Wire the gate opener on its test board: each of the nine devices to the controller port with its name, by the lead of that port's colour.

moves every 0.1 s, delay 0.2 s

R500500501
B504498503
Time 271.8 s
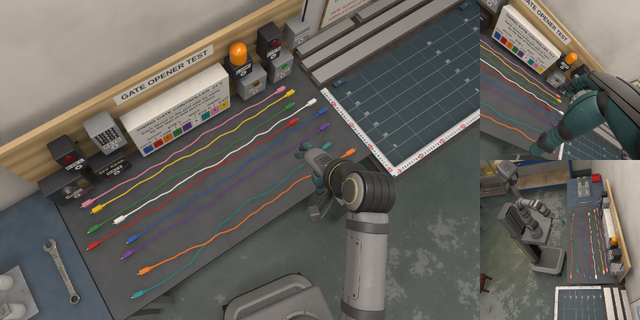C569 R539686310500600500461500592081t513490603i518589604m503590605e547671216

B515494511
B529490521
B543485531
B552482537
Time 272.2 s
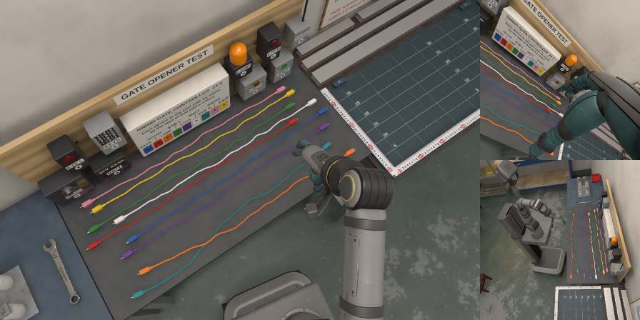C569 R537686313500600501459499591081t513490603i518589604m503590605e547671219

B555481540
B554482540
B549483536
B539486529
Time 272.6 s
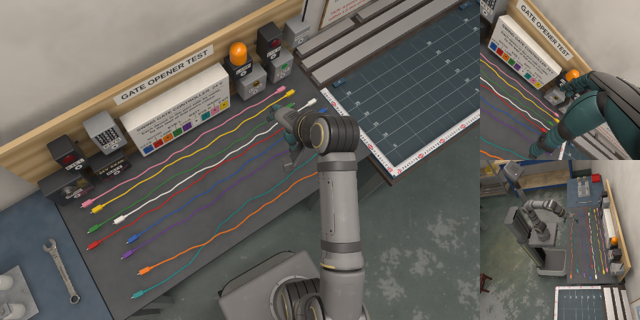C569 R524686335500600500449500586081t513490603i518589604m503590605e545671240

B525491519
B511496508
hold
hold
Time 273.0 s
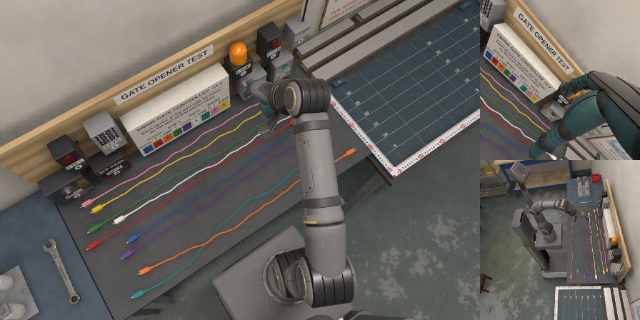C569 R513686348500600500443500582081t513490603i518589604m503590605e540671257

hold
hold
hold
R500495501e500495500
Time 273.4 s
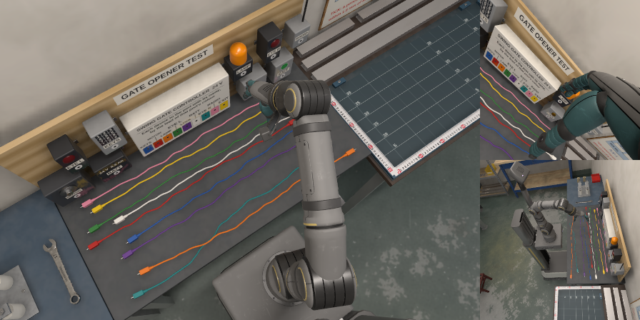C569 R513686347500600500443500582081t513490603i518589604m503590605e541671257

R500486501e500487500
R500477501e500479501
R500470501e500475502
R500469501e499474502
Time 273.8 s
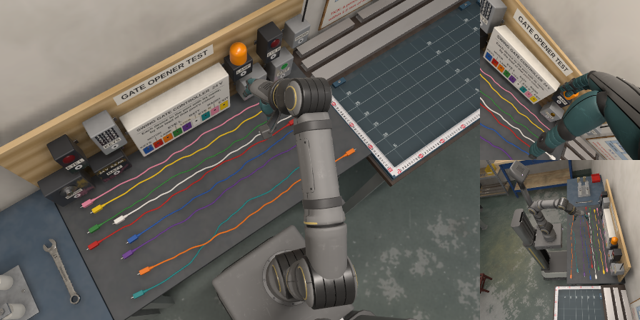C569 R513683347500600500443500582081t513490603i518589604m503590605e541670257

R500471501e500474501
R500477501e500474499
R500485501e501478497
hold
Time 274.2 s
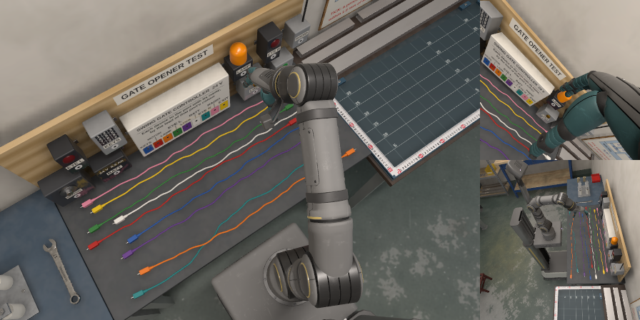C569 R513672348500600500443500582081t513490603i518589604m503590605e540659258

R500498501
hold
hold
hold
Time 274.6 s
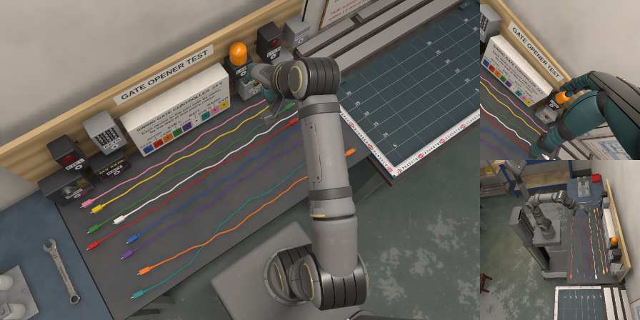C569 R513671348500600500443500582081t513490603i518589604m503590605e541656257

Ri499500500m500492500
Ri497500500m500471494
Ri496500500m501453476
Ri496500500m502456463
Rm502474466
hold
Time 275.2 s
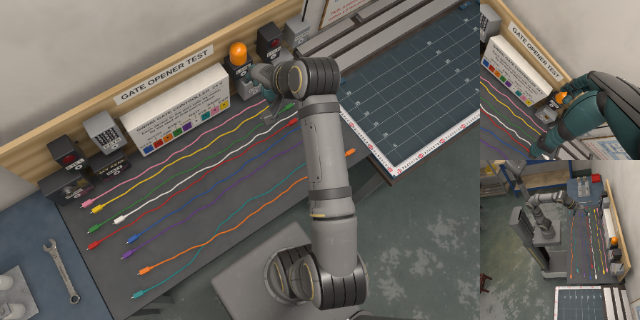C569 R513671348500600500443500582073t513490603i515589604m503562600e541656257

hold
Rm500500495
R498502501500501502500
R494509500501503506500
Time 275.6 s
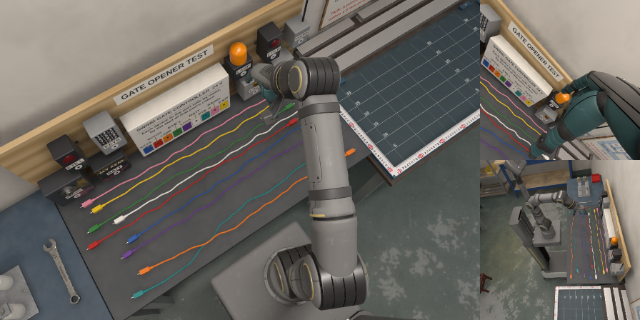C569 R513671348500600500443500582060t513490603i513588604m505536566e541656257

R487518500502505511500
R480528499503505515500
R472535499503505518500
R466542499501505519500
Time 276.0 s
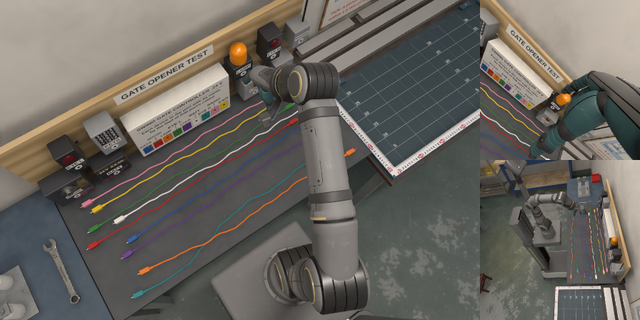C569 R511673347494600501446496584060t513489603i513588604m505537563e541656255

R461547498500505519500
R458550498498505517500
R456551498496505516500
R455551497494505514500
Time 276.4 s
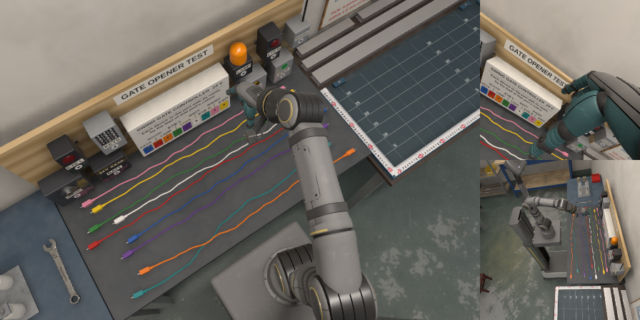C569 R498688346471596504454483587060t513489603i513588604m505537563e544658248

R454550497493505513500t500503501i500496501
R454549496492506511500t500505501i500495501
R453548495492507510500t500504501i500495501
R452547494491508509500t500505501i500498500
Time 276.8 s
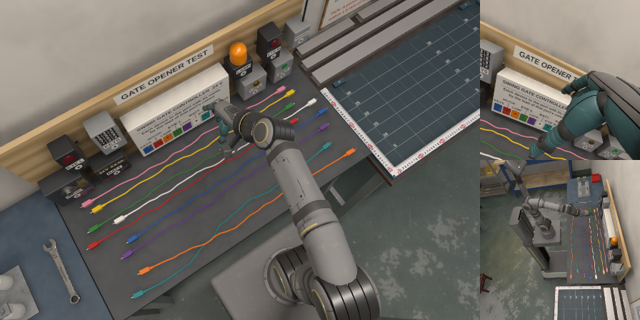C569 R484703345457591500461482590059t513490603i513587605m505537563e544657250

R451547494490509508500t500506500i500501499
R451546493490509506500
R450545492490510505500t500504500
R449544491490512504500t500504500i500503498
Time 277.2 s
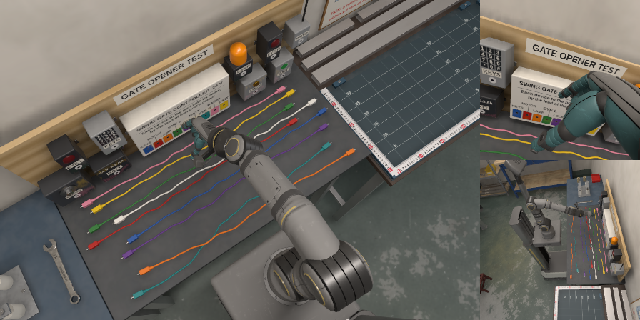C569 R468719343448585495471488595049t513496605i513578607m505537563e541655259

R449543490491514504500t500505500i500506498
R448543488492515504500i500508498
R448541486493516504500t500504500
R448541485494517504500t500504500e458518533
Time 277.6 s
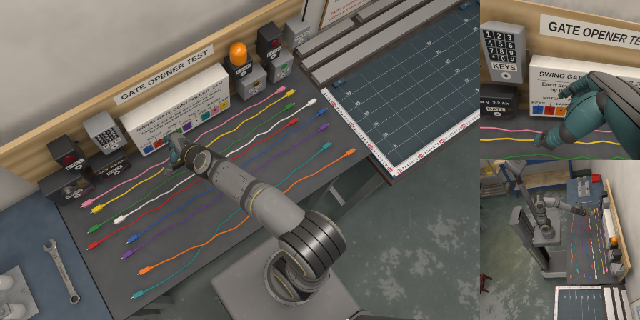C569 R449736339442581492486499599042t513502605i513578607m505537563e527657274

R448541484496518504500t500504500
R448541484498519504500
R448540483500520505500t500503500
R449541483502521506500t500503500
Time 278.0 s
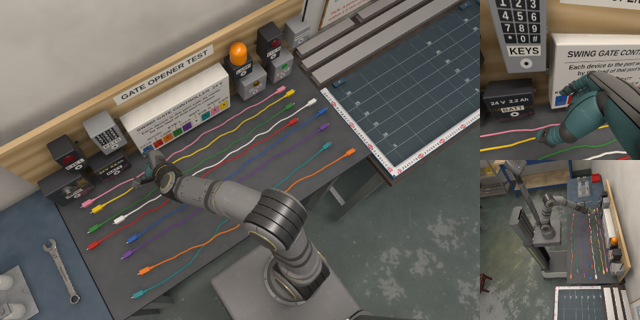C569 R431751333438578499506506600041t513507605i513584606m505537563e512664284

R450541482504521507500
R452542482506521508500
R455541483507520509500t500502500
R460541485508519509500
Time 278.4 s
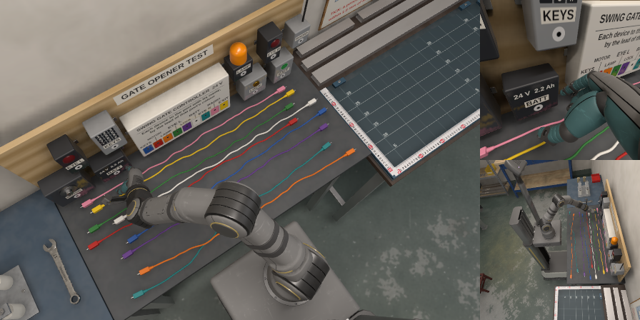C569 R415763328435575513526506596039t513509605i513584605m505537563e497674288

R466540488509517509500
R474538491508513508500t500502500
R480534496506509506500
R483526503
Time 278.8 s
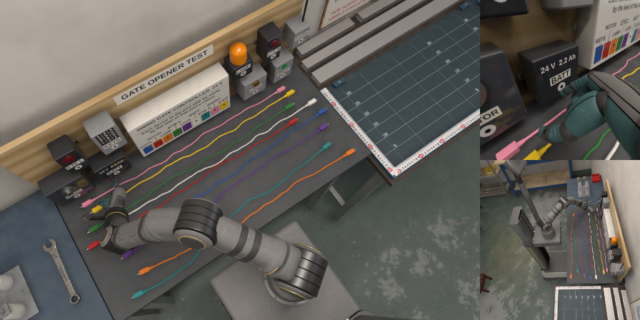C569 R400778323434565537549501587037t513511605i513584605m505537563e478701283

R483520509t500502500
R484516512
R485515511
R487512509t499501500
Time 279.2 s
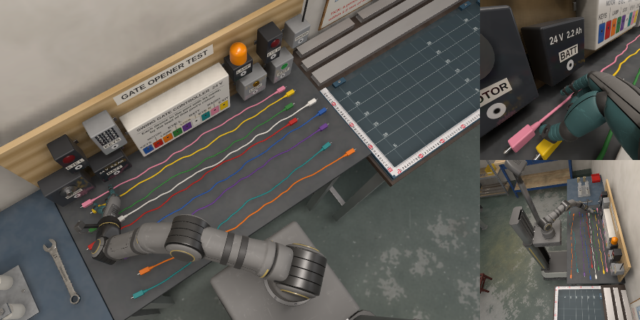C569 R394786323433561543554500584035t513512605i513584605m505537563e474712281

R490510506t498501500
R494508504
R498508502
R503507496t495500500
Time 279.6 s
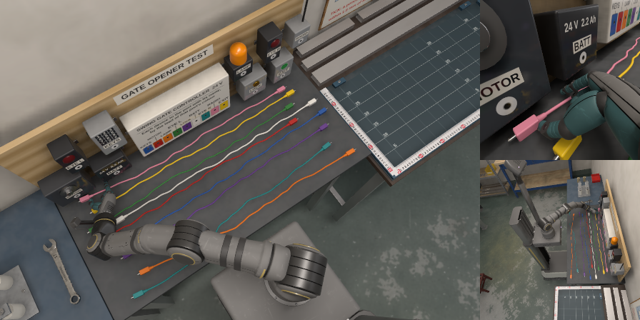C569 R389789326433560543554500584033t517515604i514585605m505537563e474721280

R507507490
R510506485499500500500
R512505483t493500500
R509503488i496500500
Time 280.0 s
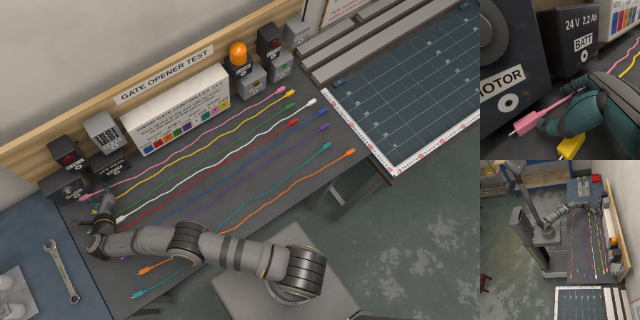C569 R389790326433560544554499584032t520517604i516586605m505537563e473722279

R505500493t493498500i496497500
R503492497t495516496i497477503m500500498
R502485499t498534486i499455499m500500497
R501479500t501542478i501446491
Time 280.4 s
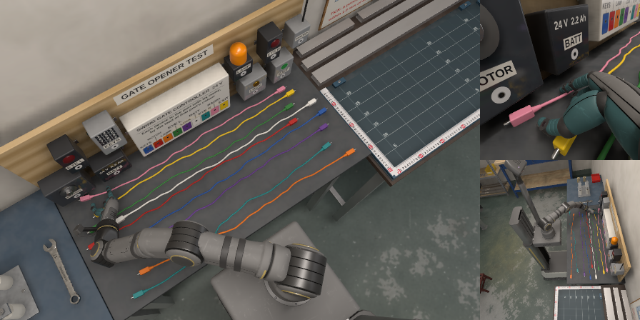C569 R392790322433559544554499584032t520518604i516587605m505537563e473718279

R501478501t503531482i503459485m500500497
R501485501t502529486i504469475m500500497
Rt496479511i496498500m500500503
Rt497482510i498497500
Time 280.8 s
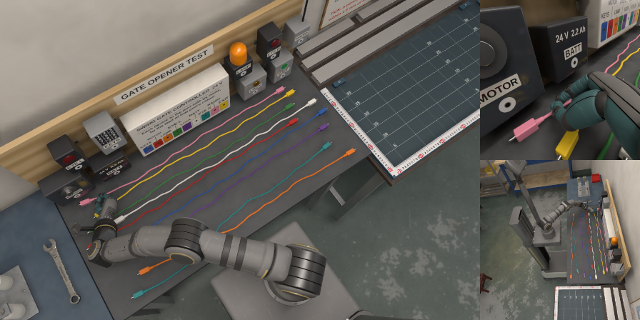C569 R392784321433560543554500584000t517547594i517549605m505537559e474711280

Rt498483508i499496500
Rt500499501i501492497m500500501
R504499501t500497501i500499500
R511498503t500507497i501492497
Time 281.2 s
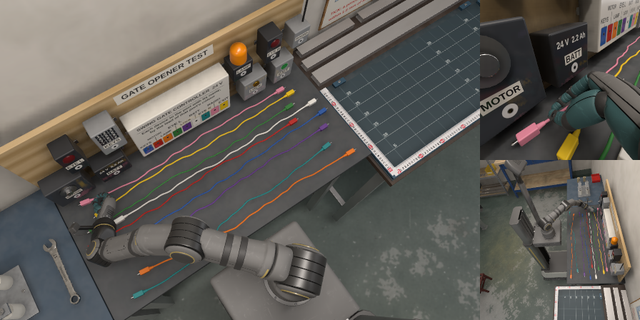C569 R392783321433560543554500584000t513533603i514548605m505537562e474711280

R511499505t502518491i503482491m500500497
R503505509t499500500i500501500m500500501
R492511511t500500501i500501501m500500499
R486514512t500499501i499502501m500500498
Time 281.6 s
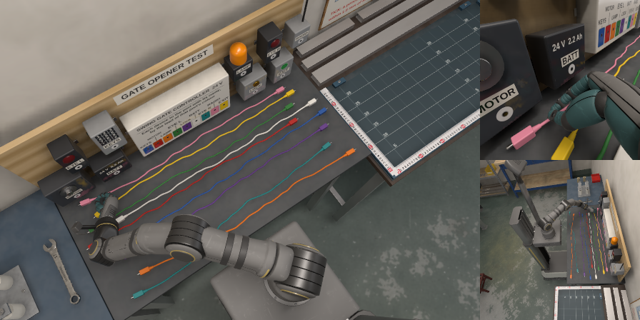C569 R395783322433560543554500584000t513536603i515543604m505537561e475709281

R486513511
R488511509t500498501i499501501m500500502
R492508506m500500502
R495505504t500497501
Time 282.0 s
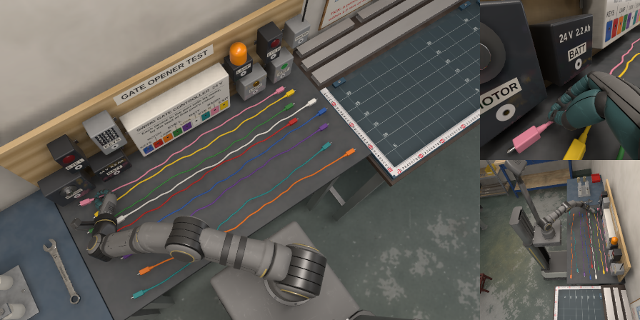C569 R391787325433560543554500584000t513534604i514546605m505537559e474716281

R499504500m500500501
R504503494
R508502488t497496501
R511501483t495495501
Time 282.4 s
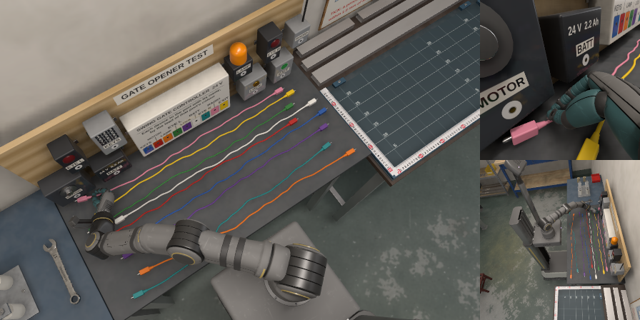C569 R389788327433560543554500584000t515535604i513547606m505537562e474721280

R511501484
R508499489t493495501
R504495495t493495500
R502487498t492496500
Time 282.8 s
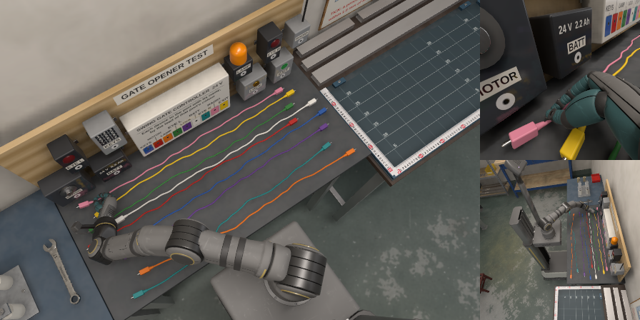C569 R392788322433560543554500584000t516533604i513546606m505536562e474716279

R501481500t494496500
R501477501t496498500
R501480501t502501500
R501487501t504503500
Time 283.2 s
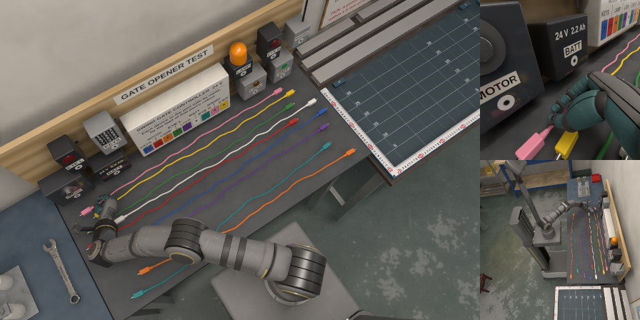C569 R392784321433560543554500584000t509529605i513546606m505536562e474711280

hold
hold
R501499500
hold
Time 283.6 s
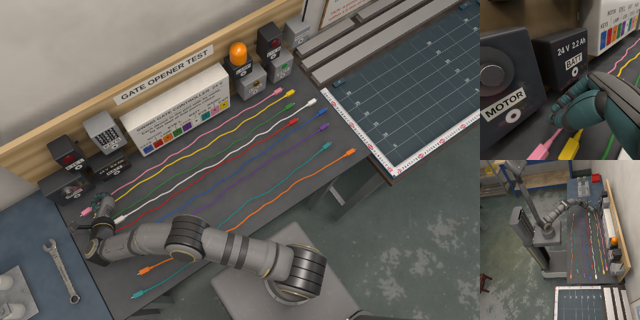C569 R392780321433560543554500584000t512532605i513546606m505536562e475709280

R501498500t500499500i500502500
R504492499499495501500t500493500i499507500
R507485498498489501500t500487500i499513500
R510482497497482502500
R510484498496479502500
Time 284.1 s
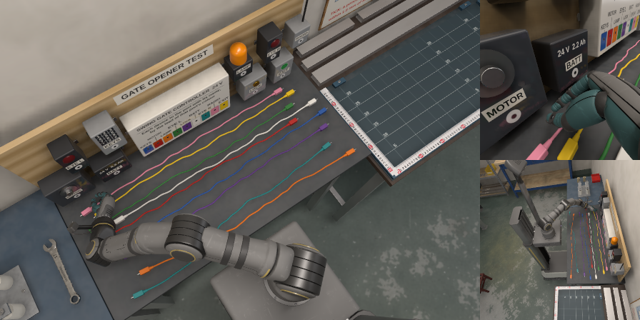C569 R393778321430560539550501587005t512527605i513552606m505537562e476704281

R509488498495477501500
R507492499495476500500
R506495500495476499500
R505497501496476499500
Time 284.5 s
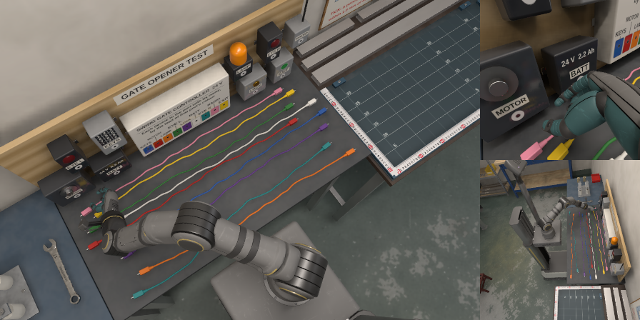C569 R395774319423560521530505595016t512519605i513559606m505537562e481694284

R504498501496476498500
R503498501497476497500
R503499501498476496500
R502499501498476496500
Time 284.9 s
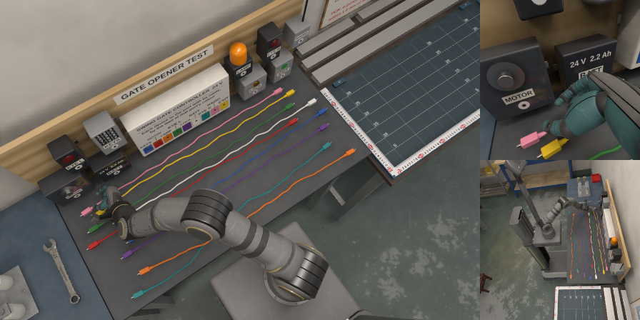C569 R396773318422562496502510600016t512519605i513559606m505537562e487687288

R501499502498475496500
R500499502499475496500
R501499503500475497500
R501499502501476498500
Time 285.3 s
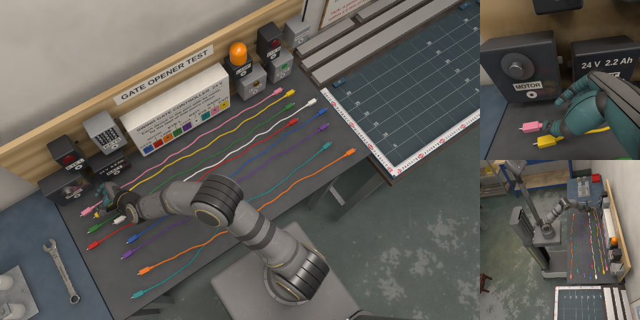C569 R397773318429565473475512596016t512519605i513559606m505537562e492685295

R501500503503476501500
R501501503505478504500
R500507503506482508500
R499513501506487510500
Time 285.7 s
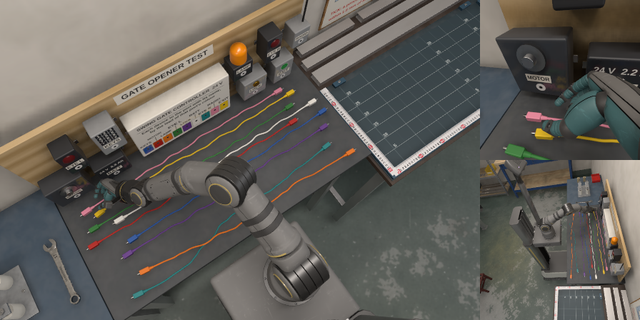C569 R397774318442567455447510584016t512519605i513560606m505537562e500692310

R499513500504493508500
R499507500502497505500
R500502500
hold
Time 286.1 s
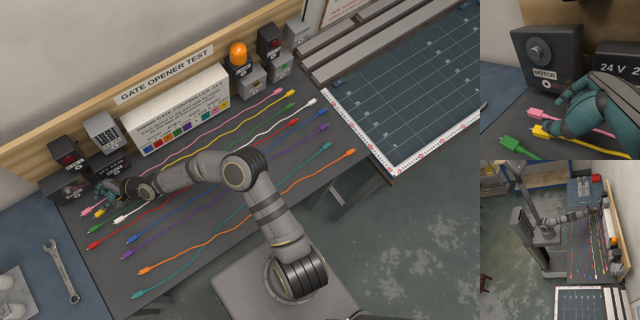C569 R397777318441565452437501578016t512519605i513560606m505537562e505701318

hold
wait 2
R491503499
R481507498
R474512496
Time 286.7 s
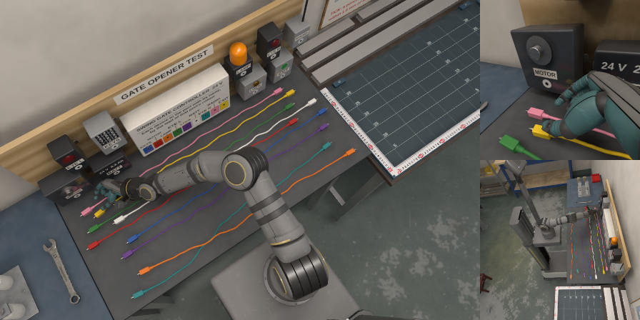C569 R397778318441564452437500577016t512519605i513560606m505537562e506703319

R472515496
R477517496
R484518497
R491517498
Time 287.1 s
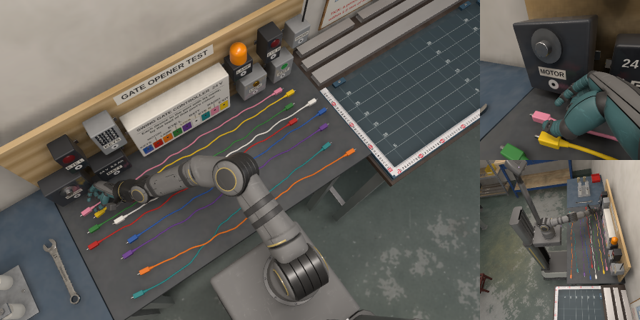C569 R389781316441564451437500577016t512519605i513560606m505537562e499708317

R496515499
R498511499
R500508499i500501499
hold
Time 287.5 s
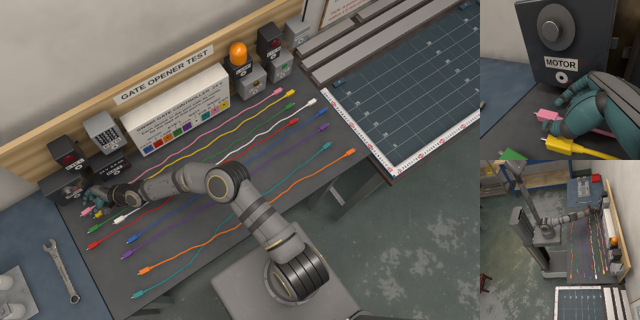C569 R385787315441564452437500577016t513519605i513559606m505537562e495714315

hold
Rt498503500i499499500
R500503500t498505500i499497501
Ri500497501
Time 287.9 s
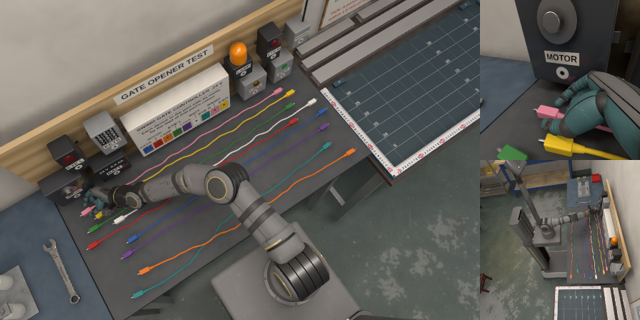C569 R385788315441565452437500578014t515520604i513558605m505537562e495716314

Rt499504500i500496500
Rt499504500i500494500
Rt499505500i500494500
Rt499505500i500494500
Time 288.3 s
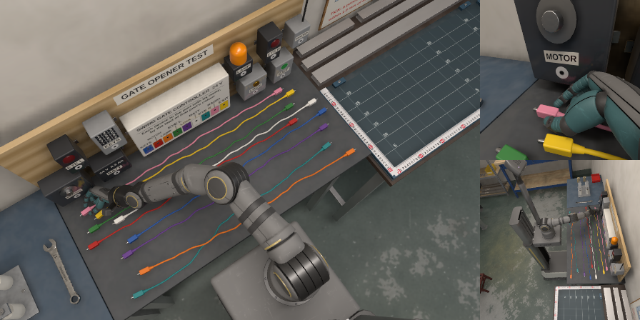C569 R385788315440564452437500578008t514525605i513555606m505537562e495716314

Rt499505500i500492500
Rt499502499i501491499
Rt500511496i502487495m500500499
Rt502521491i504477489m500500497
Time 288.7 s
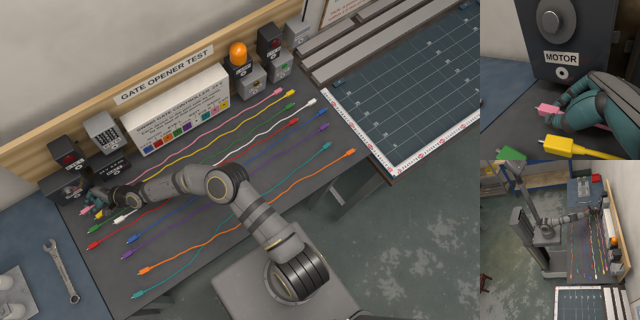C569 R385788315440564452437499578003t513528605i513552607m505537562e495716314

Rt503530485i506471483
Ri505472485m500500497
Rm500500497
Rt502528486
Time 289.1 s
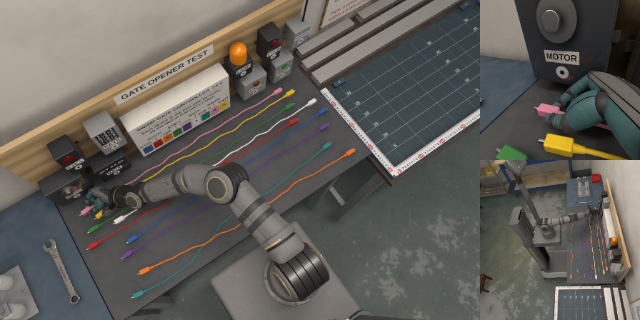C569 R385789315440564452437500578001t514529604i514549606m505537560e495716314

Rm500500497
hold
hold
R503494500500501500500i505472485m500500498
R505485501499503500500
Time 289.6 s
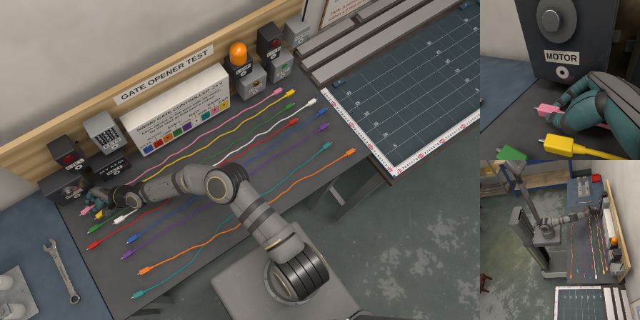C569 R385789315440564452437500578001t514529604i514549606m505537556e495716314

R510472501498506501500
R516463501498509501500t502522491i504478490m500501498
R525456502497513501500t501514495i502485494
R534452503496517501500i502486495
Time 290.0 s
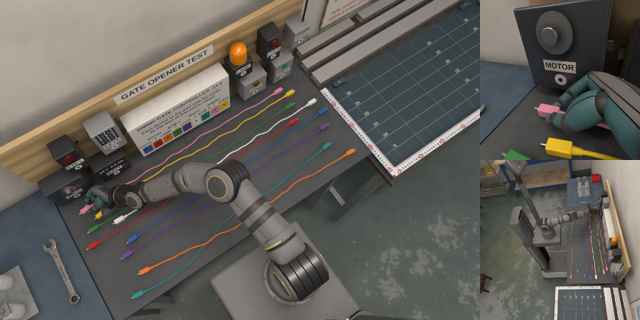C569 R386783315438563454440500580001t513530604i514549606m505537554e495711314

R543452506495520500500t502517494i503483493
R550455509495521499500t502520492i504480491
R555461512495522498500t502522491i504477490
R558466516496523498500t503525489i505475488
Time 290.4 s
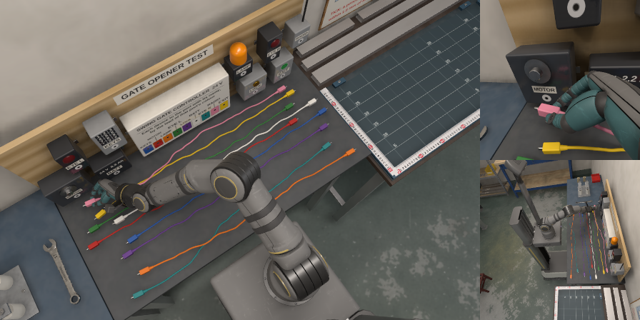C569 R397768317430561464457504590002t513529604i513550606m505538553e501691310

R560472518497523497500t503528487i505473486
R561476521498524497500t503529486i505472485
R561482524498523496500
R561486526499523496500
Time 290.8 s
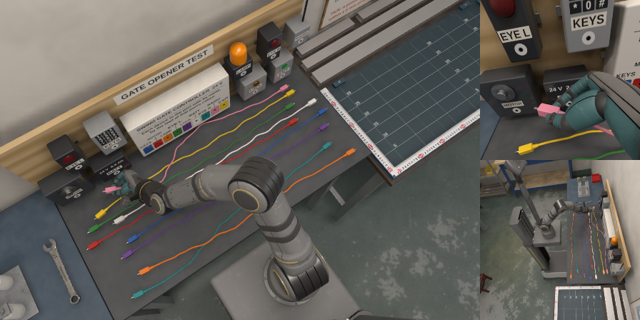C569 R416756323424561481482509598002t513530604i514550606m505538553e511672300

R561491528500523496500
R561494528500523496500
R561498529501524496500
R560501531501524496500
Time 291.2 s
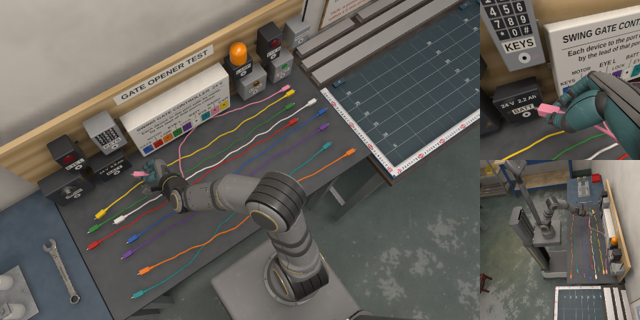C569 R439752334424565503512510599001t513530604i514550606m505538553e520662287

R559505531502523496500
R558507532502523496500
R557510533502523497500
R556512534503523497500
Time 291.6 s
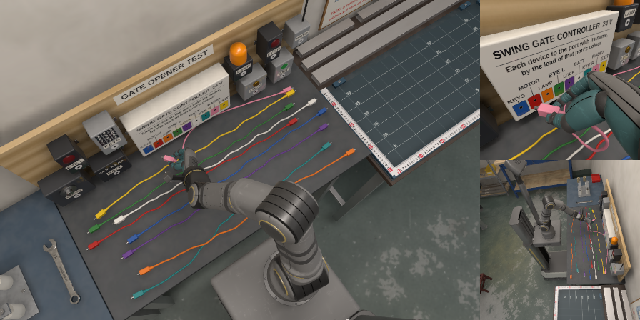C569 R456752344429567522536507593001t513530604i514550606m505538553e523660284

R555516534503523498500
R553518535503523498500t504522491i504478490
R550520536503523499500t503514495i502485494m500500499
R546522537503522499500i502486495
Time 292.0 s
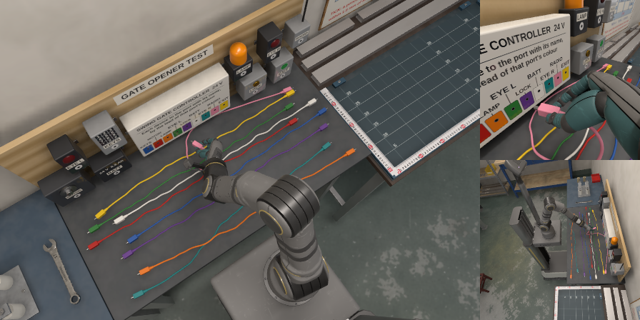C569 R477757358441568544562503579002t513530604i513550606m505538553e524661289

R536523536503520499500t502515494i503485494
R527523535502516500500t501514495i503486495
R514520531501512500500t500517494i503483493
R505516527501507500500t500514495i502485494e496519524
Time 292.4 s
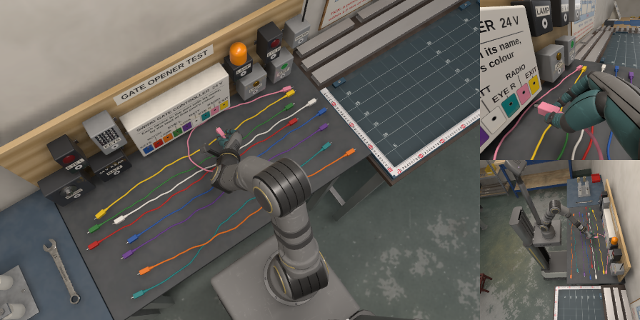C569 R491765371454567558579500562002t515529604i514550606m505538552e521668300

R499510518501504500500
Ri502486495
hold
hold
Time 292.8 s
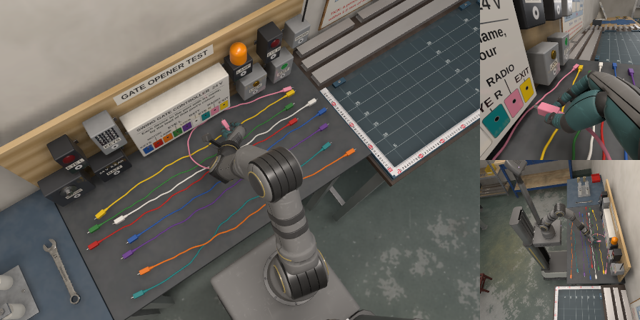C569 R492769378458566562583500556002t514529604i514550606m505538552e520673306

hold
hold
hold
R500499501499499500500
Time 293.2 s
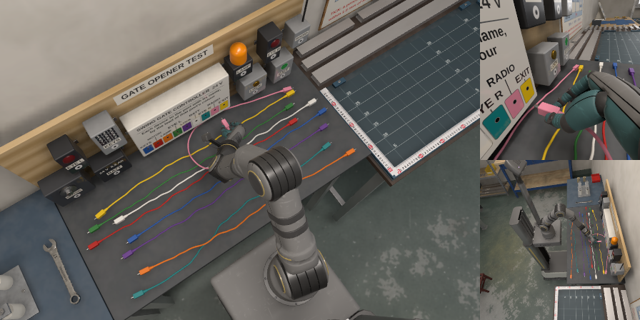C569 R492769378458566562583500556002t514529604i513550606m505538552e519673306

R496498507498496499500
R492496514496494498500
R490496517
R490497516498497499500
R492498513
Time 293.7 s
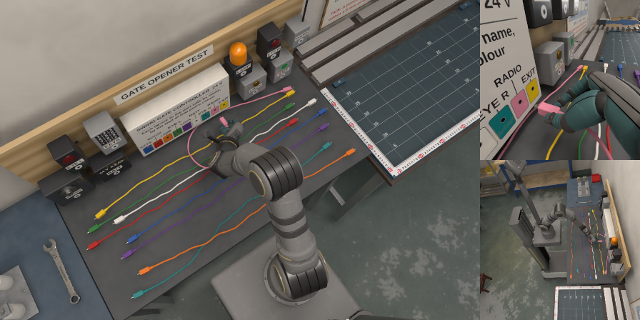C569 R490769381456569558580500560002t514529604i513550606m505538552e520673306

R493500511
R496502509
R498503507
hold
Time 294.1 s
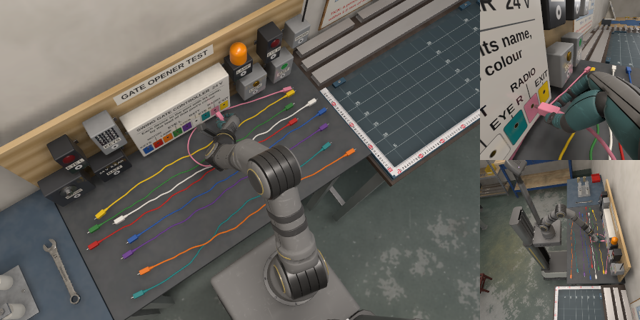C569 R487768385456569557579500561002t514529604i513550606m505538552e519674307

R500501503
R499500502
R497499502
hold
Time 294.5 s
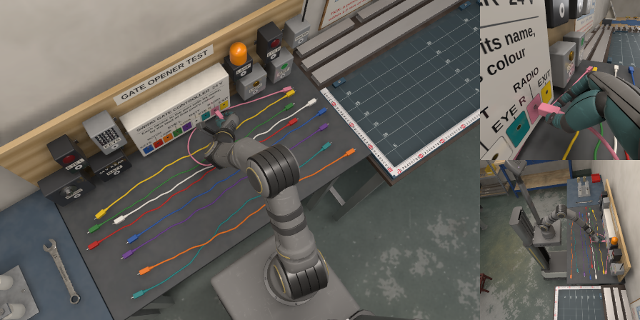C569 R487769386456569557579500561002t514529604i513550606m505538552e519675308

Rt501515495i503484494m500500501
R499499501t501518493i503481492
Rt501521491i504478490
Rt502523490i505476489
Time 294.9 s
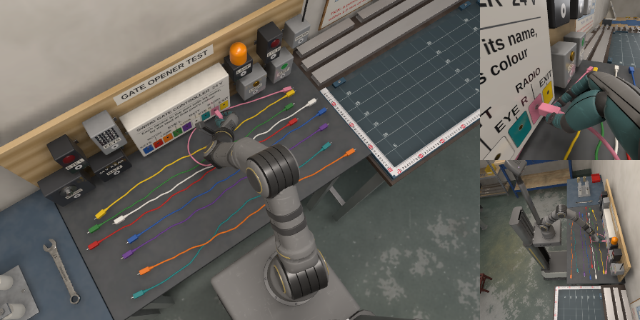C569 R486769386456569557579500561002t514529604i513550606m505538553e519675308

Rt502526488i505473487
R498499502500502500500t504533482i507467480
R496499503500506500500t504534481i507466479
R494499504500510500500i508465478
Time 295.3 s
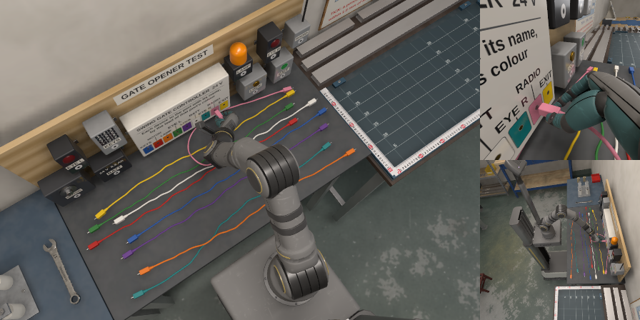C569 R486769386456569557579500561001t513530604i513550606m505538553e519675308

R492500504501513500500
R491499506501514500500
R490500508501513500500
R490499509500511500500
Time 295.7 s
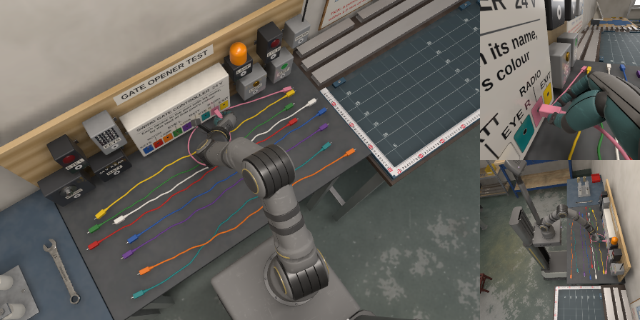C569 R485768387463569562586500551001t511531604i513550606m505538553e516677309

R492500508t509533481
R496500504500499501500
R502501499501491501500
R504502497500488501500t512532482
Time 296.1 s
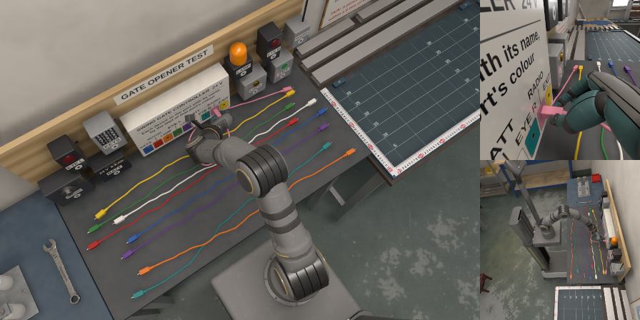C569 R484768388470569566591500541000t507532603i513550606m505538553e513680310

R504501497500491500500
hold
R501500499500498500500t508528486i506471484m500500499
R501500499
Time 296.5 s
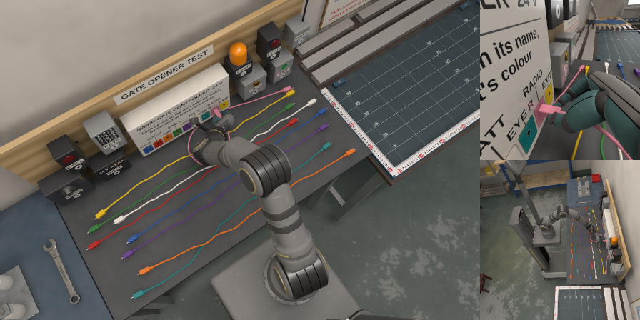C569 R485769388463569563586500551001t512530604i513550606m505538553e515678309

Rt507531483i507468482
Rt506525488i505474487
Rt504517494i503482493
Rt501506498i501494498
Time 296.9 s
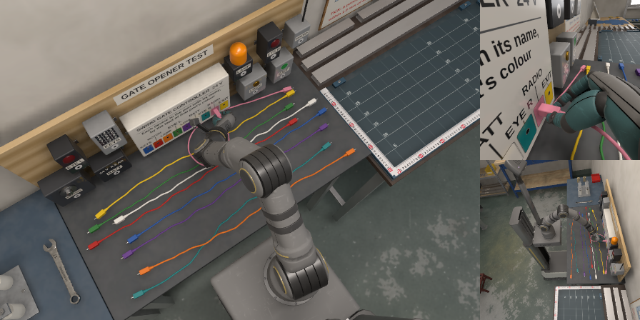C569 R485769387463568563586500551001t513530604i513550606m505538552e515678309

R500499501t500499500i500501500
R500498500i499501500
R501497499t500499500i499501500
R503495497t500498500i499502500
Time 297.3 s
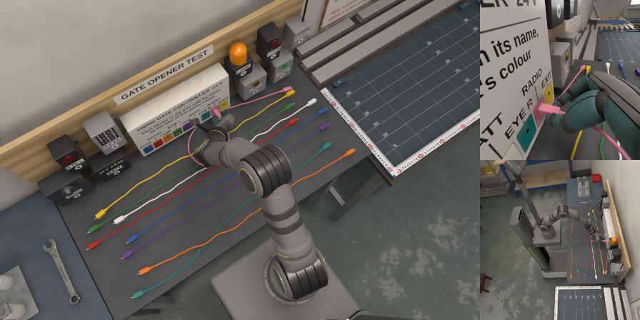C569 R485769387463568563586500551004t513528604i514552606m505538552e515678309

R504491494i500502499
R506487491t500494499i500505499m500498503
R507483487500499500500t500495500i500503500m500499506
R508479480499494499500t500497500i500502500m500500505
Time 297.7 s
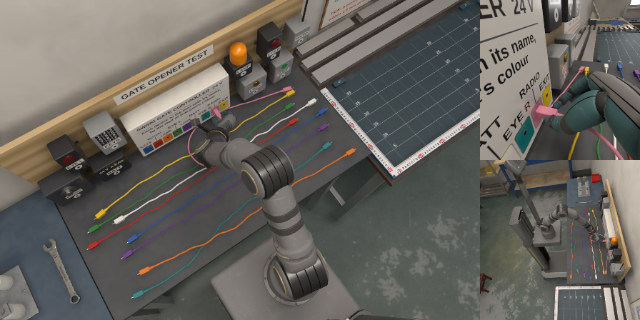C569 R486767386462568563586500551007t513526604i513554606m505538552e516676308

R507477473499488499500m500500505
R500479467498483499500
R492482465497479499500m500500502
R481487465496477498500m500500502
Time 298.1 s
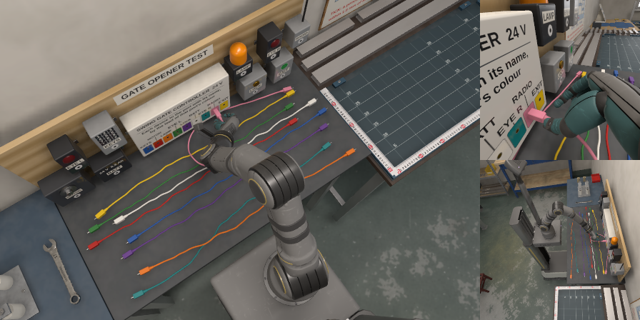C569 R488760379458569559581500558011t513522604i513556605m505537558e520669301

R473491465495476498500m500500502
R467495465495476499500
R462498464495476500500m500500502
R458500463496476500500
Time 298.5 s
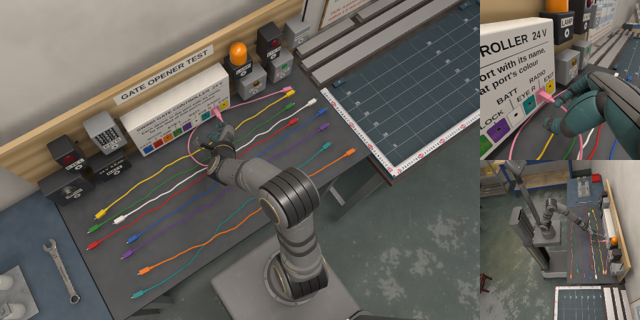C569 R481756366446572543563501577011t513522604i513556605m505536560e524662291

R455502463496476501500
R453504464497476502500
R451505464497476502500
R450507465498476503500
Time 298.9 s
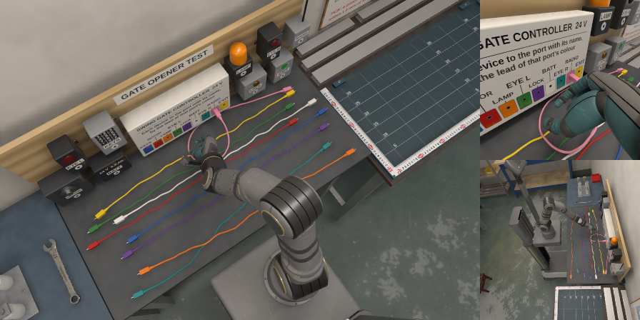C569 R467756353437574523540505592011t513522604i513556605m505536562e525660286

R450507466498476503500
R452508469499476504500
R453508472499476504500e495514525
R454509475500476505500
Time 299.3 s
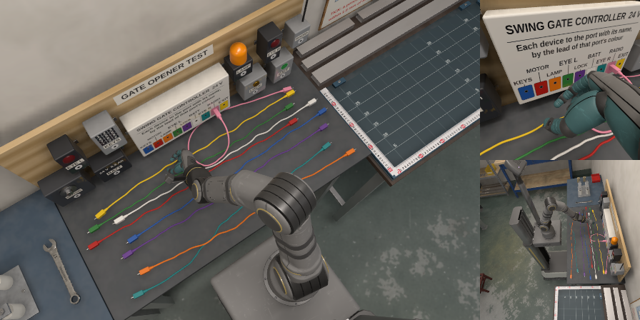C569 R450758340431572503513508599011t513522604i513556605m505536562e523661288

R455509477500476505500
R456510480501476505500
R457510483501477505500
R459511486501477504500
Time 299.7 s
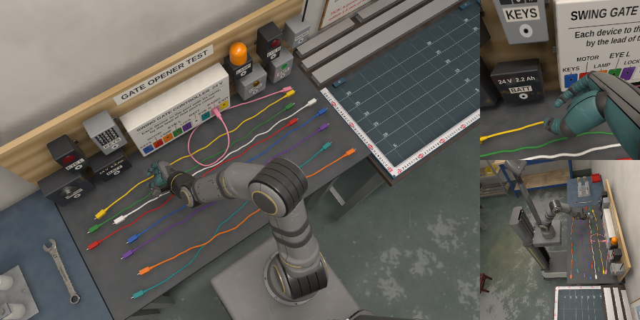C569 R435761330430569483485509598011t513522604i513556605m505536562e520666297

R461512488502476504500
R462513490502476504500
R464515492502476504500
R465518495502477504500
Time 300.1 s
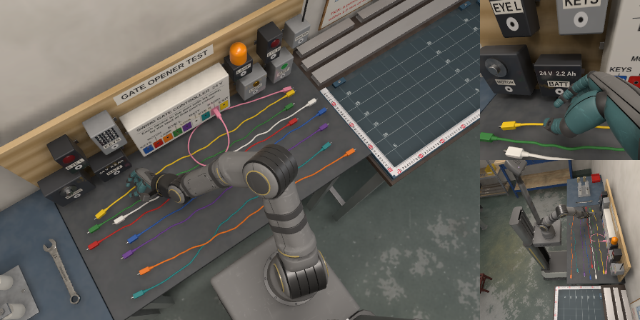C569 R421765323434566465458506590011t513522604i513556605m505536562e518676308

R468522497502478504500
R474525499502481503500
R482525499501486502500
R490519500
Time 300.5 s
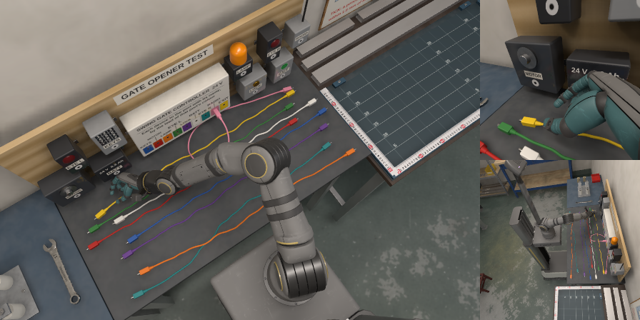C569 R408773320444565448433501574011t513522604i513556605m505536562e517698323

R496510500500497501500
hold
hold
hold
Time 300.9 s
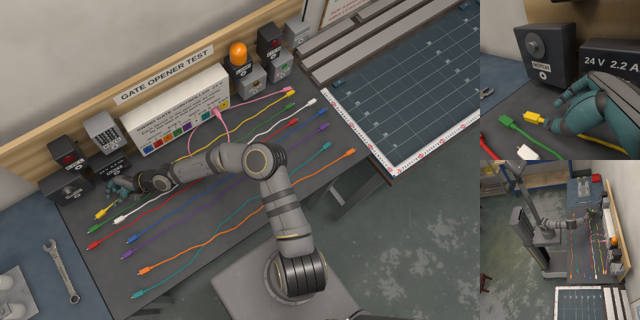C569 R406778319447564445428500569011t513522604i513556605m505536562e517708326

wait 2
R493504496
R486509492
R481514488500501500500
R480516487
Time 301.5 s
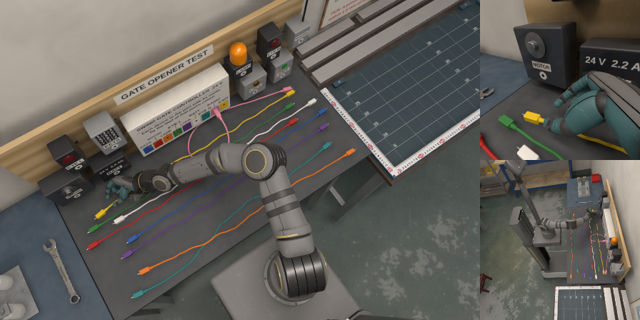C569 R405778319447564445428500569011t513522604i513556605m505536562e517708326

R483517488
R487517490
R491515493
R494513495
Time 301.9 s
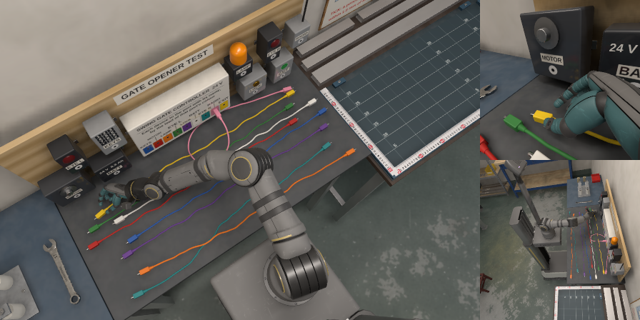C569 R398785314447564445429501570011t513522604i513556605m505536562e508712322

R497510497
R499507499
hold
R500501499
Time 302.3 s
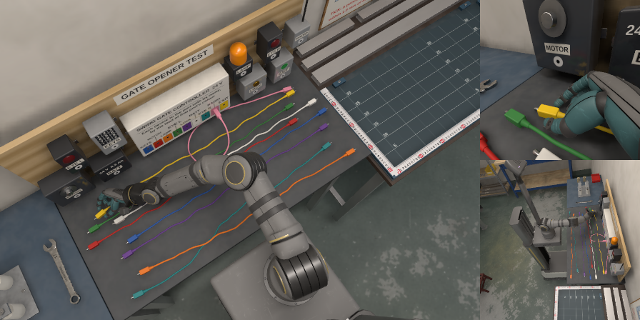C569 R396788313447564445429500570011t513522604i513556605m505536562e506715322

Rt499500500
Rt499504500i500495500
hold
R500501500t499504500
Rt499504500i500494500
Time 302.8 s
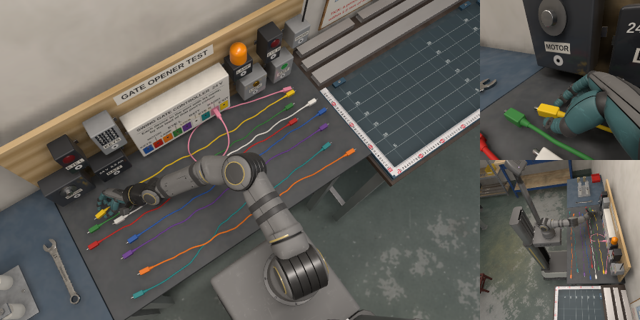C569 R396789313446564445429500570009t514523604i513555606m505536562e505715322

Rt499504500
R501501500500500500500t499505500i500494500
Rt500505499i501493498
Rt501516494i503483493m500500498
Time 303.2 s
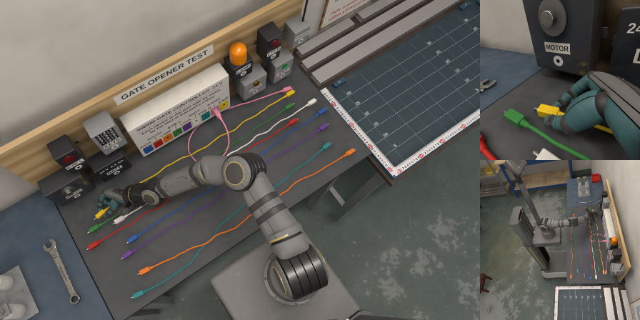C569 R396788313446564445429500570004t514527605i513551606m505536562e505715322

Rt502526488i505474486m500500497
Rt502529486i505473485
Rt502530486i505472485m500500497
Rt502529486m500500497
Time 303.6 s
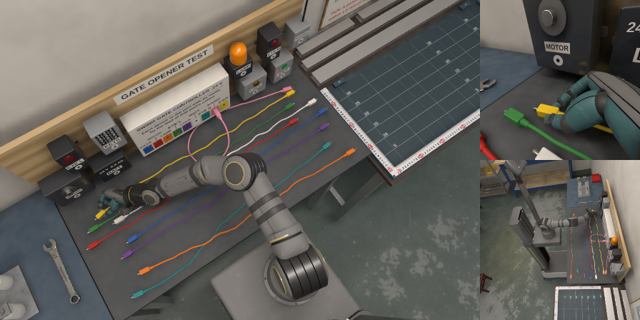C569 R396789313446564445429500570002t514528604i514548605m505536560e505715322

hold
Rm500500497
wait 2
R502493501500502500500m500500498
R505484502499505500500
R509471503499508501500t502526488i505474487m500501498
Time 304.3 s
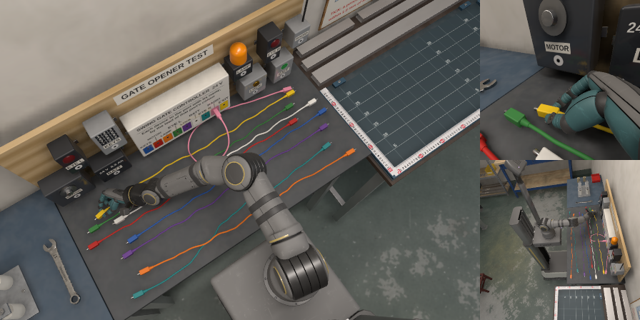C569 R396789313446564445429500570001t514528604i513548605m506537555e505715322

R515462504498511503500t501518493i504481492
R523455507496516504500t500513496i502486495
R531453510495519504500m500501499
R538454513494522503500t501515495i503484494
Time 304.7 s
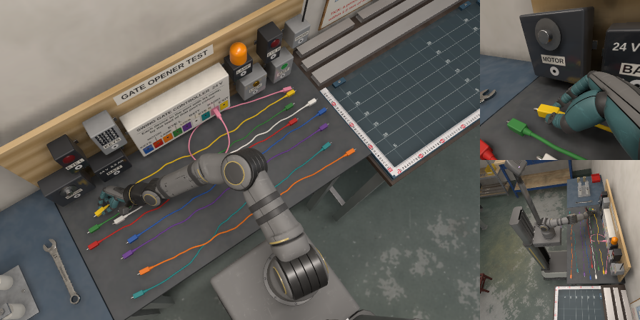C569 R398781314441563449434500575002t514529604i513549606m506537553e506705320

R543458516494523503500t502519493i504481492
R547462519494523502500t502522491i504479490
R550467522494523501500t503524489i505476488
R553472525494523500500t503527488i505474487
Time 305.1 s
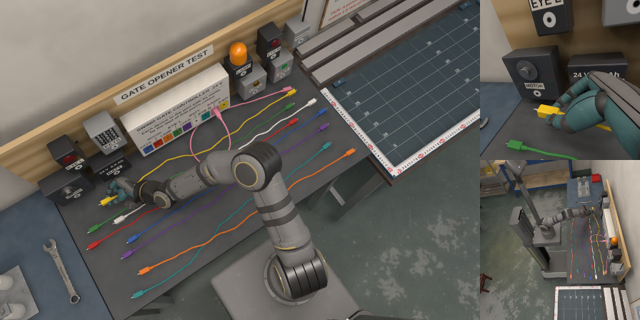C569 R409765318428557461454503589003t513528605i513549606m506538553e513686314

R555477527494523499500t504529486i506472485
R556482529494523498500
R558486530495523497500
R559490531496524496500
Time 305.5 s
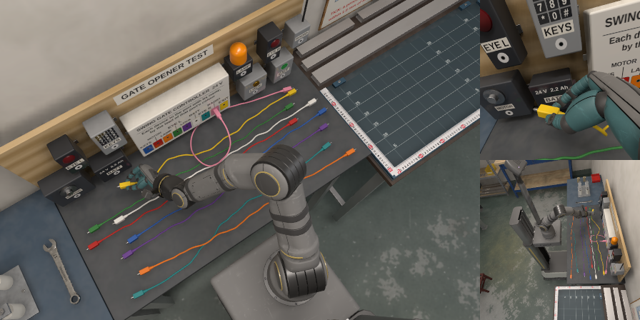C569 R428754328419555480483510598002t513528604i513548606m506538552e525669303

R560493532496524495500
R559497533497524495500
R559500534497524496500
R559504534498524496500
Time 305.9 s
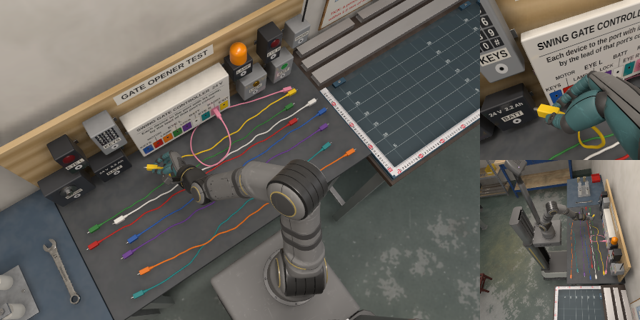C569 R445751338418557498507514599002t513529604i513548606m506538552e529663294

R559506534498524496500
R558509534499523496500
R557512534499524496500
R556515534499524496500
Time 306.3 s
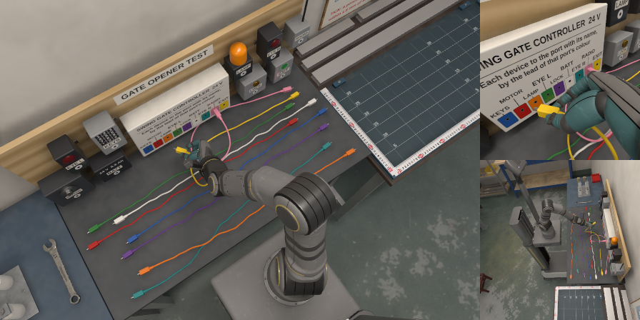C569 R465752351423561518535516592002t513529604i513548606m506538552e531660288

R554518534499524497500
R551520534500524497500
R547522535500523498500
R538523534500521498500
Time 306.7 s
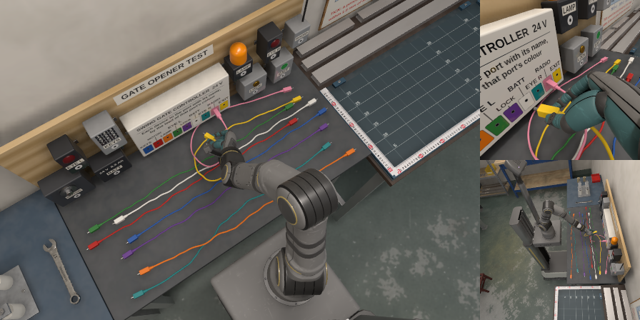C569 R484757363433564537559515579002t513529604i513548606m506538552e532661291

R529523533500518499500
R516521530500513499500
R506518527500509500500t503526489i505474487e499520527
R500511518t502518493i504481492e500515518
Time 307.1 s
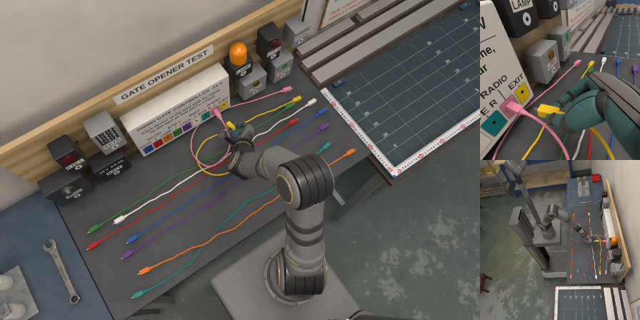C569 R499765377447565554578514561002t513529604i513548606m506538552e532668304

Rt501513496i502486495
R500501503
Rt501514495
hold
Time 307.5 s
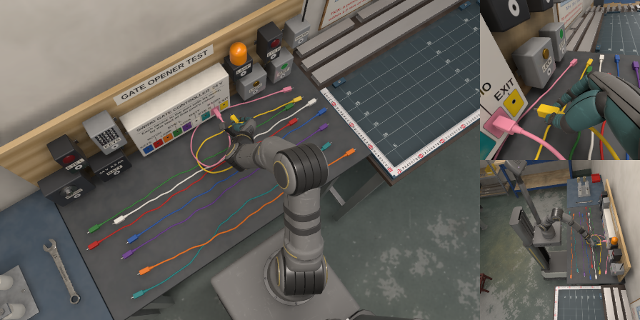C569 R499769383450566557582514556003t514528604i513549606m506538552e532672308

hold
hold
hold
hold
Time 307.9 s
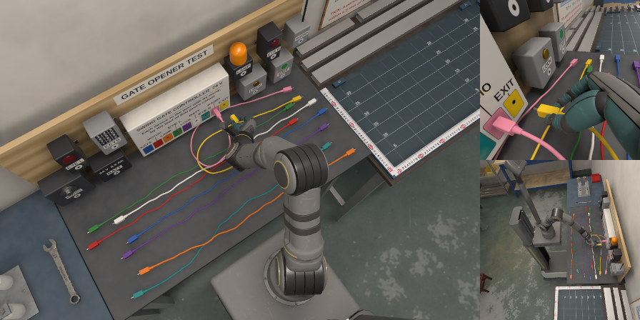C569 R499769383450565557582514556003t513528604i513549606m506538552e532672308

R495498508
R491497515
R489498519
R490498518
R492499514
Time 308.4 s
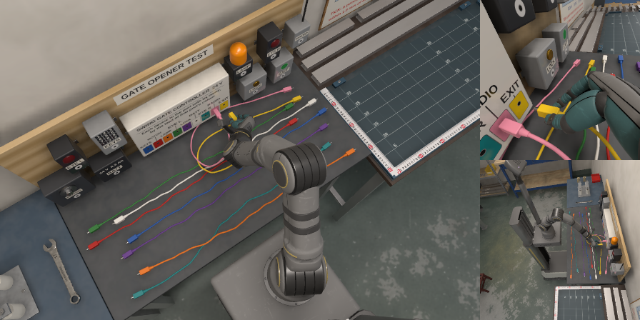C569 R498769385450566557582514556003t513528604i513549606m506538552e531673309

R494499511
R496501509
R498503507
hold
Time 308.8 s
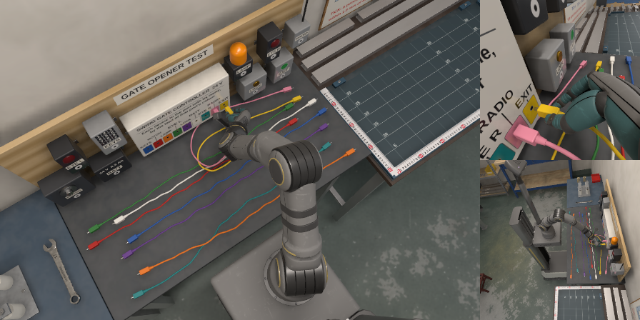C569 R495768390450566557582514556003t513528604i513549606m506538552e530675311

R499501503
R498499503
R497498503t502515495i503484494
Rt503518494i504481492
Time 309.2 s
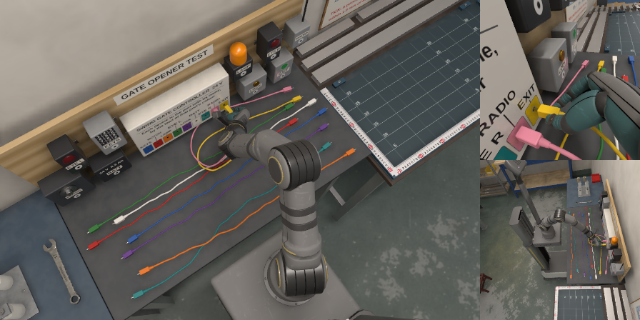C569 R494769391450566557582514556003t513528604i513549606m506538552e530676312

R497499502t503521492i504478490
Rt504523490i505476488
Rt505526488i506473486
Rt505528487i506471484
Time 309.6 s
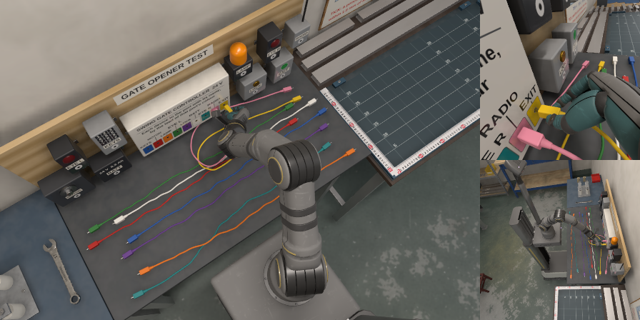C569 R494769392450566557582514556002t512528604i513549606m506538552e529676312

hold
R497500501500503499500t506533482i507467479
R496499501499509499500t507534481i508466478
R493499502499514499500
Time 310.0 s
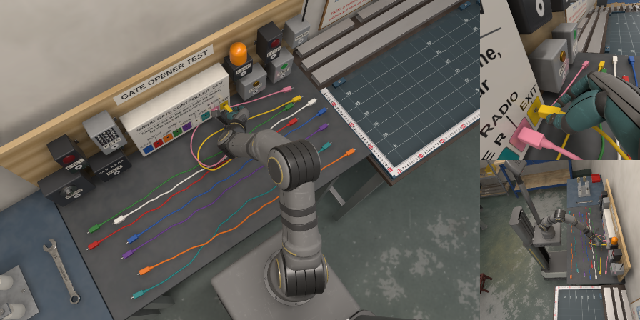C569 R494769392451566557582514555002t512529604i513549606m506538552e529676312

R491499505498515499500
R490499507498515499500
R489499510498514499500
R489499511499511499500
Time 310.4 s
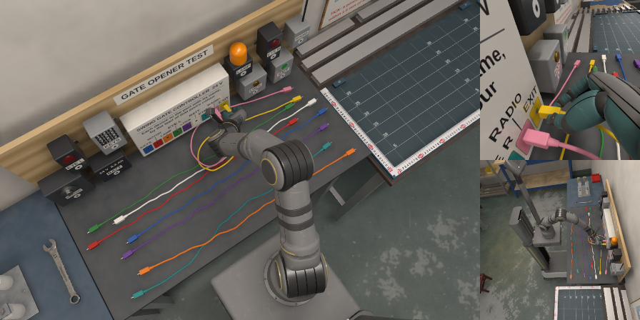C569 R493768392460567562589513543001t511530604i513549606m506538552e526677312

Rt508532482
R494502507501499500500
R501503501502491501500
R503503497501488501500
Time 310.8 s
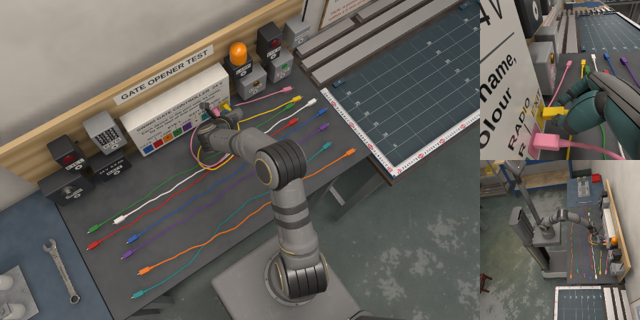C569 R492768393469568566594513532000t505533602i513550606m506538552e523680314

R503503497501490501500
hold
hold
hold
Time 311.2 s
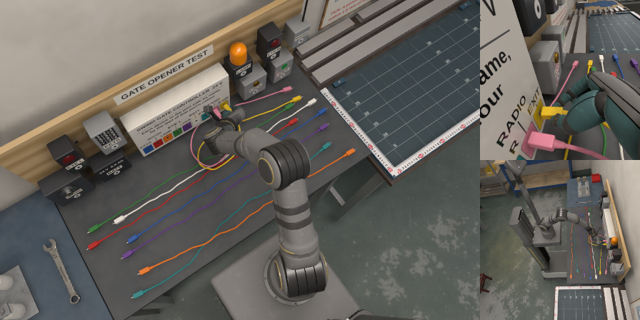C569 R493768393461567563590513542000t507532603i514550606m506538552e524678313

hold
R500500500499500500500t504517493i503480491
Rt499500500i500499500
R501500500t500499500i499501500
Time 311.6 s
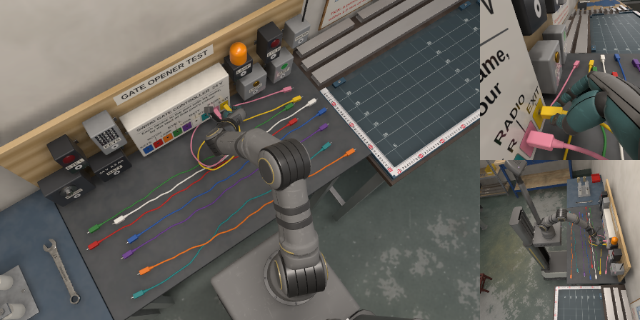C569 R493769393460567563590513543000t507531603i514550606m506538552e525678313

R502500499501499500500t500499500i498502500
R503502497505498498500t500499499i499502499
R504504494510496497500t500498499i499502499
R505505493513495496500t502496500i499504499m500499504
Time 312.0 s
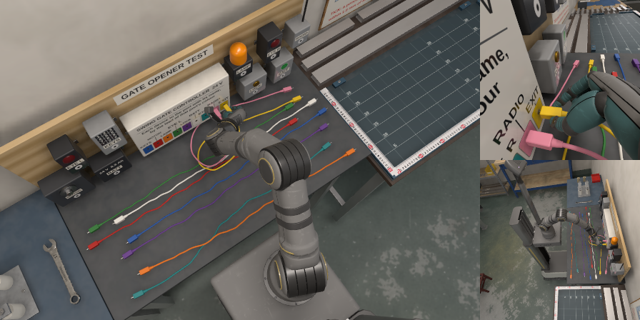C569 R493769392460567563589513543004t507529603i513552606m506538552e525678313

R505505493515494495500t504495501i499502500m500500504
R504504493517494495500t505497502i500501500m500499504
R504504493518493494500m500498504
R503505493519492494500m500498504
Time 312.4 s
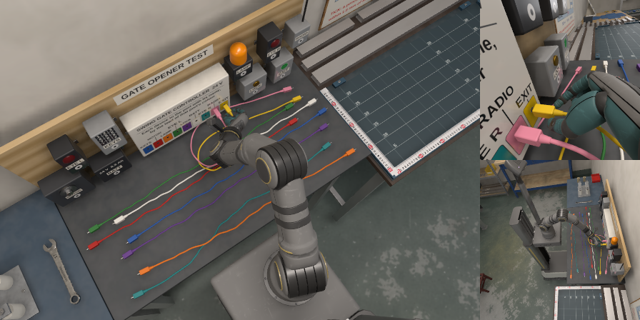C569 R495770390459559570587502549009t509525603i512555606m506538556e524679313

R503504494518493494500m500500502
R502503496513495496500m500500502
R501501498m500500502
Ri500499500m499500503
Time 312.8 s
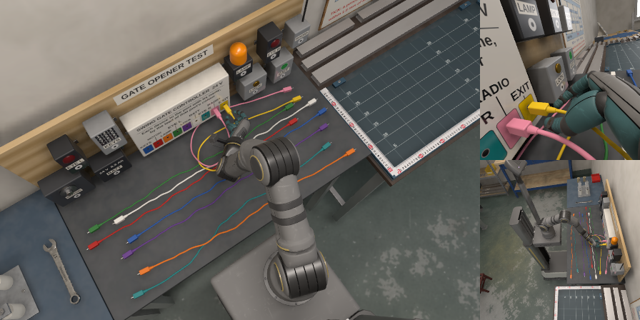C569 R496771388457546578582485555009t512524605i513555606m506536559e521684316

Rm499500503
Rm499501503
hold
hold
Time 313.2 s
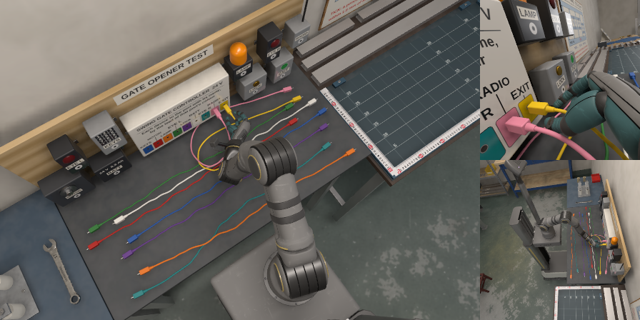C569 R496771388456543579581482555009t512524605i513554606m505536563e520686317

Rm500501502
Rt500505500i500494500m500501500
R501501501
Rt501506500i501494500m500500499
Rt501505500i501494500
Rt501505500i501494500
R500500501t500505500
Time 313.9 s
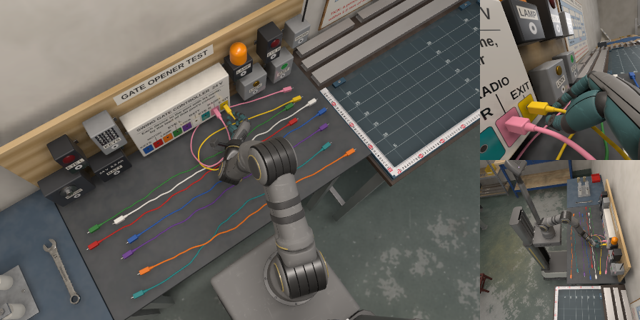C569 R496771388456543579581482555002t512528605i513549606m505537563e520686318

Rt500505500i500499499
R499498501t500503499i501493498
R498498502t501508497i502488496m500500499
R496498504t502513495i503484494m500500497
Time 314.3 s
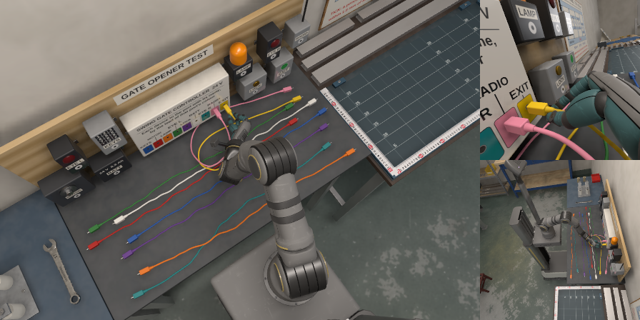C569 R496771388456543579582482555000t512532605i514546606m505537562e520686318

R494499506t502515495
R492499508i502487495
R489499511500499501500t502516495m500500497
R487500513
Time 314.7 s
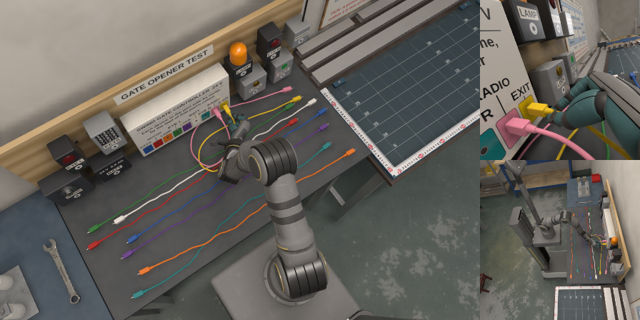C569 R496771389456543579582482555000t512532605i514541605m505537560e520686317

R485499514i501489495
R485499514m501500497
R490499508
R497500502
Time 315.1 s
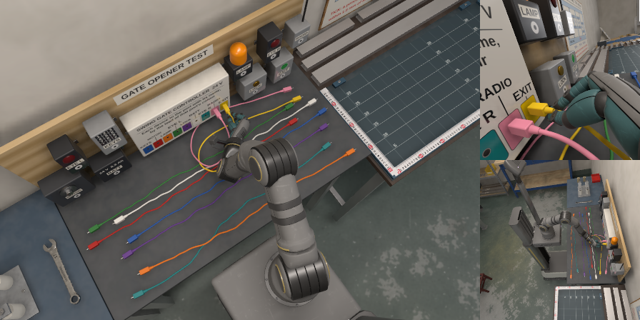C569 R495771390456544579582483555000t511534604i516540605m505537558e519687318

R500500499m500500498
R500500499m500500498
R500500499m500500498
Rm500500498
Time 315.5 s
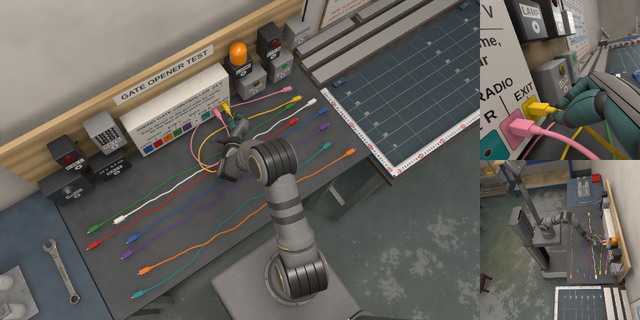C569 R495771390456543579581483555000t510535604i514541605m506537556e519687318

R499500500
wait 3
Rt503507497i501493497m500500501
Rt503497500i500505500m500500505
Rt503490500i499512500m500501506
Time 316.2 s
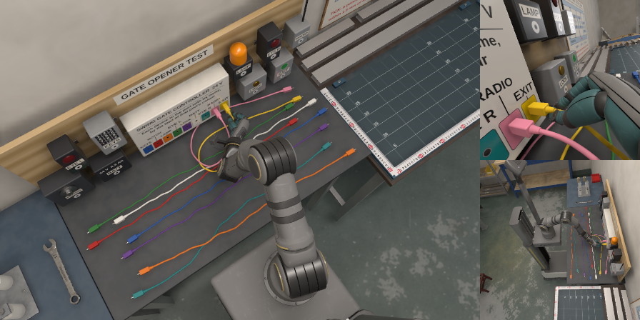C569 R495771390455543578581483556000t510535604i514541605m506538553e520687318

Rt502489500i498513500m500498508
Rt501492500i498512500m499499508
Ri499506500
Ri500502500m499501504
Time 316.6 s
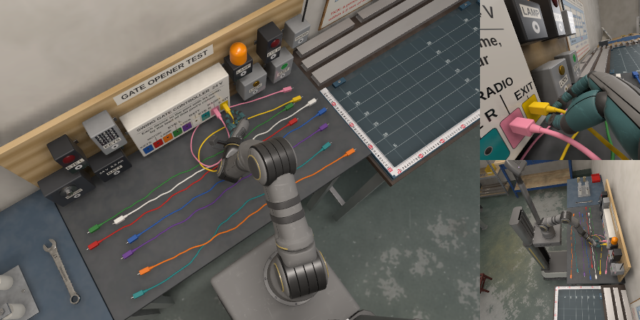C569 R495771389455543578581483556005t513527604i513551605m506537560e520687318

hold
R500499500m500501502
R500498499m500500501
R501496496
R502493493t500498500i500501500
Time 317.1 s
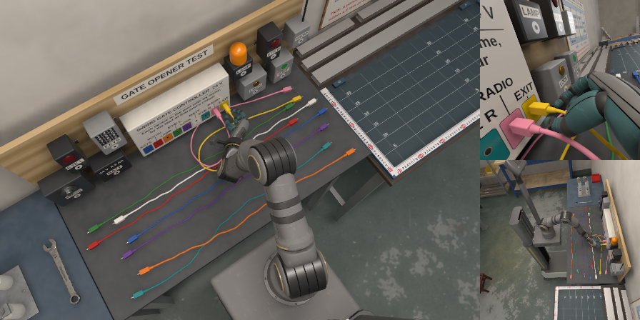C569 R495771389455543578581483556009t513524604i513555605m505537564e520686318

R505489489e506488494
R507484485500500499500m500500499e508484490
R512481480498498494500m500500498
R515480477497495488500
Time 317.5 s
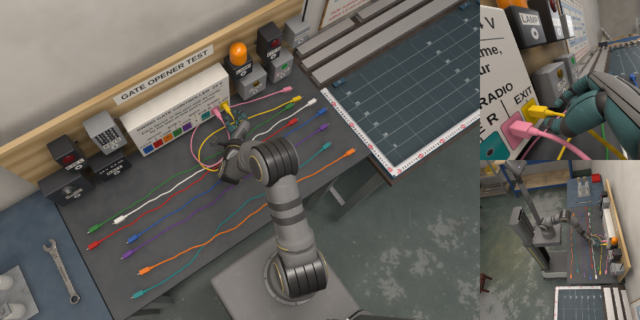C569 R496768387455543578581483556011t513523604i513556605m505537565e520684316

R517481479495493482500
R518484484494492480500
R517486491494491478500
R517489495494491478500
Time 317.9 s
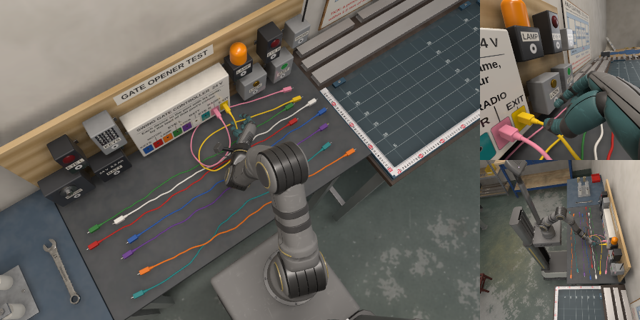C569 R501762380458552574575474561011t513522604i513556605m505537563e523676310

R515491499494491478500
R515493501494491478500
R514493504494491479500
R515494505493491479500
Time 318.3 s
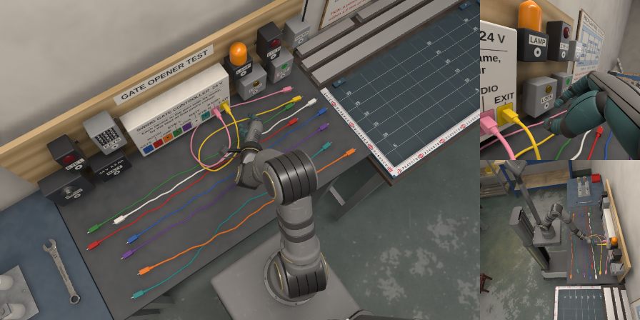C569 R506759378466566566559461570011t513522604i513556605m505537563e526669303

R515495507493491479500
R515497507493491478500
R515498509494491478500
R514499509494490478500
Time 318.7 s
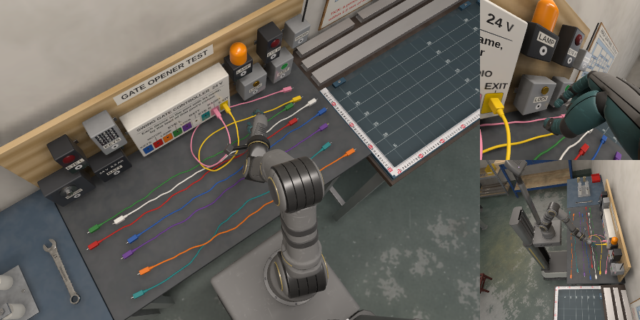C569 R512758379479579557538453580011t513522604i513556605m505537563e529665297

R514499510494490479500
R514500510493490479500
R514501511493491479500
R513502511493490479500
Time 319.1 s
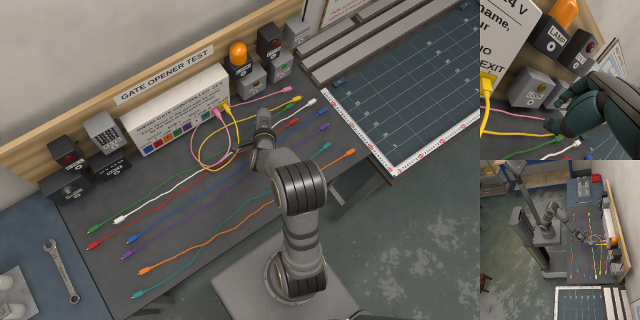C569 R517758382492586551519451585011t513522604i513556605m505537563e529664296

R513503511494490479500
R513504511494490479500
R512505511494490479500
R512506512493490479500
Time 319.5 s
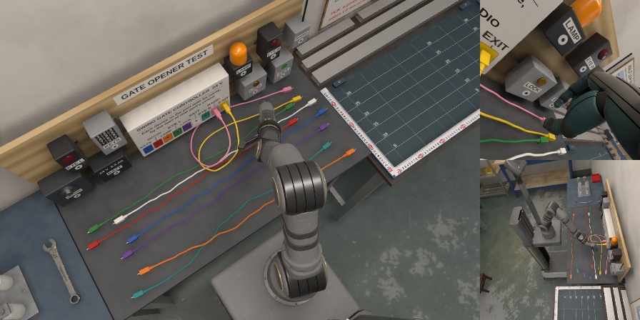C569 R522759385509589545497455589011t513522604i513556605m505537563e530664296

R511507512493490479500
R511508512493490479500
R511510511494490479500
R510512511494489479500
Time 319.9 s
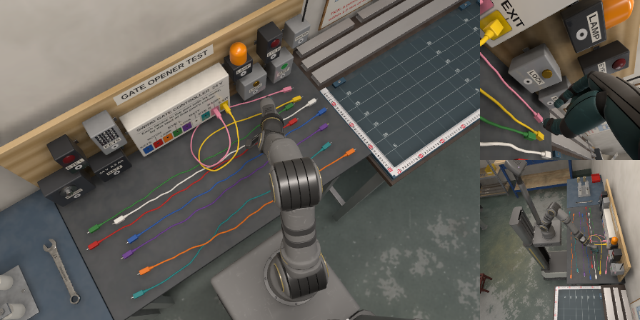C569 R526761389526588540476465591011t513522604i513556605m505537563e528666299

R509514511494489479500
R509516512494490479500
R510521512493490479500
R510525512494490479500
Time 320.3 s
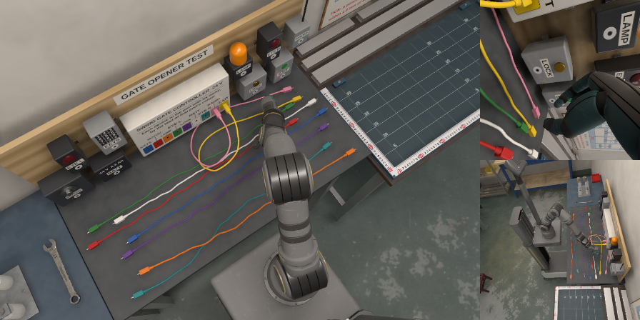C569 R530765393542582539458480588011t513522604i513556605m505537563e525669302

R509528510495492482500
R507528508496494487500
R504520505498496492500
hold
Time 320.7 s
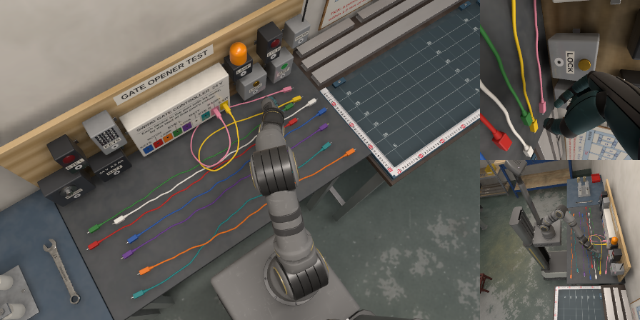C569 R534773397556573539446496584011t513522604i513556605m505537563e520675308

hold
R501500500500500500500
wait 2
R503509505
R506519509500501500500
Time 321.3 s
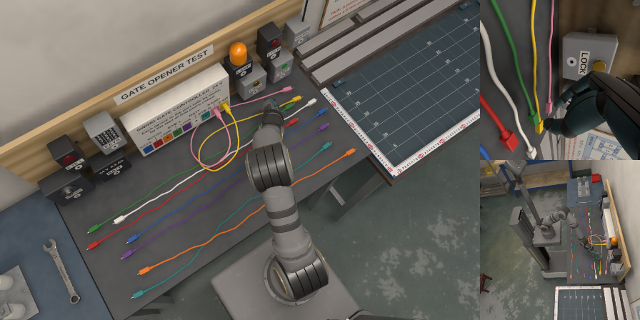C569 R535777398559571540444500583011t513522604i513556605m505537563e518679311

R508525511
R508525510
R508521507
R506517504
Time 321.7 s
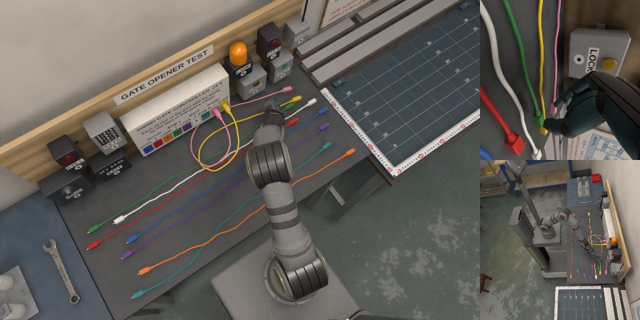C569 R536781400559571539444500583011t513522604i513556605m505537563e518683315

R505511502
R503507500
R504503497
R505501494e508496501
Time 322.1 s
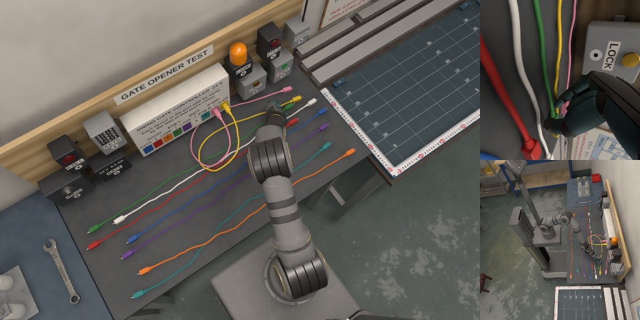C569 R538788402559571539445500583011t513522604i513556605m505537563e519688318

R505500492t500501500e508495500
R505500492t500505499i500496499m500500498e507495499
R503498496m500500497e503496498
R500493499t501504499e501495497
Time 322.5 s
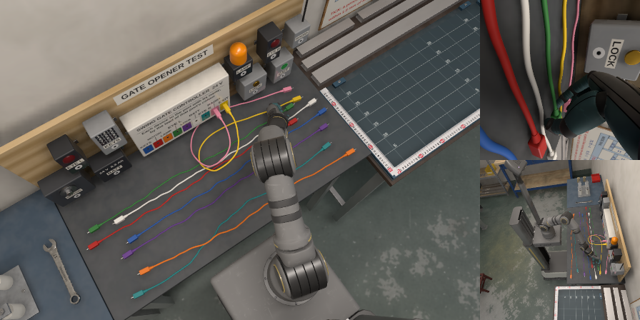C569 R540788400559570539445500583011t512523604i513556605m505537563e521688319

R495485503t500497501i499503501m500500501e497491493
R491479504e494488490
R492482504i500503501
R495489502
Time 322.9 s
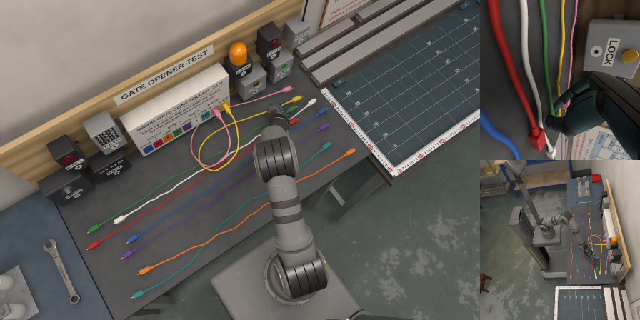C569 R540786400559571539444500583007t513526604i513554605m505537561e521685317

hold
hold
hold
R507502503500501501500
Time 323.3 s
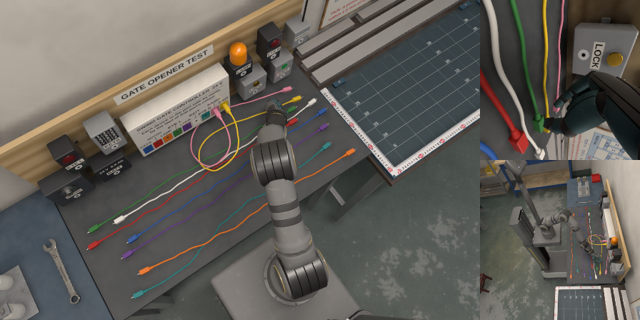C569 R538782400559571539445500583011t512523604i513556605m505537562e520683316

R513505505500502501500
R516509506
R513512505500502500500
R510513504
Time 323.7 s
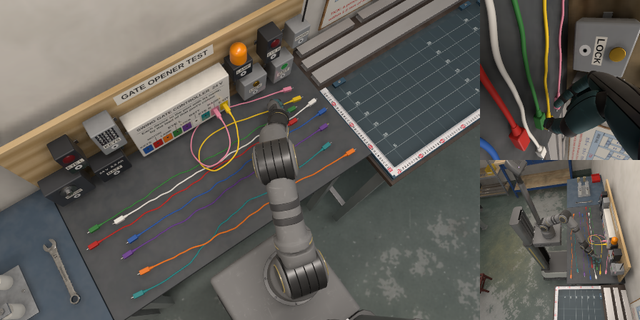C569 R541783402559571538446500584011t512523605i513556605m505537562e522685317

R506513504
R504510503
R503507502
hold
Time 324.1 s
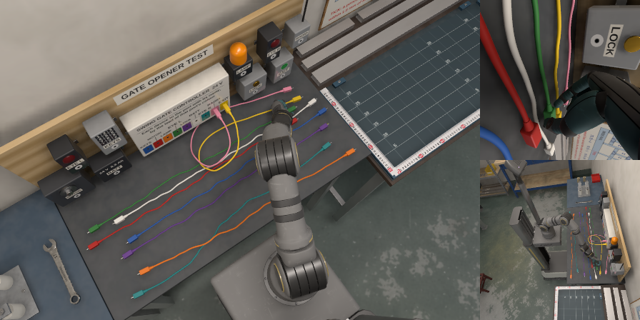C569 R544788403560571538447500585011t512523605i513556605m505537562e523688320

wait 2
Rt501503500i500498500
Rt501505500i500496500
hold
Rt500505500i500495500
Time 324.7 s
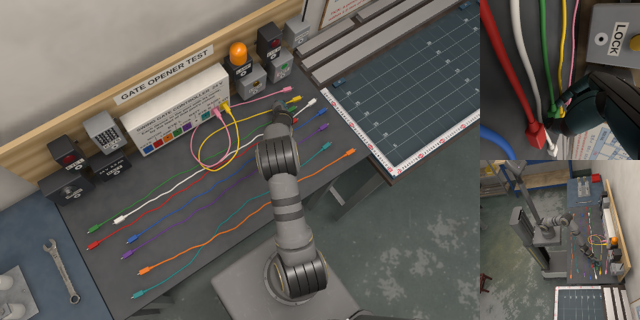C569 R544788403560571538447500585010t512524605i513556605m505537562e523689320

Rt500505500i500495500
Rt501505500i501495500
Rt501501500i501496500
Rt501511496i502488496m500500499
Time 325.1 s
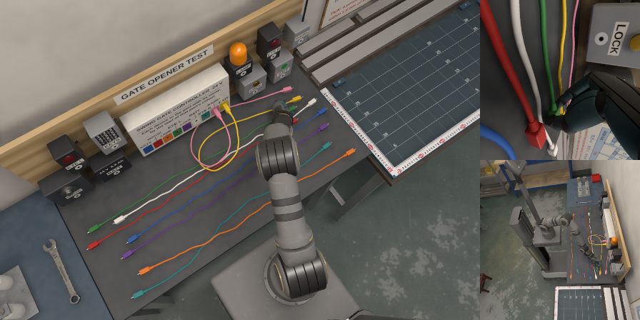C569 R544788403560571538447500585004t512528605i513553606m505537562e523689320

Rt503521491i504478490m500500497
Rt504529485i506471484
Rt504528486i506472485m500500497
Ri506472485m500500497
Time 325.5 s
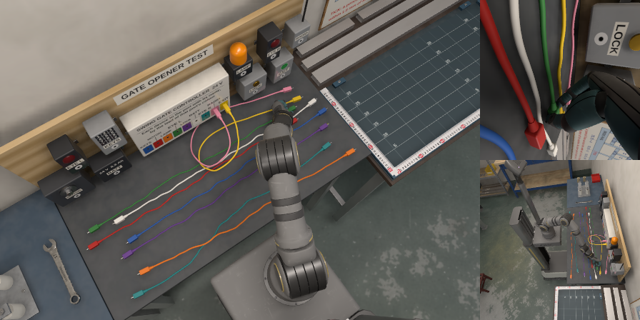C569 R544788403560571538447500585002t512530604i513551606m505537561e523689320

hold
Rm500500497
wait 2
R499493499500498500500m500500498
R497484497500495499500
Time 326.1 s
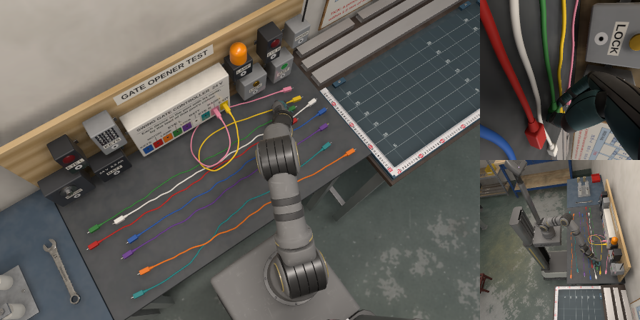C569 R544788403560571538447500585001t513531604i513551605m505537556e523689320

R495472494502491499500t503525489i505474488m500500498
R493464490504487498500t502517493i504481492m500500498
R491459486505483497500t501512496i503486495m500500498
R487457483506480496500m500501498
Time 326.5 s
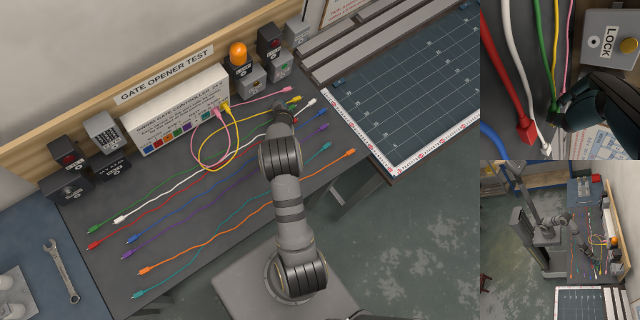C569 R543784402558570541443500582001t513531604i513551605m505537555e525685318

R485459480506478496500t501514495i502484494
R482461478506477496500t502518493i502481492
R478464476505477496500t503521492i502479491
R474466474504477496500t505523490i502476488
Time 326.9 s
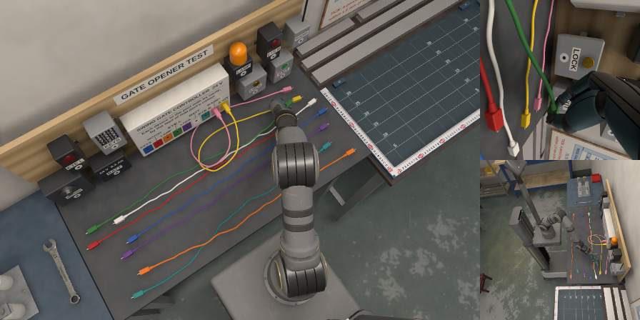C569 R539768397549564560424497565002t512530604i515551606m505538552e532671307

R470470471502477496500t506525488i500474486
R466473469501476497500t509528487i504472485
R461478467499476498500t509528486
R456482466497476499500
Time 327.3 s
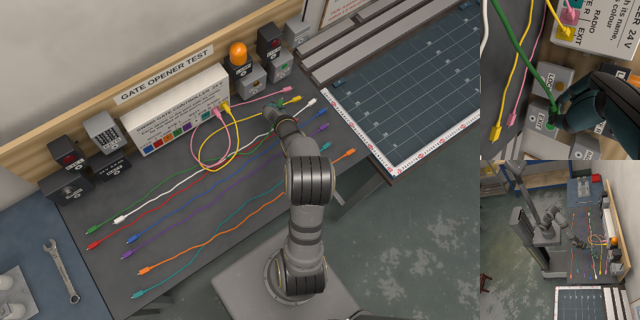C569 R531758389536559572411498546001t509530604i514550605m505538552e535665299

R453488466496477500500
R450493466495477501500
R448499466494477502500
R448503468494477502500
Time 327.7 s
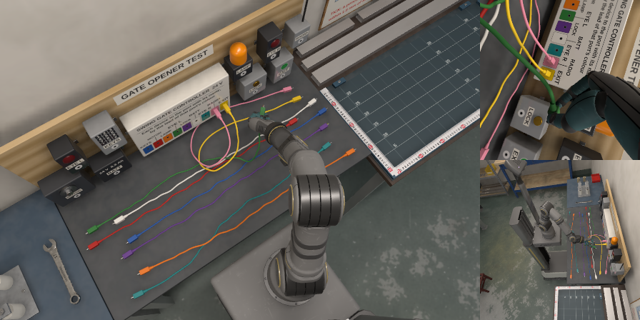C569 R514751376513560579401500516001t512530604i513550605m505538552e536659287

R448508469493477502500
R449512472494477502500
R449516475494477502500t502522490i504479490
R450519478494477502500t501514495i502486495
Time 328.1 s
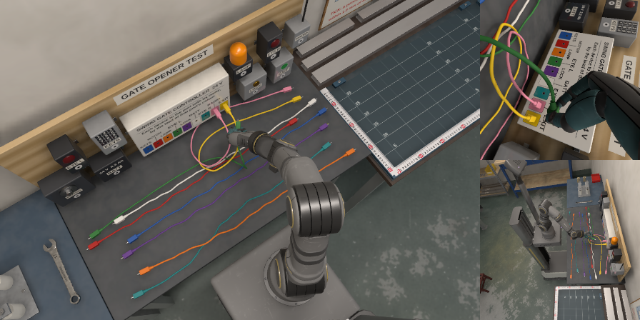C569 R496752364491566575401499490001t514530604i513550605m505538552e534659286

R451521482494477501500t501513495i502487495
R453523487495477500500
R456525494496478500500
R460524501497481500500
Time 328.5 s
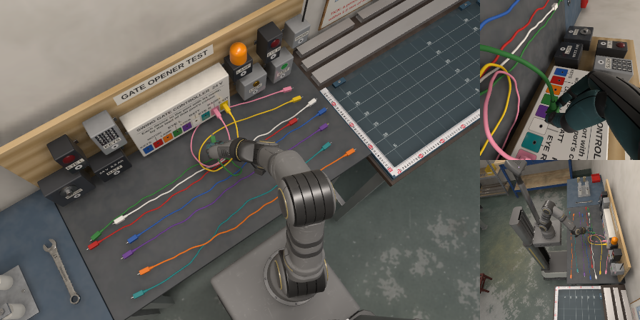C569 R481758357474570567406496467002t514529604i513550605m505538552e532662292

R468521508498487500500
R476517512500492499500
R486511511500496500500
hold
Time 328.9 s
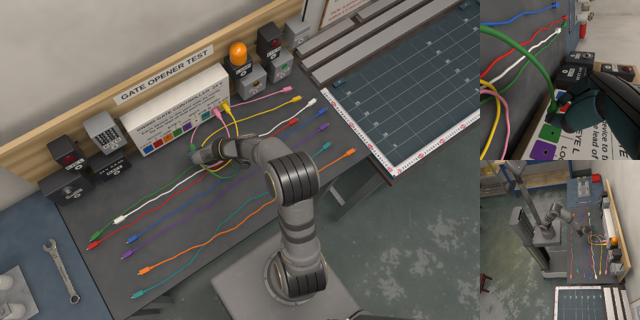C569 R467766356460573556415495447002t514530604i513551605m505538552e526669303

hold
R500499501t500514496
hold
hold
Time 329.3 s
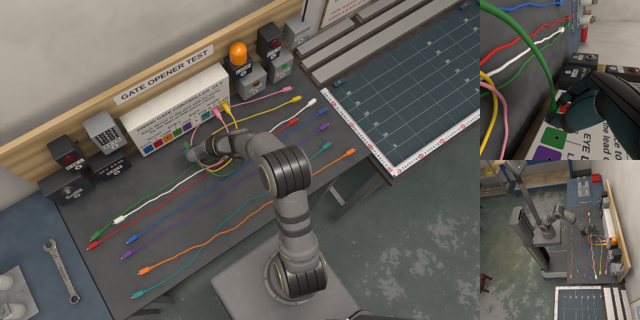C569 R463769358458573555417495444002t514530604i513551605m505538552e525672307

hold
R496500508503500502500
R493500515506500504500
R490500518
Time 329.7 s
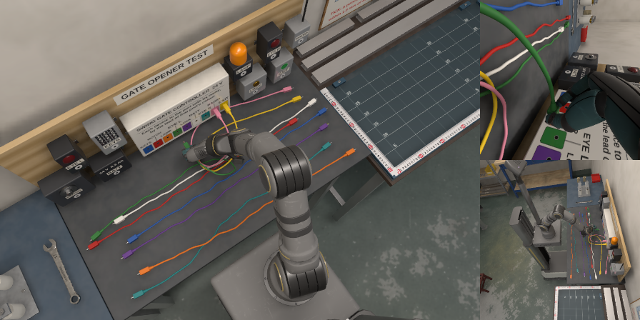C569 R463769358458572555417495444002t513529605i513550605m505538552e524672307

R490499517504500502500
R492499513
R494499511
R494500508
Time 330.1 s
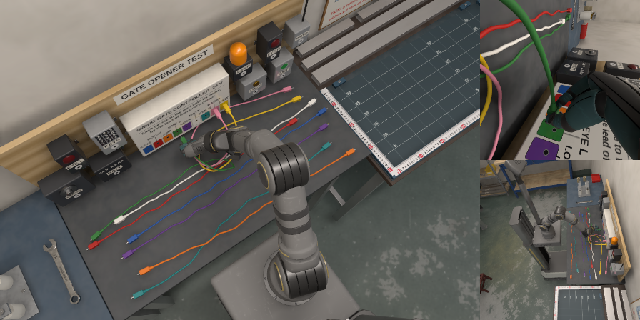C569 R460769363456568558418495444002t513529605i513550605m505538552e524675309

R494501506
R495500504
R497500503
R499499503t501516494i503485494
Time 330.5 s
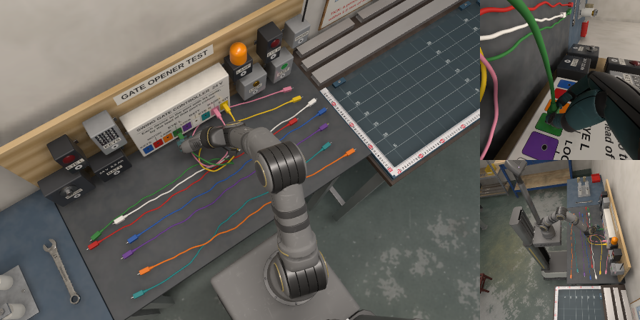C569 R457769366456568559418495443002t513529605i513550605m505538552e523677311

R499499504t500519492i503482493
Rt501522491i504480492
R500500503t501524489i504477489
Rt501526488i505474487
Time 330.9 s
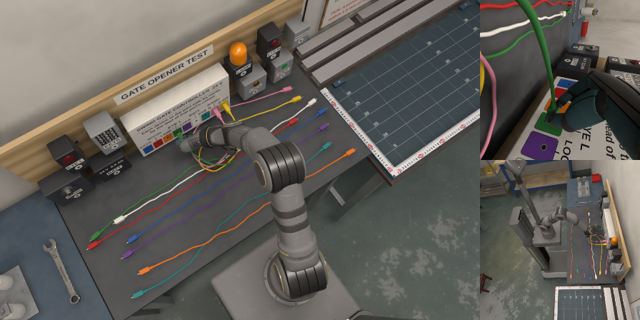C569 R457769367456568559418495443002t514529605i513550605m505538552e522677311

Rt502528486i506472485
hold
hold
Rt501528486
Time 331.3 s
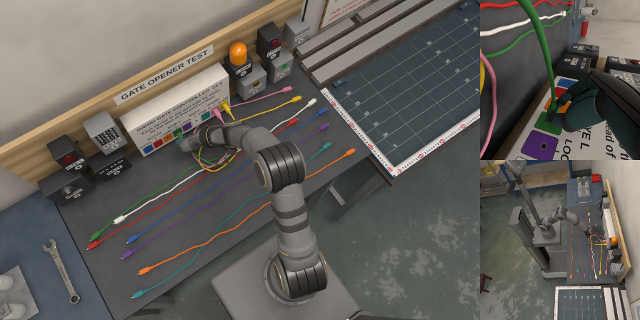C569 R457769367456568559418495443001t514530604i514550605m505538552e522677311

R499500505501496501500t503532482i507467481
R498499508502489501500t503533481i507466480
R498499512502484502500t503534481i507466479
R496499514502484501500t502533481
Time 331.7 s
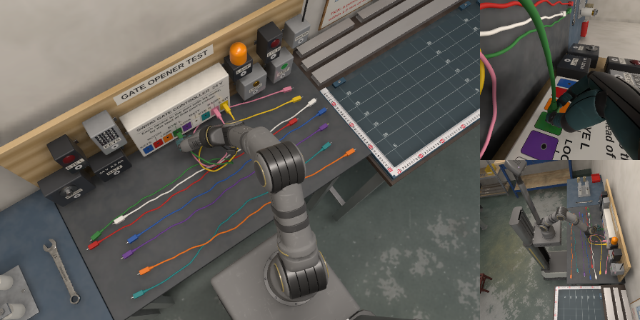C569 R457769367454567558419495441001t514531604i513550605m505538552e522678312

R496500514501488501500
R495501513501493500500t502533481
R496501508500501500500
R498502499500509500500
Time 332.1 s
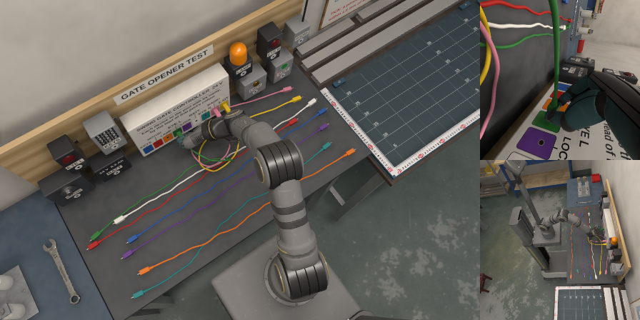C569 R457768368445566551429495429000t517532604i514551605m505538552e522681315

R501501494500512500500
R501502495500509500500
Rt500530483i506468482
Rt500526487i505473486
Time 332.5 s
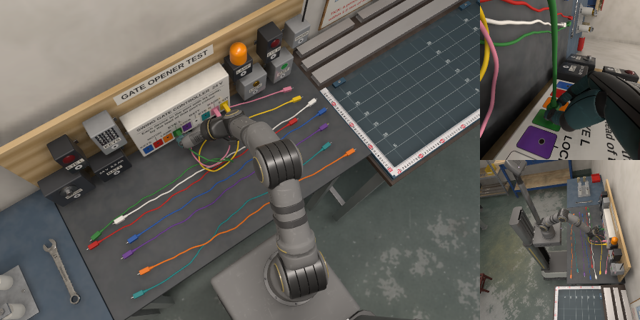C569 R456769369447566554426495433000t517532604i513551605m505538552e522680314

Rt502529484i506470483
Rt503532482i507467481
Rt502527486i505473486
R501500499t500510497i501490497
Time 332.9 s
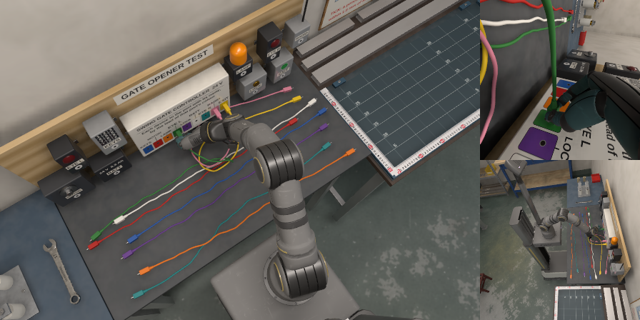C569 R456769369449566556423495436001t516531604i513551605m505538552e522679313

R500500500t500499500i500501500
R500499500t500499500i500501500
R501497499t500499500i500502500
R503494497t500498500i500502500
R505491495i500502500
R508487492t499494499i500504499m500499504
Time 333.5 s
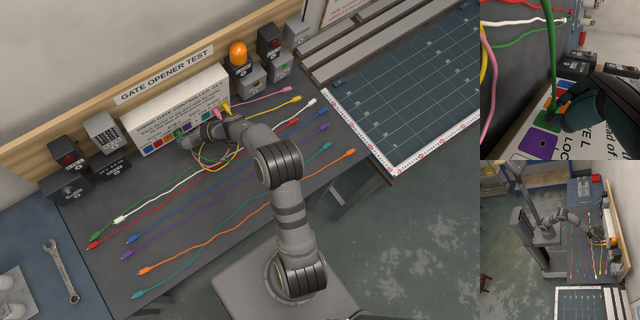C569 R456769368449566556424495436005t516528605i513553606m505538552e522679313

R511483489500501500500t498495500i500502500m500499503
R518480484499505500500m500499506
R526478481499511500500t498498500m500500503
R535479484499517500500m500498504
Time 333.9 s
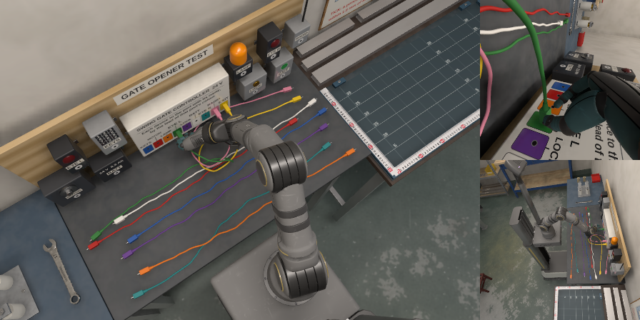C569 R459765366449566556423495436010t515524604i513556605m505537555e524676310

R541482489500521500500m500499504
R546487497500524500500
R548491504499524500500
R551494511499525500500
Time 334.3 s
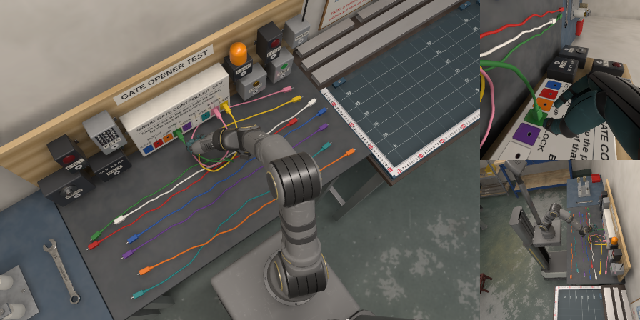C569 R471757361461566564412495453011t513522604i513557606m505535560e530664297

R552496515500525500500m500501501
R554498519500525500500
R556500522500525499500m500501501
R558502525500525499500
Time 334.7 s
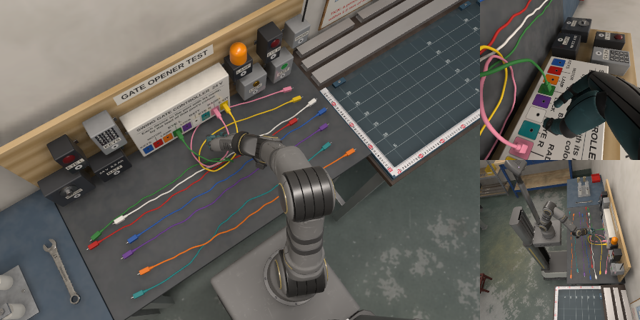C569 R489755365481566572402494480012t513522604i513556606m505536561e533661291

R560504528500525498500
R560506530500525499500
R560507531499524499500
R559509532499524499500
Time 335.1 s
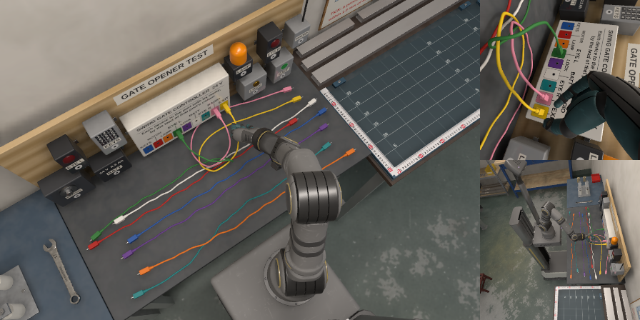C569 R506756373500566575400495505012t513522604i513556606m505537562e535661292

R558510532499525499500e508509518
R556512532499525499500
R553514531498525499500
R550517531497525499500
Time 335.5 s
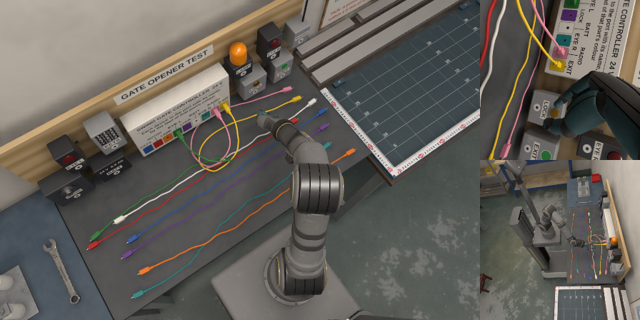C569 R529759385525567570407496536012t513522604i513556606m505537562e538665299

R547520530497525500500
R541524528497523500500
R535527524497521500500
R525529519498516500500
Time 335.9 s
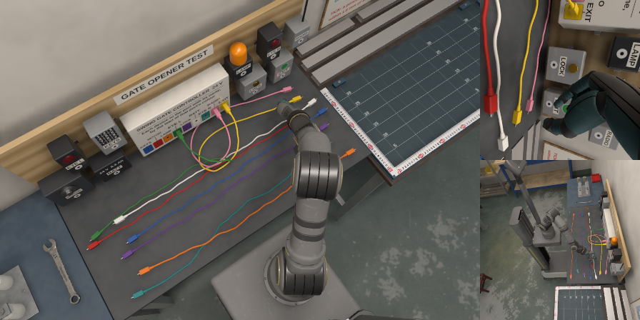C569 R547765395543569558421498562012t513522604i513556606m505537562e538671307

R517528513498512500500
R509520508
hold
hold
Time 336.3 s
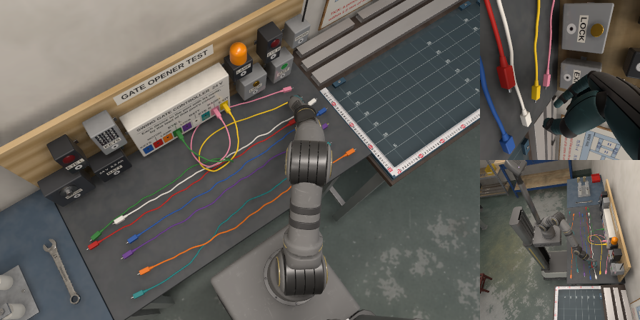C569 R555774401552571547433500574012t513522604i513556606m505537562e536677314

hold
hold
R504505506
R508511513
R512516518501501500500
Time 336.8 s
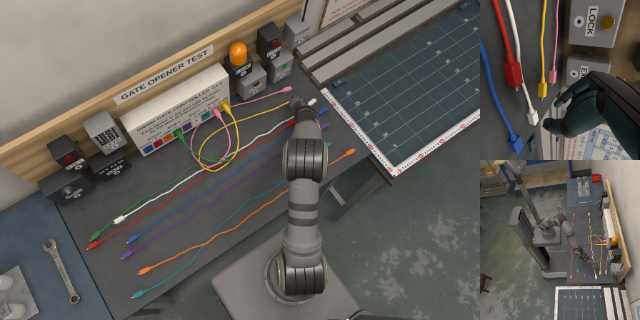C569 R556776402554571546435500576012t513522604i513556606m505537562e536680316

R512519518
R511519515
R509518511
R507516508
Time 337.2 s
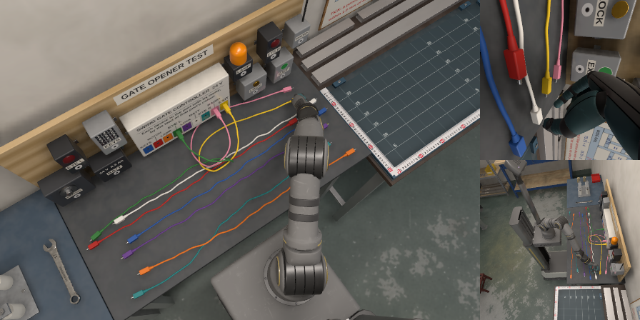C569 R560781407554571546435500576012t513522604i513556606m505537562e538685319

R505514505
R503510503
R502507502
hold
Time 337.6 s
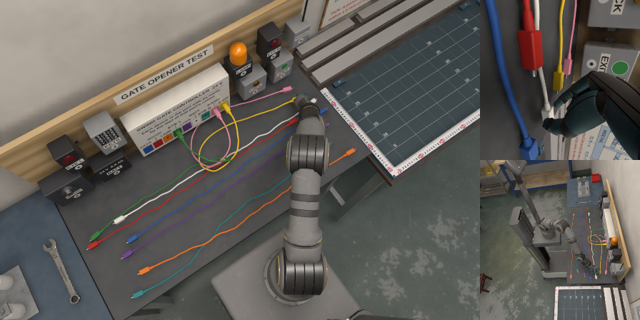C569 R562787410554571546435500576012t513522604i513556606m505537562e539691323

hold
hold
Rt500504500i500494499
hold
Rt500504500i500494500
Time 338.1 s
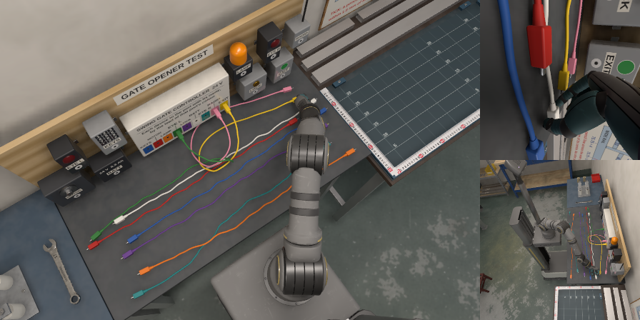C569 R563788410554570546435500576012t513522604i513556606m505537562e540692324

Rt500504500i500496500
Rt500504500i500496500
Rt500499500
Rt501510497i502488496m500500499
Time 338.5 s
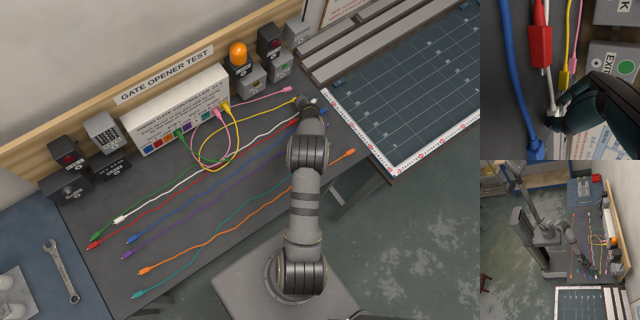C569 R563788410554570546435500576005t512526604i513551606m505537562e540692324

Rt502520492i504479490m500500497
Rt503525490i505477488
Rt502517494i503484493m500500497
Rt502512496i502489496m500500497
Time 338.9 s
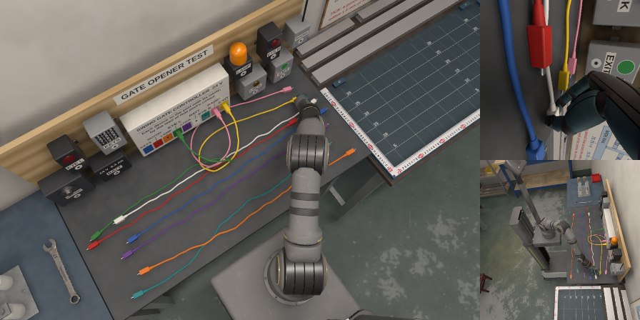C569 R563788410554570546435500576002t512527604i514548605m505537560e540692324

hold
Rm500500497
Rt502516494i502486494
Rt502518493i503484493m500500498
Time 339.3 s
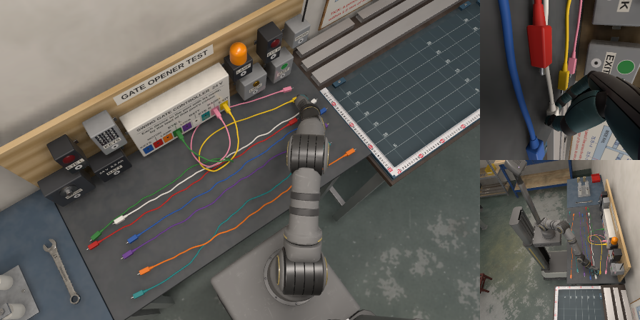C569 R563788410554570546435500576003t513527604i514548605m505537557e540692324

Rt502517494i503485494m500500498
Rt502514496i502488495m500500498
Rt503516495i499484493m500500498
Rt504519493i500482491m500501498
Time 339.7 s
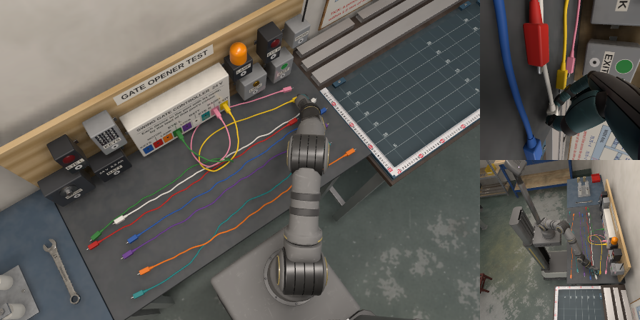C569 R563788411554570546435499576002t512528604i517548605m505537555e540692324

Rt505522491i503480490
R500499500t504521491i503482491
R499494498499499500500t505524490i503479490
R497484496500496500500t505526488i504476487
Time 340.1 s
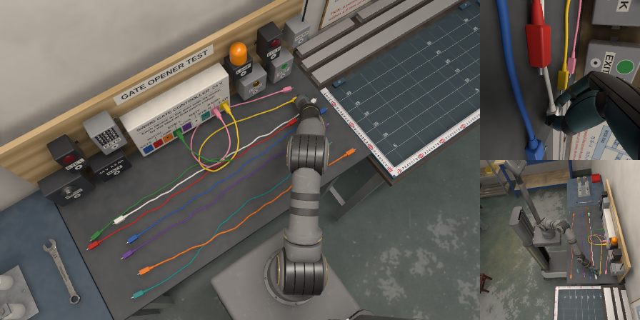C569 R563788410554570546435500576003t512528604i515548605m505538553e540692324

R494472493501492499500t504523490i502477488
R492462490503488498500t504516494i503484493
R487455485504484497500t503511496i502489496
R483452480505481497500
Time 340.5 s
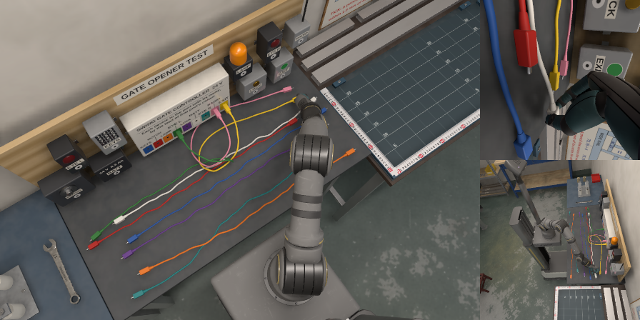C569 R561781408551569551430499571003t513528604i514548605m505538552e542686320

R478452476504478496500t502515495i501486494
R473455473504477496500t502518494i502483493
R468460470502476496500t503521492i503481491
R463464468501476497500t503523490i504478489
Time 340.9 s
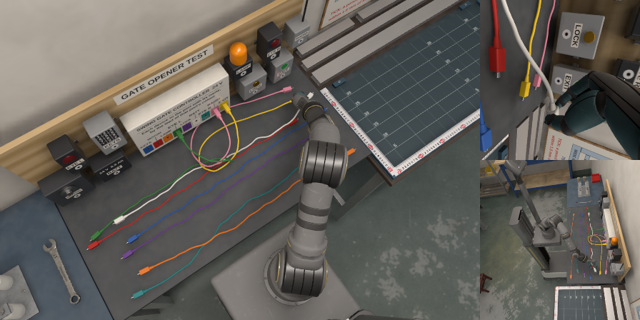C569 R554765401540564565415500553003t514527604i513548605m505538552e544673309

R458470466500476497500t504525488i505476487
R453476465499476497500t504526487i505474486
R448483465497476498500
R445489465496476499500t503526488
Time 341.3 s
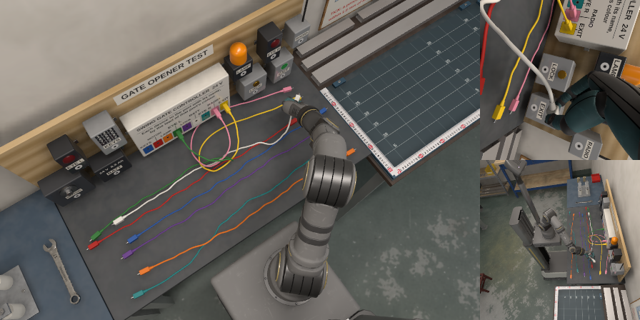C569 R543754392526562574405502531002t514528604i514548605m505538552e544666300

R443495466495476500500
R442501467495476500500
R442507469495476500500
R442511471495476500500
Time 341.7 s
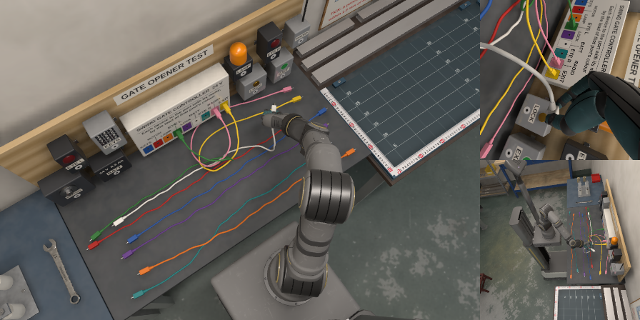C569 R524751379506565576400504504002t513528604i513548605m505538552e541661292

R442516474495476500500t503519492i504481491
R443519478495476500500t502512496i502488495
R444522483496476499500t502511497i502489496
R446524488497477499500
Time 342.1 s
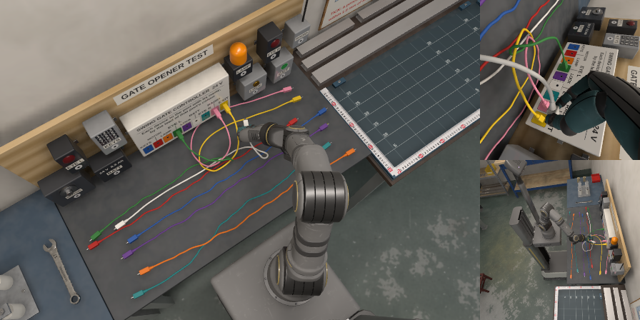C569 R502756368483570570404504473003t514528604i513549605m505538552e537662293

R451525495498479499500
R457525501498483499500
R466522509499488499500e492522528
R474517513499492500500
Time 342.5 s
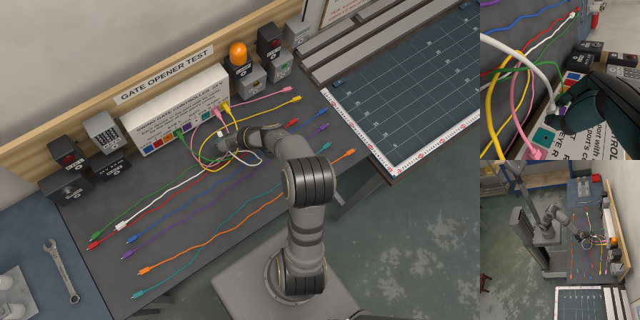C569 R486763365469572563413505452004t514527604i514549605m505538552e534665300

R485510511500496500500
hold
hold
hold
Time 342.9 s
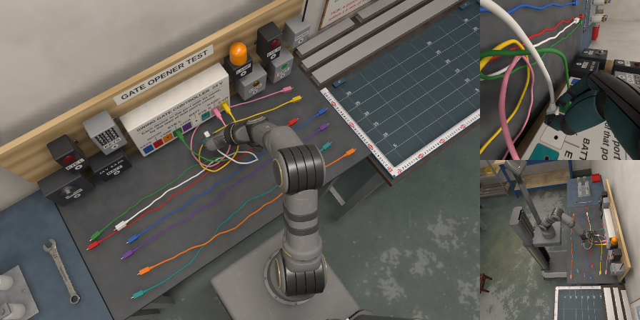C569 R477769368464573559417505444004t514527604i514549605m505538552e531672308

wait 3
R501499501
hold
Rt501512496
hold
hold
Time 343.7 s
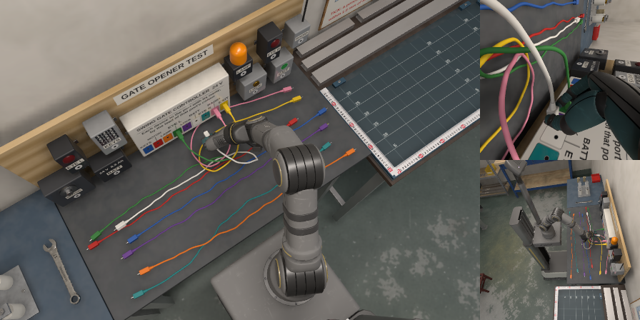C569 R477769368464572559417505444004t514527604i514549605m505538552e531672308

R495500508499497500500
R490500515499494499500
R488500519499494499500
R488500518
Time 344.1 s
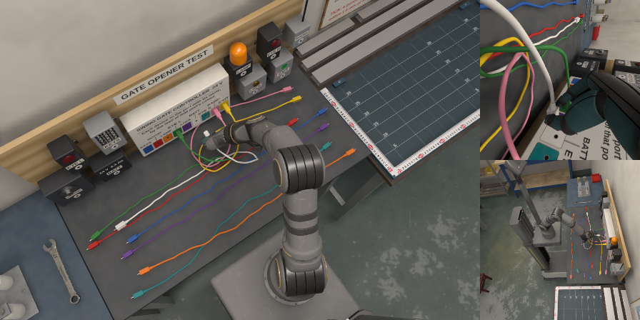C569 R477769368464572559418505443003t514527604i514549605m505538552e531673309

R492499514
R493499510
R494500508
R494501506
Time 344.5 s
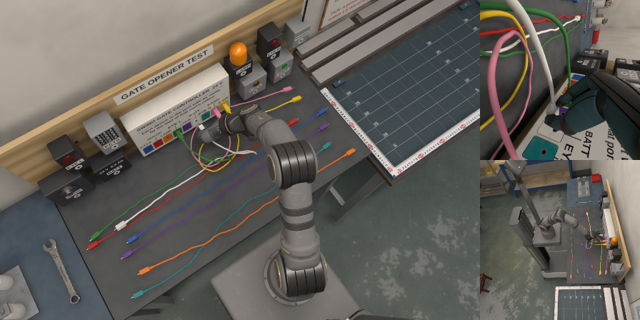C569 R473769374461573556421505439003t514527604i514549605m505538552e528677312

R495501505
hold
R499499502
R499499503t500515495i503485494
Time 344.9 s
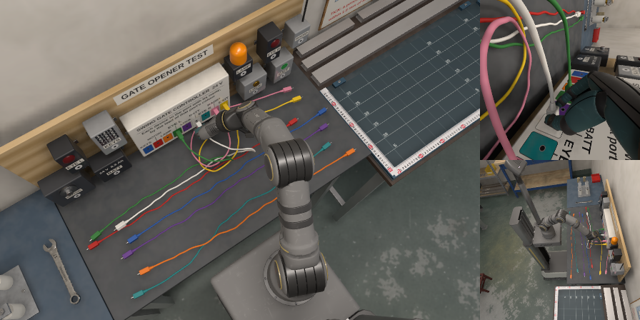C569 R471769376461573556421505439003t514527604i514549605m505538552e527679314

R500499503t500517493i503483492
Rt500520492i503480491
Rt501523490i503478489
Rt502525489i504476488
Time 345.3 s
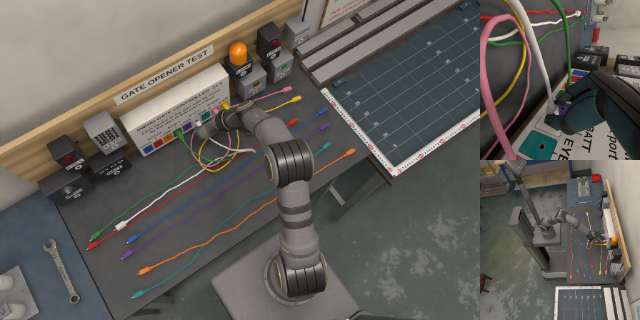C569 R471769377461573556421505439003t514528604i515548605m505538552e527679314

Rt503526488i505475487
hold
hold
R497499506500494501500t503531484i506470482
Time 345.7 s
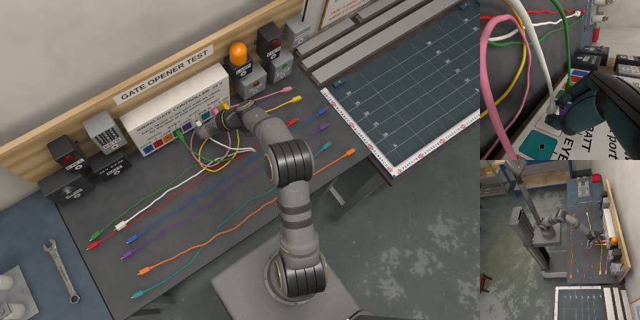C569 R471769377461573556421505439002t513528604i513548605m505538552e527679314

R496499510500489501500t504532483i507469481
R495499513500486500500
R494499513500487500500i507468480
R494500512500491500500t501531483
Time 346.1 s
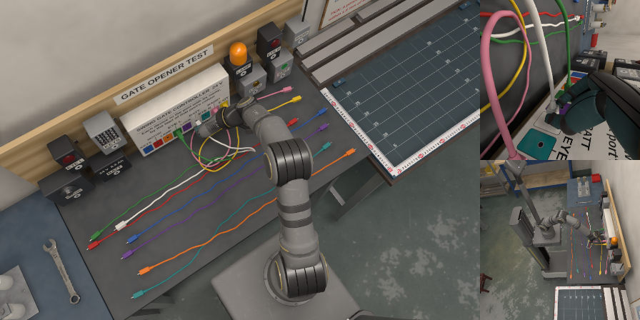C569 R471768378457573553426504433002t515529603i514548605m505538552e527680315

R496500509501497500500
R499501502501505501500
R501501496501511501500
R501502495501511500500
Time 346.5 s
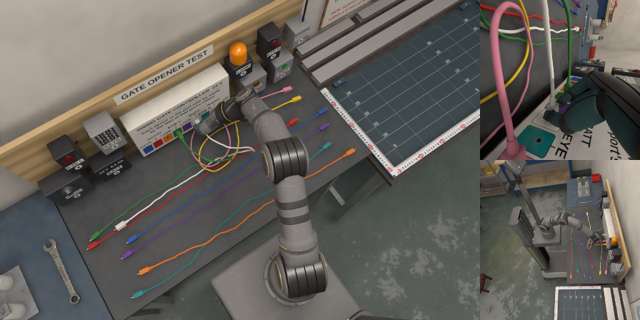C569 R470768379452574548432504427001t518530603i513549605m505538552e526685318

hold
R501501498t501528485i506470482
Rt502524489i505475487
Rt502527487i506472484
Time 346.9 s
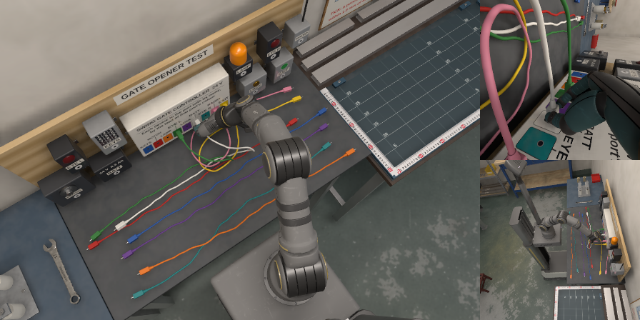C569 R470769378458573554425505434002t515529603i513549605m505538552e527681315

Rt503530484i507469481
R501500500t501517494i503483493
R500500501t500501500i500501500
R501499501t500499500
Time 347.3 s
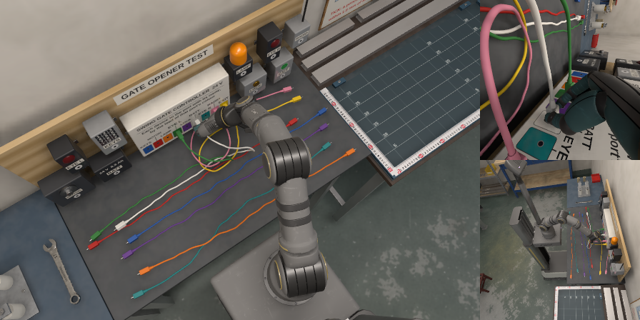C569 R470769378458573554425505434002t515529604i513549605m505538552e527681315

R501498501t500499500i500502500
R502496499t500498499i500501499
R504493497t500498500i500502500
R507488493t500496500i500504500m500500502
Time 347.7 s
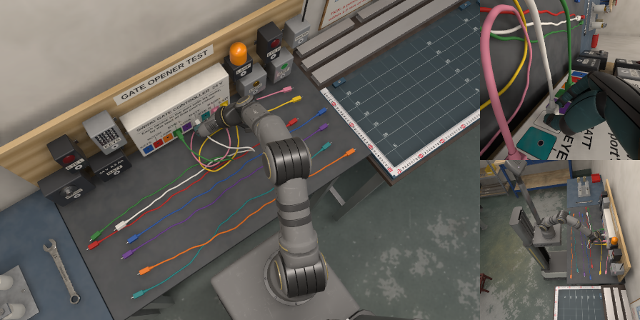C569 R470768378458573554425505434006t515527604i513552605m505538552e527681315

R509484491t499496500i500505500m500499504
R512480487500503501500t498497501i500503500m500497505
R516479481500508501500m500500504
R521480479501514502500m500500505
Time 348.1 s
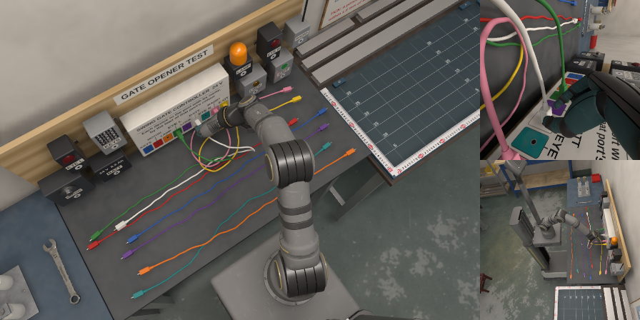C569 R472765376458573554425505434011t515523604i513556605m505537555e528678313

R524482480502519502500t499500500m500500503
R526486485503521503500m500500502
R526490490503522503500m500500502
R527494494503523502500
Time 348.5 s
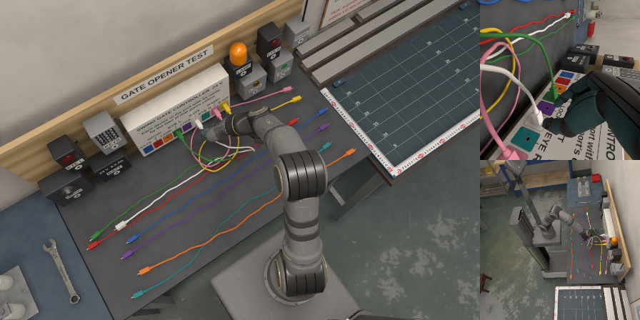C569 R480758370466571562415504448012t513522604i513557605m505536560e531669304

R528496498503523502500m500500502
R529498501503523502500
R531500503503523502500
R532502505502523501500
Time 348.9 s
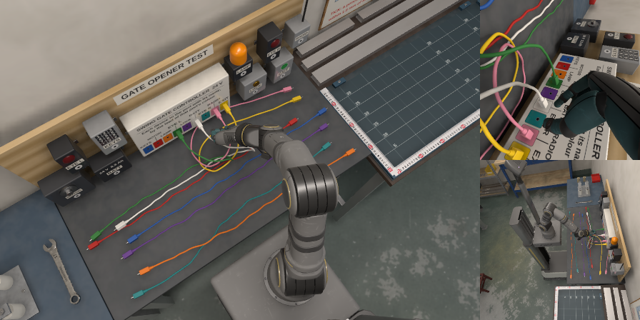C569 R489756369481568571404502472012t513522604i513557605m506536562e534663295

R535504508502523501500
R536505510501523500500
R537507512501524500500
R537507512501524500500
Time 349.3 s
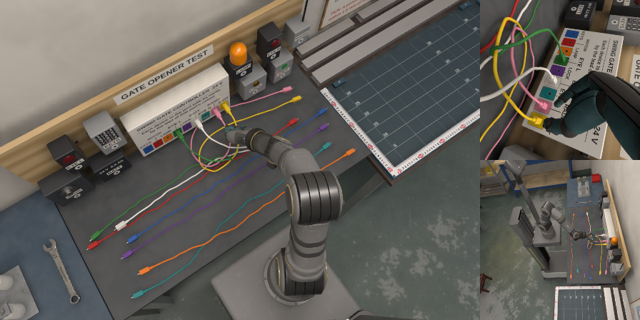C569 R503757371502565576400501502012t513522604i513557605m506536562e535661291

R537509512500524500500
R536510512500523500500
R534511512499523501500
R532511512499523501500
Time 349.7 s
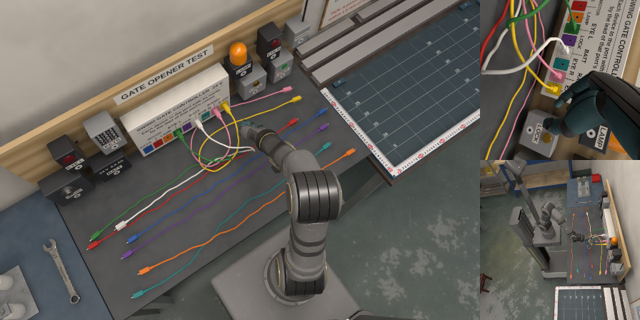C569 R516759376523565572404501529012t513522604i513557605m506536562e535662292

R530511511498524501500
R528513510498524501500
R526515509498523502500
R525518508498523502500
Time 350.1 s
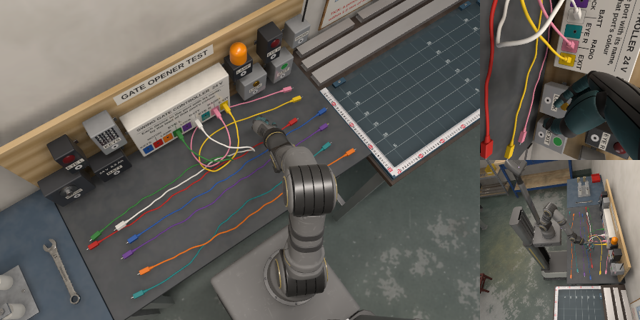C569 R527763379540567563416500554012t513522604i513557605m506536562e533663296

R523521508497523503500e492513520
R520524507498521502500
R516526507498516502500
R510523505499510501500
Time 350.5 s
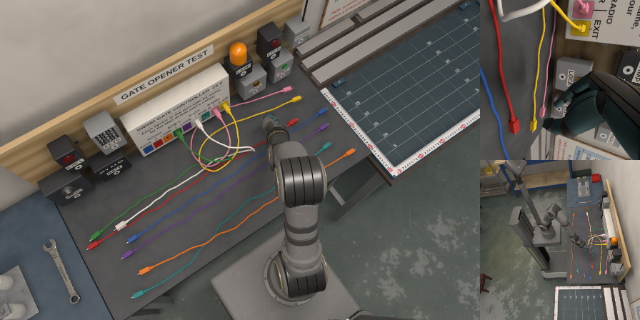C569 R534769381552569550431500572012t513522604i513557605m506536562e531666300

hold
R502506501
R501501500500501500500
hold
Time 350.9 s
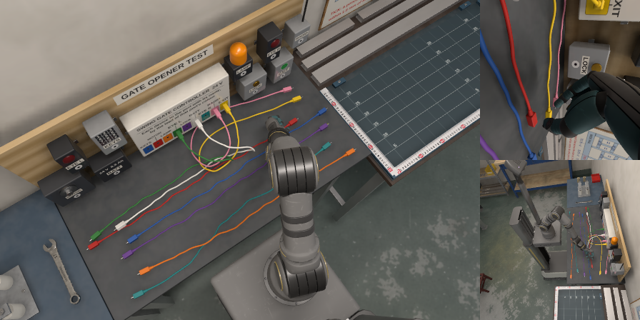C569 R538776383556571543439500580012t513522604i513557605m506536562e528671307

hold
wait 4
R499500501
hold
hold
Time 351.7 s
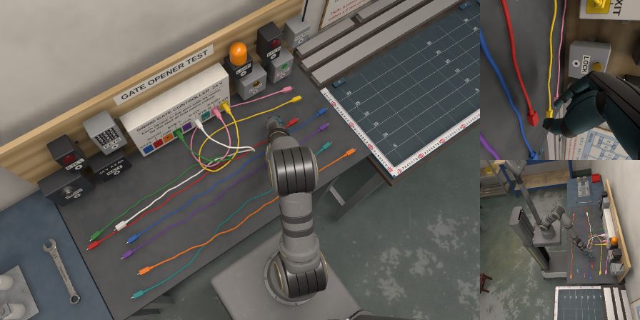C569 R538776383557571542440500580012t513522604i513557605m506536562e528671307

hold
R505505506
R510510512
R514516517500501500500
R515519518
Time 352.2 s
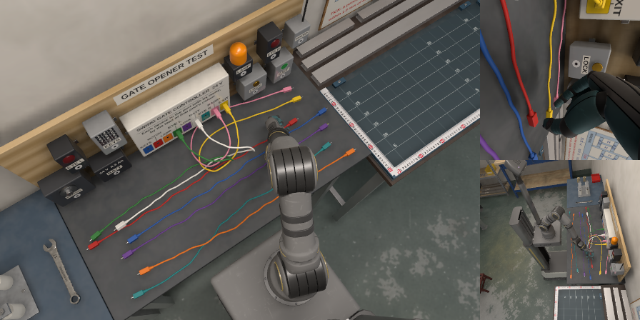C569 R538776383557571542440500580012t513522604i513557605m506536562e528672307

R513520515
R511519512
R508517508
R506514505
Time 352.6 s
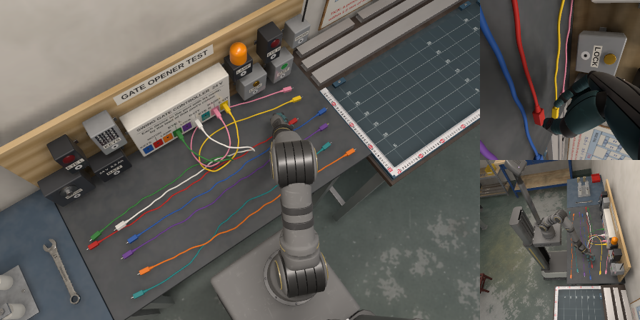C569 R542782389557571542441500580012t513522604i513557605m506536562e530677313

R504510503
R502507501
hold
R501501500
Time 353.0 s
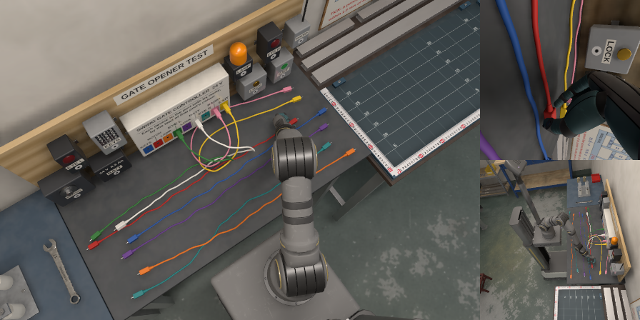C569 R545787391557571542441500580012t513522604i513557605m506536562e531682317

hold
Rt500504500i500496500
hold
Rt500504500i500495500
Rt500504500i500495500
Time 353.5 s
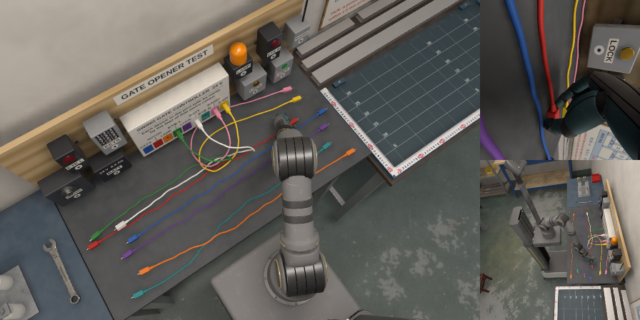C569 R545788391557571542441500580011t513523604i513556605m506536562e531683318

Rt500504500i500495500
Rt500504500i501494500
Rt501504499i501494498
R500501501t502515494i503484493m500500498
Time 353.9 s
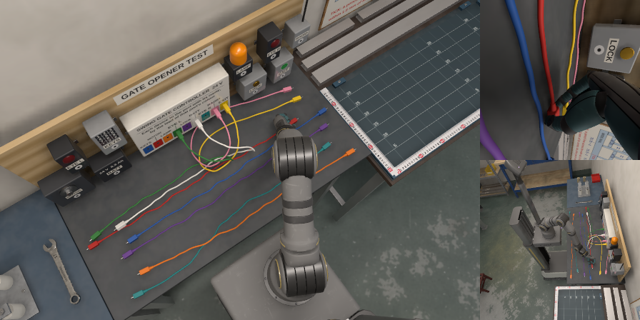C569 R545788391557571542441500580004t513527604i513552606m506536562e531683318

Rt502520491i504479490m500500497
Rt501513495i502488495
Rt501514495i502487495m500500497
R500500500t502516494i503485494m500500497
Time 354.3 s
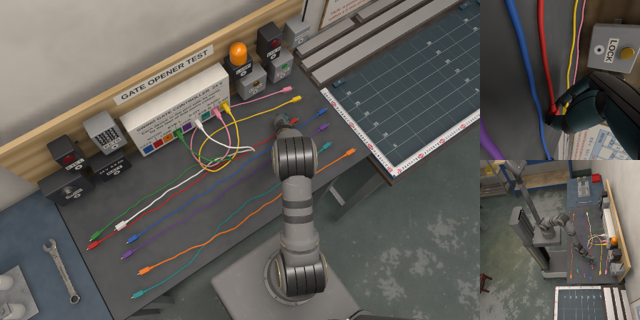C569 R545788391557571542441500580002t513528604i513549605m506536561e531683318

Rt502519492i503482492
Rt503522491i504479490m500500497
Rt503524489i502476488
Rt506525488i500474486m500500497
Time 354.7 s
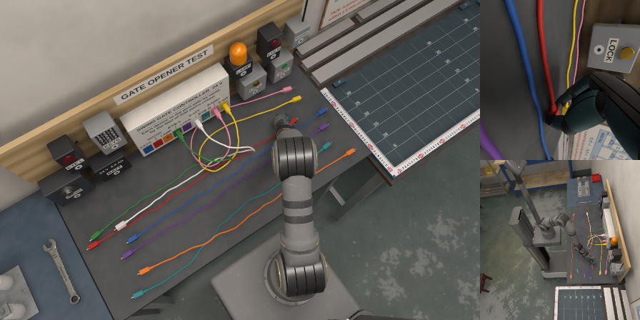C569 R545788391557570542441500580002t513528604i515549605m506537557e531683318

hold
Rt509526488i504475487
Rm500501499
Rt508520492i504481491m500501499
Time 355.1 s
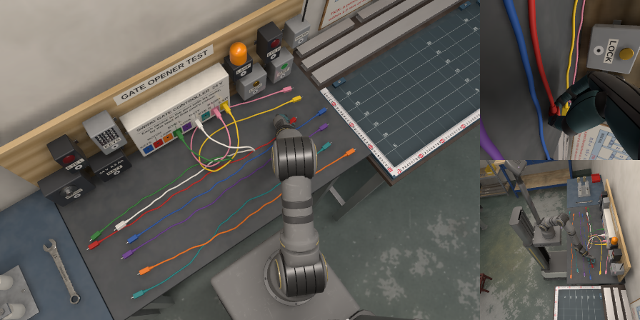C569 R545788391557571542441500580001t509529603i514549605m506537554e531683318

Rt505513496i502489496
Rt503512496i502490496m500501499
Rt503513495i502488495
R500499500t503518493i503483493
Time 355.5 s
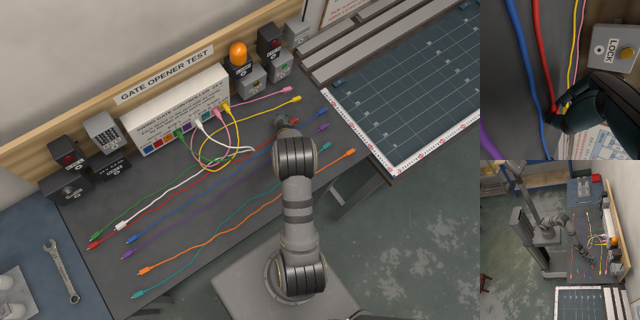C569 R545788391557571542441500580003t513528604i513549605m506538553e531683318

R499493499501499501500t503516494i503484494
R497484498501496501500t503512496i502489496
R494472496503493501500t502512496
R490464494504489500500i501488496
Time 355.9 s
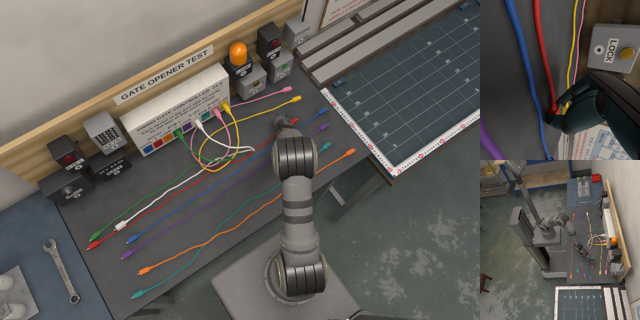C569 R545787391556571543440500580003t514529604i514550605m506538552e531681317

R484457492506485500500
R479453490506481499500
R473453487506479499500t501513496i502486495
R469456484506478499500t501516494i502484493
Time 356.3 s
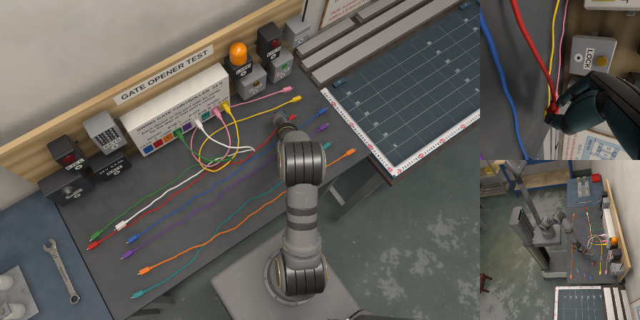C569 R542777390551569551432496573003t515528604i514550605m506538552e534674311

R464461482505477500500t501519493i503481492
R460466480503477500500t502522491i504479490
R455471478501476501500t503524489i505477488
R451476475499477501500t503526487i505474486
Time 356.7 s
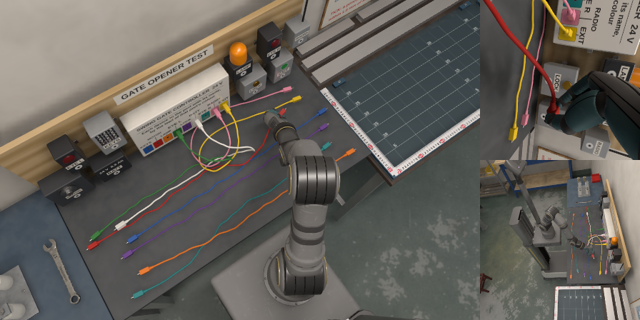C569 R530760384534564569414492550003t514528604i513549605m506538552e537663296

R449481473498477502500
R447486471497477503500
R445492470496477503500t502526488
R444496469495477504500
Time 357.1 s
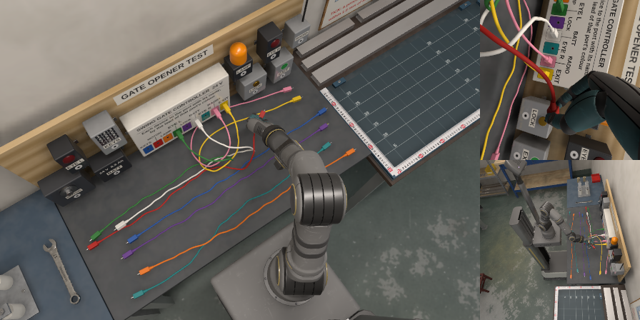C569 R515753376517564575405491529002t514529604i514549605m506538552e537660289

R444501469495477504500
R444505468495477505500t502523490i504477489
R444509469495477505500t502522491i504478490
R445512470495477505500t501518493i503482492
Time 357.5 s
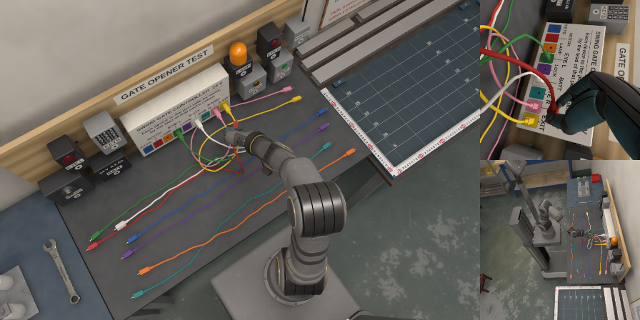C569 R496751365495568573401488503002t514529604i514549605m506538552e535658285

R445516471496477505500t501511497i502488496
R446518473496477505500e493514530
R447522476497477504500
R449523481498478503500t501514495i502487495
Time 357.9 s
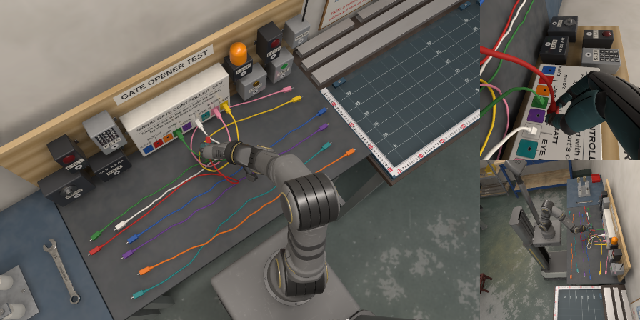C569 R477755354472571565404483478003t514529604i513549605m506538552e533660290

R453524488499480503500t501517493i503484493
R459524495500483502500t502519492i504481491
R468521504500488502500t502522491i504479490
R476517510500493501500t502520492i504481491
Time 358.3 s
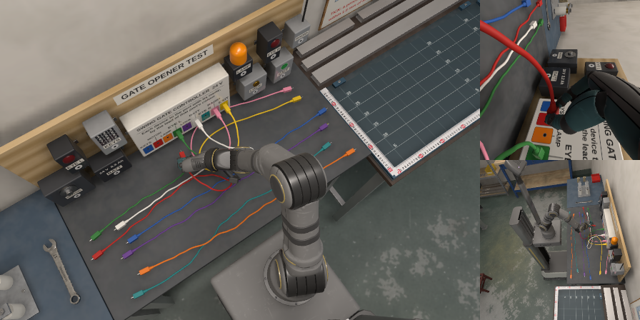C569 R459762346454571553413478455003t514528604i513549605m506538552e529667302

R485510510t501512496i502488496
Ri502489496
hold
hold
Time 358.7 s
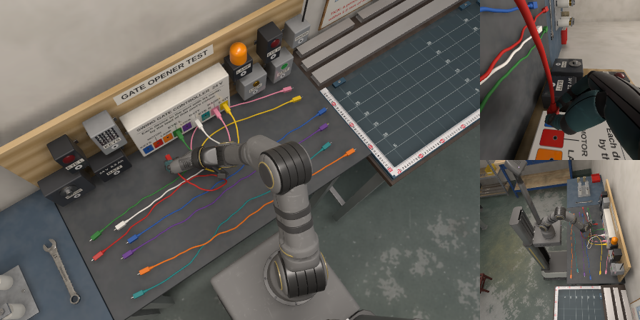C569 R449769348448571548419477445003t514528604i513549605m506538552e525675310

hold
hold
hold
hold
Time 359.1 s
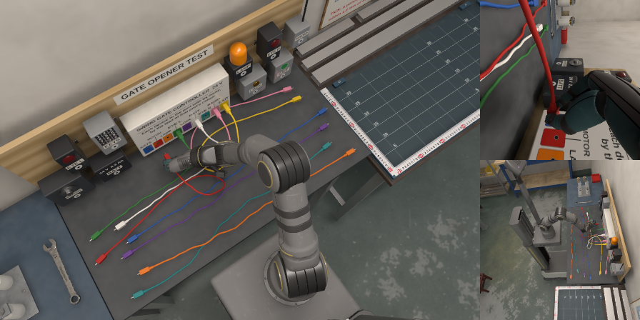C569 R448769348448571548419477445003t514528604i513550605m506538552e524676310

hold
R500500501501499501500
R497500507504497502500
R493500515506495504500
R490500518506495504500
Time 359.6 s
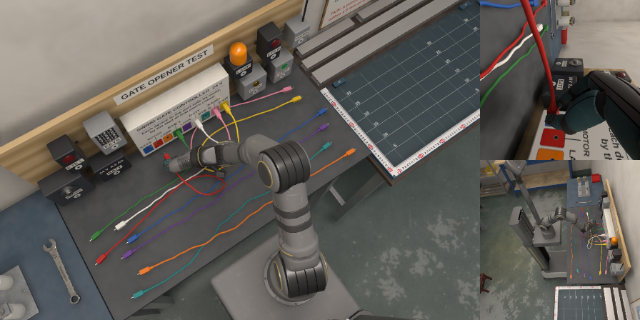C569 R448769349447570548420477444003t514528604i513550605m506538552e524676311

R490500518
R492499514
R494499511
R494500508
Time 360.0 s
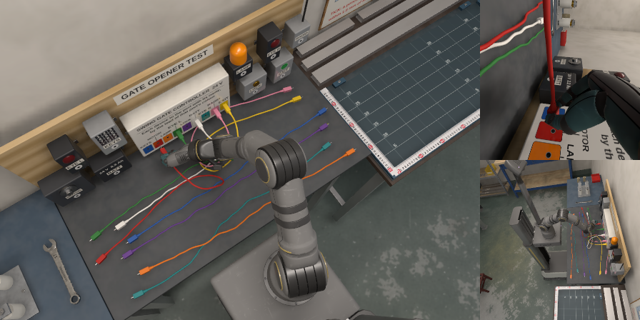C569 R445769354442565549424477440003t514528604i513550605m506538552e523679314

R494500506
R495500504
R497499502
R499499503t499513496i502486495
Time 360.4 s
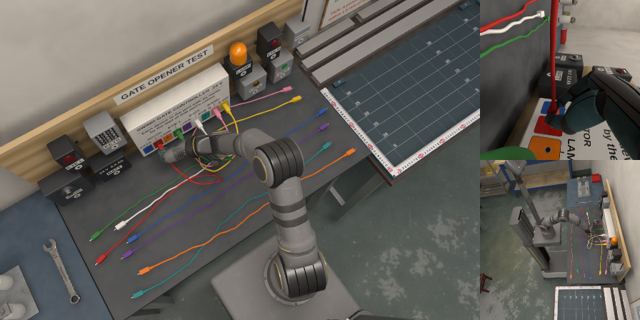C569 R443769357442565549424477440003t514528604i513550605m506538552e522681315

Rt499516494i503483493
R500499503t500518493i504481492
Rt500521491i504478490
Rt501524490i505476488
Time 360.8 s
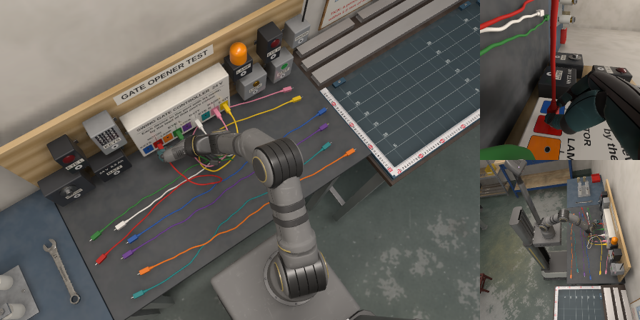C569 R443769357442565549424477440003t514529604i513550605m506538552e522681315

Rt501526488i506473486
R500500502
hold
R499500503501498501500t502530484i507469481
R499500506503494502500t502531483i507468480
R499500508504490502500
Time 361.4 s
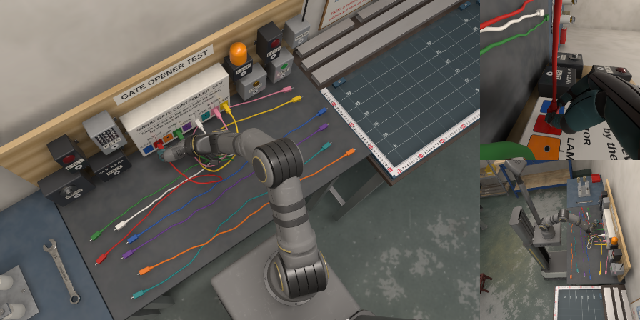C569 R443769357442565549424477440002t514529604i513549605m506538552e522681315

R500501509505488503500
R499501511504487503500t501531483
R497500514504487503500
R496500514503490502500
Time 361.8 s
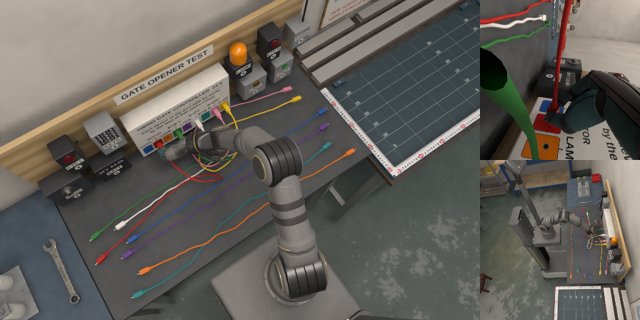C569 R443769358436562545430478432001t516530604i513550605m506538552e522684317

R495500513502494501500
R497500507500501500500t497528484i507466479
R499501498499509499500t499528484i507466479
R500502494498512499500
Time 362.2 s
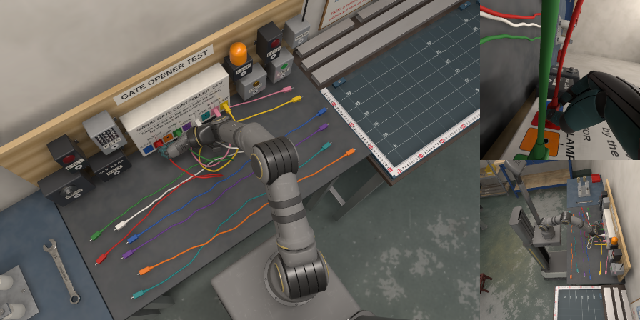C569 R442768360429559539440478423000t518533603i513551605m506538552e521688319

hold
R501501497
Rt500526486i506469483
R501500498500501499500t501529483i507466480
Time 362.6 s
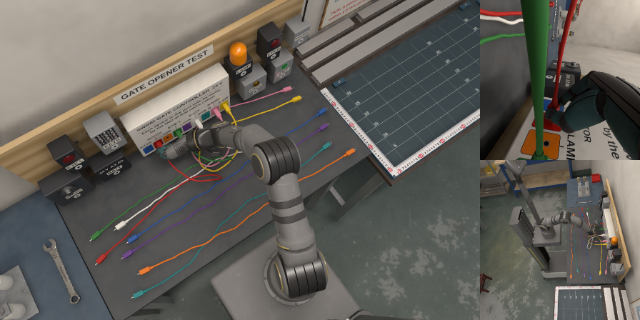C569 R442769359434560544433478429000t517532603i513551605m506538552e521685318

hold
hold
hold
R500500500t501523489i506473487
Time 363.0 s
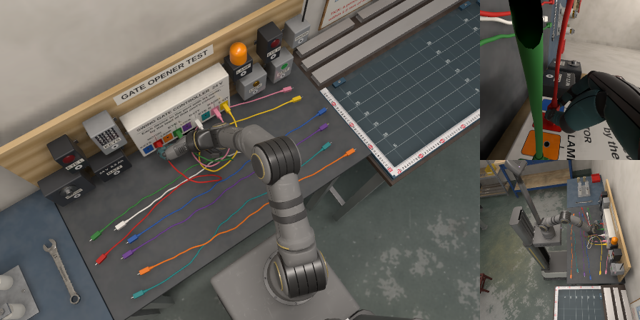C569 R442769359435561545432478430000t517532603i513551605m506538552e522685317

R500499500t500508497i502490497
Rt500499500i500501500
R501497499t500499500i500501500
R504495497t500499500i500502500
R507491495t500501500i500499500
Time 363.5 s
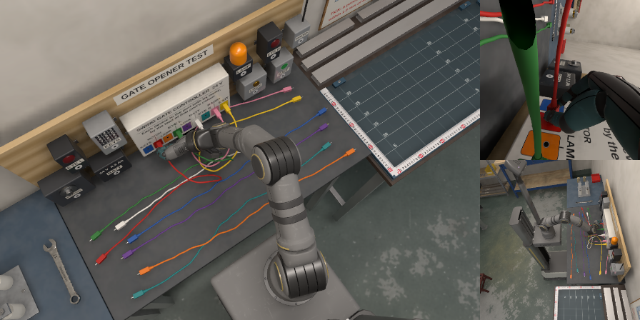C569 R442769359435561545432478430003t517530603i513553606m506538552e521685317

R511487493t500498499i500503499
R515484492t498494500i500504500m500500502
R522482489499504500500t496493501m500498504
R529481486498510499500t496495501i500501500m500498507
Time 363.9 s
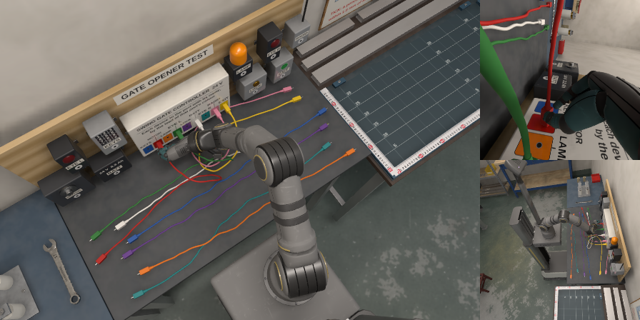C569 R444766357435561545432478430005t517529603i513554605m506538552e523682316

R537481487498516498500m500499506
R544483492497520497500m500500503
R548487500497522497500m500500502
R550490506497522497500m500500502
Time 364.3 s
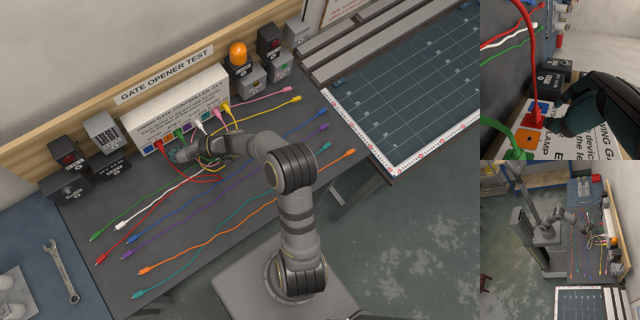C569 R455760353442562552423478440011t514523604i513556605m506536559e527673309

R551493511498523497500
R552495514499523497500m499500502
R553497517499523497500
R554499519499523497500
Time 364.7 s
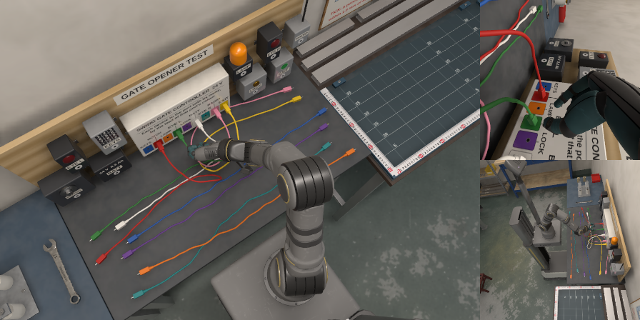C569 R472756356459566563410479462011t513523604i513556605m506536561e533665299

R555500521500523497500
R556501523500523497500
R557502524501523497500
R557503525501524497500
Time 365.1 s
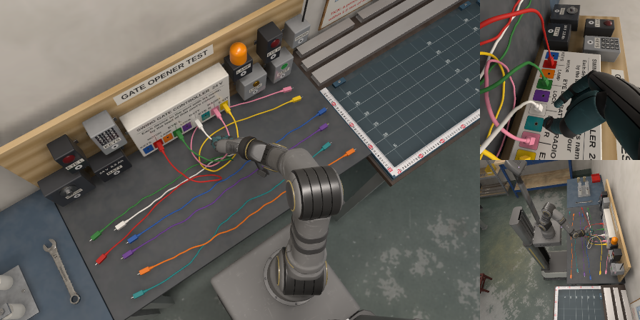C569 R491756363479567571402482488011t513523604i513556605m505536562e536662293

R557504525501524497500
R558506525500524497500
R558506525500523497500
R557508524499523497500
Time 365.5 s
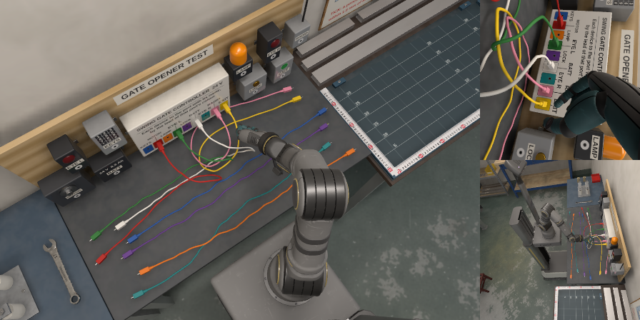C569 R511757372501567574402485515011t513523604i513556605m505536562e538661293

R556508524499523498500
R556509523498524498500e509508512
R554511522498524498500
R553513521497523497500
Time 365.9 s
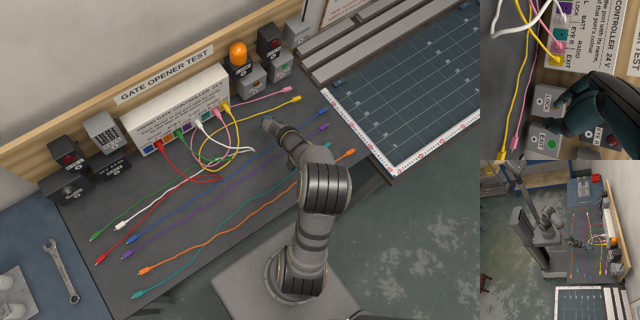C569 R530760380523567570409488540011t513523604i513556605m505536562e540663296

R551516520496523497500
R549518519495522497500
R544522517494521498500
R537524515494519498500
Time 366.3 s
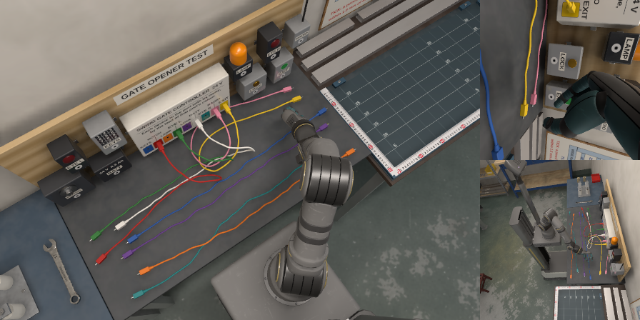C569 R549764387542569559423493564011t513523604i513556605m505536562e542666301

R528526511496515498500
R519525508497510498500
R510518505
hold
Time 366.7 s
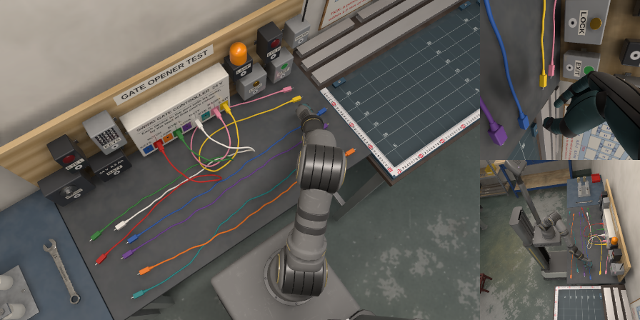C569 R562773392555571545438498578011t513523604i513556605m505536562e542672309

R501503501500501500500
hold
hold
hold
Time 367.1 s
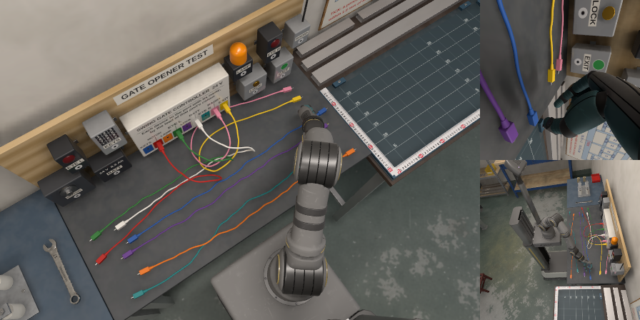C569 R564776393557571542441500580011t513523604i513556605m505536562e541676312

R504505506
R509510513
R514516517
R515519518
R513519515
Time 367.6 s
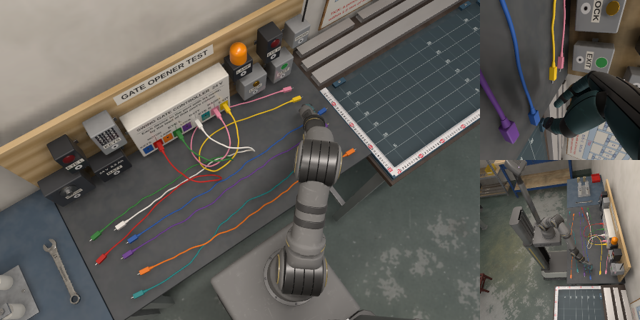C569 R565778395557571542441500581011t513523604i513556605m505536562e542677314

R510518511
R507516507
R506514505
R503511503
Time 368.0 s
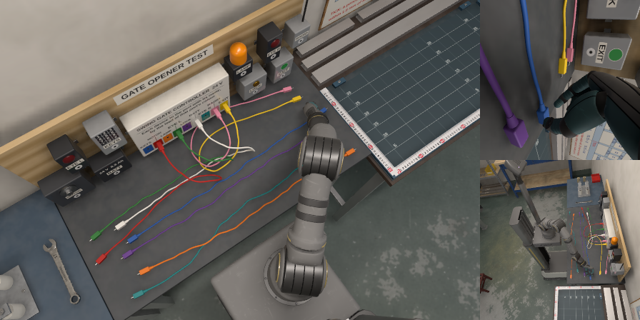C569 R570785400557571542441500581011t513523604i513556605m505536562e545685319

R502507502
hold
hold
Rt500499500
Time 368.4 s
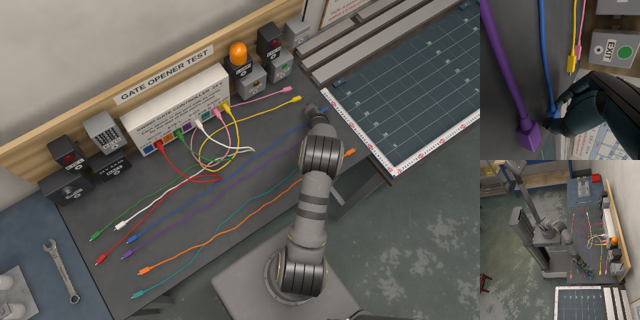C569 R571788401557571542441500581011t513523604i513556605m505536562e546688321

Rt500504500i500495500
hold
hold
Rt500503500i500494500
Rt500503500
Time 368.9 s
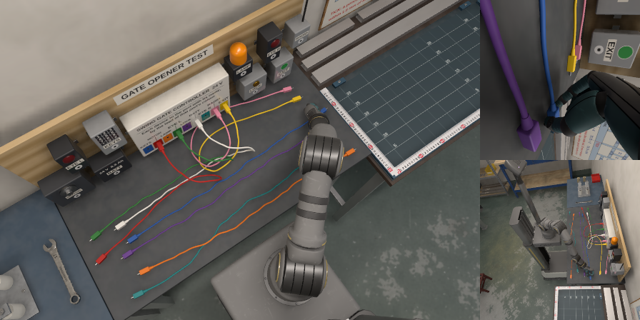C569 R571788401557571542441500581006t513526604i513553605m505536562e546688321

Rt500503500i501494500
Rt500505499i501493498
Rt501515495i503483493m500500498
R501501500t503525488i505474486m501500497
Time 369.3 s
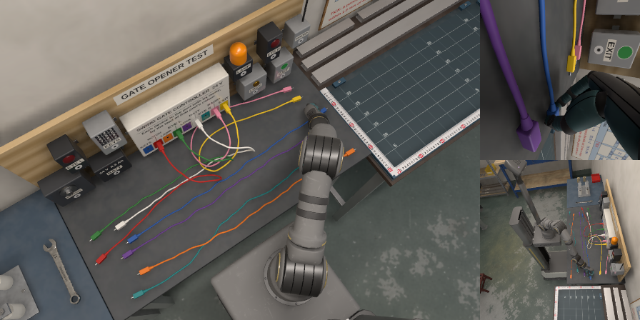C569 R571788401557571542441500580004t513527605i513550606m505536562e546688321

Rt503521491i504480490
Rt502516494i503484493m500500497
Rt502518493i503481492m500500497
Rt502521491i504479489
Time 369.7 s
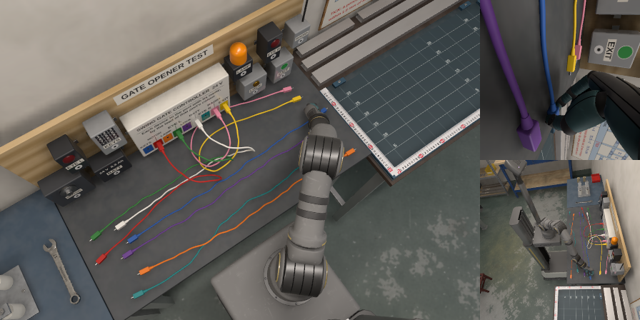C569 R571788401557571542441500580002t513528604i513549605m506536559e546688321

Rt503524490i504476488m500500497
R499502500t504526488i503473485
Rm500500497
Ri505474486
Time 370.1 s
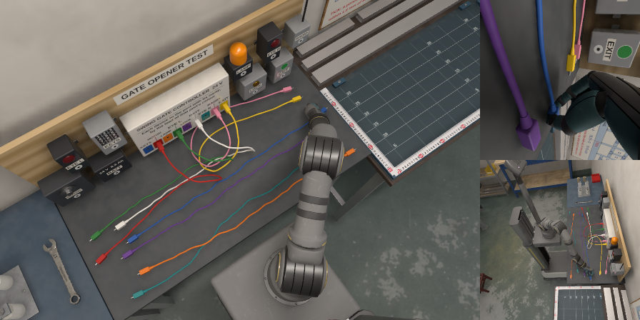C569 R571788401557571542441499581001t512529604i514549605m505536556e546688321

Rt506526488m500501498
hold
Rt505523490i505477489
R500499500500499499500t505526487i505474486
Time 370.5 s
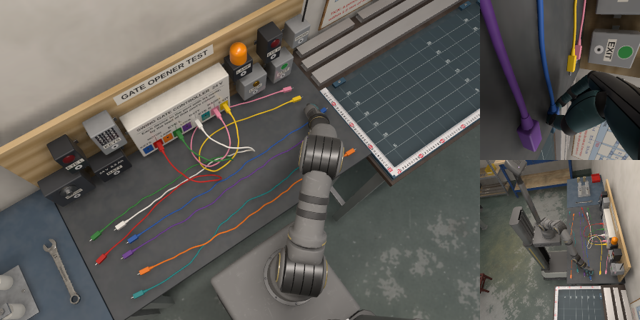C569 R571788401557571542441500581002t512528604i513549605m505537553e546688321

R498492499500498499500
R496483498500496498500t504523489i505477488
R492472496500494497500t503516494i503484493m500501499
R487464493501492495500t503511497i502488496
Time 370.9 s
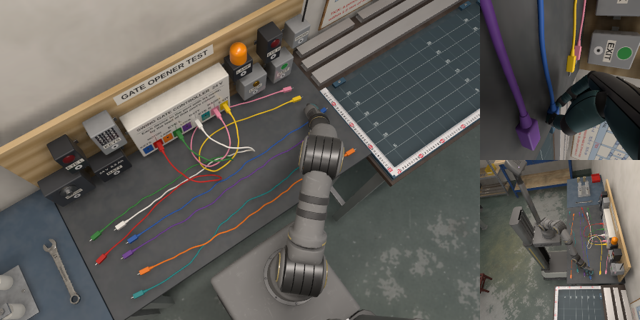C569 R570787401557570543440500580002t513529603i514549605m505537553e546688321

R478457490501489492500
R469452486502486490500i499488495
R460453482501484488500
R454456479501482487500t503515495i502485494
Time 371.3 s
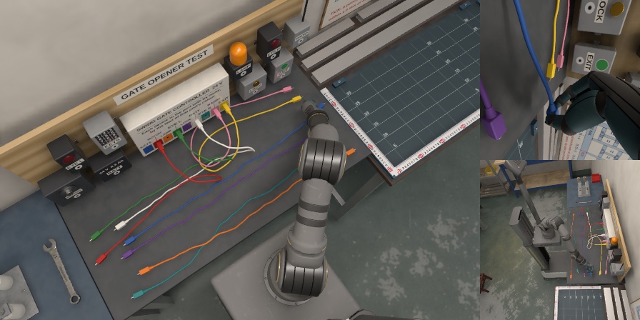C569 R565775399556566549432503573003t513528604i515549606m505538552e544679315

R448463477500482487500t503518493i503483493
R445468475499481487500t502521491i503481491
R443475472498481488500t503523490i503478489
R441479471497481488500t503525488i503475486
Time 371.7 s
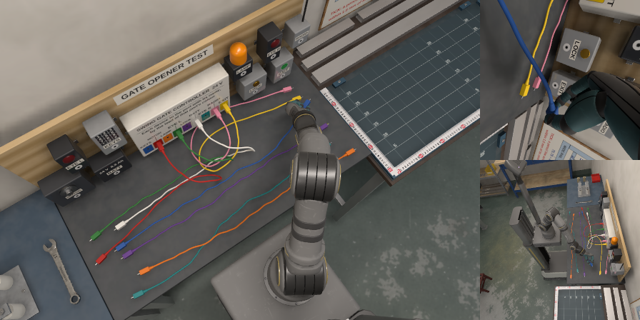C569 R550760392554557562420514558003t514528604i516549605m505538552e538667303

R441484470497482489500t504526488i504474486
R440488470497482490500
R440492469496482491500t503520492i504481491
R440495468495481491500t501512496i502488496
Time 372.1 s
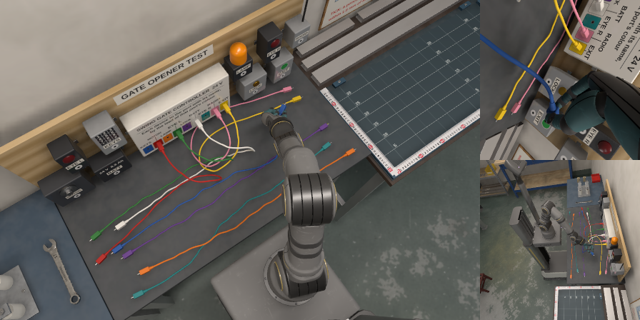C569 R530753382547551572412527539002t514528604i513548605m505538552e533660290

R440498468495481491500t501511496i502489496
R440500468495481492500
R439502468495482493500
R440504467495482494500
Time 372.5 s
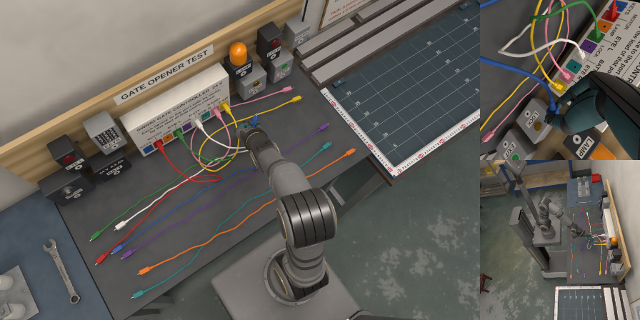C569 R510751371536550578409538518003t514528604i513549605m505538552e531658281

R440507467495482494500
R440509468495482494500
R440510469494482495500
R440512469494482495500
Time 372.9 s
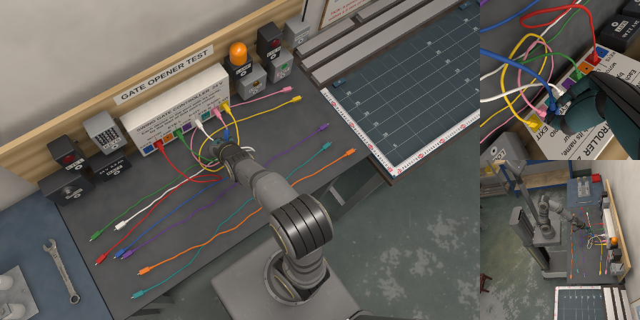C569 R487753358522552582412546494003t514528604i513549605m505538552e527657277

R441514470494482496500
R440516472495481496500
R441517475495482497500
R443519479495483497500t500511496
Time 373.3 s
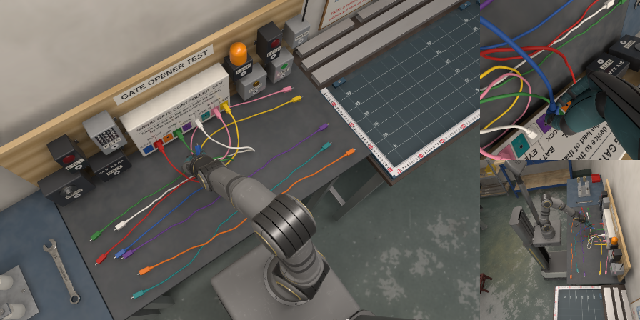C569 R467758347508557582418550473003t514528604i513549605m505538552e519659279

R448519485495485498500t500514495i502485494
R454520492496488498500t500517493i503482492
R464518502497491499500t502520492i504480490
R473515508498494500500t502523491i504477489
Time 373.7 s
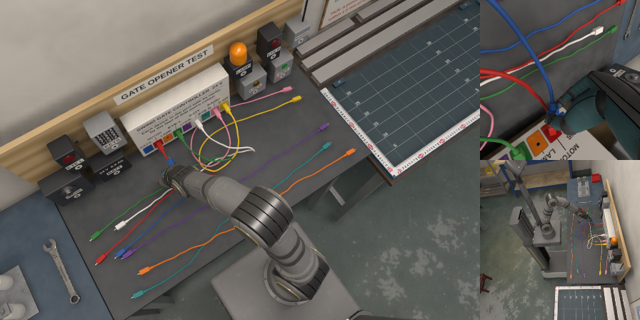C569 R450764341497561580425551458003t514528604i513549605m505538552e513663282

R484509509t503525489i504475487
Rt504526488i505474486
R498501502t503520492i503480491
Rt502512496i502488495
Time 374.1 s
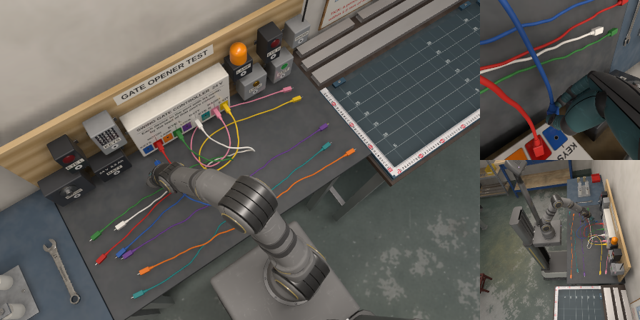C569 R441769343492562578429551452002t513528604i514549605m505538552e507668289

Rt502511497i502489496
hold
hold
hold
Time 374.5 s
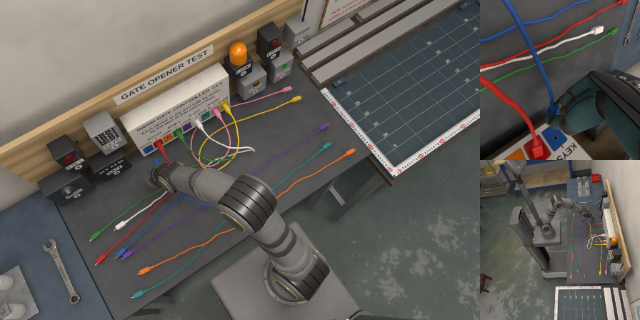C569 R441769343492562578429551452003t513528604i513549605m505538552e506669290

R501499501
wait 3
R496499508
R491499515
R489499519
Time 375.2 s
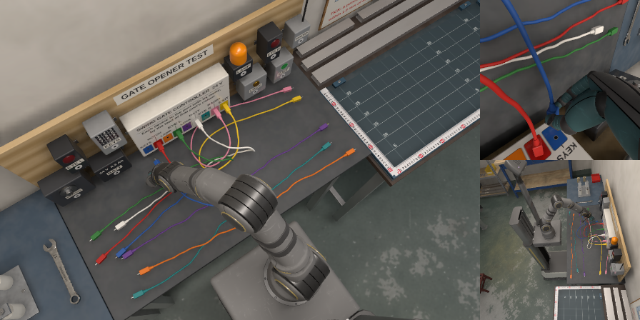C569 R441769343491562578429551452003t513528604i513549605m505538552e507669290

R489499518
R492499514
R494500510
R495501508
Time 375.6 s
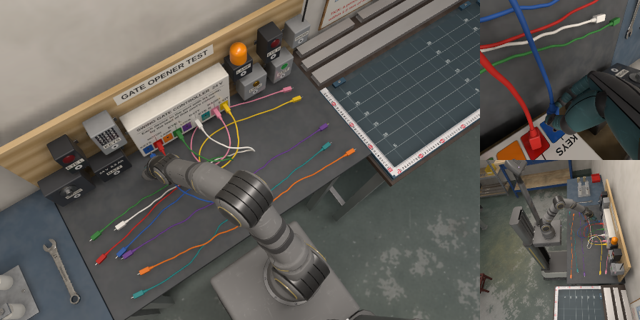C569 R437769349492562578429551452003t513528604i513549605m505538552e505671292

R495501507
R496501505
R498500504
R499499503e496501498
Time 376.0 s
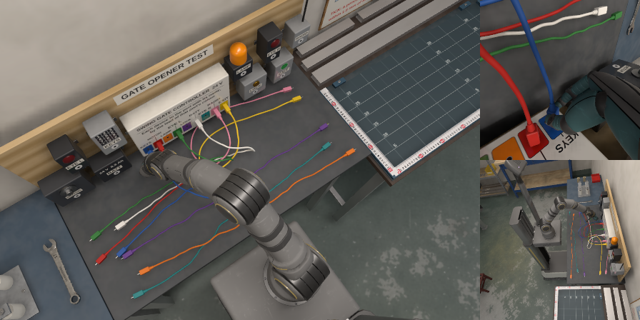C569 R435769351492562578429551451003t513528604i513549605m505538552e504673294

R500499503t501515494i502485494e497501498
Rt501518493i503483493
R500499503t501520491i504480491
Rt501522490i504477489
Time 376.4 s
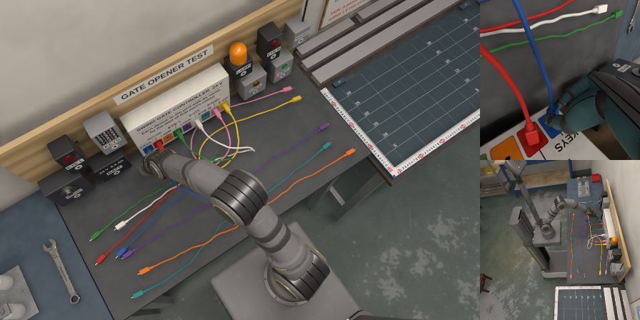C569 R435769351492562578429551451003t514528604i513549605m505538552e503673294

R500499502t502525489i504475487
Rt502525488i505474486
hold
R499499505498496499500t503530484i506469482
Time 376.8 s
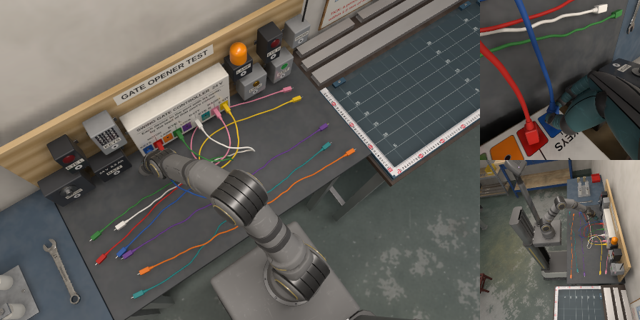C569 R435769352491562578429551451002t514529604i514549605m505538552e503674294

R498498509496490497500t504531483i507468481
R497497514494485496500t503531483i507468480
R496497517493485496500
R495497517495489497500
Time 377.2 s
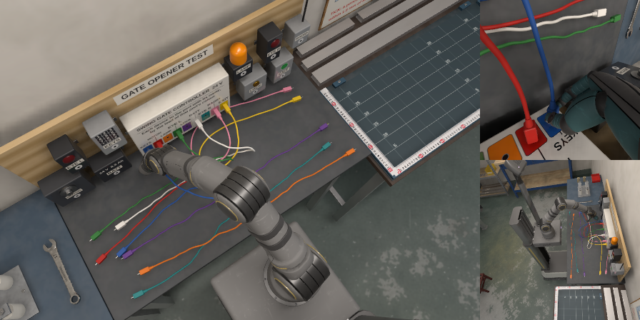C569 R434769352488565575433551446002t515530603i514549605m505538552e504674296

R496498514
R498499507501500501500
R501501499504507503500
R503502495506510504500
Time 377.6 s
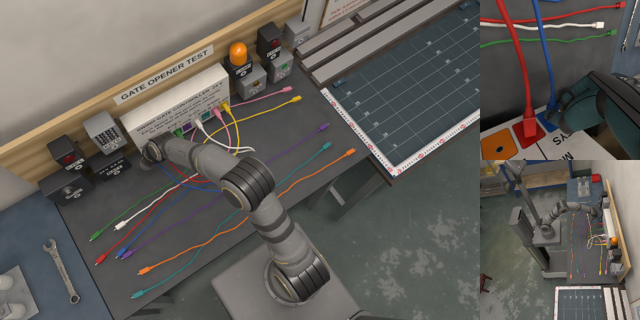C569 R433768354482570570442550435000t519531603i513550605m505538552e506677302

R503502495
hold
R502500498t502527486i507470483
Rt503530483i507467480
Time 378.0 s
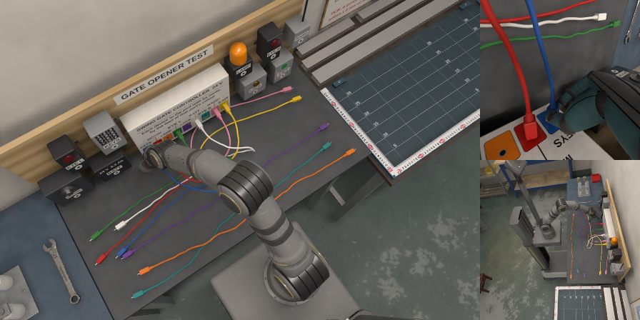C569 R434769354486565574435551443001t516530603i513550605m505538552e505675299

hold
Rt502524489i505474487
R501500499t501509497i502490497
R501499500t500499500i500501500
Rt500499500i500501500
R501498499t500498500i500502500
R501495496t500498500i500502500
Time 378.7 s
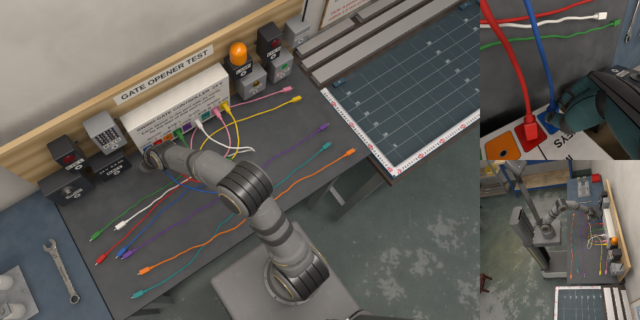C569 R434769353486565575435551443003t516529604i513551606m505538552e505675299

R501491492t500498499i500502499
R502487488t499496500i500503499m500500503
R502484484499501500500t498496501m500499505
R504481477496506502500
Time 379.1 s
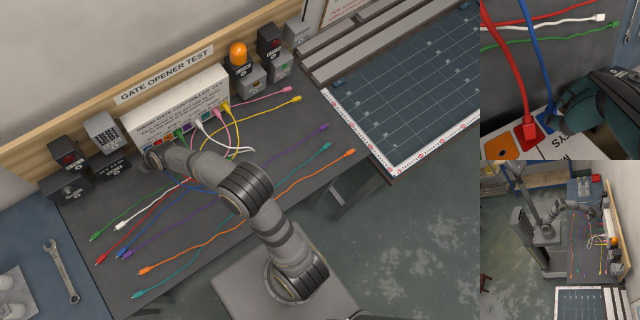C569 R434767352486565574435551443007t516527603i513554606m505538552e506674298

R505480470493511504500t498498501m500499506
R505481467492516506500m500499505
R502484467492519507500
R500488470492521508500m500500503
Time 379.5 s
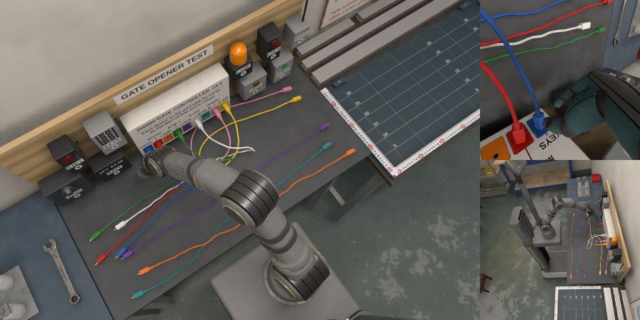C569 R435762345489568573431548445011t514523604i513556605m505537557e508669291

R498491473493522509500
R497493475493522510500
R496495477494521511500
R496496478493521511500
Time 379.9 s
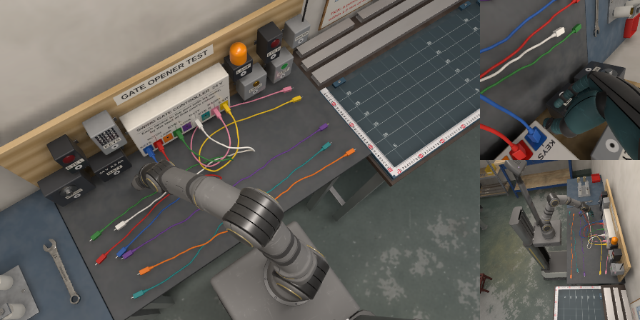C569 R436758334499574568416536459011t513522604i513556605m506537562e509664281

R496497479493520512500
R496499479493519513500
R496500480492519514500
R496500480492518515500
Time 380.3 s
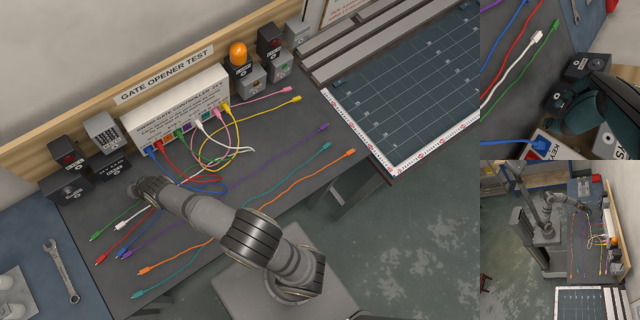C569 R435756325505580560404520481012t513522604i513556605m506537562e508662270

R496501481491517515500
R497502482490516515500
R497502483489515516500
R497502483488514516500
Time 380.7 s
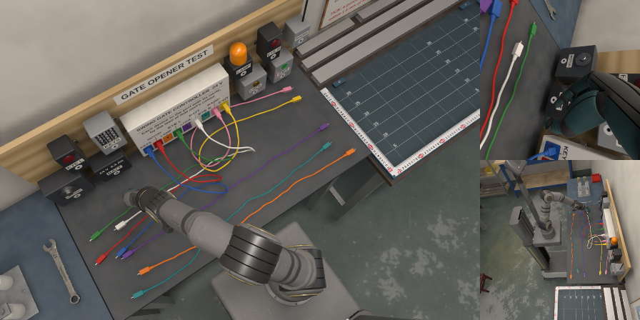C569 R434757319503585552400505498012t513522604i513556605m506537562e508662266

R498503483488513516500
R499504484487512516500
R499504484486511516500
R500504485484511516500
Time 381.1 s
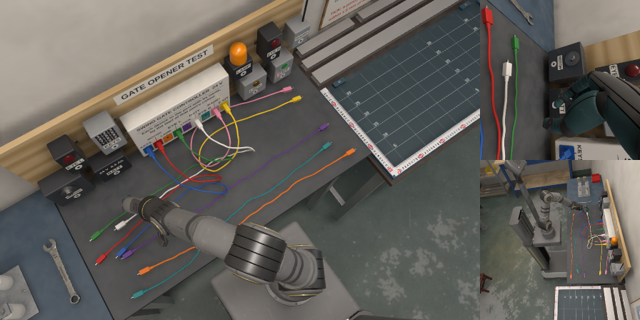C569 R432758311494592538403486518012t513522604i513556605m506537562e511661268

R500505485483510515500
R500505486483509515500
R500506487482509515500
R501506487481508514500
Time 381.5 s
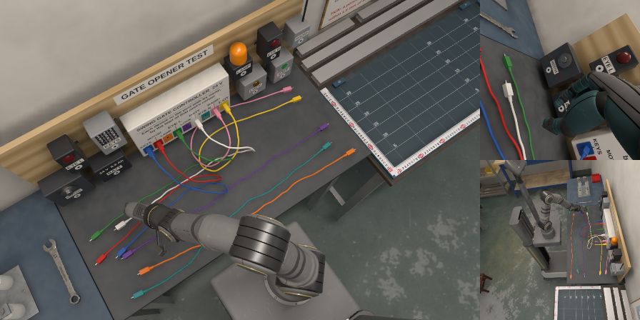C569 R432760305481596522410474534012t513522604i513556605m506537562e512661272

R502506487481508513500
R502507487480508512500
R502507488480508512500
R502508489479508511500
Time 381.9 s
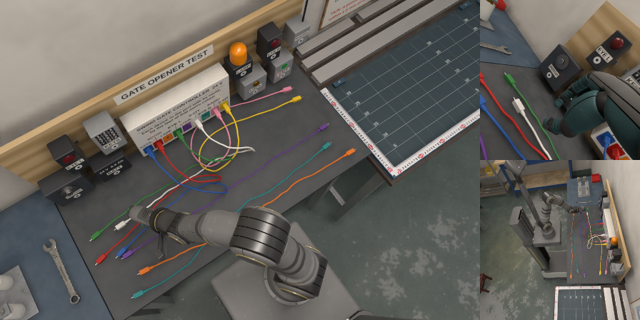C569 R432762300467594504418469548012t513522604i513556605m506537562e511661275

R503508489479507511500
R503510489478507510500
R503510489478507510500
R503512490478507509500
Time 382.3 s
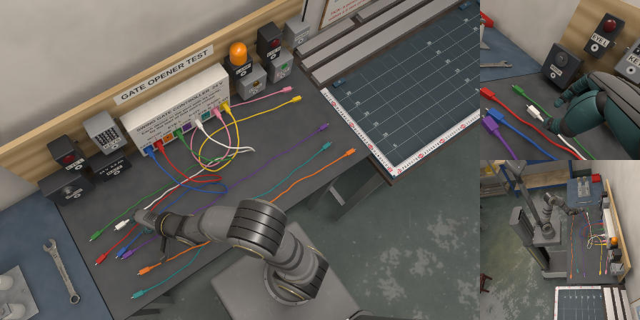C569 R432764296457589488426472561012t513522604i513556605m506537562e510663278

R503513490478507508500
R503516490477507507500
R502519489478507506500
R500523490480507505500
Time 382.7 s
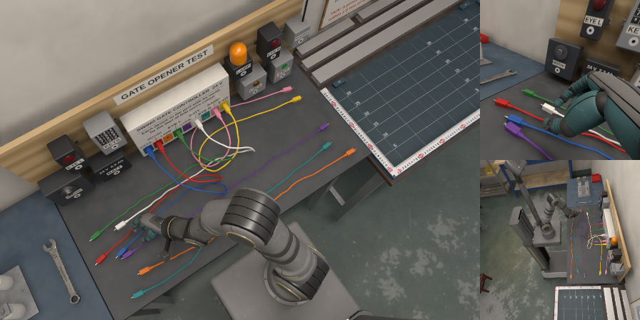C569 R432768292446579470433482573012t513522604i513556605m506537562e507666283

R499525491484506504500
R499519495490504503500
hold
hold
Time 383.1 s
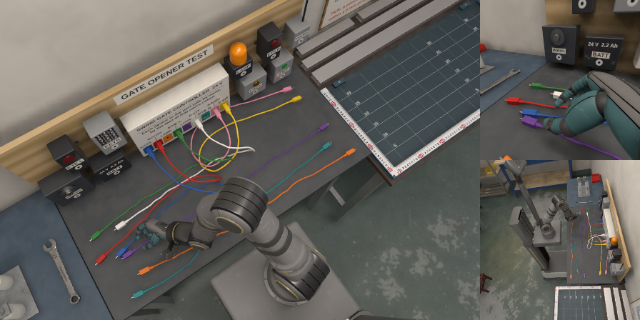C569 R432775288439567457440497580012t513522604i513556605m506537562e502672290

hold
hold
R494509498
R489517496500499500500
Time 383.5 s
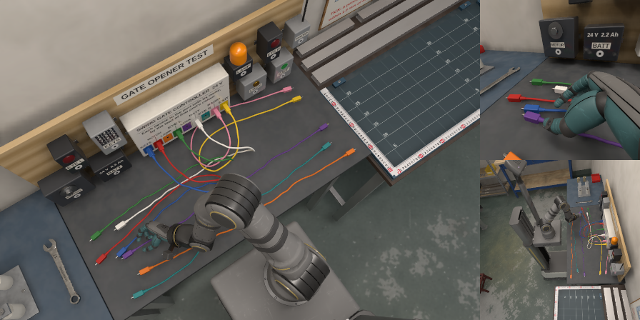C569 R432777287438564455442500581012t513522604i513556605m506537562e500675292

R486523494
R487523495500499500500
R491520495
R494517496
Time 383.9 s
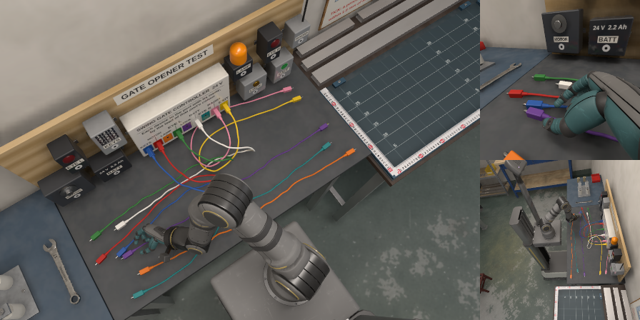C569 R429783285438564455441500581012t513522604i513556605m506537562e496679294

R496511497
R499506498
R503502495
R507501492
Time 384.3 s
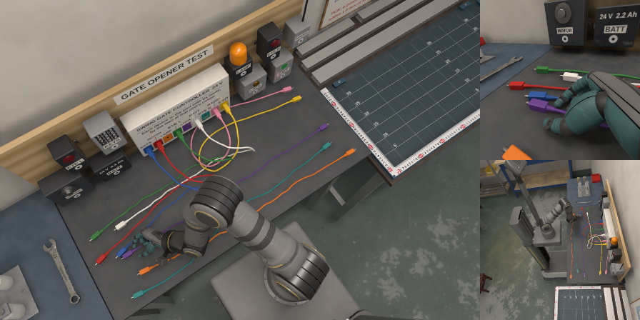C569 R426788284438564455441500580012t513522604i513556605m506537562e491685295

R508501489t499499500
R507500490t498499500
R505497494t499503500i500498500
R502493499t500509498i501492498m500500498
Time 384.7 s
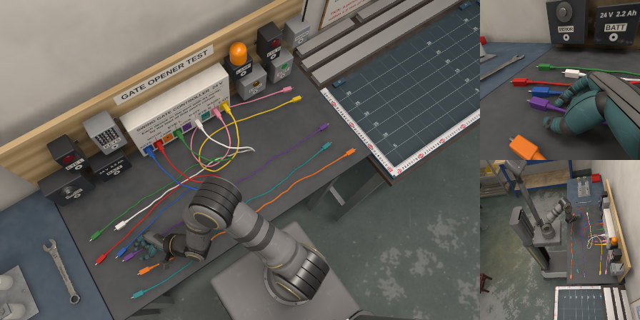C569 R428789281438564455441500581011t514523604i513557605m506537562e491685294

R500485506t500515496i501486496m500500497
R500479511t499496501i499502501m500500501
R500482510t499492502m500500502
Rm500500502
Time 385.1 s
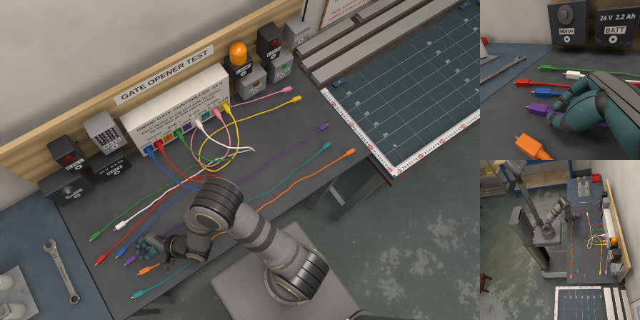C569 R429786281438564455441500580000t514533602i514547603m506537560e492684293

hold
R501499501t500498500
R501499501
hold
R498500498500499500500
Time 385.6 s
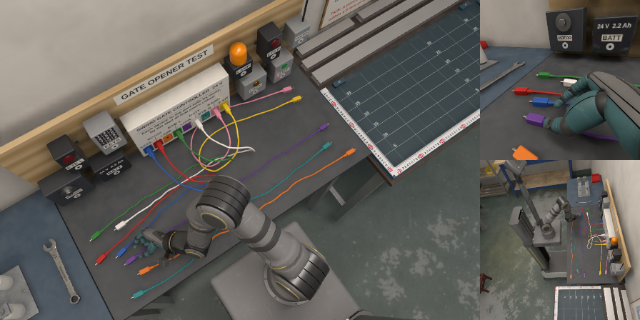C569 R429782283438564455441500580011t513523605i513556606m506537562e495680293

R493502493500497500500
R490505490500496500500
R490509491500496500500
R492512493
R494513495
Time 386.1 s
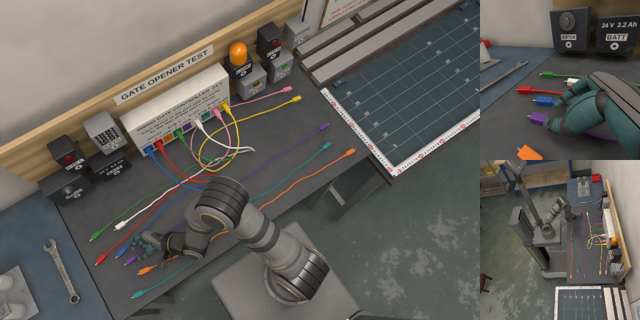C569 R427783281439564453439500579011t513523605i513556606m506537562e494680293

R496511497
R497508498
R499505499
hold
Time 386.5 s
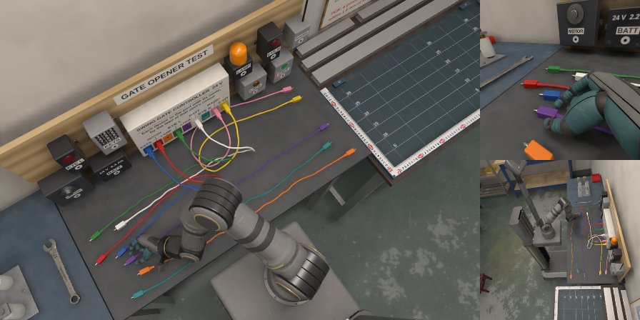C569 R425787278440564452437500578011t513523605i513556606m506537562e491685293

hold
Rt499503500i500496500
Rt499506500i500494500
hold
Rt500506500i501493500
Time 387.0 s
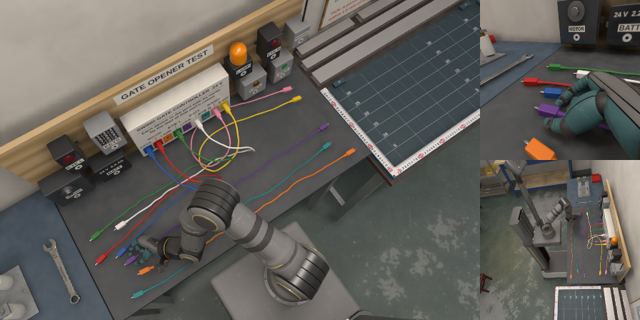C569 R424788278440564452437500578011t513523605i513556606m506537562e490686293

Rt500505500i501493500
Rt500506498i501493498
Rt501517493i503483492m500500498
Rt502527487i505474485m500500497
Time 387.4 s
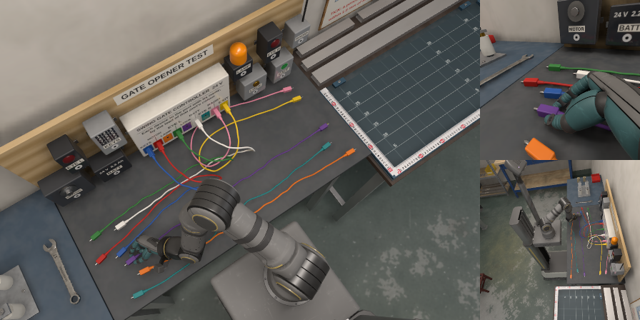C569 R424788278440564452437499578004t513527605i513551607m506537562e490686293

Ri505475487
Rt501518493i503483493m500500497
Rt500513495i502488495m500500497
hold
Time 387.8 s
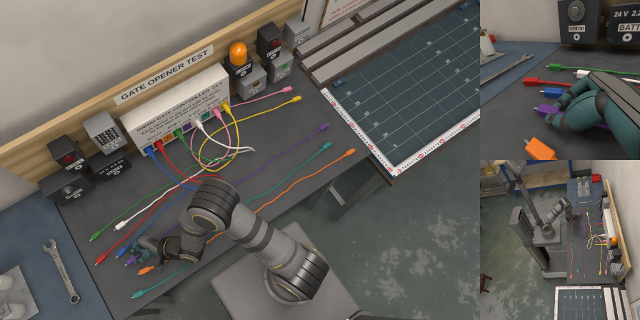C569 R424788278440564452437500578002t514529604i514549605m506537560e490686293

Rt500513496m500500497
hold
hold
R501492502499502500500m500500498
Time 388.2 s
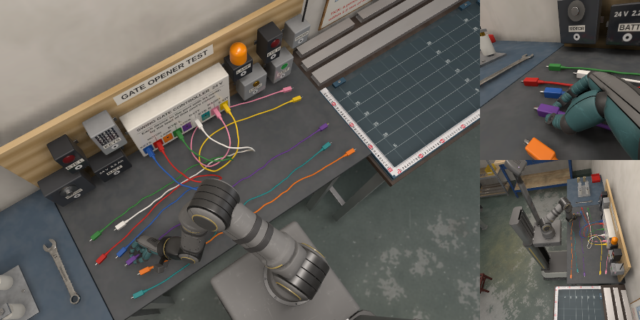C569 R424788278440564452437500578002t514528604i513550605m506537556e490686293

R502483504499505500500
R503471507499510501500
R505463511499515502500m500501498
R505459515499519503500
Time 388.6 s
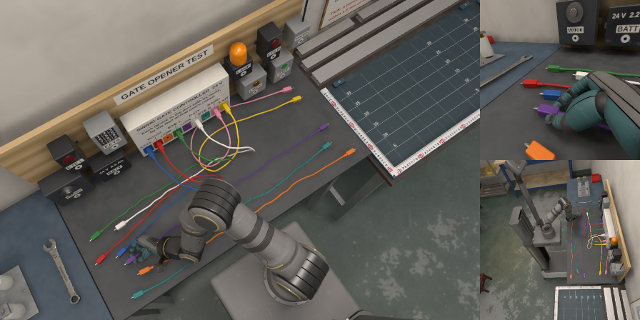C569 R424786279440564453439500579002t513528604i514549605m506537554e491684293

R504459519499522503500
R505461522498523503500t502515495i502486495
R506463526498524502500t503518493i503483493
R508466529498524502500t502516494i502485494
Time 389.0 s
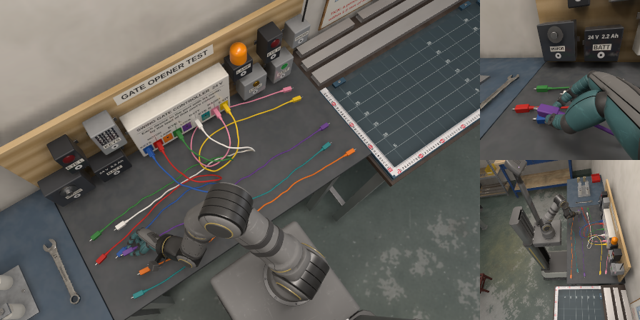C569 R425772284428562467458500591003t513528604i514549605m506538553e499672285

R509468531498524502500t502518493i503483493
R512471534499524501500t502515494i502484494
R516474537498524501500t502517493i503483493
R520477541498524500500t502515495i502484494
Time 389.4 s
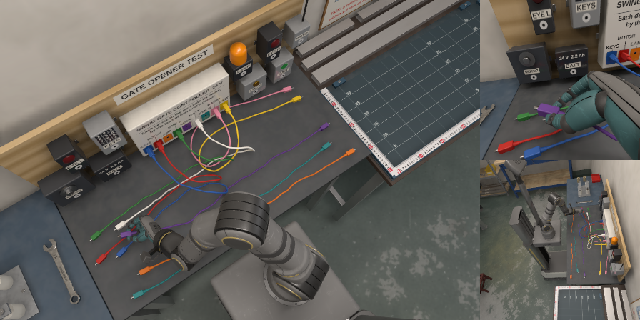C569 R427760295420559487485502599002t514529604i514550605m506538553e507665280

R524481544498524500500t501512496i501487495
R528485546499524499500
R533489548499524499500t501513496
R537494550498524498500
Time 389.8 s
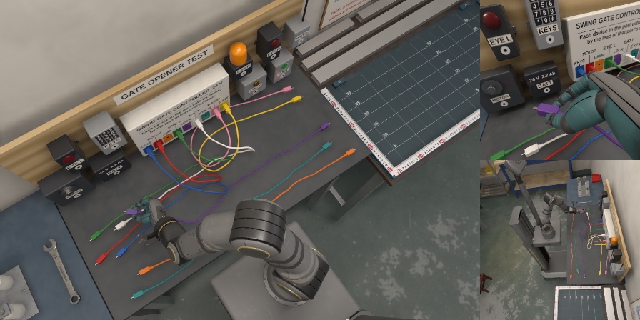C569 R432754307419559505509504600003t514529604i514550605m506538553e512662277

R541500550498524498500
R544505550497524498500
R545510548497524498500
R546515547497524499500
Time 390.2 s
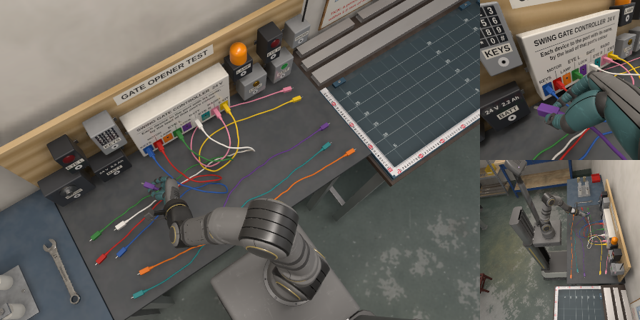C569 R444751324425561526536505593003t514528604i513550605m506538553e516660277

R545519546497524499500
R543522545497523499500
R539524543496523500500
R531525541496520500500
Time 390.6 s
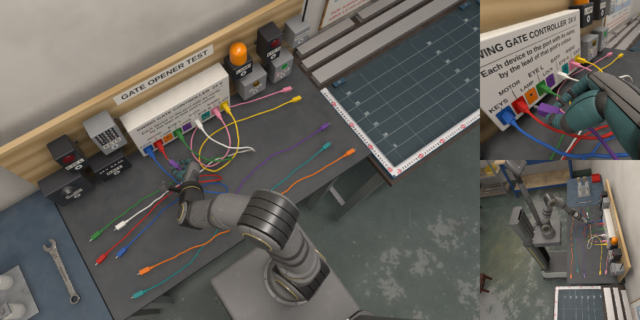C569 R459756341435563543560507579003t514528604i513550605m506538553e515662282

R522525538497517501500
R510522534498512500500
R502518528499508500500
R498511518499504500500
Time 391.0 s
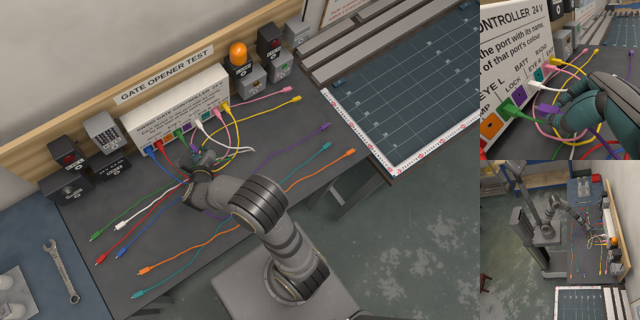C569 R471765357448565555579511561003t514528604i513550605m506538553e509668292

hold
hold
hold
hold
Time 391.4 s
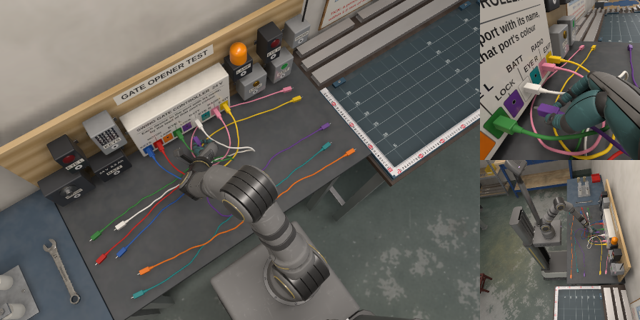C569 R470769363451566557582511556003t514528604i513550605m506538552e507671295

R496499508502498502500
R492499515504495503500
R490499519504495503500
R490499517
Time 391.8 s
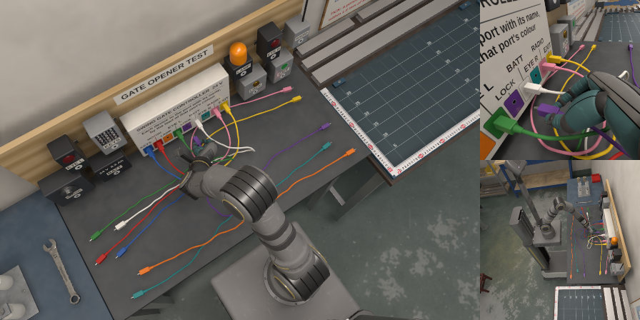C569 R470769363451565557582512557003t514528604i513550605m506538552e507672295

R492499513
R494499511
R496501509
R498503507
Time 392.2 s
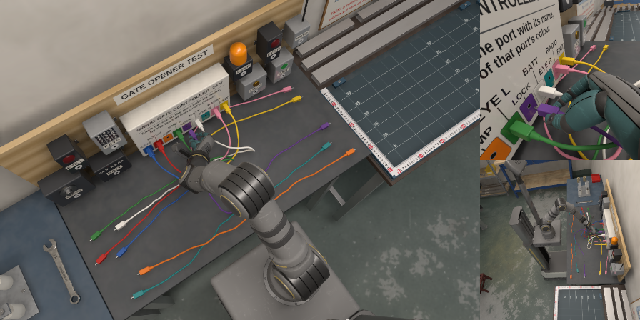C569 R466769369447562557579512561003t514528604i513550605m506538553e506674298

R499502505
R500501503
R499499503t501515495i502486495
R497498503t502518493i503483493
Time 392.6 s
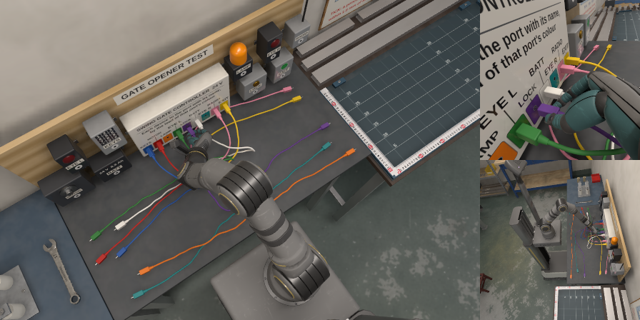C569 R465769371447562557579512561003t514528604i513550605m506538552e505675299

Rt503521492i504480492
Rt503523490i504478490
Rt504525489i505475488
Rt504527487i506473486
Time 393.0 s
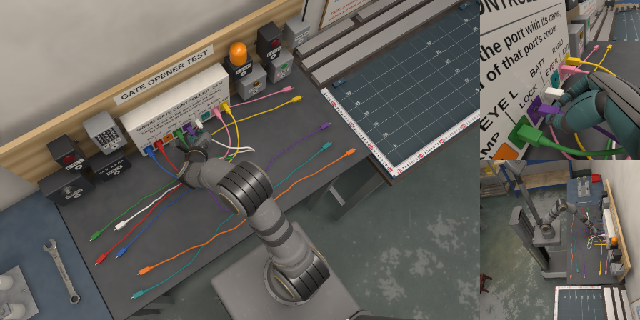C569 R465769372447562557579512560002t513529604i513550605m506538552e505675299

hold
hold
R497500503501505500500t505531483i507468481
R495499504501509500500t505532482i507467480
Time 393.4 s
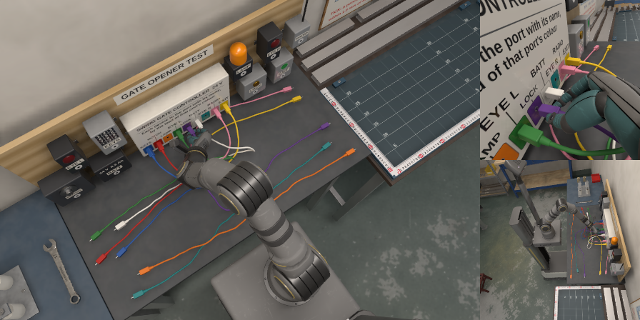C569 R465769372447562557579512560002t513530604i513550605m506538552e505675299

R493499505501513500500t505533481
R492499505500514500500i508467479
R490500507500514500500t507532482i508466479
R490500509499513500500
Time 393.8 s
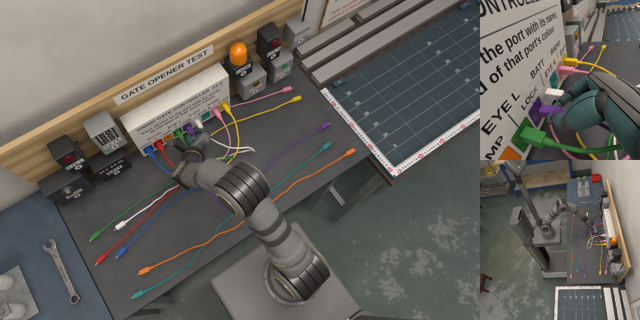C569 R464768372452562562584511554001t512530604i513550605m506538552e503677299

R490500510499509500500
R492500509500504500500t509531483
R497502504501495501500
R502502499502488501500
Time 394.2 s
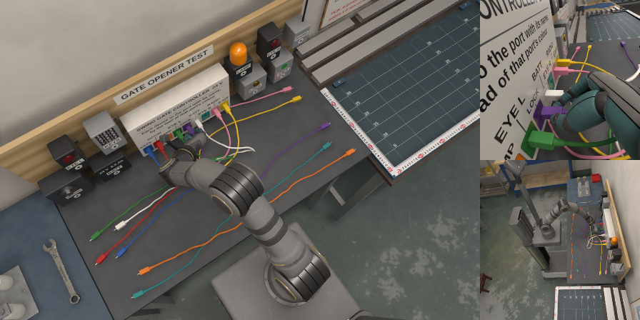C569 R463768373462563568591511540000t507532603i513550605m506538552e500680300

R503503497501488501500
hold
Rt509531482
Rt508529485i507469482
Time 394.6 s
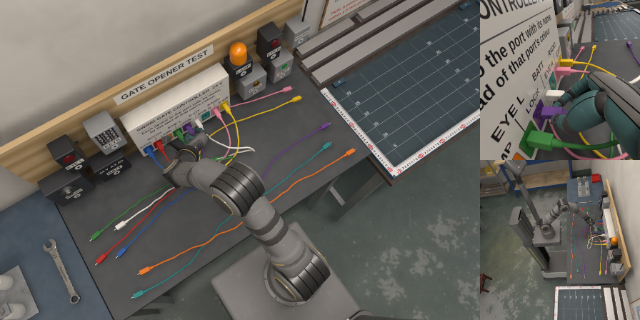C569 R464768373457561566588511547000t507531603i513550605m506538552e502678300

R499500500t508532482i507466479
hold
R500500500t503517493i503481492
R500499501t500499500i499500500
R501499501i499501500
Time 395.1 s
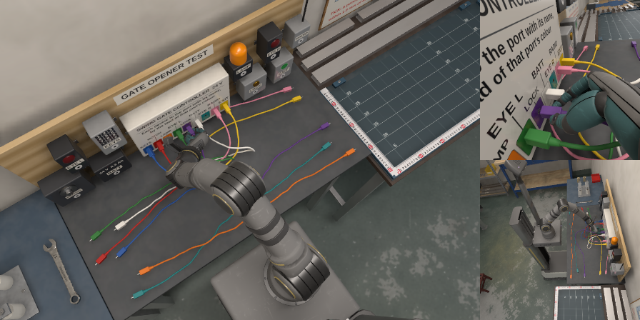C569 R464769373455561565586511549000t508531603i514550605m506538552e502678299

R501499501t500498500i497502500
R502501499502499499500t500499500i499502500
R504502496506499497500t500498500
R504503494510498496500t500497499i499503499
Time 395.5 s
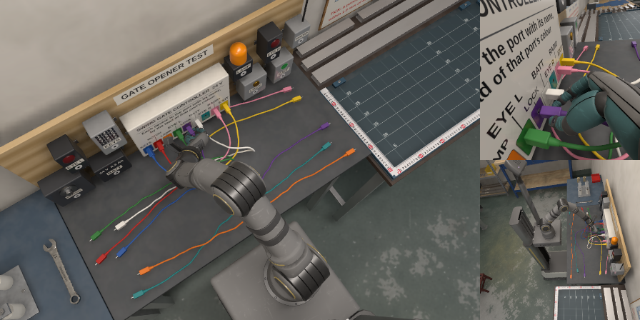C569 R464769373455561565586511549004t508528603i514553606m506538552e502678299

R504504493512497495500t500497499i499502499
R504504493514496494500t500498500i499501500
R504504493515496493500t502498501m500499504
R504504494516496493500t504499501m500500505
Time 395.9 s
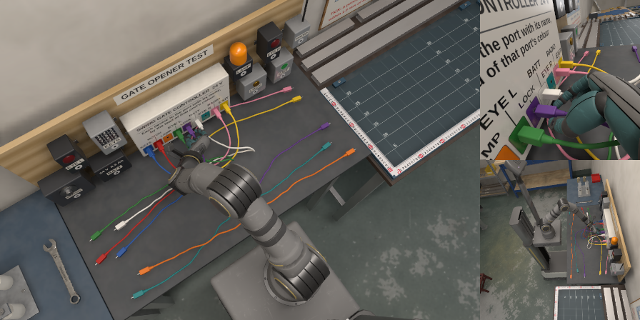C569 R465770371456557569586503552008t508526603i513555605m506538552e500679299

R504503495516496493500m500499504
R503502496513497494500t503500501m500498504
R502501497508498496500m499498505
Rt501500501m499499505
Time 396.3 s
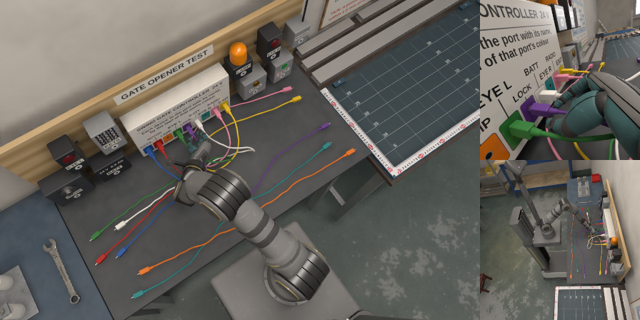C569 R466770369456547577583487555009t511524604i513555606m506537557e494684298

Rm499500504
Rt501500500m500501504
Rm500502504
hold
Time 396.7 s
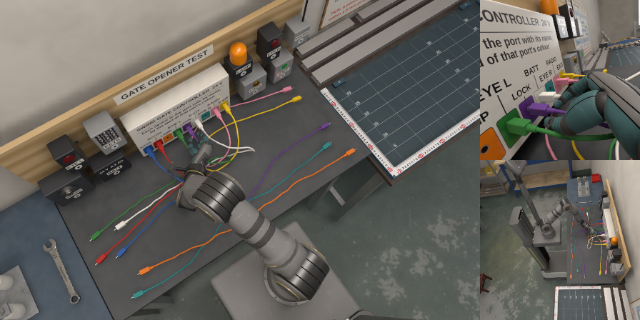C569 R467771368457543579581480555008t513524605i513555606m505535562e492687298

R501501501503500497500m500502502
R501501501505500493500
R501502501507500490500t499499500
R501501501507500490500m500501500
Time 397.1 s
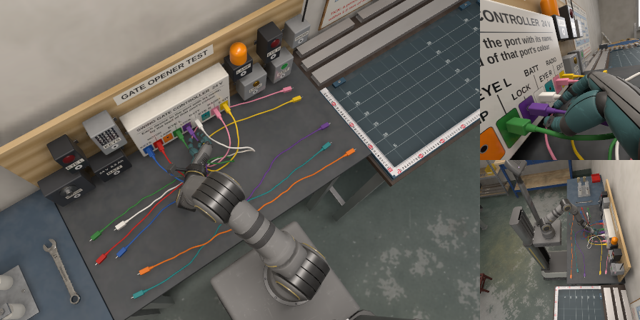C569 R467771368458543580580477555009t514525605i513555606m505537564e491688297

R501501501505500493500
Rm500501499
hold
Rt499503500i500495500m500499499
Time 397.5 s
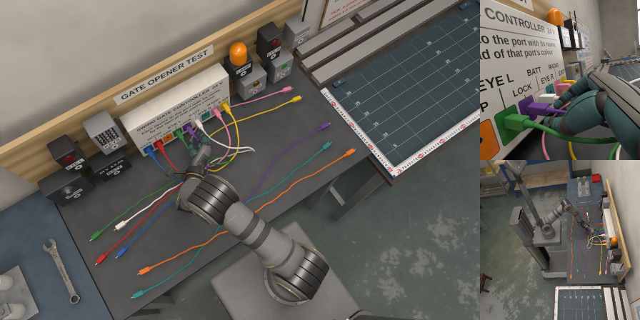C569 R467771368462541583578466553010t513524605i513555606m505538564e489691297

Rt500505500i501493500
Ri501493500
Rt500505500i501492500
R501500500t500505500i501493499
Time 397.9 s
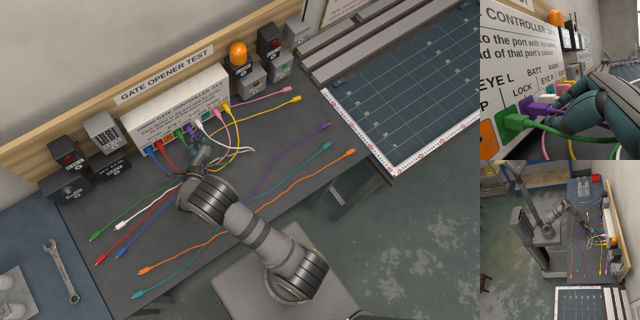C569 R467771369462541583578466553004t513527605i513550606m505537563e489691297

Ri500498499
hold
Rt500505498i501492498m500500499
Rt500509497i502487496m500500497
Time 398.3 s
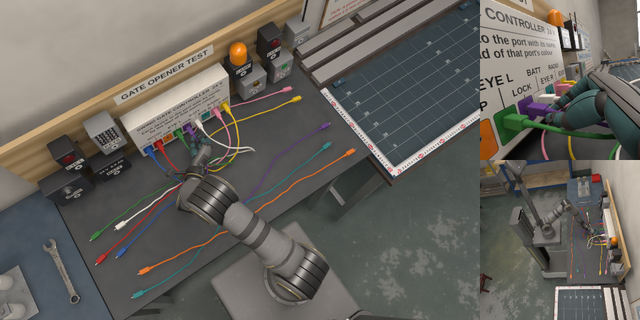C569 R467771368462541583578466553000t513531605i513547606m505537563e489691297

R501500501t501511496i503484495
Rt501512496i503485494m500500497
R499498501m500500497
R498497501
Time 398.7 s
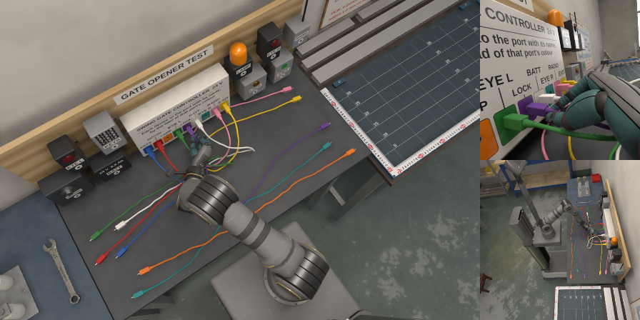C569 R467771369462541583578466553000t513531605i515545606m505537560e489691297

R497497503m500500497
R496498505
R493499508
R491499510m500500498
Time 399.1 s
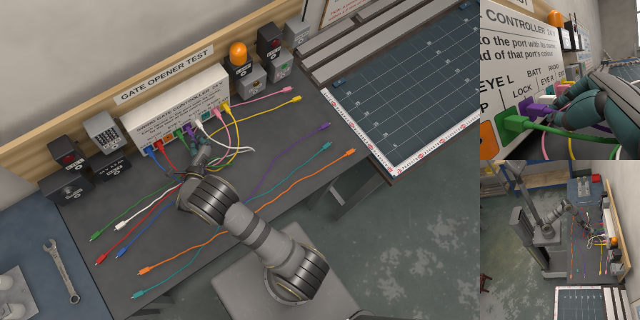C569 R467771369462541583578466552000t512532604i517542605m505537557e489691297

R488500513
R487500515500499500500
R486500515m500500498
R488500512
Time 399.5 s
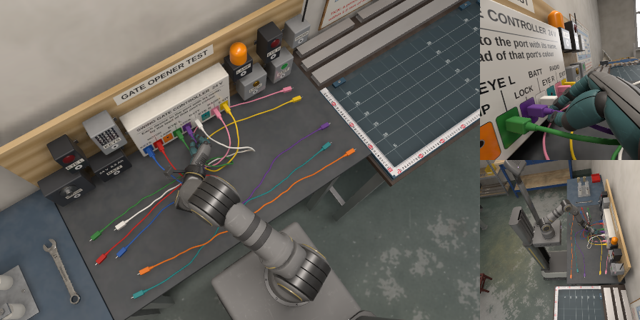C569 R466770370463541583578466552000t511533604i517540604m505537555e489692297

R492500506
R497500501
R498500500
hold
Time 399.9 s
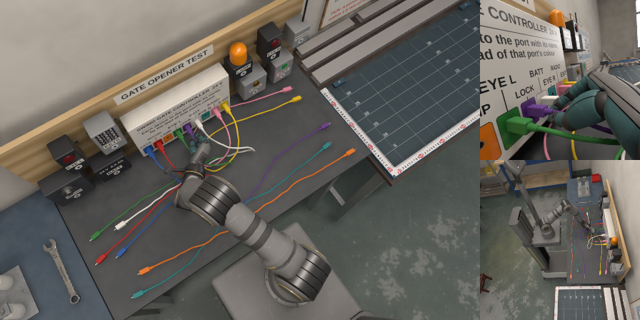C569 R467771370463541583578466552000t511533604i517540604m505537554e489692298

Rm500501499
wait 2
R498500501t502508497i499492497
R499500501t501501499i498499499m500499504
R499499500t501494500i498509500m500499507
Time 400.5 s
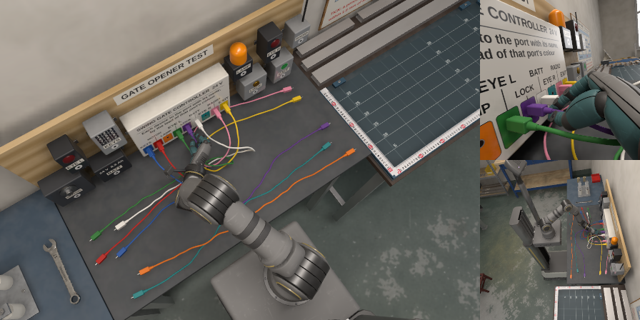C569 R467771370462541583578466552000t512533604i517541605m505538553e489691298

R500498498t501491501i498513501m500500507
R501496495t502491501i498514501m500500506
R502493491t501496501i498506501m500500506
R503489487t501493500i499505500
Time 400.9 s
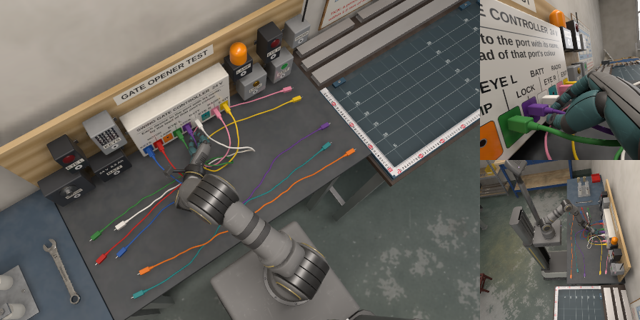C569 R466770369462541583578466553003t512528604i514549605m505537559e489691297

R504485484500499500500m500500501
R506484482498493499500t500497500
R506485481496485497500
R505487482495479496500t499501500
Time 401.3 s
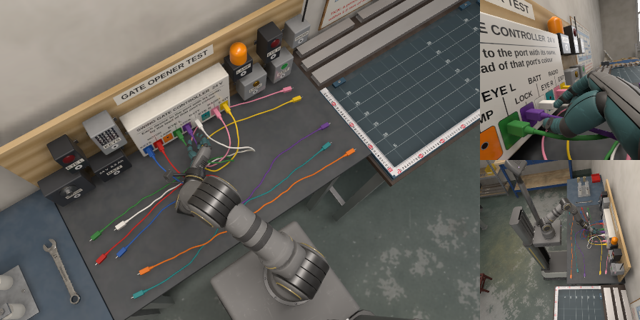C569 R467766364460541582576466555013t513521604i513556605m506537563e491685294

R503489484496477496500
R501492486497477496500
R499493488498477496500t500501500
R498494490498476495500
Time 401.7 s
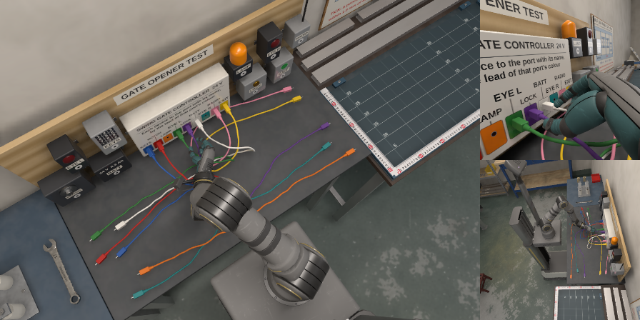C569 R468762359445547570561465571013t513522604i513557605m506537563e495678292

R497494491499476494500
R496495491500476494500
R495495491501477493500
R495495492501477493500
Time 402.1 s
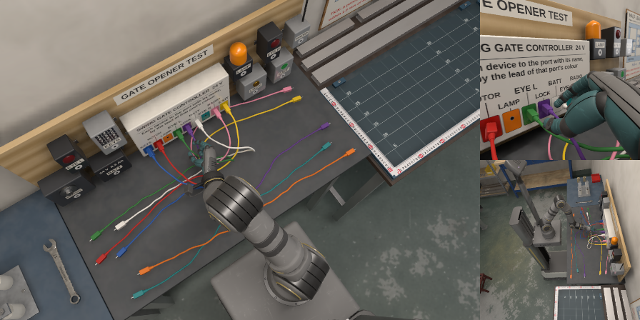C569 R467760354430552549534463587012t513522604i513557605m506537563e501673291

R494495492502477492500
R494496492503477492500
R493497492503477492500
R493497492504477492500
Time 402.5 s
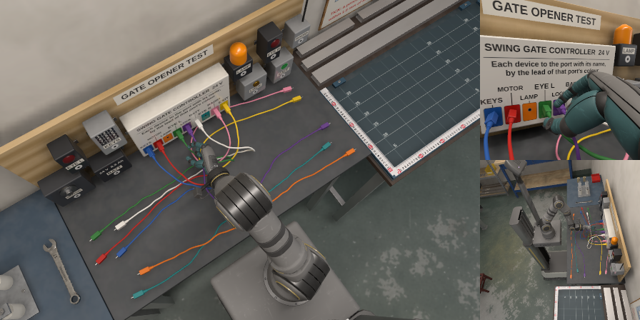C569 R465759351425557534510460591012t513522604i513557605m506537563e505671291

R493496492504477491500
R493496491505478491500
R493496491506478491500
R492497491507478491500
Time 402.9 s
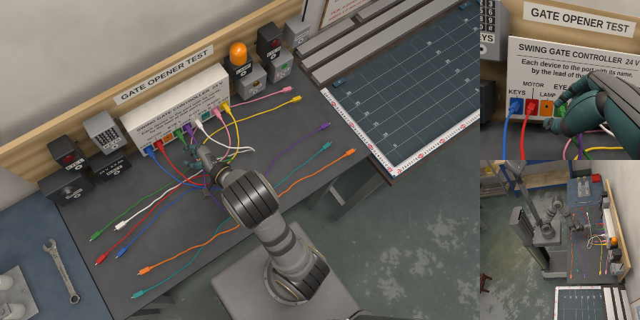C569 R462759347424563516482456588012t513522604i513557605m506537563e508669292

R492498491507478491500e501499499
R493497491508479491500
R492497490508479492500
R492497489509479492500
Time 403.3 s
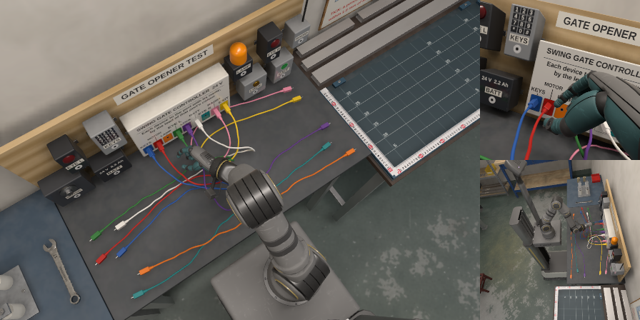C569 R460758343429570503456452576012t513522604i513557605m506537563e510668292

R492498489510479492500
R492498489511480492500
R493498489511480493500
R493497488511480493500
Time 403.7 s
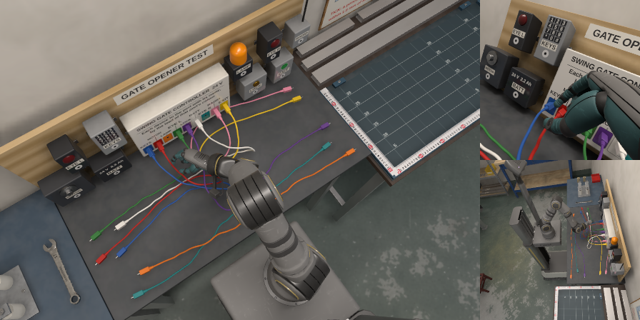C569 R457757339437578494433450555012t513522604i513557605m506537563e510667291

R493498488511480494500
R493498487512480494500
R493499487512480495500
R493499486513480495500
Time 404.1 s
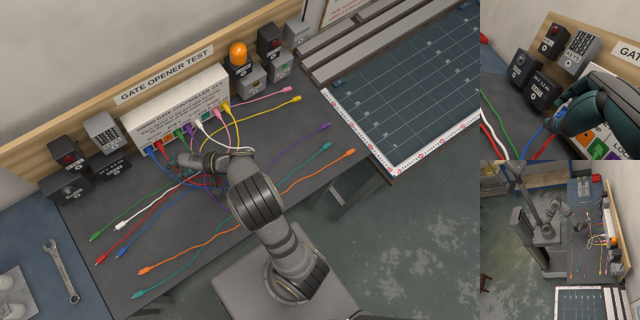C569 R455757335444582492421449534012t513522604i513557605m506537563e510667291

R493499486513480496500
R494499485514480496500
R494499485514480497500
R494500484514480498500
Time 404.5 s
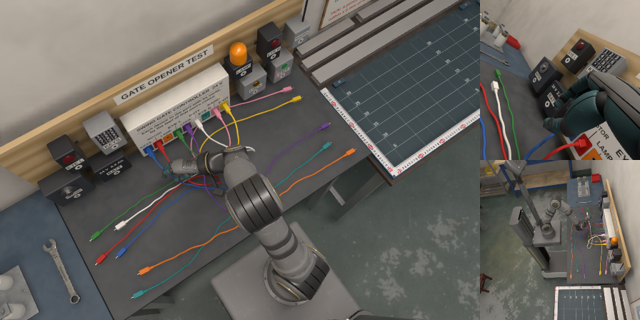C569 R453757330450586492413451506012t513522604i513557605m506537563e509667290

R494500484514480498500
R495500483514481499500
R495500482514481500500e496499493
R496500482514481501500
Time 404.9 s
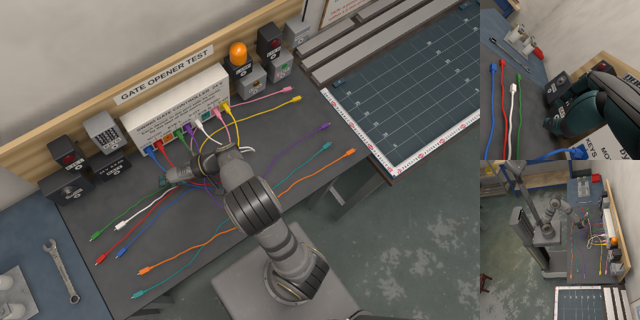C569 R451757324454589497415455474012t513522604i513557605m506537563e509666288

R495500482514480501500
R496501482513480501500
R496501482513480502500
R497502481513480503500
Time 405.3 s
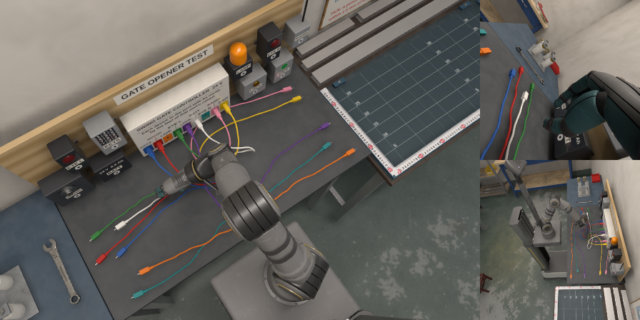C569 R449757318453588501424460449012t513522604i513557605m506537563e508666286

R497502480513480504500
R497503480513480504500
R497503480512480504500
R497503479512480505500
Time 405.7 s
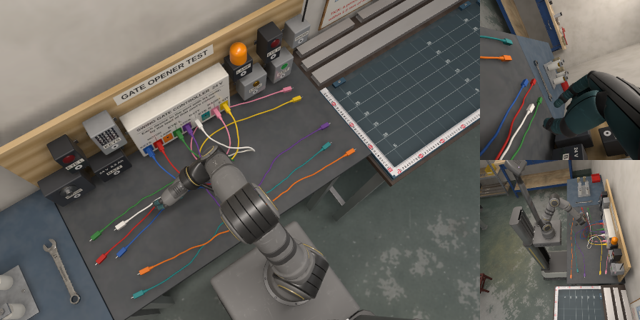C569 R448758312450586503438466429012t513522604i513557605m506537563e507666285

R497503479512480506500
R498504478511479506500
R498505478511479506500
R498506478510479506500
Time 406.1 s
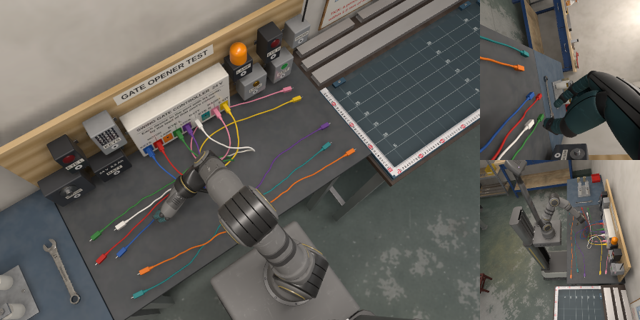C569 R447759305444582503458474413012t513522604i513557605m506537563e507666283

R498506478509479507500
R499507478509478507500
R499508478508478507500
R498509477508478506500
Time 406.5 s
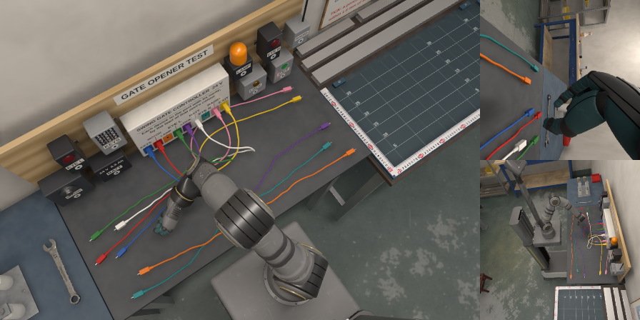C569 R446761297437578497483483403012t513522604i513557605m506537563e505667283

R498510477507478506500
R497512478506478505500
R497515478506477505500
R496518478505477504500e480514497
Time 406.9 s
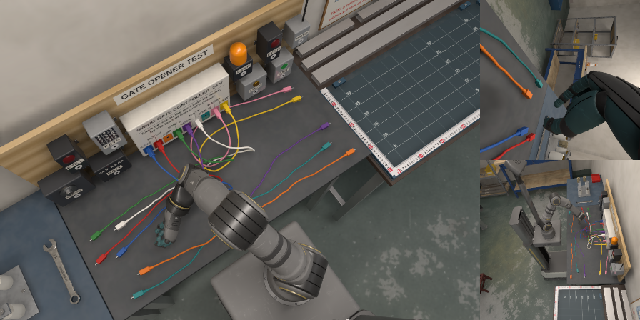C569 R446764289434574487510492401012t513522604i513557605m506537563e502668282

R496522479504477503500
R495525482503480503500
R495526487502484502500
R497519493501490502500
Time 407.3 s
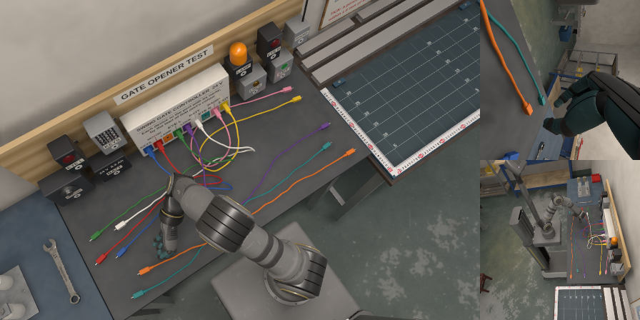C569 R445770281435572473536498407012t513522604i513557605m506537563e496672281

hold
hold
hold
hold
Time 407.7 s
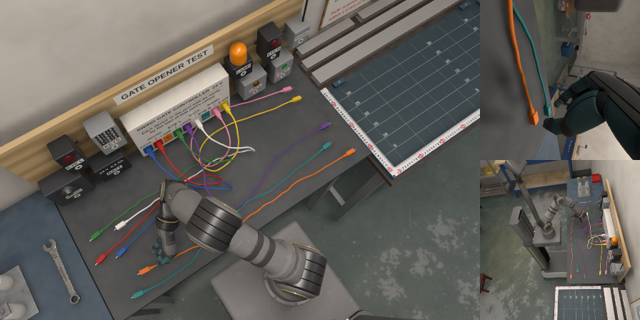C569 R444776278437571467547500412012t513522604i513557605m506537563e491678282

R495505495
R489510489500501500500
R485516484500502500500
R484518484
R486519487500502500500
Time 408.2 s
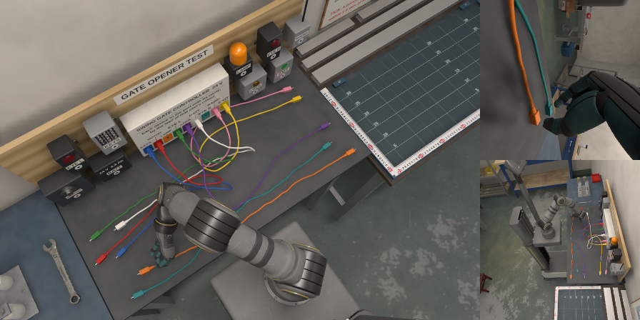C569 R441779275437571467546500411012t513522604i513557605m506537563e489680281

R489518491
R492516495
R494514497500501500500
R496510498
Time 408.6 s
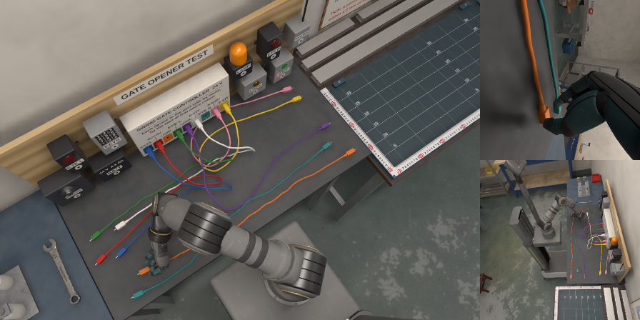C569 R437785271437571468545500411012t513522604i513557605m506537563e486683281

R498507499
hold
hold
hold
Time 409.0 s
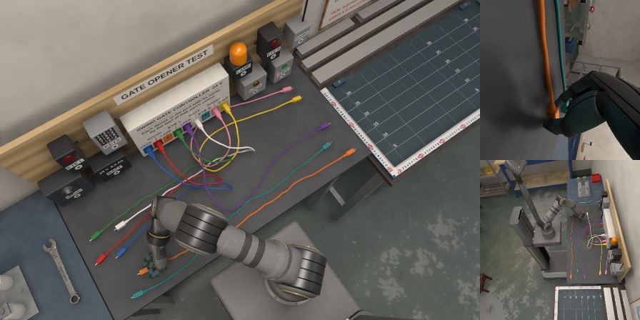C569 R435788270437571469544500410012t513522604i513557605m506537563e484687281

Rt500505500i500495500
hold
Ri500494500
R500500501t501505500i501493500
Rt501505500i501493500
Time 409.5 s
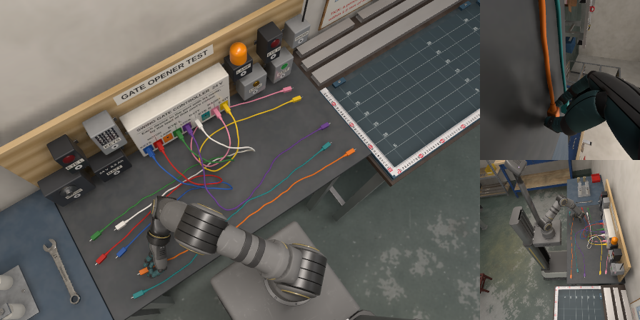C569 R435788270437571469544500410007t512526605i513554606m506537563e484687281

Ri501492499
Rt501506498i502491497
Rt502517493i504481491m500500497
Rt503526487i506472485
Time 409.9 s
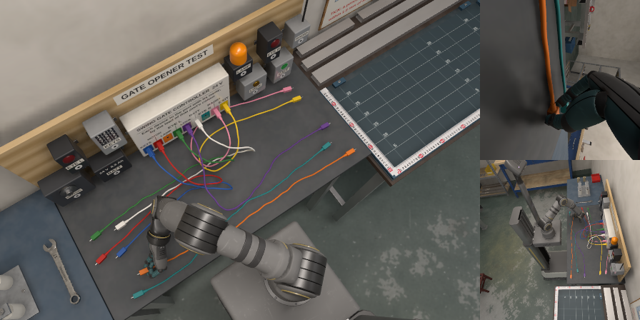C569 R435788270437571469544500410003t513528605i513551607m506537563e484687281

Rt503528486i505470484
Rm500500497
Rt505526487
Rm500500497
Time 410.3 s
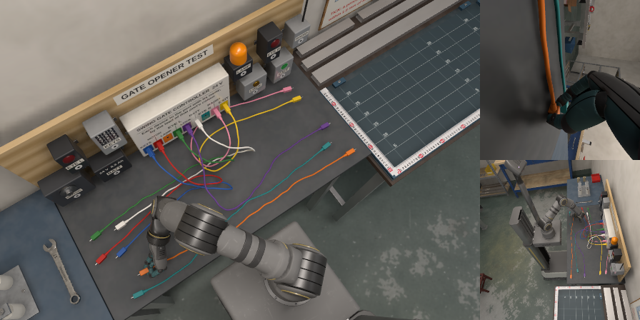C569 R435788270437571469544500410001t511530604i514550606m506537560e484687281

Rm500500497
hold
hold
R500493504501502500500m500500498
R499484508501504500500
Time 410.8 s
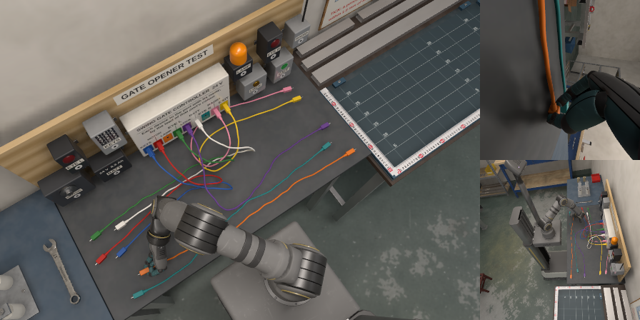C569 R435788270437571469544500410001t512530604i514550606m506537556e484687281

R498471513501509500500t506523490i505473487m500500498
R498462518501514499500t505516494i503481492m500500498
R498455523502519499500t504512496i502485494m500501498
R498453527503522499500i502486495
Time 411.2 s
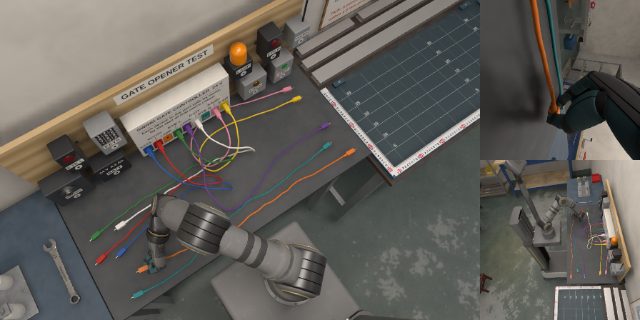C569 R435784272436571472540501408001t512530604i514550606m506537554e486683281

R498453531503523499500t501513496
R500456534503524499500
R503459538502524500500
R506462541502525500500
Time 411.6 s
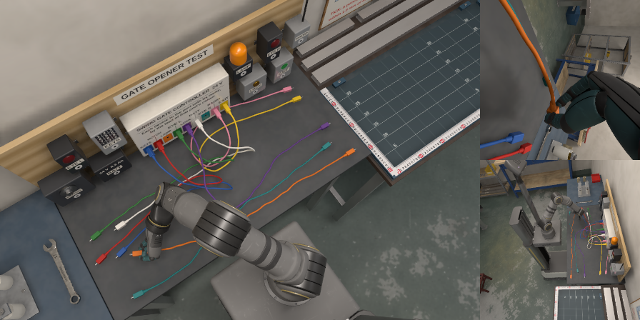C569 R433769281432573490518503402003t514529604i513550606m506538552e496672279

R511467547502525500500
R516472552503525499500
R523480556503525499500
R528489559503525499500
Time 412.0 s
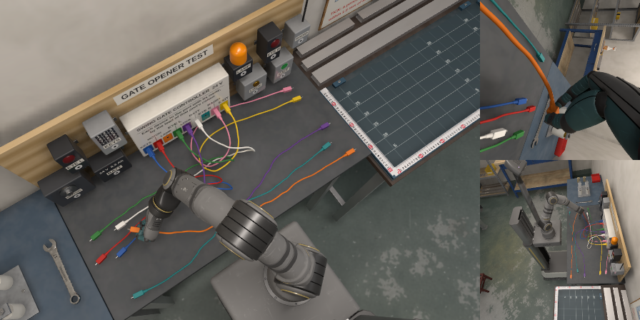C569 R435756295432573512489506401003t514529605i513550606m506538552e507664277

R531499559502525499500
R532507558502524499500
R532514555503524498500e497503508
R531520552503525498500t500513495
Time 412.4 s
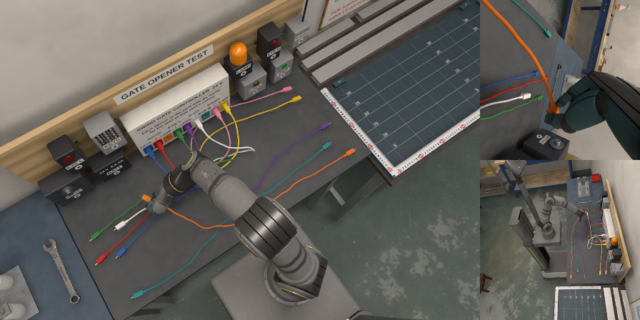C569 R443751315440573533461509408003t514529605i513550606m506538552e514661278

R527523548503525498500
R523526546503525497500t500516494i503483493
R516527544503523497500t501519492i504480491
R509527542503520498500t501522491i504477490
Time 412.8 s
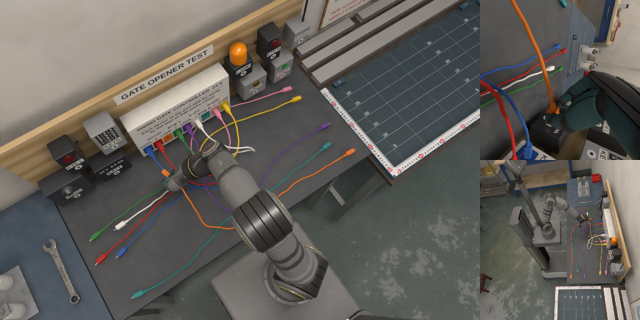C569 R454758336455572552434513426003t514529604i513550606m506538552e511663282

R501524536502515499500t502524489i505475488
R496519530501509499500t503527487i506473486
R495511519501505499500t503528487i505472485
Rt503525489i505474487
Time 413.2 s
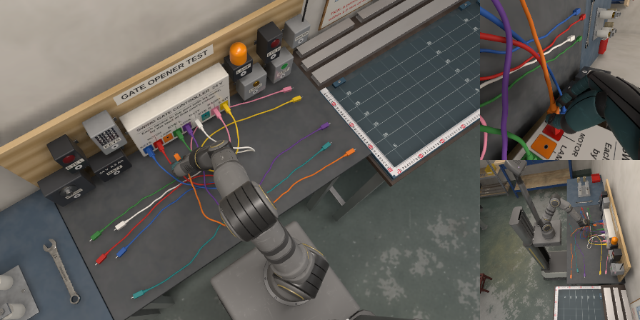C569 R457767350470572563420516442002t513529604i514549606m506538552e504669288

Rt501517493i503481492
Rt501513496i502486495
hold
Rt504512496i496486494
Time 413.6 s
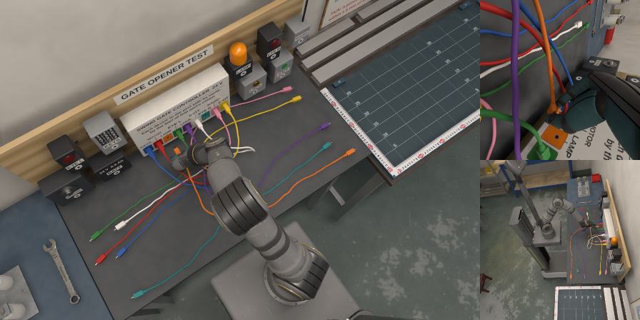C569 R456769353472572564418518445002t512530604i519549606m506538552e503671289

Rt505513496
hold
Ri502487495
hold
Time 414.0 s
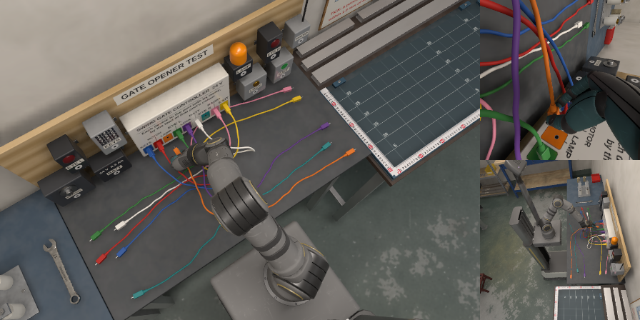C569 R456769353472572564418518445003t512528604i513549606m506538552e503670289

hold
R499500502t502512496i502489496
R499500503t502511497i502490497
R498500503t501510497i501491497
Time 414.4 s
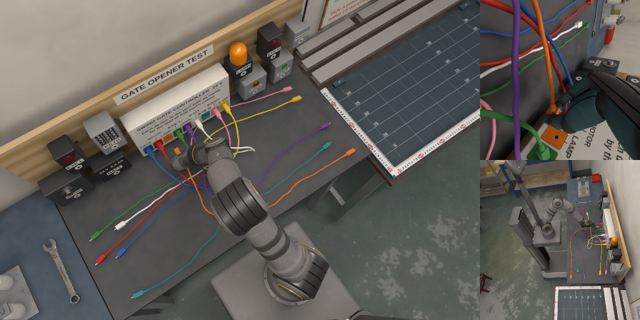C569 R456769353472572564418518445003t513528605i513549606m506538552e503671289

R498499503t501509497i501492497
R499499503
Rt500508497m500500501
Ri501492498
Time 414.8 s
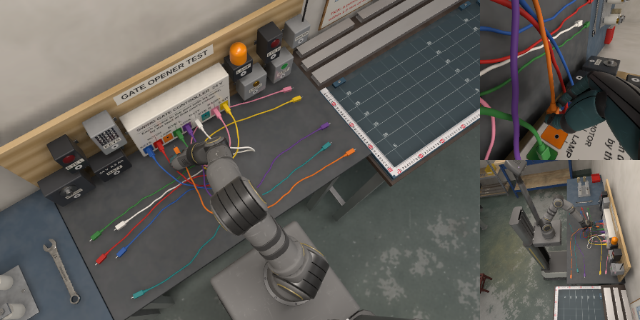C569 R455769354472572564418518445003t514528605i513550606m506538552e503671289

hold
Rm500499501
Rt500507498
hold
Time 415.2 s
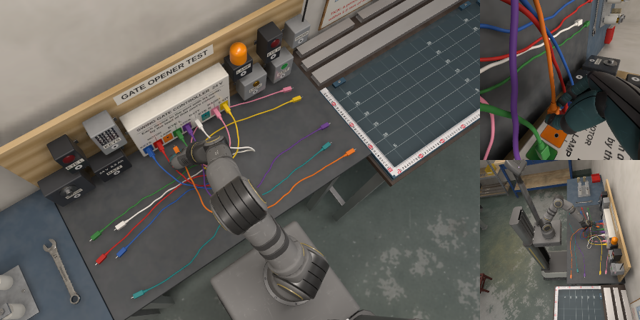C569 R455769354472572564418518445003t513529604i513551606m506538553e502671290

hold
R497499507500495501500t501508498i502490497
R494499513500490501500t501510497i502488496
R493499516
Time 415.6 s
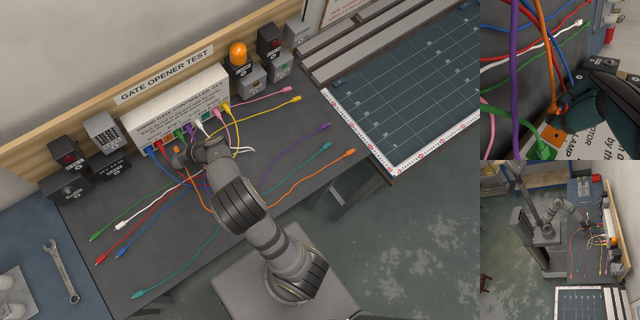C569 R455769354472572564418518445003t513529604i513551606m506537554e502671290

R493500515500495500500m500501499
R494500511
R494500509
R494500507
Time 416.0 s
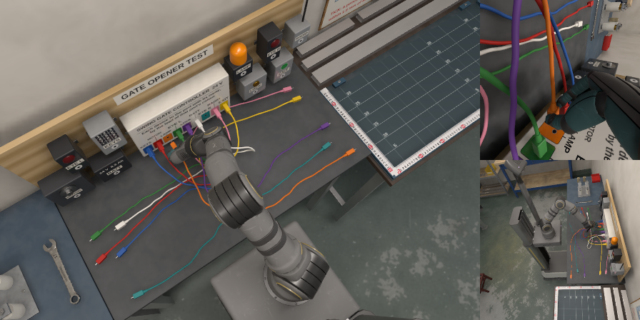C569 R452769358466571561423517438003t513528604i513550606m506537553e501674293

R494500506
R496501505
hold
R499500503t500512496i502488495
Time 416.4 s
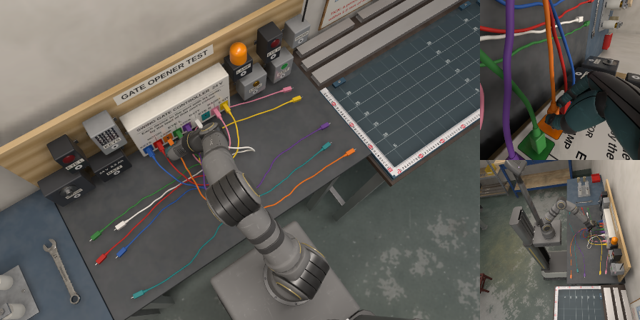C569 R450769361466571561424517438003t513528604i513550606m506538553e500676294

R500498504t500514495i503485494
Rt500516494i503483493
Rt500518493i503481492
Rt501520492i503479491
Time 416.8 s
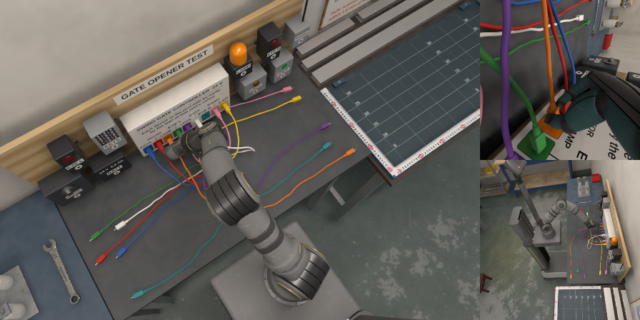C569 R450769361466571561424517438003t514529604i513550605m506538553e499677295

Rt501522491i503477490
Ri499477489
Rt502522491
hold
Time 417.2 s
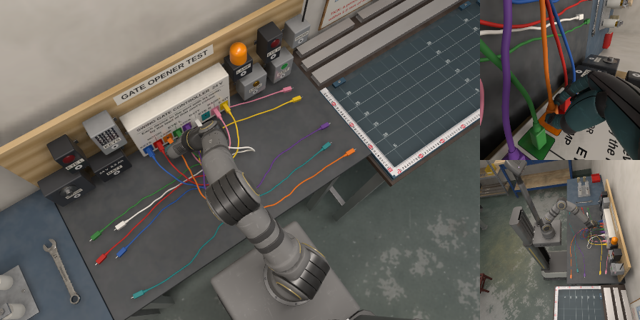C569 R450769362466571561424517438002t514529604i516550606m506538553e499677295

hold
R498499503499502499500t504531484i506469482
R496498504498504499500t504533481i507467479
R495498506497500498500t504534481i507466479
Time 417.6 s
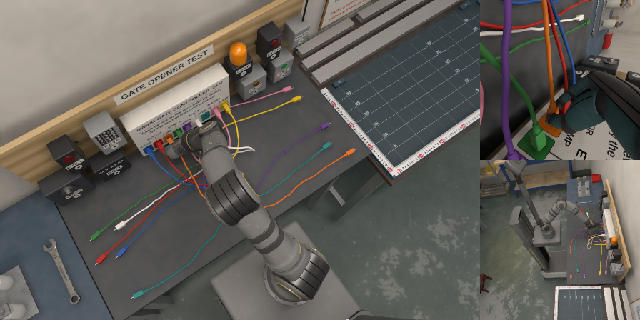C569 R450769362466571561424517438002t513529604i514549606m506538553e499677295

R495498510498495499500
R495498513498490499500i507465478
R495499515498489499500
R495499514499492499500
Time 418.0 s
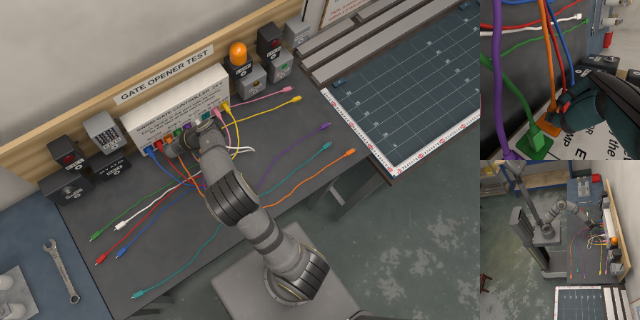C569 R449768362467574559424517437001t515530604i513550606m506538553e499677295

hold
R499501505502505501500
R502502498503511501500t496529483
R502503497502511501500
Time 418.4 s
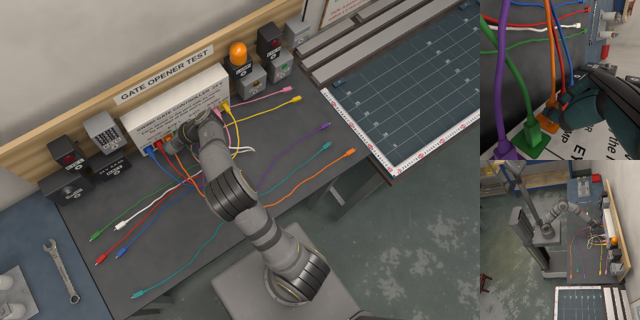C569 R448768364462575554431517429000t523534602i513551606m506538553e498680298

hold
R502501500
R502501501500502500500
hold
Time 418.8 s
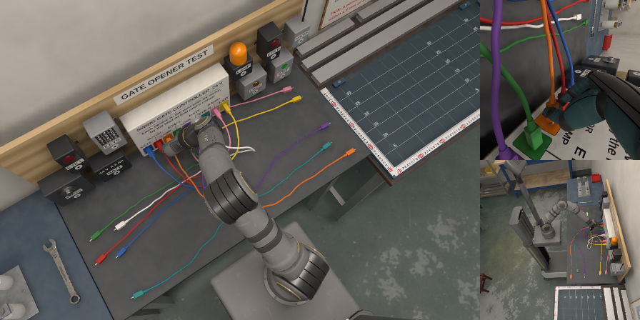C569 R448768363467574559425517436000t521533603i513551606m506538553e499678296

hold
hold
R500500500t499517493i504480492
R499500500t501500500i500499500
R499500499t500499500i500501500
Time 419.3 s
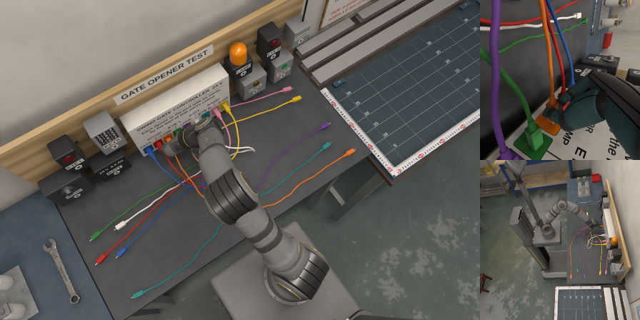C569 R448768363467574559424517437000t521533603i513551606m506538553e499678296

R500501498500500501500t500499500i500502500
R503502496500501505500t499499499i500502499
R505504494500502510500t500499499i500503500
R507505493501503513500t496497500i499505500m500498503
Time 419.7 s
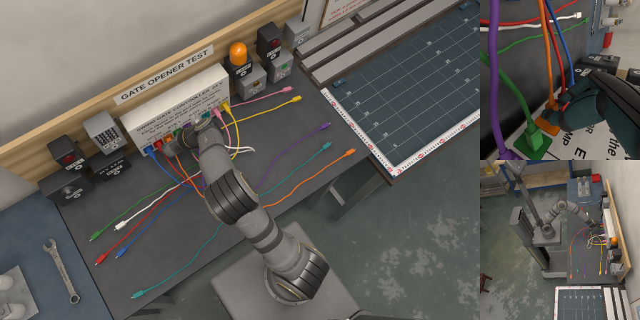C569 R448768363467573560424517438003t521529604i513551606m506538553e499677295

R507504494501503515500t493496501m500499503e504502506
R507503495501503516500t493496501i500501500m500500505
R507503495501504517500t495498501m500500503
R507504495502504518500m500498504
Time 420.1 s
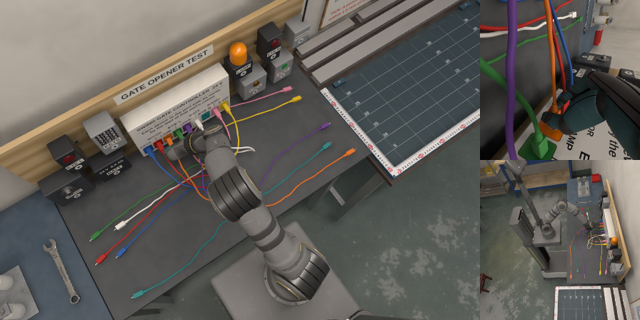C569 R449770361460569561421507440007t518526604i512555606m506537555e501677297

R507504496502504518500m499498504
R505502498501503513500t499500500
R503501499
Rm500501501
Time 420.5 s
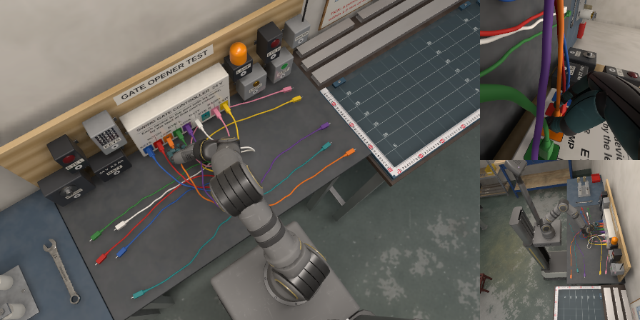C569 R451771359450559563418491443008t513524605i513555606m506535559e501679300

Rm500501501
hold
Rm500501501
Rt500505500i501493500
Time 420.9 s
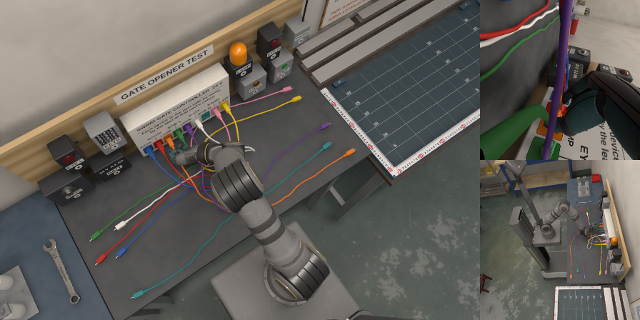C569 R452771359447556564418486444009t513524605i513555606m505536561e502681302

R500500499
Rt500505500i501493500
Rt500505500i501493500
Rt500505500i501493499
Rt500505500i500494499
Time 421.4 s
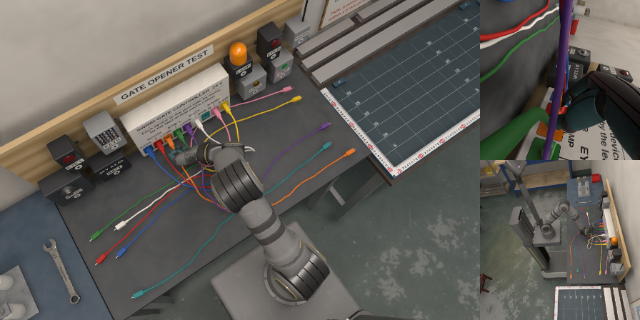C569 R452771358447556564418486444000t513529605i514548606m505537562e502681302

Rt500505500
R500498501t500502499i500497499
R500497502t500507497i501492497m500500499
R499498504t500507498m500500497
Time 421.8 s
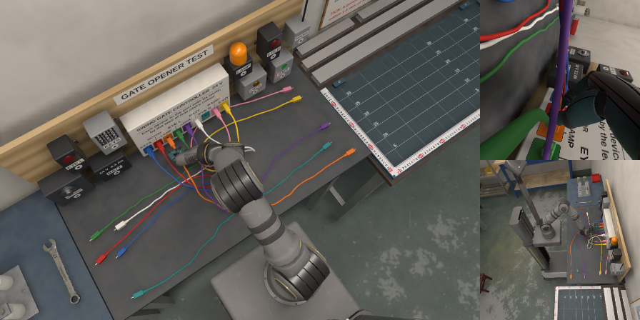C569 R452771358447556564418486444000t513533605i514544606m505537562e502680302

R498499507
R496500511m500500497
R495499514t500506498i501494498m500500497
R494499515t500507497i501493497
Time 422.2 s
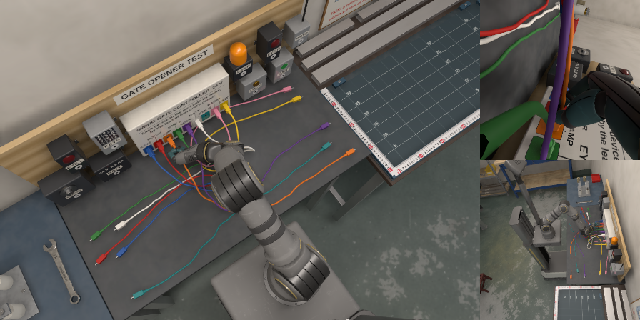C569 R452770359447556564418486444000t514535605i514541605m505537559e502681302

R495499512t500509497i502491497m500500498
R495498511501500501500t500511496i502491496m500500498
R497500507t500513496i501490496m500500498
R502501496t501514495i501489495m500500498
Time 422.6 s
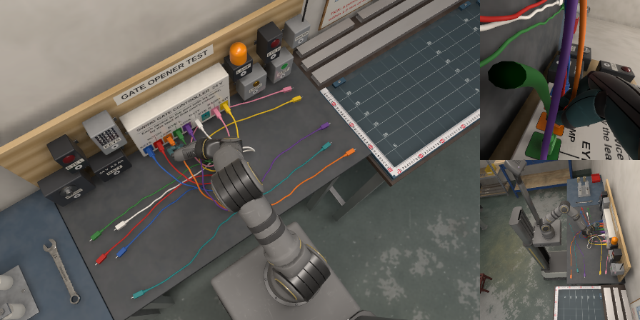C569 R450770362447556564418486444000t514533605i515540605m505537556e501682303

R504500491t501514495m500500499
R504500492t501514495
R503499494m500501498
Rt501511497i502492497
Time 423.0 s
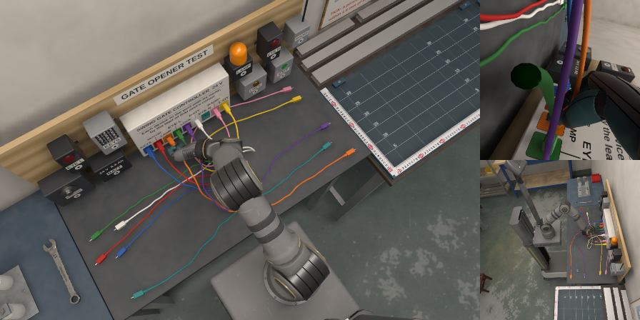C569 R450771361447555564418486444000t513533605i514540605m505537554e501682303

Rt500510497i501493497
Rt501511497i501492497
Rt501513496i501490496
Rt501515495i502489495
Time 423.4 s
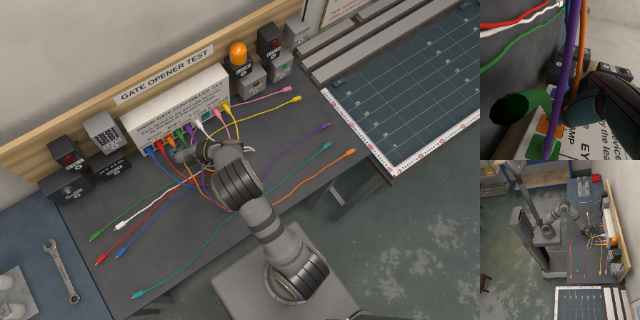C569 R451771360447555564418486444000t513533605i515540605m505538553e502681303

Rt501517494i501488494
hold
Ri501488494
hold
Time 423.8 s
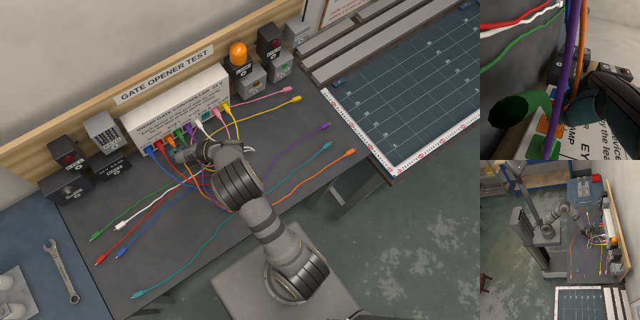C569 R451771360447555564418486444000t512533605i515540604m505538553e502681303

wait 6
R502499496
R504499493499500501500
R504498493496500506500
R501498496492500512500
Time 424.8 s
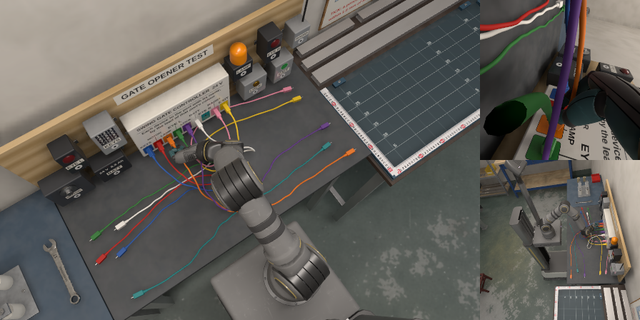C569 R451771360447555564418486444000t512534605i514540604m505538553e502681303

R500499500493500511500
R498499503
R498499505
R497499506499500501500
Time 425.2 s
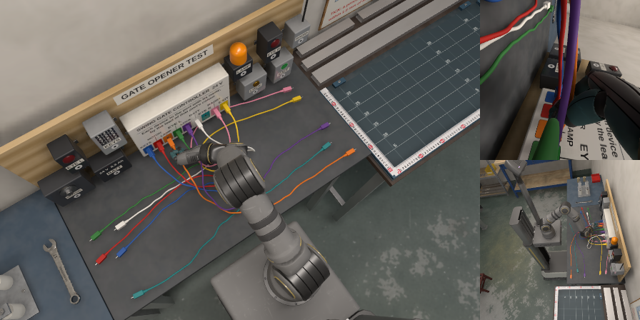C569 R451770358441554560420473446000t510534605i514540604m505538553e503683305

R497499508
R496499511
R495499513t503513496i502489496
R495499513t503510497i501492497
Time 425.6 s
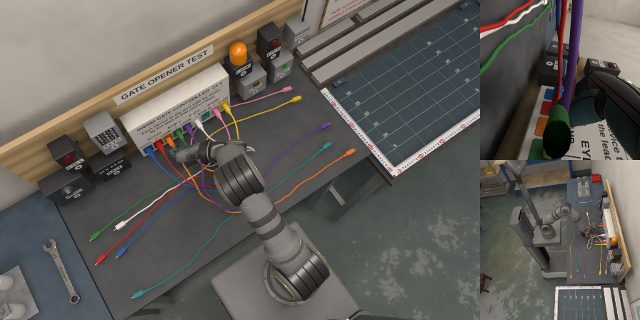C569 R450770360440554560421472446000t510534605i514540604m505538553e503684306

R496499511t503509497i501493497m500499501
R499499506m500499502
R502501497i502492497
R505502488t502512496i501492497
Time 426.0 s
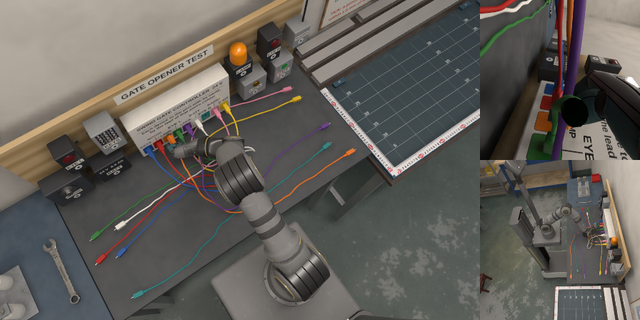C569 R449770363440554559421472446000t511533605i514540605m505538551e502685307

R505502486t502514496i501491497m500500501
Rt502512497i501494498
Rt502510497i501495498m500500501
hold
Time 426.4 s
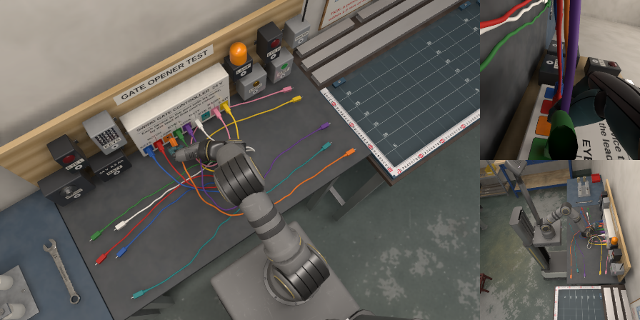C569 R450770360440554560421472446000t511533605i514540605m505538554e503684306

hold
R501492495500498499500m500500501
R502483490500495498500
R503473480500490496500
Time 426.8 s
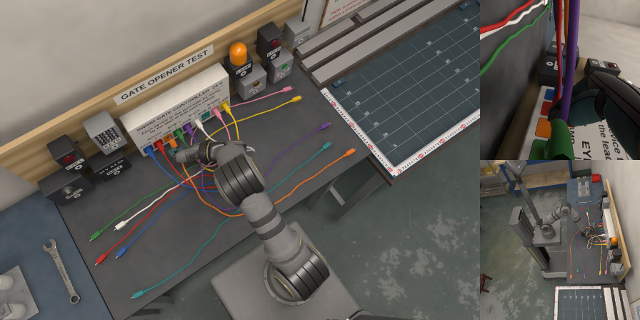C569 R450770359440554560421472446000t511534605i514541605m505538555e503684306

R504468473500485493500
R503469467500482491500
R502473464500479490500t502510497i501491497e508475474
R500479462500478489500t503511496i502490496
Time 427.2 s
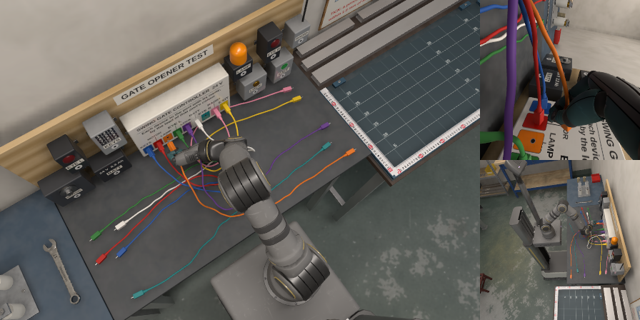C569 R451762352437557552426477437000t511534605i514541605m505538555e505677301

R498483461500477489500t503513496i502489495m500500499
R497488462500477490500t503514495m500500498
R496492463500477490500t503516494i500490495
R495496464501477491500t504517494
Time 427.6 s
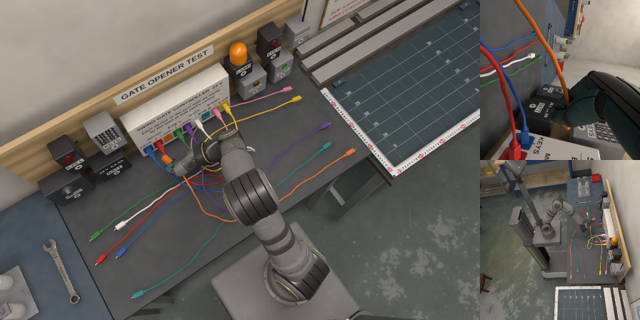C569 R451755337433566534445486418000t510533605i516538604m505538554e508669292

R495499464501477491500t504513496i499495498
R494501465502476492500t504509497
R494503466502476492500t505506499i499498499m500500501
R494506467502476493500m500500502
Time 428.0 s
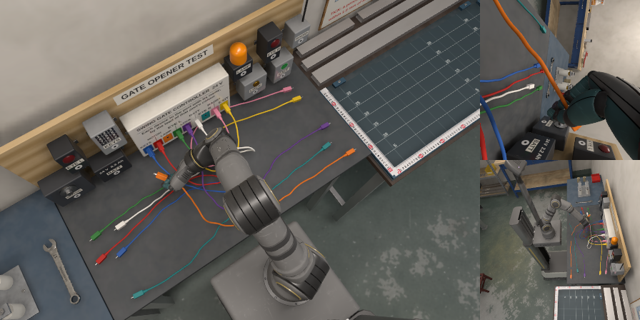C569 R450754324433572517467492406000t508537604i516537603m505538553e508667288

R493508468502476494500t506506499
R493510469502476494500t506507498
R493512471502476495500
R493515472502476495500m500499501
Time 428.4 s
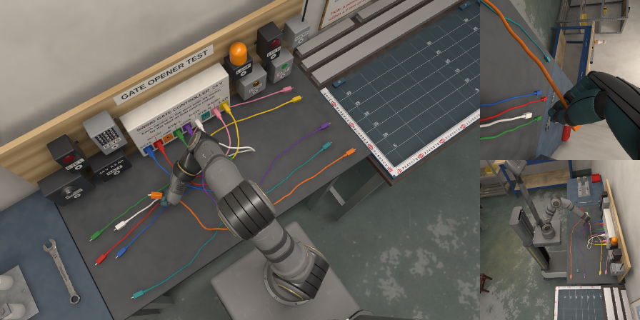C569 R448756314436576503491496400000t507536605i516537603m505538554e506668287

R493518474502476496500
R493522475502475496500
R493525477502476497500
R493531479502476498500
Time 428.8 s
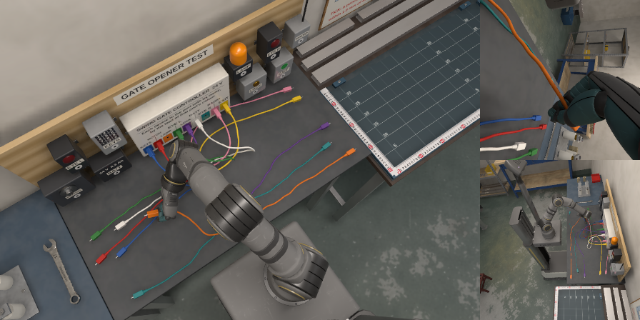C569 R446763303442581486523499403000t508536604i516537603m505537555e499672286

R493536482501478498500
R494538486501482499500
R495536491500488499500
R497531495500493500500
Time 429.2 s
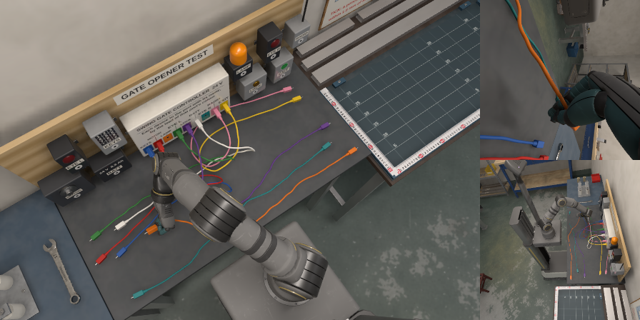C569 R443774295450582473547500412000t508536604i516537603m505537555e490681287

R499526499
R500521500
R501517500
R501512500
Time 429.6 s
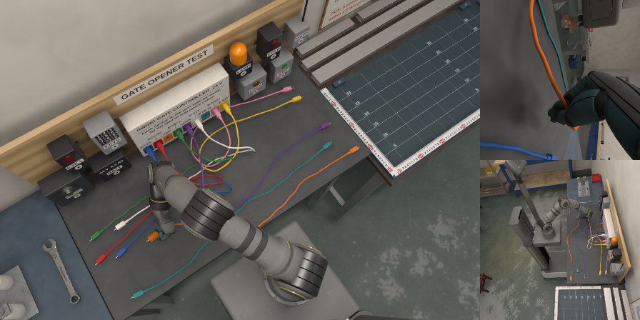C569 R442783294452582470553500415000t508536604i516537603m505537555e487687289

R501508501m500500501
R500504501t505501500i499503501m500500502
Rt505491501i498514503m500500504
Rt505484500i497524503
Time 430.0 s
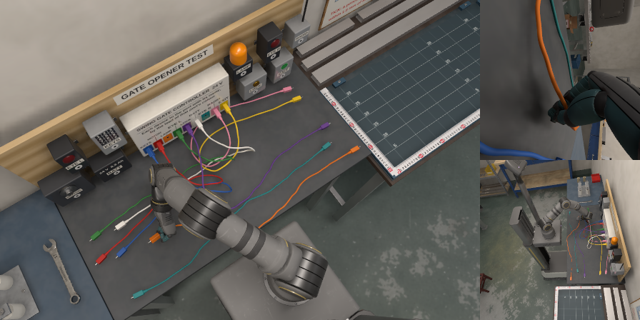C569 R443787294452582470553500415000t508536604i516537603m505537555e485690290

Rt505485500i498521501m500500505
Ri499513499m500500504
hold
hold
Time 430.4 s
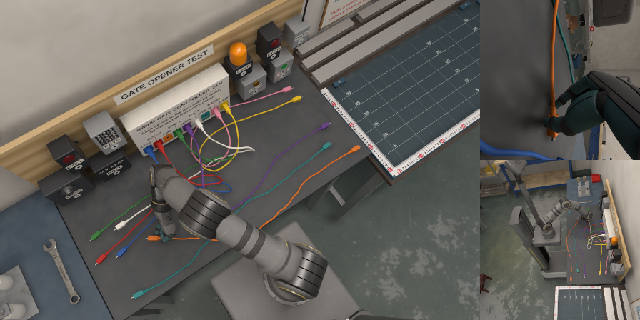C569 R442788294452582470552500415012t512522605i513556606m505537560e485690290

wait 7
R501499501
hold
R502497501
R503495502
R505490503
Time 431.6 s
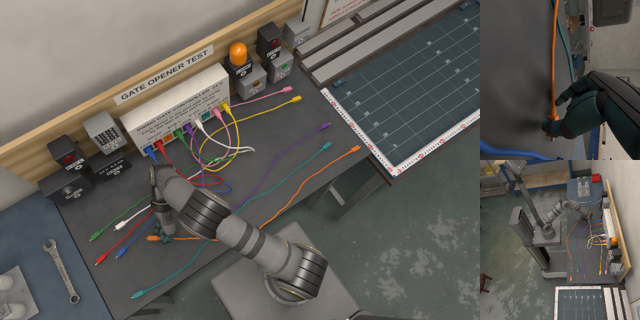C569 R442787294452582470552500415016t513519605i513559605m505537562e485690290

R508485505
R511478506
R513473507
R516465509
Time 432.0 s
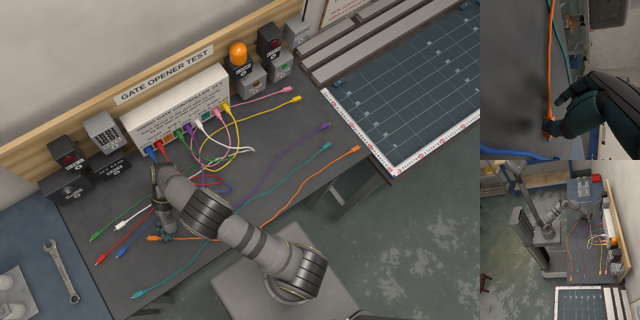C569 R444784295452582470552500415016t513519605i513559605m505537562e487687289

R518462511e515477492
R514471508
R508484504
R503495501500500499500
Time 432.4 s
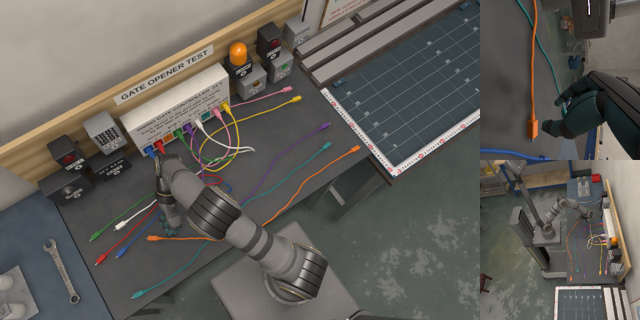C569 R449774298452582470552500415016t513519605i513559605m505537562e491681288

hold
hold
hold
R495507497499507503500
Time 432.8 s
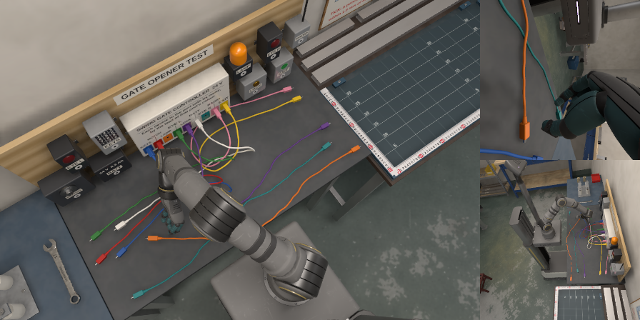C569 R450771299452583470552500415016t513519605i513559605m505537562e492679287

R490514493499514505500
R488519490498519507500
R488519490498521507500
R489518490498521507500
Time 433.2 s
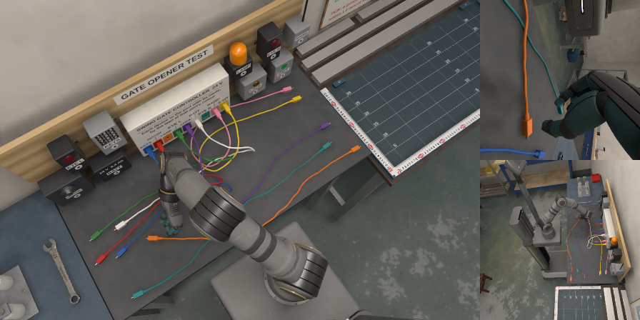C569 R448773297447581474544500410016t513519605i513559605m505537562e492679287

R490517492499521507500
R491516493499521507500
R492515494499521507500
R493515495498518505500
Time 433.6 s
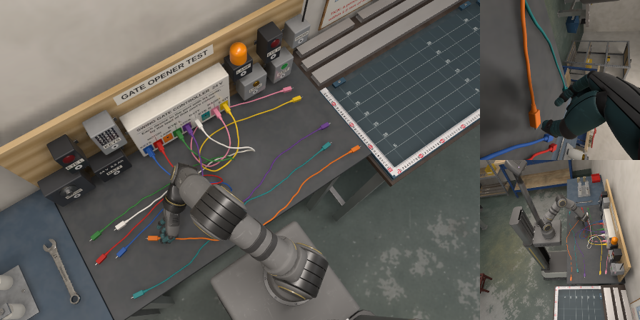C569 R443780294434575489518501402016t513519605i513559605m505537562e493679288

R493516497499514504500
R494515498
R495514499
R496510500
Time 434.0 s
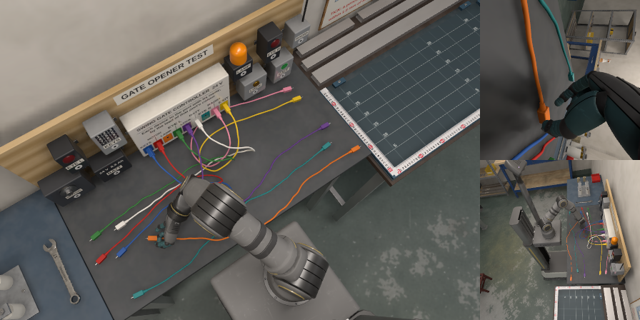C569 R441785293430571499501500400016t513519605i513559605m505537562e493680289

R497507501
hold
hold
hold
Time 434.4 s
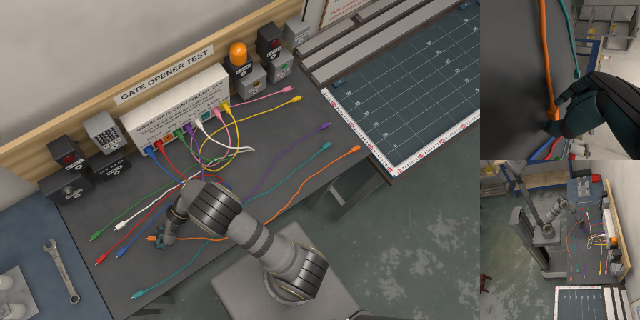C569 R439788293429571500500500400016t513519605i513559605m505537562e491683291

Rt500506500i500495500
hold
Ri500495500
Rt500505500i500494500
Rt500505500i500494500
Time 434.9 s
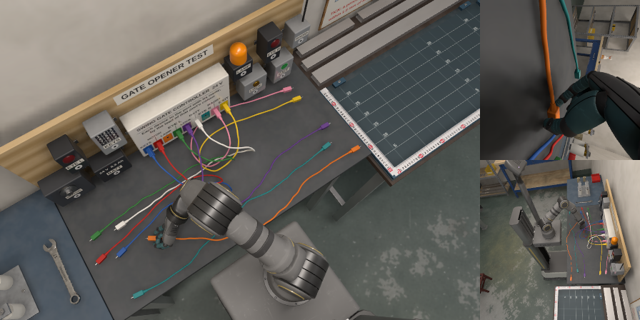C569 R439788293429571500500500400010t512524605i513556606m505537562e491683291

Ri500493500
Rt500505500i501493500
Rt500505500i501492499
Rt501510496i502487495m500500499
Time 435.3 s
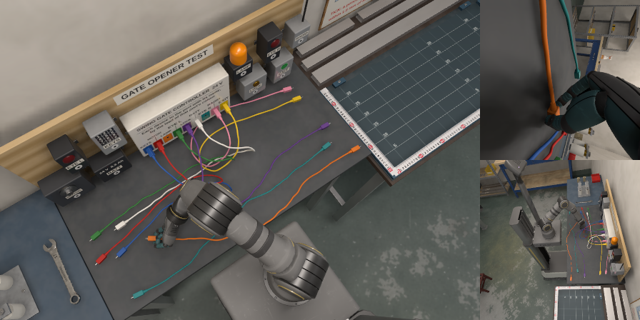C569 R439788293429571500500500400004t512528605i513552607m505537562e491683291

Rt503521491i505477489m500500497
Rt504529485i506470483
Ri506472485m500500497
Ri506472485m500500497
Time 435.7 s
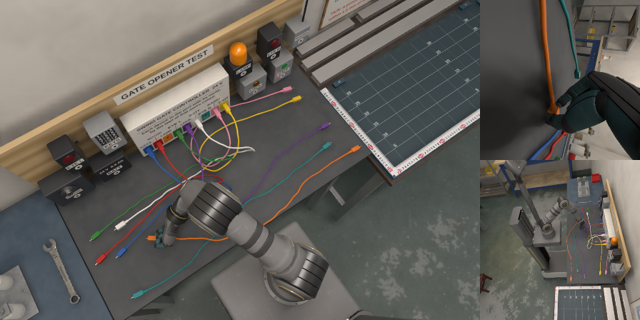C569 R439788293429571500500500400001t513529604i513549606m505537560e491683291

hold
Rm500500497
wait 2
Rm500500498
hold
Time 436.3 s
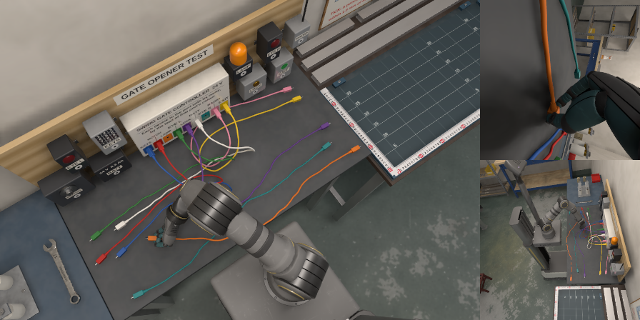C569 R439788293429571500500500400001t513530604i513550606m505537555e491683291

hold
R501492501500502500500m500501498
R502483502501503499500
R500470505504506497500t503525489i505474487
R499461508506509495500t502518493i503481492m500500499
R495452514509513493500t502513496i503486495
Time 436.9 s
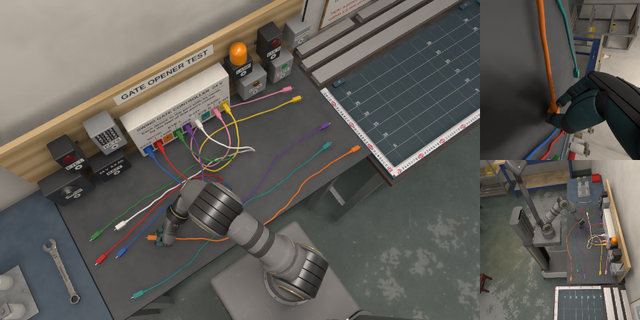C569 R439786293430571502498500400001t513530604i513549606m505538553e492681290

R492448520510516492500
R491448528512519493500t505512496i495485494
R493450534512520494500t507513495i498485494
R499456542511521496500
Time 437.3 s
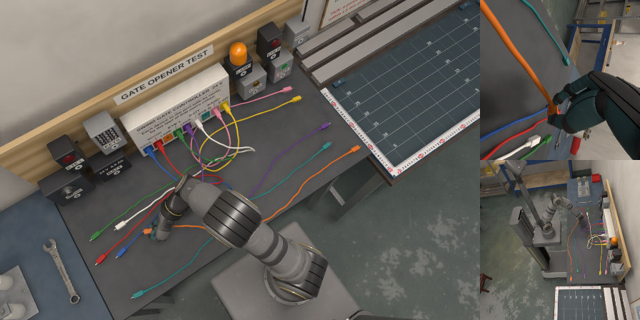C569 R438770298437575520483512402002t510529604i517549606m505538553e504666280

R506463548510522498500i502486495
R517476553508523500500
R526488555507523501500t500514495
R534502555507523500500
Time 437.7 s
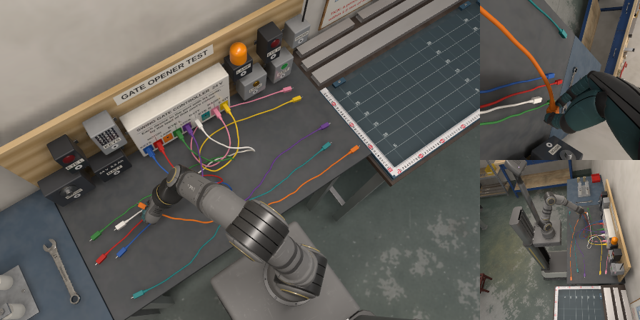C569 R437757311447574541464524410002t515529604i513550606m505538552e512662276

R537512552507523498500
R536521549507523495500
R532526546508522493500
R524528543508519492500t500516494i503482493
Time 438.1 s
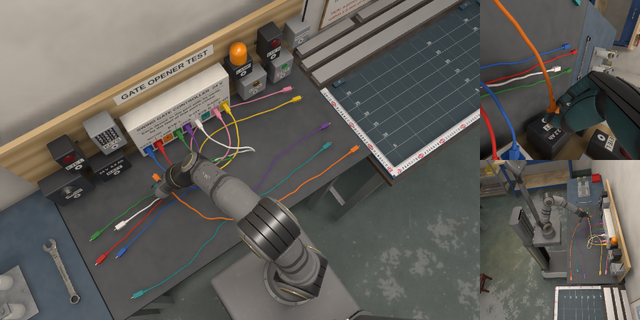C569 R449756332463570562439532427002t515529604i513550606m505538552e515661278

R515527539507516493500t500519492i504480491e474515512
R505523534505511494500t500522491i504477490
R498518528504507496500t501524489i505475487
R496511518t502527488i506472486
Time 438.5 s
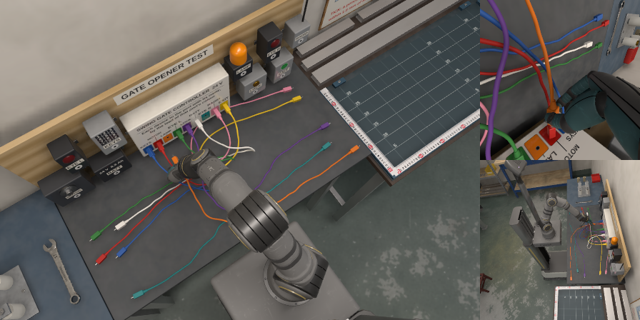C569 R456764345481566572429542444002t515529604i513550606m505538552e510664281

Rt502525489i505474487
Rt500518493i503481492
Rt499513496i502486495
hold
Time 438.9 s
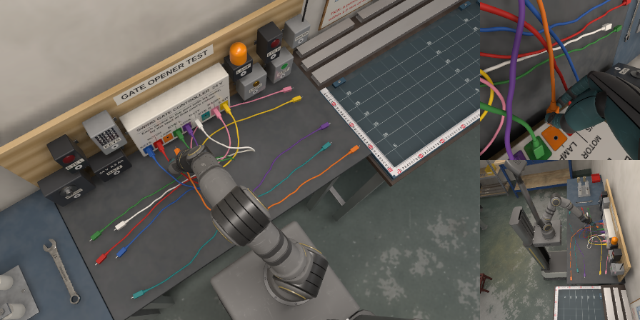C569 R455769353488564576427546450002t514529604i513550606m505538552e503668284

Ri501485494
hold
hold
R495498508
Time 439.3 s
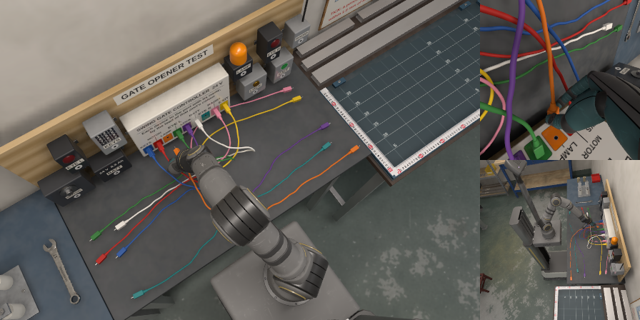C569 R455769353488564576427546450003t513529605i513550606m505538552e503668284

R490497515t502515495i502486495
R487498519
R489499517
R491499514
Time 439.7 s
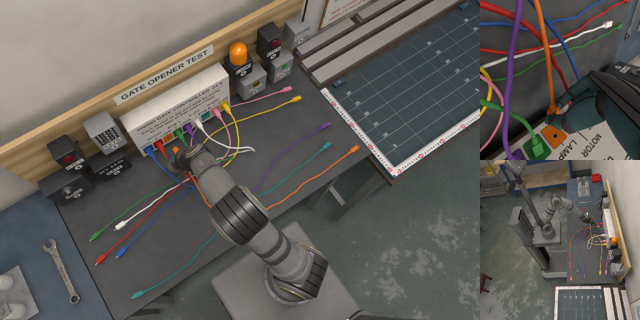C569 R454769355488564576427546450003t512528605i514549606m505538552e502669285

R494499511
R494500508
R495502506
R496501505
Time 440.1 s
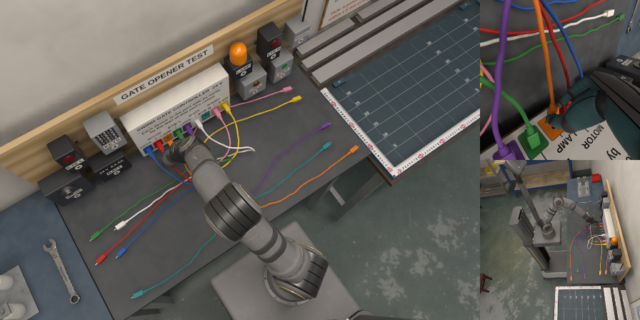C569 R450768360488564576427546450003t513529605i514550606m505538552e500672287

hold
R499499503t501516494i502484494
R499498504t501519493i503482493
Rt501521491i504479491
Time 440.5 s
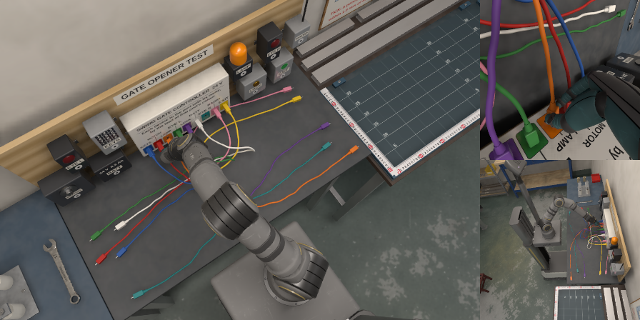C569 R449769361488564576427546450003t514529605i513550606m505538552e498673288

Rt502524490i505476489
Rt502526488i504473486
Rt502528486i506471484
hold
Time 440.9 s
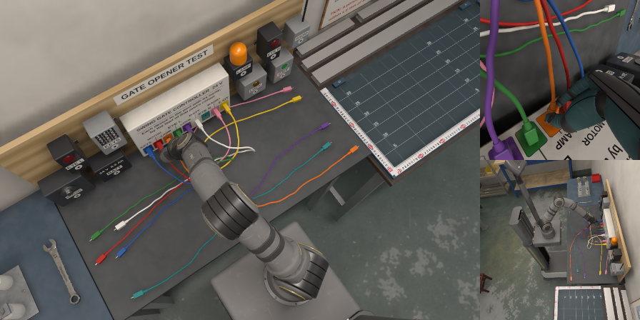C569 R449768361488564576427546449002t514530604i513550606m505538552e498673288

hold
R502501503502494501500t503532482i507467480
R503501505503487503500t503533481i508466479
R502501508502484502500
R499499511499485500500t503533481i508465478
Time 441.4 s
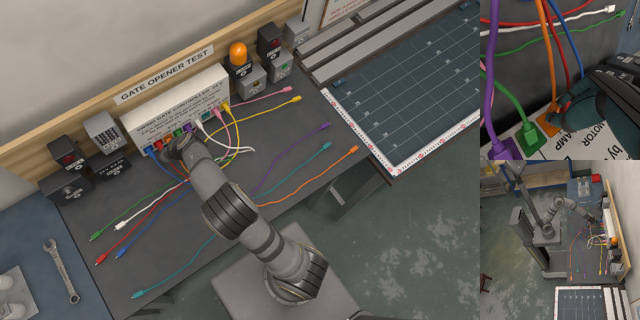C569 R449768361486564576429546447001t514530604i513550606m505538552e499673289

R496498513497487498500
R495498514496489497500
R495499514497493498500
hold
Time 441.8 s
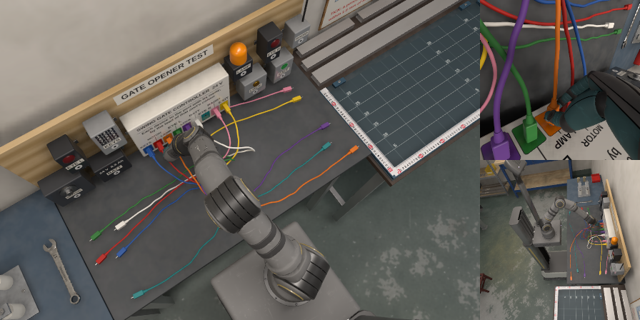C569 R449768363473565571439545435000t518531604i513550606m505538552e499676292

R499501505502505502500
R503502499505510503500
R503502497505510503500
hold
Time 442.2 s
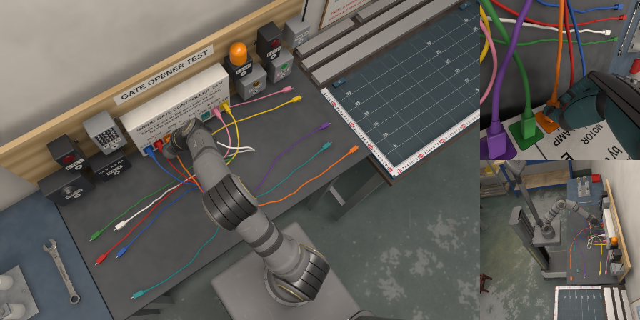C569 R448768363471567569442545432000t522534602i513551606m505538552e498676293

R503501500
Rt498530483
hold
hold
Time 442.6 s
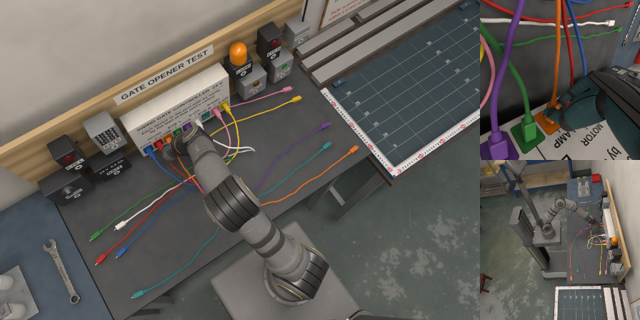C569 R448769363475563574435546439000t520533603i513551606m505538552e499674291

R501500501t499517493i504480492
R499500500t500501500i500501500
R500500499t500499500
R501501498500501501500i500502500
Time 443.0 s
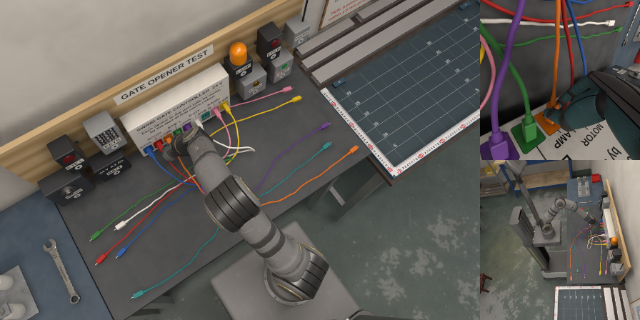C569 R448769363475563574435546439000t520532603i513551606m505538552e500674291

R503502497499501504500t500499499i500502499
R505502495499502509500t500499499
R507503494499503512500t497496500i500503500m500499504
R507503494499503513500t494495500i500502500
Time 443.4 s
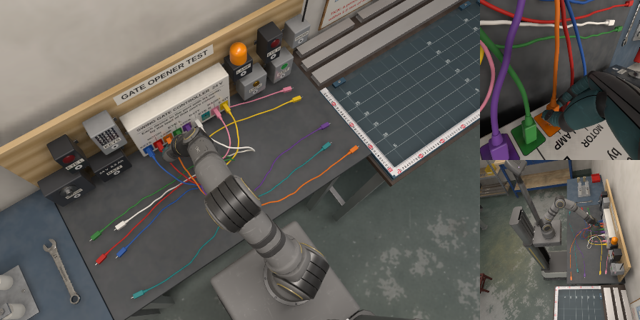C569 R449769362475563574434545440004t520529604i513553606m505538552e500674291

R507503495498504514500t494496501i500501500m500499507
R506502495498504515500i500499500m500500504
R506502496498504517500t498499501i500499500
R506502496499504516500m500500502
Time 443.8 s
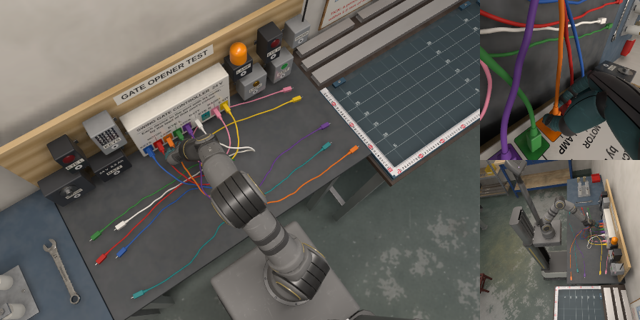C569 R450770360469560574426534441008t516525604i513555606m505537556e503673293

R505502498499503511500t499500500
Rt499500500m500500502
R501500500500500502500m500500502
hold
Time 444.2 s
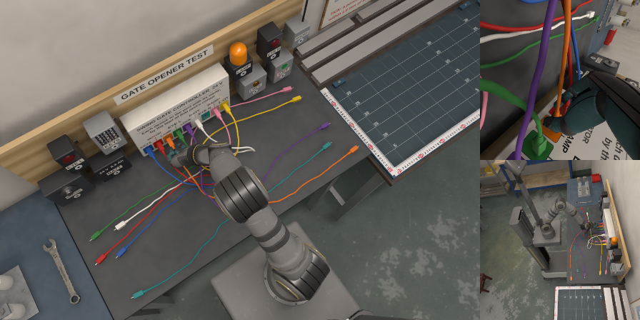C569 R452771359462555574419518445009t514524605i513555606m505536560e504674296

hold
Rm500500501
Rt500505500i501494500
R499500499
Rt500505500i501494500
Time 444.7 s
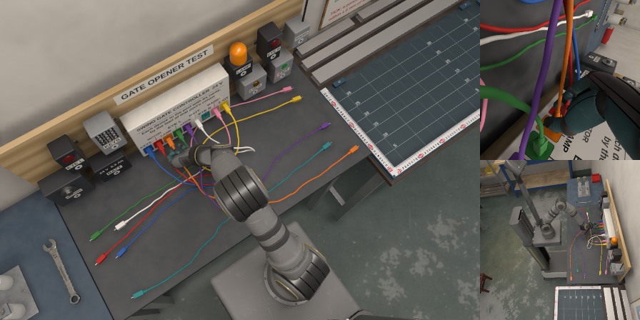C569 R452771358461555574419517444008t513525605i513554606m505536562e504674296

Rt499505500i500494500
Rt499505500i500494500
Rt500505500i501494499
R500499501t500505500i501495499
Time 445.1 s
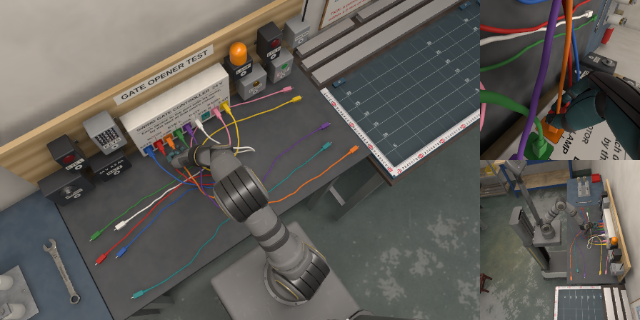C569 R452771358461555574419517444000t513530605i514548606m505536562e503674296

R499498501t500502499
R499497503t501506498i501493498m500500499
R498498505m500500497
R497498509i501493498
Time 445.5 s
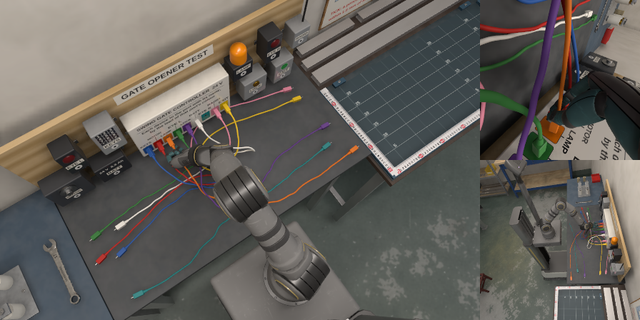C569 R452770358461555574419517444000t513533605i514544606m505536562e503674296

R495499512t500508498i501493498m500500497
R494498515t500510497i501493497m500500497
R492498517t498510497i501492497
R493498515t498513496i501490496m500500497
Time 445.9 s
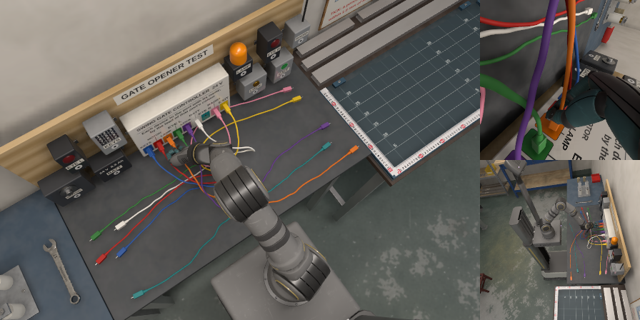C569 R451770360461555574419517445000t516534605i515539604m506536559e503674296

R494497511t498515495i501490496m500500498
R498499505t498517494i501490495m500500498
R503502493m500501498
R506503489
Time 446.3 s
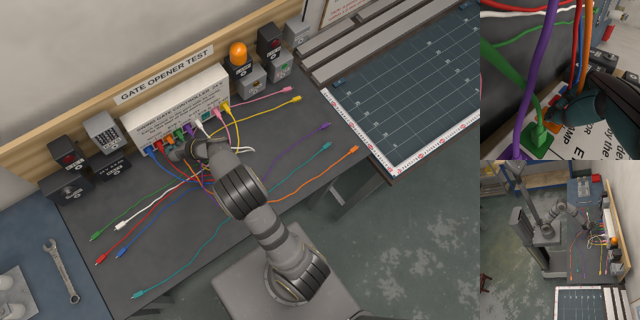C569 R450769363461555574419517444000t515531606i517538604m505537554e503676298

R505502489i501489495
Rt500515495i502490495
Rt500515495i502488495
Rt501515495i503487494
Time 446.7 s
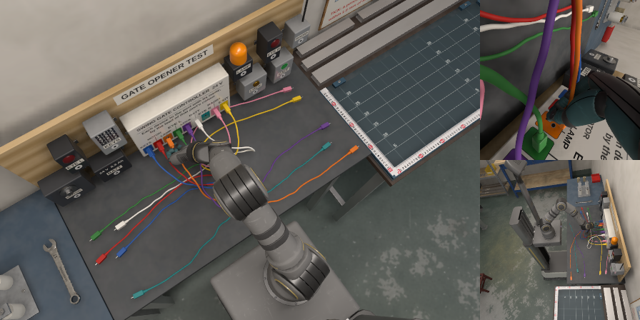C569 R451770360461555574419517445000t513534605i514541605m505538553e503675297

hold
Rt500513495i502488495
Rt500512496i502490496
Rt501513495i502488495
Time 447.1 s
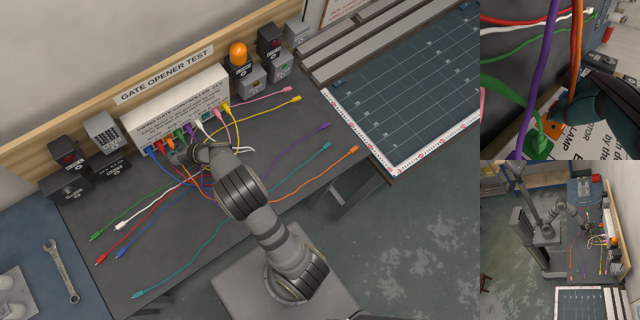C569 R451770360461555574419517444000t513534605i514541605m505538553e503675297

Rt501511496i500489495
Rt501508498i500493497m500500501
R501497498499499500500
R502490493499497499500t501509497i500492497m500499502
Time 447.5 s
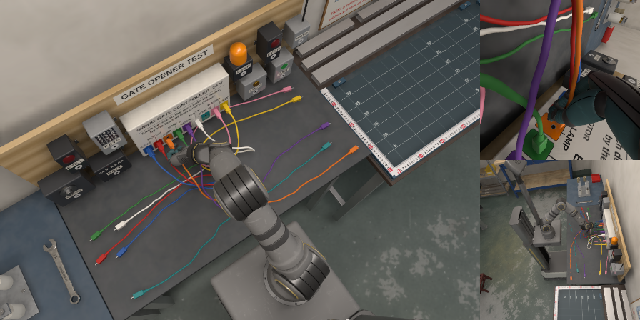C569 R451770360461555574419517444000t512534605i515541605m505538553e503675297

R503483485499493499500i500495498m500499502
R503477476499488497500i500494498m500499502
R502475469498483496500t502509497i502491496m500500501
R499477464497480495500t502508497i501492497
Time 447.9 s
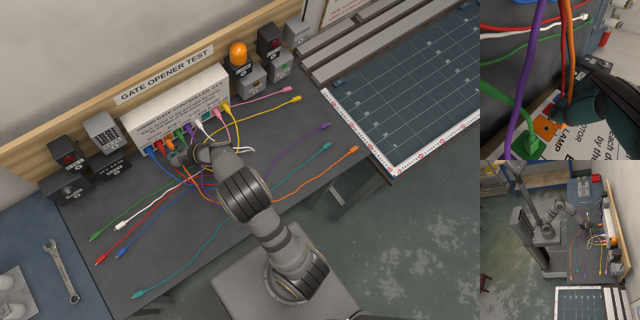C569 R451767357458556572422518441000t511535605i514541605m505537555e505673295

R497481462497478495500t503510497i502491496m500500499
R494485461497478494500t503511497i502490496
R493488461497477494500t503512496i502488495m500501498
R491491461496477494500t503513496i500488495
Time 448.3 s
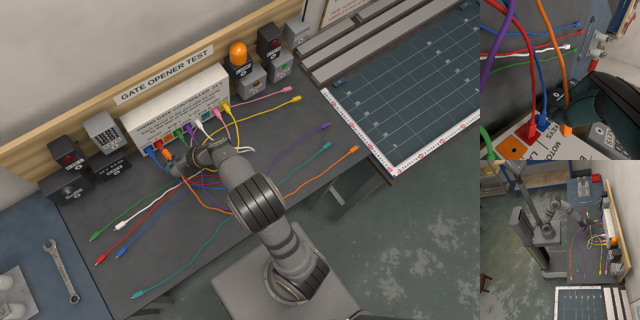C569 R451760344446560559438520424000t511534605i515541605m505537555e510666290

R490494462496477494500t503514495i499487494
R488496462496478493500t503513495m500500499
R488498462496478493500t504514495
R488499461496478493500
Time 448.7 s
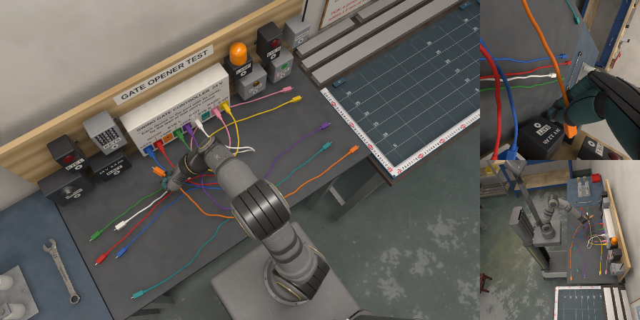C569 R448757330438566542462521410000t509536605i516539604m505538553e512664286

R487501462496478494500
R487502462496478494500
R486504462496477494500
R486506463496477493500
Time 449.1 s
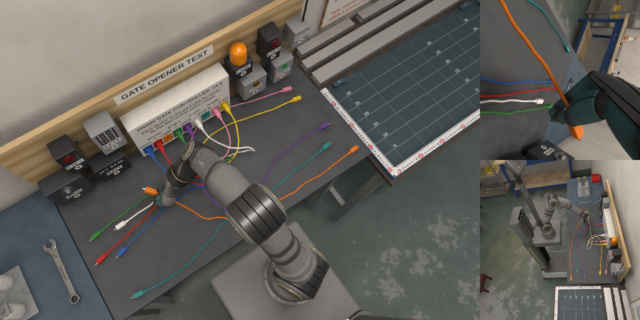C569 R444757316435573522488519403000t507536604i515538604m505538553e510664284

R486507464496478493500
R487509465495478494500
R487510466495478494500
R487513467495478495500e474519498
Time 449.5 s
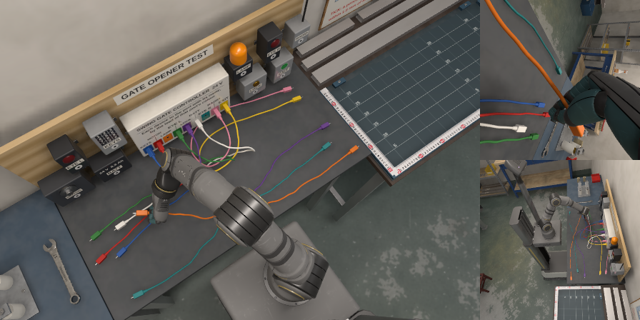C569 R439759303438578502515515402000t507536604i515538604m505538553e505667284

R487516468495478495500e473521498
R488519470495478496500
R489524472495478496500
R489529475496478497500
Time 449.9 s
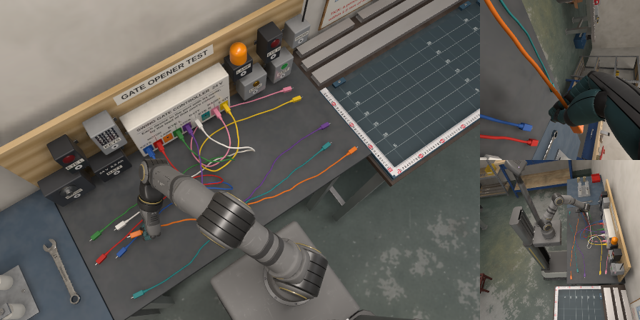C569 R435764291445582482540507409000t507536604i515538604m505538553e497673283

R490533480496481497500
R492534485497486498500
R495532491498491499500
R498528496
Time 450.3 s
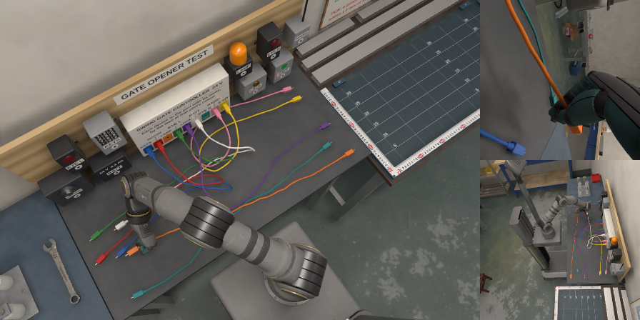C569 R432774282455583466561501421000t507536604i515538604m505538553e487683284

R500524499
R500519501
R501515501
R501510501
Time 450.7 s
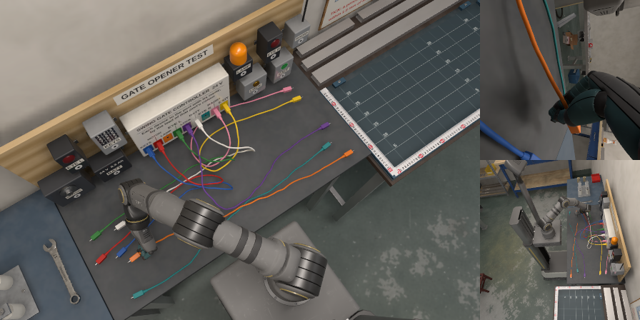C569 R431784280458583463566500425000t507536604i515538604m505538553e482692285

R501506501t506511497i502491496
Rt506501499i500502500m500499504
Rt505488500i498515501m500500505
Rt505484500i498521501m500498507
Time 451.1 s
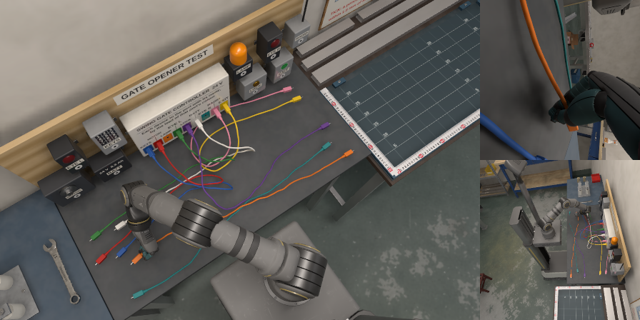C569 R431787280458583463566500425000t507536604i515539604m505538553e481694286

Ri498517501m500499506
Rm500500505
Rt500496500m500500502
Rm500501501
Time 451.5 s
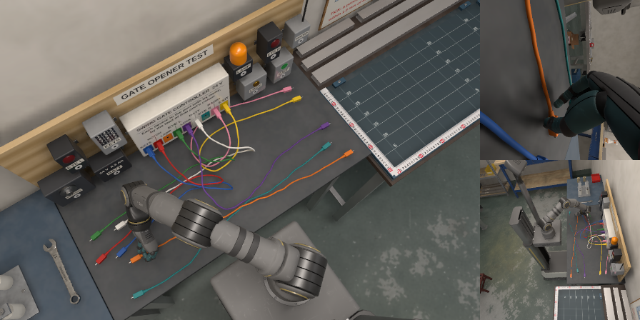C569 R431788280458583463566500425012t513522605i513558605m506536560e481695286

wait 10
R501498501
R502497501
R504493503
R506488505
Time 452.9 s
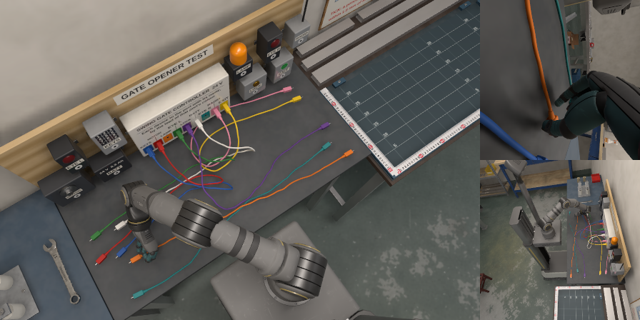C569 R431788280458583463566500425016t512519605i512559606m506537562e481695286

R508482507
R510476508
R513470510
R516463513
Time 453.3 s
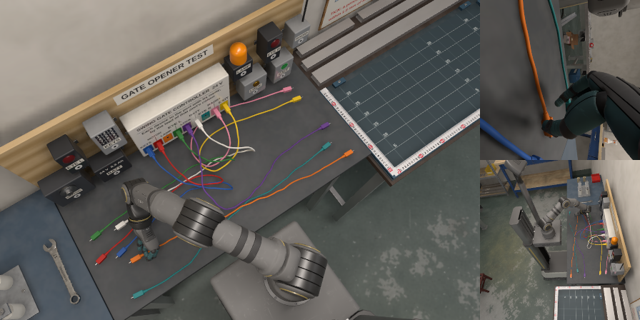C569 R433783282457583463566500425016t512519605i512559606m506537562e483690286

R515464513
R510476509
R505489504
hold
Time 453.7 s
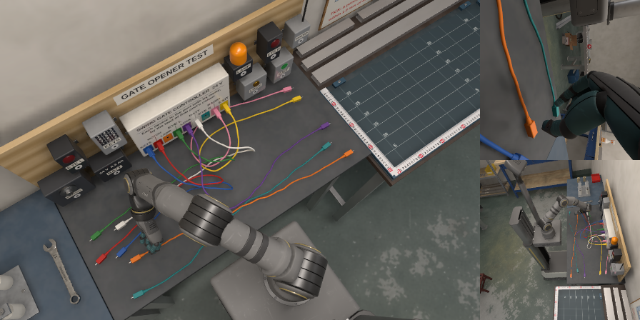C569 R437772286457583463566500425016t512519605i512559606m506537562e488683285

hold
hold
R503490502501506498500t500503499i500497499
R505481503501513497500t501507499i501492499m500500499
R505476504500519497500t500502500i500497500m500500501
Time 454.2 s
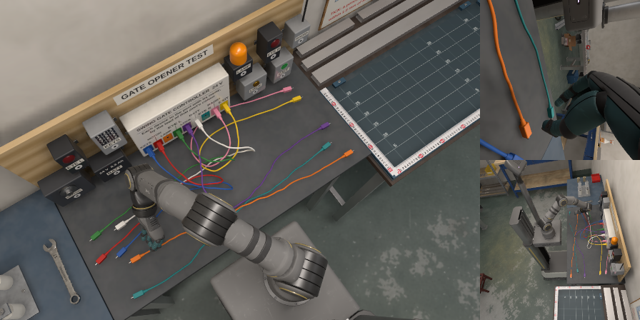C569 R438771286458583463566500425016t512519605i512559606m506537562e489682285

R505479504498522497500t501505499i501495499m500500499
R503484504496524497500t500499500i500502500m500500501
R502488503495524497500
R500492503494524497500
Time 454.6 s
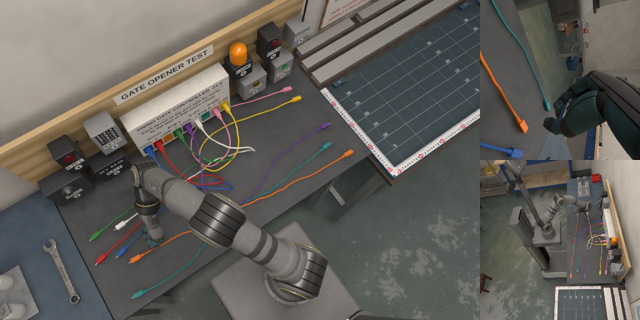C569 R439764287454584471551498414010t513523604i513554605m506537562e493676284

R500495502493523497500t500499501
R499497502491523497500
R498499501491522496500
R497500500490522495500
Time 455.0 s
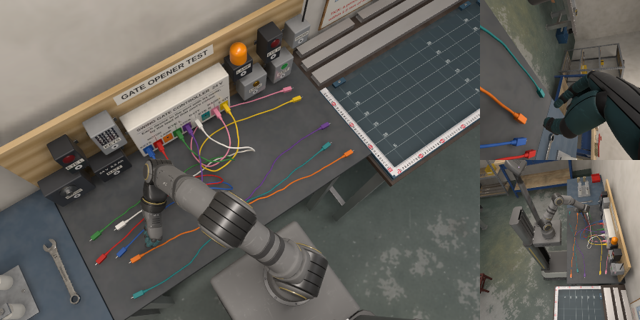C569 R439761288450584480522490403011t513523604i513556605m506537562e498672283

R497501500490521495500
R497502500489521494500
R497503500489521494500
R497503500488520493500
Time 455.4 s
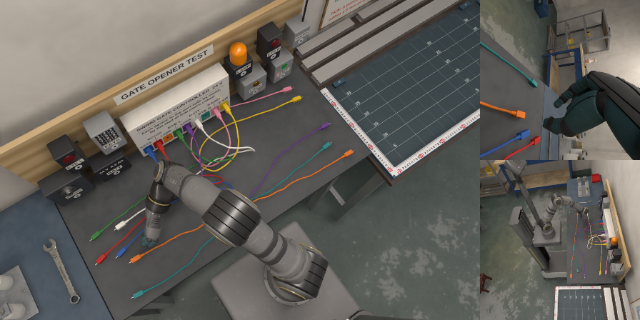C569 R438761288450585483499480402011t513523605i513556605m506537562e499671284

R497504500487519492500
R497504500487519492500
R497504500486519492500
R497503500486518492500
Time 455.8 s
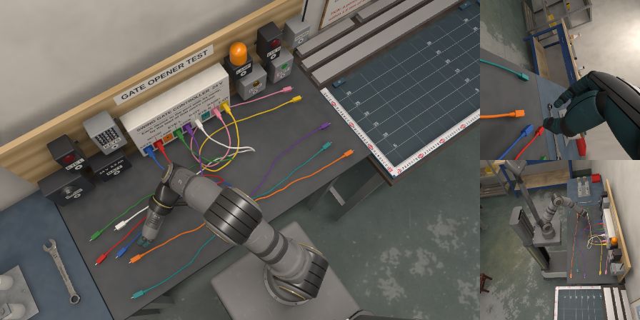C569 R437762288454587483474468409011t513523605i513556605m506537562e500671285

R498503500486518492500
R498503500485517492500
R499503499485517491500
R499503499485517491500
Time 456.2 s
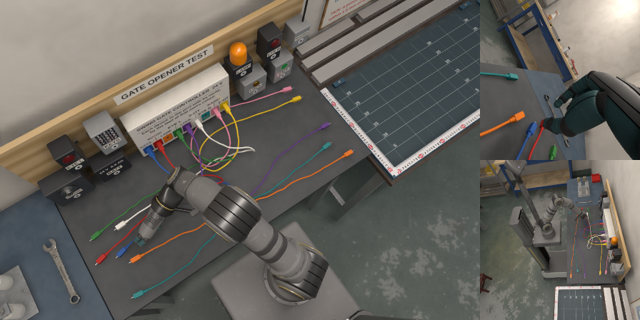C569 R436764288459588478449457425011t513523605i513556605m506537562e499672286

R499503500485517491500
R500503500484517492500
R500503500484517492500
R501503500484517492500
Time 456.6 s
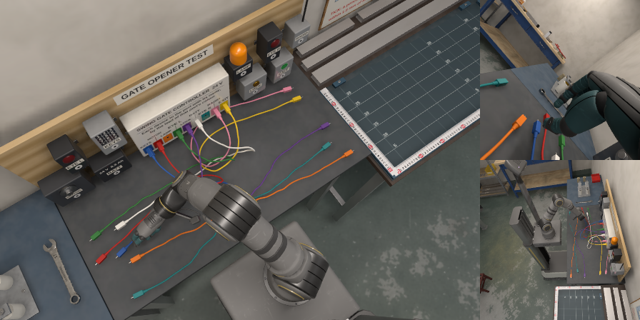C569 R435765287463588471433453442011t513523605i513556605m506537562e499672286

R501503500484517492500
R502502500484517493500
R502502499484517493500
R502502500484517493500
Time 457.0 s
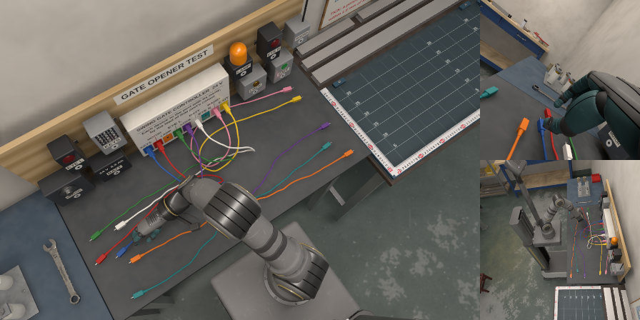C569 R435766287465586462419452466011t513523605i513556605m506537562e499672287

R502503500485518493500
R503503499485518493500
R503502499485518494500
R503502499485518494500
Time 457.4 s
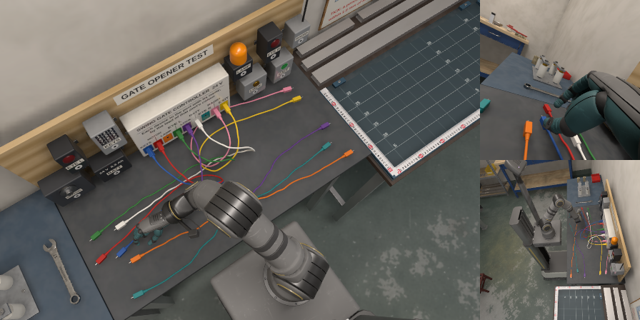C569 R436767286464581454411456492011t513523605i513556605m506537562e500672288

R503503499485519494500e500498495
R504503499486519494500
R504503499486519495500
R504503499487519495500
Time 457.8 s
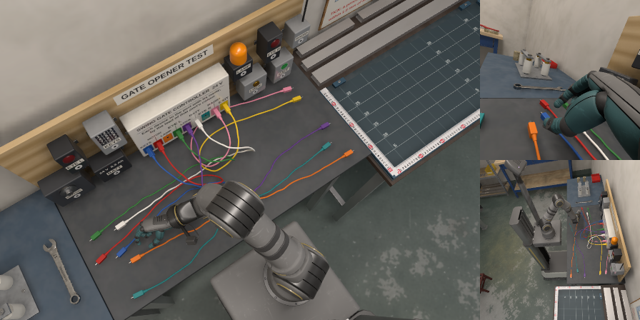C569 R437768285458575448409465522011t513523605i513556605m506537562e501671287

R504504499487520495500
R505504498487521495500
R505504498488521495500
R505505497489521495500
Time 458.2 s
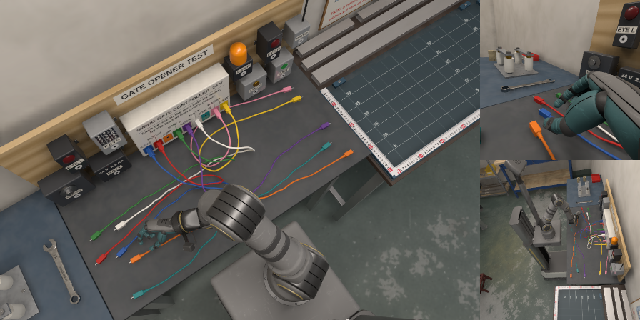C569 R438769285452570447414475544011t513523605i513556605m506537562e501670286

R504506497489521495500
R504508497490522495500
R503510497491522495500
R502515496492520496500
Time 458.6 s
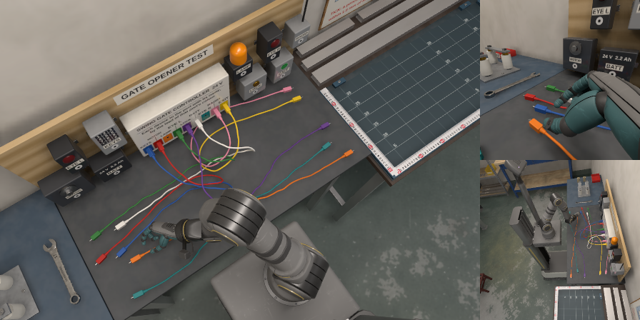C569 R439770284443566450427487567011t513523605i513556605m506537562e502669283

R501519496493518497500
R500515498496512498500
hold
hold
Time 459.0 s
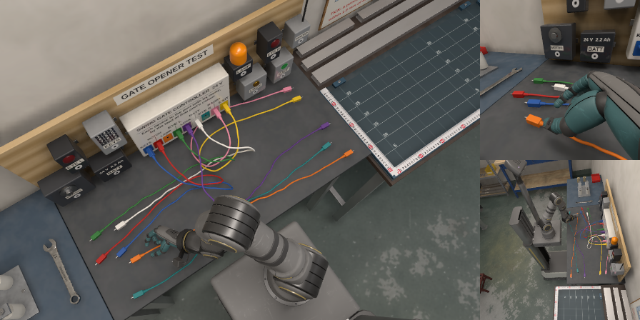C569 R439775283436564458444498583011t513523605i513556605m506537562e498671281

R501500501500501500500
hold
hold
hold
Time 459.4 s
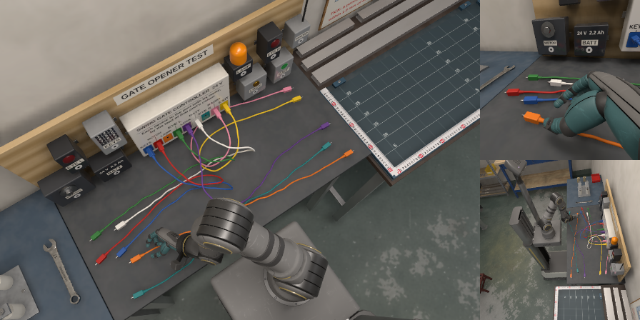C569 R439777283434564461449500586011t513523605i513556605m506537562e496672280

R492504499
R484509497
R478514495
R477517494500499500500
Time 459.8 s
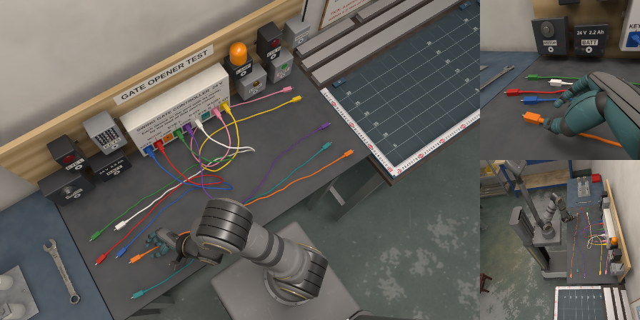C569 R438778282434564461449500586011t513523605i513556605m506537562e496672280

R481518495
R485517496e483518498
R490515497e486515497
R493513497
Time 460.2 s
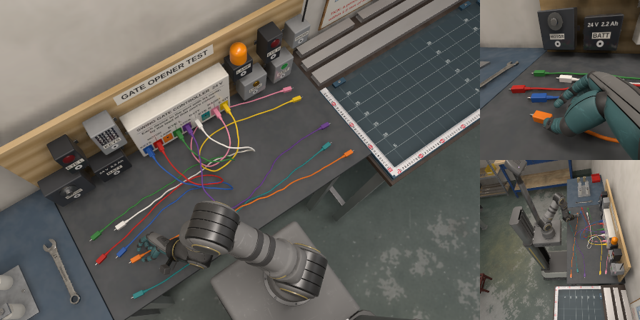C569 R430784280434565461449500586011t513523605i513556605m506537562e490678280

R496510498
R497506499
R499503500
hold
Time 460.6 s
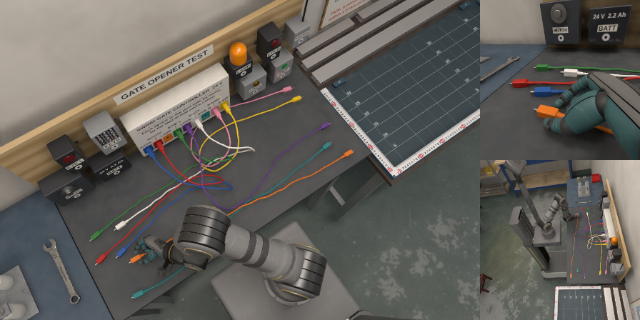C569 R428788279434565461449500586011t513523605i513556605m506537562e486683279

hold
Rt499503500i500499501
Rt499506500i500497501
Ri500496500
Rt499506500i500493500
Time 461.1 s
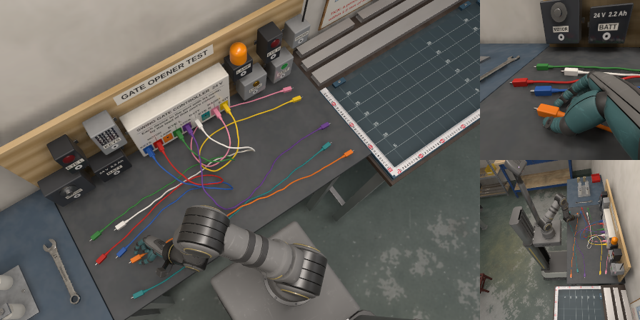C569 R428788279434564461449500586010t514523605i513556606m506537562e486683279

Rt499506500i500493500
Rt499504500i500495500
R500501500499500500500t500511496i502489496m500500499
Rt502522490i504479490m500500497
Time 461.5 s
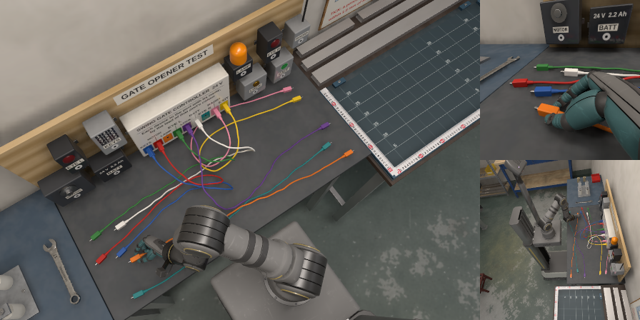C569 R428788279434564461449500586004t513528605i513552607m506537562e486683279

Rt503530485i506471484
Rt503529485i506472485m500500497
Rt503529486i506471485m500500497
hold
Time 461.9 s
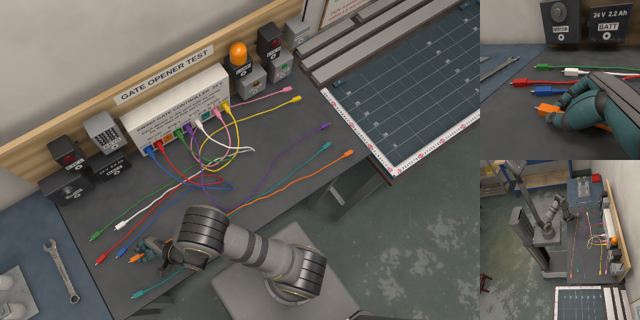C569 R427788279434564461449500586001t514530604i513550606m506537560e486683280

Rm500500497
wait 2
R502492501500502500500m500500498
R503483502500505501500
R504471505499510502500t502526488i505474487m500500498
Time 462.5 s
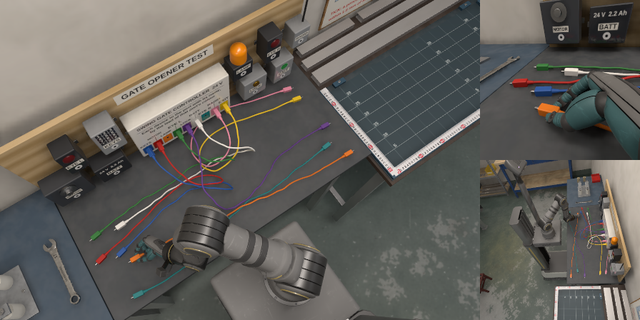C569 R427788279434564461449500586001t514530605i513550606m506537556e485684280

R504464509498515503500t501519492i504481492m500500498
R503461512498519504500t500514495i502485495m500500498
R502460514498522505500m500501498
R502462516497523505500
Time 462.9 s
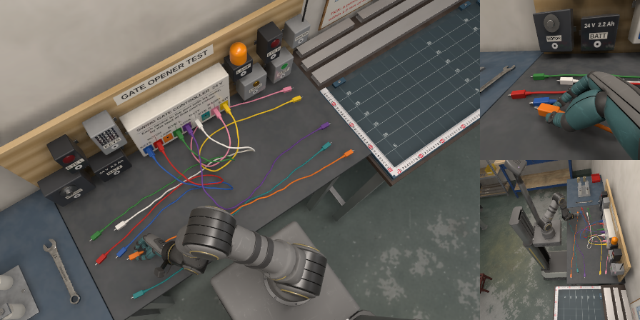C569 R428781280430563467457500590001t514530605i513550606m506537554e490677277

R503464518497524505500t501515494i503483493
R504467522497524505500t502514495i503484494
R506469524497524504500t502516494i503483493
R508470528497523504500t502515495i503485495
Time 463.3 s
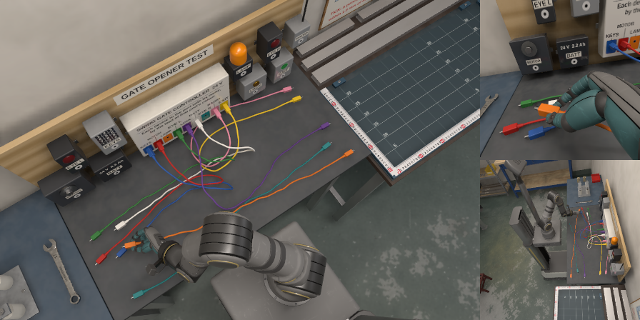C569 R429766287419557487485502599002t513530605i513551606m506538552e500668272

R510472532497523503500t501515495
R514475537496524502500
R518479541496524501500
R524484546496524500500i501485494
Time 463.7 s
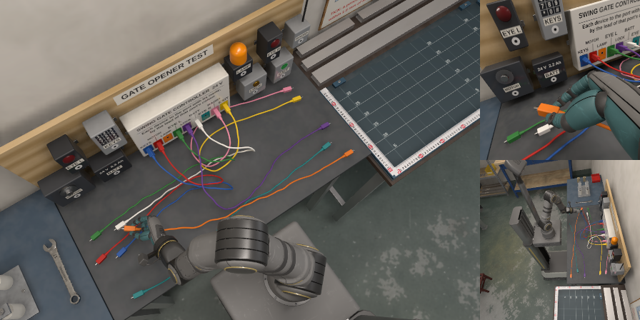C569 R431756297416554507512505599002t513530605i514551606m506538552e507663271

R529490551497524499500
R534498554496524497500
R536505554496524496500
R537512553496523495500
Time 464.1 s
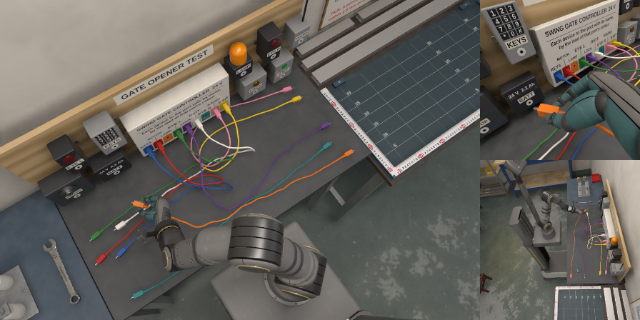C569 R437752311420554525536509593002t513529605i513550606m506538552e510661271

R536518552496523495500
R533523550496523496500
R528527548495523497500
R520528545495520498500
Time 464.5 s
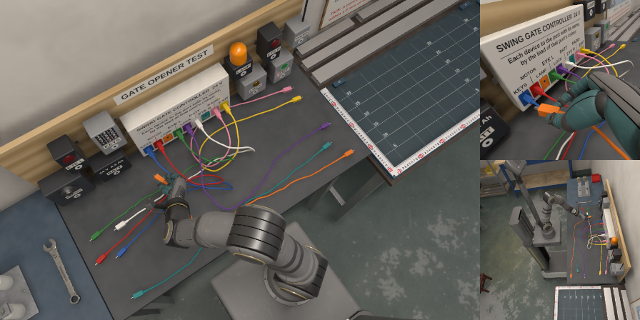C569 R449755330432560543560511579002t513529605i513550606m506538552e510662275

R512527541496517498500
R503523535497512499500t503516494i503484494
R497517528498508499500t503515495i503485495
R496510518499504500500
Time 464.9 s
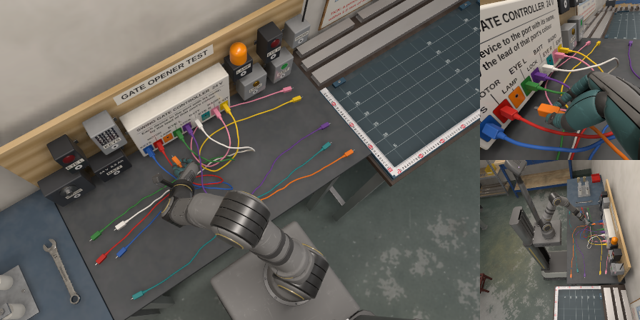C569 R457765347448565555579512560002t513529605i513550606m506538552e501670285

hold
R500501503i501485494
hold
hold
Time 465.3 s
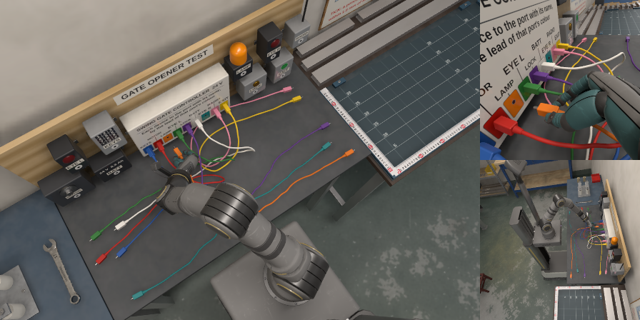C569 R456769353451566557582513556002t514530605i515551606m506538552e498673287

hold
hold
R495498507
R490497514
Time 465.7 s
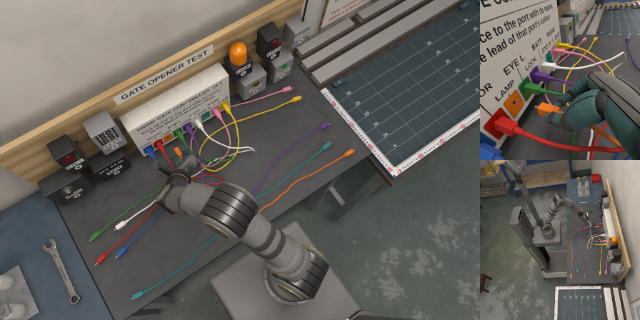C569 R456769353451565557582513556002t515529605i513550606m506538552e498673287

R488497517
R490498516
R492498514t500515495
R494500511
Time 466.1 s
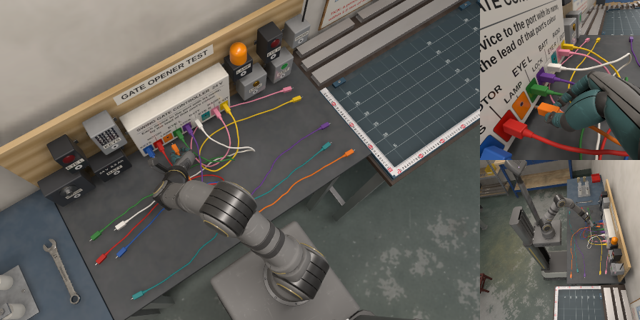C569 R453768356451566557582513556002t515529605i513550606m506538552e497675289

R496502509
R498503507
hold
R500501503
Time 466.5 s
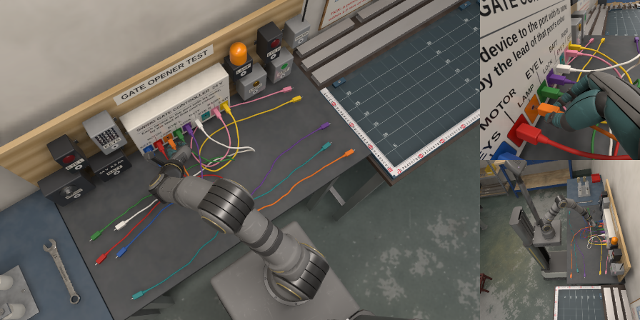C569 R451768360451566557582513556002t514529605i513550606m506538552e496677291

R499499503
R498498503
Rt501516494i503484494
Rt502519492i503481492
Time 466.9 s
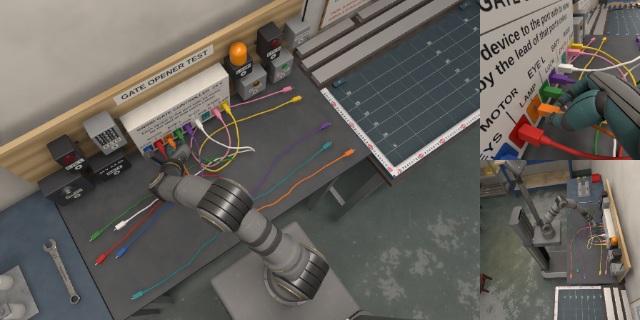C569 R450769361451565557582513556002t514529605i513550606m506538552e496677291

Rt503522491i504478490
Rt503524489i505476488
Rt503526488i505473487
Rt504529486i506471485
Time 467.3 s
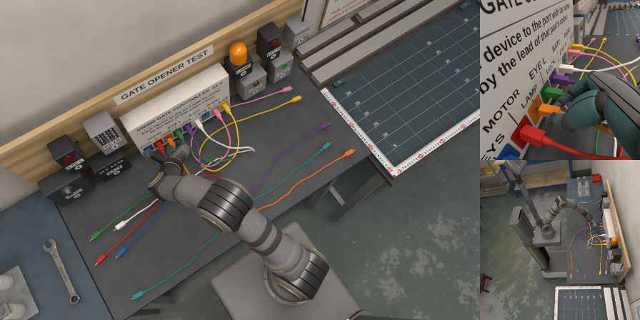C569 R450768361451566557582513556002t513530604i513550606m506538552e496677291

R497500503501503500500t505534481i507467480
R495500506502510501500t505535480i507466479
R492500508502514501500
R491500510501515501500i508465478
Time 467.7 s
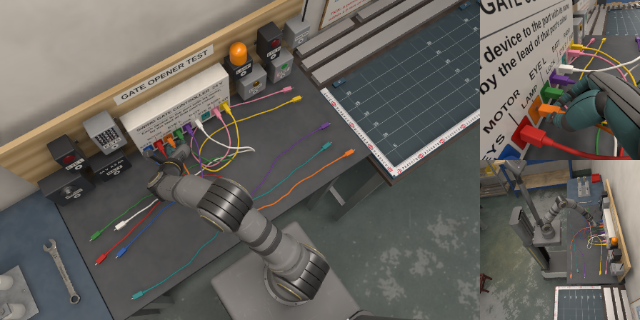C569 R450768362453565560584513553001t513531604i513550606m506538552e495679291

R491500511500512500500
R492500510500507500500
R495501506501499500500
R500502500502491501500
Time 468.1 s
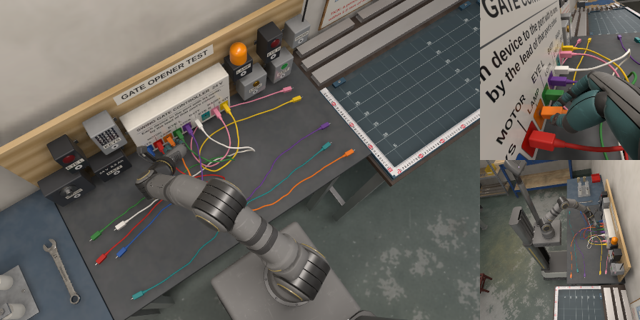C569 R449768363462564566591512540000t506532603i513551606m506538552e492682293

R503503497501488501500t512532482
hold
R501502498500495501500
hold
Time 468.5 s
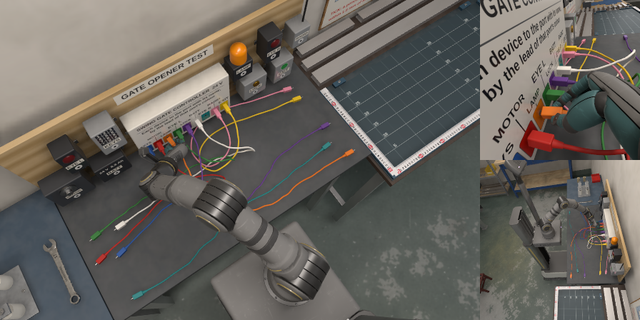C569 R449768363456563564587512548000t507532603i514550606m506538552e493680292

hold
hold
R500500500t507527487i505473486e498500497
R501500501t502510497i501490497
R501500500t500499500i500501500
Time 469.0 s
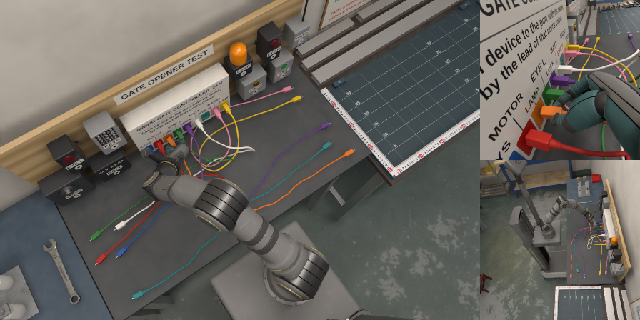C569 R449769363455563563586513549000t507532603i514550606m506538552e494680292

R502501499500499499500t500499500i500501500
R503502497504499498500t500499500i500502500
R504503494509498496500t500499500i500502500
R504504493512497495500t501495500i500504500m500499502
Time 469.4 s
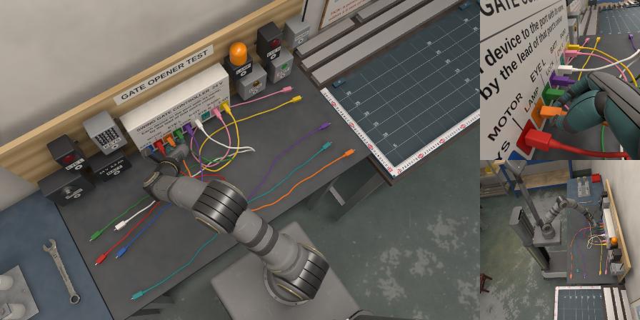C569 R449769363454563563586513550003t507529604i513552606m506538552e493680291

R504504493514497495500t504494500i500504499m500499505
R504504494515497494500t504496500i499502499m500499507
R504504493516497494500t504499500i499499499m500499506
R504503494517497493500m499500505
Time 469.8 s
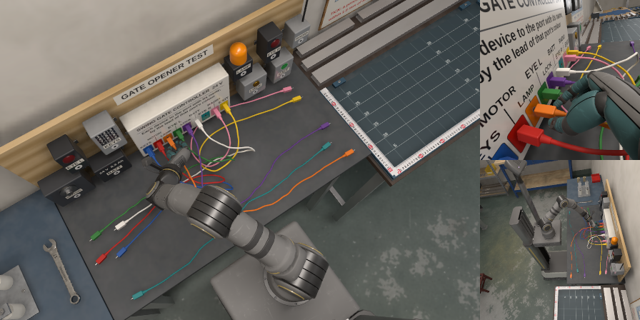C569 R451770361455557569585503553008t508525604i513555606m506537554e490682288

R504503494516497494500i500498500m499499503
R503502496511497496500t501500500m499500502
R502502498506498498500m500500502
Rm500501502
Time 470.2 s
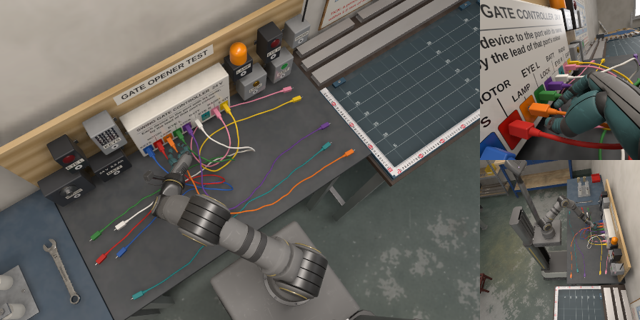C569 R452771359457546577582486555009t512524604i513555605m505536561e485688285

R501500501
hold
hold
R501500501503500495500
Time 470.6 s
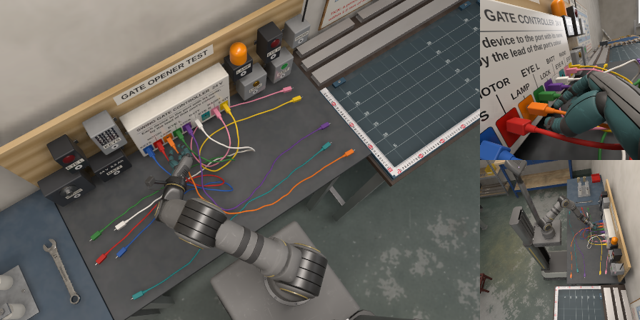C569 R452771358456543579581482555009t512524604i513554605m505537563e483690285

R501501501506500490500t501502500i500498500
R501501500506500490500t500504500i500496500
hold
Rt500503500i500496500
Rt500503500i500496500
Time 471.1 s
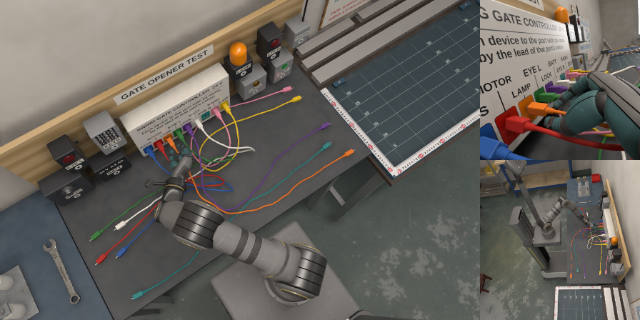C569 R452771358460542581579472554005t513526604i513552605m505537563e481692284

R500500501t500503500i500496500
Rt500503500i500496500
Rt500503500i501495500
Rt500504500i500497500
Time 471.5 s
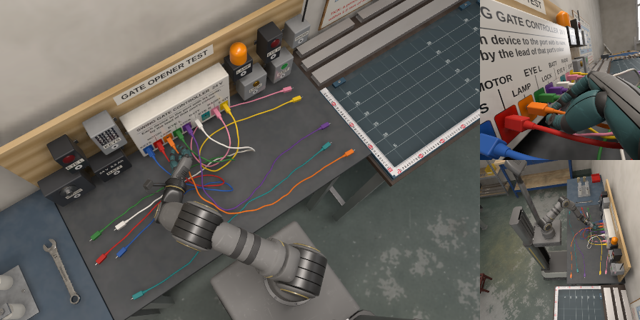C569 R453771358460542581579470554001t513529604i513548605m505537563e481693284

Rt500499500i500498499
Rt501505499i501493498m500500499
Rt501509497i502489496m500500497
Rt501511497i502488496
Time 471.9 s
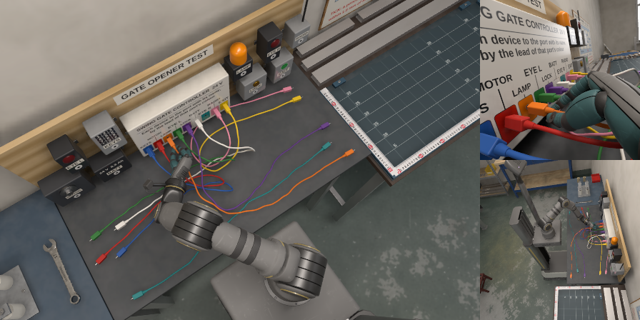C569 R452771358460542581579470554000t512531605i513547606m505537563e481693284

Rm500500497
Rt501509497i502491497m500500497
Rt501505498i501494498
Rm500500497
R500498502
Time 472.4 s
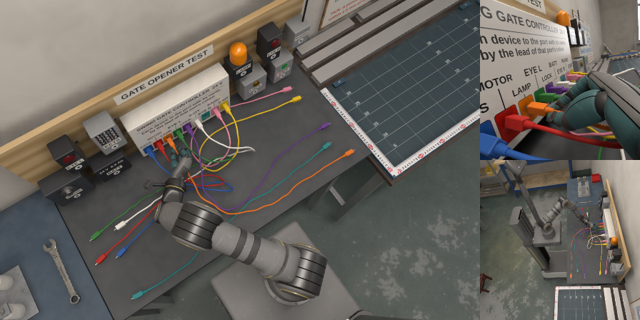C569 R452771358460542581579471554000t513532604i514545606m505537559e481693284

R499497502m500500498
R498497503
R497498505t501507498i501493498
R495499508t501508498i501492497m500500499
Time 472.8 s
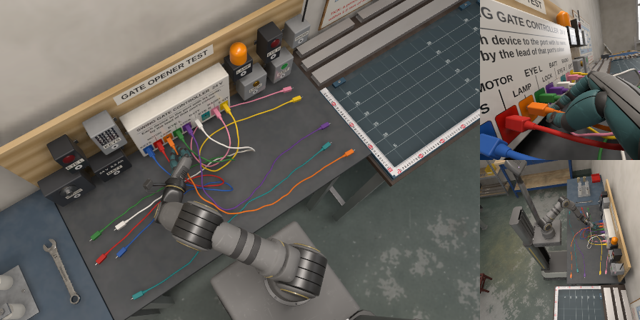C569 R452771358460542581579471554000t513531604i514545605m505537556e481692284

R494499510t501508498i501493497m500500498
R491499513t501509498i501492497
R489500515t502510497i502492497m500501498
R488500516i502491496
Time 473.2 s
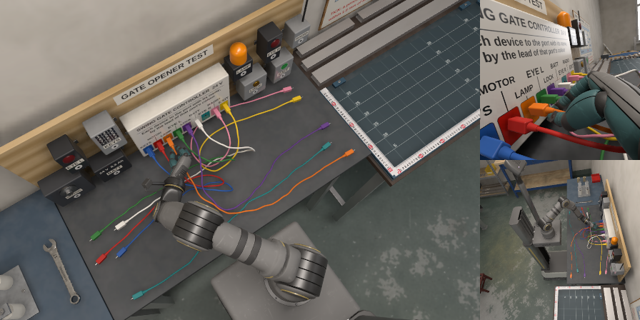C569 R452770359460542582579470554000t512533604i514542605m505537555e481693284

R491500513t502510496
R495499506
R499499500
R500499498
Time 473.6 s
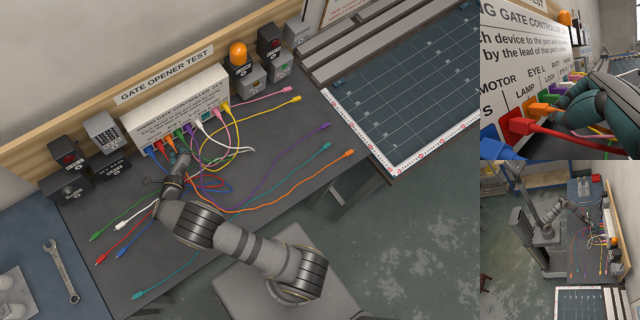C569 R452771361461543582579470553000t511534604i515542605m505538553e481694285

hold
hold
hold
hold
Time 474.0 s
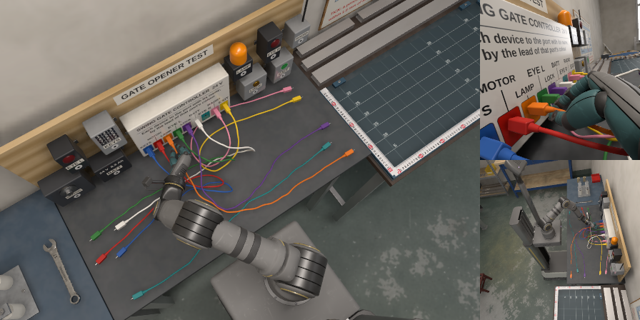C569 R452771360460542581579471554000t511535603i515542605m505538553e481693285

R500499501t502504498i500495498m500499502
R500499500t502496500i499504500m500498506
R500498498t501490501i498511501m500500506
R501495495t501490501i498512500m500499508
R502492493t501495501i498507500m500500507
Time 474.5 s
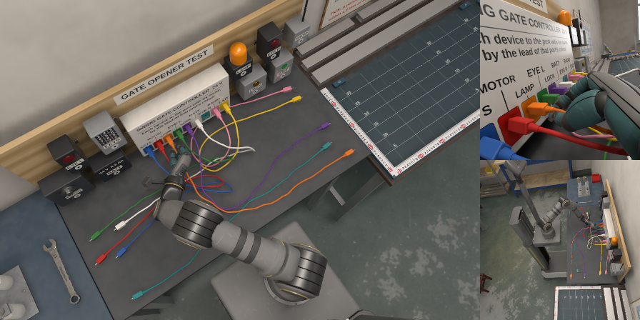C569 R452771360460542581579471554000t512533603i515544605m505537556e481693285

R504489489t500495500i499507500m500499506
R506486484t500497500i499504500m500500503
R508482476499497499500m500500499
R508481468497492498500i500501500m500500499
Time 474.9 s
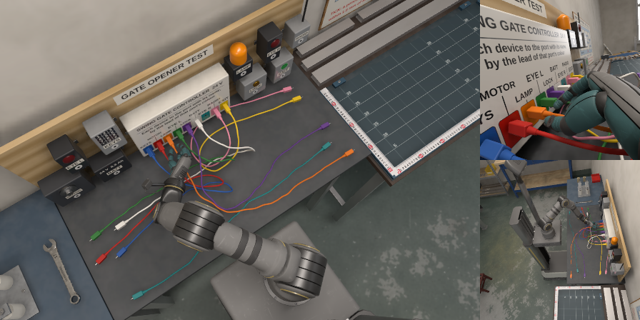C569 R453767356460542581579471554009t513524604i513555605m505536564e483689283

R505481459495487496500m500500498
R499483452493483495500
R492487447492481494500
R485491445492480493500
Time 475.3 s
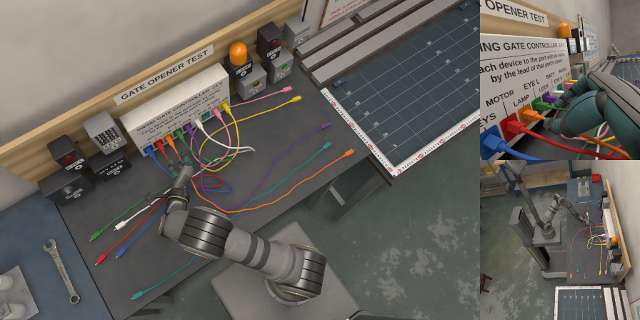C569 R454762346453546575572470563011t513523604i513556605m505537563e487681278

R480495443492480492500
R476499442493479492500
R475502441493479493500
R475504441494479493500
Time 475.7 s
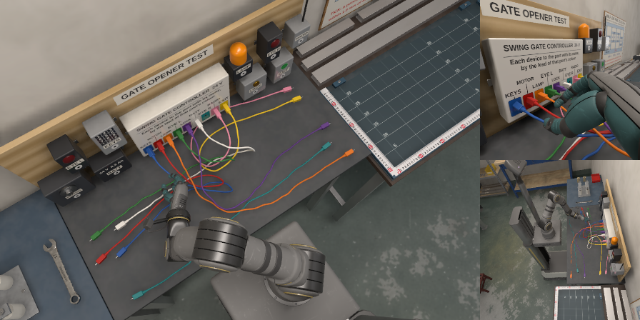C569 R449760326442557559553472580011t513523604i513556605m505537562e494672272

R477505441494478493500
R479506441494478493500
R483507442493478494500
R486507444493478495500
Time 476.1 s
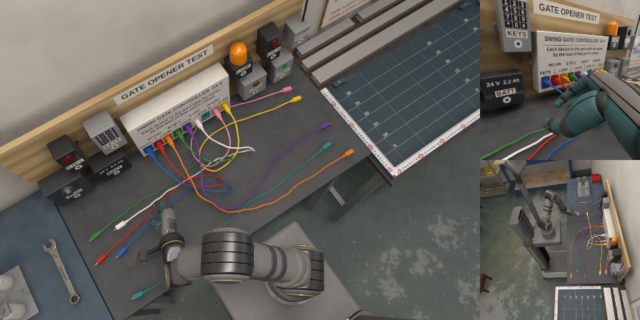C569 R441761305435566539529474592011t513523604i513556605m505537562e498669266

R490508446493478496500
R494508449493478496500
R498509451492477496500
R500509454492477497500
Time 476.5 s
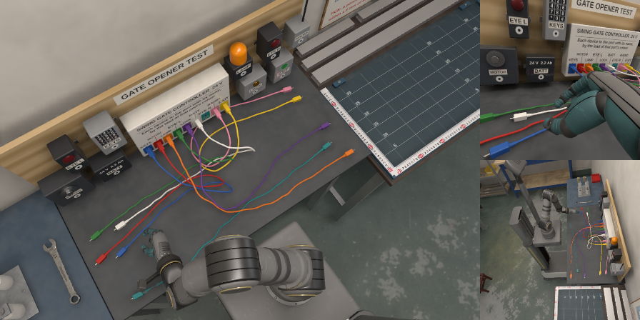C569 R437764285432572517503480598011t513523604i513556605m505537562e500667263

R503511457492478498500
R504512460492478498500
R506516464491478498500
R506520468491479498500
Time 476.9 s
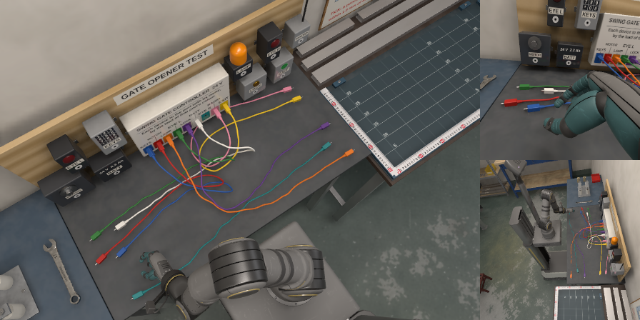C569 R437768268434575493477489597011t513523604i513556605m505537562e502665261

R505524475492483499500e485511500
R503524483494488499500
R501517491
R500509497498497500500
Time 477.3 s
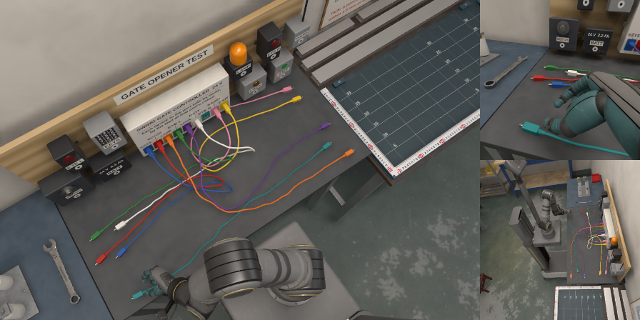C569 R439776256440574470454499589011t513523604i513556605m505537562e498668261

hold
hold
hold
hold
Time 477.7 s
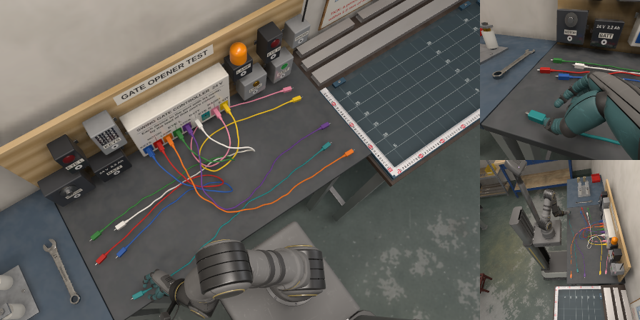C569 R439778255441574467452500588011t513523604i513556605m505537562e496670261

hold
hold
R500499502
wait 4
R493507500500501500500
R485514498
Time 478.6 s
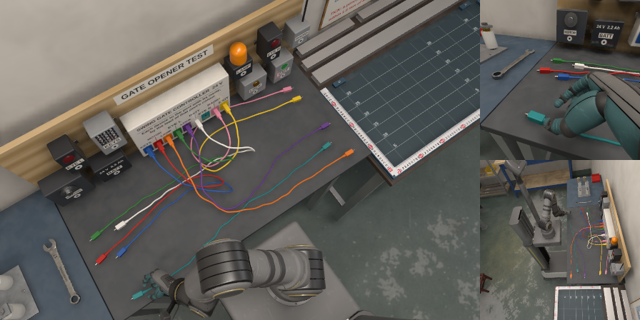C569 R439778255441574467452500588011t513523604i513556605m505537562e496670261

R482519497500502500500
R485520497
R490518498
R493515499
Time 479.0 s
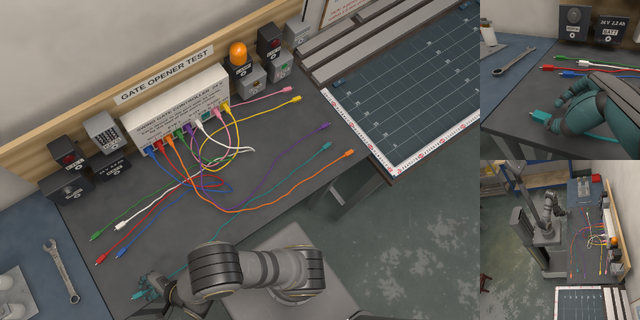C569 R434783254441574468453500588011t513523604i513556605m505537562e492674261

R496511499
R498507500
hold
R500501501
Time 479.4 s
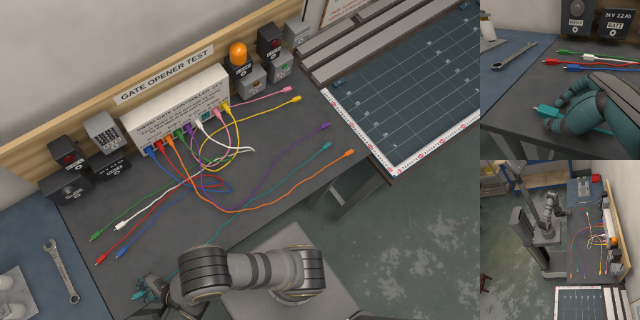C569 R432788253440574469454500589011t513523604i513556605m505537562e487679260

hold
Rt500502500i500498500
Rt499504500i500496500
hold
Rt499504500i500496500
Rt499504500i500496500
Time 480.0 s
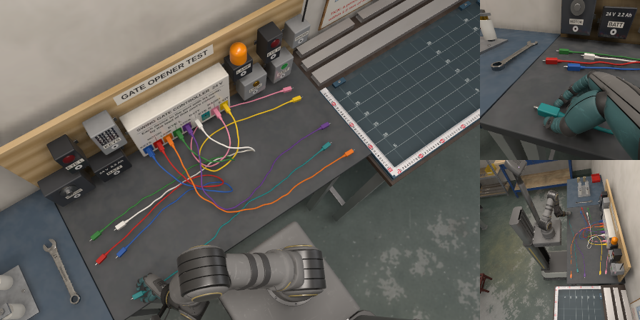C569 R432788253440574469454500589008t513525604i513554605m505536562e486680260

Rt499504500i500496500
Rt499505500i500495500
Rt499501500i500498500
Rt500511496i502488496m500500499
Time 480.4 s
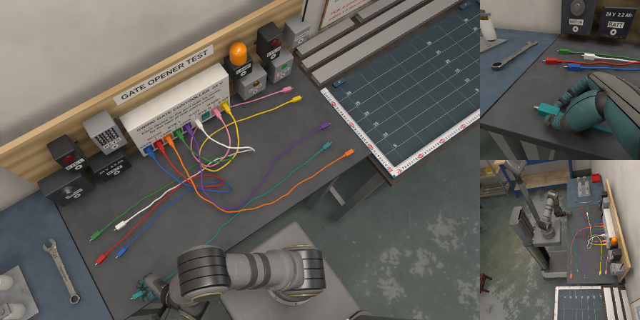C569 R432788253440574469454500589004t514527605i513552606m505536562e486680260

Rt502522491i504479490m500500497
Rt503529486i506473485
Ri505474486m500500497
Ri505474486m500500497
hold
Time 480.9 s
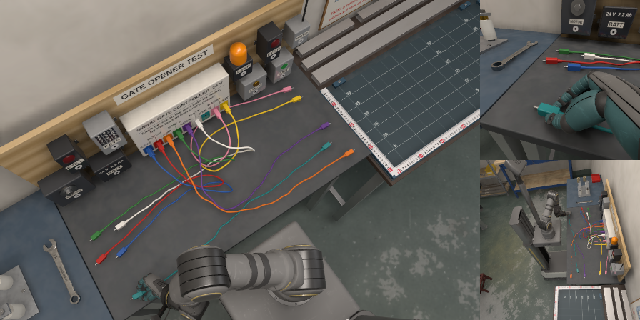C569 R432788253440574469454500589001t514529604i513549605m505537560e486680260

Rm500500497
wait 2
R498494506500501500500m500500498
R495487513500503501500
R491477522501505502500t502525488i505476488m500500498
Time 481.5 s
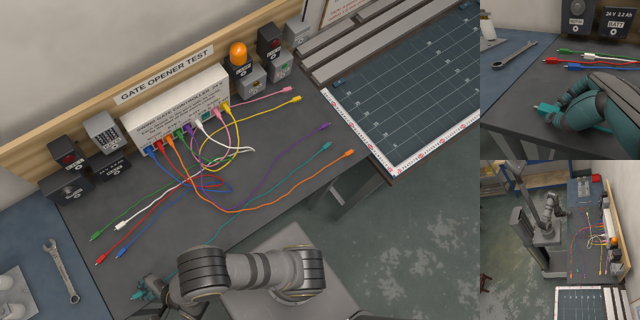C569 R432788253440574469454500589001t514529604i514549605m505537556e486680260

R489470529501508504500t501518493i503483493m500500498
R486463537501511506500t500513496i502488496m500501498
R485460544500514508500
R486458551500517510500
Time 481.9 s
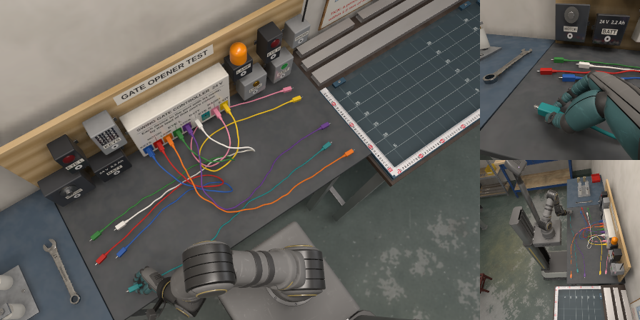C569 R429782259437573472458499591001t514529604i513549605m506537554e490676262

R489458555500519511500
R494460558500521511500
R500463560500522510500
R508467561499523508500
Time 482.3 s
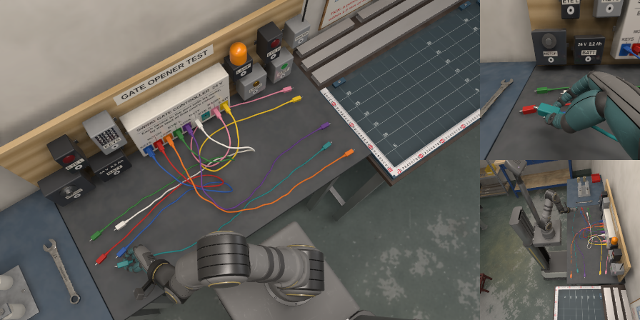C569 R424769275426566485475495597003t513529605i513550605m506538552e497669265

R516471561499524506500
R525476560498525504500
R532481559498525502500
R538486557498524500500
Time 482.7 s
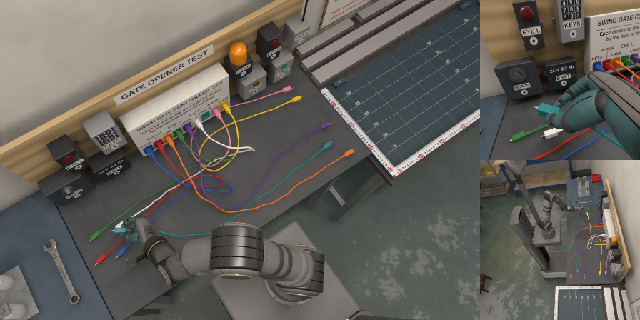C569 R424757296419558504502495600003t513529605i513550605m506538552e503665269

R543491555498523498500t502514495
R547496552498522496500i502487495
R550500550497522495500t502515494i502485494
R552503548497521494500t501513495i502487495
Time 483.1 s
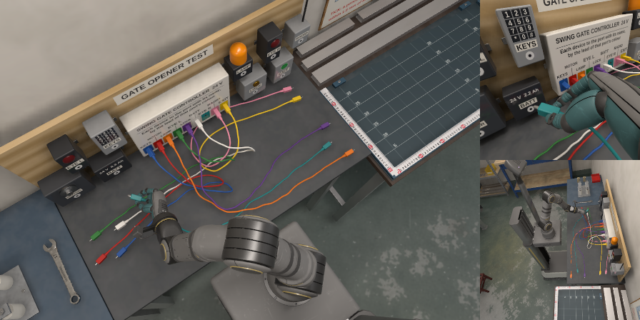C569 R436751316422558526530498595003t513529605i513550605m506538552e509662271

R553506547498520494500
R553509546498519493500
R553512545498519493500
R553515545498519492500
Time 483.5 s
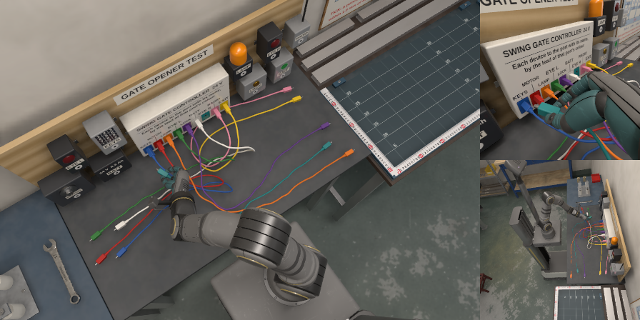C569 R455753335436564543554498584003t514529604i513550605m506538552e512661275

R552517545498518492500
R549519546497517493500e485512519
R544521547497516493500
R536522545497514494500t501516494i503484494
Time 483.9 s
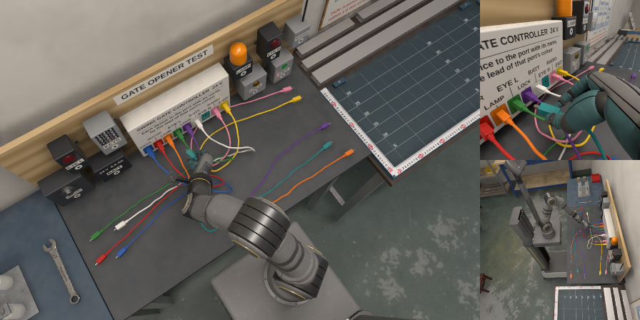C569 R473758351453570553570494571003t514529604i513550605m506538552e510663280

R527521542498512495500t502519492i504482492
R515519537499509497500t502522491i504479491
R505516531499506498500t502524489i501476488
R499510520t505526488i496474486
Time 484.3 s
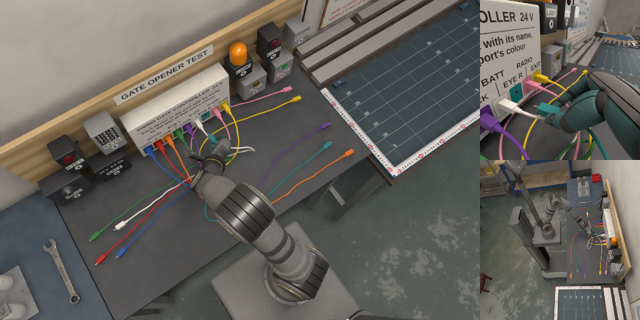C569 R484764365465574557580491560002t514529604i516550606m506538552e505668286

Rt508519493i500480491
R500501503t508512496i500487495
Rt508513496
Ri502488495
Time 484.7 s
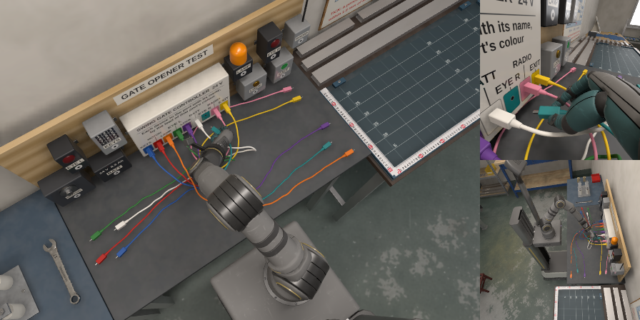C569 R484769373470575558582490556002t511529604i514550605m506538552e501673291

Rt501514495
hold
Rt498513496
R500500500
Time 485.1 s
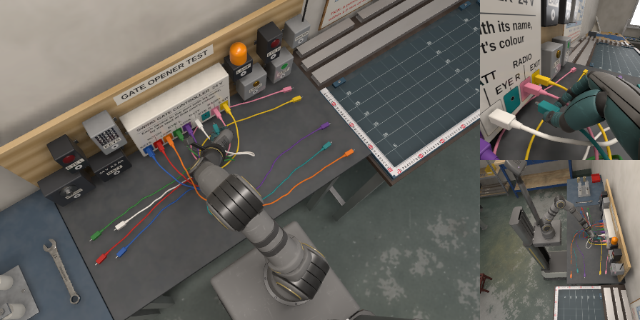C569 R485769373470575559582490556002t518529604i513550605m506538552e501673291

hold
R500500499
hold
hold
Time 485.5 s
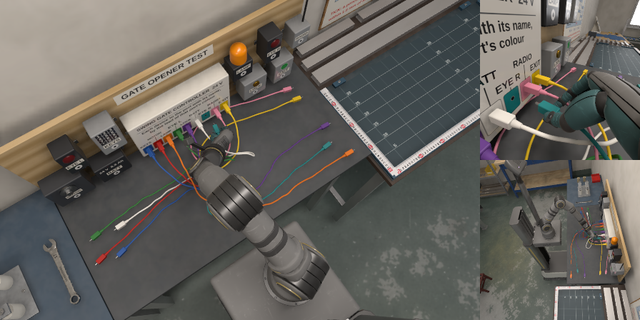C569 R485769373470575559582490556002t517529605i513550605m506538552e501673291

hold
R497499505500494500500t498513495
R494499510500489500500
R493500514500487500500
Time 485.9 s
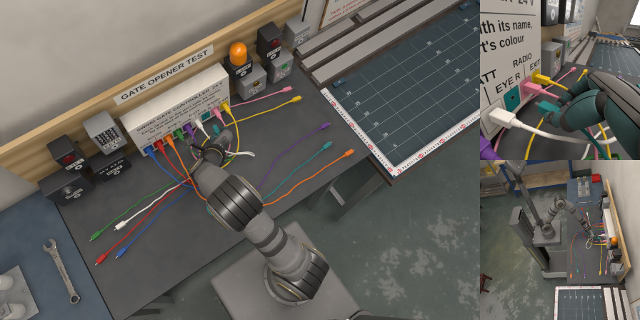C569 R484769373469575558582490556002t517529605i513550605m506538552e501673291

R494500514500489500500
R496500510500493500500
hold
hold
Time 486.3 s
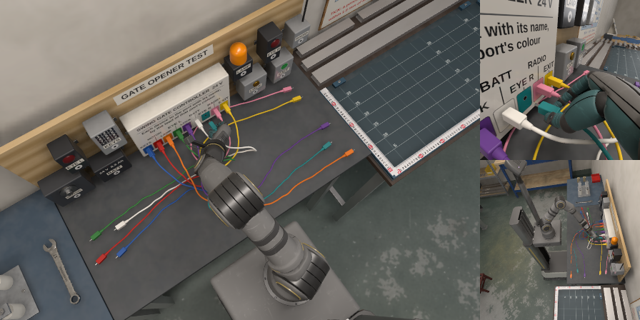C569 R482769377462575554574490566002t515529604i513550605m506538552e501674292

hold
R499499504
R498498508
R496498510
R496498510
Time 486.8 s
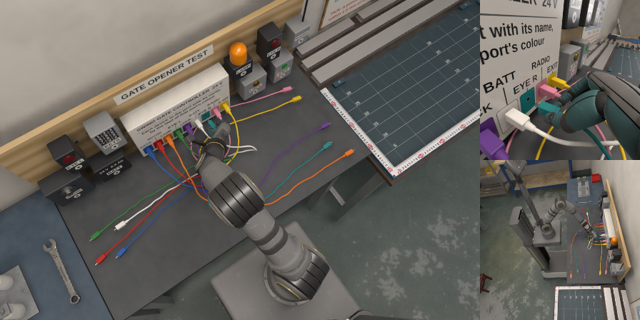C569 R481769378461575553573490568002t515529604i513550605m506538552e501674293

R497500508t498513495i502486495
R499502507
R500503505
R500502504
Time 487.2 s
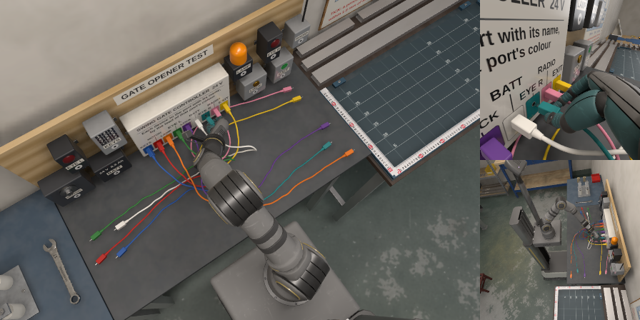C569 R480768381461575553573490568002t515529604i513550605m506538552e501675294

R498499503
R497498502
Rt501514495i503485495
R497499501t501517494i503482493
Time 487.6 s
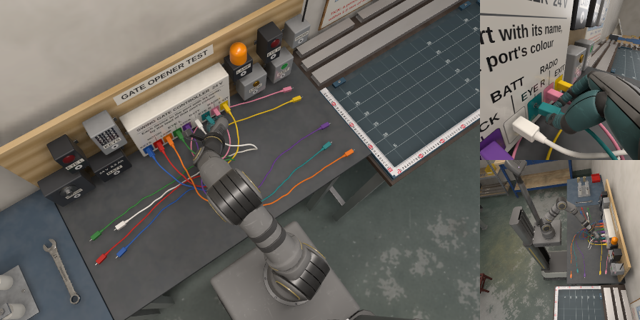C569 R480769382461575553573490568002t513529604i513550605m506538552e500676295

Rt502520492i504479491
Rt502523490i504477489
Rt503525489i505474487
Rt504527487i506472485
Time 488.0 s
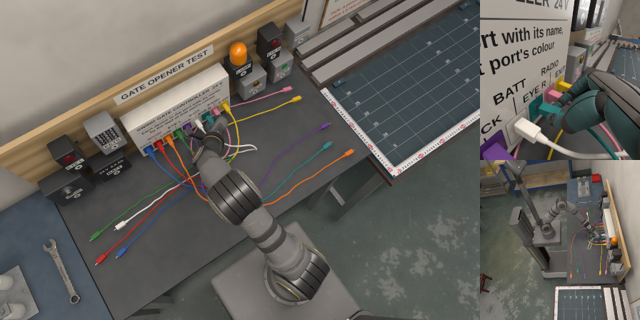C569 R479768382461575553573490567002t513529604i513550605m506538552e500676295

R497501501501503501500t504532483i506468481
R495501500504510502500t504533482i507467480
R493501501505516503500i507467479
R491501504504517503500
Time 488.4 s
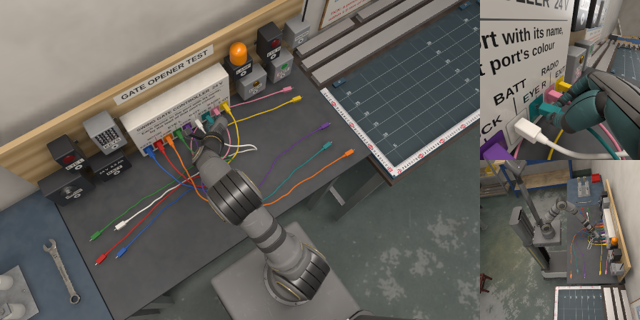C569 R479768382462575554574490567001t513530604i513550605m506538552e500676295

R490500507502515502500
R489500509501513501500
R489500510501510501500t508533482
R491501508
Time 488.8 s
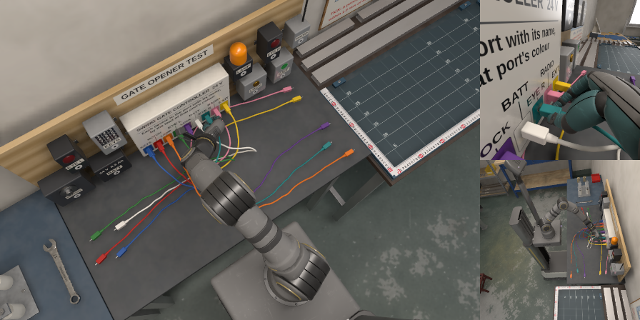C569 R478768383471571564586490550001t510530604i513550605m506538552e496680296

R496501505500499500500
R502501500500491500500t509532482i507467480
R505502498499488499500
R504502498
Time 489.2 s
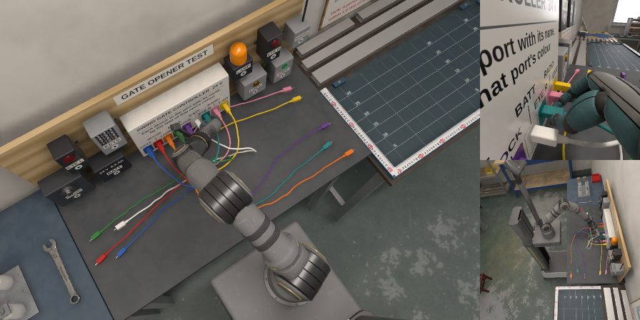C569 R477768384475571566589490544000t507531603i513550605m506538552e495682297

hold
R502501499500498500500
R501501499
hold
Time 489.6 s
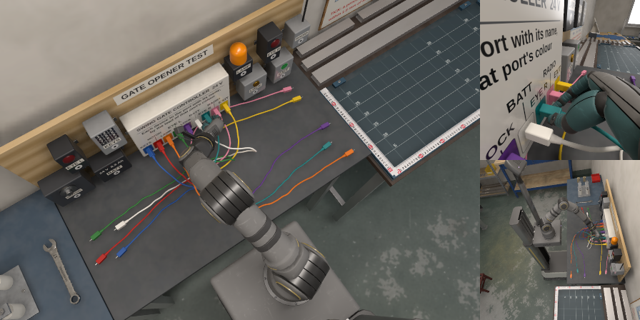C569 R477769383469571563584489553001t510530604i514550605m506538552e497680295

hold
R501500500t504526487i505474486
R500499501t501510497i501490497
R501498500t500499500i500501500
R501497499t500499500
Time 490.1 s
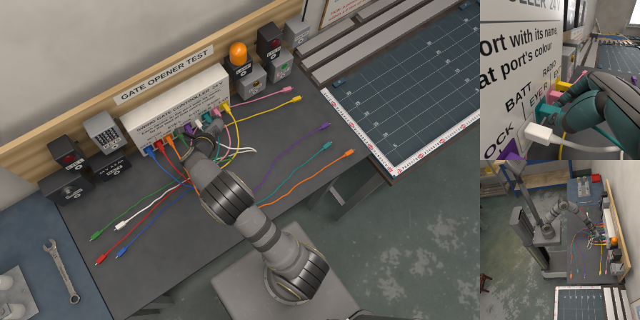C569 R477769383469571563584489554001t510530604i514550605m506538552e497680295

R502495496t500499500i500502500
R503491494t500501500i500499500
R505486490t500498500i500502500
R506482487500499500500t502494500i500505500m500499504
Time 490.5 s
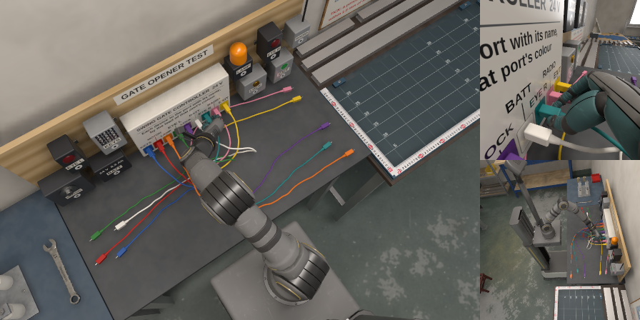C569 R478768383469571563584489554005t510527604i513552605m506538552e497679295

R507479479499495500500m500499503
R506478472499489500500t502496500i499503500m500499507
R501481466499483501500m500499506
R493485464499479501500t501500500m500500505
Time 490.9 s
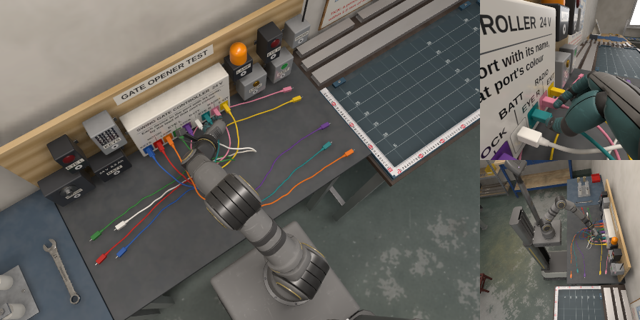C569 R479763378468571562583489555010t511523604i513556605m506537555e501673291

R484489465499477501500m500500502
R477493467499476501500m500500502
R471496467499476501500m500500502
R468499467499476501500
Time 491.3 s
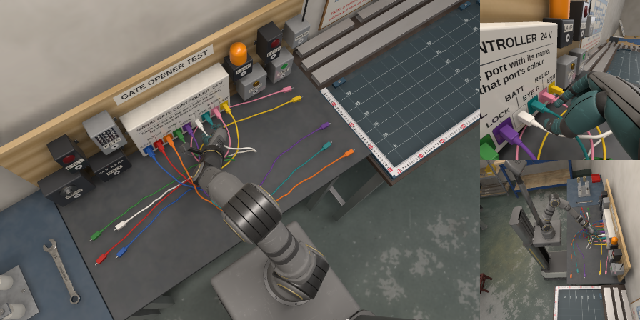C569 R478757366454571553569491572012t512522604i512557605m506536560e509665284

R465500467499476502500
R464502467499476502500
R462503467498476503500
R462504466498476503500
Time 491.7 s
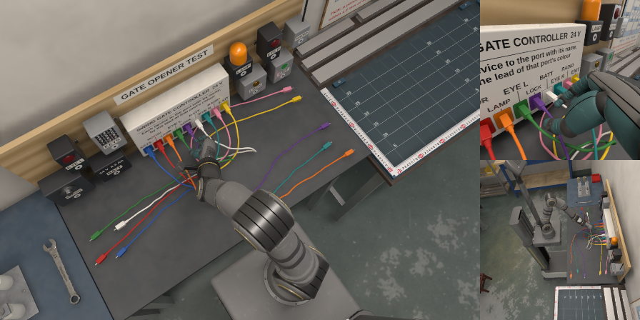C569 R467756354441571538546492588012t512522604i512557605m506536562e513662280

R463505467498477503500
R464507466498477503500
R464508467498476503500
R465508468498476503500
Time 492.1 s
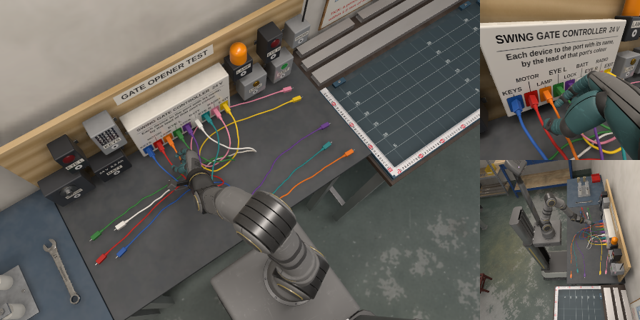C569 R454757342431570519521494598012t512522604i512557605m506536562e514662280

R467509469498476502500
R468510470499476502500
R470511472498476502500
R472513473498476502500
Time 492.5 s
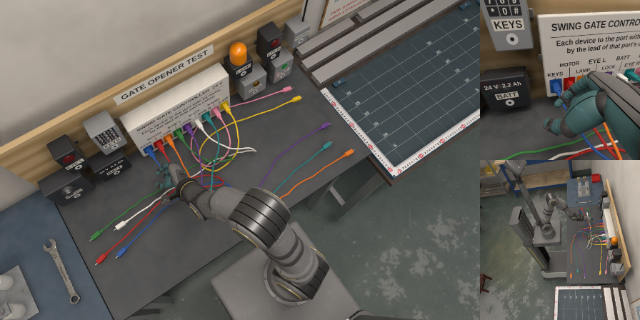C569 R442760330427568498494497600012t512522604i512557605m506536562e511663282

R473515474498476502500e487514516
R474517475498476502500
R476521476498476501500
R478525479498478501500
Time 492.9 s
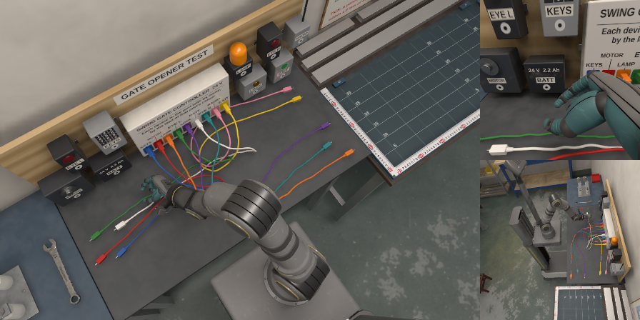C569 R432764319429566476467498594012t512522604i512557605m506536562e507667287

R482528483498482501500
R487527488498487501500
R493519494
hold
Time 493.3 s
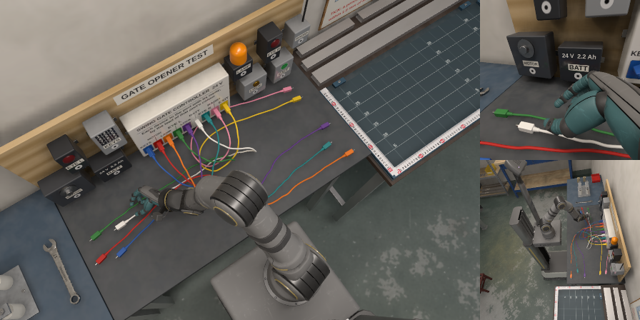C569 R425772311437565457444499583012t512522604i512557605m506536562e502674294

R500502500500499500500
hold
hold
hold
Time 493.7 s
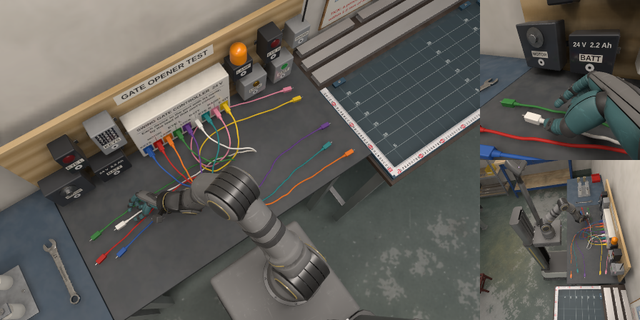C569 R423777309440564453438500579012t512522604i512557605m506536562e499679297

R493504498
R485509495
R479514492500499500500
R479516491
R482517492
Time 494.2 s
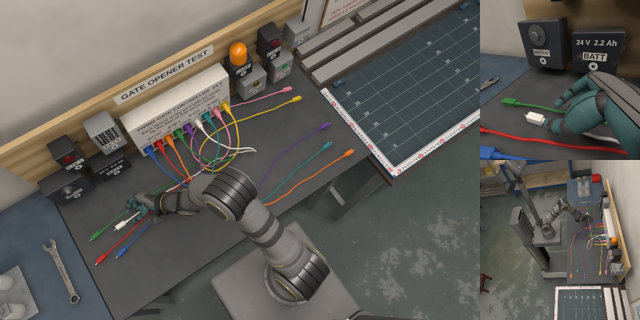C569 R420779308440564453438500579012t512522604i512557605m506536562e498680297

R487517493
R491515495
R494513496
R496510498
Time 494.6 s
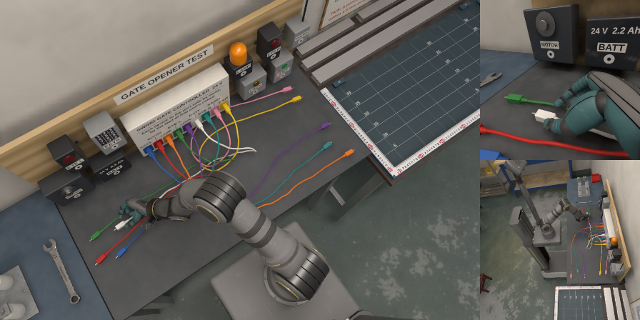C569 R414785305440564452438500578012t512522604i512557605m506536562e493686297

R498507499
hold
hold
hold
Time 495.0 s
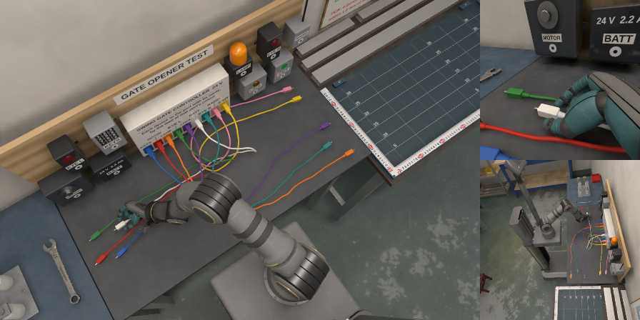C569 R413788304440564452438500578012t513522604i513557605m506536562e490689298

Rt500503500i500497500
Rt499505500i500495500
hold
Rt500505500i501494500
Rt500505500i501494500
Ri500494500
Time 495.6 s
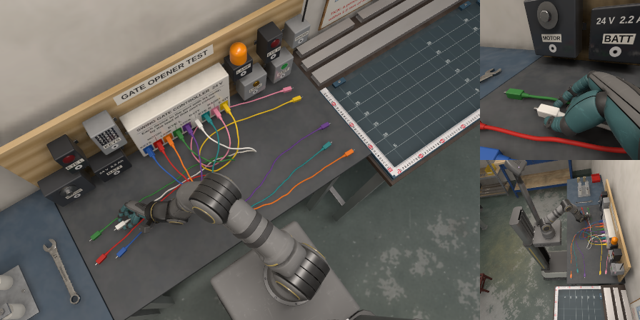C569 R413788304440564452438500578006t513526605i513553606m506536562e490689298

Rt499504499i500494498
Rt501515494i503484493m500500498
Rt502525488i505474486m500500497
Rt502529486i505473485
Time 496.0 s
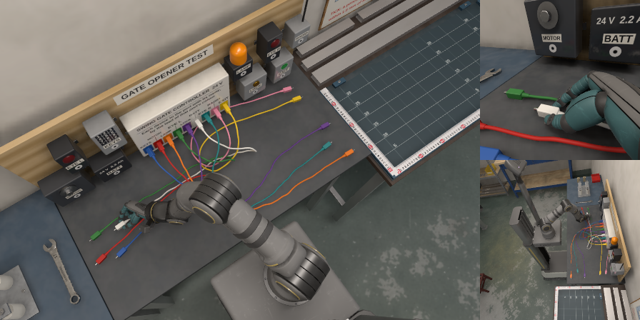C569 R413788304440564452438500578004t513527605i513551606m506536562e490689298

Rt502529486m500500497
Rm500500497
Rt502525489i504476488
Rt501518493i503483493m500500497
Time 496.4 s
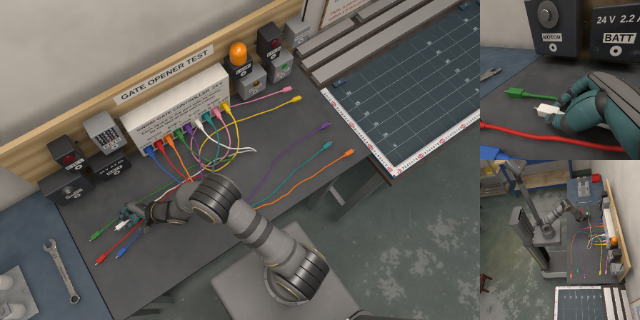C569 R413789304440564452438500578001t514528604i514548605m506536559e490690298

Rt500513496i501488496
Rm500500497
Rt502516494i495485493
Rt502519493i501480491
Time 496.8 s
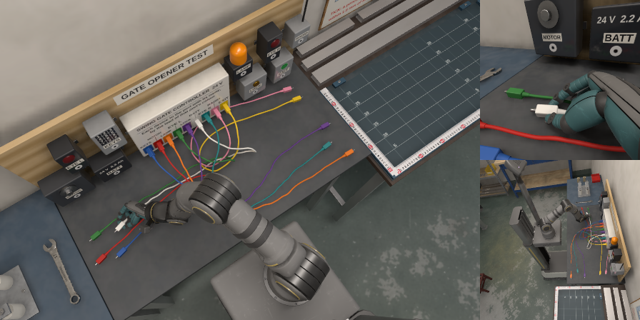C569 R413788304440564452438500578001t514529604i521548606m506536556e490689298

Rt503522491i504478490m500501499
Rt502519493i503481492m500501499
Rt501513496i501487495
R501496501500502500500t502516494i503484493m500501499
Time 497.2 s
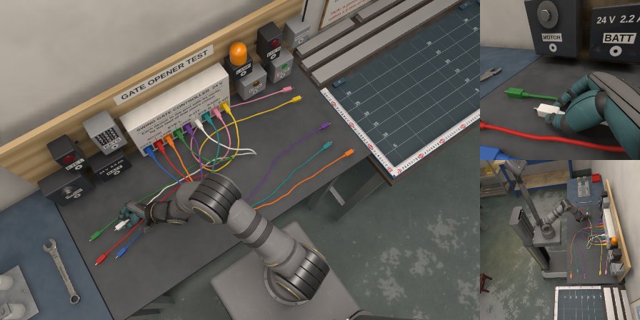C569 R413789304440564452438500578002t514529604i514549605m506537554e490689298

R503489502499505501500t502519493i503482492
R505480503497510501500t502518493i503483493
R507476504495516502500t501513495i499487495
R507476505494520502500t504513496
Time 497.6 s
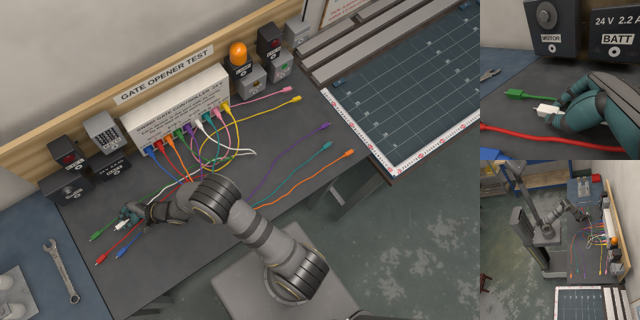C569 R413787304439564453439500580003t514528604i516549606m506538553e490688297

R507480505494522503500
R506484505493523503500e499486479
R506488504493523503500
R505490504493523503500
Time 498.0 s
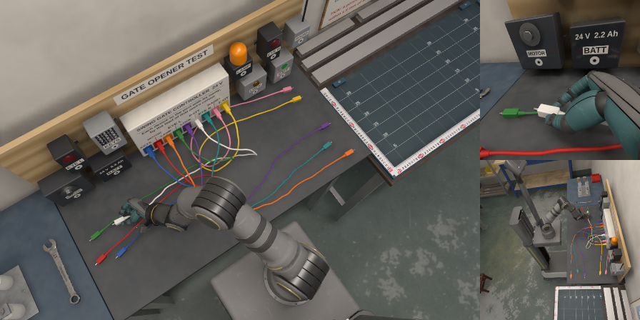C569 R415780306429560463457504590003t514528604i513549605m506538553e493682292

R506493504493523503500t501514495i502487495
R505493505493524503500
R505495505492524502500
R505496505492523502500
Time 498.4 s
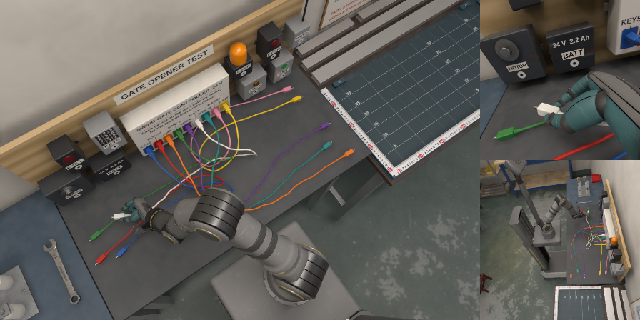C569 R416776308419555479482511598003t515528605i513549605m506538553e492678286

R505497505492523502500
R505497505492523502500
R505498506492523501500
R506498506491523501500t500513495
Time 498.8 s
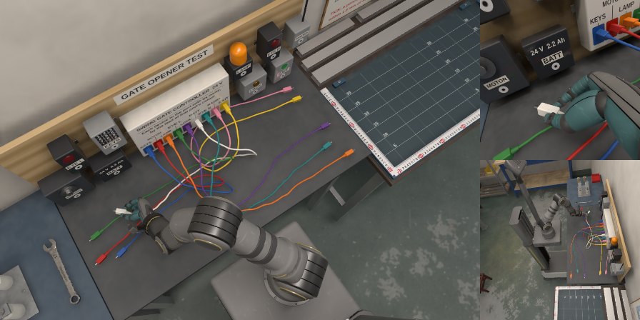C569 R418774310414551499511521597003t515528604i513549605m506538553e491677281

R506499507491523501500
R505500508491523500500
R504501510491523500500
R503502511491523500500
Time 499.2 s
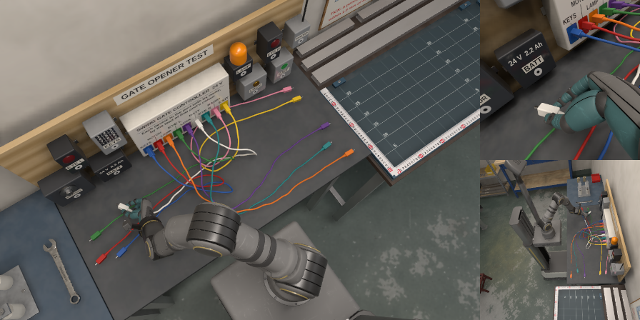C569 R419774313416551516536531588003t514528604i513549605m506538553e491677279

R502502512491523499500
R500504515491523499500
R498505519491523499500
R494507522492520499500
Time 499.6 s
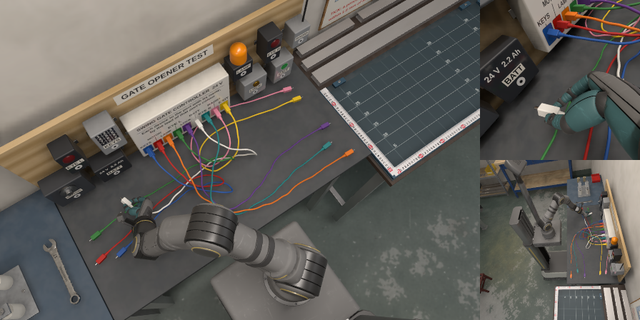C569 R420774316421554531555538574003t514528604i513549605m506538553e490678279

R491507525493516499500
R491506521496510499500
R495504514498505500500
R498501506
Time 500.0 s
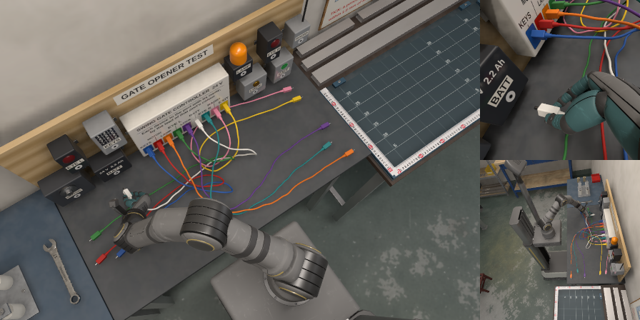C569 R418777323431558543572543555003t514528604i513549605m506538553e487684283

hold
hold
hold
R496499508
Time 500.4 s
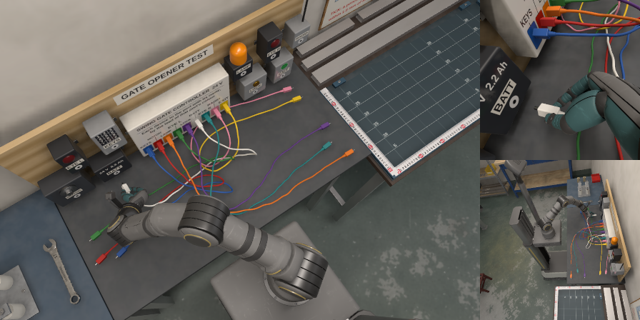C569 R417778327434559545574544551003t514528604i513549605m506538553e485686285

R492499516
R490499520t500513496
R490499518
R492499514
R494499511
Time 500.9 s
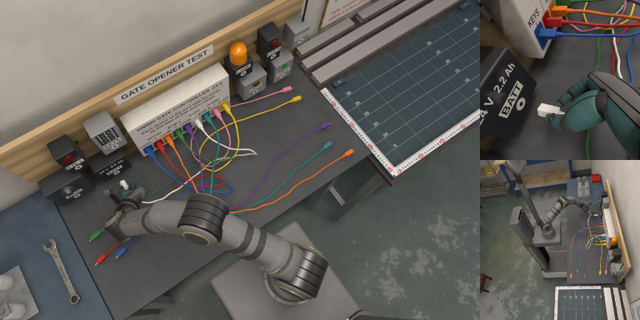C569 R414778331434559545574544551003t514528604i513549605m506538553e485689287

R496501509
R497503507
hold
R499501503
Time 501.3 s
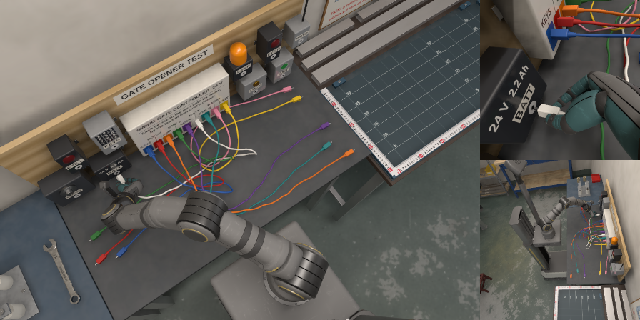C569 R412778334434559545574544551003t513528604i513549605m506538553e484691289

R499499503
R499498503
R499498503t502516494i503484493
Rt503519493i504481492
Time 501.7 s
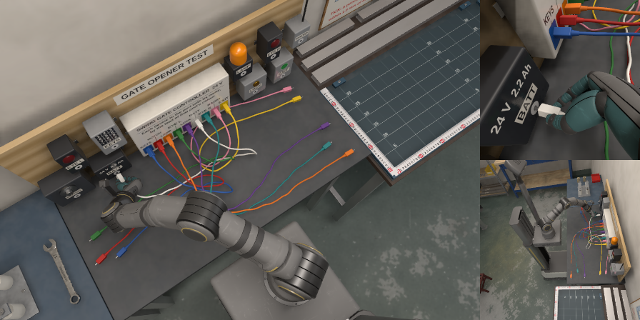C569 R411778335433559545574544551003t513528604i513549605m506538553e484692289

Rt503522491i504478490
Rt504524490i505476489
Rt504526488i506474487
Rt504527487i506472485
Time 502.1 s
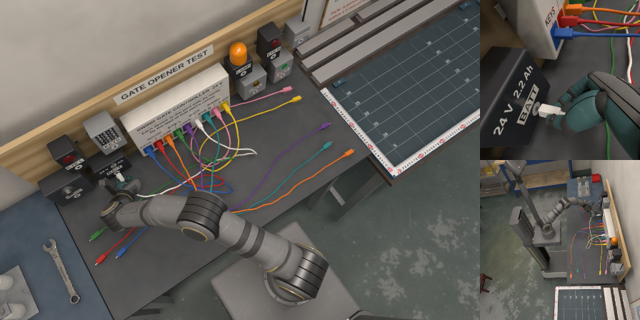C569 R411778336434559545574544551002t512529604i513549605m506538553e484692289

R499498503499503500500t505532483i507468481
R497498504496506498500t505533482i507467479
R496497506494510497500i508466479
R495497507493512496500t506532482
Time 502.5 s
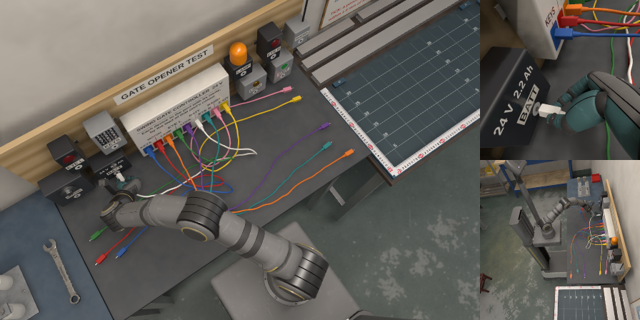C569 R411778336434560546575544550001t512530604i513549605m506538553e483693289

R494497510494512496500
R493497512494512496500
R493498512496510497500t510532482
R495499511
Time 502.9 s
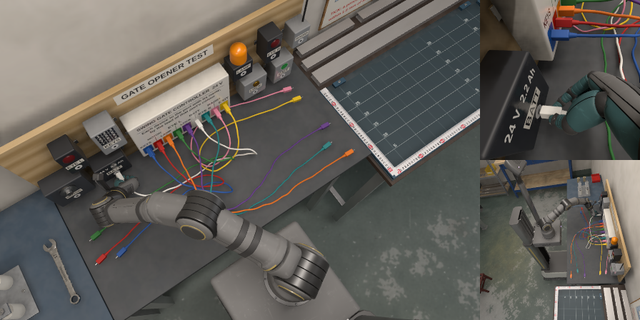C569 R410777337442565549582544538001t509531603i513550605m506538553e482697291

R497500506501500501500
R501501499503492503500t511530484
R503502496504489504500
R503502496
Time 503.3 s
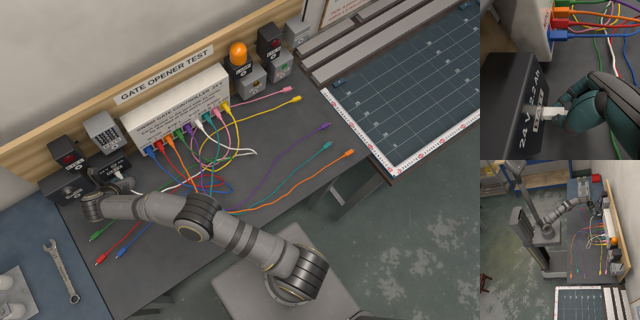C569 R409777338449569551586542529000t505532602i513550605m506538553e480703291

hold
hold
Rt508532482i507467479
hold
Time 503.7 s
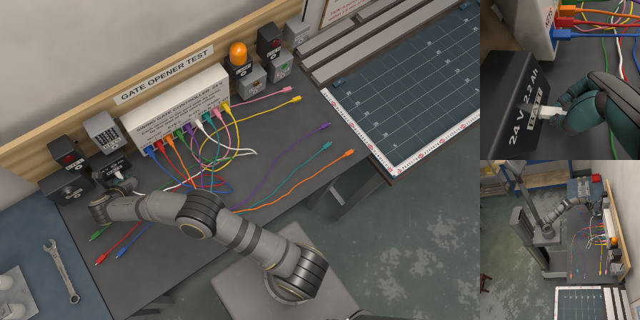C569 R410777337442565548581544539001t508530603i513549605m506538553e482697291

Rt506526488i505474486
R501500500t502509497i501490497
R501499501t500499500i499500500
Rt500499500i499501500
R502497500t500499500i500502500
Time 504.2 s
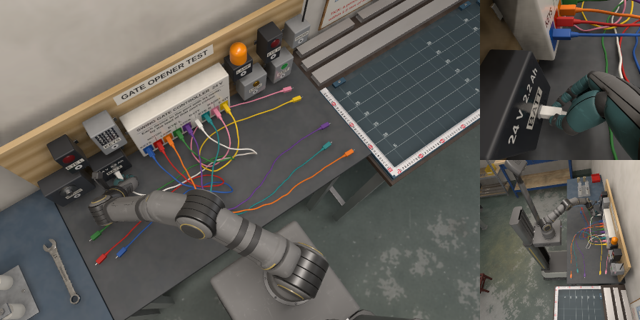C569 R410778337441565548581544539002t508529604i513550606m506538553e482697291

R504495498t500499500i500502500
R507491496t500498499i500502499
R511487494t503494500i500505499m500499504
R514483491501499500500t504495501m500499503
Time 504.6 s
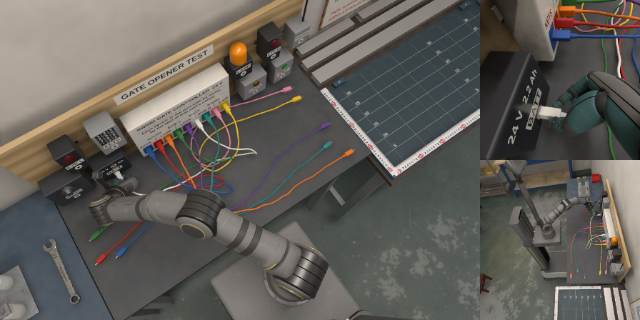C569 R410777337441565548581544539005t507527604i513553606m506538553e483696291

R517480485503494501500i500503500m500499507
R519478479505488502500t503499501m500499506
R518480476507483503500m499500505
R515482477508480503500
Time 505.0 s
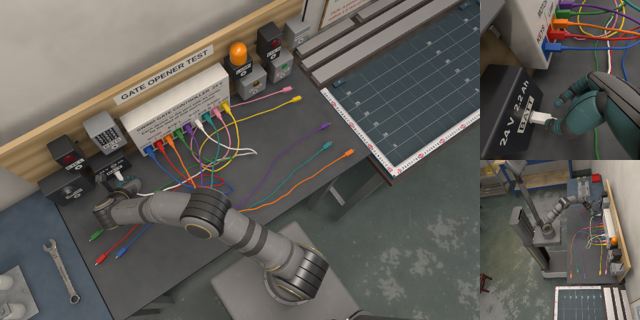C569 R415771333439564547579544543012t511522604i513557605m506537558e486689290

R511485479509479504500m500500502
R507488481509478504500
R504489483509478504500m500500501
R501491485509478503500
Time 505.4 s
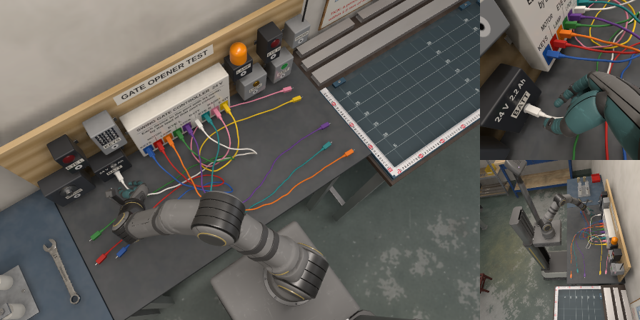C569 R419765325427557538565542564012t512522605i513557605m505536562e493677284

R499492487509478502500
R498493488510478502500
R497493489510478502500
R496494489509478501500
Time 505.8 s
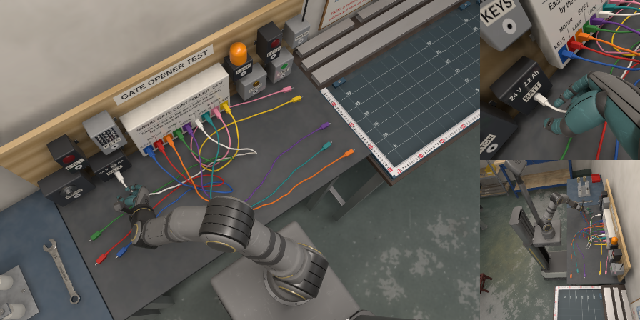C569 R419762319417550523544536582011t512522605i513557605m505536562e497671281

R494495490509478500500
R493496491509477499500
R492498491509477499500
R492498492509477498500
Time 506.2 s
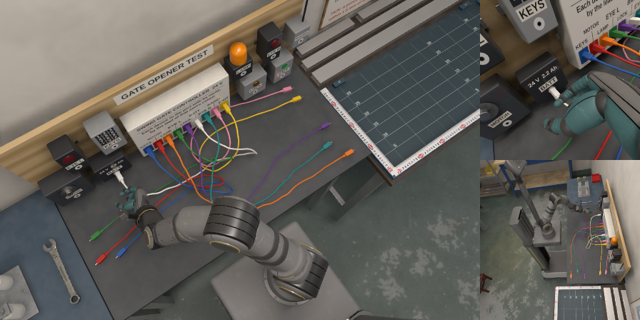C569 R417760315412548506521526594011t512522605i513557605m505536562e499670280

R491500492508477498500
R491501493508477497500
R490503493507477497500
R490505493507477497500
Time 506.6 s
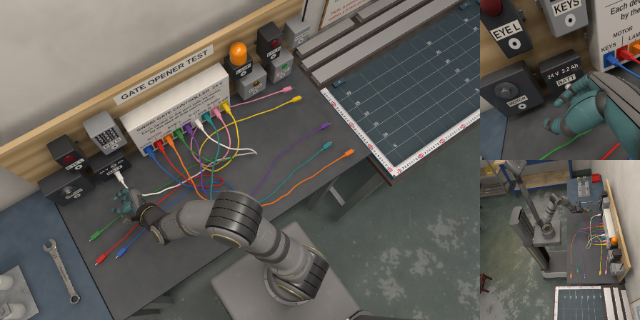C569 R414760311415551486492515599011t512522605i513557605m505536562e501670284

R490507493507477497500
R490510493507476496500
R490513493507476496500
R489516493507477496500
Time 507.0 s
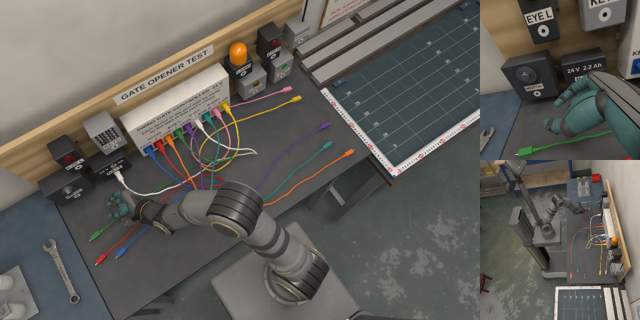C569 R411762308422555471470508595011t512522605i513557605m505536562e501671288

R489521492507477497500
R488526492506478497500
R490529493505482498500e489527520
R492529494504487499500
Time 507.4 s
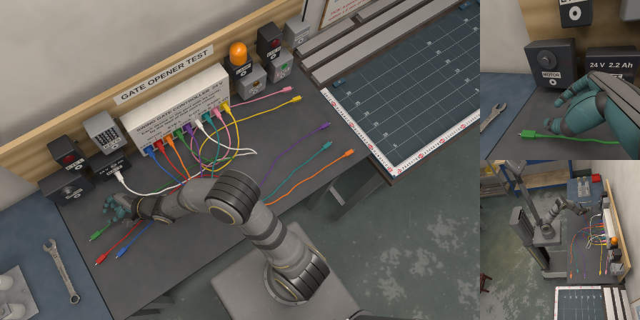C569 R407769304436562454443502582011t512522605i513557605m505536562e499679297

R496520496502492500500
R498511498501496500500
R500503500
hold
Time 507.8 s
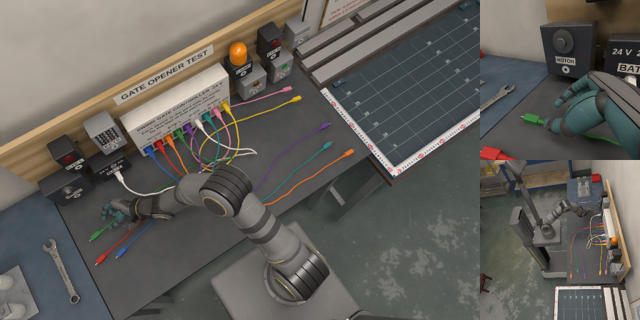C569 R405777302443564449434500575011t512522605i513557605m505536562e496685301

hold
R493503497
R486508493
R480514490
R479517489500499500500
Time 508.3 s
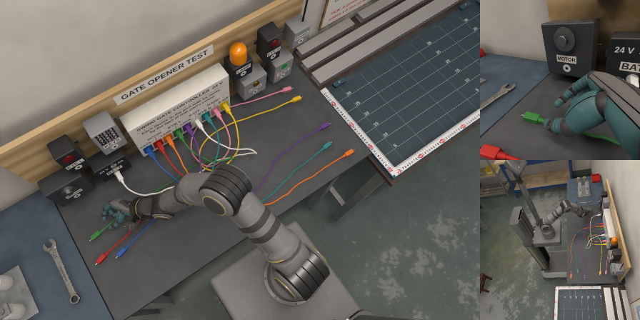C569 R405777302443564449433500575011t512522605i513557605m505536562e495686301

R482517490
R486516492
R491515494
R494513496
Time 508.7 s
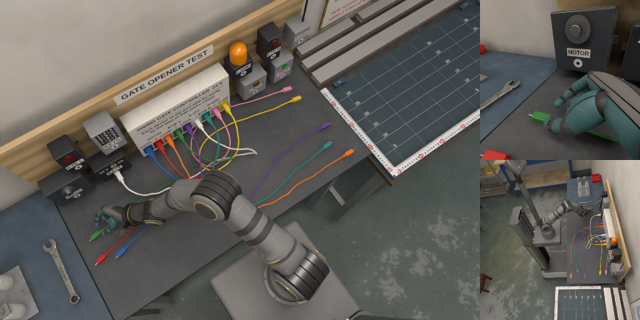C569 R398783298443564448433500574011t512522605i513557605m505536562e490692300

R497510497
R498506498
hold
R500501500
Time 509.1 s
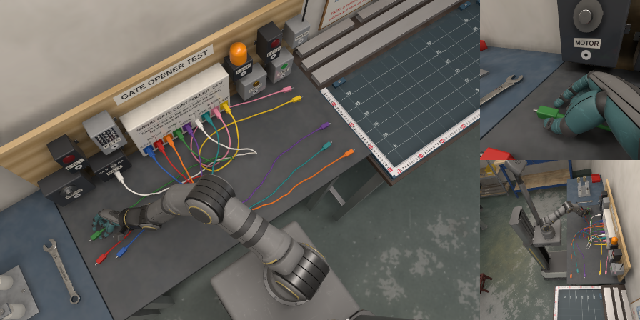C569 R395788296443564448433500574011t512522605i513557605m505536562e487697299

hold
Rt500505500i500496500
hold
Rt499505500
Rt499505500i500496500
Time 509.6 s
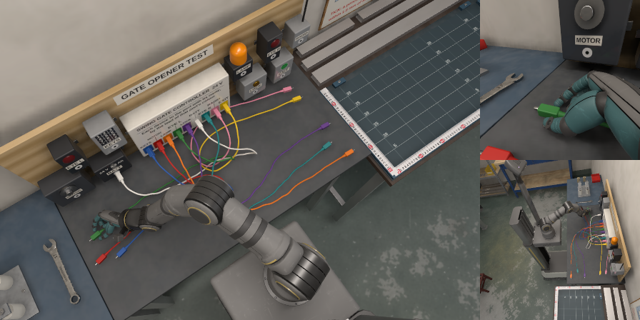C569 R395788296443564448433500574008t514525605i513554605m505536562e486697299

Rt499505499i500496500
Rt499506499i500496500
Rt499506498i500495498
Rt500516494i502485494m500500498
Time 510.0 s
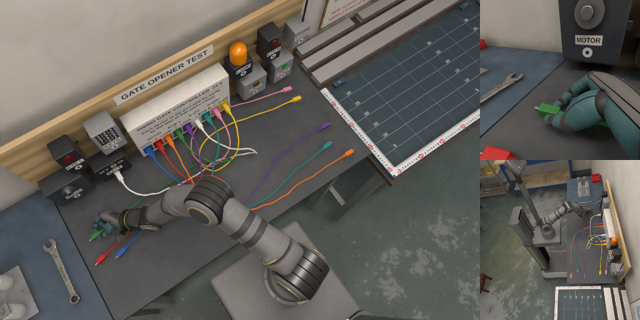C569 R395788296443564448433500574004t514528605i513552606m505536562e486697299

Rt502526488i504476488m500500497
hold
Rt501517493i503483493m500500497
Rt501511496i501488496m500500497
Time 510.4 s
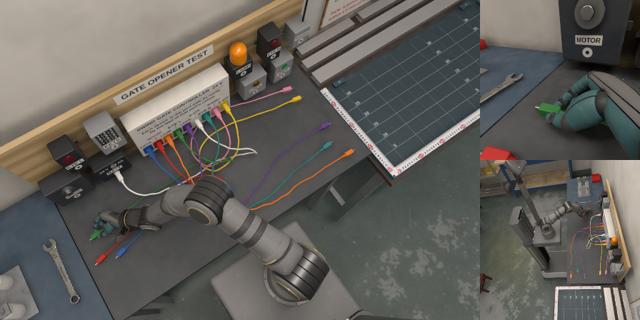C569 R395789296443564448433500574001t514530604i514551605m505537560e486697299

hold
Rm500500497
hold
hold
R502491502499503500500m500500498
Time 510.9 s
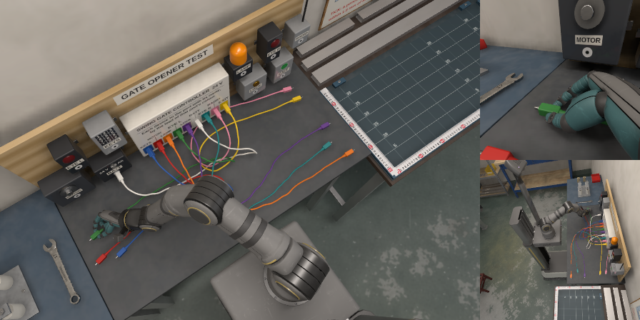C569 R395789296443564448433500574001t514530604i514551605m505537556e486697299

R504482503497506501500
R506470503495512503500
R508464503493516504500m500501498
R509461503492520505500
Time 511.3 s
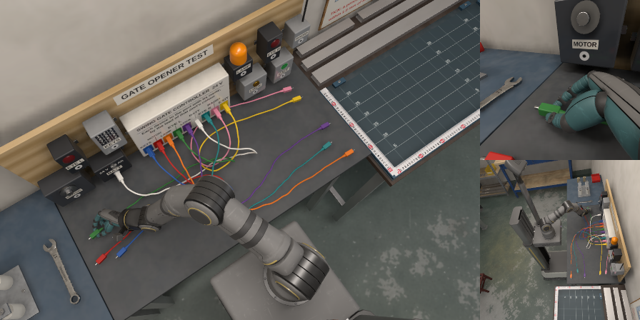C569 R395785297441563450436501577001t514530604i514551605m505537554e487695298

R509461504491522505500
R508463503491522506500t501513496i502486495
R508465503491522506500t501516494i502483493
R507468503491522506500t502519492i503480491
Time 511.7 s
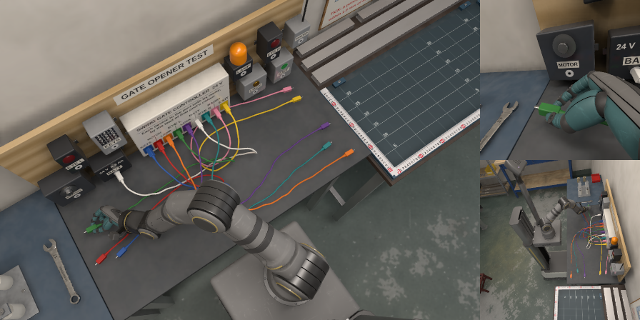C569 R398772298427555459455506589002t514530604i514551605m505538552e490685292

R507470503490522506500t503522491i504478490e507480475
R507471503490522506500t503524489i505476488e508482476
R507471502490522506500t503527487i505474486
R508473503490523506500
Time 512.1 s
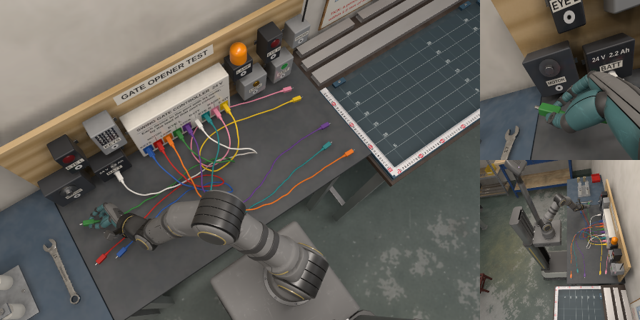C569 R399761299415546474478514596001t514530604i513550605m505538552e493677285

R507474503490523506500
R507476504489522506500
R507477504489522506500t503524489i504476488
R507478505488522505500t503522490i504478489
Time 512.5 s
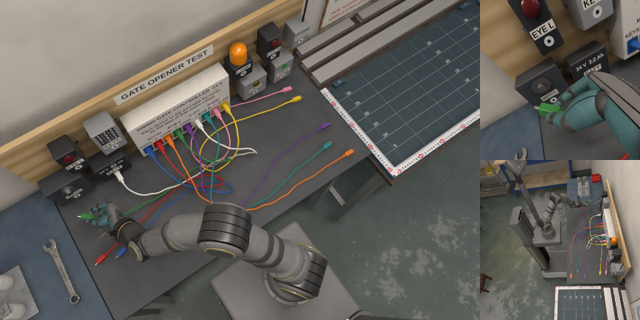C569 R401752301408538492502525597001t514530604i514550605m505538552e496672278

R507480505487521504500t502515494i502485494
R507482506487521503500t501511496i502488496
R508484507486521502500
R507485508486521501500
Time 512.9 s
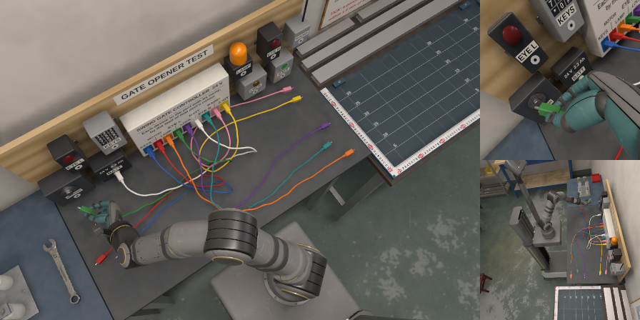C569 R403745303406533510523539589002t514530604i513551605m505538552e499669275

R507487509485520500500
R506490511484519499500
R505493513483518497500
R501496517482518496500
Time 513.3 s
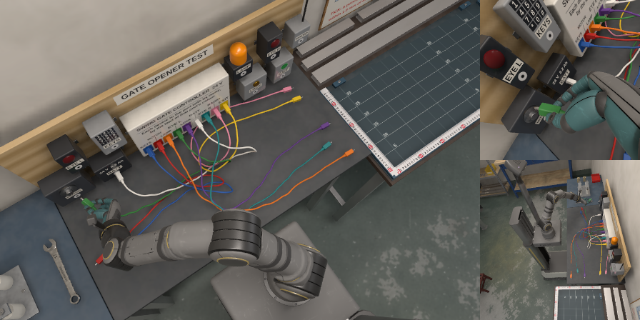C569 R406740306410535527543553573002t514530604i513551605m505538552e501667274

R498498521483516495500
R494501525486513495500
R491504526489509496500
R493504519
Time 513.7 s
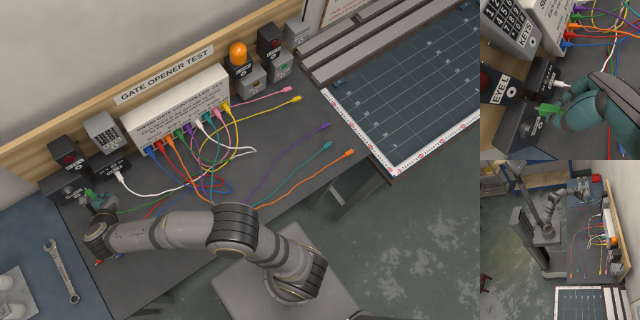C569 R406739312419546536558562552002t514530604i513551605m505538552e500669278

R496502511
R499500504499501500500
hold
hold
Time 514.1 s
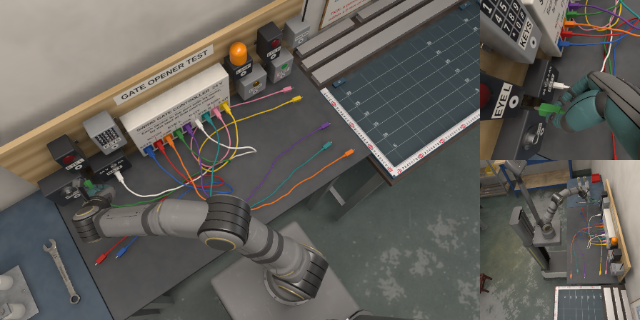C569 R404740318423551538563564543002t514530604i513551605m505538552e496673282

hold
R495498508497501498500
R490497515494503496500
R488497519494503496500
R490498519
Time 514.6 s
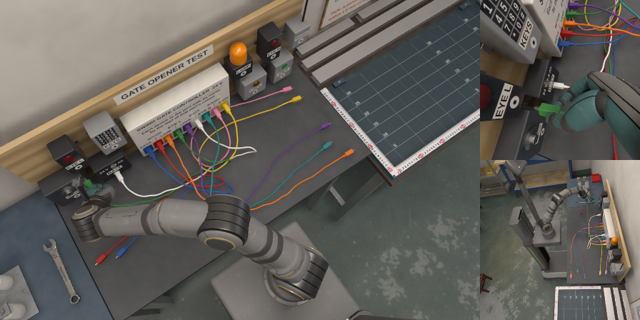C569 R403740318423552538564564542002t514530604i513551605m505538552e496674282

R492499515498500499500
R494499512
R495501508
R497503505
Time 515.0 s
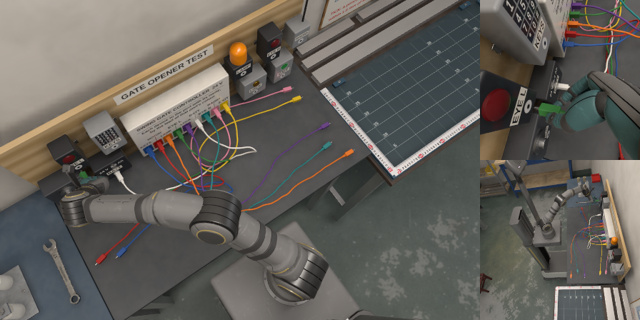C569 R399740324426557537567564537002t514530604i513551605m505538552e491679286

R498503503
R499501503
R500499504
R499497505t503512496i502485494
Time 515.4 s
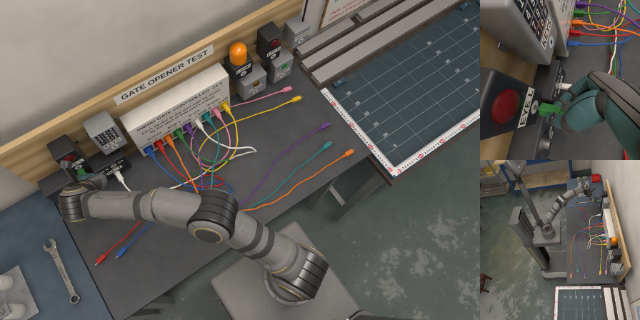C569 R397741326426557536567564537002t513530604i513551605m505538552e490681287

Rt504515495i503482493
Rt504518493i504480491
Rt504521492i504478490
Rt504523490i505475488
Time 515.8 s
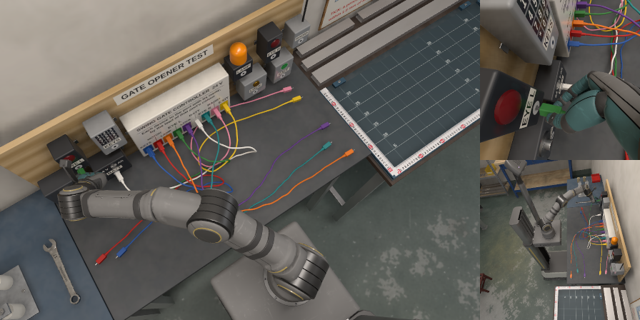C569 R397740326426557536567564537002t513530604i513551605m505538552e490682287

Rt505526488i506473486
hold
R499499505499503500500t506530484i507469482
R497498509496508498500t506531483i507468481
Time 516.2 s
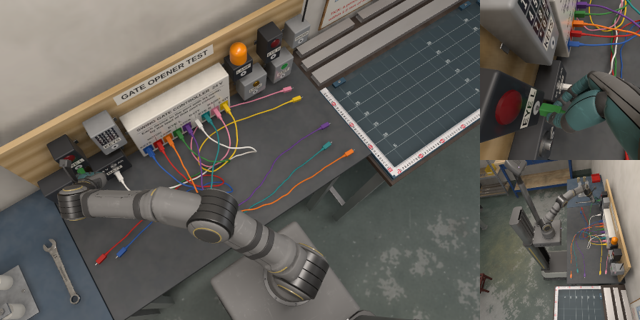C569 R397740326426557536567564537001t513531604i513551605m505538552e490682287

R495498512493511496500i508468480
R494498515492512495500
R495499515494510496500i508467480
R496500514t507532482i507468481
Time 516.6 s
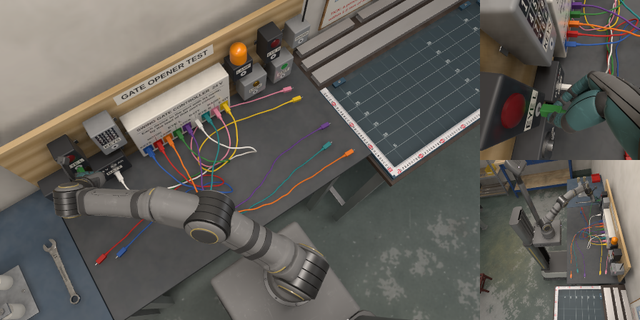C569 R397740327430560539571564531000t512531604i513551605m505538552e487685287

R498501508501500501500
R501501499505494504500
R503502495507491505500
R503502495
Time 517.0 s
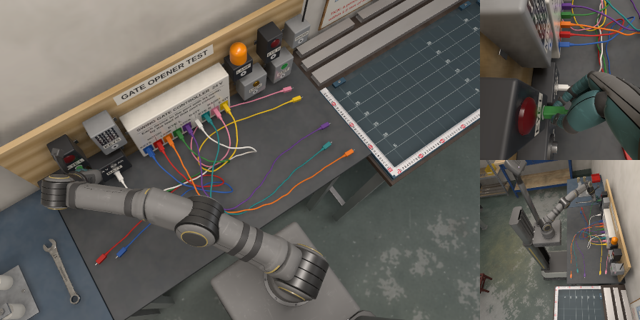C569 R396740329435564540575562523000t506533603i513551605m505538552e484691287

hold
Rt509529484i506471484
Rt509532481i506468481
hold
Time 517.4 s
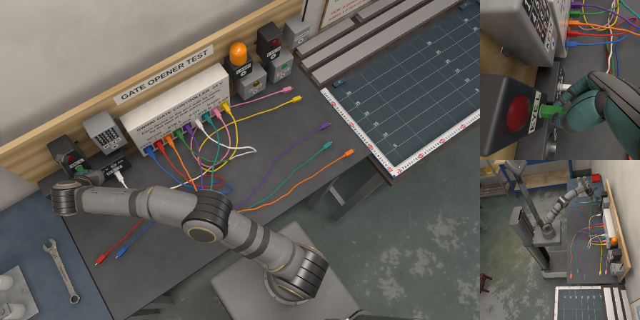C569 R396740328429559539571564531000t509532603i514551605m505538552e487685287

Rt507525488i505475488
R501499500t502509497i501491497
R501499501t500499500i500501500
R502499501t500499500
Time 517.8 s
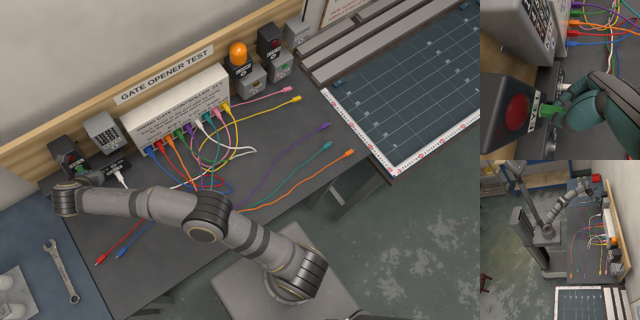C569 R396740328429559539570564531000t510531604i513551605m505538552e487685287

R504498500t500498500i500502500
R506495499t500498500i500502500
R509492498t500498500i500502500
R513488496t501494500i499504500m500499504
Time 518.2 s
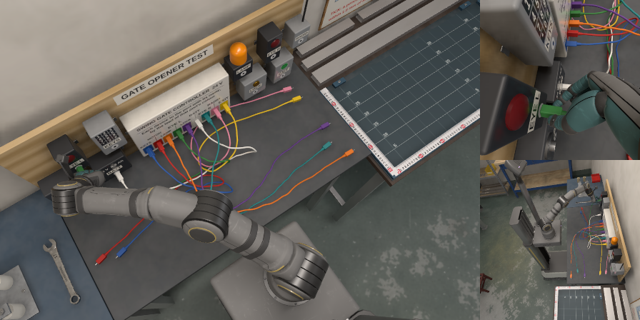C569 R396740328429559539570564531004t509529604i514553605m505538552e487685287

R517485493500499500500t502495500i499502500m500500505
R522484486504496500500i499501500m500500506
R525484480508492501500t502498500
R524489476513488502500m500501503
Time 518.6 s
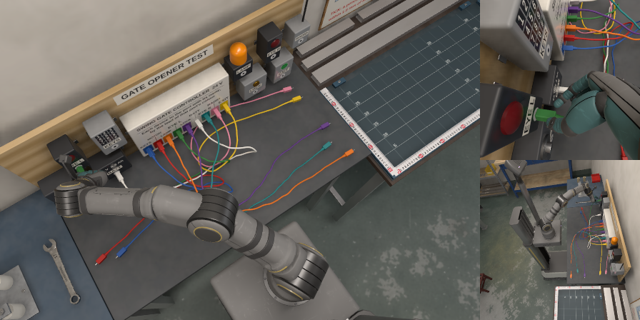C569 R400737326429559539570564531010t510524604i513557605m505537555e491680287

R521495476516486503500m500500502
R517502477517485504500m500500502
R513506479517485503500
R510509480517485503500m500500502
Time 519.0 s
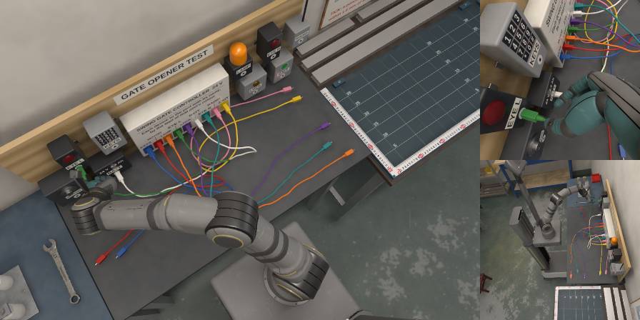C569 R407733319423552537564560547012t512523604i513557605m505538559e501669282

R508511481517484502500
R506512482516483501500
R506513483516482501500m500499501
R505514484515482500500
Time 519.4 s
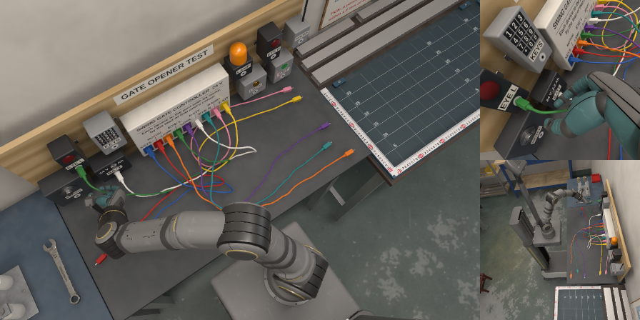C569 R411735312415542532551551569012t512523604i513557605m505537561e505665276

R505514485514481499500
R504514485513481498500
R504514486513480498500
R503515487512480497500
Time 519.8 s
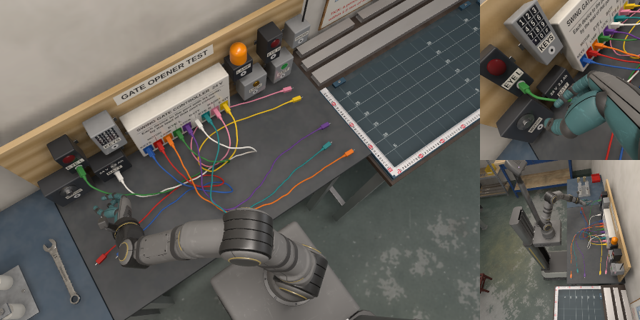C569 R413739306409536521535537586011t512522604i513556605m505536562e506664274

R503515488511479497500
R502515488510479496500
R502515489510479496500
R502515489510478496500
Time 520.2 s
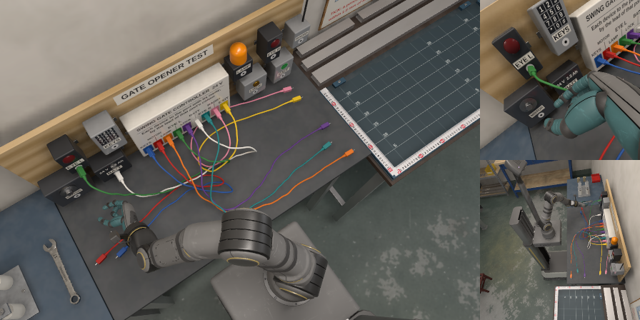C569 R414745300407537502511521597011t512522604i513556605m505536562e505665274

R501515490509478496500
R501516491508478495500
R500516491508478495500
R500517492508478494500
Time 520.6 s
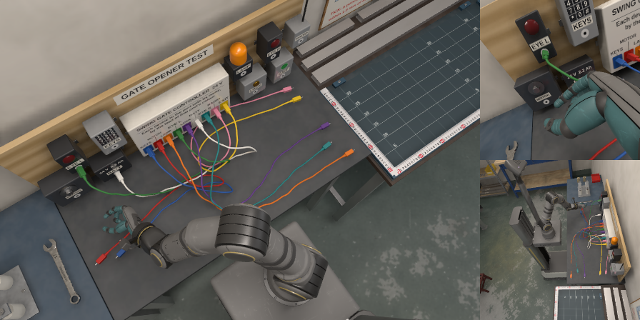C569 R414750296410542486490511599011t512522604i513556605m505536562e504665276

R499518492507478494500
R498518492506478494500
R497519493506478494500
R496521493506477494500e491512516
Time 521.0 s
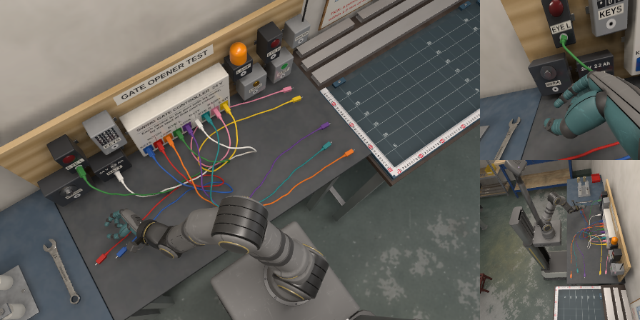C569 R414756292419549469466503594011t512522604i513556605m505536562e503667280

R496524494506477494500
R495529494505478494500
R494533495505479494500
R493533495504483495500
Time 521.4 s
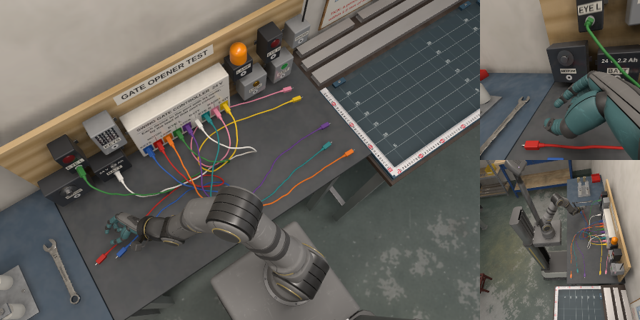C569 R413763289433557453443500582011t512522604i513556605m505536562e500671286

R494530495503488497500
R496520496
R498510498501497500500
R500503500500499500500
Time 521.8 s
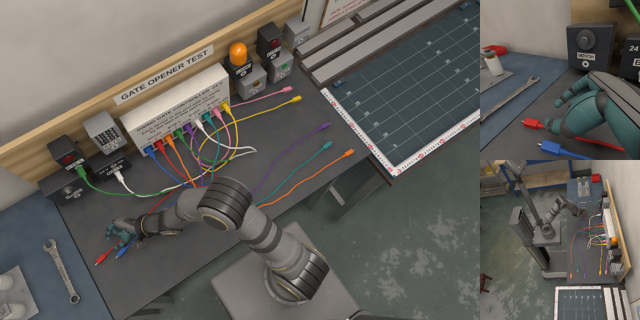C569 R411774287447564444427500568011t512522604i513556605m505536562e495679292

hold
hold
hold
R493503496
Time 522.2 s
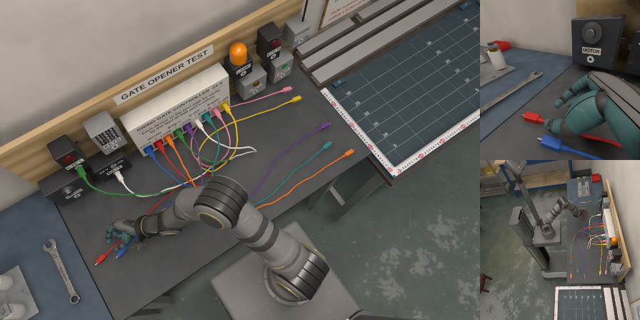C569 R411777286449564443425500566011t512522604i513556605m505536562e494681293

R486508491
R481514487500499500500
R481516487
R484517489
R488517491
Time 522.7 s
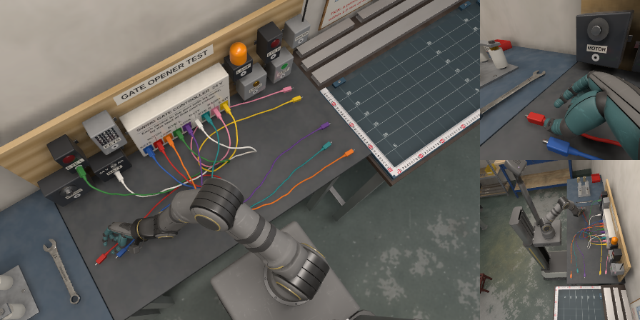C569 R407780284449564443425500566011t512522604i513556605m505536562e491684293

R492516493
R495514495
R497509497
R498506499
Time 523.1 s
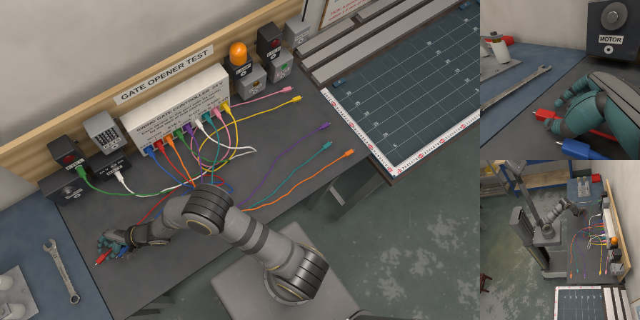C569 R402786280450564442425500566011t512522604i513556605m505536562e486691291

hold
R500501500
Rt500500501
Rt500503501i500495500
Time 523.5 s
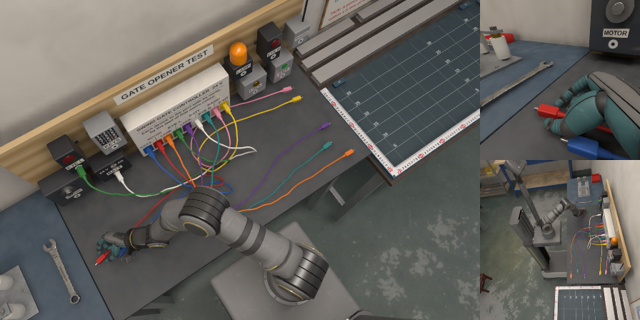C569 R401788279450564442425500566011t512522604i513556605m505536562e485692291

Rt500504500
Rt499505500i500495500
Rt500506500i501495500
Ri501495500
Rt499501500
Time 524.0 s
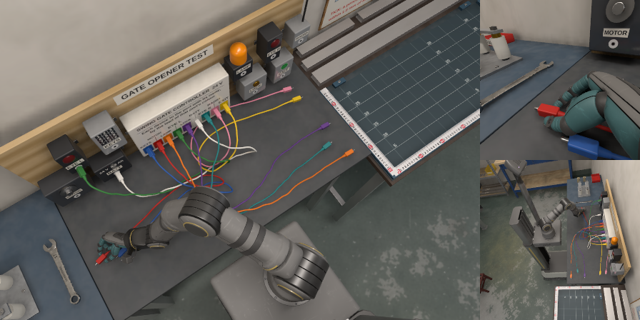C569 R401788279450564442425500566006t513525605i513552605m505536562e485692291

Rt500510496i502489496m500500499
Rt501521491i503479490m500500497
Rt502526489i504476488
Rt501518493i501484493m500500497
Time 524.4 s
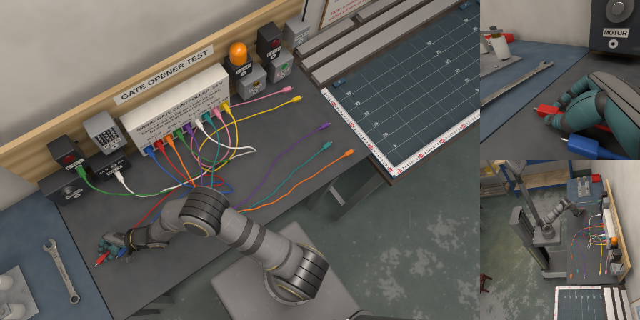C569 R401788279450564442425500566003t514527605i514549606m505536562e485692291

Rt501513495i499489495m500500497
hold
Rt501513496m500500497
hold
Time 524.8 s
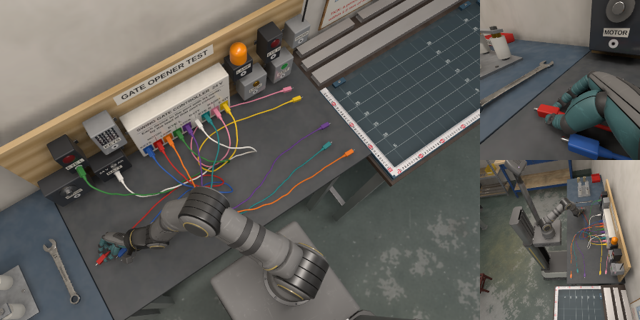C569 R401788279450564442425500566002t514528604i513549605m505536558e485692291

Rm500500497
hold
hold
R502492502497504501500m500501498
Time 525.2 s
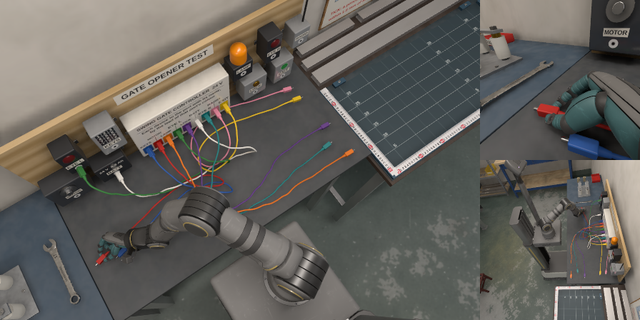C569 R401788279450564442425500566002t514528604i514550605m506536555e485692291

R503485504495508502500
R503480507492513503500
R502481508490517505500e504488493
R501484508488519506500e501492493
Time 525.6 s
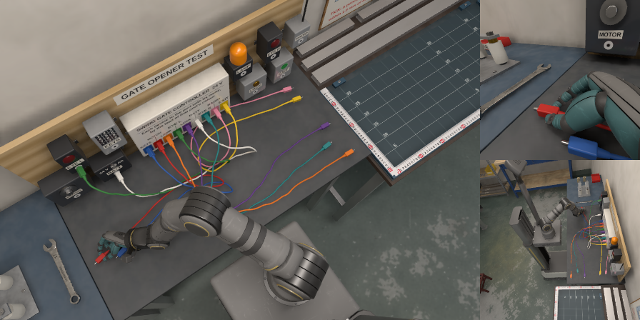C569 R402785280444561443430502571003t513528604i514550605m506537553e486690291

R500487507487520506500
R500490506487520506500
R499492507487520506500
R499494507487520505500
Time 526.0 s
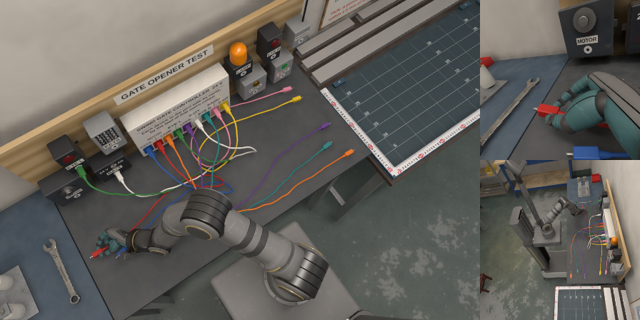C569 R401780282429549450447510584003t513528604i514550605m506537553e486688289

R498495507487520505500
R498495506486520505500
R497495506486520504500
R497496506486520504500t503513496i501488496
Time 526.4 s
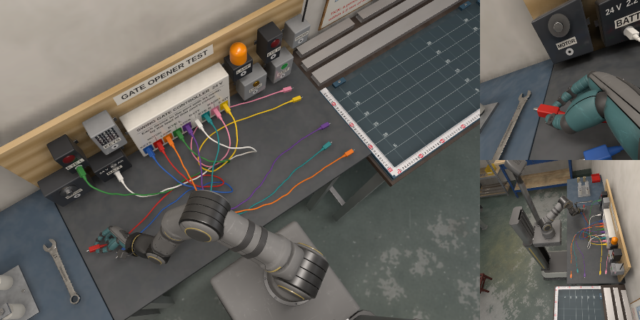C569 R400778285417539460464519591003t513528604i514550605m506537553e486688288

R497496506486520503500
R497496506486520503500
R496496507486520503500
R496496507486520502500
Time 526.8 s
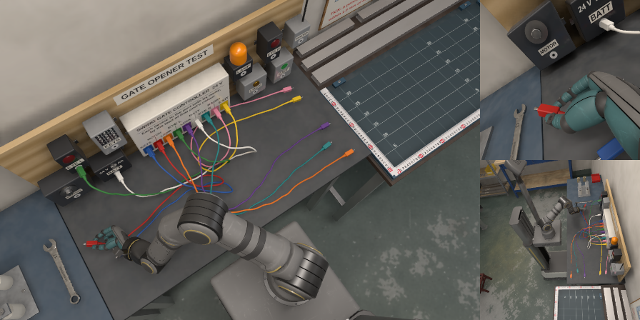C569 R399776287408530474485534593002t514529604i513550605m506537553e485689287

R496497507485519501500
R496497507485519501500
R496497508485519500500
R496497509485520500500
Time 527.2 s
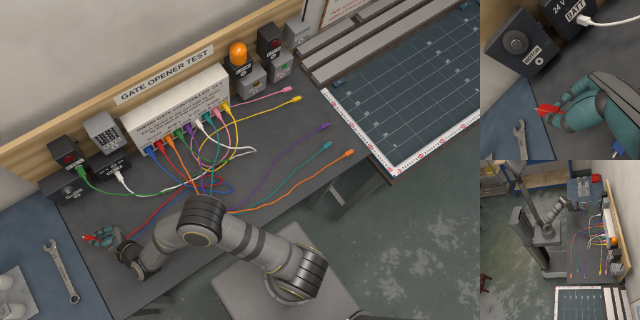C569 R397775290403525494508551586002t515529604i513550605m506537553e484689286

R496498509485519499500t500512496i502487495
R497498510485519498500
R497499511484519498500
R496500514484519497500
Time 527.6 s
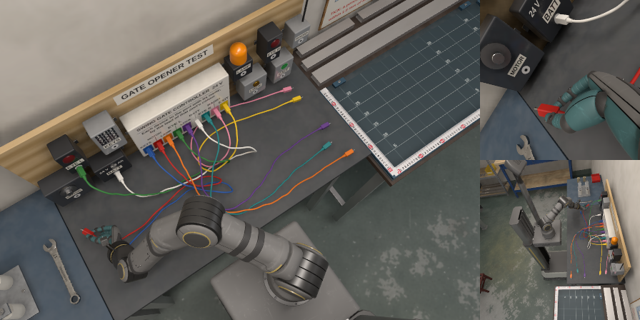C569 R395774293404526509524563574002t514529604i513550605m506537553e484689285

R495501516484518497500
R493503520483517497500
R492505523483516497500
R489507526486513498500
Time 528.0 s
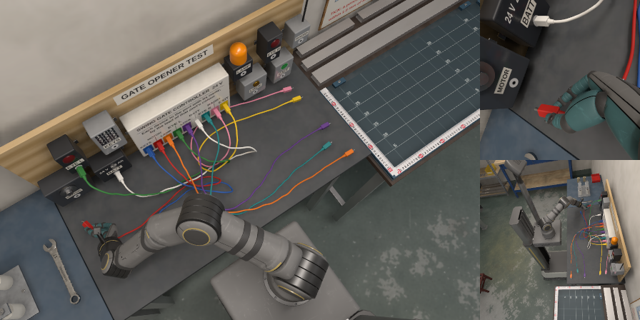C569 R394775298409533524541574554002t514529604i513550605m506537553e483691287

R489507525490509499500
R492505518494505500500
R496502510
R499500504
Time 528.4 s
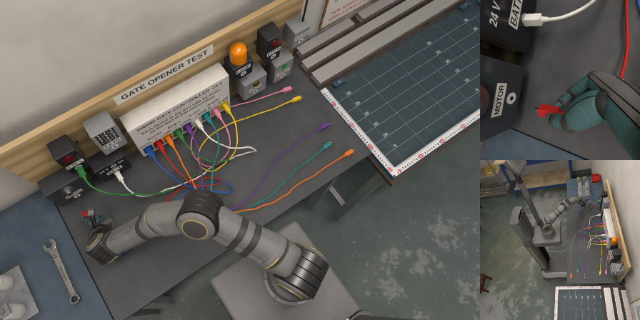C569 R390778307414540532549580535002t514529604i513550605m506537553e482698291

hold
hold
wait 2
R497499507505506502500
R492499513509510505500
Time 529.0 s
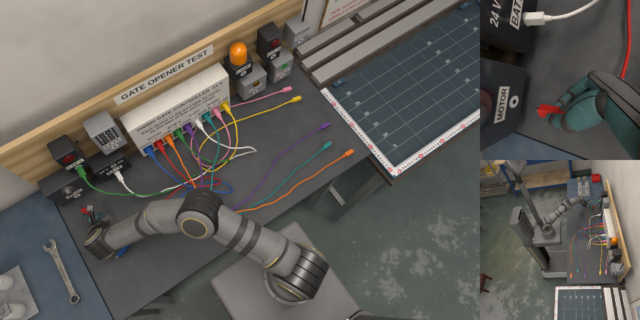C569 R389778308414540532549580534002t514529604i513550605m506537553e482699292

R490499516508510505500
R491498516
R493498514
R494499511
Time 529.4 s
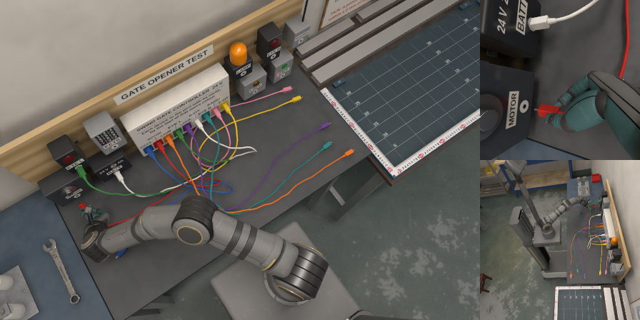C569 R386778312416533542549580535002t514529604i513550605m506537553e479702289

R495501508
R496503505
R497502504
hold
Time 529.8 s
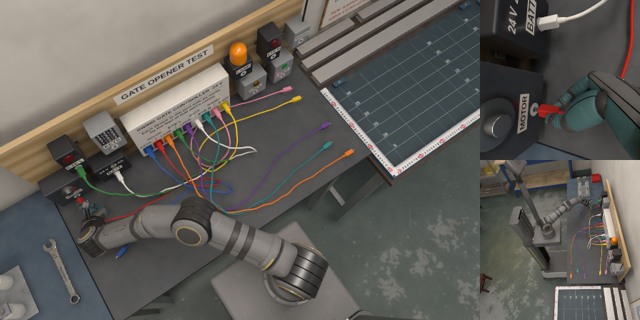C569 R384778315416533543549580535002t514529604i513550605m506537553e478706289

R499499503
R500497504t501513495i502485494
R500497504t502516494i503482493
Rt502518492i504480491
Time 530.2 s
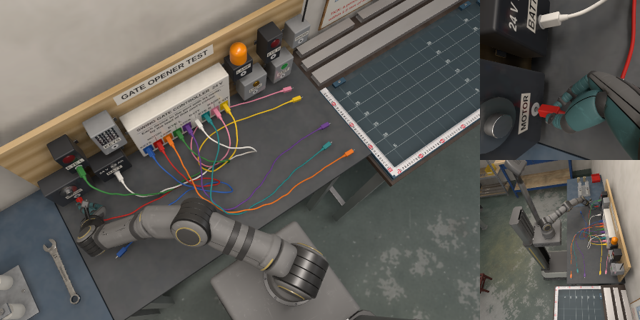C569 R383778316416533543549580535002t513529604i513550605m506537553e478707289

Rt503521491i505477490
Rt503523489i505475487
Rt504525488i506472486
hold
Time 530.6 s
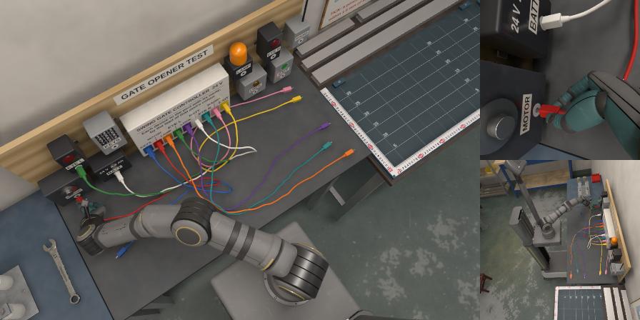C569 R384778316416533543549580535001t513530604i513550605m506537553e478706289

R498498505498503499500t504530484i507468481
R496497509494508496500t504531483i507467480
R494496513490512494500
R493496516490512493500t505531483i507466479
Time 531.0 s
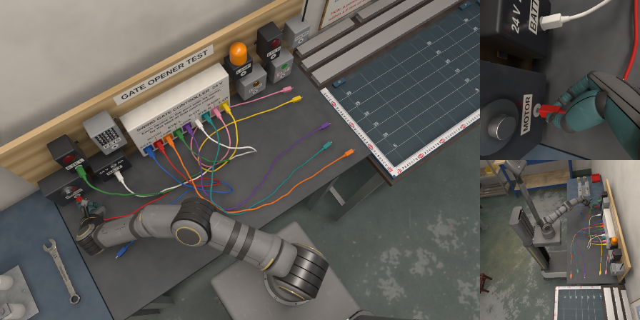C569 R383778316417534544550580534001t513530604i513550605m506537553e478707289

R495497517492509495500t507530483i508467479
R496498516495505497500t508530483
R498499507500500501500
R500501498506495504500
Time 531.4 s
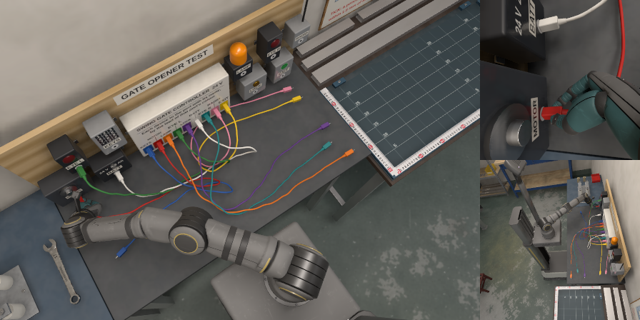C569 R382777319426545549560578519000t507532602i513550605m506537553e476715286

R502502493508493506500
R502502494
R502501496503497502500
R501500497
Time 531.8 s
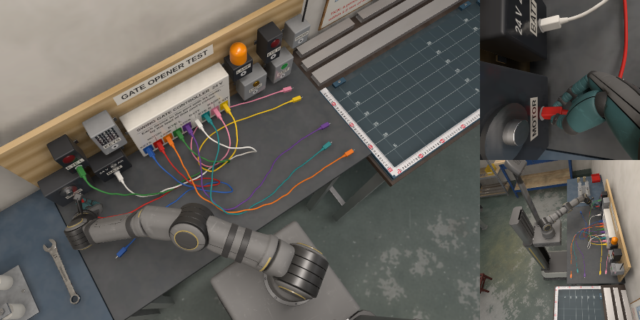C569 R382778318422540548556579525000t507532603i513550605m506537553e476713287

Rt508531482i507468480
hold
Rt506525488i505474487
R501499499t502509497i501491497
R501499501t500499500i499500500
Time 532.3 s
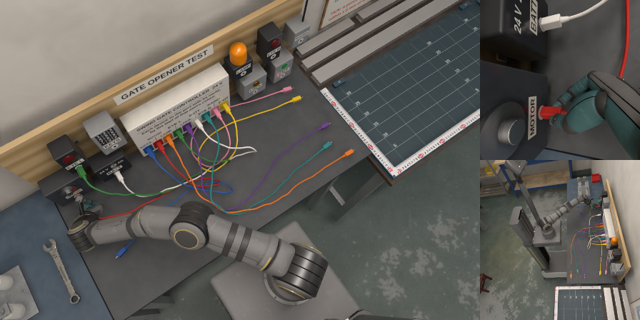C569 R382778318421538548555579527000t508531603i514550605m506537553e477711288

R502499501t500499500i500501500
R503498500t501498500i500502500
R506496498t501498500i500502500
R510494497
R515491496t502495500i500504499m500499504
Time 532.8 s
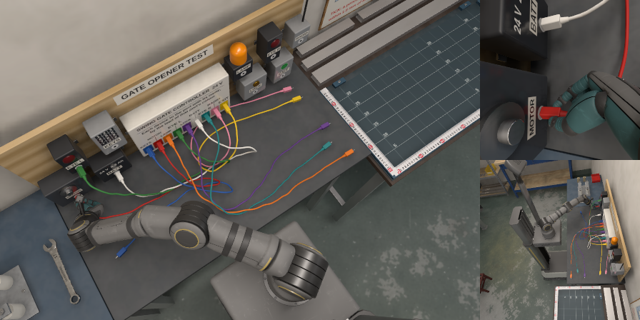C569 R383777318421538548555579527005t508528603i513553605m506537553e477710288

R519487494t503495501i500503500m500499506
R523484486503496500500t503496501m500499507
R527481478507492500500m500500505
R527479470511488499500m500500504
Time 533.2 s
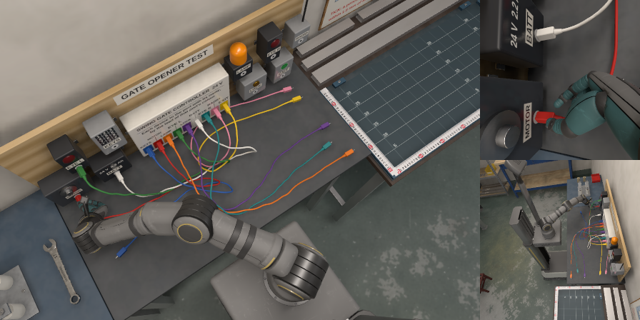C569 R387775316421538547554579528010t510523604i513556605m506536557e479704290

R526477465514486499500t501500500m500500502
R522479465516484500500m500500502
R518481467517483500500i499500500
R516484473516483501500
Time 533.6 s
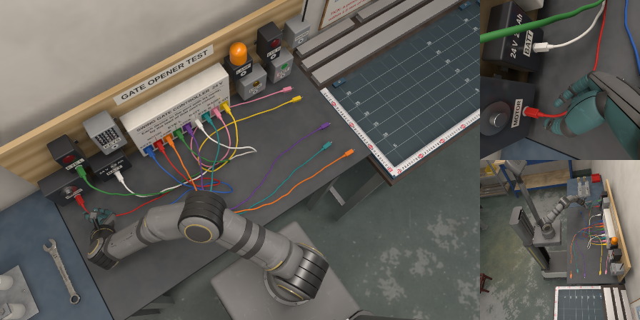C569 R397767305413531539548573548011t512522604i513557605m506536561e485688287

R514486478516483500500
R515489483516482500500
R515492487515481500500
R515494491515481500500
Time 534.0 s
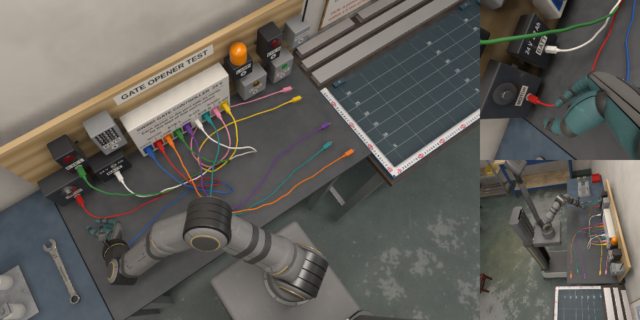C569 R401762297407525528537564567011t512522604i512557605m506536562e488682283

R515495494514481500500
R516496496514481499500
R516498498514481498500
R516499499514481498500
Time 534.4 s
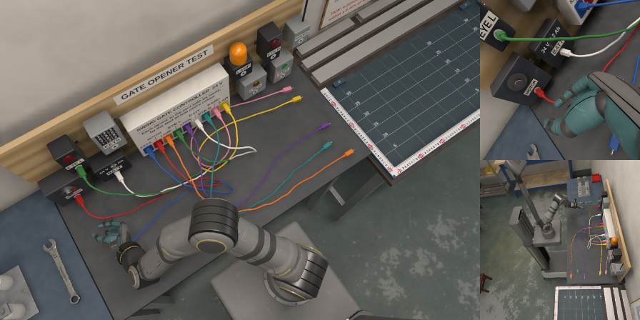C569 R407760292403521508518549585011t512522604i512557605m506536562e492677281

R516500500514480497500
R516501502513480497500
R516502503513480497500
R515503503513480496500
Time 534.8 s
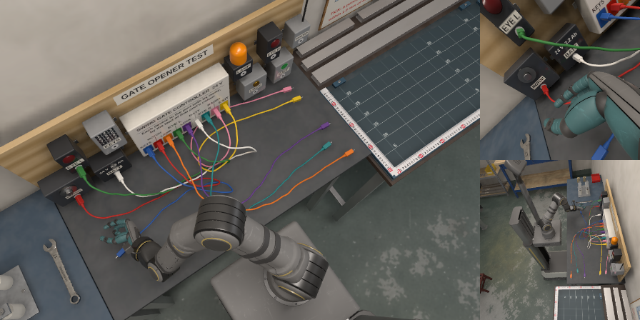C569 R411760292403523492501535594011t512522604i512557605m506536562e494675282

R515503503513480496500
R514504504512480495500
R514504504512480495500
R513505504512480495500
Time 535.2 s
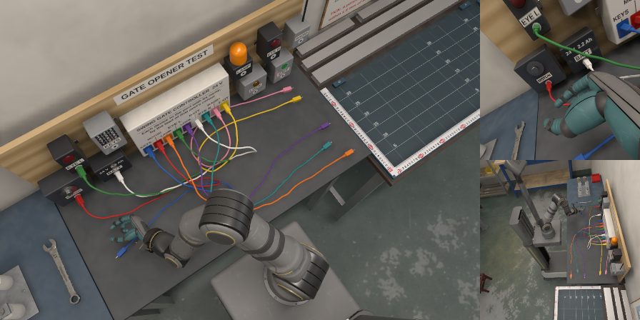C569 R416761292408530474480521596011t512522604i512557605m506536562e497673284

R512507504512480494500
R512508504512480494500
R511509504512480493500
R510510502511479493500
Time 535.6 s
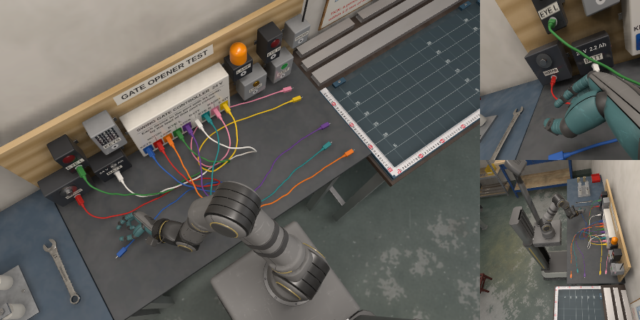C569 R421763292418540459459510591011t512522604i512557605m506536562e500672288

R509512502511479492500
R507516501511480492500
R506519500511481492500
R503523498509483493500
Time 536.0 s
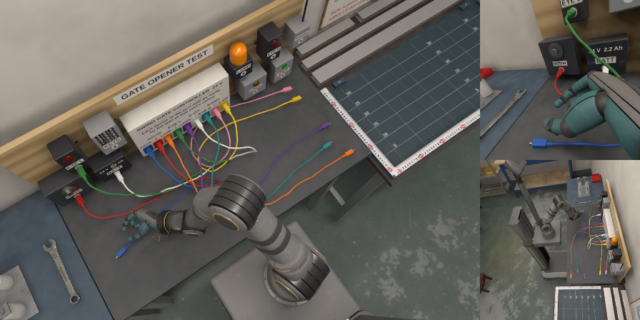C569 R424767293434553447439502579011t512522604i512557605m506536562e502672291

R500524497507486494500
R500519498
hold
R500503500
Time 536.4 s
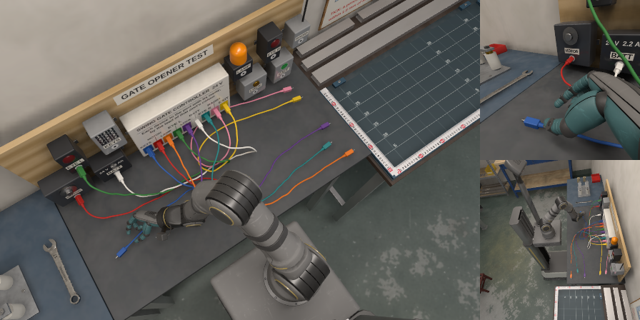C569 R426776292449563442425500566011t512522604i512557605m506536562e500675294

hold
hold
hold
R493504496
R486509491
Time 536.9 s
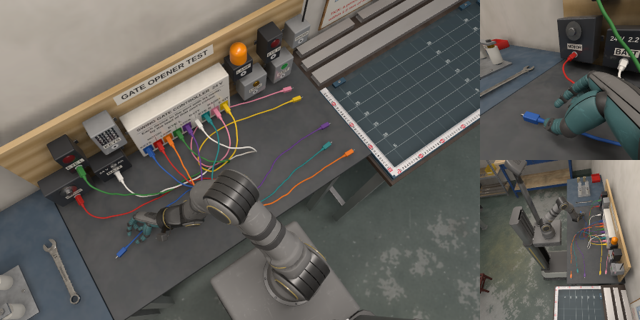C569 R425777292450564442424500565011t512522604i512557605m506536562e499677295

R481514487
R480517486e481516494
R483517488500501500500
R487517490
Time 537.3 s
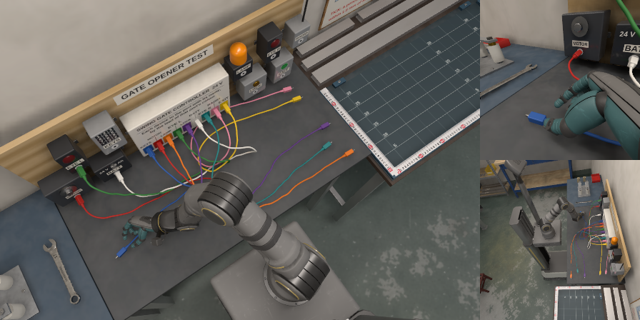C569 R421780289450564442424500565011t512522604i512557605m506536562e496680295

R492515493
R495513495
R497510497
R498506498
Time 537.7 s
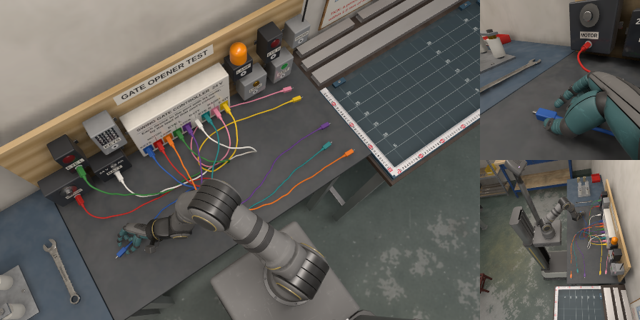C569 R417786285450564442425500566011t512522604i512557605m506536562e490685293

hold
hold
hold
Rt500504500i501494500
R500501500
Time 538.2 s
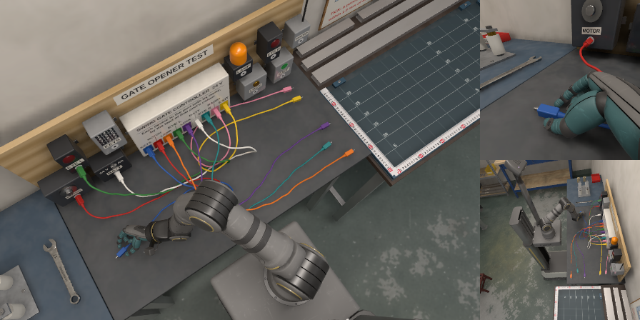C569 R416788284450564442425500566011t513523604i512557605m506536562e489688293

Rt500504500
Rt499504500i500494500
Rt499504500i500494500
Rt499504500i500494500
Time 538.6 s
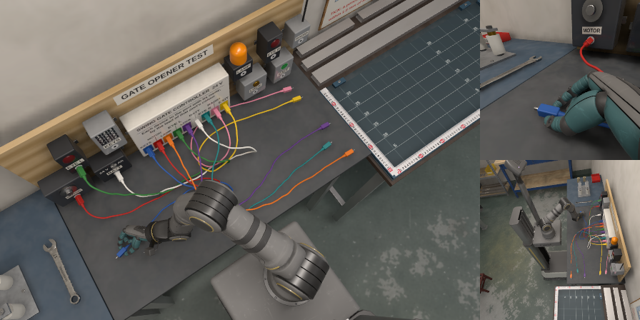C569 R416788284450564442425500566005t514526604i513551606m506536562e489688293

Rt500506498i501493497
Rt501517494i503482492m500500498
Rt502527487i505474485m500500497
Rt503529486i506473485
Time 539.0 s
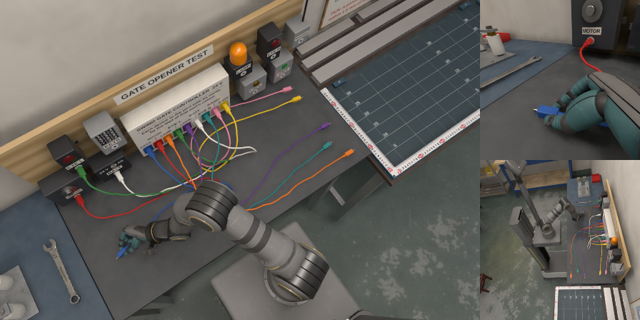C569 R416788284450564442425500566003t514527605i513548606m506536562e489688293

Rt503529486i506473485m500500497
Rm500500497
Rt502528487
Rm500500497
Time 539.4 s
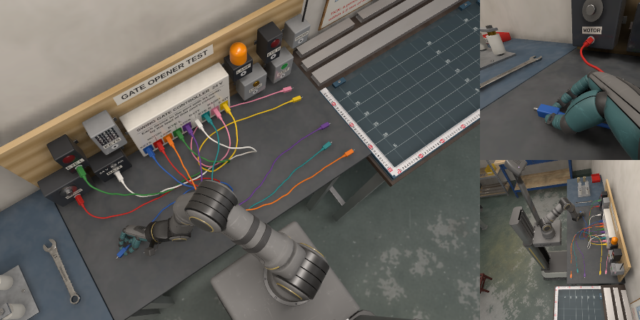C569 R416789284450564442425500566002t514528604i513548605m506536559e488688293

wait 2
R502492502500503500500m500500498
R503483504499506501500
R505472507499511502500t502526489i505476488m500500498
R507466509498516504500t501518493i503482492m500501498
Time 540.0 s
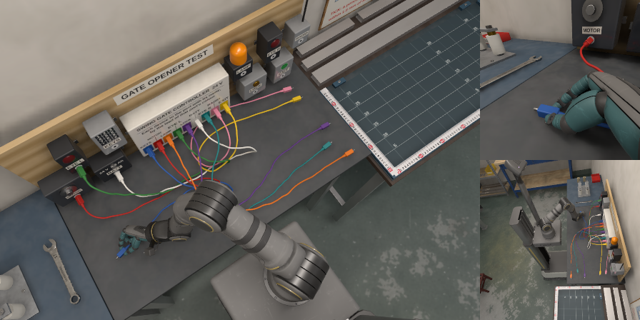C569 R416787284449564443426500567002t513528604i513548605m506537555e489686292

R508463511498520504500t501513495i502487495
R508464512498522505500t501513496
R507466513498523505500t503516494i501484493
R506468513497523506500t503520493i503481492
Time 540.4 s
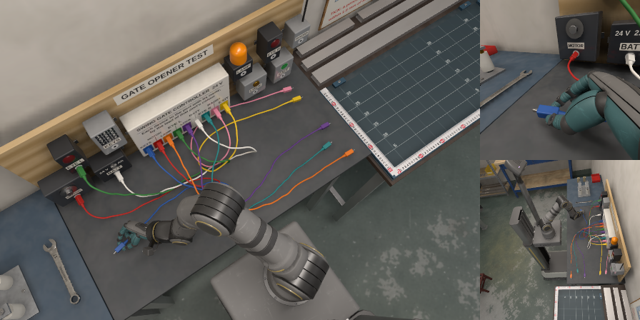C569 R417776288437561452439499579003t512528604i515548606m506537553e495677287

R506469514497523506500t504523491i503479490
R507470514497523506500t505525490i501476488
R507471515497523506500t505517494i501482492
R507473516497523506500t505514495i501485494
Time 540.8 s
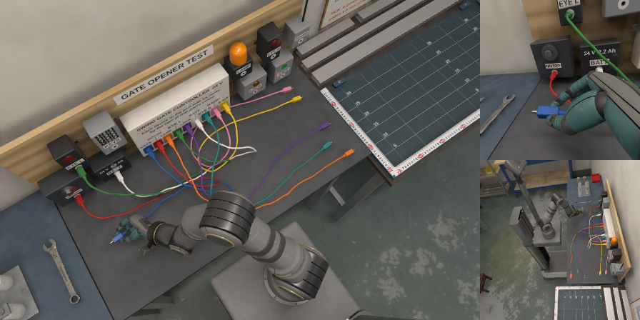C569 R419767292424556467459499591002t511528604i516548606m506537553e498672283

R507474516497523505500
R507475517496523505500t503514495i503487495
R508476518496523505500
R508476519495524505500t501514496
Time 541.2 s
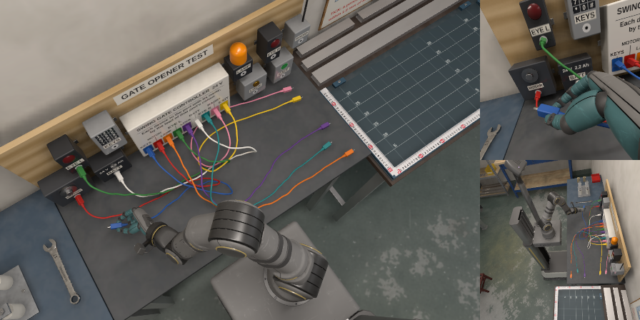C569 R421757298414549487485500599003t514528604i514549606m506537553e502667278

R508477519495524504500t501513496i501486495
R508479520494523503500
R509481521494523502500
R509482522493523502500
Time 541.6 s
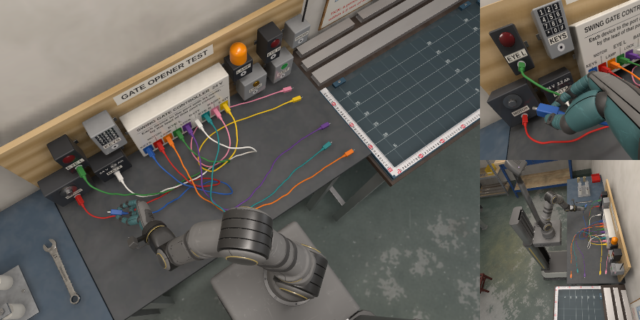C569 R423748305411544511515506599003t514528604i515549606m506537553e507664273

R509483521492523501500
R509485521491522499500
R509487522491522498500
R508490522490521497500
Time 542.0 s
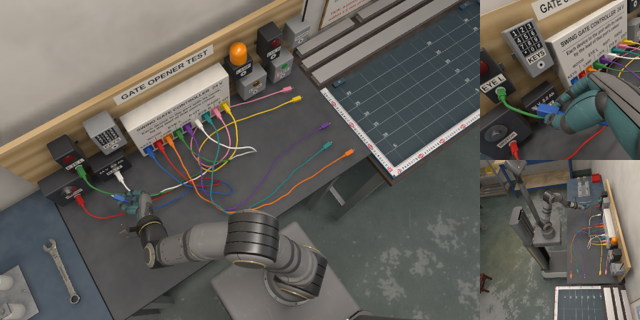C569 R426742313416545530540515590003t514528604i515549606m506537553e509662273

R506492522489521496500
R504494523489521495500
R501496525488520495500
R498500527489519494500
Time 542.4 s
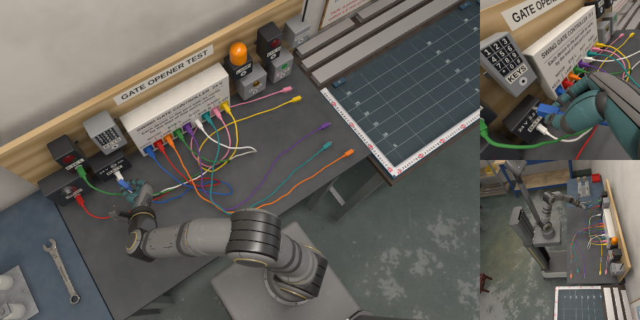C569 R428739320425551543559522578003t514528604i515549606m506537553e509663274

R493503528491515495500
R491505526494511497500
R493504518496506499500
R497502510
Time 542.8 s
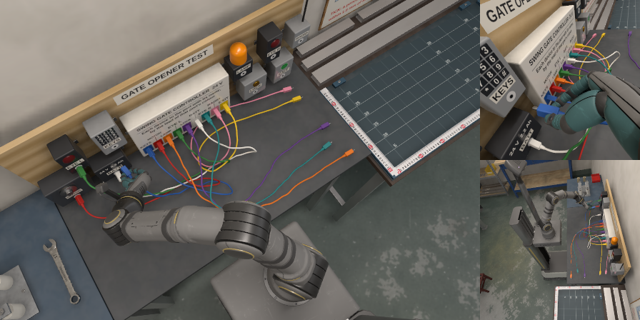C569 R428739328440561551576526559003t514528604i515549606m506537553e504666278

Rt503514495
hold
hold
R495498508496503497500
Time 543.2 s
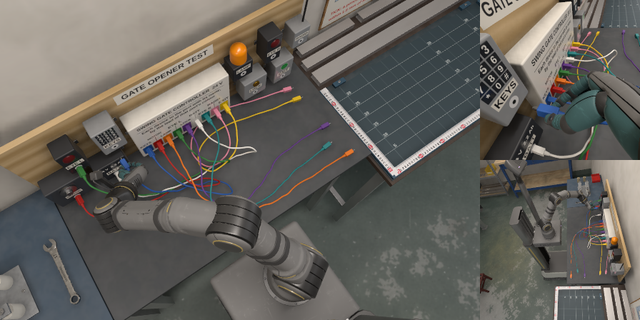C569 R426740333443564552580527554003t514528604i515549606m506537553e501669281

R491497516492505495500
R489498520492505495500
R490499518t501513496i501485494
R492499514
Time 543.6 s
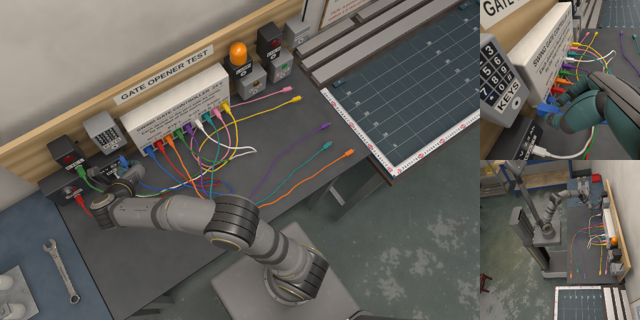C569 R425740334446567551582526551003t515528604i515549606m506537553e499671282

R494499511
R496501509
R499503507
R500503505
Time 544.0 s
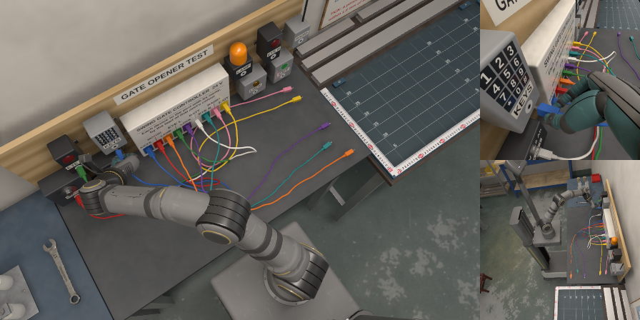C569 R421740340449571550584526548003t515528604i513549606m506537553e495675285

R500501503
R499499503
R498497504
Rt502515495i503485494
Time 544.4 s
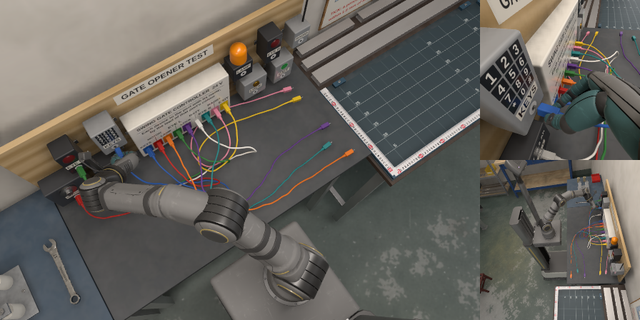C569 R421741341449570550584526548003t515528604i513549606m506537553e495676286

Rt502518493i503482492
Rt503521492i504479491
Rt503523490i502476488
Rt505525489i499473485
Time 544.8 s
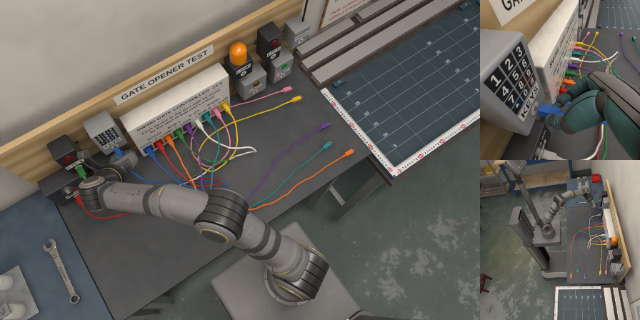C569 R420740341449570550584526548002t514528604i516549606m506537553e494676286

R499500501t507527487i503471484
Rt508527487
hold
R499500502500502500500t508532483i507467480
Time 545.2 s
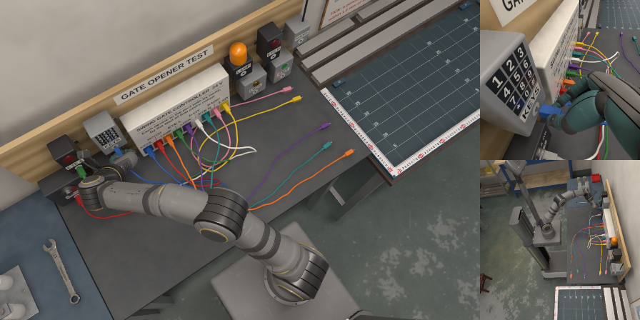C569 R420740342449570550584526548002t511529604i514549606m506537553e494676286

R498500504500507500500t508533482i507466479
R497500505500511500500t508533481i507466478
R496500507500513500500
R495500509500514500500
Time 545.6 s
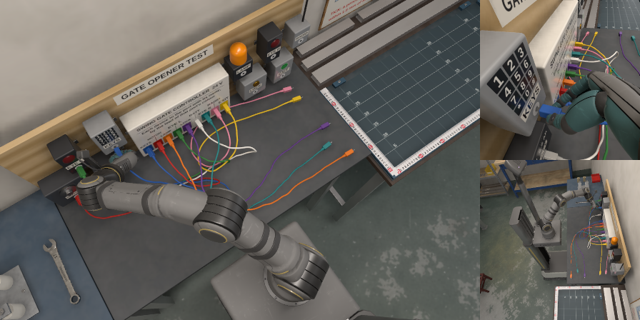C569 R420740342450570551585526546001t512529604i513549606m506537553e493677286

R494500512499514499500
R494500513499511499500
R494501512t513531483
R496502508501499500500t510530484
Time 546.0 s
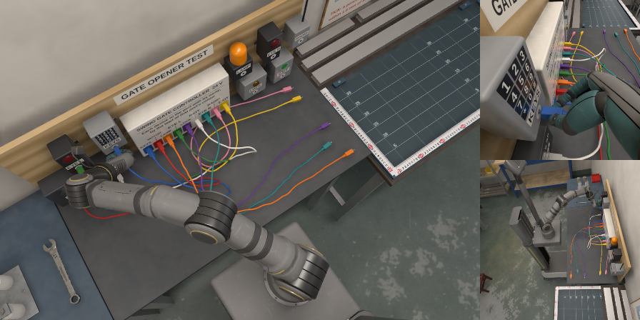C569 R419739343461571558592526531000t507531603i513549606m506537553e487686287

R500503501502492502500
R503504496503489502500
hold
hold
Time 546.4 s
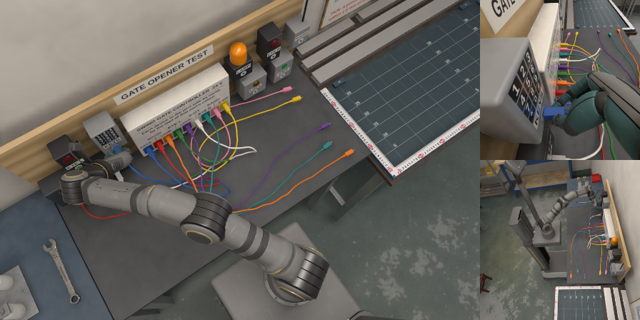C569 R418740344461571559592525530000t505533602i514550606m506537553e487686287

hold
hold
hold
R500500500t505517494i503481492
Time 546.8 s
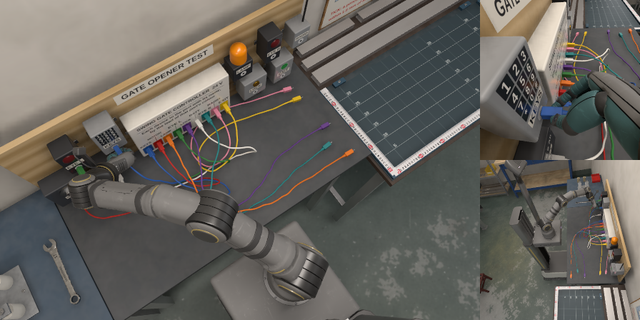C569 R419740343456569558589526537000t507531603i514549606m506537553e490682287

R500499501t499500500i500499500
R501500500t500499500i501501500
R502501499500499500500t501499500i501502500
R503502496505498499500t501499499i500502499e500495491
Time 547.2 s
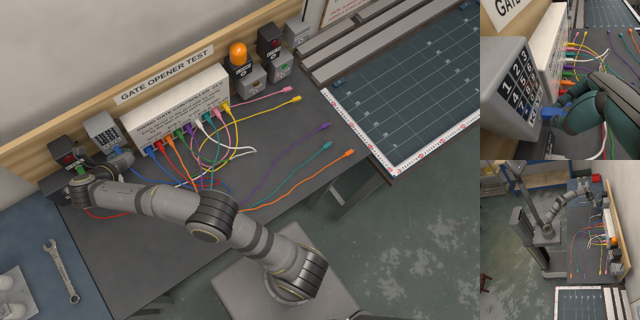C569 R419740343456569557589526537003t506529603i513551606m506537553e490682287

R504503494511496497500t501498499i500502499
R505503492515495496500t500497499i500504499
R505503492517494496500i500503500
R505504493518493496500t501499501m500500502
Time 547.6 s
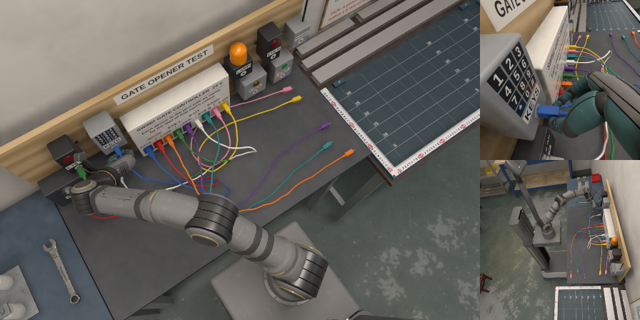C569 R420741342455566561588521542005t507527603i514553605m506537553e490681284

R505504493520493495500t503499501m500499505
R505504494521493495500t504499502i499499500
R504503494520494495500t504499501m500500505
R503502496514495497500m499500505
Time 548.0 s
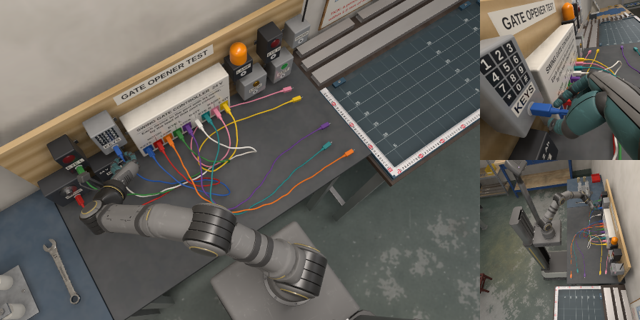C569 R421742340453554570585507552009t509525603i514556605m506537555e489679280

hold
hold
R501500501m500500503
hold
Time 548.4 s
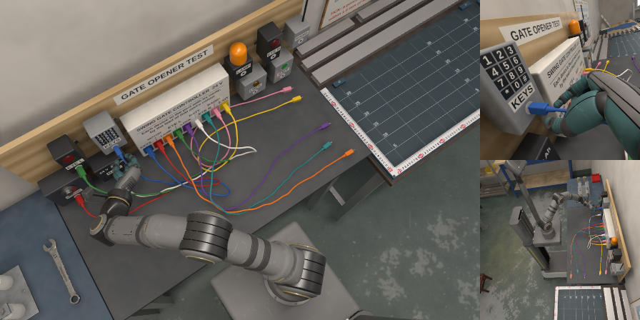C569 R422742338451544575582496556009t512524604i513555605m505536561e487680276

hold
Rm500501502
hold
R501500502m500501501
hold
R502500502
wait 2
Rm500500499
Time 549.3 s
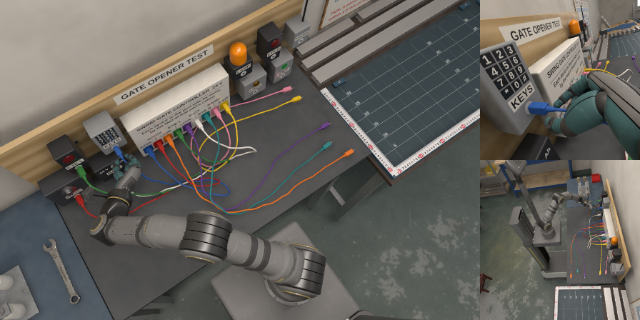C569 R422742339451544575583496556009t512524604i513555605m505537563e487680276

hold
Rt501504500i500495500
hold
R501500502i500495500
Rt500503500i500495500
Rt500503500i501495500
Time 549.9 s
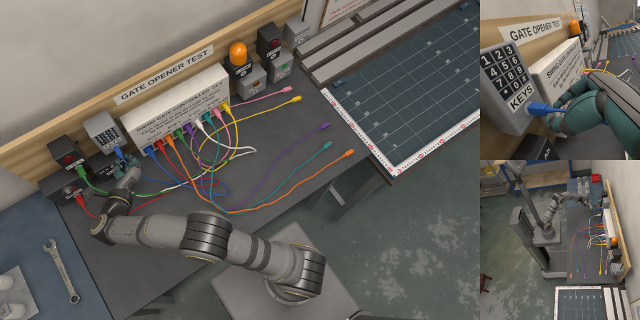C569 R422742339451544575583496556005t512526604i513551605m505537562e487680276

Ri501495500
Rt500503500i501494499
Rt500503501i500499500
Rt500503500
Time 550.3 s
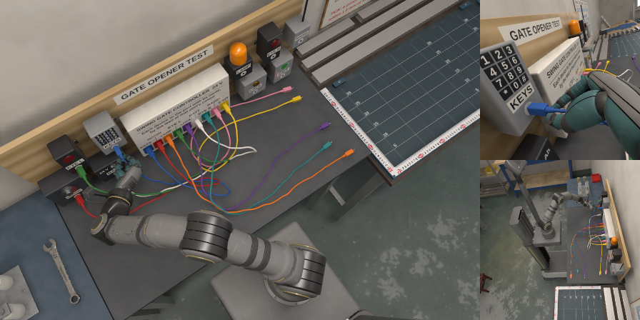C569 R422742339451544575583496556000t513530604i514547606m505537562e487680276

Rt500501500i500496499
Rt501506498i502490497m500500499
Rt501510496i502486495m500500497
Rt501511496i502485495
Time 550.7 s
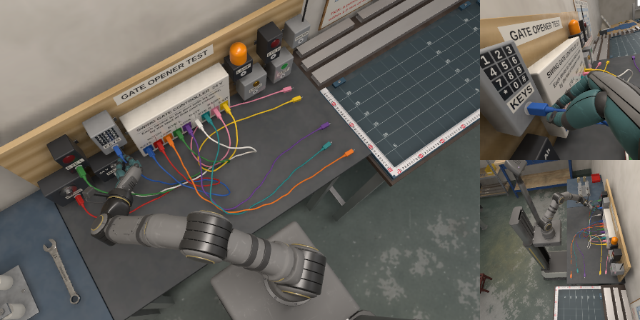C569 R422742339451544575583496556000t513532605i513546606m505537562e487680276

Rm500500497
Rt501507497i502490496m500500497
Rt501505499i501494498
R500499501t501505499m500500497
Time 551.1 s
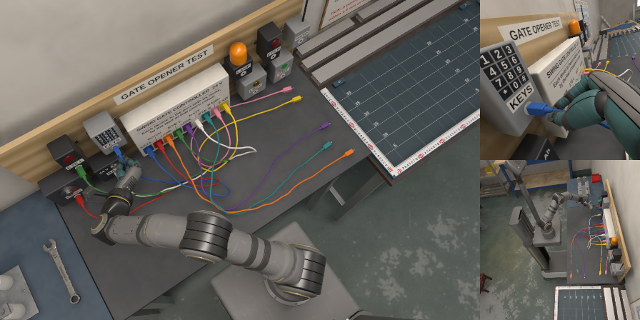C569 R422742339451544575583496556000t512534604i514541605m505536558e487680276

R500498501t501506499i501495498m500501498
R499497502m500501499
R498498503
R498498505t502506499i501493498
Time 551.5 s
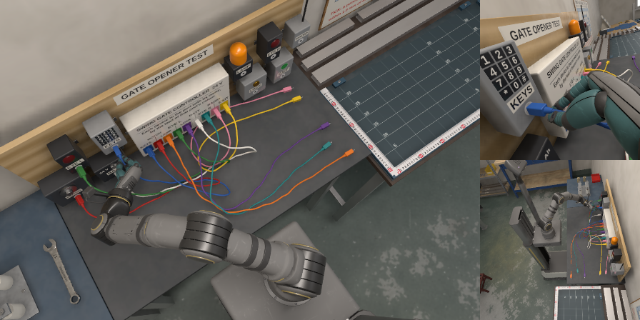C569 R422742339451544575583496556000t511533604i514541605m505537555e487680276

R497499508t502507498i501492497
R495499511t502508498i502491497m500500499
R494499513t503510497i502490496
R493499514t503511496i502489495m500500499
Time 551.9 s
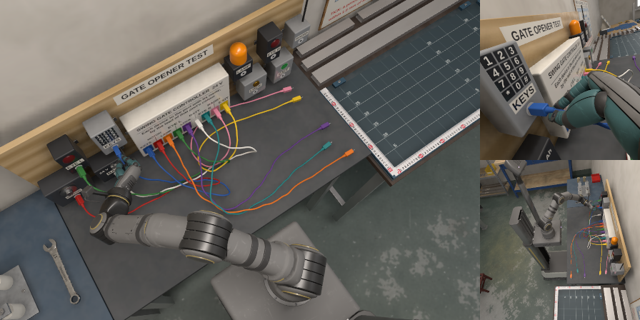C569 R422742339451544575583496556000t511534604i514540605m505538555e487681277

R492499515t503512496i502488495m500500499
R494499510
R497500502m500500499
R499500498
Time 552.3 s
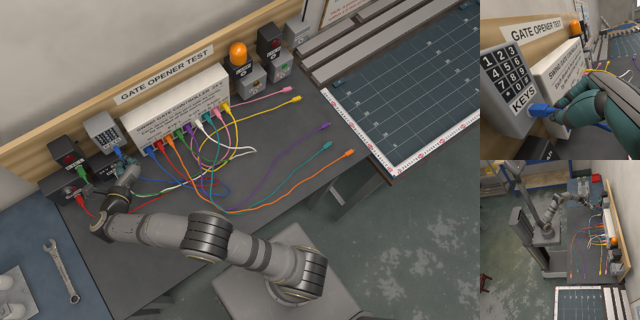C569 R422742340451544575583496556000t510536604i514540605m505538553e486682277

hold
hold
R500499500
hold
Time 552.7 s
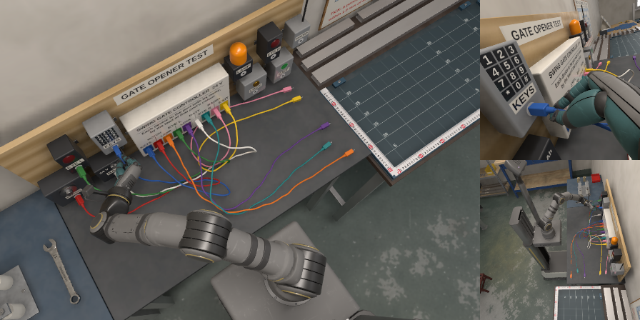C569 R421742340451544575583496556000t510536604i514540605m505538553e487681277

hold
R500499501
Rt504506498i501494497m500499502
Rt504496500i500505500m500500505
R501497499t503490501i498513501m500499509
R502494497t503489500i498515500
R504491494t502500500i499506500m500500507
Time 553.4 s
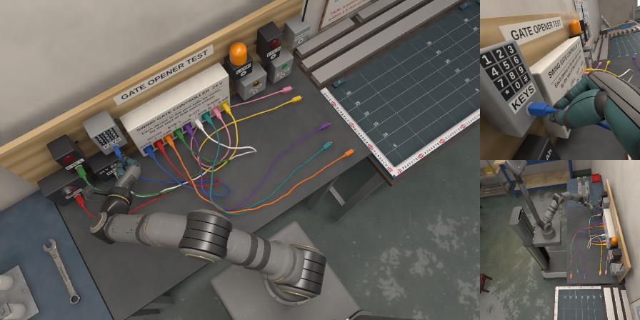C569 R422742340451544575583496556000t510534604i514541605m505537554e487681277

R507488491t501499500i500504499m500500504
R510485487500500499500t500496500i500505500m500500501
R517483484498498494500i500505500
R525483483496495488500
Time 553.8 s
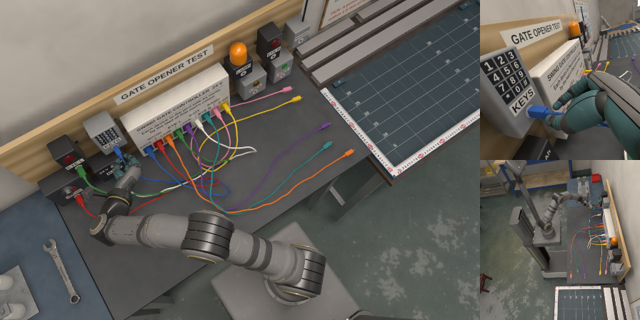C569 R422740338451544575582496556003t513528604i513551605m506537563e488679276

R534488487493493483500
R540493494492492481500
R543499503491491480500
R545503508490491480500
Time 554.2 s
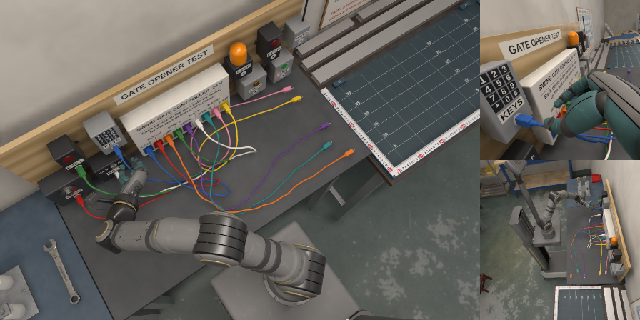C569 R430735332452551571579489560011t512523604i513556605m506537563e496671274

R548507513490491479500
R549510516491491479500
R550511519491491479500
R551513521491490480500
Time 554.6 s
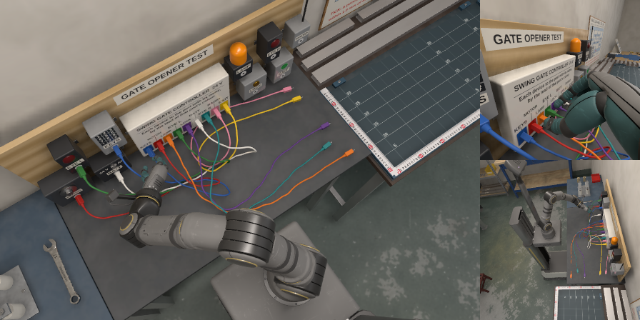C569 R445736334460569560568478570011t513523604i513556605m506537563e508663274

R553514523491490480500
R554515525492489480500
R554515527492489480500
R554516528492489480500
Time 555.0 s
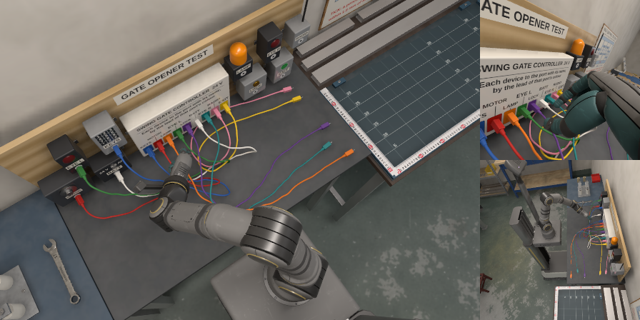C569 R462741340472582549553471580011t513523604i513556605m506537563e518659273

R553516529492489480500
R553517530493489479500
R553517532494488480500
R553518533494488480500
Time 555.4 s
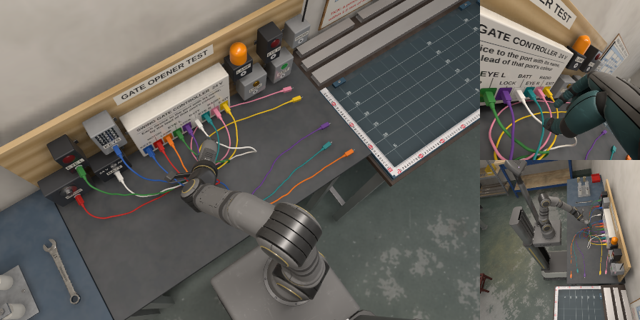C569 R480746350487591539535468588011t513523604i513556605m506537563e524657274

R551517535494488480500
R550517536494487480500
R548517538495487480500
R547517538495487480500
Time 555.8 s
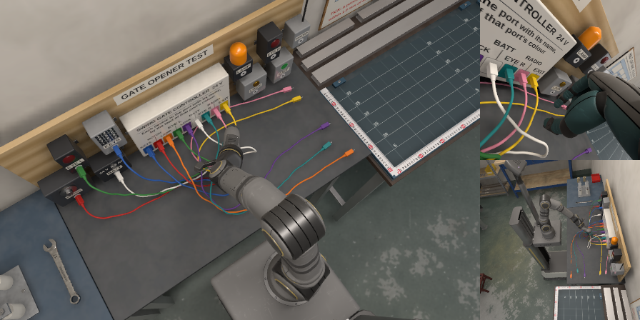C569 R498753361504595532514468594011t513523604i513556605m506537563e525658278

R544517540496487480500
R542517541496487480500
R539516543496487480500
R537516544497486480500
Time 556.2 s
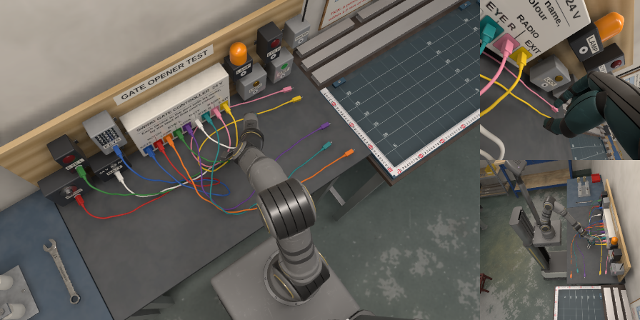C569 R514758374522593529492472596011t513523604i513556605m506537563e523661287

R534516545497486480500
R531517546497486481500
R526518548497486481500
R522519549498486481500
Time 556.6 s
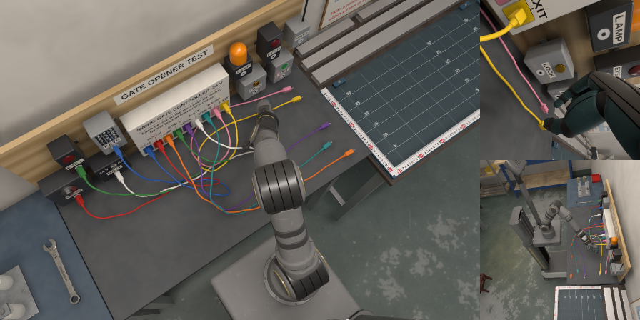C569 R528764391541586530469482593011t513523604i513556605m506537563e520670302

R518521547498486482500
R513523543498488484500
R509525534499490487500
R506525524499493490500
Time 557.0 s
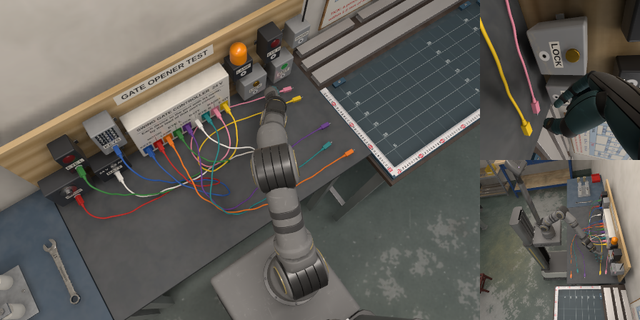C569 R536770405552578535453492588011t513523604i513556605m506537563e520678312

R503518513
hold
hold
hold
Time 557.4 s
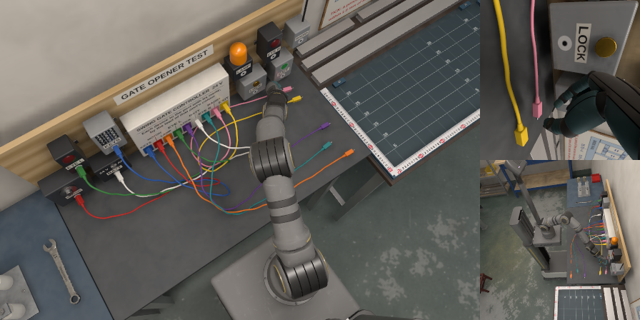C569 R538778415559571539445500583011t513523604i513556605m506537563e520690319

hold
hold
hold
R499499500
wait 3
R504505510
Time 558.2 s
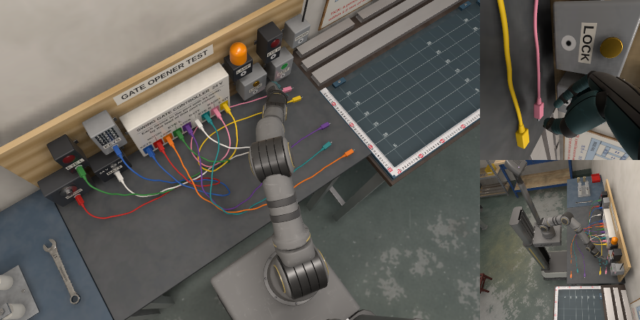C569 R538778415559571539444500583011t513523604i513556605m506537563e520690319

R507511520
R509518523
R508521519
R506520512
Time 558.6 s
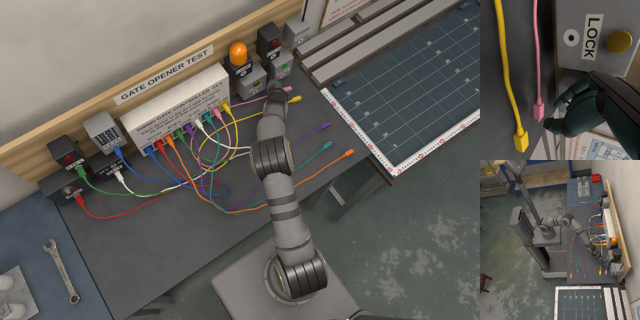C569 R540781420559571539445500583011t513523604i513556605m506537563e521695322

R504517506
R502512503
R500508501
R499504501500501500500i499502500
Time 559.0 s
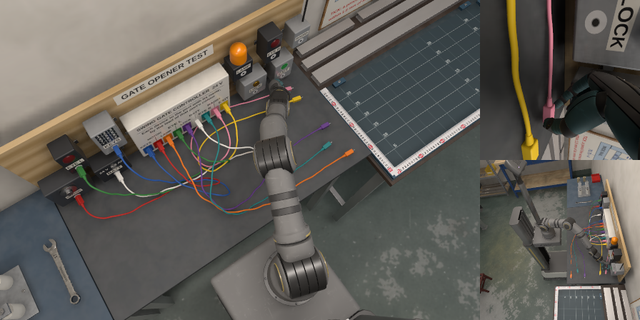C569 R541787423559571539444500583011t513523604i513555605m506537563e522700325

hold
Ri499503500
Rt500503500i500499500
Rt501505500i501496500
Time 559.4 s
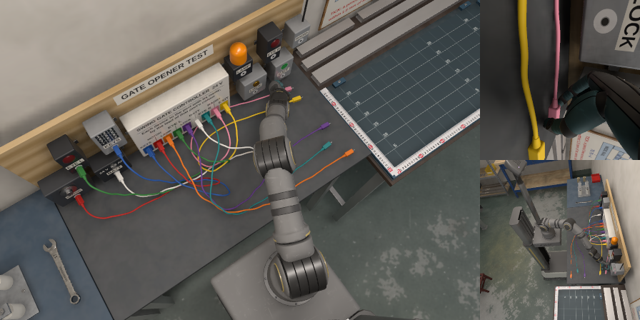C569 R541788423559571539445500583010t512523604i513555605m506537563e522702326

hold
Rt500504500i500496500
Rt500504500i500495500
Rt500504500i500494500
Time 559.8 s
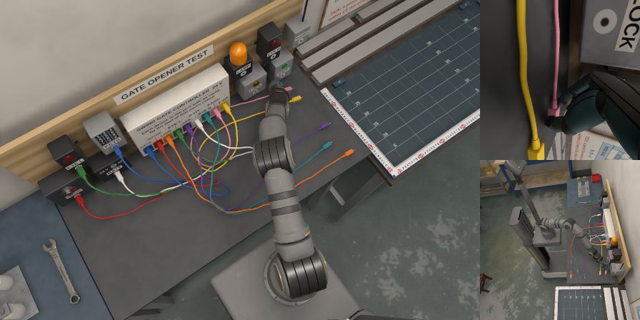C569 R541788423559571539445500583005t512527604i513553606m506536563e522702326

Rt501505498i501493498m500500499
Rt502516494i503483493m500500498
Rt503526488i505474486m500500497
Rt504528487i506474486
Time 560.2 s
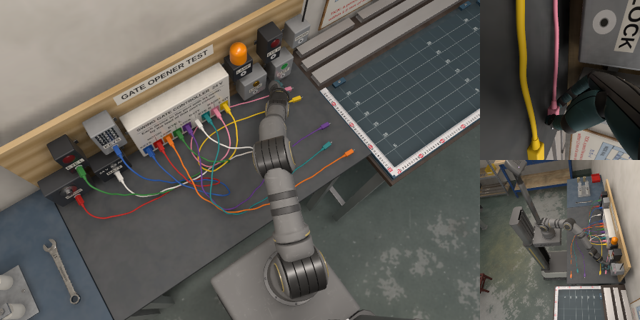C569 R541788423559571539445500583003t512528604i513551606m506536562e522702325

Ri506474486m500500497
Rt504528487i505475487m500500497
Rt504526489i505477489
Rt503519493i503483493m500500497
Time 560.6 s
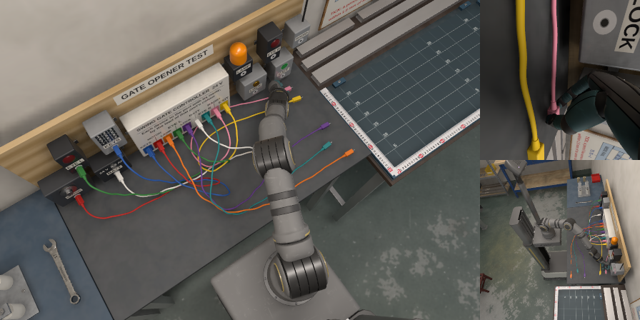C569 R541788423559571539445500583001t512529604i513549605m506536559e522702326

Rt503521491i503482492
Rt504523490i504479490m500500497
Rt504526488i504477488
Rt506527487i501474486m500500498
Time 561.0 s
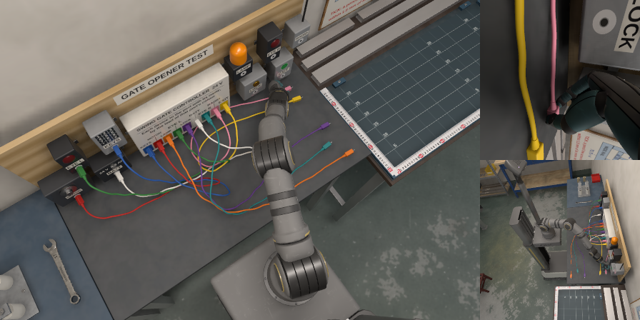C569 R541788423559571539445500584001t512529604i516549605m506536556e522702325

R501502500m500501498
Rt508528487
hold
R501497499500499499500
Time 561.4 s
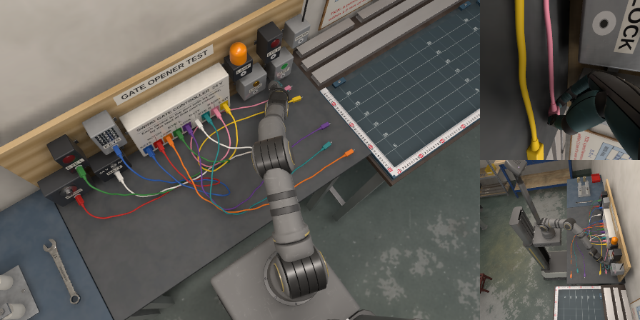C569 R541788423559571539445500584001t510529604i514549605m506537553e522702325

R501489498499497497500
R501479496498493494500t508525488i504477489
R503470493496489490500t508518493i502485494
R505465491495486487500t507513495i501489496
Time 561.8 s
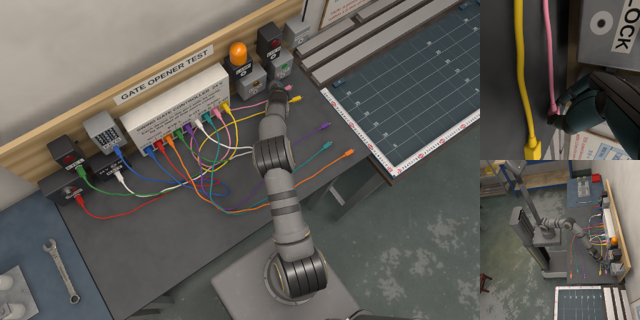C569 R541786423560570540443502582001t510529604i514549605m506537553e522701325

R508464490494485485500t506513496
R510464490494484485500t502513496
R511466490494484484500t500513496
R513466490494484484500
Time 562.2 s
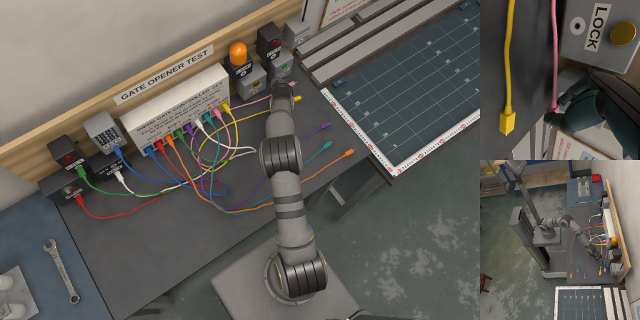C569 R543775420563563546432515572002t516529604i513550605m506537553e525691322

R513468490494484484500
R513470491494484485500
R514471492494483485500
R514472492494483485500
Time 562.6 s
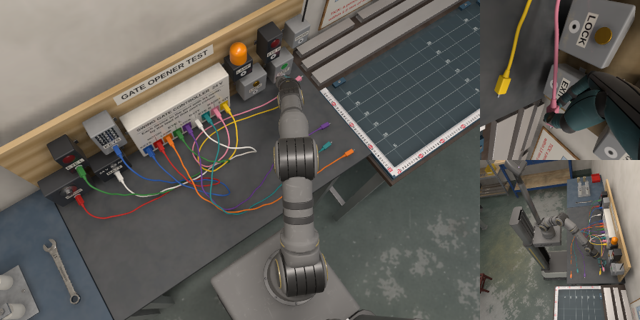C569 R548762417564553555424535555003t516529604i513550605m506537553e533680315

R514473493494483485500t499513495
R514474493494483485500
R514474495495483485500
R514475495495483485500
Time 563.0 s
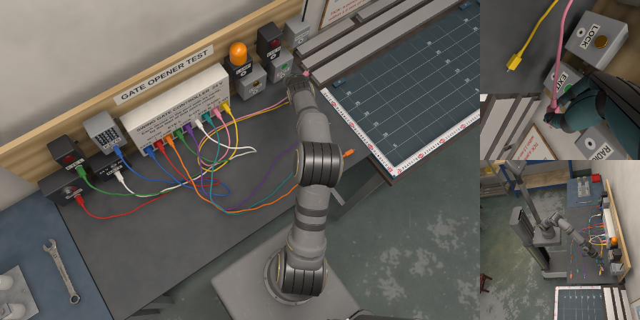C569 R552754415562547563422550539002t515529604i513550605m506537553e541675312

R513477496495483484500
R513479497496483484500
R512481499496483485500
R512484500496483485500t498513496
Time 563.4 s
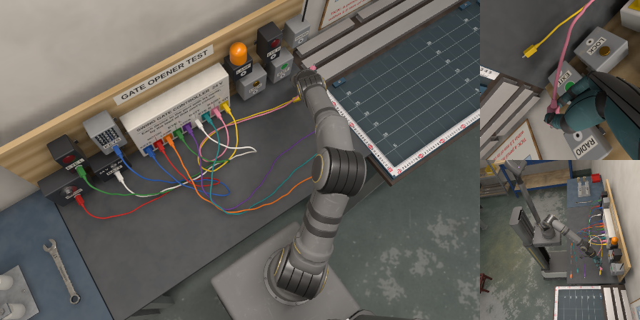C569 R556746413556540573427565521002t515529604i513550605m506537553e550672307

R510486501496482486500
R509489502497482486500
R508491503498482486500
R507494504498482486500
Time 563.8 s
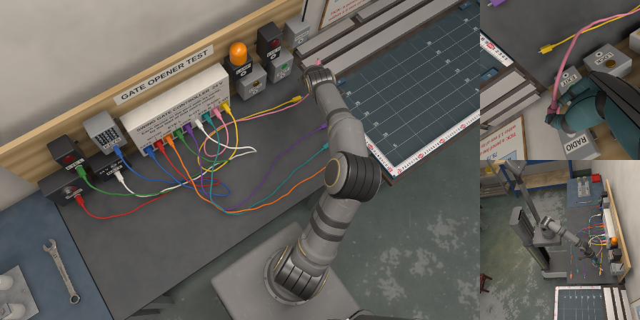C569 R560740414546534582437578504003t513529604i513550605m506537553e556672304

R505497506498481486500
R503500509498481486500
R500503512498481486500
R496505516498483487500
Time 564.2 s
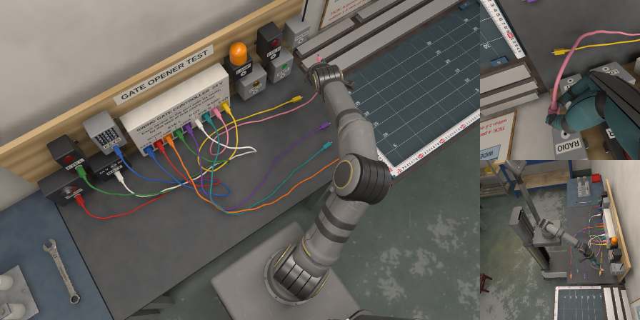C569 R562738415533529590452587490002t512529604i513550605m506537553e561674304

R491507519498486490500
R490506518499491493500
Rt502513495i502487495
R497501505500498499500
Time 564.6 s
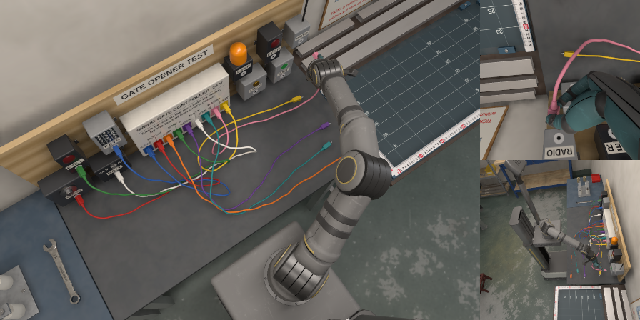C569 R560740421519527594467592480002t512529604i513550605m506537553e564679308

hold
R500500500
hold
hold
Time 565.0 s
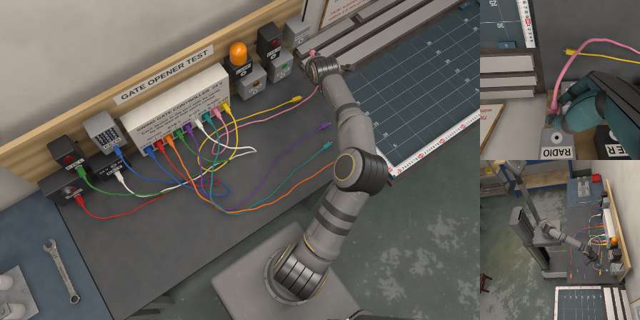C569 R559741423517527595469593479002t512529604i513550605m506537553e564681310

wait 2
R496500505498496498500
R493500510496491497500
R491499514495490497500
R492499515496491497500
R494498511497494498500
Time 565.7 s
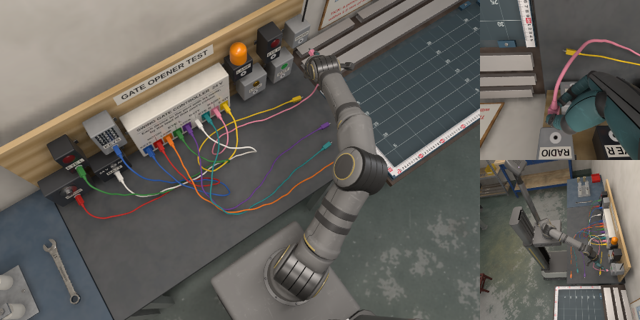C569 R558741424514529595472593476002t513529604i513550605m506537553e564683311

hold
hold
hold
hold
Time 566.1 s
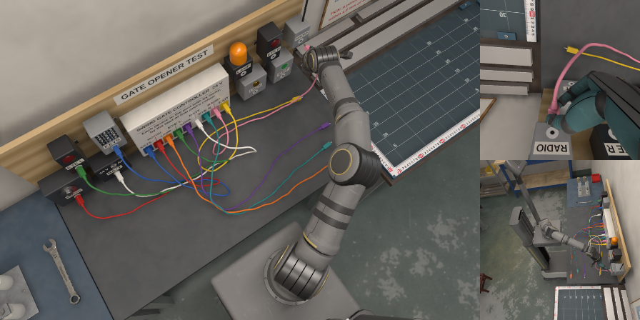C569 R555741428507532594476592470002t513529604i513550605m506537553e563688315

hold
R500500500
hold
R498499503
R496499506
R494499508
R494500508
R494501508
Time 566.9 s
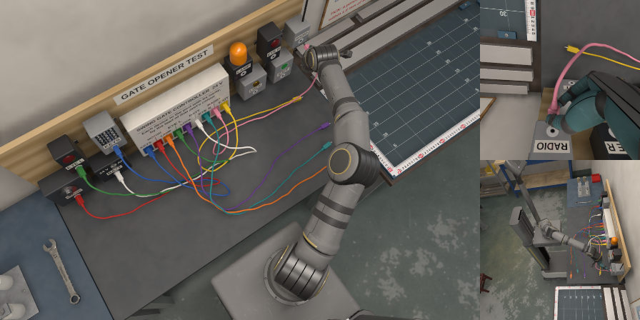C569 R555740429507532594476592470002t513529604i513550605m506537553e562689316

R495502507
R496502505
R498501503
R498499502
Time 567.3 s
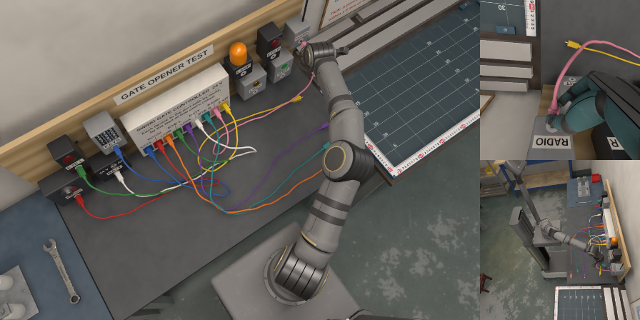C569 R553741432506532594476592470002t513529604i513550605m506537553e560691319

R498498502t502514496i503485495
Rt502517494i503483493
Rt502519492i504480491
Rt502522491i504477489
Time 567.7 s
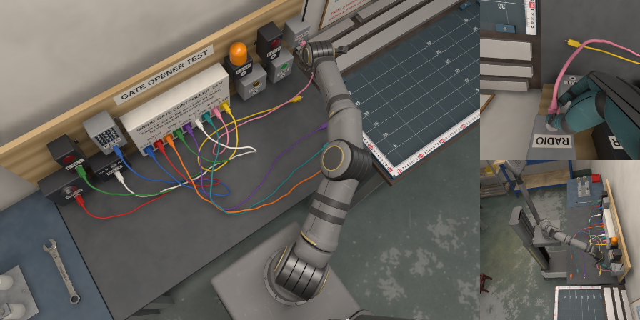C569 R552741432507532594476592470002t513529604i513550605m506537553e560692319

Rt503524489i505475488
Rt503526487i506473486
hold
R496499503498499498500t504531483i507468481
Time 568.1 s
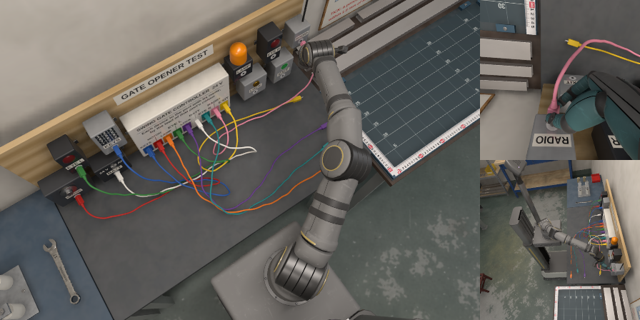C569 R552741432507532594476592470001t513530604i513550605m506537553e560692319

R493498507492497495500t504532482i507467480
R490497509489496493500
R487495511489495492500i507467479
R486496510491495494500
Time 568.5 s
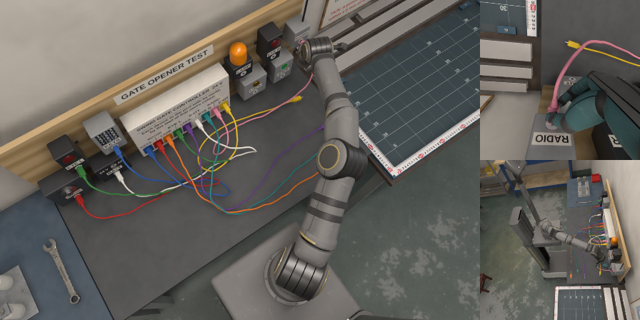C569 R552740433506537593480592465001t514531604i513550605m506537553e558693320

R488498507495497496500e454543521
R491501505e468529512
R496502505502501501500e507501498
R500503500505502503500e541477487
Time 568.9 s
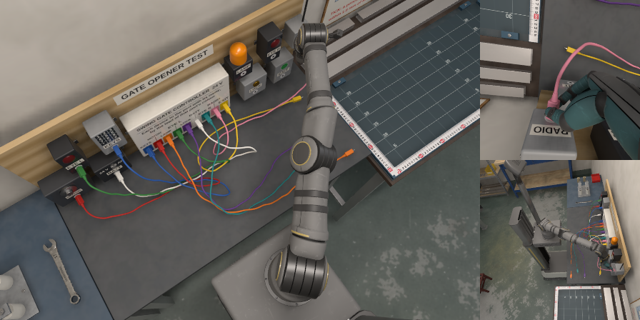C569 R550739435506545589488589456000t520535602i513553606m506537553e545706328

R503503497508503505500
R505503495508502505500
R504503495
hold
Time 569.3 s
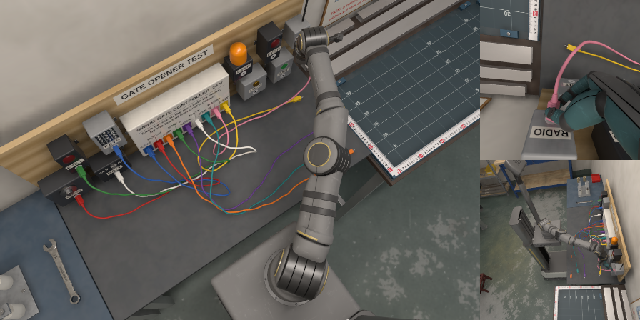C569 R550740434507541591484591461000t519534602i513552605m506537553e552702326

hold
R503501498t501530482i508466480
hold
Rt501528485i507469483
R502501499t500513495i503485495
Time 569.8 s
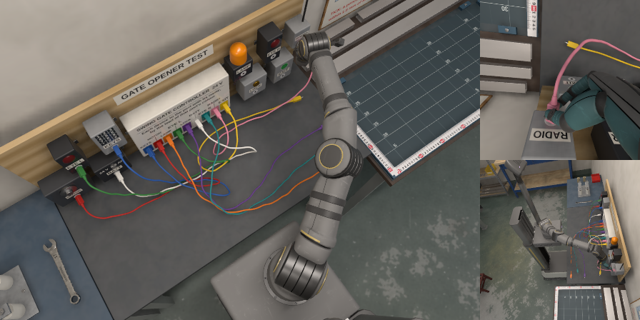C569 R551740434506538592482591464000t518532603i513551605m506537553e559699323

R500501500t500499500i500501500
R499501499
R499501498t500499500i500502500
R498499495t500499500i500502500
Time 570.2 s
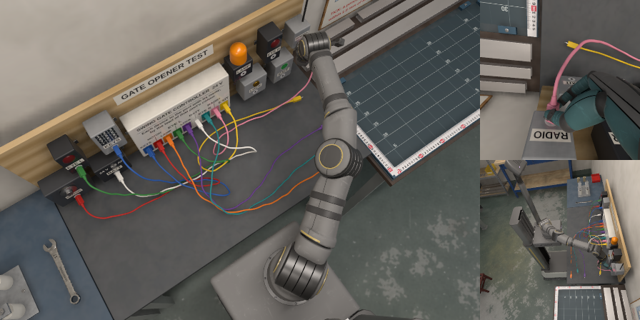C569 R551740434506538592481591464001t518531604i513552606m506537553e558699323

R497497491t500501499
R496493486t499496500i500503500m500499502
R496491481t497494500m500500505
R497489474502504504500t495494501m500500505
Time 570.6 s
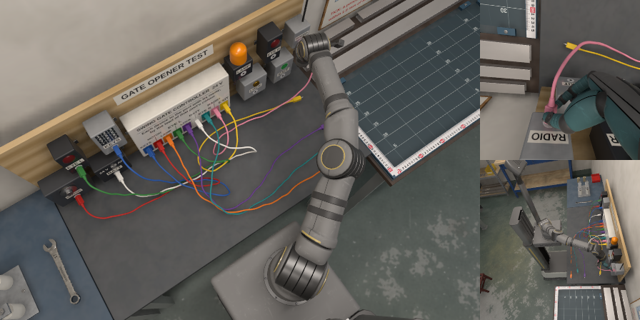C569 R550740432506538592482591463005t518528604i513554606m506537553e560698322

R500489468504508508500t496497501m500500505
R503491464506512512500m499500504
R505494465507514515500t499500500m499500504
R506497468507515517500m500499503
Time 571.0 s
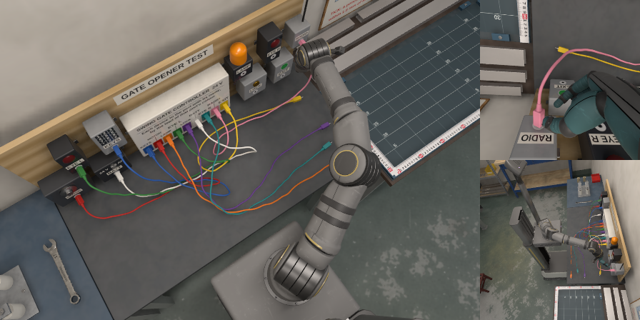C569 R550737423509536593475591467012t514522605i513557606m506537558e567686311

R506499471507516518500m500500502
R506501473507516518500
R507503475507516518500
R507505476506515518500m500500501
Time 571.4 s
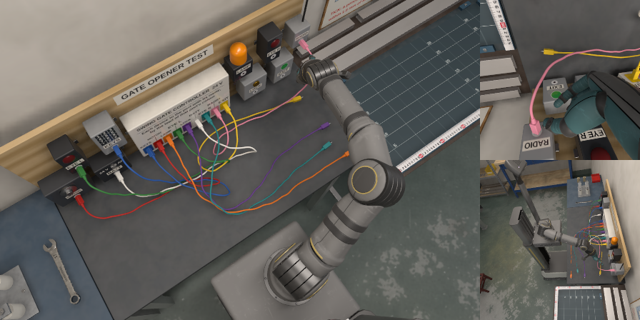C569 R553735412520531593453586482012t513522604i513557606m505536562e571677300

R507506478506516518500
R506508479505516518500
R506509479505516518500
R506511480504517518500
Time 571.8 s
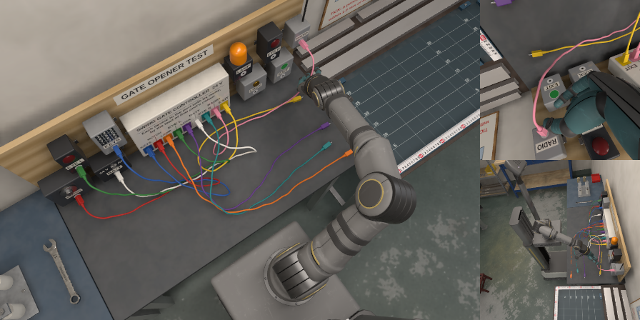C569 R555737404531529591433575498012t513522604i513557606m505536562e571671292

R506512481503517518500
R506514482502517517500
R506515483502518517500
R505517484501518517500
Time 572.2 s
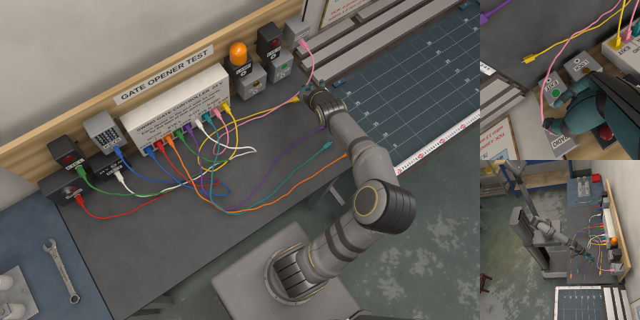C569 R558741397541533585421559516012t513522604i513557606m505536563e567667288

R505519485501519516500
R504521487500519516500
R504522488500520515500
R503524491499520514500
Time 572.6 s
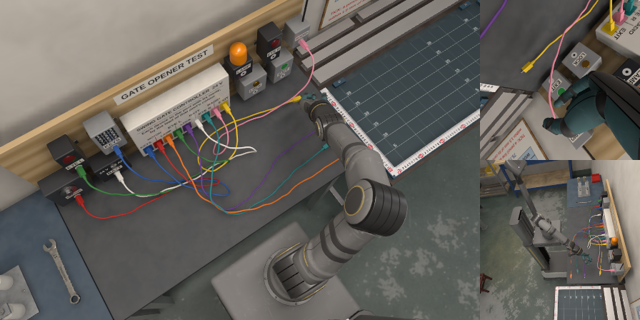C569 R560746392550541577416544531012t513522604i513557606m505536563e562665288

R501526492499521513500
R500528495499521513500
R498529498499521513500
R497531502500522512500
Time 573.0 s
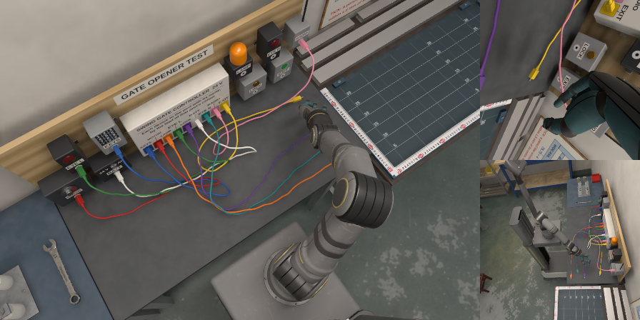C569 R562754388558551564419530551012t513522604i513557606m505536563e557665292

R495531506500522511500
R491531511501522511500e491519531
R488530517502522511500e491522533
R483529526504522511500e489527536
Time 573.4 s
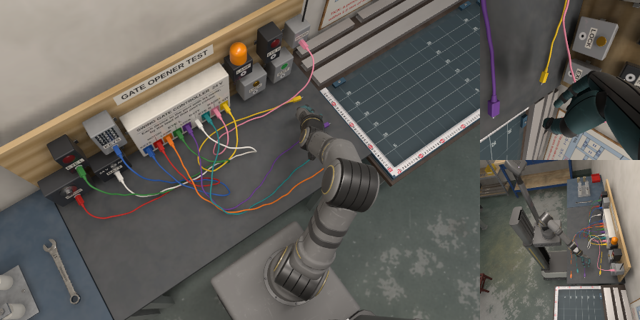C569 R561766388565561546433518572012t513522604i513557606m505536563e552670303

R477528534505521511500e485532537
R473523540505518509500e482533534
R471516542505514508500
R472509539504509505500
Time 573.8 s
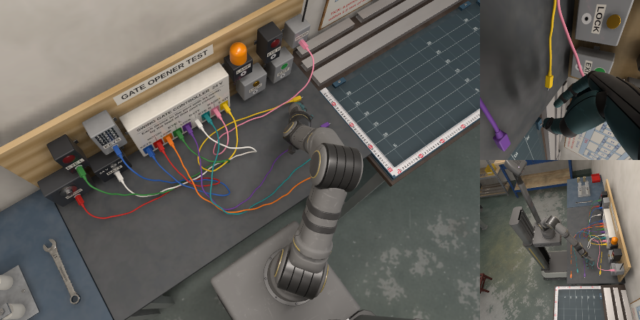C569 R555776396566568532451507587012t513522604i513557606m505536563e547679315

R476504533503505503500
R482502523
R490500512
hold
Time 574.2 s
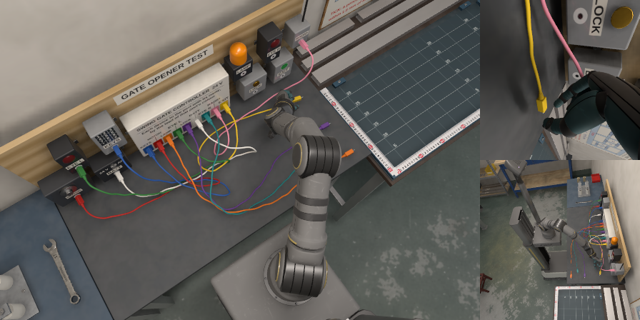C569 R547780407565571527460501592012t513522604i513557606m505536563e542686320

hold
hold
R504505505501502500500
R508511509501505500500
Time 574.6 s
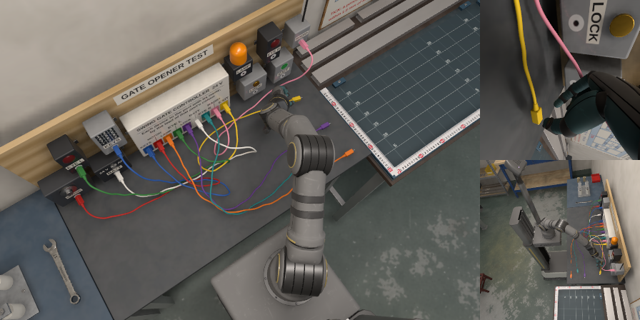C569 R544780410565571527461501592012t513522604i513557606m505536563e540688321

R510515510500506500500
R510516508
R508515505500502500500
R506514503
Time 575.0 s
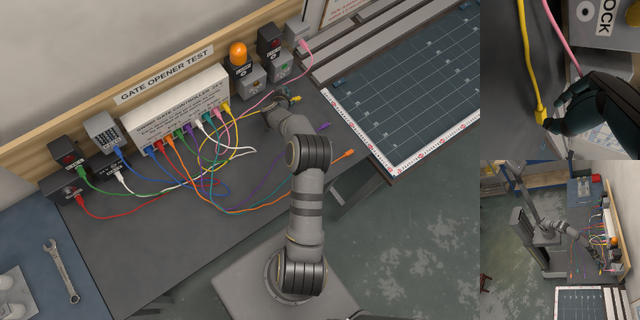C569 R546783413566571525465500594012t513522604i513557606m505536563e540692323

R504511502
R503507502
hold
hold
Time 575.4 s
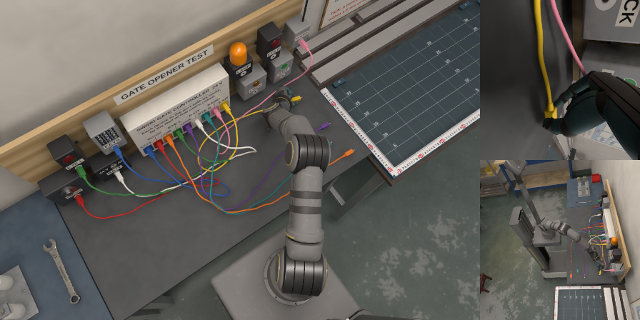C569 R548788414567571524466500594012t513522604i513557606m505536563e540696325

hold
Rt500505500i500494500
hold
Ri500493500
Rt500505500i501493500
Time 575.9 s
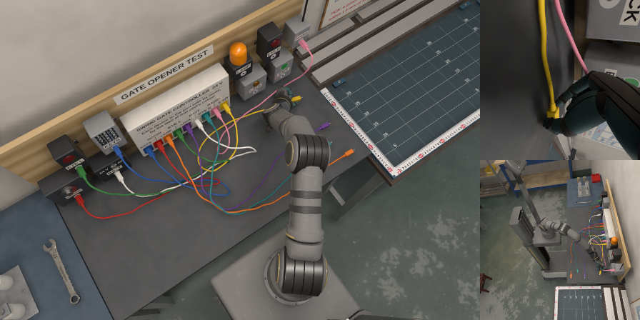C569 R549788414567571524466500594009t513524605i513555606m505536563e540697326

Ri501493500
Rt500505499i501492498
Rt502518494i504480492m500500498
Rt503529487i506470484m500500497
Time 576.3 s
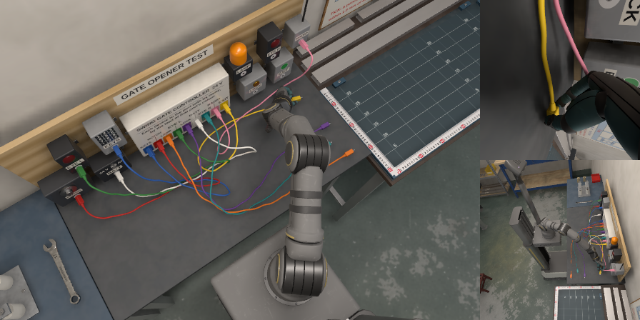C569 R549788414567571524466500594004t513527605i513550607m505536563e540697326

Rt503525490i505474488
Rt503526489i505474487m500500497
Rt503528487i506471485m500500497
Rt504531485i507469482
Rm500500497
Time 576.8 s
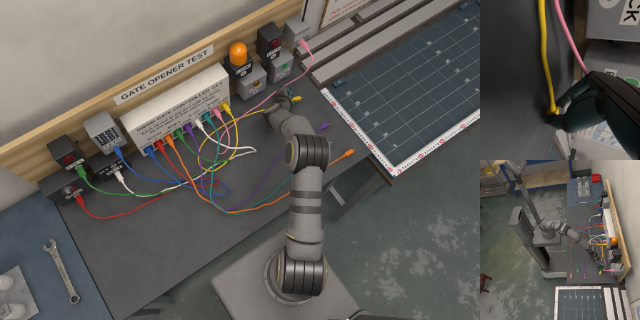C569 R549788414567571524466500594002t513528605i513548606m505537559e540697326

Ri507469483
Rm500500497
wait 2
R499493499499496498500m500501498
R498486498498492495500e503487494
R497480496497487491500t503528488i506471485e503482492
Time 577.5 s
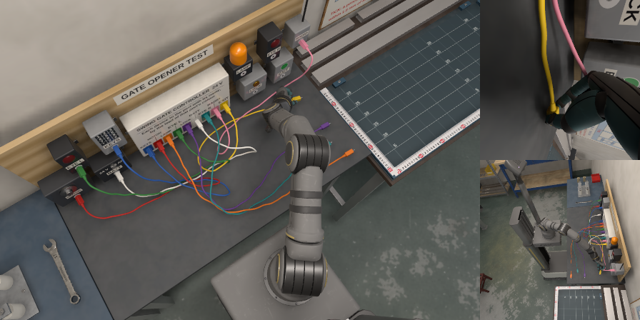C569 R549788414567571524466500594001t513528605i513548606m505537554e540697326

R498481496496484489500t502520493i504478491m500501499
R499484496495481488500t501516495i503483494
R500488496495481487500
R501491496495480487500i503482493
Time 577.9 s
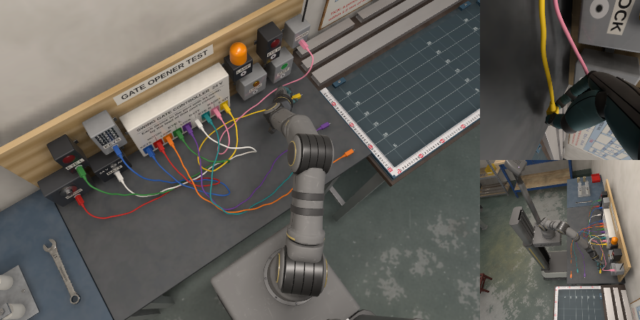C569 R548783413569566531455506589002t513528605i513548606m505538553e541692323

R501493496495480486500
R502495497495480486500
R501496497495481486500
R502496497495481487500
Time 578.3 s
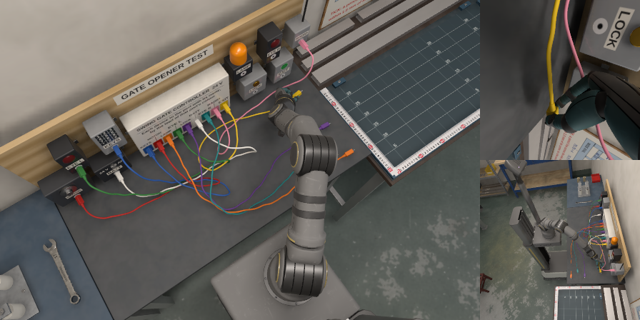C569 R548779412570556545436521574003t512528605i514549607m505538552e543687321

R501497497495481487500
R502498498495481486500
R502498498495481486500
R502499498495481486500
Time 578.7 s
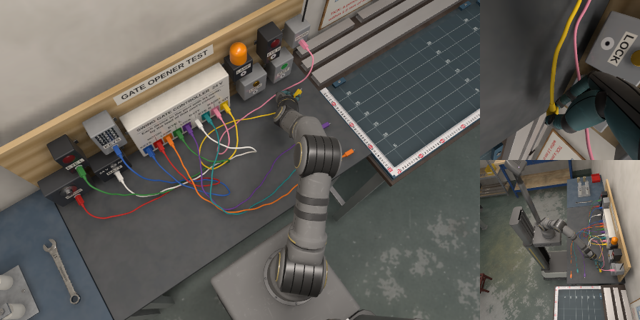C569 R549778412567549556426533559003t512528605i514549607m505538552e544686320

R502499498495481486500
R502500498495481486500
R501499498495480486500
R502499498495481486500
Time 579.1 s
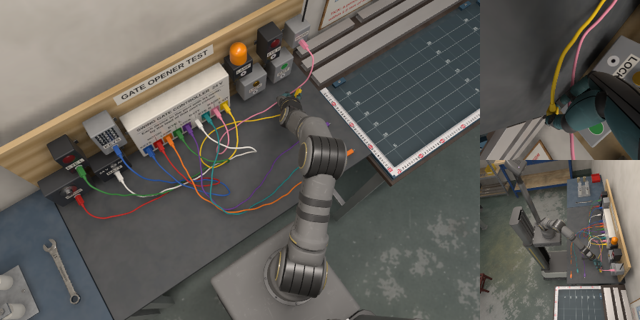C569 R549777412561541568422549540003t512528605i514549607m505538552e546685319

R502499498494481486500
R503500499494481486500
R502500499495481486500
R503500499495481486500
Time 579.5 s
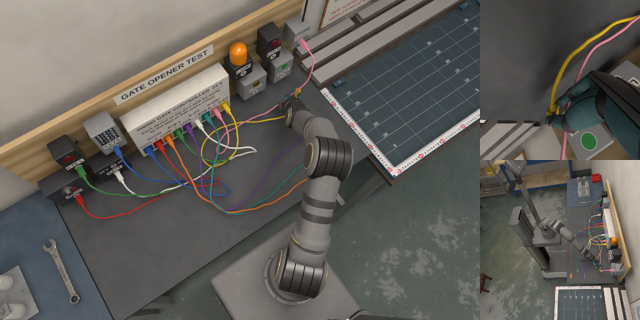C569 R549777411551536578425563519003t512528605i514549607m505538552e549684318

R503499499495481486500
R504499499495481486500
R503499500495480486500
R503500502494480486500
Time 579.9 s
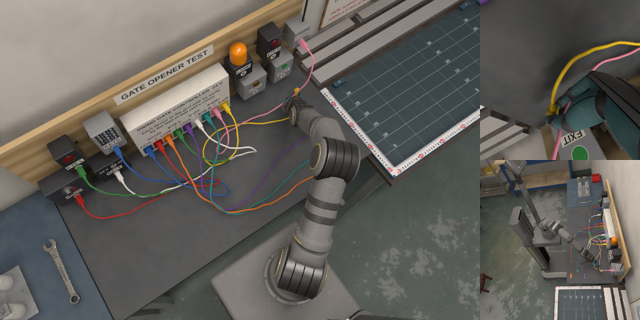C569 R550777411538533586435576499003t512528605i514549607m505538552e552684317

R501501506495481487500
R498503512495483489500
R494504516497486491500e501515509
R494503513498491495500
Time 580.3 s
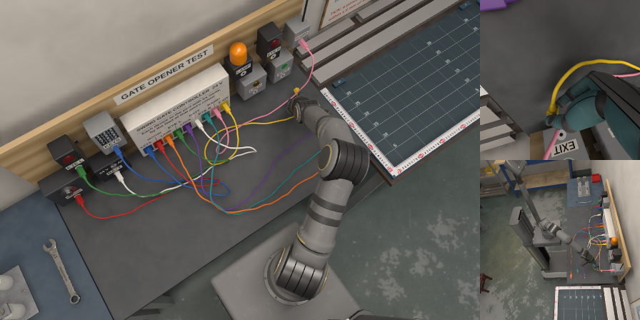C569 R550777412523534591450585481003t512528605i514549607m505538552e557686317

hold
hold
hold
hold
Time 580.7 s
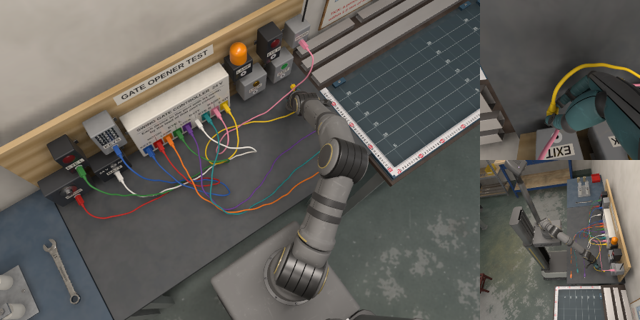C569 R548778416514535593460588473003t512528605i514549607m505538552e558690319

R494501507501495500500
R490501514502491501500
R489500518502491501500
R490499517
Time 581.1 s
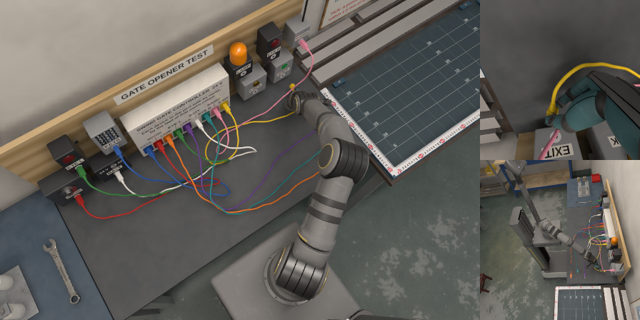C569 R547778417511535593461588472003t512528605i514549607m505538552e558690319

R492499513
R492500510
R494500508
R495502507
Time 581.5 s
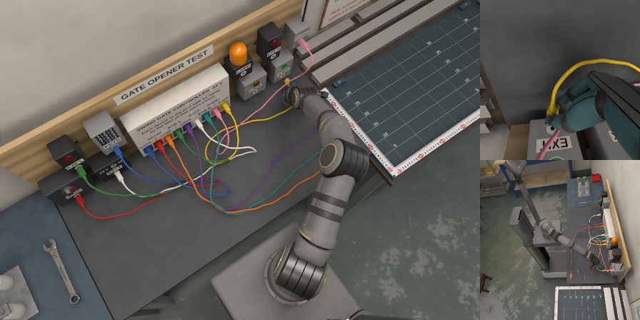C569 R544778422505533594462588471003t512528605i514548607m505538552e560696321

R496502505
R497501503
R498499502
R498498502t502520493i503479491
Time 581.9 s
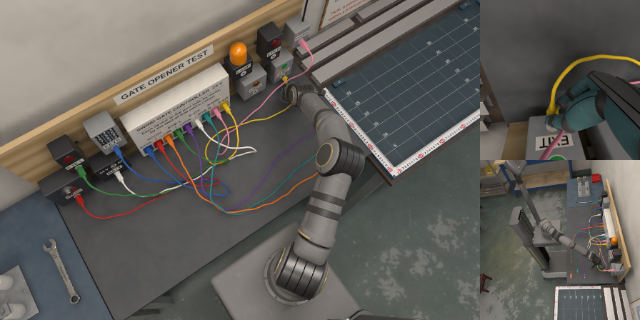C569 R542779424505533594462588471003t513528605i514548607m505538552e558698323

Rt502523491i504476489
Rt503526489i505474487
Rt503528487i504471485
Rt504531486i506469483
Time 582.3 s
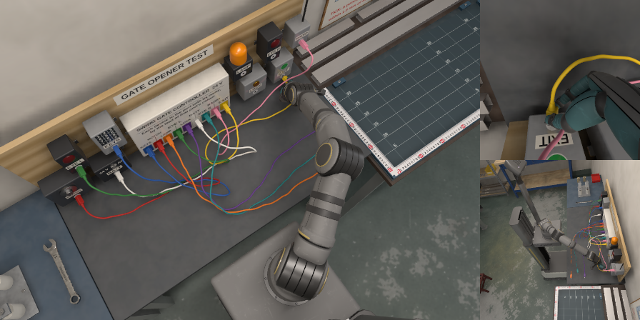C569 R542778425505533594462588471003t513528605i514548606m505538552e558698323

Rt504532485i507468482
hold
R497499504498499498500t505536480i508464477
R493498507493496495500t505537479i508463476e493510506
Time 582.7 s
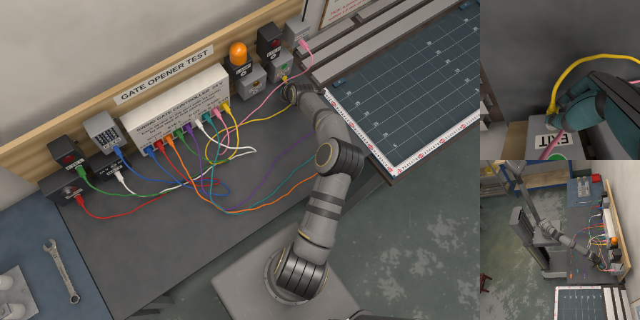C569 R542778425505533594462588471002t513528605i513548606m505538552e558698323

R490497510490494493500t505538479
R489497512489494493500
R490497512492495495500i508462475
R490498510495496497500
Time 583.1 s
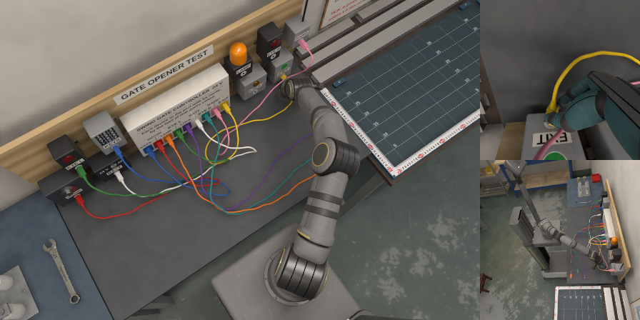C569 R541778426503540592468587463002t515529605i513548606m505538552e556700324

R494500506501499500500
R500502500507503504500
R504503497509505506500
R504503497
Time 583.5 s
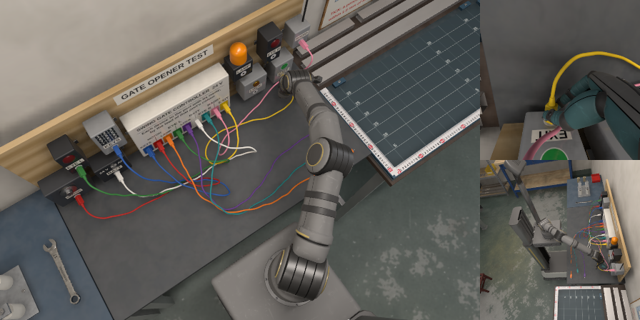C569 R540778426503543590471587459001t519530605i514549607m505538552e554702325

hold
R501501499501501501500
hold
hold
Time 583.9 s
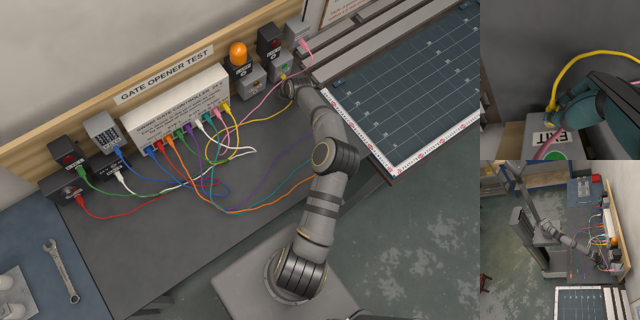C569 R540778426504538592466587465001t516529605i513549606m505538552e557700324

R500500500
R499500500t500528486i506470484m500499502
R499499500t498510496i502489495m500499503
R499498498t497497500i500504499m500499508
R499496495t496495500i500506499m500499505
R498494490t496500500i500501499
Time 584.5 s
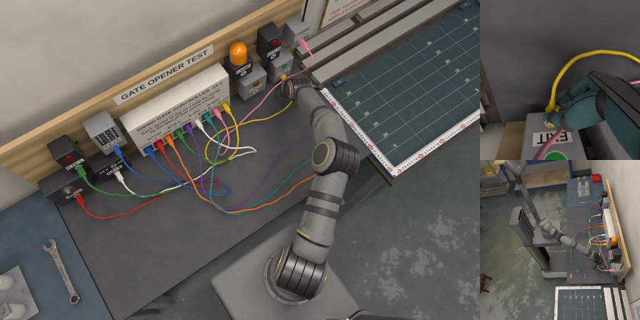C569 R540778426504538592465587465002t516528605i513549606m505537555e557700324

R497491485t496496499i499505499m500500502
R496490479499500499500t499496500
R499486473496499496500t500496500m500500502
R502484468491498491500t501498500m500500502
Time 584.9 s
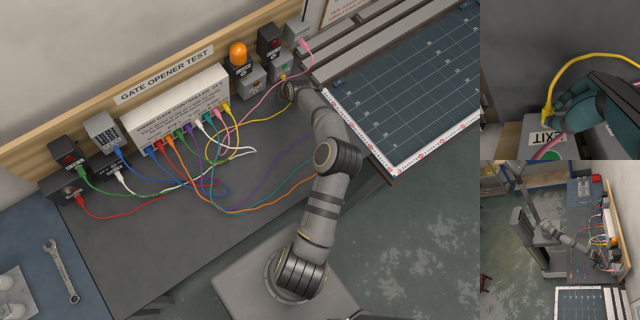C569 R540776422504538592465587466007t512525604i513553605m506537560e557695321

R505482467487496488500i500501501
R507481469484496485500
R509482473483495484500
R509482476482495484500i500499500
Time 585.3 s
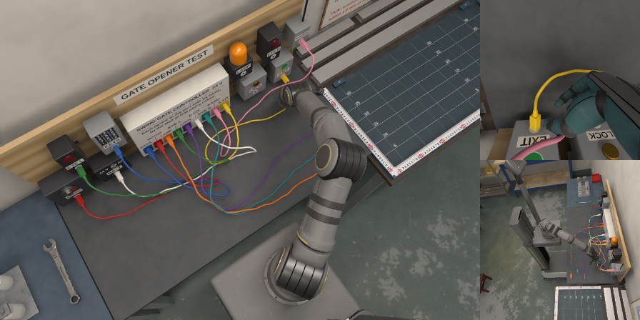C569 R541772413505544589473587458011t512523604i512557605m506537562e555687318

R510484479482495484500
R510486480483496483500
R511488481484496482500
R510490481484496482500
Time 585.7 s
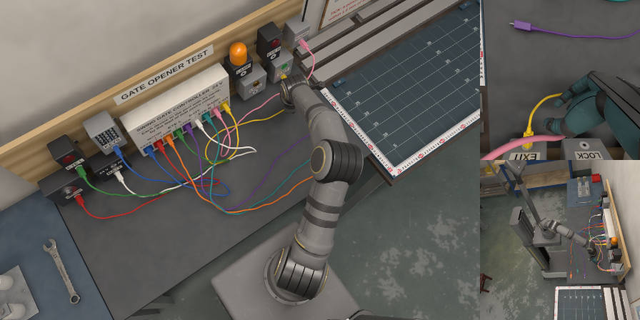C569 R544767404510559580492580441011t513523604i513557606m506537562e551681315

R511492482485496482500
R510495483485496481500
R510498484486496481500
R510500484486496480500
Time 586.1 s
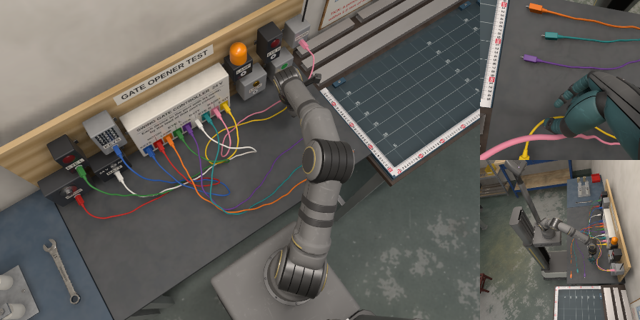C569 R549763397521570568513567427011t513523604i513556606m506537562e546680315

R509502485486497480500
R509504486486497480500
R508507487487497480500
R508509488487497480500
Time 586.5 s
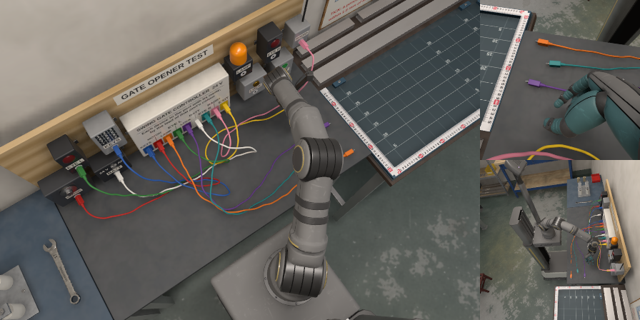C569 R552763392533574559529552419011t513523604i513556606m506537562e542682317

R508511488487497480500
R508513489486497481500
R507517491486497481500
R507521493486497481500
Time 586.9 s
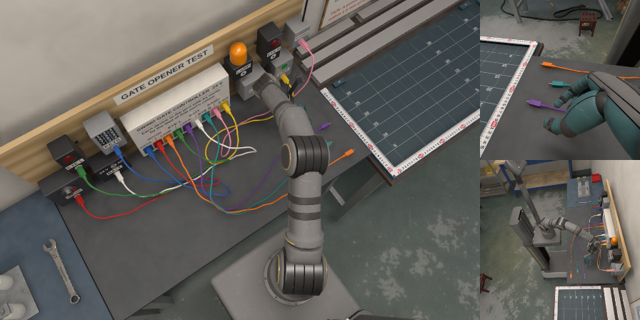C569 R556766387549572549541531414011t513523604i513556606m506537562e536687321

R508525495488497484500
R507526497491497487500
R505519499495498492500
hold
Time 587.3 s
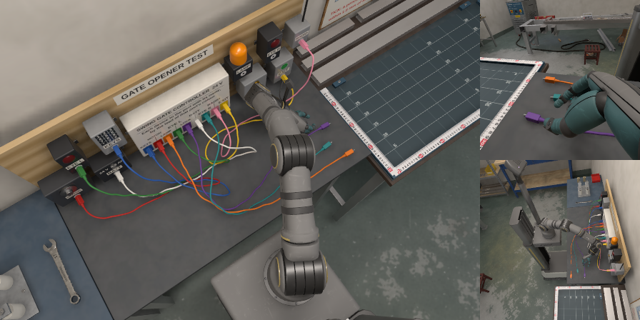C569 R559772384562567540549507413011t513523604i513556606m506537562e531697325

hold
hold
R500500500
hold
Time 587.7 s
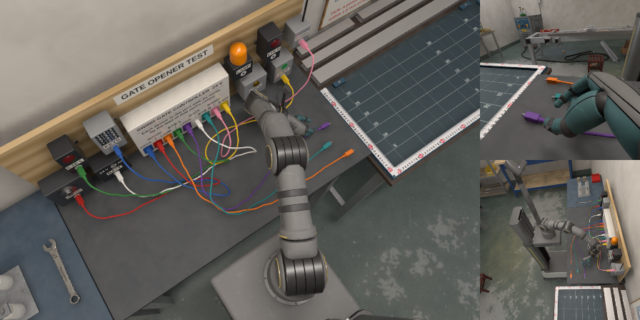C569 R560777384566564539550500414011t513523604i513556606m506537562e530703327

R505502501
R512507503
R520512505
R524516506
R523517506
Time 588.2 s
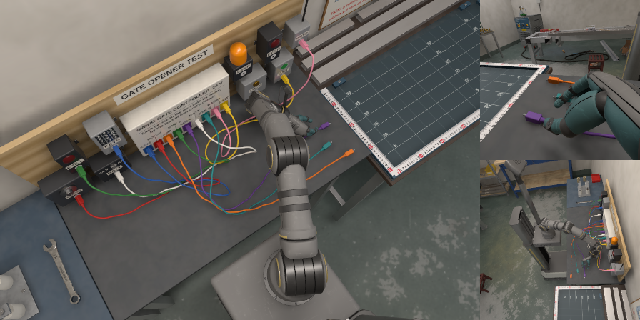C569 R563779385566564539550500414011t513523604i513556606m506537562e531704328

R519517505
R513516505
R509515504
R506512503
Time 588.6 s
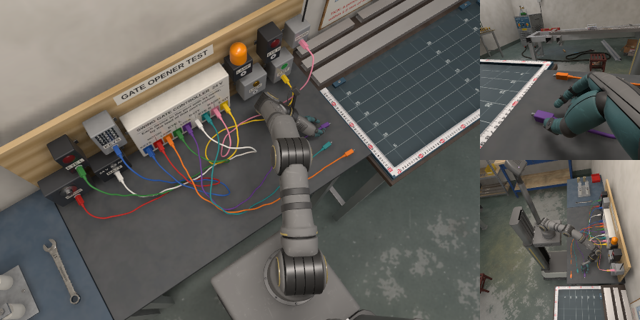C569 R570785387566564539550500414011t513523604i513556606m506537562e533710329

R504509502
hold
hold
hold
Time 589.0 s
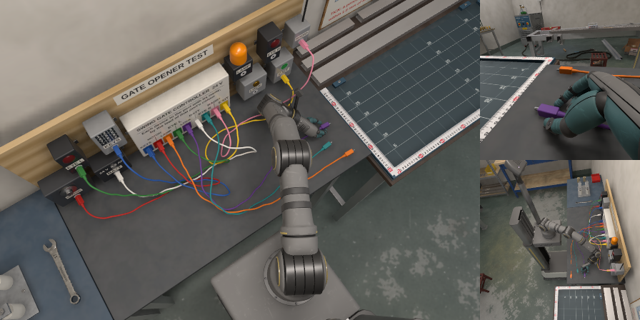C569 R572788388566564539550500414011t513523604i513556605m506537562e534714330

Rt500504500i501494500
hold
hold
R500501500t499504500i500494500
Rt499504500i500494500
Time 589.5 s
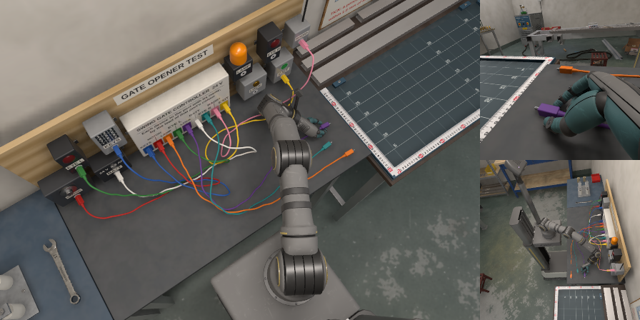C569 R572788388566564539550500414008t513524604i513553606m506537562e534714330

Rt499503500i500495500
Rt500510497i502489496m500500499
Rt502521491i504479489m500500497
Rt503529486i506472484
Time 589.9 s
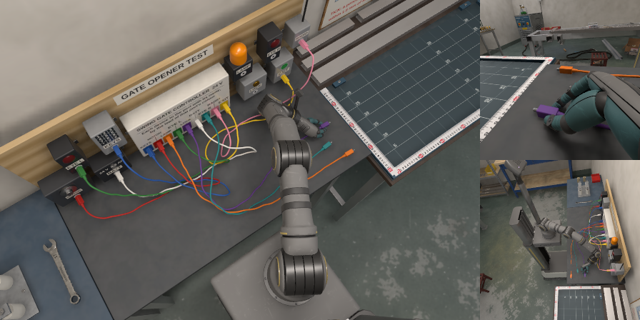C569 R572788388567564539550500414005t513526605i513549607m506537562e534714330

Ri505474485m500500497
Rt502529486i505473485m500500497
hold
Rt502528487m500500497
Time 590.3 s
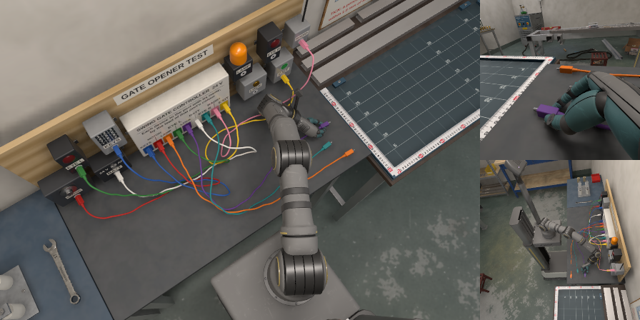C569 R572789388566564539550500414002t514527604i514547605m506537559e534714330

hold
hold
Ri505473485m500500498
hold
hold
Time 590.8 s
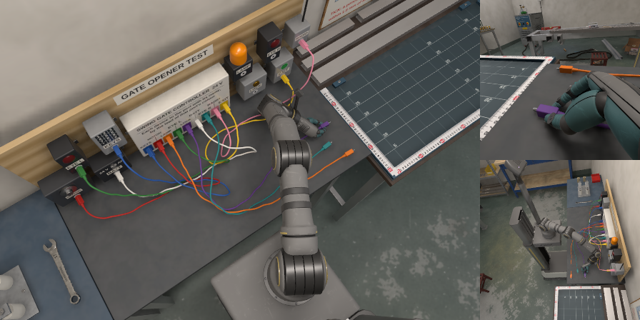C569 R572789388566564539550500414002t514528604i514548605m506537556e534714330

R498492500499497500500m500501498
R496484499499493500500
R492476499499486499500t502526488i505475487
R490474499500481498500t501518493i503482492
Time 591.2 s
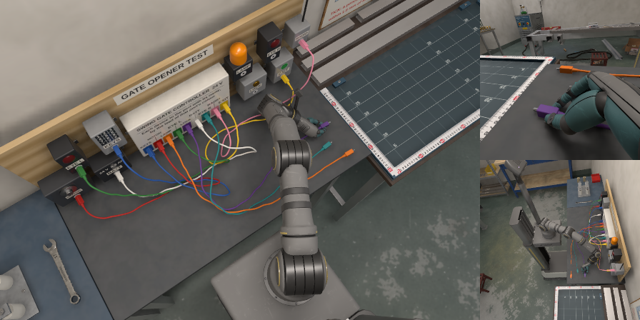C569 R571788388566564539552500414002t514528604i514548605m506538553e533711329

R488475500500478497500t500513496i502487495
R487478501499477497500
R487482502499477497500e495469487
R486484503498476497500t502515495
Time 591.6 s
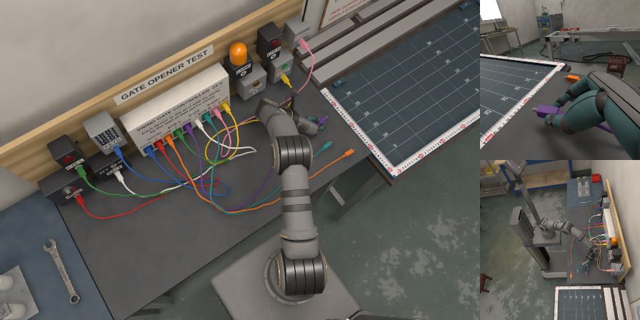C569 R568779388557563553569498428003t513527604i514548606m506538553e531697325

R486486503499476497500
R485487504498476497500
R484489504498476497500
R482490504498476498500
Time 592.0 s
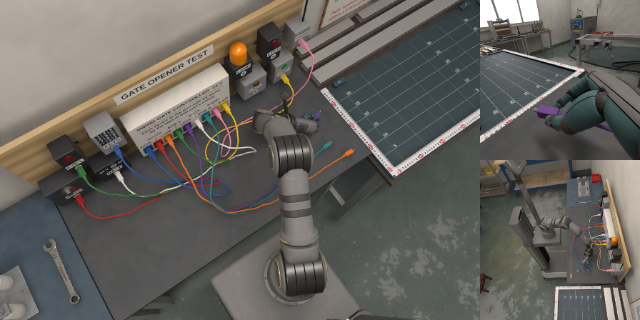C569 R563775389545562564584495447004t513527604i513548605m506538553e530690322

R481492503498476498500
R480492503498476498500
R478494503498476498500
R476495504498476499500
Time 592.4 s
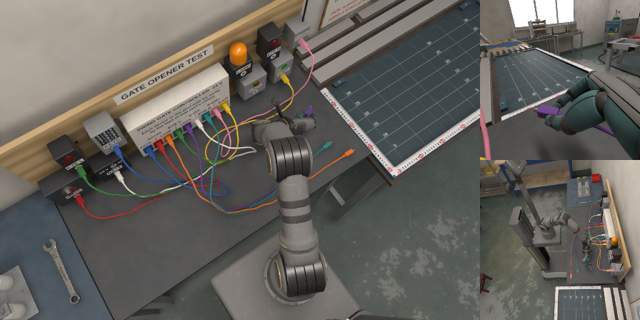C569 R557771391527562573596491472004t513527604i513548605m506538553e528683317

R474497503498476499500
R474499503498476500500
R472503503498476500500e503493495
R471505503499476500500e504496498
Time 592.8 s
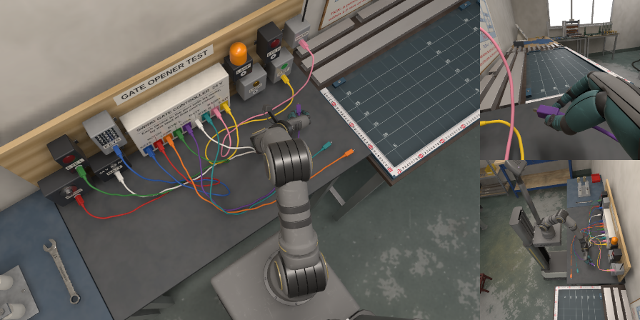C569 R548769392507564577599489500003t513527604i513548605m506538553e527678313

R471508504499476499500e504501501
R472511507500476499500
R472514511500477498500
R473515516500478498500
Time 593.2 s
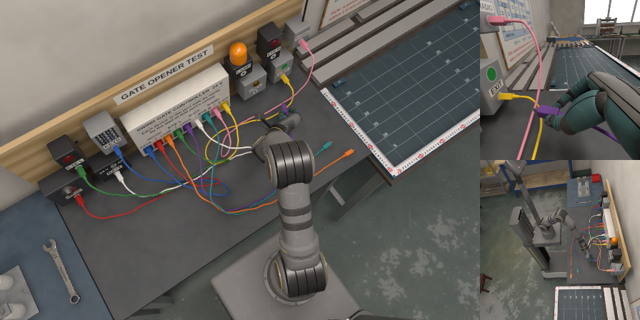C569 R537771393484565574594488531003t513527604i513548605m506538553e528677313

R475514519500482499500t503518494i503484494
R480513520500488499500t503520492i503481492
R487508514500493500500t503523491i504479490
R494504508t503521492
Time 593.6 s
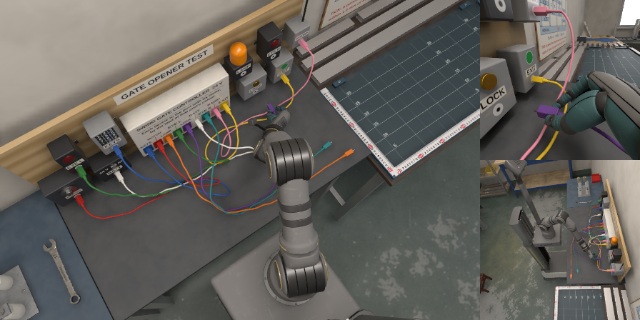C569 R528776397469566569585486551003t513527604i513548605m506538553e528681315

R498500503500499500500t502513496i499486494
hold
R500500500i502487495
Rt502514495
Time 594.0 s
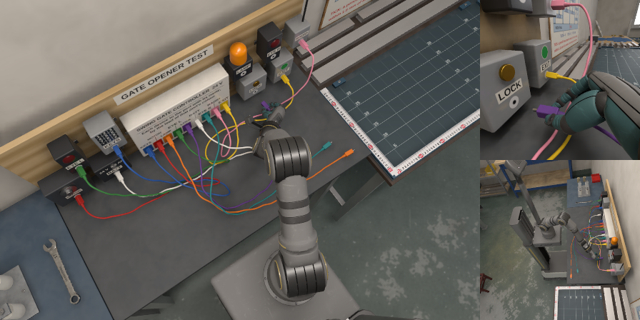C569 R525778400465566567582486556003t513527604i514548606m506538553e527683317

hold
hold
hold
R501500500
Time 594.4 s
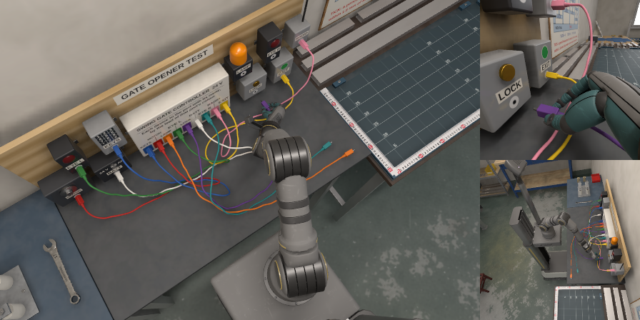C569 R525778400466566567582486556003t514527604i513548606m506538553e527683317

hold
hold
R500500500
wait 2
R495499507
R490498514
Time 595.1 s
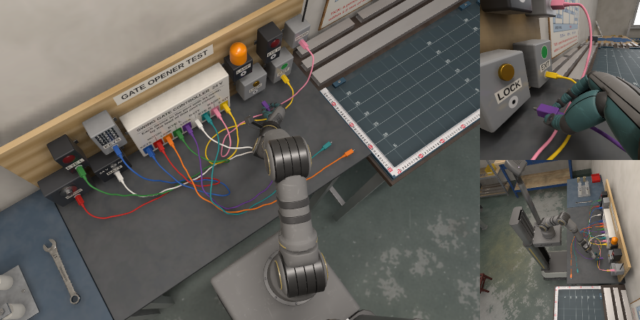C569 R525778400466566567582486556003t515527604i513548606m506538553e527683317

R488498517
R489498516
R492499513t500514496
R493499511
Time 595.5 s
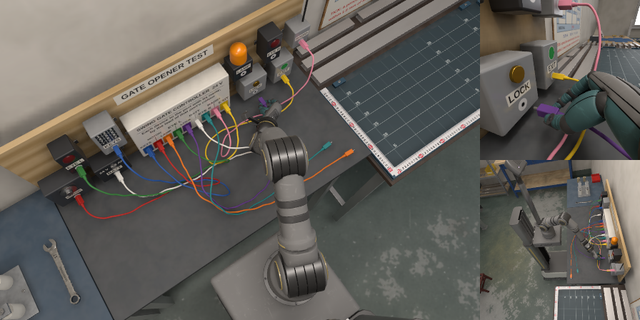C569 R522778404466566567582486556003t515527604i513548606m506538553e526685318

R496501509
R499502507e503505504
R500502505
R500501503
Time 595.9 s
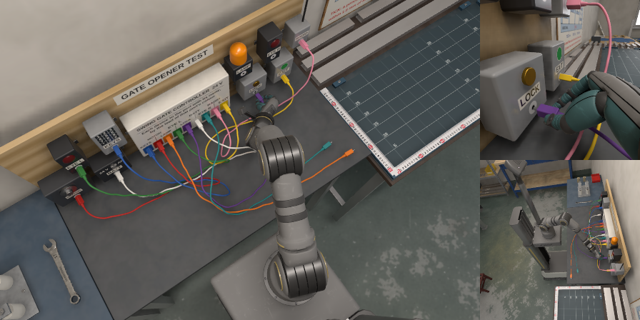C569 R520778408466566567582486556003t514527605i513548606m506538553e524686319

R498499502
R496498502
Rt501517494i503484493
R497499502t502520492i504481491
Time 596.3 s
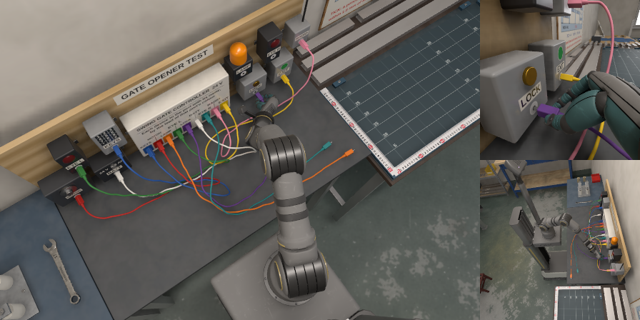C569 R520778408466566567582486556003t513527605i513548606m506538553e525687320

Rt502523491i504478490
Rt503525489i505476488
Rt503527487i505473486
Rt504528487i506472485
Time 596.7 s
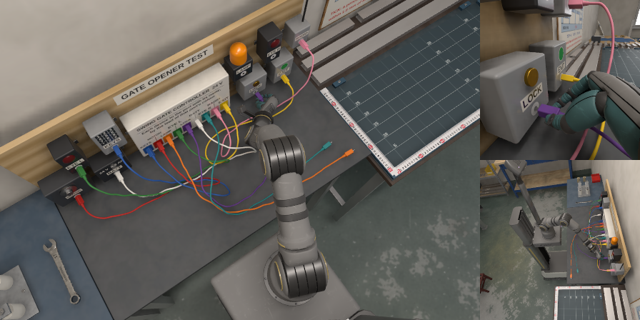C569 R519778409466566567582486555003t513528604i513548605m506538553e525687320

R496500503500503500500t504532483i507467480
R493499506501508500500t505533482i508466479
R490499509501512500500i508466478
R487499510501514501500
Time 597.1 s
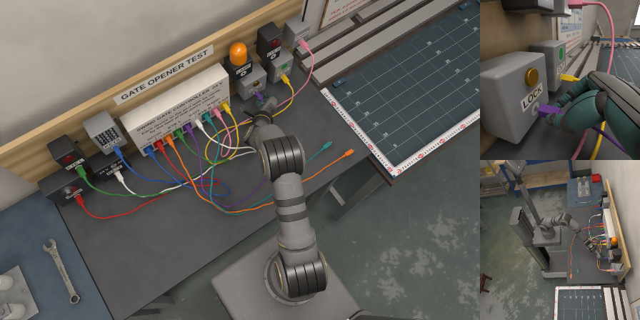C569 R519778409467566568583486554002t513529604i513549605m506538553e525687320

R487500510501511501500
R488500509
R494501506500499500500t510532483
R501502501499491499500
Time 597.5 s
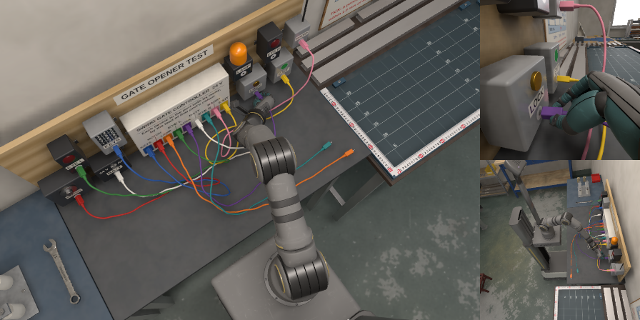C569 R518777410478565573590486540000t506531603i513549606m506538553e519690320

R505503497498488499500
R505503497
R503503497499495500500
Rt507530484i506469481
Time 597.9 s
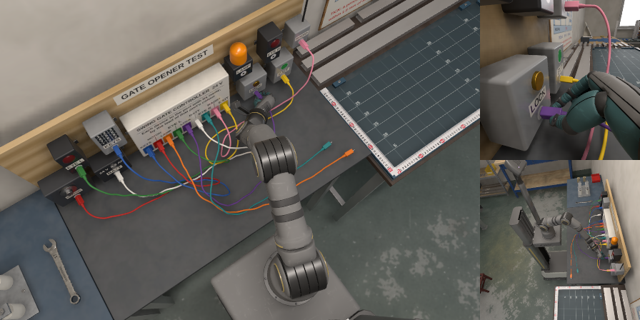C569 R518777410471566570586486549001t508530603i514549606m506538553e521689320

Rt507533481i507466478
hold
Rt505526488i505473486
R500500499t501509497i501490497
R500500500t500499500i500501500
Rt500499500i500501500
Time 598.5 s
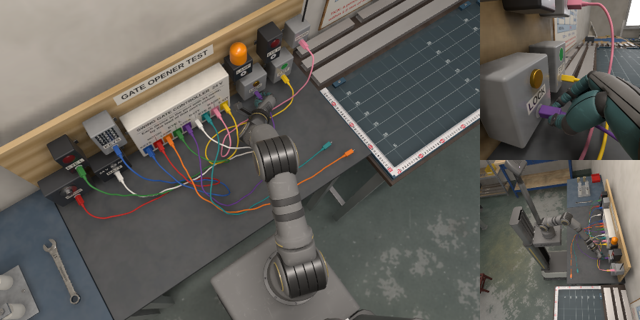C569 R518778410470566569585486550002t509529604i514549606m506538553e522689320

R501498498t500499500i500502500
R501495496t500498500i500502500
R502491493i500502499
R504487489t502494500i500505499m500499504
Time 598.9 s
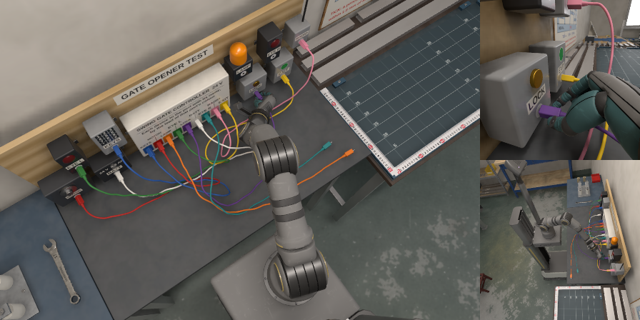C569 R518778410470566569585486550005t509527604i514551606m506538553e522688319

R506483485500501500500t502496500i499504499m500498506
R509479478500506501500t503497500i499503500m500499507
R512477472500511502500m500500505
R515477469501517502500m500500502
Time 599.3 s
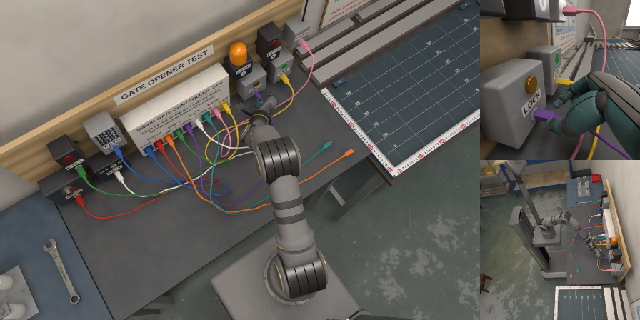C569 R519774407470566569585486550011t510523604i514555605m506537556e522684317

R517479470501521503500m500500502e500480482
R517483472501523503500
R517485474500524503500m499500502
R517488475500525503500
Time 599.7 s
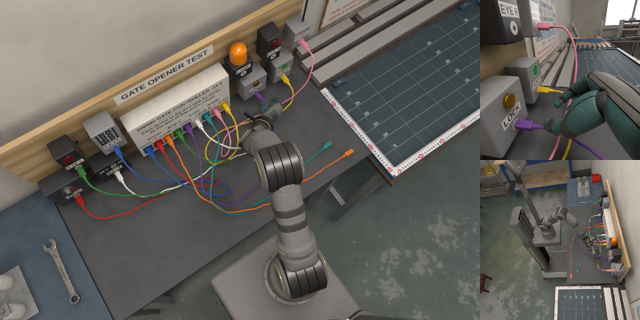C569 R525765396482564575594488532012t512522604i513556605m506536560e522675309

R518489476500525503500
R519491476500525503500m500500501
R521492476500524502500
R523495475500524502500
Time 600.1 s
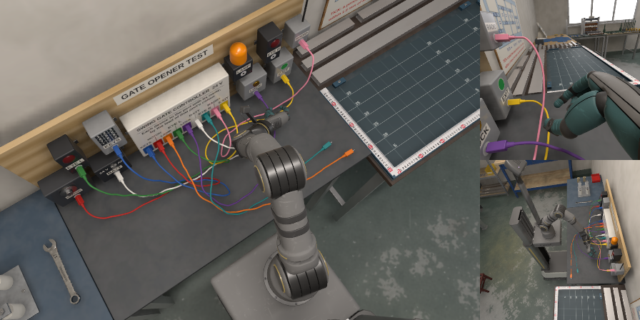C569 R531761389499563577599492508012t512522604i513556605m505536562e522673306

R525497474500524502500
R526500473500525502500
R527503472500525501500
R528507473501525501500
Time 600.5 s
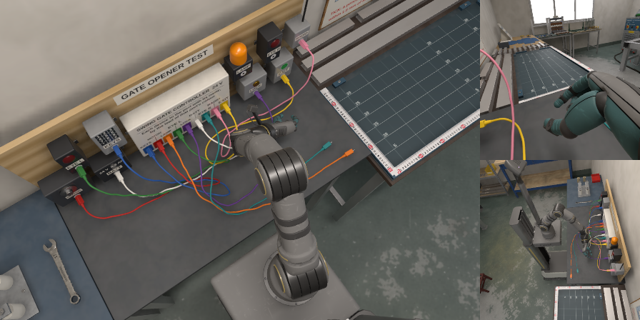C569 R541759379521564574597495477012t512522604i513556605m505536562e523671305

R528511474501525501500
R527515476501524502500
R525520478501524502500
R523526481501524502500
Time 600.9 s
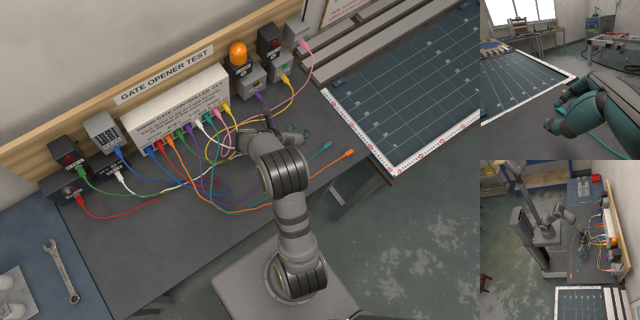C569 R551762370540563566587497450012t512522604i513556605m505536562e524673307

R520531485500522502500
R515532492500518502500
R512530497500512501500
R507521499
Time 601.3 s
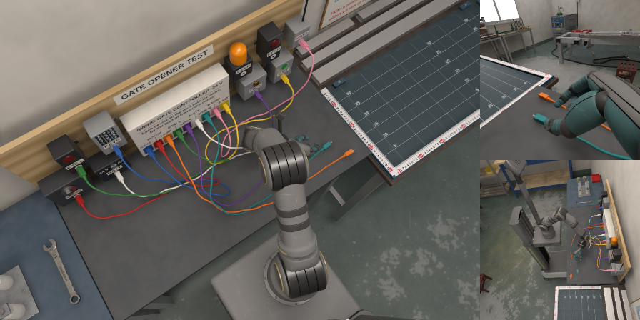C569 R558769364554564555572499431012t512522604i513556605m505536562e524678312

R503511500500503500500
R501503500
hold
hold
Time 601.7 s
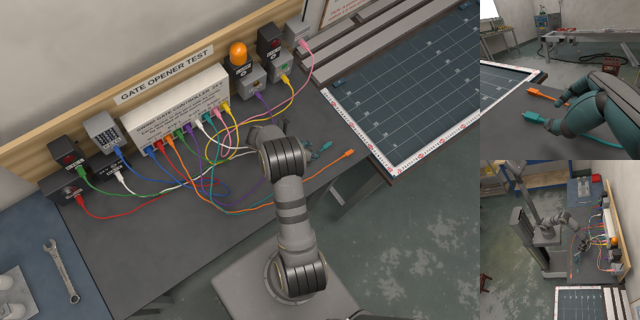C569 R561777363559564549564500423012t512522604i513556605m505536562e525684318

R508504504
R516509507
R522514510e511512509
R522517511
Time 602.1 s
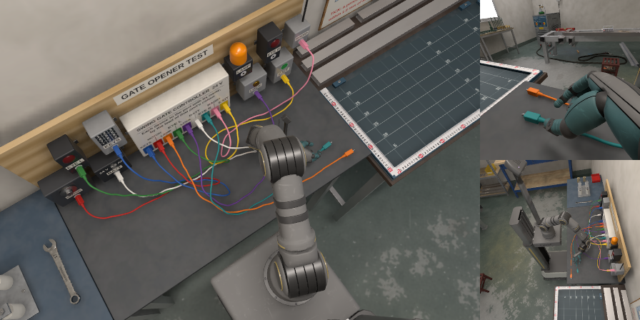C569 R564779364559564549564499423012t512522604i513556605m505536562e525685319

R519517509
R515517508
R510515506
R507514505
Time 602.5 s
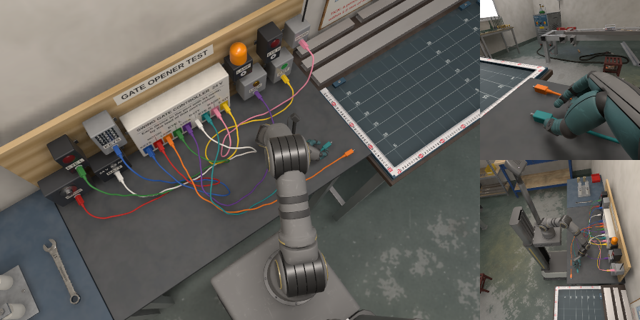C569 R570784367559564549564499423012t512522604i513556605m505536562e528691322

R504510503
R503507502
hold
hold
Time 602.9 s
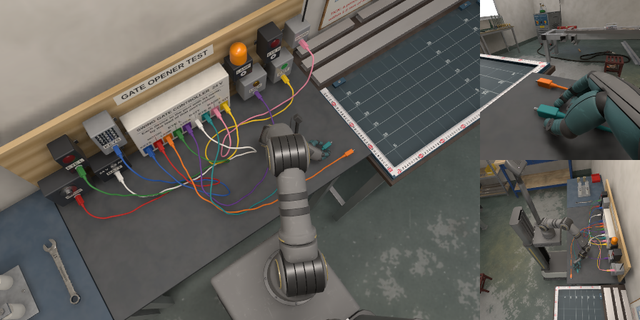C569 R572788369559564549564499423012t512522604i513556605m505536562e529694324

Rt500500501
Rt500503501i500495500
Rt499504500
Rt499505500i500495500
Rt499506500i500495500
R500501500i500495500
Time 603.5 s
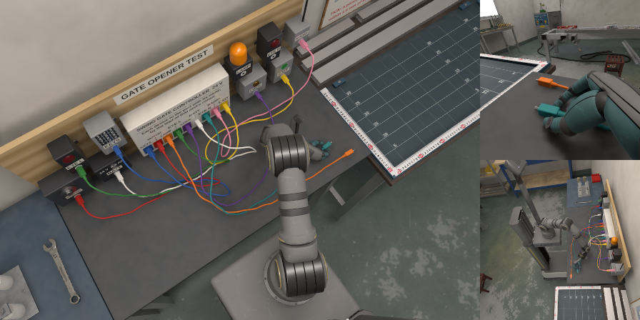C569 R572788369559564549564500423008t514524605i513553605m505536562e529694324

Rt499505500i501494500
Rt499506498i501493498
R500501500500499501500t501517493i503483493m500500498
Rt502527487i505474486m500500497
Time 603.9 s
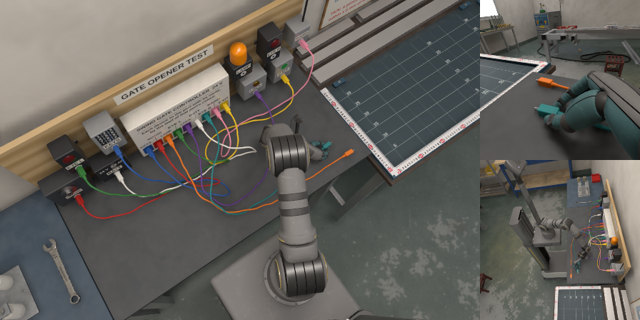C569 R572788369559564549564500423004t514527605i513551606m505536563e529694324

R500501500t502529486i505473485
Rt502529486i505472485m500500497
Rm500500497
hold
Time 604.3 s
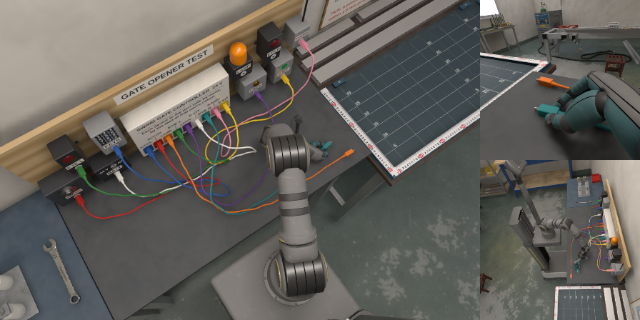C569 R572789369558564549565500424001t514529604i514549605m505536560e529694324

Rm500500497
hold
hold
R499492500500497499500m500500498
R497483500500494497500
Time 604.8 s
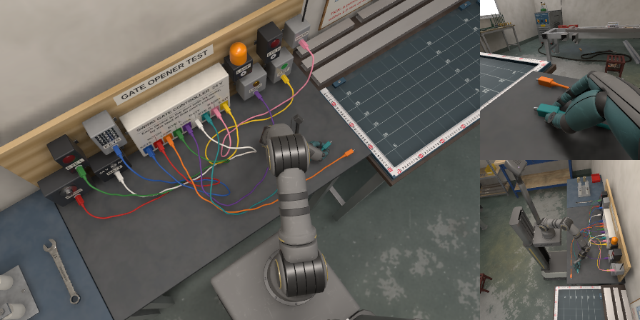C569 R572789369558564549565500424001t514529604i514549606m505537556e529694324

R494472502500488494500t502525489i504474487m500500498
R492467504500483492500t502518493i503481492m500501498
R492465507500480491500t502513496i502486495
R492465509501478490500
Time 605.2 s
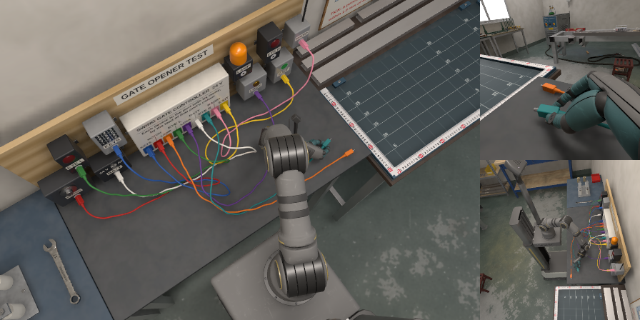C569 R571783369556562555571497430001t513529604i514549606m505537554e528690322

R491467511501478490500
R490468513501478490500
R489469514500478490500
R489469516500478489500
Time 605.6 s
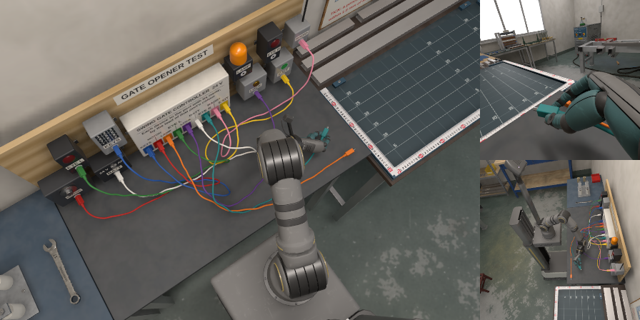C569 R568771373547556568586489449003t514528605i515549606m505538553e524682316

R489470517500477489500
R488471519500477489500
R487471520500477490500
R484471522499477490500
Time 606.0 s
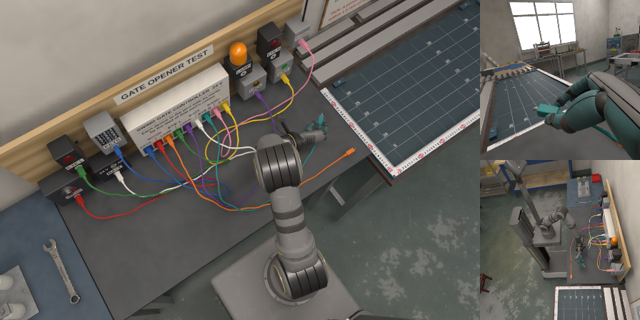C569 R563759379532550580594477476003t514528605i515549606m505538553e522676309

R483470524499478490500
R481471526499478490500t502516494i501484493
R479472529498477491500t503515495i501486494e508488489
R477474530497477491500t503517494i502483493
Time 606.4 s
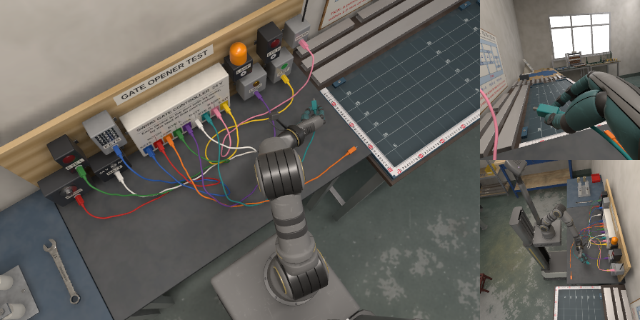C569 R557749387516548586594466501003t514528605i514549606m505538553e522671305

R476476531495477492500t503520492i504481492
R474480530494477492500t501523490i504479490
R474486530493478492500t501526488i505476488
R474492530493479492500t501528487i505474486
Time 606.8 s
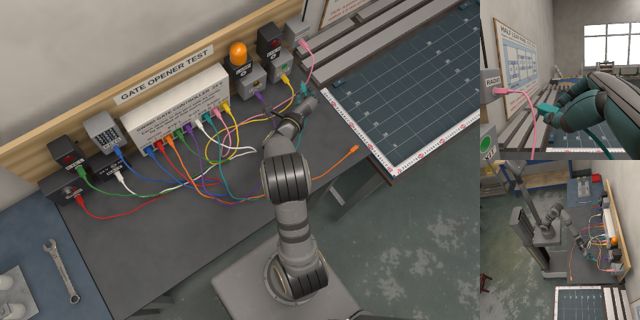C569 R549742396500551586588458524002t516528605i513549605m505538553e524669302

R477497529495483494500t501529486i506472485
R480501526496488496500
R487502517498493498500
Rt500526488i505475487
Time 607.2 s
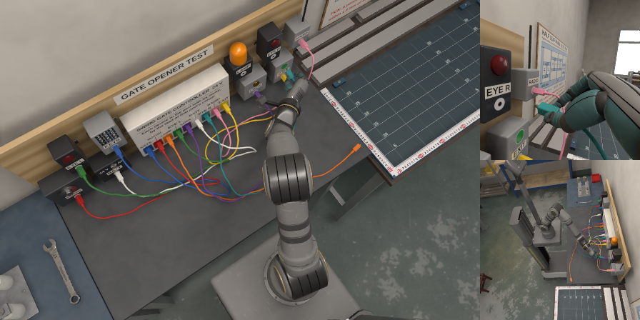C569 R540740405486557581576454546002t516529604i513549605m505538553e525668302

R498501503t499518493i503482492m500500499
Rt498513496i502486495
hold
Rt502514495
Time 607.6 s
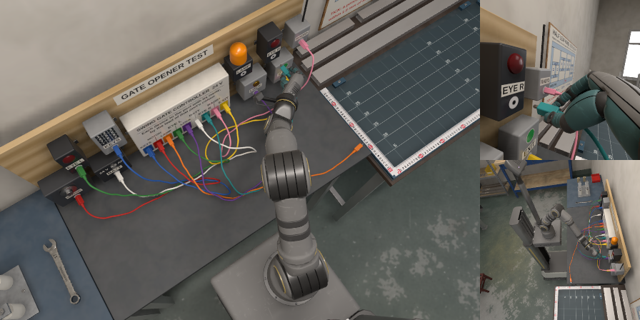C569 R537740408483559579573453550002t514529604i519549606m505538552e525670304

hold
hold
hold
hold
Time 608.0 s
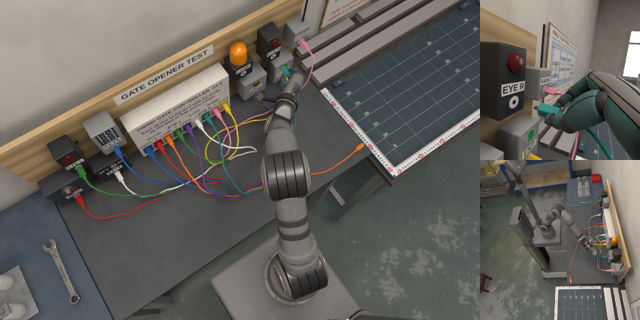C569 R537740408483558579573453550003t514528605i513549606m505538552e525670304

hold
hold
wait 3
R496500506505501503500
R491501512509502505500
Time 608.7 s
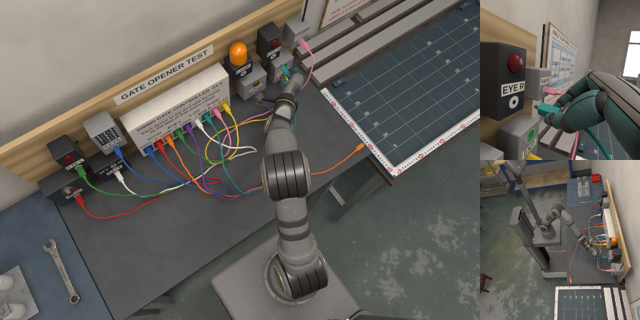C569 R537740408483558579573453550003t515528605i513549606m505538552e525670304

R489501515508502505500
R489501515
R492500512
R493500511
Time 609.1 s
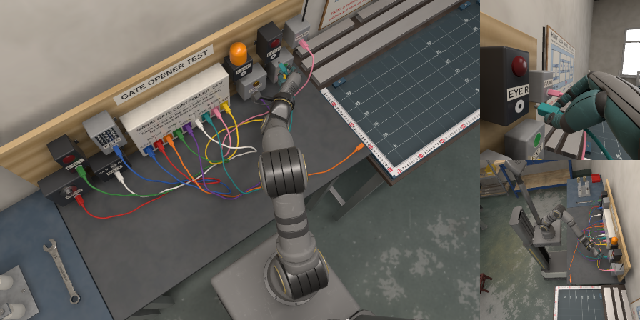C569 R535740411482552583576453545003t515528605i513549606m505538552e523673307

R497501509
R499501508
R501501505
R500500503
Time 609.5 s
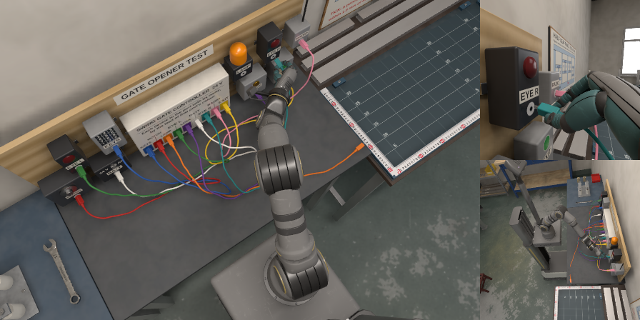C569 R532741416482551584576453545003t515528605i513549606m505538552e522675309

R498499502
R496499501t500514495m500500501
hold
Rt500515495i503484494
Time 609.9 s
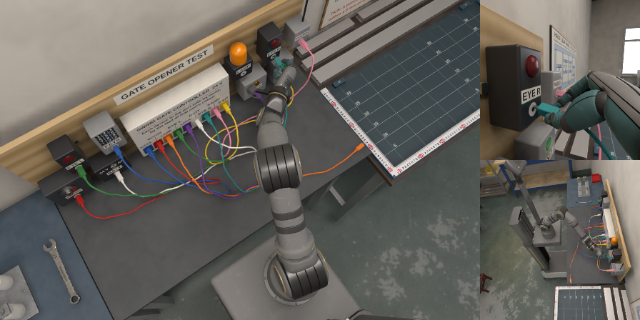C569 R532741417482551584576453545003t515528605i513549606m505538552e522676310

Rt500518493i503481492
Rt501521492i504479490
Rt502524490i503476488
Rt504526488i498474485
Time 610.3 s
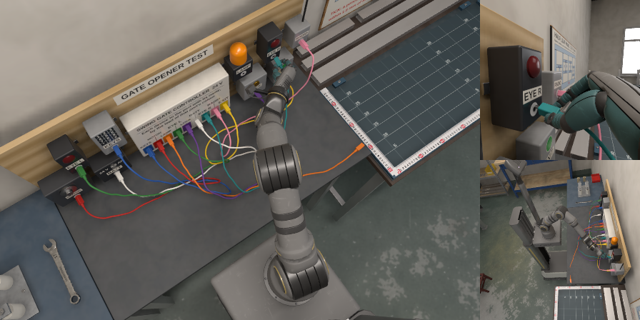C569 R532741416482551584577454544002t514528605i515549606m505538553e521676310

Rt506529486i503472484
Rt505522491i503480490
Rt505515495i502487495m500501499
hold
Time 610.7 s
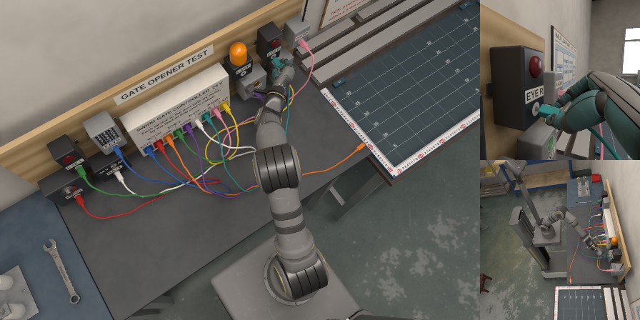C569 R531741417482551584576453545002t512528605i514548605m505538553e521676310

hold
hold
R496499504504504503500
R492500508508508505500t504517494i502484494m500499501
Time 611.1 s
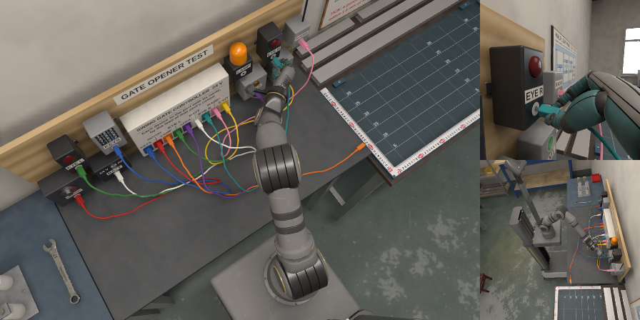C569 R531741417482551584576453545003t513528605i514549605m505538552e521676310

R488500510509511505500t505520492i503482492
R488500510507511504500t506523491i504478490
R489501508t506526488i505475487
R493501507t507529486i506471484
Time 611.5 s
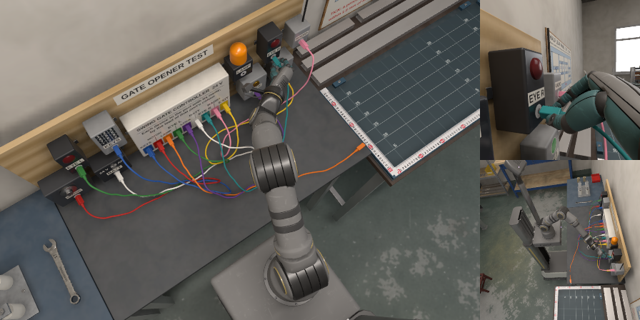C569 R530740418487544589582454534002t512529604i513549606m505538553e518680312

R501501503499495499500t509531484i507468481e507497500
R508501499496490497500t510533482i508465478
R509502498496490498500
Rt509534481
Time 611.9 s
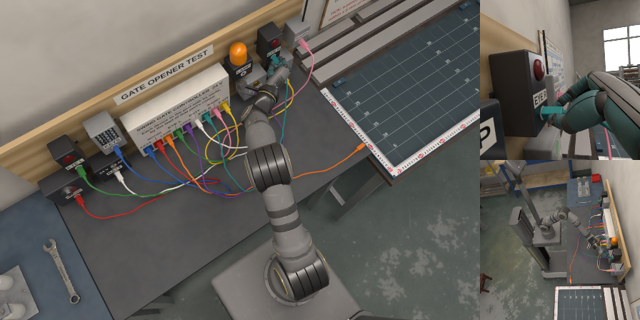C569 R529740419490542590584455530001t511530604i513550606m505538553e517680312

Ri508467479
hold
hold
hold
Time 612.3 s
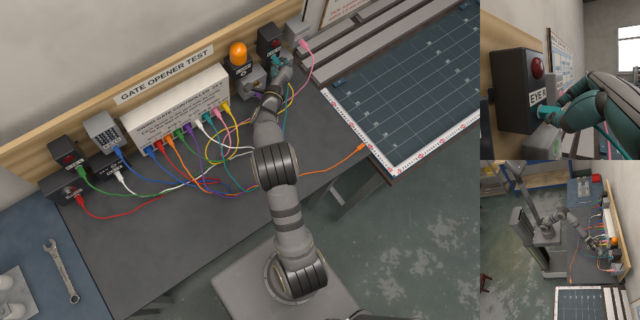C569 R530741419483545587580454539002t514529604i513548605m505538553e520678312

R501500500t504528487i505474486
R500500500t501510497i501490497
R500499499t500499500i500501500
R500498498t500499500
R500496495t501498500i500501500
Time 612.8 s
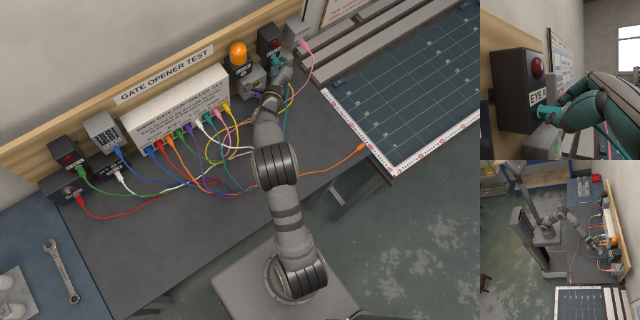C569 R530741418483545587580454539003t514528605i513550606m505538553e520678311

R500494491t501501500i500499500
R500490486t501498499i500502499
R500487481500501500500t500495500i500506499m500499503
R503485474500505502500t499495500i500507499m500498504
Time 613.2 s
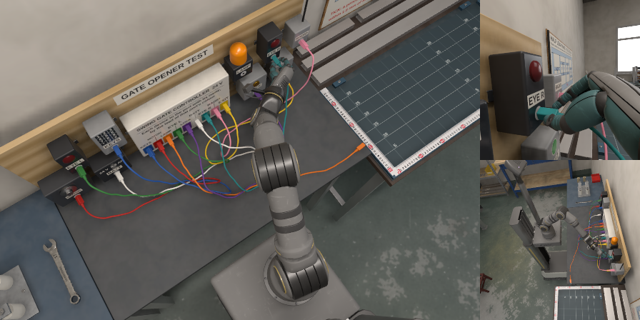C569 R530739416483546587580454539006t515526605i513552606m505538553e521676309

R507486468499509504500t498497500i499504500m500499506
R512491465499514507500m500500503
R516495465499518508500i500499500m500501505
R519501468498520509500
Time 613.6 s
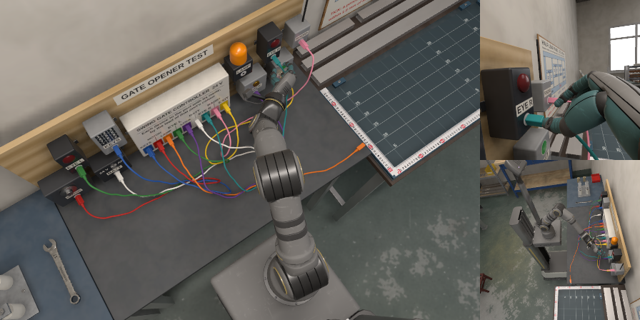C569 R532735408487545588583457534012t514522605i513557605m505536558e521671304

R521505470498521510500m500500504
R523509472498522510500m500500502
R525511474498522510500
R527514474498522510500
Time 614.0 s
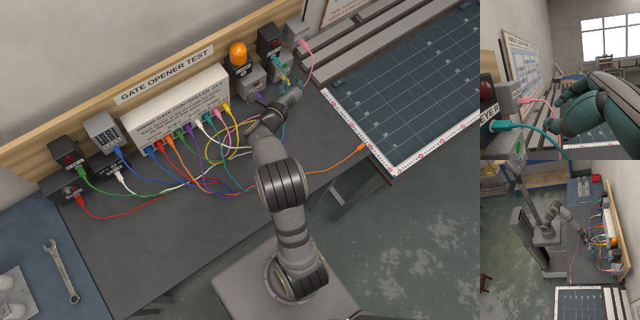C569 R539735397502547588593467515012t513522604i513557605m505536562e522667298

R529517474497521510500
R532520473497522509500
R534522472497522509500
R536524472498522508500
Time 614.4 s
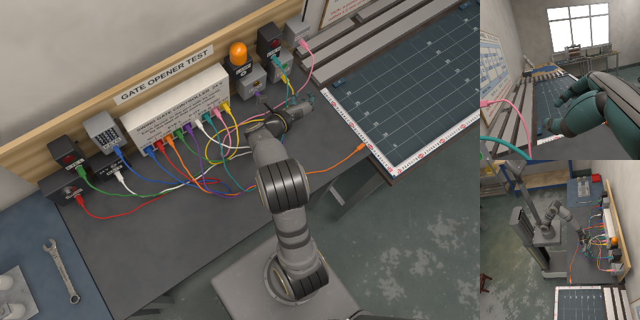C569 R549740388519550585597478492012t513522604i513557605m505536562e522666298

R538526471498522508500
R539528471498522507500
R540529471498522507500
R539530472499522507500
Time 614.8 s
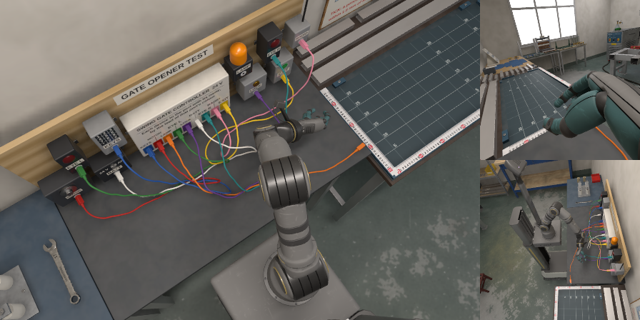C569 R562748378534555576594487468012t513522604i513557605m505536562e523667300

R539530474499523507500e512513519
R536531477500523507500
R534533479500522506500
R530535483500521506500
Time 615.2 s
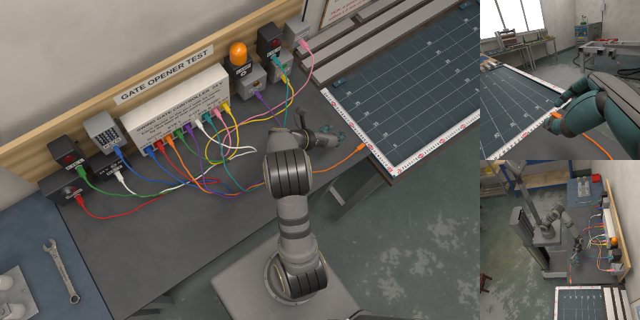C569 R576759369548559565583493445012t513522604i513557605m505536562e525671306

R526536488500519506500
R520534493500515505500
R514530497500510504500
R508520500
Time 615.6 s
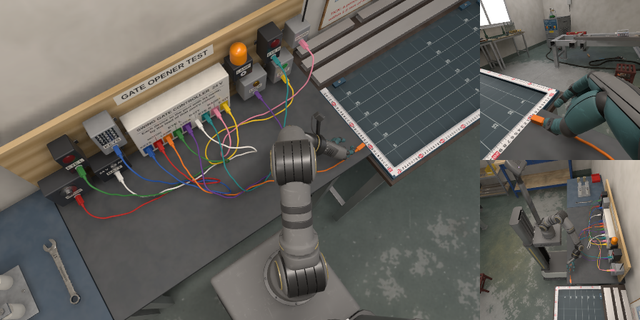C569 R586771363558563552568499426012t513522604i513557605m505536562e529678314

hold
hold
hold
hold
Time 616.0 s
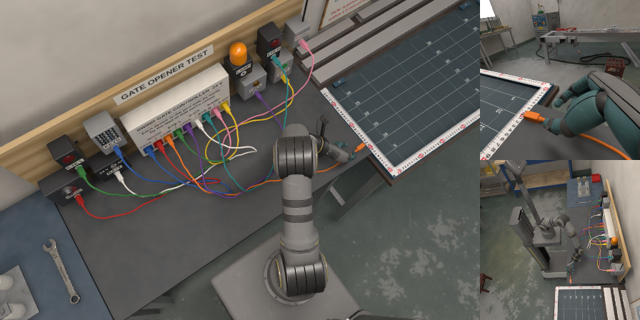C569 R589777363560564548563500422012t513522604i513557605m505536562e532684318

hold
hold
R499499500
hold
hold
R500499501
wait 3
R508504503
R516509506
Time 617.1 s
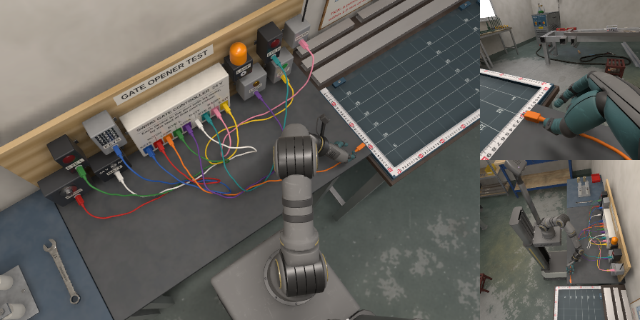C569 R589777363559564548563500422012t513522604i513557605m505536562e532684318

R523515508
R524517509
R520518509
R515517508
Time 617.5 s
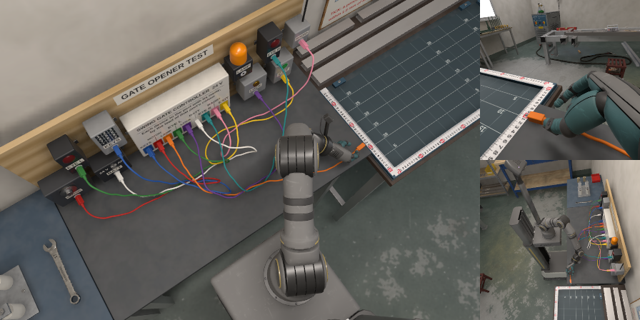C569 R593779364560564548563500422012t513522604i513557605m505536562e533686320

R510516506
R507514504
R504510503
R503507502
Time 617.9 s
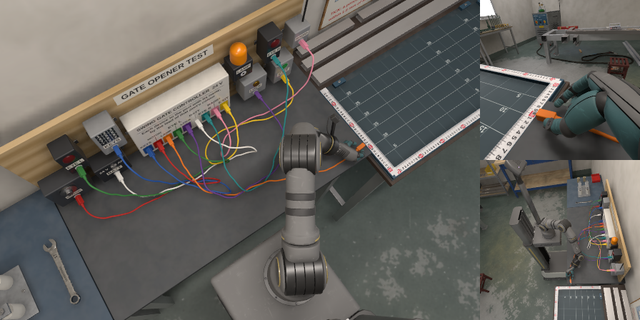C569 R599786368559564548563500422012t513522604i513557605m505536562e536694324

hold
hold
hold
Rt500504500i500496500
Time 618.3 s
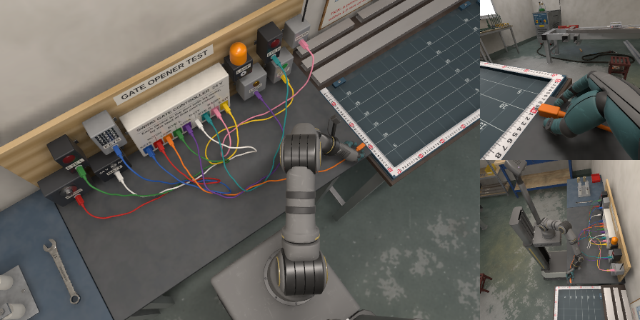C569 R600788368559564548563500422012t513522604i513557605m505536562e537696325

hold
Ri500496500
Rt499504500i500496500
Rt499504500i500496500
Rt499504500i500495500
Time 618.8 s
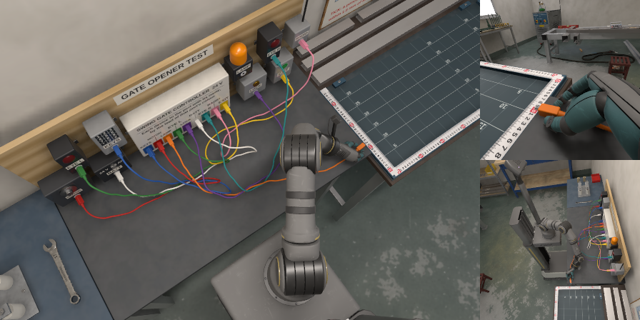C569 R600788368559564548563500422007t514526604i513553605m505536562e537696325

Rt499501500i500499500
Rt501510496i502489496m500500499
Rt502521491i504480490m500500497
Rt502525489i504477489
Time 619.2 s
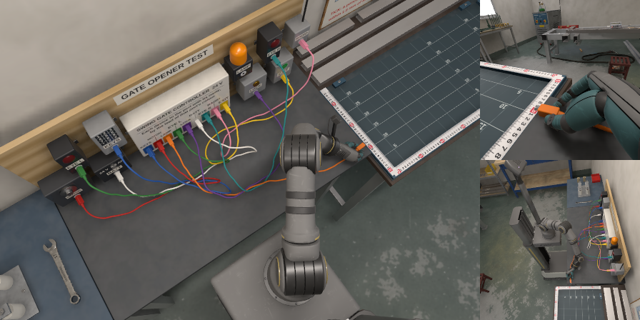C569 R600788368559564548563500422004t513527605i513551606m505536562e537696325

Rt501517494i503485494m500500497
Rt500512496i502489496m500500497
hold
Rm500500497
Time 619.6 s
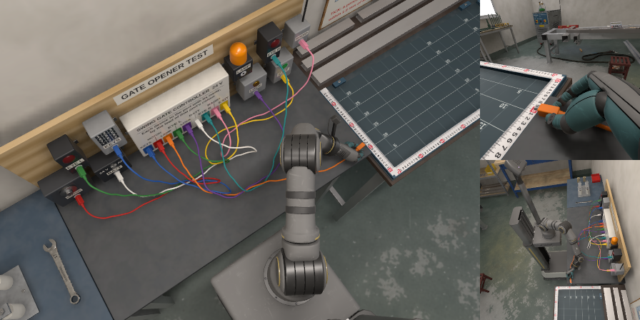C569 R600788368559564548563500422002t514529604i514550605m506537559e537696325

hold
hold
R498492499499498499500m500500498
R495483499500495497500
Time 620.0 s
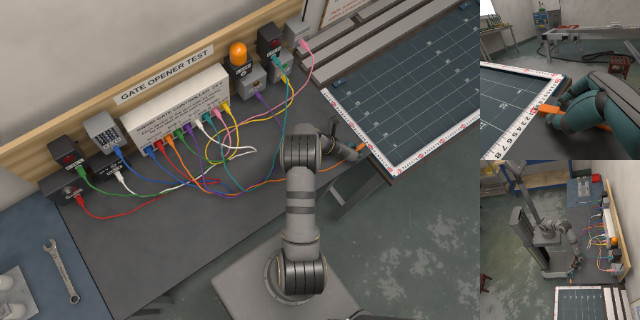C569 R600788368559564548563500422002t514529604i514550605m506537556e537696325

R490472500500490494500
R485465501501485492500m500501498
R481463503501482490500
R478463505502480489500
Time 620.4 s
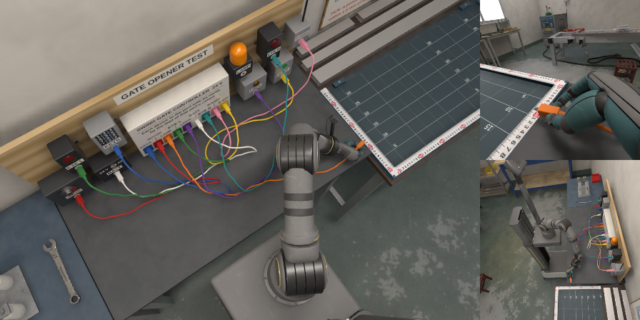C569 R598782368558562553568498427002t513529604i514550605m506537554e534692323

R475465507502479489500t502512496
R473467508502479488500t502513495i502487495
R471469509501479488500t502512496i502488496e484482483
R469470510501479488500
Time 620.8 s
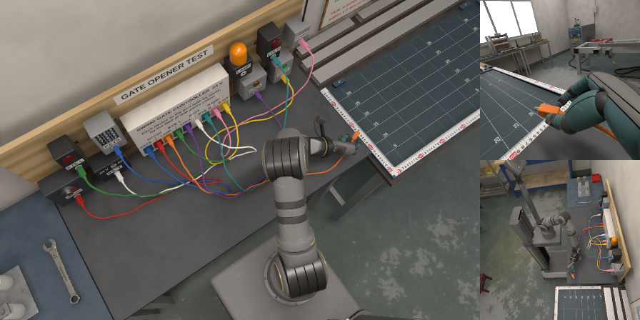C569 R590768370550553568584489447003t513529604i513550605m506538553e524682316

R466470511500479488500
R463471512500478489500
R460471513499478489500
R457472513499478489500
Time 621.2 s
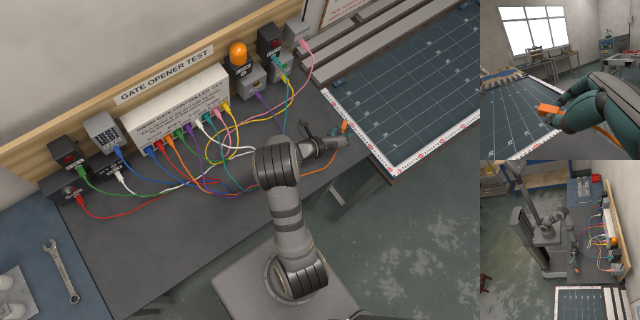C569 R580759373540547579592478466003t514529604i514550605m506538553e521678311

R453472514498478489500
R449472515497478490500
R445472515496478491500
R442474515495478491500t501513496i501487495
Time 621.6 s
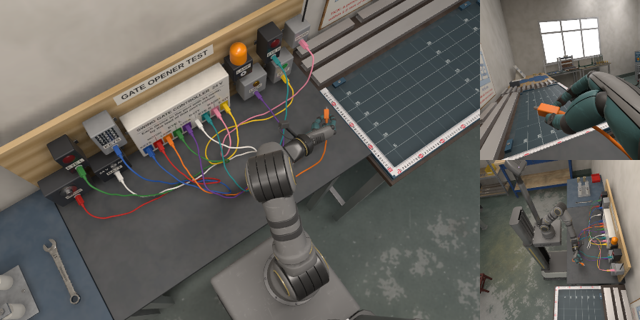C569 R564750378524544586594466491003t514529604i514550605m506538553e518672304

R439476515494478491500
R437479514494478492500i502487495
R438483514493478492500t502516494i503484494
R440488515493479493500t502519492i503482492
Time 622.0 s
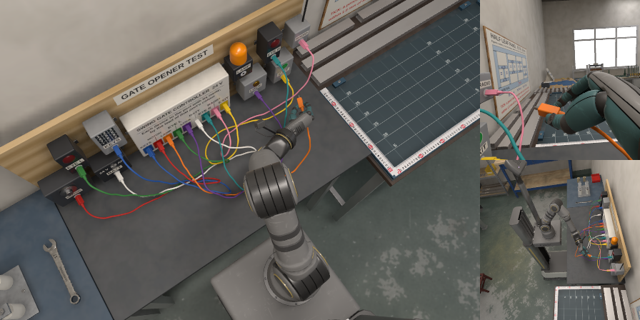C569 R544741382507548588589457516003t514529604i513550605m506538553e517667296

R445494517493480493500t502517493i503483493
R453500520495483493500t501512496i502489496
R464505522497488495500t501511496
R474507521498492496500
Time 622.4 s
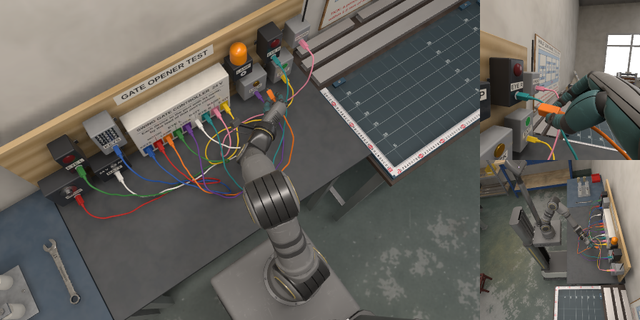C569 R523738387491555583578451540002t514529604i513550605m506538553e517664291

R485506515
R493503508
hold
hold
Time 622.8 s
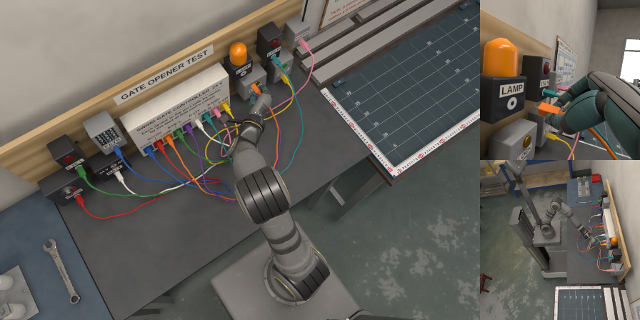C569 R514740393486557581571449548003t514529604i513550605m506538553e513667294

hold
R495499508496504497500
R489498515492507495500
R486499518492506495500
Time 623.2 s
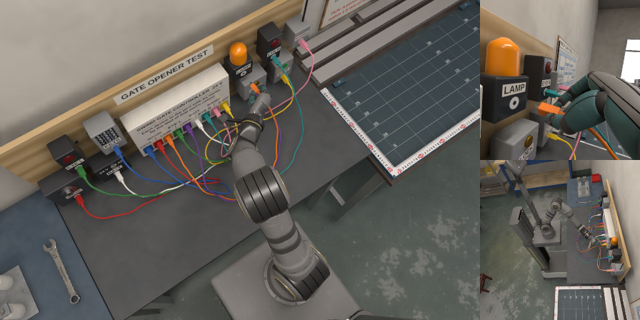C569 R514740393487558581571449548003t514529604i513550605m506538553e513668294

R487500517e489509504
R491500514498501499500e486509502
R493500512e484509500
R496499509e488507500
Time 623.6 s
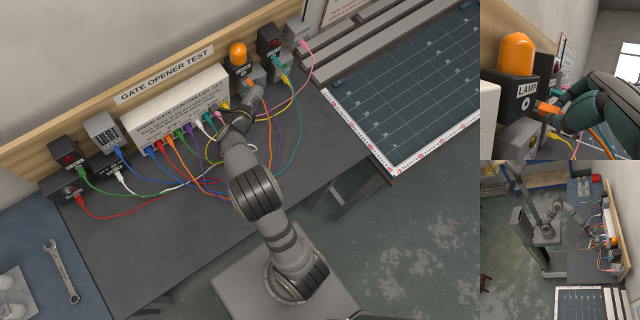C569 R510740399494564577572449548003t514529604i513550605m506538553e509670295

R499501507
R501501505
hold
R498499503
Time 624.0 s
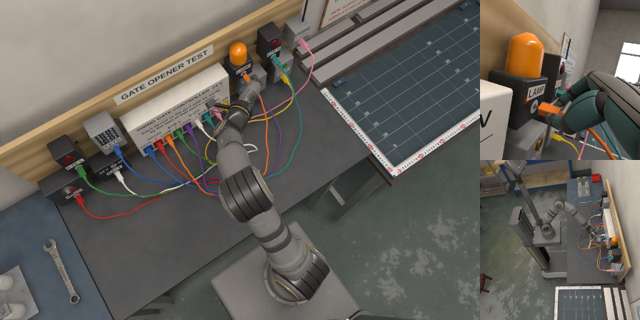C569 R509740401494564577572449548003t514529604i513550605m506538553e506672295

R496499503t502514495i502485494e493503498
Rt503517494i503483493e492503497
Rt503520492i504480491
R498500502t504523490i505478489
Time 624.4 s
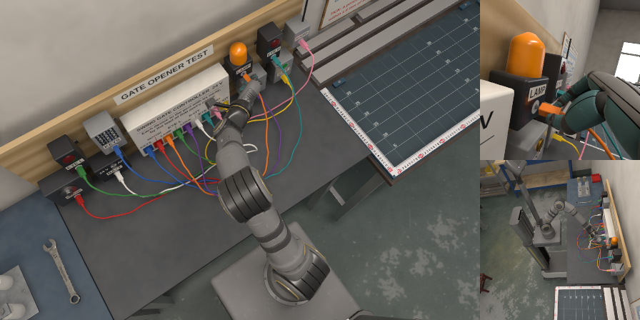C569 R508740402494564577572449548002t513529604i513550605m506538553e505673295

Rt504525489i505475488
Rt504526488i505474487
hold
R496501503502502501500t506531484i507470482
R493501505505505503500t506532483i507469481
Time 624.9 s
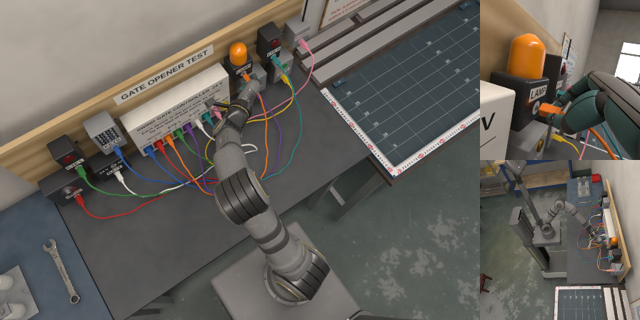C569 R508740402494564577572449547002t513529604i513549605m506538553e504673295

R492505507505508504500t506533482i507468480e481517502
R491504508504507504500e465526494
R489501509503504503500e461528487
R488497509503501501500e471521489
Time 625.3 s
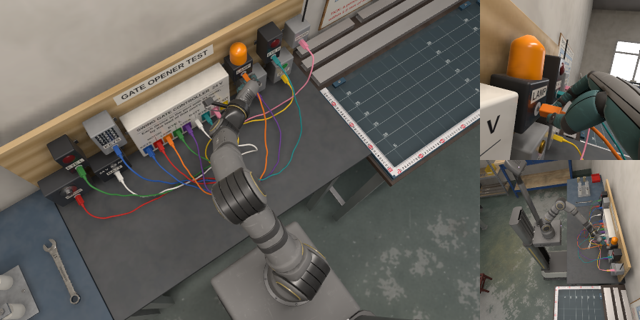C569 R507740402497561580575449542001t512530604i513550605m506538553e502675295

R493498506501498500500t507532482i507467480e485511493
R503501501499495499500
R507502498497493498500
hold
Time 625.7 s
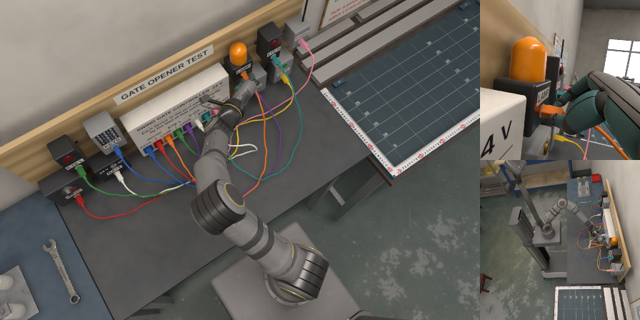C569 R506740403499558581578450537000t509531603i513550605m506538553e492682291

Rt506530484i506470482
Rt505531483i506469482
Rt506533481i507467480
Rt506533482
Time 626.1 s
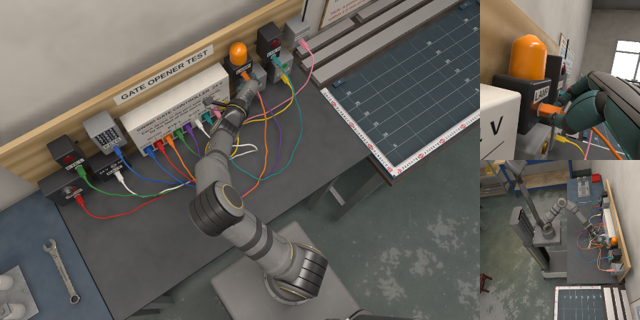C569 R507740403495560580574449543001t511530604i514550605m506538553e492681290

Rt504526488i505474487
Rt501509497i501491497
R501500499t500499500i500501500
R501499498t500499500i500501500
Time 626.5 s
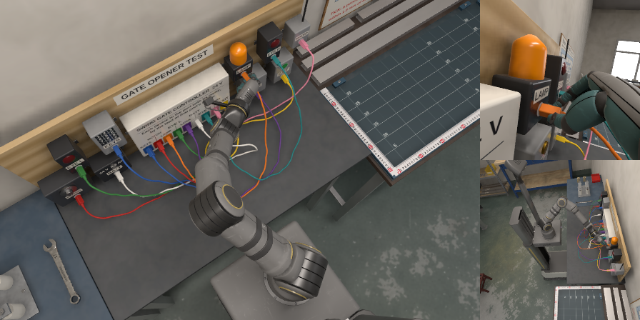C569 R507740403495560580574449543001t511530604i513550605m506538553e492681290

R501498497t500499500i500502500
R501495495t500498500i500502500
R500493492t500498499
R500489487t501495500i500504500m500499503
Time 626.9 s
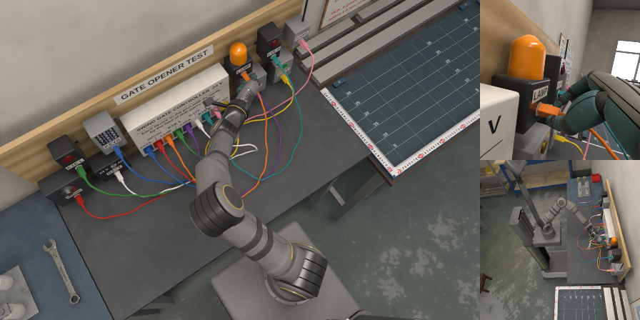C569 R507740402495560580574449543006t511527604i513553605m506538553e492680289

R500485483i500503500
R502479478m500500505
R504475474m500500505
R507472468m500500505
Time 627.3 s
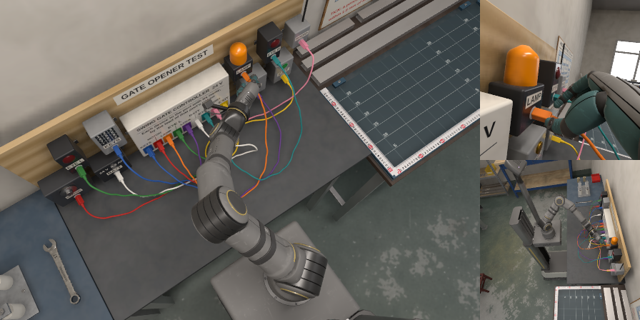C569 R507736398495560580574449543011t512523604i513556605m506537555e494677286

R510472463t501498501i500502500m500500504e518476461
R512475458t501493501i500507500m500500503e505488448
R513480454t501488500i500513500e483507434
R513483454t500483500i499517500e473521431
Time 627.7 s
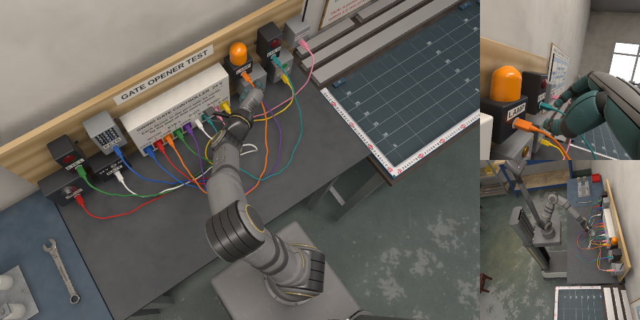C569 R510727387495560580574449544013t512521604i513557605m506537561e501667277

R513486458t500481500i500518500e468533433
R511489464t500481499i500518499e474535443
R508493471t500483498i500515498e489525458
R505496481501500500500i500510498e499510475
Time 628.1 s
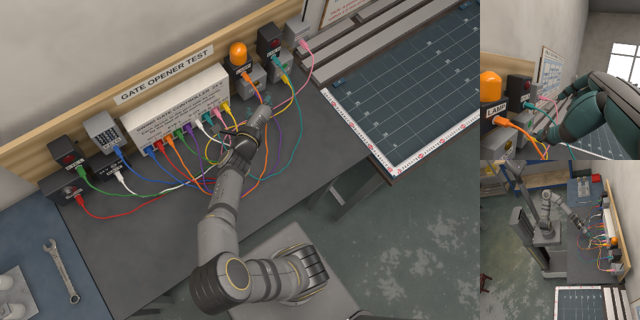C569 R515722372495561579574449544041t513503605i513576606m506537562e495671255

Re503501489
R502500498
hold
hold
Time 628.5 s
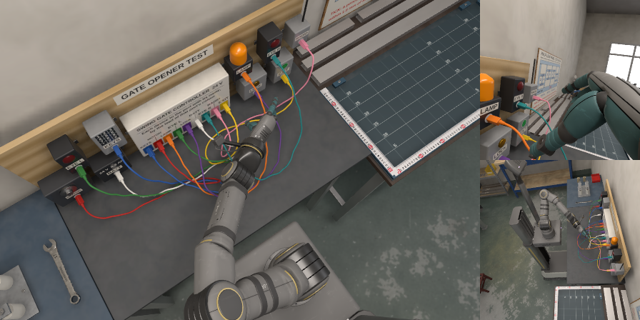C569 R516721365495560580574449543061t512489603i513589604m506537562e493677244

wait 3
R502499501e497504498
R503499501e496506498
hold
hold
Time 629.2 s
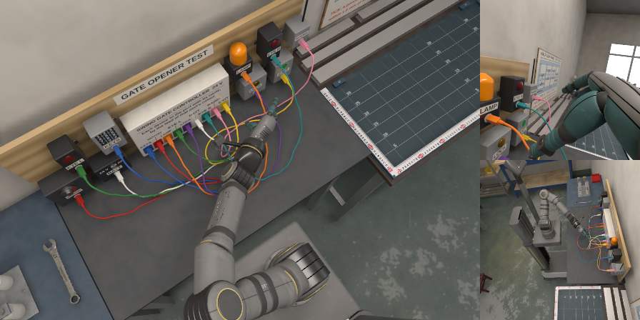C569 R517721365495560580574449543061t512489603i513589604m506537562e493677244

hold
hold
hold
hold
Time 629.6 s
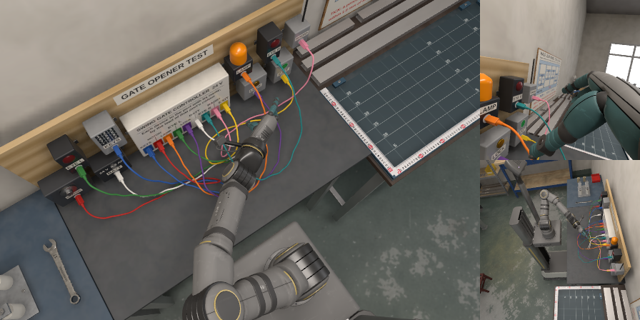C569 R517721365495560580574449543061t512489603i513589604m506537562e492679243

hold
hold
hold
hold
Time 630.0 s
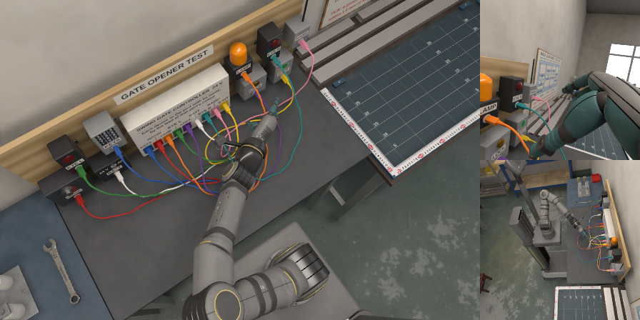C569 R517721365495560580574449543061t512489603i513589604m506537562e492679243

hold
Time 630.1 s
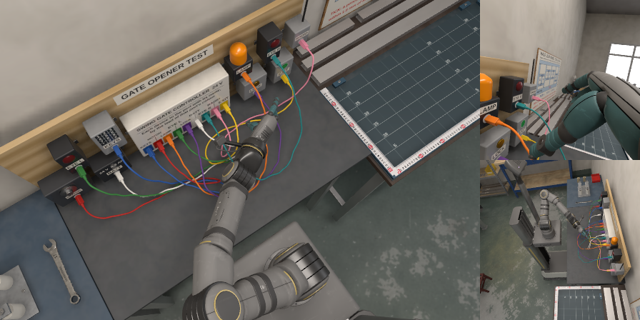C569 R517721365495560580574449543061t512489603i513589604m506537562e492679243

hold
hold
hold
hold
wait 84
done
